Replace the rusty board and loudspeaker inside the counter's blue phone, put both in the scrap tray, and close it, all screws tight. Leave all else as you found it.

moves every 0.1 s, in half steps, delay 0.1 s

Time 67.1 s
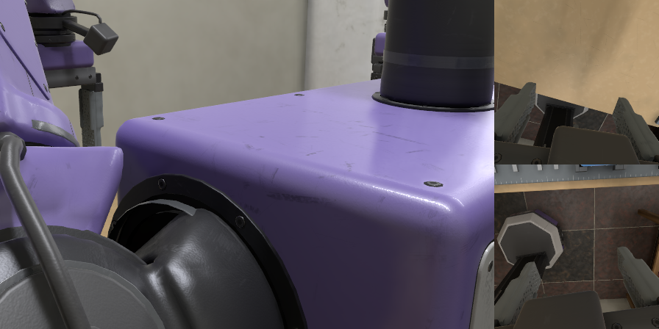C516 R553546454500600500568500573094e623527423 L442549423500600500568500573094e453485340

hold
R500494500 L500494500
R500482500e500482500 L500482500e500482500
R500464500e500464500 L500464500e500464500
R500446498e500448500 L500446500e500448500
R500434498e498442502 L500436498e502444500
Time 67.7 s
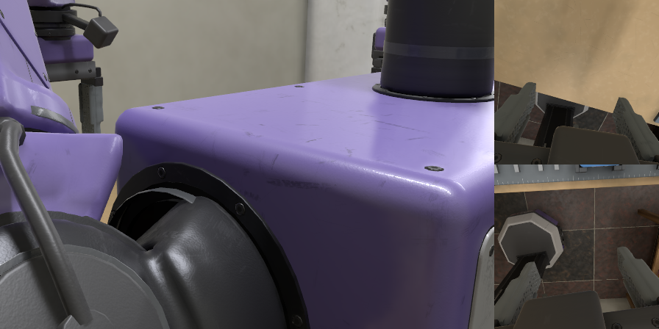C516 R553542454500600500568500573094e623522423 L442545423500600500568500573094e453481340

R500436498e498442502 L500436498e502446498
R500444500e498446502 L500444500e500448500
R500448500e500448500 L500448500e500448500
R500454500e500450500 L500454500e498448500
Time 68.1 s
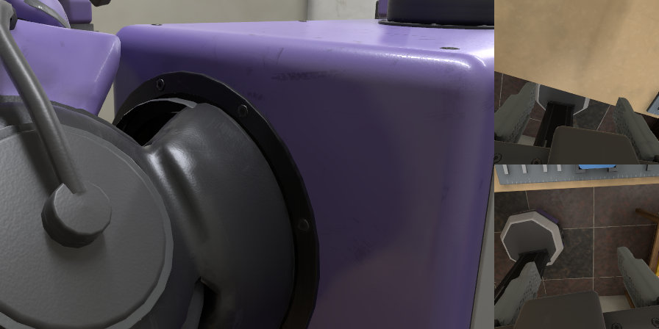C516 R553531454500600500568500573094e622512424 L442534423500600500568500573094e453471340

R498466500e502456498 L500466500e498452500
L500482498
hold
L498500500
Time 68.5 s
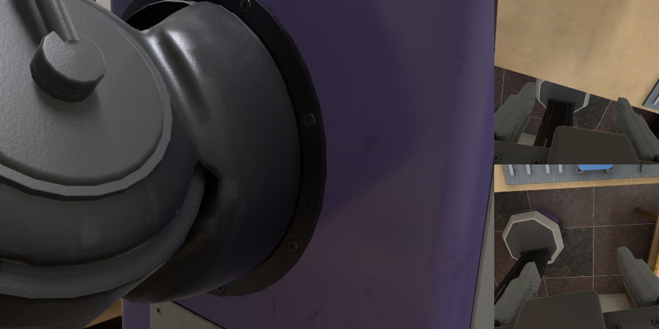C516 R553526454500600500568500573094e623506423 L442529423500600500568500573094e453465340

hold
R500498500
hold
hold
Re496512508
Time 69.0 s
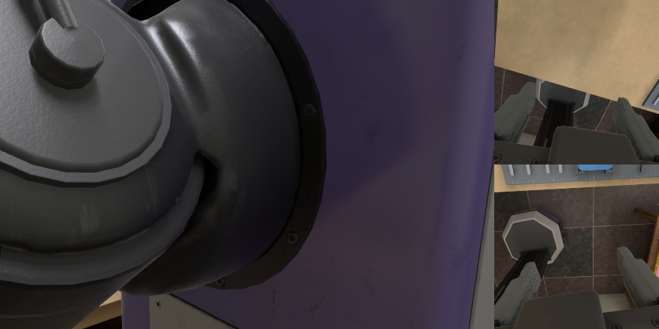C516 R553526454500600500568500573094e623506423 L442529423500600500568500573094e453465340

Re495522512
hold
Re493518512
hold
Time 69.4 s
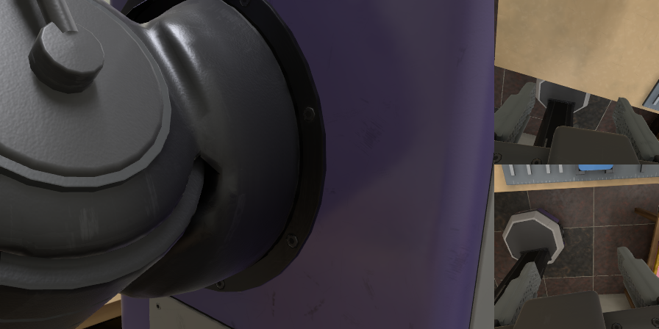C516 R553526454500600500568500573094e622509425 L442529423500600500568500573094e453465340

hold
hold
hold
hold
Re498510506
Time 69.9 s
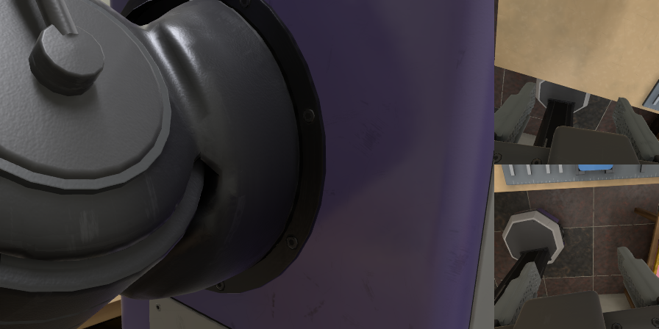C516 R553526454500600500568500573094e621510426 L442529423500600500568500573094e453466340

hold
hold
hold
hold
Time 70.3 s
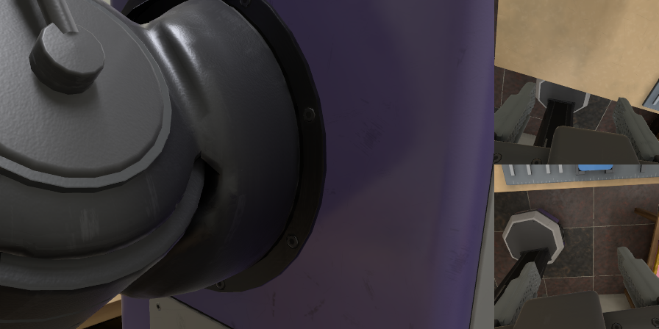C516 R553526454500600500568500573094e621512426 L442529423500600500568500573094e453466340

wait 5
R492502498
R480506493
R459514487
R437522482
R411532474
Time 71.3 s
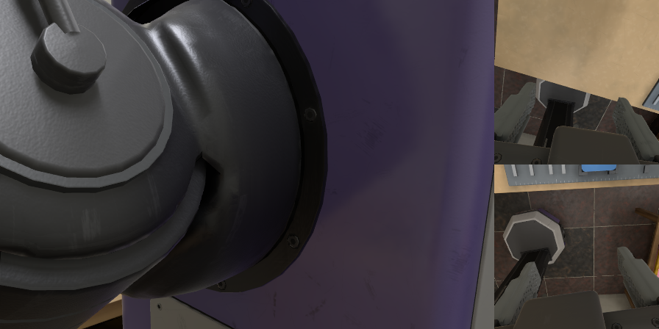C516 R549527452500600500569500573094e618512430 L442529423500600500568500573094e453466340

R392540469
R378544462
R374546460
R375548452502500504500
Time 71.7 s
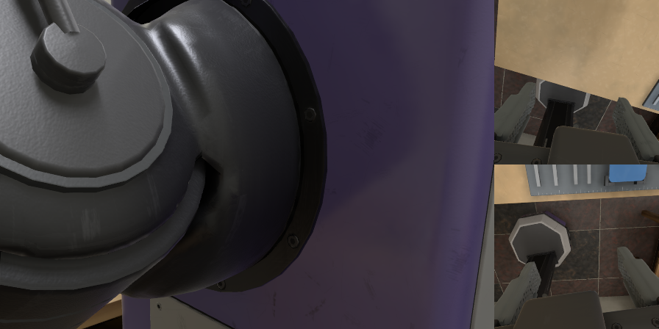C516 R531534447501600500569500573094e605511442 L442529423500600500568500573094e453465340

R379552444506498506460
R386554435507498510460
R394556425509496513460e409514540
R403558416511496517460
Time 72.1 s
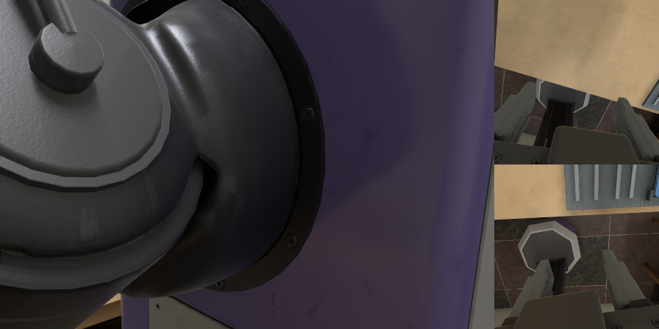C516 R510543438498600503568499573054e589511451 L442529423500600500568500573094e453466340

R410558406515494519460
R418558401517494523482 L504506494
R426558395517494523500e399526518 L509514487500498500500e500494496
R433558392518494525500e389530511 L516530473e501480480
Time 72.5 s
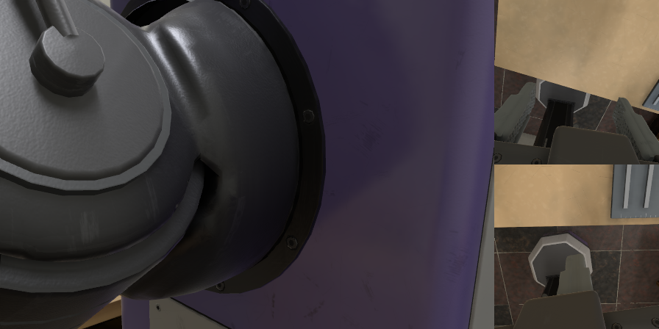C516 R495553422487599512566500575000e572514455 L442529422500600500568500573094e453465339

R435556390518494525500e374534502 L524546461500496500500e502472472
R435556392518494525500e364530492 L535564446500494500500e504466464
R436554394517494523500e361530479 L542578434500492500500
R444548406515494521500e374526470 L547586427500490500500
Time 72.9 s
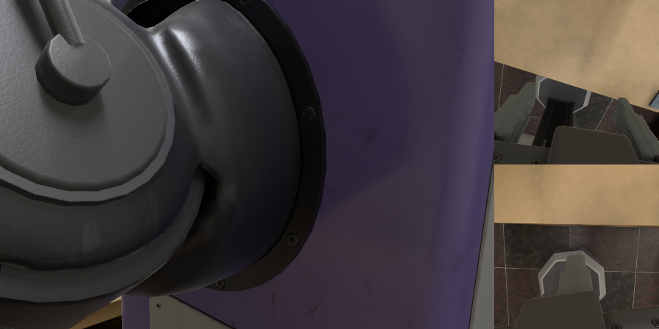C516 R483563403474594522563500578000e549519454 L447538416500600500566500575094e454460334

R453540421513494519500e392520465 L547588427500490500500
R467528444509496515500e424512471 L544578435500492500500
R478518463e449508479 L537566446500494500500
R489508481504500504500e473508488 L526546462
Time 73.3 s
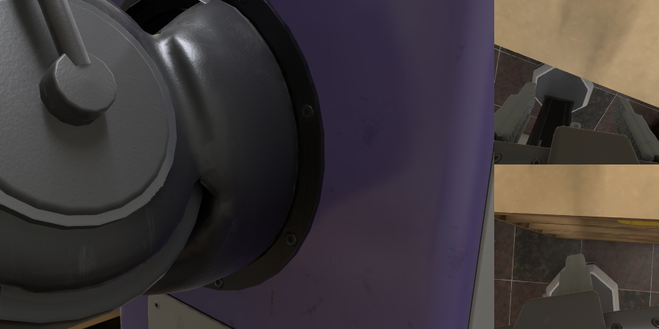C516 R476570390464589528561500579000e534521449 L454553403499600500562500578094e456456330

R494504494502500502500e490508495 L518530475
Re498506498 L509516489
hold
hold
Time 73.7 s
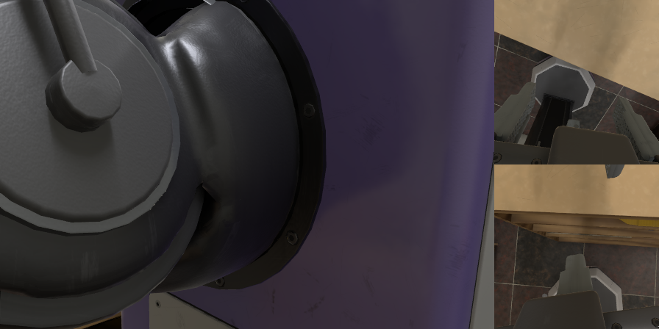C516 R475571389463588529561500579000e532522448 L458558399499600500561500579094e457456330

hold
hold
B500500496
B500500490
L500498500500498500500 B500500481
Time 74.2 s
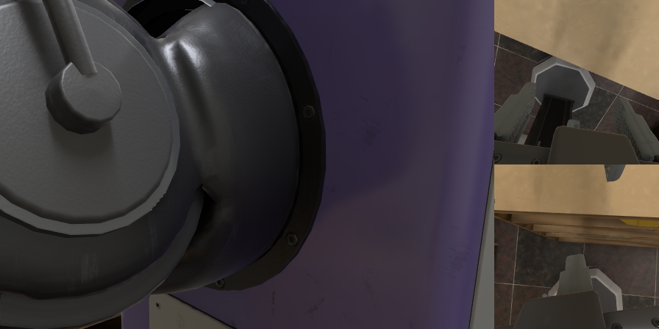C516 R475571389463588529561500579000e534522448 L458558400500600500562500579094e457456331

R502500500 B500500474
B500500466
L502500500 B500500459
B500500452
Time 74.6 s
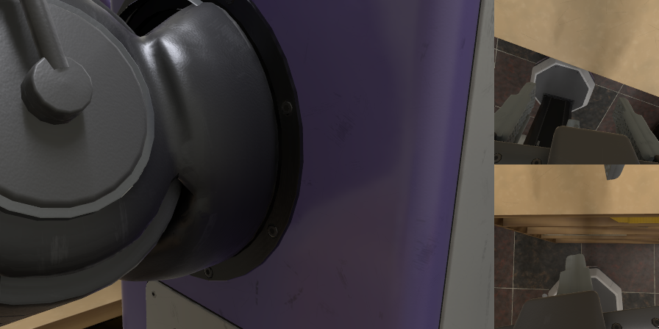C516 R480571393465588532567500574000e545522448 L464558405500600500567500574094e457456337

R502500500 B500500446
L502500500500502500500 B500500440
B500500434
B500500429
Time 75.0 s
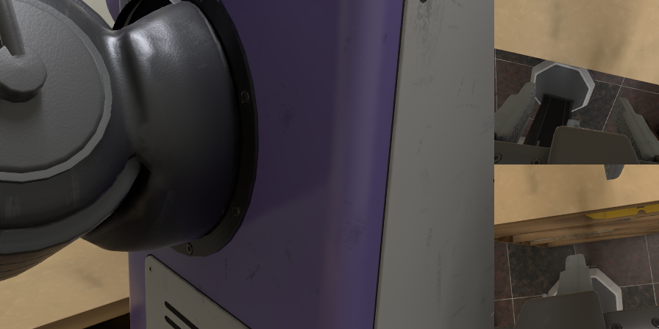C516 R492571401471588537578500563000e565522444 L477558415500600500578500563094e460456350

B500500424
B500500420
L502500500 B500500417
R502500500 B500500414
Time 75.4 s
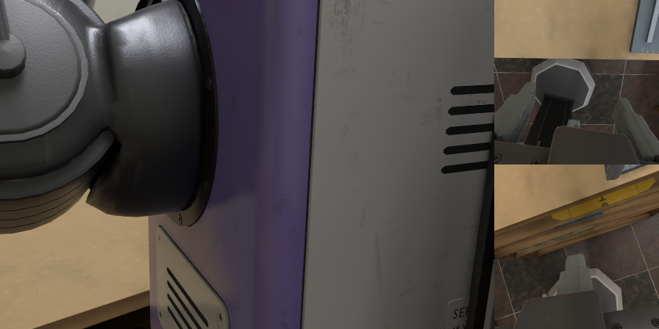C516 R509571408479588542590500544000e590522435 L498558425500600500590500544094e468456365

B500500412
B500500410
B500500410
B500500409
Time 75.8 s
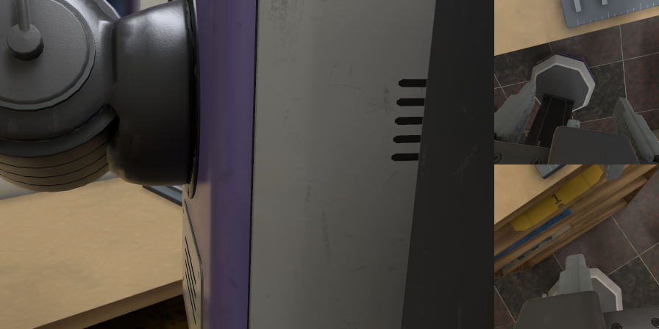C516 R530571412490588546598500521000e616522417 L524558431500600500598500520094e480456381

B500500410
B500500411
B500500413
B500500416
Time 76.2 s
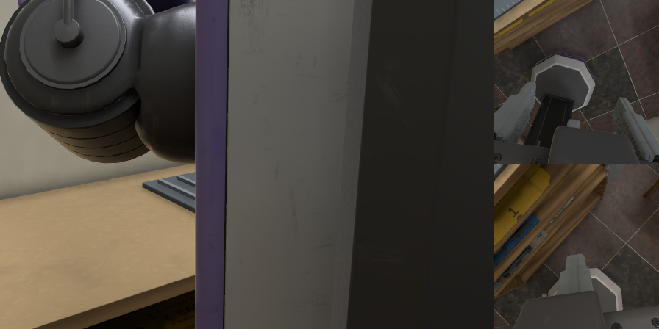C516 R552571410502588547600500496000e636522394 L551558430500600500600500495094e495456392

B500500419
B500500423
B500500428
B500500433
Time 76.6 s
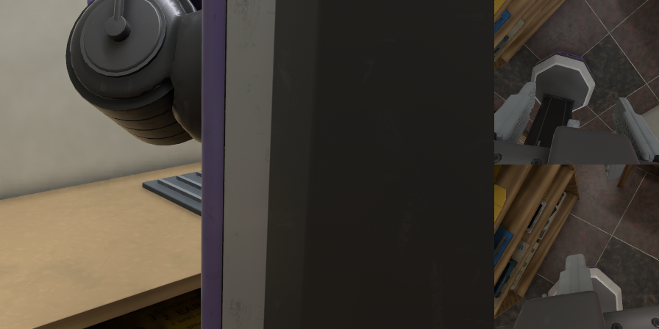C516 R570571404513588545596500473000e648522370 L574558424500600500596500473094e511456399

B500500439
L498500502 B500500444
R498498502 B500500451
B500500457
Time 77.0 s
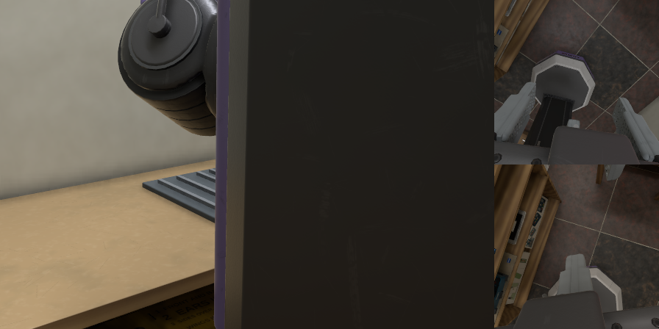C516 R583571396520588543590500457000e654522351 L590558416500600500590500457094e523456402

B500500465
B500500472
B500500480
B500500487
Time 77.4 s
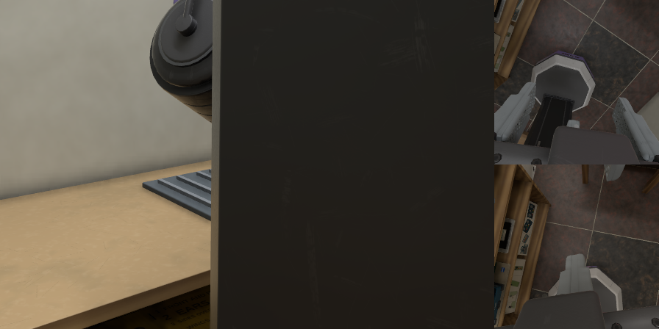C516 R589571392524588541586500449000e655522341 L598558410500600500586500449094e529456403

L498500502 B501500495
B506500499
L498500502 B515500501
R500502504 B526500501
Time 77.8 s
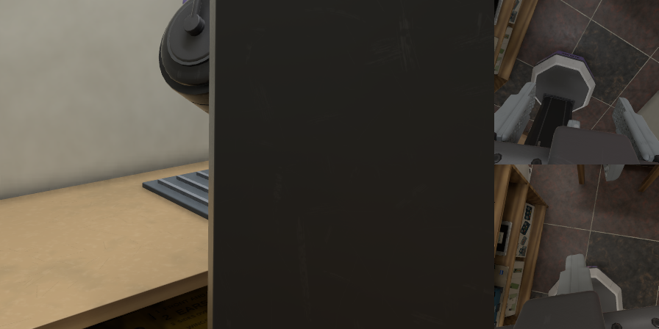C516 R591571391525588540585500448000e657522341 L600558410500600501585500447094e531456405

B537500501
B547500500
B555500500
B561500500
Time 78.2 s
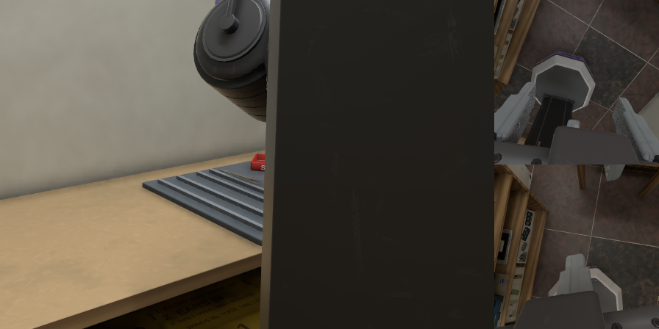C516 R600571404525588540585500448000e667522356 L609558423500600501585500447094e542456419

B566500500
B570500500
B573500500
B573500501
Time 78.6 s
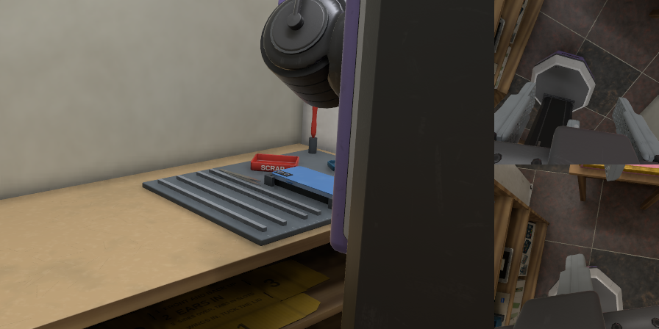C516 R617571426525588540585500448000e684522378 L626558444500600500585500447094e559456441

B572500500
L498498500500498500500 B569500500
L498498498 B564500500
B557500500
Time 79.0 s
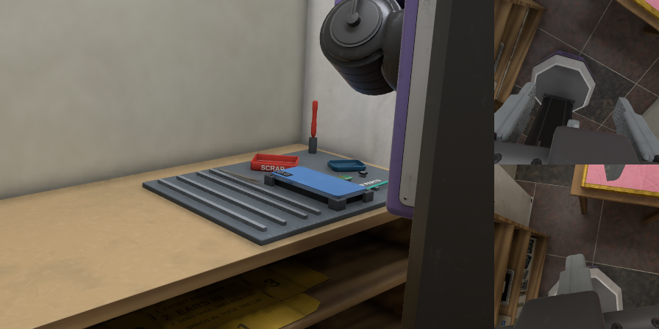C516 R634571449525588540585500448000e701522401 L643558468500600500585500448094e576456464

B550500500
R498498496 B541500500
B532500500
B521500500
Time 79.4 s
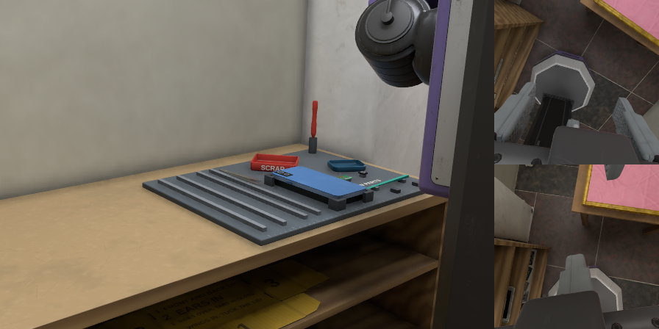C516 R646571465524588540585500448000e712522414 L655558483500600500585500448094e586456478

B510500500
B502500504
B499500510
B500500519
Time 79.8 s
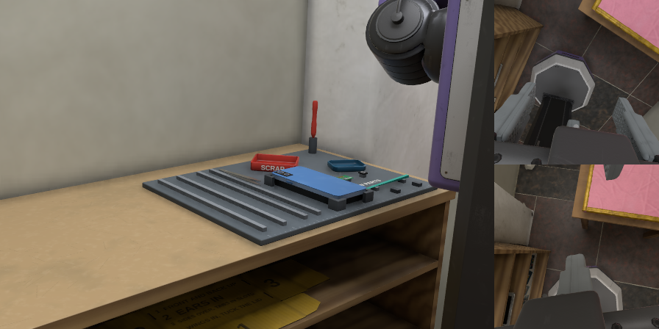C516 R648571468524588540586500448000e714522418 L657558486500600500586500449094e587456479

B500500528
B500500537
R498500504 L498500504 B500500546
B500500553
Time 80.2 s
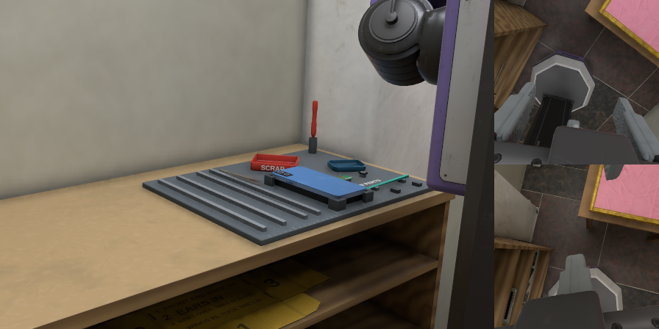C516 R643571473521588542590500455000e711522429 L650558492500600500590500456094e580456479

B500500560
R498500500500498500500 B500500566
B500500572
B500500576
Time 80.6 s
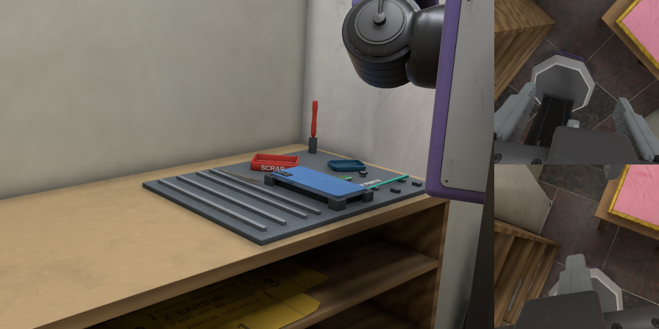C516 R629571480513588545596500472000e704522451 L633558500500600500596500472094e566455475

L498500500 B500500580
B500500584
B500500587
B500500589
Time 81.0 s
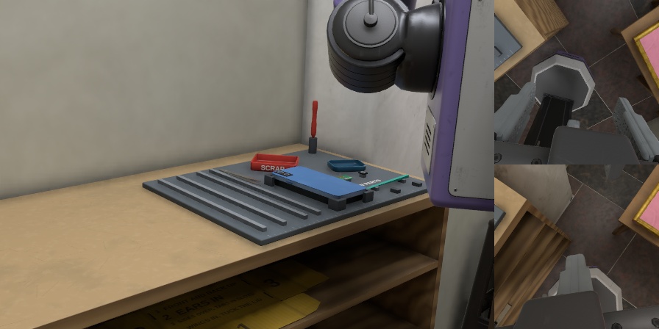C516 R611571487502588547600500495000e690522475 L610558507500600500600500495094e550455467

B500500589
B500500589
B500500587
B500500585
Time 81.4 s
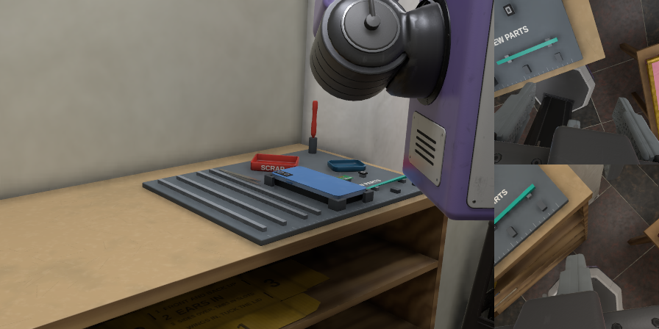C516 R589571489490588546598500520000e669522498 L583558508500600500598500520094e535455455

B500500582
R500500500 B500500578
B500500573
B500500567
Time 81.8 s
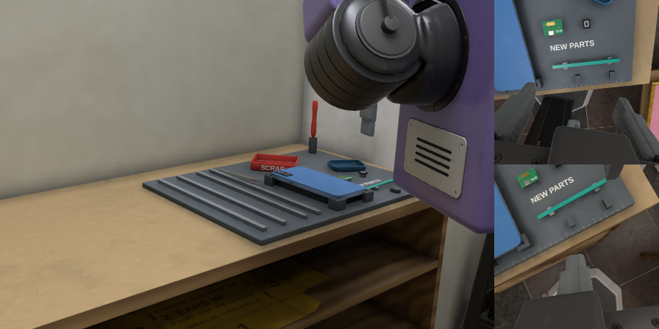C516 R569571486480588543591500542000e646522512 L559558503500600500591500541094e525455441

B500500561
L502500500 B500500554
B500500547
B500500539
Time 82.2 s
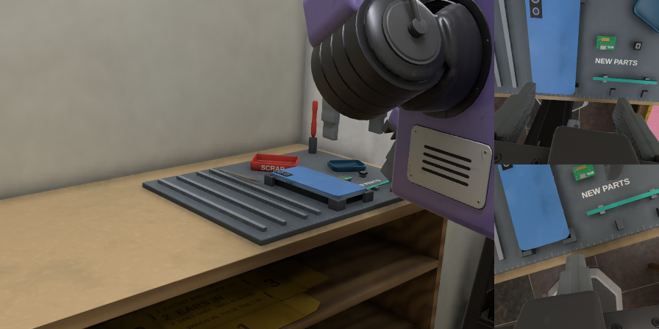C516 R556571481473588539583500556000e628522519 L543558496500600500583500556094e520455430

R502500500 B500500531
L502500500 B500500521
B500500512
R502500502500502500500
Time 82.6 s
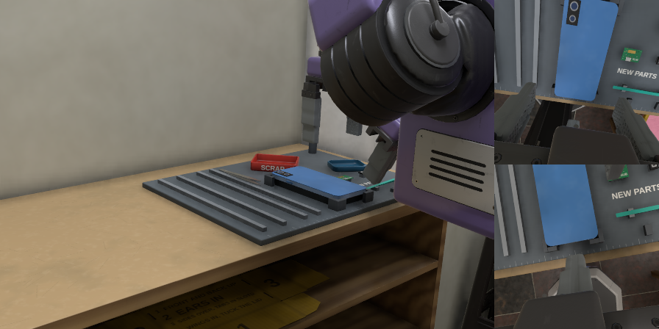C516 R550571478470588537578500563000e620522522 L536558492500600500578500563094e518455425

hold
hold
hold
L500500500
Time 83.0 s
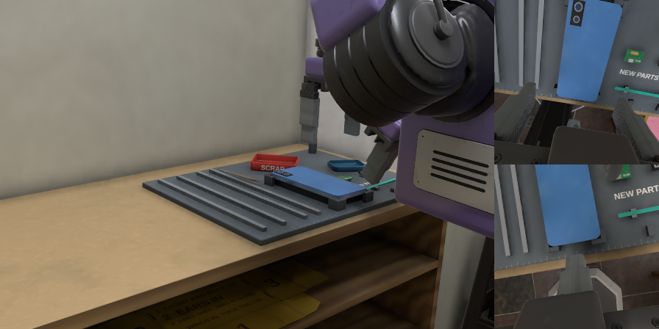C516 R550571478471588537578500562000e620522522 L535558492500600500578500563094e518456425

hold
hold
R500508500 L498508504500500500494
R498518502502500502500 L496520508
R496536504 L489542517
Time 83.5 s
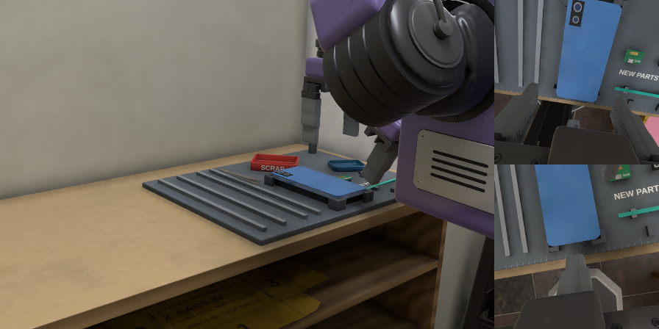C516 R550572478470588537578500562000e620523522 L535559492500600500578500563088e518456426

R494546506504500502500e504538496 L486560527
R494546506504500502500 L484572535
R496534504 L484574535
R498518502 L486558527
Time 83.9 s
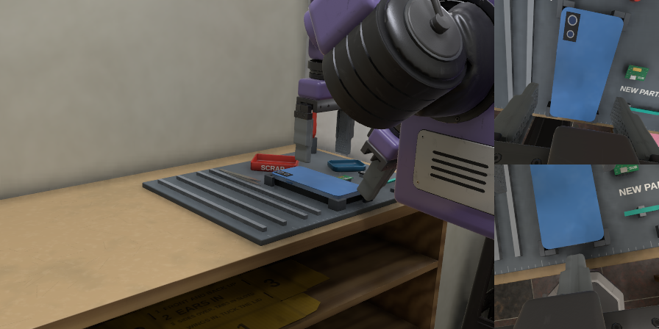C516 R549579479469587539578500562000e620529521 L533570498500600500578500563088e518463434

L489540517
R500502500 L495520510
hold
R500500500
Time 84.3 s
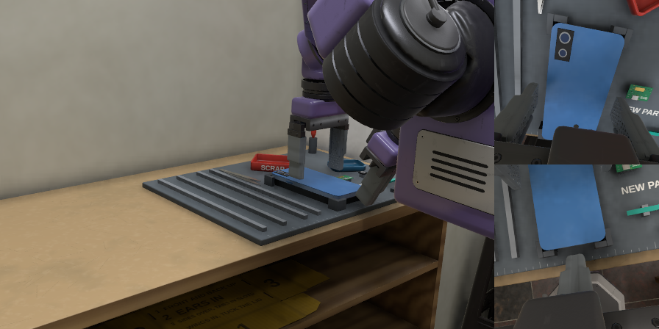C516 R548580479469587539578500562000e621529521 L531576500500600500578500563088e518467437

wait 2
R496502504 L500506500
R491506509 L500514500500498498500
R487508515 L498522500
R487506517 L498522500
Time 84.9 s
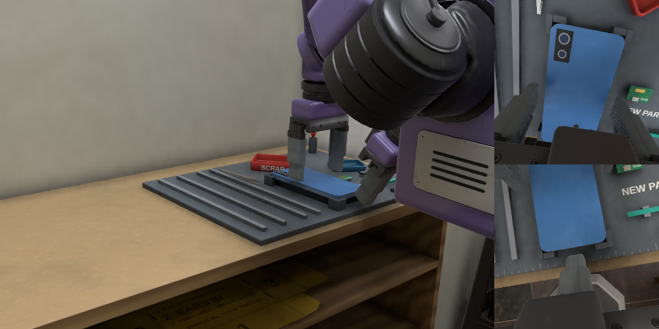C516 R548581480469587539578500562000e621529521 L531577500500600500577500563088e517468438

R487504517 L498516500
R489502513500500502500
R489504515
R489506515
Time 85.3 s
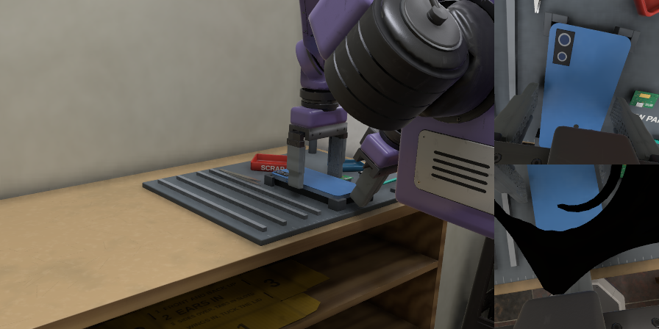C516 R547582481469587538578500563000e622530521 L532579500500600500577499563088e517469439

L498502504500500500493
hold
L498502504498500500493
hold
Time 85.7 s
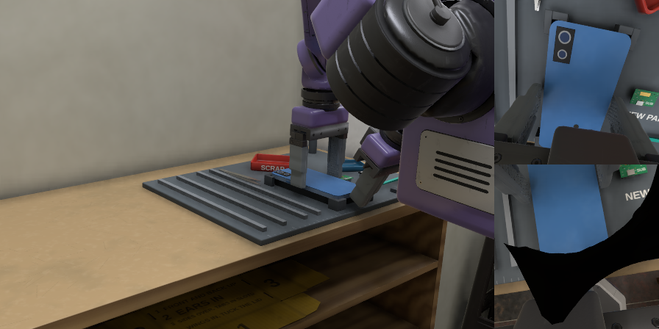C516 R546582481469587538578501563000e622530521 L532579500500600501577499563076e518469439

L496504504498500500493
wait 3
L496500504
L496494504
L496490504
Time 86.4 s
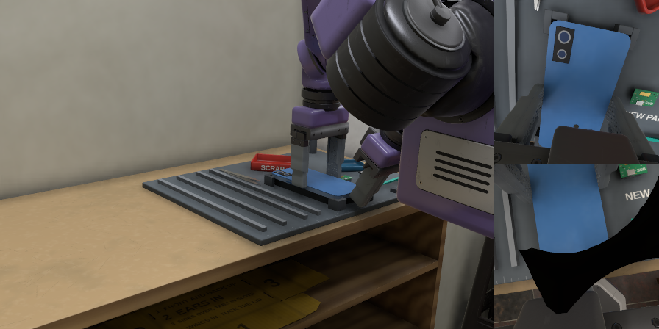C516 R547582481469587538578501563000e622530521 L532579500500600500577500563076e518469439

L496484504
L498480504
L498482502
hold
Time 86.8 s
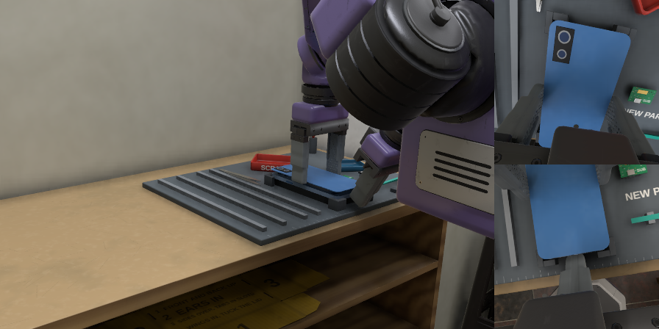C516 R546582481469587538578500563000e622530521 L532576500500600500577500563076e518467438

R491506515
hold
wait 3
L494504508
L494506508
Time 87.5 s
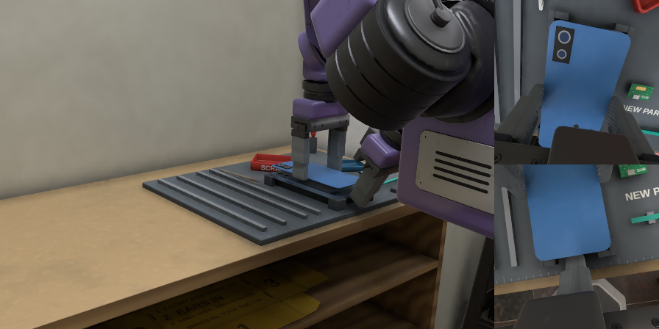C516 R546582481469587538578501563000e622530521 L532576499500600500577500563076e518467437

L494506508
hold
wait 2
R496504508 L494496502
R502502500e500506498 L490490499
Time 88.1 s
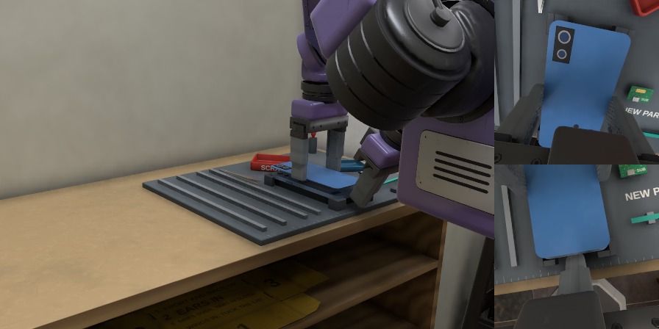C516 R547582481469587538578501563000e622530521 L531576500500600500577500564076e518467438

R513496491e500500500 L474490496
R525488486500500498500e506496502 L456494493
R534472496496500496500 L431498488
R539460518492500494500 L411500482e445500481
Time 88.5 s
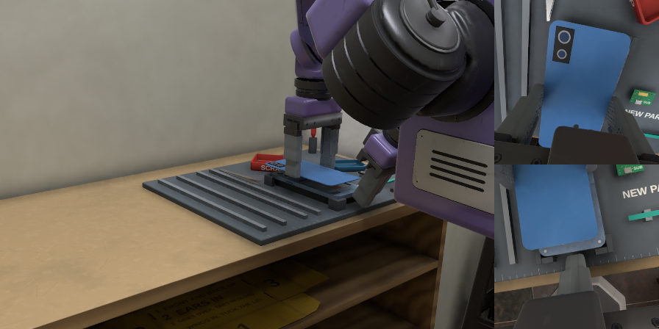C516 R549581480469587538578500563000e623529521 L526575500500600500577500563076e514466435

R537452550487500489500 L391502479e435502476
R531454578483500487540 L381504481e431506474
R516464603481500483540 L375504482e434508472
R501476618479502483529 L373504480e436512472
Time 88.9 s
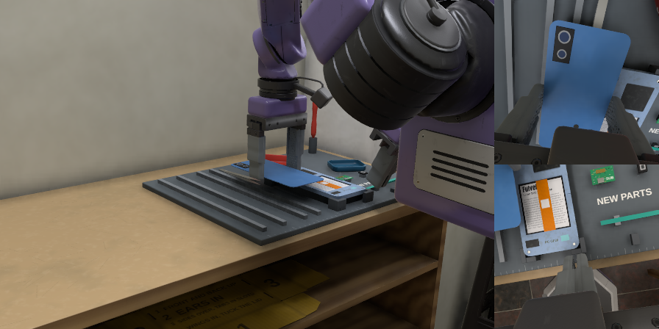C516 R555573489474591531578500563034e638524523 L508575496501600500577500563076e502467431

R488484628479502483500 L379504480e440514472
R484486629477500483500 L387504481
R484486631479500483500e498498500 L407508484
R484486631479500483500e480494503 L429512488
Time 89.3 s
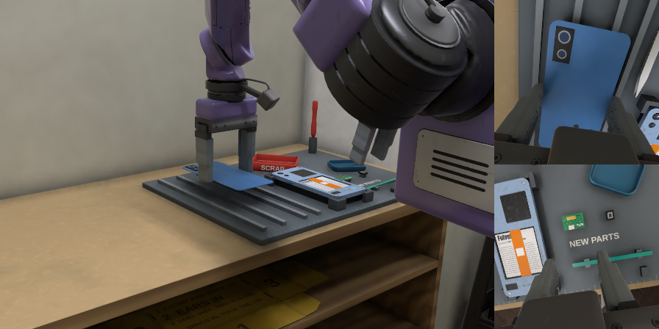C516 R553570511485597519578500562048e642522523 L487576493501600500577500563076e492470426

R480492629481500485500e462498504 L456526493
R474498629483500487500e452500503 L478536497
R468506626487500489500e436500502 L492538500
R464512622489500489500e422502499 L498528500
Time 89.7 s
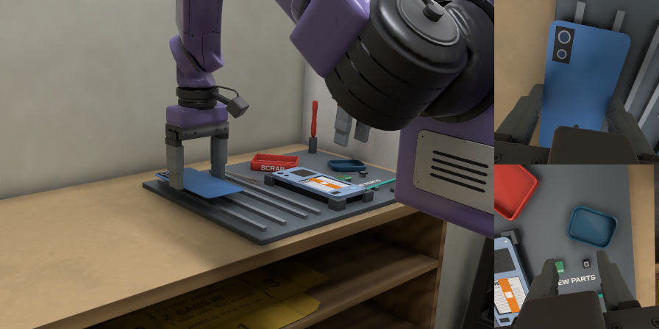C516 R549568533494600507578501562048e635522523 L480580491500600500577500563076e489473427

R465512606493500492500e422504495 L500516500
R471510586494500494500e430506492
R478508563496500496500
R485508541 L500502498500500500510
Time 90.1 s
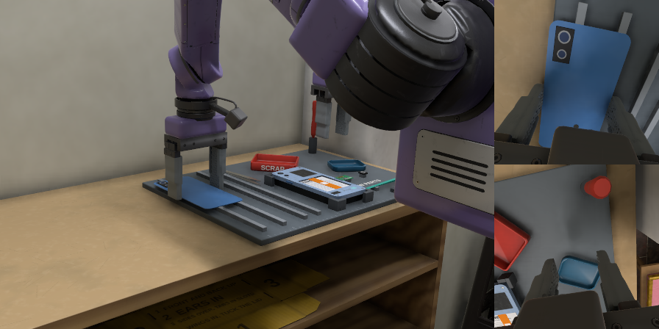C516 R544570551499600500578501562048e622522522 L479583492500600500577500564076e489474428

R493504522
hold
hold
hold
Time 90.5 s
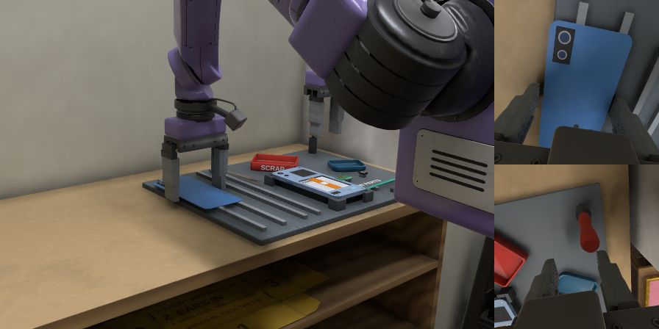C516 R543571555500600500578501562048e620522522 L479583491501600500577500564086e489474428

R498500500
hold
hold
L500500500
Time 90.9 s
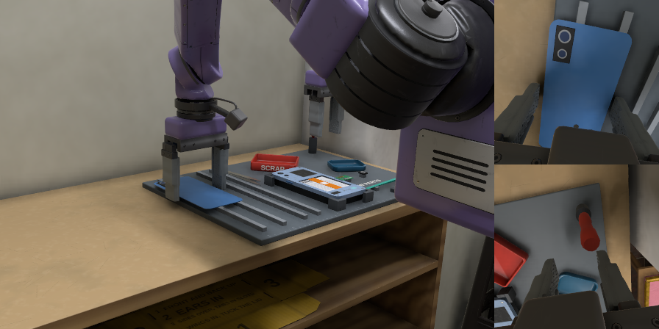C516 R542571555500600500578500562048e619522522 L479583491500600500577500564086e489474428

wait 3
L502500498
L504498496
hold
hold
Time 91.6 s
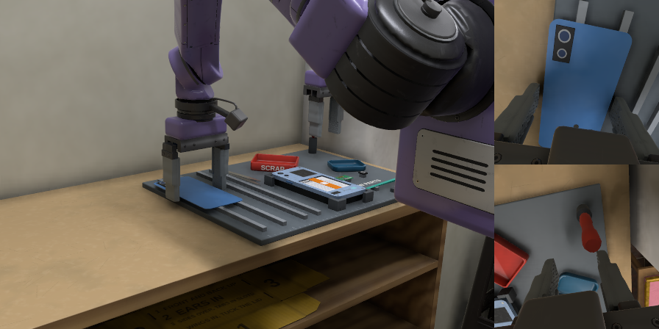C516 R542571555500600500578500562048e619522522 L480583491500600500577500563086e489474428

hold
hold
R502500506 L500492500
R501500516 L500480500
R498500532 L500460498
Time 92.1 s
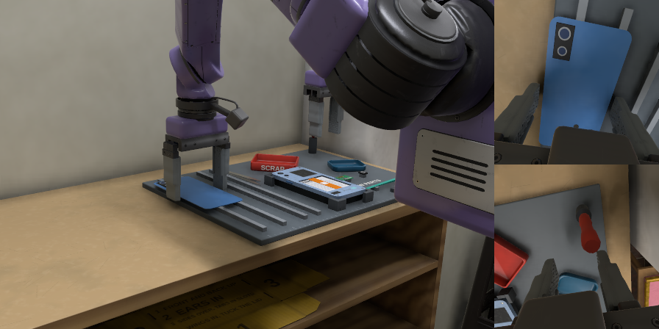C516 R542571556500600500578500562048e619522522 L480582491500600500577500564086e489473427

R493500546 L500446494
R487500551 L501440480
R481502549 L498444460
R480502537 L498456434
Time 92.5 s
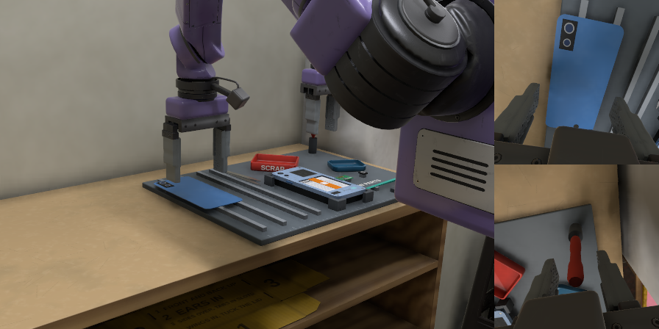C516 R541571564500600500578501562048e612521520 L480572488500600500577500564086e490467422

R482502525 L495466414
R489500513 L497476412e495462426
R496500506 L497480420e494470432
L500486442e497480450
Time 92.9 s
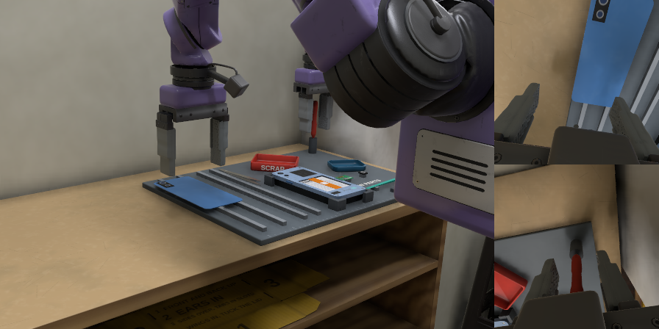C516 R538572567500600500578500562048e606520518 L479567474500600501577499564086e490460409

L500490462e500486468
L499496482e501494484
Le500498494
L500500498
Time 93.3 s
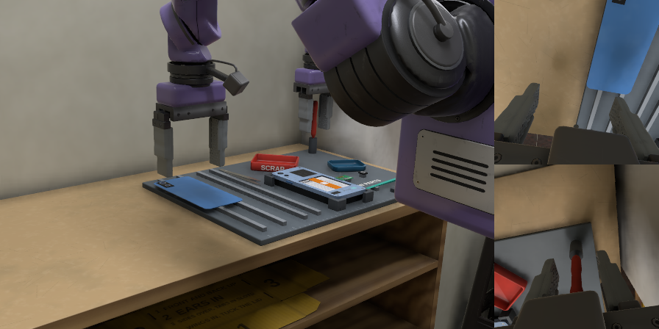C516 R538572567500600500578500562048e606520518 L479566469500600500577499564086e490458405

R500498500500500498460
R500500500500500498460
R500500500500500500464
hold
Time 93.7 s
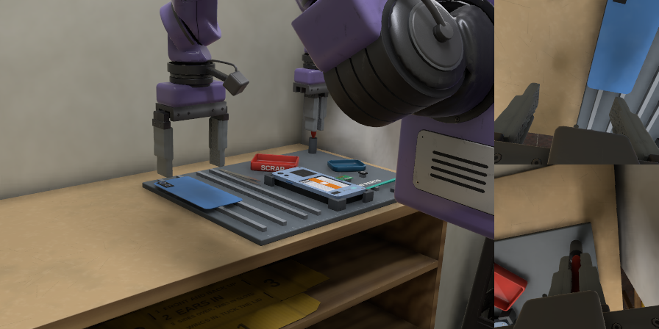C516 R538572567500600500578500562011e605520517 L479566469500600500577500564086e490458405

hold
hold
R500492500
R500482500
R500468500
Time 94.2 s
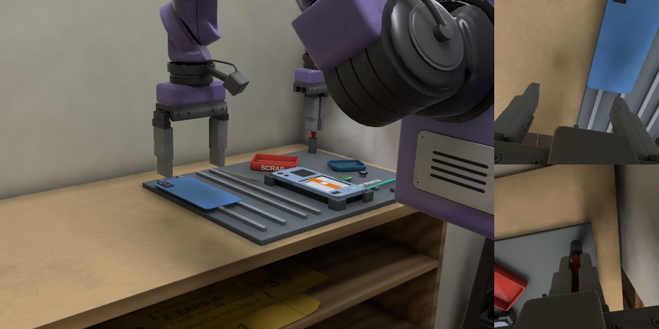C516 R538571567500600500578500562011e606519518 L479566469500600500577500564086e490458405

R500458498e496488500
R500450498
R500446498
R500448496
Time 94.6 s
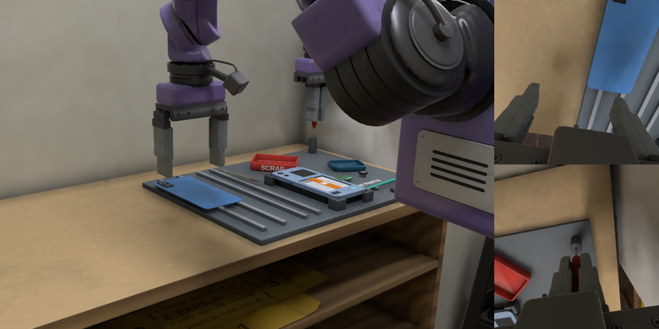C516 R538564567500600500578500562011e606516518 L479566469500600500577500564086e490458405

R497454486
R492470465
R488486443
R481502415e533512512
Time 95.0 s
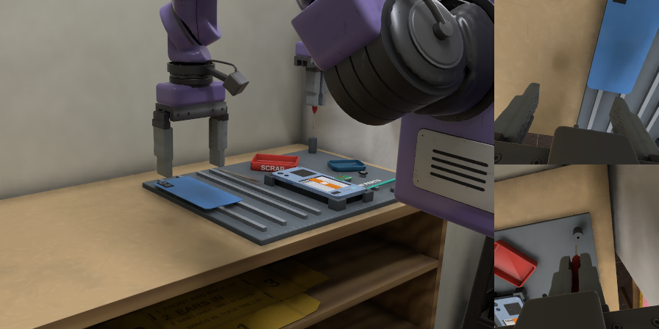C516 R537557564500600500578500562011e608514519 L479566469500600500577500564086e490458405

R477508394e531518510
R471514380
R470516372
R468522372
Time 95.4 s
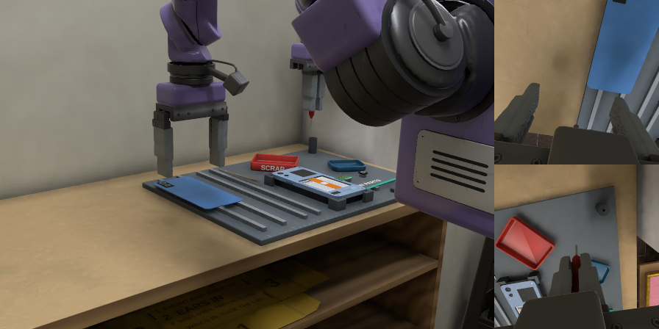C516 R533558546500600501578500562011e613516520 L479566469500600500577500564086e490458405

R468526378e490508497
R471526394e482512495
R475524412e482512495
R484516437e486508495 Le498498502
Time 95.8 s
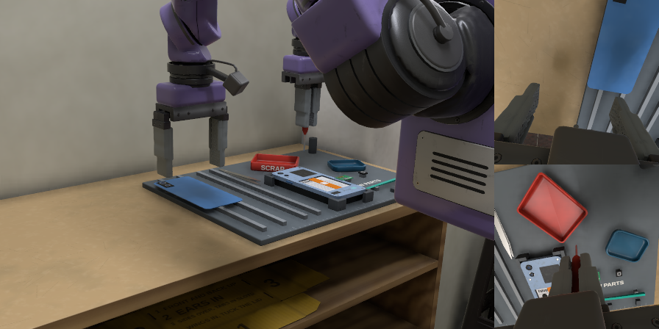C516 R528562526500600501578500562011e611517520 L479566469500600500577500564086e490458405

R491512459
R495504480
hold
hold
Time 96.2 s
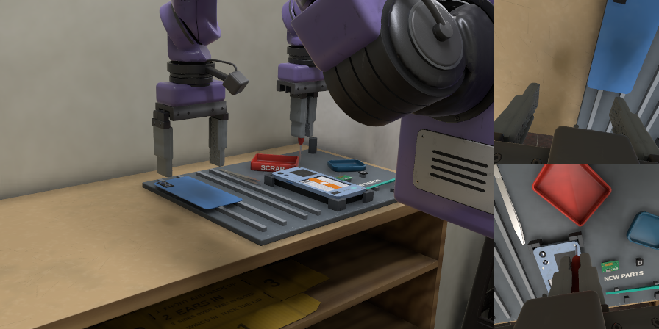C516 R526564519500600500578500562011e610518519 L479566469500600500577500564086e490458405

hold
R500500500500526500500
R498500500500554500500e498488500
R498502498500576500500
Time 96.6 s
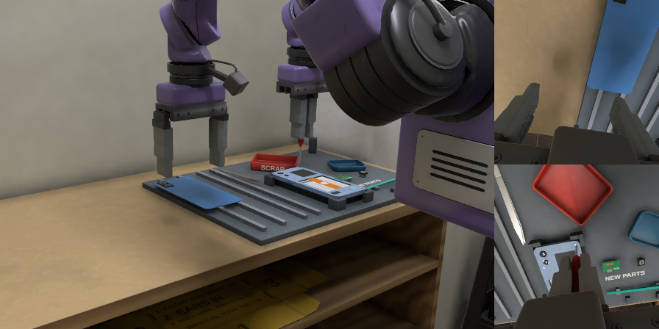C516 R526564519500600500582500557011e610517519 L479566469500600500577500564086e490458405

R498502498500580500500
R500502498500582500500e502480502
R500502498500582500500
R500502498500582502500
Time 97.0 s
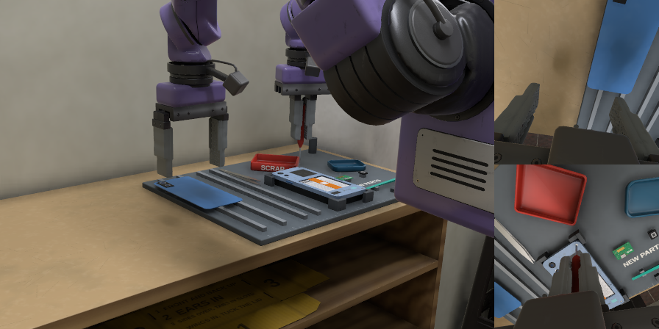C516 R526565519500600500599500512011e610513519 L479566469500600500577500564086e490458405

R500504498500578502500e498478500
R500510500500554502500
R500518500500520500500
R500514500500458500500e500522502
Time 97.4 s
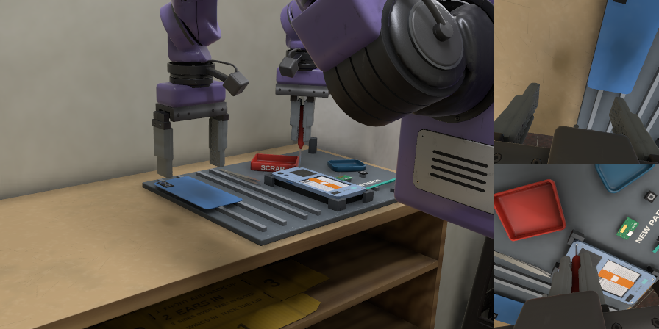C516 R526566518500600500596500471011e610511519 L479566469500600500577500564086e490458405

R500512500500404498500e498534500
R500512500500364498500e500544500
R500512502498352498500e496548498 Le500502500
R500512502498348498500e498550496
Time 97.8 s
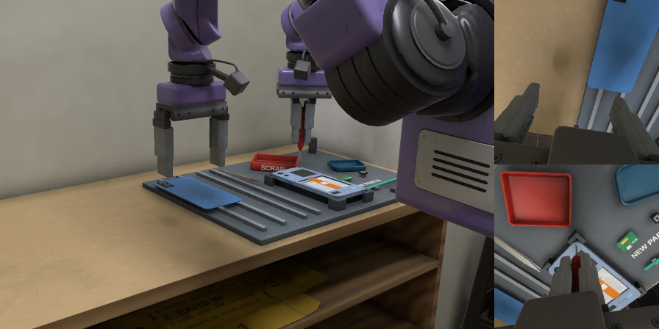C516 R526566518500600500597500524011e610516519 L480566469500600500577500564086e490459404

R500512502500348500500e498550496
R500512502500348500500e494548494
R500512500500348500500e496546494
R498512502500348498500e495544492
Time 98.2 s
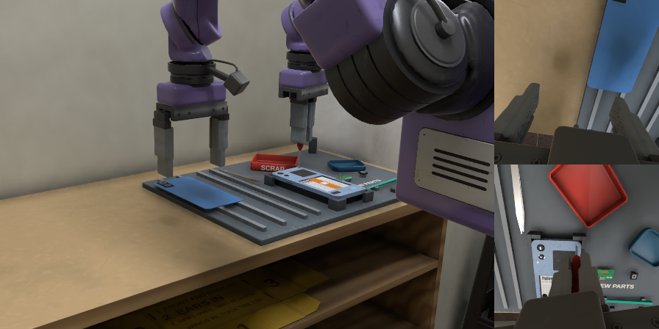C516 R526566518500600500542500591011e609523518 L480566469500600500577500563086e490458405

R498512502500348498500e493546490
R498512502500348498500e489546487
R498512502500348500500e491550485
R498512500498348500500e495546486
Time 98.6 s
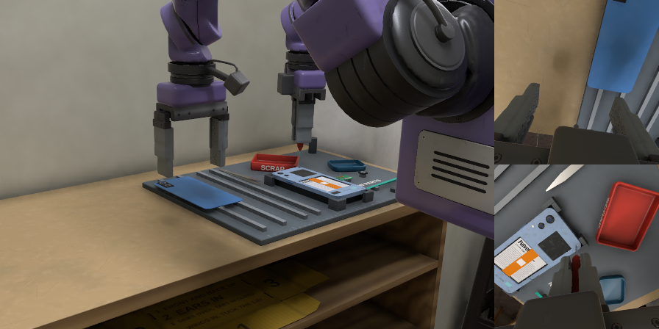C516 R526566518501600501455500590011e607530517 L480566469500600500577500564086e490458405

R498512500498348500500e497534490
R498512500498348500500e498520494
R498512500498348500500e500514496
R498512500500348500500e502510498
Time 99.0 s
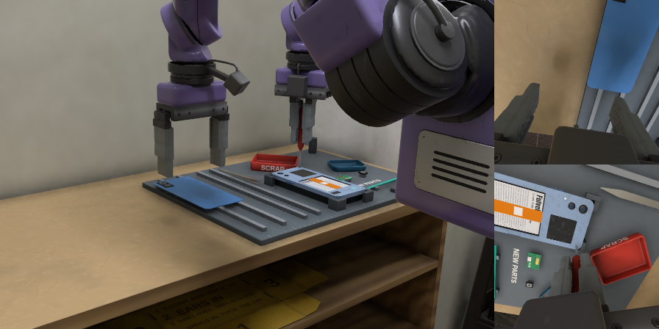C516 R526566519500600500402500521011e607533516 L480566469500600500577500564086e490458405

R498512500500348500500e502510498
R498512500498348500500e502510498
R498512500498348500500e502510498
R498512500498348498500e500506498
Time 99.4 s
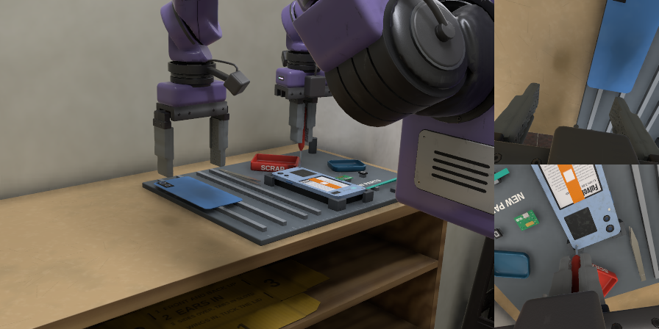C516 R526566519500600500422500437011e607533515 L480566469500600500577500564086e490458405

R498512500498346500500e500512496
R498512500498346498500e502506498
R500512500498356500500e500516496
R500512500500398500500
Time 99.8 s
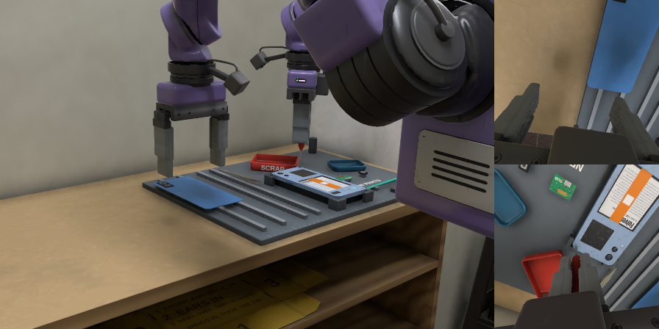C516 R526566519500600500501500400011e606533515 L480566469500600500577500564086e490458405

R500512500498446500500
hold
hold
hold
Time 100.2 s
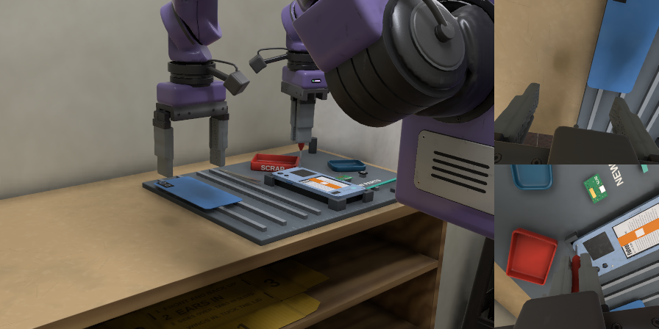C516 R526566519500600500534500406011e606534515 L480566469500600500577500564086e490458405

R500502500
R500494500500506500500
R500494500500548500500e504482506
R500494500500596500500
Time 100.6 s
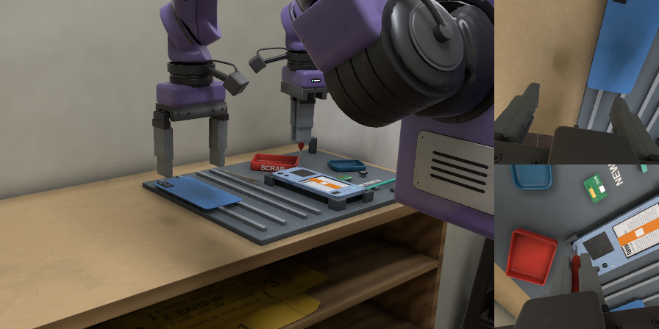C516 R526566519500600500527500404011e607533515 L479566469500600500577500564086e490458405

R500496498500634500500e511462513
R502498500500646502500
R500500500500648502500e509466511
R500500502500648502500
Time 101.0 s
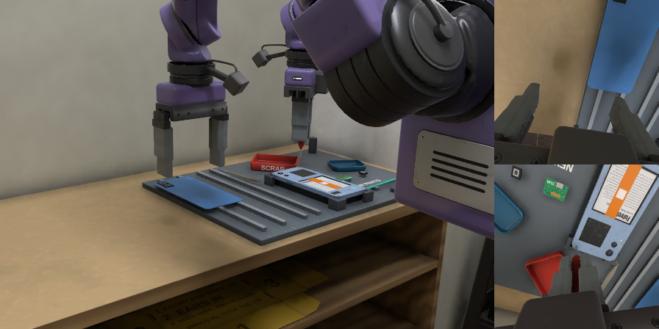C516 R526565519500600500448500415011e608526518 L479566469500600500577500564086e490458405

R500500500500650500500e506464506
R500498500500650500500
R500498500500650500500e506464504
R502498500500650502500
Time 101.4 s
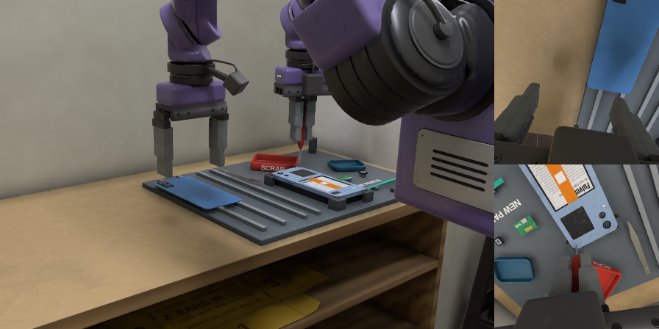C516 R526565519500600500401500488011e609519519 L479566469500600500577500564086e490458405

R502500500500650502500e506462504
R502500500500648502500
R500500500500648500500e498460498
R500498500500648500500 Le500500500
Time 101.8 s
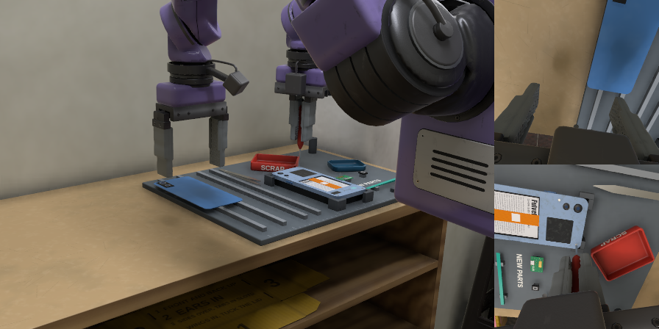C516 R526565519500600500428500570011e610512519 L479566469500600500577500564086e490458405

R500500500500650500500e498460496
R500498500500650502500e500456496
R502502498500650502500e498466496
R500498500500650502500
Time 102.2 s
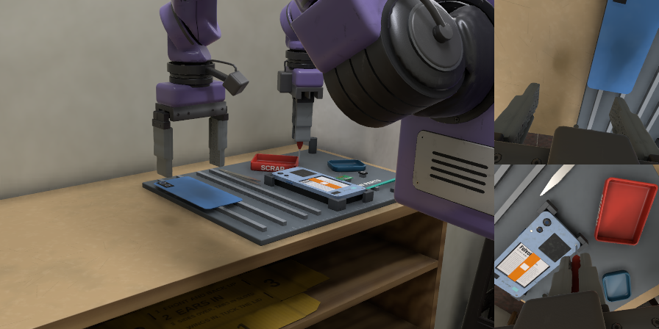C516 R526565519500600500510500600011e610505519 L479566469500600500577500564086e490458405

R500498500500650502500e497458492
R500500500498648502500
R500500500498648502500e495458488
R500500500500648500500e491460485
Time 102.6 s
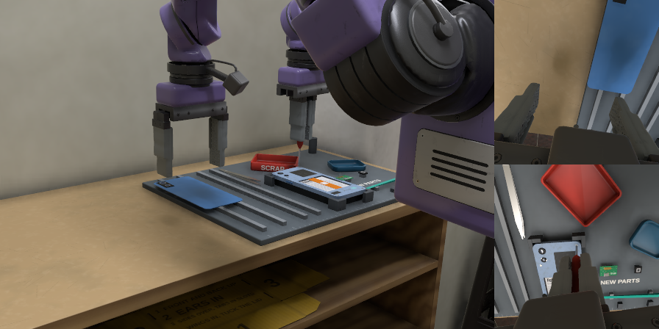C516 R526565519500600500584500555011e609497517 L479566469500600500577500564086e490458405

R500498500500650500500
R500500500500642500500e489458481
R500506500500600502500
R500514500500544500500
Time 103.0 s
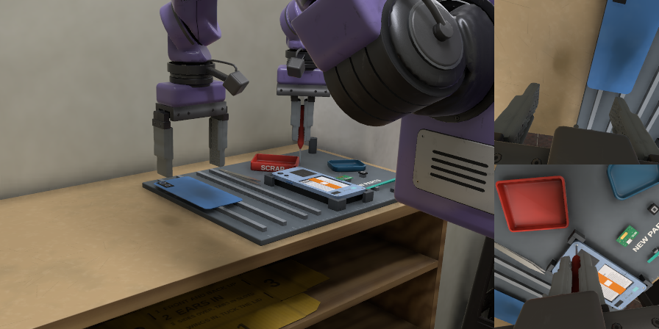C516 R526566519500600500597500476011e607490514 L479566469500600500577500564086e490458405

R500514498500466500500e501518508
R502510500500404500500e509536517
R502510500500364500500e511548521
R502510500498350498500e509552519
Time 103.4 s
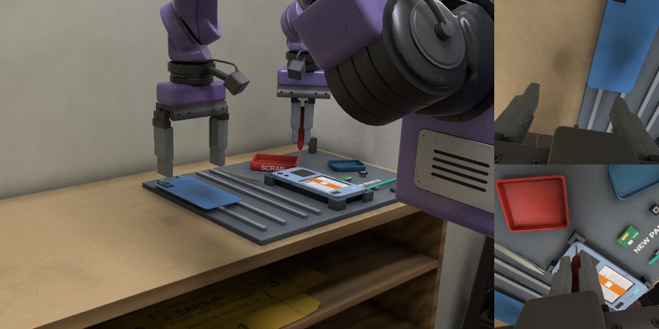C516 R526566518499600501599501513011e608494516 L479566469500600500577500564086e490458405

R500510502498348498500e507548514
R500510502500348498500e505552514
R500510502500348498500e505552512
R500510502500348498500e505552510
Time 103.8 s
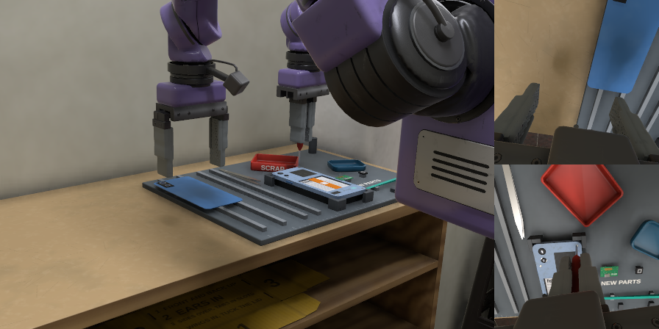C516 R526566518500600500552500586011e609502518 L480566469500600500577500564086e490458405

R500510502500348498500e503550508
R500510502498348500500e502546506
R500510502500348500500e506548506
R500510502500348500500e502546504
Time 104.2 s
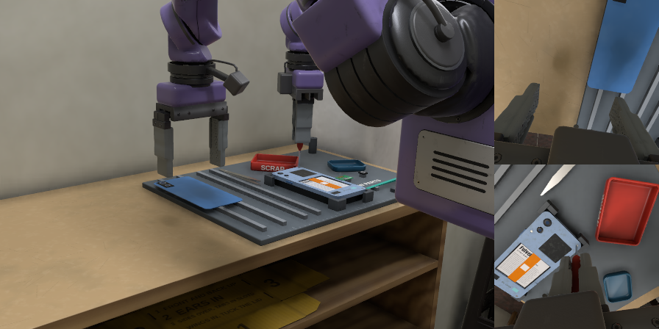C516 R526566518500600500466500594011e610509519 L480566469500600500577500564086e490458405

R500510502500348500500e502546504
R500510502498348500500e500548500 Le498504498
R498510502500348500500e500546500
R498510502500348500500e500546498
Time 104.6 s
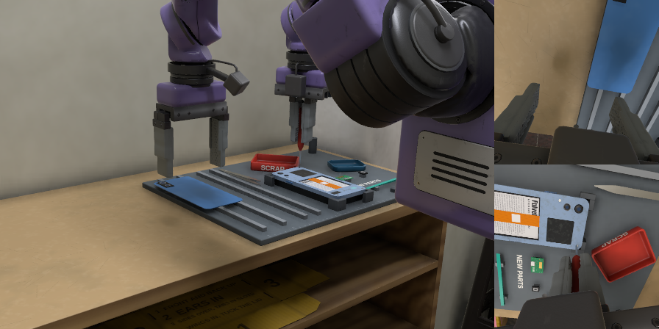C516 R526566518500600500405500532011e610516519 L479566469500600500577500563086e490458404

R498510500500348500500e496548496
R498510500500348500500e494552494
R498510500498348500500e497552492
R498510500498348500500e497548492
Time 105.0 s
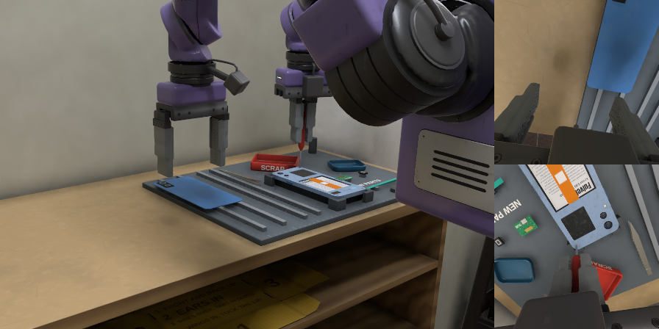C516 R526566519500600501416501446011e609523518 L480566469500600500577500563086e489458405

R498510500498348500500e493548490
R498510500498346500500e495544490
R498510500498346500500e495546488
R500510500498356500500e497544488
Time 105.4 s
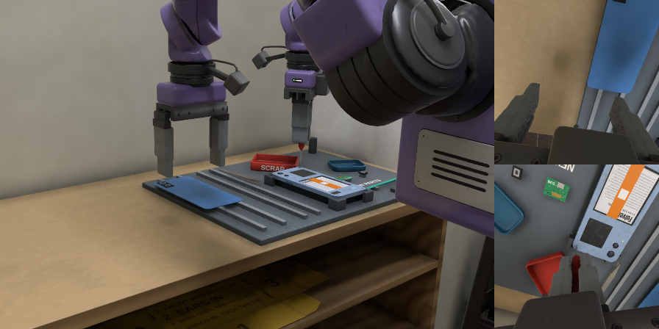C516 R526566519500600501490501400011e607529517 L480566469500600500577500564086e489458405

R500510500498398500500e497534490
R500510500498446500500e500526492
Re500514496
hold
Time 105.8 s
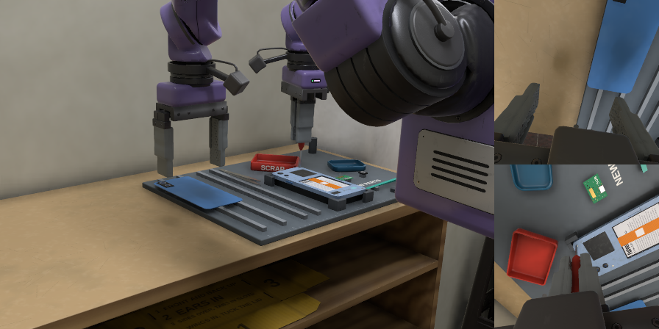C516 R526566519500600501534501406011e607533516 L480566469500600500577500564086e489458405

hold
R500502500
R500496500498506500500
R500494500498548502500
R500494500500596502500e507470510
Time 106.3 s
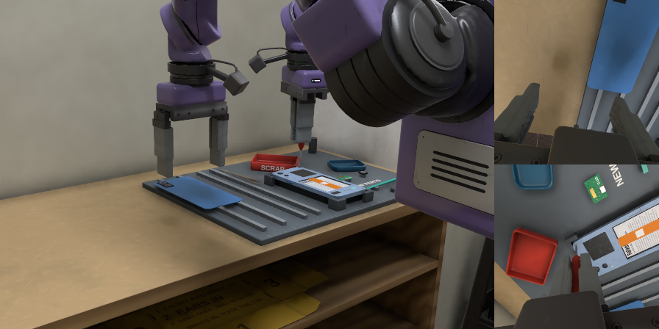C516 R526566518500600500532500405011e607532516 L479566469500600500577500564086e489458404

R502496500500634500500
R500498500500646500500e509460511
R500500502500650500500e507464508
R500500502500650502500
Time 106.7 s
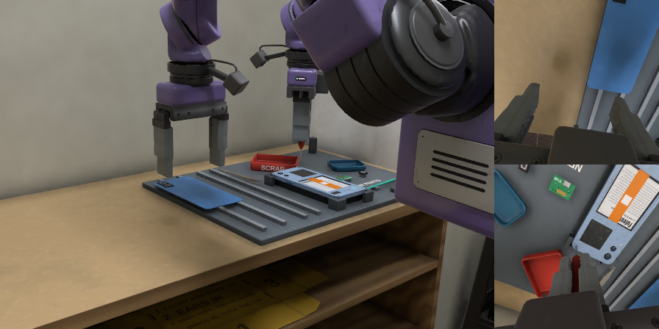C516 R526565518500600500458500409011e608525518 L479566469500600500577500564086e489458404

R500500500500650502500e506464506
R502498500500648502500
R502498498500648500500e502462504
R502500500500648500500
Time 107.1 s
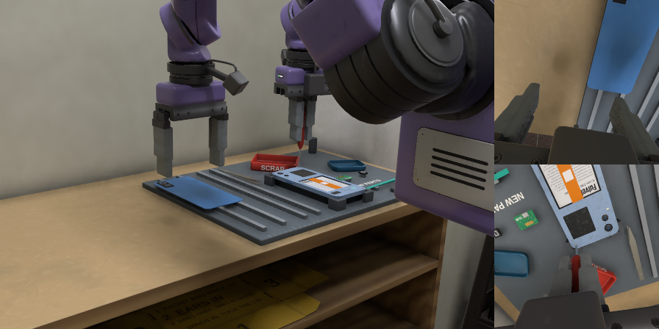C516 R526565519500600500403500476011e610518519 L479566469500600500577500564086e489458405

R500500500500650500500e502462502
R500498502500650502500
R500498500500650502500e498456498
R502500500500650502500e500458498 Le504504498
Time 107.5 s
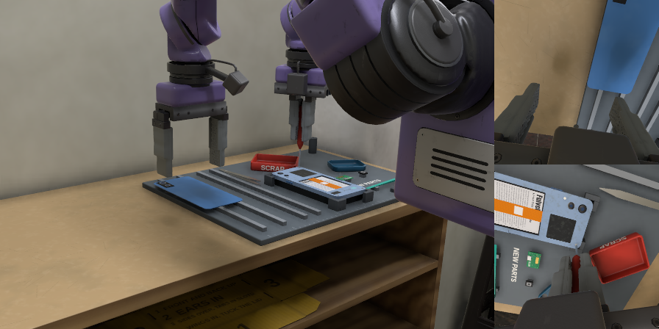C516 R526565519500600500421500561011e610510519 L479566469500600500577500564086e489458405

R500500498498650500500
R500498498498648500500e496456494
R500500500500648500500e497456492
R500500500500648500500e497462492
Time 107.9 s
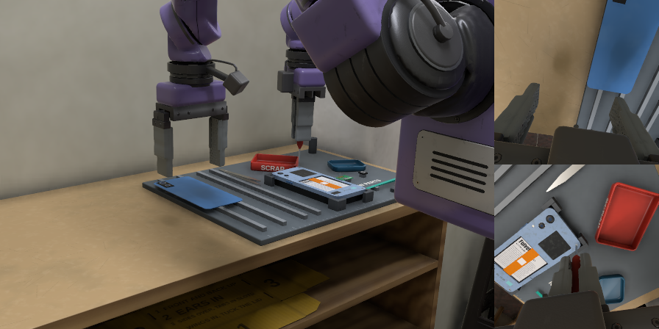C516 R526565518500600500498500600011e609503518 L479566469500600500577500564086e490458405

R500498500500650502500
R500498500500650502500e495456488
R502498500500650502500e495458488
R500500500500650500500
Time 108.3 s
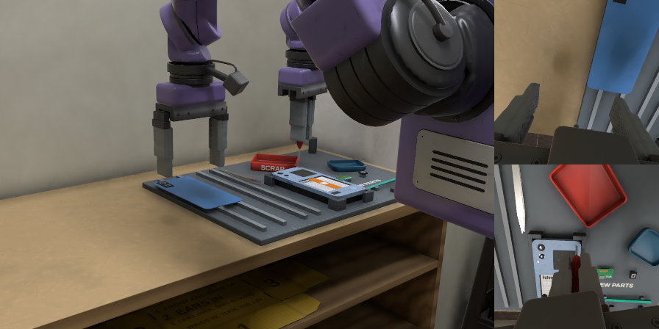C516 R526565518500600500577500564011e609495516 L479566469500600500577500564086e490458405

R500500500500648500500e489458481
R500500500500640500500
R500506500500600502500
R500514500500544502500
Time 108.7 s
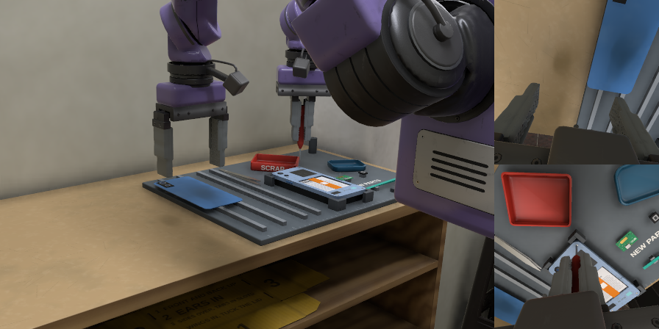C516 R526565519500600500598500482011e607488513 L479566469500600500577500564086e490458405

R502514500500466500500e503520510
R500510500500404500500e509538519
R500510500500364498500e511550523
R500510500498352498500e511552521
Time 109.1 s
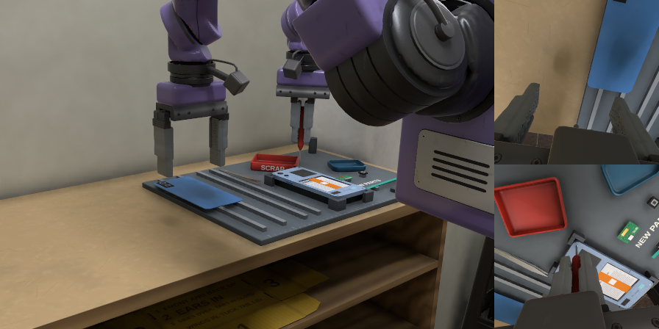C516 R526566518500600501600500502011e608492515 L479566469500600500577500564086e490458405

R500510502498348498500e511552519
R502510502498348498500e509552517
R500510502500348498500e507548512
R500510502500348500500e507550512
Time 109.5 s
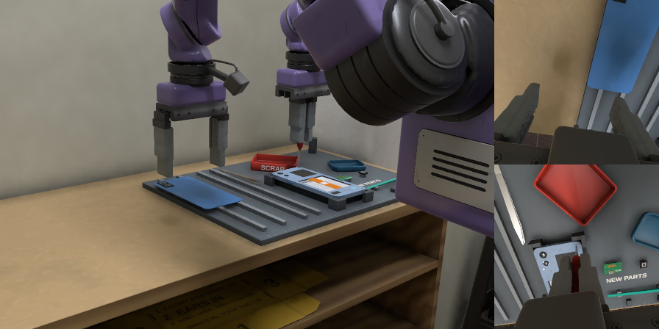C516 R526566518500600500561500579011e609500518 L479566469500600500577500564086e490458405

R500510502500348500500e505548510
R500510502500346500500e507550510
R500510502500348498500e502548506
R500510502500348498500e500548504
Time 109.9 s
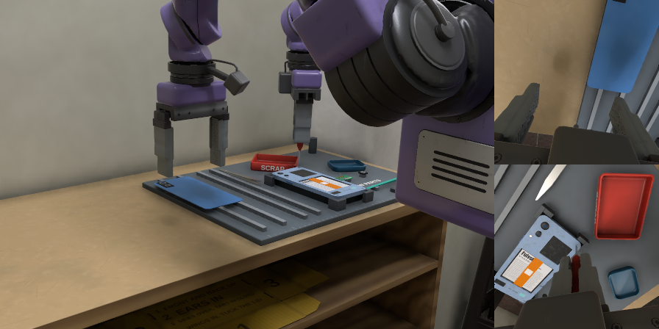C516 R526566518500600501476499597011e610507519 L480566469500600500577500564086e490458405

R500510502500348498500e500550502 Le500502500
R500510502498348500500e502548504
R500510502498348500500e500550502 Le500494502
R500510502498348500500e500548500
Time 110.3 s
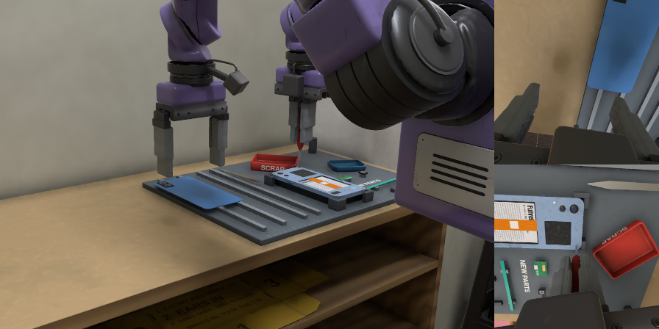C516 R526566518500600500409500542011e610514519 L479566469500600500577500564086e490458405

R498510500500348500500e498548498 Le500498502
R498510500500348500500e494546496
R498510500500348500500e496548494
R502510502500348498500e495550492
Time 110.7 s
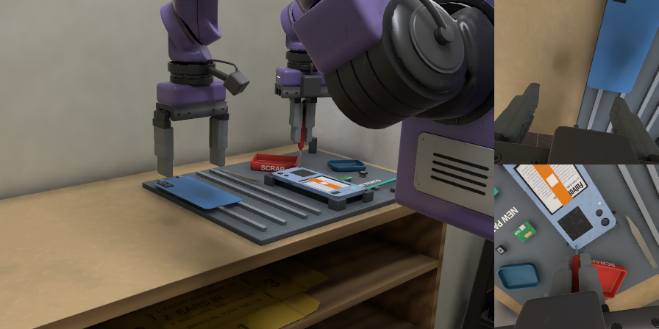C516 R526566518500600500410500456011e609521519 L479566469500600500577500564086e490458405

R502508502500348498500e497544492
R502508502500348498500e495544490
R502508504500348498500e493546488
R502508504500356498500e495542488
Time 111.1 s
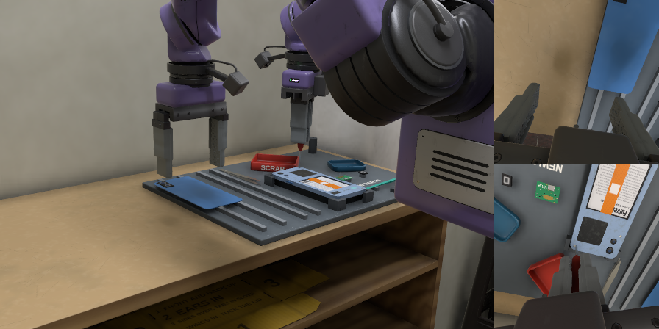C516 R525566518500600500479500402011e608528517 L479566469500600500577500564086e490458405

R504508504500396498500e495534490
Re498520494
hold
hold
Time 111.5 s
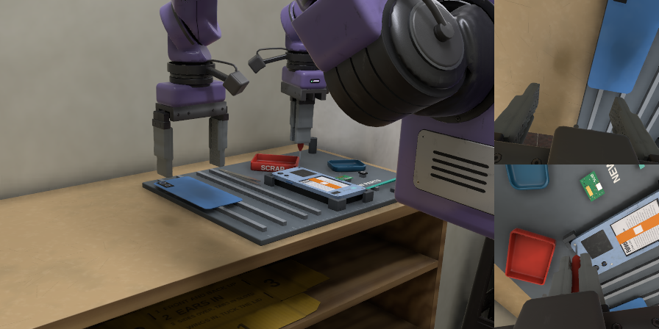C516 R525566518500600500534500406011e607532516 L479566469500600500577500564086e490458405

hold
R502500504
R502494504500506498500
R502492504500548500500
R502494504500596500500e509468511
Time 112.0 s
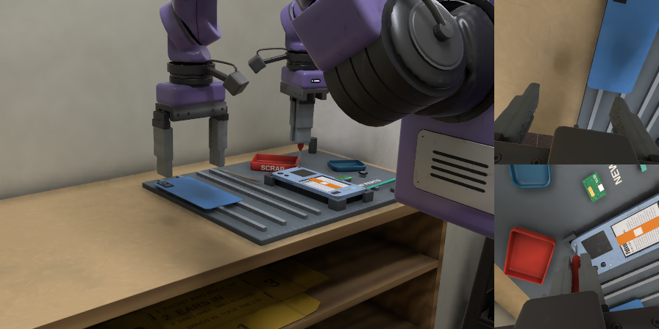C516 R526566518500600499532499405011e607531516 L479566469500600500577500564086e490458405

R502496502500634500500
R502498500500646500500e509460511
R500498500500650502500
R500500500500648502500e507462508
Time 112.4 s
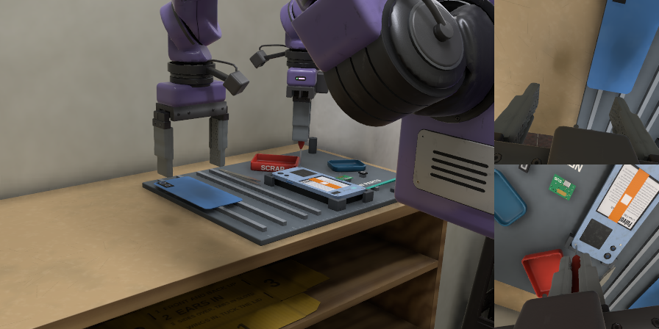C516 R526565519500600500458500409011e609523518 L479566469500600500577500564086e490458405

R500500500500648502500e506462506 L500500500
R502500500500648500500
R502498500500650500500e504458504
R502500502500650500500e502462502
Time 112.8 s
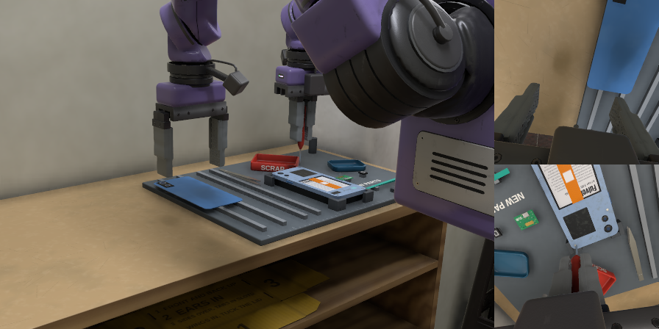C516 R526565518500600500403500476011e610516519 L479566469500600500577500564086e490458405

R500500500500650500500
R500498500500650500500e498458498
R500500500500650500500
R500498500500650502500e500460496
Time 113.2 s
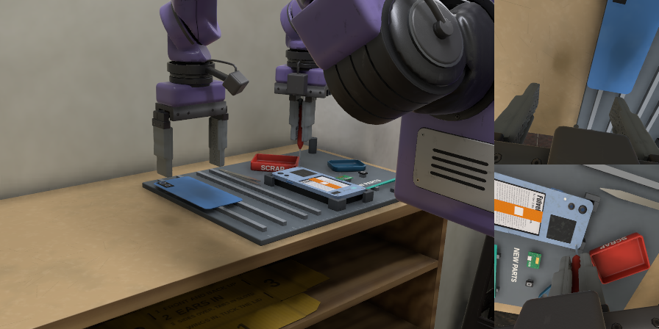C516 R526565519500600500421500561011e610509519 L479566469500600500577500564086e490458405

R500498500500648502500e500460496
R500500498500648502500
R502500500500648500500e497458492
R502500500500650500500
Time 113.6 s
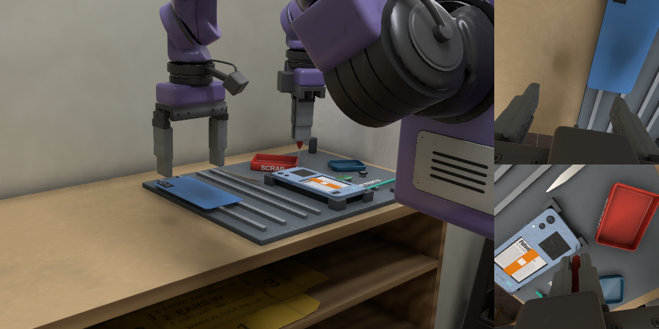C516 R526565518500600500498500600011e609501518 L479566469500600500577500564086e490458405

R500498500500650500500e495460488
R500498498500650502500
R500500498500650502500e493460486
R500500500500648502500
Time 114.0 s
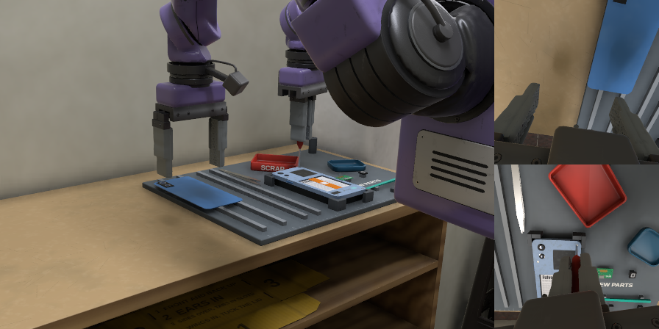C516 R526565518500600500577500564011e608494516 L479566469500600500577500564086e490458405

R500500500500648502500e489460481
R500500502500640500500
R500506500500600500500
R500512500500544500500
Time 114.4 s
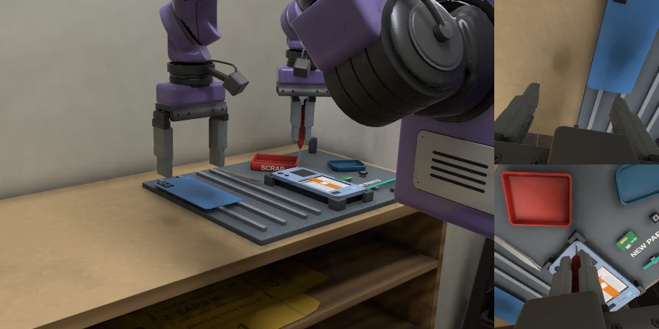C516 R526566518500600500598500483011e606487512 L479566469500600500577500564086e490458405

R500512498500466500500e505520510
R500510498500404500500e511538521
R500510500498366500500e514552527
R500510500498352498500e514554525
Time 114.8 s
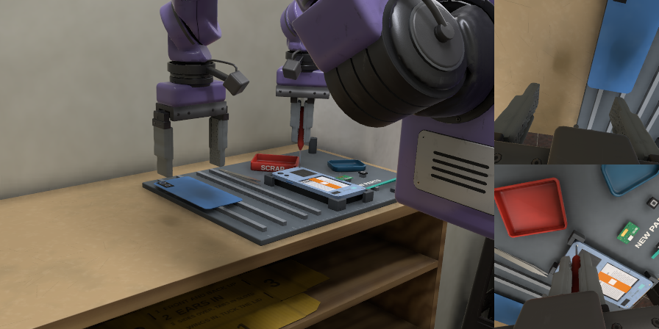C516 R526566518500600501600500503011e607491514 L479566469500600500577500564086e490458405

R500510500498348498500e511552521
R500510500498346498500e511548517
R500510502498348498500e509548515
R500510502498348500500e509550515
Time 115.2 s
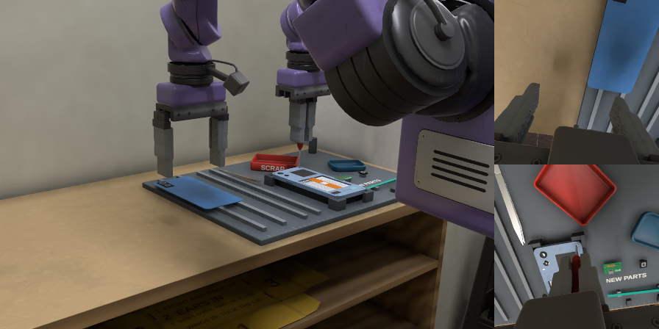C516 R526566518500600501561499579011e609498517 L479566469500600500577500564086e490458405

R500510502498348500500e507550512
R500510502498348500500e507550510
R498510502500348500500e503550508
R498510502500348500500e502548506
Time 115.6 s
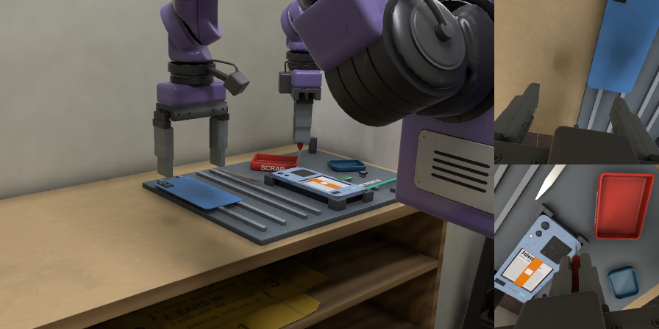C516 R526566518500600500476500597011e610506519 L480566469500600500577500564086e490458405

R498510502500346500500e504550506
R498510502500348500500e502550504 Le500500500
R498510502500348500500e502550502 Le500498502
R500508502500348500500e498552500
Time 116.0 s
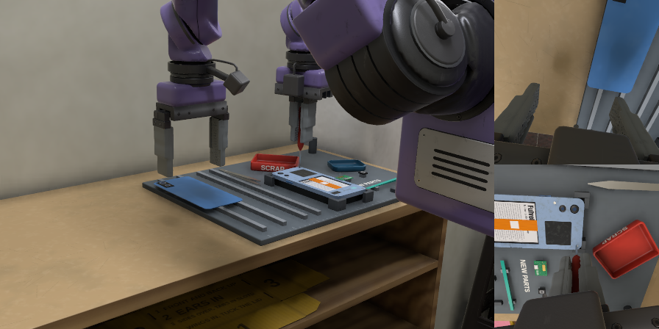C516 R526566518500600500409500542011e610513519 L479566469500600500577500564086e490458405

R500508502500348500500e498550498
R500508502500348500500e500546498 Le500500500
R498508502498348500500e500542496
R498508502498348500500e498548494
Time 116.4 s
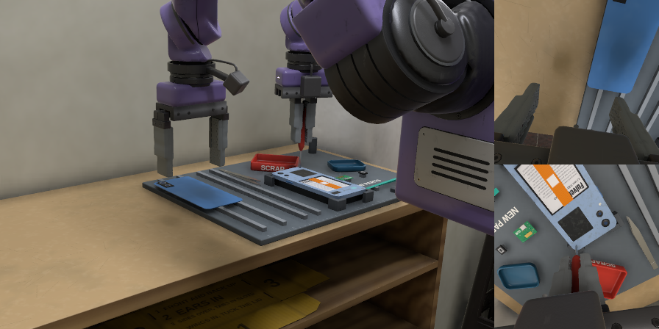C516 R526566518500600500410501455011e609520519 L479566469500600500577500564086e490458405

R498508502498348500500e497548492
R498508500500348502500e497548492
R498508500500348502500e497544492
R498508500498356502500e495544490
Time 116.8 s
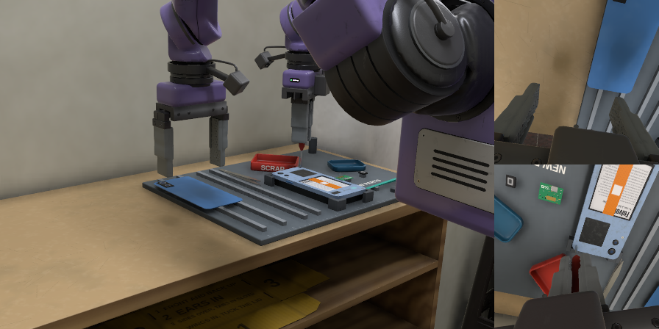C516 R526566519501600500479501402011e608527518 L479566469500600500577500564086e490458405

R498508500498398500500e499532492
R498508500498446500500e498522494
hold
hold
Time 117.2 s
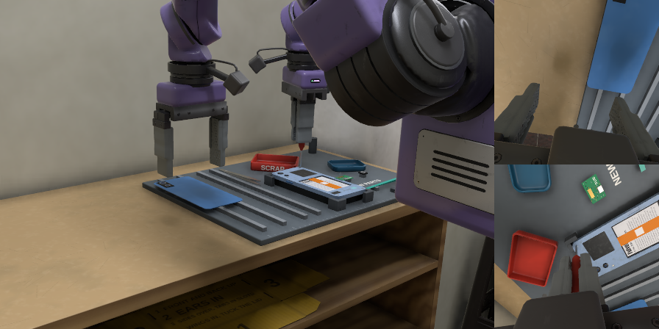C516 R526566519501600501533500406011e607530517 L479566469500600500577500564086e490458405

hold
R498500500
R498494500498506502500
R498494500498548502500
R498494500500596502500e507472508
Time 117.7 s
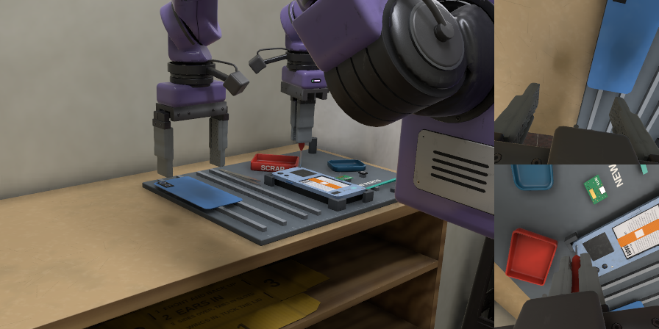C516 R526566519501600500532500405011e607529517 L479566469500600500577500564086e490458405

R500496500500634502500
R500498500500646502500e507466508
R502498502500650502500
R502500502500650500500e506460506
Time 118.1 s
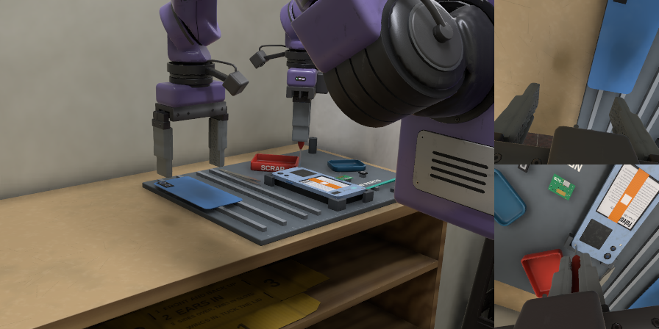C516 R526565518500600500458500409011e609523518 L479566469500600500577500564086e490458405

R502500502500650500500e506458506
R500498500500648500500
R500498500500648500500e504460502
R500498500500648500500
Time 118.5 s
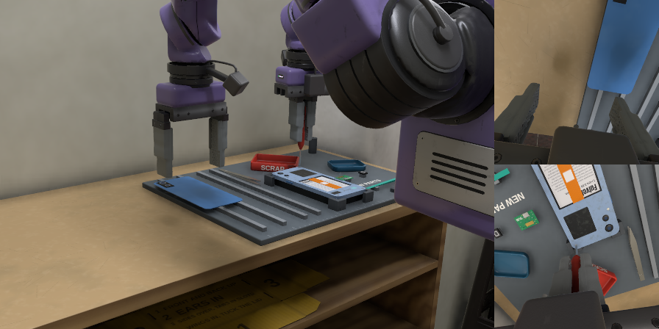C516 R526565519500600500403500476011e610515519 L479566469500600500577500564086e490459404

R502500500500650500500e504466500
R500500500500650502500 Le498498502
R500500500500650502500
R500500500500650500500
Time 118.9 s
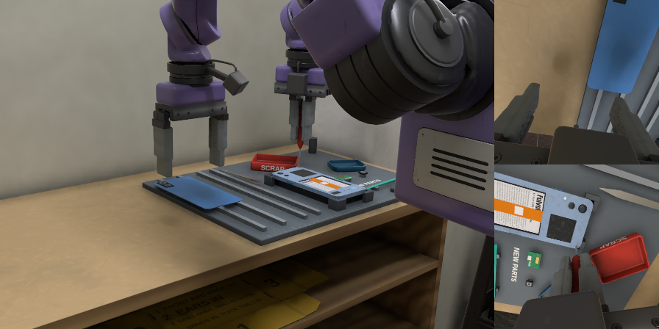C516 R526565519500600500421500561011e610509519 L479566469500600500577500564086e490458405

R500498498500650500500e497450492
R500498498500648500500
R500500500500648502500e497462492
R502498500500648502500
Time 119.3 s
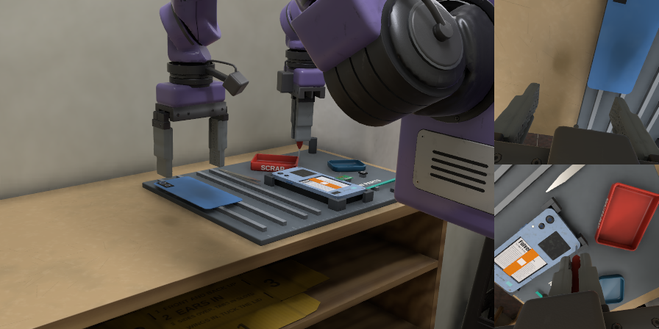C516 R526565518500600500498500600011e609500518 L479566469500600500577500564086e490458405

R502500500500650502500e495458488
R500498500500650500500e493460486
R500500500500650500500
R500498500500650502500e489456481
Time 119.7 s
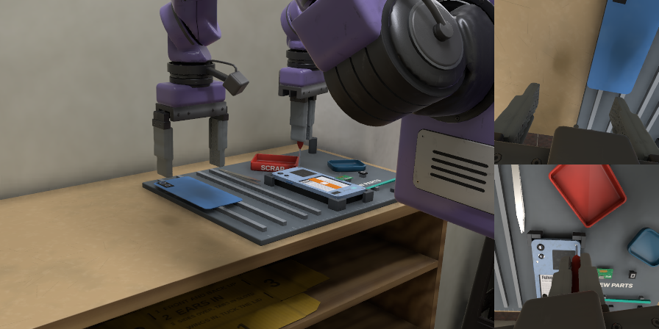C516 R526565519500600500577500564011e608493515 L479566469500600500577500564086e490458405

R500500500500650502500
R500500500500640502500e489458477
R500506500500598500500
R500512500500544500500
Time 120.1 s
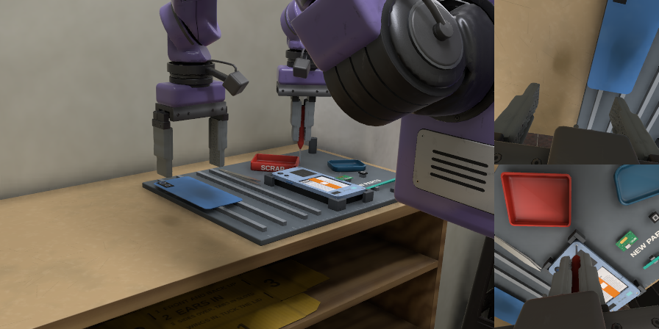C516 R526565519500600500598500482011e606486511 L479566469500600500577500564086e490458405

R500512500500466500500e503518510
R500510500500404500500e511536521
R500510500498364500500e514548525
R500510500498352498500e513550523
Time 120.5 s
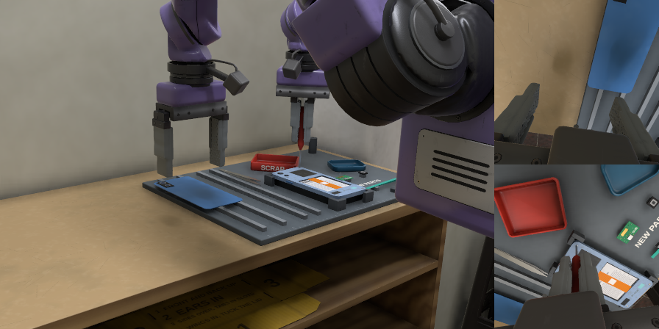C516 R526566518500600501600500503011e607489513 L479566469500600500577500564086e490458405

R500510500498348498500e513554523
R500510500500348500500e511552521
R500510500498348500500e511552519
R500510502498348500500e509548515
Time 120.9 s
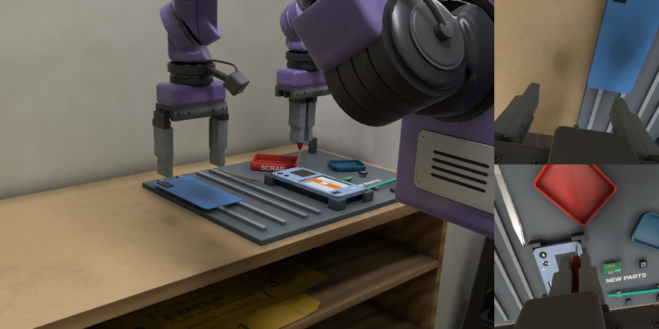C516 R526566518500600501561499579011e609497517 L479566469500600500577500564086e490458405

R500510502498348498500e507548512
R500510502498346498500e505548510
R500510500500348498500e505554510
R500510500500348500500e501550508
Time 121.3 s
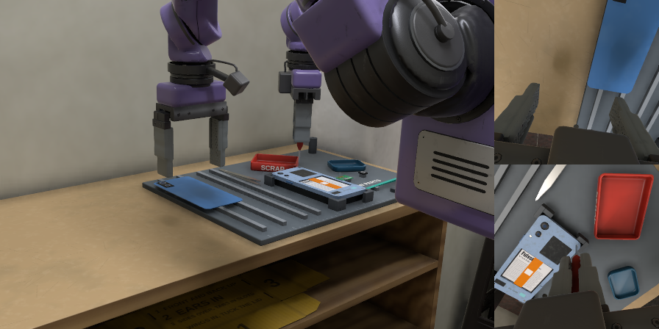C516 R526566518500600500476500597011e609504519 L479566469500600500577500564086e490458405

R500510500500348500500e502548506
R500510502498348500500e500546504
R500510502498346498500e502550504
R500510500498348498500e500550502 Le500498504
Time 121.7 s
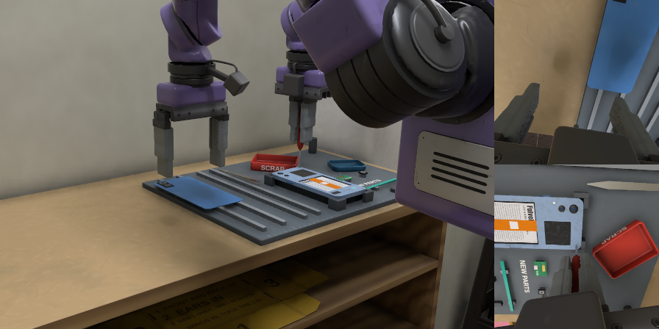C516 R526566518500600500409500542011e610512519 L480566469500600500577500564086e490458404

R500510500500348500500e498552500
R500510500500348500500e498550498
R500510500498348500500e496550496
R500510500498348498500e496544496
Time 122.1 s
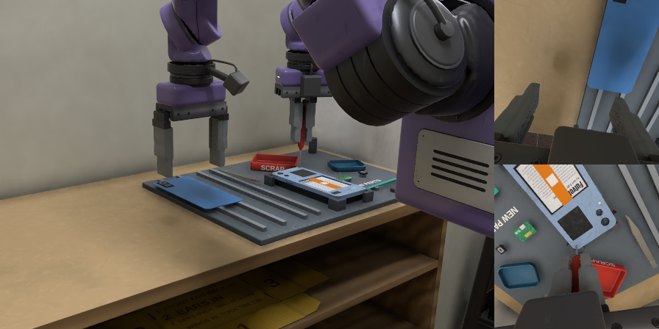C516 R526566518500600501410500456011e609519519 L479566469500600500577500564086e490458405

R500510500498348498500e496546494
R500510500498346500500e496544494
R500510500498346500500e495550490
R500510500498356500500e495546490
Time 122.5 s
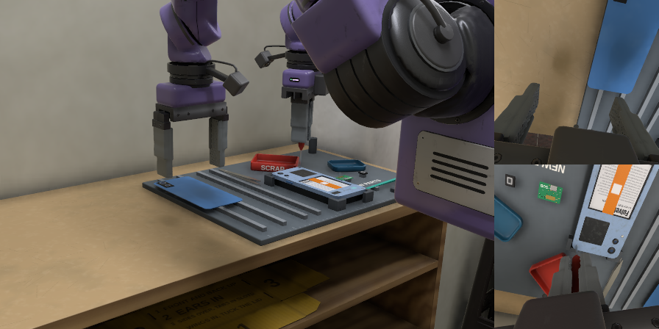C516 R526566518500600501479501402011e608525518 L479566469500600500577500564086e490458405

R500510500498398500500
R500510500498446500500
hold
hold
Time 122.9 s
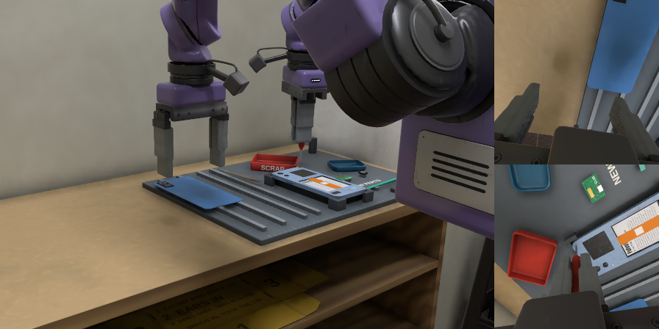C516 R526566518500600501533501406011e608529517 L479566469500600500577500564086e490458405

hold
R500502500
R500496500498506500500
R500492502498548500500
R500490502500596500500e502470506
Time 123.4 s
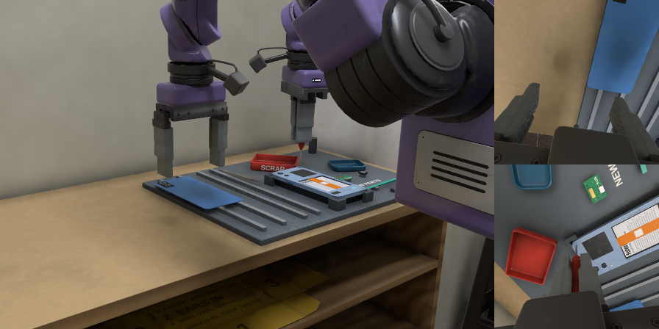C516 R526566518500600500532500405011e608528517 L479566469500600500577500564086e490458405

R500488502500634500500e507458508
R502490500500646502500e505460508
R502494496500650502500e509458509
R505498488500650502500
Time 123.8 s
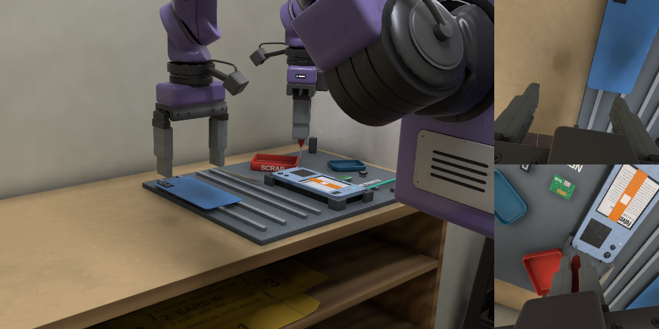C516 R526564518500600500458500409011e609521519 L479566469500600500577500564086e490458405

R507500478500650500500e512454507
R510498467500650500500e514452505
R513498453500648500500e510452503
R515498445500648500500e510448501
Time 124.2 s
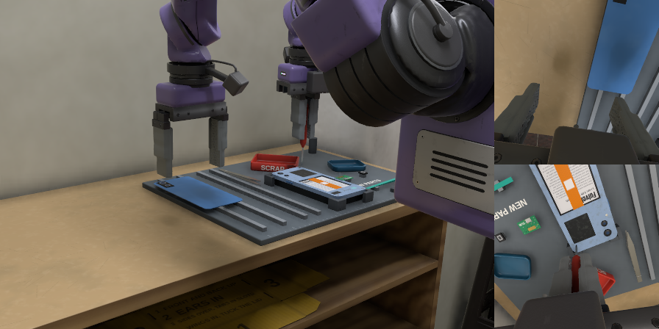C516 R527564514500600500403500477011e611512520 L479566469500600500577500564086e490458405

R520500437498648500500e510444499
R522500433498650502500e508442497
R522500429498650502500e504436492
R523500427500650500500e501436488
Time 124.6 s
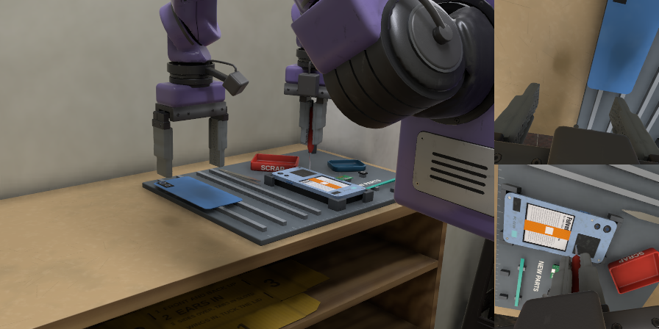C516 R530564504499600500421499561011e613502519 L479566469501600500577500564086e490458405

R523500425498650500500e497434484
R521500427498650500500e493434480
R520500431498650500500e492428473
R518500437498650500500e488426467
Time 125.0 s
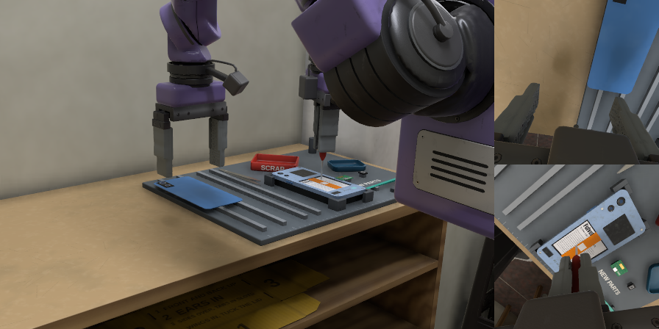C516 R534564491500600500498500600011e612491516 L479566469500600500577500564086e490458405

R517500445500650500500e488426463
R515498455500650502500e489428459
R510502467500650502500e489432455
R507504476498648502500e487436451
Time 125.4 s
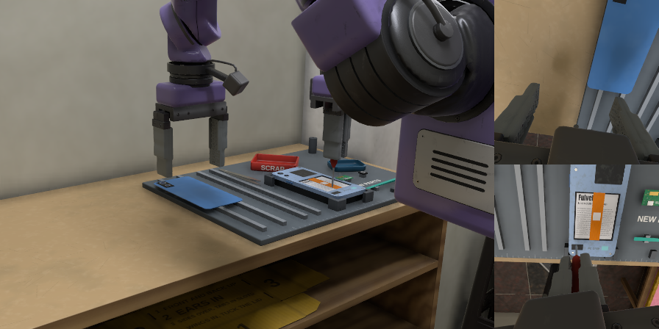C516 R537564482500600501577500564011e610478509 L479566469500600500577500564086e490458405

R503508488498648500500e483440449
R500508496500640500500e483446449
R500514500500600500500e484466465
R500518500500544500500e489492487
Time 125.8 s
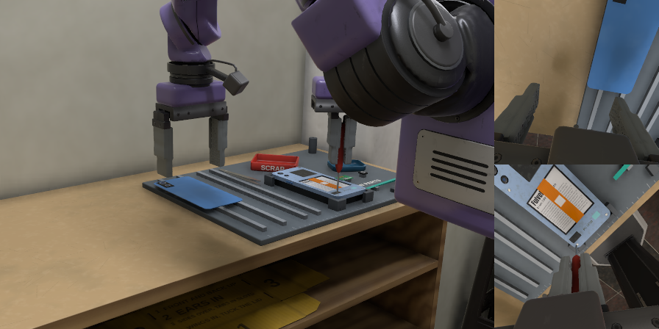C516 R537565479501600500598499482011e607469501 L479566469500600500577500564086e490458405

R502516500500466500500e499520518
R502512500500404500500e508544539
R500512500500364500500e513560553
R500512502498350498500e511568553
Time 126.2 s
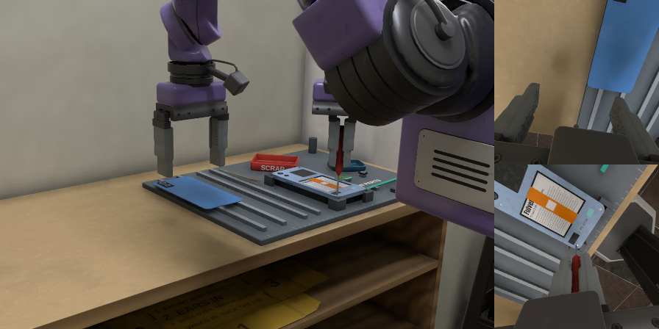C516 R538566479500600501600500502011e608473505 L480566469500600500577500564086e490458405

R500512502498348498500e511570551
R500512502498348498500e509572545
R500512502500348500500e509570541
R498512504500348500500e510570537
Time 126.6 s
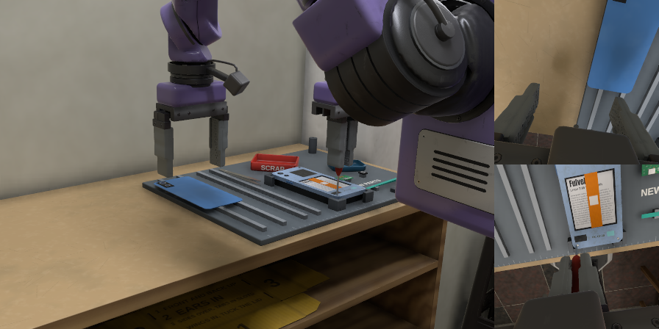C516 R538566479500600500561499579011e610484512 L480566469500600500577500564086e490458405

R498512504498348500500e508570533
R498512504500348500500e508570529
R498512504500348500500e506570524
R496512502500346500500e503570520
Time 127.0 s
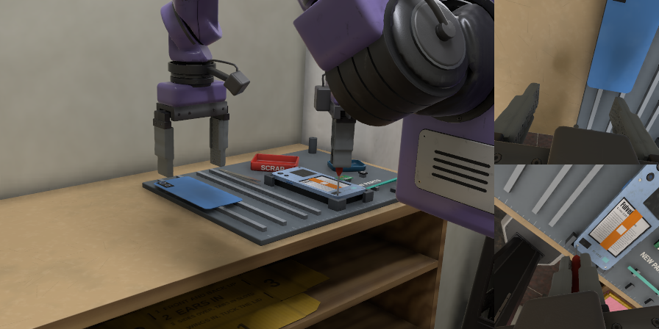C516 R538566479500600500477500597011e611494517 L480566469500600500577500564086e490458405

R496512502500346500500e505568518
R496512502498348500500e507568516
R496512502498348502500e505566512
R496514502498348500500e503572510
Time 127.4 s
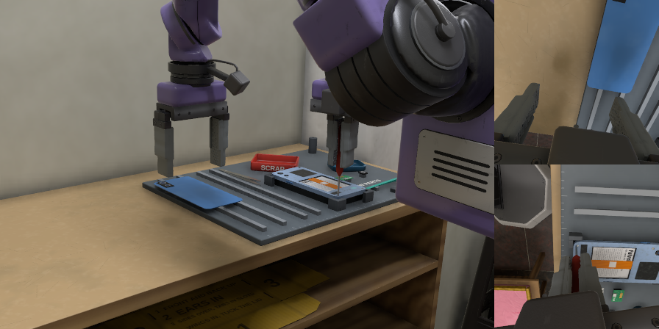C516 R538566479501600501409500542011e611504519 L480566469500600500577500564086e490458405

R496514502498348502500e505570508
R496514502498348500500e504574504
R496514500498348500500e502568502
R496514500498348500500e502568500
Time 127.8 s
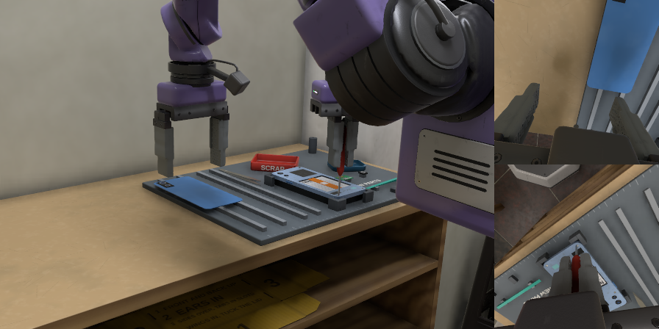C516 R538566479501600501410501456011e611514520 L480566469500600500577500564086e490458405

R496514500498348502500e500568496
R498514500496348502500e502572494
R498514500496348500500e502574492
R498514498496356500500e499572488
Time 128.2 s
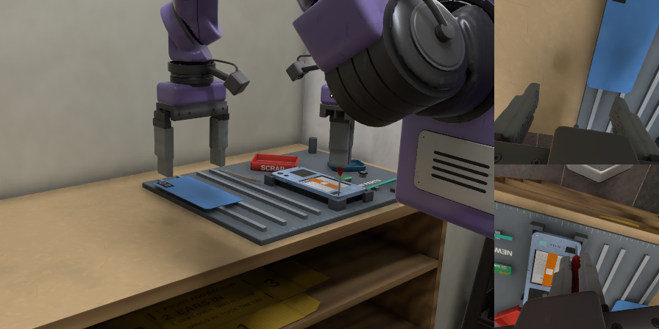C516 R538566480500600501479501402011e610523519 L480566469500600500577500564086e490458405

R498514498498396500500e501556490
hold
hold
hold
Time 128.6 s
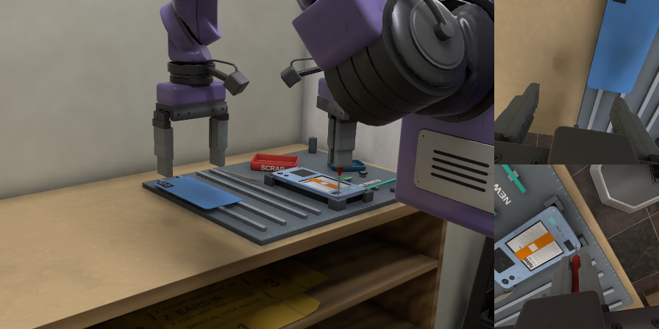C516 R538566480500600502533502406011e610528518 L480566469500600500577500564086e490458405

R498514500496498500500
hold
hold
R498504498
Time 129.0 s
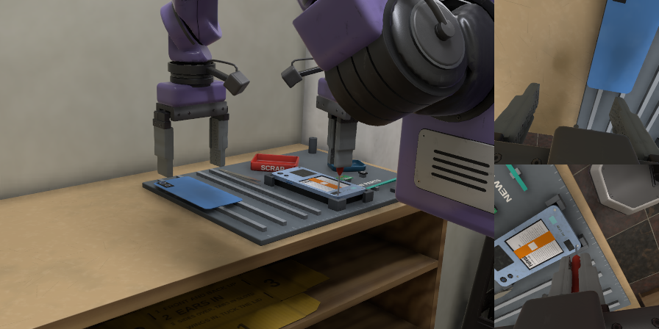C516 R538566480500600501534501406011e610528518 L480566469500600500577500564086e490458405

R498496498498506500500
R498494498498548502500
R500494500498596502500e507464508
R502496502500634502500
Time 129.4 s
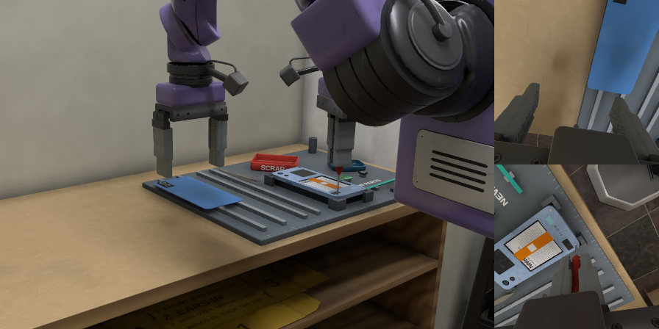C516 R537565479500600500511500401011e610525519 L479566469501600500577500564086e490458405

R502498502500646500500e507448508
R502500502500648500500
R500500502500648500500e504446502
R500500502500650502500
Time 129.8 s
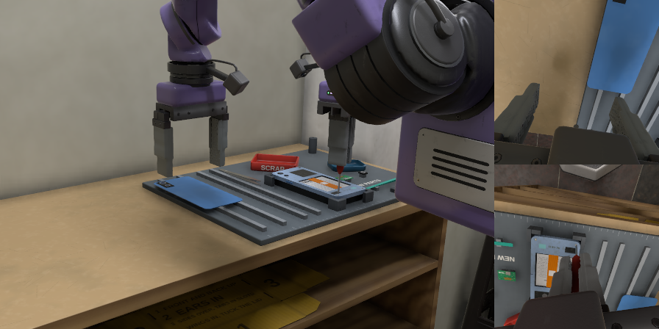C516 R538565479500600500430500428011e611515520 L479566469500600500577500564086e490458405

R500500500500650502500e502444498
R502498500500650502500
R502500500500648500500e500444494
R500500500500648500500
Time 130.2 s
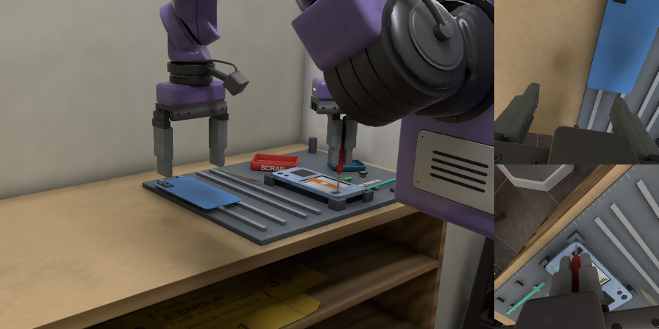C516 R538565479500600500400500510011e612504519 L479566469500600500577500564086e490458405

R500500500498648500500e497446488
R500498500500650502500e499444486
R500498500500650502500
R502500500500650500500e495440480
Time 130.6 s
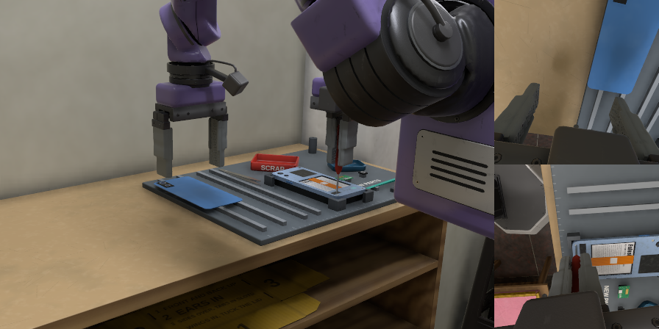C516 R538565480500600500446500584011e611494517 L479566469500600500577500564086e490458405

R500500500498650500500e495440478
R500500500498650500500e496442476
R500500500500648502500e494440470
R502498500500648500500e492440465
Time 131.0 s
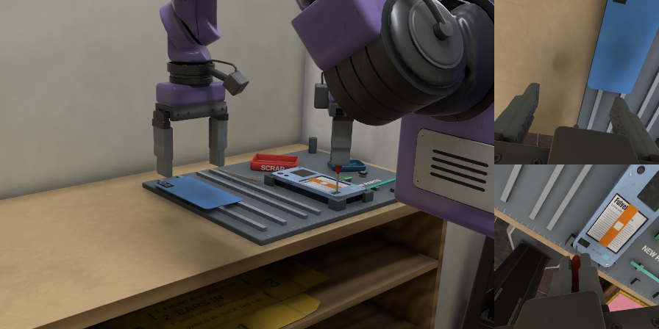C516 R538565480500600500532500595011e610484513 L479566469500600500577500564086e490458405

R502498498500648500500e492440461
R500498498500650500500
R500500500500650502500e489438451
R500500500500650502500e487440447
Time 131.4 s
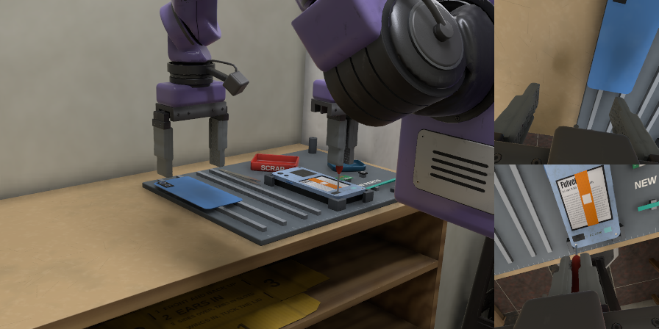C516 R538565479500600500594500535011e608473505 L479566469500600500577500564086e490458405

R500500500500640502500
R500498500500598500500e489464459
R500498500500550500500
hold
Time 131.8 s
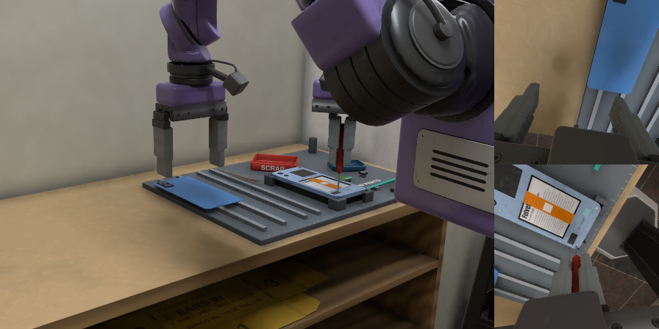C516 R538565479500600500596500471011e607466498 L479566469500600500577500564086e490458405

hold
R500500502500500500500
R500500500
hold
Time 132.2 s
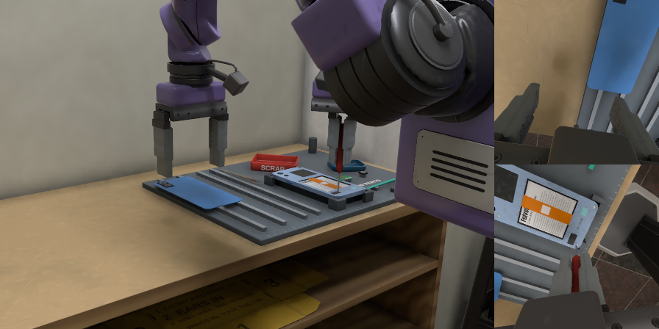C516 R538565480500600500595500469011e607466498 L479566469500600500577500564086e490458405

R502504500
R502510500
R502516500500492500500
R500514500500450500500e501524524
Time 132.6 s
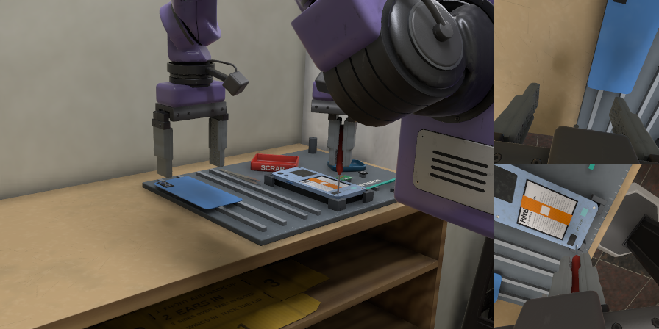C516 R538566479500600500595500470011e606466498 L479566469500600500577500564086e490458405

R500512500500402500500e507544545
R500512500500366498500e512560557
R500512500498354498500e512568559
R500512500498350498500e513570555
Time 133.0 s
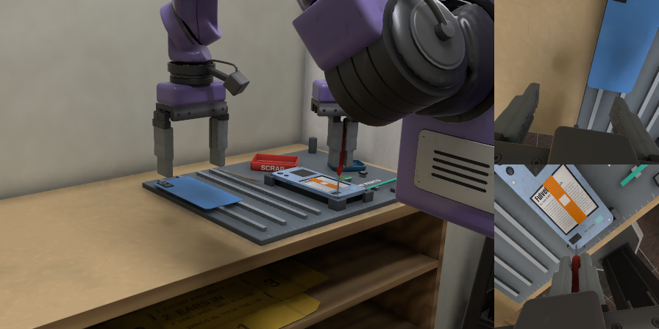C516 R538566479500600501594500535011e608473505 L479566469500600500577500564086e490458405

R502512500498348498500e513570551
R502512500498348498500e511570545
R502512500498348498500e508570539
R502512502498350498500e504570532
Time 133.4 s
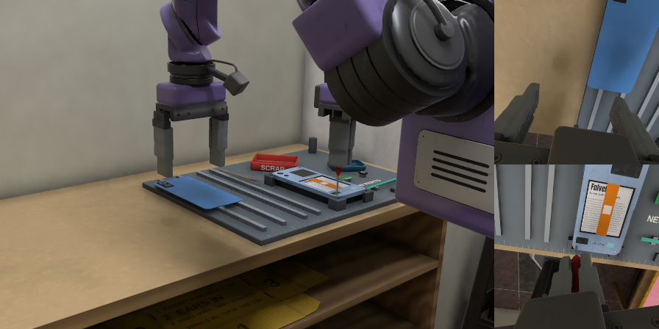C516 R538566479499600501531500595011e610484513 L479566469500600500577500564086e490458405

R502512502500348498500e504568528
R502512502500348498500e506568526
R502512500500348498500e503568522
R500512502500350498500e501566518
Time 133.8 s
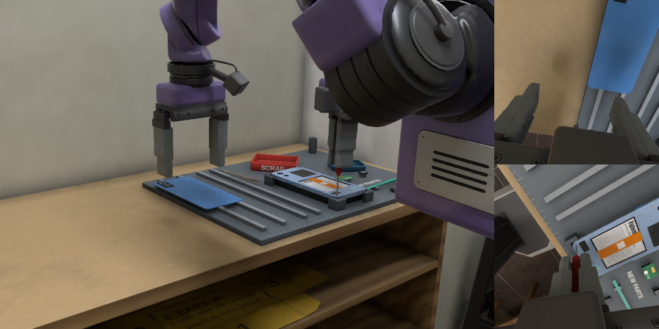C516 R538566479499600500445499584011e611495517 L479566469500600500577500564086e490458405

R500512502500350498500e503566516
R500512502500348498500e499566512
R500512502500348498500e499568510
R500512502500348498500e500568508
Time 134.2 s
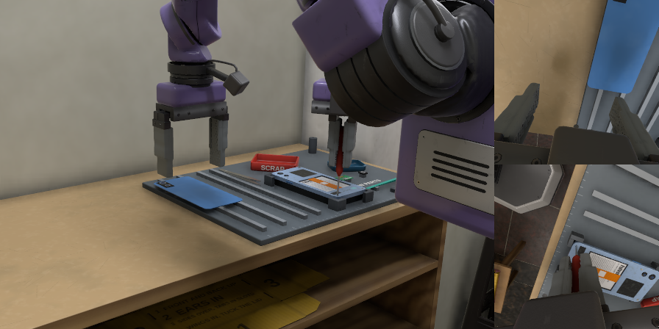C516 R538566479500600500400500509011e611505519 L479566469500600500577500564086e490458405

R500512502500350498500e502568506
R500512502500350500500e500562502
R500512502500350500500e500562500
R500512502498348500500e500564498
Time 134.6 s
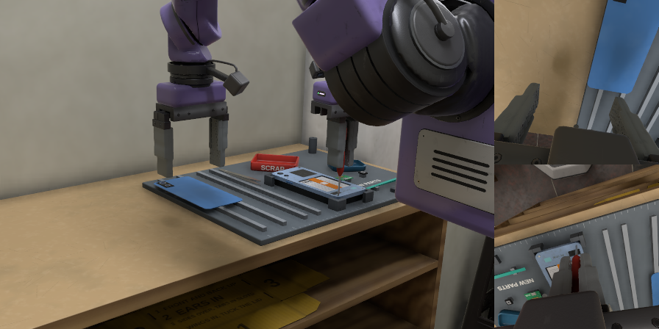C516 R538566479500600500430500428011e611514520 L480566469500600500577500564086e490458405

R500512502498348498500e500568496
R500512502498348498500e497568492
R500512500500358500500e500564492
R500512500500400500500e502548494
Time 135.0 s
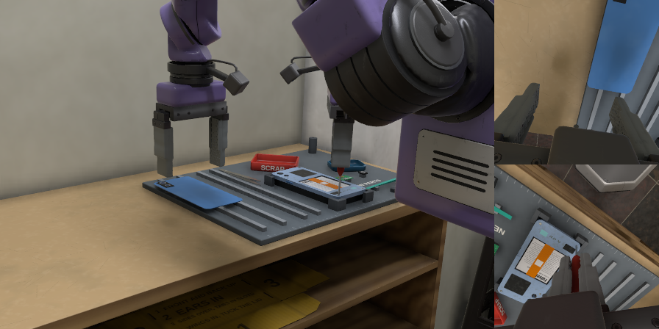C516 R538566479500600500511500401011e611524519 L479566469500600500577500564086e490458405

R500512500500446500500
hold
hold
hold
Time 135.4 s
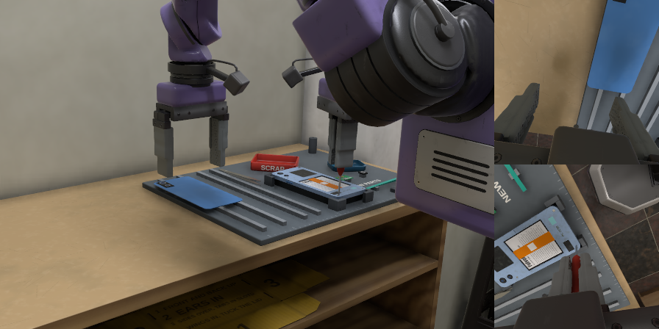C516 R538566479500600501534501406011e610526518 L479566469500600500577500564086e490458405

R500504500
R500496500498508500500
R500494500498548500500
R500494500498598502500e504458506
R500496500500634502500e507446508
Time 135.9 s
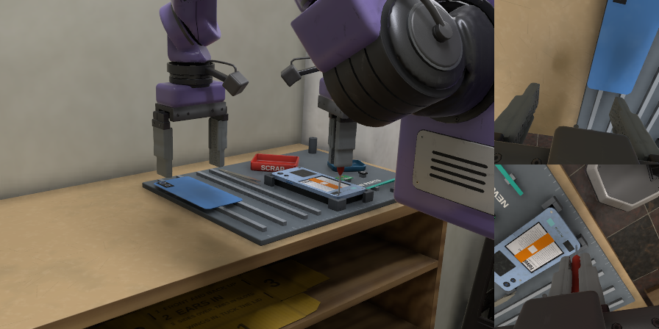C516 R538565479500600500511500401011e611523519 L479566469500600500577500564086e490458405

R500498500500646502500e508448506
R500500500500648500500
R500500502500648500500e500444500
R500500502500650500500
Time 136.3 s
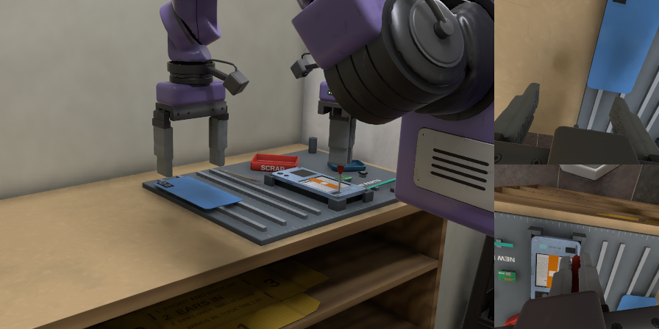C516 R538565479500600500430500428011e611513520 L479566469500600500577500564086e490458405

R500498500500650502500e500448496
R502498500500650502500
R502500500500648500500e500444492
R500500500500648500500
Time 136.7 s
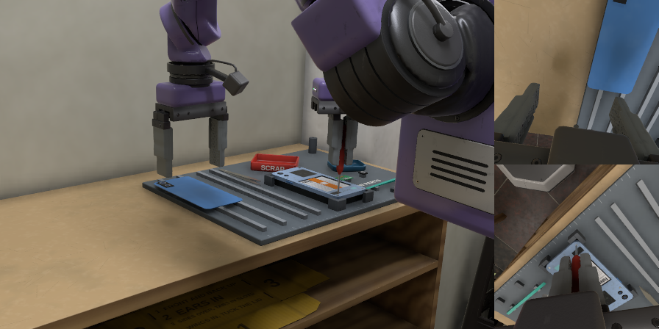C516 R538565479500600500401500510011e612503519 L479566469500600500577500564086e490458405

R500500500500650500500e497442486
R500498500500650502500
R500498500500650502500e499444482
R500498500500648502500
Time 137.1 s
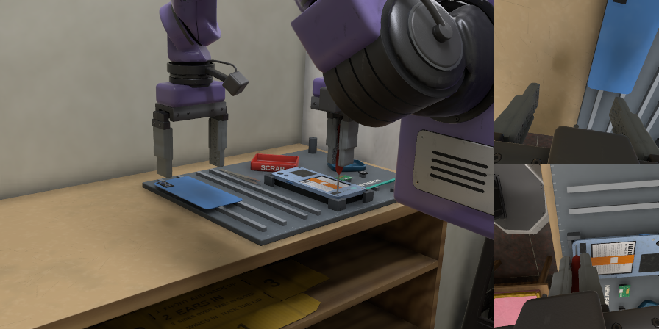C516 R538565480500600501446499584011e611492516 L479566469500600500577500564086e490458405

R502500500498648500500e496444476
R500500500498648500500e494442472
R500500500498650500500e492444469
R500498500500650500500
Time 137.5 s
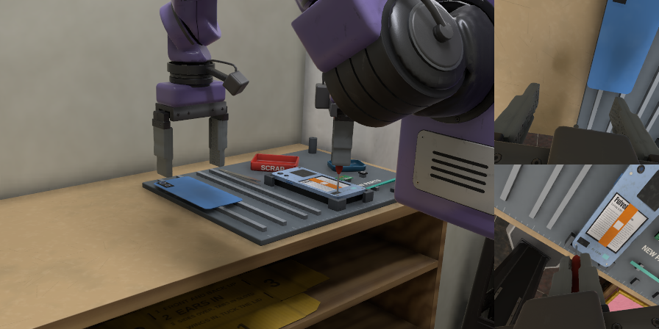C516 R538565480500600500531500595011e610482511 L479566469500600500577500564086e490458405

R500498500500650500500e491438457
R500498500500648502500e489440453
R500500500500648502500e489442449
R500500500500648500500e486442443
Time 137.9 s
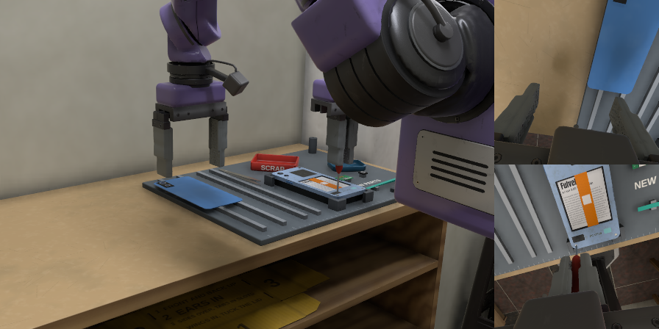C516 R538565479500600500594500535011e608471503 L479566469500600500577500564086e490458405

R502500500500642500500e484448441
R500506500500600500500
R500512500500544500500
R500512500500466500500
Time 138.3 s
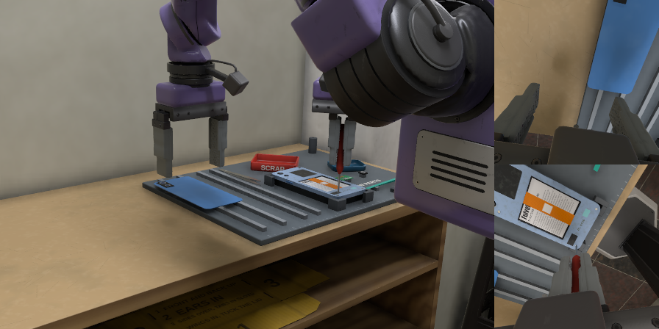C516 R538566479500600500596500471011e606464496 L479566469500600500577500564086e490458405

R500510500500404500500e507540545
R500510500500364500500e514558561
R500510500498350498500e516568567
R502510500498348498500e514570561
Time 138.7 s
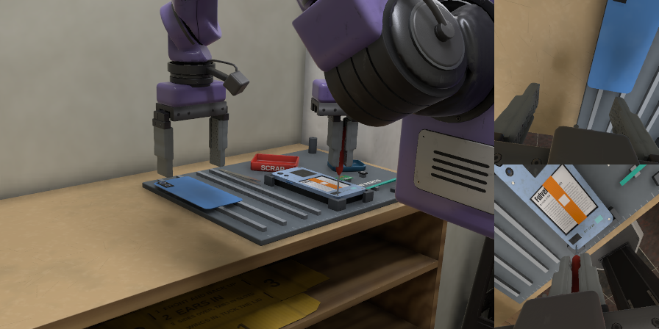C516 R538566479500600501594500534011e608471503 L479566469500600500577500564086e490458405

R502510500498348498500e513570555
R502510500498348498500e511570549
R502510500498346498500e509570543
R502510500498346498500e508570537
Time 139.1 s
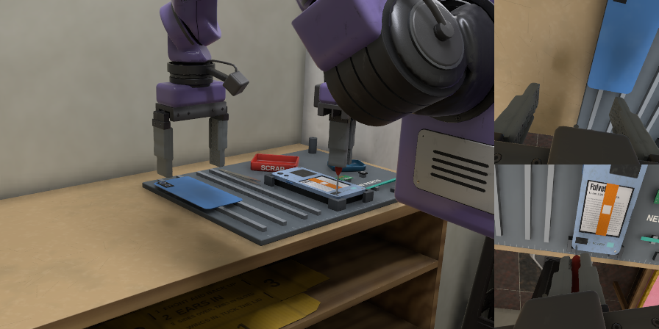C516 R538566479500600501532499595011e610482511 L479566469500600500577500564086e490458405

R502510500498348498500e506570532
R502510500500348498500e506572530
R502510500500348498500e504568526
R502510502500346498500e505568522
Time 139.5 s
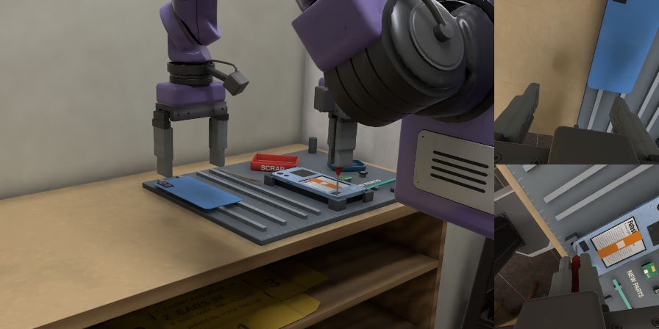C516 R538566479499600501446499584011e611493516 L479566469500600500577500564086e490458405

R502510502498348498500e505564518
R502510502498348498500e501566514
R500510502500348498500e501564512
R500510502500348498500e499570510
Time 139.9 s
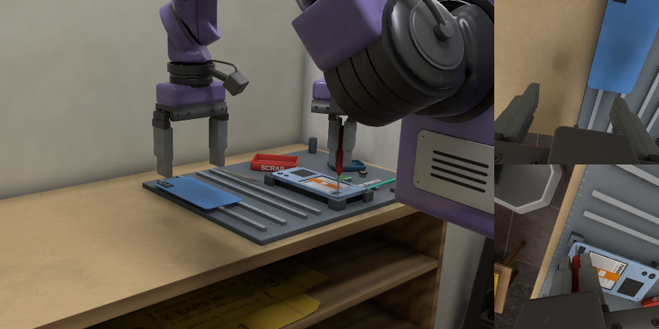C516 R538566479500600500401500510011e612503519 L479566469500600500577500564086e490458405

R500510502500348500500e501570508
R500510502500348500500e504566506
R500510502500348500500e502564502
R500510502500348498500e500566500
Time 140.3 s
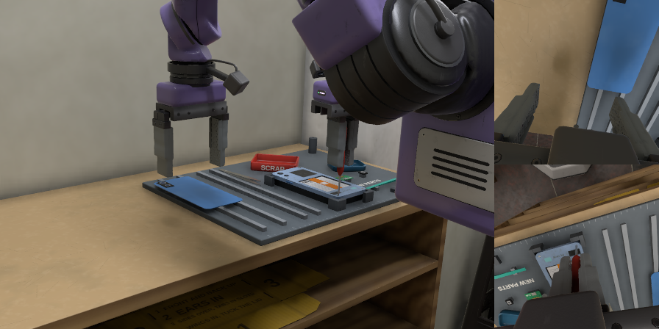C516 R538566479500600500430500429011e611512520 L479566469500600500577500564086e490458405

R500510502500346498500e500566498
R500510502498346498500e496568494
R500510502498356500500e502566494
R500510502498398500500
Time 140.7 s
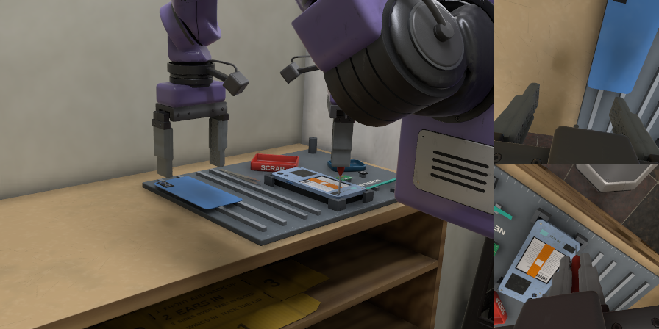C516 R538566479500600500512500401011e611522519 L479566469500600500577500564086e490458405

hold
hold
hold
hold
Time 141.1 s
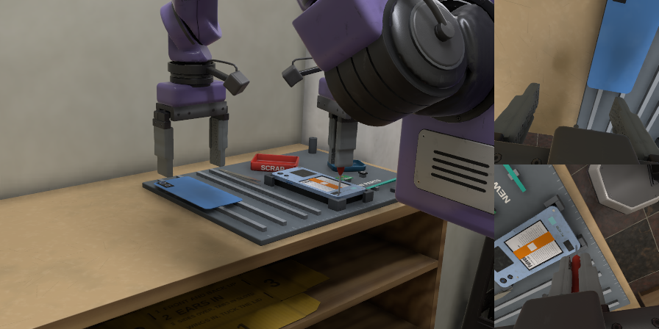C516 R538566479500600500533500406011e611525519 L479566469500600500577500564086e490458405

R500504500
R500498500500506500500
R500496500500546500500
R500496502500596502500e506462506
R500496502500632502500
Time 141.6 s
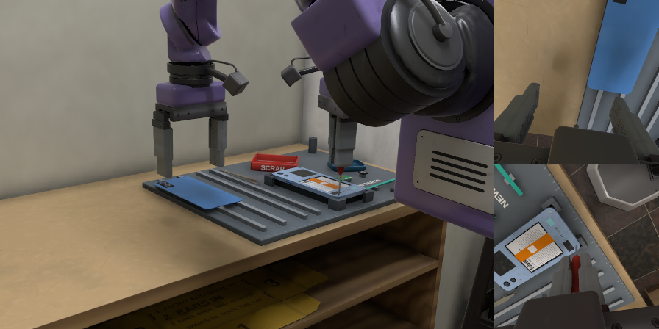C516 R538565479500600500511500401011e611521519 L479566469500600500577500564086e490458405

R500498502500646502500e504446504
R500498502500648502500
R500500502500650500500e504444500
R500500500500650500500
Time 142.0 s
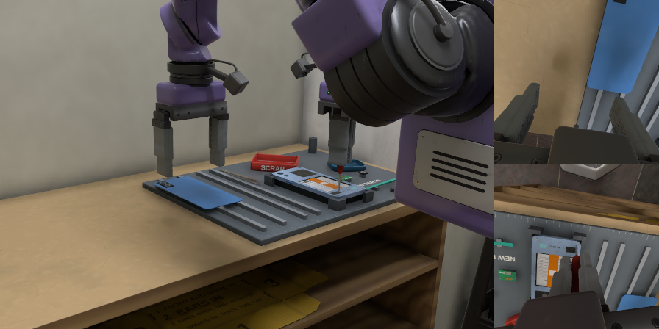C516 R538565480500600500430500428011e612511520 L479566469500600500577500564086e490458405

R502500500498650500500e502450496
R500498500500648502500
R502500500500648502500e502446492
R500500500500648502500e499442488
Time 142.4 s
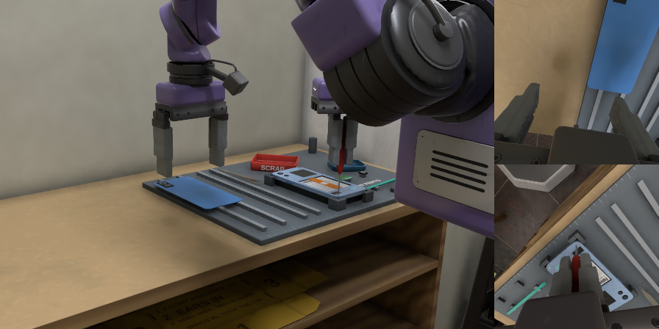C516 R538565480500600500400500510011e612501519 L479566469500600500577500564086e490458405

R500500500500650500500
R500498500500650500500e497442482
R500498500500650500500
R502500500500648502500e497444478
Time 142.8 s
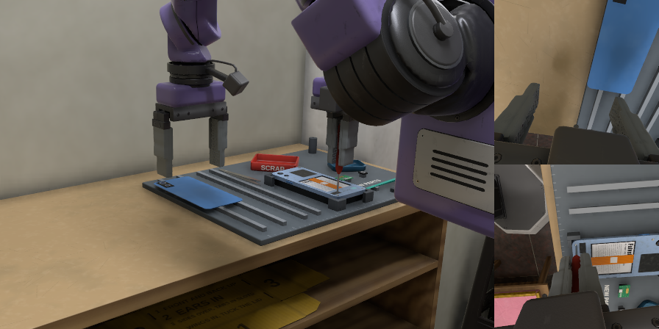C516 R538565480500600500446500584011e611491516 L479566469500600500577500564086e490458405

R502500500500648502500
R500500500498648502500e494442470
R500498500498650500500e492440465
R500498500498650500500e490442461
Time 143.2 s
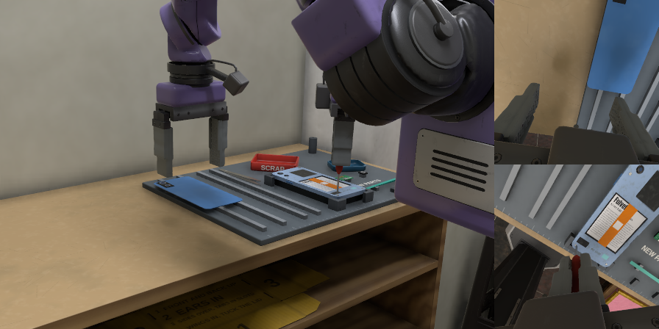C516 R538565480500600500531500595011e610480510 L479566469500600500577500564086e490458405

R500498500500650500500e489440455
R500500500500650500500
R500500500500648500500e485442445
R500498500500648502500e486442441
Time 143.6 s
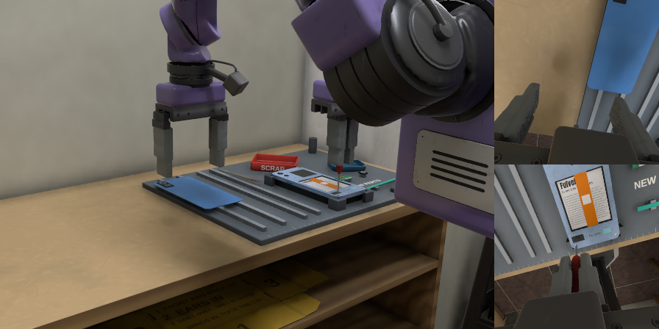C516 R538565480500600500594500534011e608469502 L479566469500600500577500564086e490458405

R500500500500640502500
R500506500500600500500e485468455
R500512500500544500500
R500512500500466500500e499520520
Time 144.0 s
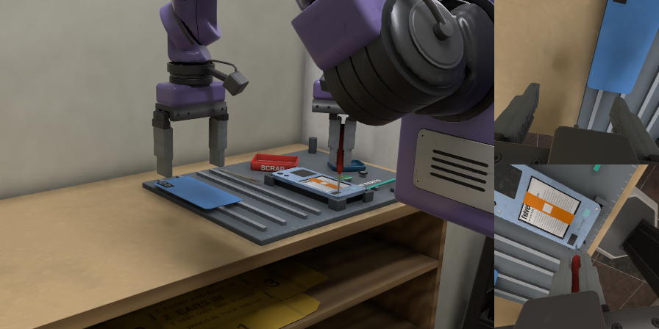C516 R538566479500600500596500471011e605463494 L479566469500600500577500564086e490458405

R500510500500404500500e509540547
R500510500500364500500e514556563
R500510500498350498500e516564567
R500510500498348498500e514568563
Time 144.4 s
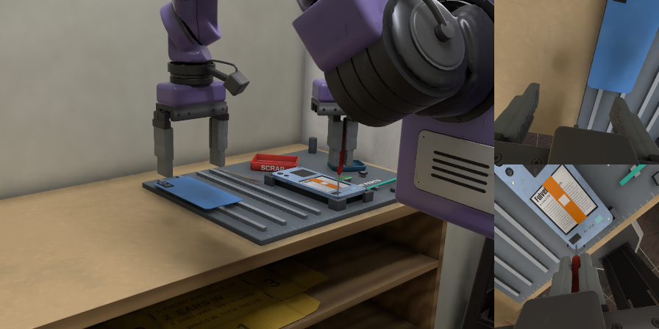C516 R538566479500600501594500534011e608470502 L479566469500600500577500564086e490458405

R502510500498348498500e512570557
R502510500498348498500e513570551
R502510500498346498500e511570547
R502510500498346498500e509570543
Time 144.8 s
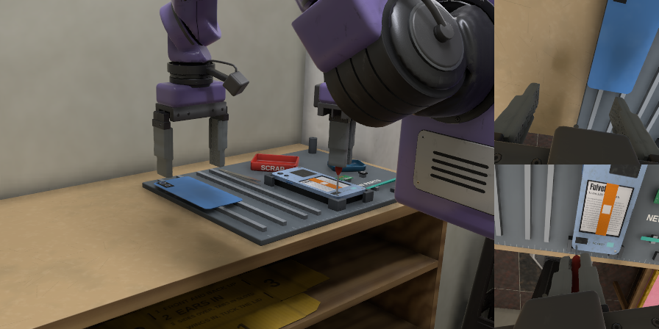C516 R538566479500600501532499595011e610480510 L479566469500600500577500564086e490458405

R502510500498346498500e508570537
R502510500498348498500e506570532
R502510502500348498500e506570528
R502510502500348498500e504568524
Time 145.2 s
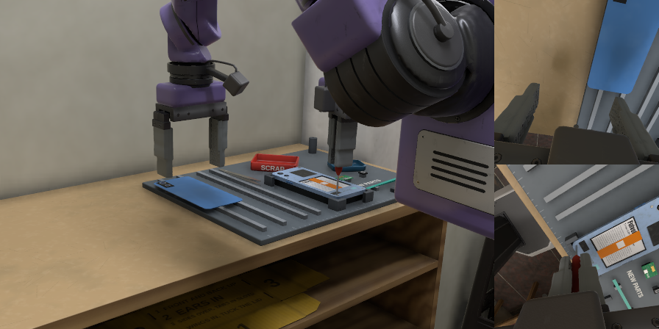C516 R538566479500600500446500584011e611491516 L479566469500600500577500564086e490458405

R502510502500348498500e505566520
R502510502500348498500e501568516
R500510502500346498500e501568514
R500510502500346498500e501568512
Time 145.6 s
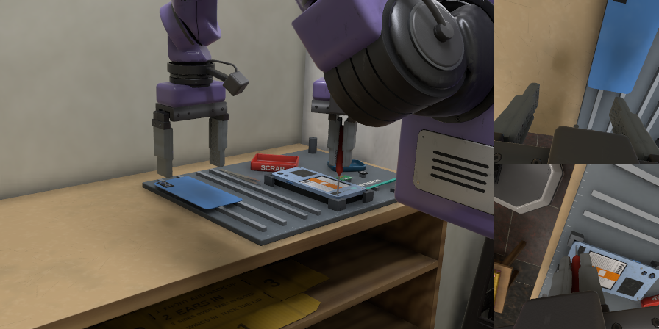C516 R538566479500600501401500510011e611501519 L479566469500600500577500564086e490458405

R500510502498348498500e500564508
R500510502498348500500e502564506
R500510502498348500500e502566506
R500510502500348500500e502568502
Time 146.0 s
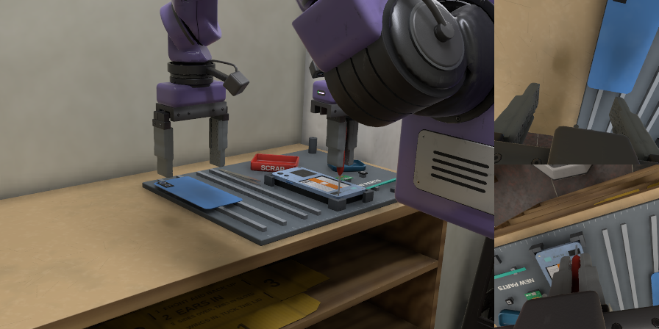C516 R538566479500600500430500428011e611511520 L479566469500600500577500564086e490458405

R500510502500348500500e502568500
R500510502500348500500e498566496
R500510502498356500500e498564494
R500510502498398500500e498548494
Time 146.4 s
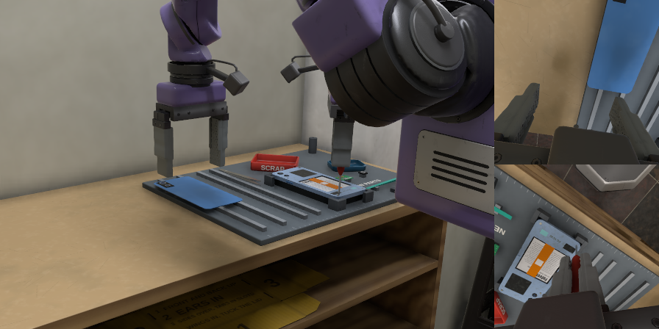C516 R538566479500600500511500401011e611521519 L479566469500600500577500564086e490458405

R500510502498446500500
hold
R500510502500494500500
hold
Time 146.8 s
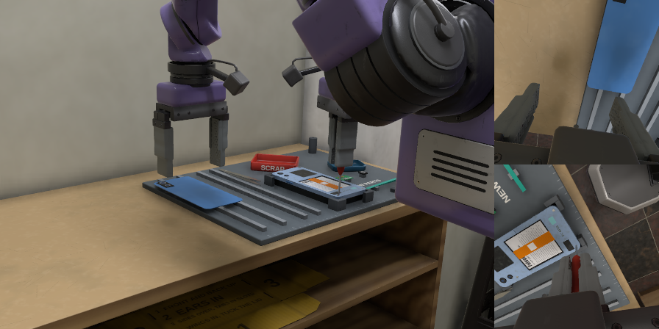C516 R538566479500600500534500406011e611523519 L479566469500600500577500564086e490458405

hold
R500504502
R500498502500506500500
R500496502500548500500
R500496502500596502500e504464504
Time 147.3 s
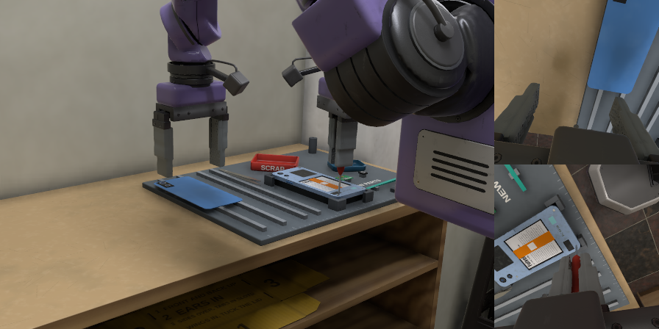C516 R538566479500600500532500405011e611522519 L479566469500600500577500564086e490458405

R500498500500634502500
R500498500500646502500e504446502
R500500502500650500500e506442502
R500498502500650500500
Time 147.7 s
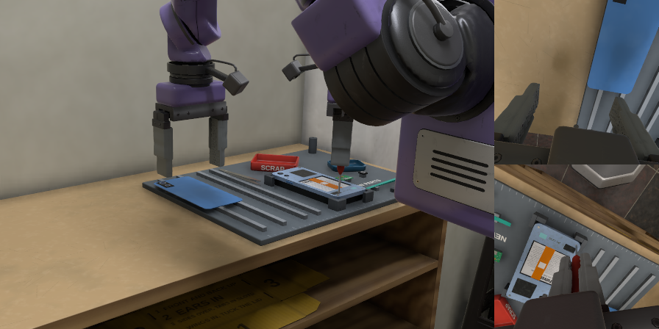C516 R538565479500600500458500409011e611513520 L479566469500600500577500564086e490458405

R500500502500650500500e500444496
R500498500500648502500
R502500500500648502500e504448494
R502500500500648502500
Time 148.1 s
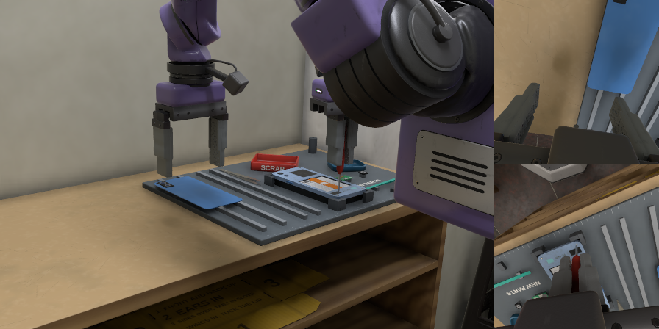C516 R538565479500600500403500476011e612502519 L479566469500600500577500564086e490458405

R500500500500650500500e497442486
R500498500500650500500
R500498498500650500500e495444482
R500498500500648502500
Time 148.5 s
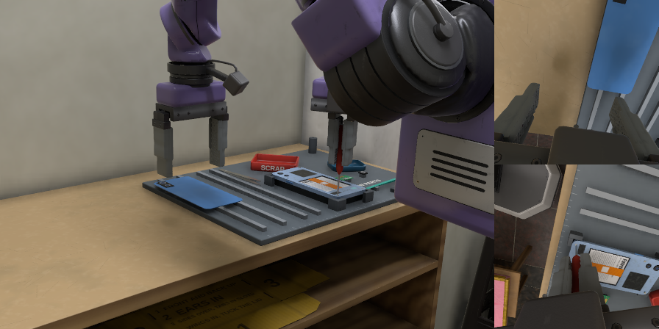C516 R538565480500600500421500561011e611492516 L479566469500600500577500564086e490458405

R502500500498648502500e496444476
R500500500500650502500e494440470
R500500500498650500500
R500500500500650500500e490440461
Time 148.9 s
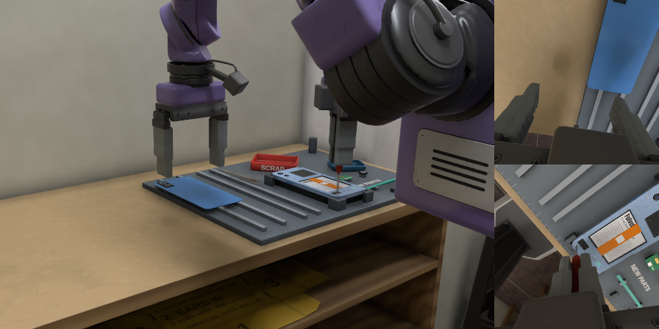C516 R538565480500600500499500600011e610481511 L479566469500600500577500564086e490458405

R500498500500648500500
R500498500500648500500e489440453
R500498500500648502500e487440447
R500500500500650502500e487444445
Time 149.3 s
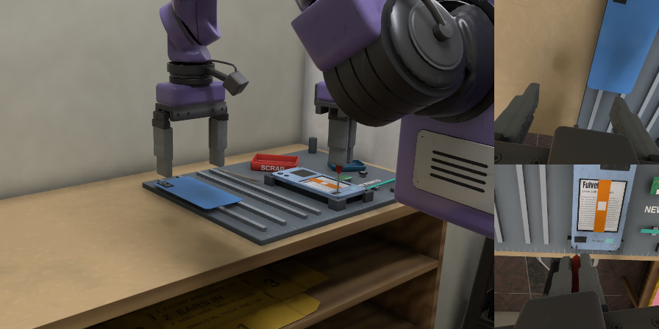C516 R538565479501600500577500564011e608471503 L479566469500600500577500564086e490458405

R500500500500650502500
R500500500500642500500e484450437
R500504500500600500500
R500510500500542500500
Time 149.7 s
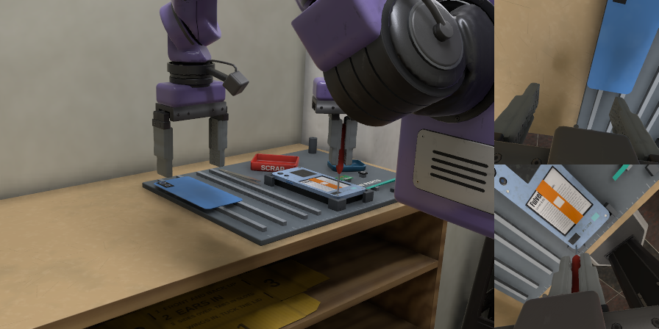C516 R538565479500600500598500482011e605462493 L479566469500600500577500564086e490458405

R502512500500464500500
R502510500500404500500e509538549
R502510500500364500500e516554567
R500510500498350498500e516564571
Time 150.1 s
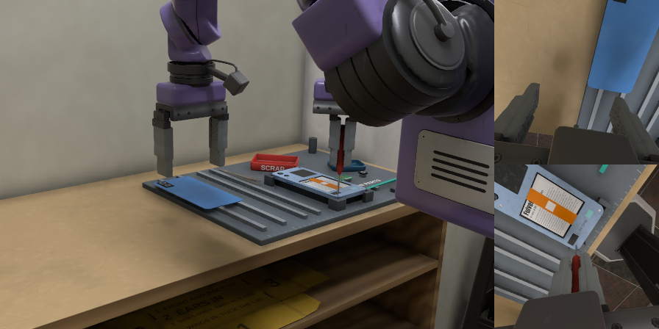C516 R538566479500600501600500502011e606466498 L479566469500600500577500564086e490458405

R500510502498348498500e514568567
R502510502498348498500e512570559
R502510500498348498500e513570555
R502510500500348498500e511570549
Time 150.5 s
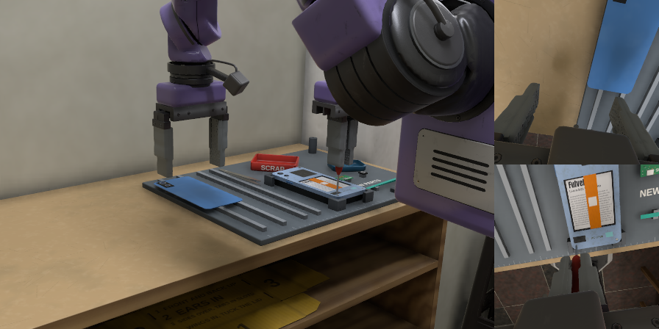C516 R538566479500600500561500579011e609476508 L479566469500600500577500564086e490458405

R502510500500348498500e507570543
R502510502498348498500e510570539
R502510502498346498500e510570535
R502510502500346498500e506572530
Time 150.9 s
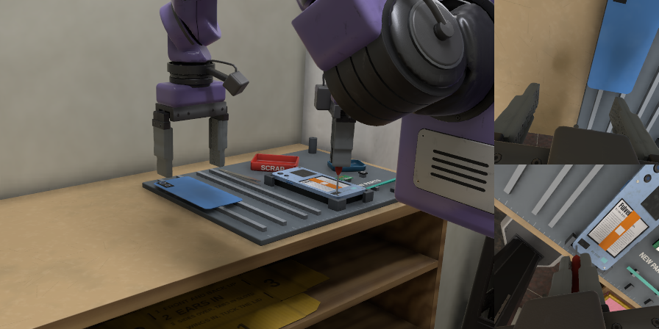C516 R538566479500600500477500597011e611487514 L479566469500600500577500564086e490458405

R502510502500348498500e506568526
R500510502500348498500e503568522
R500510502500348498500e503566518
R500510502500348498500e503566516
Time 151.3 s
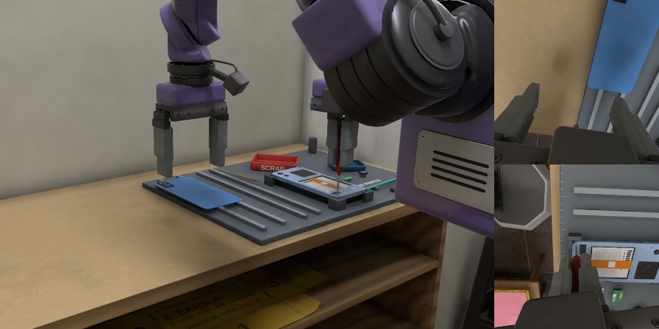C516 R538566479500600500409500542011e611498518 L479566469500600500577500564086e490458405

R500510502500348500500e501566512
R500510502500348500500e501566510
R500510502500346500500e503564508
R500510502500348500500e502568506
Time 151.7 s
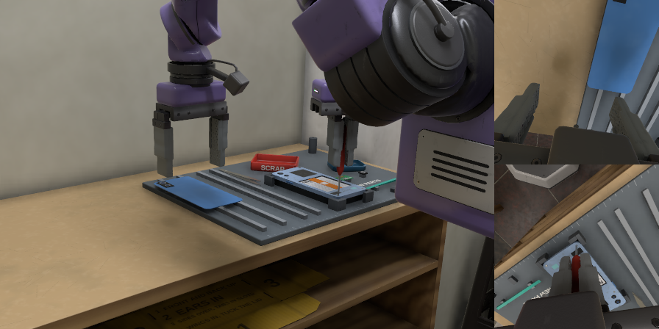C516 R538566479500600500410500456011e611507520 L479566469500600500577500564086e490458405

R500510502500348500500e500570502
R500510502498348498500e498566500
R500510502498348498500e500566498
R500510502498356498500e500564496
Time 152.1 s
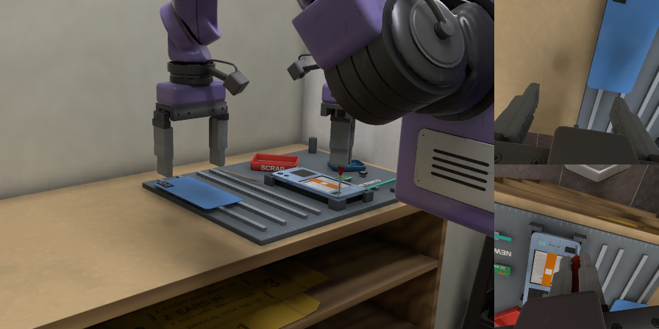C516 R538566479500600500479500402011e611517520 L479566469500600500577500564086e490458405

R500510502500398500500
R500510502500446500500
hold
R500510502498494500500
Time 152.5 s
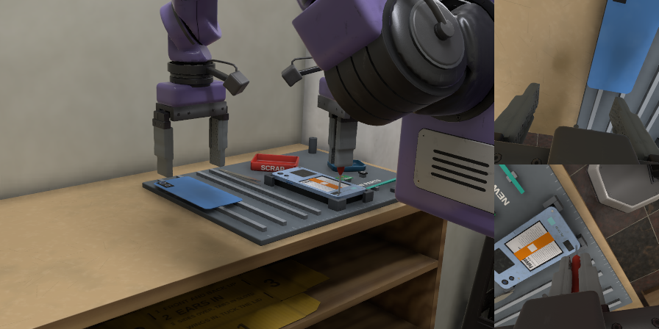C516 R538566479500600500533500406011e611522519 L479566469500600500577500564086e490458405

hold
hold
hold
hold
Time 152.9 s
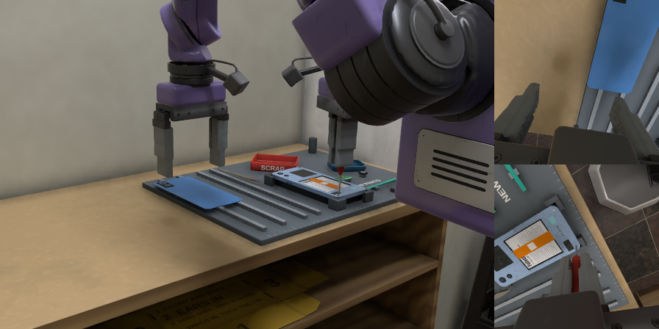C516 R538566479500600500534500406011e611522519 L479566469500600500577500564086e490458405

R500504502
R500498502500508500500
R500496502500548500500
R500498502500596502500e504458504
R500498500500632502500e504448504
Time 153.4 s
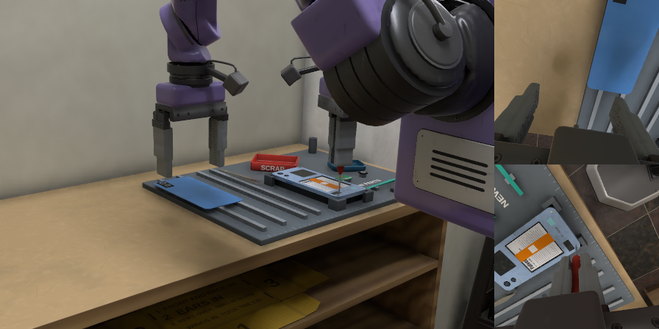C516 R538565479500600500511500401011e611519520 L479566469500600500577500564086e490458405

R500500500500646502500e504450502
R500498500500650500500
R500500502500650500500e502444498
R500500502500650500500
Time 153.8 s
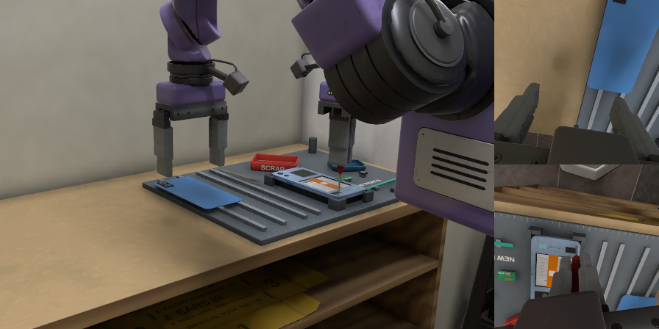C516 R538565479500600500430500429011e612509520 L479566469500600500577500564086e490458405

R502500500500650500500e500442492
R502498500500650500500e501440490
R502498500500648502500
R500498500500648502500e499444486
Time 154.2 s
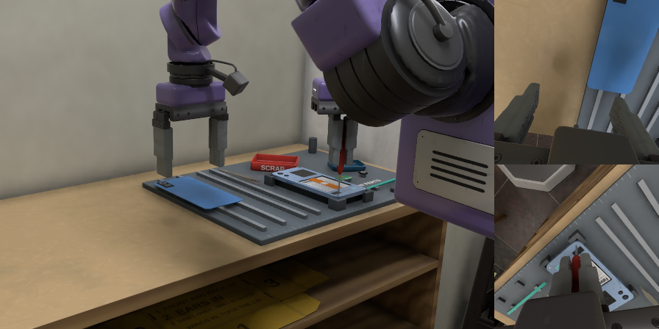C516 R538565480500600500401500510011e612499518 L479566469500600500577500564086e490458405

R500498500500648502500
R500500500500650500500e495444480
R500500500500650500500
R500500500498650500500e494442474
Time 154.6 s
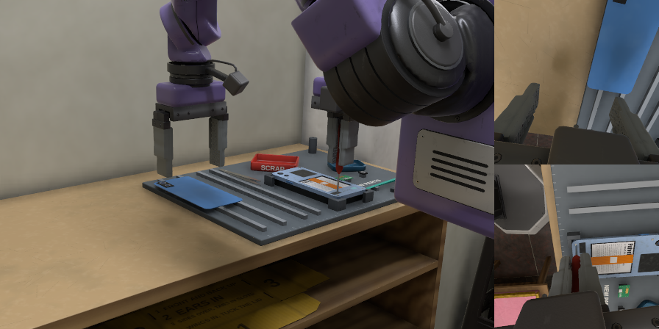C516 R538565480500600500446500584011e611488515 L479566469500600500577500564086e490458405

R500498500500648500500
R500498500500648502500e492442465
R500500500500648502500
R500500500500650502500e491444457
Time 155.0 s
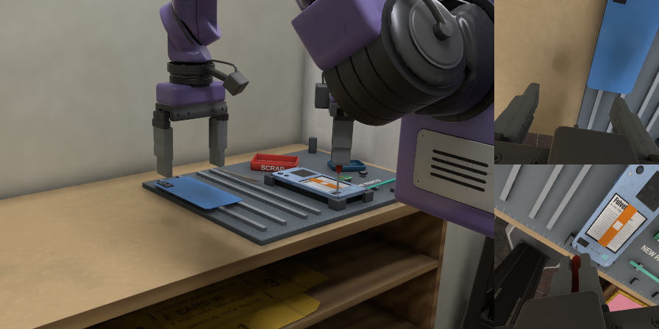C516 R538565480500600500531500595011e610477509 L479566469500600500577500564086e490458405

R502500500500650500500
R500498500500650500500e485442447
R500498500500648502500
R500498500500648502500e486448437
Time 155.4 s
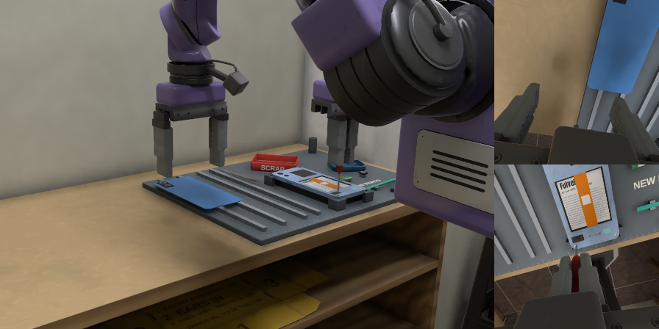C516 R538565479500600500594500535011e607467499 L479566469500600500577500564086e490458405

R500500500500640502500
R500506500500600500500
R500510500500544500500
R500512500500466500500e501518524
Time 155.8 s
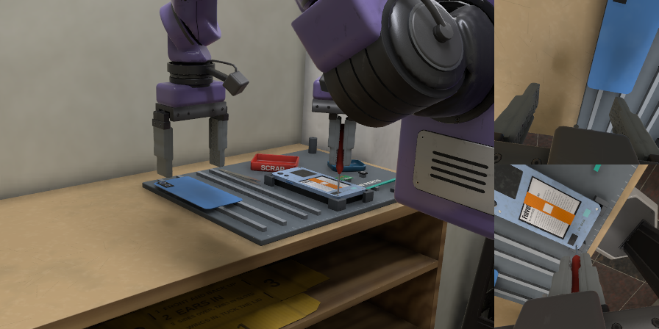C516 R538566479500600500596500471011e604461490 L479566469500600500577500564086e490458405

R500510500500404500500e511538555
R502510500498364500500e517554573
R502510500498350498500e517562573
R500510500498348498500e516566569
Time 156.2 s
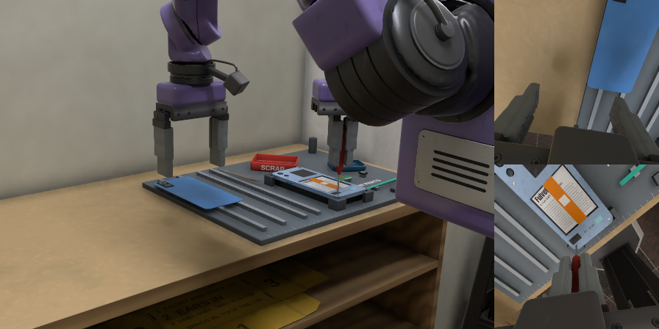C516 R538566479500600501594500534011e607467499 L479566469500600500577500564086e490458405

R500510500498348498500e512568561
R500506500498348498500e513568555
R502506500498346498500
R502506500500346498500e511570547
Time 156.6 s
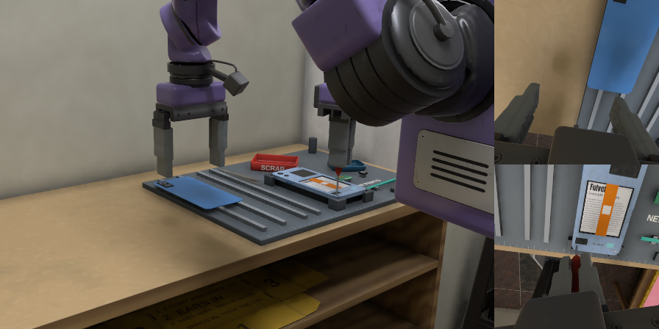C516 R538566479500600500532500595011e609478509 L479566469500600500577500564086e490458405

R502506500500346498500
R500506500500348498500e508574539
R500506500498348498500
R502506500498348498500e506570528
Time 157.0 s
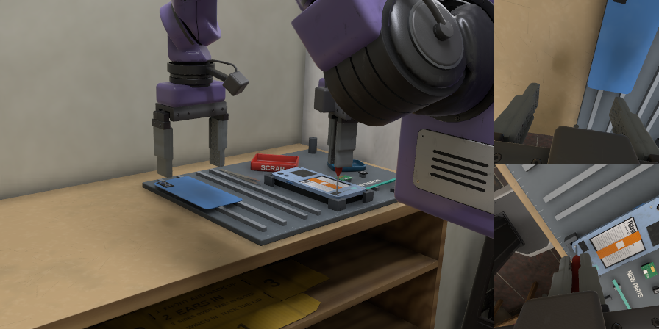C516 R538566479500600501446499584011e611489515 L479566469500600500577500564086e490458405

R502506500498346498500
R502506500500346498500e505566520
R502506500500348498500
R502506502500348498500e501568514
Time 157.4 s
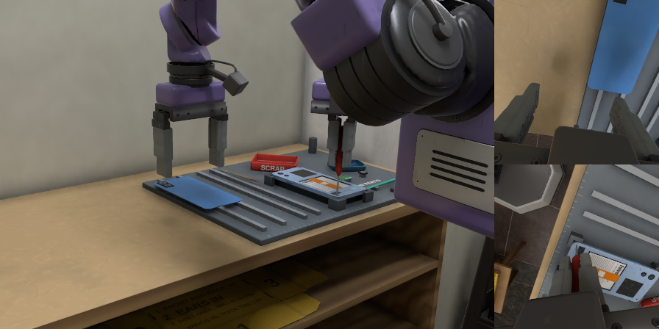C516 R538566479500600500400500510011e611499518 L479566469500600500577500564086e490458405

R502506502500348498500
R502506502500348498500e501570510
R502506502500348500500
R502508502500348500500e500566504
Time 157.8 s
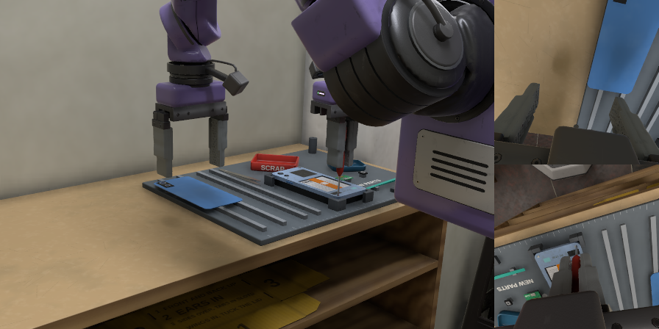C516 R538566479500600500430500429011e611509520 L479566469500600500577500564086e490458405

R502506502500348498500e502562502
R502506504500348498500
R502506504500356498500e496560496
R500506504500398500500
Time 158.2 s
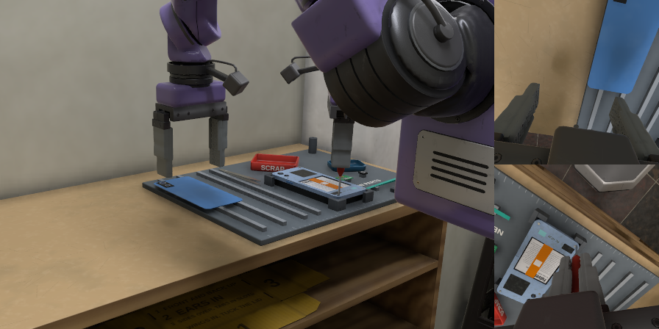C516 R538566479500600499511499401011e611518520 L479566469500600500577500564086e490458405

R500506504500446500500
hold
R500506504502494500500
hold
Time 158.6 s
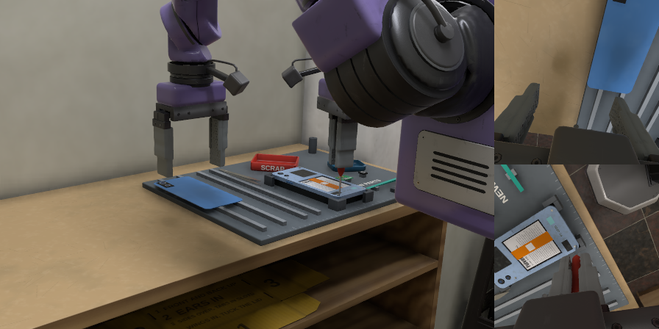C516 R538566479501600499534499406011e611521519 L479566469500600500577500564086e490458405

hold
R500498506
R500492506500508500500
R500490506500548502500
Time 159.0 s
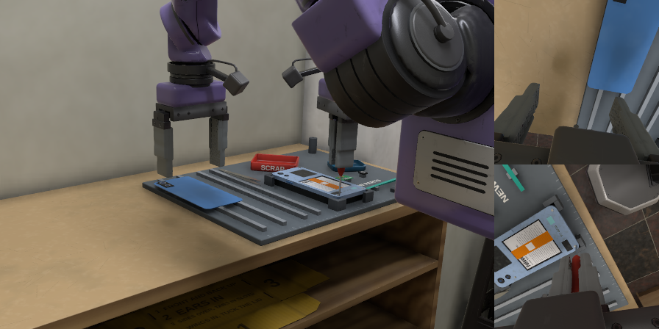C516 R538566479500600500534500406011e611521519 L479566469500600500577500564086e490458405

R500492502500596502500e502460502
R500496500502632502500e506448502
R500500500500646500500
R500500500500650500500e500444498
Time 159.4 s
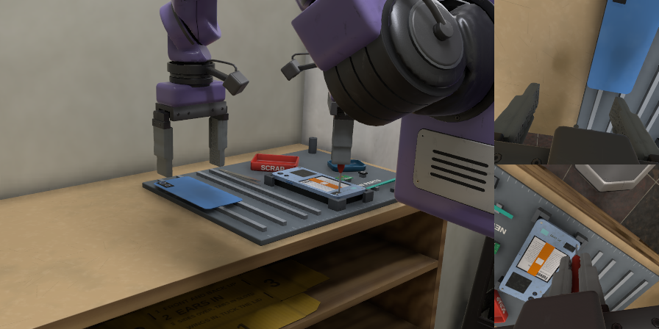C516 R538565479500600500468500405011e612512520 L479566469500600500577500564086e490458405

R500500502500650500500
R500498500500650502500e502444494
R500498500500650502500
R500500498500648502500e501444490
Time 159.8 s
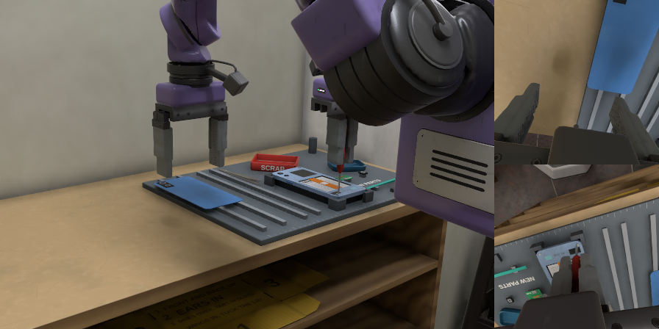C516 R538565479500600500406500466011e612502519 L479566469500600500577500564086e490458405

R500500500500648500500
R500500500500648500500e497444484
R500498500500650500500
R500498500500650502500e497442478
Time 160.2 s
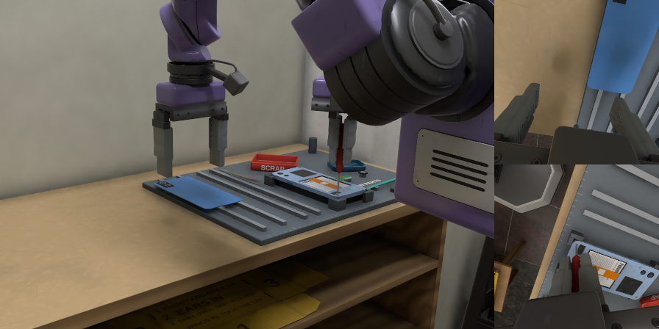C516 R538565479500600500414500552011e611492516 L479566469500600500577500564086e490458405

R500498500500650502500
R502500500498648502500e496444472
R502500500498648500500e492442467
R500500500498650500500
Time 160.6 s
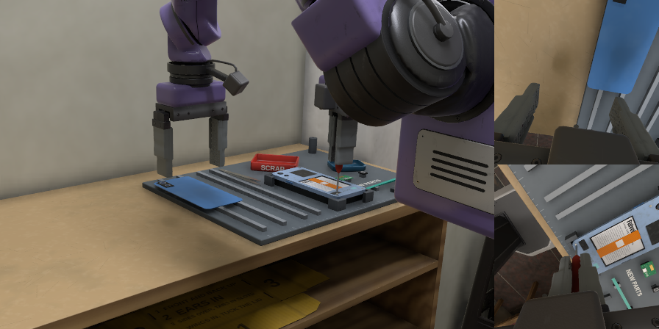C516 R538565479500600500487500599011e611481511 L479566469500600500577500564086e490458405

R500498500500650500500e489438457
R500498500500650500500
R500498500500648502500e489444449
R500500500500648502500
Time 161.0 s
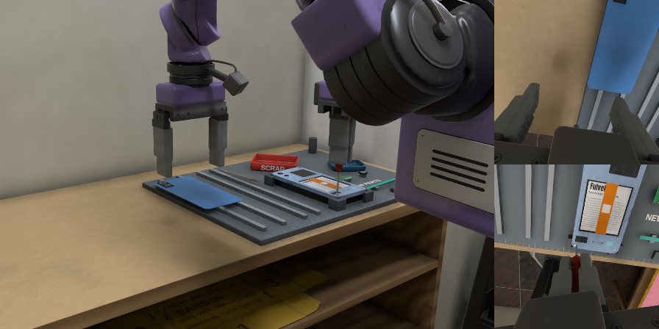C516 R538565479500600500570500572011e608470503 L479566469500600500577500564086e490458405

R500500500500648502500e486446439
R502498500500650500500
R500498500500642500500e482456435
R500498502500600500500
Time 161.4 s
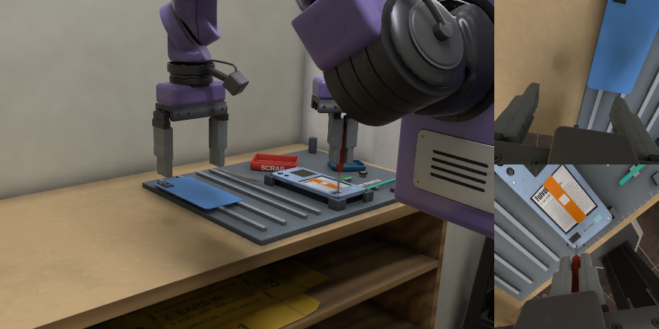C516 R538565479500600500600500491011e605461491 L479566469500600500577500564086e490458405

hold
hold
R502500500500502500500
hold
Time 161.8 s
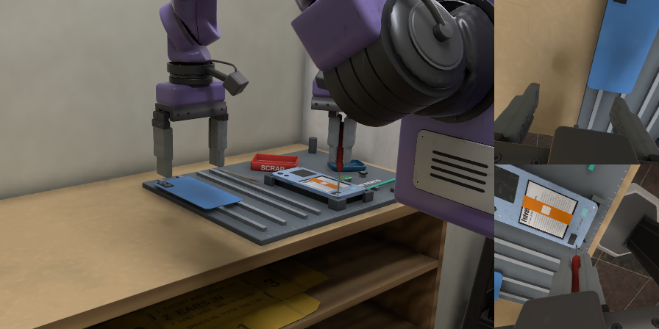C516 R538565480500600500595500469011e605459489 L479566469500600500577500564086e490458405

R500500498
hold
R500502500
R500504500
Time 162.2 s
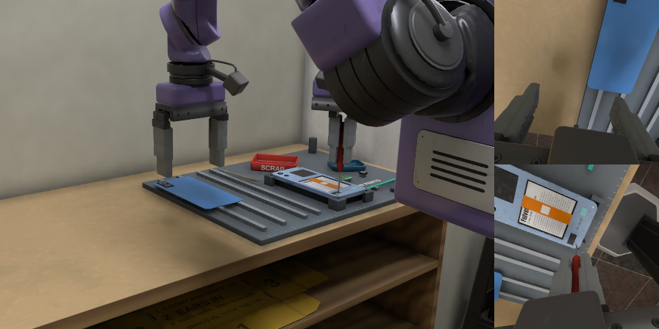C516 R538565479500600500595500469011e605459488 L479566469500600500577500564086e490458405

R500510498
R500512498500492500500
R500510498500450500500
R500504500500402500500e513534551
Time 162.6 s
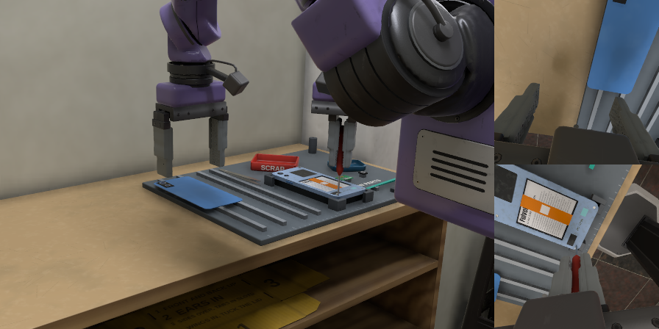C516 R538566479500600500597500476011e604460489 L479566469500600500577500564086e490458405

R500504500500366500500
R500502502500354500500e519556573
R500502502498350500500
R500504500500350498500e516564565
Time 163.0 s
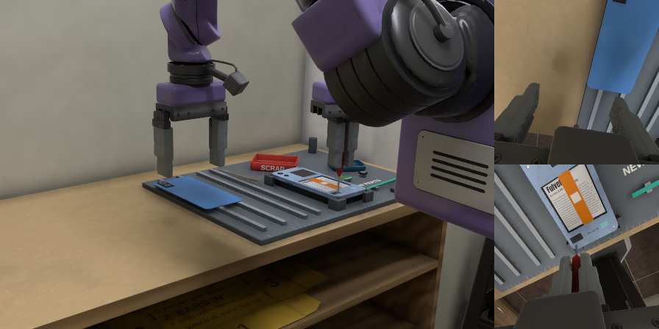C516 R538566479500600500583500555011e607468501 L479566469500600500577500564086e490458405

R500504500500350498500
R500504500500350500500e513566551
R500504500498350500500e511568547
R500504500498350498500
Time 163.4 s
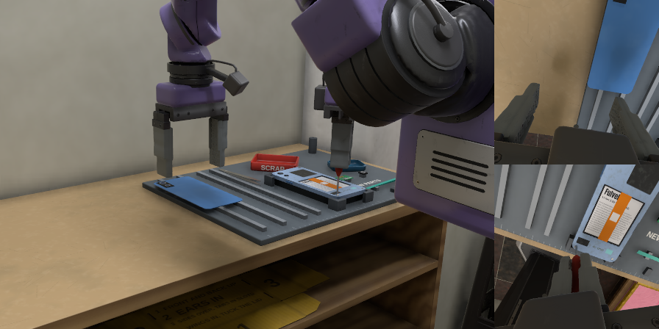C516 R538566479500600501509499600011e610479509 L479566469500600500577500564086e490458405

R500504500500350498500e508568539
R500504498500350498500
R500504498500350500500e508568531
R500504498498350498500
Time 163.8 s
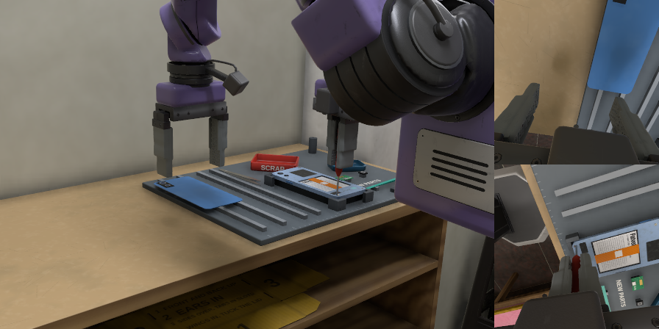C516 R538566479500600501428499569011e611489515 L479566469500600500577500564086e490458405

R500504500498350498500e505568522
R500504498498350498500
R502504498498350498500e507568518
R502504498498348498500
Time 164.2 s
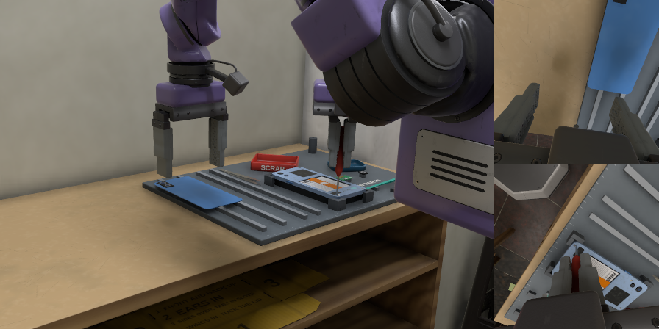C516 R538566480500600501401500487011e611500518 L479566469500600500577500564086e490458405

R502504498498348498500e501564510
R502504498498348498500e498564506
R502504498500350498500
R502504498500350498500e500562502
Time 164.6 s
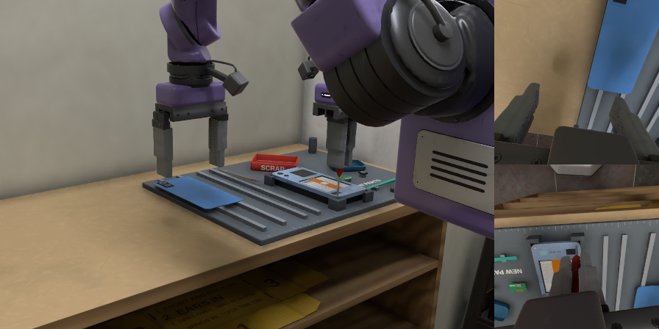C516 R538566479500600500448500414011e611510520 L479566469500600500577500564086e490458405

R502504498500350498500
R502504500498358498500e500564498
R502502500498400498500
R502504500498448500500
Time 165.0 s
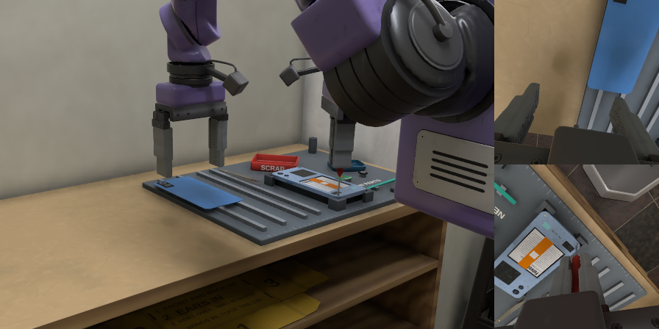C516 R538566479500600500527500404011e611520520 L479566469500600500577500564086e490458405

hold
R502504500500496500500
hold
hold
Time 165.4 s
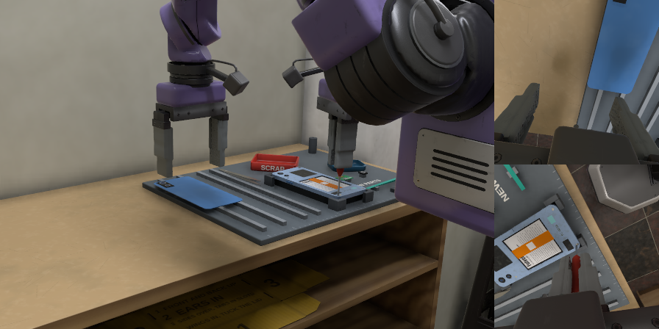C516 R538566479499600500535500406011e611521520 L479566469500600500577500564086e490458405

R500502500
R500500500
hold
R502498500
R502496500
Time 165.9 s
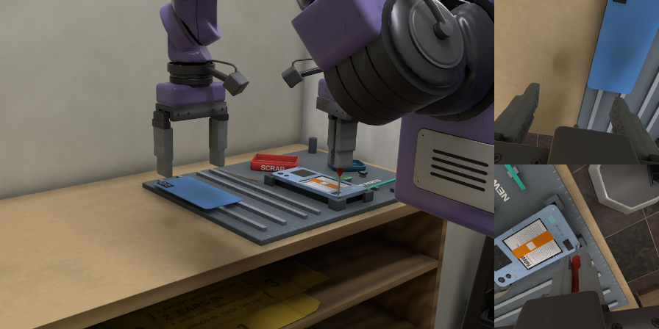C516 R538566479500600500535500406011e611520520 L479566469500600500577500564086e490458405

R502494500
R500492500
R500492500
R500492500
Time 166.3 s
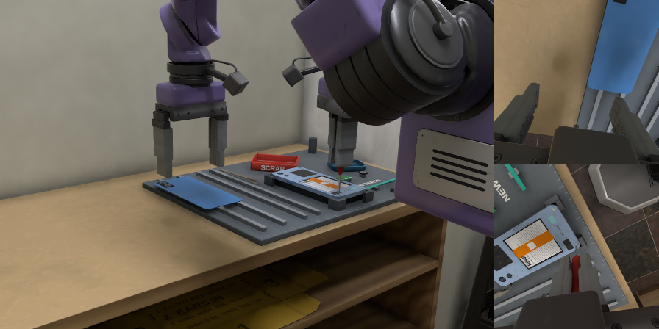C516 R538565479500600500534500406011e611519520 L479566469500600500577500564086e490458405

R500490500
R500488500
R500486500
hold
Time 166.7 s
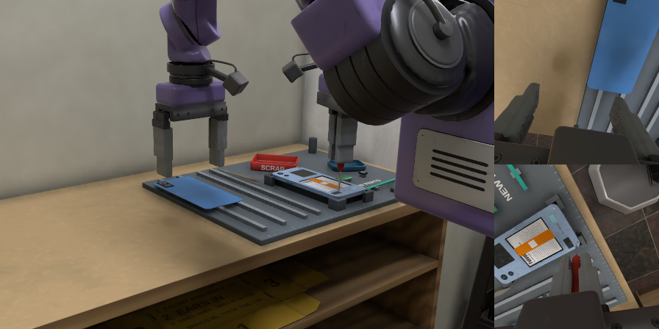C516 R538564479500600500534500406011e611518520 L479566469500600500577500564086e490458405

hold
hold
hold
R502500500500504500500 L502500500500504500460
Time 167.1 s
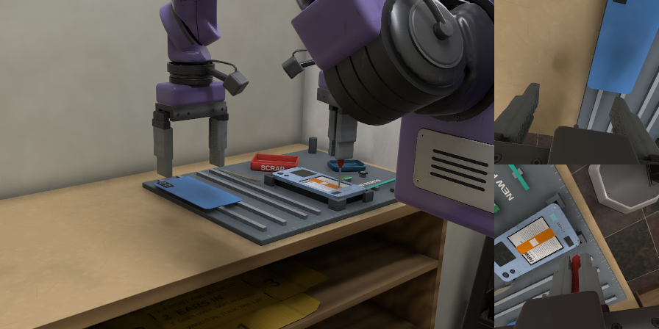C516 R538563479500600500534500406011e611518520 L479566469500600500577500564086e490458405

R506498502500508500500 L504500500500508500460
R510498507500516500500 L508500500500514500460
R515496511500522500500 L512500503500522500468
R521496517500532500500e526490508 L516502505502530500500
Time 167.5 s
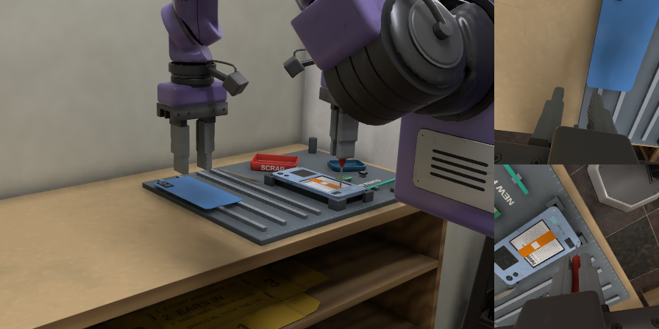C516 R539562480500600500527500404011e613516520 L480566469500600500582500558014e489458405

R525494520500540500500e528486508 L518502505502538500500
R527494524500544500500e532486508 L522502505502544500500
R527492522500546498500 L522502505502546502500
R527494524500548500500 L524502505502546502500
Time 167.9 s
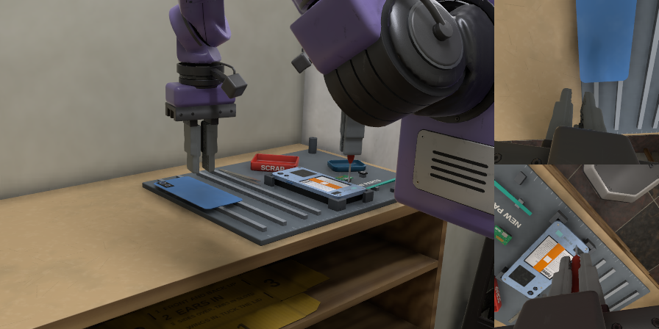C516 R543561484500600500502500400011e618514522 L484566470500600501593499536014e487459404

R527494524500548500500 L524502505502546500500
R527498522500548500500 L524502507502546500500
R525496522500548500500e532488504 L522502507502546500500
R525498522500548500500 L522502507502546500500e482514497
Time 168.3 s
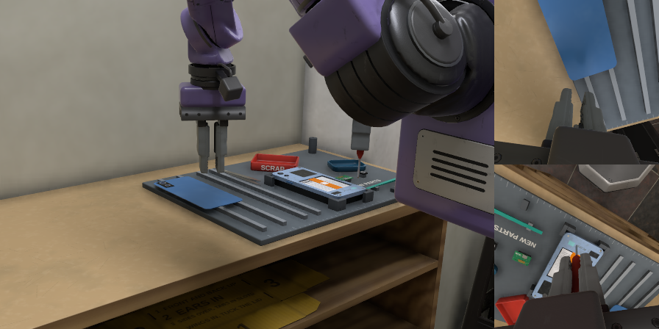C516 R548561488500600500473500404011e624510523 L488567471500600502600500509014e486461404

R525498522500546500500 L524502505502546500500e480516495
R525500522500546500500 L526502506502548500500
R523500521500546498500 L526502504502548500500
R523498521500548500500 L530502504500546500500
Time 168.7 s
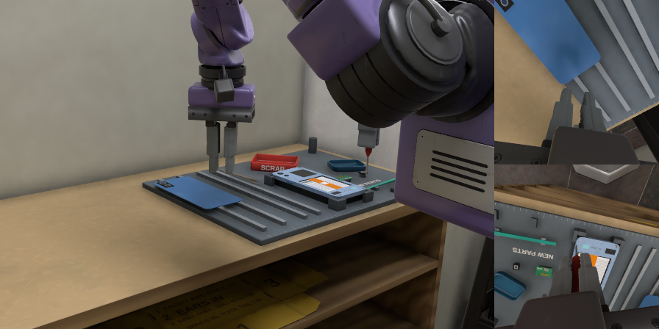C516 R552561492500600500448500415011e630508523 L492567472501600503598500480014e482463403

R523498521500548500500 L534502502500546500500
R523498521500548500500 L538504500500546500500
R523498521500548500500 L540504498502546498500
R523498521500548500500e528492498 L540504498502546498500
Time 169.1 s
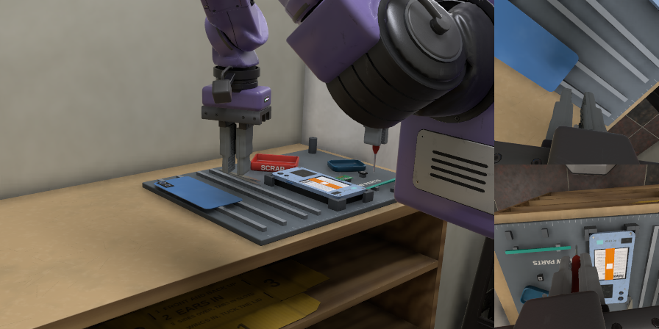C516 R556560496500600500425500434011e635505523 L498568473502600503589500454014e481465404

R523498519500546500500 L538504498502546498500
R525500520500546500500 L538504498500546500500
R525498522500546500500 L540504498500546500500e489514509
R523498521500548500500 L540504498500546500500
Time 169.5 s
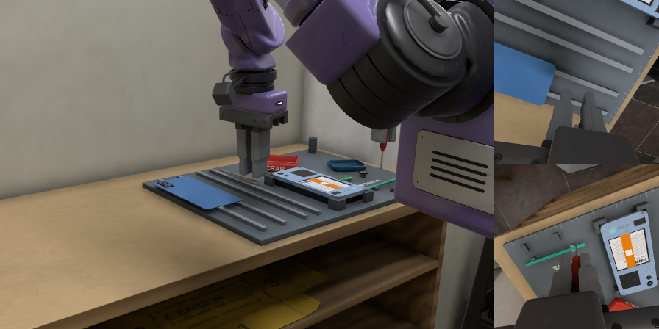C516 R560560499500600500410500457011e641504522 L505569472503600503573500431014e480467405

R521498519500548500500 L540502498502546498500
R515500513500548500500 L538504496500546498500
R513500509500548500500e518496497 L540504496500548500500
R511500509500546500500 L542504499500548500500
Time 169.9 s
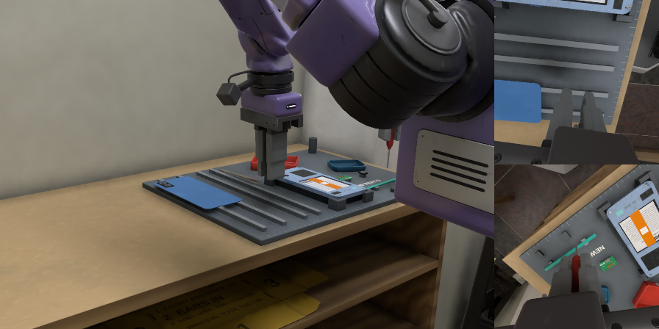C516 R563560502500600500401500485011e645502522 L512569472504600502550500414014e479469407

R509500509500546500500 L544504501500546498500
R509500509500548500500 L544504503500546498500
R510500507500548500500 L544506505500546498500
R510498507500548500500 L546506505500546498500e498520526
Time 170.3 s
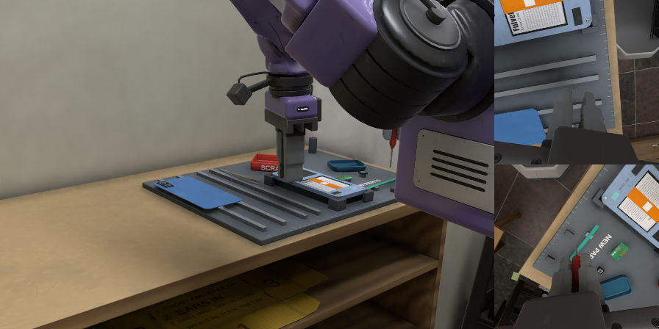C516 R565560503500600500401500514011e647500521 L519570472505600501524499403014e479471411

R510500507500546500500 L548506507500546496500
R510500507500548500500 L548504507500546496500
R510500507500548500500 L548504507500546496500
R510498507500548500500e510494497 L548504507500546496500
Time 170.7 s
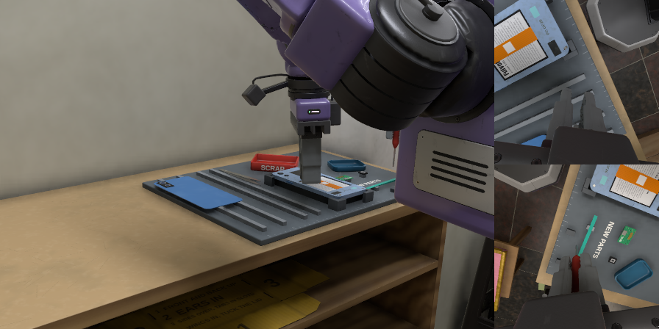C516 R567560505500600500409500542011e649498520 L527571474507600499496499400014e479474416

R510498507500546500500 L548506505500546496500
R512500507500546500500 L546506507500546496500
R510500507500544500500 L546506505500546496500
R510500507500540500500 L546506507500546496500
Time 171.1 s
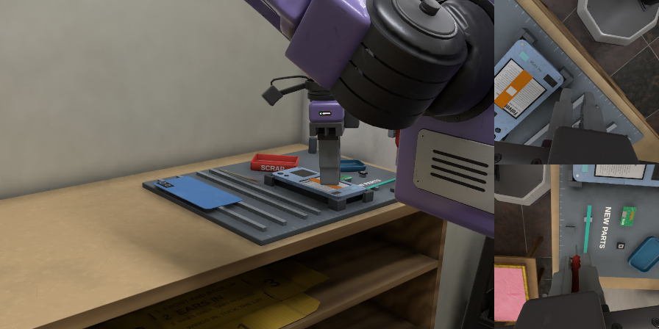C516 R568560506500600500424500565011e651497519 L536572475509600496469499405014e481477422

R508500506500532500500 L542506507500544498500e510524533
R506500504500524500500 L534510506500538498500
R502500502500516500500 L522514505500532498500
L512512507500522500500
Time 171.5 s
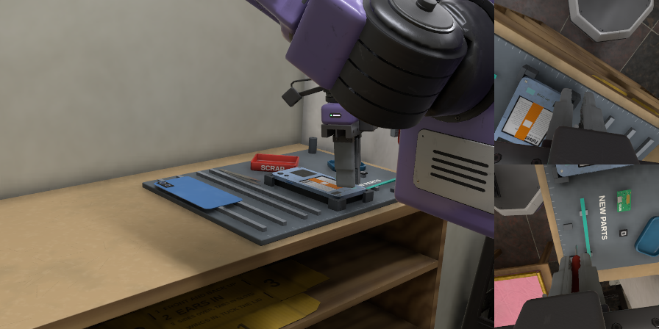C516 R569560507500600500436500577011e652496519 L542574476509599494447500415014e483481427

L506510504500516500500
R500498500
hold
hold
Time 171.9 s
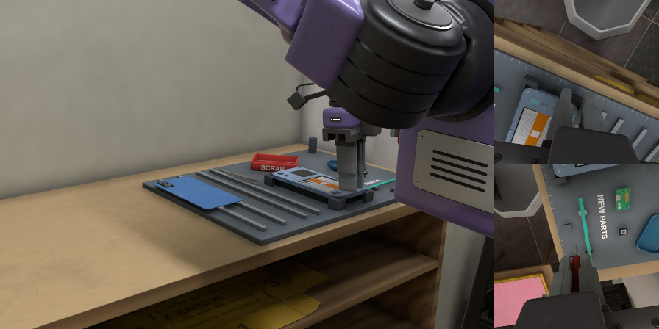C516 R569560507500600500437500578011e652495519 L543575476508599493441499419014e483483429

hold
L498502500500502500500
L496504502500504500500
L494508506500506500500
L492510505500508500500
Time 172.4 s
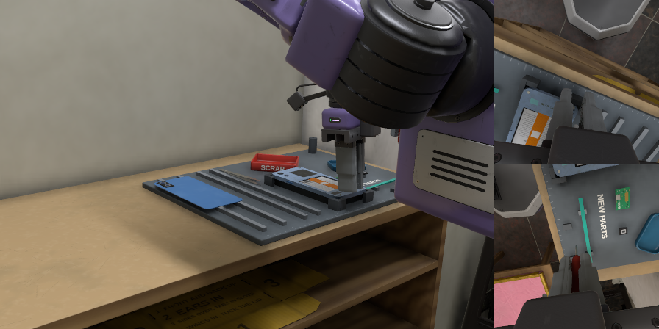C516 R569560507500600500437500578011e652495519 L542575477508599493439499421014e483483429

L492512505500508500500
L494512502
hold
hold
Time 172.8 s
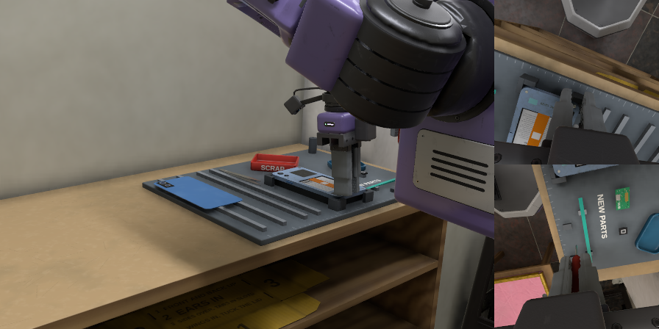C516 R569560507500600500437500578011e652495519 L541577477508599493437499423014e483485430

L500502500
L500504500
hold
hold
hold
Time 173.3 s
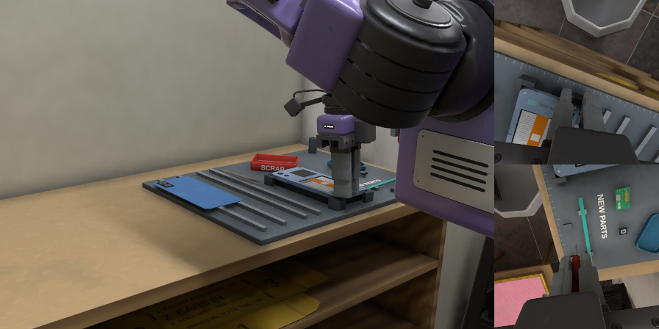C516 R569560507500600500437500578011e652495519 L541578477508599493437499423014e483485430

L500500500500500500497
L500500500500500500496
hold
L500500500500500500497
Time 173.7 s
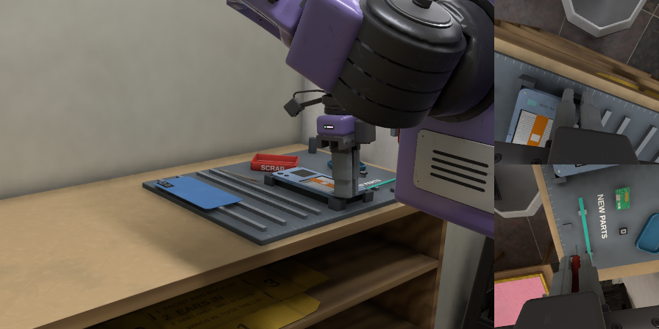C516 R569560507500600500437500578011e652495519 L541578478508599493437499423009e483485430

hold
L500500498500500500497
hold
hold
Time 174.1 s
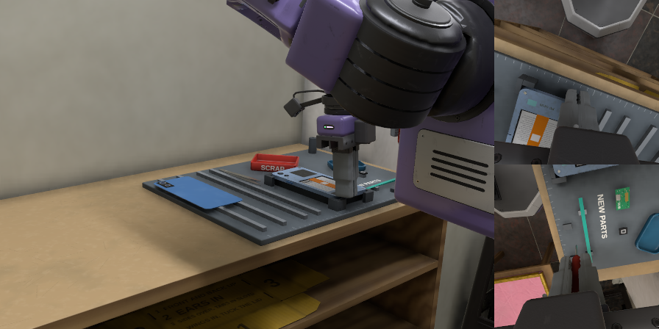C516 R569560507500600500437500578011e652495519 L541578477508599493437499423002e483485430

L500500500500500500509
hold
hold
hold
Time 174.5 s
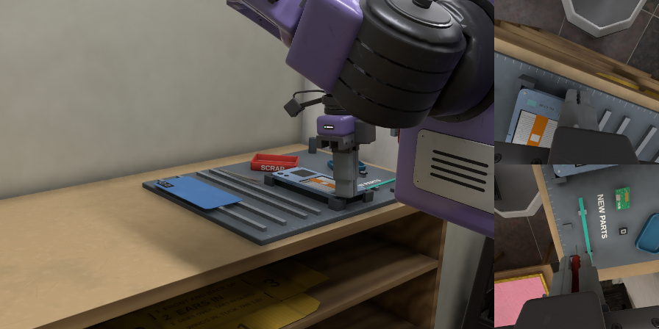C516 R569560507500600500437500578011e652495519 L541578477508599493437499423003e483485430

hold
L500492500
L500486500
L500480500
L500482498500500500497
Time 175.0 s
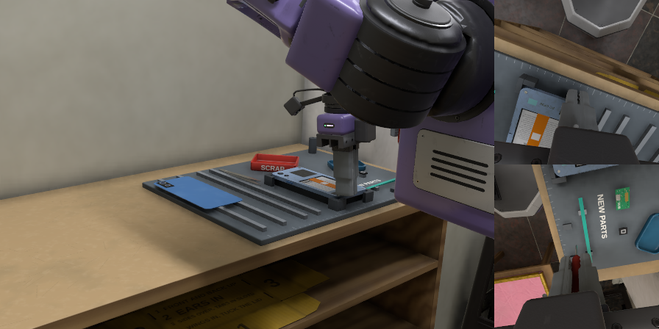C516 R569560507500600500437500578011e652495519 L541577478508599493437500423001e483484429

L502486500
hold
L500498500
hold
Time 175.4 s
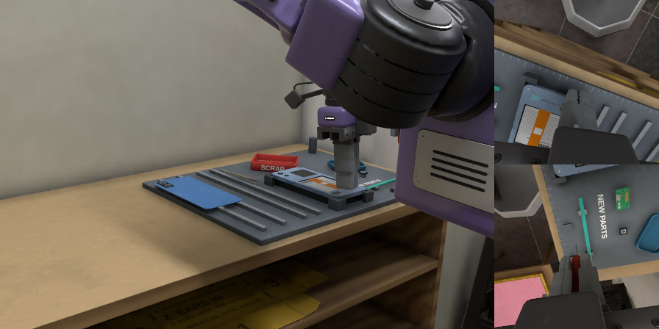C516 R569560507500600500437500578011e652495519 L541575478508599493437500423001e483483429

hold
L500500500500500500509
hold
hold
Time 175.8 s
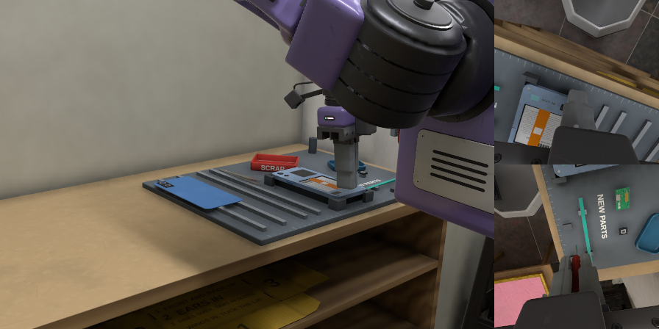C516 R569560507500600500437500578011e652495519 L541575477508599493437500423008e483483429

hold
hold
L500500500502502500500
L498502500502504502500
L496506500504508504500
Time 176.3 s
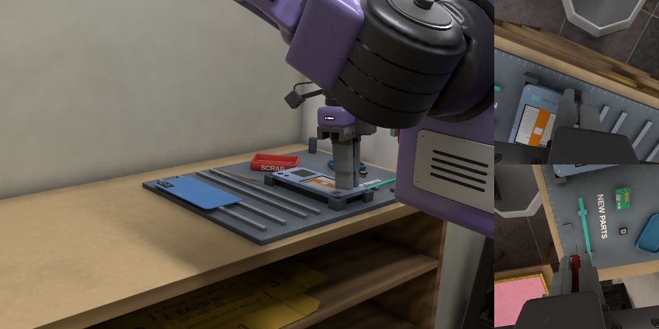C516 R569560507500600500437500578011e652495519 L541575478507600494436500423008e483483429

L496508500506512506500
L496510500508514506500
L496510500506512504500
L496510500504508504500
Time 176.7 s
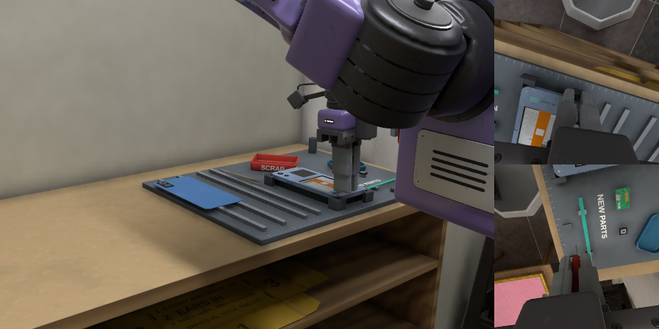C516 R569560507500600500437500578011e652495519 L540576478504600497430500428008e483483429

L498510498502506502500
hold
hold
hold
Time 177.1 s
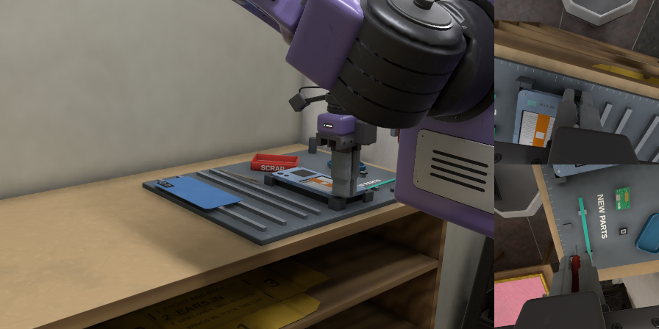C516 R569560507500600500437500578011e652495519 L540578477503600498429500430008e483483429

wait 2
L498502500
L498504500
L500506500
L500506500
hold
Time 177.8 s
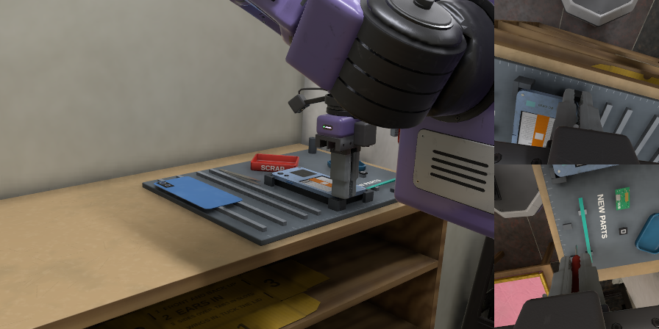C516 R569560507500600500437500578011e652495519 L540578477503600497429500430008e483484430

L500502500
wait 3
L500502500500500500497
hold
hold
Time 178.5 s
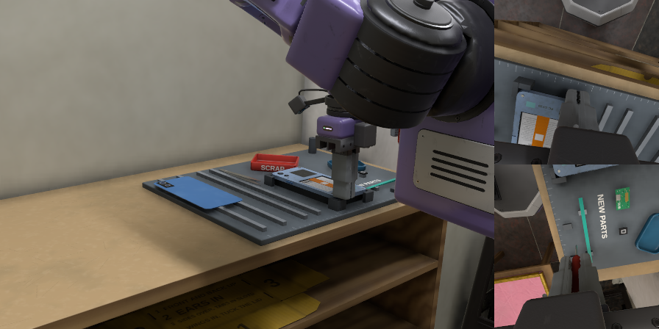C516 R569560507500600500437500578011e652495519 L540579477502600498429500430002e483484430

hold
hold
L500502500500500500496
hold
hold
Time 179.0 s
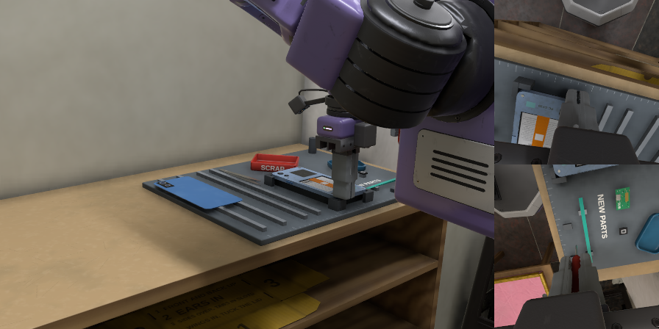C516 R569560507500600500437500578011e652495519 L540579478502600498429500430002e483484430

L500502500500500500509
hold
L500500500
hold
L500498500
hold
L500496500
L500496500
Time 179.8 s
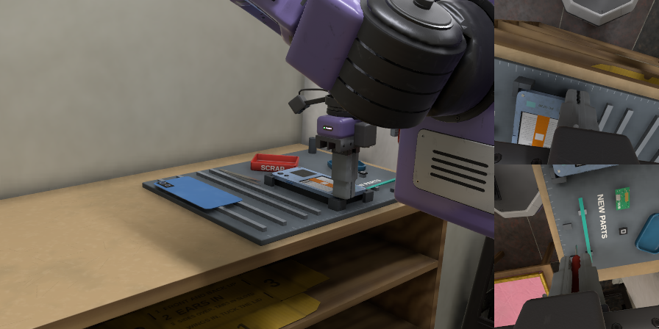C516 R569560507500600500437500578011e652495519 L540578478502600498429500430002e483484430

L500494498
L500494500
L500494500
L500496500
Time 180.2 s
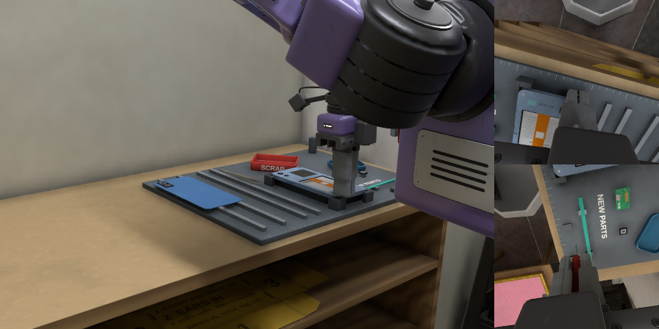C516 R569560507500600500437500578011e652495519 L540577478502600498429500430001e483483429

hold
L500500500500500500508
L500500500500498500500
L502498500500494500500
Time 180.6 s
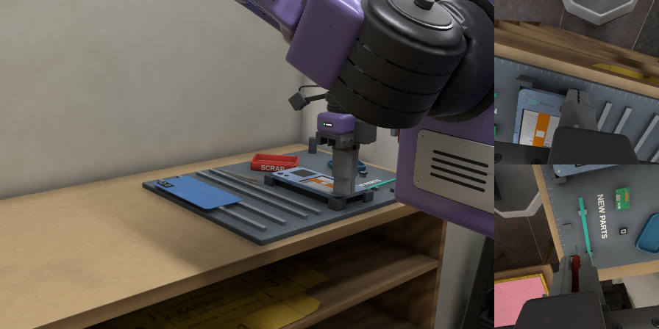C516 R569560507500600500437500578011e652495519 L540577478502600498429500430008e483483429

L502494500500488500500
L504490500500480500500
L502490502500470500500
L502494504500462500500
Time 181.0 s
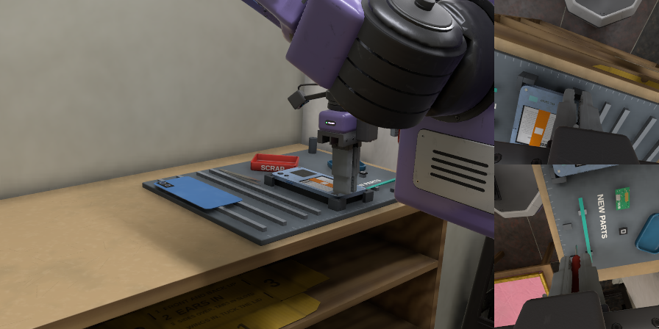C516 R569560507500600500437500578011e652495519 L540576478503600498437500423008e485481429

L502496506500456500500
L502498506500454500500
L500498506500452500500e512484501
L500498506500452500500
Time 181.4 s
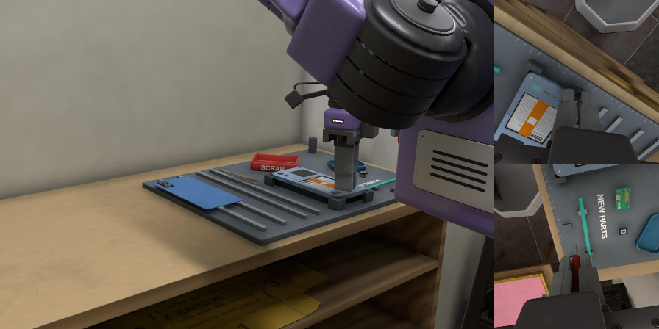C516 R569560507500600500437500578011e652495519 L541575479503600499460500408008e487478429

L500496506500452500500
L500496506500452500500
L500498506500452500500
L500498506500452500500
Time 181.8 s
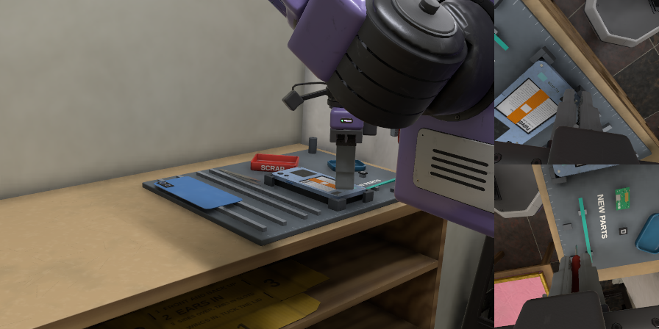C516 R569560507500600500437500578011e652495519 L540575480503600500488500401008e490474429

L500498506500452500500
L500496506500452500500e516486499
L500498506500452500500
L498498506500452500500
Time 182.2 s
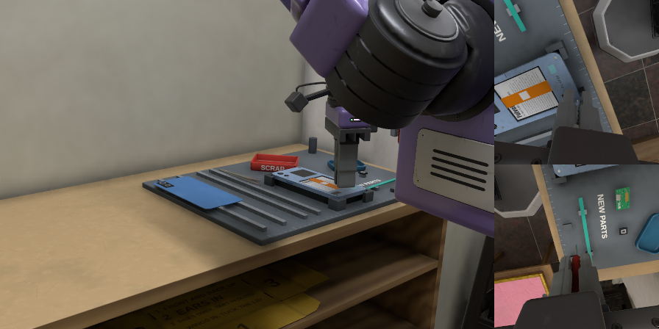C516 R569560507500600500437500578011e652495519 L540575481503600501517500401008e493471429

L498500506500452500500
L498500504500452500500
L496500504500452500500
L496500504500452500500
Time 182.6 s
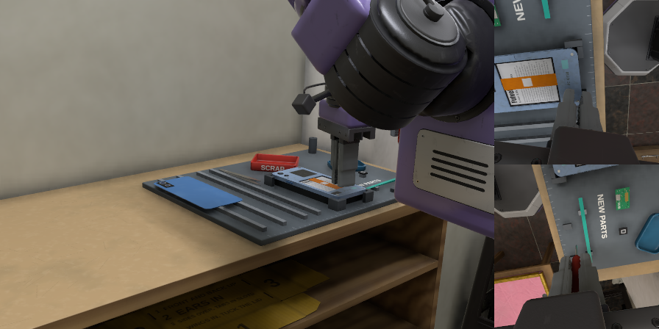C516 R569560507500600500437500578011e652495519 L540575482503600502545500411008e497468429

L496498504500452500500
L496500504500452500500
L496498504500452500500
L496500504500452500500e520488499
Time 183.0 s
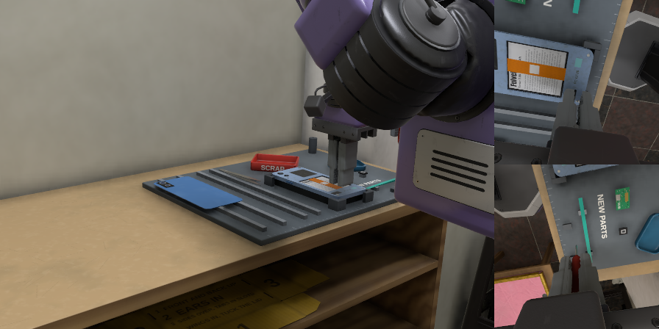C516 R569560507500600500437500578011e652495519 L539575483502600502569500428008e502465429

L496500506500452500500
L496500504500452500500
L494500506500452500500
L496498504500452500500
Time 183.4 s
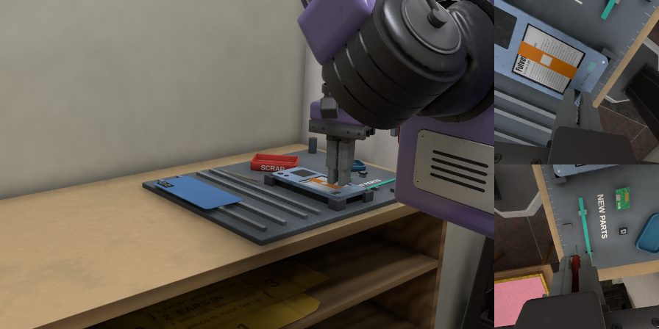C516 R569560507500600500437500578011e652495519 L538575483501600503587500450008e506463429

L496500504500452500500
L496500504500452500500
L496500502502452500500
L494500500502452500500
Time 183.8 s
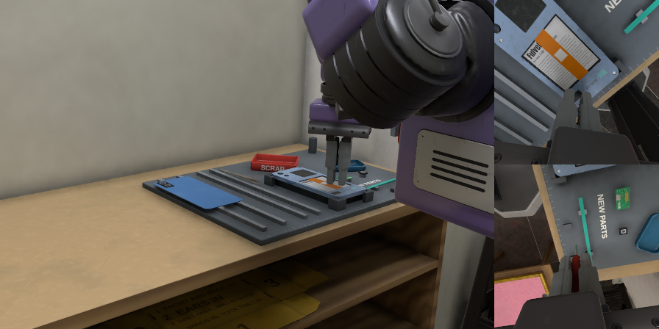C516 R569560507500600500437500578011e652495519 L538575484501600503597500478008e511460429

L494500498502452500500
L494502498500452500500
L494502500500452500500e522494499
L494502500500452500500
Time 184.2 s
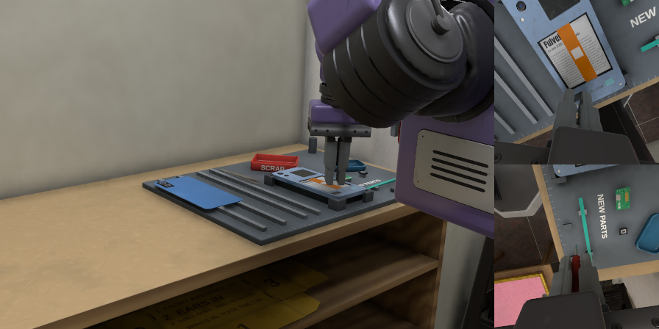C516 R569560507500600500437500578011e652495519 L537575484499600504600500507008e516459428

L494500500502452500500
L494500498502452500500
L496500498500452500500
L496500498500452500500
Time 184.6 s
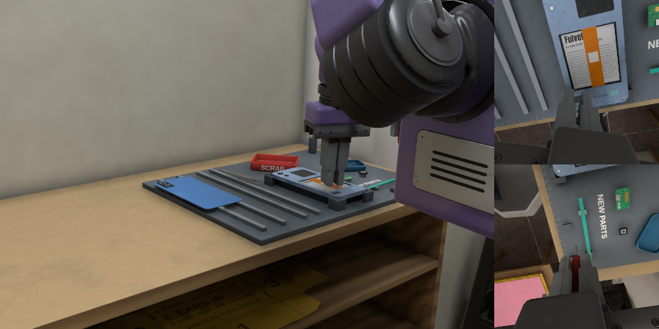C516 R569560507500600500437500578011e652496519 L536575484498600504594500535008e521457428

L496502498500454500500
L494502500502458500500
L494502500502464500500
L496502500500474500500e504500502
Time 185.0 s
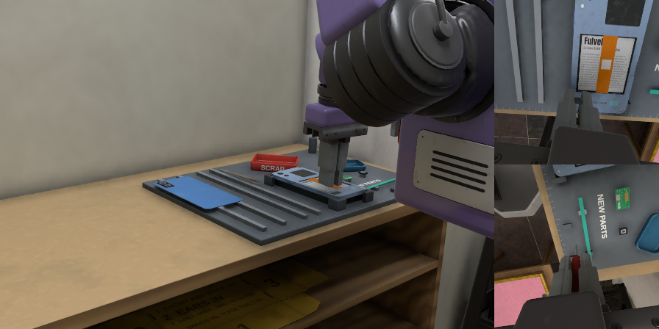C516 R569560507500600500437500578011e652496519 L535575484497600504581500558008e526457428

L498502498500480500500
L498504498500486500500e488502503
L500504498500488500500
L500504498500490500500
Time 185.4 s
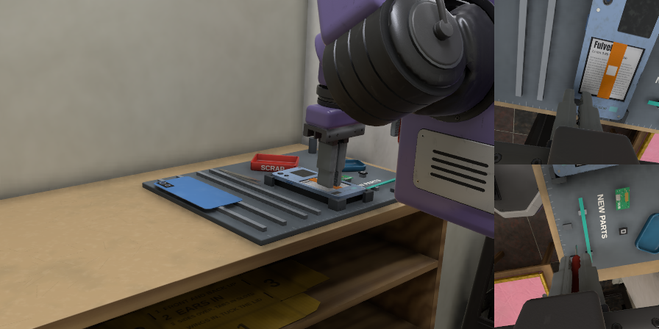C516 R569560507500600500437500578011e652495519 L534576483497600504574500567008e525457428

hold
L500502500500496500500
hold
hold
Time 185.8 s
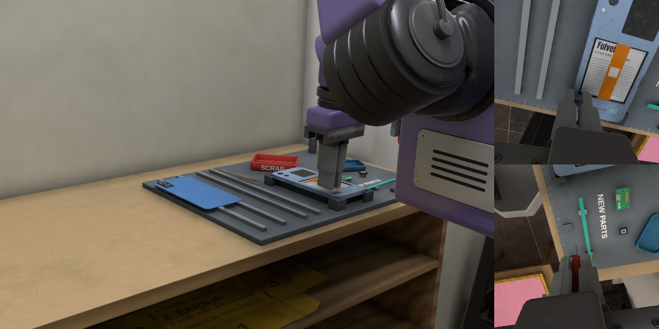C516 R569560507500600500437500578011e652495519 L535576483496600504572500569008e525457428

hold
L500502496
L502506494500498500500
L504508494
L504508496
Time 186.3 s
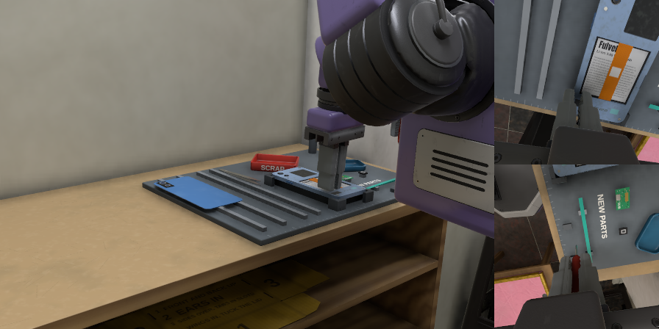C516 R569560507500600500437500578011e652495519 L535577483496600503572500570008e526457429

L502506498500498500500
hold
L500504498
L500504500
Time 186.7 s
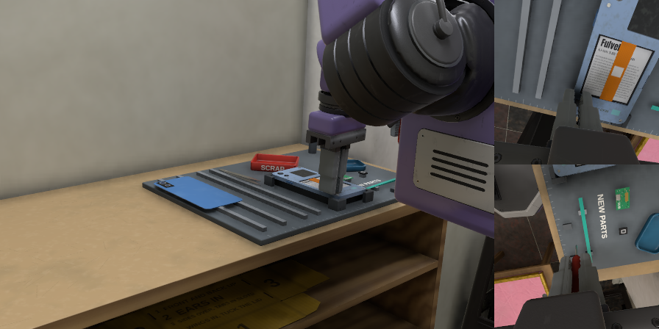C516 R569560507500600500437500578011e652495519 L535578482496600503571500570008e526457429

hold
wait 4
L500502498
L500504498
hold
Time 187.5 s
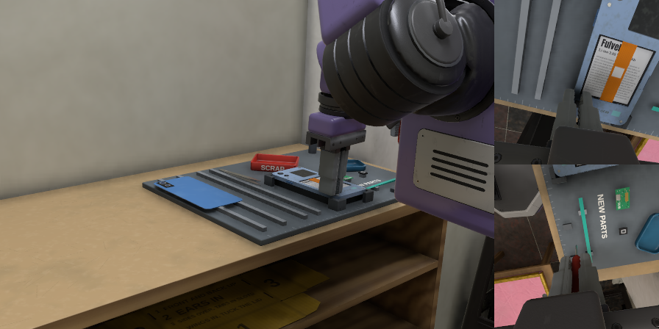C516 R569560507500600500437500578011e652495519 L535579482496600503571500570008e526458430

hold
hold
hold
hold
L500502498500500500497
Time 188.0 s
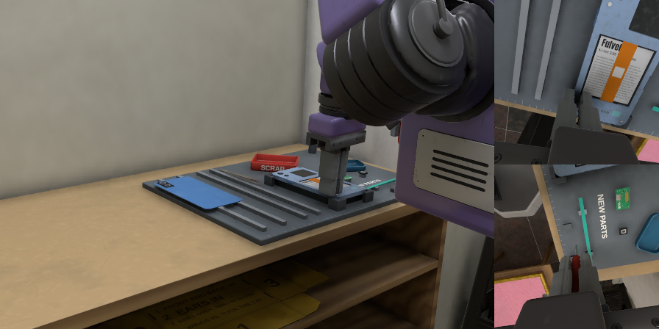C516 R569560507500600500437500578011e652495519 L535579482496600504571500570008e526458430

hold
hold
hold
hold
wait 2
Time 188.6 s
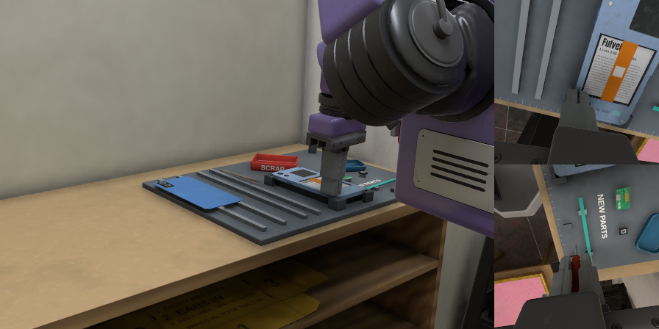C516 R569560507500600500437500578011e652495519 L535579482496600504571500570001e526458429

L500500500
hold
L500498500
L500496500
L500494500
L500494500
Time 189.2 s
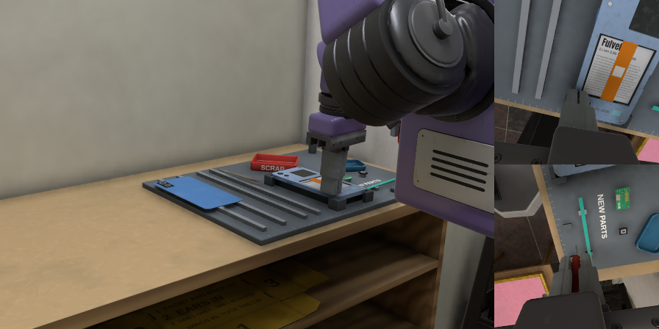C516 R569560507500600500437500578011e652495519 L535578482496600504571500570000e526457429

L500492500
hold
hold
L500498500
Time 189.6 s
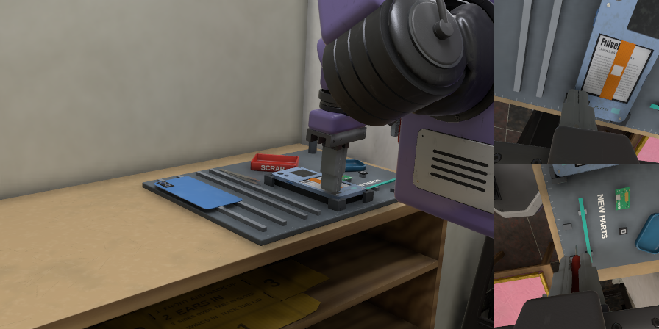C516 R569560507500600500437500578011e652495519 L535577482496600503571500570000e526457428

hold
hold
L500500500500500500508
hold
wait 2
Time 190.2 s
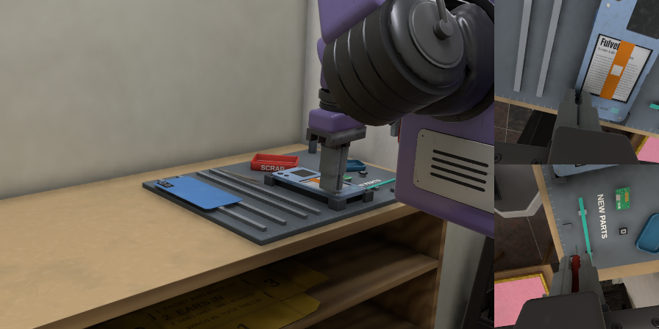C516 R569560507500600500437500578011e652495519 L535577482496600503571500570006e526457428

L500500498
L504502496498502498500
L506502494
L506506494498504496500
L504508496498502498500
hold
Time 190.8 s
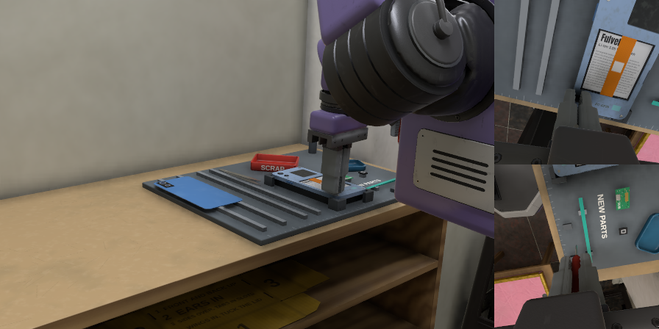C516 R569560507500600500437500578011e652495519 L536578481498600502572500569006e525457429

hold
hold
L500502500
L500504500
hold
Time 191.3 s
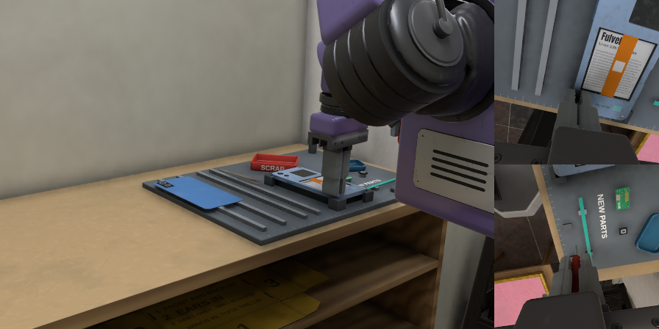C516 R569560507500600500437500578011e652495519 L536578481498600502572500569006e525458429

hold
hold
hold
hold
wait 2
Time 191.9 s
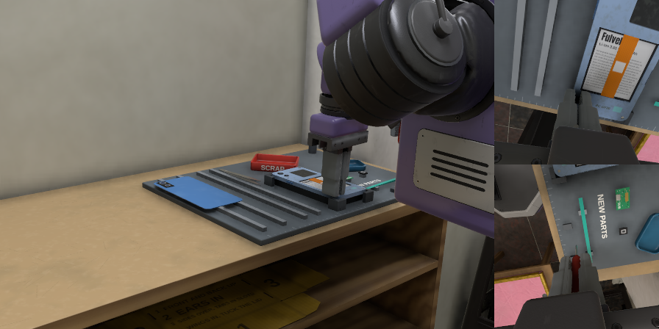C516 R569560507500600500437500578011e652495519 L536579481498600502572500569006e525458430

L502500502
hold
L504502502
L504502502
hold
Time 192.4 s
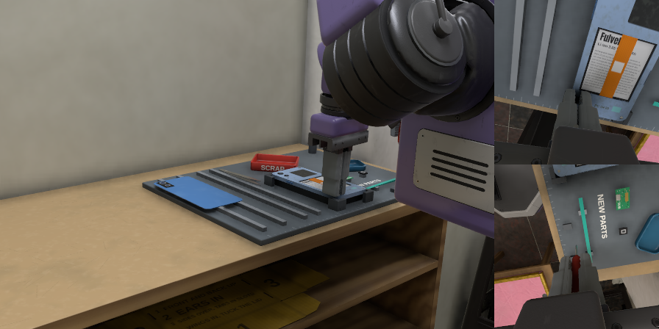C516 R569560507500600500437500578011e652495519 L537579482498600502572500569006e525458430

L504502502
L504502502
L506500504
hold
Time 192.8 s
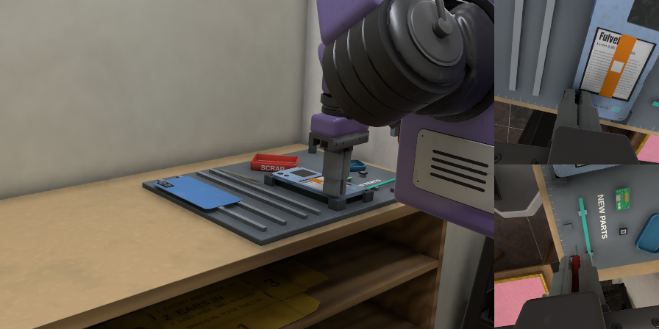C516 R569560507500600500437500578011e652495519 L537579482498600502572500569006e526458430

hold
L508502504
L508502506
hold
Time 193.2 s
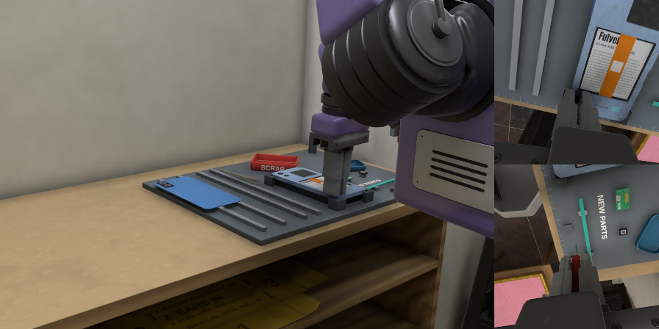C516 R569560507500600500437500578011e652495519 L537579482498600502572501569007e526458430

L510502507
hold
hold
hold
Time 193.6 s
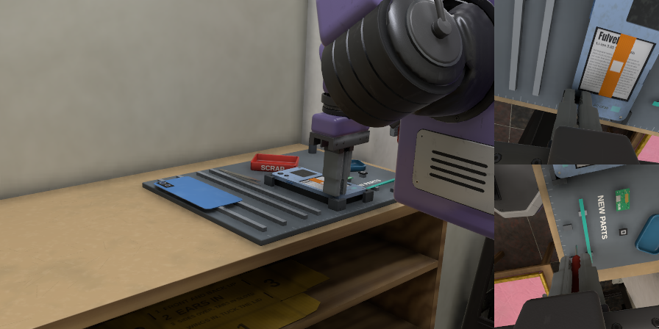C516 R569560506500600500437500578011e652495519 L537579482497600501572501569007e526458430

hold
hold
L508502506
L506502504
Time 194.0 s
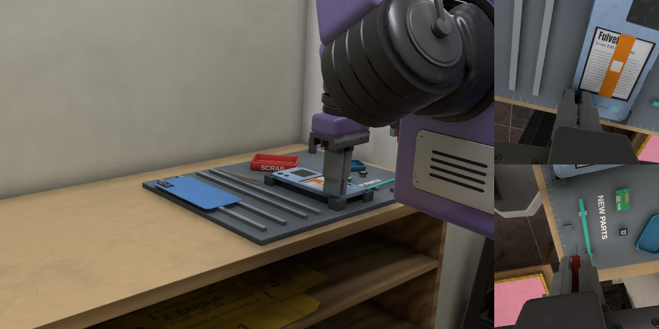C516 R569560506500600500437500578011e652495519 L537579482497600501572501569007e526458430

hold
L504502502
hold
L502502502
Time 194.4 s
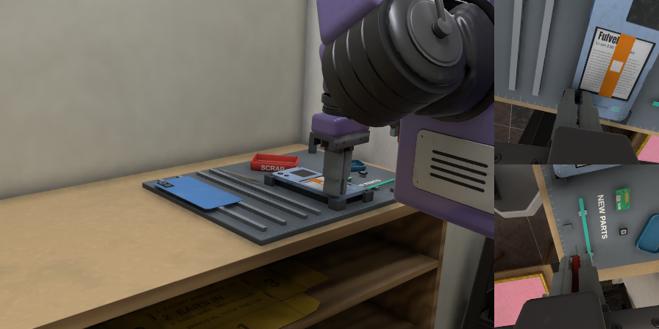C516 R569560507500600500437500578011e652495519 L537579482497600502572501569007e526458430

hold
hold
hold
L502500502
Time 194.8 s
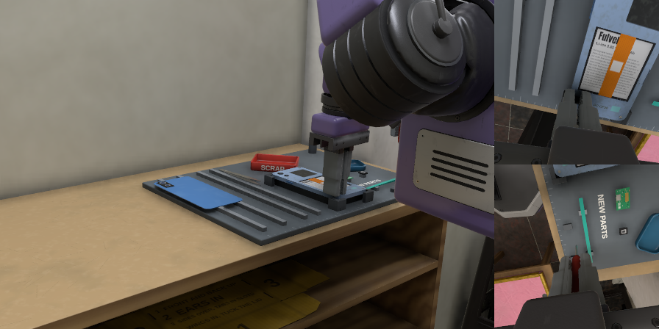C516 R569560507500600500437500578011e652495519 L537579482498600502572500569006e526458430

hold
hold
hold
L500498500
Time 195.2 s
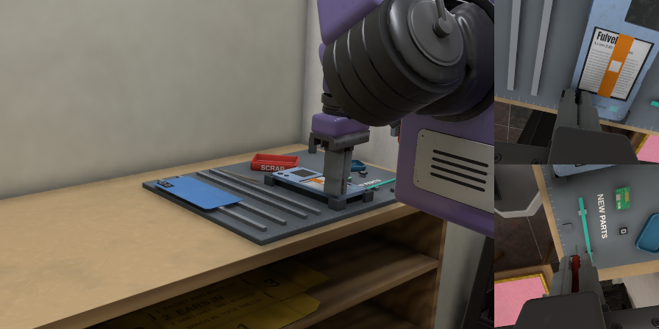C516 R569560507500600500437500578011e652495519 L537579482498600502572500569006e526458430

hold
L502498500
hold
hold
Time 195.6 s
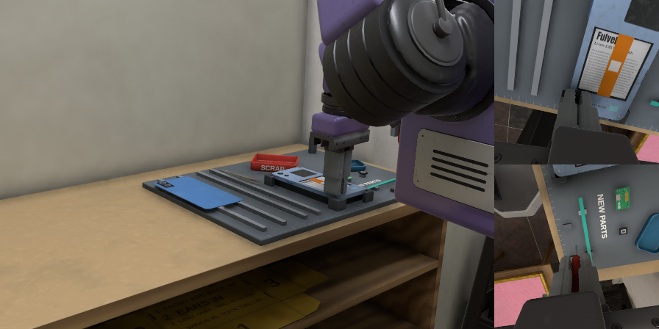C516 R569560507500600500437500578011e652495519 L537578482498600502572500569006e526458430

hold
L500498500
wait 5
L500500500
hold
hold
L500502500
hold
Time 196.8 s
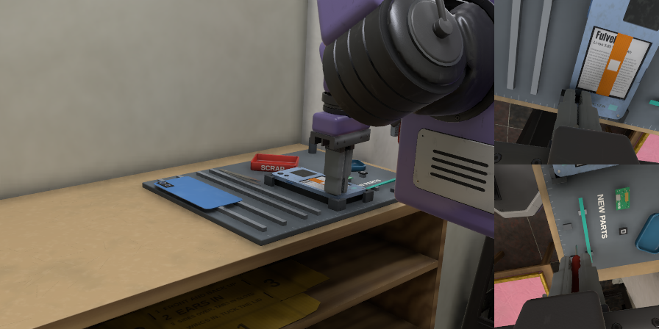C516 R569560507500600500437500578011e652495519 L537578482498600502572500569006e526458430

L500504500
hold
hold
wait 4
L500502500500500500497
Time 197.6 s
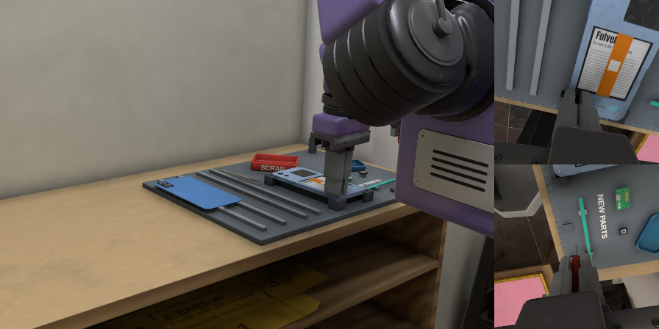C516 R569560507500600500437500578011e652495519 L537579482498600502572500569006e526458430

hold
hold
hold
hold
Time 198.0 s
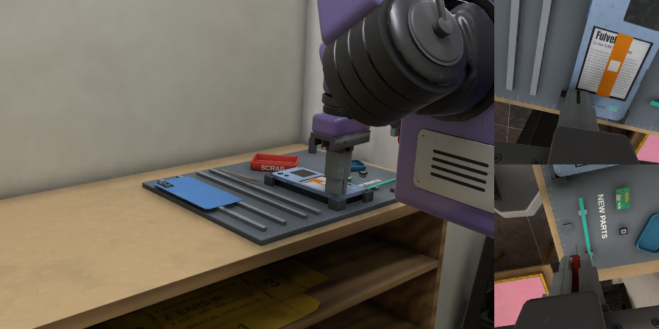C516 R569560507500600500437500578011e652495519 L537579482498600502572500569002e526458430

L500502500500500500508
hold
hold
hold
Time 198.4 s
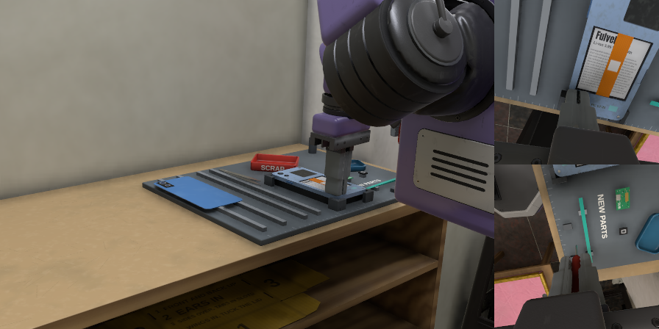C516 R569560507500600500437500578011e652495519 L537579483498600502572500569002e526458430

hold
L500500500
hold
L500498500
L500496500
L500494500
L500492498
L500490498
L500490500
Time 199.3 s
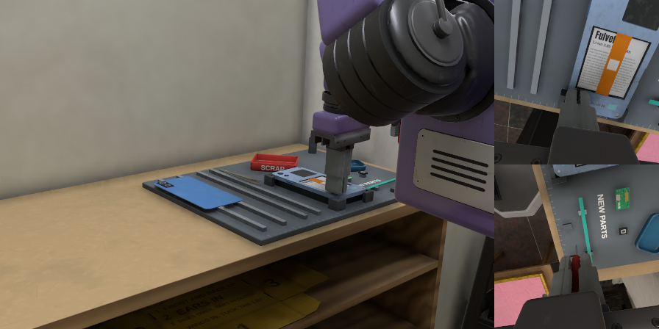C516 R569560507500600500437500578011e652495519 L537577482498600502572500569002e526458429

L500488500
L500490500
L500492500
hold
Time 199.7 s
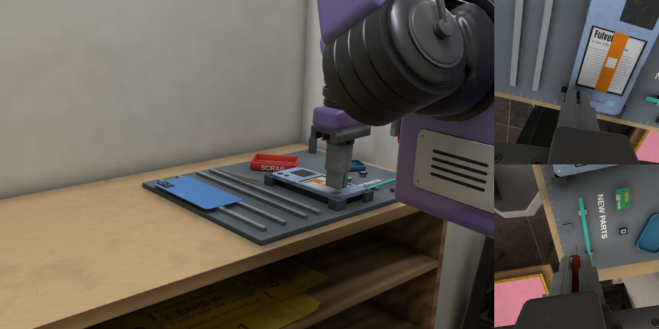C516 R569560507500600500437500578011e652495519 L537576482498600502572500569002e526457428

hold
hold
L498500504500504500500
L497500510500508500500
L495500520500516500500
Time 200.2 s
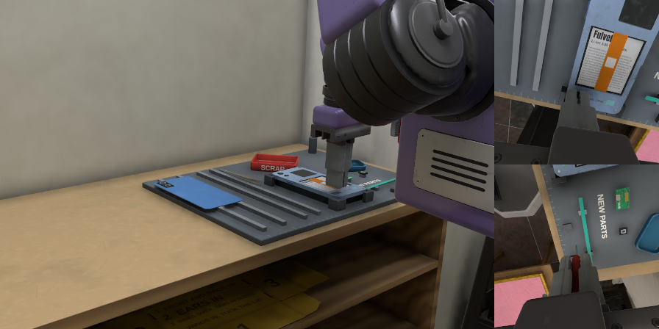C516 R569560507500600500437500578011e652495519 L537576483498600502573500568002e525457429

L492500532500522500500
L489500543500532500500
L489500553500538500500
L488498559502544500500
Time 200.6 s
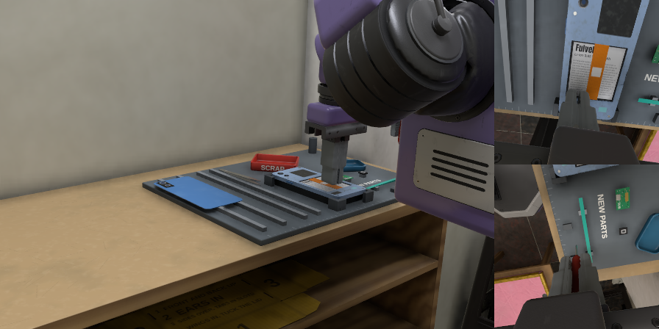C516 R569560507500600500437500578011e652495519 L536576490499600502584500554002e521461432

L490498562502546500500
L494500562502546500500
L498502562500546500500
L504502560500548500500
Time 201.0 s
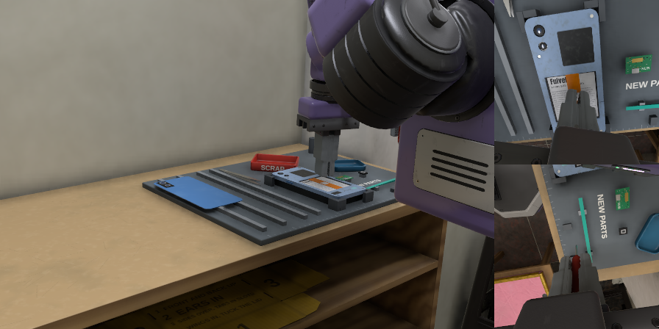C516 R569560507500600500437500578011e652495519 L534576500499600503596500529002e516467437

L508502559500548500500
L510502559502548500500e482548531
L510502559502546500500
L508502559502546500500
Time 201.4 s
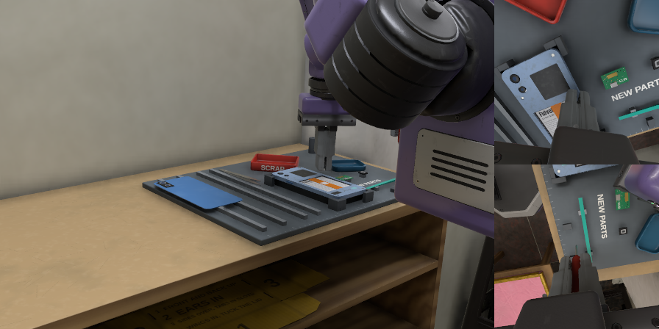C516 R569560507500600500437500578011e652495519 L536576511500600502600500501002e513475443

L509504557500546500500
L509504555500546500500
L511504553500544500500
L509502549502538500500
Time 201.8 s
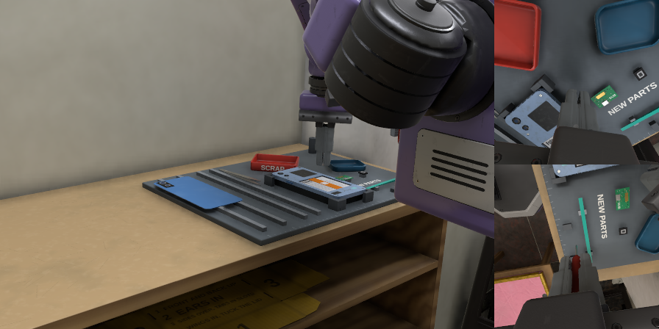C516 R569560507500600500437500578011e652495519 L537576521501600502596500473002e513484448

L507506541502532500500
L504516528502522500500
L503528518502514500500
L501534508
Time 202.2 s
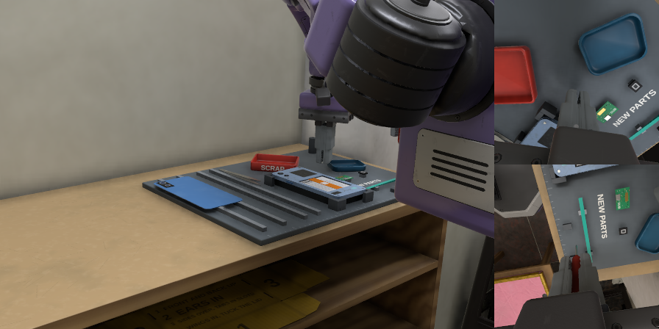C516 R569560507500600500437500578011e652495519 L538579526501600502591500458002e515491451

L500532502
L500518500500500500500
hold
L500502500
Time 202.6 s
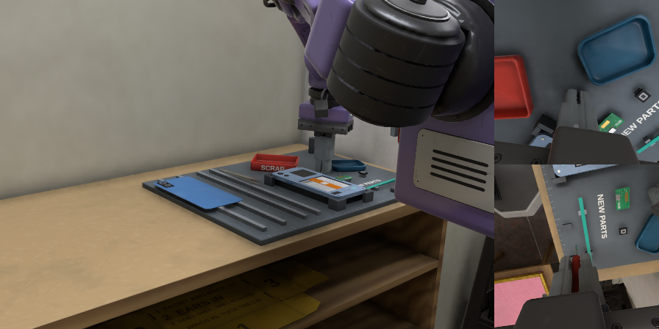C516 R569560507500600500437500578011e652495519 L538583527501600503591500457002e516494452

hold
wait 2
L500502500
L500504500
L500506500
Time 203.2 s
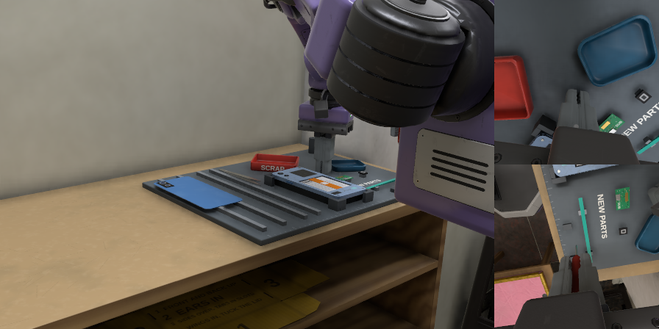C516 R569560507500600500437500578011e652495519 L538583527501600502591500458002e516494452

L500506500
hold
hold
hold
hold
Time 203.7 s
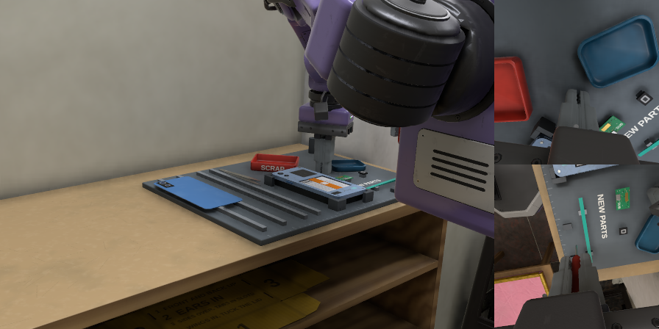C516 R569560507500600500437500578011e652495519 L538584527501600502591500458002e516495452

hold
L500502498500502500511
hold
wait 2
L498498500
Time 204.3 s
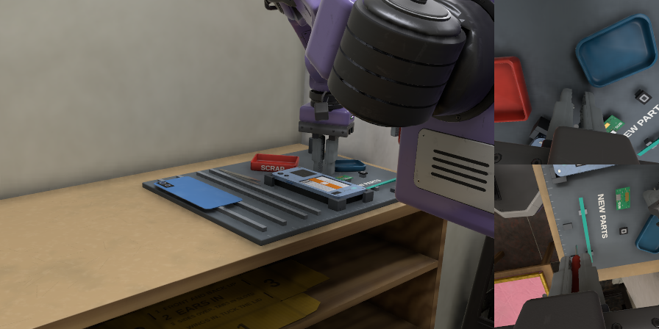C516 R570560507500600500437500578011e652495519 L539584527501600502590500457013e516495452

L498492500
L498482500
L500470500
L500466500
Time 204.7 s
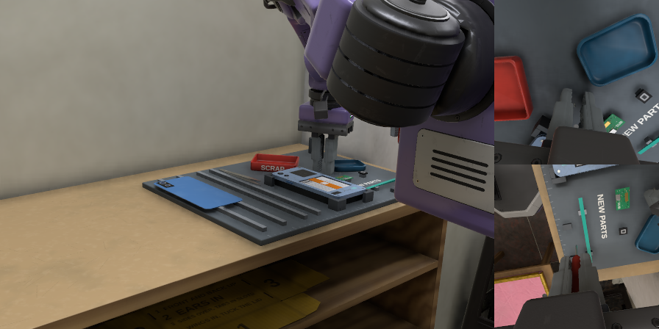C516 R569560507500600500437500578011e652495519 L538582527501600502590500457013e516493452

L500466500
L500474500
hold
hold
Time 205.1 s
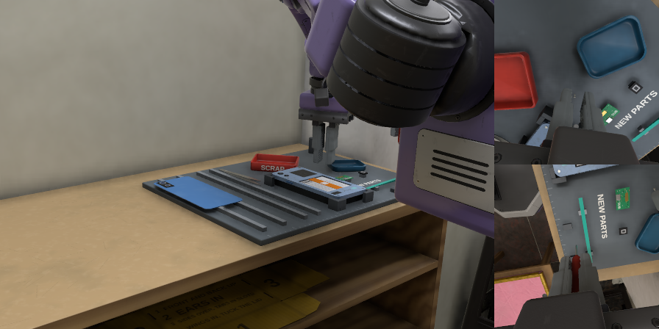C516 R569560507500600500437500578011e652495519 L538577527501600502590500457013e516490451

hold
L496494496500496500500
L491490489498492500500
L479480477498486502500
L470474464496480502540e473464478
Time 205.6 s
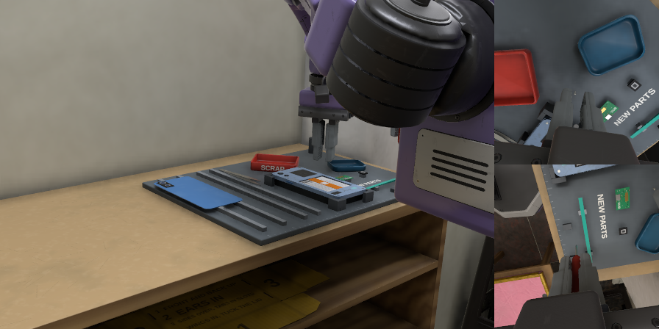C516 R569560507500600500437500578011e652495519 L538576526501600502591500459013e515488450

R500500498500504500500 L453470449496472502540
R498500498500508500500 L438474436496464500540
R496500496500516500500 L424482425498458500539
R494500496500522500500 L419488419498456500500
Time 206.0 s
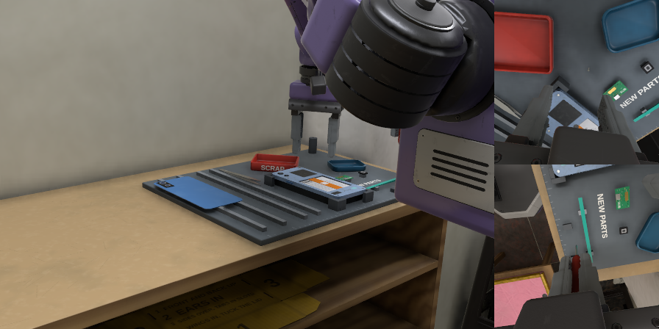C516 R569560507500600500439500579011e652495519 L529571517500600500597500476070e507478443

R494500494500532500500 L415492419498456500500
R494500494500538500500 L415492419498456500500
R493500492500544500500 L415492419500454500500e458456435
R493500492500546500500 L417492419500454500500
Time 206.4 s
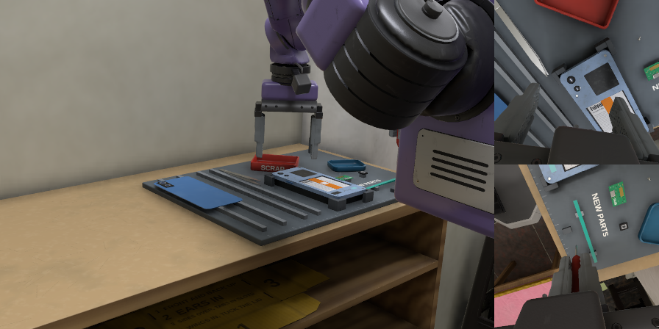C516 R568560506500600500455500590011e650493518 L515570503500600500600500502086e500469432

R493500492500548500500 L417492421500454500500
R493500492500548500500e490490499 L417492421498456500500
R493500492500548500500 L417492421498456500500
R493500492500548500500 L417492421498456500500
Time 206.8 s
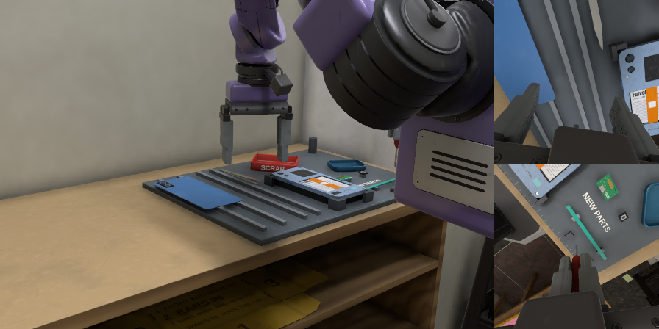C516 R567560504500600500483500599011e648490518 L501568489500600501596499529086e495463420

R493502492500546500500 L419492421498456500500
R493500492500546500500 L421492425498458500500e482480441
R493500492500546502500 L432494434498464502500e483486447
R492500494500548502500 L443496446500470502500e487490457
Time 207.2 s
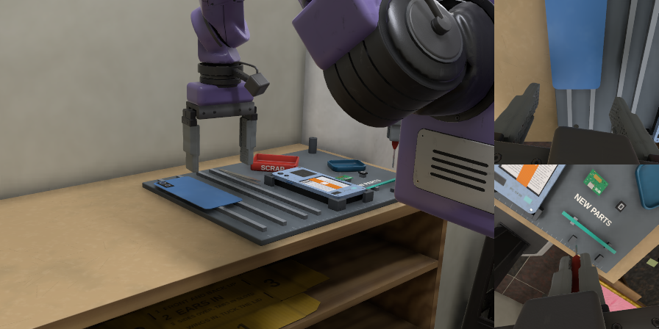C516 R566561503500600500511500599011e646487517 L486567476501600500585499553086e491459409

R494502494500548500500 L460498461500478502500
R494502494500548500500 L474496474500486500500
R493502492500546500500e486484495 L487498487
R489500489500546500500e484486497 L494498494498498500500
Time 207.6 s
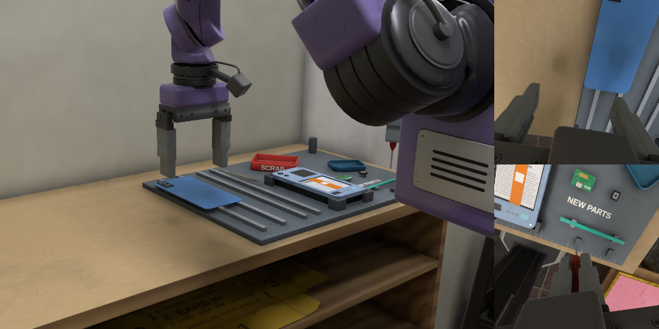C516 R564561502500600500539500592011e644484516 L480566469500600501577499564086e490458405

R487500487500546500500e480486497 L498500500
R483502485500548500500
R481502483500548502500
R481502483500548502500
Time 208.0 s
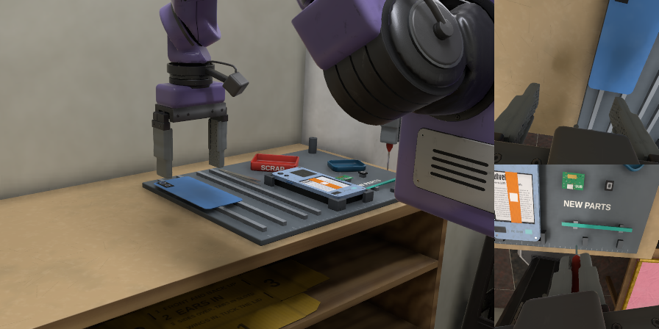C516 R562561499500600500564500577011e640481515 L479566469500600500577500564086e490458405

R481502483500548502500
R483502485500548500500e473482490
R481502485500546500500
R483502485500546500500
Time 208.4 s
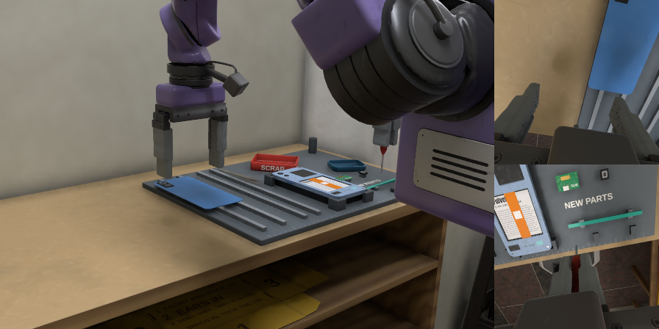C516 R559562496500600500583500556011e635477513 L479566469500600500577500564086e490458405

R481502485500546500500
R483502483500548500500
R481502483500548502500e473482486
R483502483500548502500e475484486
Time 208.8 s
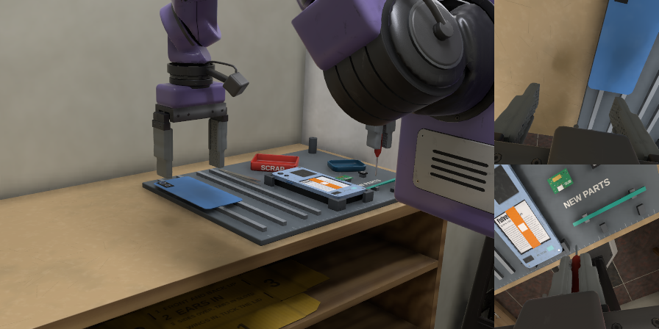C516 R556562494501600500595499530011e630473510 L479566469500600500577500564086e490458405

R483502485498548502500e473484484
R483502485500546500500e471480482
R481502485500544500500e471480482
R483502485500542500500e473484482
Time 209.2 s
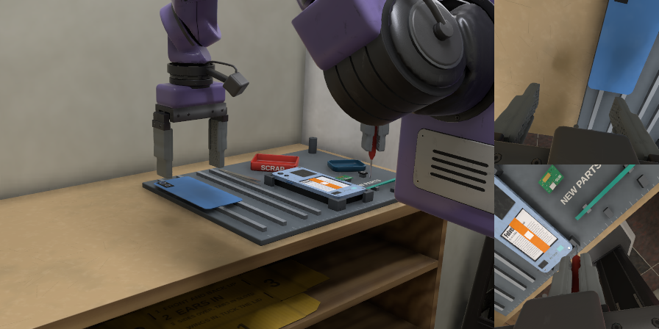C516 R553563491500600500600500502011e625470508 L479566469500600500577500564086e490458405

R487504489500536500500
R491506491500530502500
R494508494500524502500
R496508496500522500500
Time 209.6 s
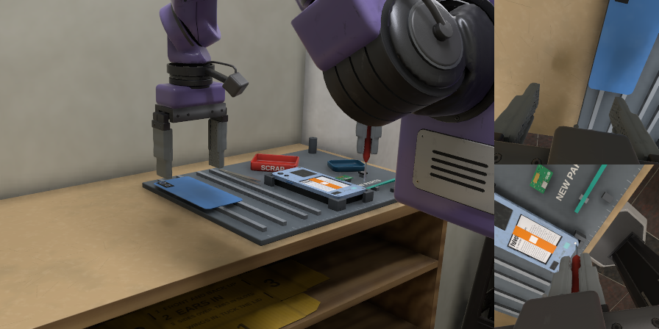C516 R550563489500600500598500480011e622467505 L479566469500600500577500564086e490458405

R498508498500518500500
R498506498500514500500
hold
hold
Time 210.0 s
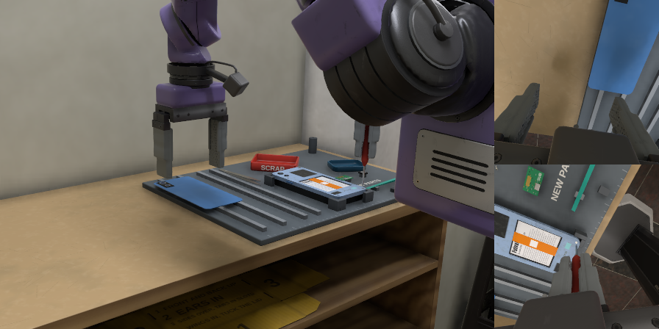C516 R550565488500600500595500470011e620466504 L479566469500600500577500564086e490458405

hold
R502502502
R502502504
R502504504
hold
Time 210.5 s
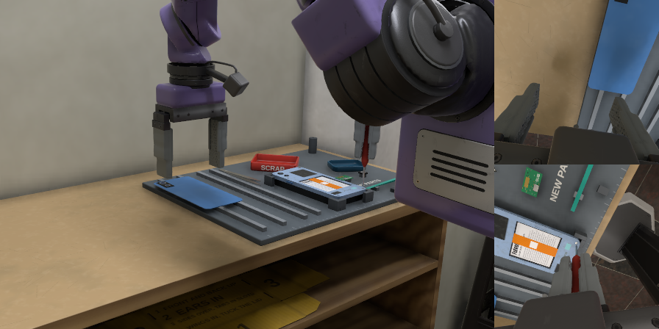C516 R550565489500600500595500470011e620467504 L479566469500600500577500564086e490458405

hold
hold
R500506500
R500512500500492500500e495512510
R500512500500452498500e503528524
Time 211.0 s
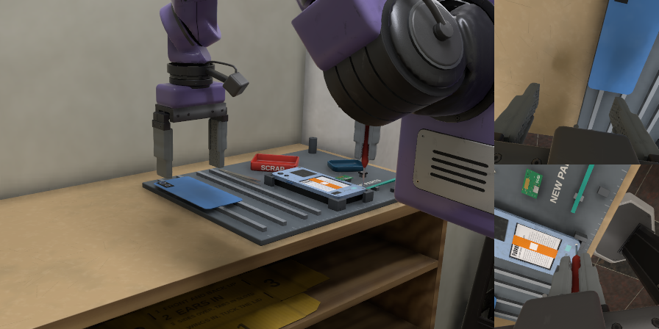C516 R550566489500600500595500470011e620467504 L479566469500600500577500564086e490458405

R502508500500404500500e512546539
R502508500498366500500e519558547
R502508500498352500500e519564547
R502508500498350498500e515566543
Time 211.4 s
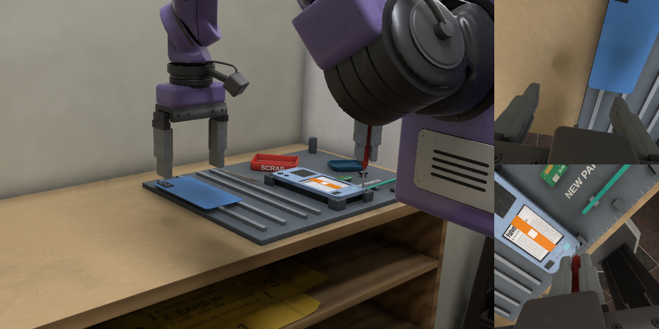C516 R550566489500600501597500525011e623475511 L479566469500600500577500564086e490458405

R500508500500350498500e514566539 L500500500
R500508502500350498500e514564535
R500508502498348498500e512564531
R500508502498348500500e512562527
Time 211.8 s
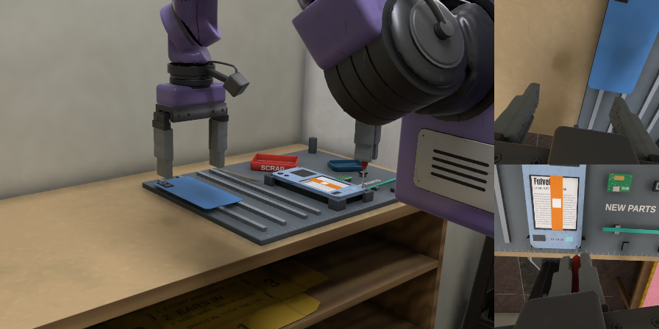C516 R550566489500600501542499591011e625485517 L479566468500600500577500564086e490458405

R500508502498348500500e511558523
R500508502498350500500e509560521
R500508500500350500500e507560518
R500508500500350500500e507560516
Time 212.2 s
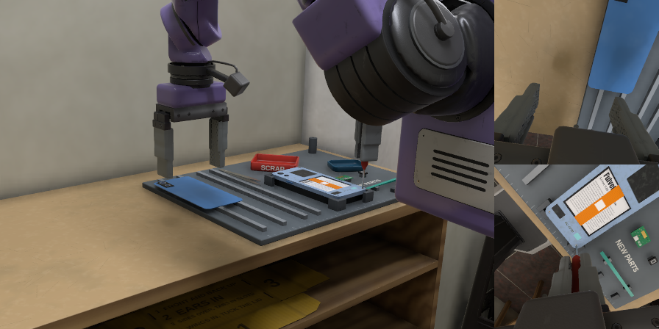C516 R550566489500600500455500589011e626494520 L479566469500600500577500564086e490458405

R498508500500348500500e505560514
R498508500498348498500e503558512
R498508500498350498500e498556508
R498508500498350498500e501558508
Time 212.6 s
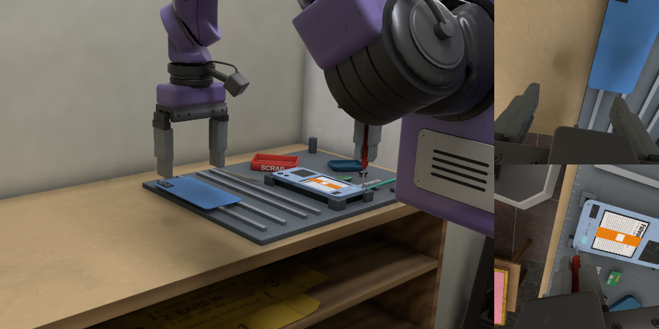C516 R550566490500600500402500520011e627503522 L479566469500600500577500564086e490458405

R498508500500350500500e502558506
R500508498498348500500e502554504
R500508498498348500500e502554504
R500508498498350500500e500556500
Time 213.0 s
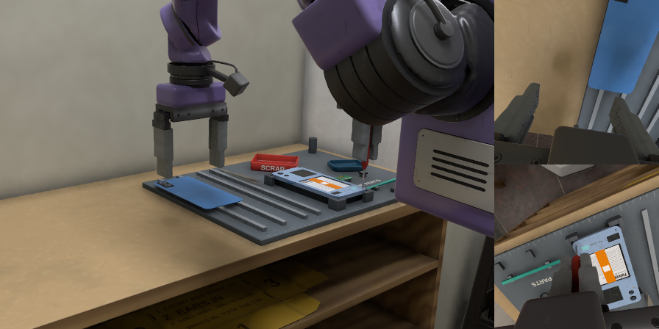C516 R550566490500600501423500436011e627512523 L479566469500600500577500564086e490458405

R500508498498350500500e498560498
R500508498498350500500e496558496
R500508498500356500500e498552496
R500508498500398500500e498540496
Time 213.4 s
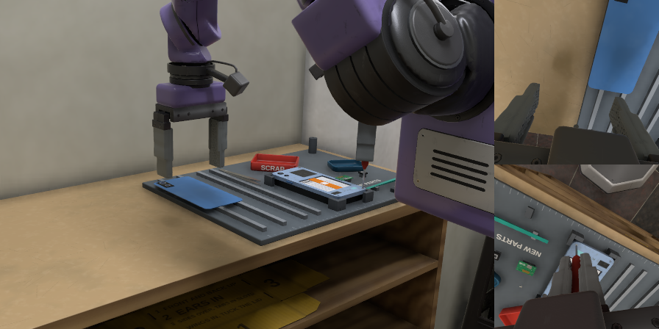C516 R550566489500600500501500400011e626520523 L479566469500600500577500564086e490457405

hold
R500508500498484498500
hold
hold
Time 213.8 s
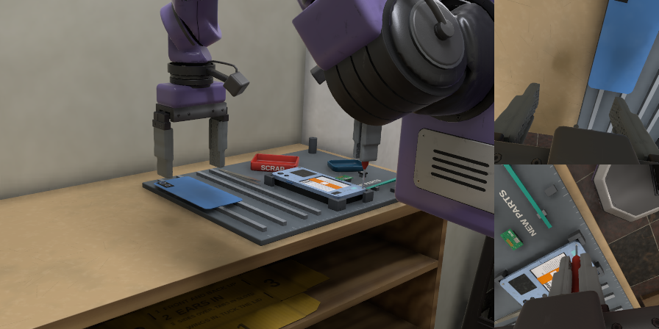C516 R550566489500600500534500406011e626523523 L479566469500600500577500564086e490458405

hold
R500500500
R500492500500508500500
R500490500500550500500
R500492500500598502500e506458504
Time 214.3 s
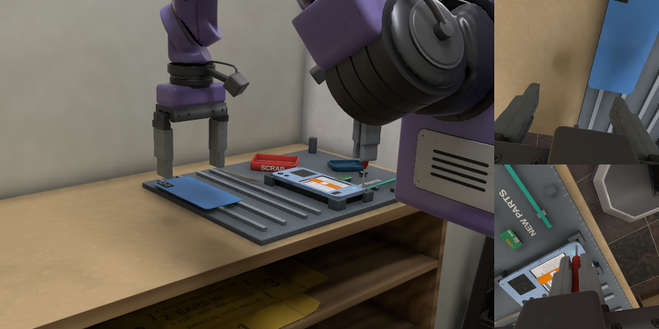C516 R550565489500600500532500405011e626521523 L479566469500600500577500564086e490458405

R502496500500632502500e504452502
R502498500500644502500
R502498502500648500500e504450500
R500500502500650500500
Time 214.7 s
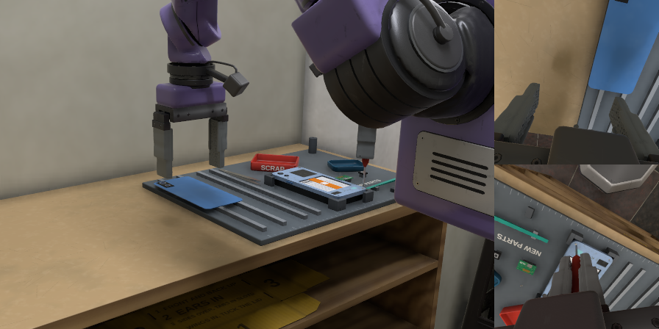C516 R550565489500600500458500409011e627512523 L479566469500600500577500564086e490458405

R500500502500650500500e504452498
R500500500500650502500
R502498500500648502500e502454494
R502498500500648500500
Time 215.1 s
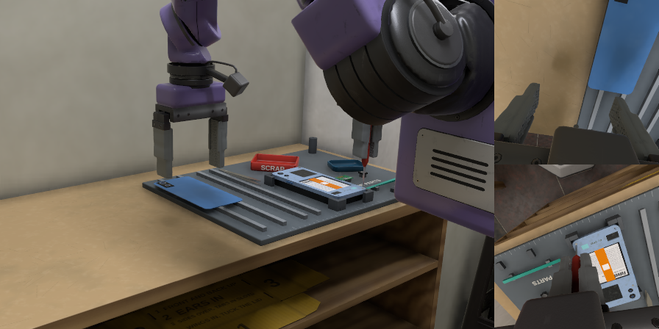C516 R550565489500600500403500477011e627503522 L479566469500600500577500564086e490458405

R502498500500648500500e497452490
R502500500500650500500
R500500498500650502500e497450486
R502500498500650502500
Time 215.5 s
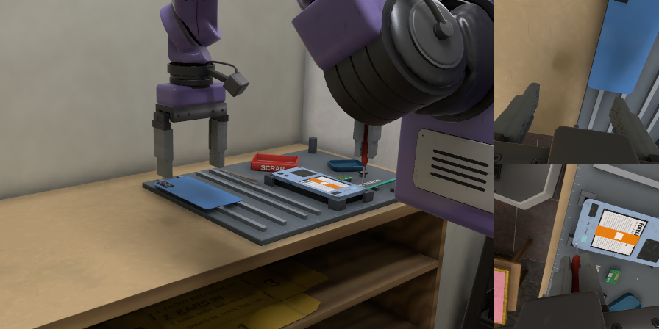C516 R550565490500600500421500561011e627494520 L479566469500600500577500564086e490458405

R502500498500650502500e495452484
R502498498498650500500
R500498498498648500500e491448477
R498498500498648500500
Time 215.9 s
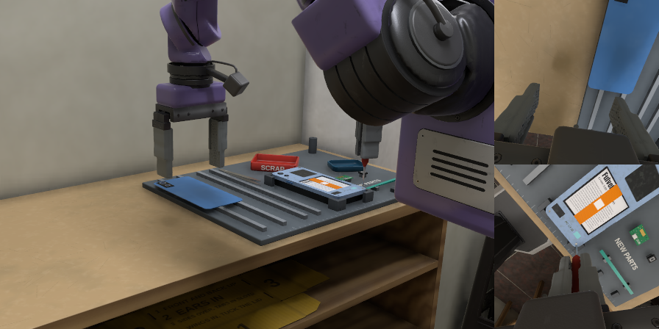C516 R550565489500600500499500600011e626485517 L479566469500600500577500564086e490458405

R498500500500648500500e488444469
R498500498500650500500e486444467
R500500498500650500500
R500498500500650502500e485442457
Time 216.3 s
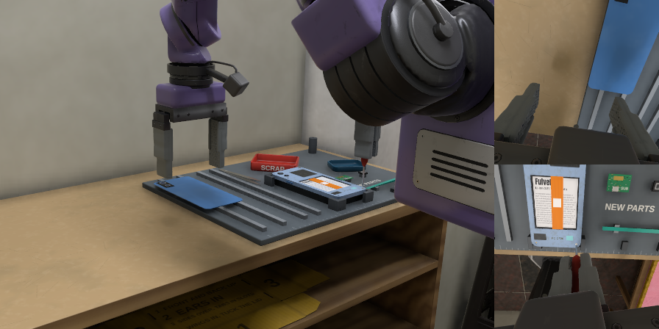C516 R550565489500600500577500564011e623475511 L479566469500600500577500564086e490458405

R500498500500650502500e483442453
R500500500500640500500
R500508500500598500500e480464465
R500516500500544500500e485490487
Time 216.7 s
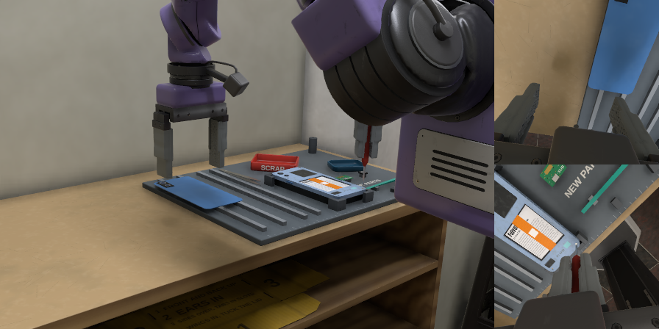C516 R550565489500600500598500482011e620465503 L479566469500600500577500564086e490458405

R500516500500466500500e501522518
R502508500500404500500e512542539
R502508500500364500500e519558551
R502508502500352500500e521564551
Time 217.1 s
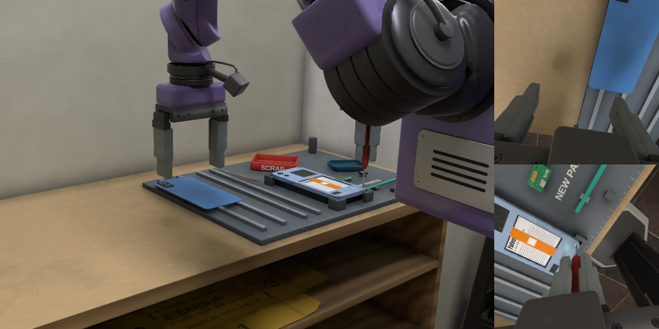C516 R550566489500600500600500503011e621470507 L479566468500600500577500564086e490458405

R500508502498348498500e519566547
R500508502498348498500e517566543
R500508502498348500500e516566539
R500508502498348500500e516564535
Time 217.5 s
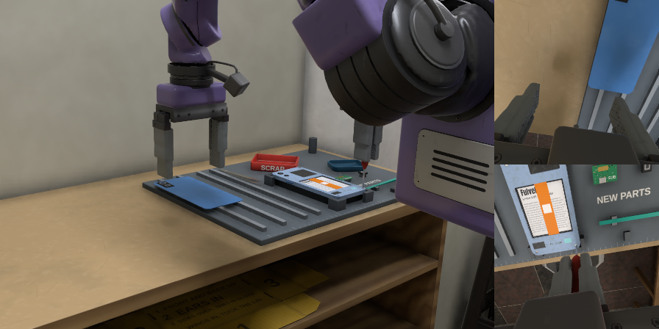C516 R550566489501600501561499579011e624480514 L479566468500600500577500564086e490458405

R500508502498348500500e514564531
R500508500500348500500e510564527
R500508500500348500500e510564525
R500508500500348500500e507560520
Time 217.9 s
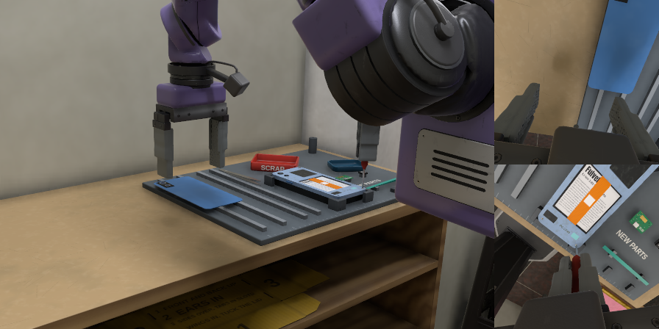C516 R550566489500600501476499597011e626490519 L479566469500600500577500564086e490458405

R500508500498348498500e507560518
R498508500498348498500e505558516
R498508500498348498500e505560514
R500508500498348500500e503556510
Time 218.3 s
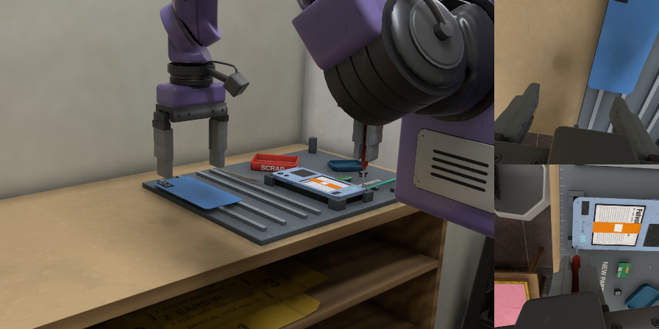C516 R550566489500600501409500542011e626499522 L479566469500600500577500564086e490458405

R500508500498348500500e501558508
R500508500498346500500e500558506
R500508500500348498500e500560506
R500508500500348498500e498560504
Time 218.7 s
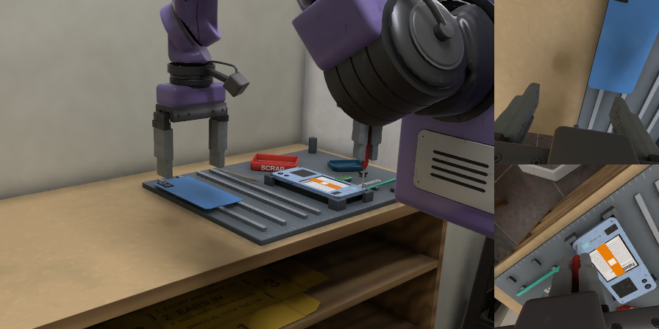C516 R550566489500600500411500455011e627508523 L479566469500600500577500564086e490458405

R500508498500348500500e502558502
R500508500498348500500e500556500
R500508500498348498500e502556500
R500508500498356498500e500554498
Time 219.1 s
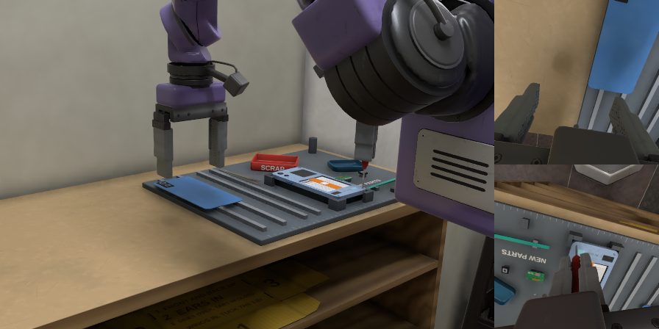C516 R550566489500600500479500402011e626516523 L479566469500600500577500564086e490458405

R500508500500398500500e496542496
R500508500500446500500
hold
hold
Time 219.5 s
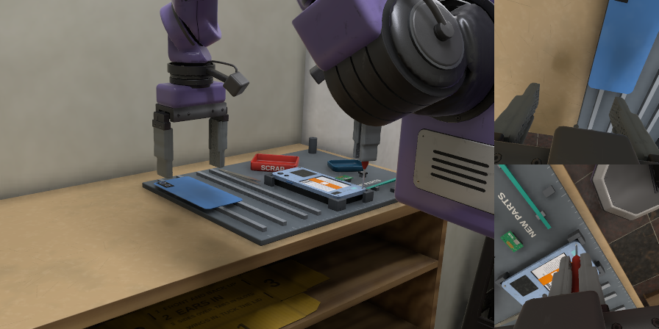C516 R550566489500600501533501406011e626521523 L479566469500600500577500564086e490458405

R500508500498498500500
hold
hold
R500500500
R500492500500506500500
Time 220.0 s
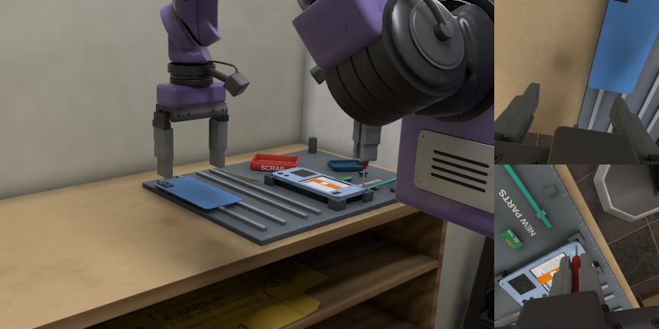C516 R550566489500600500534500406011e626521523 L479566469500600500577500564086e490458405

R500490502500548500500
R502492502500596500500e504462502
R502496502500634500500e504454502
R502500502500646502500
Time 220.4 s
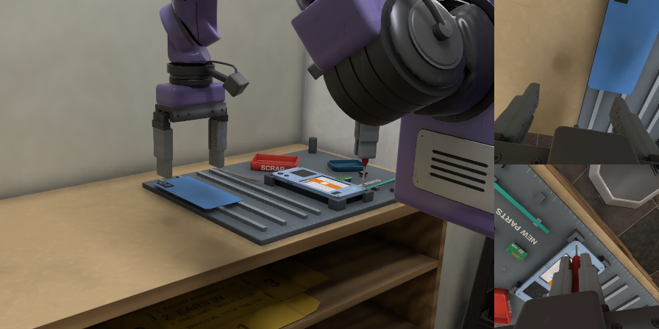C516 R550565489500600500490500401011e626516523 L479566469500600500577500564086e490457405

R500500502500648502500e502448498
R500500502500648502500
R502498500500650500500e502450496
R502498500500650500500
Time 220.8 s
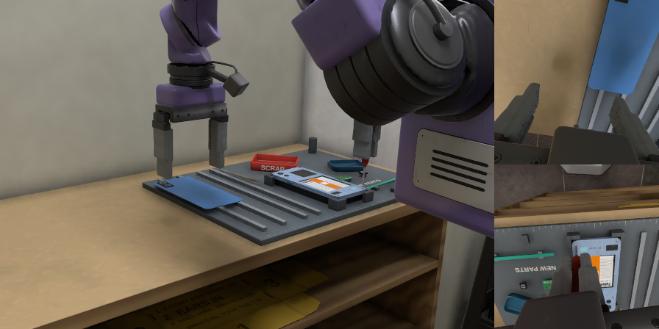C516 R550565489500600500416500446011e627506523 L479566469500600500577500564086e490458405

R502498500500650500500e502452494
R502500500500648500500
R502500500500648502500e501454490
R500500500500648500500
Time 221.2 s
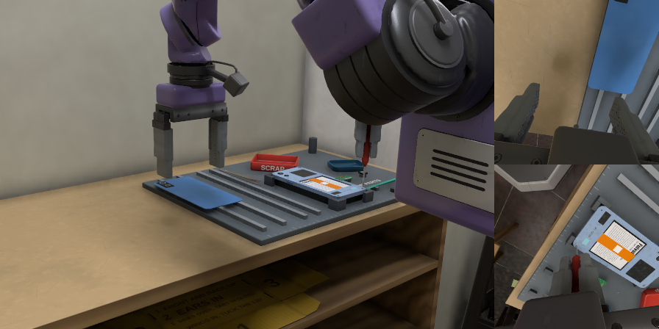C516 R550565490500600500405500531011e627497521 L479566469500600500577500564086e490458405

R500498498500650502500e497450486
R500498498500650500500
R502500498500650502500e495446480
R500500500500650500500
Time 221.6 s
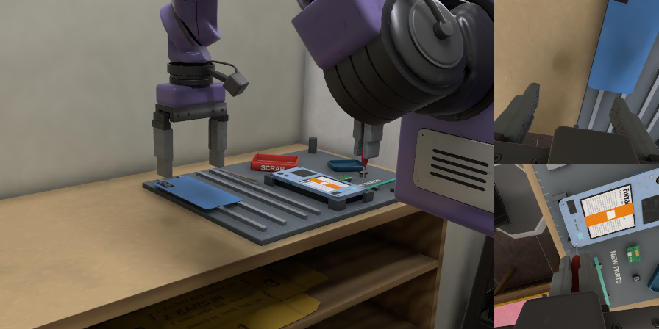C516 R550565489500600501465499594011e626488518 L479566469500600500577500564086e490458405

R500500500498650502500e490448473
R500498500500648500500e490446471
R500498498500648502500
R500498498500648500500e486442463
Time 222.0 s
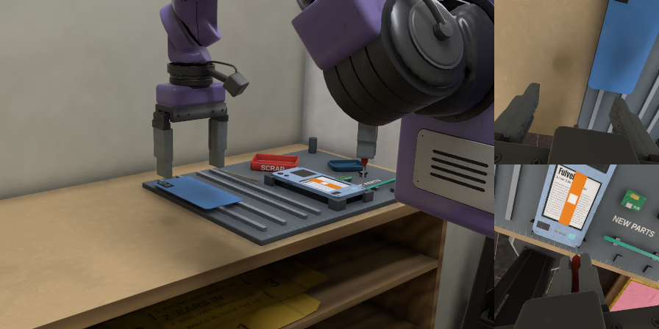C516 R550565489500600500551500586011e624478513 L479566469500600500577500564086e490458405

R500500498500650502500
R498500500500650502500e483444457
R498500500500650502500
R498500500500640500500e479450451
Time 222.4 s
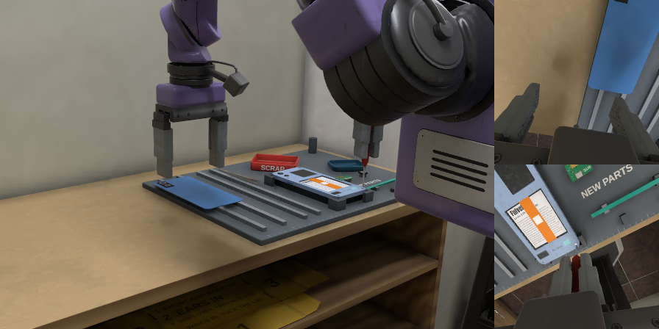C516 R550565489500600500599500513011e621468505 L479566469500600500577500564086e490458405

R500506500500600500500
R500514500500542500500
R502514500500466500500
R502508500500404500500e513540541
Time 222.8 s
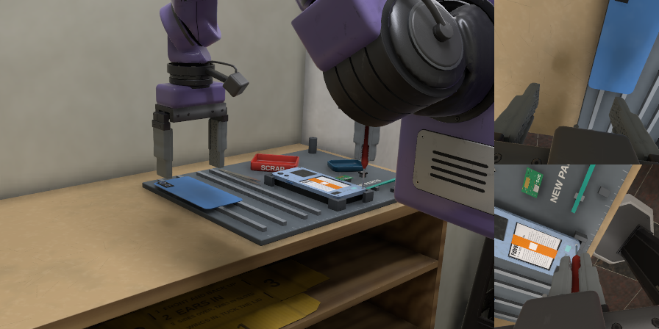C516 R550566489500600500597500476011e618464501 L479566468500600500577500564086e490458405

R502508500500366500500e521558555
R502508502498352498500e522566560
R502508502498348498500e521568553
R502508502498348498500e519566547
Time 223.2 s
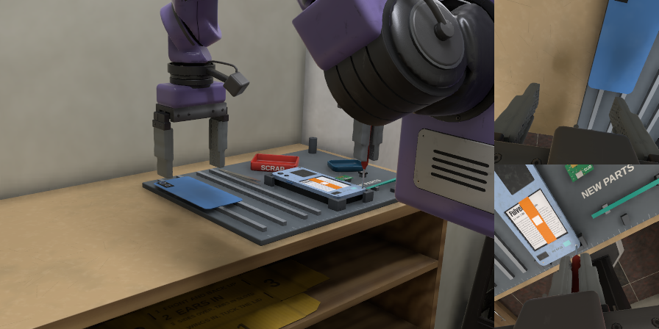C516 R550566489500600501584500555011e622473510 L479566469500600500577500564086e490458405

R502508502500348500500e517566541
R502508502498348500500e512564535
R500508502498346498500e512564533
R500508502500348498500e508564529
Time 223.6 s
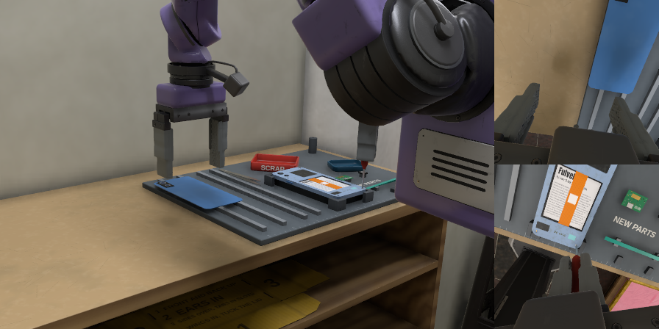C516 R550566489500600500510500600011e625483516 L479566469500600500577500564086e490458405

R500508502500348498500e508564527
R500508502500348500500e509562523
R500508502498348500500e509560521
R500508502498348500500e509562519
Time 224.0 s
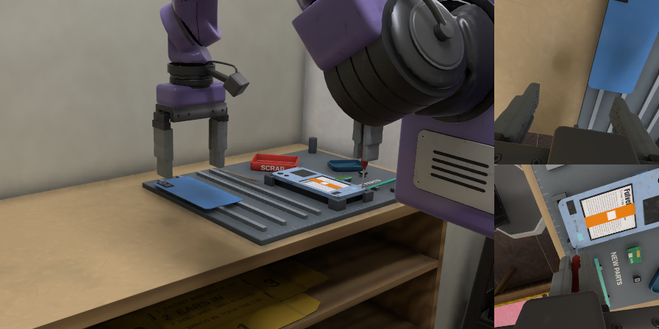C516 R550566489500600501428500570011e626493520 L479566468500600500577500564086e490458405

R500508500500348498500e505560516
R500508500500348498500e501556512
R500508500500348498500e501554510
R500508500498348498500e500556508
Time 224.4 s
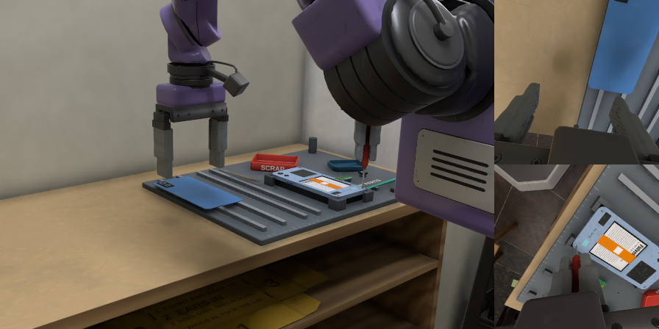C516 R550566489500600501401500488011e627502522 L479566469500600500577500564086e490458405

R500508500498348500500e500558506
R500508500498348500500e504560506
R500508500498348500500e504560504
R500508500500348500500e502556502
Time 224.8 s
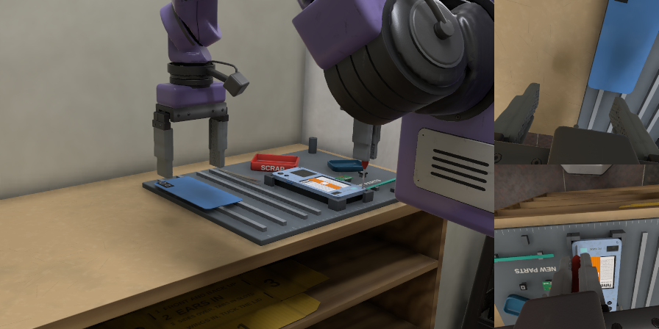C516 R550566489500600500448500415011e627511523 L479566469500600500577500564086e490457405

R500508500500348498500e498554500
R500508500500356498500e496554498
R500508500498398500500
R500508500498446500500
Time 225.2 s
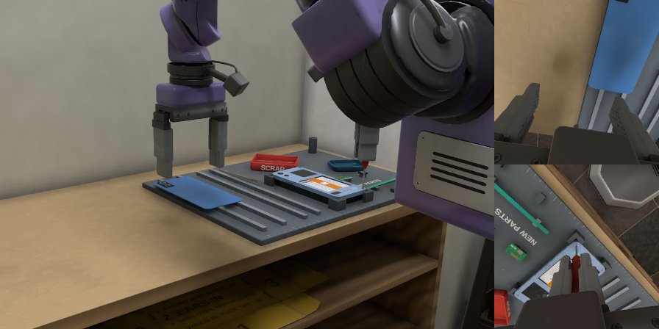C516 R550566489500600501527500404011e626518523 L479566468500600500577500564086e490458405

hold
hold
hold
R500500500
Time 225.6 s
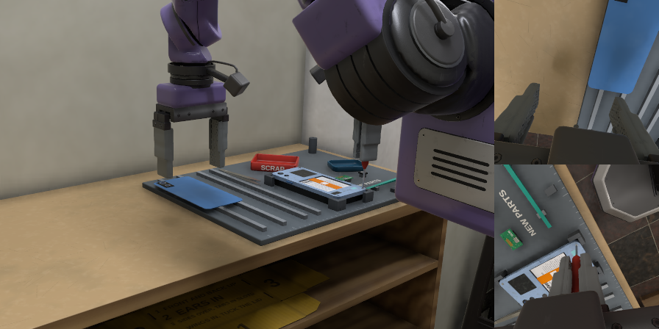C516 R550566489500600500534500406011e626519523 L479566469500600500577500564086e490458405

R500492500498506500500
R500492502500548502500
R502492502500596500500e504464502
R502496502500634500500e504452500
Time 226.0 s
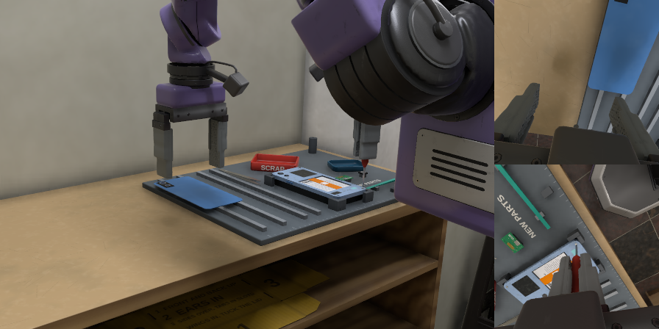C516 R550565489500600500511500401011e626516523 L479566469500600500577500564086e490458405

R502498502500646500500
R500500502500648502500e506448498
R500500502500648502500e502452496
R502500500500648502500
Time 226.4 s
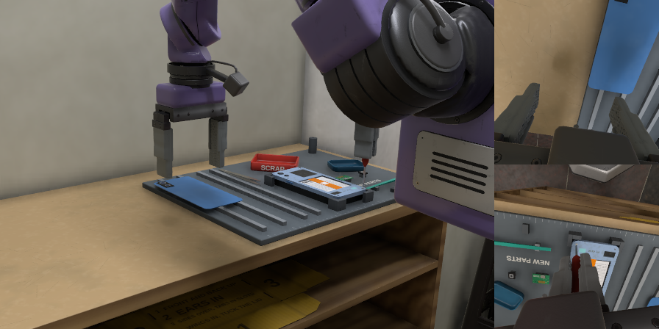C516 R550565489500600500430500428011e627507523 L479566469500600500577500564086e490458405

R502500502500650500500e502452494
R502498500500650500500
R500498500500650500500e497450490
R500498500500648500500
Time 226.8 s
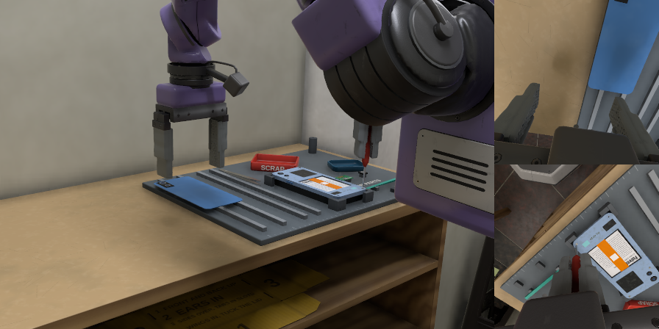C516 R550565490500600500400500510011e627498521 L479566469500600500577500564086e490458405

R502500498500648500500e497450486
R502500498500650500500
R502500498500650500500e495450482
R500498500500650502500
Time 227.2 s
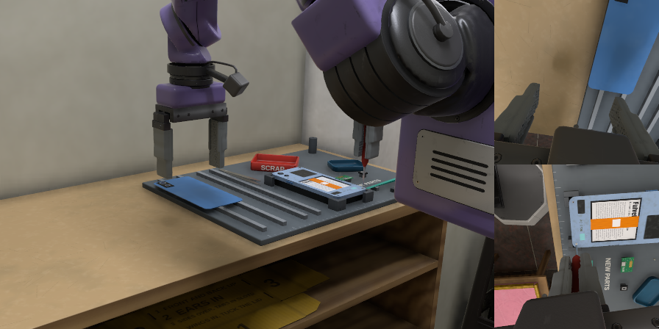C516 R550565489500600500445500584011e626489518 L479566469500600500577500564086e490458405

R500498498500648502500e493448478
R500498500500648502500
R500500498498648500500e488444469
R500500500498650500500e486442465
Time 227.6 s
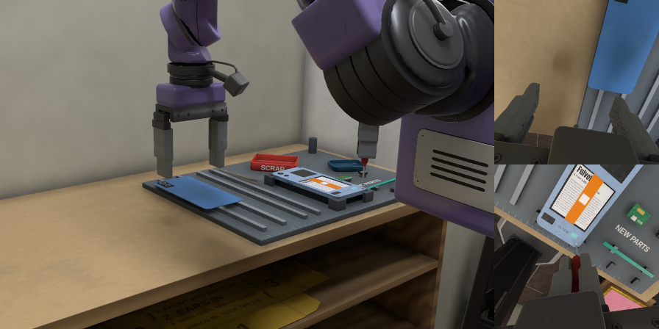C516 R550565489500600500531500595011e625479514 L479566469500600500577500564086e490458405

R500500498500650500500e484444461
R500498500500650500500
R500500498500650500500e479442449
R498498500500648502500
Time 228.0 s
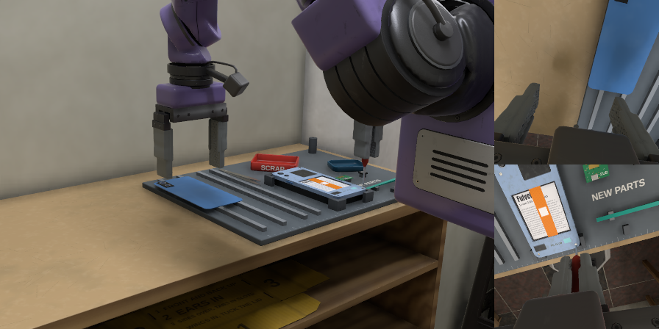C516 R550565489500600500594500535011e621469506 L479566469500600500577500564086e490458405

R498500500500640502500e475448446
R498506502502598500500
R500514500500544500500
R502514500500466500500e501520520
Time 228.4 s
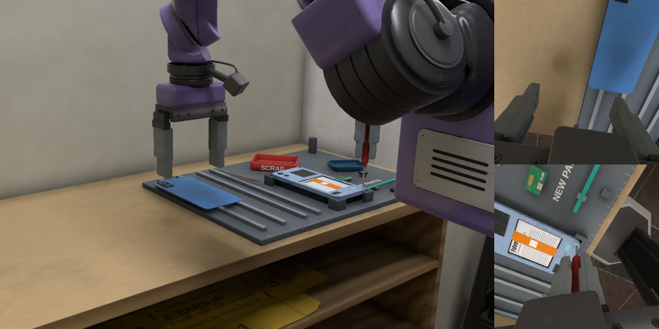C516 R550566489500600500596500471011e617462499 L479566469500600500577500564086e490457405

R502508500500404500500e517542545
R502508500500366500500e524558558
R502508500498352498500e524564560
R502508500498348498500e523566556
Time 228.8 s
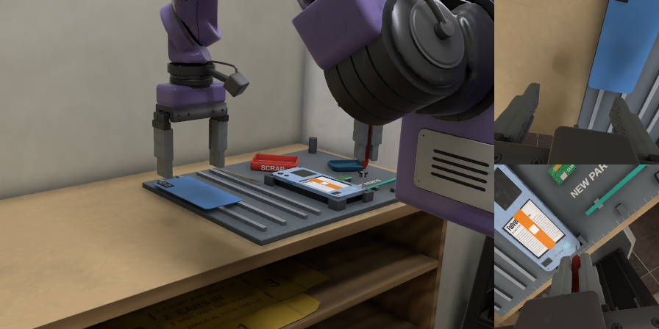C516 R550566489500600501594500535011e621469506 L479566469500600500577500564086e490458405

R502508500498348498500e519566551
R502508502498348498500e517566545
R502508502498348498500e515566541
R502508502498348498500e514566535
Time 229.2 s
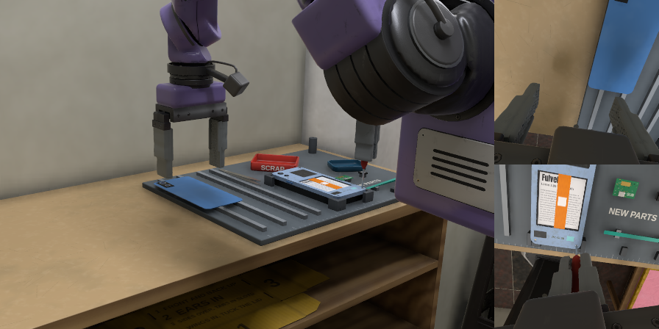C516 R550566489500600500532500595011e624479514 L479566468500600500577500564086e490458405

R502508502500348500500e512564531
R502508502500348500500e510562527
R500508502500346500500e508562525
R500508502500348498500e507562522
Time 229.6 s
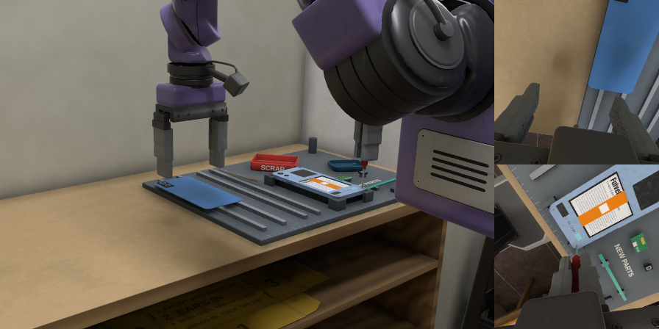C516 R550566489499600501446499584011e626489519 L479566469500600500577500564086e490458405

R500508502500348498500e503560518
R500508502500348498500e503560516
R500508502500348498500e503558514
R500508502500348500500e505560512
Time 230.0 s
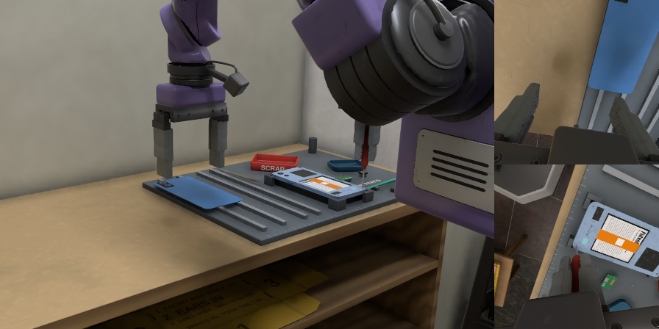C516 R550566489500600500400500510011e626498521 L479566468500600500577500564086e490458405

R500508502498348500500e505556510
R500508502498348500500e503560508
R500508500500348498500e498558506
R500508500500348500500e500556504
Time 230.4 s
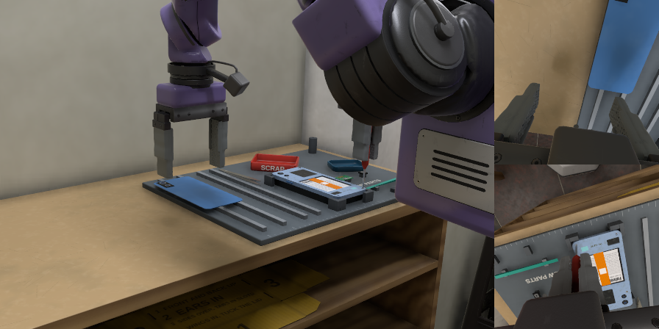C516 R550566489500600500430500428011e627507523 L479566469500600500577500564086e490458405

R500508500500348500500e500554504
R500508500498348500500e498556500
R500508500500356500500e496556498
R500508500500398500500
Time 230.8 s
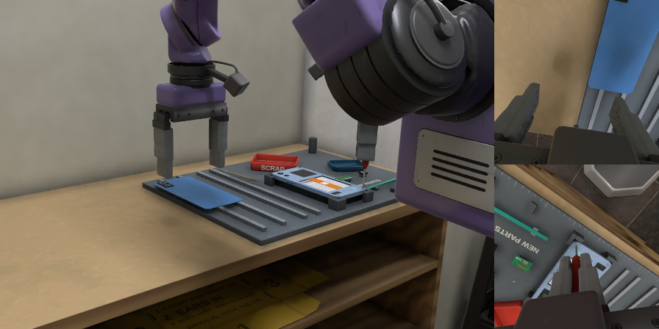C516 R550566489500600500511500401011e626515523 L479566469500600500577500564086e490458405

R500508500500446500500
R500508502498482500500
hold
hold
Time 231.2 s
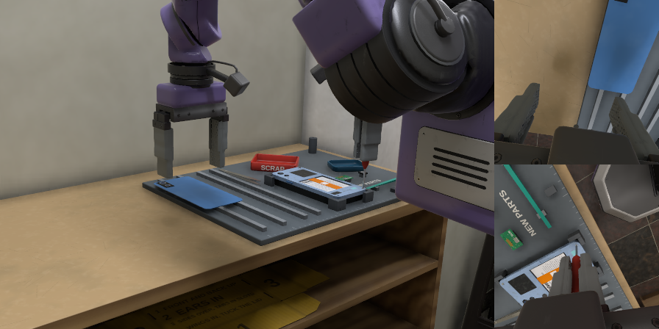C516 R550566489500600500534500406011e626518523 L479566469500600500577500564086e490457405

R500500500
R500494500500508500500
R500492502500548500500
R500492502500596500500e502462500
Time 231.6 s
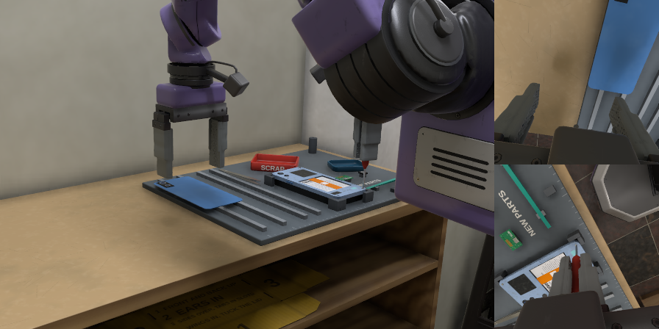C516 R550565489500600500527500404011e626516523 L479566469500600500577500564086e490457405

R500496502500632500500e502458500
R500498502500646502500
R500498502500650502500e502450496
R502500502500650502500
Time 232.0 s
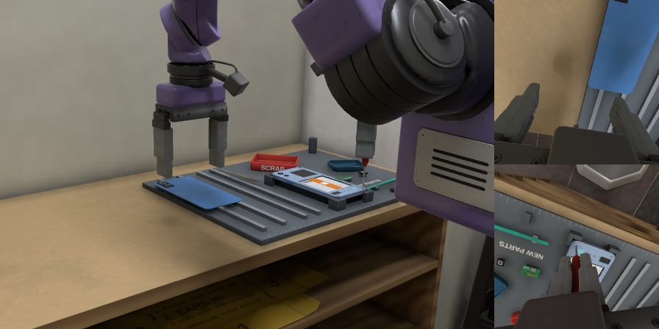C516 R550565489500600500448500415011e627508523 L479566469500600500577500564086e490457405

R502500500500650500500e502450494
R502498502500648500500
R502500500500648500500e497450490
R502500500500648500500
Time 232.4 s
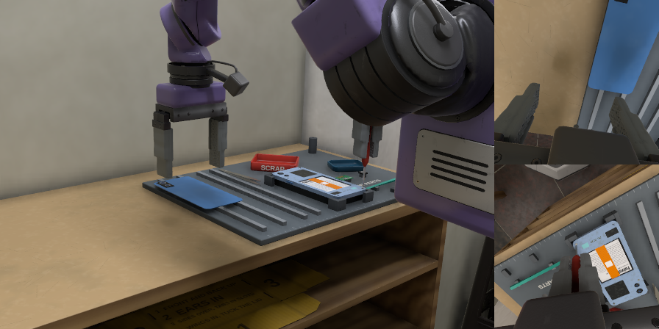C516 R550565490500600500401500487011e627499522 L479566469500600500577500564086e490458405

R502500498500650500500e495448486
R502498498500650500500
R500498498500650500500e495450484
R500498500500648502500
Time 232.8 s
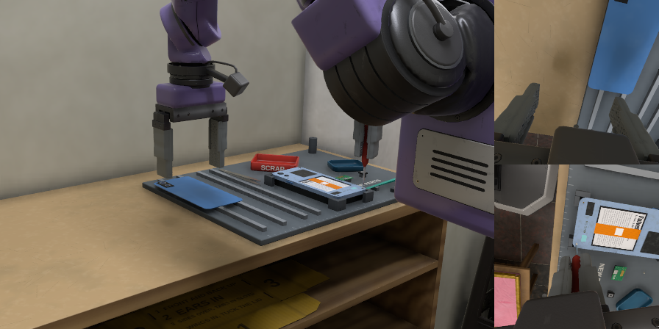C516 R550565489500600500428500570011e626489519 L479566469500600500577500564086e490458405

R500500500500648502500e493450478
R502500500500650500500
R500500498498650500500e488444469
R500498498500650500500e486442467
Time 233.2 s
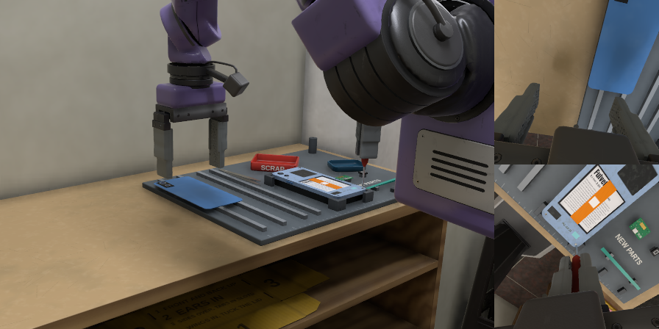C516 R550565489500600500510500600011e625480514 L479566469500600500577500564086e490458405

R500500498500648502500
R500500500500648502500e485442457
R500500500500650502500e481442453
R498498500500650500500
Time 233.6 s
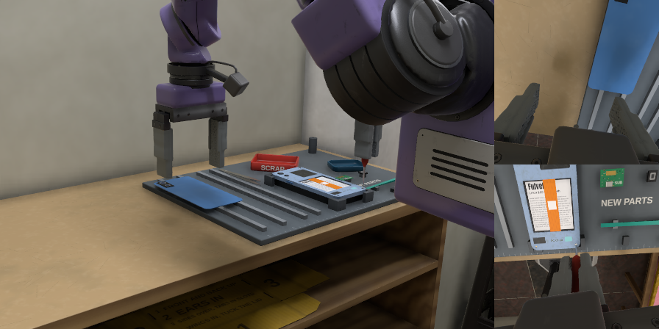C516 R550565489500600500584500555011e622470507 L479566469500600500577500564086e490458405

R498498500500650500500e476444442
R498500500500640500500
R500506500500598502500
R500512500500542502500
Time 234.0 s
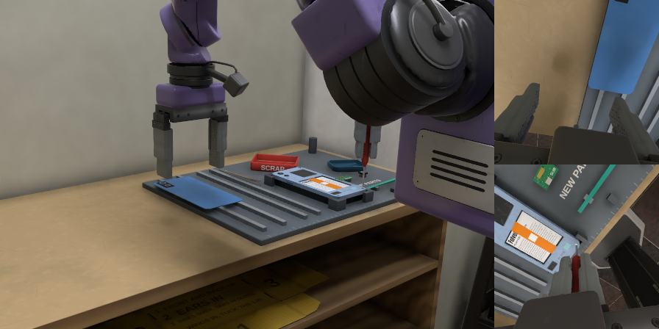C516 R550565489500600500597500476011e617461497 L479566469500600500577500564086e490458405

R502512500500466500500e503518522
R502508500500404500500e515540549
R502506500500366498500e524556564
R502506500498352498500
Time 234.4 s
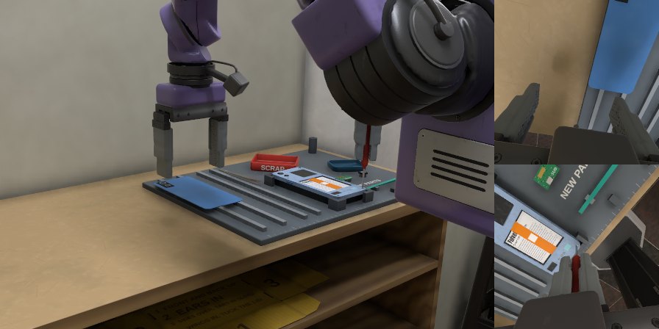C516 R550566489500600501599500514011e619465502 L479566468500600500577500564086e490458405

R502506500498348498500e522566558
R502506500498348498500
R502506500500348498500e519568549
R502506502498348498500
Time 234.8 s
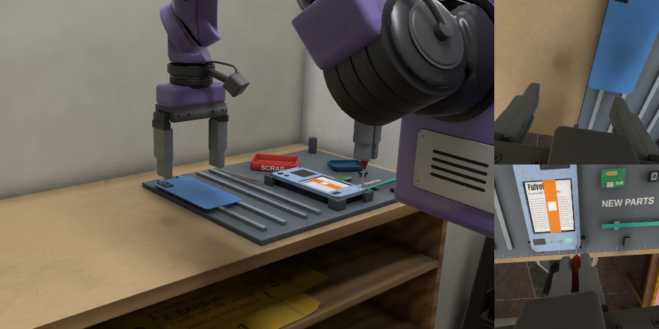C516 R550566489500600501552499585011e623475511 L479566469500600500577500564086e490458405

R502508502498348498500e515568541
R502508502498348498500e514566535
R502508502500348500500e512566531
R500508502500348500500e508564527
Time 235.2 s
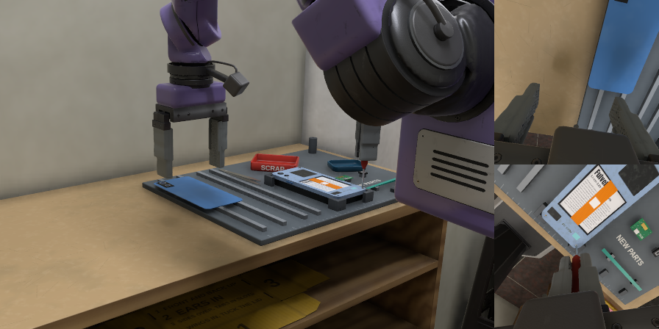C516 R550566489500600501466499594011e625485517 L479566469500600500577500564086e490458405

R500508502500348498500e508562525
R500508502500348498500e505558520
R500508502498346498500e505560518
R500508502498346498500e505558516
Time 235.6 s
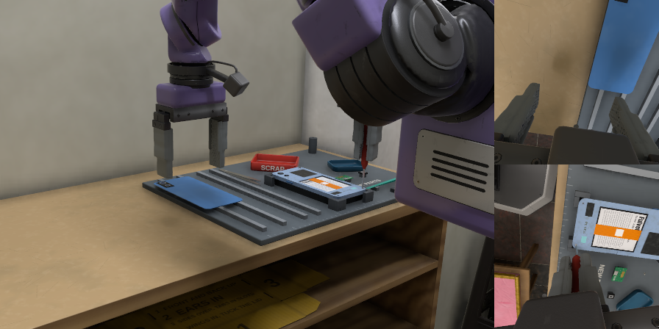C516 R550566489500600501405500532011e626495520 L479566469500600500577500564086e490458405

R500508502498348500500e507562514
R500508500500348500500e507558512
R500508500500348500500e505558510
R500508500500348500500e498558506
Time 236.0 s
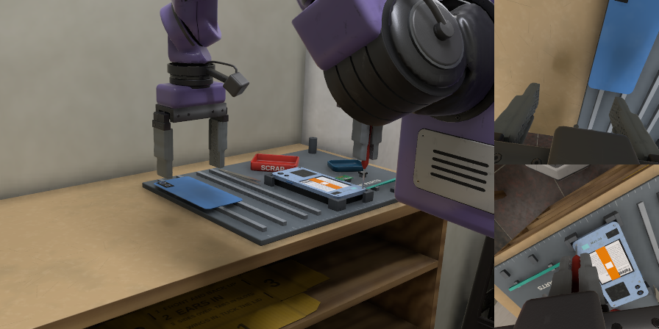C516 R550566489500600500416500445011e627504522 L479566469500600500577500564086e490458405

R500508500500348498500e502556506
R500508500500348498500e500556504
R500508500500348498500e500556502
R500508500498358498500e498556500
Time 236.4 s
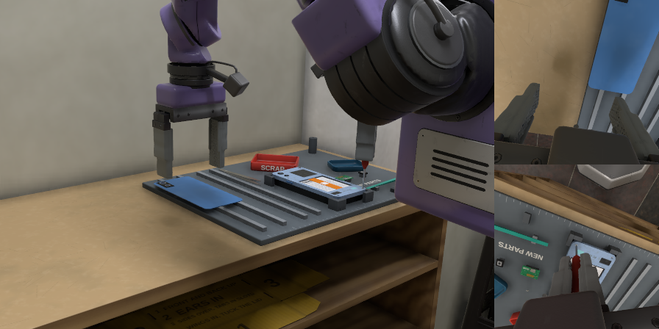C516 R550566489500600501490501400011e626512523 L479566469500600500577500564086e490458405

R500508502498398500500
R500508502498446500500
hold
hold
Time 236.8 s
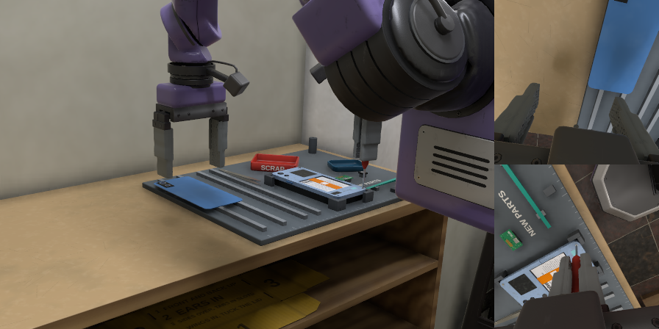C516 R550566489500600500534500406011e626517523 L479566469500600500577500564086e490457406

hold
R500500502
R500494502500506500500
R500490502500548500500
R502488502500596500500e504456500
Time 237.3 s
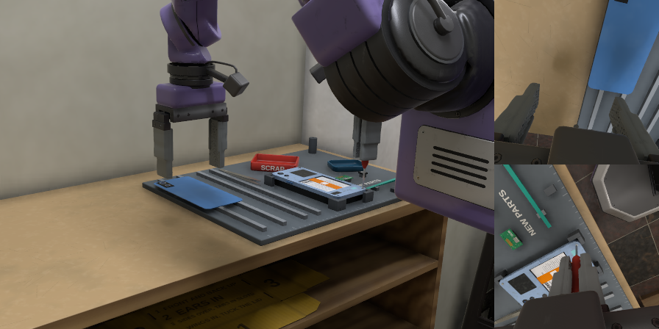C516 R550565489500600500528500404011e626515523 L479566469500600500577500564086e490457406

R502488502500634502500e504448498
R500490502500646502500e502446496
R496492504500650500500e500446496
R492496505500650500500e494448494
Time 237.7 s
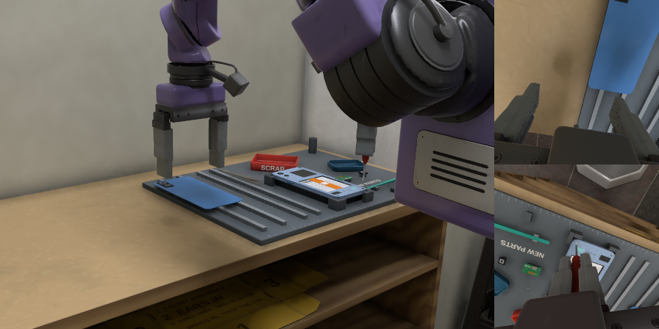C516 R550563489500600500448500415011e627506523 L479566469500600500577500564086e490458405

R483498509500650500500e489450491
R475500512500648500500e479446487
R465500516500648500500e471446484
R459500519500648502500e465450482
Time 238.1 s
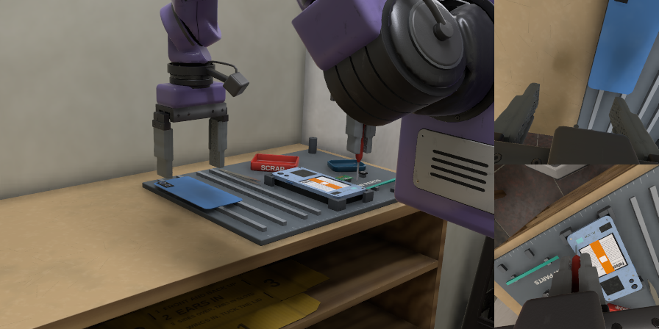C516 R546563491500600500401500487011e624497521 L479566469500600500577500564086e490458405

R453498521502650502500e459454479
R448498523502650502500e455454475
R446498523500650500500e450454471
R444500523500648502500e448456467
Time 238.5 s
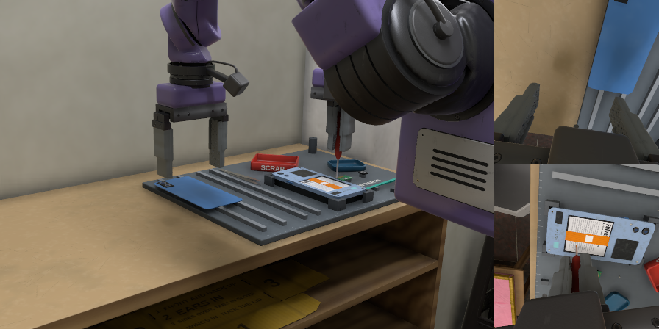C516 R537563495500600500428500570011e616489517 L479566469500600500577500564086e490458405

R442498522500648502500e446458463
R444498525502648502500e446460461
R446498523500650502500e447462457
R453500521500650502500e449464455
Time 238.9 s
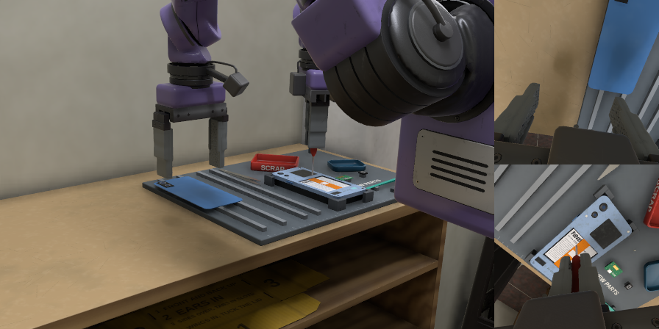C516 R527563499500600500509500600011e606482510 L479566469500600500577500564086e490458405

R457500517500650502500e451468453
R463498514500648500500e455470453
R473500510500648500500e461468451
R482504507502648502500e465468452
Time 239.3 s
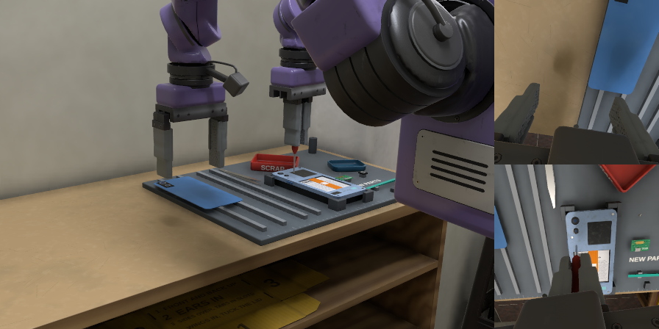C516 R521563502501600500584500555011e598476501 L479566469500600500577500564086e490458405

R490508505502648502500e471468450
R496508502500640502500e475472452
R498504502500600502500e482480465
R500502500500552500500
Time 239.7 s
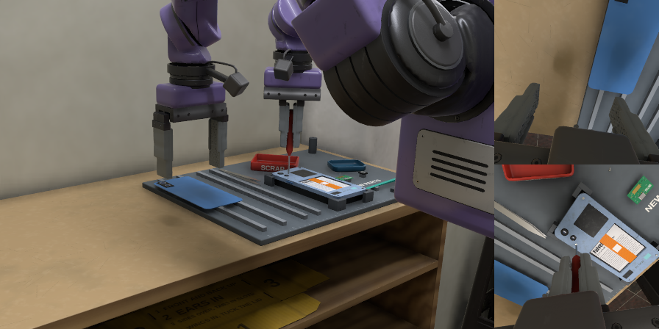C516 R519565502500600500597500476011e594471493 L479566469500600500577500564086e490458405

R500500500
hold
hold
R500502498
R500504496
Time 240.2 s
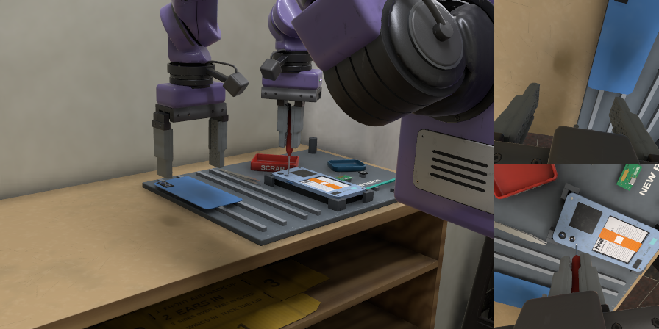C516 R519565502500600500595500470011e593471493 L479566469500600500577500564086e490458405

hold
hold
hold
R498500498
hold
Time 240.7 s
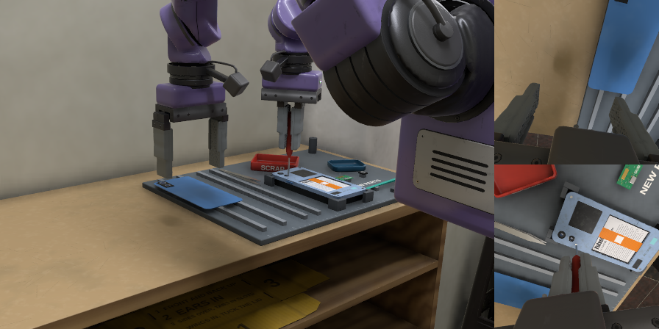C516 R519565502500600500595500470011e593471492 L479566469500600500577500564086e490458405

hold
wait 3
R502498502
hold
hold
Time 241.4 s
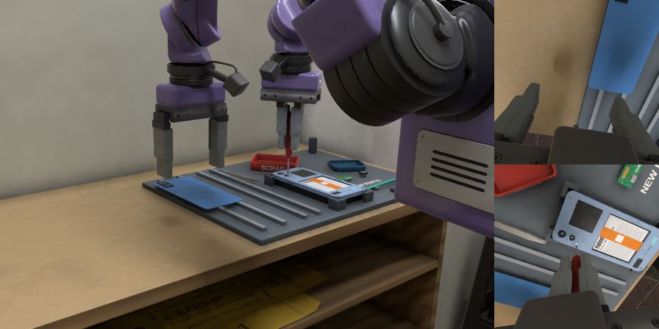C516 R519565502500600500595500470011e593471492 L479566469500600500577500564086e490458405

R500500500
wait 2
R500508500
R500512500500492500500
R502512500500452500500
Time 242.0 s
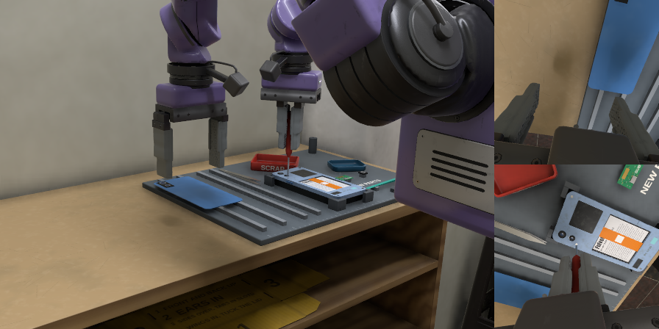C516 R519566502500600500595500470011e592472493 L479566469500600500577500564086e490458405

R502506500500404500500e516526539
R502508500500366500500
R502508500498352498500
R502508502498350498500e521548551
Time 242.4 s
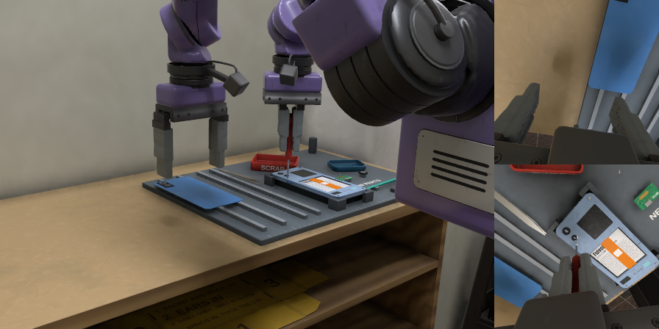C516 R519566502500600501597500524011e595476499 L479566468500600500577500564086e490458405

R502508502498350498500e521552549
R502508502498350500500e519554547
R500508502498348500500e517552541
R500508502500348500500e514554537
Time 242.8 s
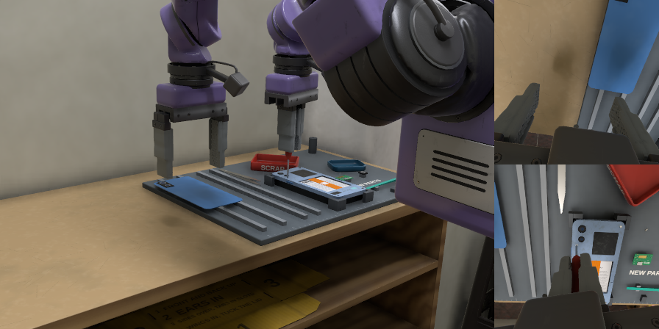C516 R519566502500600500542500591011e599484507 L479566468500600500577500564086e490458405

R500508502500348498500e512556533
R500508502500350498500e512556529
R498508502498350498500e512558527
R498508502498350500500e509554523
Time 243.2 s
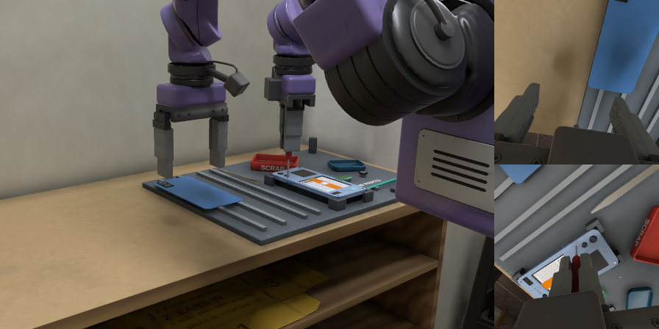C516 R519566502500600501455500589011e601493512 L479566468500600500577500564086e490458405

R498508500498348500500e509556521
R498508500498348500500e507552516
R498508500500348500500e505554514
R498508500500350500500e505552512
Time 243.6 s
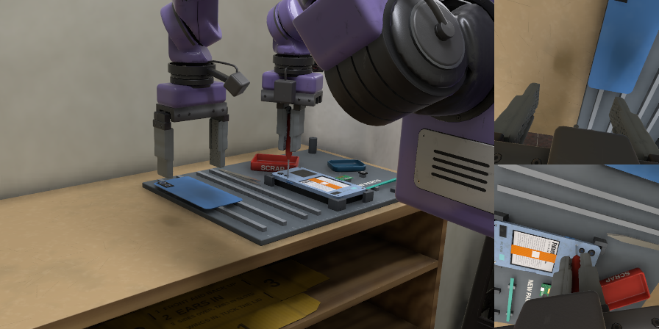C516 R519566502500600500402500520011e601501514 L479566469500600500577500564086e490458405

R498508500498350500500e505554510
R498508500498350500500e503556508
R498508500498348500500e504554506
R498508498500348500500e500552504
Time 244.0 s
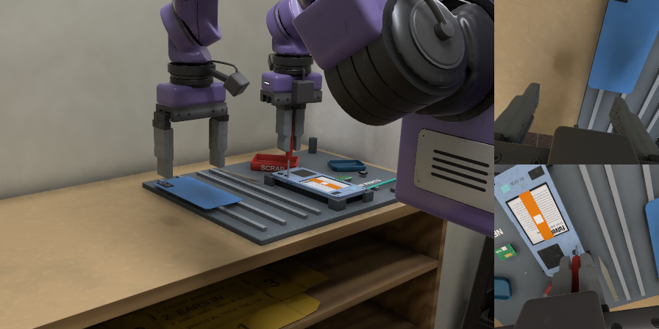C516 R519566502500600500423500437011e602509516 L479566469500600500577500564086e490458405

R498508498500348500500e500548502
R498508498500350500500e498552498 Le502502498
R498508498498358500500e498550498
R500508500498400500500e498538498
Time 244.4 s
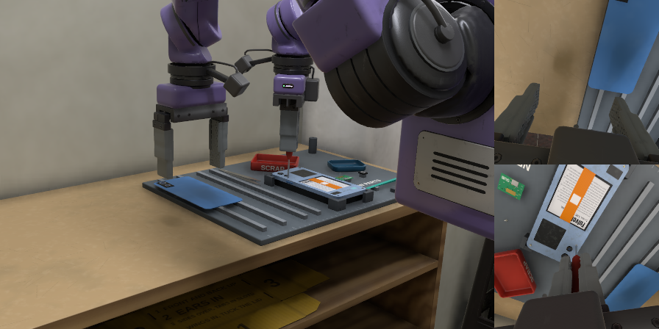C516 R519566502500600501501501400011e601517516 L479566468500600500577500564086e490458405

R500508500498446500500
hold
hold
hold
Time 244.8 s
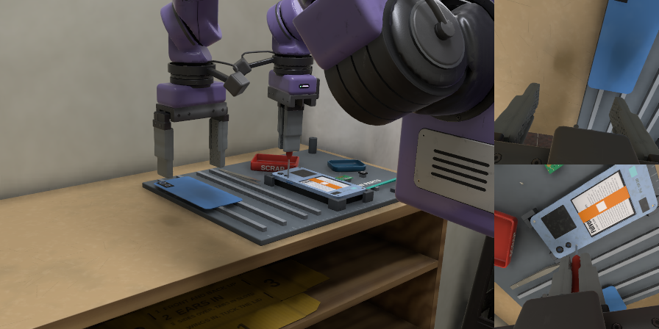C516 R519566502500600500534500406011e601519516 L479566469500600500577500564086e490458405

R500498500
R500490500498508500500
R500490500498550500500
R500490500500598500500e500464502
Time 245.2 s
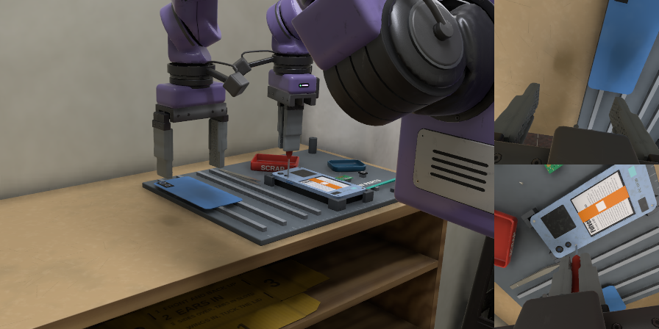C516 R519565502500600499527499404011e601518516 L479566469500600500577500564086e490458405

R500496500502634500500e500458500
R500498500502646502500
R500500502500648502500e506454500
R502498502500648502500
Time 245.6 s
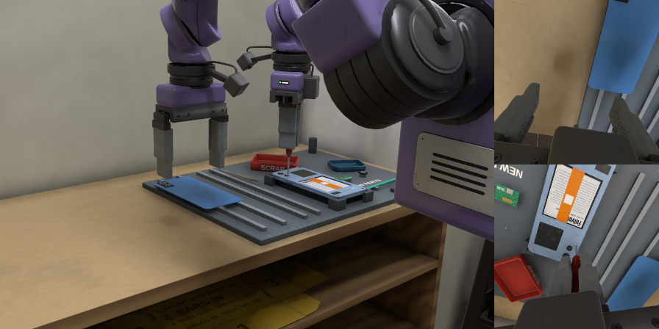C516 R519565502500600500448500415011e602510516 L479566469500600500577500564086e491458405

R502500502500648502500e500456496
R502500500500650500500
R502500500500650500500e500458492
R502498500500650500500
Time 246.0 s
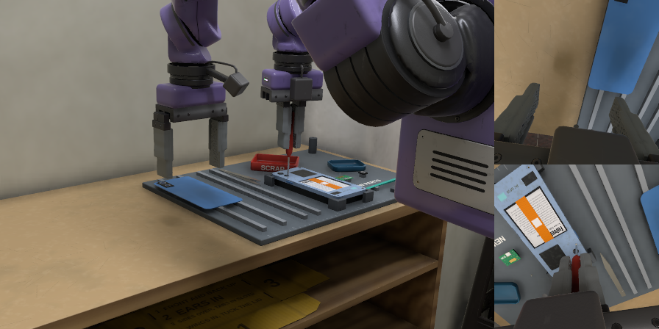C516 R519565502500600500401500488011e602501515 L479566469500600500577500564086e490458405

R502498500500648502500e497454488
R502498500500648502500
R502500498500650502500e493452482
R500500498500650500500
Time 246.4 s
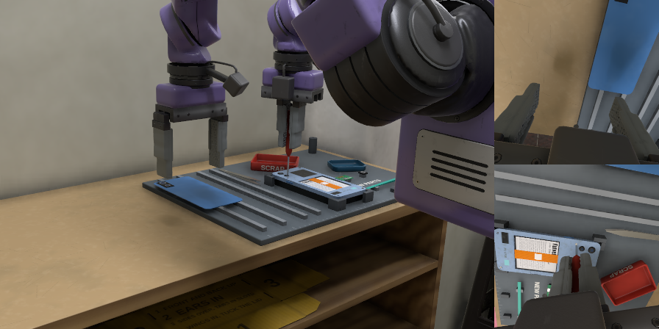C516 R519565502500600500428499569011e601493512 L479566469500600500577500564086e490458405

R500500498498650500500e490452475
R500498500500648500500
R500498500500648502500e490454471
R500498498500648502500
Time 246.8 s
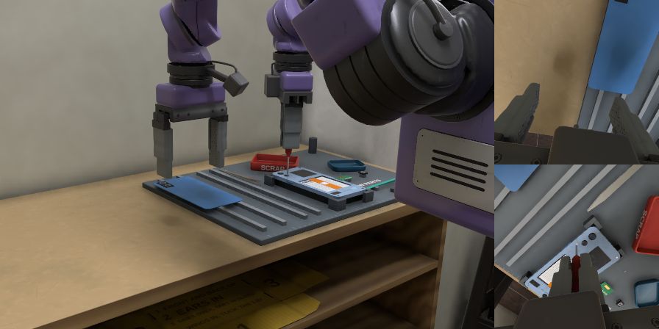C516 R519565502500600500509500600011e599484507 L479566469500600500577500564086e490458405

R500500498500650502500e486458465
R500500498500650500500
R500500500500650500500
R500498500500650500500e481460453
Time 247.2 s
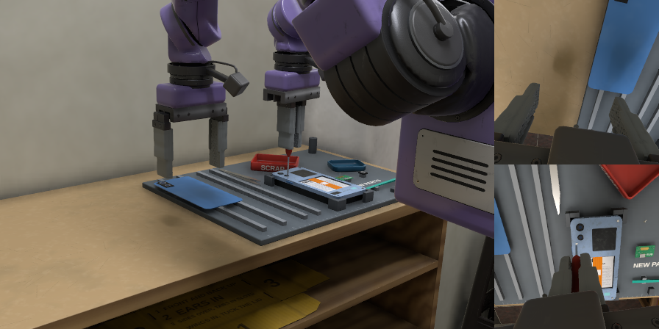C516 R519565502500600500584500555011e596476500 L479566469500600500577500564086e490458405

R500498500500648502500
R500500500500640502500
R500508500500598502500
R500516500500544500500
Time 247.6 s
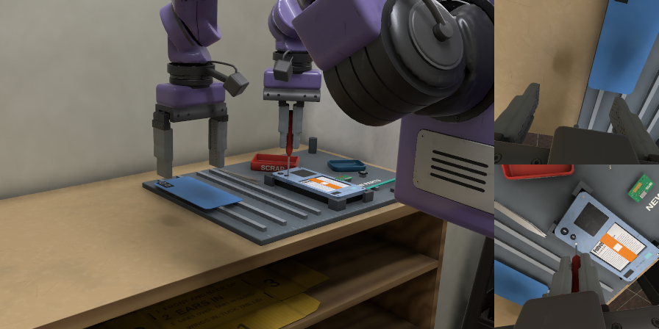C516 R519565502500600500597500476011e593470492 L479566469500600500577500564086e490458405

R500516500500466500500e501518520
R500510502500404500500e513528541
R500508502500364500500e523538556
R500508502498352500500e523542556
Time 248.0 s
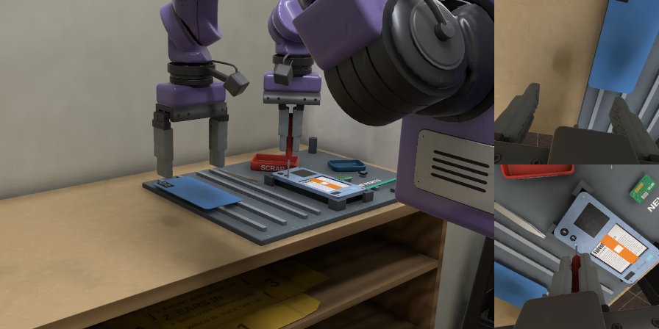C516 R519566502500600501599500514011e594473496 L479566468500600500577500564086e490458405

R500508502498348498500e521548553
R500508500500348498500e521548549
R500508500500348500500e519552547
R500508500498348500500e519552543
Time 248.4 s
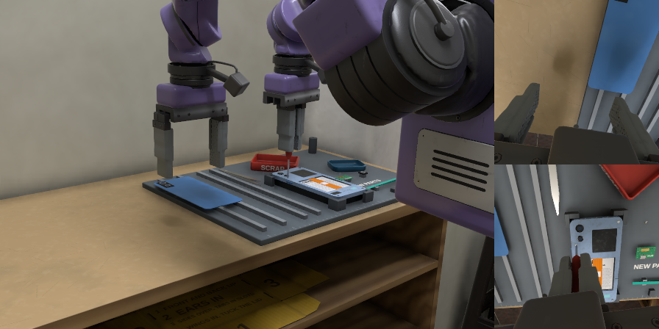C516 R519566502500600501552499586011e597481504 L479566469500600500577500564086e490458405

R500508502498348500500e516554539
R500508502498348498500e514556535
R500508502498348498500e512556531
R498508500498348498500e510558529
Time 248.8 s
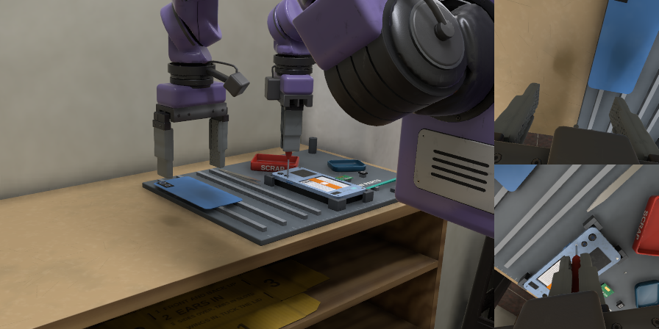C516 R519566502500600501466499594011e600489510 L479566469500600500577500564086e490458405

R498508500498348500500e510554525
R498508500498348500500e509556523
R498508500498348500500e507556518
R498508500498348500500e505556516
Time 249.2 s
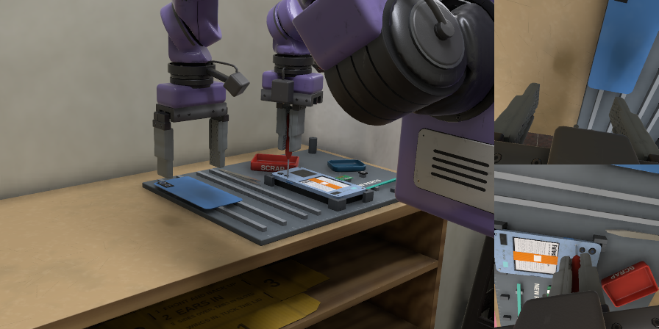C516 R519566502500600501405500532011e601498514 L479566469500600500577500564086e490457405

R498510500498346500500e507556514
R498510500498348500500e505556512
R498510500498348500500e505558510
R498510498498348500500e500554506
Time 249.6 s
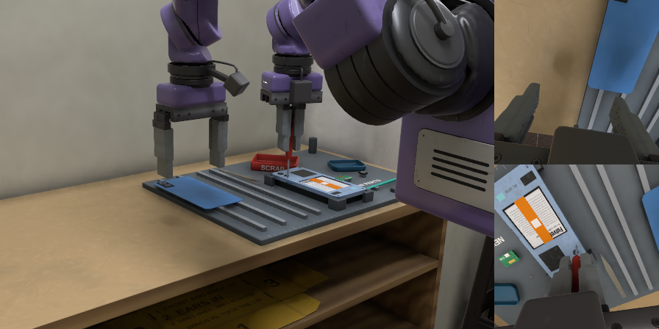C516 R519566502500600501416500446011e602506515 L479566469500600500577500564086e490457405

R498510498498348498500e504552504
R500510498498348500500e500554504
R500510498498348500500e498558500
R500510500498356500500e500554500 Le500500500
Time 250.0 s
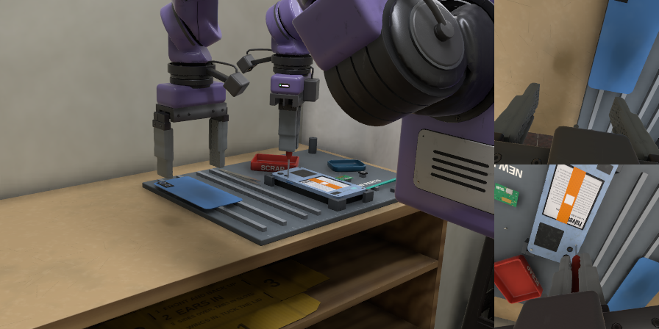C516 R519566502500600500490500400011e602514516 L479566468500600500577500564086e490458405

R500510500498398500500e498540498
R500510502500446500500
hold
hold
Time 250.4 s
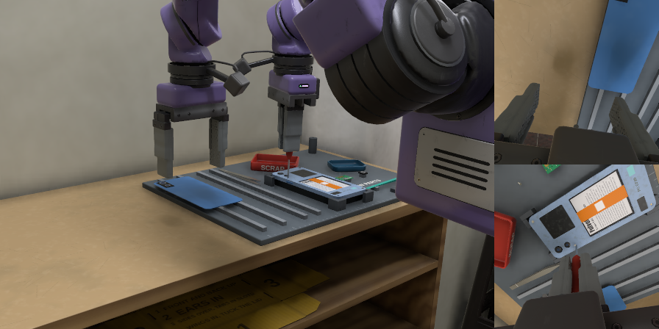C516 R519566502500600500534500406011e601518516 L480566468500600500577500564086e490457406

hold
R500500502
R500492502500508500500
R500490504500548500500
R500490504500596500500e502464502
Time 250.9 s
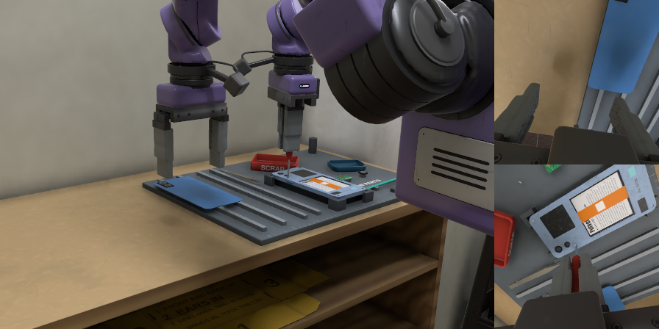C516 R519566502500600500532500405011e601517516 L479566469500600500577500564086e490457405

R500494502500634502500e502458500
R500498500500646502500 Le500502496
R502500502500650502500e500452498
R502498502500648500500e500450496
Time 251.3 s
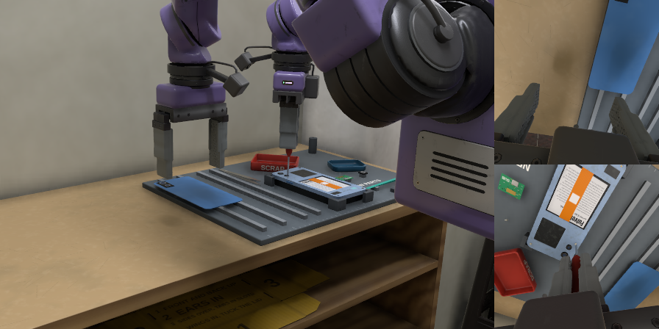C516 R519565502500600500458500409011e602509516 L479566468500600500577500564086e490458405

R502500502500650500500
R502500500500648502500e497452492
R502498500500650502500e497452490
R502500500500648502500e499458490
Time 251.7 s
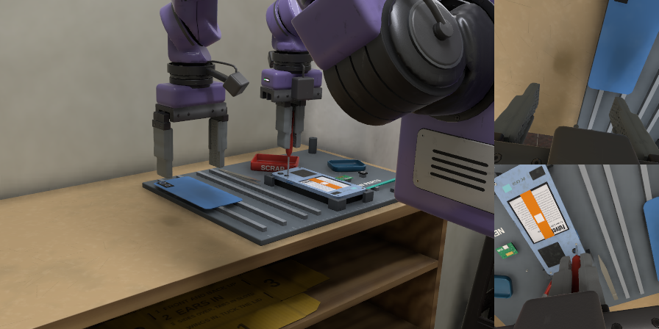C516 R519565502500600500403500476011e602500515 L479566469500600500577500564086e490458405

R502498500500650500500
R502500500500650500500e491452481
R502500498500650500500
R500500498500648502500e493452478
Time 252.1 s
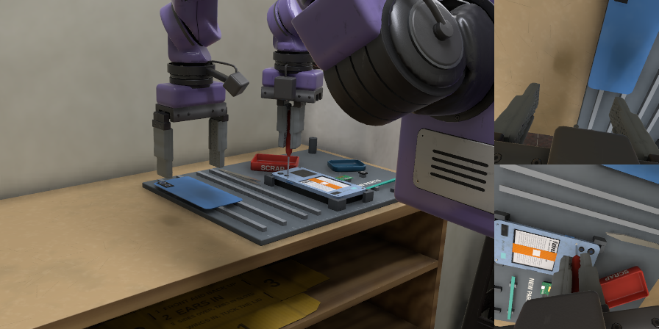C516 R519565502500600500421500561011e601492512 L479566469500600500577500564086e490458405

R500498500500648502500
R500498498500648502500e490454473
R500498500500650500500
R500500498500650500500e486456465
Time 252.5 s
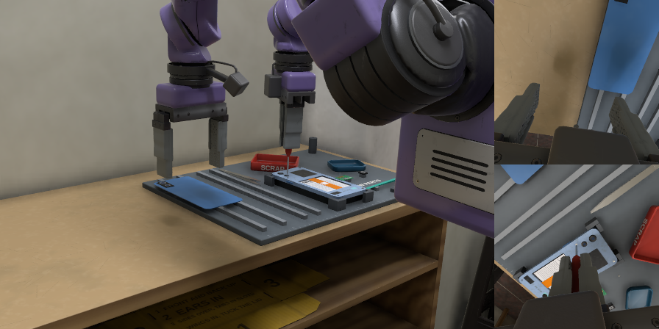C516 R519565502500600501498499600011e599483507 L479566469500600500577500564086e490457405

R500500500500650500500
R500500498500650502500
R500498500500648502500e483458455
R500498500500648502500
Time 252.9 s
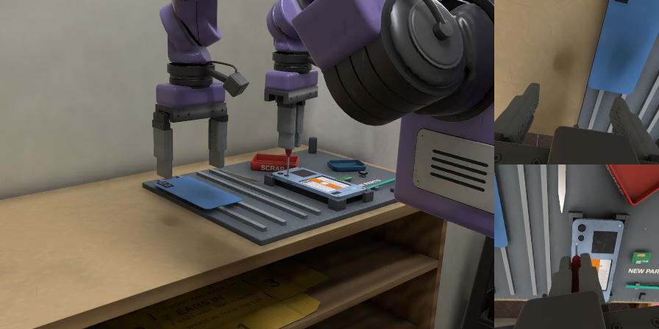C516 R519565502500600500577500564011e596475499 L479566469500600500577500564086e490458405

R500498500500648502500e479468453
R498500500500642502500
R498508500500600500500
R500516500500544500500
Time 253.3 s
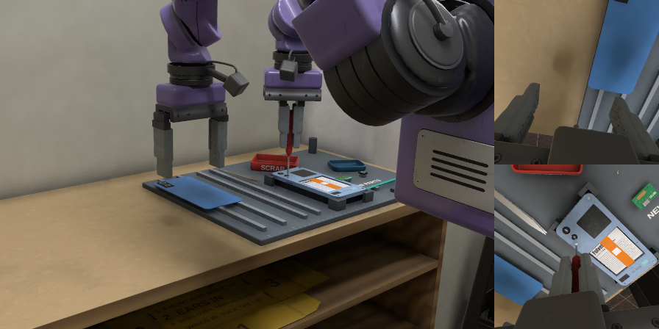C516 R519565502500600500598500482011e592470491 L479566469500600500577500564086e490458405

R502516500500464500500
R502510500500404500500e515524541
R502508500500364500500e523536556
R502508502498352498500e522544560
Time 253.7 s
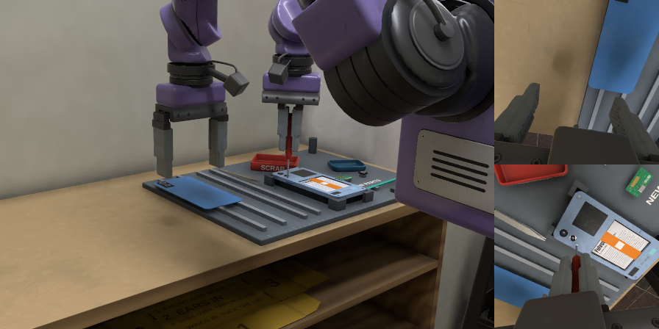C516 R519566502500600501600500503011e594473495 L479566468500600500577500564086e490458405

R502508502498348498500e523546556
R502508502498348498500e521548551
R500508502500348500500e519550547
R500508502500348498500e517552543
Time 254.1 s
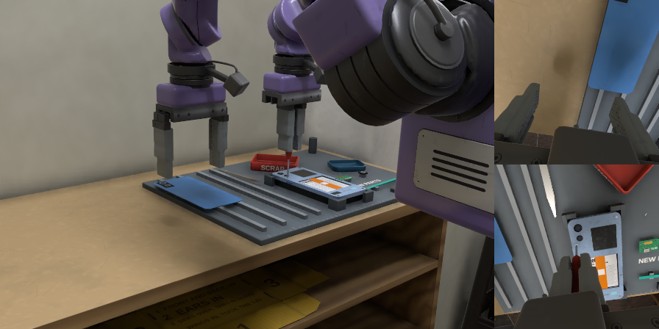C516 R519566502500600500561500579011e597480503 L479566468500600500577500564086e490458405

R500508502500348498500e515554541
R500508502498348498500e514556537
R500508502498348500500e514556535
R500508502498348500500e512556531
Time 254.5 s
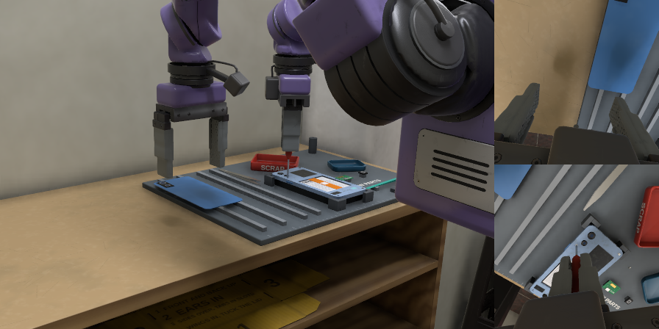C516 R519566502500600501476499597011e600488509 L479566469500600500577500564086e490458405

R498508500498348500500e510556527
R498508500500348500500e507556522
R498508500500346500500e507556520
R498508500498348500500e509558519
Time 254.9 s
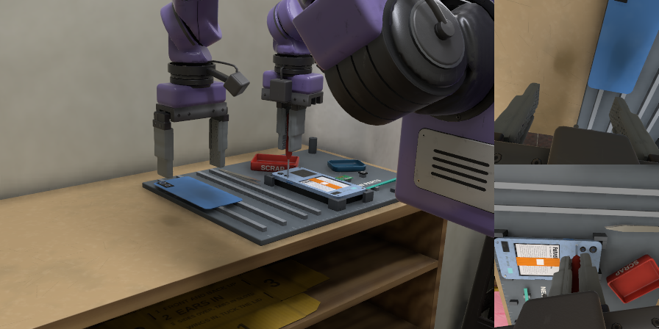C516 R519566502500600501409500542011e601497513 L479566469500600500577500564086e490458405

R498508500498348498500e505556514
R498510500498348498500e505558512
R498510500498348500500e505554510
R498510500498348500500e503554508
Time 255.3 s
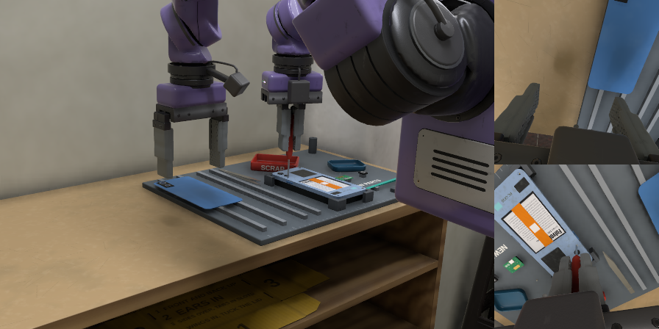C516 R519566502501600501411501455011e601505515 L479566469500600500577500564086e490457405

R498510500498348500500e504556506
R498510498498348500500e502554504
R498510498498348500500e502552502
R498510498498356500500e500548500
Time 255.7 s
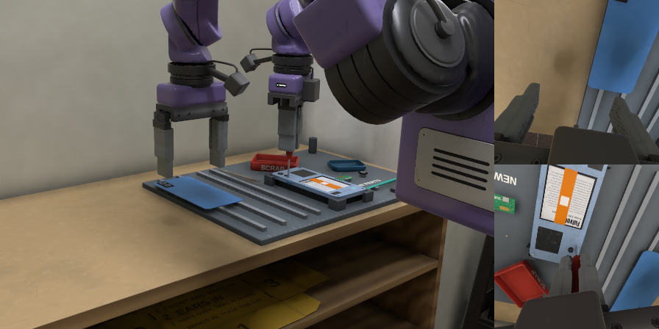C516 R519566502500600501479501402011e601513516 L479566469500600500577500564086e490458405

R498510498498398500500e502538500
R500510498498446500500e502524500
Re500516500
hold
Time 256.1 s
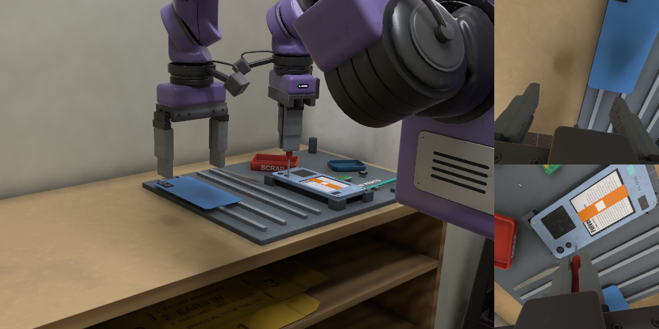C516 R519566502500600501533501406011e601517516 L479566469500600500577500564086e490458405

hold
R498500500
R498492500498506500500
R498490500498548502500
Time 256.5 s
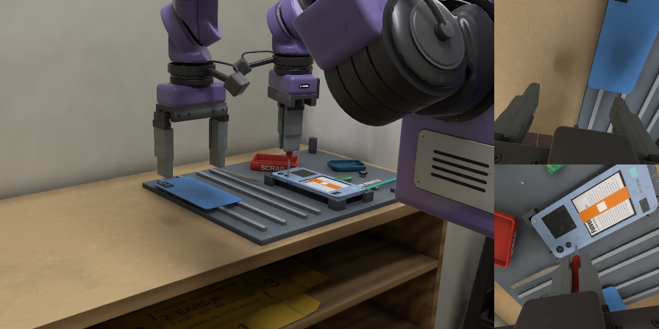C516 R519566502500600501534501406011e601517516 L479566469500600500577500564086e490458405

R500492502500596502500e506464502
R502496502500634502500e506460502
R502498502500646500500
R502498502500648500500e498454496
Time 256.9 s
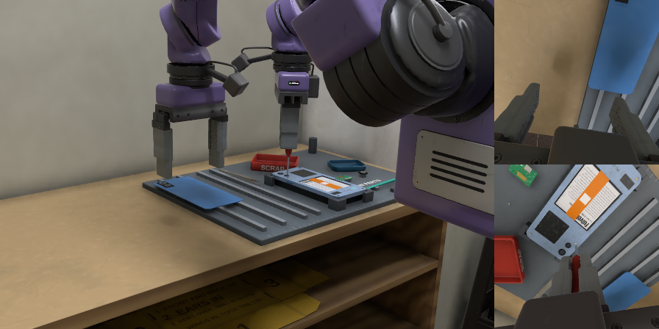C516 R519565502500600500479500402011e602510516 L479566469500600500577500564086e490457405

R502500502500648500500
R502500500500650502500e502454494
R502498500500650502500
R502500500500650502500e499454490
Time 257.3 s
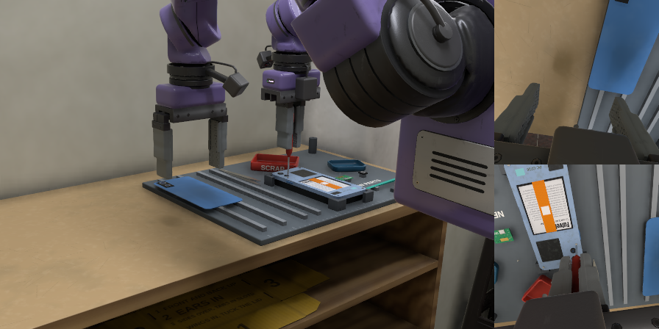C516 R519565502500600500411500455011e602502515 L479566469500600500577500564086e490458405

R502500500500648500500
R500498500500648500500e493454484
R500498500500650500500
R500498500500650502500e493452480
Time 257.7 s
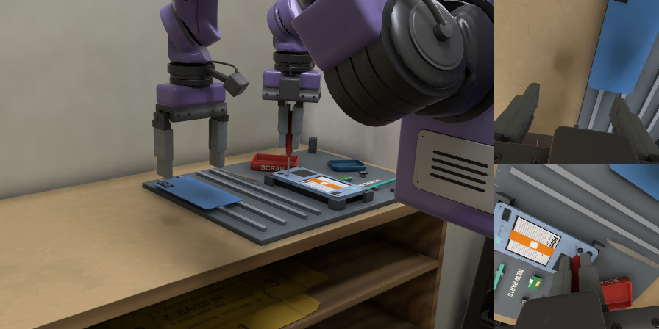C516 R519565502500600500409500542011e601493512 L479566469500600500577500564086e490458405

R502500498500650502500
R502500498500648502500e492452473
R502500498500648500500
R500498498498650500500e488456467
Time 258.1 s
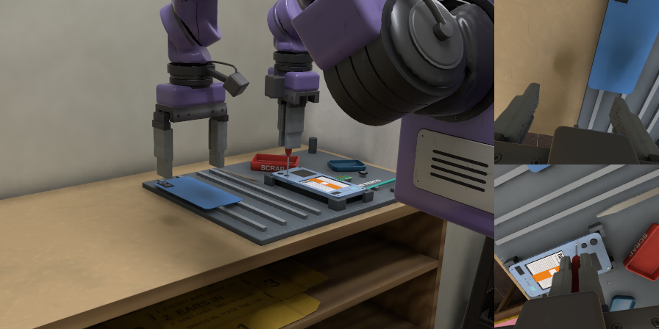C516 R519565502500600500476499597011e599484507 L479566469500600500577500564086e490458405

R500498498500650502500
R500498500500650502500e484458461
R500498500500648500500
R500500500498648500500e479462455
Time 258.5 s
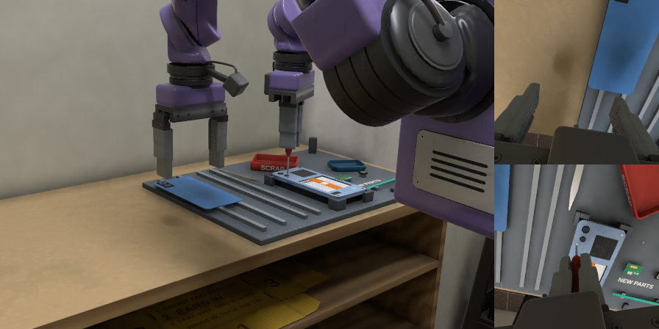C516 R519565502500600500561500579011e597476500 L479566469500600500577500564086e490458405

R498500500500648500500
R498500500500650502500e479466449
R500500500502642502500
R500508500500600502500
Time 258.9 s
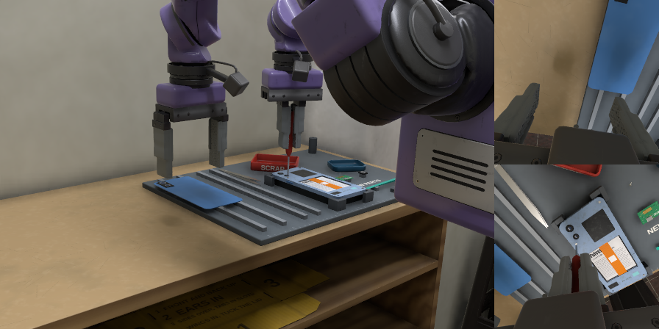C516 R519565502500600500600500502011e593470491 L479566469500600500577500564086e490458405

R500514500500542500500
R500516500500464500500e501516520
R502510500500404498500e515524543
R502508500500366500500e523532556
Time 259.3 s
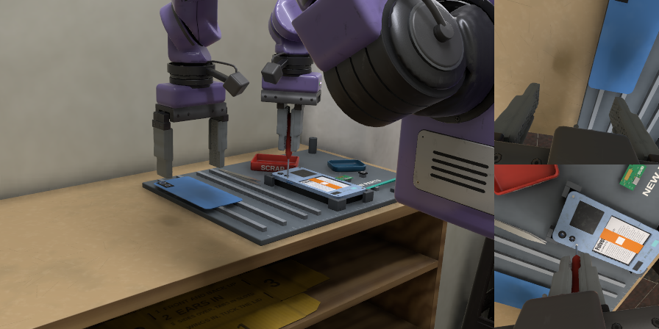C516 R519566502500600500599500484011e592471491 L479566468500600500577500564086e490458405

R502508500498352498500e524540558
R502508502498348498500e523544556
R502508502498348498500e521548553
R502508502498348498500e519550549
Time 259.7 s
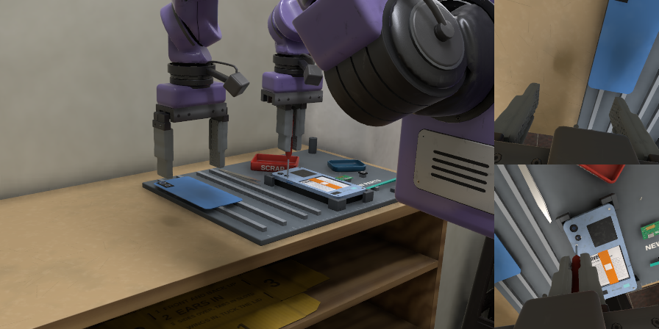C516 R519566502500600501577500564011e596477500 L479566469500600500577500564086e490458405

R500508502500348498500e517552545
R500508502500346500500e517554543
R500508502498346500500e516554539
R500508502498348500500e516556537
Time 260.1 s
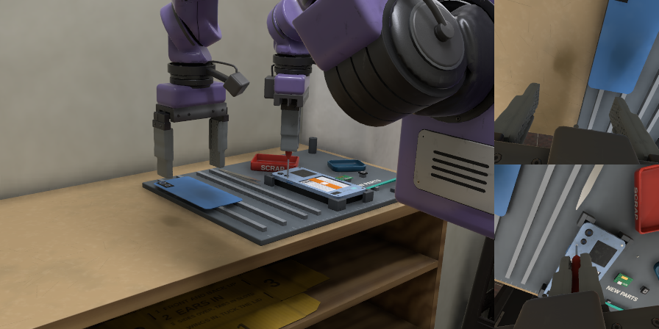C516 R519566502500600501498499600011e599485508 L479566468500600500577500564086e490458405

R500508502500348498500e510556531
R498508500500348500500e508554527
R498508500500348500500e508556525
R498508500498348500500e505554520
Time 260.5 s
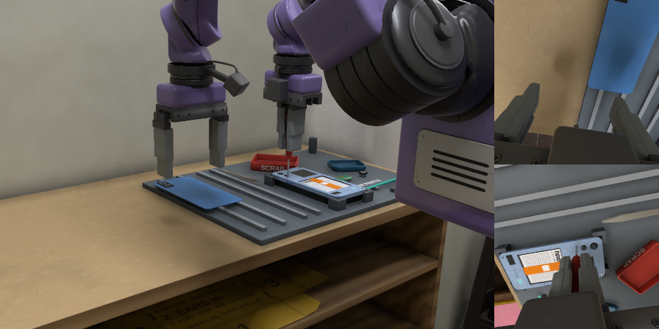C516 R519566502500600501421500561011e601493512 L479566469500600500577500564086e490458405

R498508502498348498500e507558518
R498508500498348498500e507560516
R498510500500348500500
R498510500498348500500
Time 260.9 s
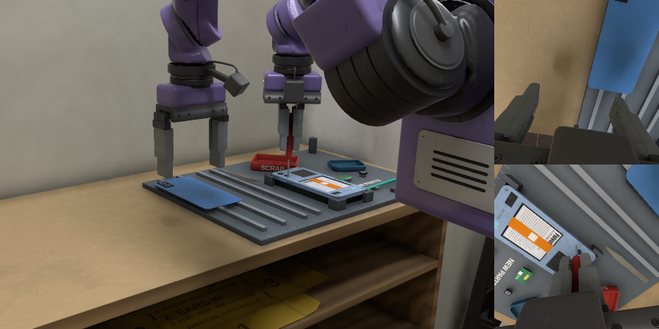C516 R519566502501600501403501476011e601502515 L479566469500600500577500564086e490458405

R498508500498348500500e501554508
R498510500498348500500e500554506
R498510500498348500500e504560506
R498510500498348500500e502556502
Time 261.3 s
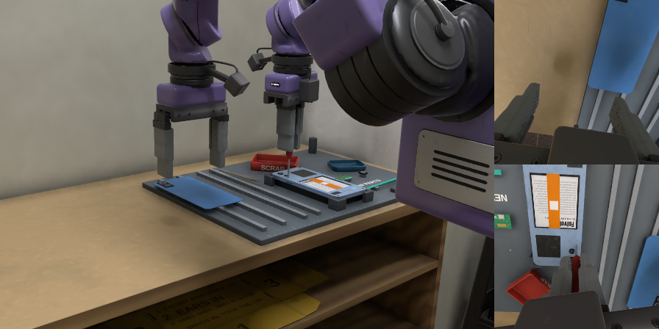C516 R519566502501600500458501409011e601510516 L479566469500600500577500564086e490458405

R498508500498356500500e504550502
R498510500498398500500e502538500
R498510500498446502500
hold
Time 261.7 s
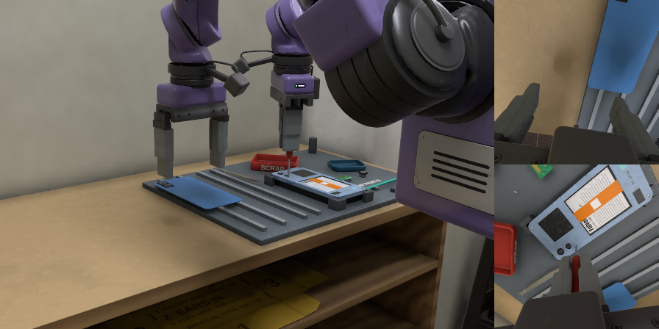C516 R519566502501600500531500405011e601516516 L479566469500600500577500564086e490458405

hold
hold
R498500500
R498492500498506500500
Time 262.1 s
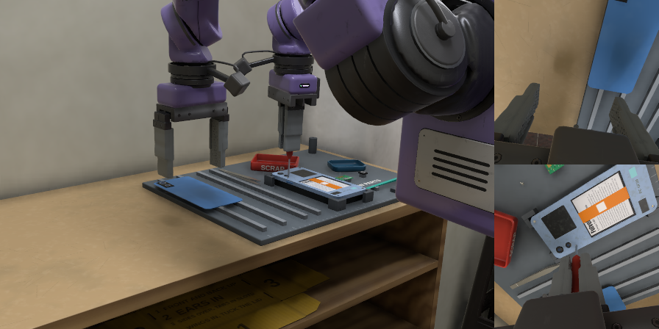C516 R519566502500600500534500406011e601516516 L480566469500600500577500564086e490458405

R498490500498548502500
R500492502500596502500e504466502
R502496502500634500500e502458500 Le500500500
R502498502500646500500
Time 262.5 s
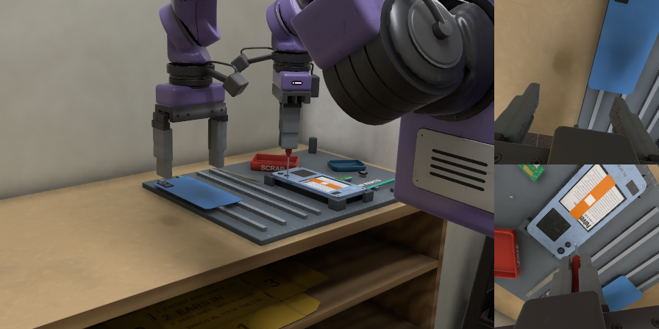C516 R519565502500600500490500400011e602511516 L479566469500600500577500564086e490457406

R502500502500650500500e500454496
R500498502500648500500
R500500500500648500500e499454492
R502500500500650500500
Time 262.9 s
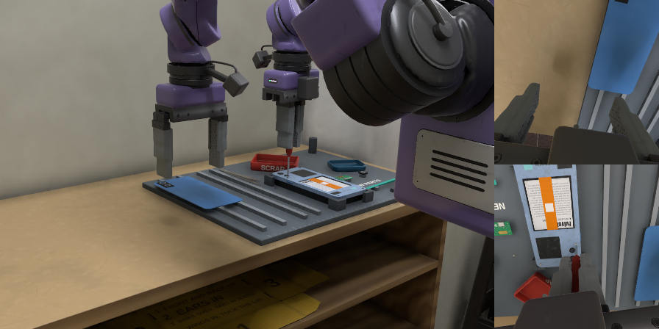C516 R519565502500600500416500445011e602503515 L479566469500600500577500564086e490458405

R502498500500650500500e499452488
R502498500500650500500
R502498500500648500500e495454484
R502500500500650500500
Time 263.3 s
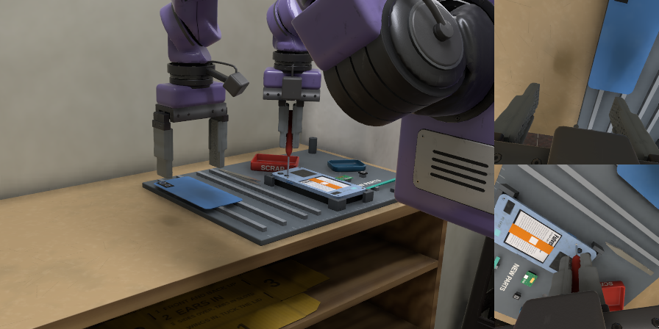C516 R519565502500600500405500532011e601494512 L479566469500600500577500564086e490458405

R502500498500650500500e493454480
R502500500500650500500
R500500498500648502500e490454473
R500498500500648502500
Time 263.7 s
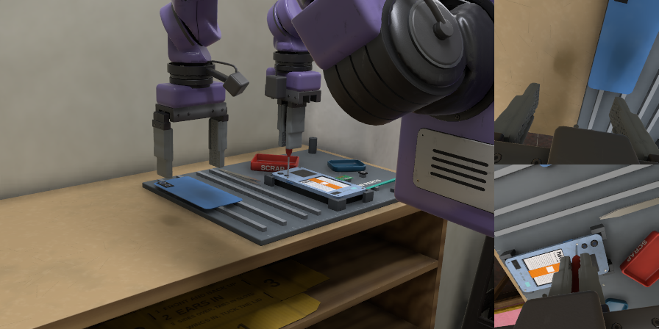C516 R519565502500600500466500594011e600486508 L479566469500600500577500564086e490457405

R500498498500648500500e486454465
R500498500500650500500
R500500498500650500500e481458457
R500500500500650500500
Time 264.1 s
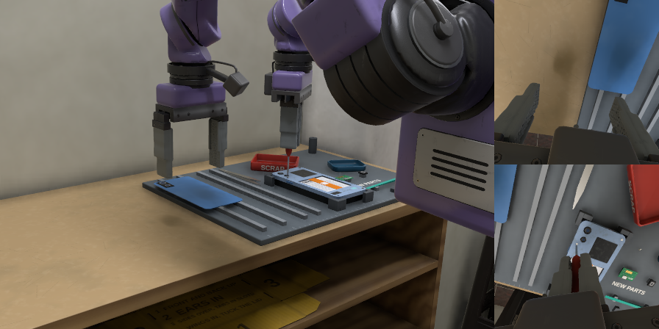C516 R519565502500600500552500586011e597477501 L479566469500600500577500564086e490458405

R500498500500648500500e481462453
R498498500500648502500
R498498500500648502500e477468448
R498500500500642502500
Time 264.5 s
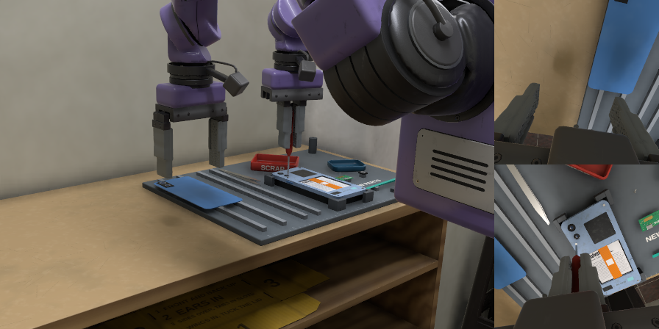C516 R519565502500600500599500513011e593471493 L479566469500600500577500564086e490458405

R500500500500600500500
hold
R500502500500514500500
hold
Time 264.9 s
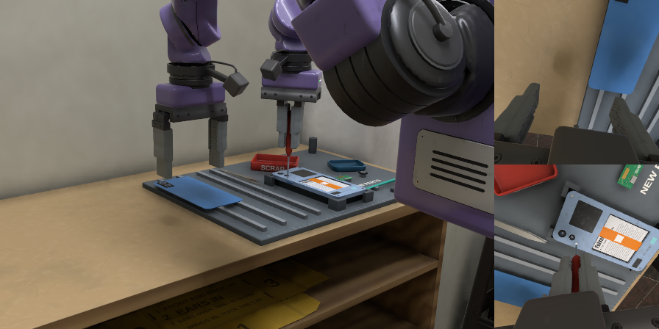C516 R519565502500600500595500470011e591468487 L479566469500600500577500564086e490458405

hold
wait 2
R502506500
R502512500500492500500
R502512500500452500500e506514524
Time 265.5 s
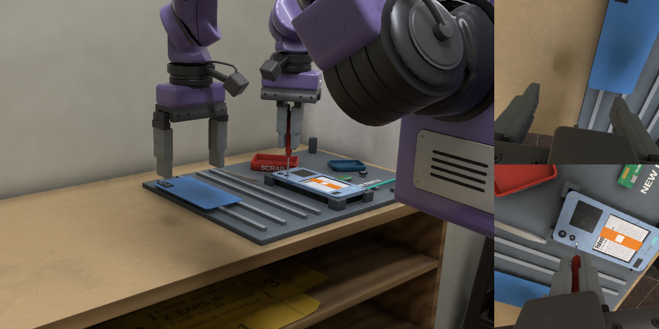C516 R519566502500600500595500470011e591469488 L479566469500600500577500564086e490458405

R500508500500404500500e515524543
R500508500500366498500e523532556
R500508500498352498500e522538558
R500508500498348498500e523542556
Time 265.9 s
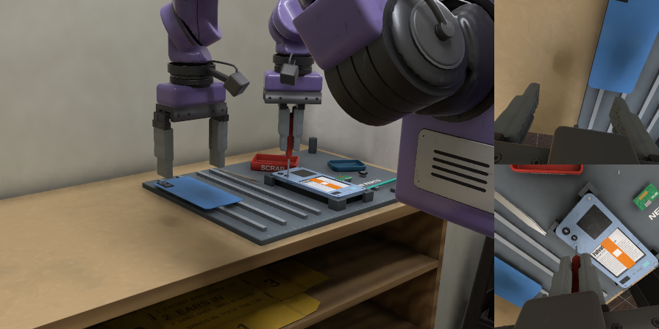C516 R519566502500600501597500524011e594473495 L479566468500600500577500564086e490458405

R502508500498348500500e523544554
R500508500498350500500e523548552
R500508502498350500500e521550547
R500508502498350498500e517552543
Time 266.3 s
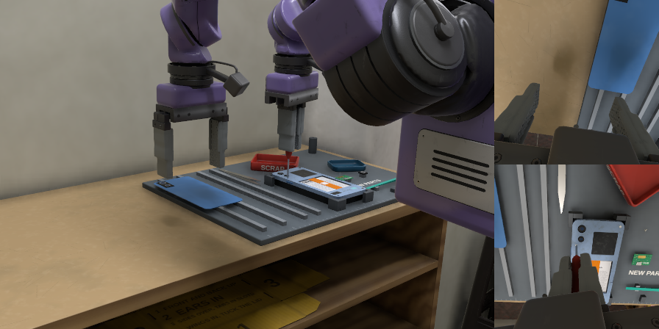C516 R519566502500600501542499591011e597480504 L479566468500600500577500564086e490458405

R500508502498348498500e516554539
R500508502500348500500e514554537
R500508500498348500500e512556533
R498508500498350500500e510556529
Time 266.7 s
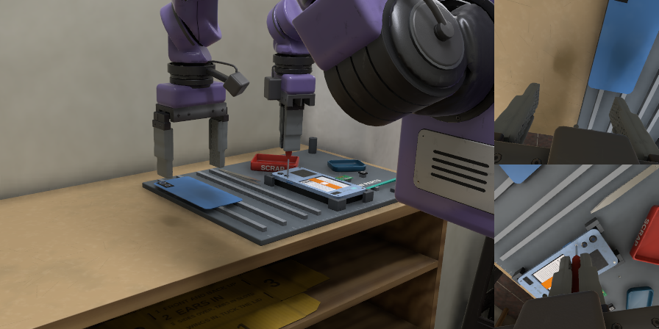C516 R519566502500600501455499589011e600488510 L479566468500600500577500564086e490458405

R498508500498350498500e508556525
R498508500500348498500e507558522
R498508500500348500500e507556520
R498508500498348500500e507552516
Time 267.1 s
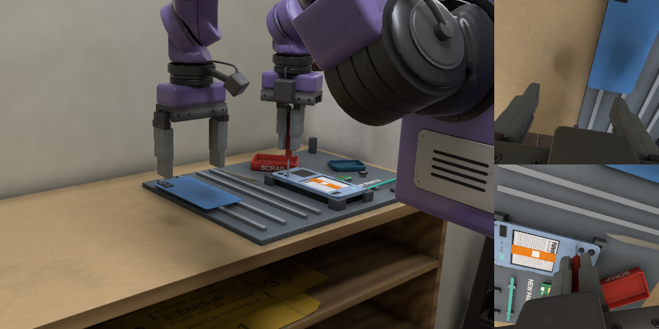C516 R519566502500600501402500520011e601497513 L479566469500600500577500564086e490458405

R498508500498350500500e507554514
R498508500498350498500e503552510
R498508498498350500500e505556510
R498508498498348500500e500552506
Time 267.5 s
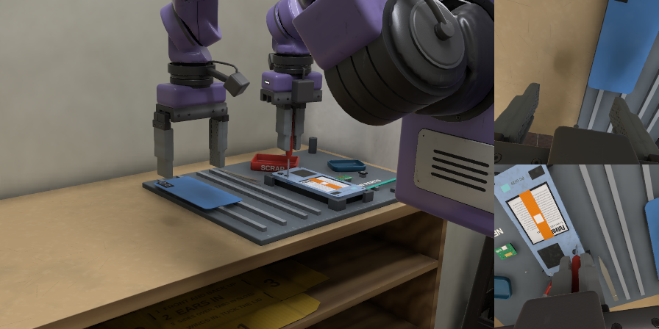C516 R519566502500600501423501437011e601505515 L479566469500600500577500564086e490458405

R500508498498348500500e504552506
R500508498500348498500e502552504
R500508498500358498500e502548502
R500508500498400498500e498538500 Le500502498
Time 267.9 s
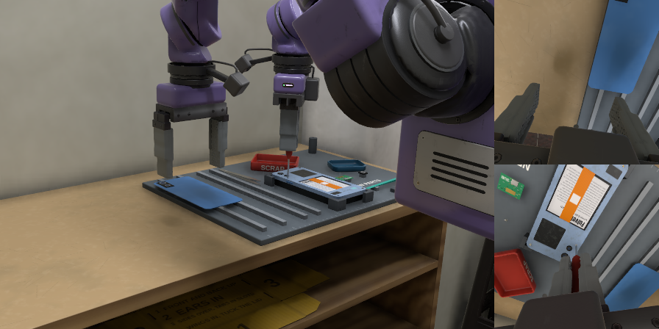C516 R519566502500600501502501400011e602513516 L479566469500600500577500564086e490458405

R500508500498448500500
hold
hold
hold
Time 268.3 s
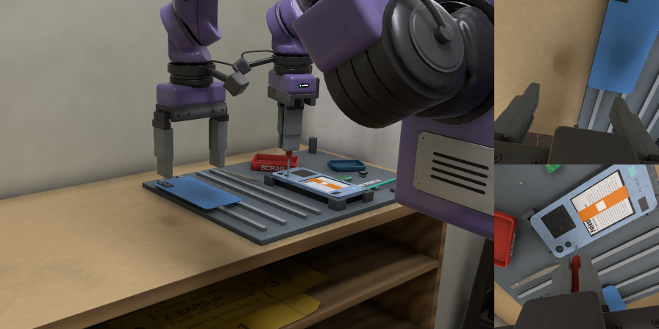C516 R519566502500600500534500406011e602516516 L479566468500600500577500564086e490458405

R500500500
R500492500500506500500
R500488500500548500500
R500486500500596500500e502464500
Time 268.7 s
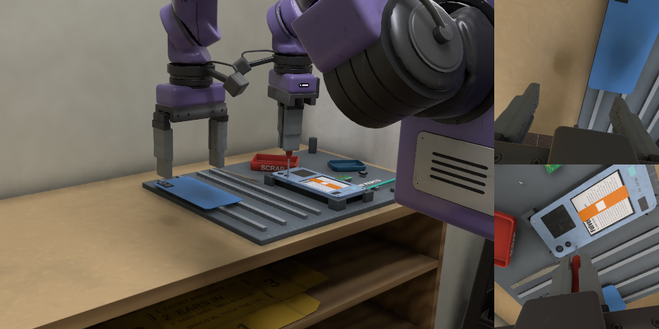C516 R519565502500600500528500404011e602514516 L479566469500600500577500564086e490458405

R500488502500634500500e502452498
R500490502500646502500e500448496
R502496504500648502500e502450496
R504496506500648502500
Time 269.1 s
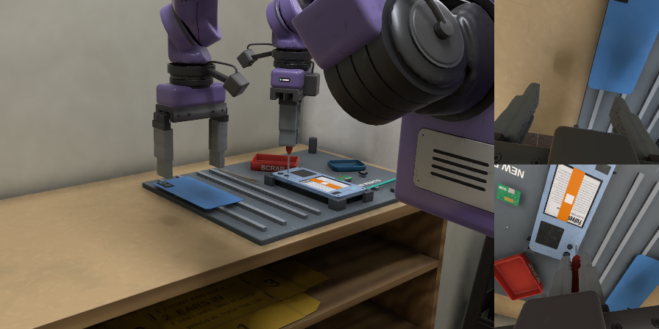C516 R519563502500600500448500415011e602506515 L479567469500600500577500564086e490458405

R505498510498650500500e504454494
R509498515500650500500e506452492
R511498519500650500500e506456492
R511498523500648500500e509452491
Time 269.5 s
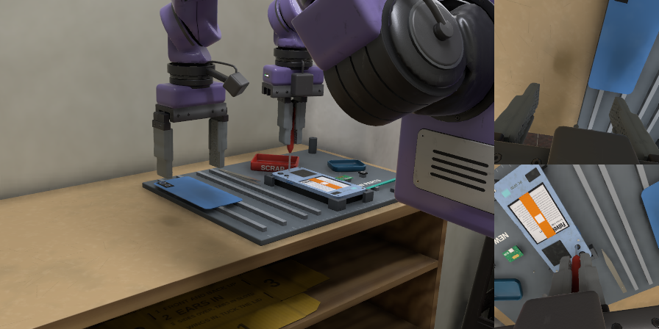C516 R520563505500600500401500487011e603497514 L479566469500600500577500564086e490458405

R512500525500650502500e509454491
R512500527500650502500e509454489
R514500529500650500500e505454484
R514498529500648500500e503454482
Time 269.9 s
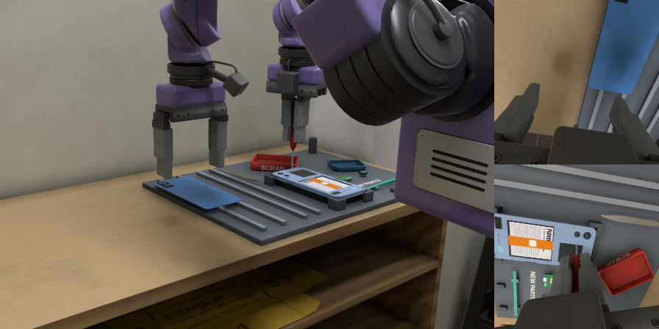C516 R522563509500600500428500570011e604489512 L479566469500600500577500564086e490458405

R514498529500648500500e501456480
R514498527500648500500e499456478
R512500527500650500500e496458476
R510500525500650500500e492458471
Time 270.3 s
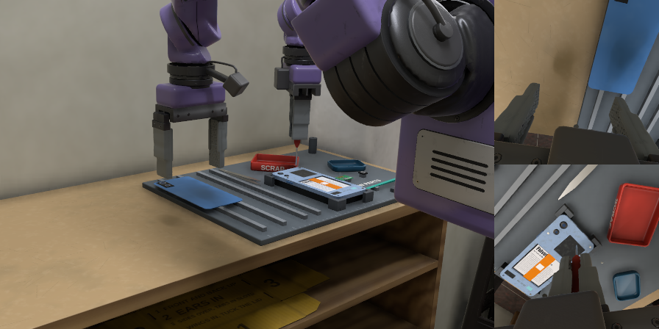C516 R524563514500600500510500600011e604482509 L479566469500600500577500564086e490458405

R509500521500648500500e488460469
R509500517500648500500e486462465
R505500512500648502500e482464463
R503504508500650502500e477466458
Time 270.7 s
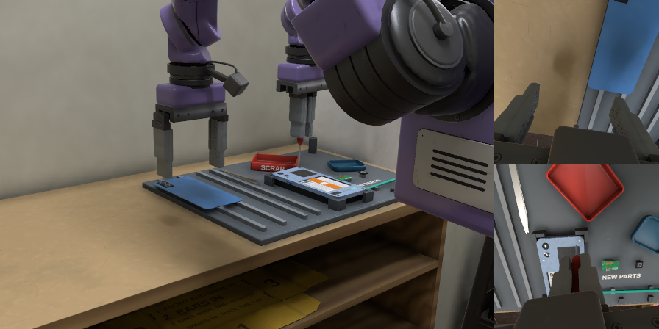C516 R526563517500600500584500555011e602475503 L479566469500600500577500564086e490458405

R502506506500648500500e473470456
R502508504500640500500
R500504502500598500500
R500502500502552500500
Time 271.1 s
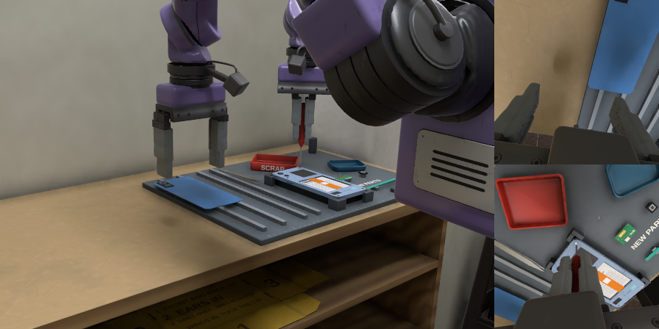C516 R526565518500600500597500476011e597470496 L479566469500600500577500564086e490458405

hold
hold
hold
R500502500
R500504500
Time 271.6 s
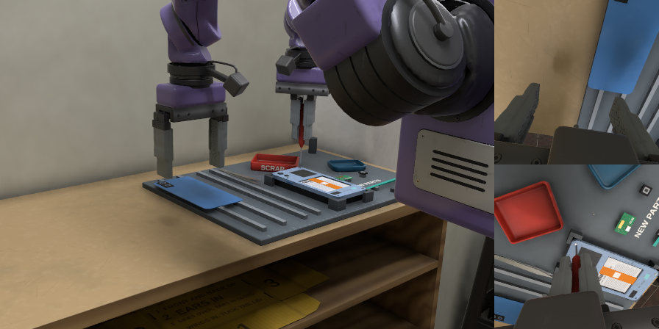C516 R526565518500600500595500469011e596470494 L479566469500600500577500564086e490458405

R500508500
R500512500500492500500
R500510500500450500500e510516525
R500506500498402500500
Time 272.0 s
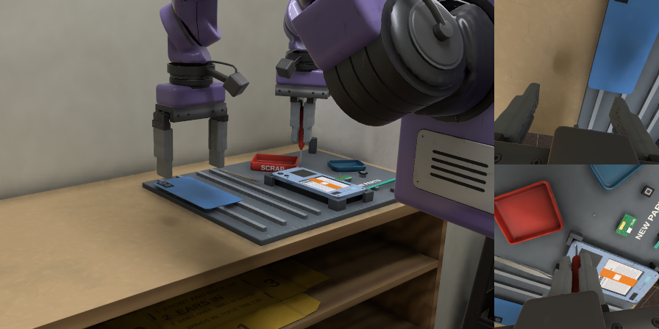C516 R526566518500600501597500476011e596471495 L479566469500600500577500564086e490458405

R500506500498366500500
R502506500498354500500e529536550
R500506500498350500500
R500506500498350500500e529544548
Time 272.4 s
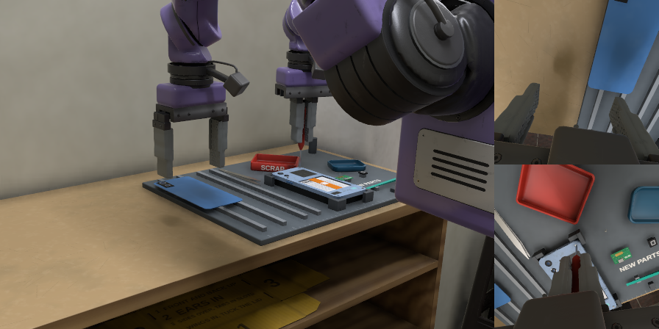C516 R526566518500600501584500555011e601476503 L479566469500600500577500564086e490458405

R500506500498348498500
R500506500498348498500e523550542
R500506500500348498500
R500506500498350500500
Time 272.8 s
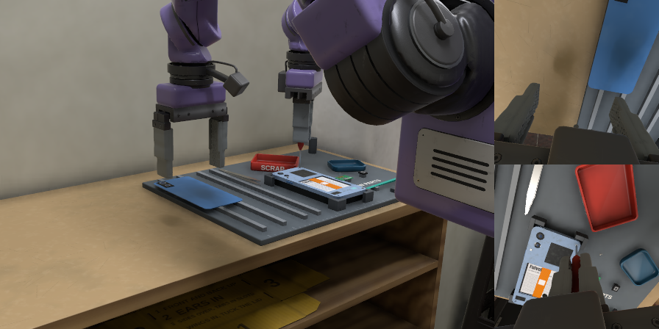C516 R526566518500600501509499600011e605483510 L479566469500600500577500564086e490458405

R500506500498350500500e518552531
R500506500498350500500
R500506500500348500500e514556527
R500506502500348500500
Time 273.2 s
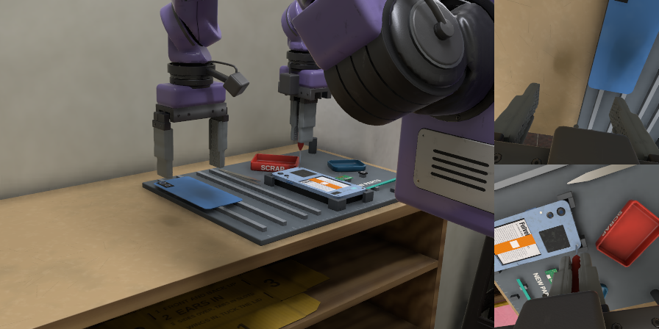C516 R526566518500600500428500569011e608491515 L479566469500600500577500564086e490458405

R500506502500348498500
R500506500500350498500e507550516
R498506500500350498500
R498506500498350500500
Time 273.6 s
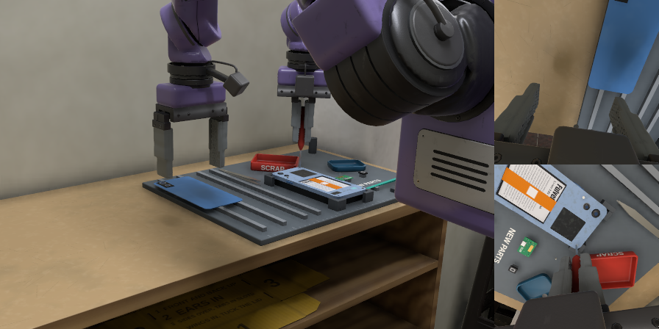C516 R526566518500600501401500487011e609499517 L479566469500600500577500564086e490458405

R498506500498348500500e505550510
R500506500498348500500
R498506498500348500500e505554508
R498506498500358500500
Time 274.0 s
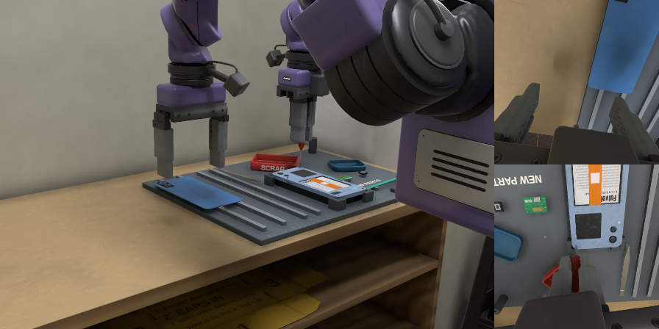C516 R526566518500600500448500414011e610506519 L479566469500600500577500564086e490458405

R500506498498400500500
R500506500498448500500
hold
hold
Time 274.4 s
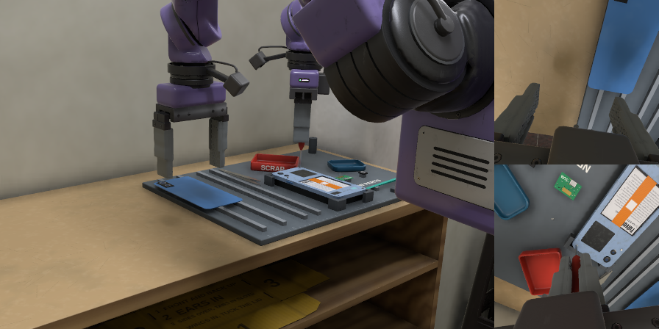C516 R526566518500600500490500401011e610510519 L479566469500600500577500564086e490457406

hold
R500498500
R500492498498506500500
R502486498500542500500e502482498
R502480498500586500500e504472498
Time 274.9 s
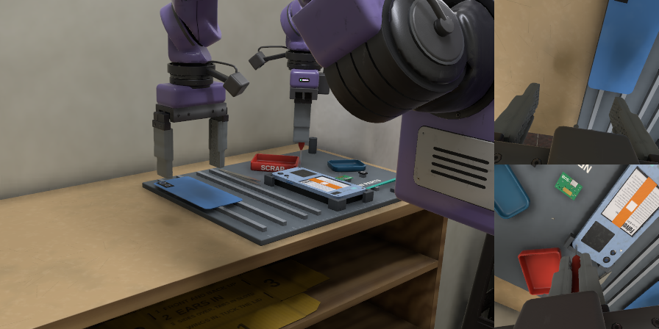C516 R526565518500600500488500401011e610509519 L479566469500600500577500564086e490457405

R504480502500618500500
R505478510500628500500
R507482520500630500500e504456494
R508482529500630500500
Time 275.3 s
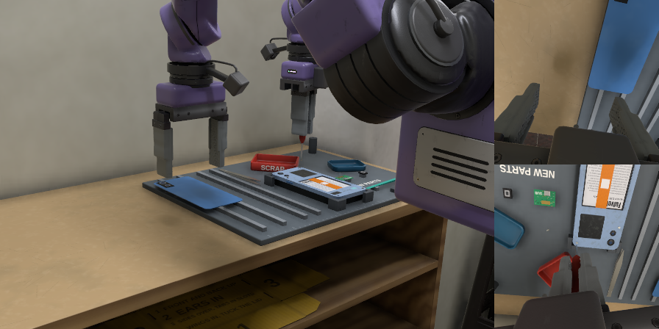C516 R526562519500600500429500430011e610501518 L479566469500600500577500564086e490457405

R511486541500630502500
R517488555500630500500e510462493
R520492567502632500500e510472495
R521492573500632500500e506476494
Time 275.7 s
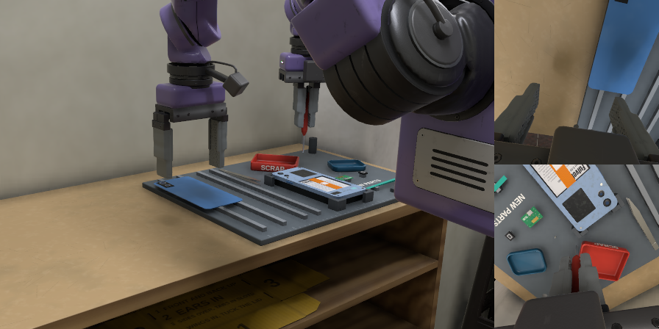C516 R529560527500600500400500500011e612495517 L479566469500600500577500564086e490458405

R521492579502630500500e504478494
R523492584500630500500e498482494
R523492586502630500500e492486494
R525494586500630500500
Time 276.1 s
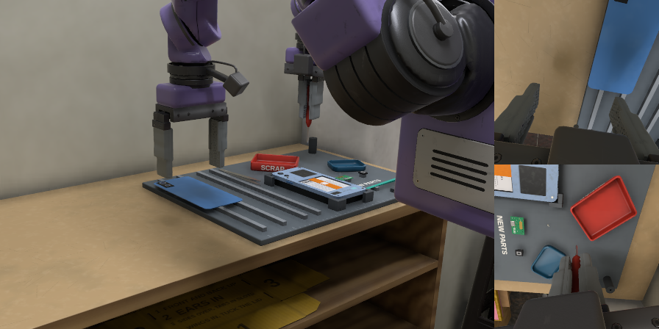C516 R532558540500600500430500571011e612492516 L479566469500600500577500564086e490458405

R523494584502630500500
R521496581502630502500
R517500575502630500500e474506492
R516502571502630500500e470514492
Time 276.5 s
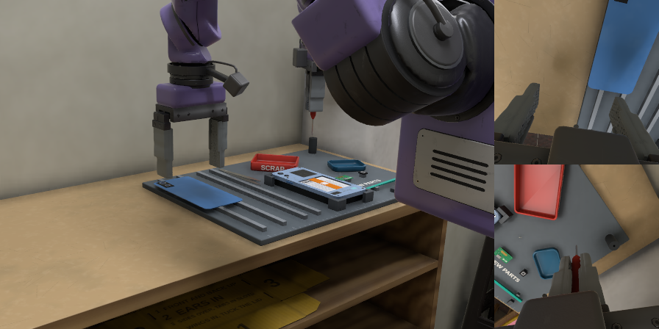C516 R536558555500600500501500600011e608491515 L479566469500600500577500564086e490458405

R512506559500630500500e468518492
R509508547502624502500e472514494
R506508532502588502500
R503510522
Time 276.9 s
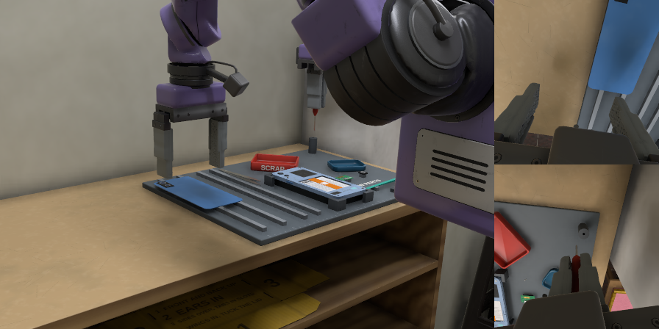C516 R538559565500600500570500572011e604494514 L479566469500600500577500564086e490458405

R501514514500514500500
R501516508
hold
hold
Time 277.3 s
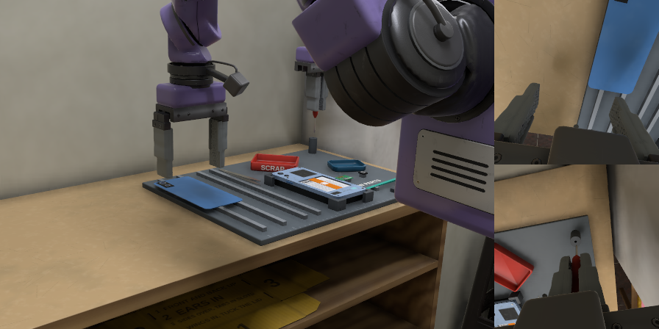C516 R538561567500600500578500563011e602496514 L479566469500600500577500564086e490458405

hold
R500500498
hold
hold
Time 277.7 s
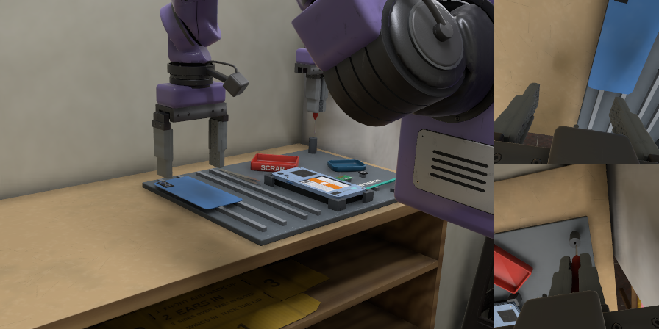C516 R538562567500600500578500563011e602496514 L479566469500600500577500564086e490458405

R498504500
R498508500
R498512498
R500512498
R500514500
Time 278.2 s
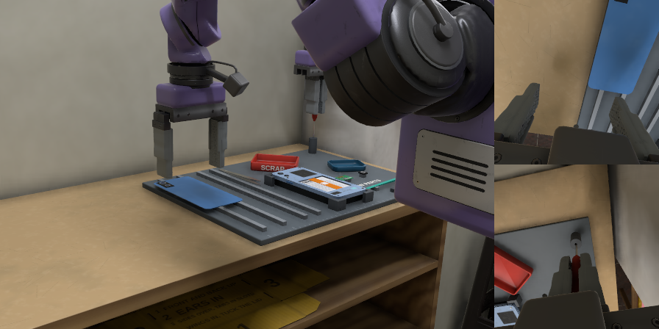C516 R538563567500600500578500563011e602497514 L479566469500600500577500564086e490458405

R500514500
R500514500
R500512500
R500512500
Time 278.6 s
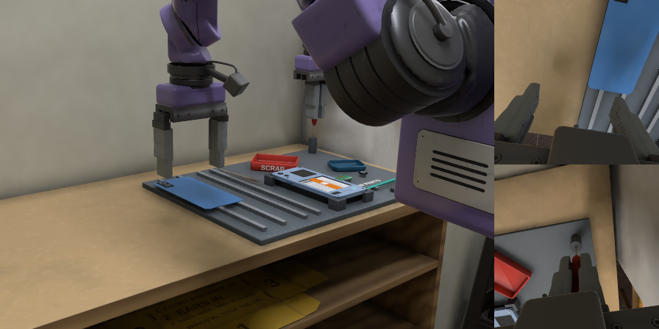C516 R538566567500600500578500563011e602498514 L479566469500600500577500564086e490458405

R500514500
R500514500
R500514500
R500514500
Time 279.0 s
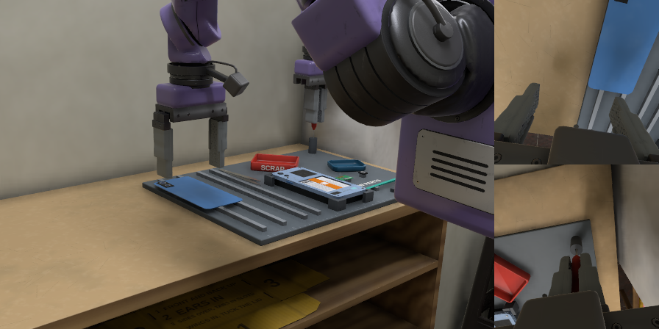C516 R538568567500600500578500563011e601499514 L479566469500600500577500564086e490458405

R500514500
R500514500
R500514500
R500512500500500500525
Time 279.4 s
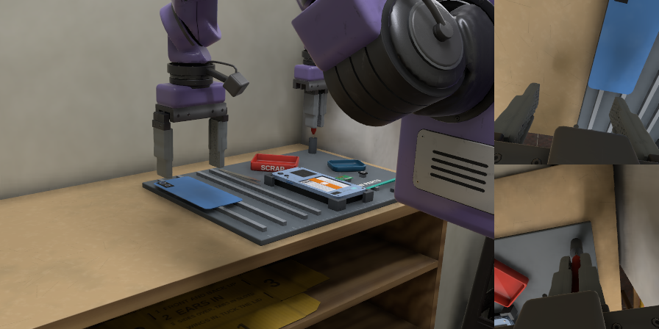C516 R538570567500600500578500563011e601500514 L479566469500600500577500564086e490458405

hold
hold
hold
hold
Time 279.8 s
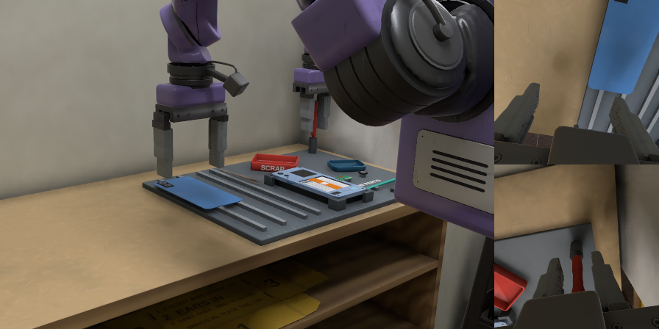C516 R538572567500600500578500563036e601501514 L479566469500600500577500564086e490458405

hold
R506498492
R513498485
R524496469
R535496454500500502464
R542494432506500506500e586426507
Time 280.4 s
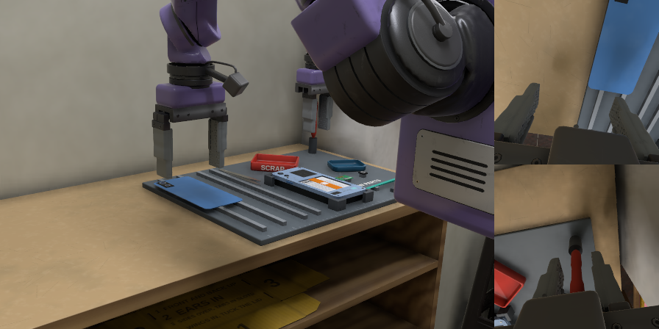C516 R540571564500600500578499563036e607494515 L479566469500600500577500564086e490458405

R544494413511500511500e598418500
R541492396519500515500
R537492386523500519500
R535494382525500522500e573414460 L508500502
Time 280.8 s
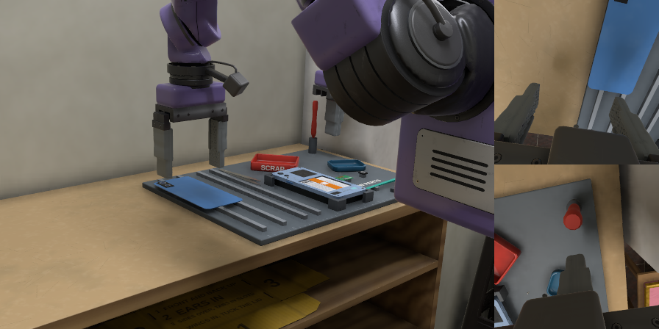C516 R548570550494599509578500563000e623479514 L479566469500600500577500564086e490458405

R536494380525500522500e555418451 L515502509
R529494382527498522500e532416438 L535504520
R523496383529496524500e503414424 L552506531
R505500388528494526500e469422418 L573508545
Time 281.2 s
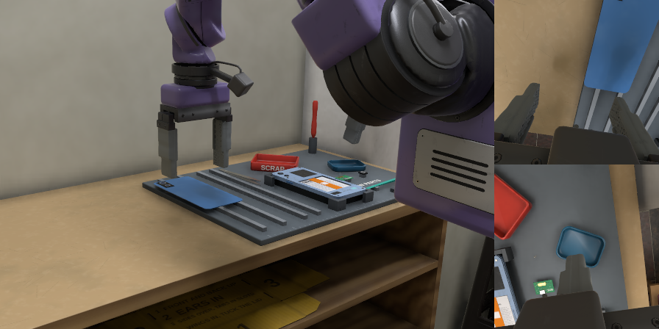C516 R553569530480595525578500563000e630464503 L483567471500600500577500564086e492458408

R491504393528492526500e454444431 L591510556
R474508398528490526500e450476463 L602512562
R468508404528488528500e452506495 L610514567
R464506408528488530500 L612516569
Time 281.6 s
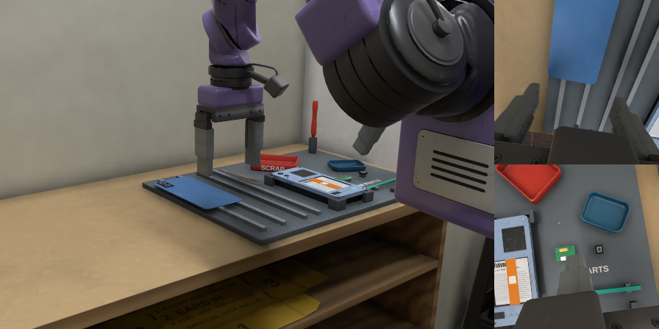C516 R552570511465585540575499566000e622458495 L498569480500600500577500564086e500458419

R463502414528488530500 L614518567
R467502422524490528500 L610522563
R472500434521490521500 L605522559
R481500453513494515500 L591522550
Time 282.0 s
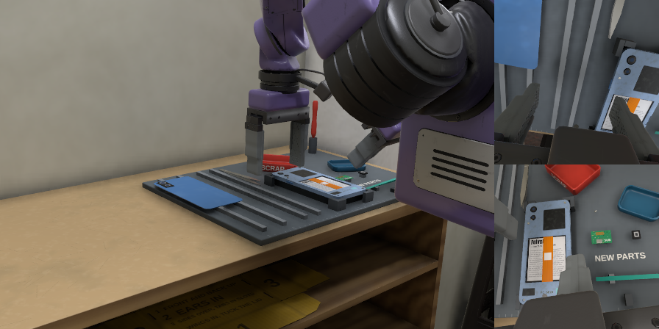C516 R546570496449570550570500571000e610462496 L518572492500600499577501564086e511462431

R488500469509496511500e470520506 L575518543
L554514531
L535508520
R498500500 L517504511
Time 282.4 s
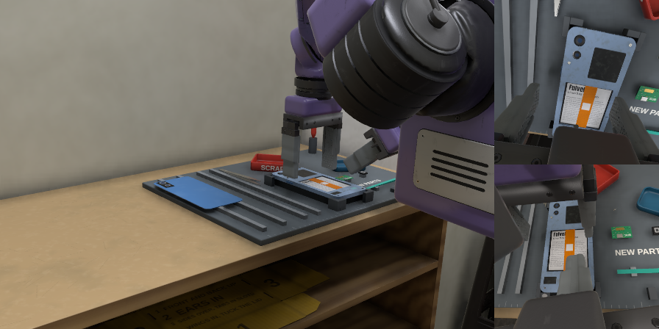C516 R544570491444564552568500573000e606465496 L530575499500600499577500564086e518466437

L506500502
hold
hold
hold
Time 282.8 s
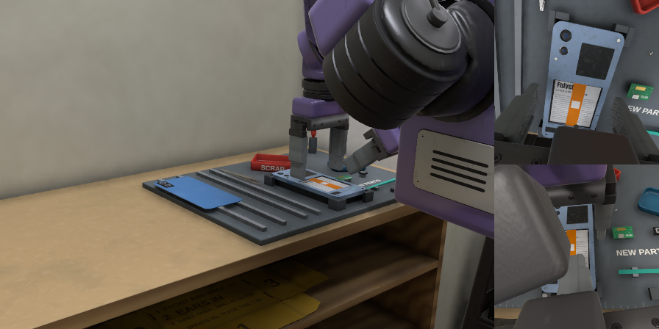C516 R544570491444564552568500573000e606465496 L532575499500600500577500564086e519466437

hold
hold
R498502500502498502500e497510510
R494504500504498504500e495522520 L500500500500500500496
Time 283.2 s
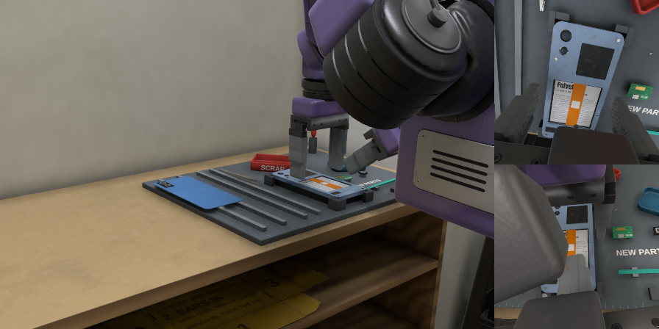C516 R544570491444564552568500573000e606465496 L532575499500600500577500564086e518466437

R486510503509498509500e484542531 L500506500
R478512505513496513500e478558537 L500512502
R472516506515496517500e475570543 L500516500
R467516510513496517500e481572543 L500516500
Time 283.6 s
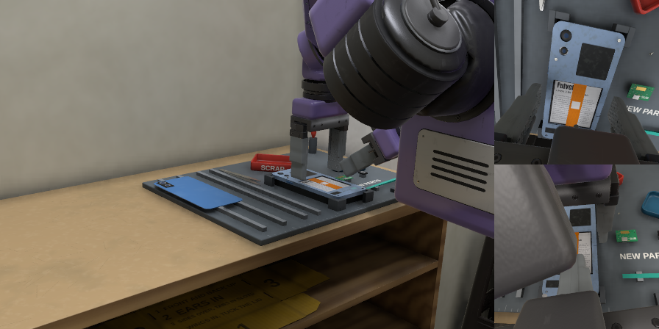C516 R541572492440558555567500574000e603473502 L532576500500600500577500564082e519467437

R465516522511498513500e495568544
R464516534507498508500e511558543 L500506500
R468514536e518546535 L500504500
R476516529e516536527 L500504500
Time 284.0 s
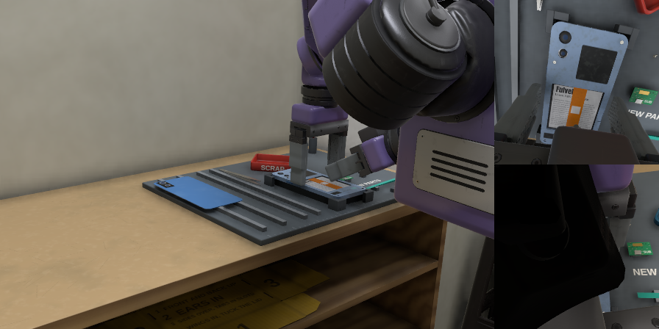C516 R535575496435550557566500575000e603484510 L532578500500600500577500564082e519468438

R487516515e511532521
R496518506e507534518
R500520500e507534518 L500500500502500500500
R502526500e505534516
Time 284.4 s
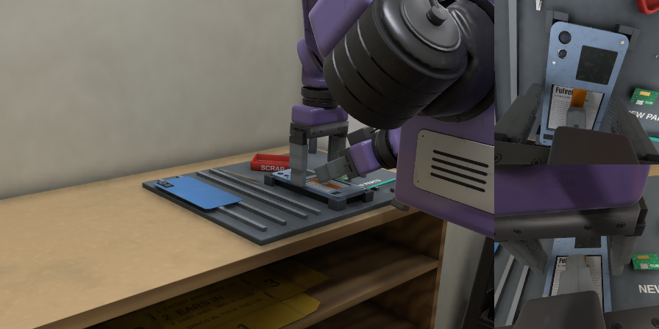C516 R532576498434548557566500575000e605490513 L532579499500600500577500564082e519468438

Re503526510
hold
hold
hold
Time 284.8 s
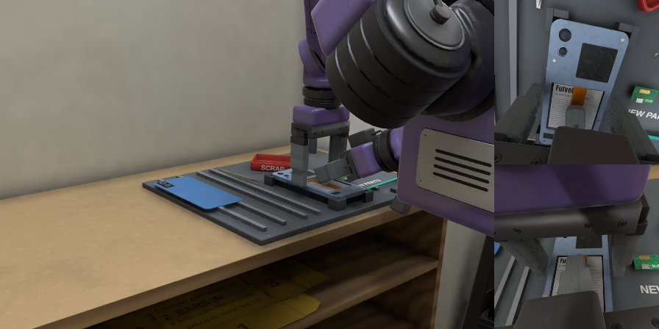C516 R532576498433546558565500576000e606492514 L532579499500600501577500564082e519468438

hold
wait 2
L496502508
hold
hold
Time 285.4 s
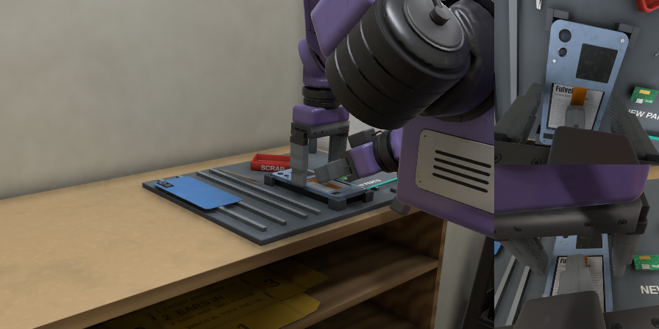C516 R532576498433546558565500576000e606492514 L532579499500600501577500564082e519468438

hold
hold
L498506504
L498508504
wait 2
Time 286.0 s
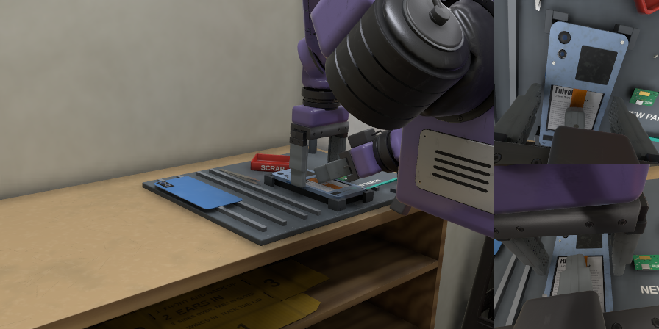C516 R532576498433546558565500576000e606492514 L532579500500600501577500564082e519468439

hold
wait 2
L498504504498500500460
L498504504498500500460
L498502504500500500460
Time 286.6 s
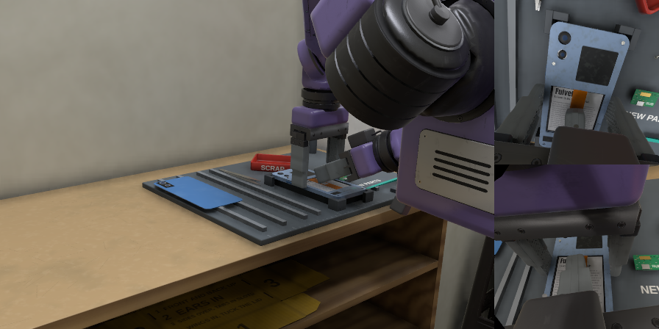C516 R532576498433546558565500576000e606492514 L532579500500600501577500564075e519468439

L498502504500500500490
L498502504500500500490
L498502504500500500490
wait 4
L498500504
L498498504
L500494504
L500492504
L500488504
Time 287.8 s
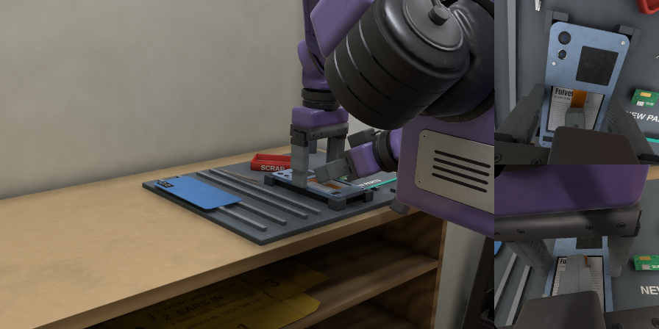C516 R532576498433546558565500576000e606492514 L532579500500600501577500564075e519468439

L502484504
L502482502
L502480502
hold
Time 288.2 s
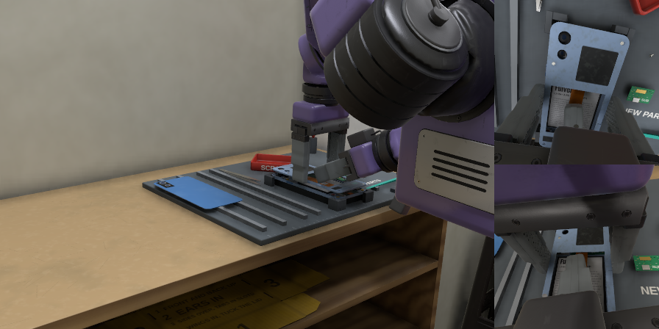C516 R532576498433546558565500576000e606492514 L532576499500600501577500564075e519467438

hold
hold
hold
hold
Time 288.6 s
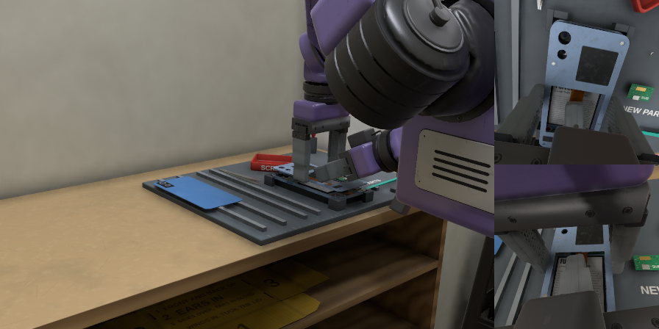C516 R532576498433546558565500576000e606492514 L532577499500600501577500564075e519467438

hold
hold
R504520500
R504514498
R506504496
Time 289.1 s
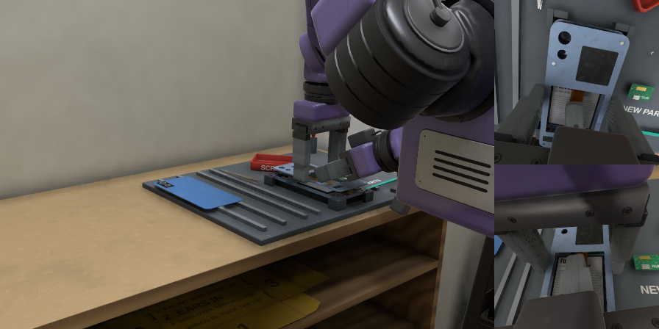C516 R532576498433547558566500576000e606492514 L532577499500600501577500564075e519467438

R508496495495502492500
R513488483493504492500
R520480469491506489500
R529474452487510487500 L500500498
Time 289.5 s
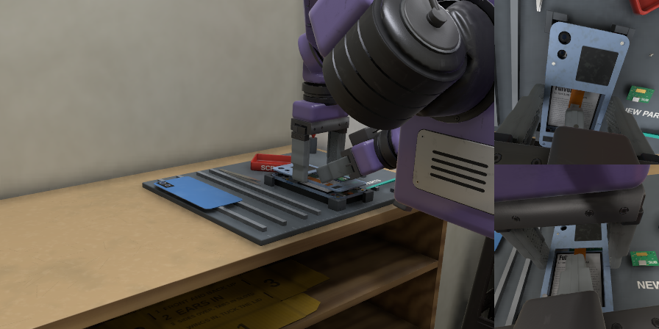C516 R534575497436551557567500575000e607489514 L532577500500600500577500564075e519467437

R536472440483512483500
R536474440483514483500
R533476446485512485500
R525484459489510487500
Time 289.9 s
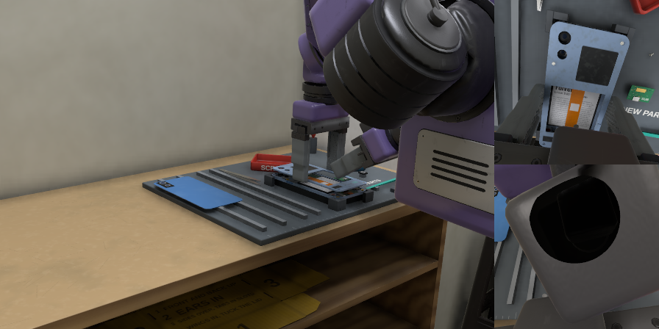C516 R540571487445562556572501570000e607484511 L532577500500600501577500564075e519467437

R518488473493506492500
R509496485
hold
hold
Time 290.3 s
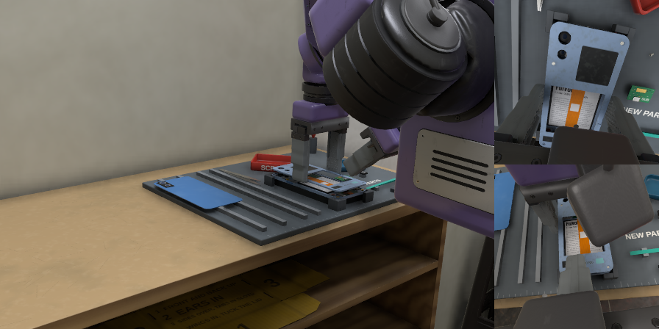C516 R543568482450567555574500567000e606482509 L532577500500600501577500564075e519467437

hold
L498496500e490500499
L496490498
L487488491
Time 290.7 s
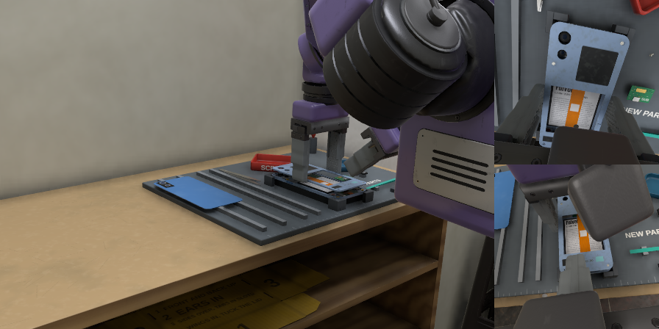C516 R543569482450567555574500567000e606482509 L532576500500600501577500564075e518466437

L475488480
R500500500 L458494467
L449498457
L439502448
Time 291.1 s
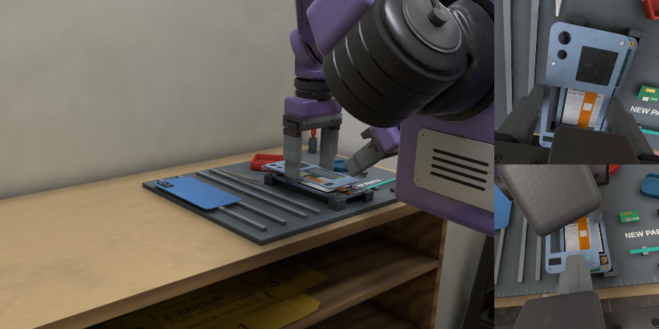C516 R543569482450567555574500567000e606482509 L526575495500600501577500564075e514463433

L435502446498500500500
L439504448
L449510457
L464520470
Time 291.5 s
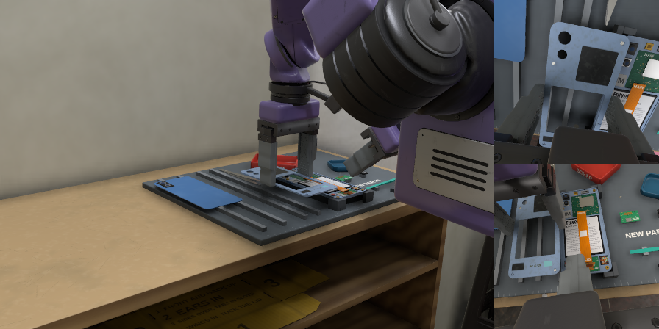C516 R543569482450567555574500567000e606482510 L515576486500600500577500564075e508460428

L481530483
L493534492
L498528498
L500520500
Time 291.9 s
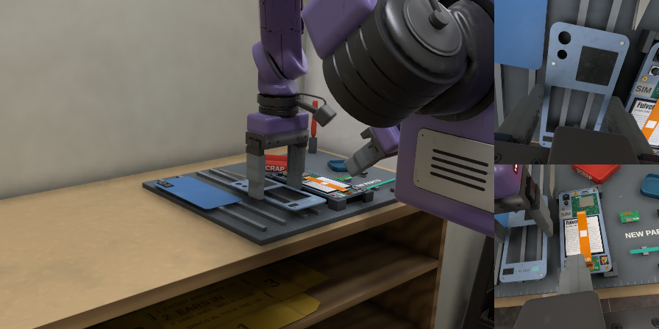C516 R543569482450567555574500567000e606482509 L513581484500600500577500564075e507462429

L500514500502500500511
L500508500
hold
hold
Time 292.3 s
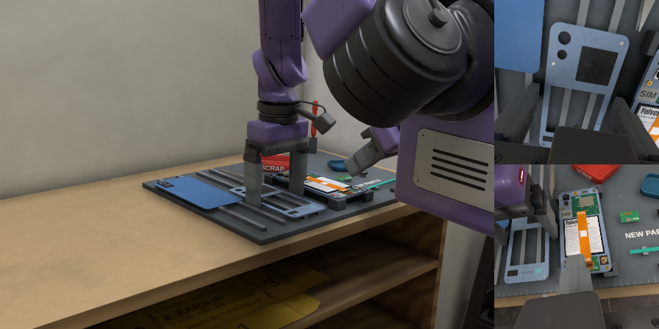C516 R543569482450567555574500567000e606482509 L513582484500600501577500564086e508463430

hold
hold
R496502506498502500526 L500494500
R491506515 L502482500
R482514531496504498500e513520515 L504462502498500498500e491488479
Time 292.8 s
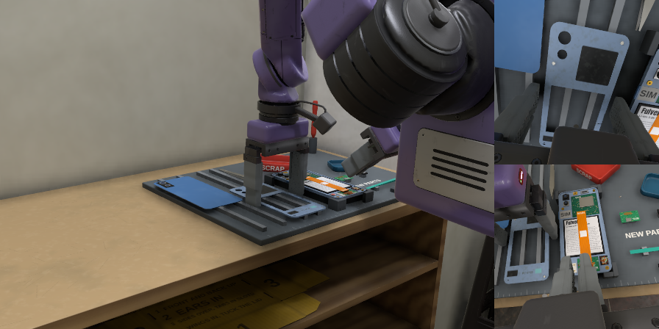C516 R542569483450567555575500567026e606482510 L513581484500600501577500564086e508462430

R477522545496506496500e515526519 L508450504496502498460e488486475
R473526552496506496500 L513454517490502493460e483500491
R473526554496506496500 L516468533485500489460
R477522543496504498500 L523482552477500483476
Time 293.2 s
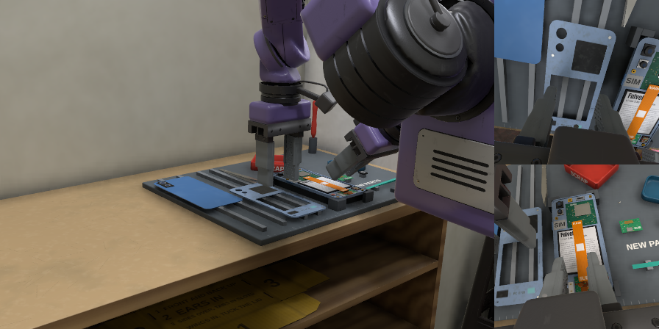C516 R538573491454569555577500564026e608486513 L515574486503600496578500563037e505462428

R484516531496504498500 L528490566471500476500
R491508515 L538494572470500474500
L544498569470500474500
L553508551473500476500
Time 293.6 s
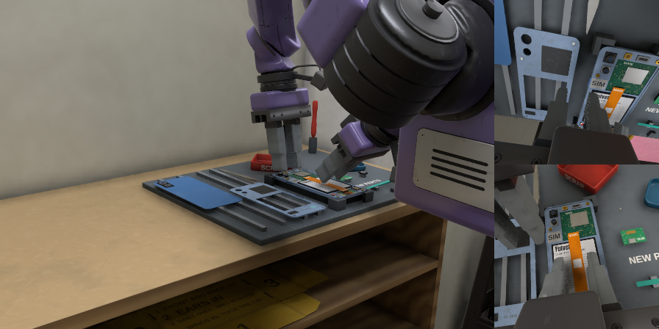C516 R536575496456571555578500563026e609488514 L520572498517596479578500563023e503475439

L558518534477500481500
R500500500 L551522515483500487500
L536518506491500491500
R500500500 L518510501496500496500
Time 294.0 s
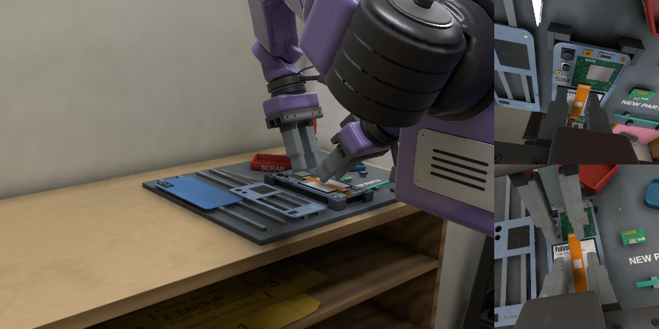C516 R536575496456571555578500563026e609488514 L529575502526591467578500563023e507486446

hold
hold
hold
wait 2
L500498498
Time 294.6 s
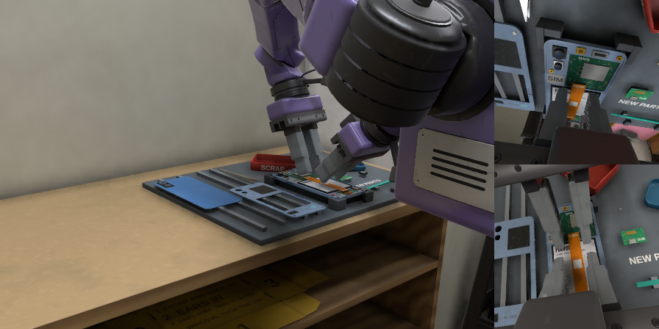C516 R536575496456571555578500563026e609488514 L530576502527591467578500563023e507487447

L502496496
hold
hold
hold
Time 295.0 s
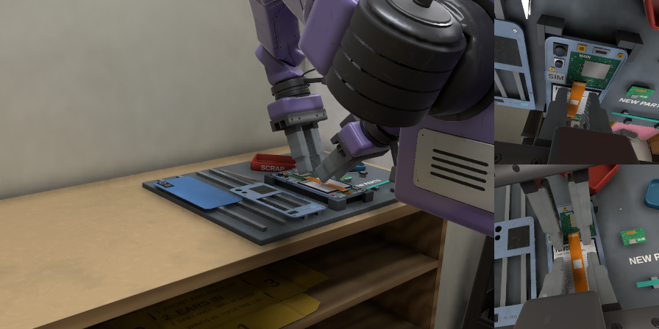C516 R536575495456571555578500563026e609488514 L530575502527591467578500563023e507486446

R496504504 L498506502
R494508506 L498512504
R494514508 L498516504
R496518506 L498516504
R498520502 L498512502
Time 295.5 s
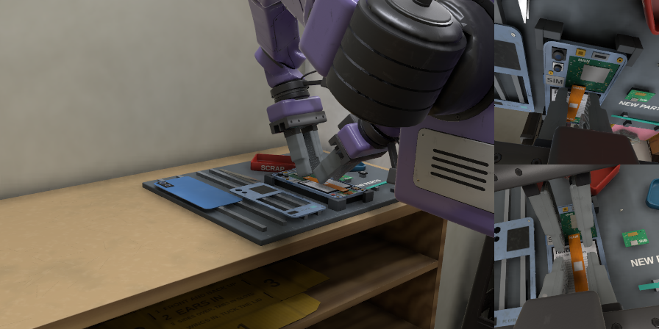C516 R535576497456571555578500563026e608489514 L530577503527590467578500563023e507488447

R500518500
hold
hold
L500502502500498500495
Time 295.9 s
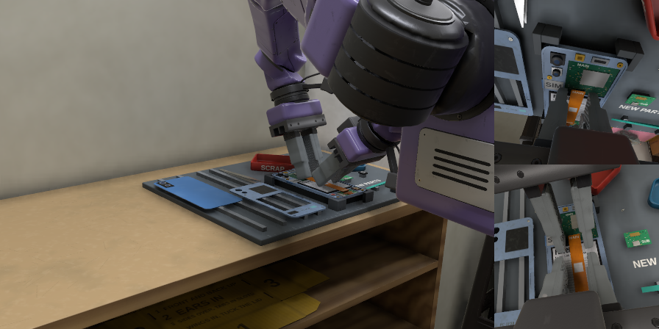C516 R534577496455570556578500563026e607490514 L530578503527591467578500563023e507489448

hold
L500502502500500500495
L500502502
R502518500 L500502502498500500495
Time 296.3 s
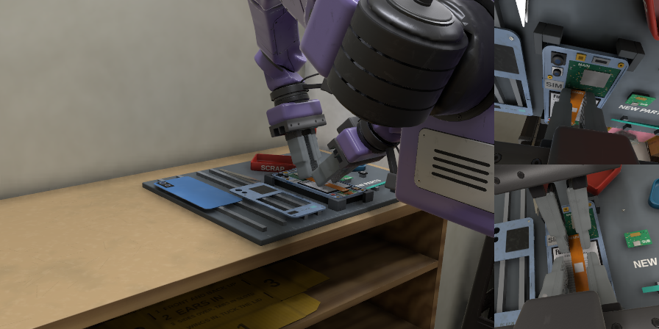C516 R534577497455569556578500563026e607490514 L530578503527591468577500563015e507488447

hold
hold
hold
hold
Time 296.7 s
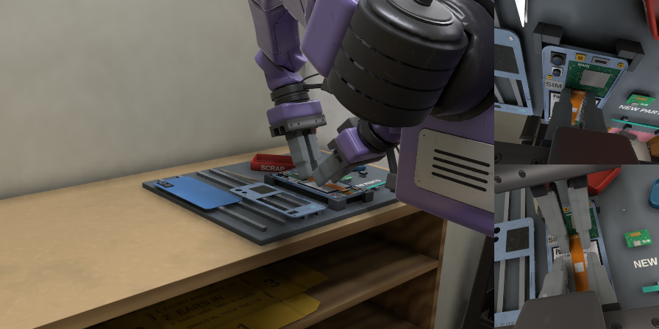C516 R534577496454569556578500563026e607490514 L530578503527591467577500563015e507488448

L500500502
L500496500
L500494500
L500492500500500498500
L500490502
L498492502
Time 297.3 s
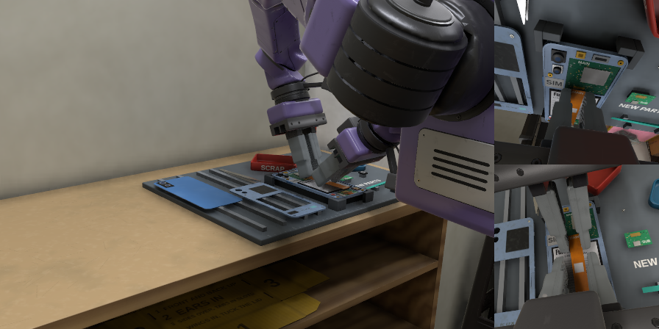C516 R534577496454569556578500563026e607490514 L530577502527591467577500564015e507488447

hold
hold
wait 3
L498502504
L498502506
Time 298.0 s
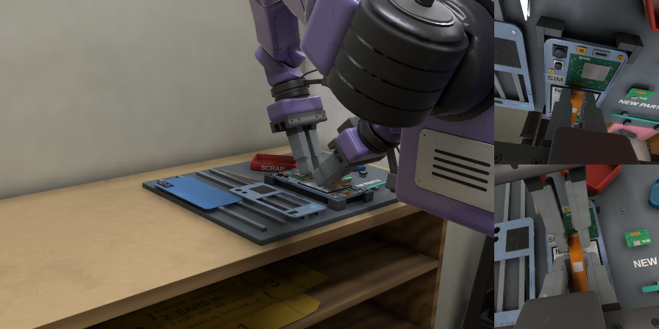C516 R534577496454569556578500563026e607490514 L530576502527591468577500564015e507487447

hold
hold
hold
R504510498
R506502496
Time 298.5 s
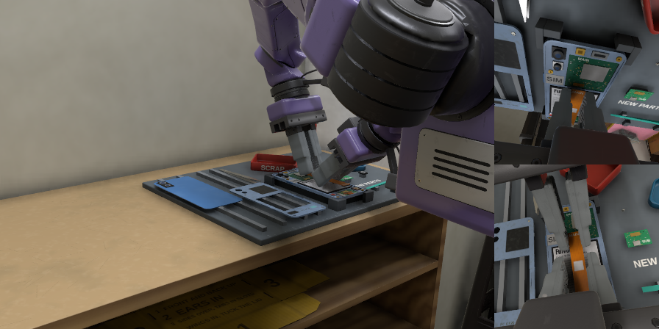C516 R534577496455569556578500563026e607490514 L530576503527591468577500564015e507487447

R511490491
R515478483
R524472469496500496500e512480497 L500500500
R535476456492500494500 L498498498
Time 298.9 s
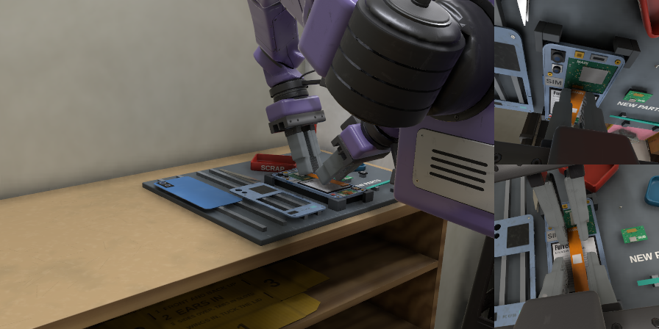C516 R537574494456571555578500563026e609487513 L530576503527590467577500563015e507487447

R539484450491500491500 L492496498
R537490454489500491495 L482492497
R526498468487500491500 L463488488
R513504481483500489495 L443486478
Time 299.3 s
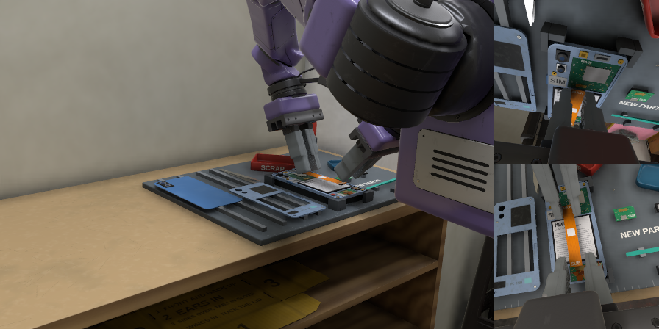C516 R543572486459577550578500563021e610484513 L527575502527591468577499564015e505486446

R500512496479500489500 L418484463
R492516505473500486500e533528522 L401484456e442478458
R489520509473500486500 L389480449
R489518509475498486500 L389478449
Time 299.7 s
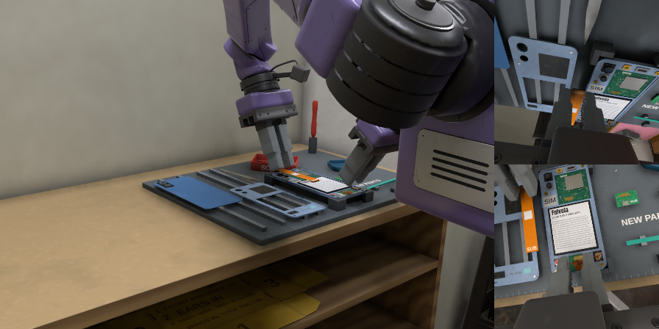C516 R543574486466586538578504562016e615487516 L511572495528591468577499564015e496482439

R492512507483498491500 L401476454
R496508504488498493500 L418478459
R498504502494500498500 L442484470
R500502500 L463490482
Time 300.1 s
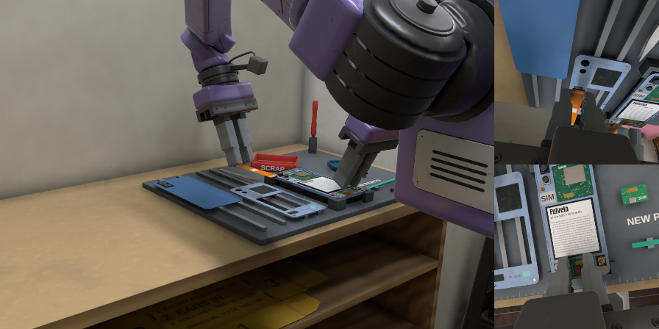C516 R542576487470590530578505563016e618489517 L496568488528591468577499564015e490479432

L483496491
hold
hold
L500500500
hold
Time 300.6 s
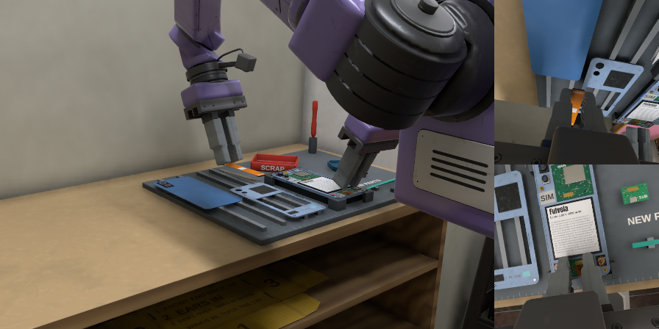C516 R542576487469590530578506563016e618489517 L494568487527591467577500564015e489479431

hold
R502506500
R502512498
R502516498
R502514498
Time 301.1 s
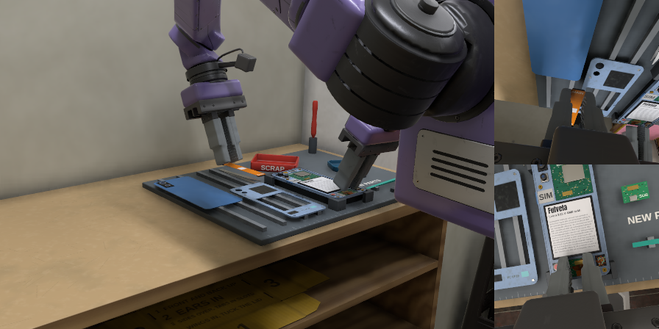C516 R542578487470590530578505563016e617490517 L494568487527591467577500564015e489479431

hold
hold
hold
R500502500500500498497
hold
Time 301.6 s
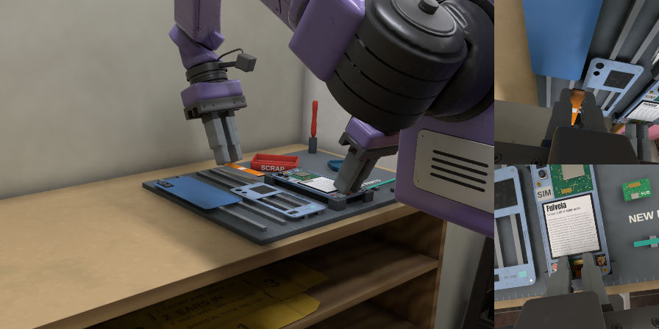C516 R542578487469590530578505563015e617490517 L494568487527591467577500564015e489479431

R500504500500500500497
R500502502500500500497
R500502502500500500497
hold
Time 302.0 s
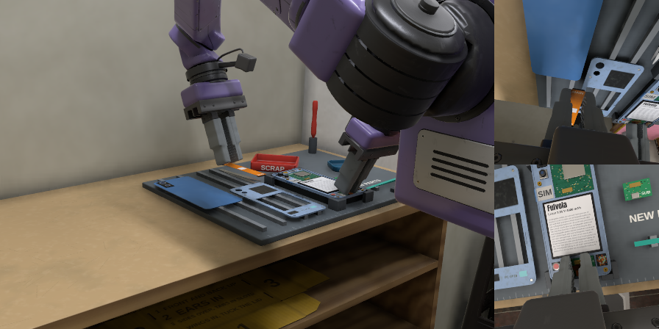C516 R542578487470590530578505563008e617490517 L494568487527591467577500564015e489479431

R500504500500500500497
hold
hold
hold
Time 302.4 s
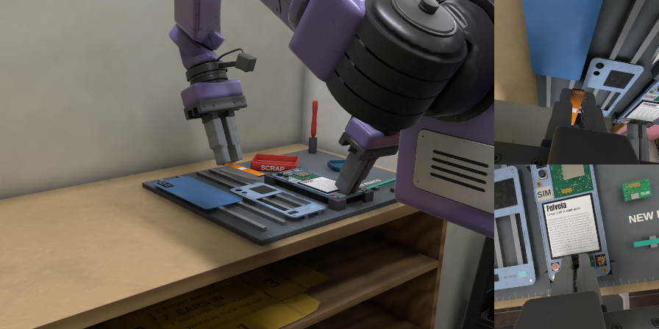C516 R542578487469590530578505563008e617490517 L494568487527591467577500564015e489479431

R500500500
R500498500
R500494500
R500490500
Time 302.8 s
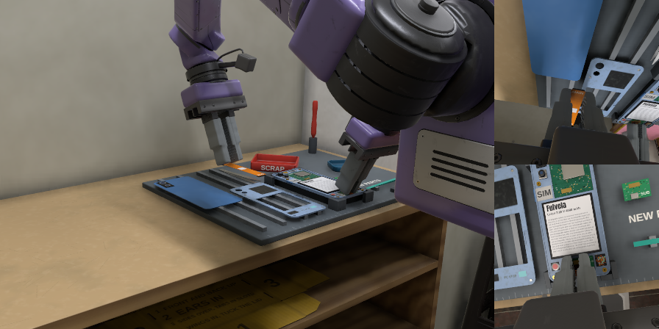C516 R542578487470590530578505563008e617490517 L494568487527590467577500564015e489479431

R500484502
R498480502e508496500
R498478502
R498482502
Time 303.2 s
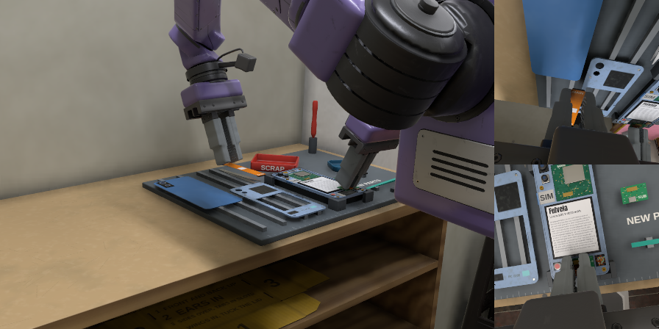C516 R542575487470590530578505563008e618489517 L494568487527591467577500564015e489479431

R500488502
R500494500
hold
hold
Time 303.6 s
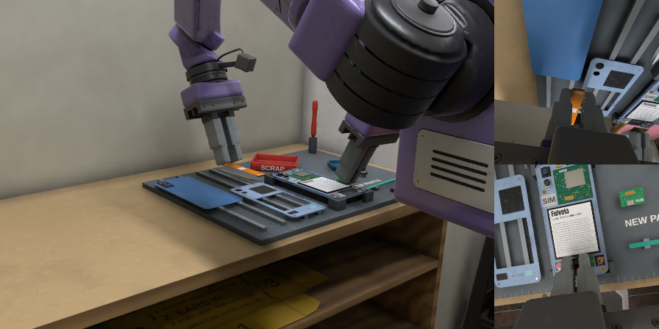C516 R542574487470590530578505563008e619488517 L494568487527591467577500564015e489479431

hold
R496500508
R491500515
R482500533
R473500548
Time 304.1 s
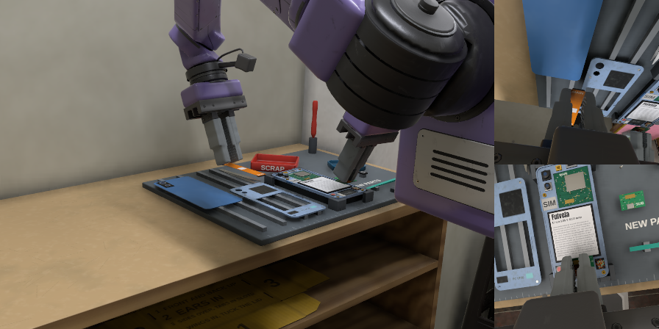C516 R540574489470590530578505563008e619488517 L494568487527591467577500564015e489479431

R460500568e505522508
R451502583e503528510
R442502597e497532510
R439502604e492530507
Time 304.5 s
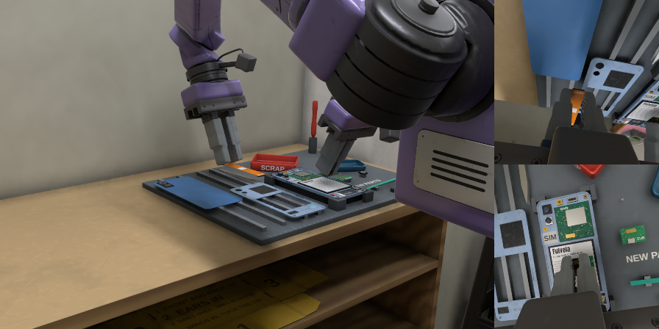C516 R532574503470591530578505563008e620492519 L494568487527591467577500564015e489479431

R437502606e484530505
R437502606e478530503
R438500602e472530500
R442500599e468528498
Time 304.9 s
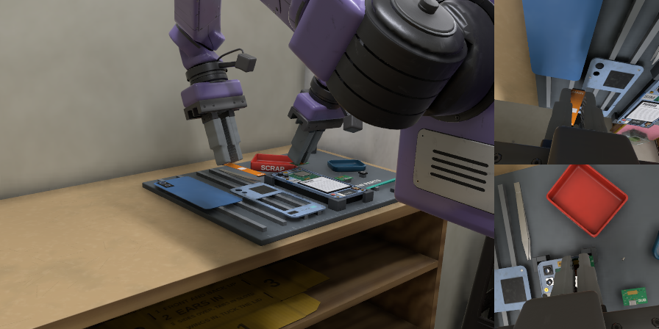C516 R521574521470591530578505563008e616498519 L494568487527591467577500564015e489479431

R449500583e468530498
R458500570
R471500548
R482500531
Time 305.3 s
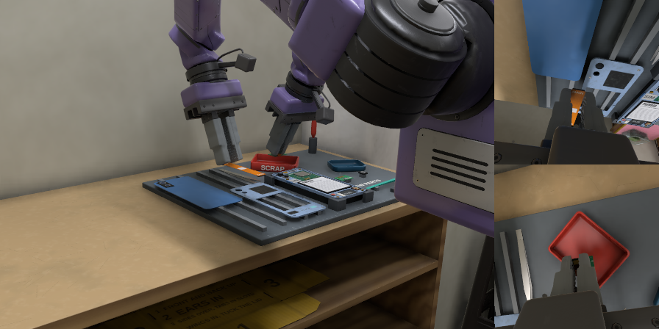C516 R514575534470591530578505563008e611502519 L494568487527591467577500563015e489478431

R491498515
R496498506
hold
hold
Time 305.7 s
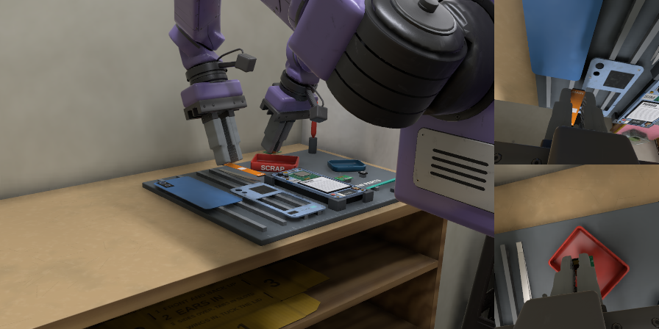C516 R512575536470590530578505563008e610502519 L494568487527591467577500564015e489479431

R498508500
R496518502
R494528504
R494534506
R496532504
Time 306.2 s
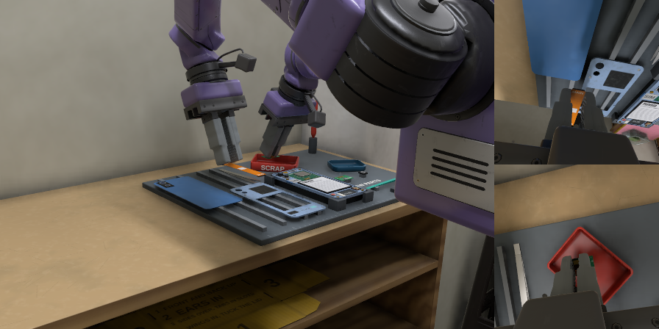C516 R512579537470590530578505563008e609504518 L494568487527591467577500564015e489479431

R498524504500500500506
R500514502
hold
hold
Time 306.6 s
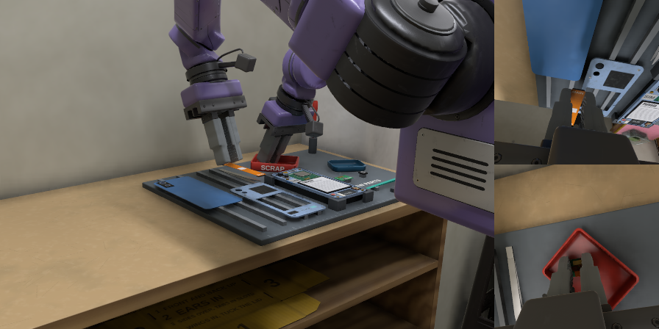C516 R511582537470590530578505563014e608506518 L494568487527591467577500564015e489479431

hold
R500492498
R502482498e508498502
R504466496
R511456491500500500506
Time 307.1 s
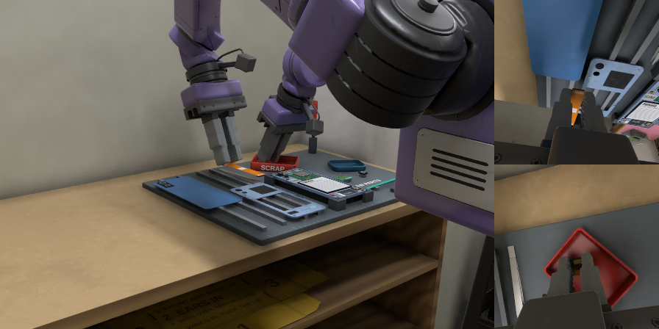C516 R511579537470591530578505563014e609505518 L494568487527590467577500564015e489479431

R521458477
R535470460
R552486439500500498500e540470506
R565494422e542470505
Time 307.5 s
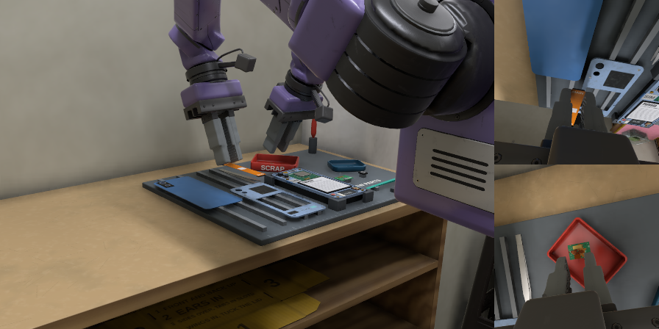C516 R517573531470590530578505563020e614500519 L494568487527590467577499564015e489479431

R574498410502500496500e548472505
R580498405e542468501
R582498403502502496500e538468498
R582498403502502496500e532468496
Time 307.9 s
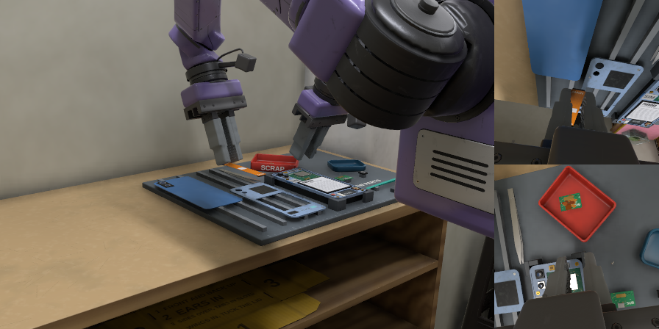C516 R530573515471590531578503563020e622494520 L494568487527590467577500564015e489479431

R580500405e524470494
R576500409500500496500e518472493
R563508420500500496500e506480494
R546516435e492490496
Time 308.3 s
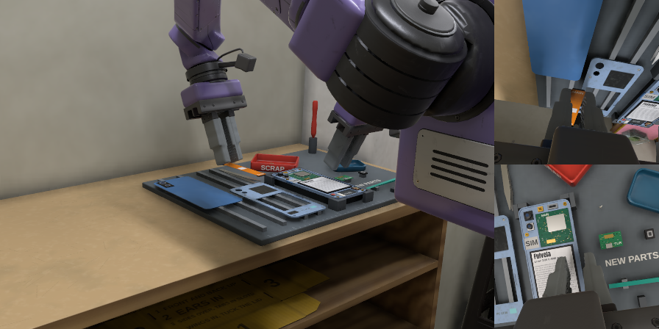C516 R543573499472590533578501563020e626489519 L494568487527590467577500564015e489479431

R527522456
R514520473500500498500
R507514486
R502506494
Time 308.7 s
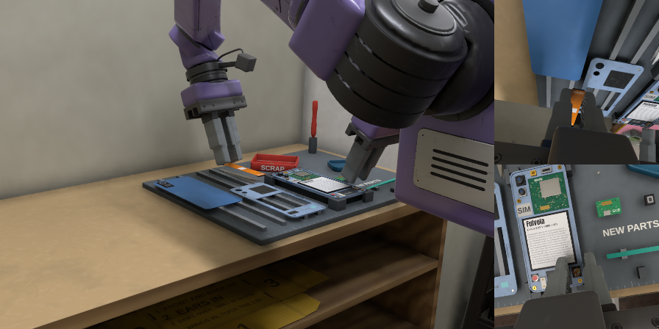C516 R547576493473591533578500562020e623489518 L494568487527590467577500564015e489479431

hold
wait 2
R498506500
R498512500
R498514500
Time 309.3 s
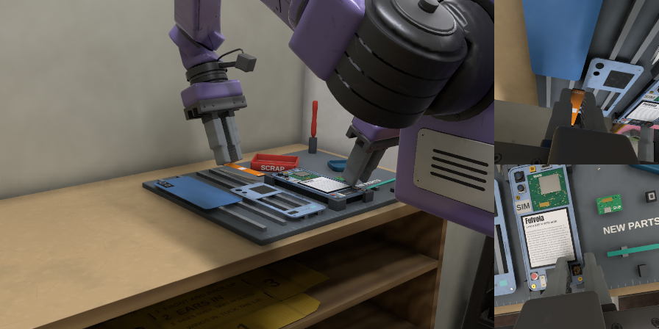C516 R547577493474591533578500562020e623490518 L494568487527591467577500564015e489479431

R500510500
R502506502
R504502502
R506500504
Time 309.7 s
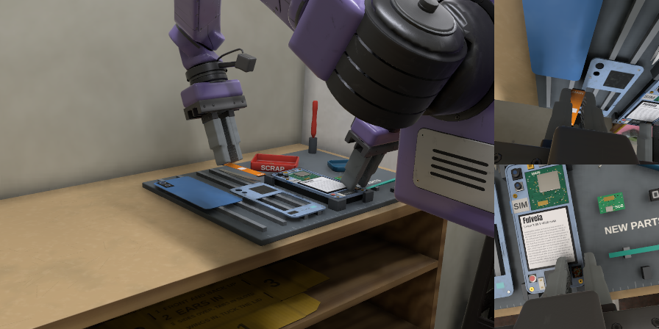C516 R547578493474591533578500562020e622490519 L494568487527591467577500564015e489479431

hold
hold
R502498502
R502496502
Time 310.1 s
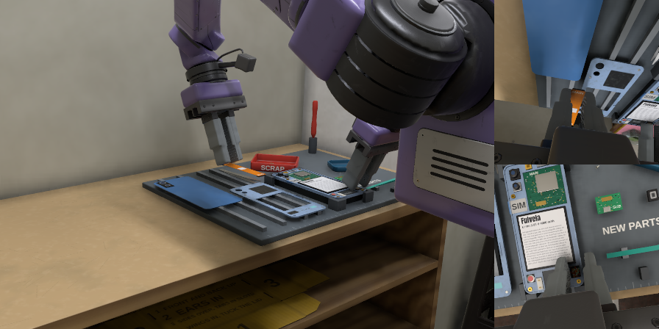C516 R547578494473591533578500563020e623490519 L494568487527591467577500564015e489479431

R502494502
R504492502
R506490504
R508490506
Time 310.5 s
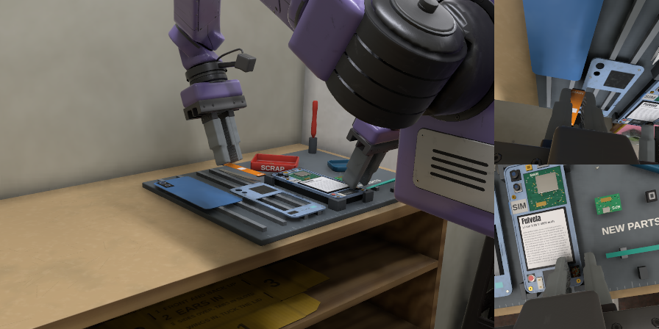C516 R547577494473591533578500563020e624490519 L494568487527591467577499564015e489479431

R510490507
R509494509
R509498509
R505500508
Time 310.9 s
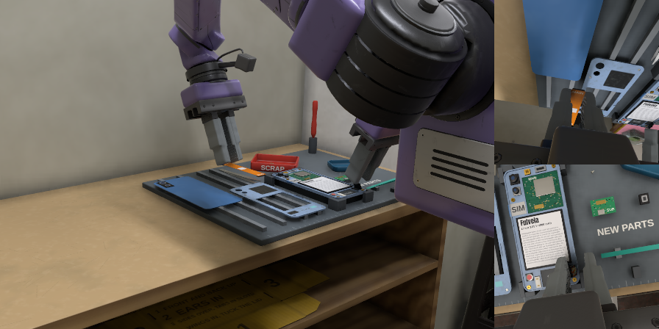C516 R549576495473591533578500562020e627489519 L494568487527591467577500564015e489479431

R501502508
R495502512e502510502
R489502515
R487502517
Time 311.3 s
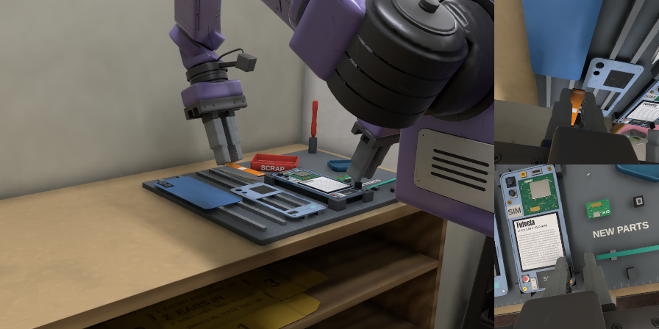C516 R549575496474591533578500562020e628490519 L494568487527591467577500563015e489479431

R485502517
R487502513
R488502507
R488504499
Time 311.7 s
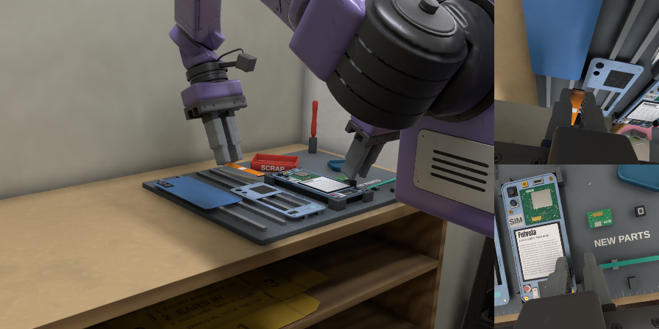C516 R547575499474591533578500562020e627490519 L494568487527591467577500564015e489479431

R486506493
R487508491
R487510491
R486508493
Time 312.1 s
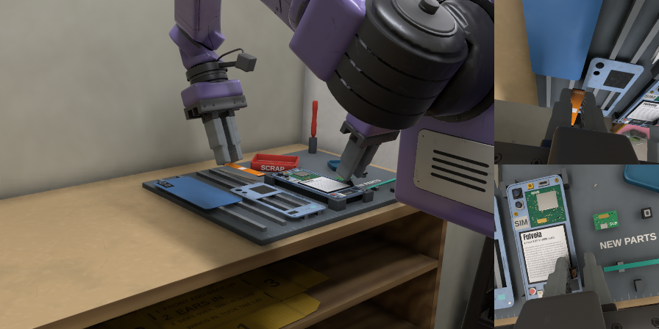C516 R545576498474591533578500562020e624490519 L494568487527591467577500564015e489479431

R486502495
R490496499
R494492504
R498494506
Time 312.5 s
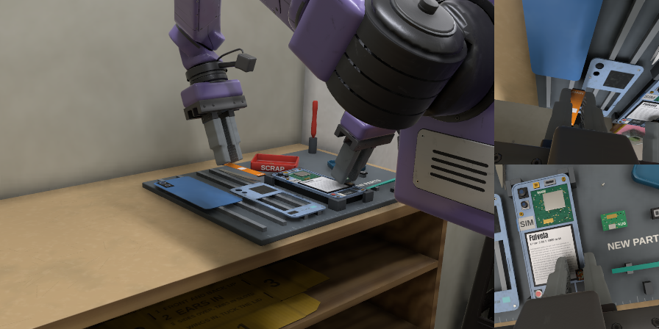C516 R542577497474591533578500562020e622490518 L494568487527591467577500564015e489479431

hold
hold
hold
hold
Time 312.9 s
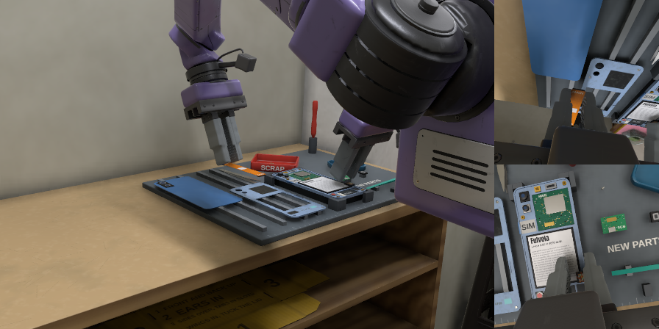C516 R542576498474591533578500562020e622490518 L494568487527591467577500564015e489479431

R502502498502500498500
R506504496504498496500
R508508495504498494500
R506510494e492506501
hold
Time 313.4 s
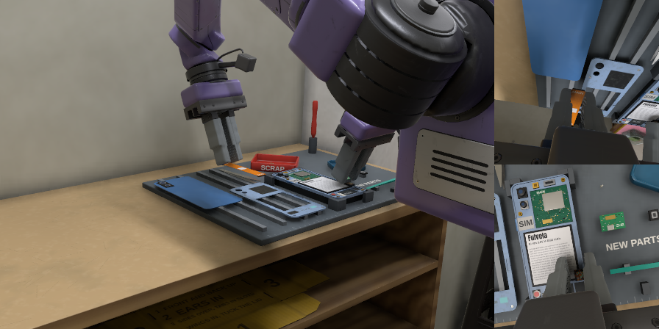C516 R543577497476591534577497563020e621490518 L494568487527591467577500564015e489479431

hold
R500502500
R500502500500500500497
hold
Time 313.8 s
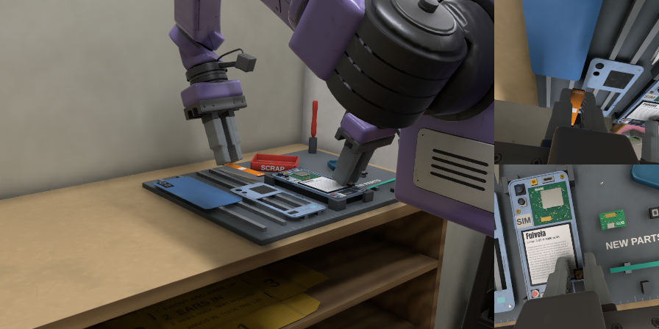C516 R543578497476591534578497563016e620490518 L494568487527591467577500564015e489479431

R500500500500500500497
hold
R500500500500500500497
hold
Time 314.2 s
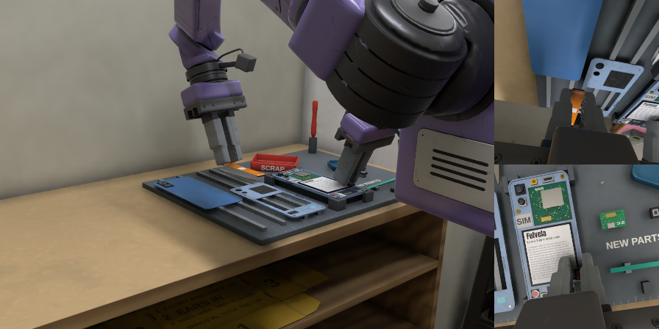C516 R543578497476591534578497563011e620490518 L494568487527591467577500564015e489479431

R500500500500500500497
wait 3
R500492502
R498484506
R489476517
R480476533
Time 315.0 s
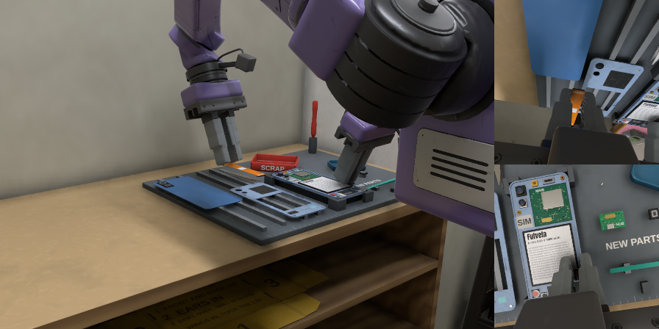C516 R543576498476591534578497563011e621489518 L494568487527590467577500564015e489479431

R464482556e504508502
R453492575e500520506
R442500595e490530507
R435502606e482532507
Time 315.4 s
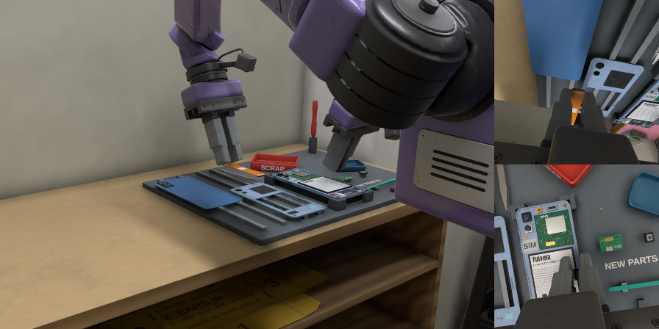C516 R537574508476591534578497563011e621492519 L494568487527591467577500564015e489479431

R433502610e474532504
R435502608e470532502
R442502593e468530500
R453502577e470524498
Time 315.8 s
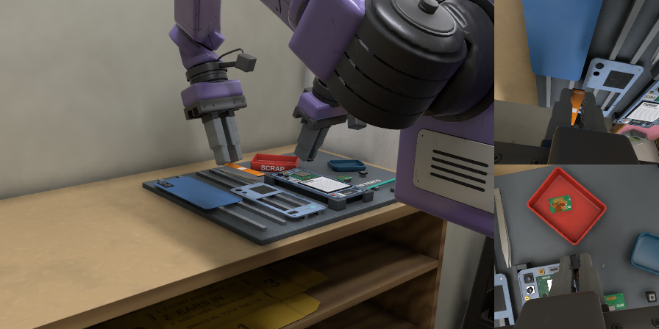C516 R525574526476591534578497563011e616497519 L494568487527591467577500564015e489479431

R465500554e476520499
R478500537
hold
R496500508502500500500
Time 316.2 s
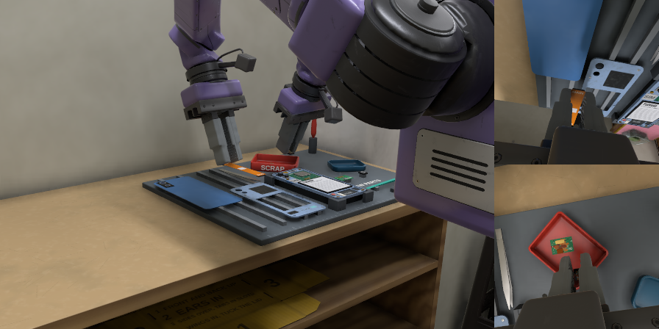C516 R519574536476591534578497563011e613500519 L494568487527590467577500564015e489479431

hold
hold
hold
R500508500
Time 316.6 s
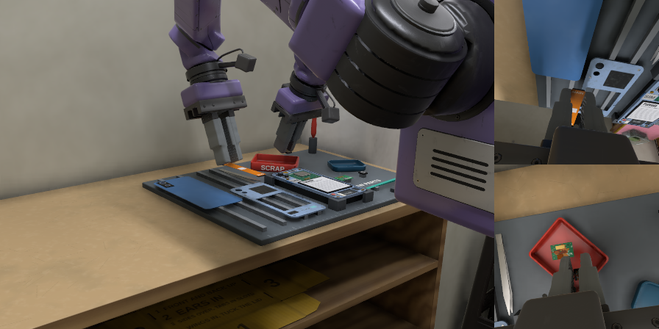C516 R519574536476591535578496563011e613500519 L494568487527591467577500564015e489479431

R500518502
R500530504
R500534504
R500530502
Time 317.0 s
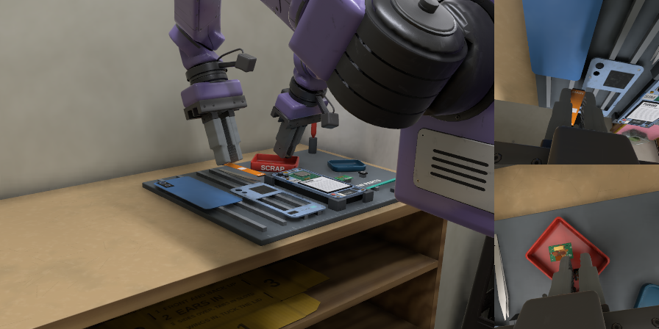C516 R519578537476591535578496563011e612501519 L494568487527591467577500564015e489479431

R500524500500500500505
R500514500
hold
hold
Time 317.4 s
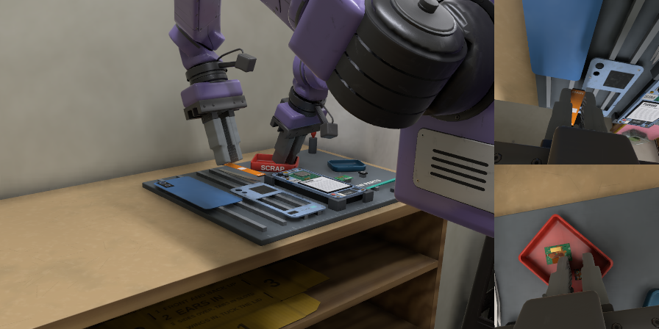C516 R519582537476591535578496563016e611503519 L494568487527591467577500564015e489479431

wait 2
R500490498500500502500
R502478498498500504500e512494503
R504462498498498504500e524492505
R506454496496496504497e528488506
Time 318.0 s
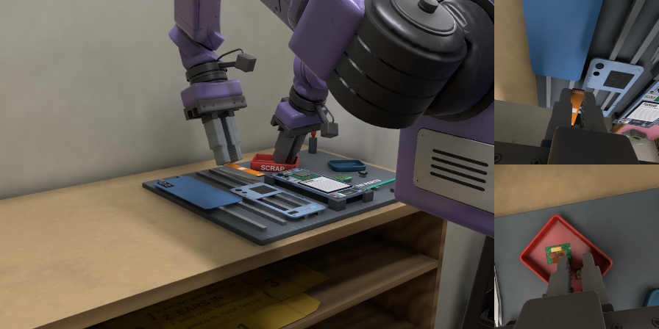C516 R519580537475590534578498563016e613502519 L494568487527590467577500564015e489479431

R506462496496490502496
R504476494496482498500
R504490492496472494497
R507496490497464492500
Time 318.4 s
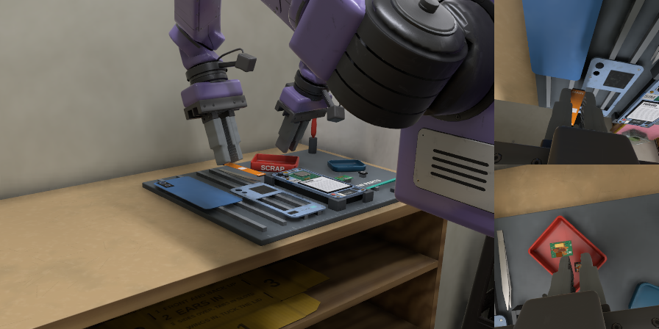C516 R520574536472591531573499568008e617501520 L494568487527591467577500564015e489479431

R509500489497458492500
R511502489497456492500
R509502487497454490500e516516505
R509500489497454490500e512518505
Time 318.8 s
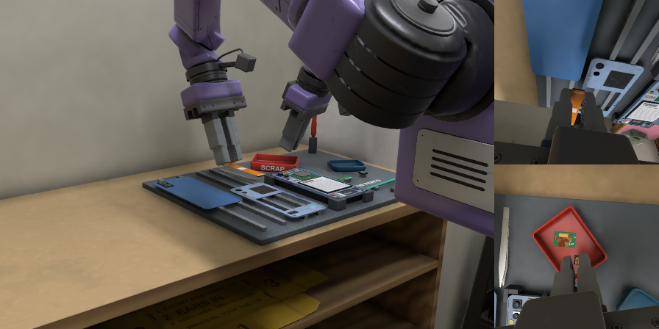C516 R522574534470593522554498584008e620502521 L494568487527591467577500564015e489479431

R509500489495452488500e510520505
R509500489495452490500e508518504
R511502489495452490500e504518504
R511500489497454490500e502516502
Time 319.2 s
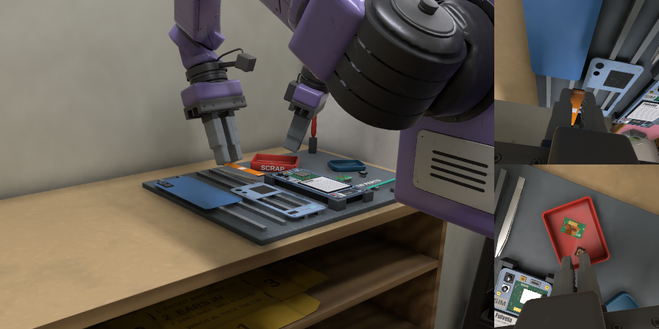C516 R523574532472595511527497596008e621505522 L494568487527590467577499564015e489479431

R511500487497454490500
R513500487497452490500
R513500487497452490500
R513502487499452490500
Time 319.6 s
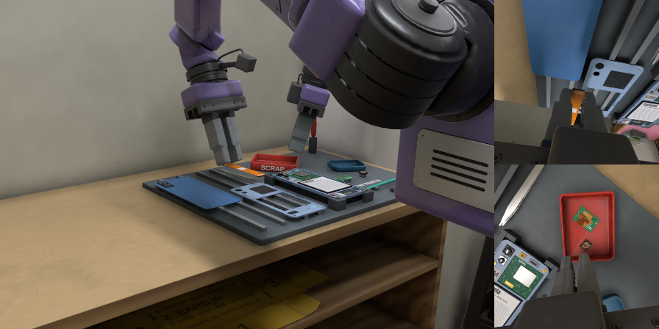C516 R525574530476597501499499600008e621507522 L494568487527591467577500564015e489479431

R513504487500452492500
R515504487502452492500e500510500
R517504487502452492500e498516502
R517504485504452492500 Le496502500
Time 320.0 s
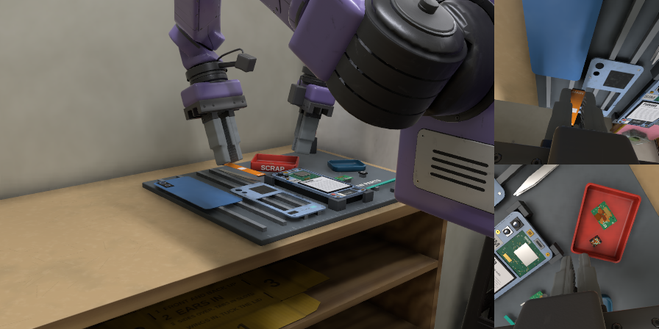C516 R528574528481598495470499596008e621509522 L494568487527591467577500564015e489479431

R515506487504454494500
R515508487504454494500
R515504487504454494500
R515504487504452494500
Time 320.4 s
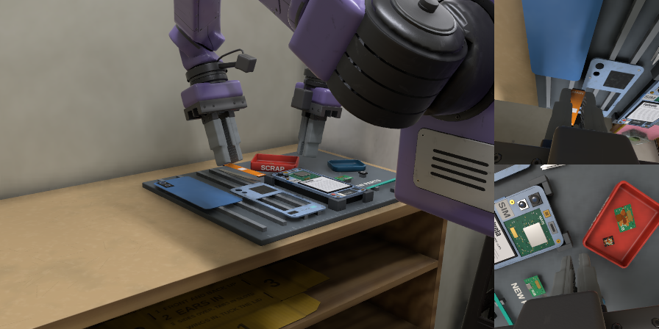C516 R530575526487599493445498583008e621511522 L494568487527591467577500564015e488479431

R515506485504452494500
R517506487504452494500
R515506487504452494500
R515504487506452494500
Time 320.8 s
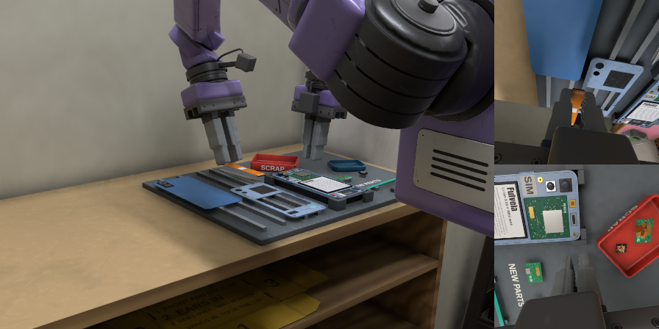C516 R533576523492599493423498564008e621511522 L494568487527591467577500564015e488479431

R513504489504456494500e498508500
R513504491504462494500e500510500
R510510493502472496500
R508518495502480496500
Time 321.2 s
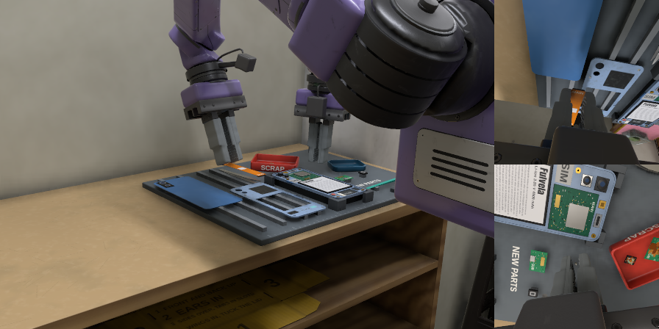C516 R535577521497600494409500542008e621513522 L494568487527591467577500564015e488479431

R504524496
R502526498
hold
R500508500
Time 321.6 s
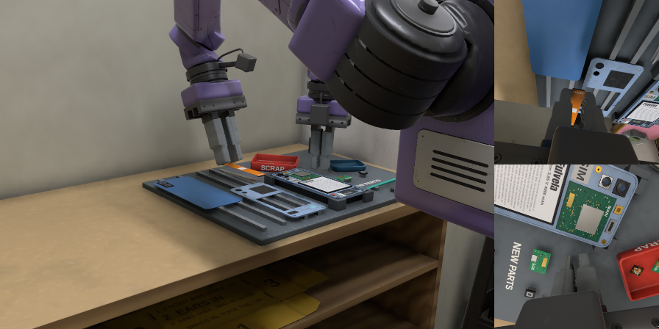C516 R536581521499600495407501536008e620514522 L494568487527591467577500564015e488479431

hold
hold
R500504502502498500500
R502508504502496500500
R502512504502494500500
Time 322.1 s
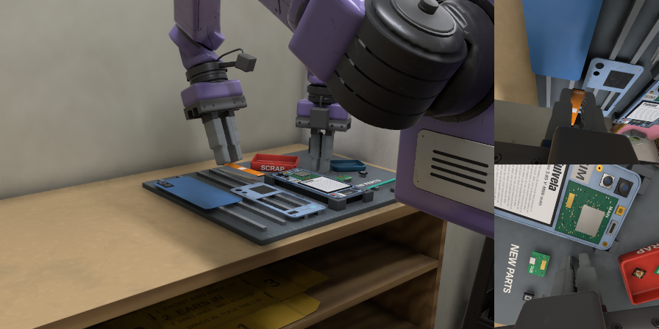C516 R536582521498600495406500535008e620515522 L494568487527591467577500564015e488479431

R502512502
R502510502
R500508500
R500504500
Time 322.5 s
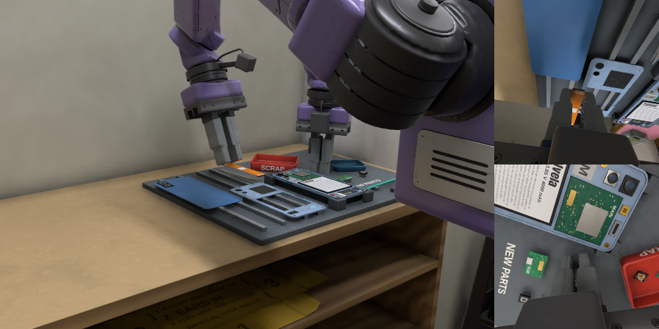C516 R536584522499600496406500533008e620516522 L494568487527591467577500564015e488479431

hold
hold
hold
hold
R500502500
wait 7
R500502498
hold
hold
hold
R500498498
R500496498
hold
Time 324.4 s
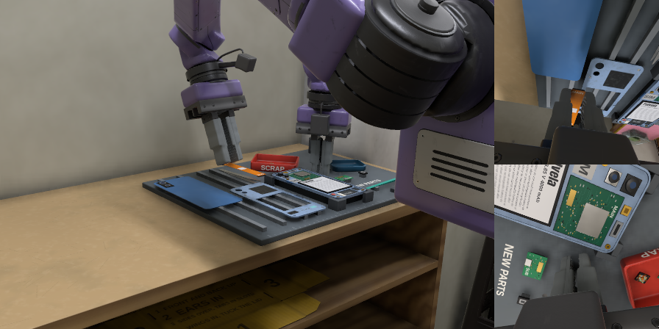C516 R536584521499600496406500533008e620516522 L494568487527591467577500564015e488479431

hold
R500502500
R500504500
hold
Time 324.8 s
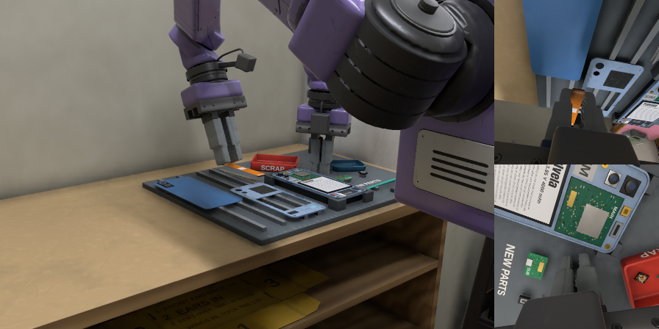C516 R536584521499600496406500533008e620516522 L494568487527591467577500564015e488479431

hold
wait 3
R500502500500500500497
hold
hold
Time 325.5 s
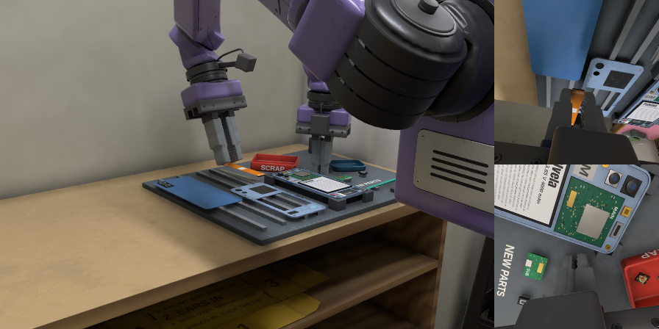C516 R536584521499600496406500533002e620516522 L494568487527591467577500564015e488479431

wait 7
R500498500
R500496500
R500492500
R500488500
R500482500
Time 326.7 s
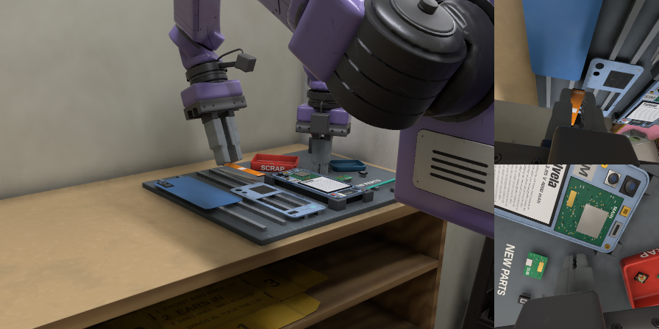C516 R536583521499600496406500533002e620515522 L494568487527590467577500564015e488479431

R500480500e502496502
R500484500
hold
hold
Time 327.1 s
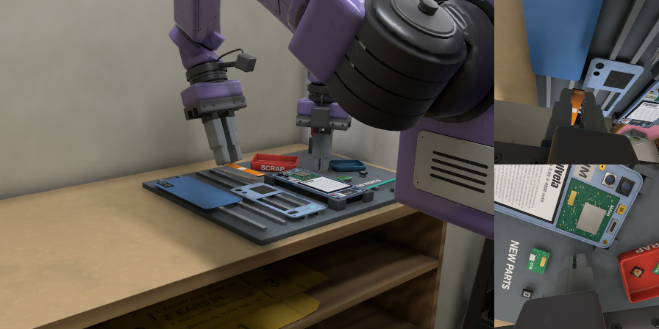C516 R536581521499600496406500533002e620514522 L494568487527591467577500564015e488479431

hold
R500490498498502502500
R500480498496506502500
R500466492494512504500
R499460486492520505500
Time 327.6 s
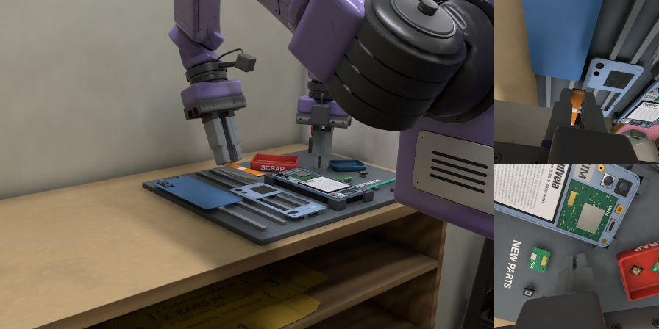C516 R536579521498600494406500535002e621513522 L494568487527590467577500564015e488479431

R498468474490526507500
R496480464487534511500e524496503
R495492456487538511500e526504504
R495496452487542513500
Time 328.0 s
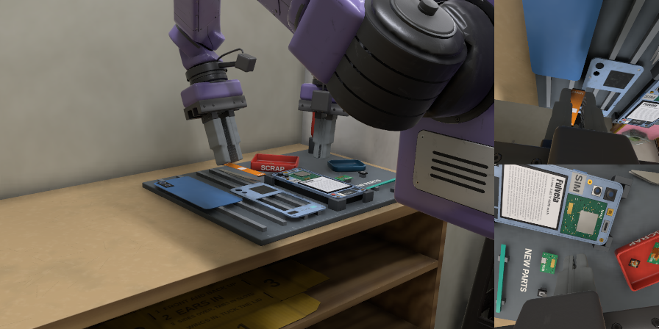C516 R536573517491599489414498550002e625511523 L494568487527590467577499564015e488479431

R493496451487544513500
R493496451487544513500
R493496451487544513500
R495496452487544515500e528506502
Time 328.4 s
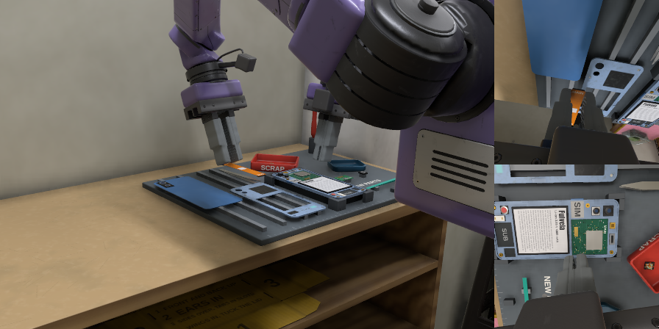C516 R535573508480597486430496571002e629511523 L494568487527590467577500564015e488479431

R495496452487544515500
R495494452487544515500
R493494451487544513500
R491494451489544513500
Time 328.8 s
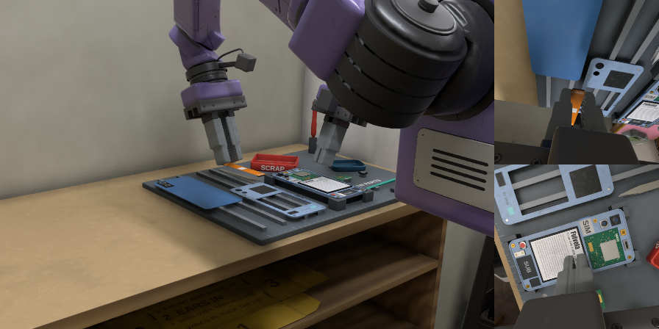C516 R534572500468594486452497588002e634511523 L494568487527590467577500564015e488479431

R487498451491544515500e508502500
R483500451493544518500
R477504450497544518500
R473504448499544518500
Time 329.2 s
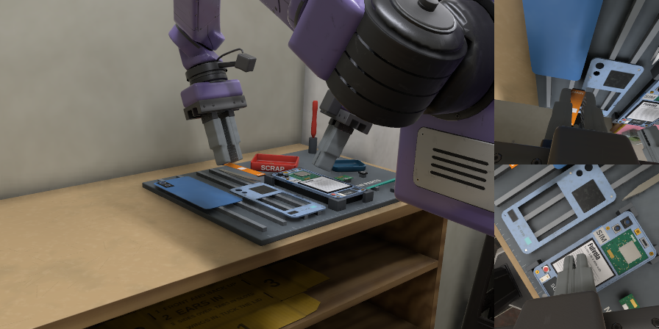C516 R531572492456590491477498597002e633511523 L494568487527590467577500564015e488479431

R469506448501544518500
R469504448501544518500
R471504450501544518500e442514494
R473504452501544518500
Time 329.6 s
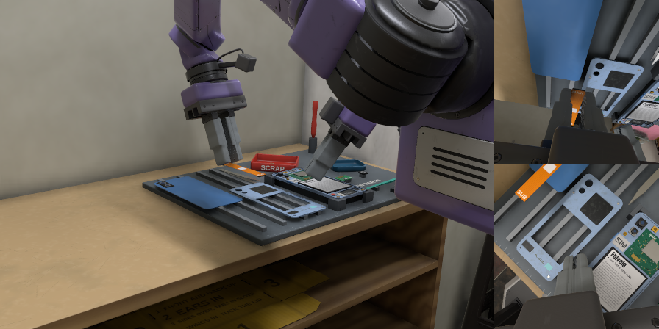C516 R526573482447585504503497600002e625510523 L494568487527590467577500564015e488479431

R473506452501544518500
R471504452501546518500
R473506452501542518500
R477506456501540516500e416518471
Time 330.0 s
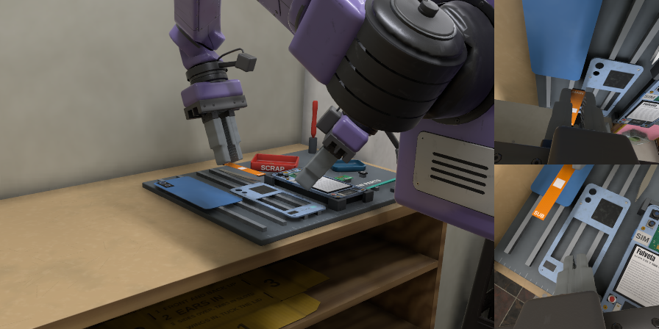C516 R521574474442579520530498595002e611513520 L494568487527591467577500563015e489479431

R478510461503532514500e426522469
R478514467503526512500e432522468
R482516473503518510500e446520471
R485514481502514506500
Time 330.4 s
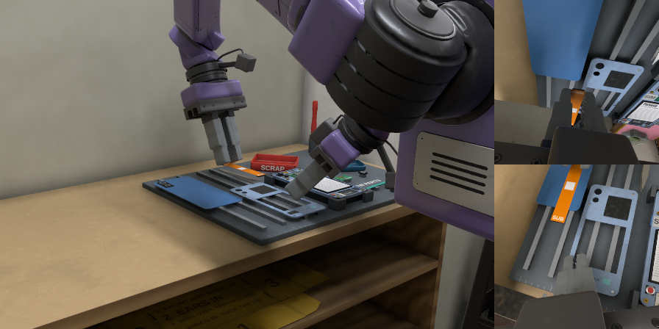C516 R517575468440573533547499588002e599516514 L494568487527591467577500563015e489479431

R493510488
hold
hold
hold
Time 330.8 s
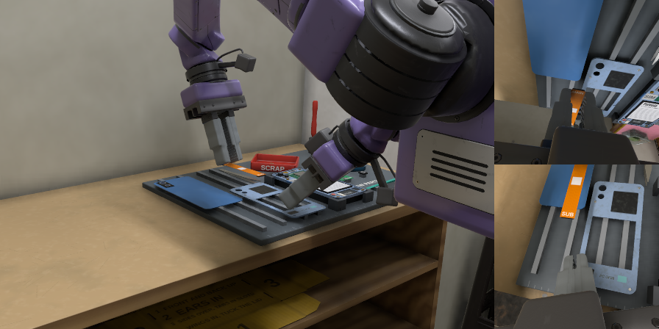C516 R516577466440572536551500586002e596518513 L494568487527590467577500564015e488479431

R500500500502500502500
R500502500502500504500
R502502498504500506500
R502504498503500508500
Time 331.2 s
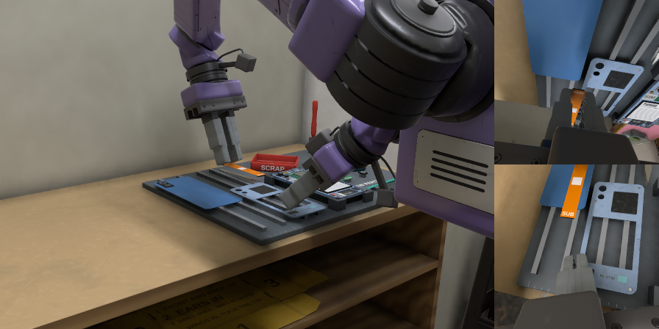C516 R516577465439570536551500586002e596518513 L494568487527591467577500564015e488479431

R502504498505500508500
R500504500503500508500
R500506500504500506500
R500506500
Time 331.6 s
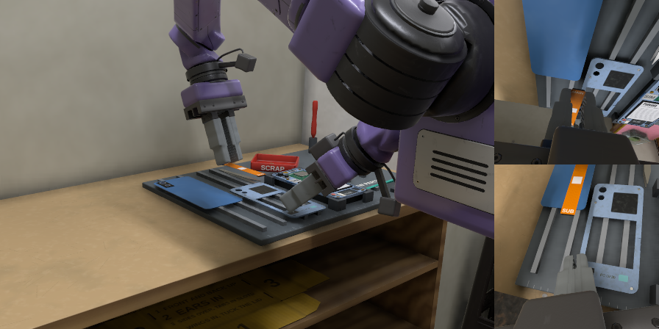C516 R516578465436566538551501586002e596519512 L494568487527591467577500564015e488479431

hold
R500502500
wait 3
R502502500
R502504500
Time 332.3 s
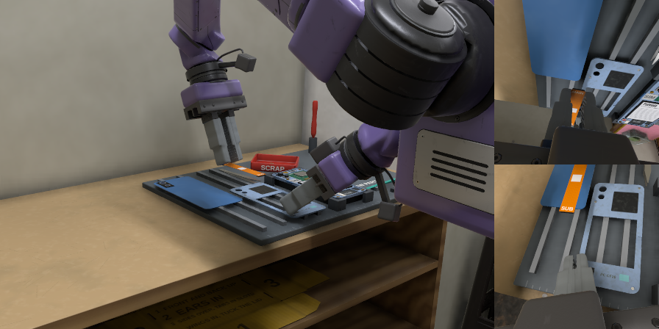C516 R516579465435566538551500586002e595519512 L494568487527591467577500564015e488479431

R502506498
R502504498500502502500
R502502498502502504500
hold
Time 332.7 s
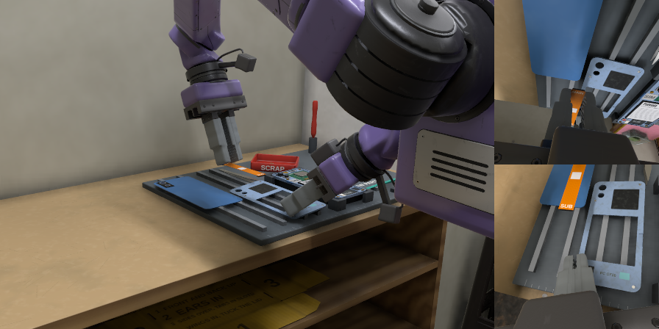C516 R516580465435566539552501585002e595520512 L494568487527591467577500564015e488479431

hold
hold
hold
hold
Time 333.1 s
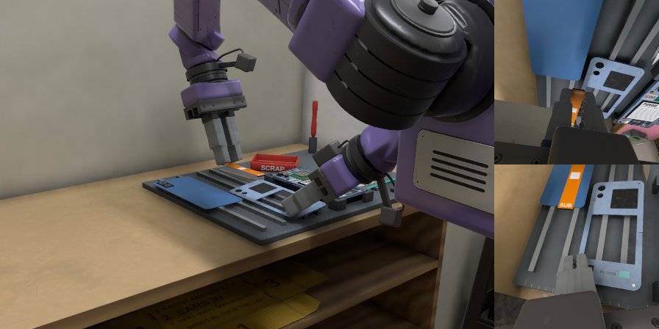C516 R517580465435564540552501585002e595520512 L494568487527591467577500564015e488479431

R500500500502500504500
R502500500505498508500
R502498498507498512500
R502498498509500513500
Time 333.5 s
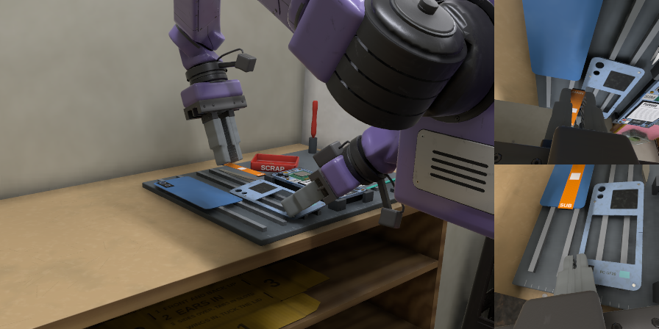C516 R517580465433562540552501586002e595521512 L494568487527591467577500564015e488479431

R502498498507500512500
R502500498507500512500
R502498498507500514500
R502498498509500515500
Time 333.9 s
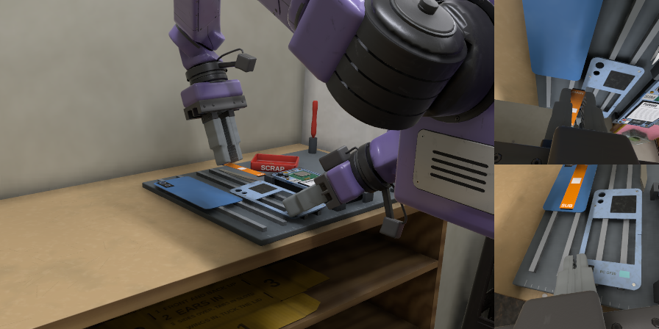C516 R517579465428554543552501586002e594522511 L494568487527591467577500564015e488479431

R502498500509500515500
R502500500509500513500
R502500500507500512500
R502498498507500512500
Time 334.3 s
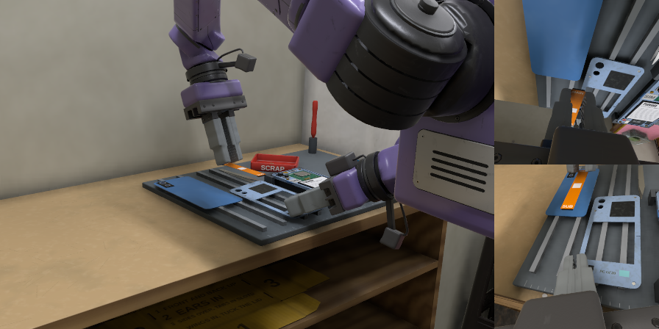C516 R517579465424546546552501586002e594524510 L494568487527591467577500564015e488479431

hold
hold
R500500500
hold
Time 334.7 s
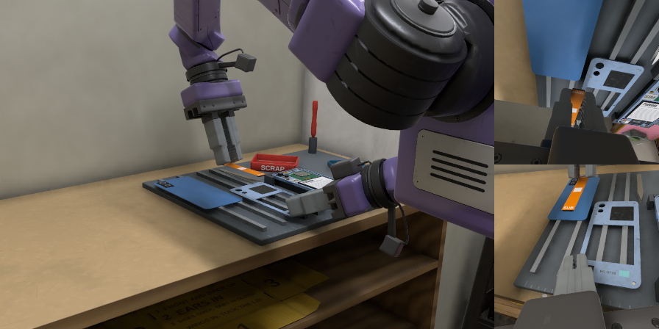C516 R518579465422541547552501586002e593526510 L494568487527591467577500564015e488479431

hold
R500500500500500500510
hold
hold
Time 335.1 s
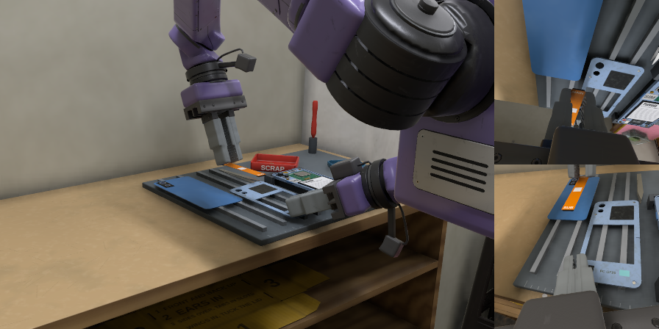C516 R518579465422541547552501586012e593526510 L494568487527591467577500564015e488479431

hold
hold
hold
hold
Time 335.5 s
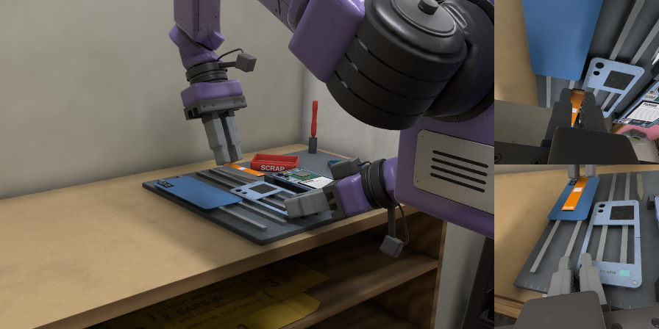C516 R518579465422541547552501586012e593526510 L494568487527591467577500564015e488479431

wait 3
R500498500
hold
R500496500
R500496500
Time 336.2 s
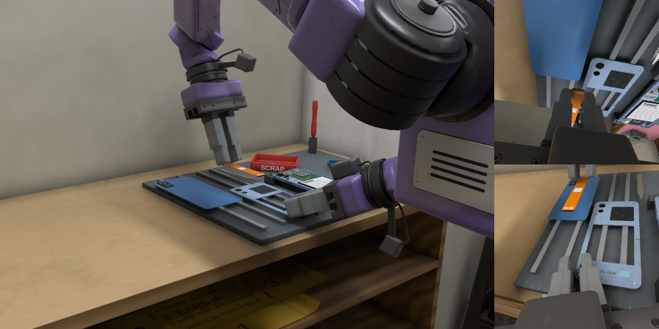C516 R518579465422541547552501586012e593525510 L494568487527591467577500564015e488479431

R500490500
R500484502500502498508
R500484504496502496500
R500488506493504492500
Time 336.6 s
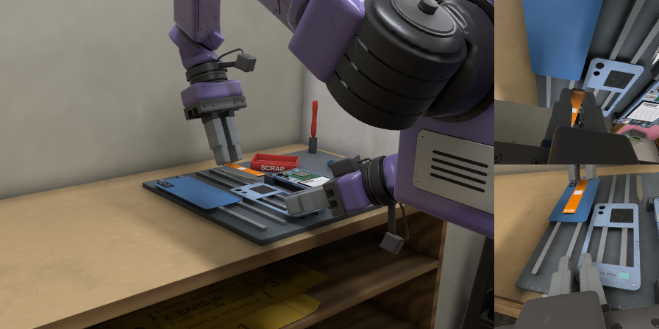C516 R517577465422541547552501585020e594525510 L494568487527591467577500564015e488479431

R501494510489504483500
R501496512485506477500e515492511
R503498516480508471500e517484513
R503498516476510466500e515484511
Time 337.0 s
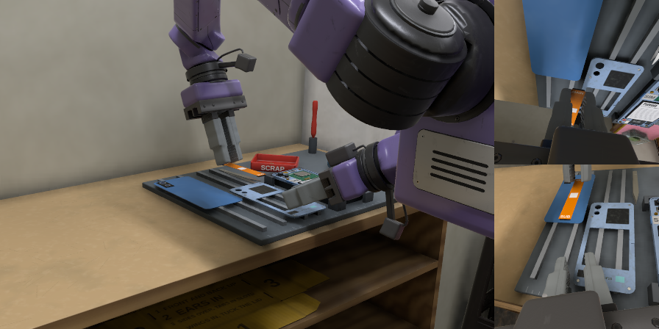C516 R518576466428552546554501584020e596523512 L494568487527591467577500564015e488479431

R503496518474512464500e513480511
R503494518474512464500
R505494520474512464500
R505494518474510464500
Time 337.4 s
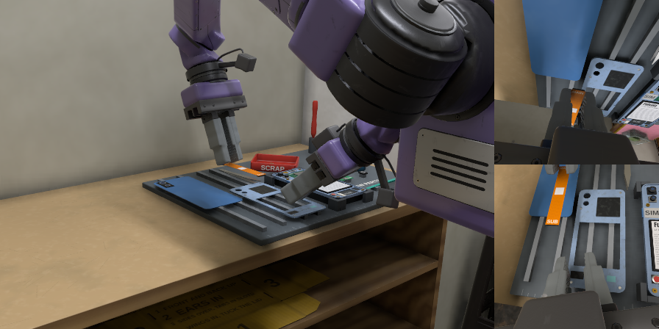C516 R518575470444572541560501580020e598519514 L494568487527591467577500564015e488479431

R505494514478508469500
R503496510482508475500
R503498508487506483500
R502498506491504489500
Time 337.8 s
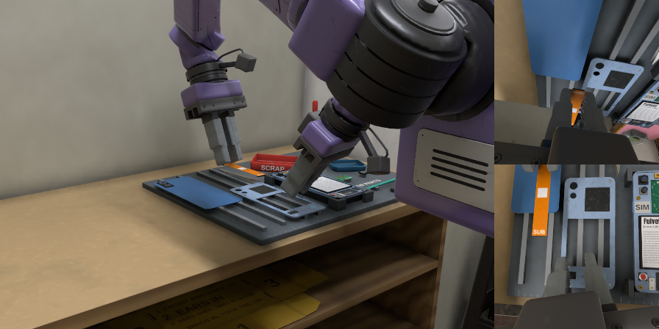C516 R519574472461586533565500576020e598516514 L494568487527590467577500564015e488479431

R502498504496502494500e500502500
hold
R500500500
hold
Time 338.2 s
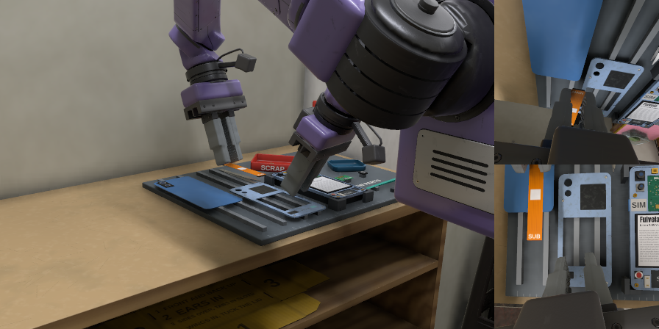C516 R519574473464588531566500575020e598516514 L494568487527591467577500563015e488479431

hold
R504500506498500500500
R511498515498502498500
R522498531496504496500
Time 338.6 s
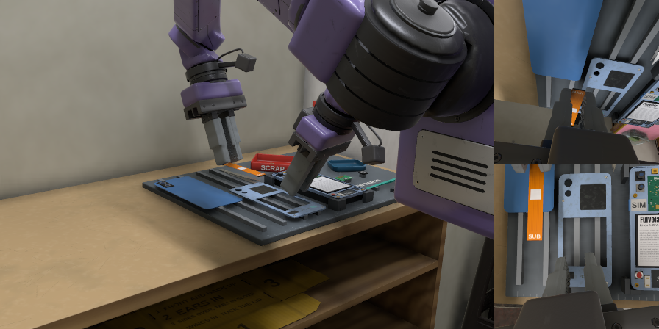C516 R519574473465588531566500575020e599516515 L494568487527591467577499564015e488479431

R533496546496506496500e547498523
R546496567492508494500e566502528
R555496582493510492500e580502531
R564496594491512489500e592498530
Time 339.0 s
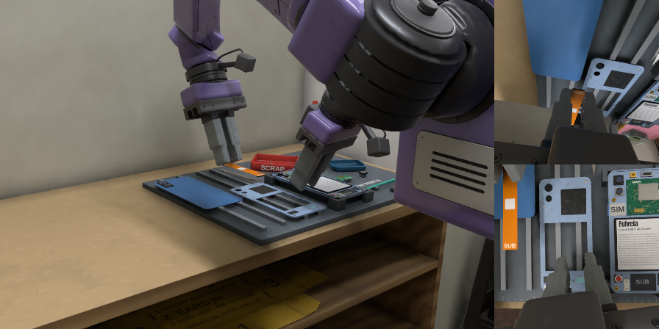C516 R525573482468590529568500573020e610516519 L494568487527590467577499564015e488479431

R570498601491514489500e601500526
R570496603489512489500e603498520
R570498605491510489500e603504514
R570502605491508491500e596504506
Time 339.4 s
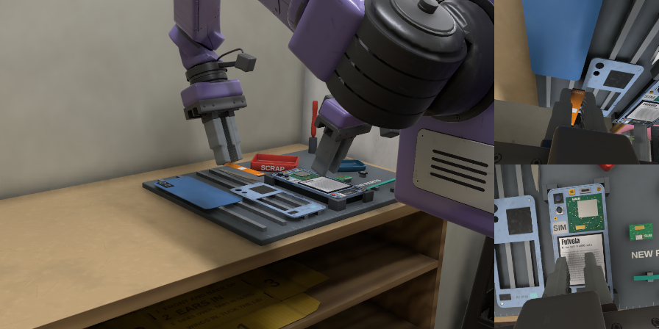C516 R537573499476594525573501568020e627516523 L494568487527590467577499564015e488479431

R568504602493506492500e594506502
R564504598492506494500e584504497
R558506592494504494500e572504494
R547510575496504496500e551506493
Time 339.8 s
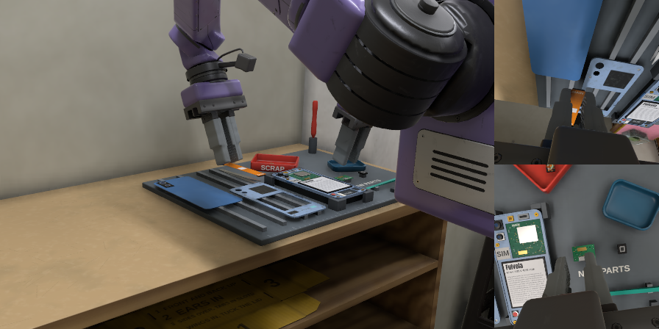C516 R548574517481596521576501565020e642517523 L494568487527591467577500564015e488479431

R534516558496502496500e534506494
R520520535e518512495
R509520521
R502514506
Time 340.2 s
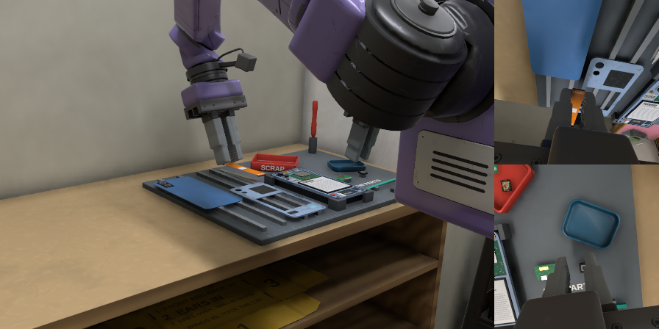C516 R554576527483597519576500564020e647519522 L494568487527590467577500564015e488478431

hold
hold
hold
R502508498500502500500
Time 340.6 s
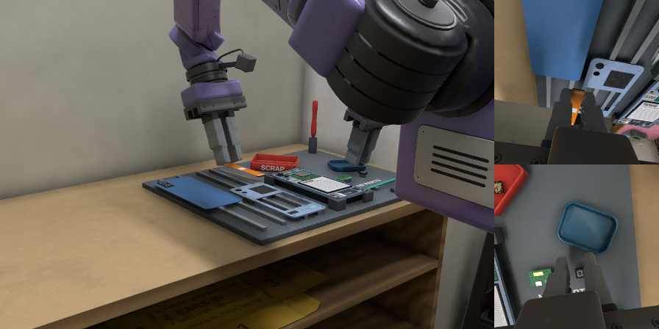C516 R554578527483597520577500564020e647519522 L494568487527590467577500564015e488478432

R502516496500504500500
R502522494
R502520496
hold
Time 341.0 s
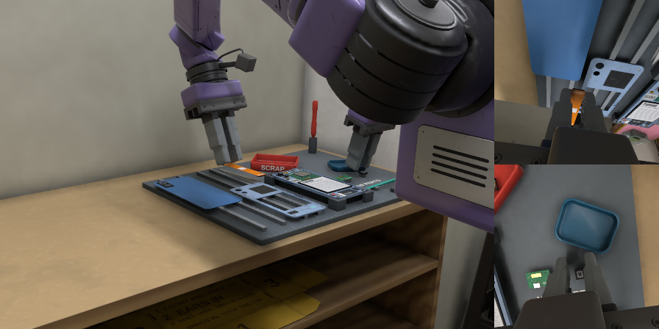C516 R555581526484597520578500563020e647520522 L494568487527590467577500564015e488478432

hold
R500500500
R500500500502500500497
hold
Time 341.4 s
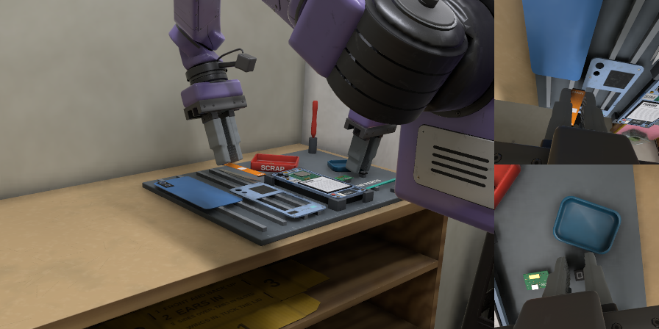C516 R555581526484597520578500563017e647521522 L494568487527591467577500564015e488478431

R500500500500500500497
hold
R500500500500500500497
hold
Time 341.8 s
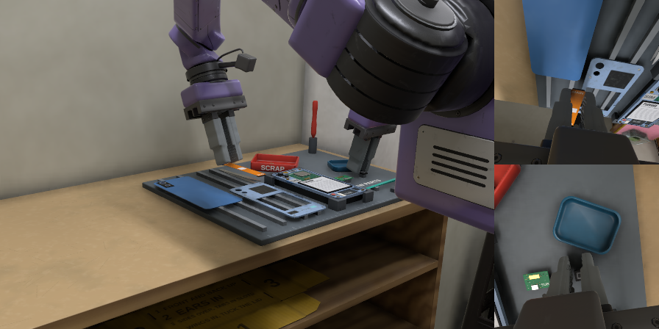C516 R555582526484597520578500563012e647521522 L494568487527591467577500564015e488478431

R500500500500500500497
hold
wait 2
R500492500
R500482498
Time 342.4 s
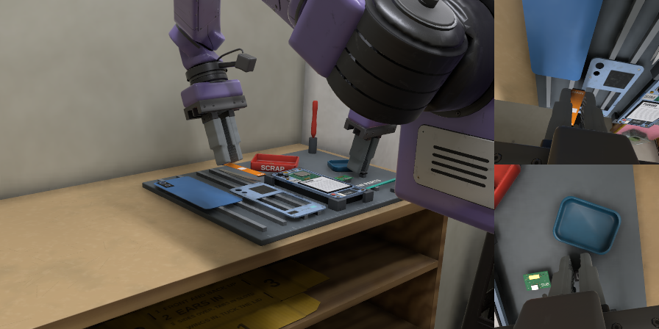C516 R555582526484597520578500563011e647520522 L494568487527591467577500564015e488478431

R498470494502500500500
R497464486
R490470469506500500500e488490503
R483480451508500500500e478496505
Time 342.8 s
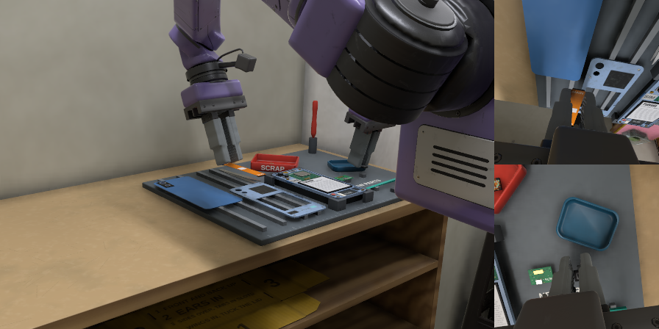C516 R554577525483596521578500563011e647518522 L494568487527590467577500564015e488478432

R475490424512500503500
R472494408514500503500
R468496398518500503500
R468496398518500503500e418492503
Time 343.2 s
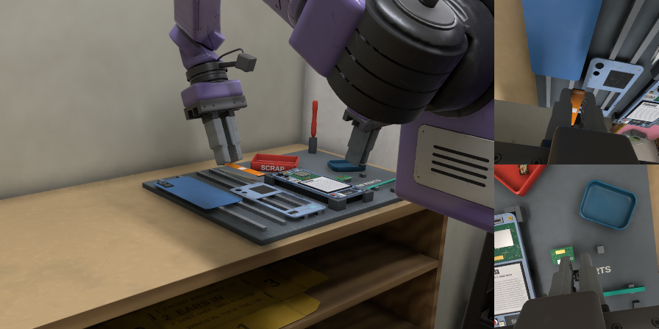C516 R550575512482594528578496563011e638516523 L494568487527590467577500563015e488478432

R472500410514498503500
R479504427510498503500
R487508451
R494510470
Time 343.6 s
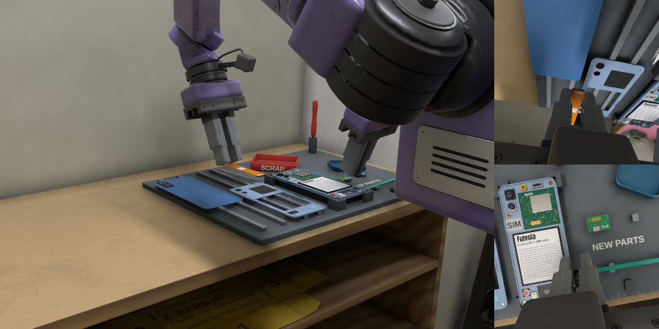C516 R546575497480591536577492563011e626515523 L494568487527590467577500564015e488478432

R497508486
hold
R500502498
hold
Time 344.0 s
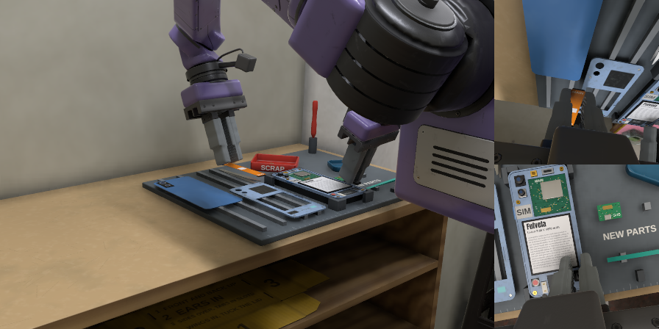C516 R545576495480591536577492563011e624515523 L494568487527591467577500564015e488478432

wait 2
R500502498508500506500
R502506498513500511500
R502508496513498511500
R502508498
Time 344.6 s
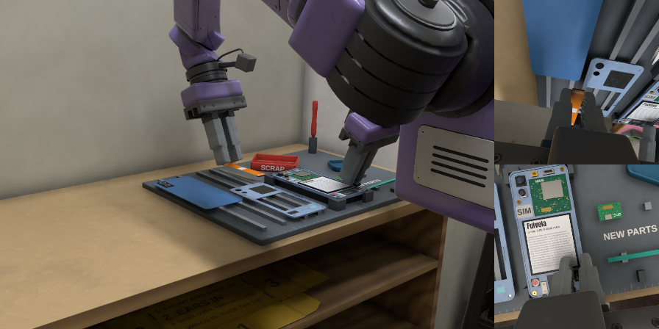C516 R545577494477589540578492563011e624516523 L494568487527590467577500564015e488478431

R500506498
R500506500
R500504498
hold
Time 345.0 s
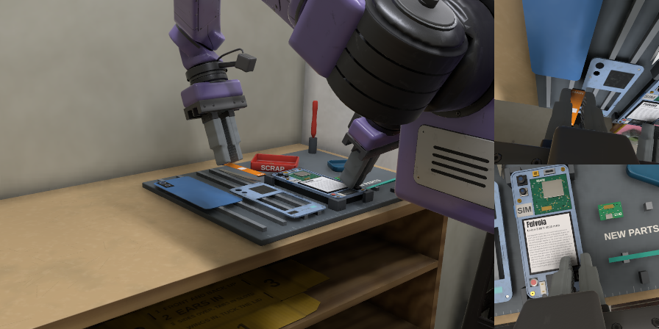C516 R545578494475587542577492563011e624516523 L494568487527591467577500564015e488478431

R500502496
hold
hold
R500500498500500500506
hold
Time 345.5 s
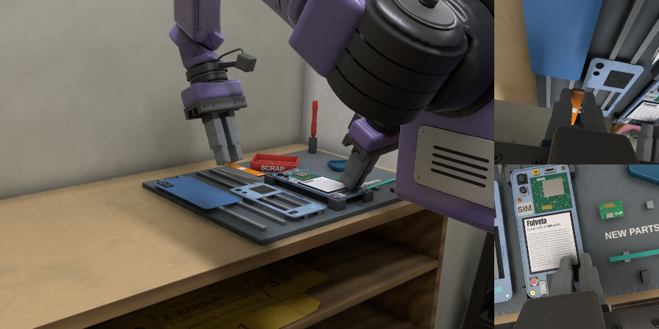C516 R545578494475587542577492563017e624516523 L494568487527591467577500564015e488478432

R500500498
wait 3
R500494500e502504500
R500488500
R500482504498500500500
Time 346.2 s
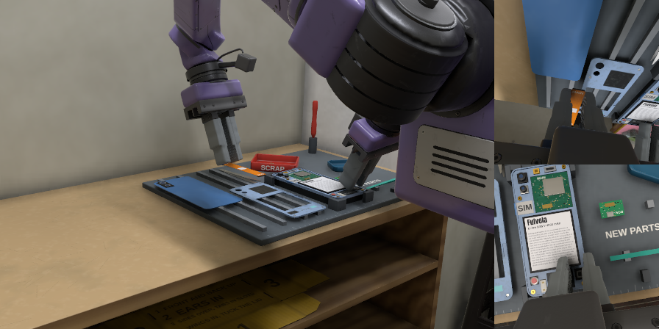C516 R545578493475587542577492563017e624517523 L494568487527591467577500564015e488478431

R499478510496500500497
R501482522492502496500
R500488538486502493500
R499496556479502489500e536508502
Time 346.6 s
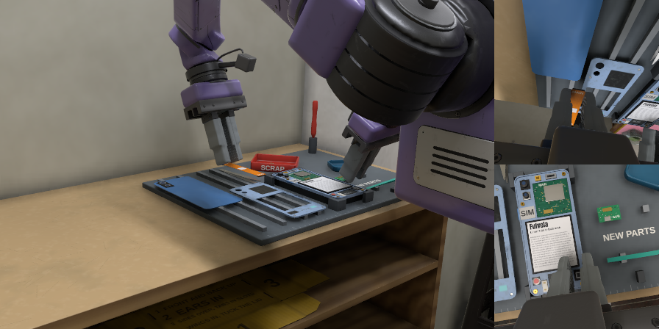C516 R545574496476589539578493563014e627515523 L494568487527591467577500564015e488478431

R498496570473500488500
R499498576471500486500
R499498576471500486500
R498502564477500489500
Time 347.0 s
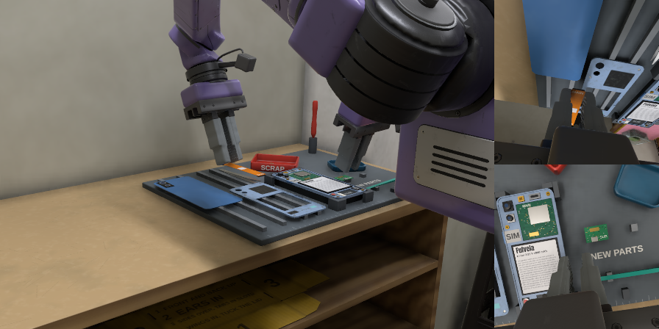C516 R545574507483595525577497563014e633516523 L494568487527591467577500564015e488478431

R497506550481500491500
R498514532e502512500
R499516518494502498500e498516498
hold
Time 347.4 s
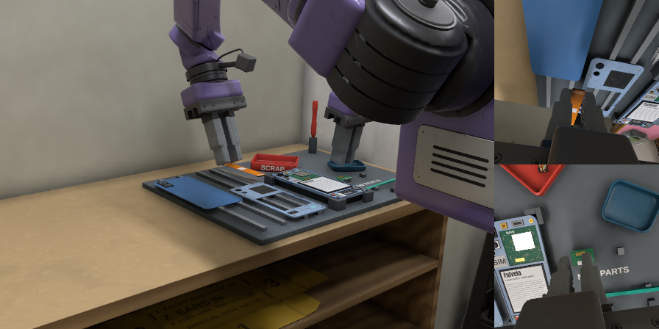C516 R545575516489598514577500564014e633518523 L494568487527591467577500564015e488479431

R498504502
hold
hold
R500500500
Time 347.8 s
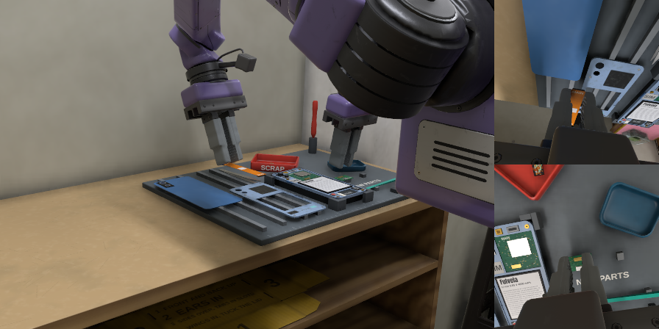C516 R544576516489598514578500563014e633518523 L494568487527591467577500563015e488478432

Le502508496
R502506498
R504512496
R502518496
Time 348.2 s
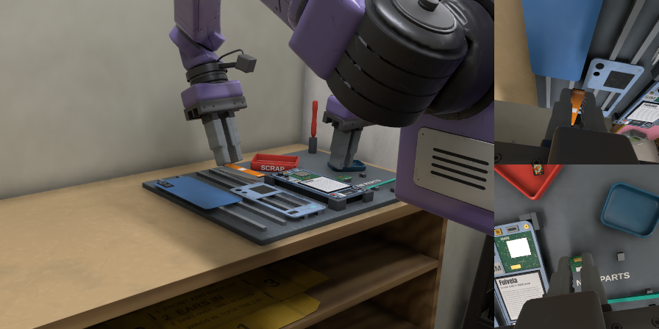C516 R545577516489598514578500563014e633520523 L494568487527591468577500564015e489479431

R502522498
R500522500
R500518500
R500512500
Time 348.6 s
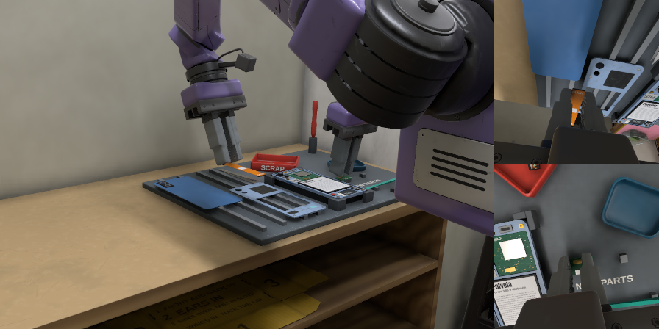C516 R545581516489598514578500563014e633521523 L494568487527591467577500564015e489479431

hold
hold
R500500500500500500497
R500500500500500500496
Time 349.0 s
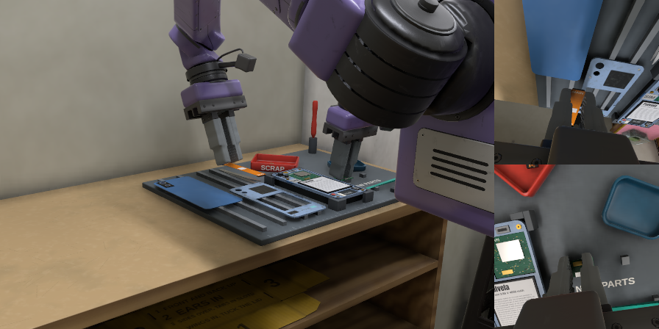C516 R545582516489598514578500563011e633521523 L494568487527591467577500564015e489479431

R500500500500500500497
hold
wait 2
R500490500
R500480498
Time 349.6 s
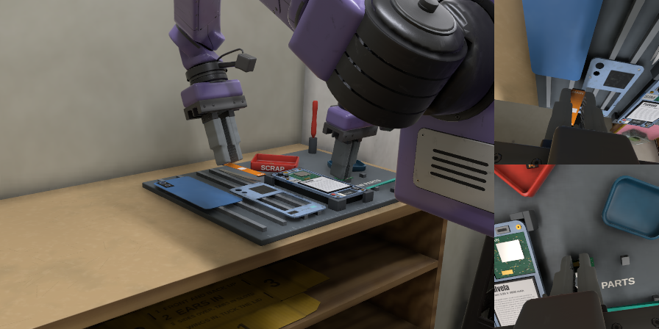C516 R545582516489598514578500563008e633521523 L494568487527591467577500564015e489479431

R500468492e502486502
R499464480498500500500e498484502
R497472458494500498500e490486501
R492482433490500497500e474490498
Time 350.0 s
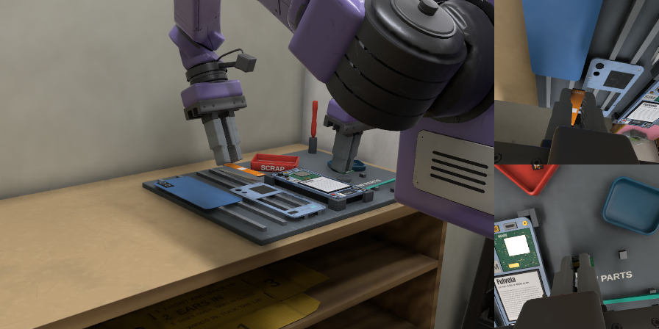C516 R545577514489598514578500563008e633519523 L494568487527591467577500563015e489479431

R490494405488498497500e464496498
R489500391486500497500e458494497
R489504393488500497500e458500497
R489504411490500497500
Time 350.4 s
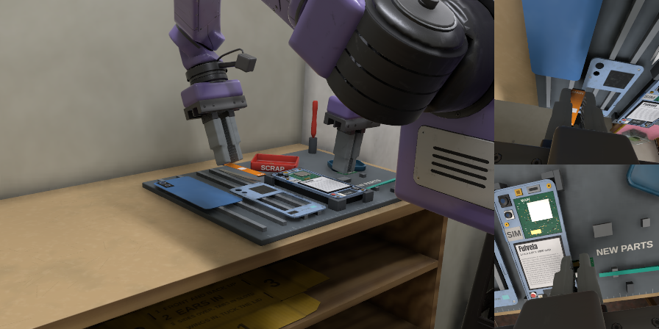C516 R543575498490599507578503563008e626517523 L494568487527590467577500564015e489479431

R494508437492500498500
R496512462
R499510480
R500506492
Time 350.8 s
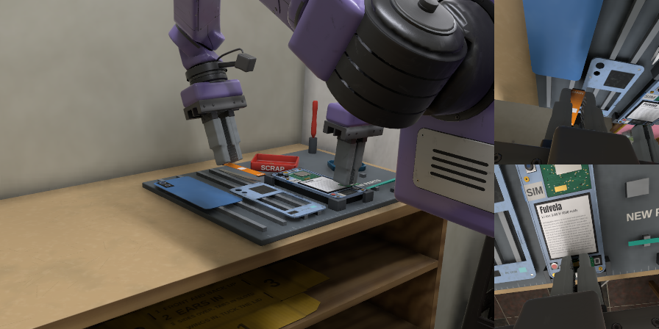C516 R542577488492600503578505563008e622518522 L494568487527591467577500564015e489479431

hold
hold
R500504500
R500508500500498500500
R500510500
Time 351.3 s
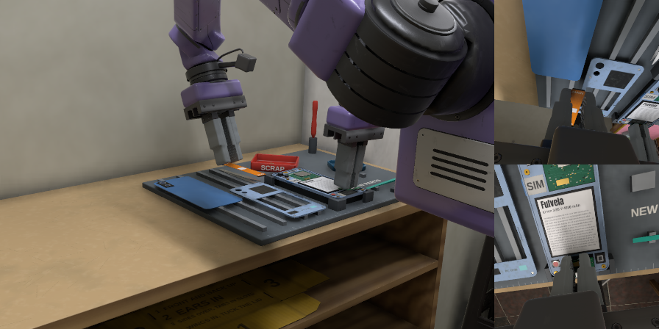C516 R542578487492600502578505563008e622518522 L494568487527591467577500564015e489479431

R500508500
hold
R500502502
R500502504
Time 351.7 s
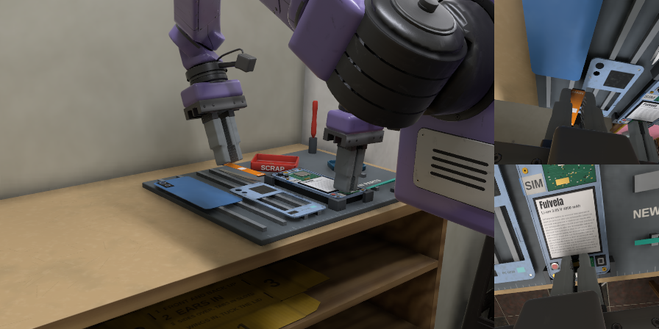C516 R542579487492600502577505563008e622519522 L494568487527591467577500564015e489479431

hold
R500500504
R500500502500500500505
hold
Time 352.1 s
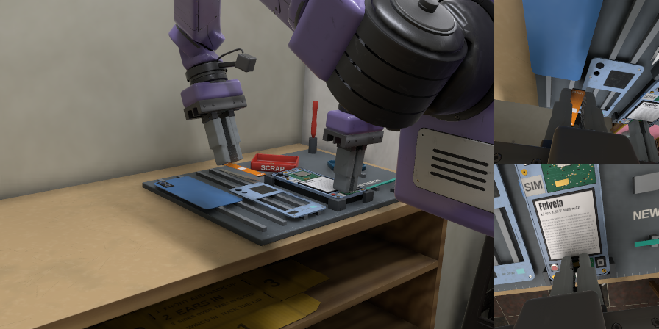C516 R542579487492600502577505563008e622519522 L494568487527591467577500564015e489479431

hold
hold
R500500500
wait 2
R500494500
R500486500
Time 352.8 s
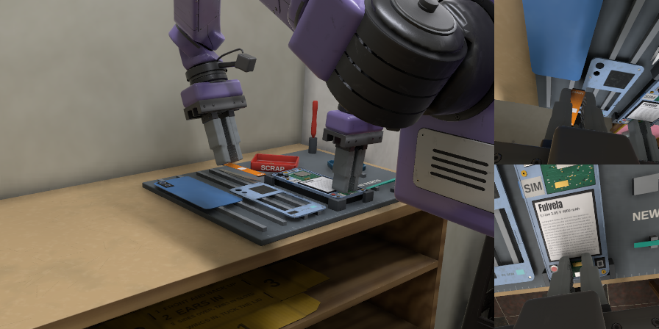C516 R542579488492600502577505563013e622519522 L494568487527591467577500564015e489479431

R500478500502500502500
R500478500504500504497e502490500 L502500500
R498482502510500507500e502498500 L508502502
R498488504515502511497 L520504507
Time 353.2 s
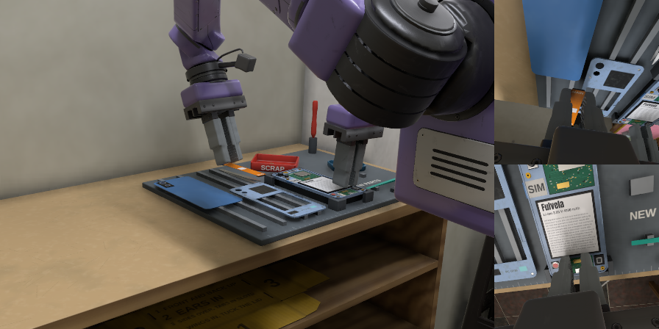C516 R542576488490599504577505563010e623517523 L494568487527591467577500564015e489479431

R496492508525502516500 L539510516
R495494510531502518497 L561514524
R493492510535500520500 L586520533
R493490510535500522500e496494498 L604524541
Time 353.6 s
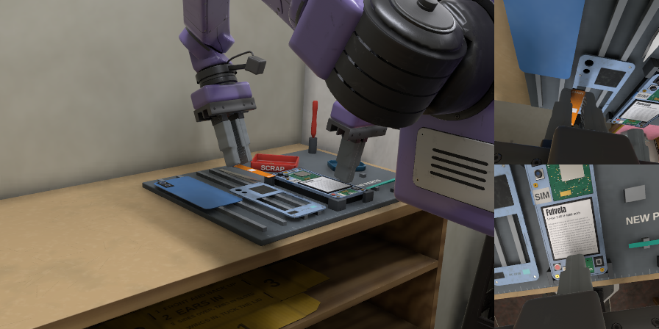C516 R541574489482597518577503563000e623515523 L501570490527590467577500563015e493480435

R494490508531500522500e498496500 L613528547
R496492506527500518500e492500498 L613526549
R496494504519500513500 L601522546
R498494502513500509500 L580516541
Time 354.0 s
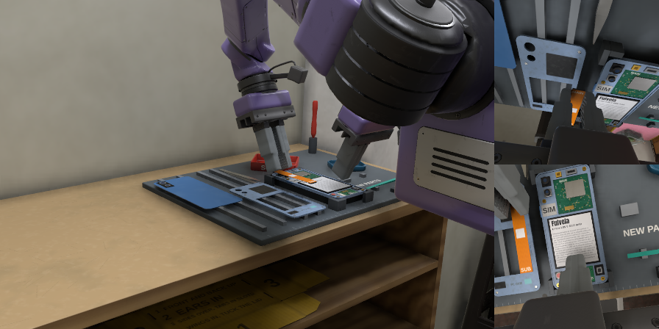C516 R540573490470589535577501564000e622515522 L520574498527590467577500563015e502484444

L554514529
L533512518
hold
L504504502
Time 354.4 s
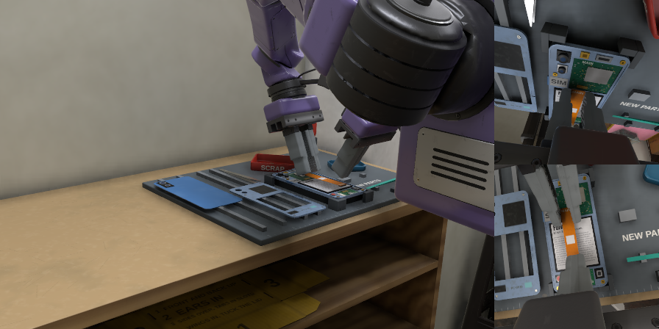C516 R540572491468586539577500564000e622515522 L530577503527590467577500563015e507488447

hold
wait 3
L500498498
hold
hold
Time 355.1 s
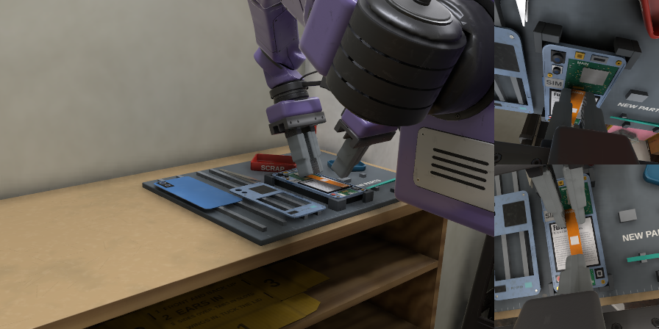C516 R540572491468586539577500564000e622515522 L530577503527591467577500564015e507487447

R500500500
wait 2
R498502502502500502500 L500502498
R496502504506500504500 L500504498500500502500
R494506508511500509500 L500508498502500502500
R489508513515500513500 L502508500
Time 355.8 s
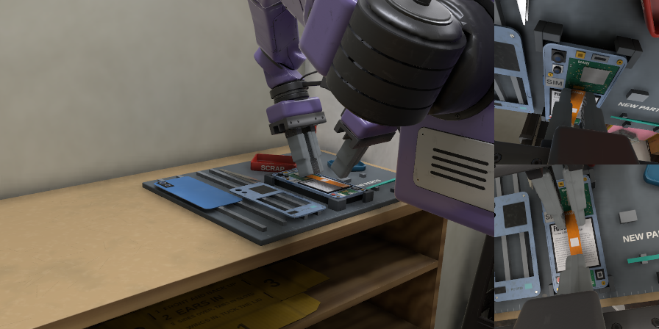C516 R539573491467585540577500563000e621515522 L530577503527591467577500564015e507487447

R487510517521500515500
R485510519523500519500 L500502500
R487510515521500517500e494520498
R489508511517500515500
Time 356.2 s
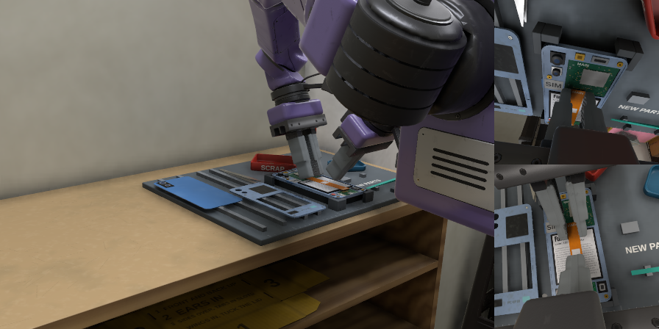C516 R537574494459576550577500563000e620518522 L530578503527591468577500563015e507487447

R494510508
R496514506506500504500
R498516504
R498516504
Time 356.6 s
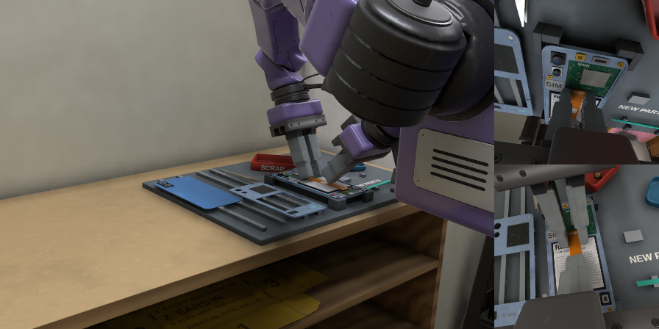C516 R536577495455571555577500563000e620520522 L530578503527591468577500564015e507487447

hold
hold
hold
L500502500500500500510
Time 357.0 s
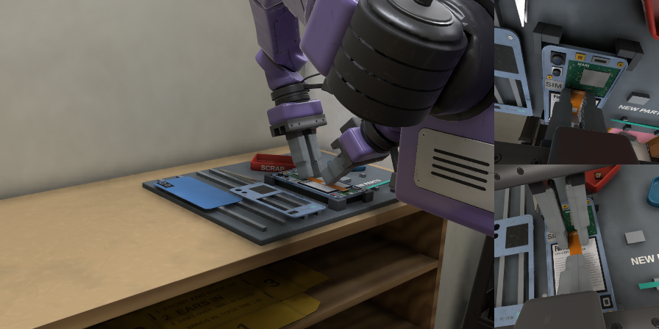C516 R535577496454570555577500563000e620520522 L530578503526591468577500564015e507487447

L500502500500500500508
hold
hold
R502506500
R504498496
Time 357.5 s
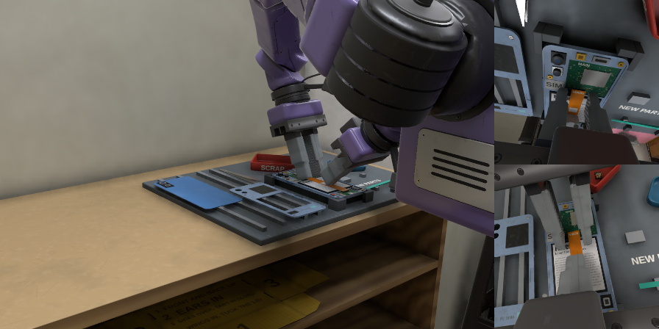C516 R535577496454570555577500563000e620520522 L530578502526591469577500564023e507487447

R512488495496502496500 L500496500
R524478494494500494500 L500488500498500500500
R545468493491500491500e538480506 L500478500498500498500
R566464494485500487500e564472510 L500470500
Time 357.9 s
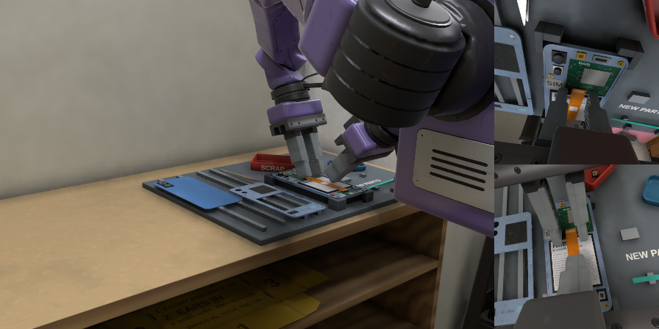C516 R539574495457573553577500563000e623518523 L530577503526591468577500564023e507487447

R580466507479500483500e592474510 L502470498
R580472531475500480500e610476503 L502472498502500502500
R572480561471502476500e623482496 L504480494506500506540e502482494
R565490588470502474500 L507488490511500511540e501462482
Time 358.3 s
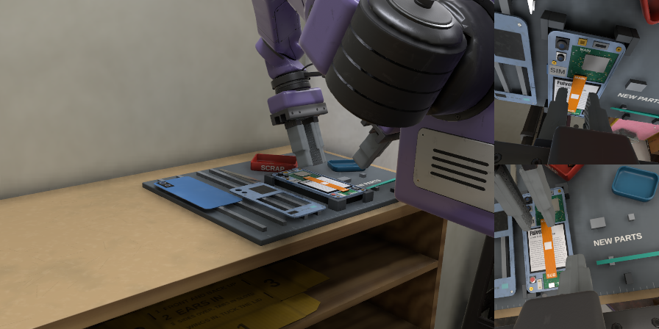C516 R552569499465584542577500563000e640513523 L530572502526591469577500564041e507483445

R550496605468502474500 L513498485519500515540e510450475
R531496608468500474500 L515500479525500520523
R502498602468500474540 L518504475529500524500
R472498596466500472540e449494511 L518502473531500524500
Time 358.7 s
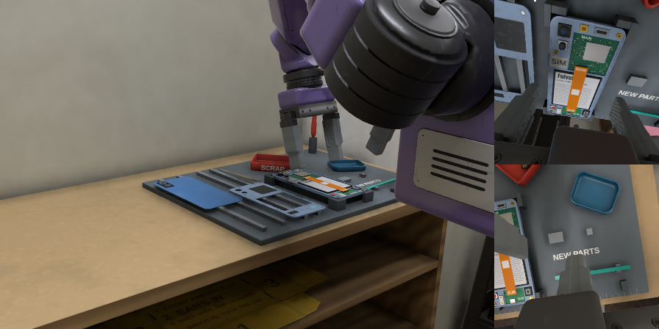C516 R559568517479595525578500563016e652512521 L533572499515597481577500564086e510473440

R448502597468500474532e417496515 L516502475529502524500e548436465
R440506600471500476500e405500512 L513502479525502520500
R443512609479500483500e403508508 L511504483519500515500
R451510613485500487500e408514502 L509500489513500511500
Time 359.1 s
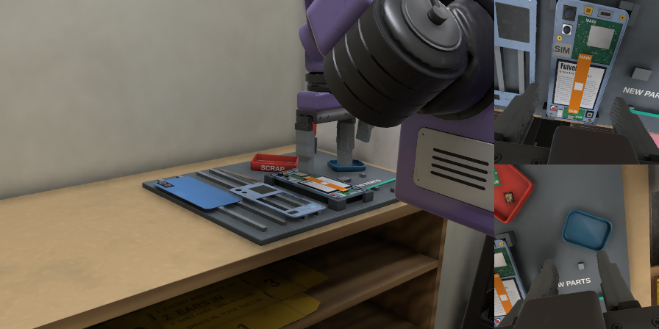C516 R550569534494600507578500563048e637512523 L535572495503600496578500563086e518464434

R461512608491500489500 L504498494508500506500
R468514594493500492500
R475510573
R483508549498500498500
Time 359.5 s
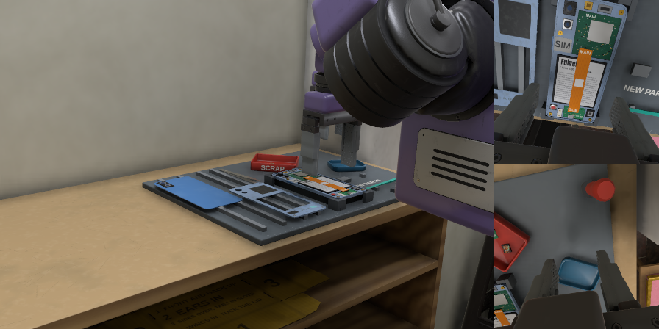C516 R543571551499600500578501563048e623513523 L536572495500600500577500563086e521462433

R490504527500500498500 L500500498
R495502514
hold
hold
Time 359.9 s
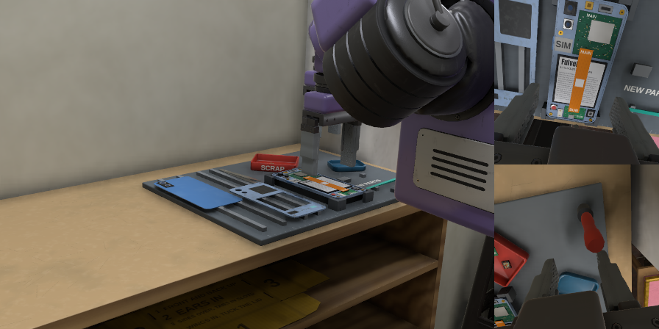C516 R542571555500600500578500563048e619514522 L536572494500600500578500563086e521462433

hold
hold
L494500498
L484502493
L465506484
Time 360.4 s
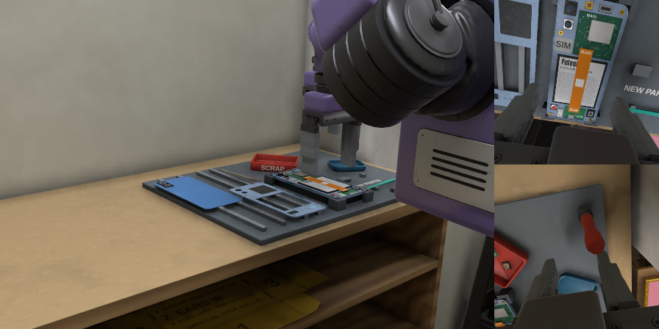C516 R542571555500600500578500563048e619514522 L536572494500600500577500563086e520462433

L447510477
L428512467
L416514463500498500500
L416514463
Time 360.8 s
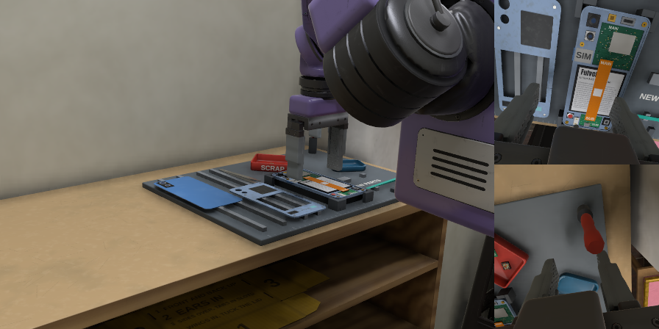C516 R542572555500600500578500563048e619514522 L526574490500600500578500563086e514460430

L428512467
L447508477
L465506484
hold
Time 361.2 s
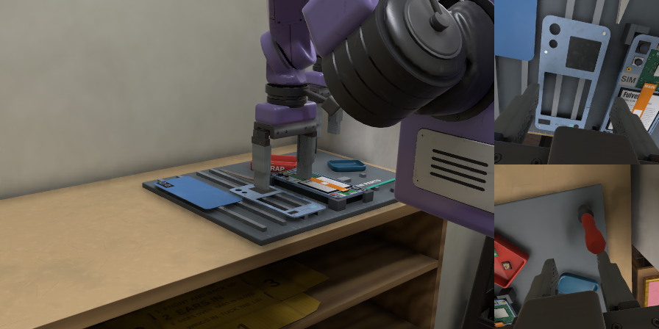C516 R542571555500600500578500563048e619514522 L514576485500600500577500564086e508460427

hold
hold
hold
L500506500
L500514498
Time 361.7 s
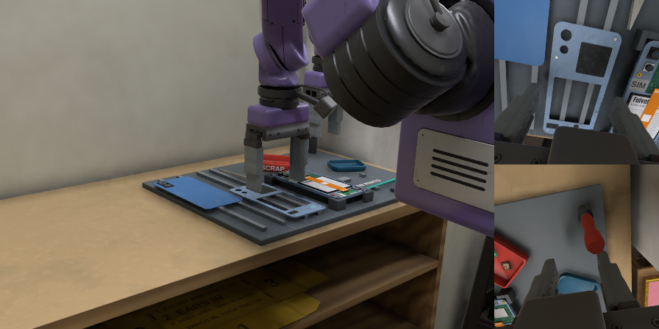C516 R542572555500600500578500563048e619514522 L513576484500600500577500564086e508460427

L498524498
L500530498
L500528500
L500522500
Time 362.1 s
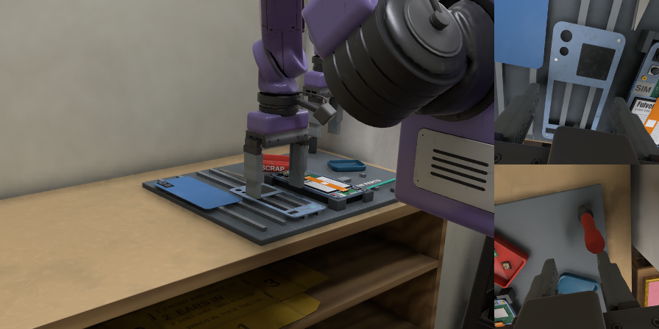C516 R542571555500600500578500563048e619514522 L513580484500600500577500564086e508462430

hold
L500506500
hold
L500502500500500500497
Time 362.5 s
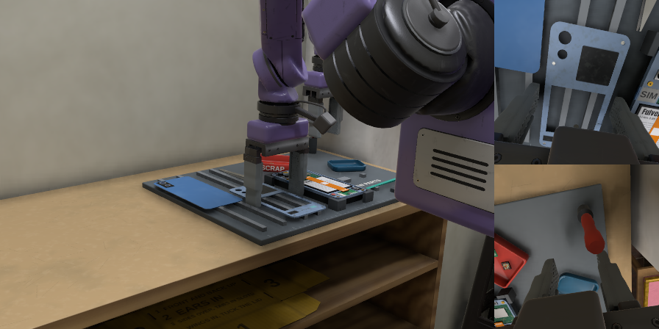C516 R542571555500600500578500563048e619514522 L513582484500600500577500564086e508463431

hold
L500502500502500498497
hold
L500500500500500500497
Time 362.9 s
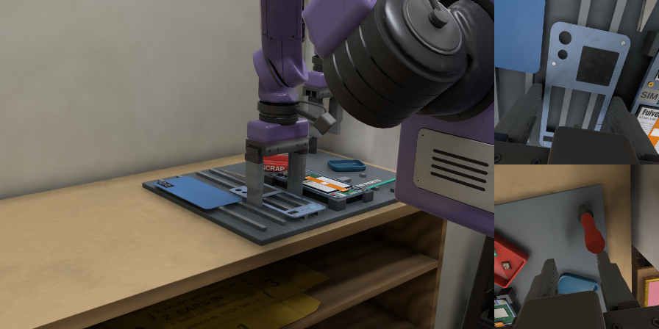C516 R542572555500600500578500563048e619514522 L513583484500600500577500564080e508463430

L500498500500500500500
L500498500500500500497
hold
L500500500500500500497
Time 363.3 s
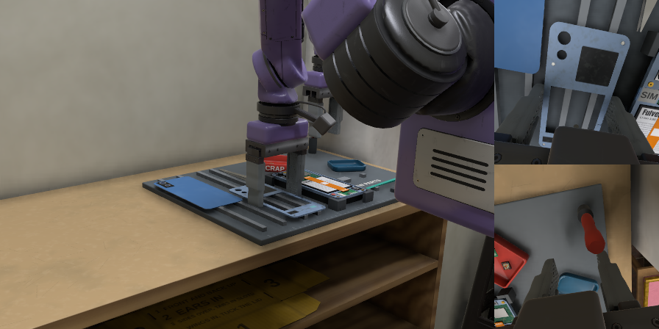C516 R542571555500600500578500563048e619514522 L513583484500600500577500564076e508463430

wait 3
L500494500
L500486500
L500472500e493488484
L504462502
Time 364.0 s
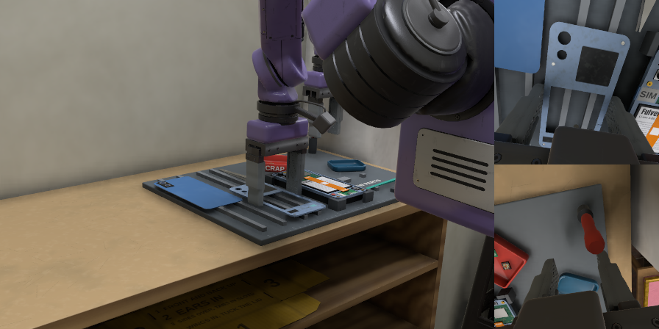C516 R542572555500600500578500563048e619514522 L513581484500600500577500564075e508462429

L515462511
L531472524
L548484539
R502500500 L561494550
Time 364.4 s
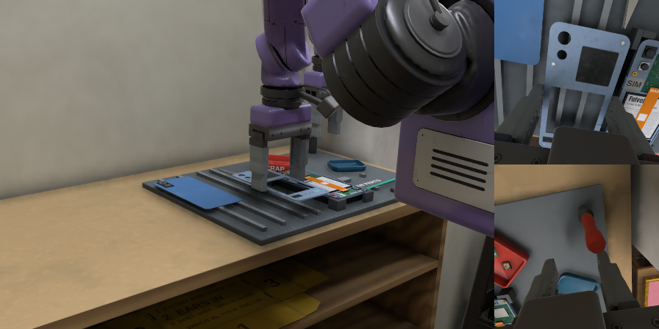C516 R542571555500600500578500563048e619514522 L516575486500600500577500564075e510461429

L569500556
L567502554
L557506548
L544508537
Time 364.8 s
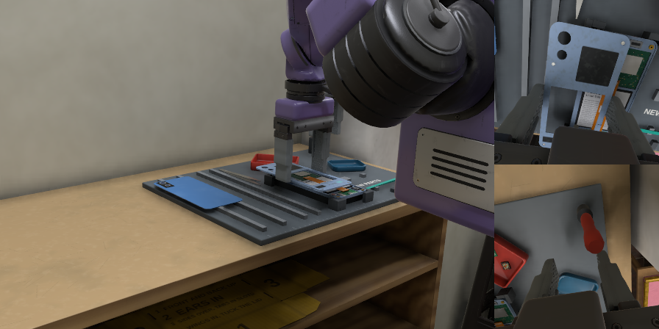C516 R542572555500600500578500563048e619514522 L527575496500600500577500564075e517464435

L527514522
L513514511
L504510502
hold
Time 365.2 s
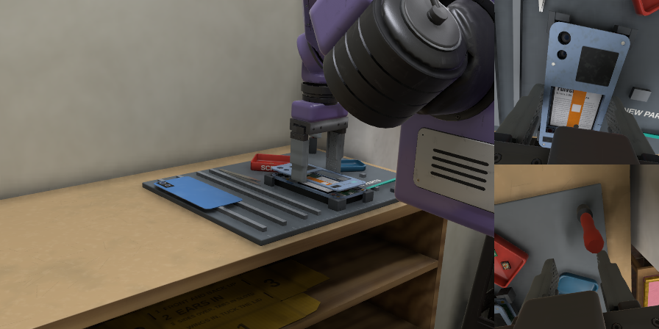C516 R542571555500600500578500563048e619514522 L532578500500600500577500564075e519467438

L500502500
hold
L500500500
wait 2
L500500500
L500502500
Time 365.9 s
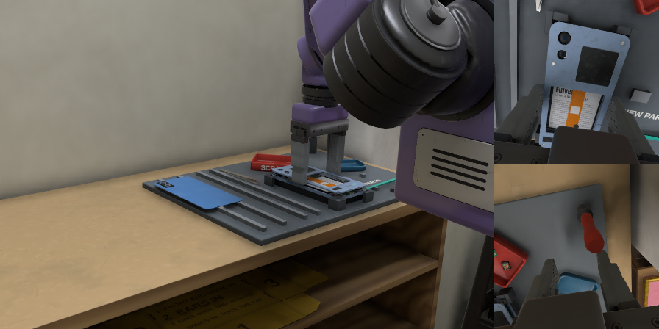C516 R542571555500600500578500563048e619514522 L532578500500600500577500564075e519467438

L500504500
L500506500
hold
L500504500
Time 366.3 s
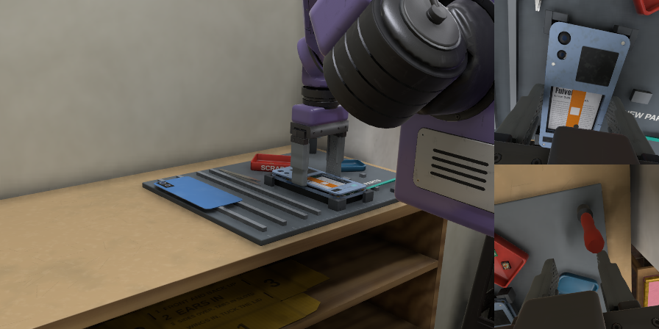C516 R542571555500600500578500563048e619514522 L532579500500600500577500564075e519468439

hold
hold
hold
L500500500
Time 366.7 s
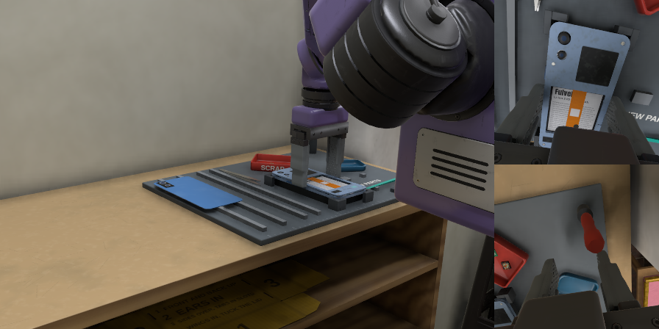C516 R542571555500600500578500563048e619514522 L532579500500600500577500564076e519468439

hold
hold
L500500498500500500509
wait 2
L500498500
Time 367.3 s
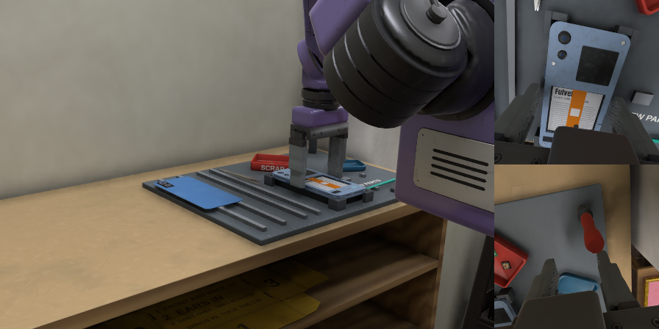C516 R542571555500600500578500563048e619514522 L532579500500600500577500564085e519468439

L500496500
L500492500
L502490498
L502488496
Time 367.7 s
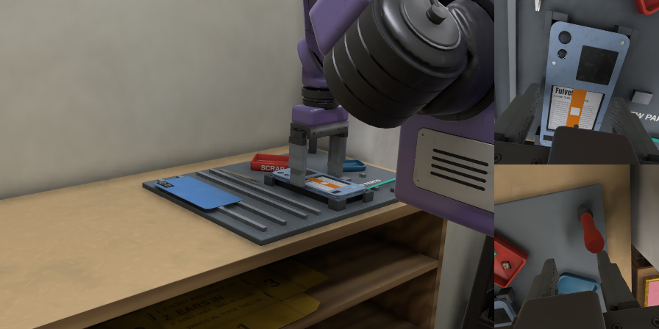C516 R542571555500600500578500563048e619514522 L532578500500600500577500564085e519467438

L502490496
hold
hold
hold
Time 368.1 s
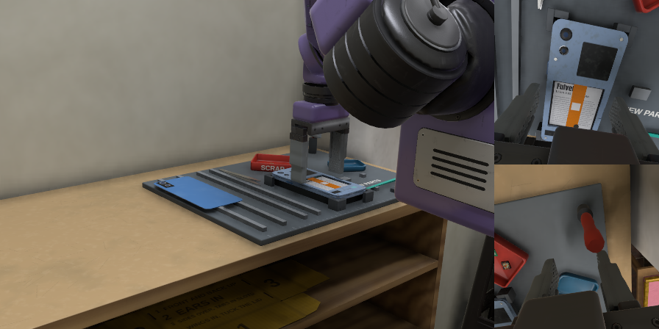C516 R542571555500600500578500563048e619514522 L532577499500600500577500564085e520466438

L500500500500502500477
hold
hold
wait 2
L500504500
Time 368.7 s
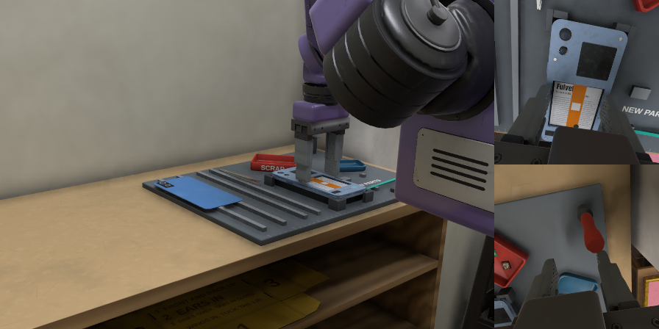C516 R542571555500600500578500563048e619514522 L532577499500600500577500563062e519466438

L500508500
L500512500
L500514500
L500516500e494510506
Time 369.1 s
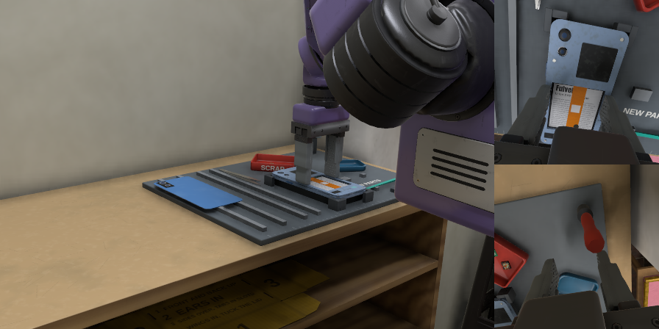C516 R542571555500600500578500563048e619514522 L532578499500600500577500563062e520467438

L500518498
L500522498
L500526498
hold
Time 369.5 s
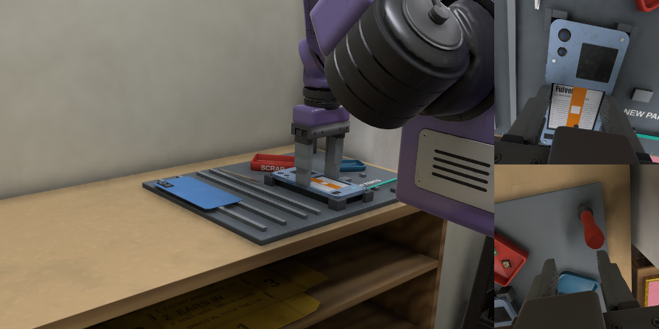C516 R542571554500600500578500563048e619514522 L532579499500600500577500563062e519468439

hold
hold
L500518500
L500512500
L500498500
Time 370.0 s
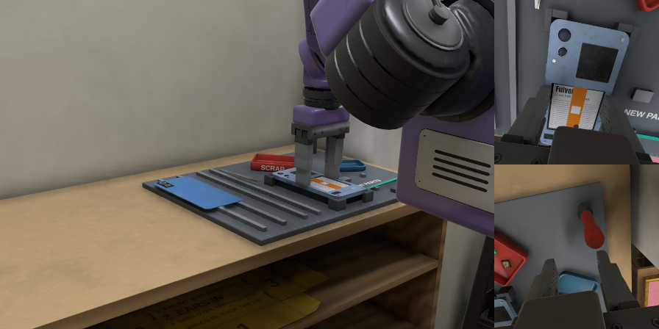C516 R542571554500600500578500563048e619514522 L532579499500600500577500563062e519468439

L498484498500500500518
L498478498
L498476498
L500484496
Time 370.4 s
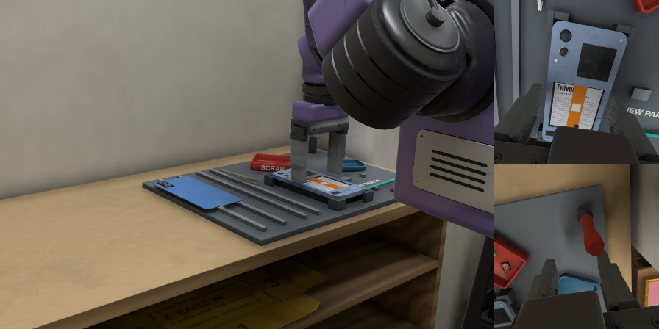C516 R542571555500600500578500563048e619514522 L532576499500600500577500563080e519466437

hold
hold
hold
hold
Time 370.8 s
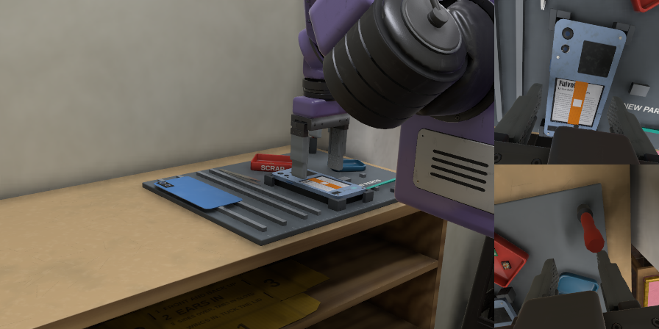C516 R542571555500600500578500563048e619514522 L532575499500600500577500563080e519465436

hold
Re498488500 Le500500502
Re498468498
Re492454498
Re492452496
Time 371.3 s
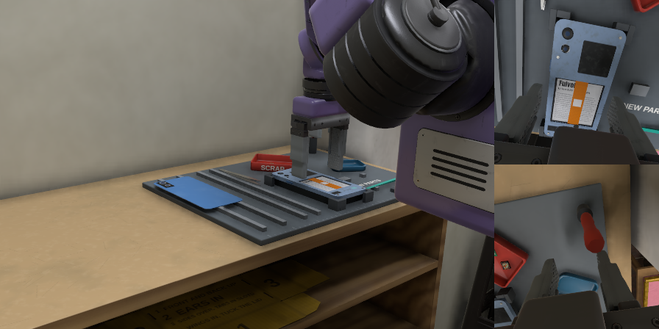C516 R542572555500600500578500563048e619510522 L532575499500600500577500563080e519466436

Re488448493
Re489450491
hold
hold
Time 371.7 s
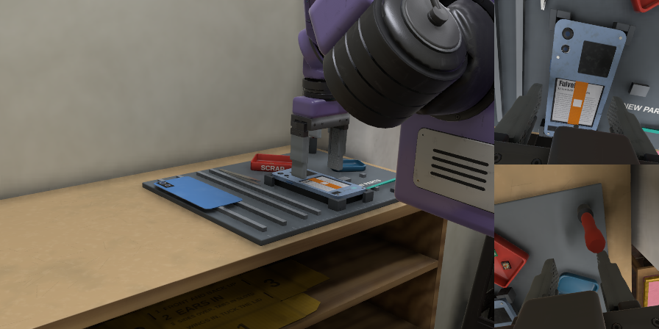C516 R542571555500600500578500563048e617501520 L532575499500600500577500563080e519465437

hold
hold
R500500508 L496494496
R499500516 L493486490500500500506
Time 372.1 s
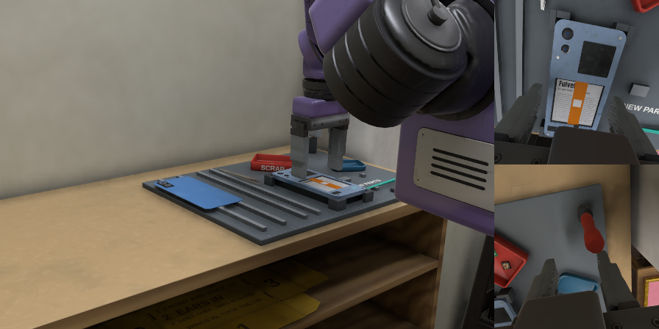C516 R542571555500600500578500563048e617501520 L532575499500600500577500563080e519465436

R498500532 L475480478
R495500544 L456478467
R487500553 L429480455500498500500
R479502551 L407484446
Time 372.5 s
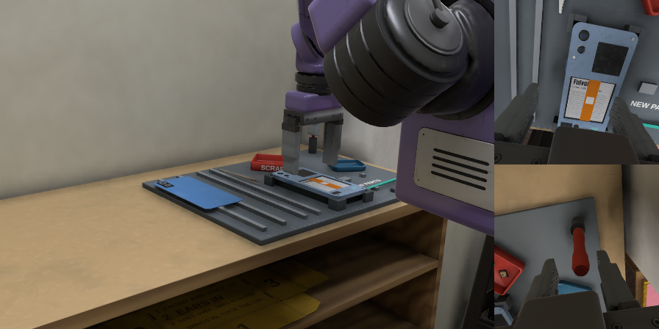C516 R541571562500600500578500563048e613503520 L525571494500600500577500563086e515461431

R478504539 L391486441e433480444
R482504525 L386488437e429484442
R489502511 L384488437e432488438
L386488437
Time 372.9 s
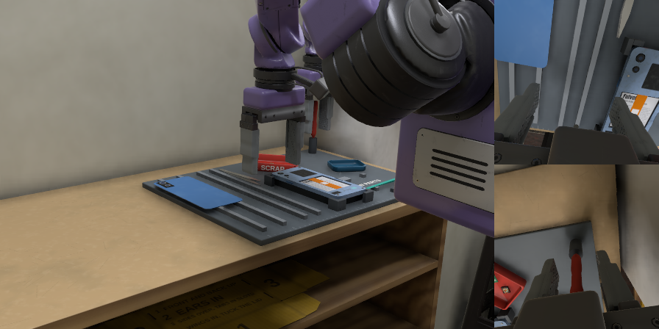C516 R538572567500600500578500563048e605507517 L506569484500600501577499564086e503458421

L388488439
L391488441
L405490448
R500500500 L421492457
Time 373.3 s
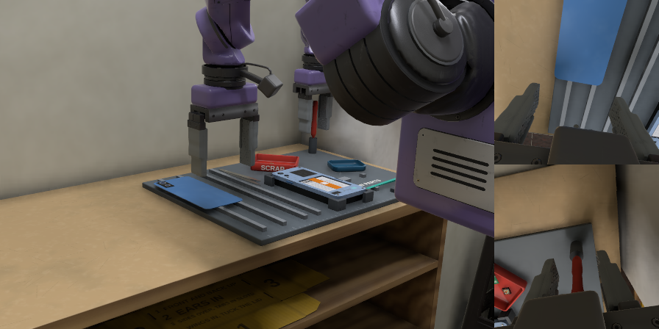C516 R538572567500600500578500563048e604507517 L487567473500600501577499564086e494457410

L446494469
L463496482
L483498491
hold
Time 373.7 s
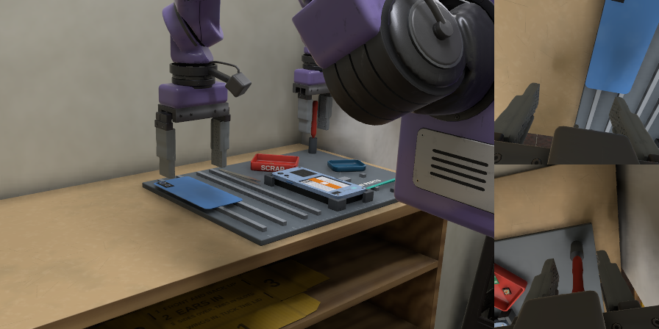C516 R538572567500600500578500563048e604507517 L479566469500600500577500564086e491457406

hold
R500500500500500500460
R500500500500500500460
R500500500500500500467
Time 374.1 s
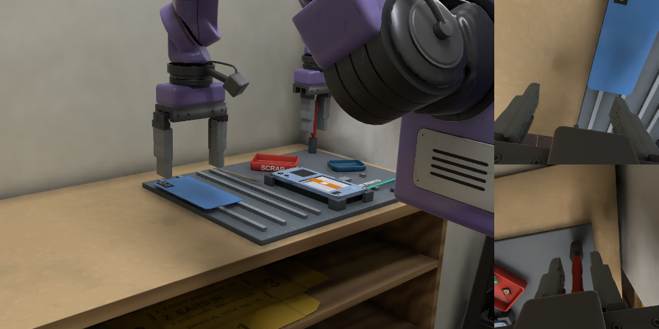C516 R538572568500600500578500563011e604507517 L479566469500600500577500564086e491457406

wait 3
R500490500
R500480500
R500468500
R502460500
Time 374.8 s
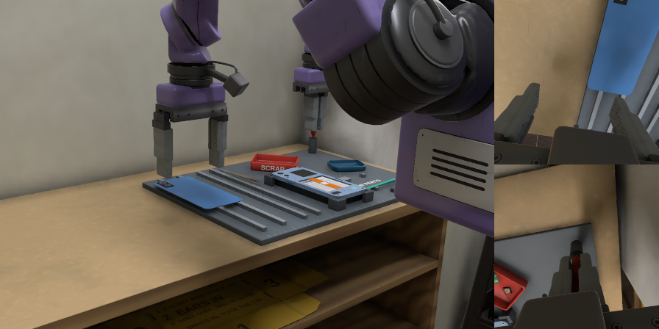C516 R538570568500600500578500563011e604506517 L479566469500600500577500564086e491457406

R500450500
R500446498
R498446494
R497454486
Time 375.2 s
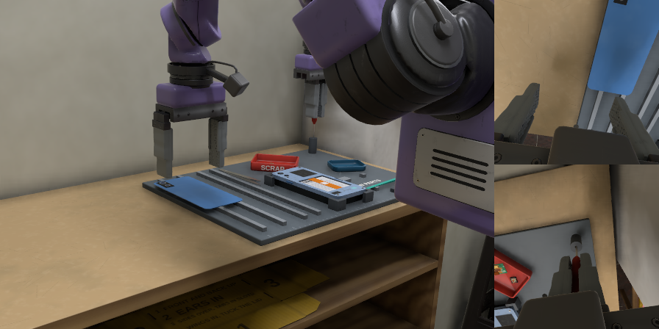C516 R538562568500600500578500563011e605502516 L479566469500600500577500564086e491457406

R492470465
R488488441
R481502415e536476508
R477508394
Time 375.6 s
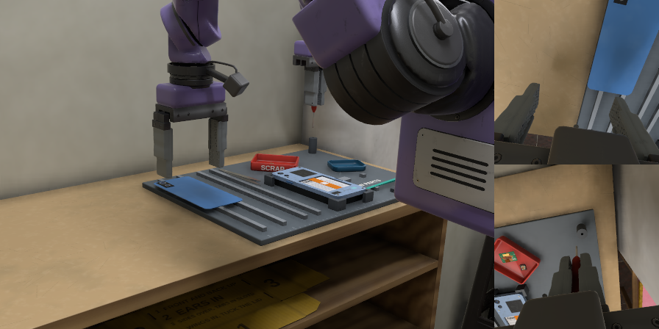C516 R536557561500600501578500563011e609497517 L479566469500600500577500564086e491457406

R472512378
R470514372
R468520374e500482494
R469524380
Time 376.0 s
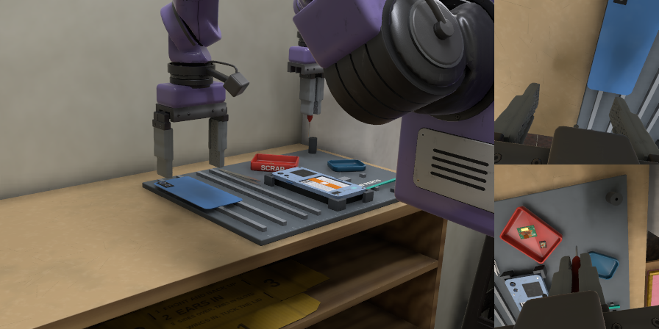C516 R532559540500600501578500563011e611492516 L479566469500600500577500564086e491457406

R473528394
R477524412
R484516437
R489510459
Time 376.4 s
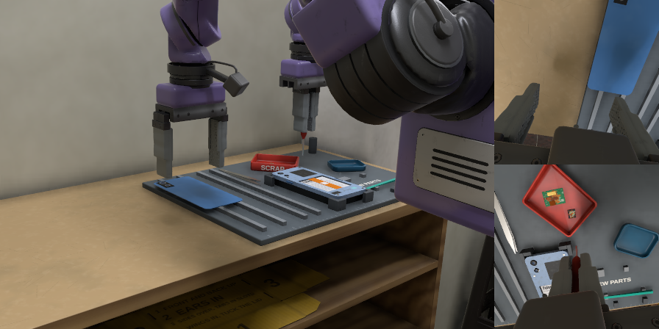C516 R527564523500600500578500563011e609491515 L479566469500600500577500564086e491457406

R493506480
hold
hold
hold
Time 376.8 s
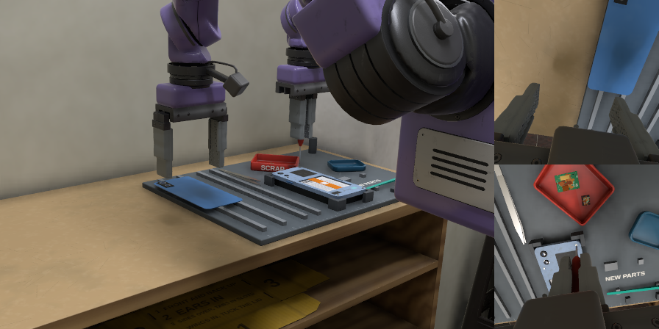C516 R526565519500600500578500563011e608490514 L479566469500600500577500564086e491457406

hold
R502500500500452500500e507522510
R502500500500404500500
R502500500500366500500e511546519
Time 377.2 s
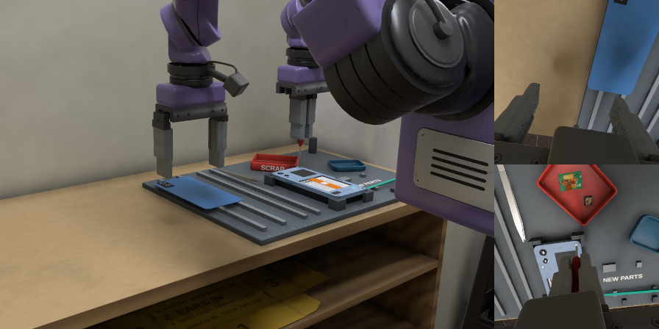C516 R526565519500600500561500579011e609493516 L479566469500600500577500564086e491457406

R500500500500356500500
R500500500500356500500e507548514
R500500500500356500500
R500500500500356500500e503546510
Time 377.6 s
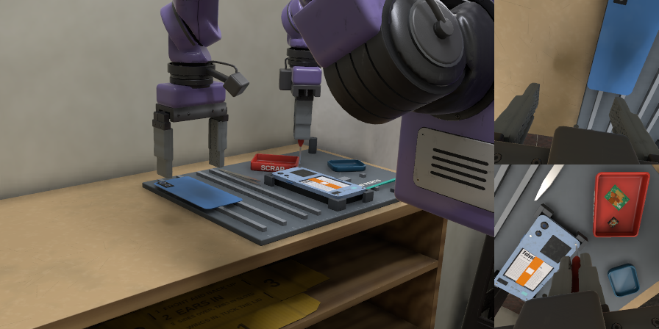C516 R526565519500600499480500598011e610501518 L479566469500600500577500564086e491457406

R500502502500356500500
R500502500502354500500e500544506
R500502500502354500500
R500500498500354500500e500542502
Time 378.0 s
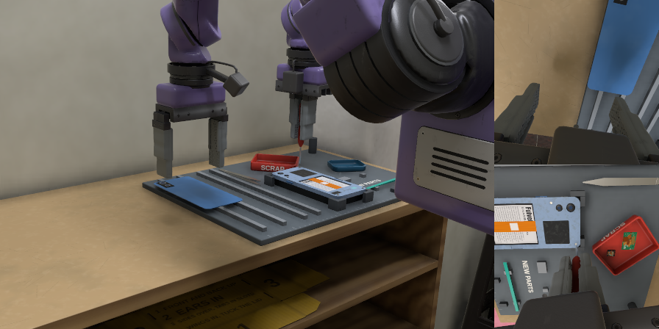C516 R526565519500600500412500548011e610508519 L479566469500600500577500564086e491457406

R500500500500356498500 Le494504496
R498500498500356498500e496544500 Le494502498
R498498498500356500500
R500502498500356500500e496548498
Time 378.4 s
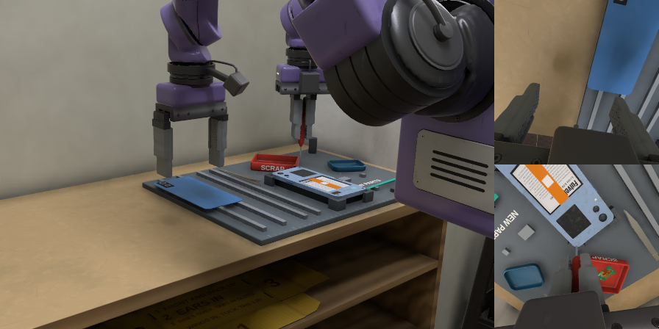C516 R526565519501600499407500464011e610515519 L479566469500600500577500564086e491457406

R500500500500356500500
R500502498500356500500e496540496
R500500498500354500500e494540494
R500502498500354500500
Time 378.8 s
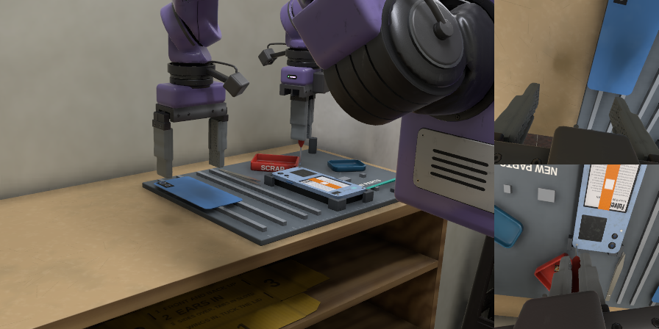C516 R526565519500600500467500406011e609522519 L479566469500600500577500564086e491457406

R500500498500362500500e493540492
R500502500502404500500
R500502500500450500500
hold
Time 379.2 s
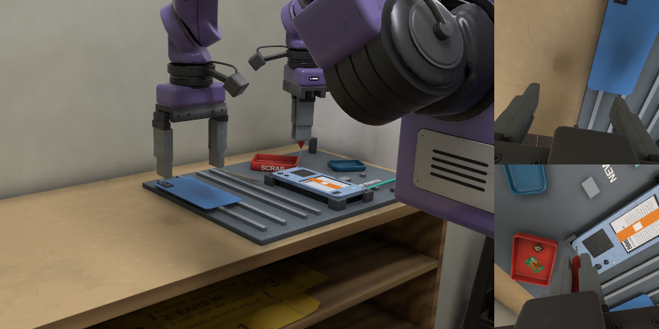C516 R526565519500600500530500405011e608527517 L479566469500600500577500564086e491457406

R500500500
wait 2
R500502498
R502504498
R502508498
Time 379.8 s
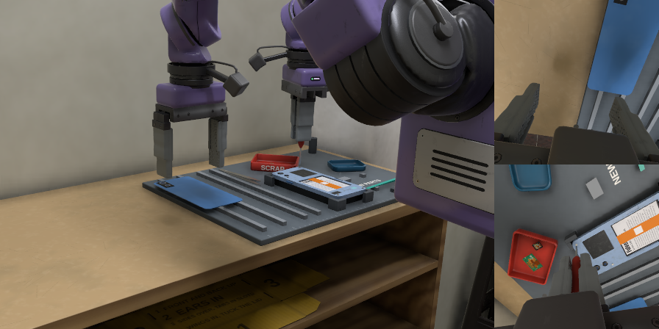C516 R526566518500600500531500405011e608527517 L479566469500600500577500564086e491457406

R502510500500508500500
R500510500500550500500
R500508502500598500500e502482504
R500508502500634500500e504472506
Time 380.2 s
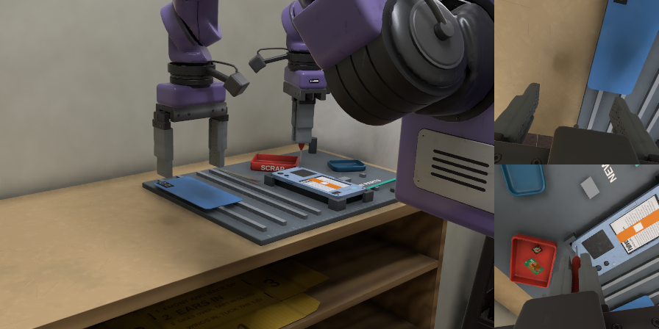C516 R526566518500600500508500400011e609526518 L479566469500600500577500564086e491457406

R500508502500646500500e504468506
R502508502500650500500e504464506
R502508502500652500500e506460506
R502508502500652500500e502462504
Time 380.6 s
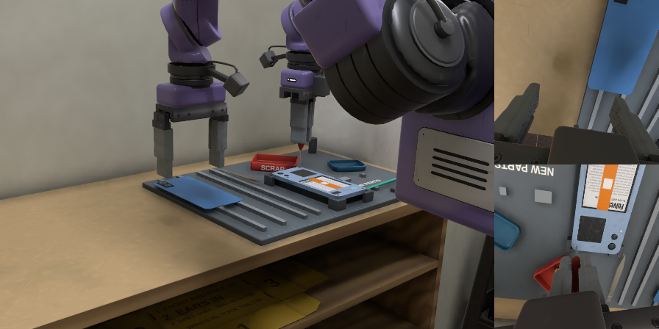C516 R526566518499600500428500430011e610520519 L479566469500600500577500564086e491457406

R502508502498652498500e504460504
R502506500498650498500e502464502
R504508500498650500500
R504506500500650500500e504462500
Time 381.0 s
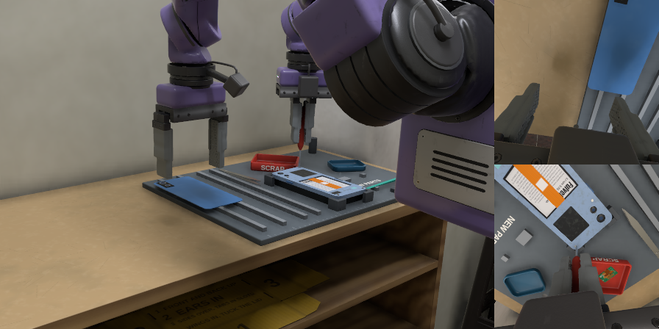C516 R526566519499600500401499512011e610513520 L479566469500600500577500564086e491457406

R504508498498652500500
R502506498498652498500e498462496
R502506498498652498500
R502506498498650498500e493460492
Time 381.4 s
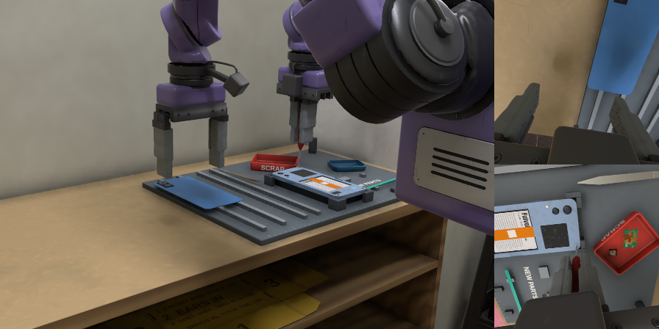C516 R526566519499600500448499585011e610505519 L479566469500600500577500564086e491457406

R502506498498650500500
R502506498498650500500e493460490
R502506498498652500500
R500506498498652500500e489458485
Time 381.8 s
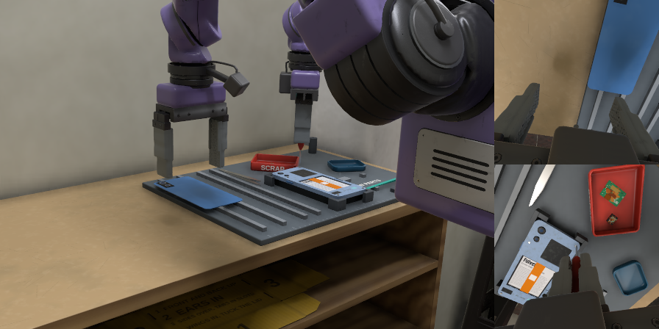C516 R526566519499600501534500594011e610497517 L479566469500600500577500564086e491457406

R500506498498652500500
R500506498498650500500e487464483
R500506498500650500500
R498506498500650500500e485460477
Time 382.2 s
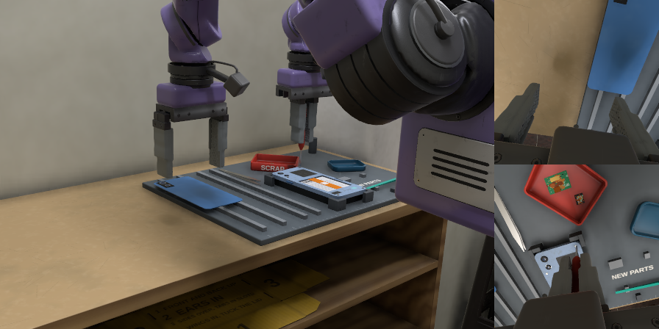C516 R526566518500600500595500532011e608490514 L479566469500600500577500564086e491457406

R498506498500644500500
R500506500500602500500
R500506500500554500500
hold
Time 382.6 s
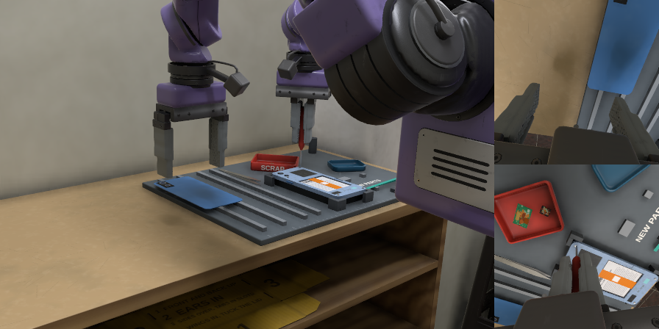C516 R526566518500600500595500468011e605484510 L479566469500600500577500564086e491457406

hold
hold
R500498500
R498492500500492500500e506504504
R498492500500450500500e509516513
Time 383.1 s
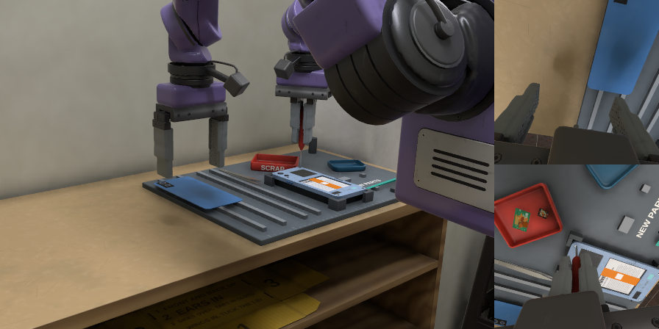C516 R526566518500600500594500466011e605484510 L479566469500600500577500564086e491457406

R500494500500402500500e515530521
R502498500500366500500
R502500500500354500500e514546525
R500500500500352498500
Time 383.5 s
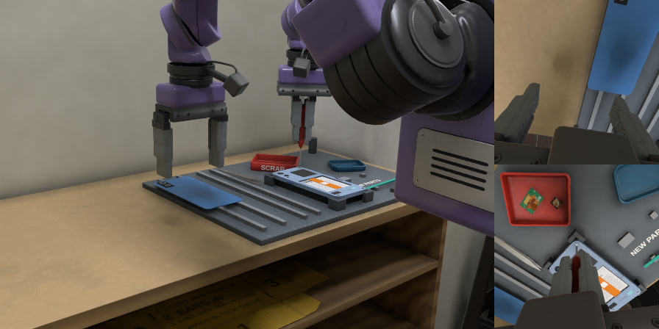C516 R526565518500600500598500522011e608489514 L479566469500600500577500564086e491457406

R500500500500352498500e511550521
R500500500500352498500
R502500500500352500500e509552519
R502500502500352500500
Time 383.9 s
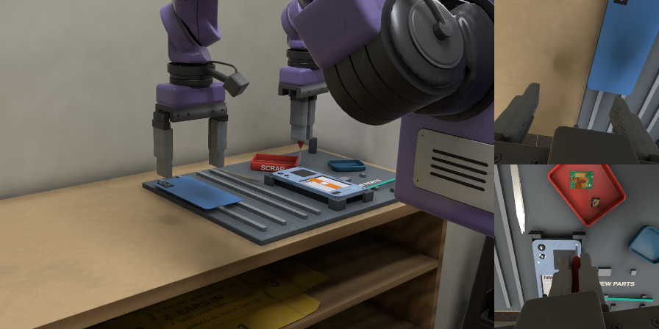C516 R526565518500600500544500590011e609497517 L479566469500600500577500564086e491457406

R502500502500350500500e505548512
R500500502500350498500
R498500500500350498500e502548506
R498500500500352500500
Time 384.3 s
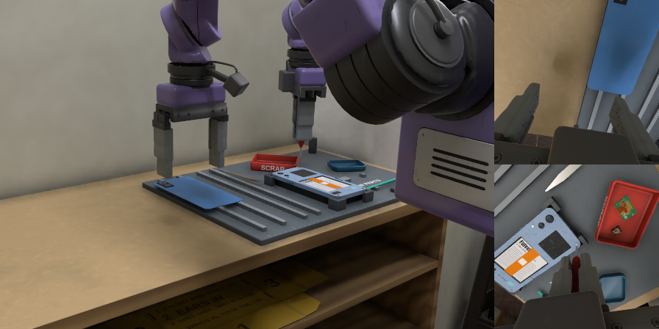C516 R526565519500600500457500590011e610505519 L479566469500600500577500564086e491457406

R500502500500352500500e498544504
R500500500500352500500e498540502
R500500500500350500500
R498498498500350500500e496542500 Le500498500
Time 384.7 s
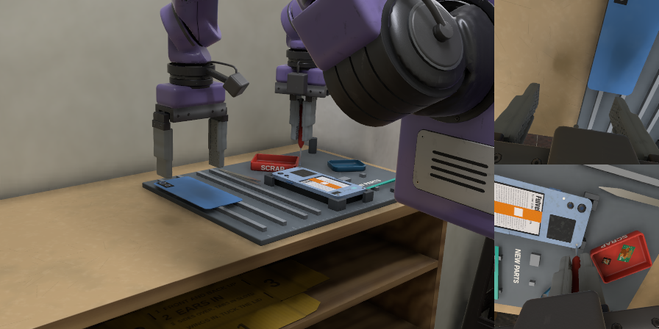C516 R526565519500600499403500524011e610512519 L479566469500600500577500564086e491458405

R498500500500350500500
R498500498500350500500e492546496
R500502500502350500500
R500500498500350500500e494544494
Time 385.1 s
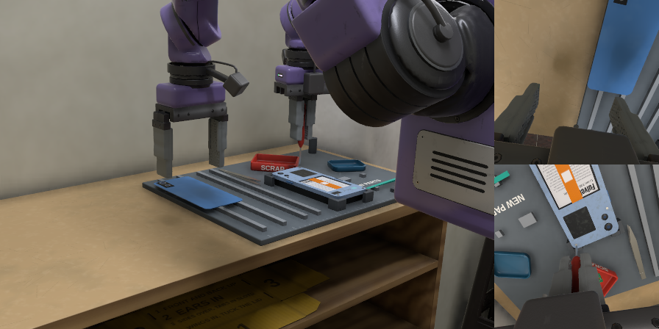C516 R526565519500600499421500439011e609520519 L479566469500600500577500564086e491457406

R500500500500352500500
R500500498500352498500e493546490
R500502500500360500500
R500510498500400500500
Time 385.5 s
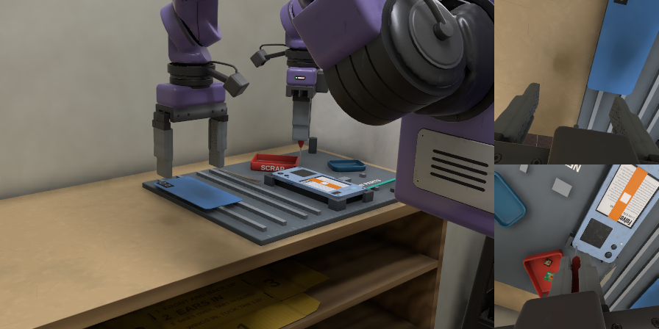C516 R526565518500600500498500400011e608527517 L479566469500600500577500564086e491457406

R500516500500456500500
R500514500502534500500e504504500
R500510500500596500500e506480506
R500510502500634500500e507472508
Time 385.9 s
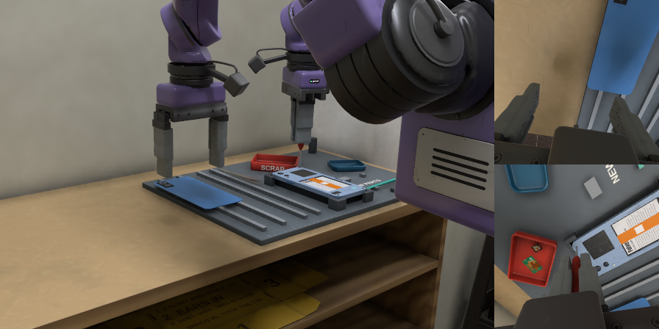C516 R526566518500600501517501401011e608528517 L479566469500600500577500564086e491457406

R500510502498648500500e507466508
R502510502498652500500e509464509
R502510500500652500500e506466506
R502510500500652500500e508462506
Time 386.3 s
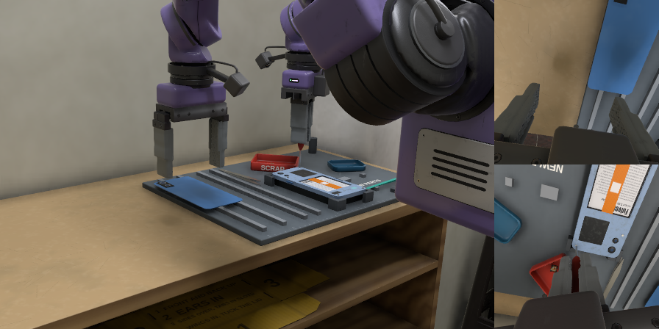C516 R526566519500600500437500423011e609521519 L479566469500600500577500564086e491457406

R502510500500652500500e504462504
R502510500498654500500e506460504
R502510500498654500500e504466502
R502510500498652500500e502464500
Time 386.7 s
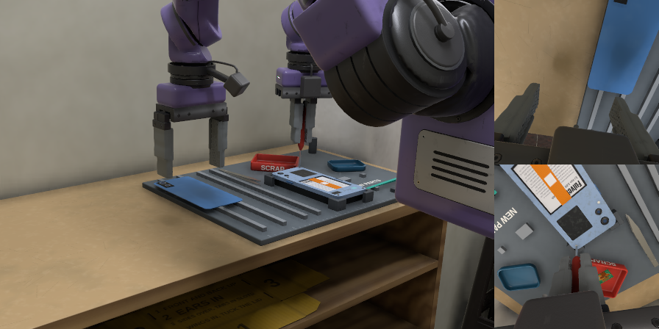C516 R526566519500600500400500501011e610514519 L479566469500600500577500564086e491457406

R500510500498652500500e500460498
R500510498498652500500e502462498
R500510498498652500500e498460496
R500510498498652500500e498464496
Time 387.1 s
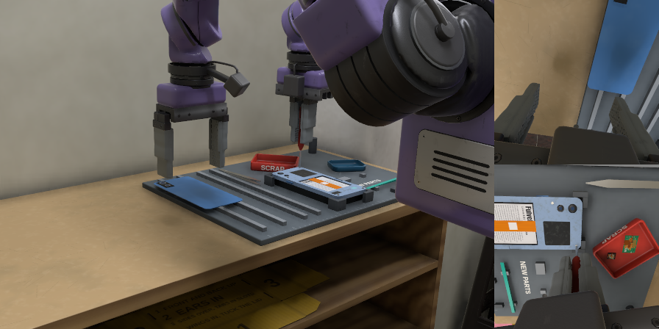C516 R526566519500600500438499579011e610507519 L479566469500600500577500564086e491457406

R500510498498652500500e496462494
R500510498498654500500e497460492
R500510500500654500500e495458490
R500510500500652502500e493456488
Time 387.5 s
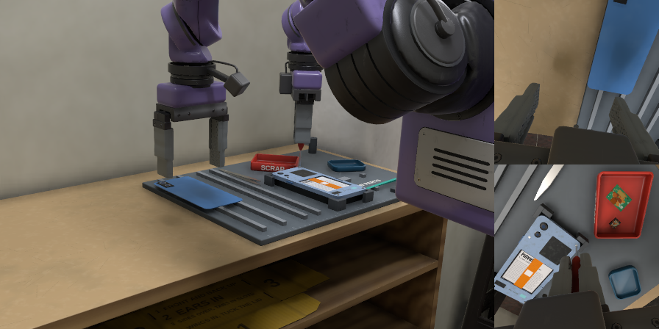C516 R526566518500600500523500597011e609500518 L479566469500600500577500564086e491457406

R500510500500652502500e491456485
R500508500498652502500e489460485
R498508500498654502500e487462483
R498508502498652500500e485458479
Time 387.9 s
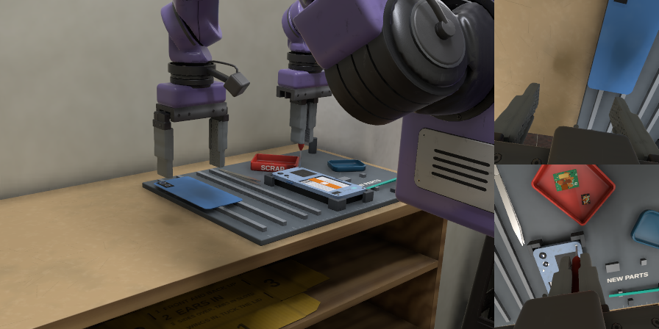C516 R526566518499600501590500543011e608492515 L479566469500600500577500564086e491457406

R500508502500644500500e483458477
R500508502500602500500
R500508502500556500500
hold
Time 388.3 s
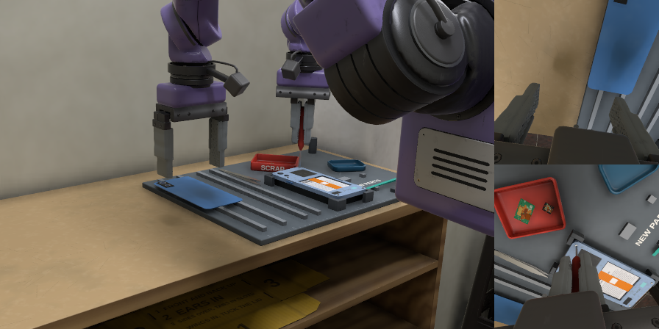C516 R526566518500600500595500470011e606486512 L479566469500600500577500564086e491457406

hold
hold
R500500502
R500492500500494500500
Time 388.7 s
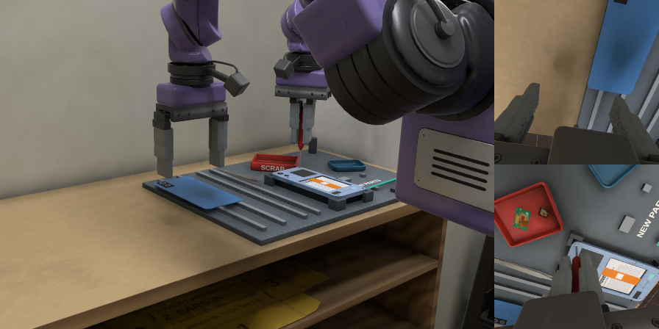C516 R526566518500600500594500466011e606486512 L479566469500600500577500564086e491457406

R502490500500452500500
R502492500500404500500e513526517
R502496500500368500500e515542523
R502500502500354500500
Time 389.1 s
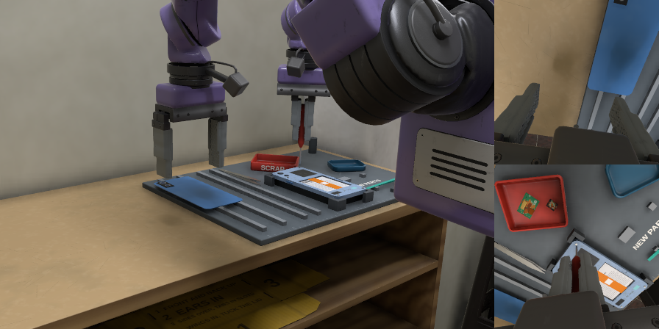C516 R526565518500600500599500511011e608489514 L479566469500600500577500564086e491457406

R500500502500352500500e513548521
R500500502500350498500
R500500500500350498500e507550516
R502500500500350500500
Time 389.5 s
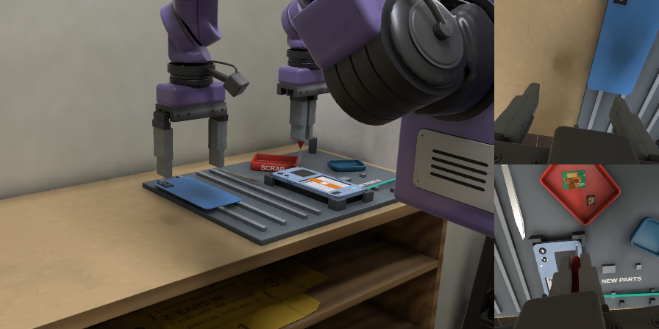C516 R526565518500600500554500584011e609497517 L479566469500600500577500564086e491457406

R502502500500352500500e507548512
R500502500500352500500
R500500500502352500500e503548508
R500500502502350500500
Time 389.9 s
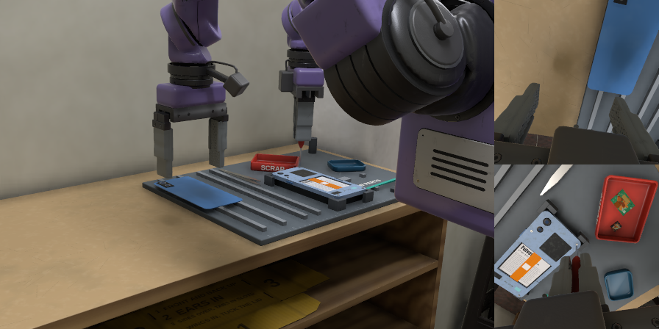C516 R526565518500600499468500595011e610505519 L479566469500600500577500564086e491457406

R500500500500350500500e498544504
R500500500500350498500
R498500500500350498500e494542502
R498500500500350500500
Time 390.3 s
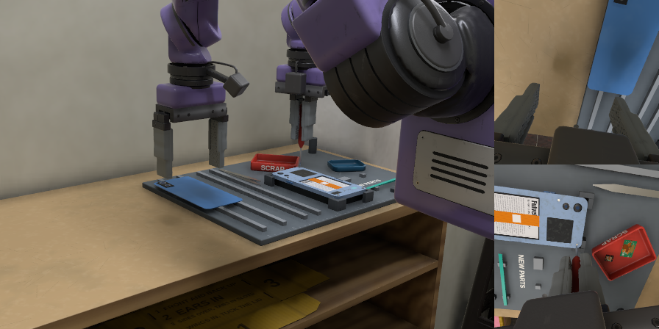C516 R526565519500600499406500534011e610512519 L479566469500600500577500564086e491458405

R498500500500352500500e494548498
R500502500500352500500
R500500500500352500500e496544496
R500500500500350500500
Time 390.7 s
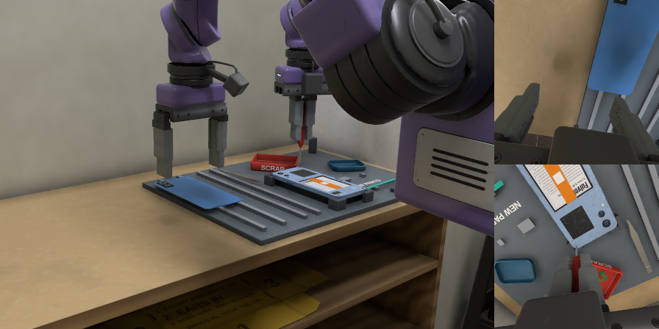C516 R526565519500600499414500448011e609519519 L479566469500600500577500564086e491457406

R500500498500350500500e491546491
R500500498500350500500
R500500498500350500500e491542489
R500502500502360500500
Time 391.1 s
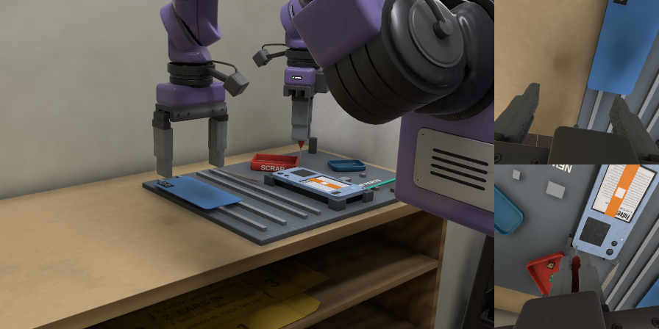C516 R526565519500600500487500401011e608526518 L479566469500600500577500564086e491457406

R500510500502400500500e495532492
R500516500500456500500e500524494
R500516498500534500500e498508498
R500510500500596500500e506482506
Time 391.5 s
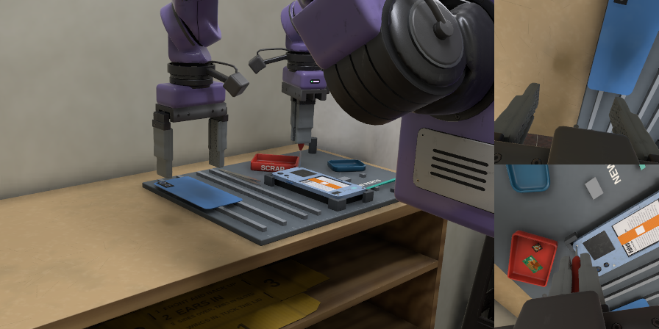C516 R526566519500600500524500403011e608530516 L479566469500600500577500564086e491457406

R500510500500636500500e507472508
R500510500498648500500e507464510
R500510500498652500500e507466508
R500510500498652500500e509462509
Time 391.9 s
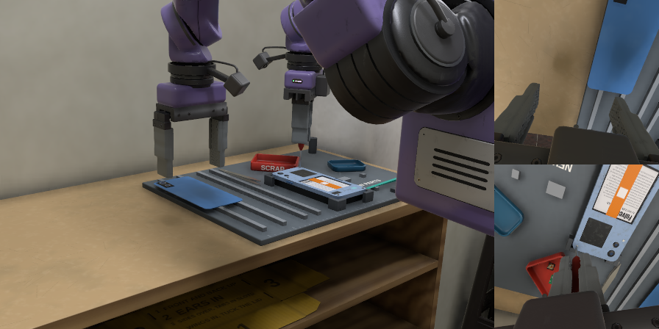C516 R526566519500600500446500416011e609524518 L479566469500600500577500564086e491457406

R500510500500652502500e506466506
R500510500500652502500e508462506
R500510500500652502500e504466504
R500510500498654502500e506464504
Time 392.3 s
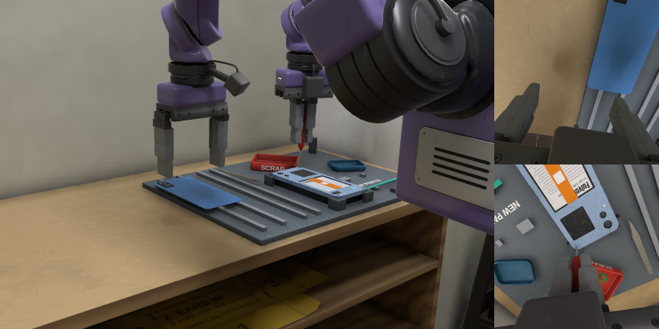C516 R526566518500600501401500490011e610518519 L479566469500600500577500564086e491457406

R500510500498654500500e504464502
R500510500498654500500e504464500
R500510500498652500500e502460498
R500510500498652500500e502462498 Le500504496
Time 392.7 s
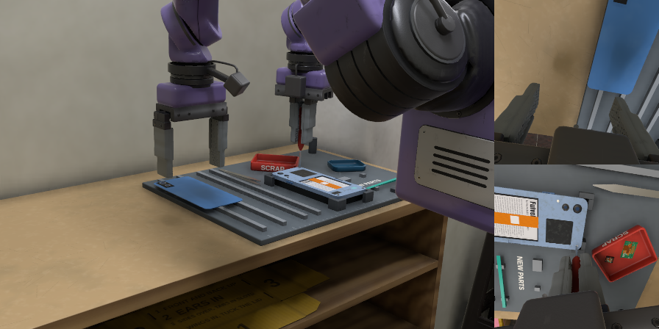C516 R526566518500600500430500572011e610511519 L479566469500600500577500564086e491457406

R500510500500652500500e500460496
R500510500500652500500e502462496
R500510500500652500500e498462494
R500510500498652502500e497458492
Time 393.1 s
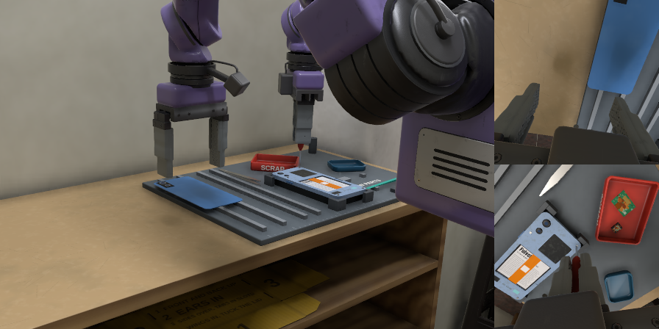C516 R526566518500600501512500599011e610504519 L479566469500600500577500564086e491457406

R500510500498654502500e495456490
R500508500498654502500e493460490
R500508500500654500500e489458485
R500508500500652500500e487458483
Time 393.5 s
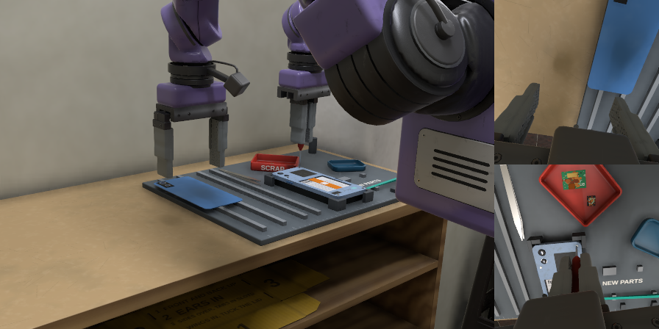C516 R526566518499600501585500553011e609496517 L479566469500600500577500564086e491457406

R500508500498652500500e487456481
R500508500498644500500e487462481
R500508500498602500500
R502508500500556500500
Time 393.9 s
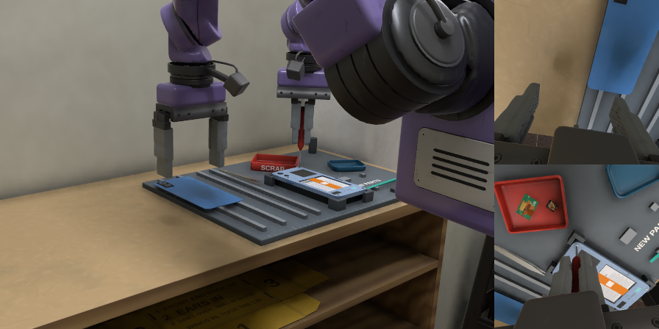C516 R526566518500600500596500474011e607489513 L479566469500600500577500564086e491457406

hold
hold
hold
R502500502
R502492500498494500500
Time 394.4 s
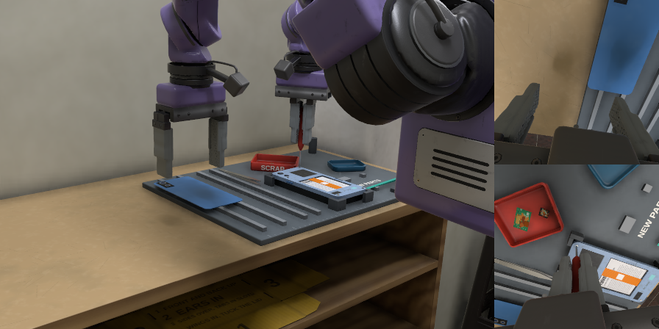C516 R526566518500600501594501466011e607488513 L479566469500600500577500564086e491457406

R502490500498452498500
R500490500500404500500e509526515
R500496500500366498500e511540519
R500500502500354500500e513552523
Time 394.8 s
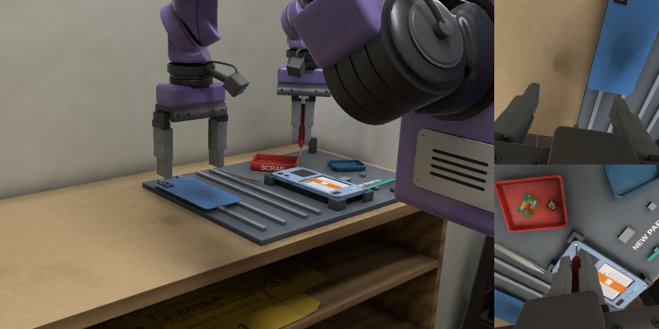C516 R526565518500600500599500511011e608491515 L479566469500600500577500564086e491457406

R502500502500352498500
R502502502500352500500e509546517
R502500500500350500500e507548514
R500500500500350500500
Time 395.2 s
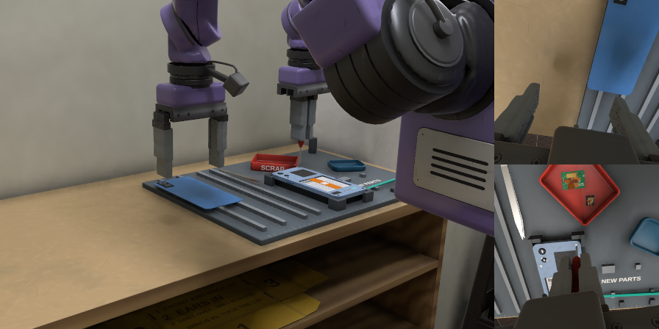C516 R526565518500600500554500584011e610499518 L479566469500600500577500564086e491457406

R500500500500350500500e503542508
R500500502500352500500e502540506
R500500500500352498500e500544504
R500500500502350498500
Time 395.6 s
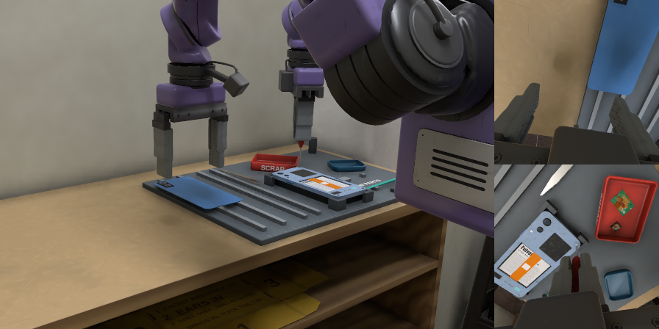C516 R526565519500600499468501595011e610507519 L479566469500600500577500564086e491457405

R500500500502350500500e498546504
R500500500500350500500
R500500500500352500500e496548500
R500504500500352500500
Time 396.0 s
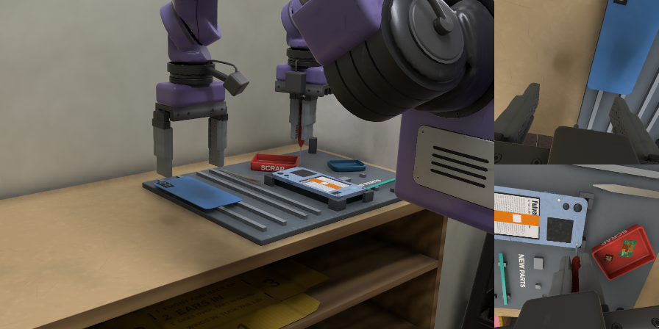C516 R526565519500600499406500534011e610514519 L479566469500600500577500564086e490457406

R498500500500350500500e494546496
R498498500500350500500
R498500500500350500500e492540494
R500500500502352500500e492540494
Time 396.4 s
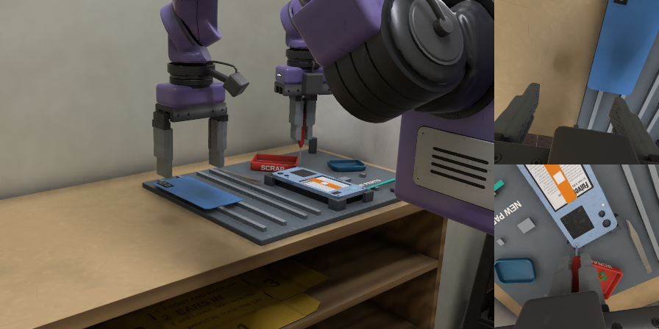C516 R526565519500600499415500448011e609521519 L479566469500600500577500564086e491457406

R500500500502350500500
R500500498502350500500e489542489
R500500498500350498500
R500502498500360498500e489542485
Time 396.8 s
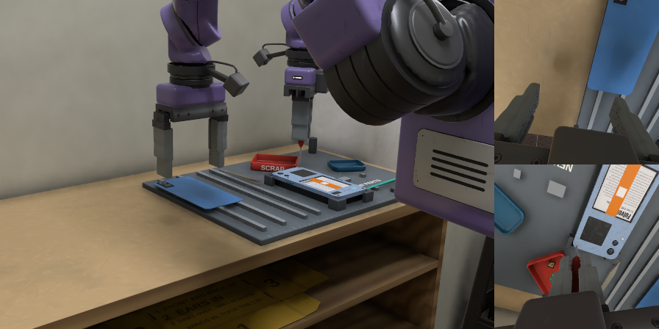C516 R526565518500600500488500401011e608528517 L479566469500600500577500564086e491457406

R500510500500402498500
R500518500500456500500
R500516500500534500500
R500510500500594500500e509480509
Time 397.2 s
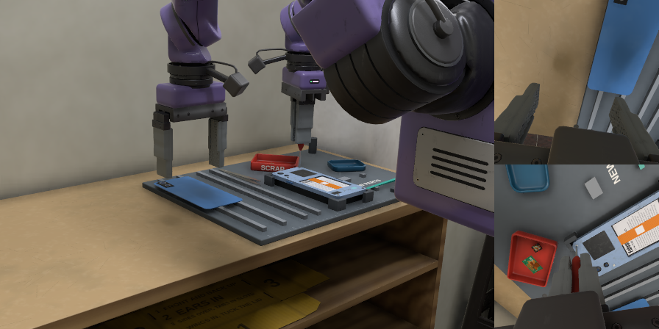C516 R526566518500600500524500403011e607532516 L479566469500600500577500564086e491457406

R500510500500636500500e509472511
R500510502498648500500e507470510
R500510500498652500500e511464511
R502510500500652500500e507468508
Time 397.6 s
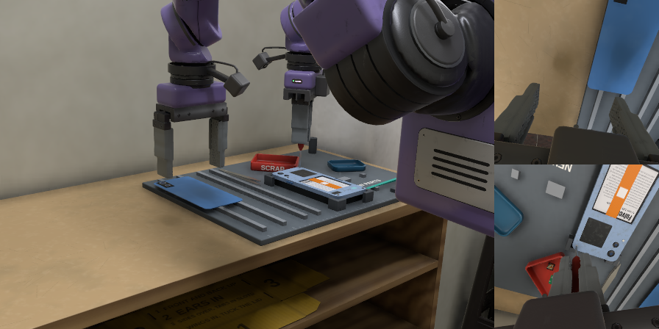C516 R526566519500600500446500416011e608526518 L479566469500600500577500564086e491457406

R502510500500652500500e511464509
R502510500500652500500e506468506
R500510500498652500500e506466504
R500510500498654500500e506464504 Le500500500
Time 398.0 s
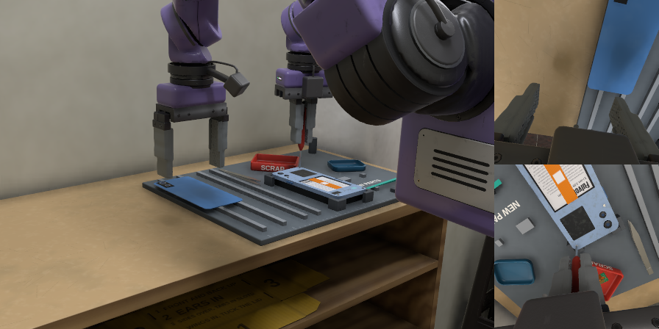C516 R526566519500600500401500490011e609520519 L479566469500600500577500564086e491457406

R500510500498654502500e506462504
R502510500498654502500e506462504 Le500506498
R500510500500652500500e504462502 Le500500496
R500510500498652500500e502464500
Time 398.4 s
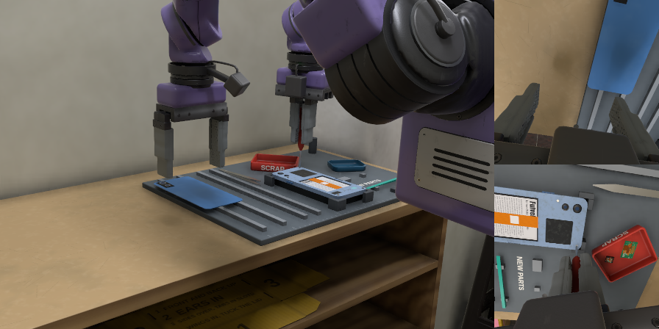C516 R526566518499600500430499572011e610513520 L479566469500600500577500564086e491457406

R500510500498652500500e498462498 Le500500500
R500510500500652500500e500460496
R500510500500652500500e498458494
R500510500500652500500e498462494
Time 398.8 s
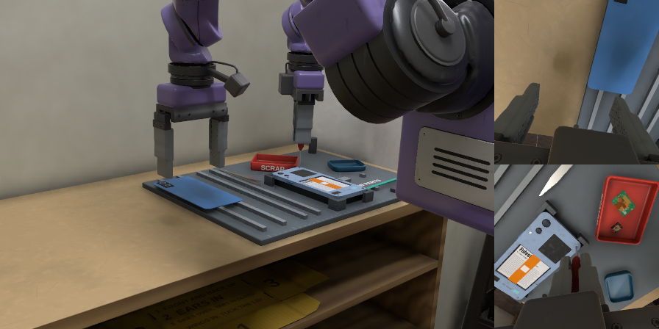C516 R526566518500600500512500599011e610505519 L479566469500600500577500564086e491457406

R500510500500652502500e495458492
R500508500498652502500e495462492
R500508500498652502500e493456488
R500508500498654500500e491458485
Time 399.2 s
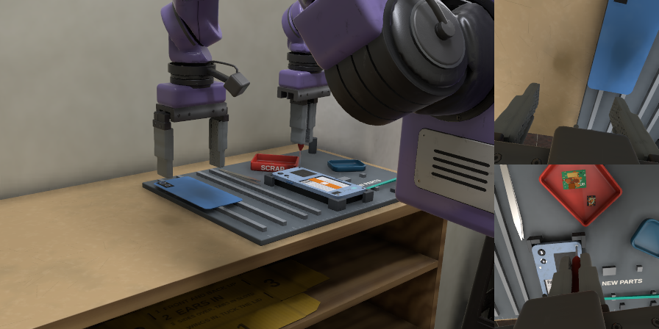C516 R526566518499600500585500553011e609498517 L479566469500600500577500564086e491457406

R500508500500654500500e487456483
R500508500500644500500e487460483
R500508502500602500500
R500508502500554500500
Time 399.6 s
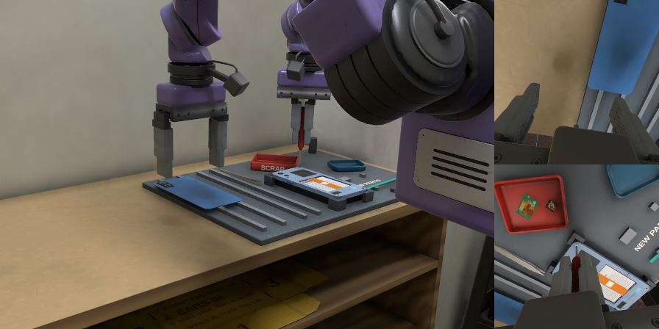C516 R526567518500600501597500474011e607491514 L479566469500600500577500564086e491457406

hold
hold
hold
R502500502
R502492502498494500500
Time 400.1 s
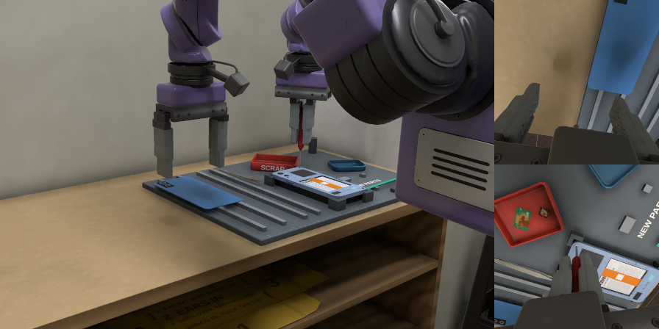C516 R526566518500600501594500467011e607490514 L479566469500600500577500564086e491457406

R502490500498452500500e508510506
R500490500500404500500e509526513
R502496498500368500500e511542519
R502498500500356500500
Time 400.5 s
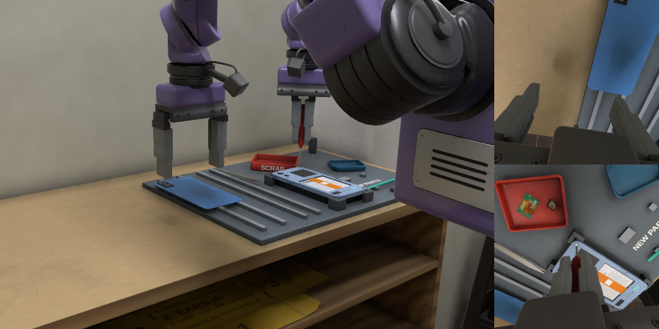C516 R526565518500600500599500511011e609493516 L479566469500600500577500564086e491457406

R502500502500352498500e507544514
R500500502500350498500e505546512
R500502500500350498500
R500500500500352500500e505548510
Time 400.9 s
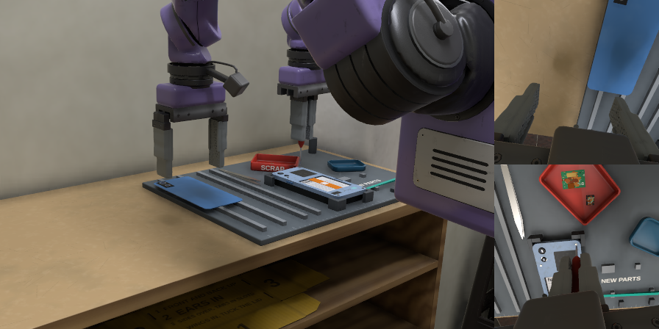C516 R526565518500600500554500584011e610501518 L479566469500600500577500564086e491457406

R500500500500352500500
R500500502500352500500e506548506
R500500502502350500500
R500502500500350500500e500546504
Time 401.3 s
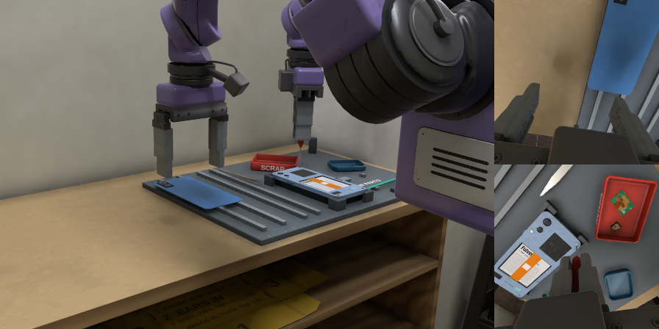C516 R526565519500600499468500595011e610509519 L479566469500600500577500564086e490457406

R500500500500350500500
R500500500500350498500e496544500
R500500500502350500500 Le502506496
R498500500500350500500e494548496
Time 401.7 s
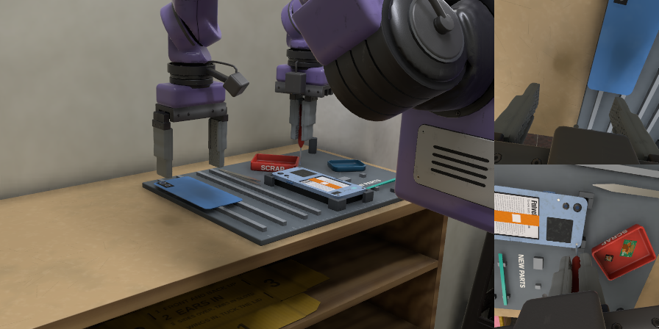C516 R526565519500600500406500534011e610516519 L479567469500600500577500564086e491458405

R498498500500352500500
R500502500500352498500e494540494
R500502500502352500500
R500500498500350500500e493542492
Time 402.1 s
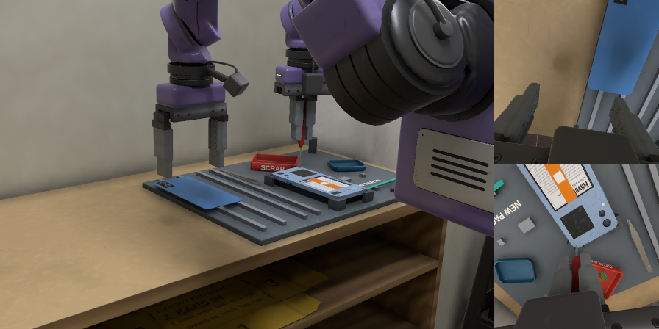C516 R526565519500600500415500448011e609523518 L479566469500600500577500564086e491458405

R498498498500350500500
R500500498500350498500e489546485
R500500500500350498500
R500504500500360500500e487546483
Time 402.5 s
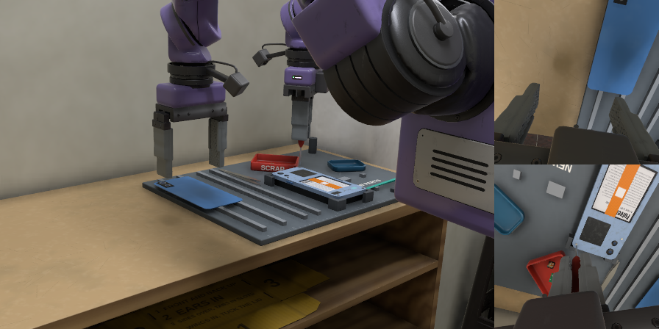C516 R526565518501600500488500401011e607530516 L479566469500600500577500564086e491457406

R500512500500400500500
R500524500500456500500
R500520500500534500500
R500514500500596500500e508488506
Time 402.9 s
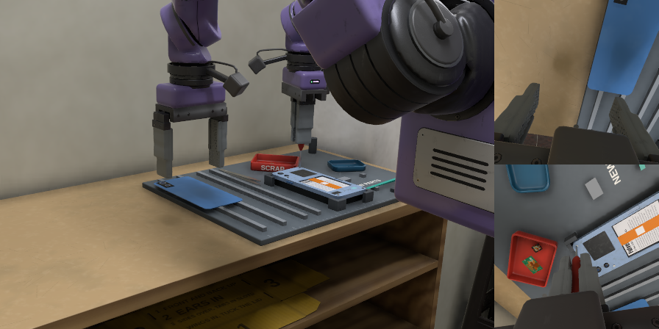C516 R526567518500600500525500403011e606534515 L479566469500600500577500564086e491457406

R500514500500636500500e511478511
R500514500498648500500e511470513
R500514500498652500500e511466513
R500514500498652500500e511468511
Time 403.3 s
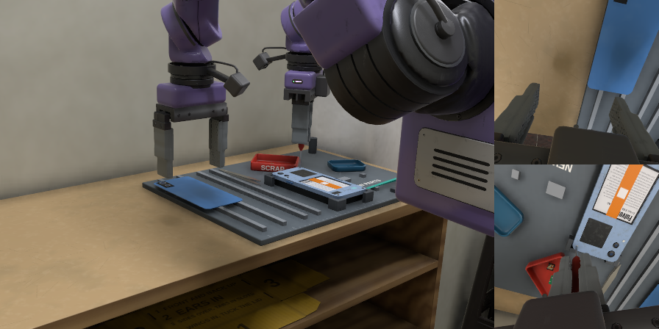C516 R526567519500600500446500416011e608528517 L479566469500600500577500564086e491457406

R500514500500654500500e509470509
R500514502498654500500e509466509
R500514500498654500500e509464509
R500514502498652500500e510464507
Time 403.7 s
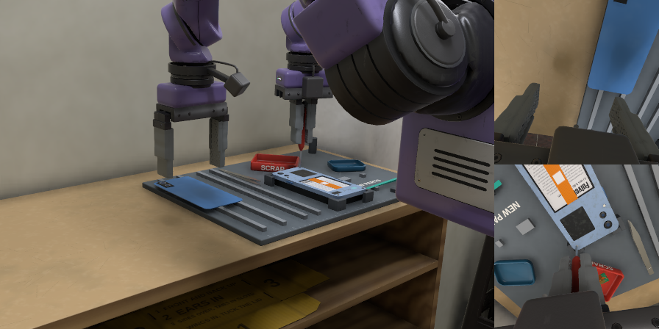C516 R526567518500600500400500490011e609522519 L479566469500600500577500564086e491457406

R500514500500652500500e506468504
R500514500500652500500e506466504
R500514500500654500500e506466502 Le500500502
R500514502498646500500e504470500
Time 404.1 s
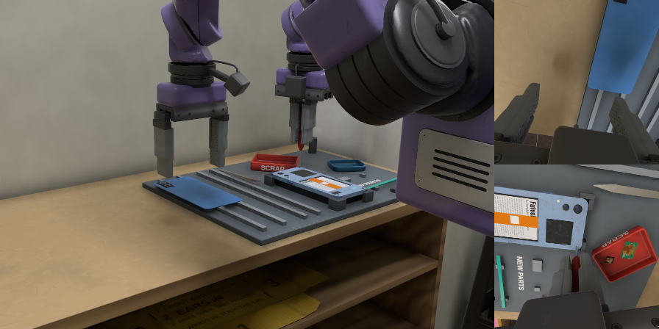C516 R526567518500600500430499571011e610515519 L479566469500600500577500564086e491458405

R500514502498604500500e502476500
Re502488500
R500514502500518500500
hold
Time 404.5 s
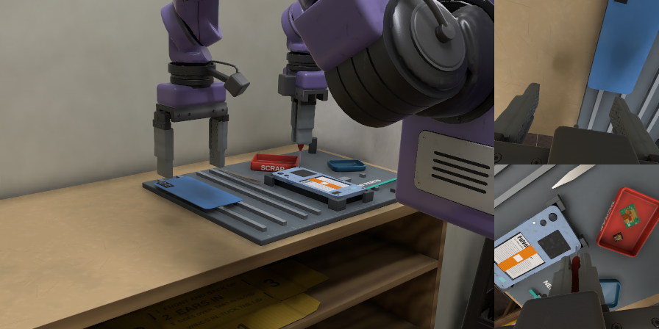C516 R526567518500600500468500595011e610511519 L479566469500600500577500564086e491457405

hold
R500514502500526500500
R500514502498548500500e500494500
R500514502498566500500e504492500
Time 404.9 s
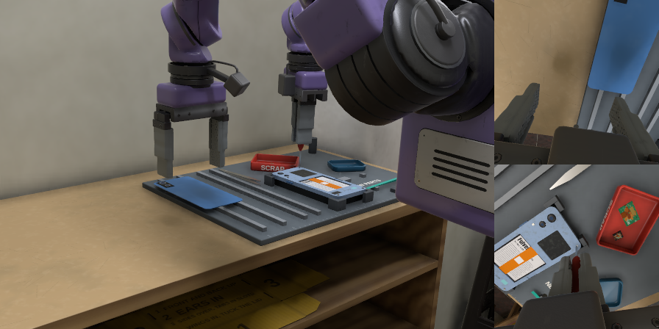C516 R526567518499600500479500598011e610510519 L479566469500600500577500564086e491457406

R500514502498568500500e502494500
R500514500500558500500
R500514500500542500500
R500514500500530500500
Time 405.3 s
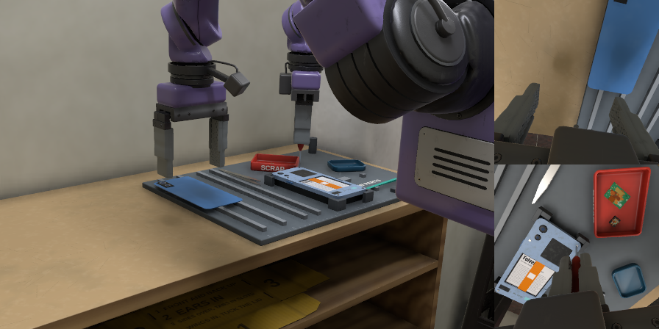C516 R526567518499600501512500599011e610508519 L479566469500600500577500564086e491457406

R500514502498526498500
R500514502498526498500
R500514502498526500500
R502514500500526500500
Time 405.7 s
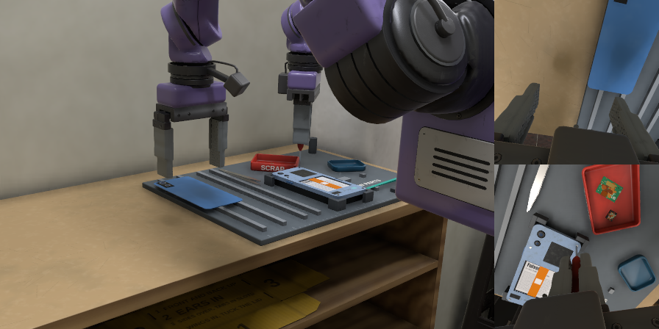C516 R526567518500600500526500596011e610507519 L479566469500600500577500564086e491457406

R502514500500526500500
R500514502498526500500
R498502502500500500500
hold
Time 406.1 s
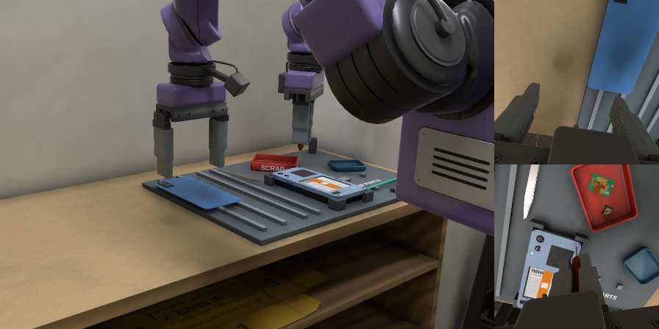C516 R526567518499600500537500593011e610505519 L479566469500600500577500564086e491457406

hold
hold
hold
R500502500500498500500
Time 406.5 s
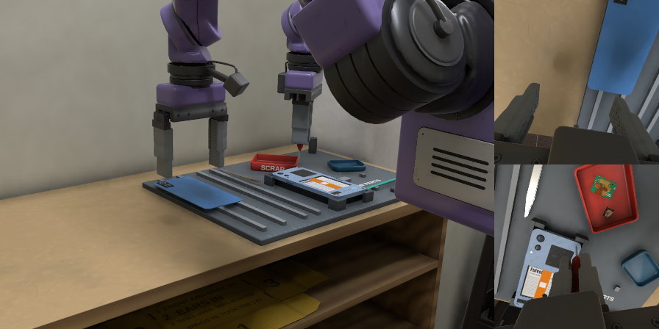C516 R526567518499600501533500595011e610505519 L479566469500600500577500564086e491457406

R502502502498482500500
R502502502498466498500e500516502
R502500502498464498500
R502498500500476498500
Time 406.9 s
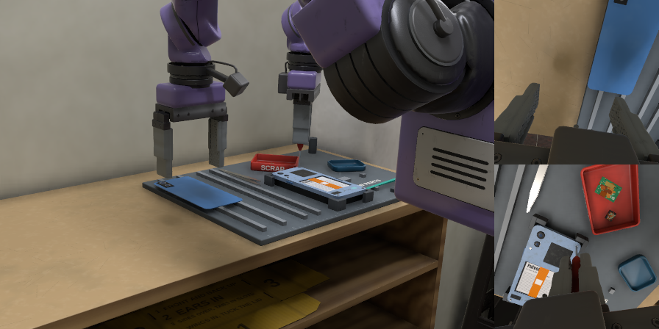C516 R526567518500600500518500598011e610507519 L479566469500600500577500564086e491457406

R500496500500488500500
R500492500
R500494500
R500500500
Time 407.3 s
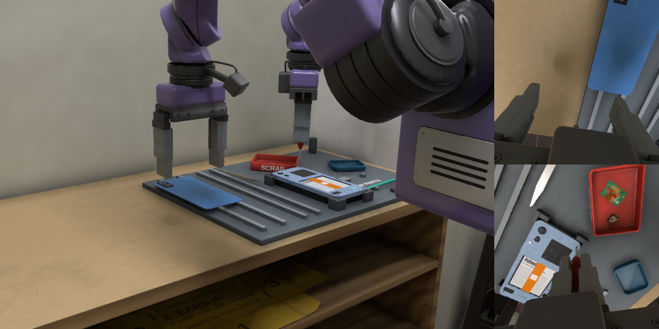C516 R526566519500600500513500599011e610507519 L479566469500600500577500564086e491457406

R500514500
R500522500
hold
R500516500
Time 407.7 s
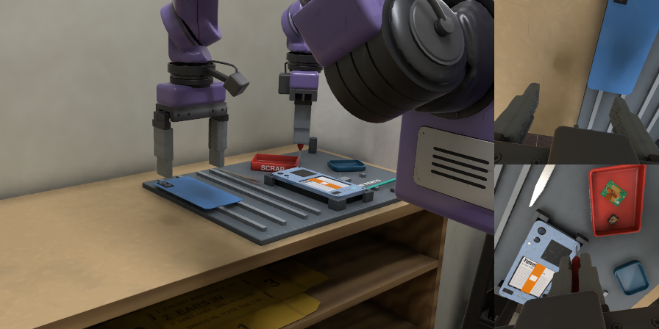C516 R526567519499600500513500599011e610507519 L479566469500600500577500564086e491457406

R500516500
hold
hold
hold
R500516500500522498500
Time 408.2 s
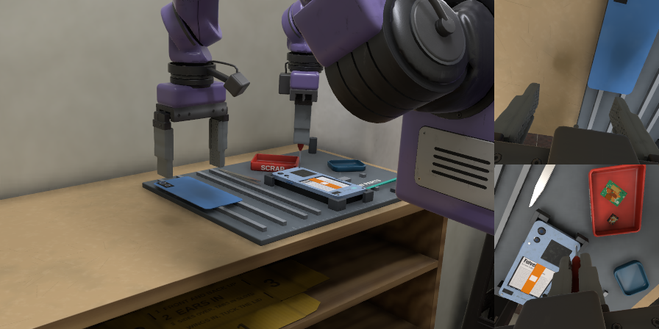C516 R526567518499600500513500599011e610507519 L479566469500600500577500564086e491457406

R500516500498546500500e500500500
R500516500498566500500e498496500
R498502502500500500500
hold
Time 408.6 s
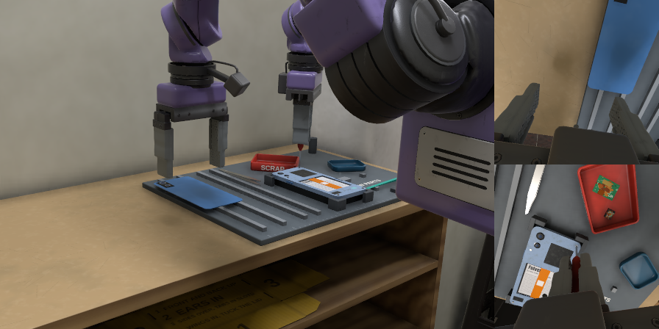C516 R526567518499600500537500593011e610506519 L479566469500600500577500564086e490457406

hold
hold
hold
R500502500500496500500
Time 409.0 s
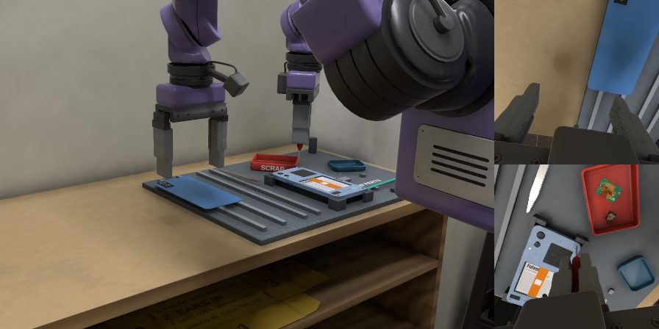C516 R526567519500600501523500597011e610506519 L479566469500600500577500564086e490457406

R502502500500480500500
R502502500498464498500
R502500500498464498500
R502498500500474498500
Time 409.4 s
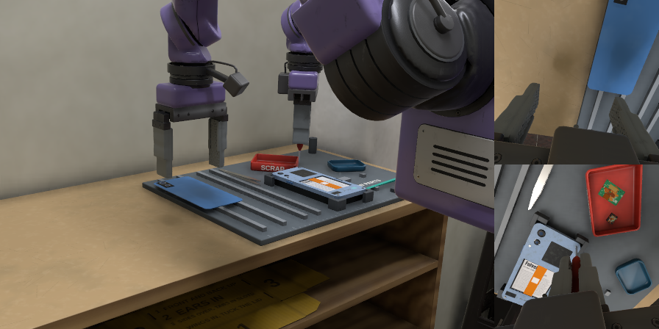C516 R526567519499600500510500599011e610507519 L479566469500600500577500564086e490457406

R502496500
R502492500500490500500
R502490500500464500500e502514502
R500490500500432500500e504524502
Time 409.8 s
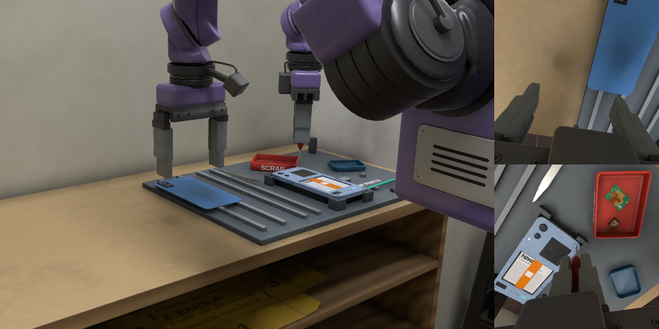C516 R526566519500600500500500600011e610507519 L479566469500600500577500564086e490457406

R500492500500406500500e500528502
R500492500500396498500e496522500
R502494494500394498500e500526502
R503498484500396500500
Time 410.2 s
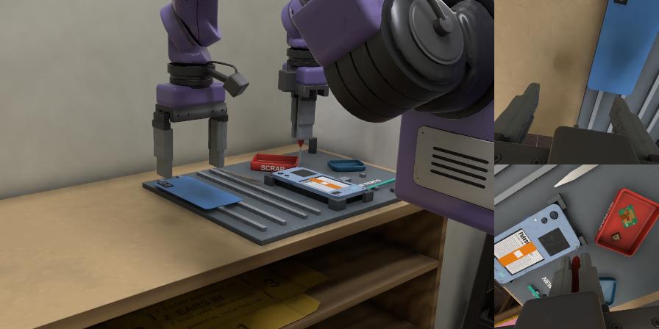C516 R526564519500600500449500586011e610511519 L479566469500600500577500564086e491457406

R508500470500396500500
R511500459500396500500e510524503
R517500445500394500500e510528503
R520500435500394498500e506534500
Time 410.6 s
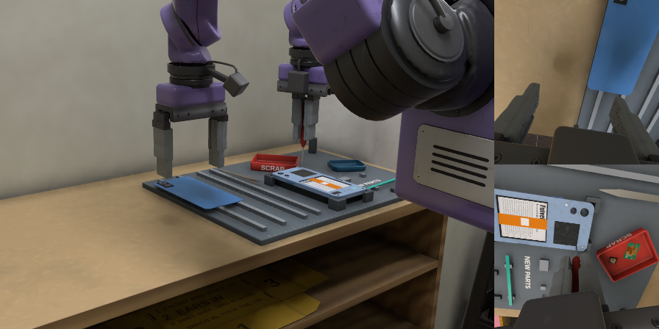C516 R527564514500600500408500539011e611516520 L479566469500600500577500564086e491457406

R523498427500396498500e506526500
R523500419500396498500e502528498
R523502417500396500500e502528498
R523500417498394500500e498530496
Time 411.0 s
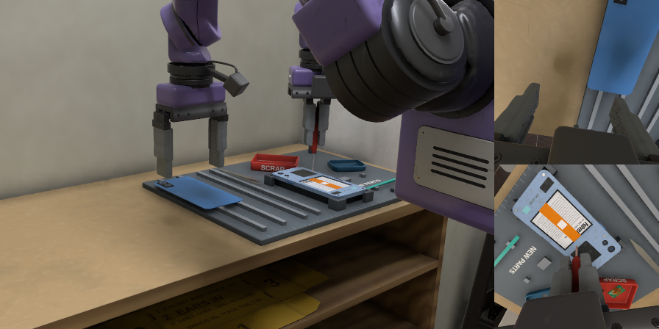C516 R531564501500600500403500477011e612521520 L479566469500600500577500564086e491457406

R523502421498396498500e492530494
R523500425500396498500e489530491
R520500433500396498500e489530491
R518500443500396500500e489534489
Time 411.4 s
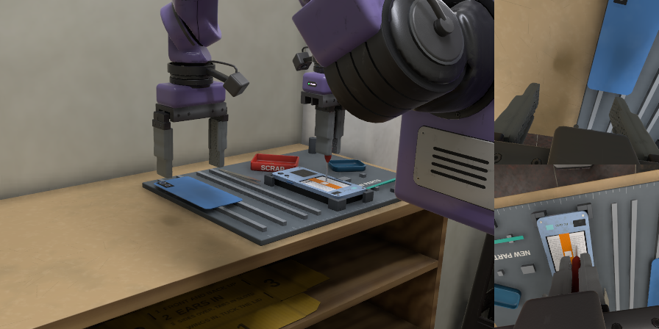C516 R535564487500600500435500424011e611526519 L479566469500600500577500564086e491457406

R513502457500396498500e489540487
R508506470500396500500
R505508484500394498500
R500510492498400500500e499526492
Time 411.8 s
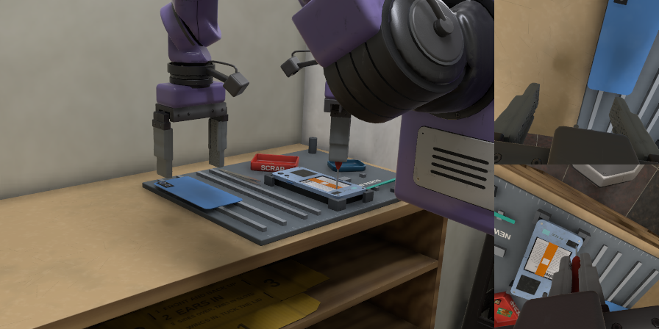C516 R537564480500600500492500400011e609533516 L479566469500600500577500564086e491457406

R500508498500430498500
R500504500500464500500
hold
hold
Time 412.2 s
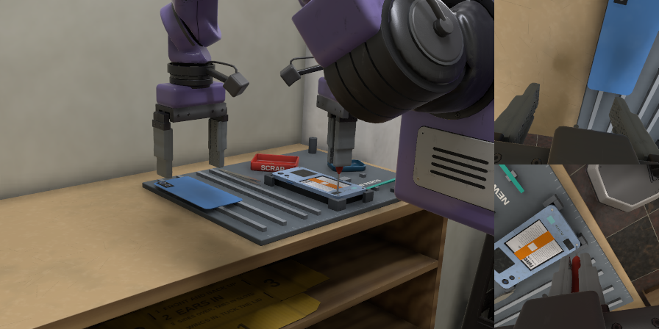C516 R538566479500600500531500405011e609535516 L479566469500600500577500564086e491457406

hold
R502502500
R502504500
R502508500
R502512500500508500500
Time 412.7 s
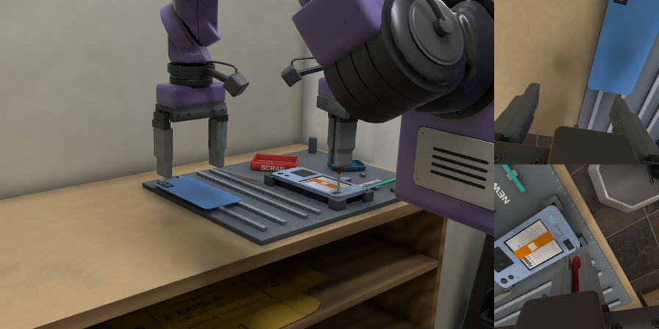C516 R538566479500600500531500405011e610535516 L479566469500600500577500564086e491457406

R502512500500550500500
R502512500500598500500e505472510
R500512500498634500500e507458514
R500512500498648500500e507452514
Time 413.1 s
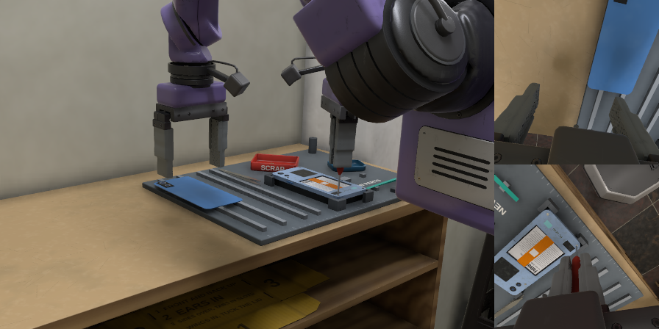C516 R538566479499600500498500400011e610530517 L479566469500600500577500564086e491457406

R500512500498650500500e505448512
R502512500498652500500e507452510
R502512500498650500500e507454508
R502512500498652500500e506454506
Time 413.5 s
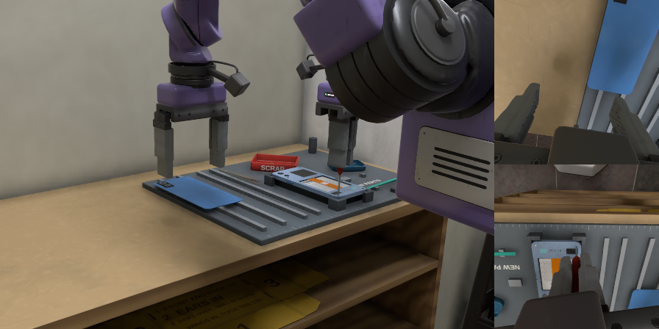C516 R538566480499600500421499439011e612521520 L479566469500600500577500564086e491457406

R500512500498650500500e502448504
R500512500498652500500e502450502
R500512500500650500500e500448500
R500512500500652500500e500448498
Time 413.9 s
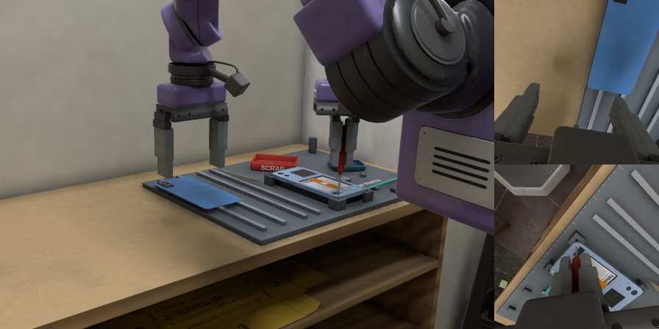C516 R538566480499600500403499524011e612511520 L479566469500600500577500564086e491457406

R500512500500650500500e500444496
R500512500498652500500e498450494
R500512500498652500500e499448492
R500512500498652500500e495446488
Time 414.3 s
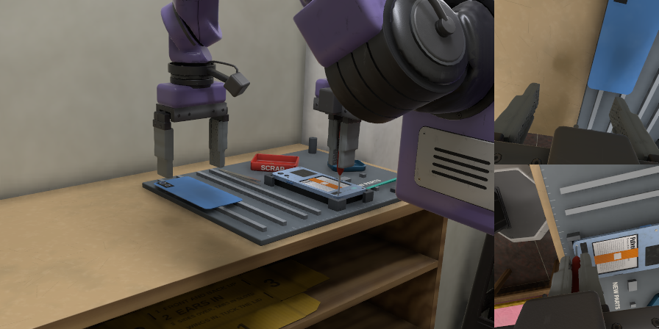C516 R538566479499600500458499591011e612501519 L479566469500600500577500564086e491457406

R500512500500650500500e495446486
R500512500500650500500e493446484
R500512500500650500500e491444479
R500512502500652500500e491444477
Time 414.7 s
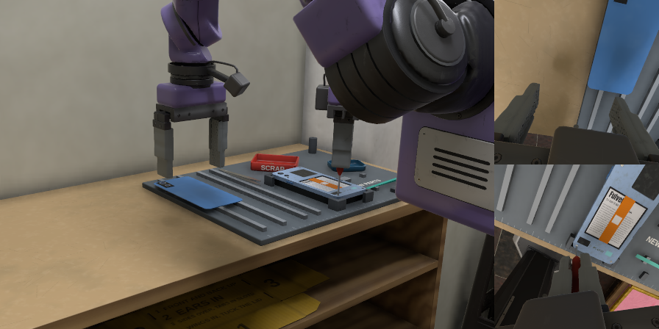C516 R538566479500600500544500590011e611491516 L479566469500600500577500564086e491457406

R500512502498652500500e492444473
R500512502500652500500e490444471
R502512502500652500500e488442467
R502512502500642500500e486446465
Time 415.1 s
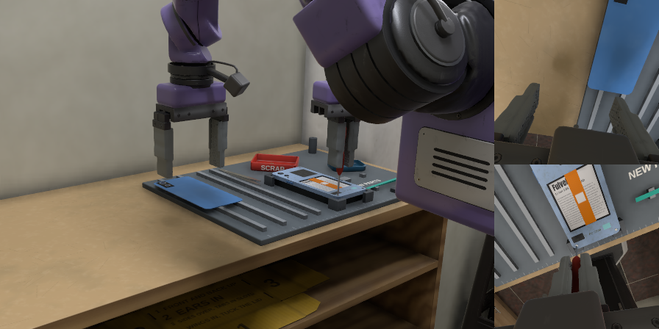C516 R538566479500600500598500521011e610481511 L479566469500600500577500564086e491457406

R502512502500602500500e490462473
hold
R502512502500518498500
hold
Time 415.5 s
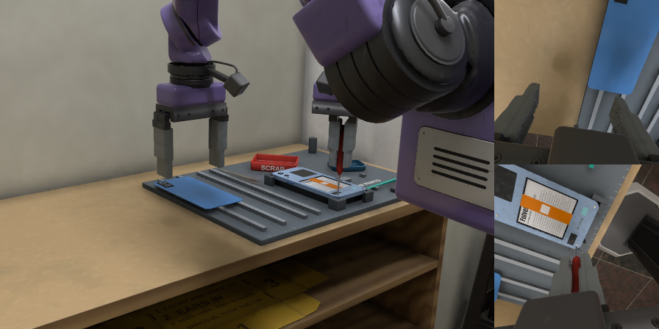C516 R538566479499600500594501467011e609476508 L479566469500600500577500564086e491457406

hold
R502504502
R502496500500492498500
R504496500500450498500e505518512
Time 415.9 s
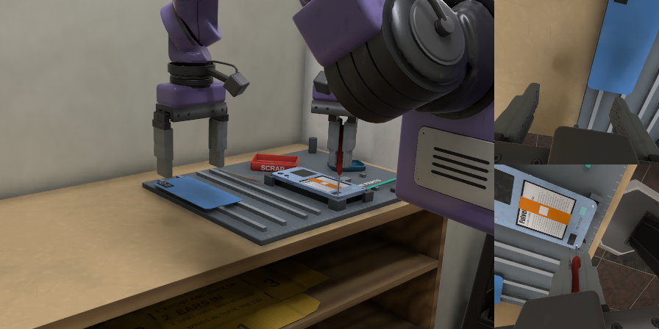C516 R538566479500600500594500467011e609476508 L479566469500600500577500564086e491457406

R502496500500402498500
R502498500500366500500e510556537
R502498500500354500500e510562537
R502500502500352500500e510566535
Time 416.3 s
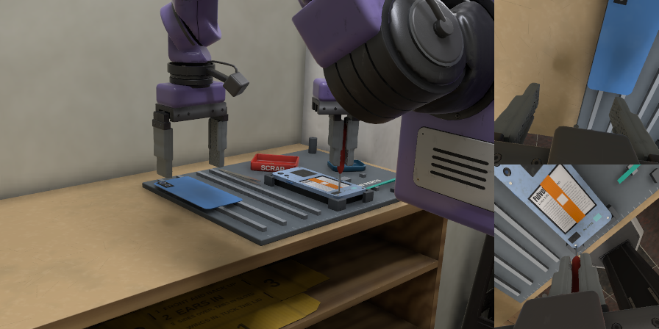C516 R538565479500600500595500533011e611483513 L479566469500600500577500564086e491457406

R502502502500350500500e508564529
R500502502500350498500e504562524
R500500500500350500500
R500500500502352500500e501560516
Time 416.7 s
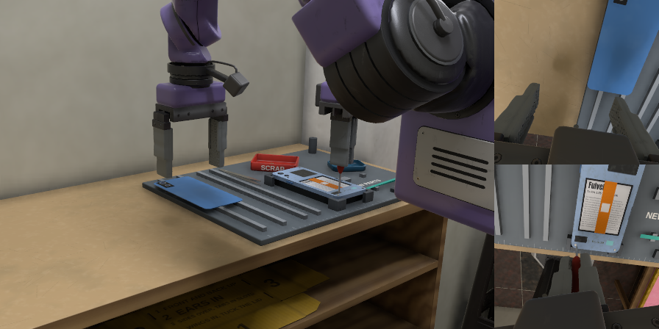C516 R538566479500600500533500594011e612494517 L479566469500600500577500564086e491457406

R500500500502352500500
R500500500502352500500e501562512
R500500502500350498500
R500500500500350498500e501560508
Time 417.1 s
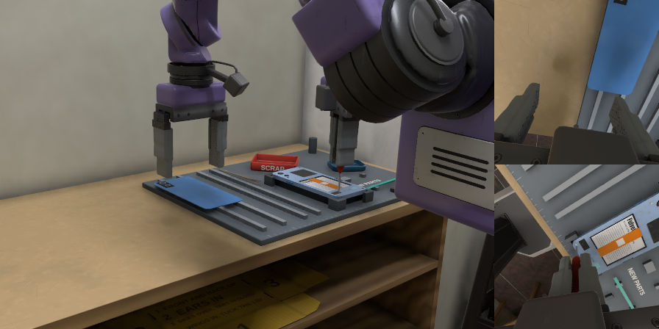C516 R538565480500600500448500585011e612504520 L479566469500600500577500564086e491457406

R500502500500350498500e498558504
R498502500500352500500e498562504
R498500500500352500500e498562500
R498500500500350500500
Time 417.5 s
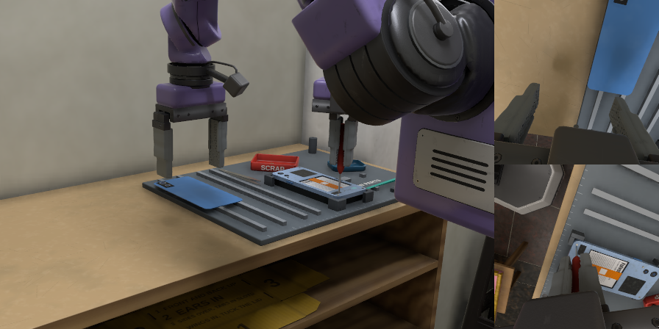C516 R538565480500600500401500512011e612514520 L479566469500600500577500564086e491457406

R500500498500350500500e494560494
R500502500502350500500
R500500498500352500500e495560490
R500500500502352500500
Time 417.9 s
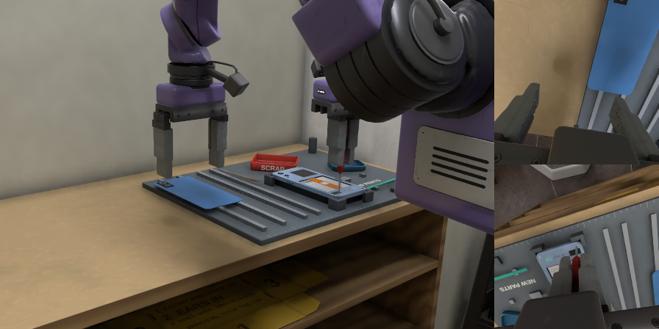C516 R538565480500600500429500430011e611524519 L479566469500600500577500564086e491457406

R500500498500352498500e489560483
R500500498500350500500
R500502498500358498500e491542485
R500508500500400500500
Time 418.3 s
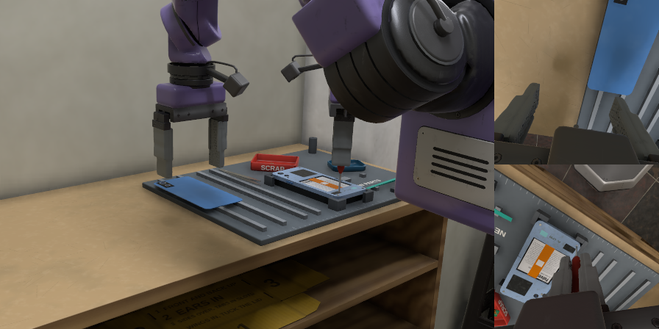C516 R538565479500600500509500400011e610534516 L479566469500600500577500564086e491457406

R500512500500456500500
R500512500500534500500
R500510500500596500500
R500510500500636500500e507450516
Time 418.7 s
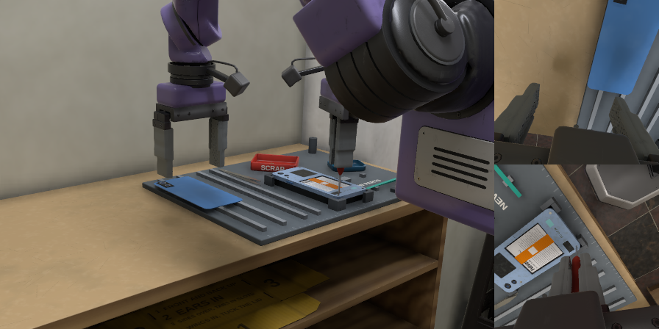C516 R538566479500600500509500400011e610532517 L479566469500600500577500564086e491457406

R500510502500650500500e507448514
R500510502500652500500e507450512
R500510502500652500500e505446510
R502510502500652500500e505450508
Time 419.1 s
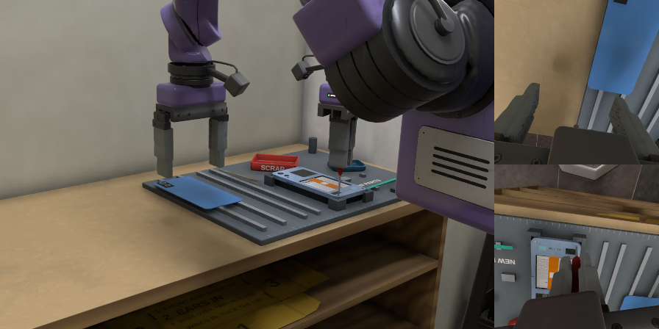C516 R538566479500600500429500430011e611523519 L479566469500600500577500564086e491457406

R502510502500654500500e506450506
R502510502500654500500e504448504
R502508502500654500500e504442502
R502508502500652500500e502444500
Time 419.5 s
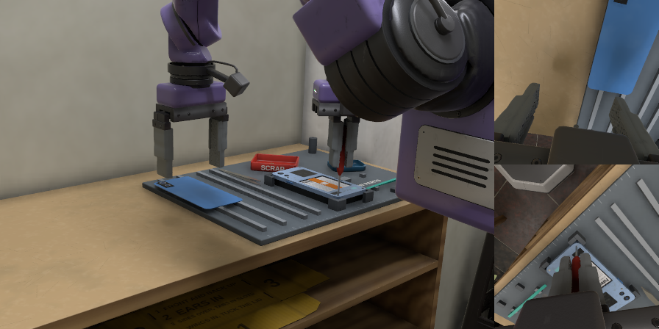C516 R538566479499600500401499512011e612513520 L479566469500600500577500564086e491457406

R502508502500652500500e502444498
R502510502500652498500e500444496
R502510502500654498500e497442492
R504508502498654498500e497444490
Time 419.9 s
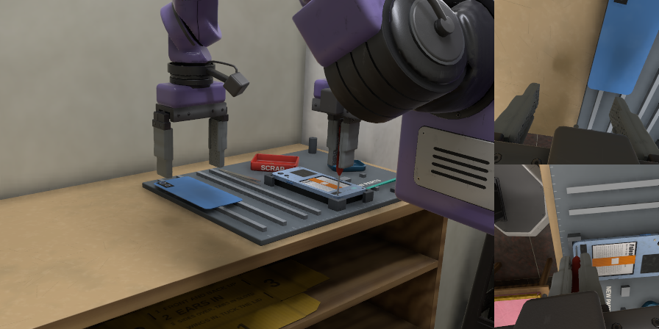C516 R538566479499600500447499585011e612503519 L479566469500600500577500564086e491457406

R504508500500652500500e497442488
R504508500500652500500e493442484
R502508500500652498500e491442481
R502508500498654498500e491442477
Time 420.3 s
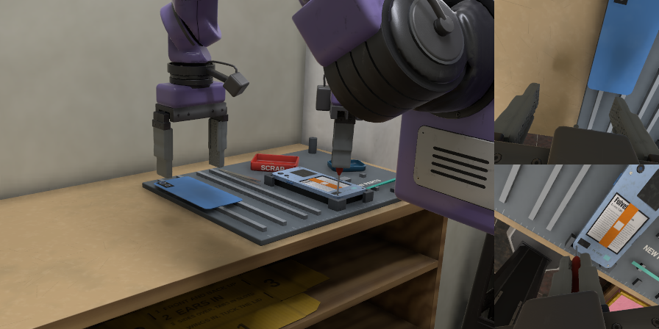C516 R538566479499600501533500594011e611493517 L479566469500600500577500564086e491457406

R502508500498654500500e492442475
R502508500498654500500e492440471
R502508500498652500500e490440469
R502508500498652500500e486440463
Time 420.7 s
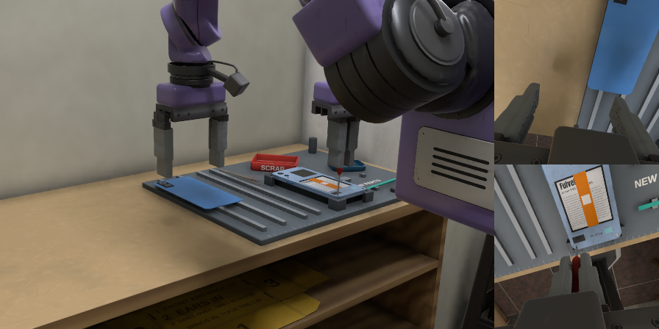C516 R538566479499600500595500533011e610483512 L479566469500600500577500564086e491457406

R502508500500644500500e486444461
R502508500500604500500
hold
hold
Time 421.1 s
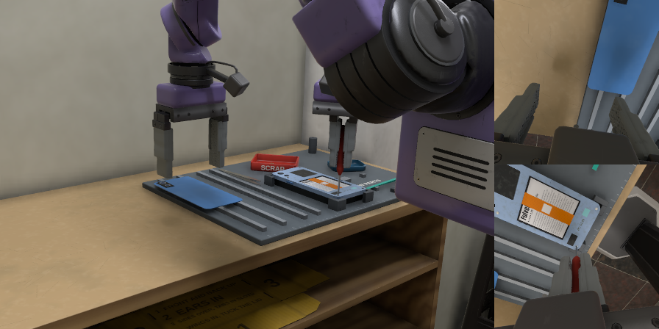C516 R538566479500600501595501468011e609475507 L479566469500600500577500564086e491457406

R502508500498506498500
hold
hold
hold
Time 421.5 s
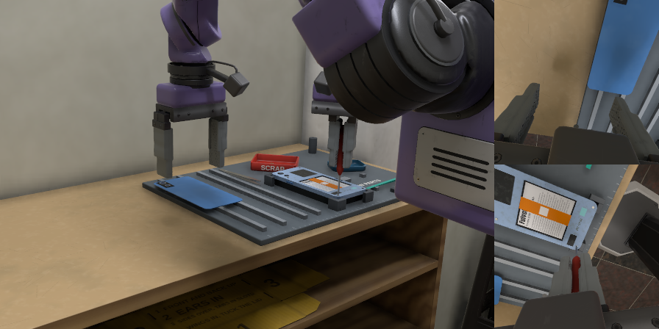C516 R538566479500600500594500467011e609475507 L479566469500600500577500564086e491457406

R502502500
R502496500500494500500
R502494500500452500500e507520516
R500494500500404500500
R500498500500368500500e510558539
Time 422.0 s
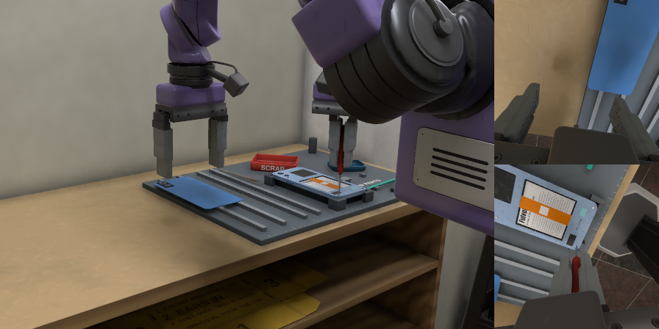C516 R538566479500600500598500481011e610477509 L479566469500600500577500564086e491457406

R500500502500354498500
R502500502500352498500e510568537
R500500502500350498500
R500500500500352500500e508566529
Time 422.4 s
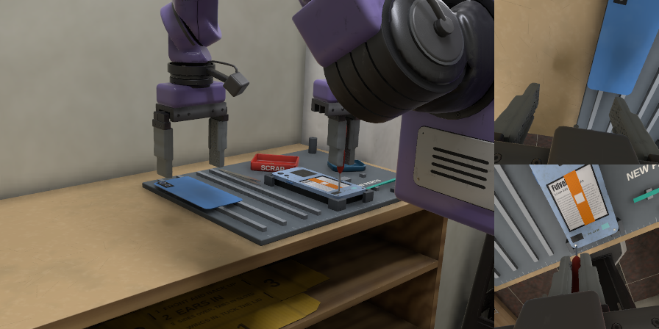C516 R538565479500600500579500562011e611488515 L479566469500600500577500564086e491457406

R500502500500350500500
R502502500500352500500e503562518
R500500500500350498500e505558516
R500500500500352498500e499562512
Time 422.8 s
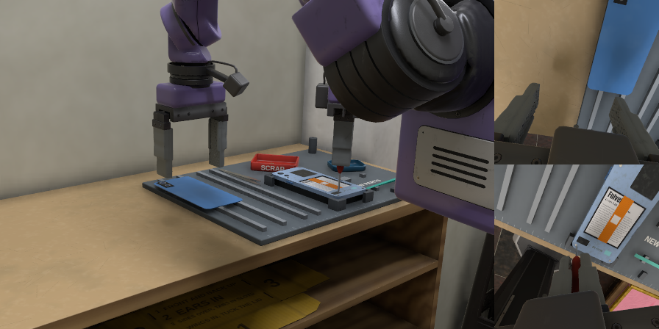C516 R538566479500600500501500600011e612498518 L479566469500600500577500564086e491457406

R500500502500350500500
R500500500500352500500e501558508
R500500500500350500500e502558506
R500500500502350500500e496562504
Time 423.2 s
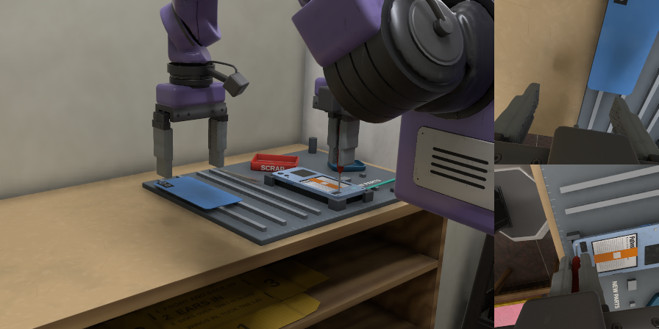C516 R538565480500600500423500563011e612508520 L479566469500600500577500564086e491457406

R498502500502350500500
R498500500500352500500e496558498
R498500498500352498500
R500500500500350498500e496562494
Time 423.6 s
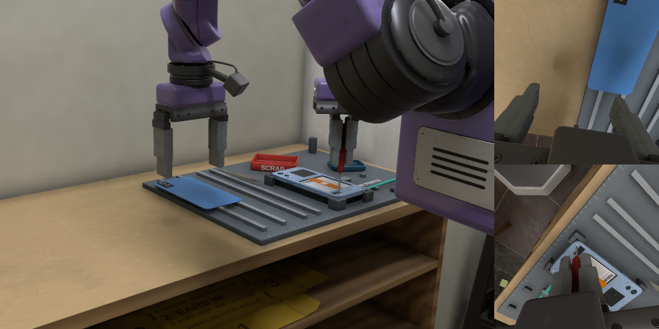C516 R538565480500600500402500479011e612518520 L479566469500600500577500564086e491457406

R500500500500350500500
R500502500500350500500e495564488
R500500498500352500500
R500500496500352500500e489560481
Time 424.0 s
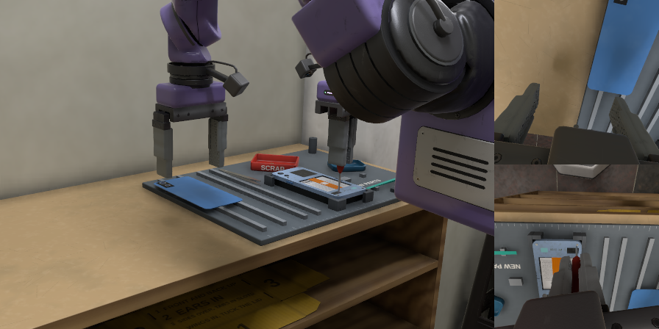C516 R538565480500600500456500410011e611528518 L479566469500600500577500564086e491457406

R500500498500360500500
R500508500500400500500
R500514500502456500500
R500512500502534500500e502500500
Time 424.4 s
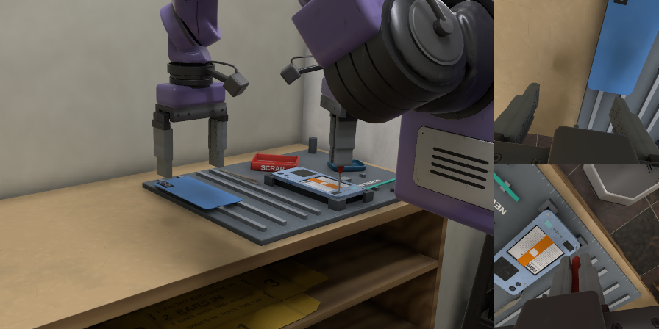C516 R538566479500600500528500404011e610536516 L479566469500600500577500564086e491457406

R500510500500596500500e505474510
R500510502498636500500e507460514
R500510502498648500500e507448516
R500510502500652500500e507448514
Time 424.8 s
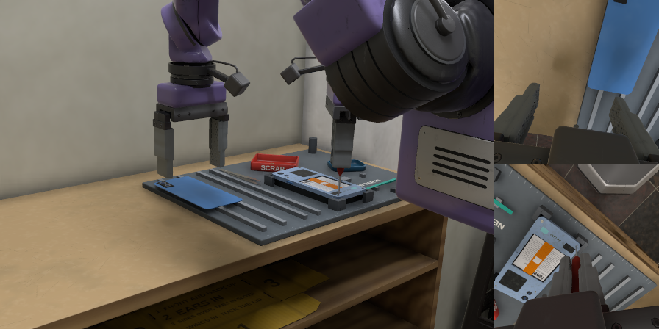C516 R538566479500600500476500403011e611530518 L479566469500600500577500564086e491457406

R502508502500652500500e507446512
R502508502500654500500e507448510
R502510502500652500500e505446508
R502510502500652500500e500444504
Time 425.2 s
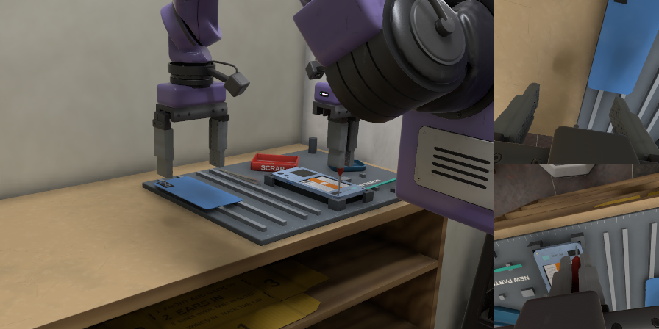C516 R538566479499600500409499458011e612520520 L479566469500600500577500564086e491457406

R502510502500652500500e502446504
R502508502500654500500e500444500
R502508502500654498500e498442498
R502508502500654498500e496446496
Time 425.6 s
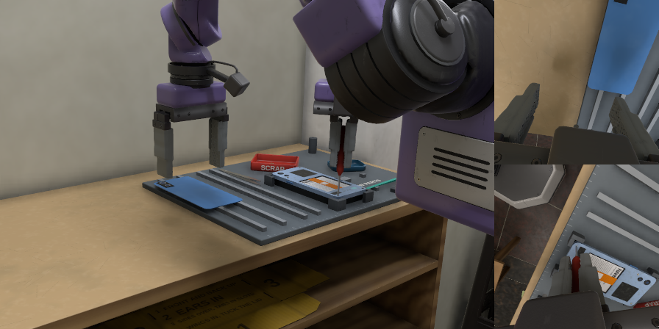C516 R538566479499600500410499544011e612510520 L479566469500600500577500564086e491457406

R502508502500652498500e496444494
R502508502500652500500e499442492
R502508502500652500500e499442490
R502508500500654500500e497444488
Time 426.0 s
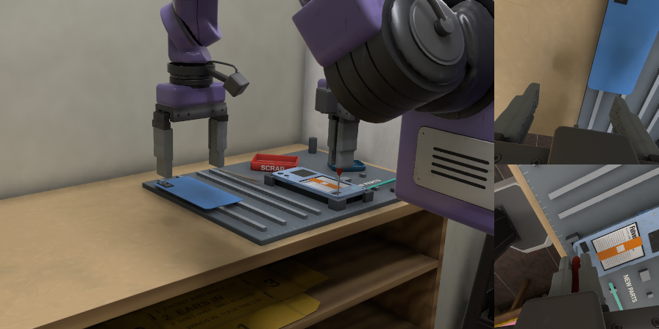C516 R538566479499600500478500598011e612500519 L479566469500600500577500564086e491457406

R502508500500654500500e497444486
R502508500500652500500e493442482
R502508500498652500500e493440478
R502508500498652500500e492440473
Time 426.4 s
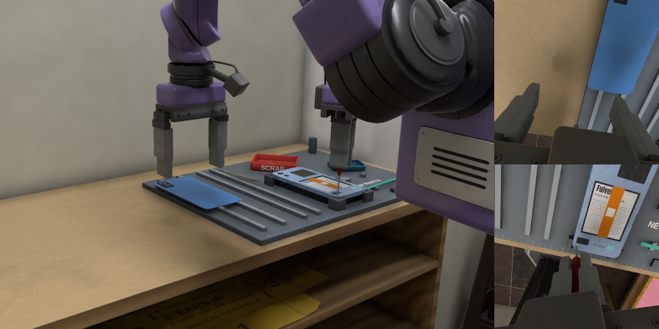C516 R538566479499600501562500578011e611490516 L479566469500600500577500564086e491457406

R502508500498654500500e490440471
R502508500498654500500e488440467
R502508500498644500500e485436459
R502508500498604498500
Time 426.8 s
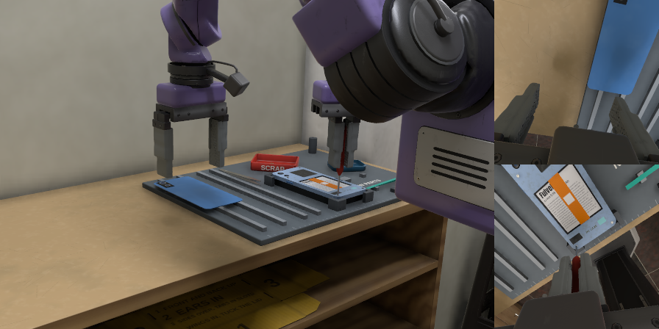C516 R538566479499600500600501500011e610479510 L479566469500600500577500564086e491457406

hold
R502508500500520498500
hold
hold
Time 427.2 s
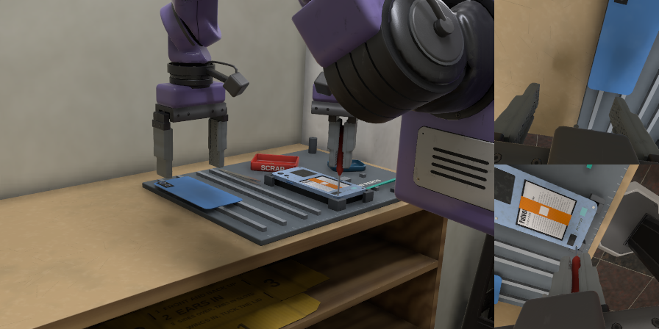C516 R538566479500600500594500467011e609475507 L479566469500600500577500564086e491457406

R502502500
R502496500498492500500
R502494500500452498500e507518514
R502494500500404500500
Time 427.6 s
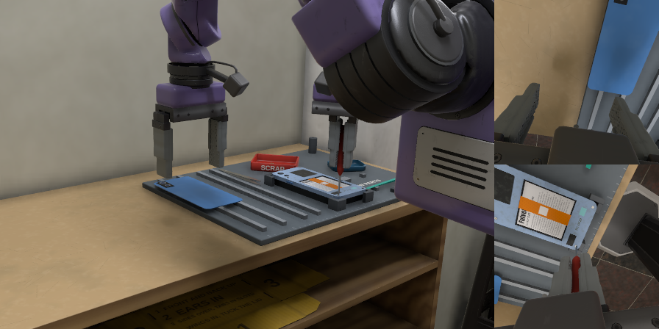C516 R538566479500600500596500474011e609476508 L479566469500600500577500564086e491457406

R502498502500368500500e510554535
R502500502500354500500e510562537
R500500502500352498500e508566535
R500500502500352498500
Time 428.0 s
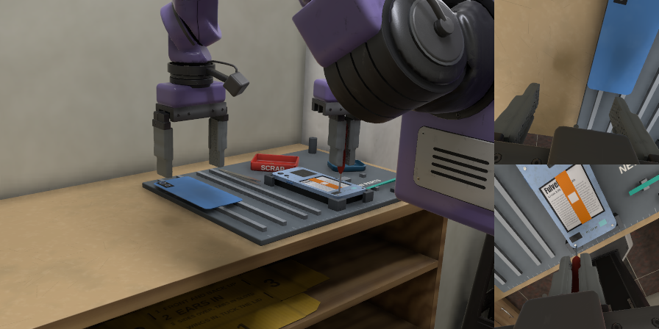C516 R538565479500600500585500553011e611486514 L479566469500600500577500564086e491457406

R500500500500352498500e504562524
R500500500500350500500
R500500500500350500500e507564520
R500500502500350500500
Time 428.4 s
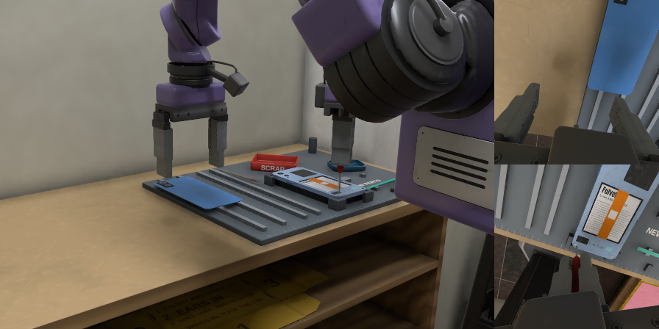C516 R538565479500600500512500599011e612496518 L479566469500600500577500564086e491457406

R500500500500352500500e501562512
R500500500500352500500
R500502500502352500500e501564508
R500502500502350500500
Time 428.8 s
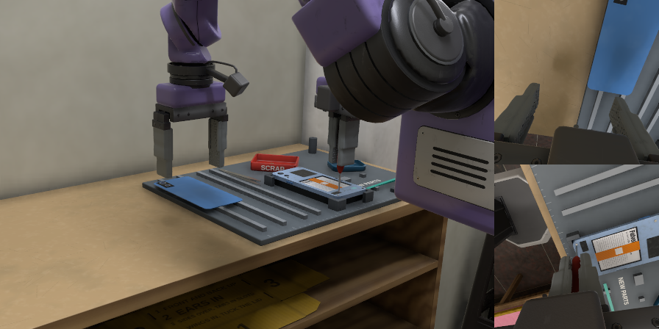C516 R538565480500600500430500572011e612506520 L479566469500600500577500564086e491457406

R500502500502350500500e496560504
R498500500500350498500e496556500
R498500500500350498500e496560498
R498500500500350498500
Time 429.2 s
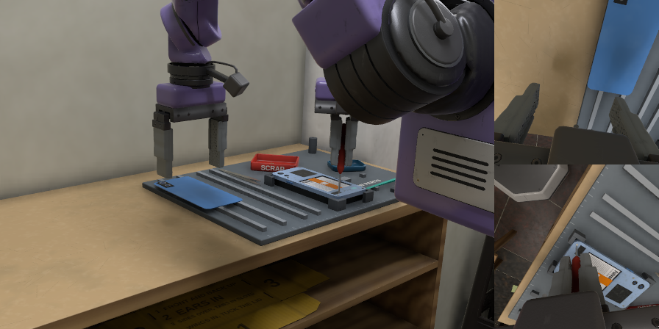C516 R538566480500600500401500490011e612517520 L479566469500600500577500564086e491457406

R500500500500352500500e495558492
R500500500500352500500
R500500498500352500500e495562488
R500500498500350500500
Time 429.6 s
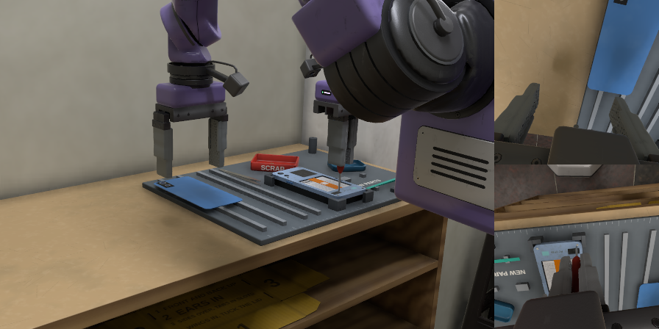C516 R538565480500600500445500416011e611526518 L479566469500600500577500564086e491457406

R500500498500350500500e491562481
R500502498500358500500
R500508498500400500500e497532490
R500514498500456500500e502508498
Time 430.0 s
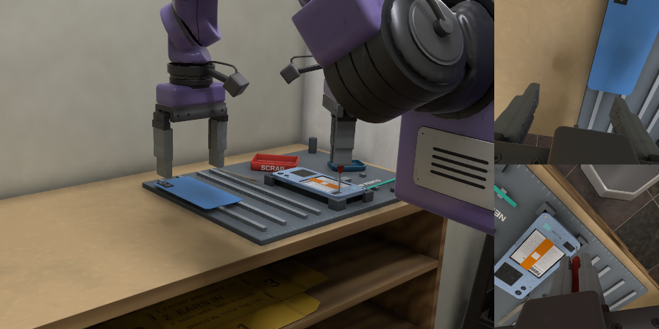C516 R538566479500600500525500403011e610535516 L479566469500600500577500564086e491457406

R500512500500536500500e505480508
R500510502500596500500e507464512
R500510502500636500500e505452514
R500510502500648500500e507450514
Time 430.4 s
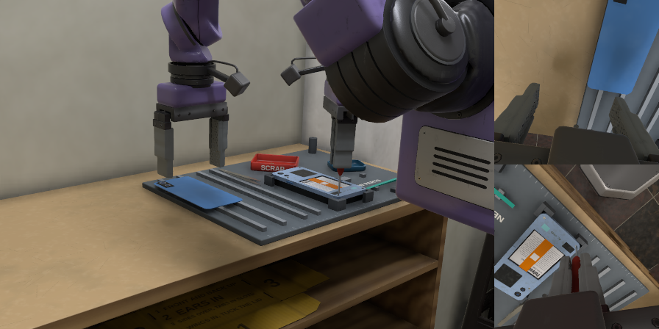C516 R538566479499600500487500401011e611530518 L479566469500600500577500564086e491457406

R500510502500652500500e505446512
R502508502500652500500e505446510
R502508502500654500500e505448508
R502510502500654500500e504446506
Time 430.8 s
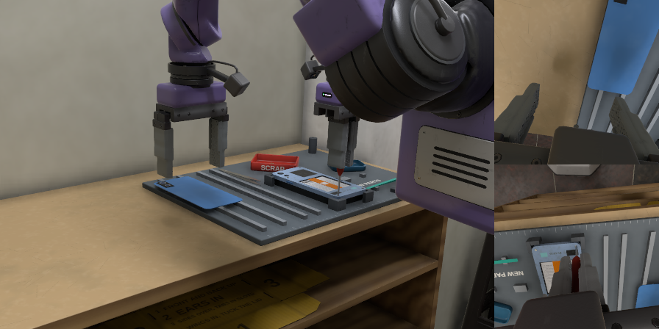C516 R538566479499600500415499447011e612521520 L479566469500600500577500564086e491457406

R502510502498654498500e502444504
R502508502498652498500e502446502
R504508502498652498500e502448500
R504508502500652498500e502444498
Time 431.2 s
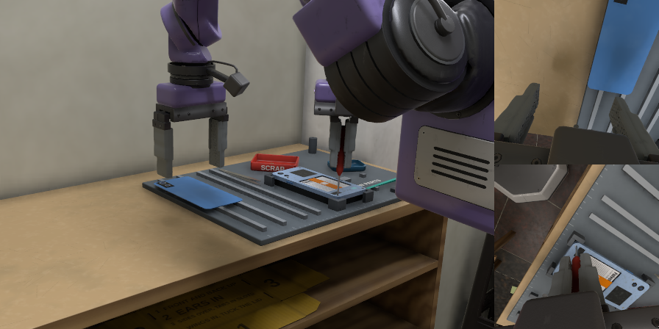C516 R538566479499600500406499534011e612511520 L479566469500600500577500564086e490457406

R504508500500652498500e496444494
R504508500500654498500e497442492
R504508500500654498500e497442490
R502508500500654500500e497442488
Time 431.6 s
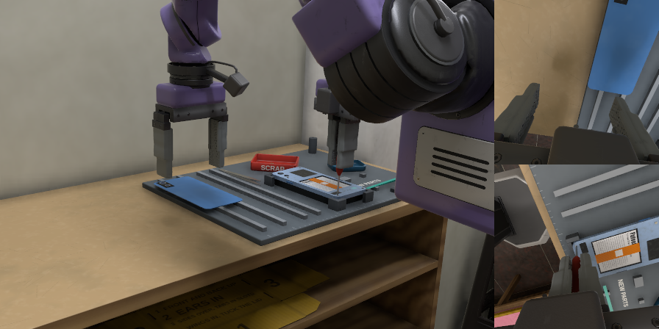C516 R538566479499600500468500595011e612501519 L479566469500600500577500564086e491457406

R502508500498652500500e495442484
R502508500498652500500e493442482
R502508500498652500500e491440477
R502508500498652498500e490442475
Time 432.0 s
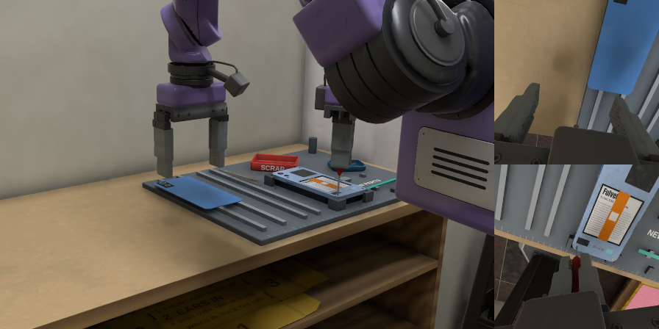C516 R538566479499600500554500584011e611491516 L479566469500600500577500564086e491457406

R502508500498652498500e488442471
R500508500500654500500e488442467
R502508500500654500500e486440463
R500508500500646500500e486444461
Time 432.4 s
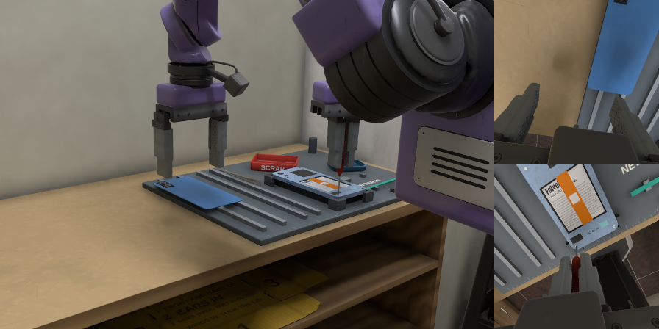C516 R538566479500600500599500511011e610480511 L479566469500600500577500564086e491457406

R500508500500604500500
hold
R502508502500518500500
R502508502
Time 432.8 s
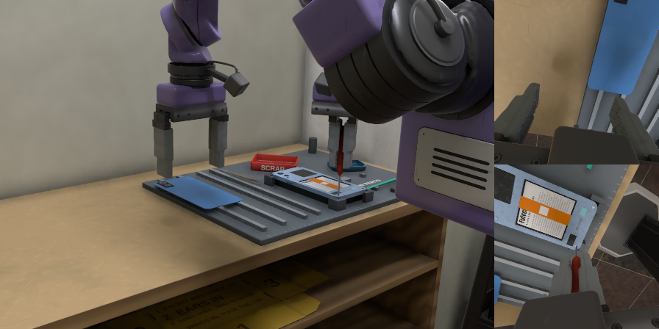C516 R538566479500600501594500467011e608475506 L479566469500600500577500564086e491457406

hold
hold
R502500502
R502494500500494500500
R502494500500452498500e507518516
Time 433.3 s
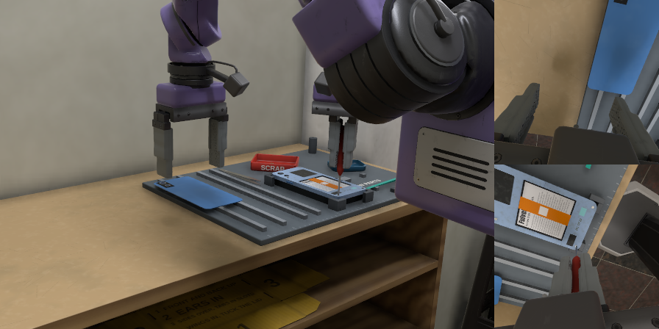C516 R538566479500600500595500467011e609474507 L479566469500600500577500564086e491457406

R500494500500404500500
R500498500500368498500e510558539
R500500502500356500500
R500500502500352498500e508566535
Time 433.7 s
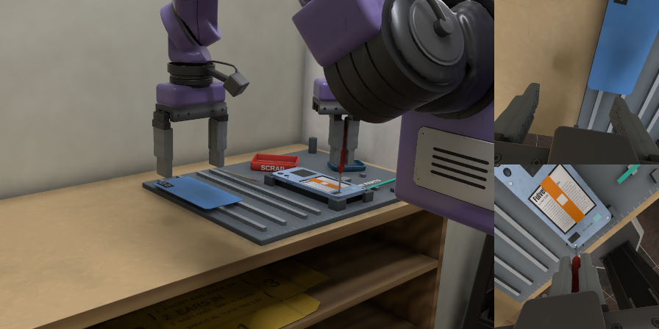C516 R538566479500600500595500532011e610482512 L479566469500600500577500564086e491457406

R500500502500350498500
R500500500500350498500e506564528
R500500500500350500500
R502500500500352500500e505564520
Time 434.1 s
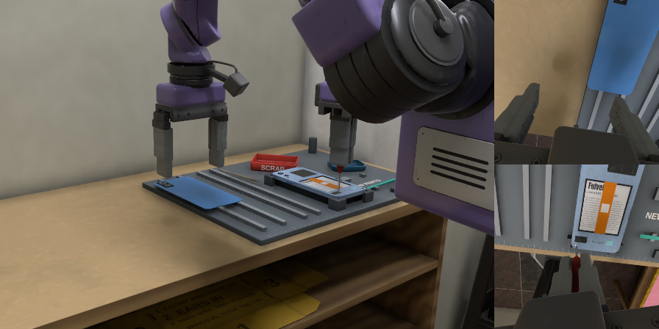C516 R538565479500600500533500594011e611493517 L479566469500600500577500564086e491457406

R500502502500352500500
R500502500500352498500e503564514
R500500502500350498500
R500500500500350500500e501560508
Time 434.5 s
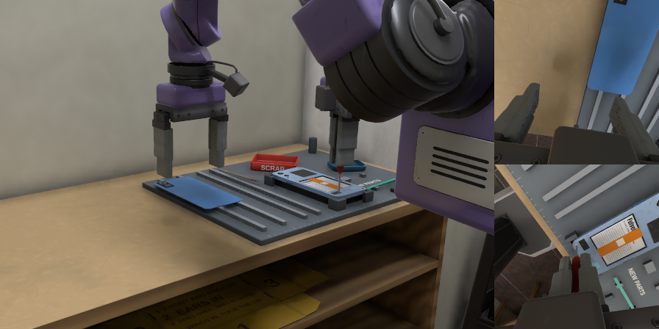C516 R538566480500600500448500585011e612503519 L479566469500600500577500564086e491457406

R500500500500350500500e502558506
R500500500500352500500e498562504
R498500500502352500500
R498500500502350500500e496560498
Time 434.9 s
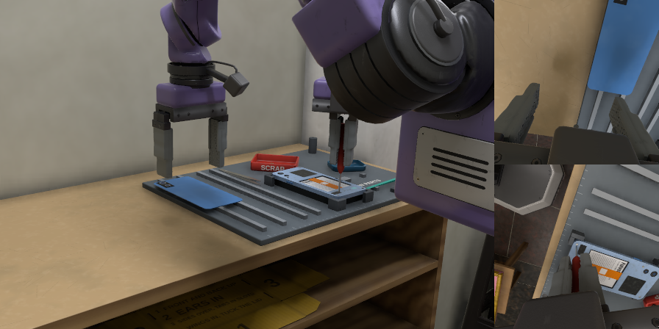C516 R538565480500600500401500513011e612513520 L479566469500600500577500564086e491457406

R498502498500350500500
R500502498500350498500e496564494
R500500500500352498500
R500500500500352500500e493560488
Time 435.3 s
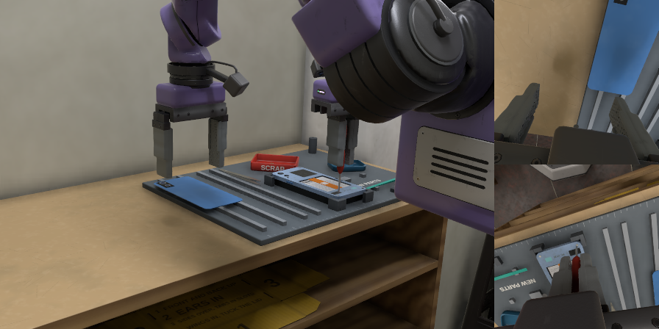C516 R538566480500600500428500430011e611523519 L479566469500600500577500564086e491457406

R500500498500350500500
R500500498500350500500e495562484
R500502498500358500500
R500510500500402500500
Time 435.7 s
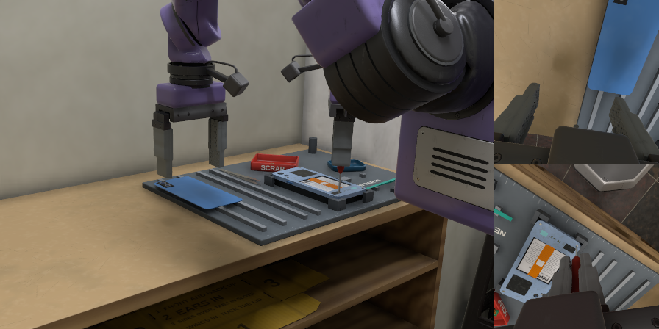C516 R538566480500600500509500400011e610533516 L479566469500600500577500564086e491457406

R500518500500458500500e500518494
R500516500502534500500e504484506
R500514500500596500500e507460514
R500514502500634500500e507448516
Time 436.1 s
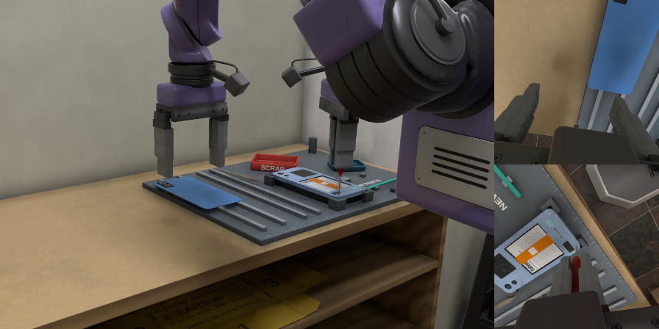C516 R538566479499600500508500400011e610532517 L480566469500600500577500564086e491457406

R500514502498650500500e507448514
R500514502498652500500e507450512
R500514502500654500500e507452510
R500514502500652500500e502450506
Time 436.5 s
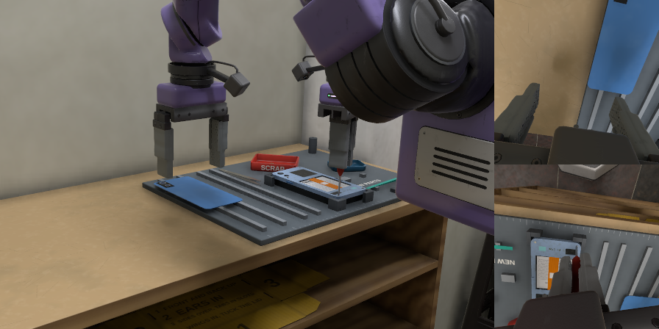C516 R538566479499600500428499430011e611522519 L479566469500600500577500564086e491457406

R502514502500652500500e506448506
R502514502500652500500e504448504
R502514502500654500500e504450502
R502514502498654498500e498446498
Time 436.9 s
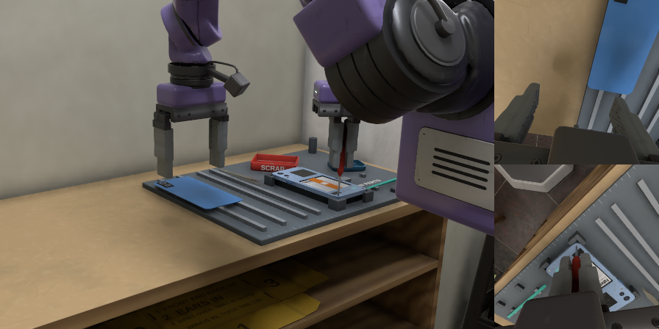C516 R538566479499600500401499512011e612513520 L479566469500600500577500564086e491457406

R502514502498654498500e496448496
R502514502498652498500e500448496
R502514502500644498500e498450494
R504514502500604498500e496466494
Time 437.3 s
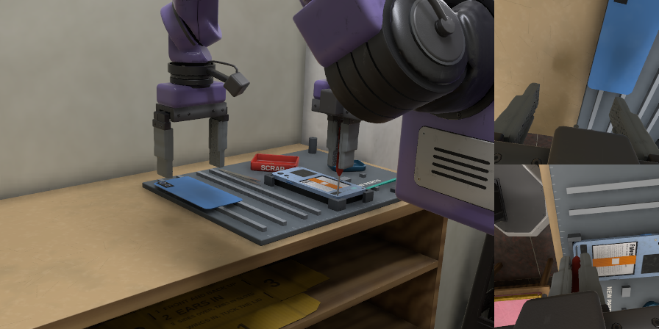C516 R538566479499600500447500585011e612503519 L479566469500600500577500564086e491457406

R504514502500556498500
hold
hold
hold
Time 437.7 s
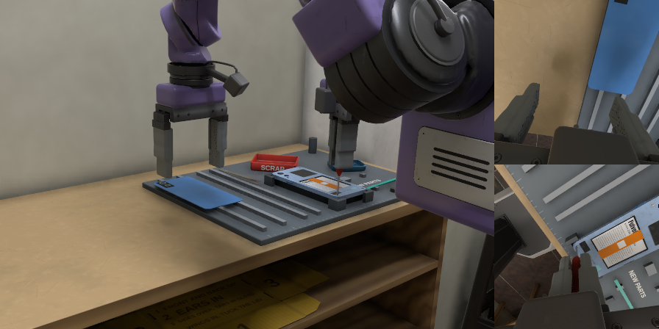C516 R538566479499600500468499595011e612501519 L479566469500600500577500564086e491457406

R504514502500526498500
R504514502500548498500
R504514502500566498500e494480494
R502514502498572498500e496478494
R502514502498572498500e494482494
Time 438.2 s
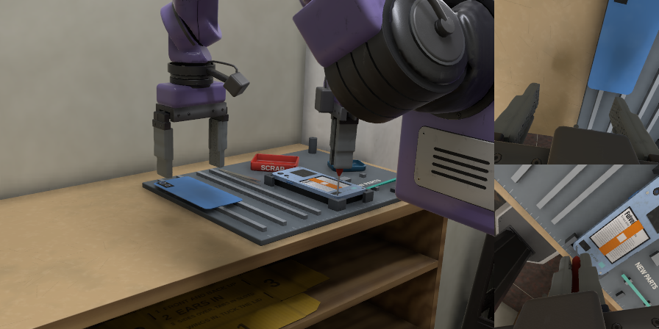C516 R538566479499600501493499600011e612497518 L479566469500600500577500564086e491457406

R502514502498570498500e496480494
R504514502500556498500e494484494
R504514502500542498500e496488496
R504514502500532498500e496492496
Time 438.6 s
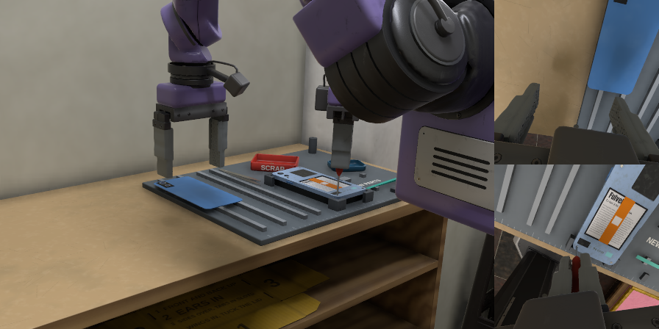C516 R538566479499600500530500595011e611493517 L479566469500600500577500564086e491457406

R504514502498528498500
R502514502498526498500
R500500502500492500500
hold
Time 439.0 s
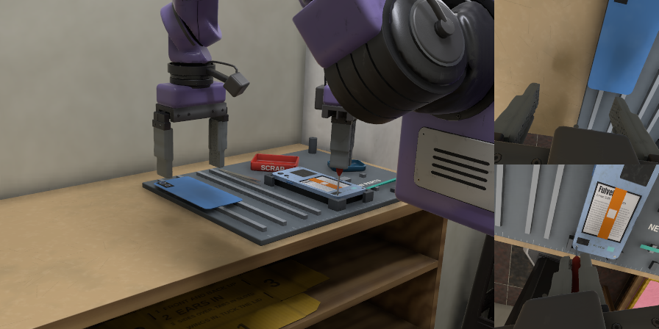C516 R538566479499600500544500590011e611492516 L479566469500600500577500564086e491457406

hold
hold
hold
R502502500500482500500e498514504
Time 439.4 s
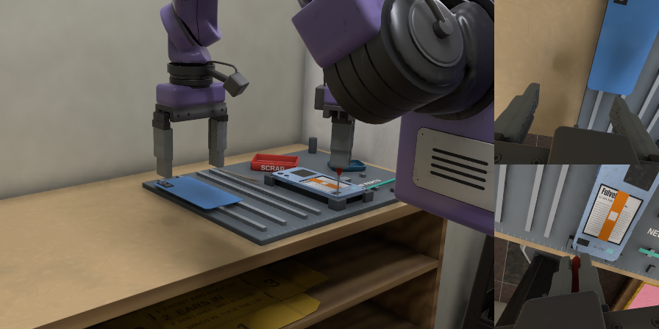C516 R538566479499600500536500593011e611492516 L479566469500600500577500564086e491457406

R502500500500464498500
R502500500500462498500
R500498500500474498500
R500496500
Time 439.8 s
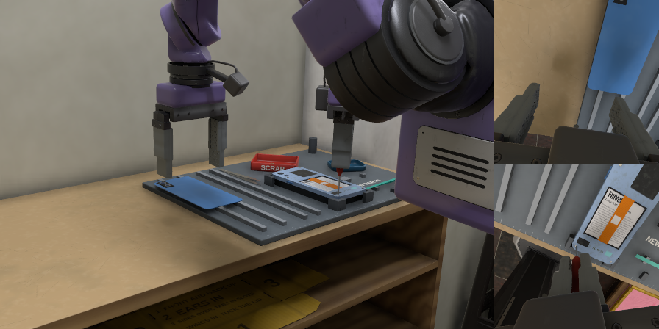C516 R538566479500600500519500598011e611494517 L479566469500600500577500564086e491457406

R500492498500490500500
R500492500500462500500e506516506
R500490500500428500500e503530508
R500492500500402498500e501540510
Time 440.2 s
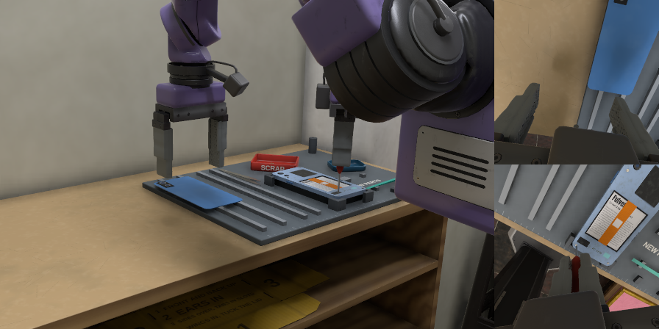C516 R538565479500600500505500600011e612496518 L479566469500600500577500564086e491457406

R500492502500394498500e503540510
R502496502500392500500e501542508
R504498504500390500500
R510500507500390500500e511540509
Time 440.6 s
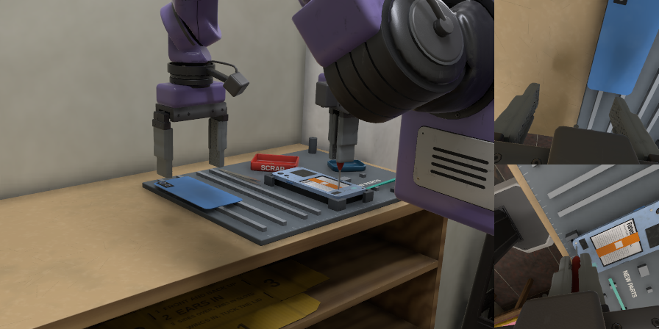C516 R538564480500600500445500584011e612503520 L479566469500600500577500564086e491457406

R513500511500390500500e515544509
R517500513500392500500e519548509
R519500517500392500500e520546507
R523500517502392500500e522544505
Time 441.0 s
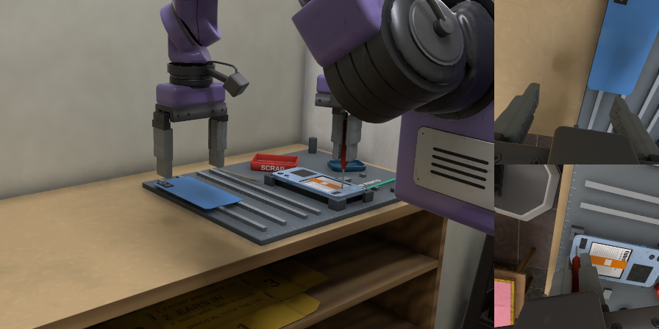C516 R541564482500600499405500532011e616511521 L479566469500600500577500564086e491457406

R525502520502390498500e526546506
R525500520500390498500
R525500520500390498500
R523500519500392500500e526540502
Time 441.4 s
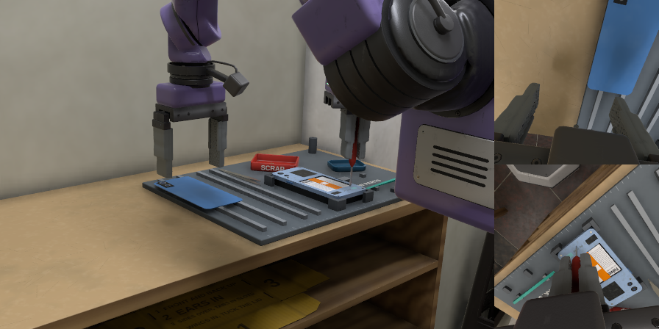C516 R545564485500600500405500468011e620518522 L479566469500600500577500564086e490456406

R523500517500392500500e524544499
R519500515500392500500e518546497
R517500513500390498500e512544495
R513504509500390498500
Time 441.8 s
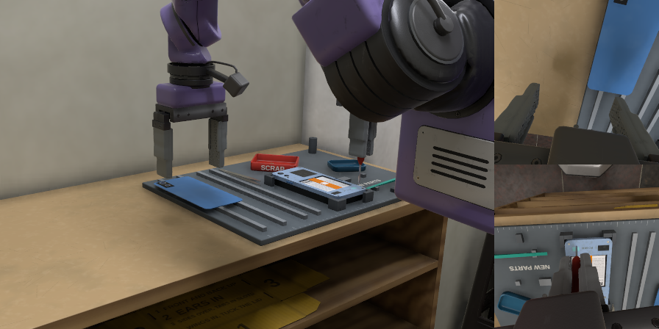C516 R548564488500600500444500417011e624526522 L479566469500600500577500564086e491457406

R510506507500390500500
R504508502500390500500e501544490
R502508502500398500500e497544488
R500506500500428500500
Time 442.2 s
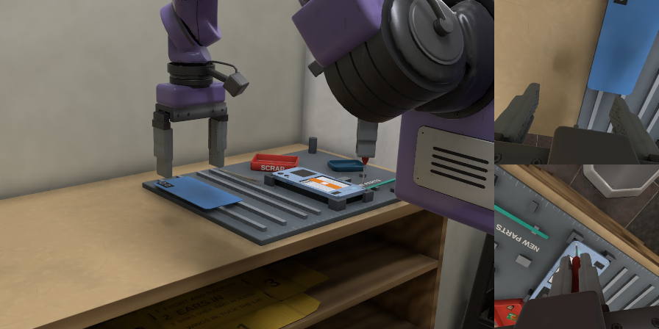C516 R550565489500600500507500400011e624533520 L479566469500600500577500564086e491457406

R500504500500464500500
hold
hold
hold
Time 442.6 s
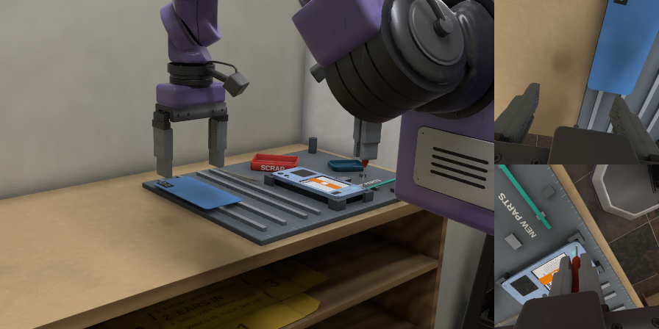C516 R550566489500600500530500405011e624536519 L479566469500600500577500564086e491457406

hold
R500502500
R500508500
R500512500500508500500
R500510500500548500500
R502510500500596500500e507474508
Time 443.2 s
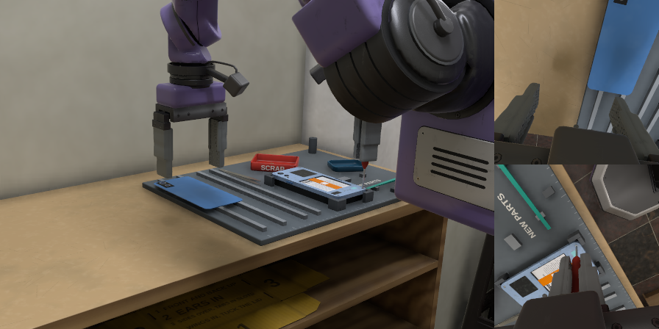C516 R550566489500600500528500404011e624535519 L479566469500600500577500564086e491457406

R502510500500634500500e511460513
R502510500500648500500e511456513
R502510500498650500500e507452510
R502510500498650500500e505454508
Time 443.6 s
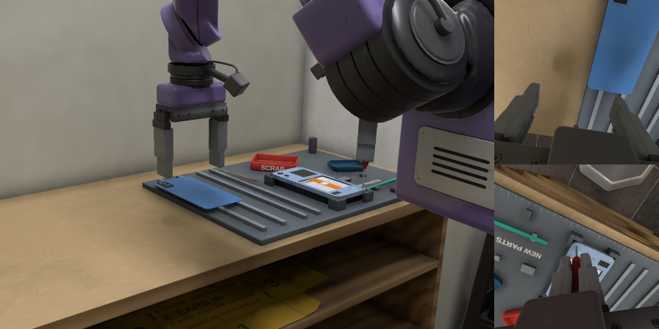C516 R550566489499600500455500411011e626527522 L479566469500600500577500564086e491457406

R502510502498652500500e504454506
R502510500498652498500e504456506
R502510500498652498500e506452506
R502510500498652500500e500452502
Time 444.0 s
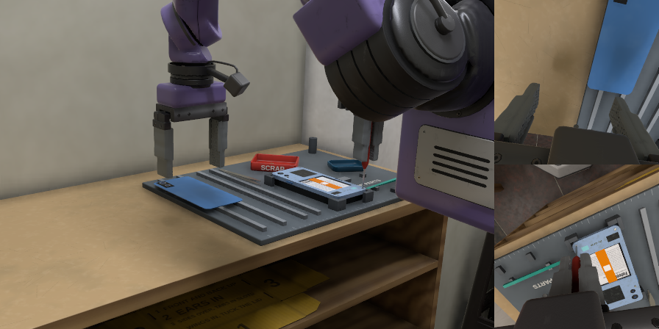C516 R550566489499600500402499480011e627519523 L479566469500600500577500564086e491457406

R502510500498652500500e502454502
R502510500498652500500e502456500
R502510500498650500500e498456498
R502510500498650498500e500452498
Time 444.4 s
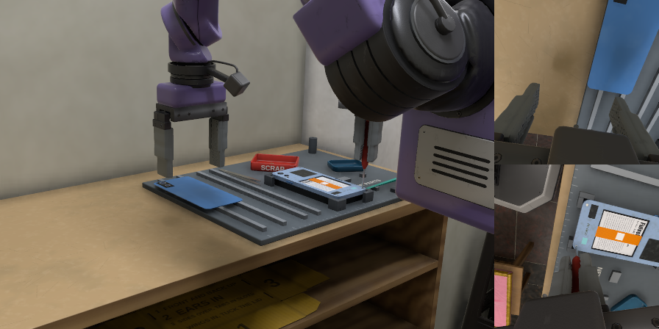C516 R550566489499600500423499564011e628510523 L479566469500600500577500564086e490457406

R502510500498650498500e496454496
R502510500498652500500e496454494
R502510500500652500500e493454492
R502510500500652500500e497452492
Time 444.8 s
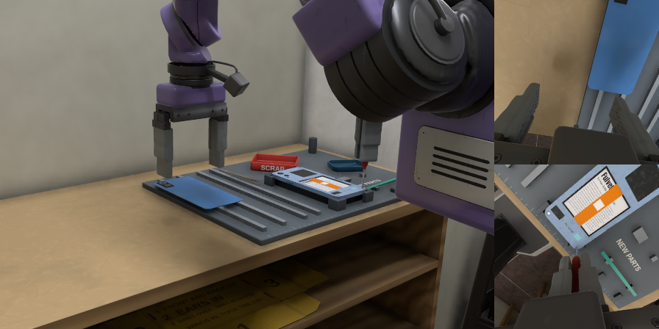C516 R550566489499600500501500600011e627502522 L479566469500600500577500564086e491457406

R500510500498650500500e493452490
R500510500498650500500e491452487
R500510500498652500500e489452485
R500508500500652500500e489450483
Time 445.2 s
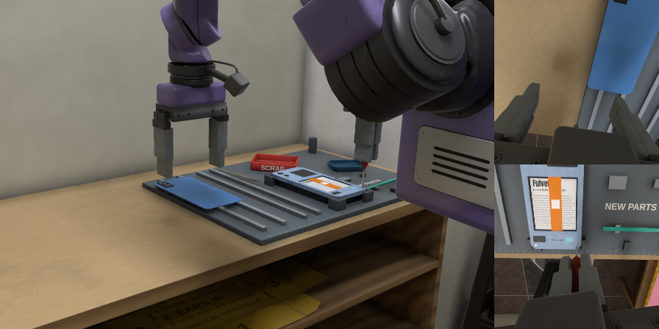C516 R550566489499600500579500562011e626493520 L479566469500600500577500564086e491457406

R500508500500652500500e489450481
R500508500500642500500e487452479
R502508500498602500500
R502508500498554500500
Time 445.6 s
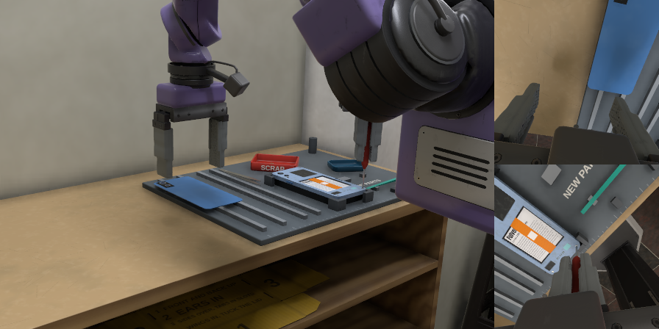C516 R550566489500600501598500479011e624484517 L479566469500600500577500564086e491457406

hold
hold
hold
R502500500
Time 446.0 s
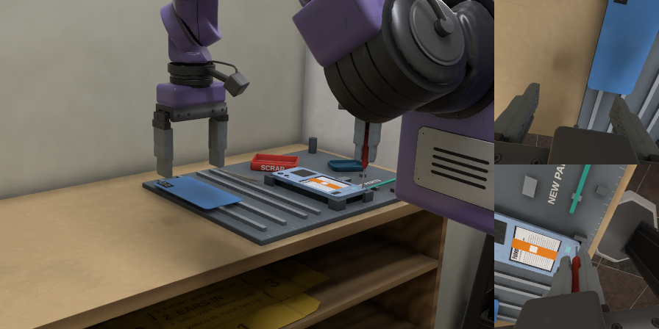C516 R550566489500600500594500466011e625483516 L479566469500600500577500564086e491457406

R502494500500492498500
R502494500500450498500e503516508
R500494500500402500500
R500498500500366500500e511552523
R500500500500354500500
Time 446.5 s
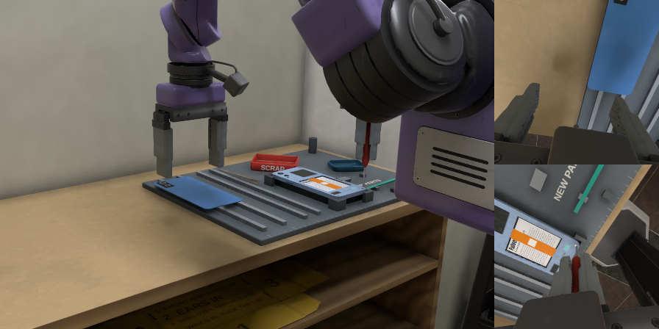C516 R550565489500600500600500500011e626487518 L479566469500600500577500564086e491457406

R502500502500352498500e505558518
R500500500500352498500
R500500500500352498500e503554514
R500500500500352500500e505554512
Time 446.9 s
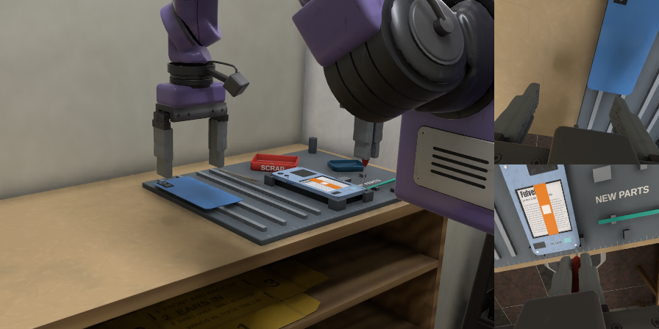C516 R550565489500600500563500578011e627497521 L479566469500600500577500564086e491457406

R500500502500350500500
R502502502500350500500e503556508
R500500502500350500500
R500500500500352500500e498556504
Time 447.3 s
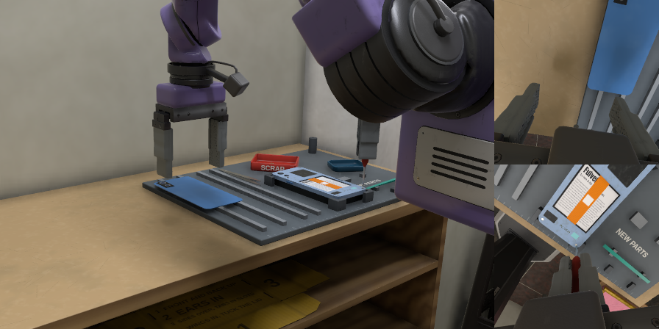C516 R550565489500600500479500598011e627506523 L479566469500600500577500564086e491457406

R500500500500352500500
R500500500502352500500e496552500
R500500500502350500500
R498500500502350500500e494552498
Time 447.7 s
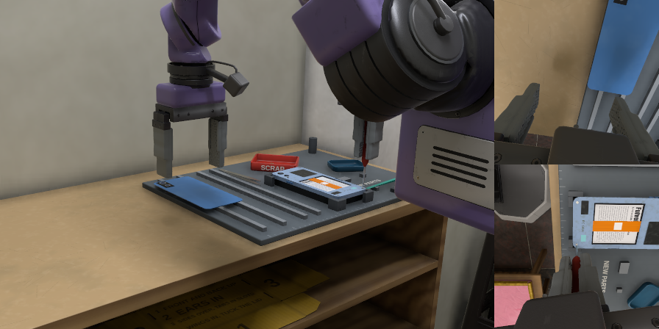C516 R550565490500600500411500545011e627515523 L479566469500600500577500564086e491457406

R498500498500350498500e496552498
R500502498500352498500
R500502498500350498500e491556491
R500500500500350500500
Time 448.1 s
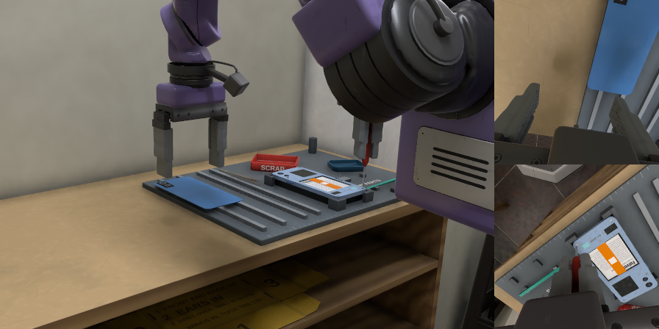C516 R550565489500600500409500458011e626523522 L479566469500600500577500564086e491457406

R498500500500350500500e491558487
R500500500500352500500
R500500498500352500500
R500502498500360500500
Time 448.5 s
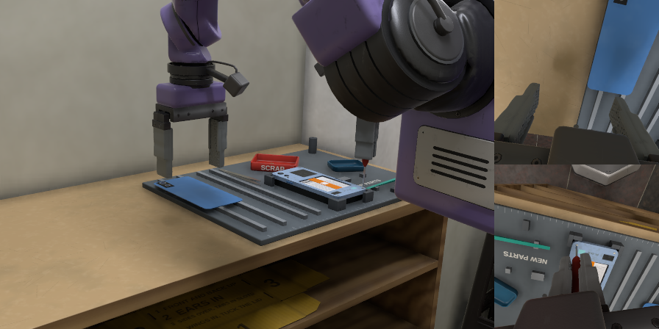C516 R550565489500600500476500403011e625532520 L479566469500600500577500564086e491457406

R500508498500400500500
R500516500500456500500
R500514500500534500500
R500510502500596500500
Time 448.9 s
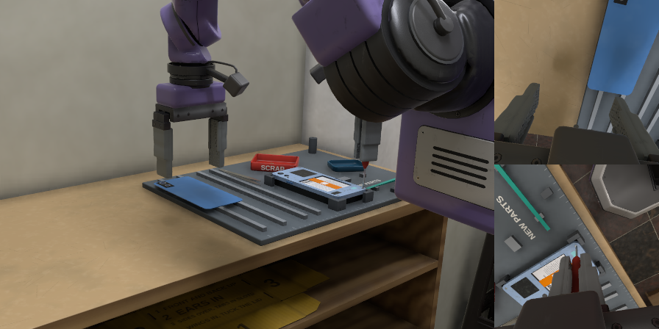C516 R550566489500600500528500404011e624536519 L479566469500600500577500564086e491457406

R500510502500636500500e509454515
R500510502500648500500e507454512
R500510502500652498500e509454513
R502510502500652500500e505452508
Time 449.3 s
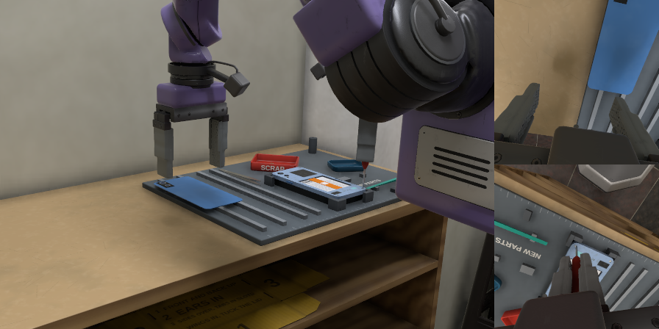C516 R550566489500600500455500411011e626527522 L479566469500600500577500564086e491457406

R502510502500654500500e507452508
R502510502500652500500e506452506
R502510502498652498500e502454504
R502510502498652498500e504450504
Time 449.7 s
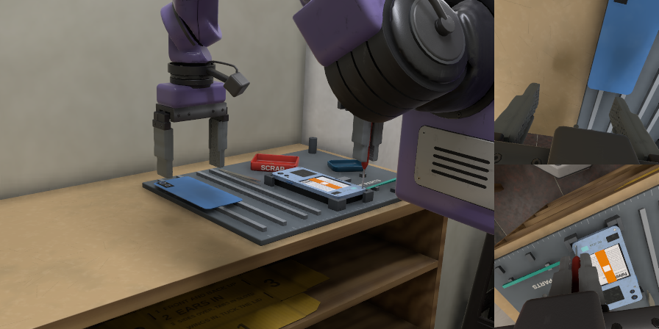C516 R550566489499600500402499479011e627519523 L479566469500600500577500564086e490457406

R504510502498654500500e500452500
R504510500500654500500e502452500
R504510500500652500500e500452498
R502510500498652498500e498454498
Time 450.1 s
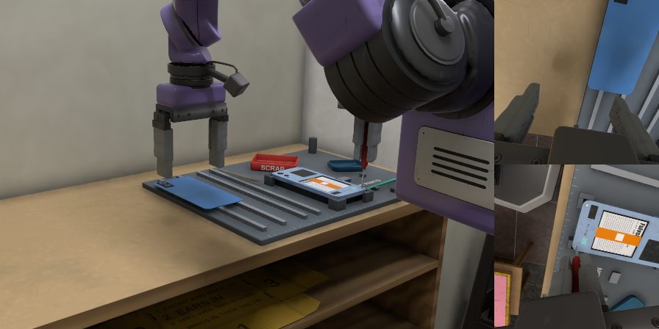C516 R550566489499600500423499564011e628510523 L479566469500600500577500564086e491457406

R502510500498652498500e494454496
R502510500498654498500e498454496
R502510498498652500500e495450492
R502510498498652500500e497452492
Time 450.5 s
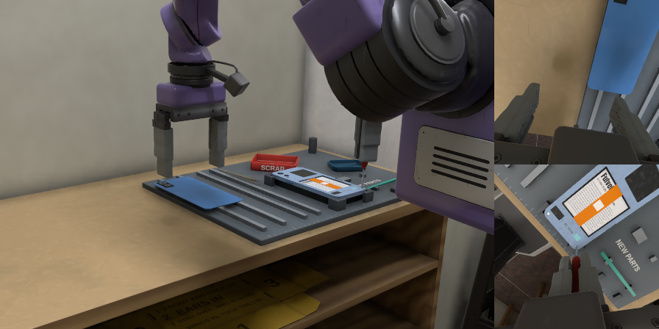C516 R550566489499600501501499600011e627501522 L479566469500600500577500564086e491457406

R502510498498652500500e495452490
R502510498498654500500e493454488
R500510500498654500500e493452486
R500510500498654500500e491450483
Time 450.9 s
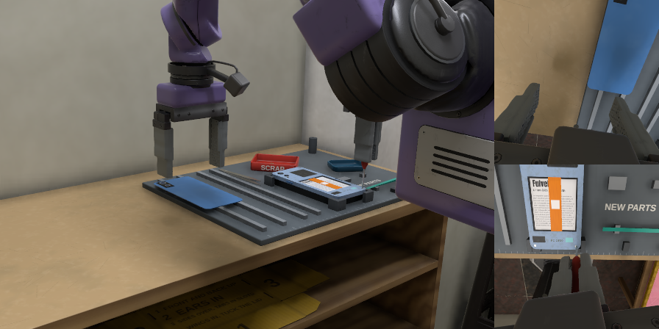C516 R550566489500600501579500562011e626492520 L479566469500600500577500564086e491457406

R500510500498652500500e489450481
R500510500500644500500e487450479
R500510500500602500500e493466486
R500510500500556500500
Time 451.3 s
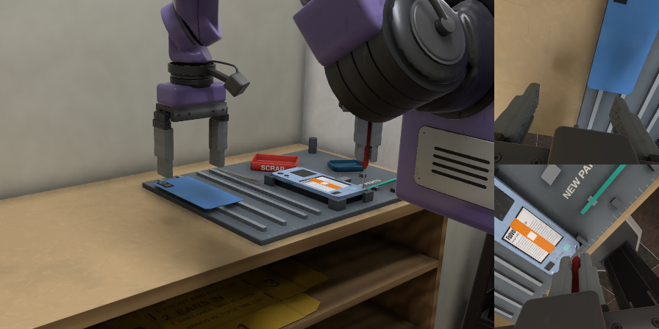C516 R550566489500600501598500480011e624484517 L479566469500600500577500564086e491457406

hold
hold
hold
R500500500
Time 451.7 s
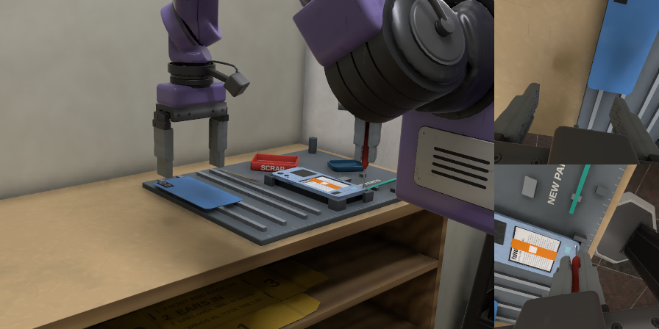C516 R550566489500600501594500466011e624483516 L479566469500600500577500564086e491457406

R500494500498494500500
R500492500498452500500e509516509
R502492502500404500500e511536517
R502498500500366500500e511550523
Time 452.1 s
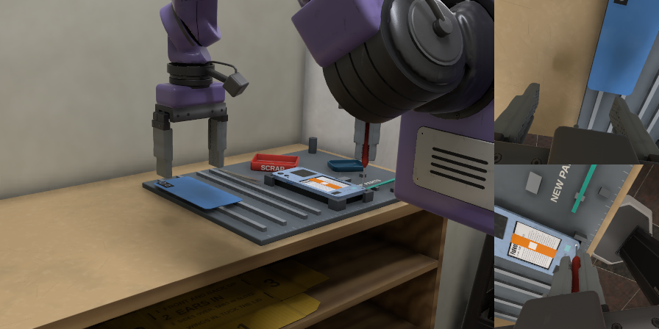C516 R550565489500600500599500489011e625485517 L479566469500600500577500564086e491457406

R502500500500354500500e509554521
R500500500500352500500
R500500502500352500500e509554517
R500500502500350498500e503554514
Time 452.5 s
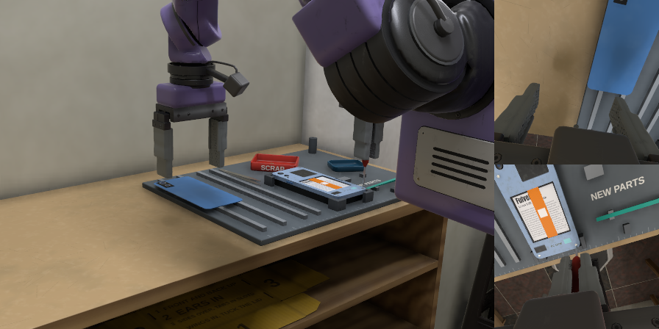C516 R550565489500600500572500570011e627494520 L479566469500600500577500564086e491457406

R502500500500350498500
R500502500500350500500e503552510
R500500500500352500500e501554508
R500502500500352500500
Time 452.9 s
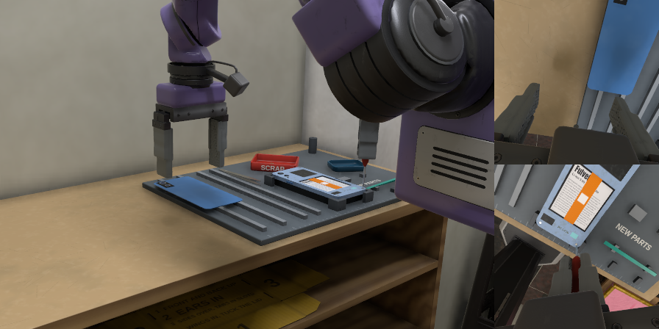C516 R550565489500600500490500599011e627504523 L479566469500600500577500564086e491457406

R500500502502352500500e498554504
R500500502502350500500
R500500500500350500500e500550502
R500500500500350498500e496550500
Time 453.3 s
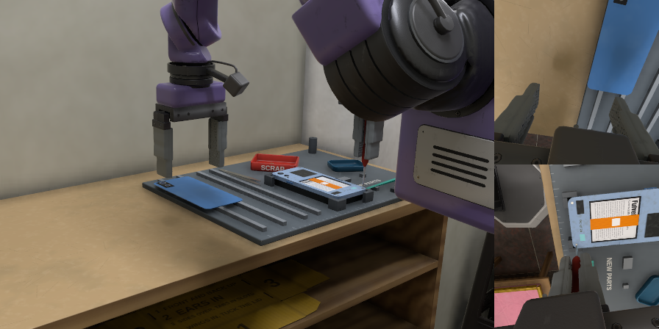C516 R550565489500600500416500554011e627512523 L479566469500600500577500564086e491457406

R498500500500352498500
R498500500500350500500e492550496
R498502500500350500500e492556494
R500502498500350500500
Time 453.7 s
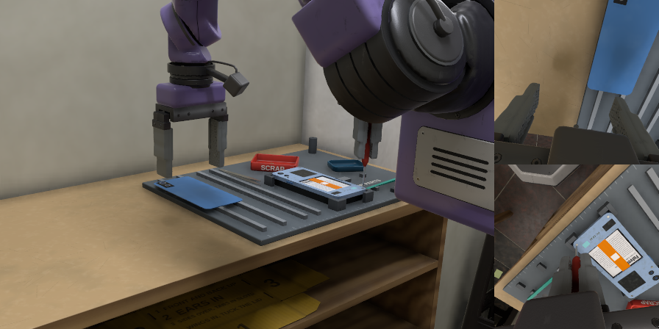C516 R550565489500600499405500468011e626521523 L479566469500600500577500564086e491457406

R500500498500352500500e495554492
R500500498500352500500
R500500500500352500500e493552488
R500500500500350500500e491552485
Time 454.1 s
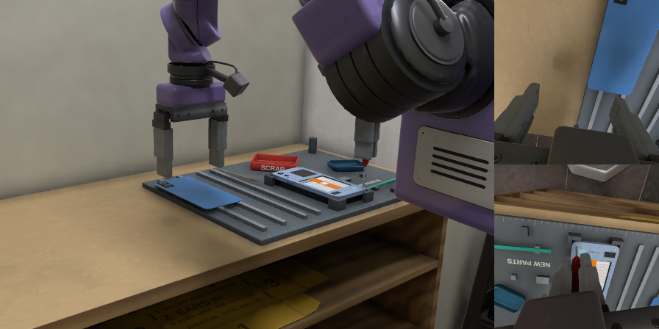C516 R550565489500600500465500406011e625530521 L479566469500600500577500564086e491457406

R500502498500358500500e493540488
R500508498500400500500
R500516500502456500500
R500514500500534500500
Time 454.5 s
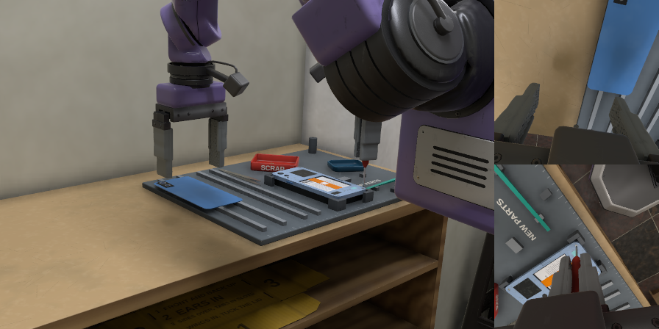C516 R550566489500600500529500404011e624536519 L479566469500600500577500564086e490457406

R500510500500596500500
R500510502500636500500e507460512
R500510502500650500500e509456513
R500510502500652500500e507456510
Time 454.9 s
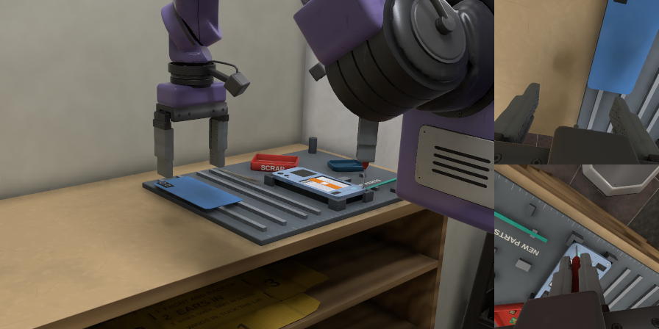C516 R550566489500600500465500406011e625529521 L479566469500600500577500564086e491457406

R502510502500652500500e511452511
R502510502500652500500e507452508
R502510502500652500500e506454506
R502510502500652498500e506452506
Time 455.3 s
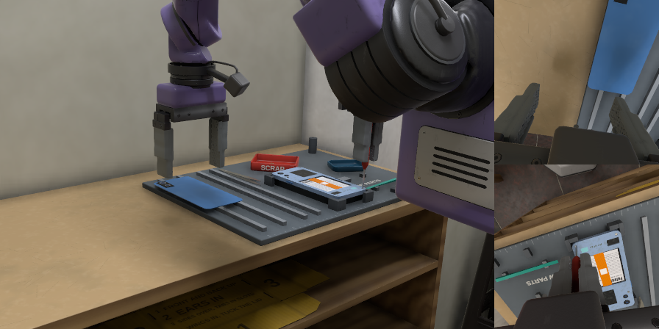C516 R550566489499600500405499468011e627520523 L479566469500600500577500564086e491457406

R502510502498652500500e502452502
R502510502498654500500e502450500
R502510502498654500500e502456500
R502510500500654498500e500456500
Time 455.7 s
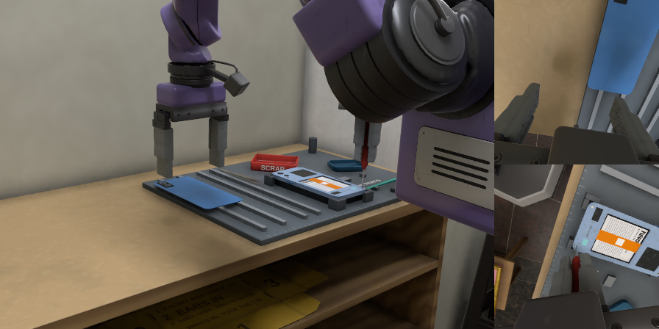C516 R550566489499600500416499554011e627512523 L479566469500600500577500564086e490457406

R502510500498652498500e500454498
R502510500498652498500e498450496
R502510500498652500500e498452494
R502510498500652500500e498454494
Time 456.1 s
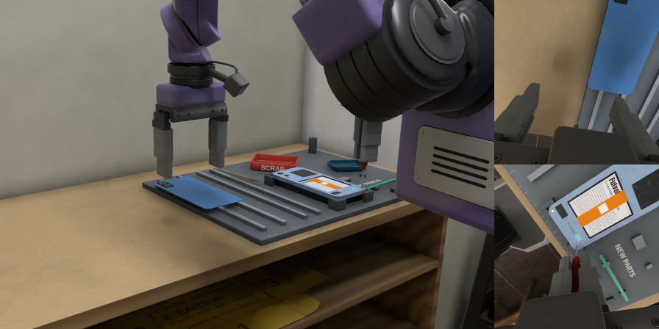C516 R550566489499600500490500599011e627503522 L479566469500600500577500564086e491457406

R502510498500652500500e495454492
R502510498498652500500e495452490
R502510500498654500500e493450488
R502510500496654500500e489450483
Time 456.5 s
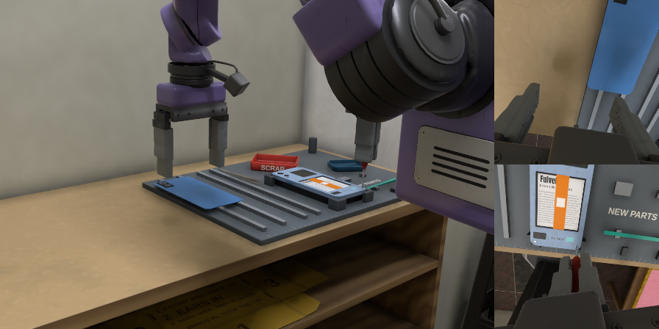C516 R550566489499600501571500570011e626495521 L479566469500600500577500564086e491457406

R500510500498654500500e489450483
R500510500498652500500e489450481
R500510500498644500500e489452479
R500510500498602500500e493468486
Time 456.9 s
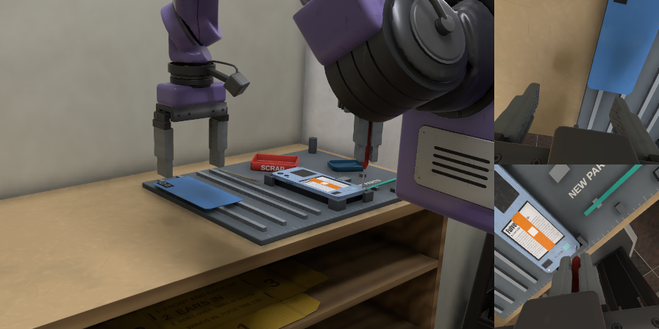C516 R550566489500600500599500489011e625485517 L479566469500600500577500564086e491457406

R500510500500556500500
hold
hold
hold
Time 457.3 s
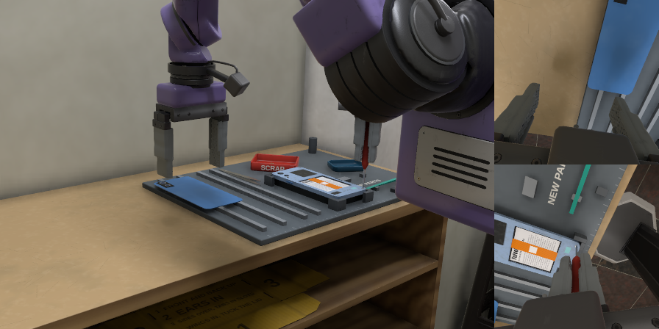C516 R550566489500600501594500466011e624483516 L479566469500600500577500564086e491457406

R500500500
R500494500498492500500
R500492500498452500500e509516509
R502492500500404500500e511536517
R502496500500368500500e513550523
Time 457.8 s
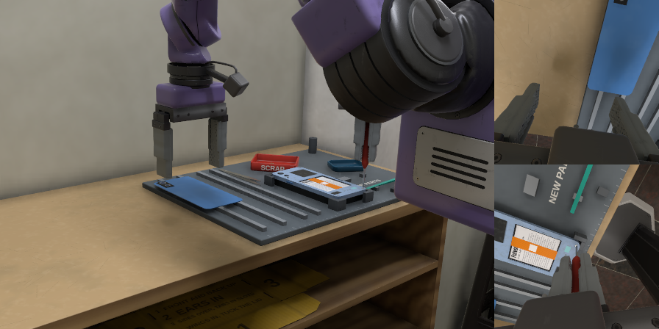C516 R550566489500600500598500480011e625485517 L479566469500600500577500564086e491457406

R502500500500354500500e509554521
R500500502500352498500e505554518
R500500502500350498500
R500500500500350498500e503552514
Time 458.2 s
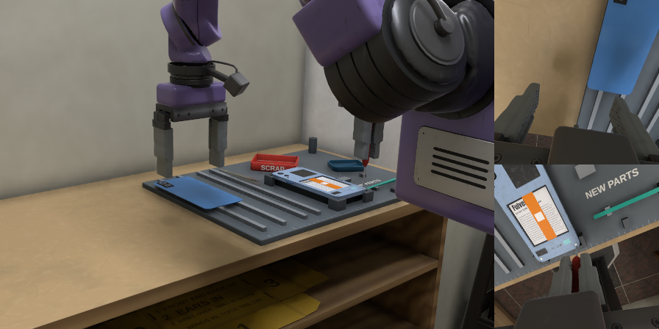C516 R550565489500600500579500561011e626494521 L479566469500600500577500564086e491457406

R500500500500350500500
R500502500500352500500e507556512
R500500502500352500500
R500502500500352500500e503558508
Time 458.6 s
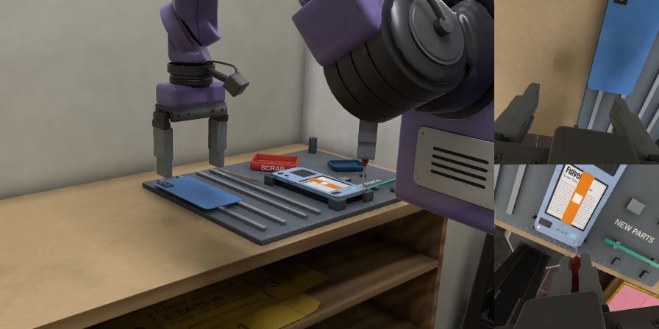C516 R550565489500600500501500600011e627503522 L479566469500600500577500564086e491457406

R500500500500350500500
R500502500500350500500e502554504
R500500500502350500500e498552500
R500500500502352500500
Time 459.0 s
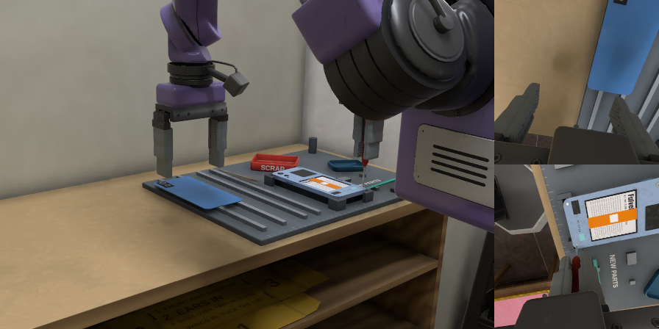C516 R550565489500600499423500563011e627512523 L479566469500600500577500564086e491457406

R500500500502352500500e496552498
R500500500500350498500
R498500500500350498500e494554496
R498500500500350498500
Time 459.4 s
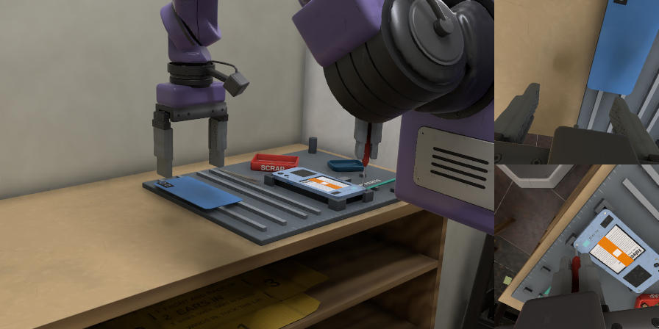C516 R550565489500600500402500479011e626520523 L479566469500600500577500564086e491457406

R498500498500352500500e495558492
R500500498500352500500
R500502498500350500500e491560485
R500500500500350500500
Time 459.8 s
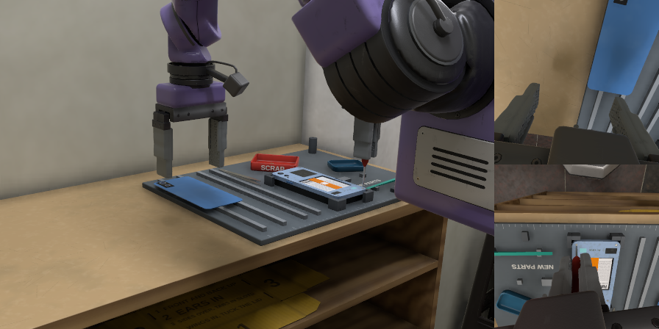C516 R550565489500600500455500411011e625530521 L479566469500600500577500564086e491457406

R500502498500358500500
R500508500500402500500e499524492
R500516498500456500500e502512496
R500516500500534500500e506488504
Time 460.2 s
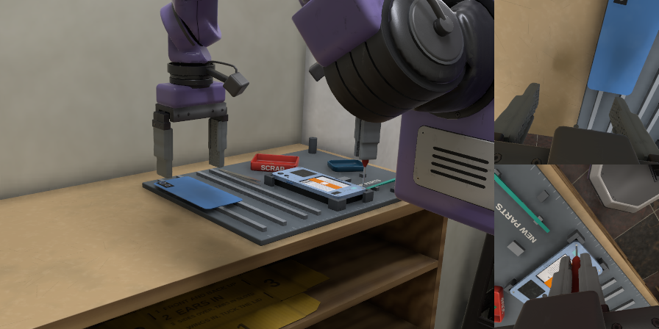C516 R550566489500600500528500404011e624536519 L479566469500600500577500564086e490457406

R500510500500596500500e507470510
R500510502500636500500e509460513
R500510502500648500500e509454513
R500510502500652500500e505452510
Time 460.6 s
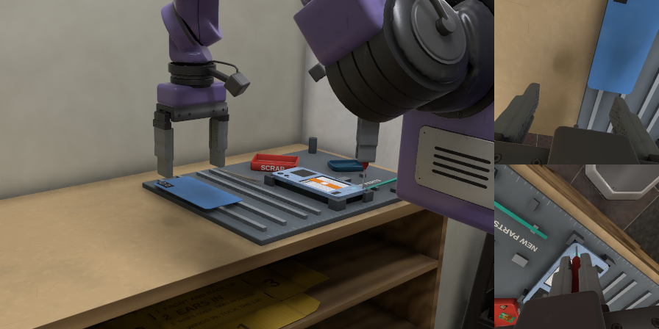C516 R550566489500600500476500403011e626529521 L479566469500600500577500564086e491457406

R502510502500652500500e505452508
R502510502500652500500e509456509
R502510502498652500500e508452506
R502510502498652500500e504452504
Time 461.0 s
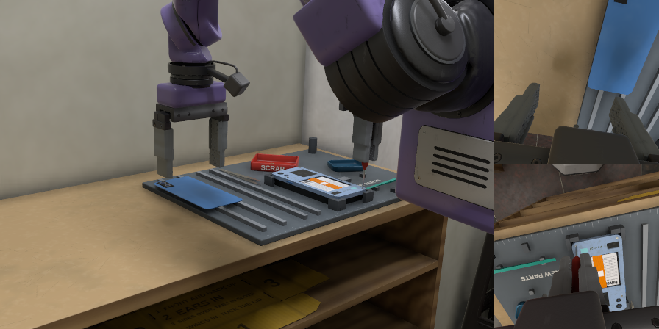C516 R550566489499600500409499458011e627521523 L479566469500600500577500564086e490457406

R502510502498654500500e502454502
R502510500500654498500e502454502 Le500500502
R502510500500652498500e498456500
R502510500500652498500e496450498
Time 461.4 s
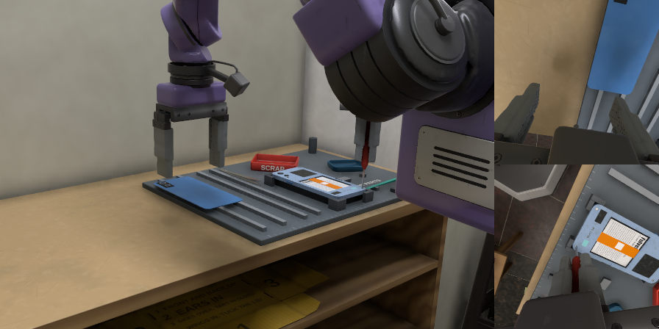C516 R550566489499600500411499545011e627512523 L479566469500600500577500564086e491457406

R502510500498652500500e502456498
R502510500498654500500e500452496
R502510500498652500500e496454494
R502510500498652500500e495452492
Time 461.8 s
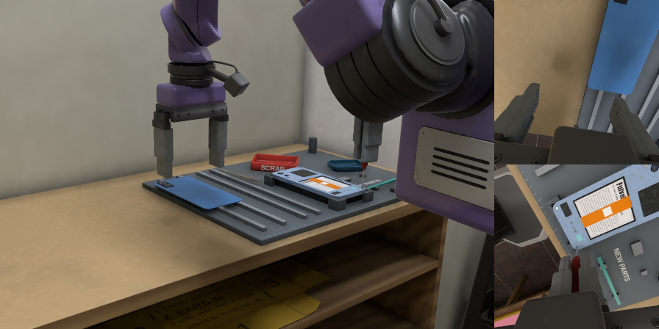C516 R550566489499600500479499598011e627503522 L479566469500600500577500564086e491457406

R502510498500652500500e497452492
R502510498500652500500e495452490
R500510500498652500500e493452488
R500510500498652500500e491452485
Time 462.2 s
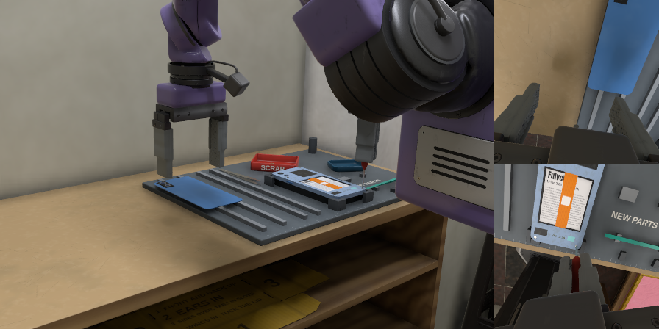C516 R550566489499600501563500578011e626494521 L479566469500600500577500564086e491457406

R500510500498654500500e489450483
R500510500500654500500e489450481
R500510500498646500500e489452479
R500510500498602500500
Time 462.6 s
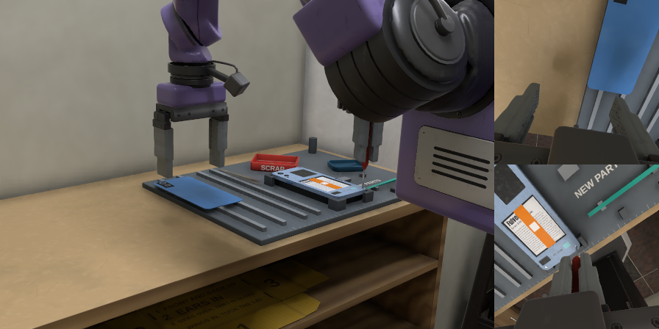C516 R550566489500600501600500499011e625485517 L479566469500600500577500564086e491457406

R500510500500554500500
R502510500500518500500
hold
hold
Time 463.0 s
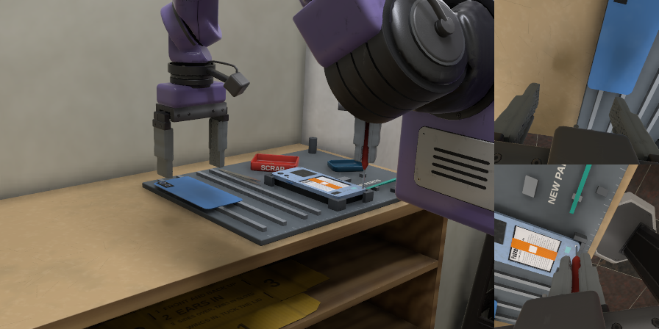C516 R550566489500600501594500466011e624483516 L479566469500600500577500564086e491457406

R502500500
R502492500498494500500
R502492500498452500500e507516508
R500492500500404500500e509536517
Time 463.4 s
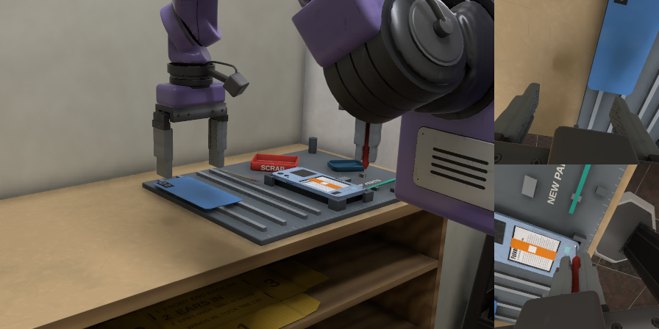C516 R550566489500600500596500473011e625483516 L479566469500600500577500564086e491457406

R500498500500368500500e509552523
R500500502500354498500e509554523
R500500502500352498500e509554521
R500500502500350500500
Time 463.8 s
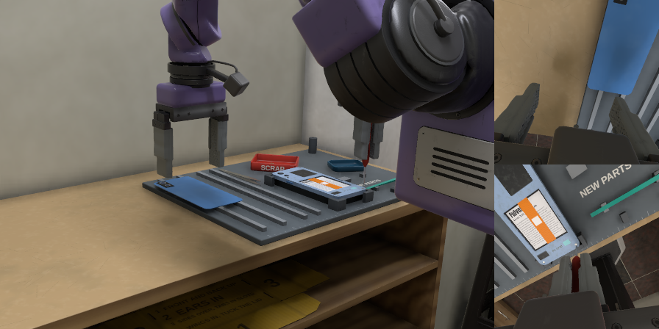C516 R550565489500600500585500552011e626492520 L479566469500600500577500564086e491457406

R500500500500352500500e505552514
R502500500500352500500e505552512
R502500500502352500500e503554510
R500502500502350500500
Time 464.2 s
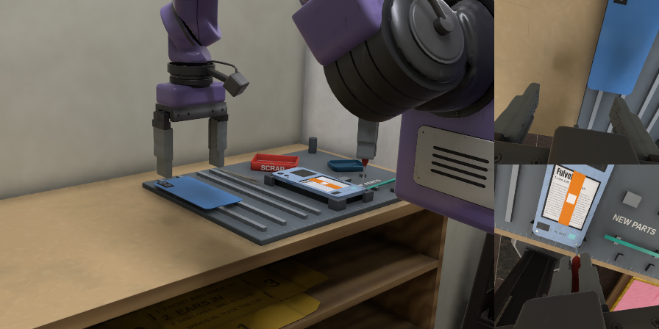C516 R550565489500600500513500599011e627501522 L479566469500600500577500564086e491457406

R500500500502350500500e502550506
R500500500500350498500e502552506
R500500500500352498500
R500500502500352498500e498550504
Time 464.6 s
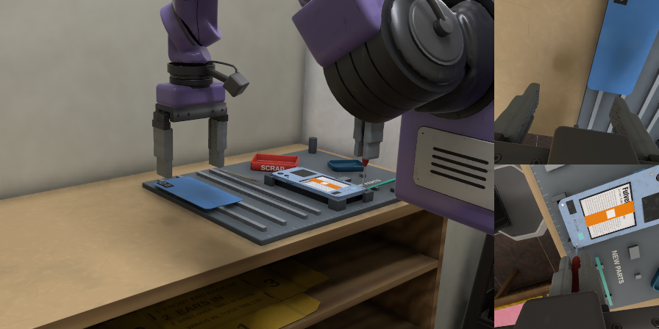C516 R550565489500600500430500572011e627510523 L479566469500600500577500564086e491457406

R498502500500350500500
R498502500500350500500e494554498
R498500500500350500500e492554496
R500500500500352500500
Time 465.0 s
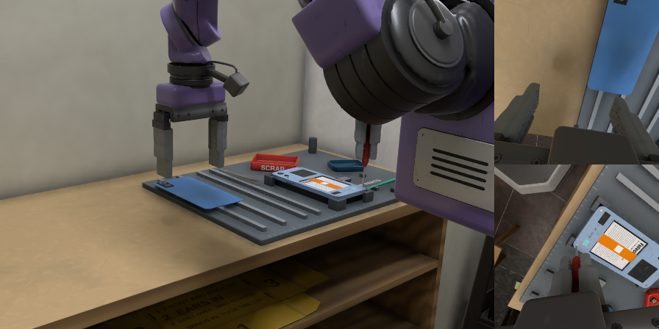C516 R550565489500600500400500490011e627518523 L479566469500600500577500564086e491457406

R500500500500350500500e496552494
R500500498500350500500e495554492
R500500498500350500500
R500500498502352500500e491554487
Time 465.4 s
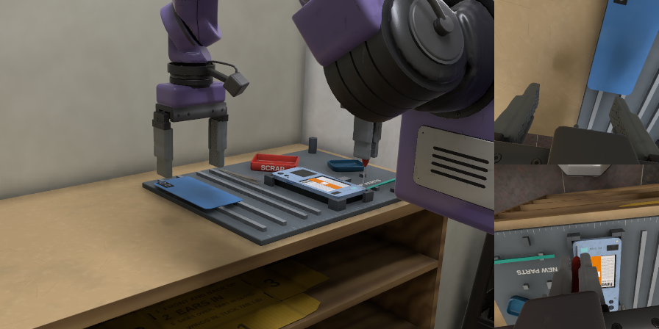C516 R550565489500600499445499416011e626528522 L479566469500600500577500564086e491457406

R500500498502352500500
R500502498500360500500
R500510500500400498500e497526492
R500520500500456498500e498516494
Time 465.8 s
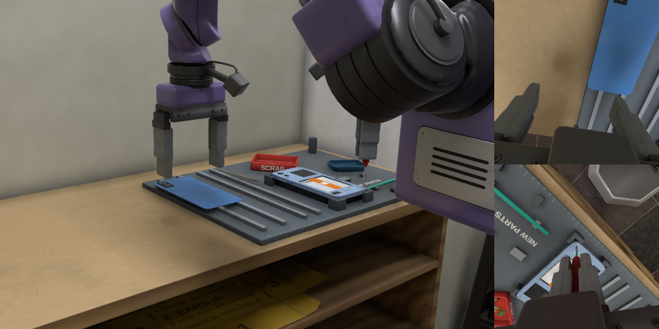C516 R550566489500600500524500403011e624535519 L479566469500600500577500564086e491457406

R500518500500534500500e506494502
R500512500500596502500e507474508
R500512500500634502500e511462513
R500512502498648500500e511456513
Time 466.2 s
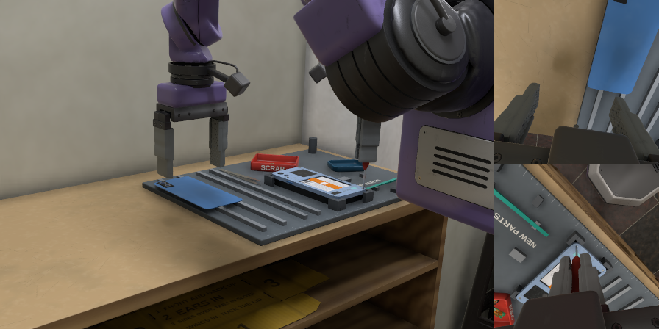C516 R550566489499600500487500401011e625531521 L480566469500600500577500564086e491457406

R500512502498652500500e507452510
R500512502498654500500e507454508
R500512502500654500500e504458506
R500512502500652500500e506454506
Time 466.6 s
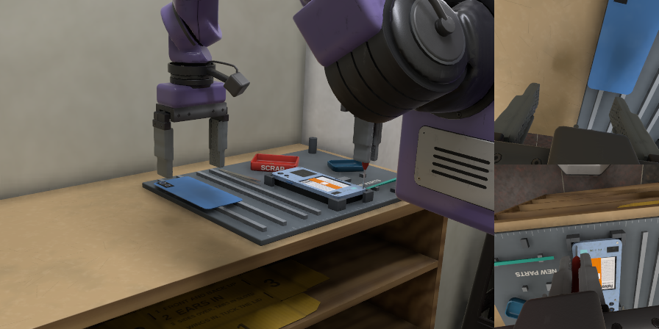C516 R550566489499600500414499449011e627523523 L479566469500600500577500564086e491457406

R502512502500652500500e504454504
R502512502500652500500e506452504
R502512502500652500500e504458502
R502512502498652500500e502458500
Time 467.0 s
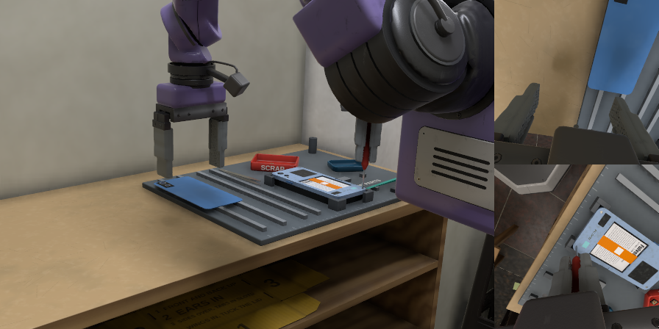C516 R550566489499600500406499534011e627514523 L479566469500600500577500564086e491457406

R502512502498654500500e498456498
R502512502498646498500e498456498
R502512502498604498500
hold
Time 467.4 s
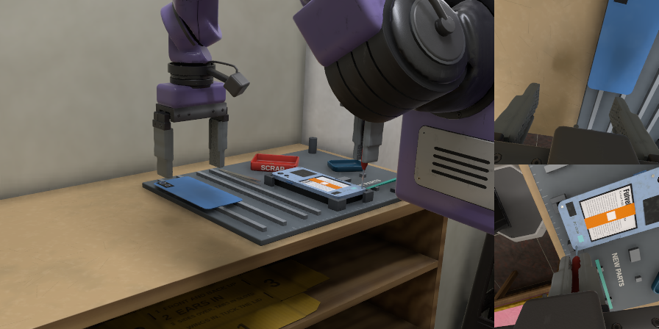C516 R550566489499600500462500592011e627506523 L479566469500600500577500564086e491457406

R502512500500518498500
hold
hold
hold
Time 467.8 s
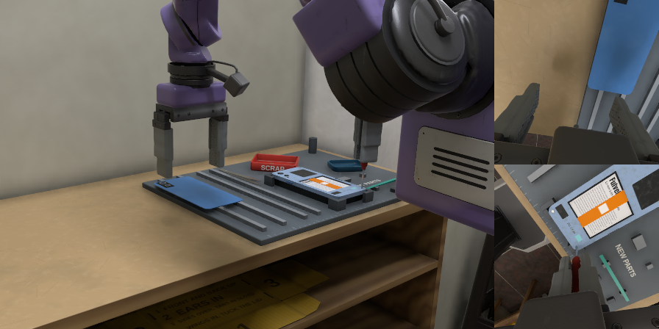C516 R550566489499600501468499595011e627505523 L479566469500600500577500564086e491457406

R504512502498526498500
R504512502498548500500
R504512500498566500500e500486498
R502512500500570498500e494486498
R502512500500572498500e496484498
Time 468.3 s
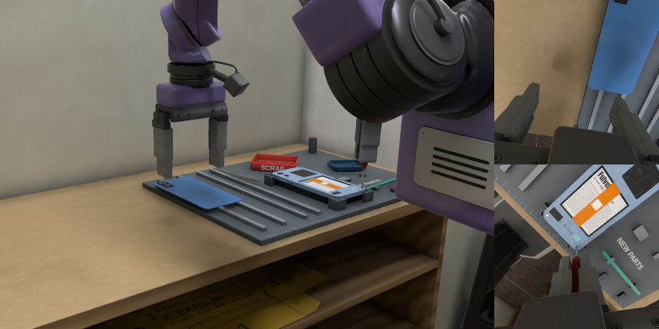C516 R550566489498600500494500600011e627503522 L479566469500600500577500564086e491457406

R502512500498572498500e494480496
R502512500498572498500e496478496
R502512500498570498500e494480496
R502512500498558498500e498486498
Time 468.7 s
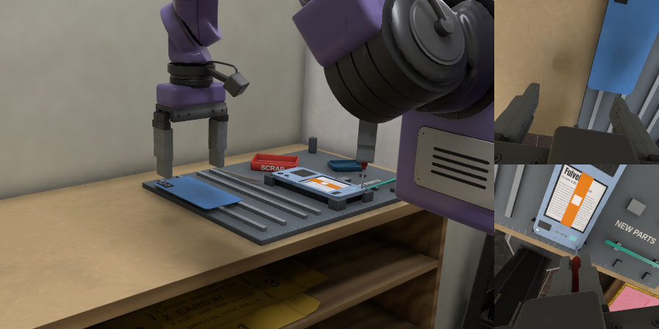C516 R550566489499600501535500594011e627498522 L479566469500600500577500564086e491457406

R500500502500486500500e504506502
hold
hold
hold
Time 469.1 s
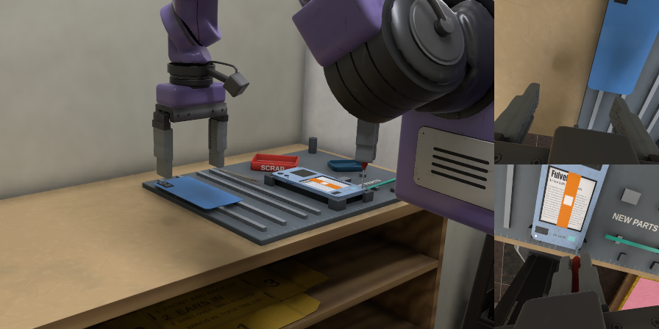C516 R550566489499600500534500594011e627499522 L479566469500600500577500564086e491457406

hold
R500500498500482498500
R502500498500464498500
R502500498500462498500
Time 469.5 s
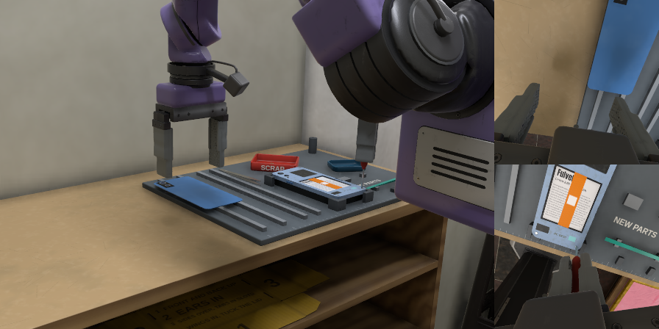C516 R550566489500600500529500596011e627499522 L479566469500600500577500564086e491457406

R502498500500474500500
R502496500
R500492500500490500500
R500492500500464500500e502514502
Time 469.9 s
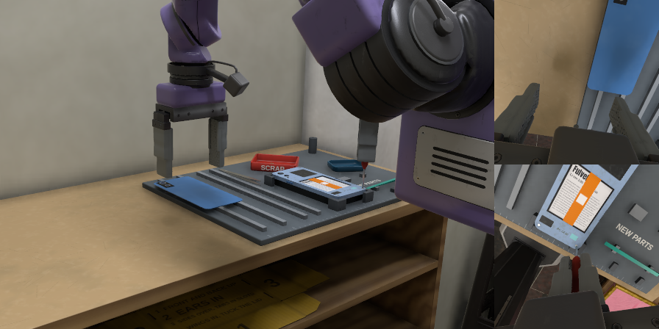C516 R550566489500600500514500599011e627500522 L479566469500600500577500564086e491457406

R500490500500428500500e502526504
R500492500500402500500e500534504
R500492500500394500500e500532504
R494494502500392500500e496536504
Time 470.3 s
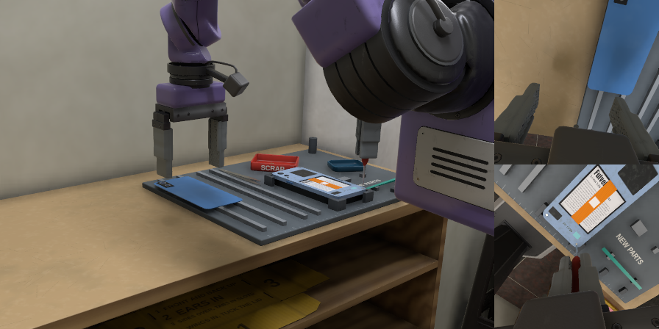C516 R550564489500600500472500596011e627505523 L479566469500600500577500564086e491457406

R488496505500392500500
R477500511502392500500e482542501
R467502516502392500500e474540498
R457502519502392500500e466544496
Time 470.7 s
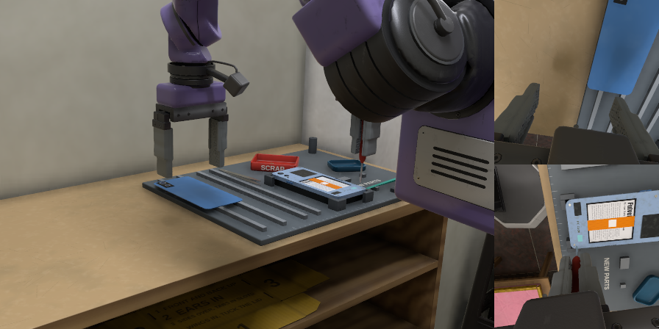C516 R548564490500600500420500560011e625511523 L479566469500600500577500564086e491457406

R448500523500392500500e454540491
R440498524500392500500e451544489
R436498526500392500500e445542485
R434502526500392500500e445542483
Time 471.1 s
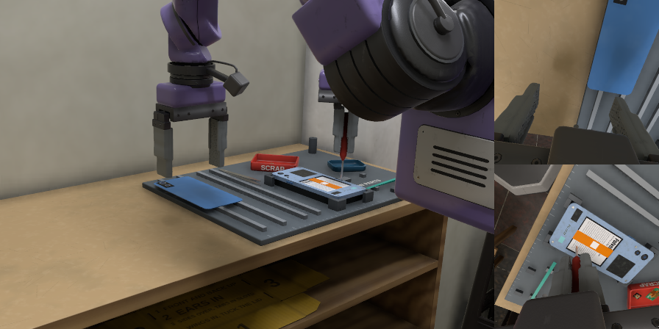C516 R539564494500600499400500499011e616518521 L479566469500600500577500564086e491457406

R434500526500390500500e443540478
R438500526502390502500e445540477
R442500524502392502500e449536475
R448500523502392502500e452536473
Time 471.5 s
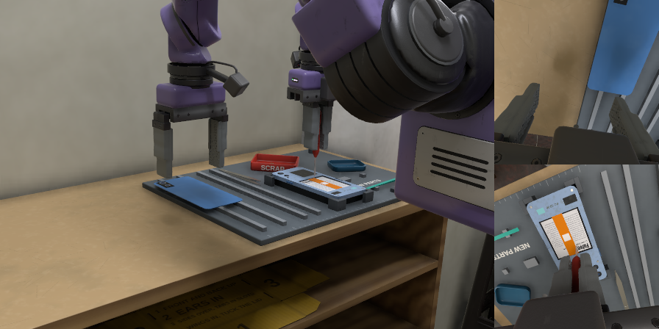C516 R528564499500600499421500438011e607525517 L479566469500600500577500564086e491457406

R455500517500392500500e456536471
R465502514500392500500e464534474
R477506509500392500500e473532478
R488508505502392500500e487520487
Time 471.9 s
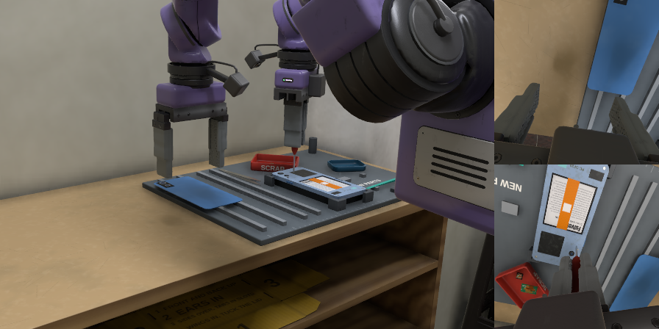C516 R520564502501600499475499403011e600531513 L479566469500600500577500564086e491457406

R496508502502396500500
R500504500500426500500
hold
hold
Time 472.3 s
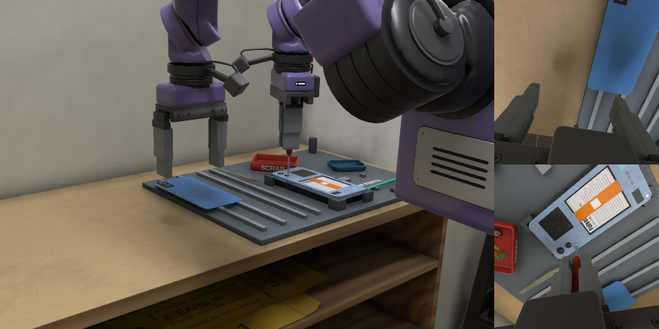C516 R519565502501600500529500404011e599533511 L479566469500600500577500564086e491457406

R500500500
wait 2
R500500500
R498502500
R498508500
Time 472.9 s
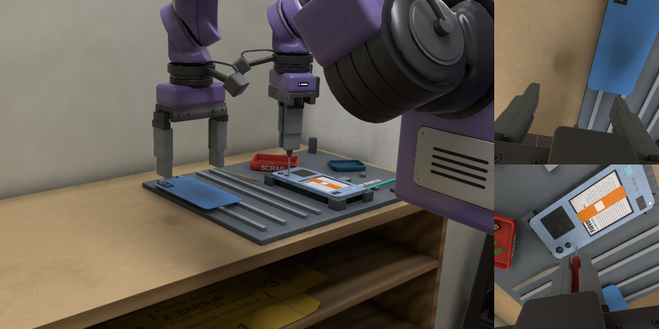C516 R519566502501600499531499405011e599533511 L479566469500600500577500564086e491457406

R500514500500508500500
R500512500500550502500e506498504
R500510500500598502500e509482511
R500510500500634500500e511468515
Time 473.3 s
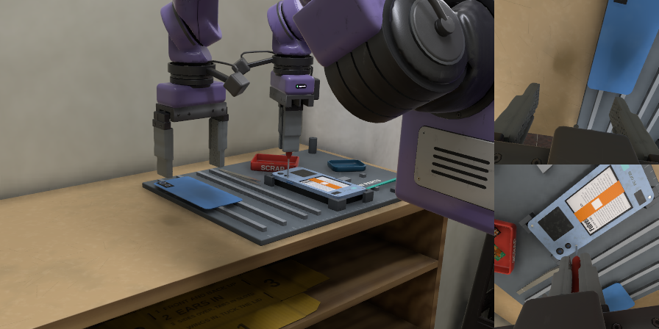C516 R519566502500600500507500400011e600532512 L479566469500600500577500564086e491457406

R500510500498646500500e509464515
R500510500498650500500e511462515
R500510500498650500500e509462513
R500510500500652500500e507460510
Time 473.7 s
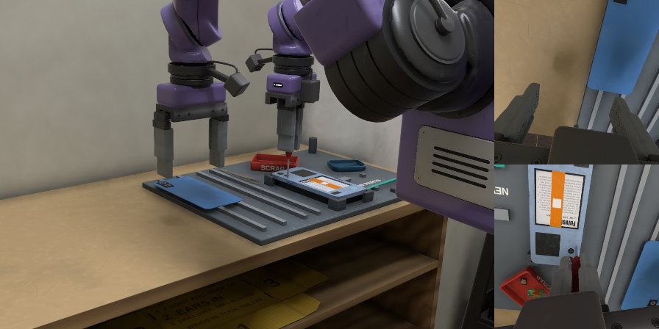C516 R519566502499600500428499431011e601525515 L479566469500600500577500564086e491457406

R500510500498652500500e505462508
R500510500498652500500e504464506
R500510500498650500500e508460506
R500510500500650500500e506458504
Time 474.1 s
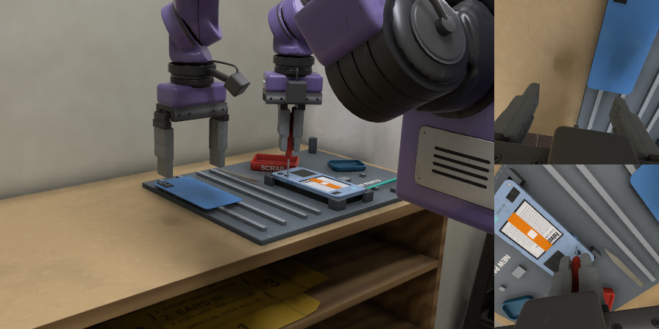C516 R519566503499600500401499513011e602518516 L479566469500600500577500564086e491457406

R500510500500650500500e504462504
R500510498500650500500e502462500
R500510500498652500500e498458498
R500510500498652502500e502456498
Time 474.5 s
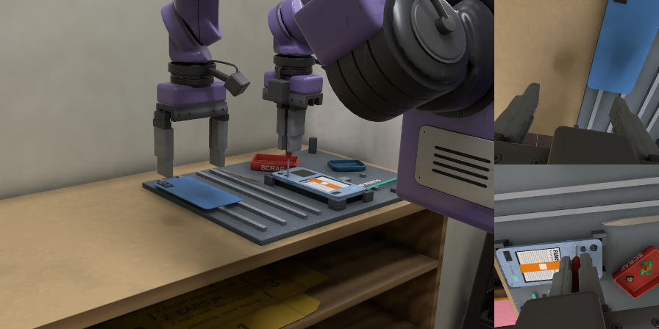C516 R519566502500600501448499585011e602510516 L479566469500600500577500564086e491457406

R500510500498652502500e498456496
R500510498500650500500e498458494
R500510498500650500500e493454490
R498510500500650500500e493456488
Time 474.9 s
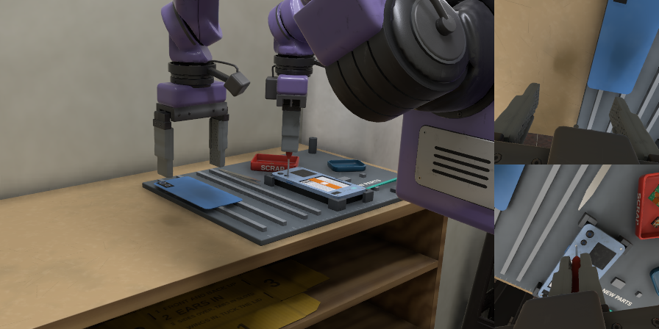C516 R519566502500600501534499594011e602502515 L479566469500600500577500564086e491457406

R498510500500652500500e493456486
R498510500500652502500e493454484
R500510500500652502500e491452481
R500508500500650502500e491454479
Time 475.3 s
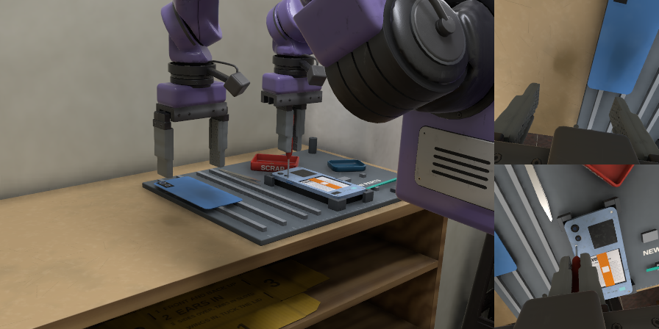C516 R519566502500600501595500531011e600493512 L479566469500600500577500564086e491457406

R500508502500642500500e489460479
R500508502500600500500e491472483
R500508502500554500500
hold
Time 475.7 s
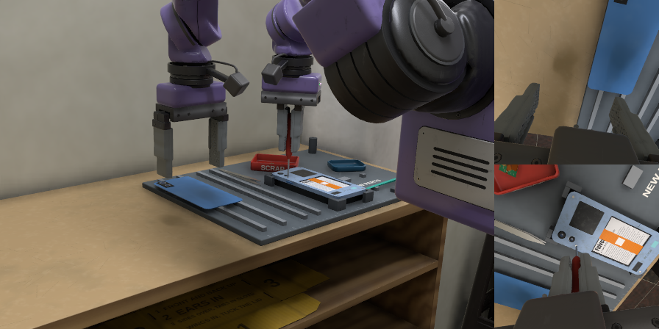C516 R519566502500600500595500467011e599487509 L479566469500600500577500564086e491457406

hold
hold
R500500502
R500494502500492500500
R500492500500450500500
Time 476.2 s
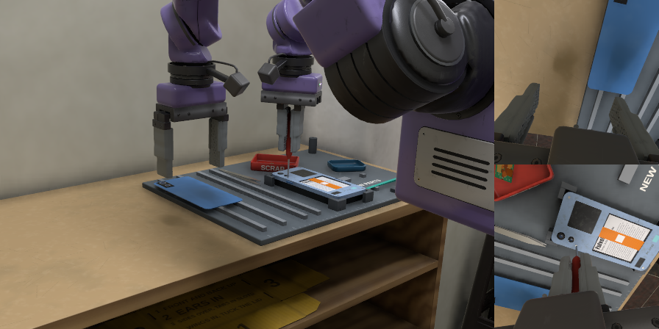C516 R519566502500600500594500466011e599487509 L479566469500600500577500564086e491457406

R500492500500402500500e507528516
R502496498500366498500e509546523
R502500500500354498500
R502500500500352498500e509552521
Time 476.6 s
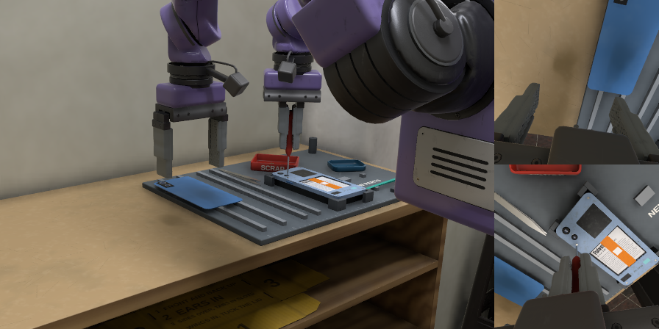C516 R519565502500600500598500522011e601493512 L479566469500600500577500564086e491457406

R500500502500352500500
R500500502500352500500e507552516
R500500500500350500500
R502502500500350498500e503552510
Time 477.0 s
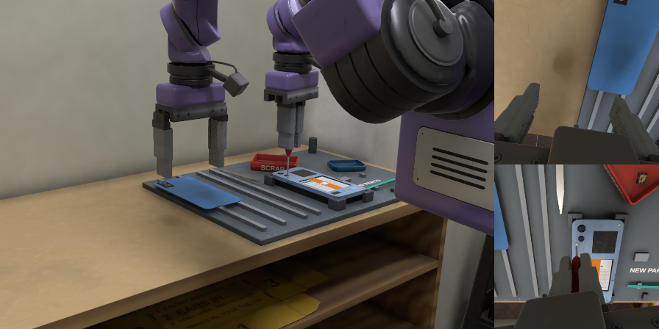C516 R519565502500600500545500589011e602501515 L479566469500600500577500564086e491457406

R500500500502350500500
R500502500502352500500e500550506
R500500500500352500500e498552504
R500500500500350498500
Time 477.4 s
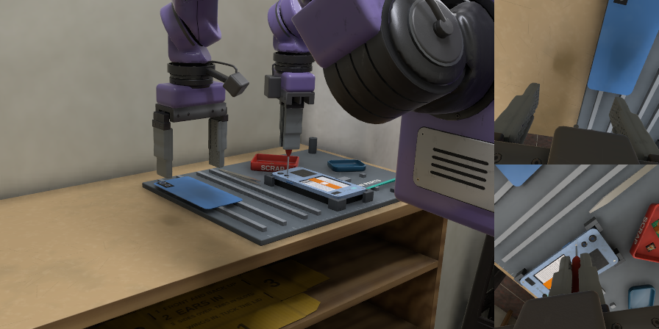C516 R519565502499600500458499591011e602510516 L479566469500600500577500564086e491457406

R500500500500350498500e500546500
R498500500502350500500e496546498 Le500500500
R498502500500352500500
R498498500500352500500e496546494
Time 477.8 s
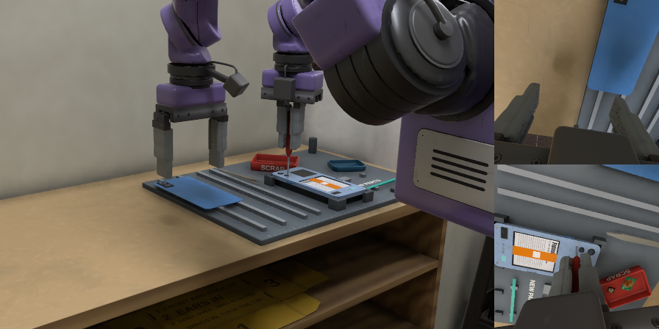C516 R519565502500600500403500524011e602518516 L479566469500600500577500564086e491457406

R500502500500350498500
R500500498500350500500e493548490
R500500500500350500500
R500500498500352500500e493550486
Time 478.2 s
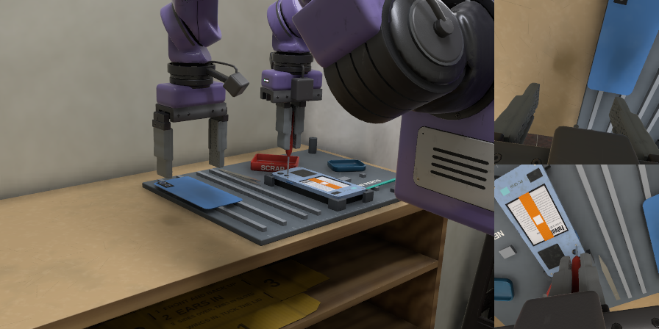C516 R519565502500600499421499439011e601525514 L479566469500600500577500564086e491457406

R500500498502350500500
R500500498500350500500e489542483
R500502500500358498500
R500512500500402498500e497520492
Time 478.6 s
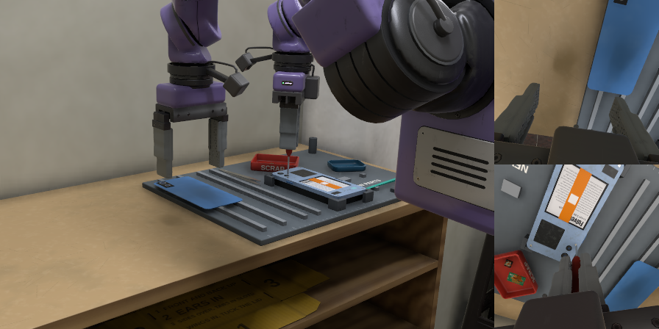C516 R519565502500600499498499400011e599533512 L479566469500600500577500564086e491457406

R500518500502458500500
R500516500500536500500
R502512500500594502500e507482510
R500512502498634500500e509472513
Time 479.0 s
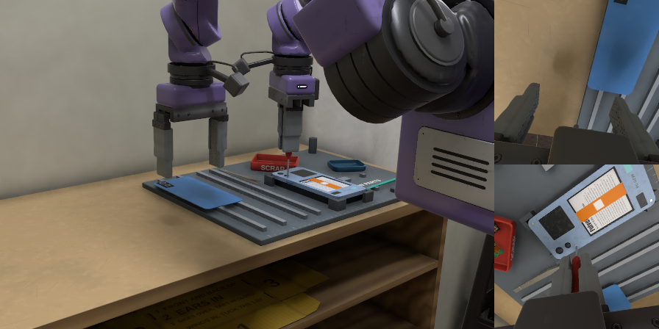C516 R519566502500600500517500401011e600532512 L479566469500600500577500564086e491457406

R500512502498648500500e507468512
R500512502498652500500e505462512
R502512500500652500500e507460512
R502512500500652500500e505462510
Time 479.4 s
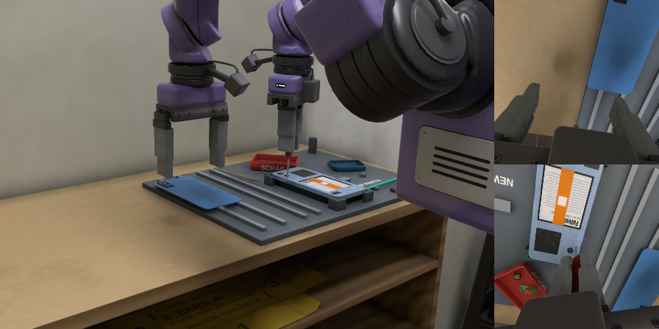C516 R519566502499600500436499423011e601525515 L479566469500600500577500564086e491457406

R502512500498652500500e509460511
R502512500498654500500e504462506
R500512500498654500500e502460504
R500512500498652500500e502458504
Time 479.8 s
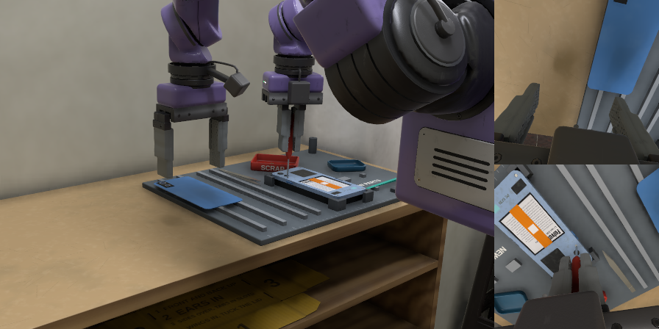C516 R519566503499600501400499501011e602518516 L479566469500600500577500564086e491457406

R500512498498652500500e504460502
R500512498498652502500e500456500
R500512498498652500500e498458498
R500512498498652502500e496456496
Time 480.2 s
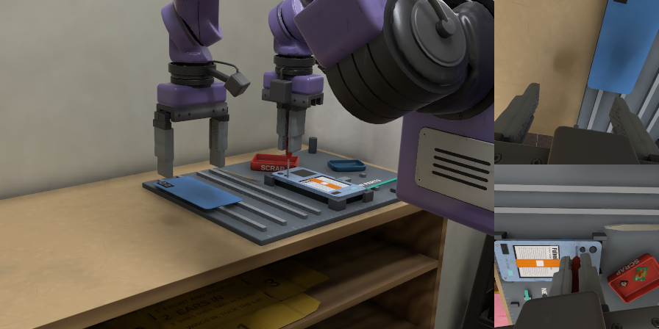C516 R519566502499600501439499579011e602509516 L479566469500600500577500564086e491457406

R498512500498652502500e498462496
R498512500498652502500e496460494
R498512500498652500500e495456490
R498512500500654500500e495456488
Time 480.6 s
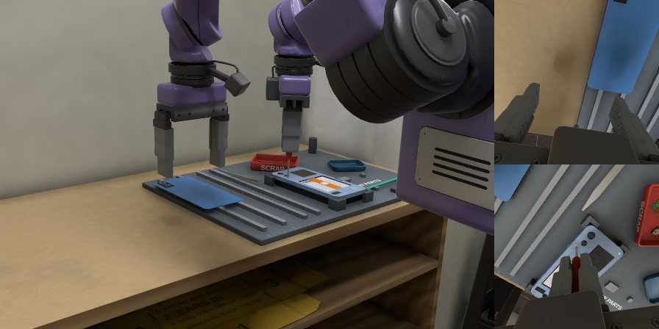C516 R520566502500600501523499597011e602501515 L480566469500600500577500564086e491457406

R498512500500654500500e493456486
R498512500500654502500e493454484
R498512502500652502500e491454481
R498512502500652502500e491456479
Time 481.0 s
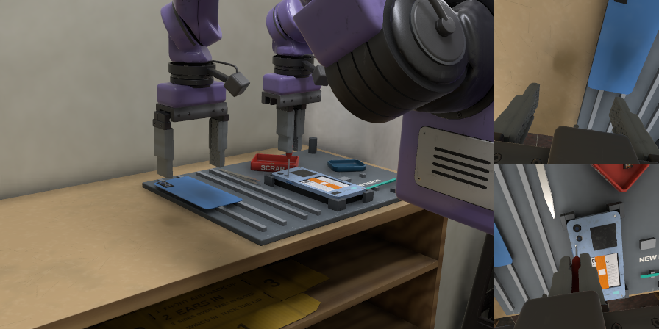C516 R519566502500600501591499542011e600493512 L479566469500600500577500564086e491457406

R498510502500644500500e489458477
R500510502500604500500
hold
hold
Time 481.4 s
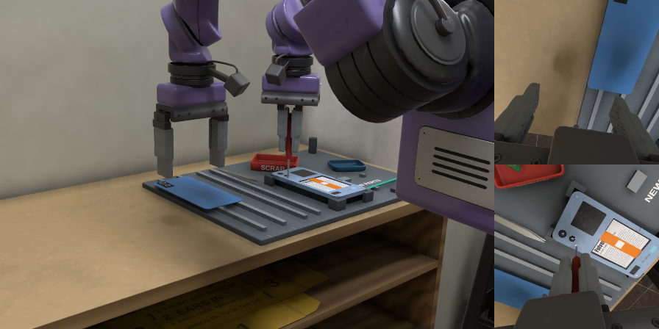C516 R519566502501600500595499470011e599487509 L479566469500600500577500564086e491457406

hold
hold
R500502502
R500492502500494500500
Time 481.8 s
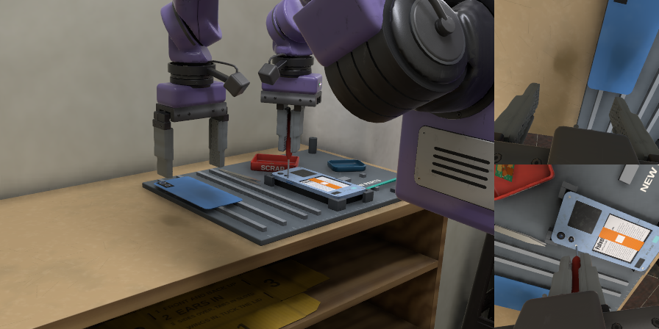C516 R519566502500600500594500467011e599487509 L479566469500600500577500564086e491457406

R500492502500452500500e505512508
R502492500500404500500e511528519
R502496500500368498500e509544523
R502498500500356498500
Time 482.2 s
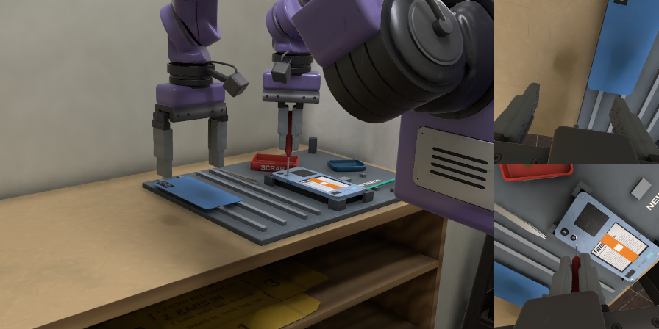C516 R519565502500600500599500511011e600490511 L479566469500600500577500564086e491457406

R500500502500352500500e509550521
R500502502500352500500e507550518
R500502500500350500500e511556519
R502500500500350498500
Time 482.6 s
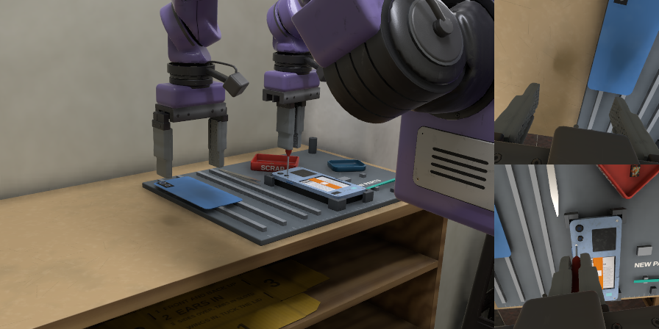C516 R519565502500600500554500584011e602499514 L479566469500600500577500564086e491457406

R502500500500350498500e503550510
R500500500500352498500
R498500500500352500500e500550506
R498500500500352500500e500548504
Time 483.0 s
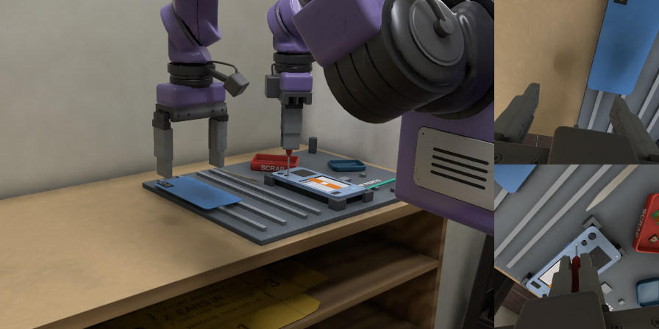C516 R519565502500600500468500595011e602507516 L479566469500600500577500564086e491457406

R500500500500350500500e502552504
R500500500500350500500
R500500500500350500500e496548498
R500500500500350500500
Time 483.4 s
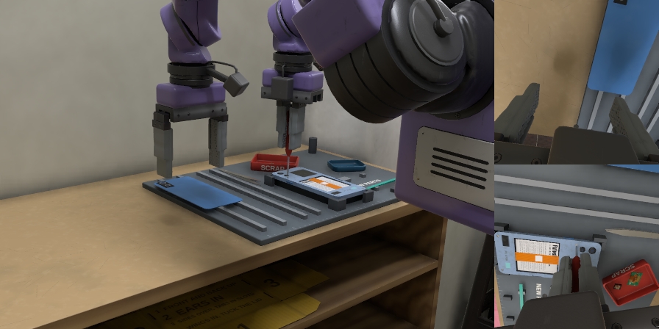C516 R519565502500600500406500534011e602515516 L479566469500600500577500564086e491457406

R500502500500352500500e494552494
R498500500502352500500
R498500498502352500500e493548490
R500500500502350500500
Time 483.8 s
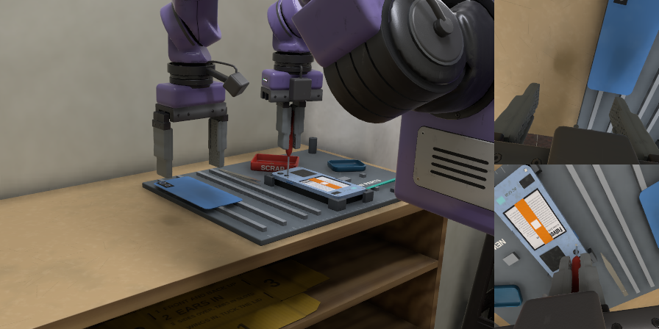C516 R519565502500600500414500448011e601523515 L479566469500600500577500564086e491457406

R500502498500350498500e491546485
R500500498500350498500
R500500498500350498500e489546481
R500502500500360500500e495528490
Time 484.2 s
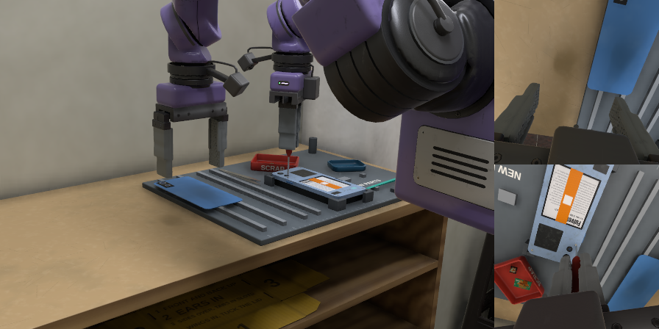C516 R519565502500600500487500401011e600530512 L479566469500600500577500564086e491457406

R500510500500400500500
R500518500500456500500
R500518500500534500500
R500512500500596500500e507478510
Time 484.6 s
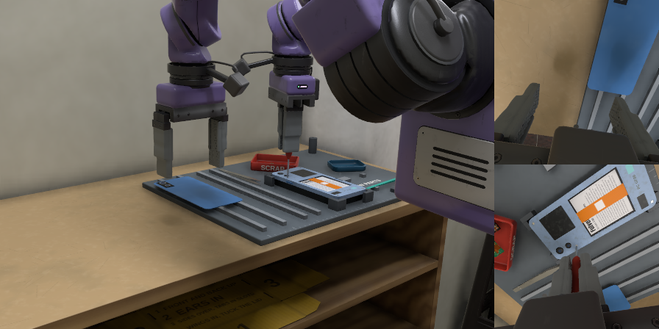C516 R519566502500600500524500403011e599533512 L479566469500600500577500564086e491457406

R500512500498636500500e511468515
R500512500498648500500e507468512
R500512500498652500500e509464513
R500512500498652500500e505464510
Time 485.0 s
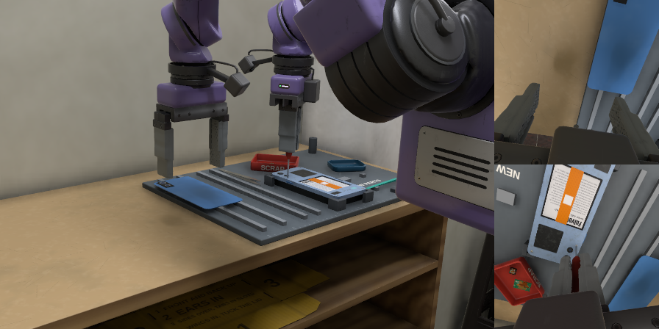C516 R519566502500600500445500416011e601526514 L479566469500600500577500564086e491457406

R500512500498652500500e509460511
R500512500498652500500e507460508
R500512500498652500500e506464506
R500512500498652500500e504464504
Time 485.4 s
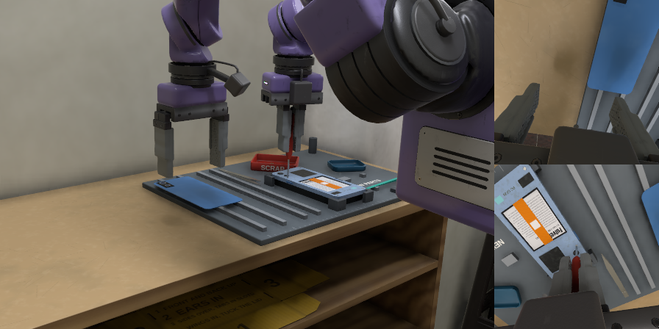C516 R519566502500600500400500490011e602519516 L479566469500600500577500564086e491457406

R500512500500652502500e504462504
R500512500500654502500e504458502
R500512500500654502500e500456500
R500512500498654500500e500458498
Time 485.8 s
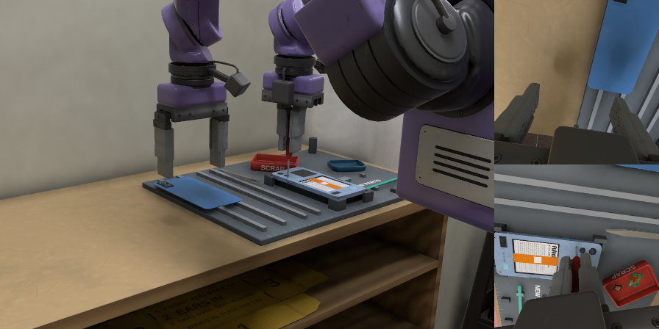C516 R519566502499600501430499572011e602511516 L480566469500600500577500564086e491457406

R500512500498652500500e498460496
R500512500498652500500e496458494
R500512500500652502500e497454492
R500512500500652502500e495454490
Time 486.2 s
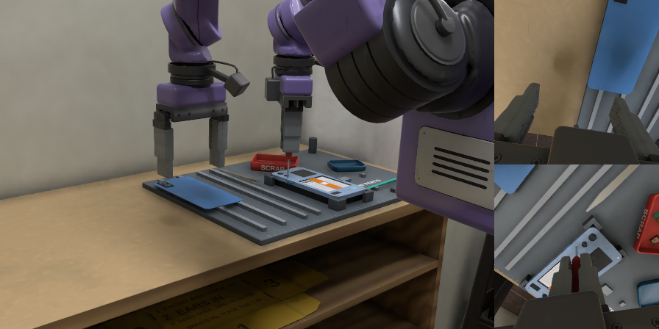C516 R519566502500600501512499599011e602503515 L479566469500600500577500564086e491457406

R498512500500652500500e495458488
R498512502498652500500e491458485
R498512502498652500500e491458483
R500510502500652502500e491454481
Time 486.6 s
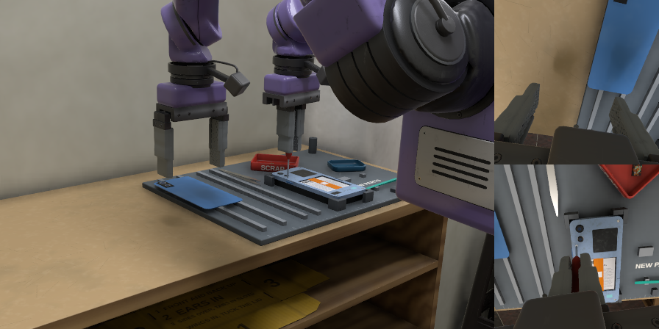C516 R519566502500600500585500553011e600495513 L479566469500600500577500564086e491457406

R500510500500654502500e489454477
R500510502500646500500e489458477
R500510502500604500500
hold
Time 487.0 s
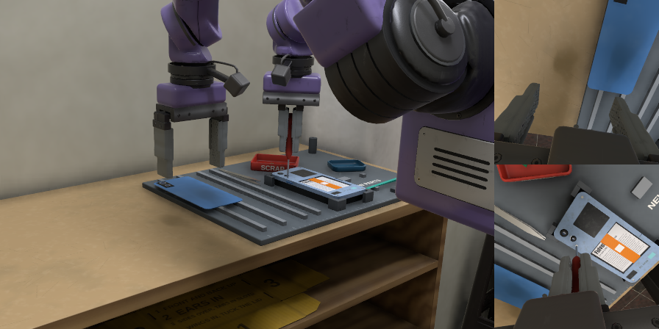C516 R519566502500600500596500473011e599487509 L479566469500600500577500564086e491457406

R500510502500518500500
hold
hold
R502500502
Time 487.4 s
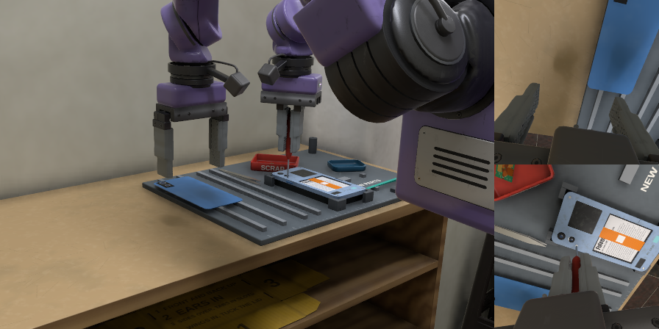C516 R519566502500600500594500466011e599487509 L479566469500600500577500564086e491457406

R502492500500494500500
R502490500500452498500
R500490500500404498500e507528516
R502496500500366498500e510546525
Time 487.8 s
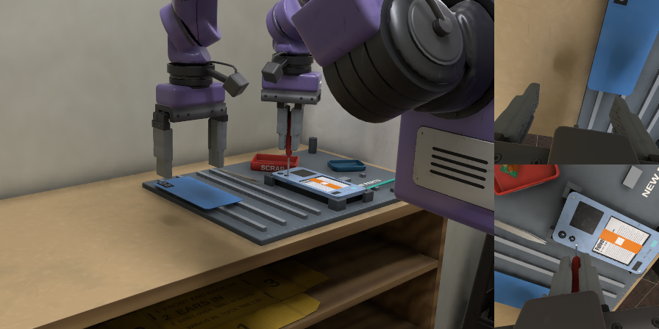C516 R519565502501600500599499489011e599487509 L479566469500600500577500564086e491457406

R502500500500354500500
R502502502500352500500e511550523
R500502502500352500500
R500500500500352498500e507554516
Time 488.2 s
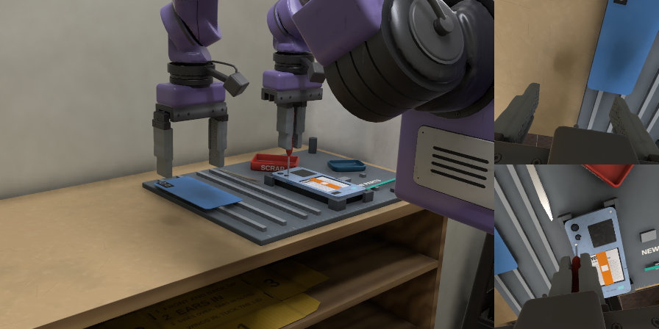C516 R519565502500600500572500570011e601496514 L479566469500600500577500564086e491457406

R500500500500350498500
R500500500500350498500e501554510
R500500502500350500500
R500500500500352500500e505550508
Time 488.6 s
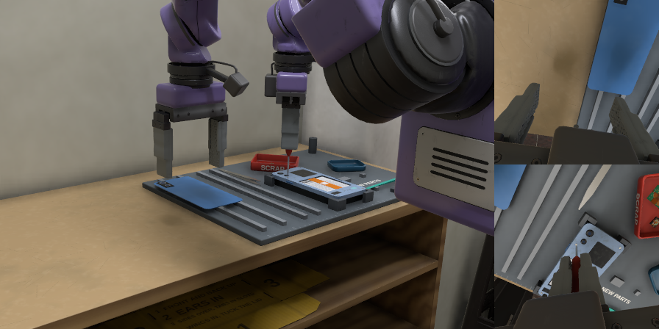C516 R519565502500600500490500600011e602505516 L479566469500600500577500564086e491457406

R500500500500350500500
R500500500500350500500e500552504
R498502500500350500500
R498500500500352500500e496550498
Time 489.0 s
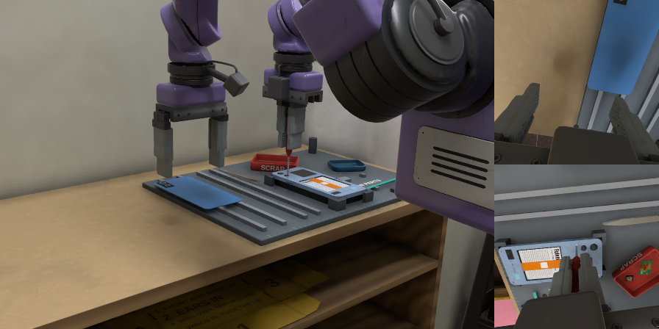C516 R519565502500600500416500554011e602513516 L479566469500600500577500564086e491457406

R498500500502352500500
R500500500502352500500e492550494
R500500500502350500500
R500500498500350498500e491548489
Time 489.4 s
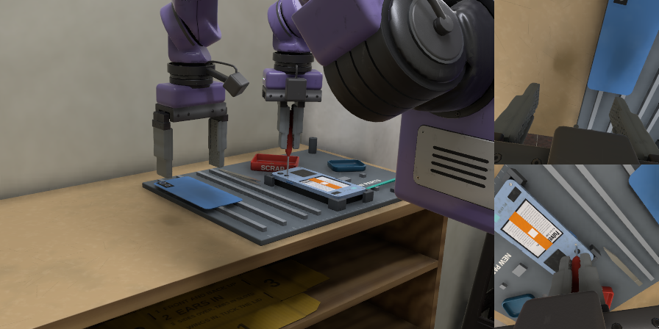C516 R519565502500600500405499469011e602521515 L479566469500600500577500564086e491457406

R500500500500350498500
R500500500500350498500e493544488
R500500500500350500500e491546485
R500500498500352500500
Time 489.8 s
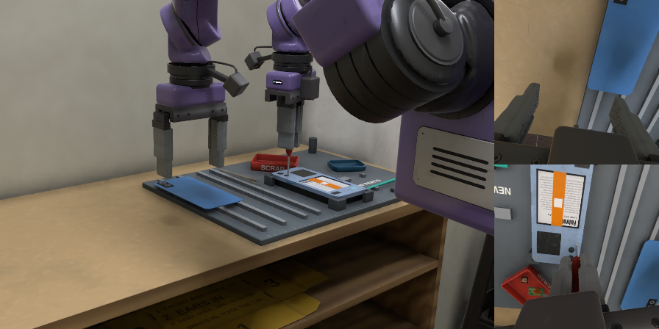C516 R519565502500600499466500406011e600528513 L479566469500600500577500564086e491457406

R500502498500360500500
R500510498500400500500e498518494
R500520498500456500500
R500518500500534500500
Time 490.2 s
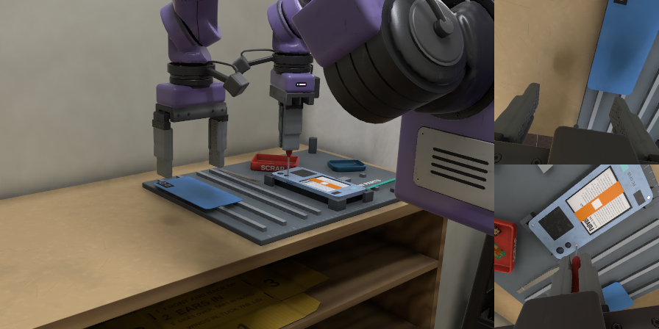C516 R519566502500600500529500404011e599533512 L479566469500600500577500564086e491457406

R500512500500596500500e507476510
R500512502500634500500e507468512
R500512502498648500500e507466512
R500512502498652500500e509462513
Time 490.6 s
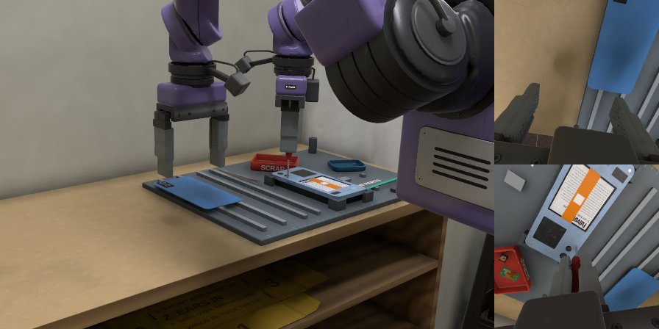C516 R519567502500600500466500406011e601527514 L479566469500600500577500564086e491457406

R502512502498654500500e507464510
R502512500498652500500e505466508
R502512500498652500500e507462508
R502512500498652500500e502460506
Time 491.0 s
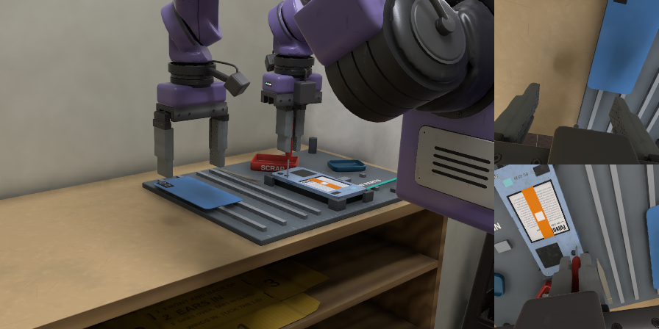C516 R519567502499600500405499468011e602520516 L479566469500600500577500564086e491457406

R500512500498652500500e502458504
R500512500498652500500e500460502
R500512500498652500500e502458500
R500512498498654500500e502462500
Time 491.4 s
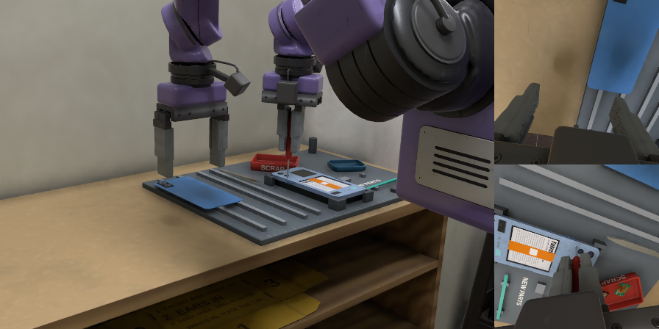C516 R519567502499600501416499554011e602512516 L480566469500600500577500564086e490457406

R500512498498654500500e500462498
R500512498498652500500e500458496
R500512498498652500500e498458494
R500512498498652500500e497458492
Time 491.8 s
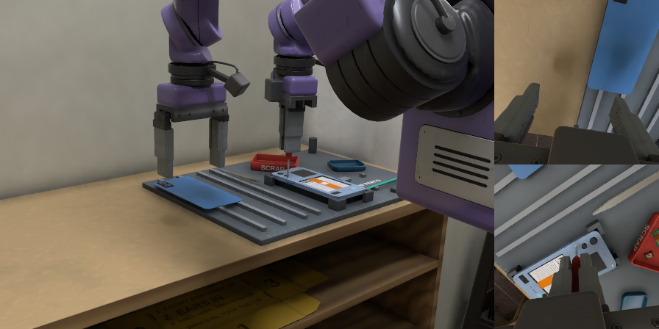C516 R519567502500600501490499599011e602505516 L479566469500600500577500564086e491457406

R498512500500652500500e493454488
R498510500500652500500e493454486
R498510500500652502500e493456486
R498510500500652502500e493456484
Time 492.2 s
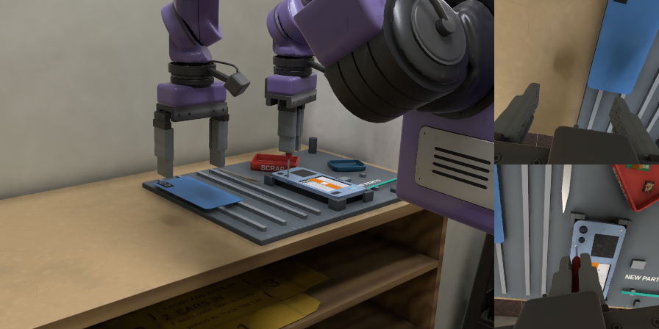C516 R519567502501600501571499570011e601496513 L479566469500600500577500564086e491457406

R498510500500652502500e493456482
R498510502498654502500e489454477
R498510502500646502500e490456475
R500510502500604500500
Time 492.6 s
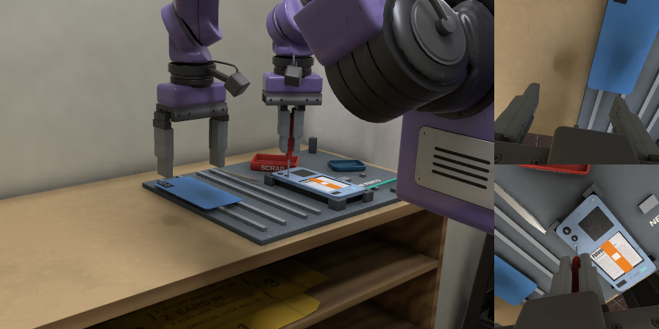C516 R519567502500600500599500489011e599488509 L479566469500600500577500564086e491457406

R500510502500554500500
R500510502500518500500
hold
hold
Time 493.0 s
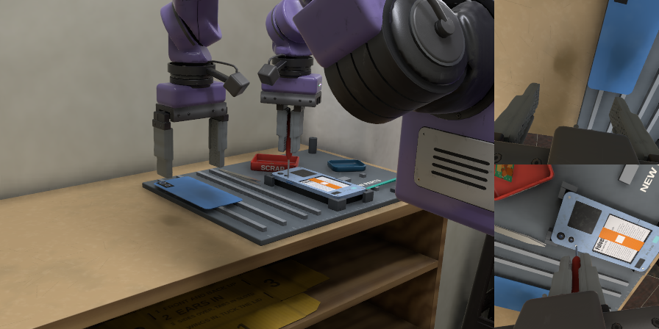C516 R519567502500600500594500466011e599486508 L479566469500600500577500564086e491457406

R500500502
R500492502500494500500
R500490502500452500500e507512510
R502490502500404500500e511530521
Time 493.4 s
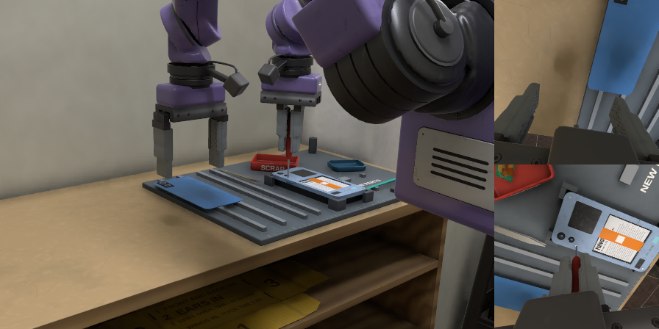C516 R519566502500600500596500473011e599486508 L479566469500600500577500564086e491457406

R502496500500366498500e510544525
R502498500500354498500
R500500500500352498500e509548521
R500500500500352500500
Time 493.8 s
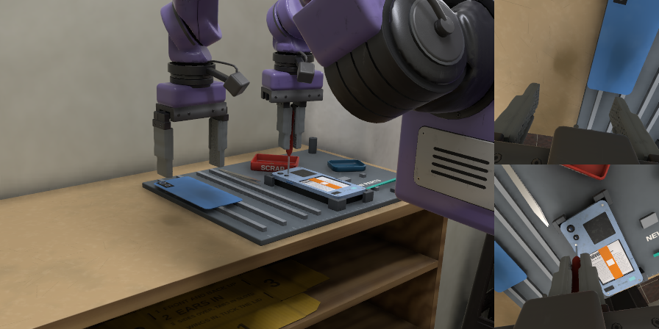C516 R519565502500600501585499552011e601493512 L479566469500600500577500564086e491457406

R500502500500352500500e509552519
R502500502500350500500e507554516
R502502502500350498500
R500500502500350498500e500550508
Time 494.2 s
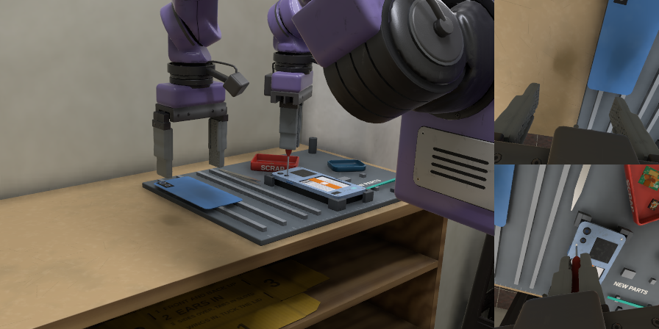C516 R519565502500600500512500599011e602502515 L479566469500600500577500564086e491457406

R498502500500352498500
R498500500500352500500e504550506
R500500500500350500500e504550504
R500500500500350500500
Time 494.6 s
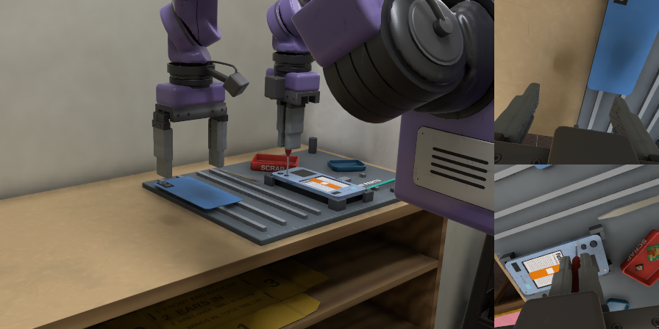C516 R519565502500600500430500572011e602510516 L479566469500600500577500564086e490456406

R500502500502350500500e496550498
R498500500502352500500
R498500498500352500500e498546496
R500500498500350498500e496544494
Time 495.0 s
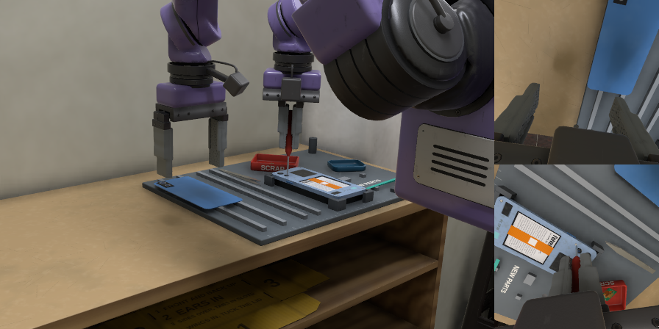C516 R519565503499600500400499491011e602518516 L479566469500600500577500564086e490457406

R500500498500350498500e495546492
R500498500500350500500e493546490
R500500500500352500500
R500500500500352500500e491546485
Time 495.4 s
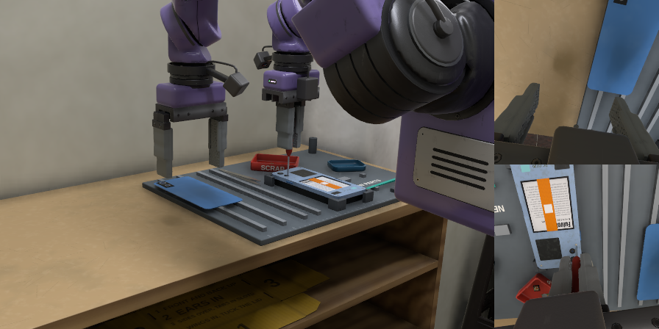C516 R519565502500600499445499416011e601526514 L479566469500600500577500564086e491457406

R500500498500350500500
R500504498500358500500e489546481
R500514500502400500500
R500524500500456500500
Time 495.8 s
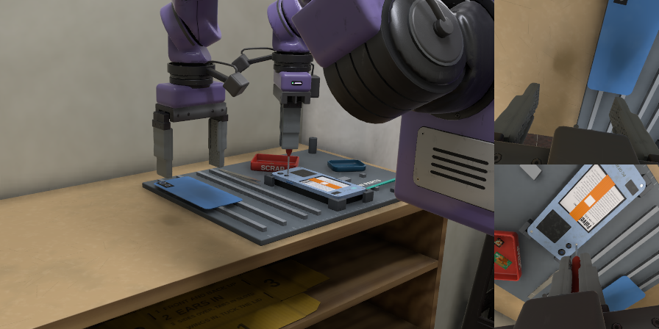C516 R519566502500600499524499403011e599534511 L479566469500600500577500564086e491457406

R500520500500534500500e502508498
R500514500500596500500e505486508
R500514500500636500500e509472515
R500514502498650500500e509464517
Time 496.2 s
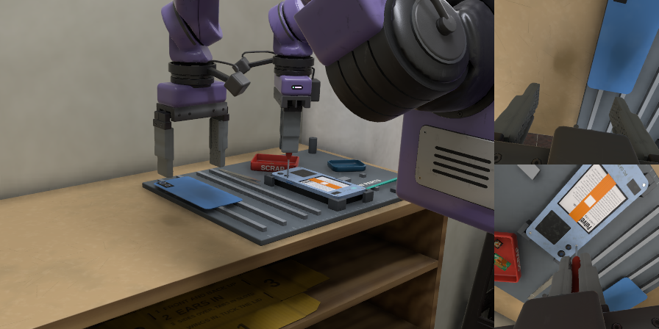C516 R519567502499600500487500401011e600532512 L480566469500600500577500564086e491457406

R500514502498652500500e509464515
R500514502498652500500e509464513
R500514500498652500500e505464510
R500514500498652500500e509462511
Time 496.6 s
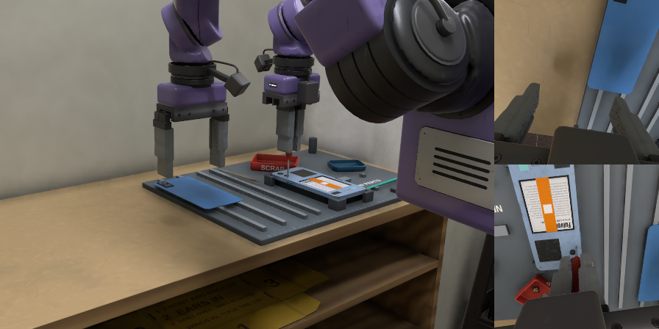C516 R519567502499600500415500448011e601525515 L480566469500600500577500564086e491457406

R500514500498654500500e507462508
R500514500498654500500e506464506
R500514500498654500500e504466504
R500514500498652500500e506462504
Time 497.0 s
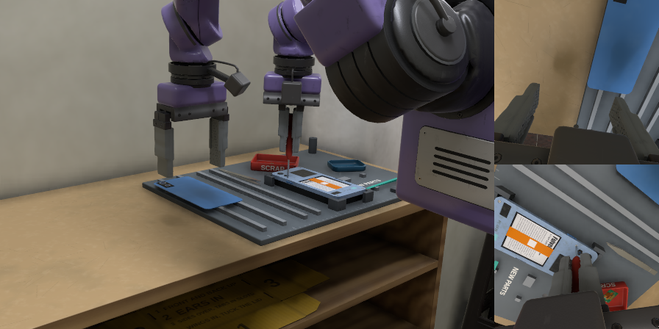C516 R519567502500600500406499535011e602517516 L480566469500600500577500564086e490457406

R500514500500652502500e504460502
R500514500500644502500e502462500 Le500500502
R500514500500604500500
R498514502498556500500
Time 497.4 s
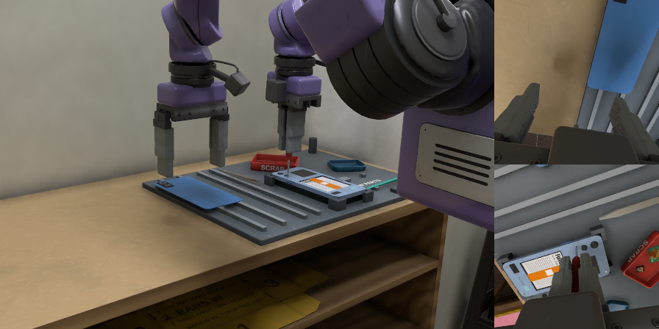C516 R519567502499600501461499592011e602510516 L480566469500600500577500564086e490456406

hold
hold
hold
R500514502500524500500
R500514502500548500500
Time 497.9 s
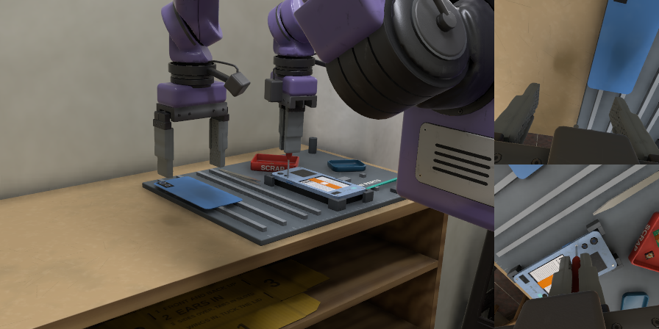C516 R519567502500600501469499595011e602509516 L480566469500600500577500564086e490456406

R500514502500566500500e498486498
R500514502500572500500e500488498
R500514502500572500500e498492498
R500514502500572500500
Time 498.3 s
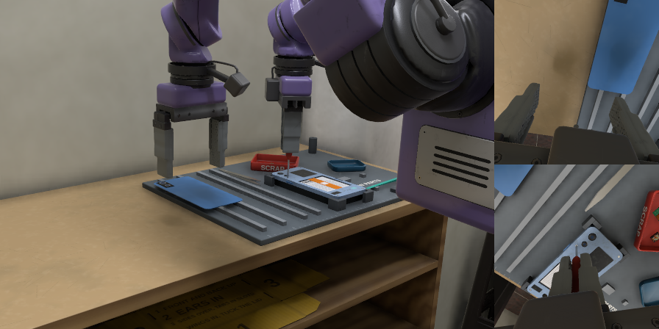C516 R519567502500600501505499600011e602506516 L479566469500600500577500564086e491457406

R500514502500572500500
R500514502500572500500
R500514502500572500500e498482496
R500514502500570500500e496486496
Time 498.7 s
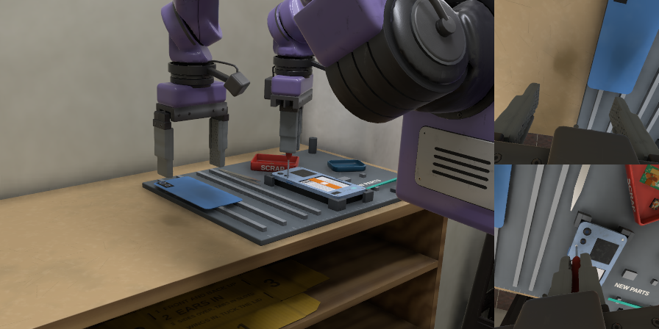C516 R519567502500600501544499590011e602501515 L479566469500600500577500564086e491457406

R500514502498558500500e498492498
R498502502500486500500e500502500
hold
hold
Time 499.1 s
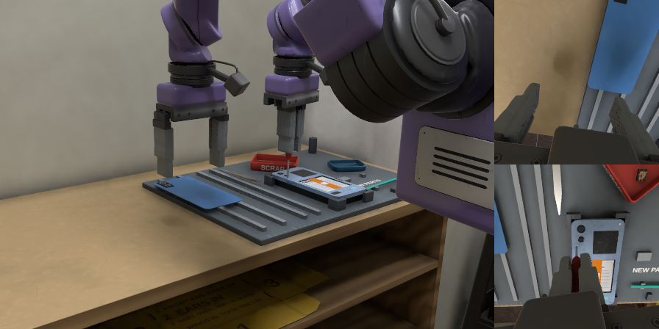C516 R519567502500600501559499581011e601501514 L479566469500600500577500564086e491457406

R500502502
hold
R502502502500496500500
R502502502498478500500
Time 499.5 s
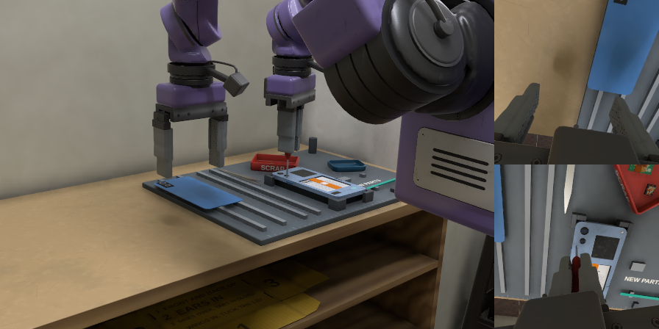C516 R519567502500600501552499585011e601501515 L479566469500600500577500564086e491457406

R504502502498464500500
R504500502498466500500
R502498500500478500500
R502494500e502506502
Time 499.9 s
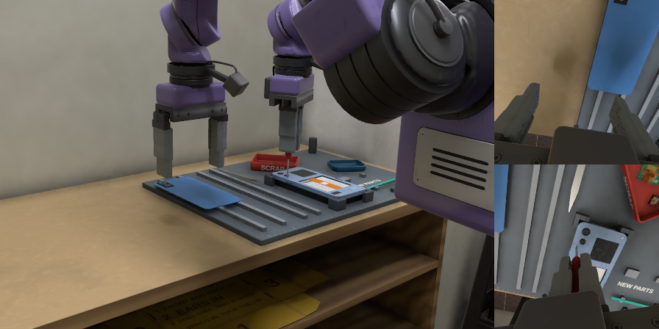C516 R519567502499600500536500593011e602502515 L479566469500600500577500564086e491457406

R500490500500506498500
R500484500500536500500
R500480502500564500500e500470494
R505476510500584500500e506462494
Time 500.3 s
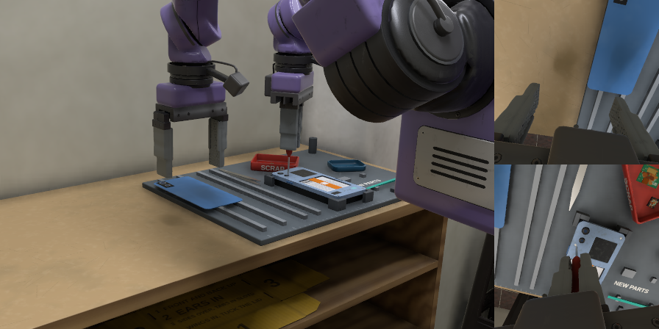C516 R519565503500600500544500590011e602500515 L479566469500600500577500564086e491457406

R510478527500580500500e514470499
R519486547500556500500
R526494564
R530502568
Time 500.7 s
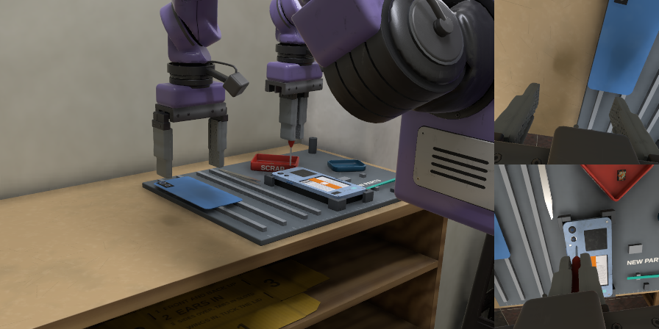C516 R521562508500600500577500564011e605496515 L479566469500600500577500564086e491457406

R526502564
R519502547
R512500529
R505500514
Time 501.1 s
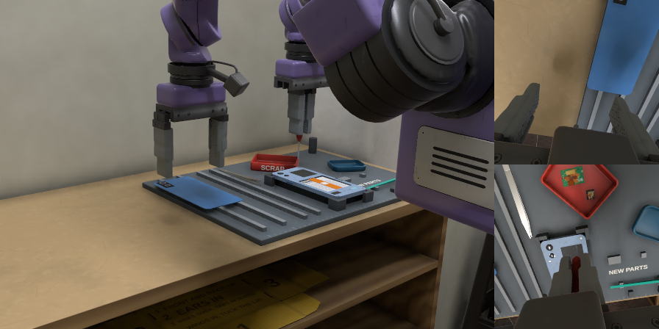C516 R526562518500600500578500563011e609497517 L479566469500600500577500564086e491457406

hold
hold
hold
R503500508 L500504506
R507498520e510510505 L501508516
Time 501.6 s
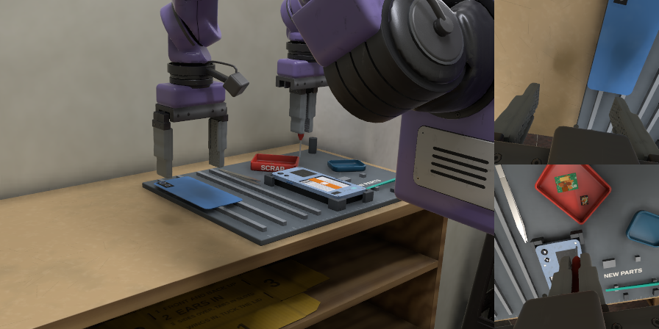C516 R526562519500600500578500563011e609497517 L479566469500600500577500564086e491457406

R513494545 L502514532
R520492567 L503522550
R526490596 L504530570
R533488614e517516509 L503536580
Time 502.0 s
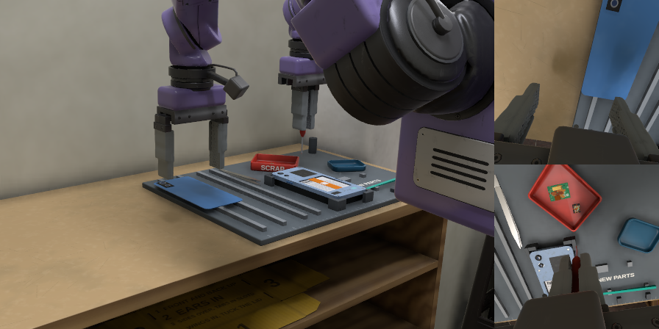C516 R528561527500600500578500563011e612498518 L479569475500600500577500564086e490461413

R536486628 L503534578
R538486633 L502530568
R534492628 L501522550
R527496618 L500514532
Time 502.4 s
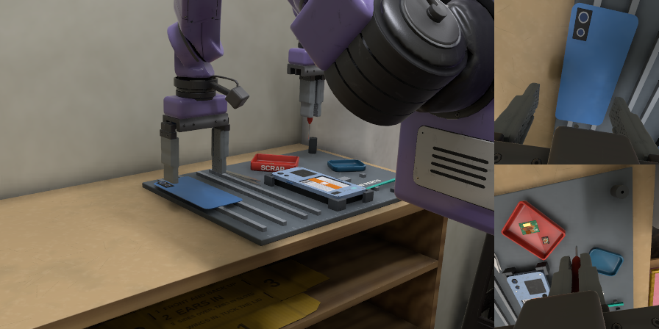C516 R534559549500600499578500563011e612501519 L480575488500600500577500564086e491468424

R520504599 L501506516
R513510577
R507516547
R503520522 L500500500500502500500
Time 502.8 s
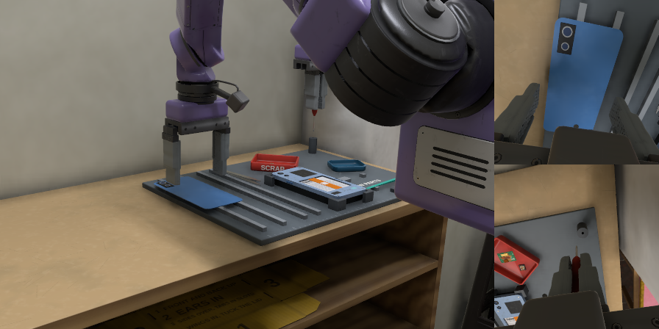C516 R538560566500600499578500563011e606505517 L480576491500600500577500564086e491469426

R500516506
hold
R500502500
hold
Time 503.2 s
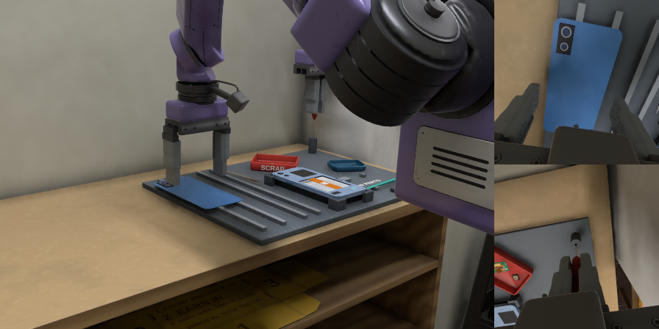C516 R538562568500600500578500563011e605505517 L480576491500600500578500563086e491470426

hold
R500502498
R500506498
R500510498
R500512500
R500512500
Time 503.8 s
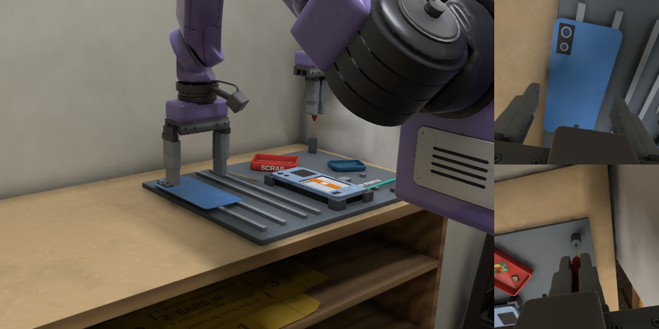C516 R538563568500600500578500563011e605506517 L480576491500600500578500563086e491470426

R500514500e500514502
R500514500
R500514500
R500514500
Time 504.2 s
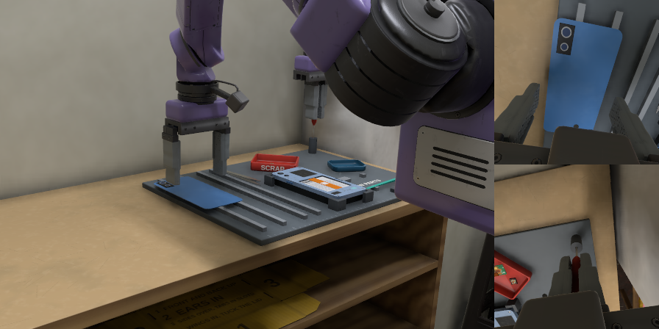C516 R538566568500600500578500563011e605508517 L480576491500600500578500563086e491470426

R500514500
R500514500
R500514500
R500514500
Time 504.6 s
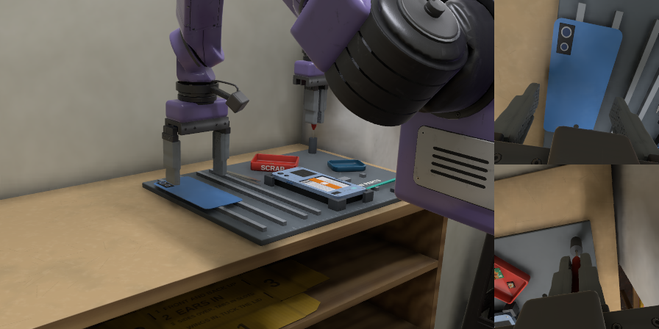C516 R538568568500600500578500563011e605509517 L480576491500600500578500563086e491470426

R500514500500500502500
R500512500
R500514500
R500514500500500500525
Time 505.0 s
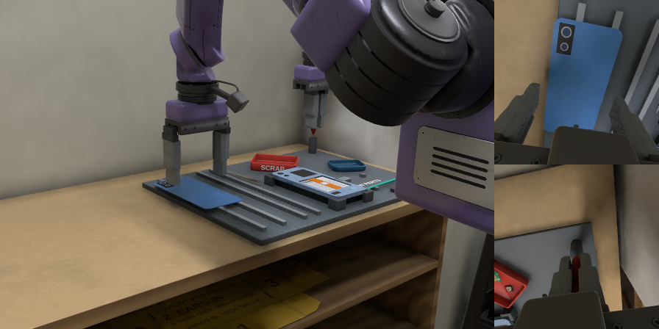C516 R538571568499600500578500563011e606510518 L480576491500600500578500563086e491470426

hold
hold
hold
hold
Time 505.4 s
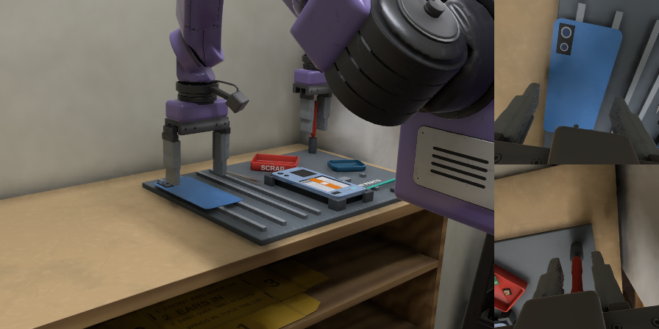C516 R538572568500600500578500563036e606510518 L480576491500600500578500563086e491470426

hold
hold
R502500494 L498506500
R507500484 L498514502
R514498467 L498524502
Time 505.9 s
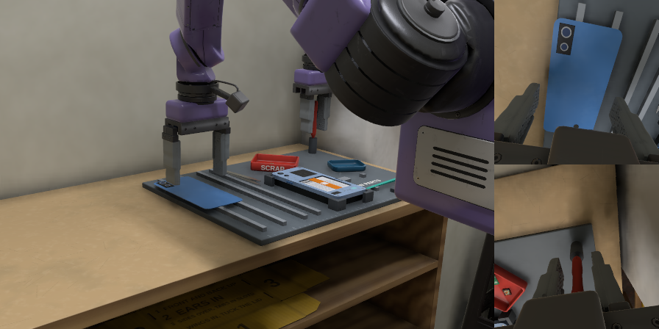C516 R538572567500600500578500563036e607510518 L480577491500600500577500563086e491470426

R519496451 L498530502
R526490430e573480521 L498528502
R533484414498500500524e579474517 L498522502
R540476404e583474513 L500514500
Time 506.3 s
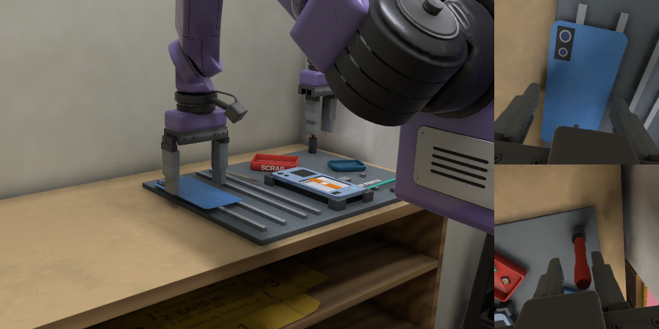C516 R542571558500600501578500563037e619506522 L479582492500600500577500563086e490473428

R546470407e580468507
R545470419e564474504
R538474434e554476499
R527482454e536484498
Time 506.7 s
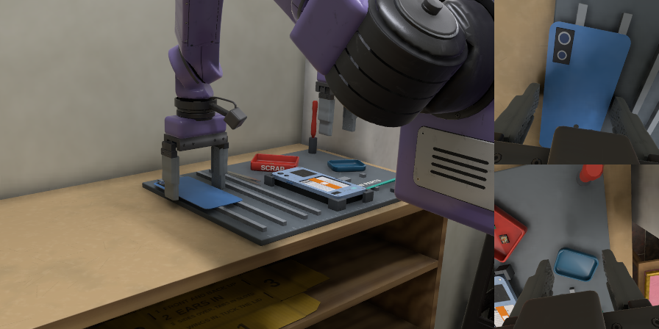C516 R549567543499600501578500563060e631502523 L479583492500600500578500563086e490473429

R516488471e520492499
R509494487
R502498494
hold
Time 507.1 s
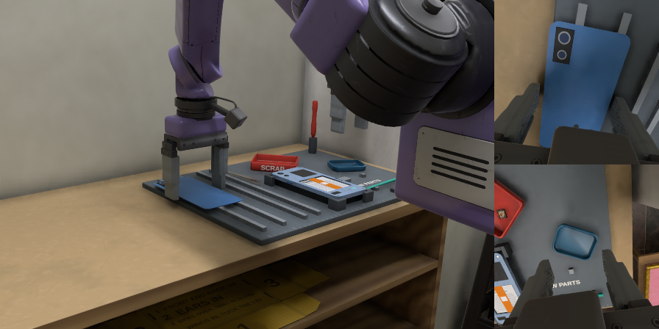C516 R552565538500600500578500563060e634500522 L479583492500600500578500563086e490473429

L500500500500498500497
hold
L500498500500500500497
hold
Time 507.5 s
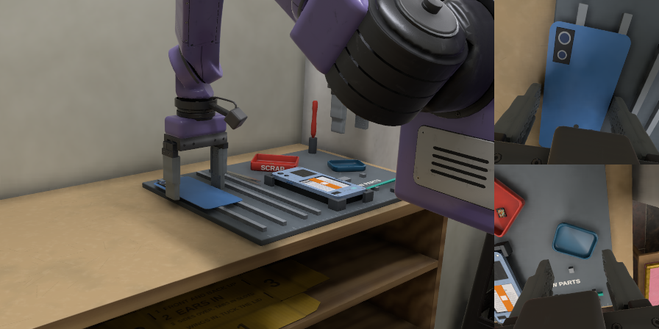C516 R552565538500600500578500563060e634501522 L479583492500600500577500564080e490473429

L500498500500500500497
hold
L500500500500500500497
hold
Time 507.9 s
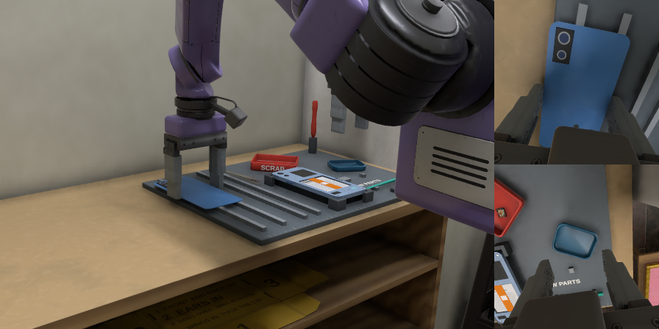C516 R552565538500600500578500563060e634501522 L479583492500600500577500564076e490473429

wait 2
L500494500
L500484500500500500497
L502468500
L510458501
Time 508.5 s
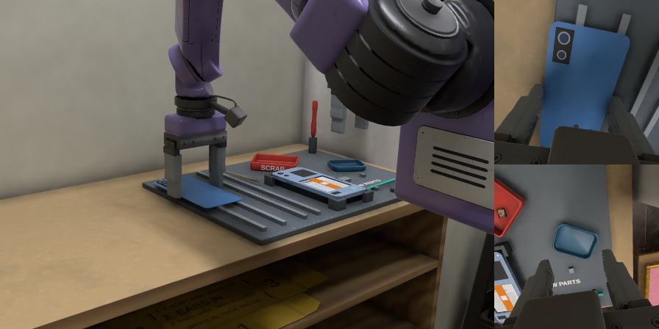C516 R552565538500600500578500563060e634501522 L479581492500600500577500563076e490472428

L528462502e511478487
L550474507
L573488511
L595496514
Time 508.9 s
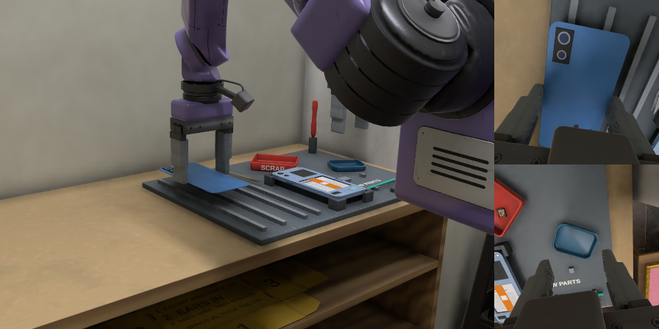C516 R552565538500600500578500563060e634501522 L484575492500600500577500563076e494468427

L613498517
L625498518
L631498520
L629498518e565494526
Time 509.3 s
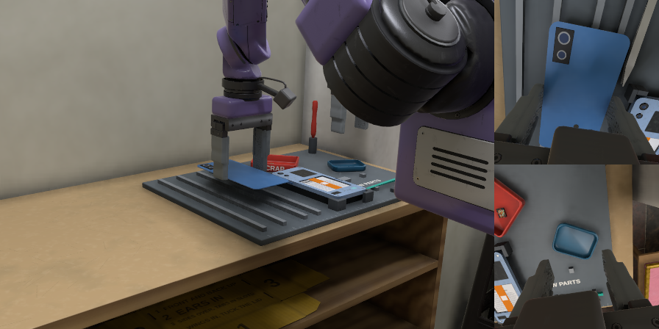C516 R552565538500600500578500563060e634501522 L504575495500600500577500563076e505466432

L619498517e559498524
L607500515
L587504513
L567508510
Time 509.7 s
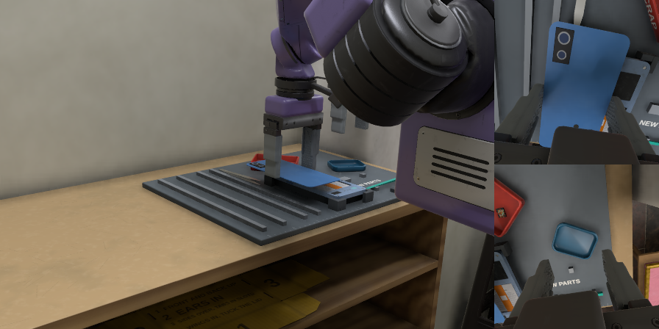C516 R552565538500600500578500563060e634501522 L524575498499600500577501563076e515465436

L542512507
L520514503
L506512500
hold
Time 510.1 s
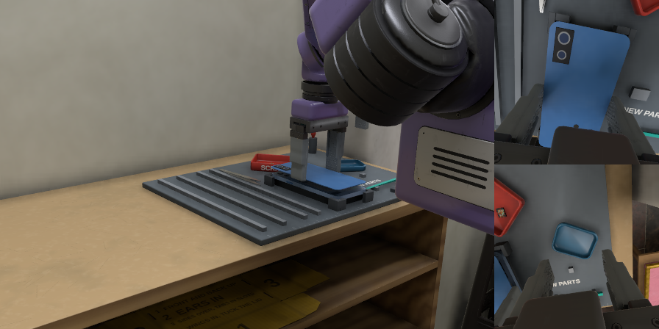C516 R552565538500600500578500563060e634501522 L532577500500600500577500563076e518467438

hold
hold
L500502500
L500504500
L500506500
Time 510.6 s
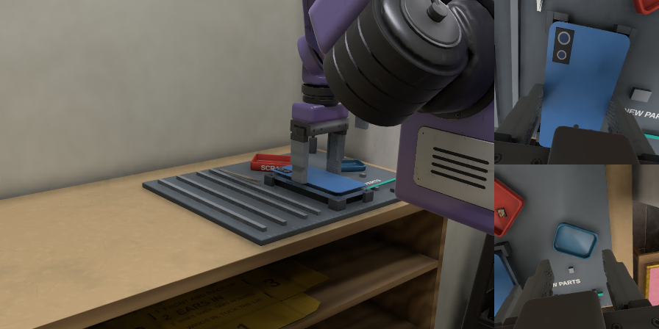C516 R552565538500600500578500563060e634501522 L532578500500600500577500563076e518467438

L500506500
hold
hold
hold
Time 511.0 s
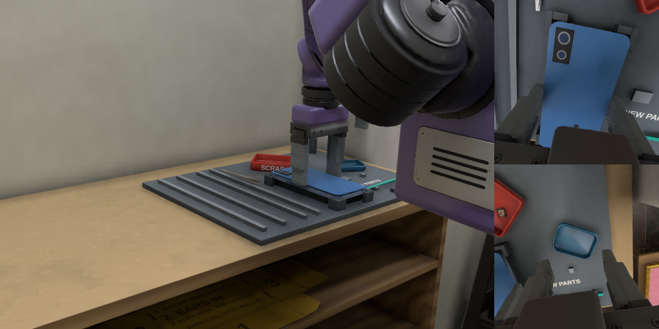C516 R552565538500600500578500563060e634501522 L532579500500600500577500563076e519467439

L500500500500500500509
hold
hold
hold
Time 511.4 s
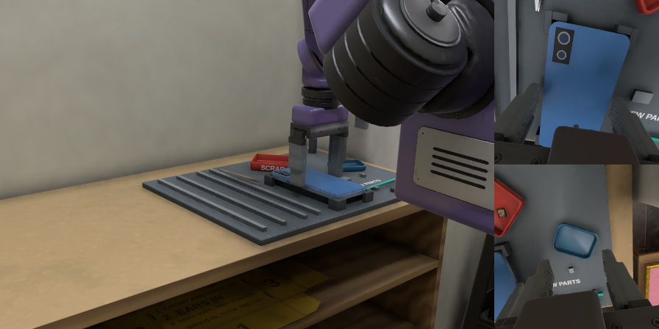C516 R552565538500600500578500563060e634501522 L532579500500600500577500563085e519468439

hold
L500496498
L500492498
L502490496
L502490496
L502492498
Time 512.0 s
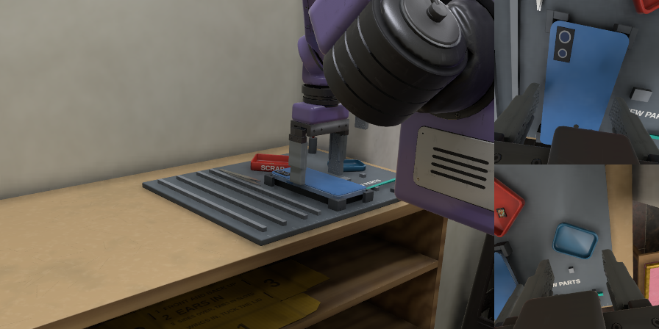C516 R552565538500600500578500563060e634501522 L532577499500600500577500563085e519467438

hold
hold
hold
L500500498502500500475
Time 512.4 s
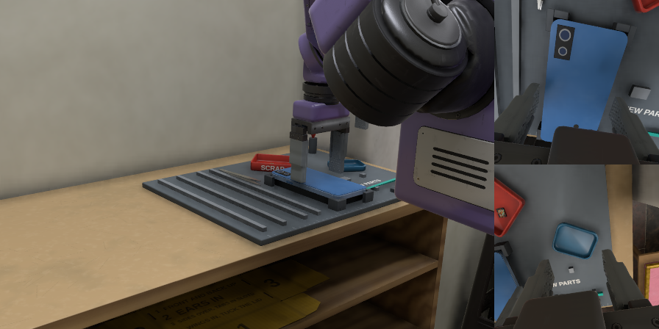C516 R552565538500600500578500563060e634501522 L532577499500600500577500563085e519466438

hold
hold
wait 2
L500504502
L500510500
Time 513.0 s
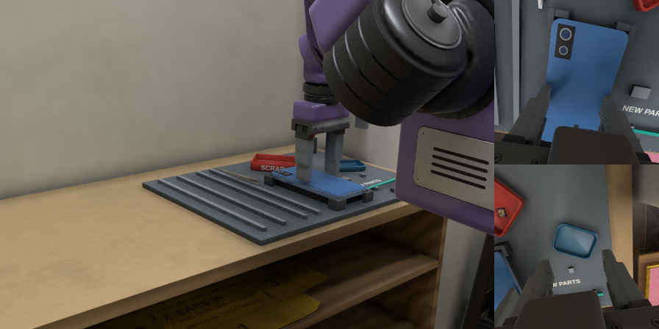C516 R552565538500600500578500563060e634501522 L532577499500600501577500563060e519466437

L500514500
L500516500
L500516500
L500520500
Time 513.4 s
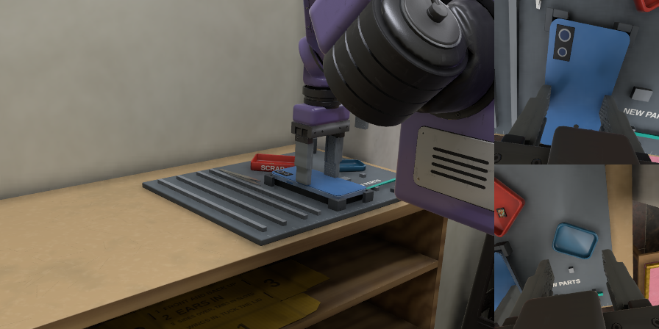C516 R552565538500600500578500563060e634501522 L532578499500600501577500563060e519467438

L500524500
L500526500
hold
hold
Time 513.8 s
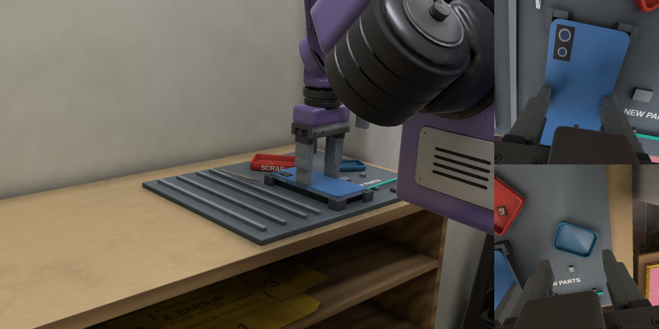C516 R552564537500600500578500563060e634501522 L532579499499600501577500563060e519467439

hold
L500518500
L498508498
L498492494
L495470488500500498526
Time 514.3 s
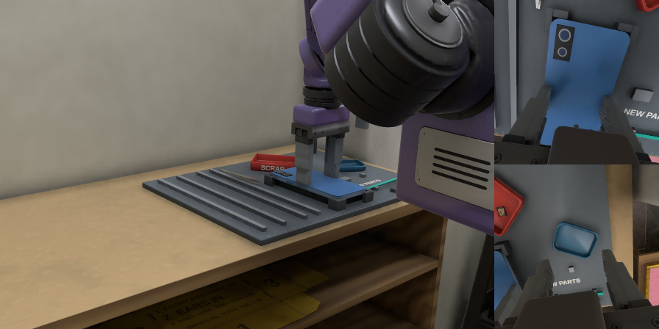C516 R552565538500600500578500563060e634501522 L532578499500600500577500563060e519467438

L490448471
L485434457
L485436449500500500500e480450443
L485446453
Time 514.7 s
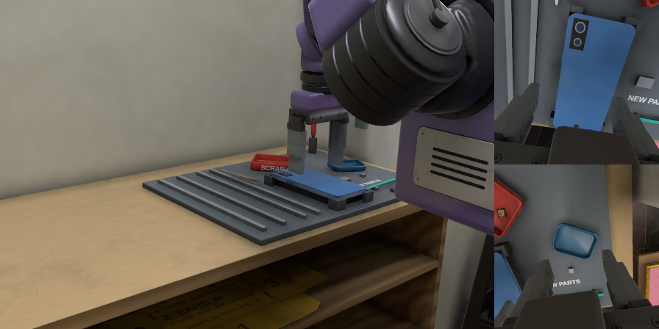C516 R552565538500600500578500563060e634501522 L530569493500600501577499563086e517459430

L488460465
L491474477
R500500500
L498494496
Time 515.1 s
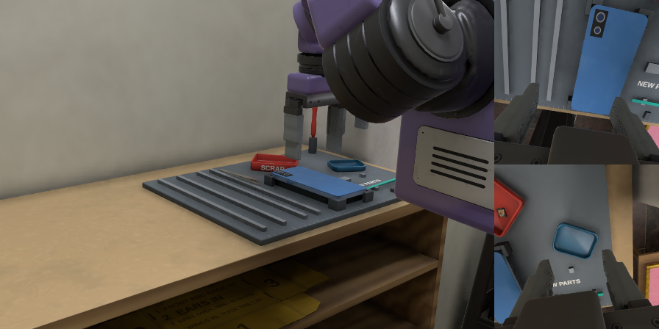C516 R552565538500600500578500563060e634501522 L528563488500600501577499563086e515455424

hold
hold
hold
hold
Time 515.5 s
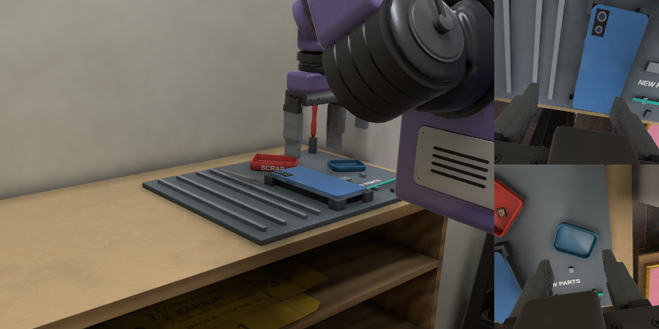C516 R552565538500600500578500563060e634500522 L528563488500600501577499563086e515455424

hold
hold
hold
hold
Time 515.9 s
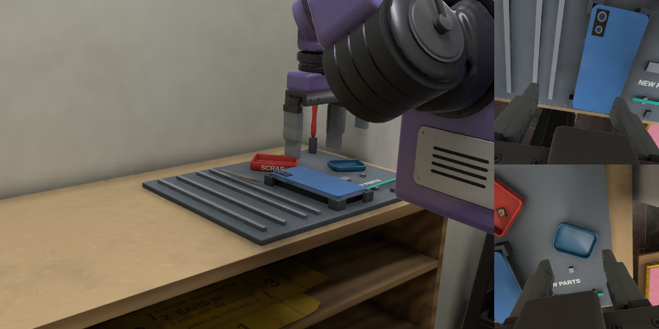C516 R552565538500600500578500563060e634500522 L528563488500600500577499563086e515455424

done
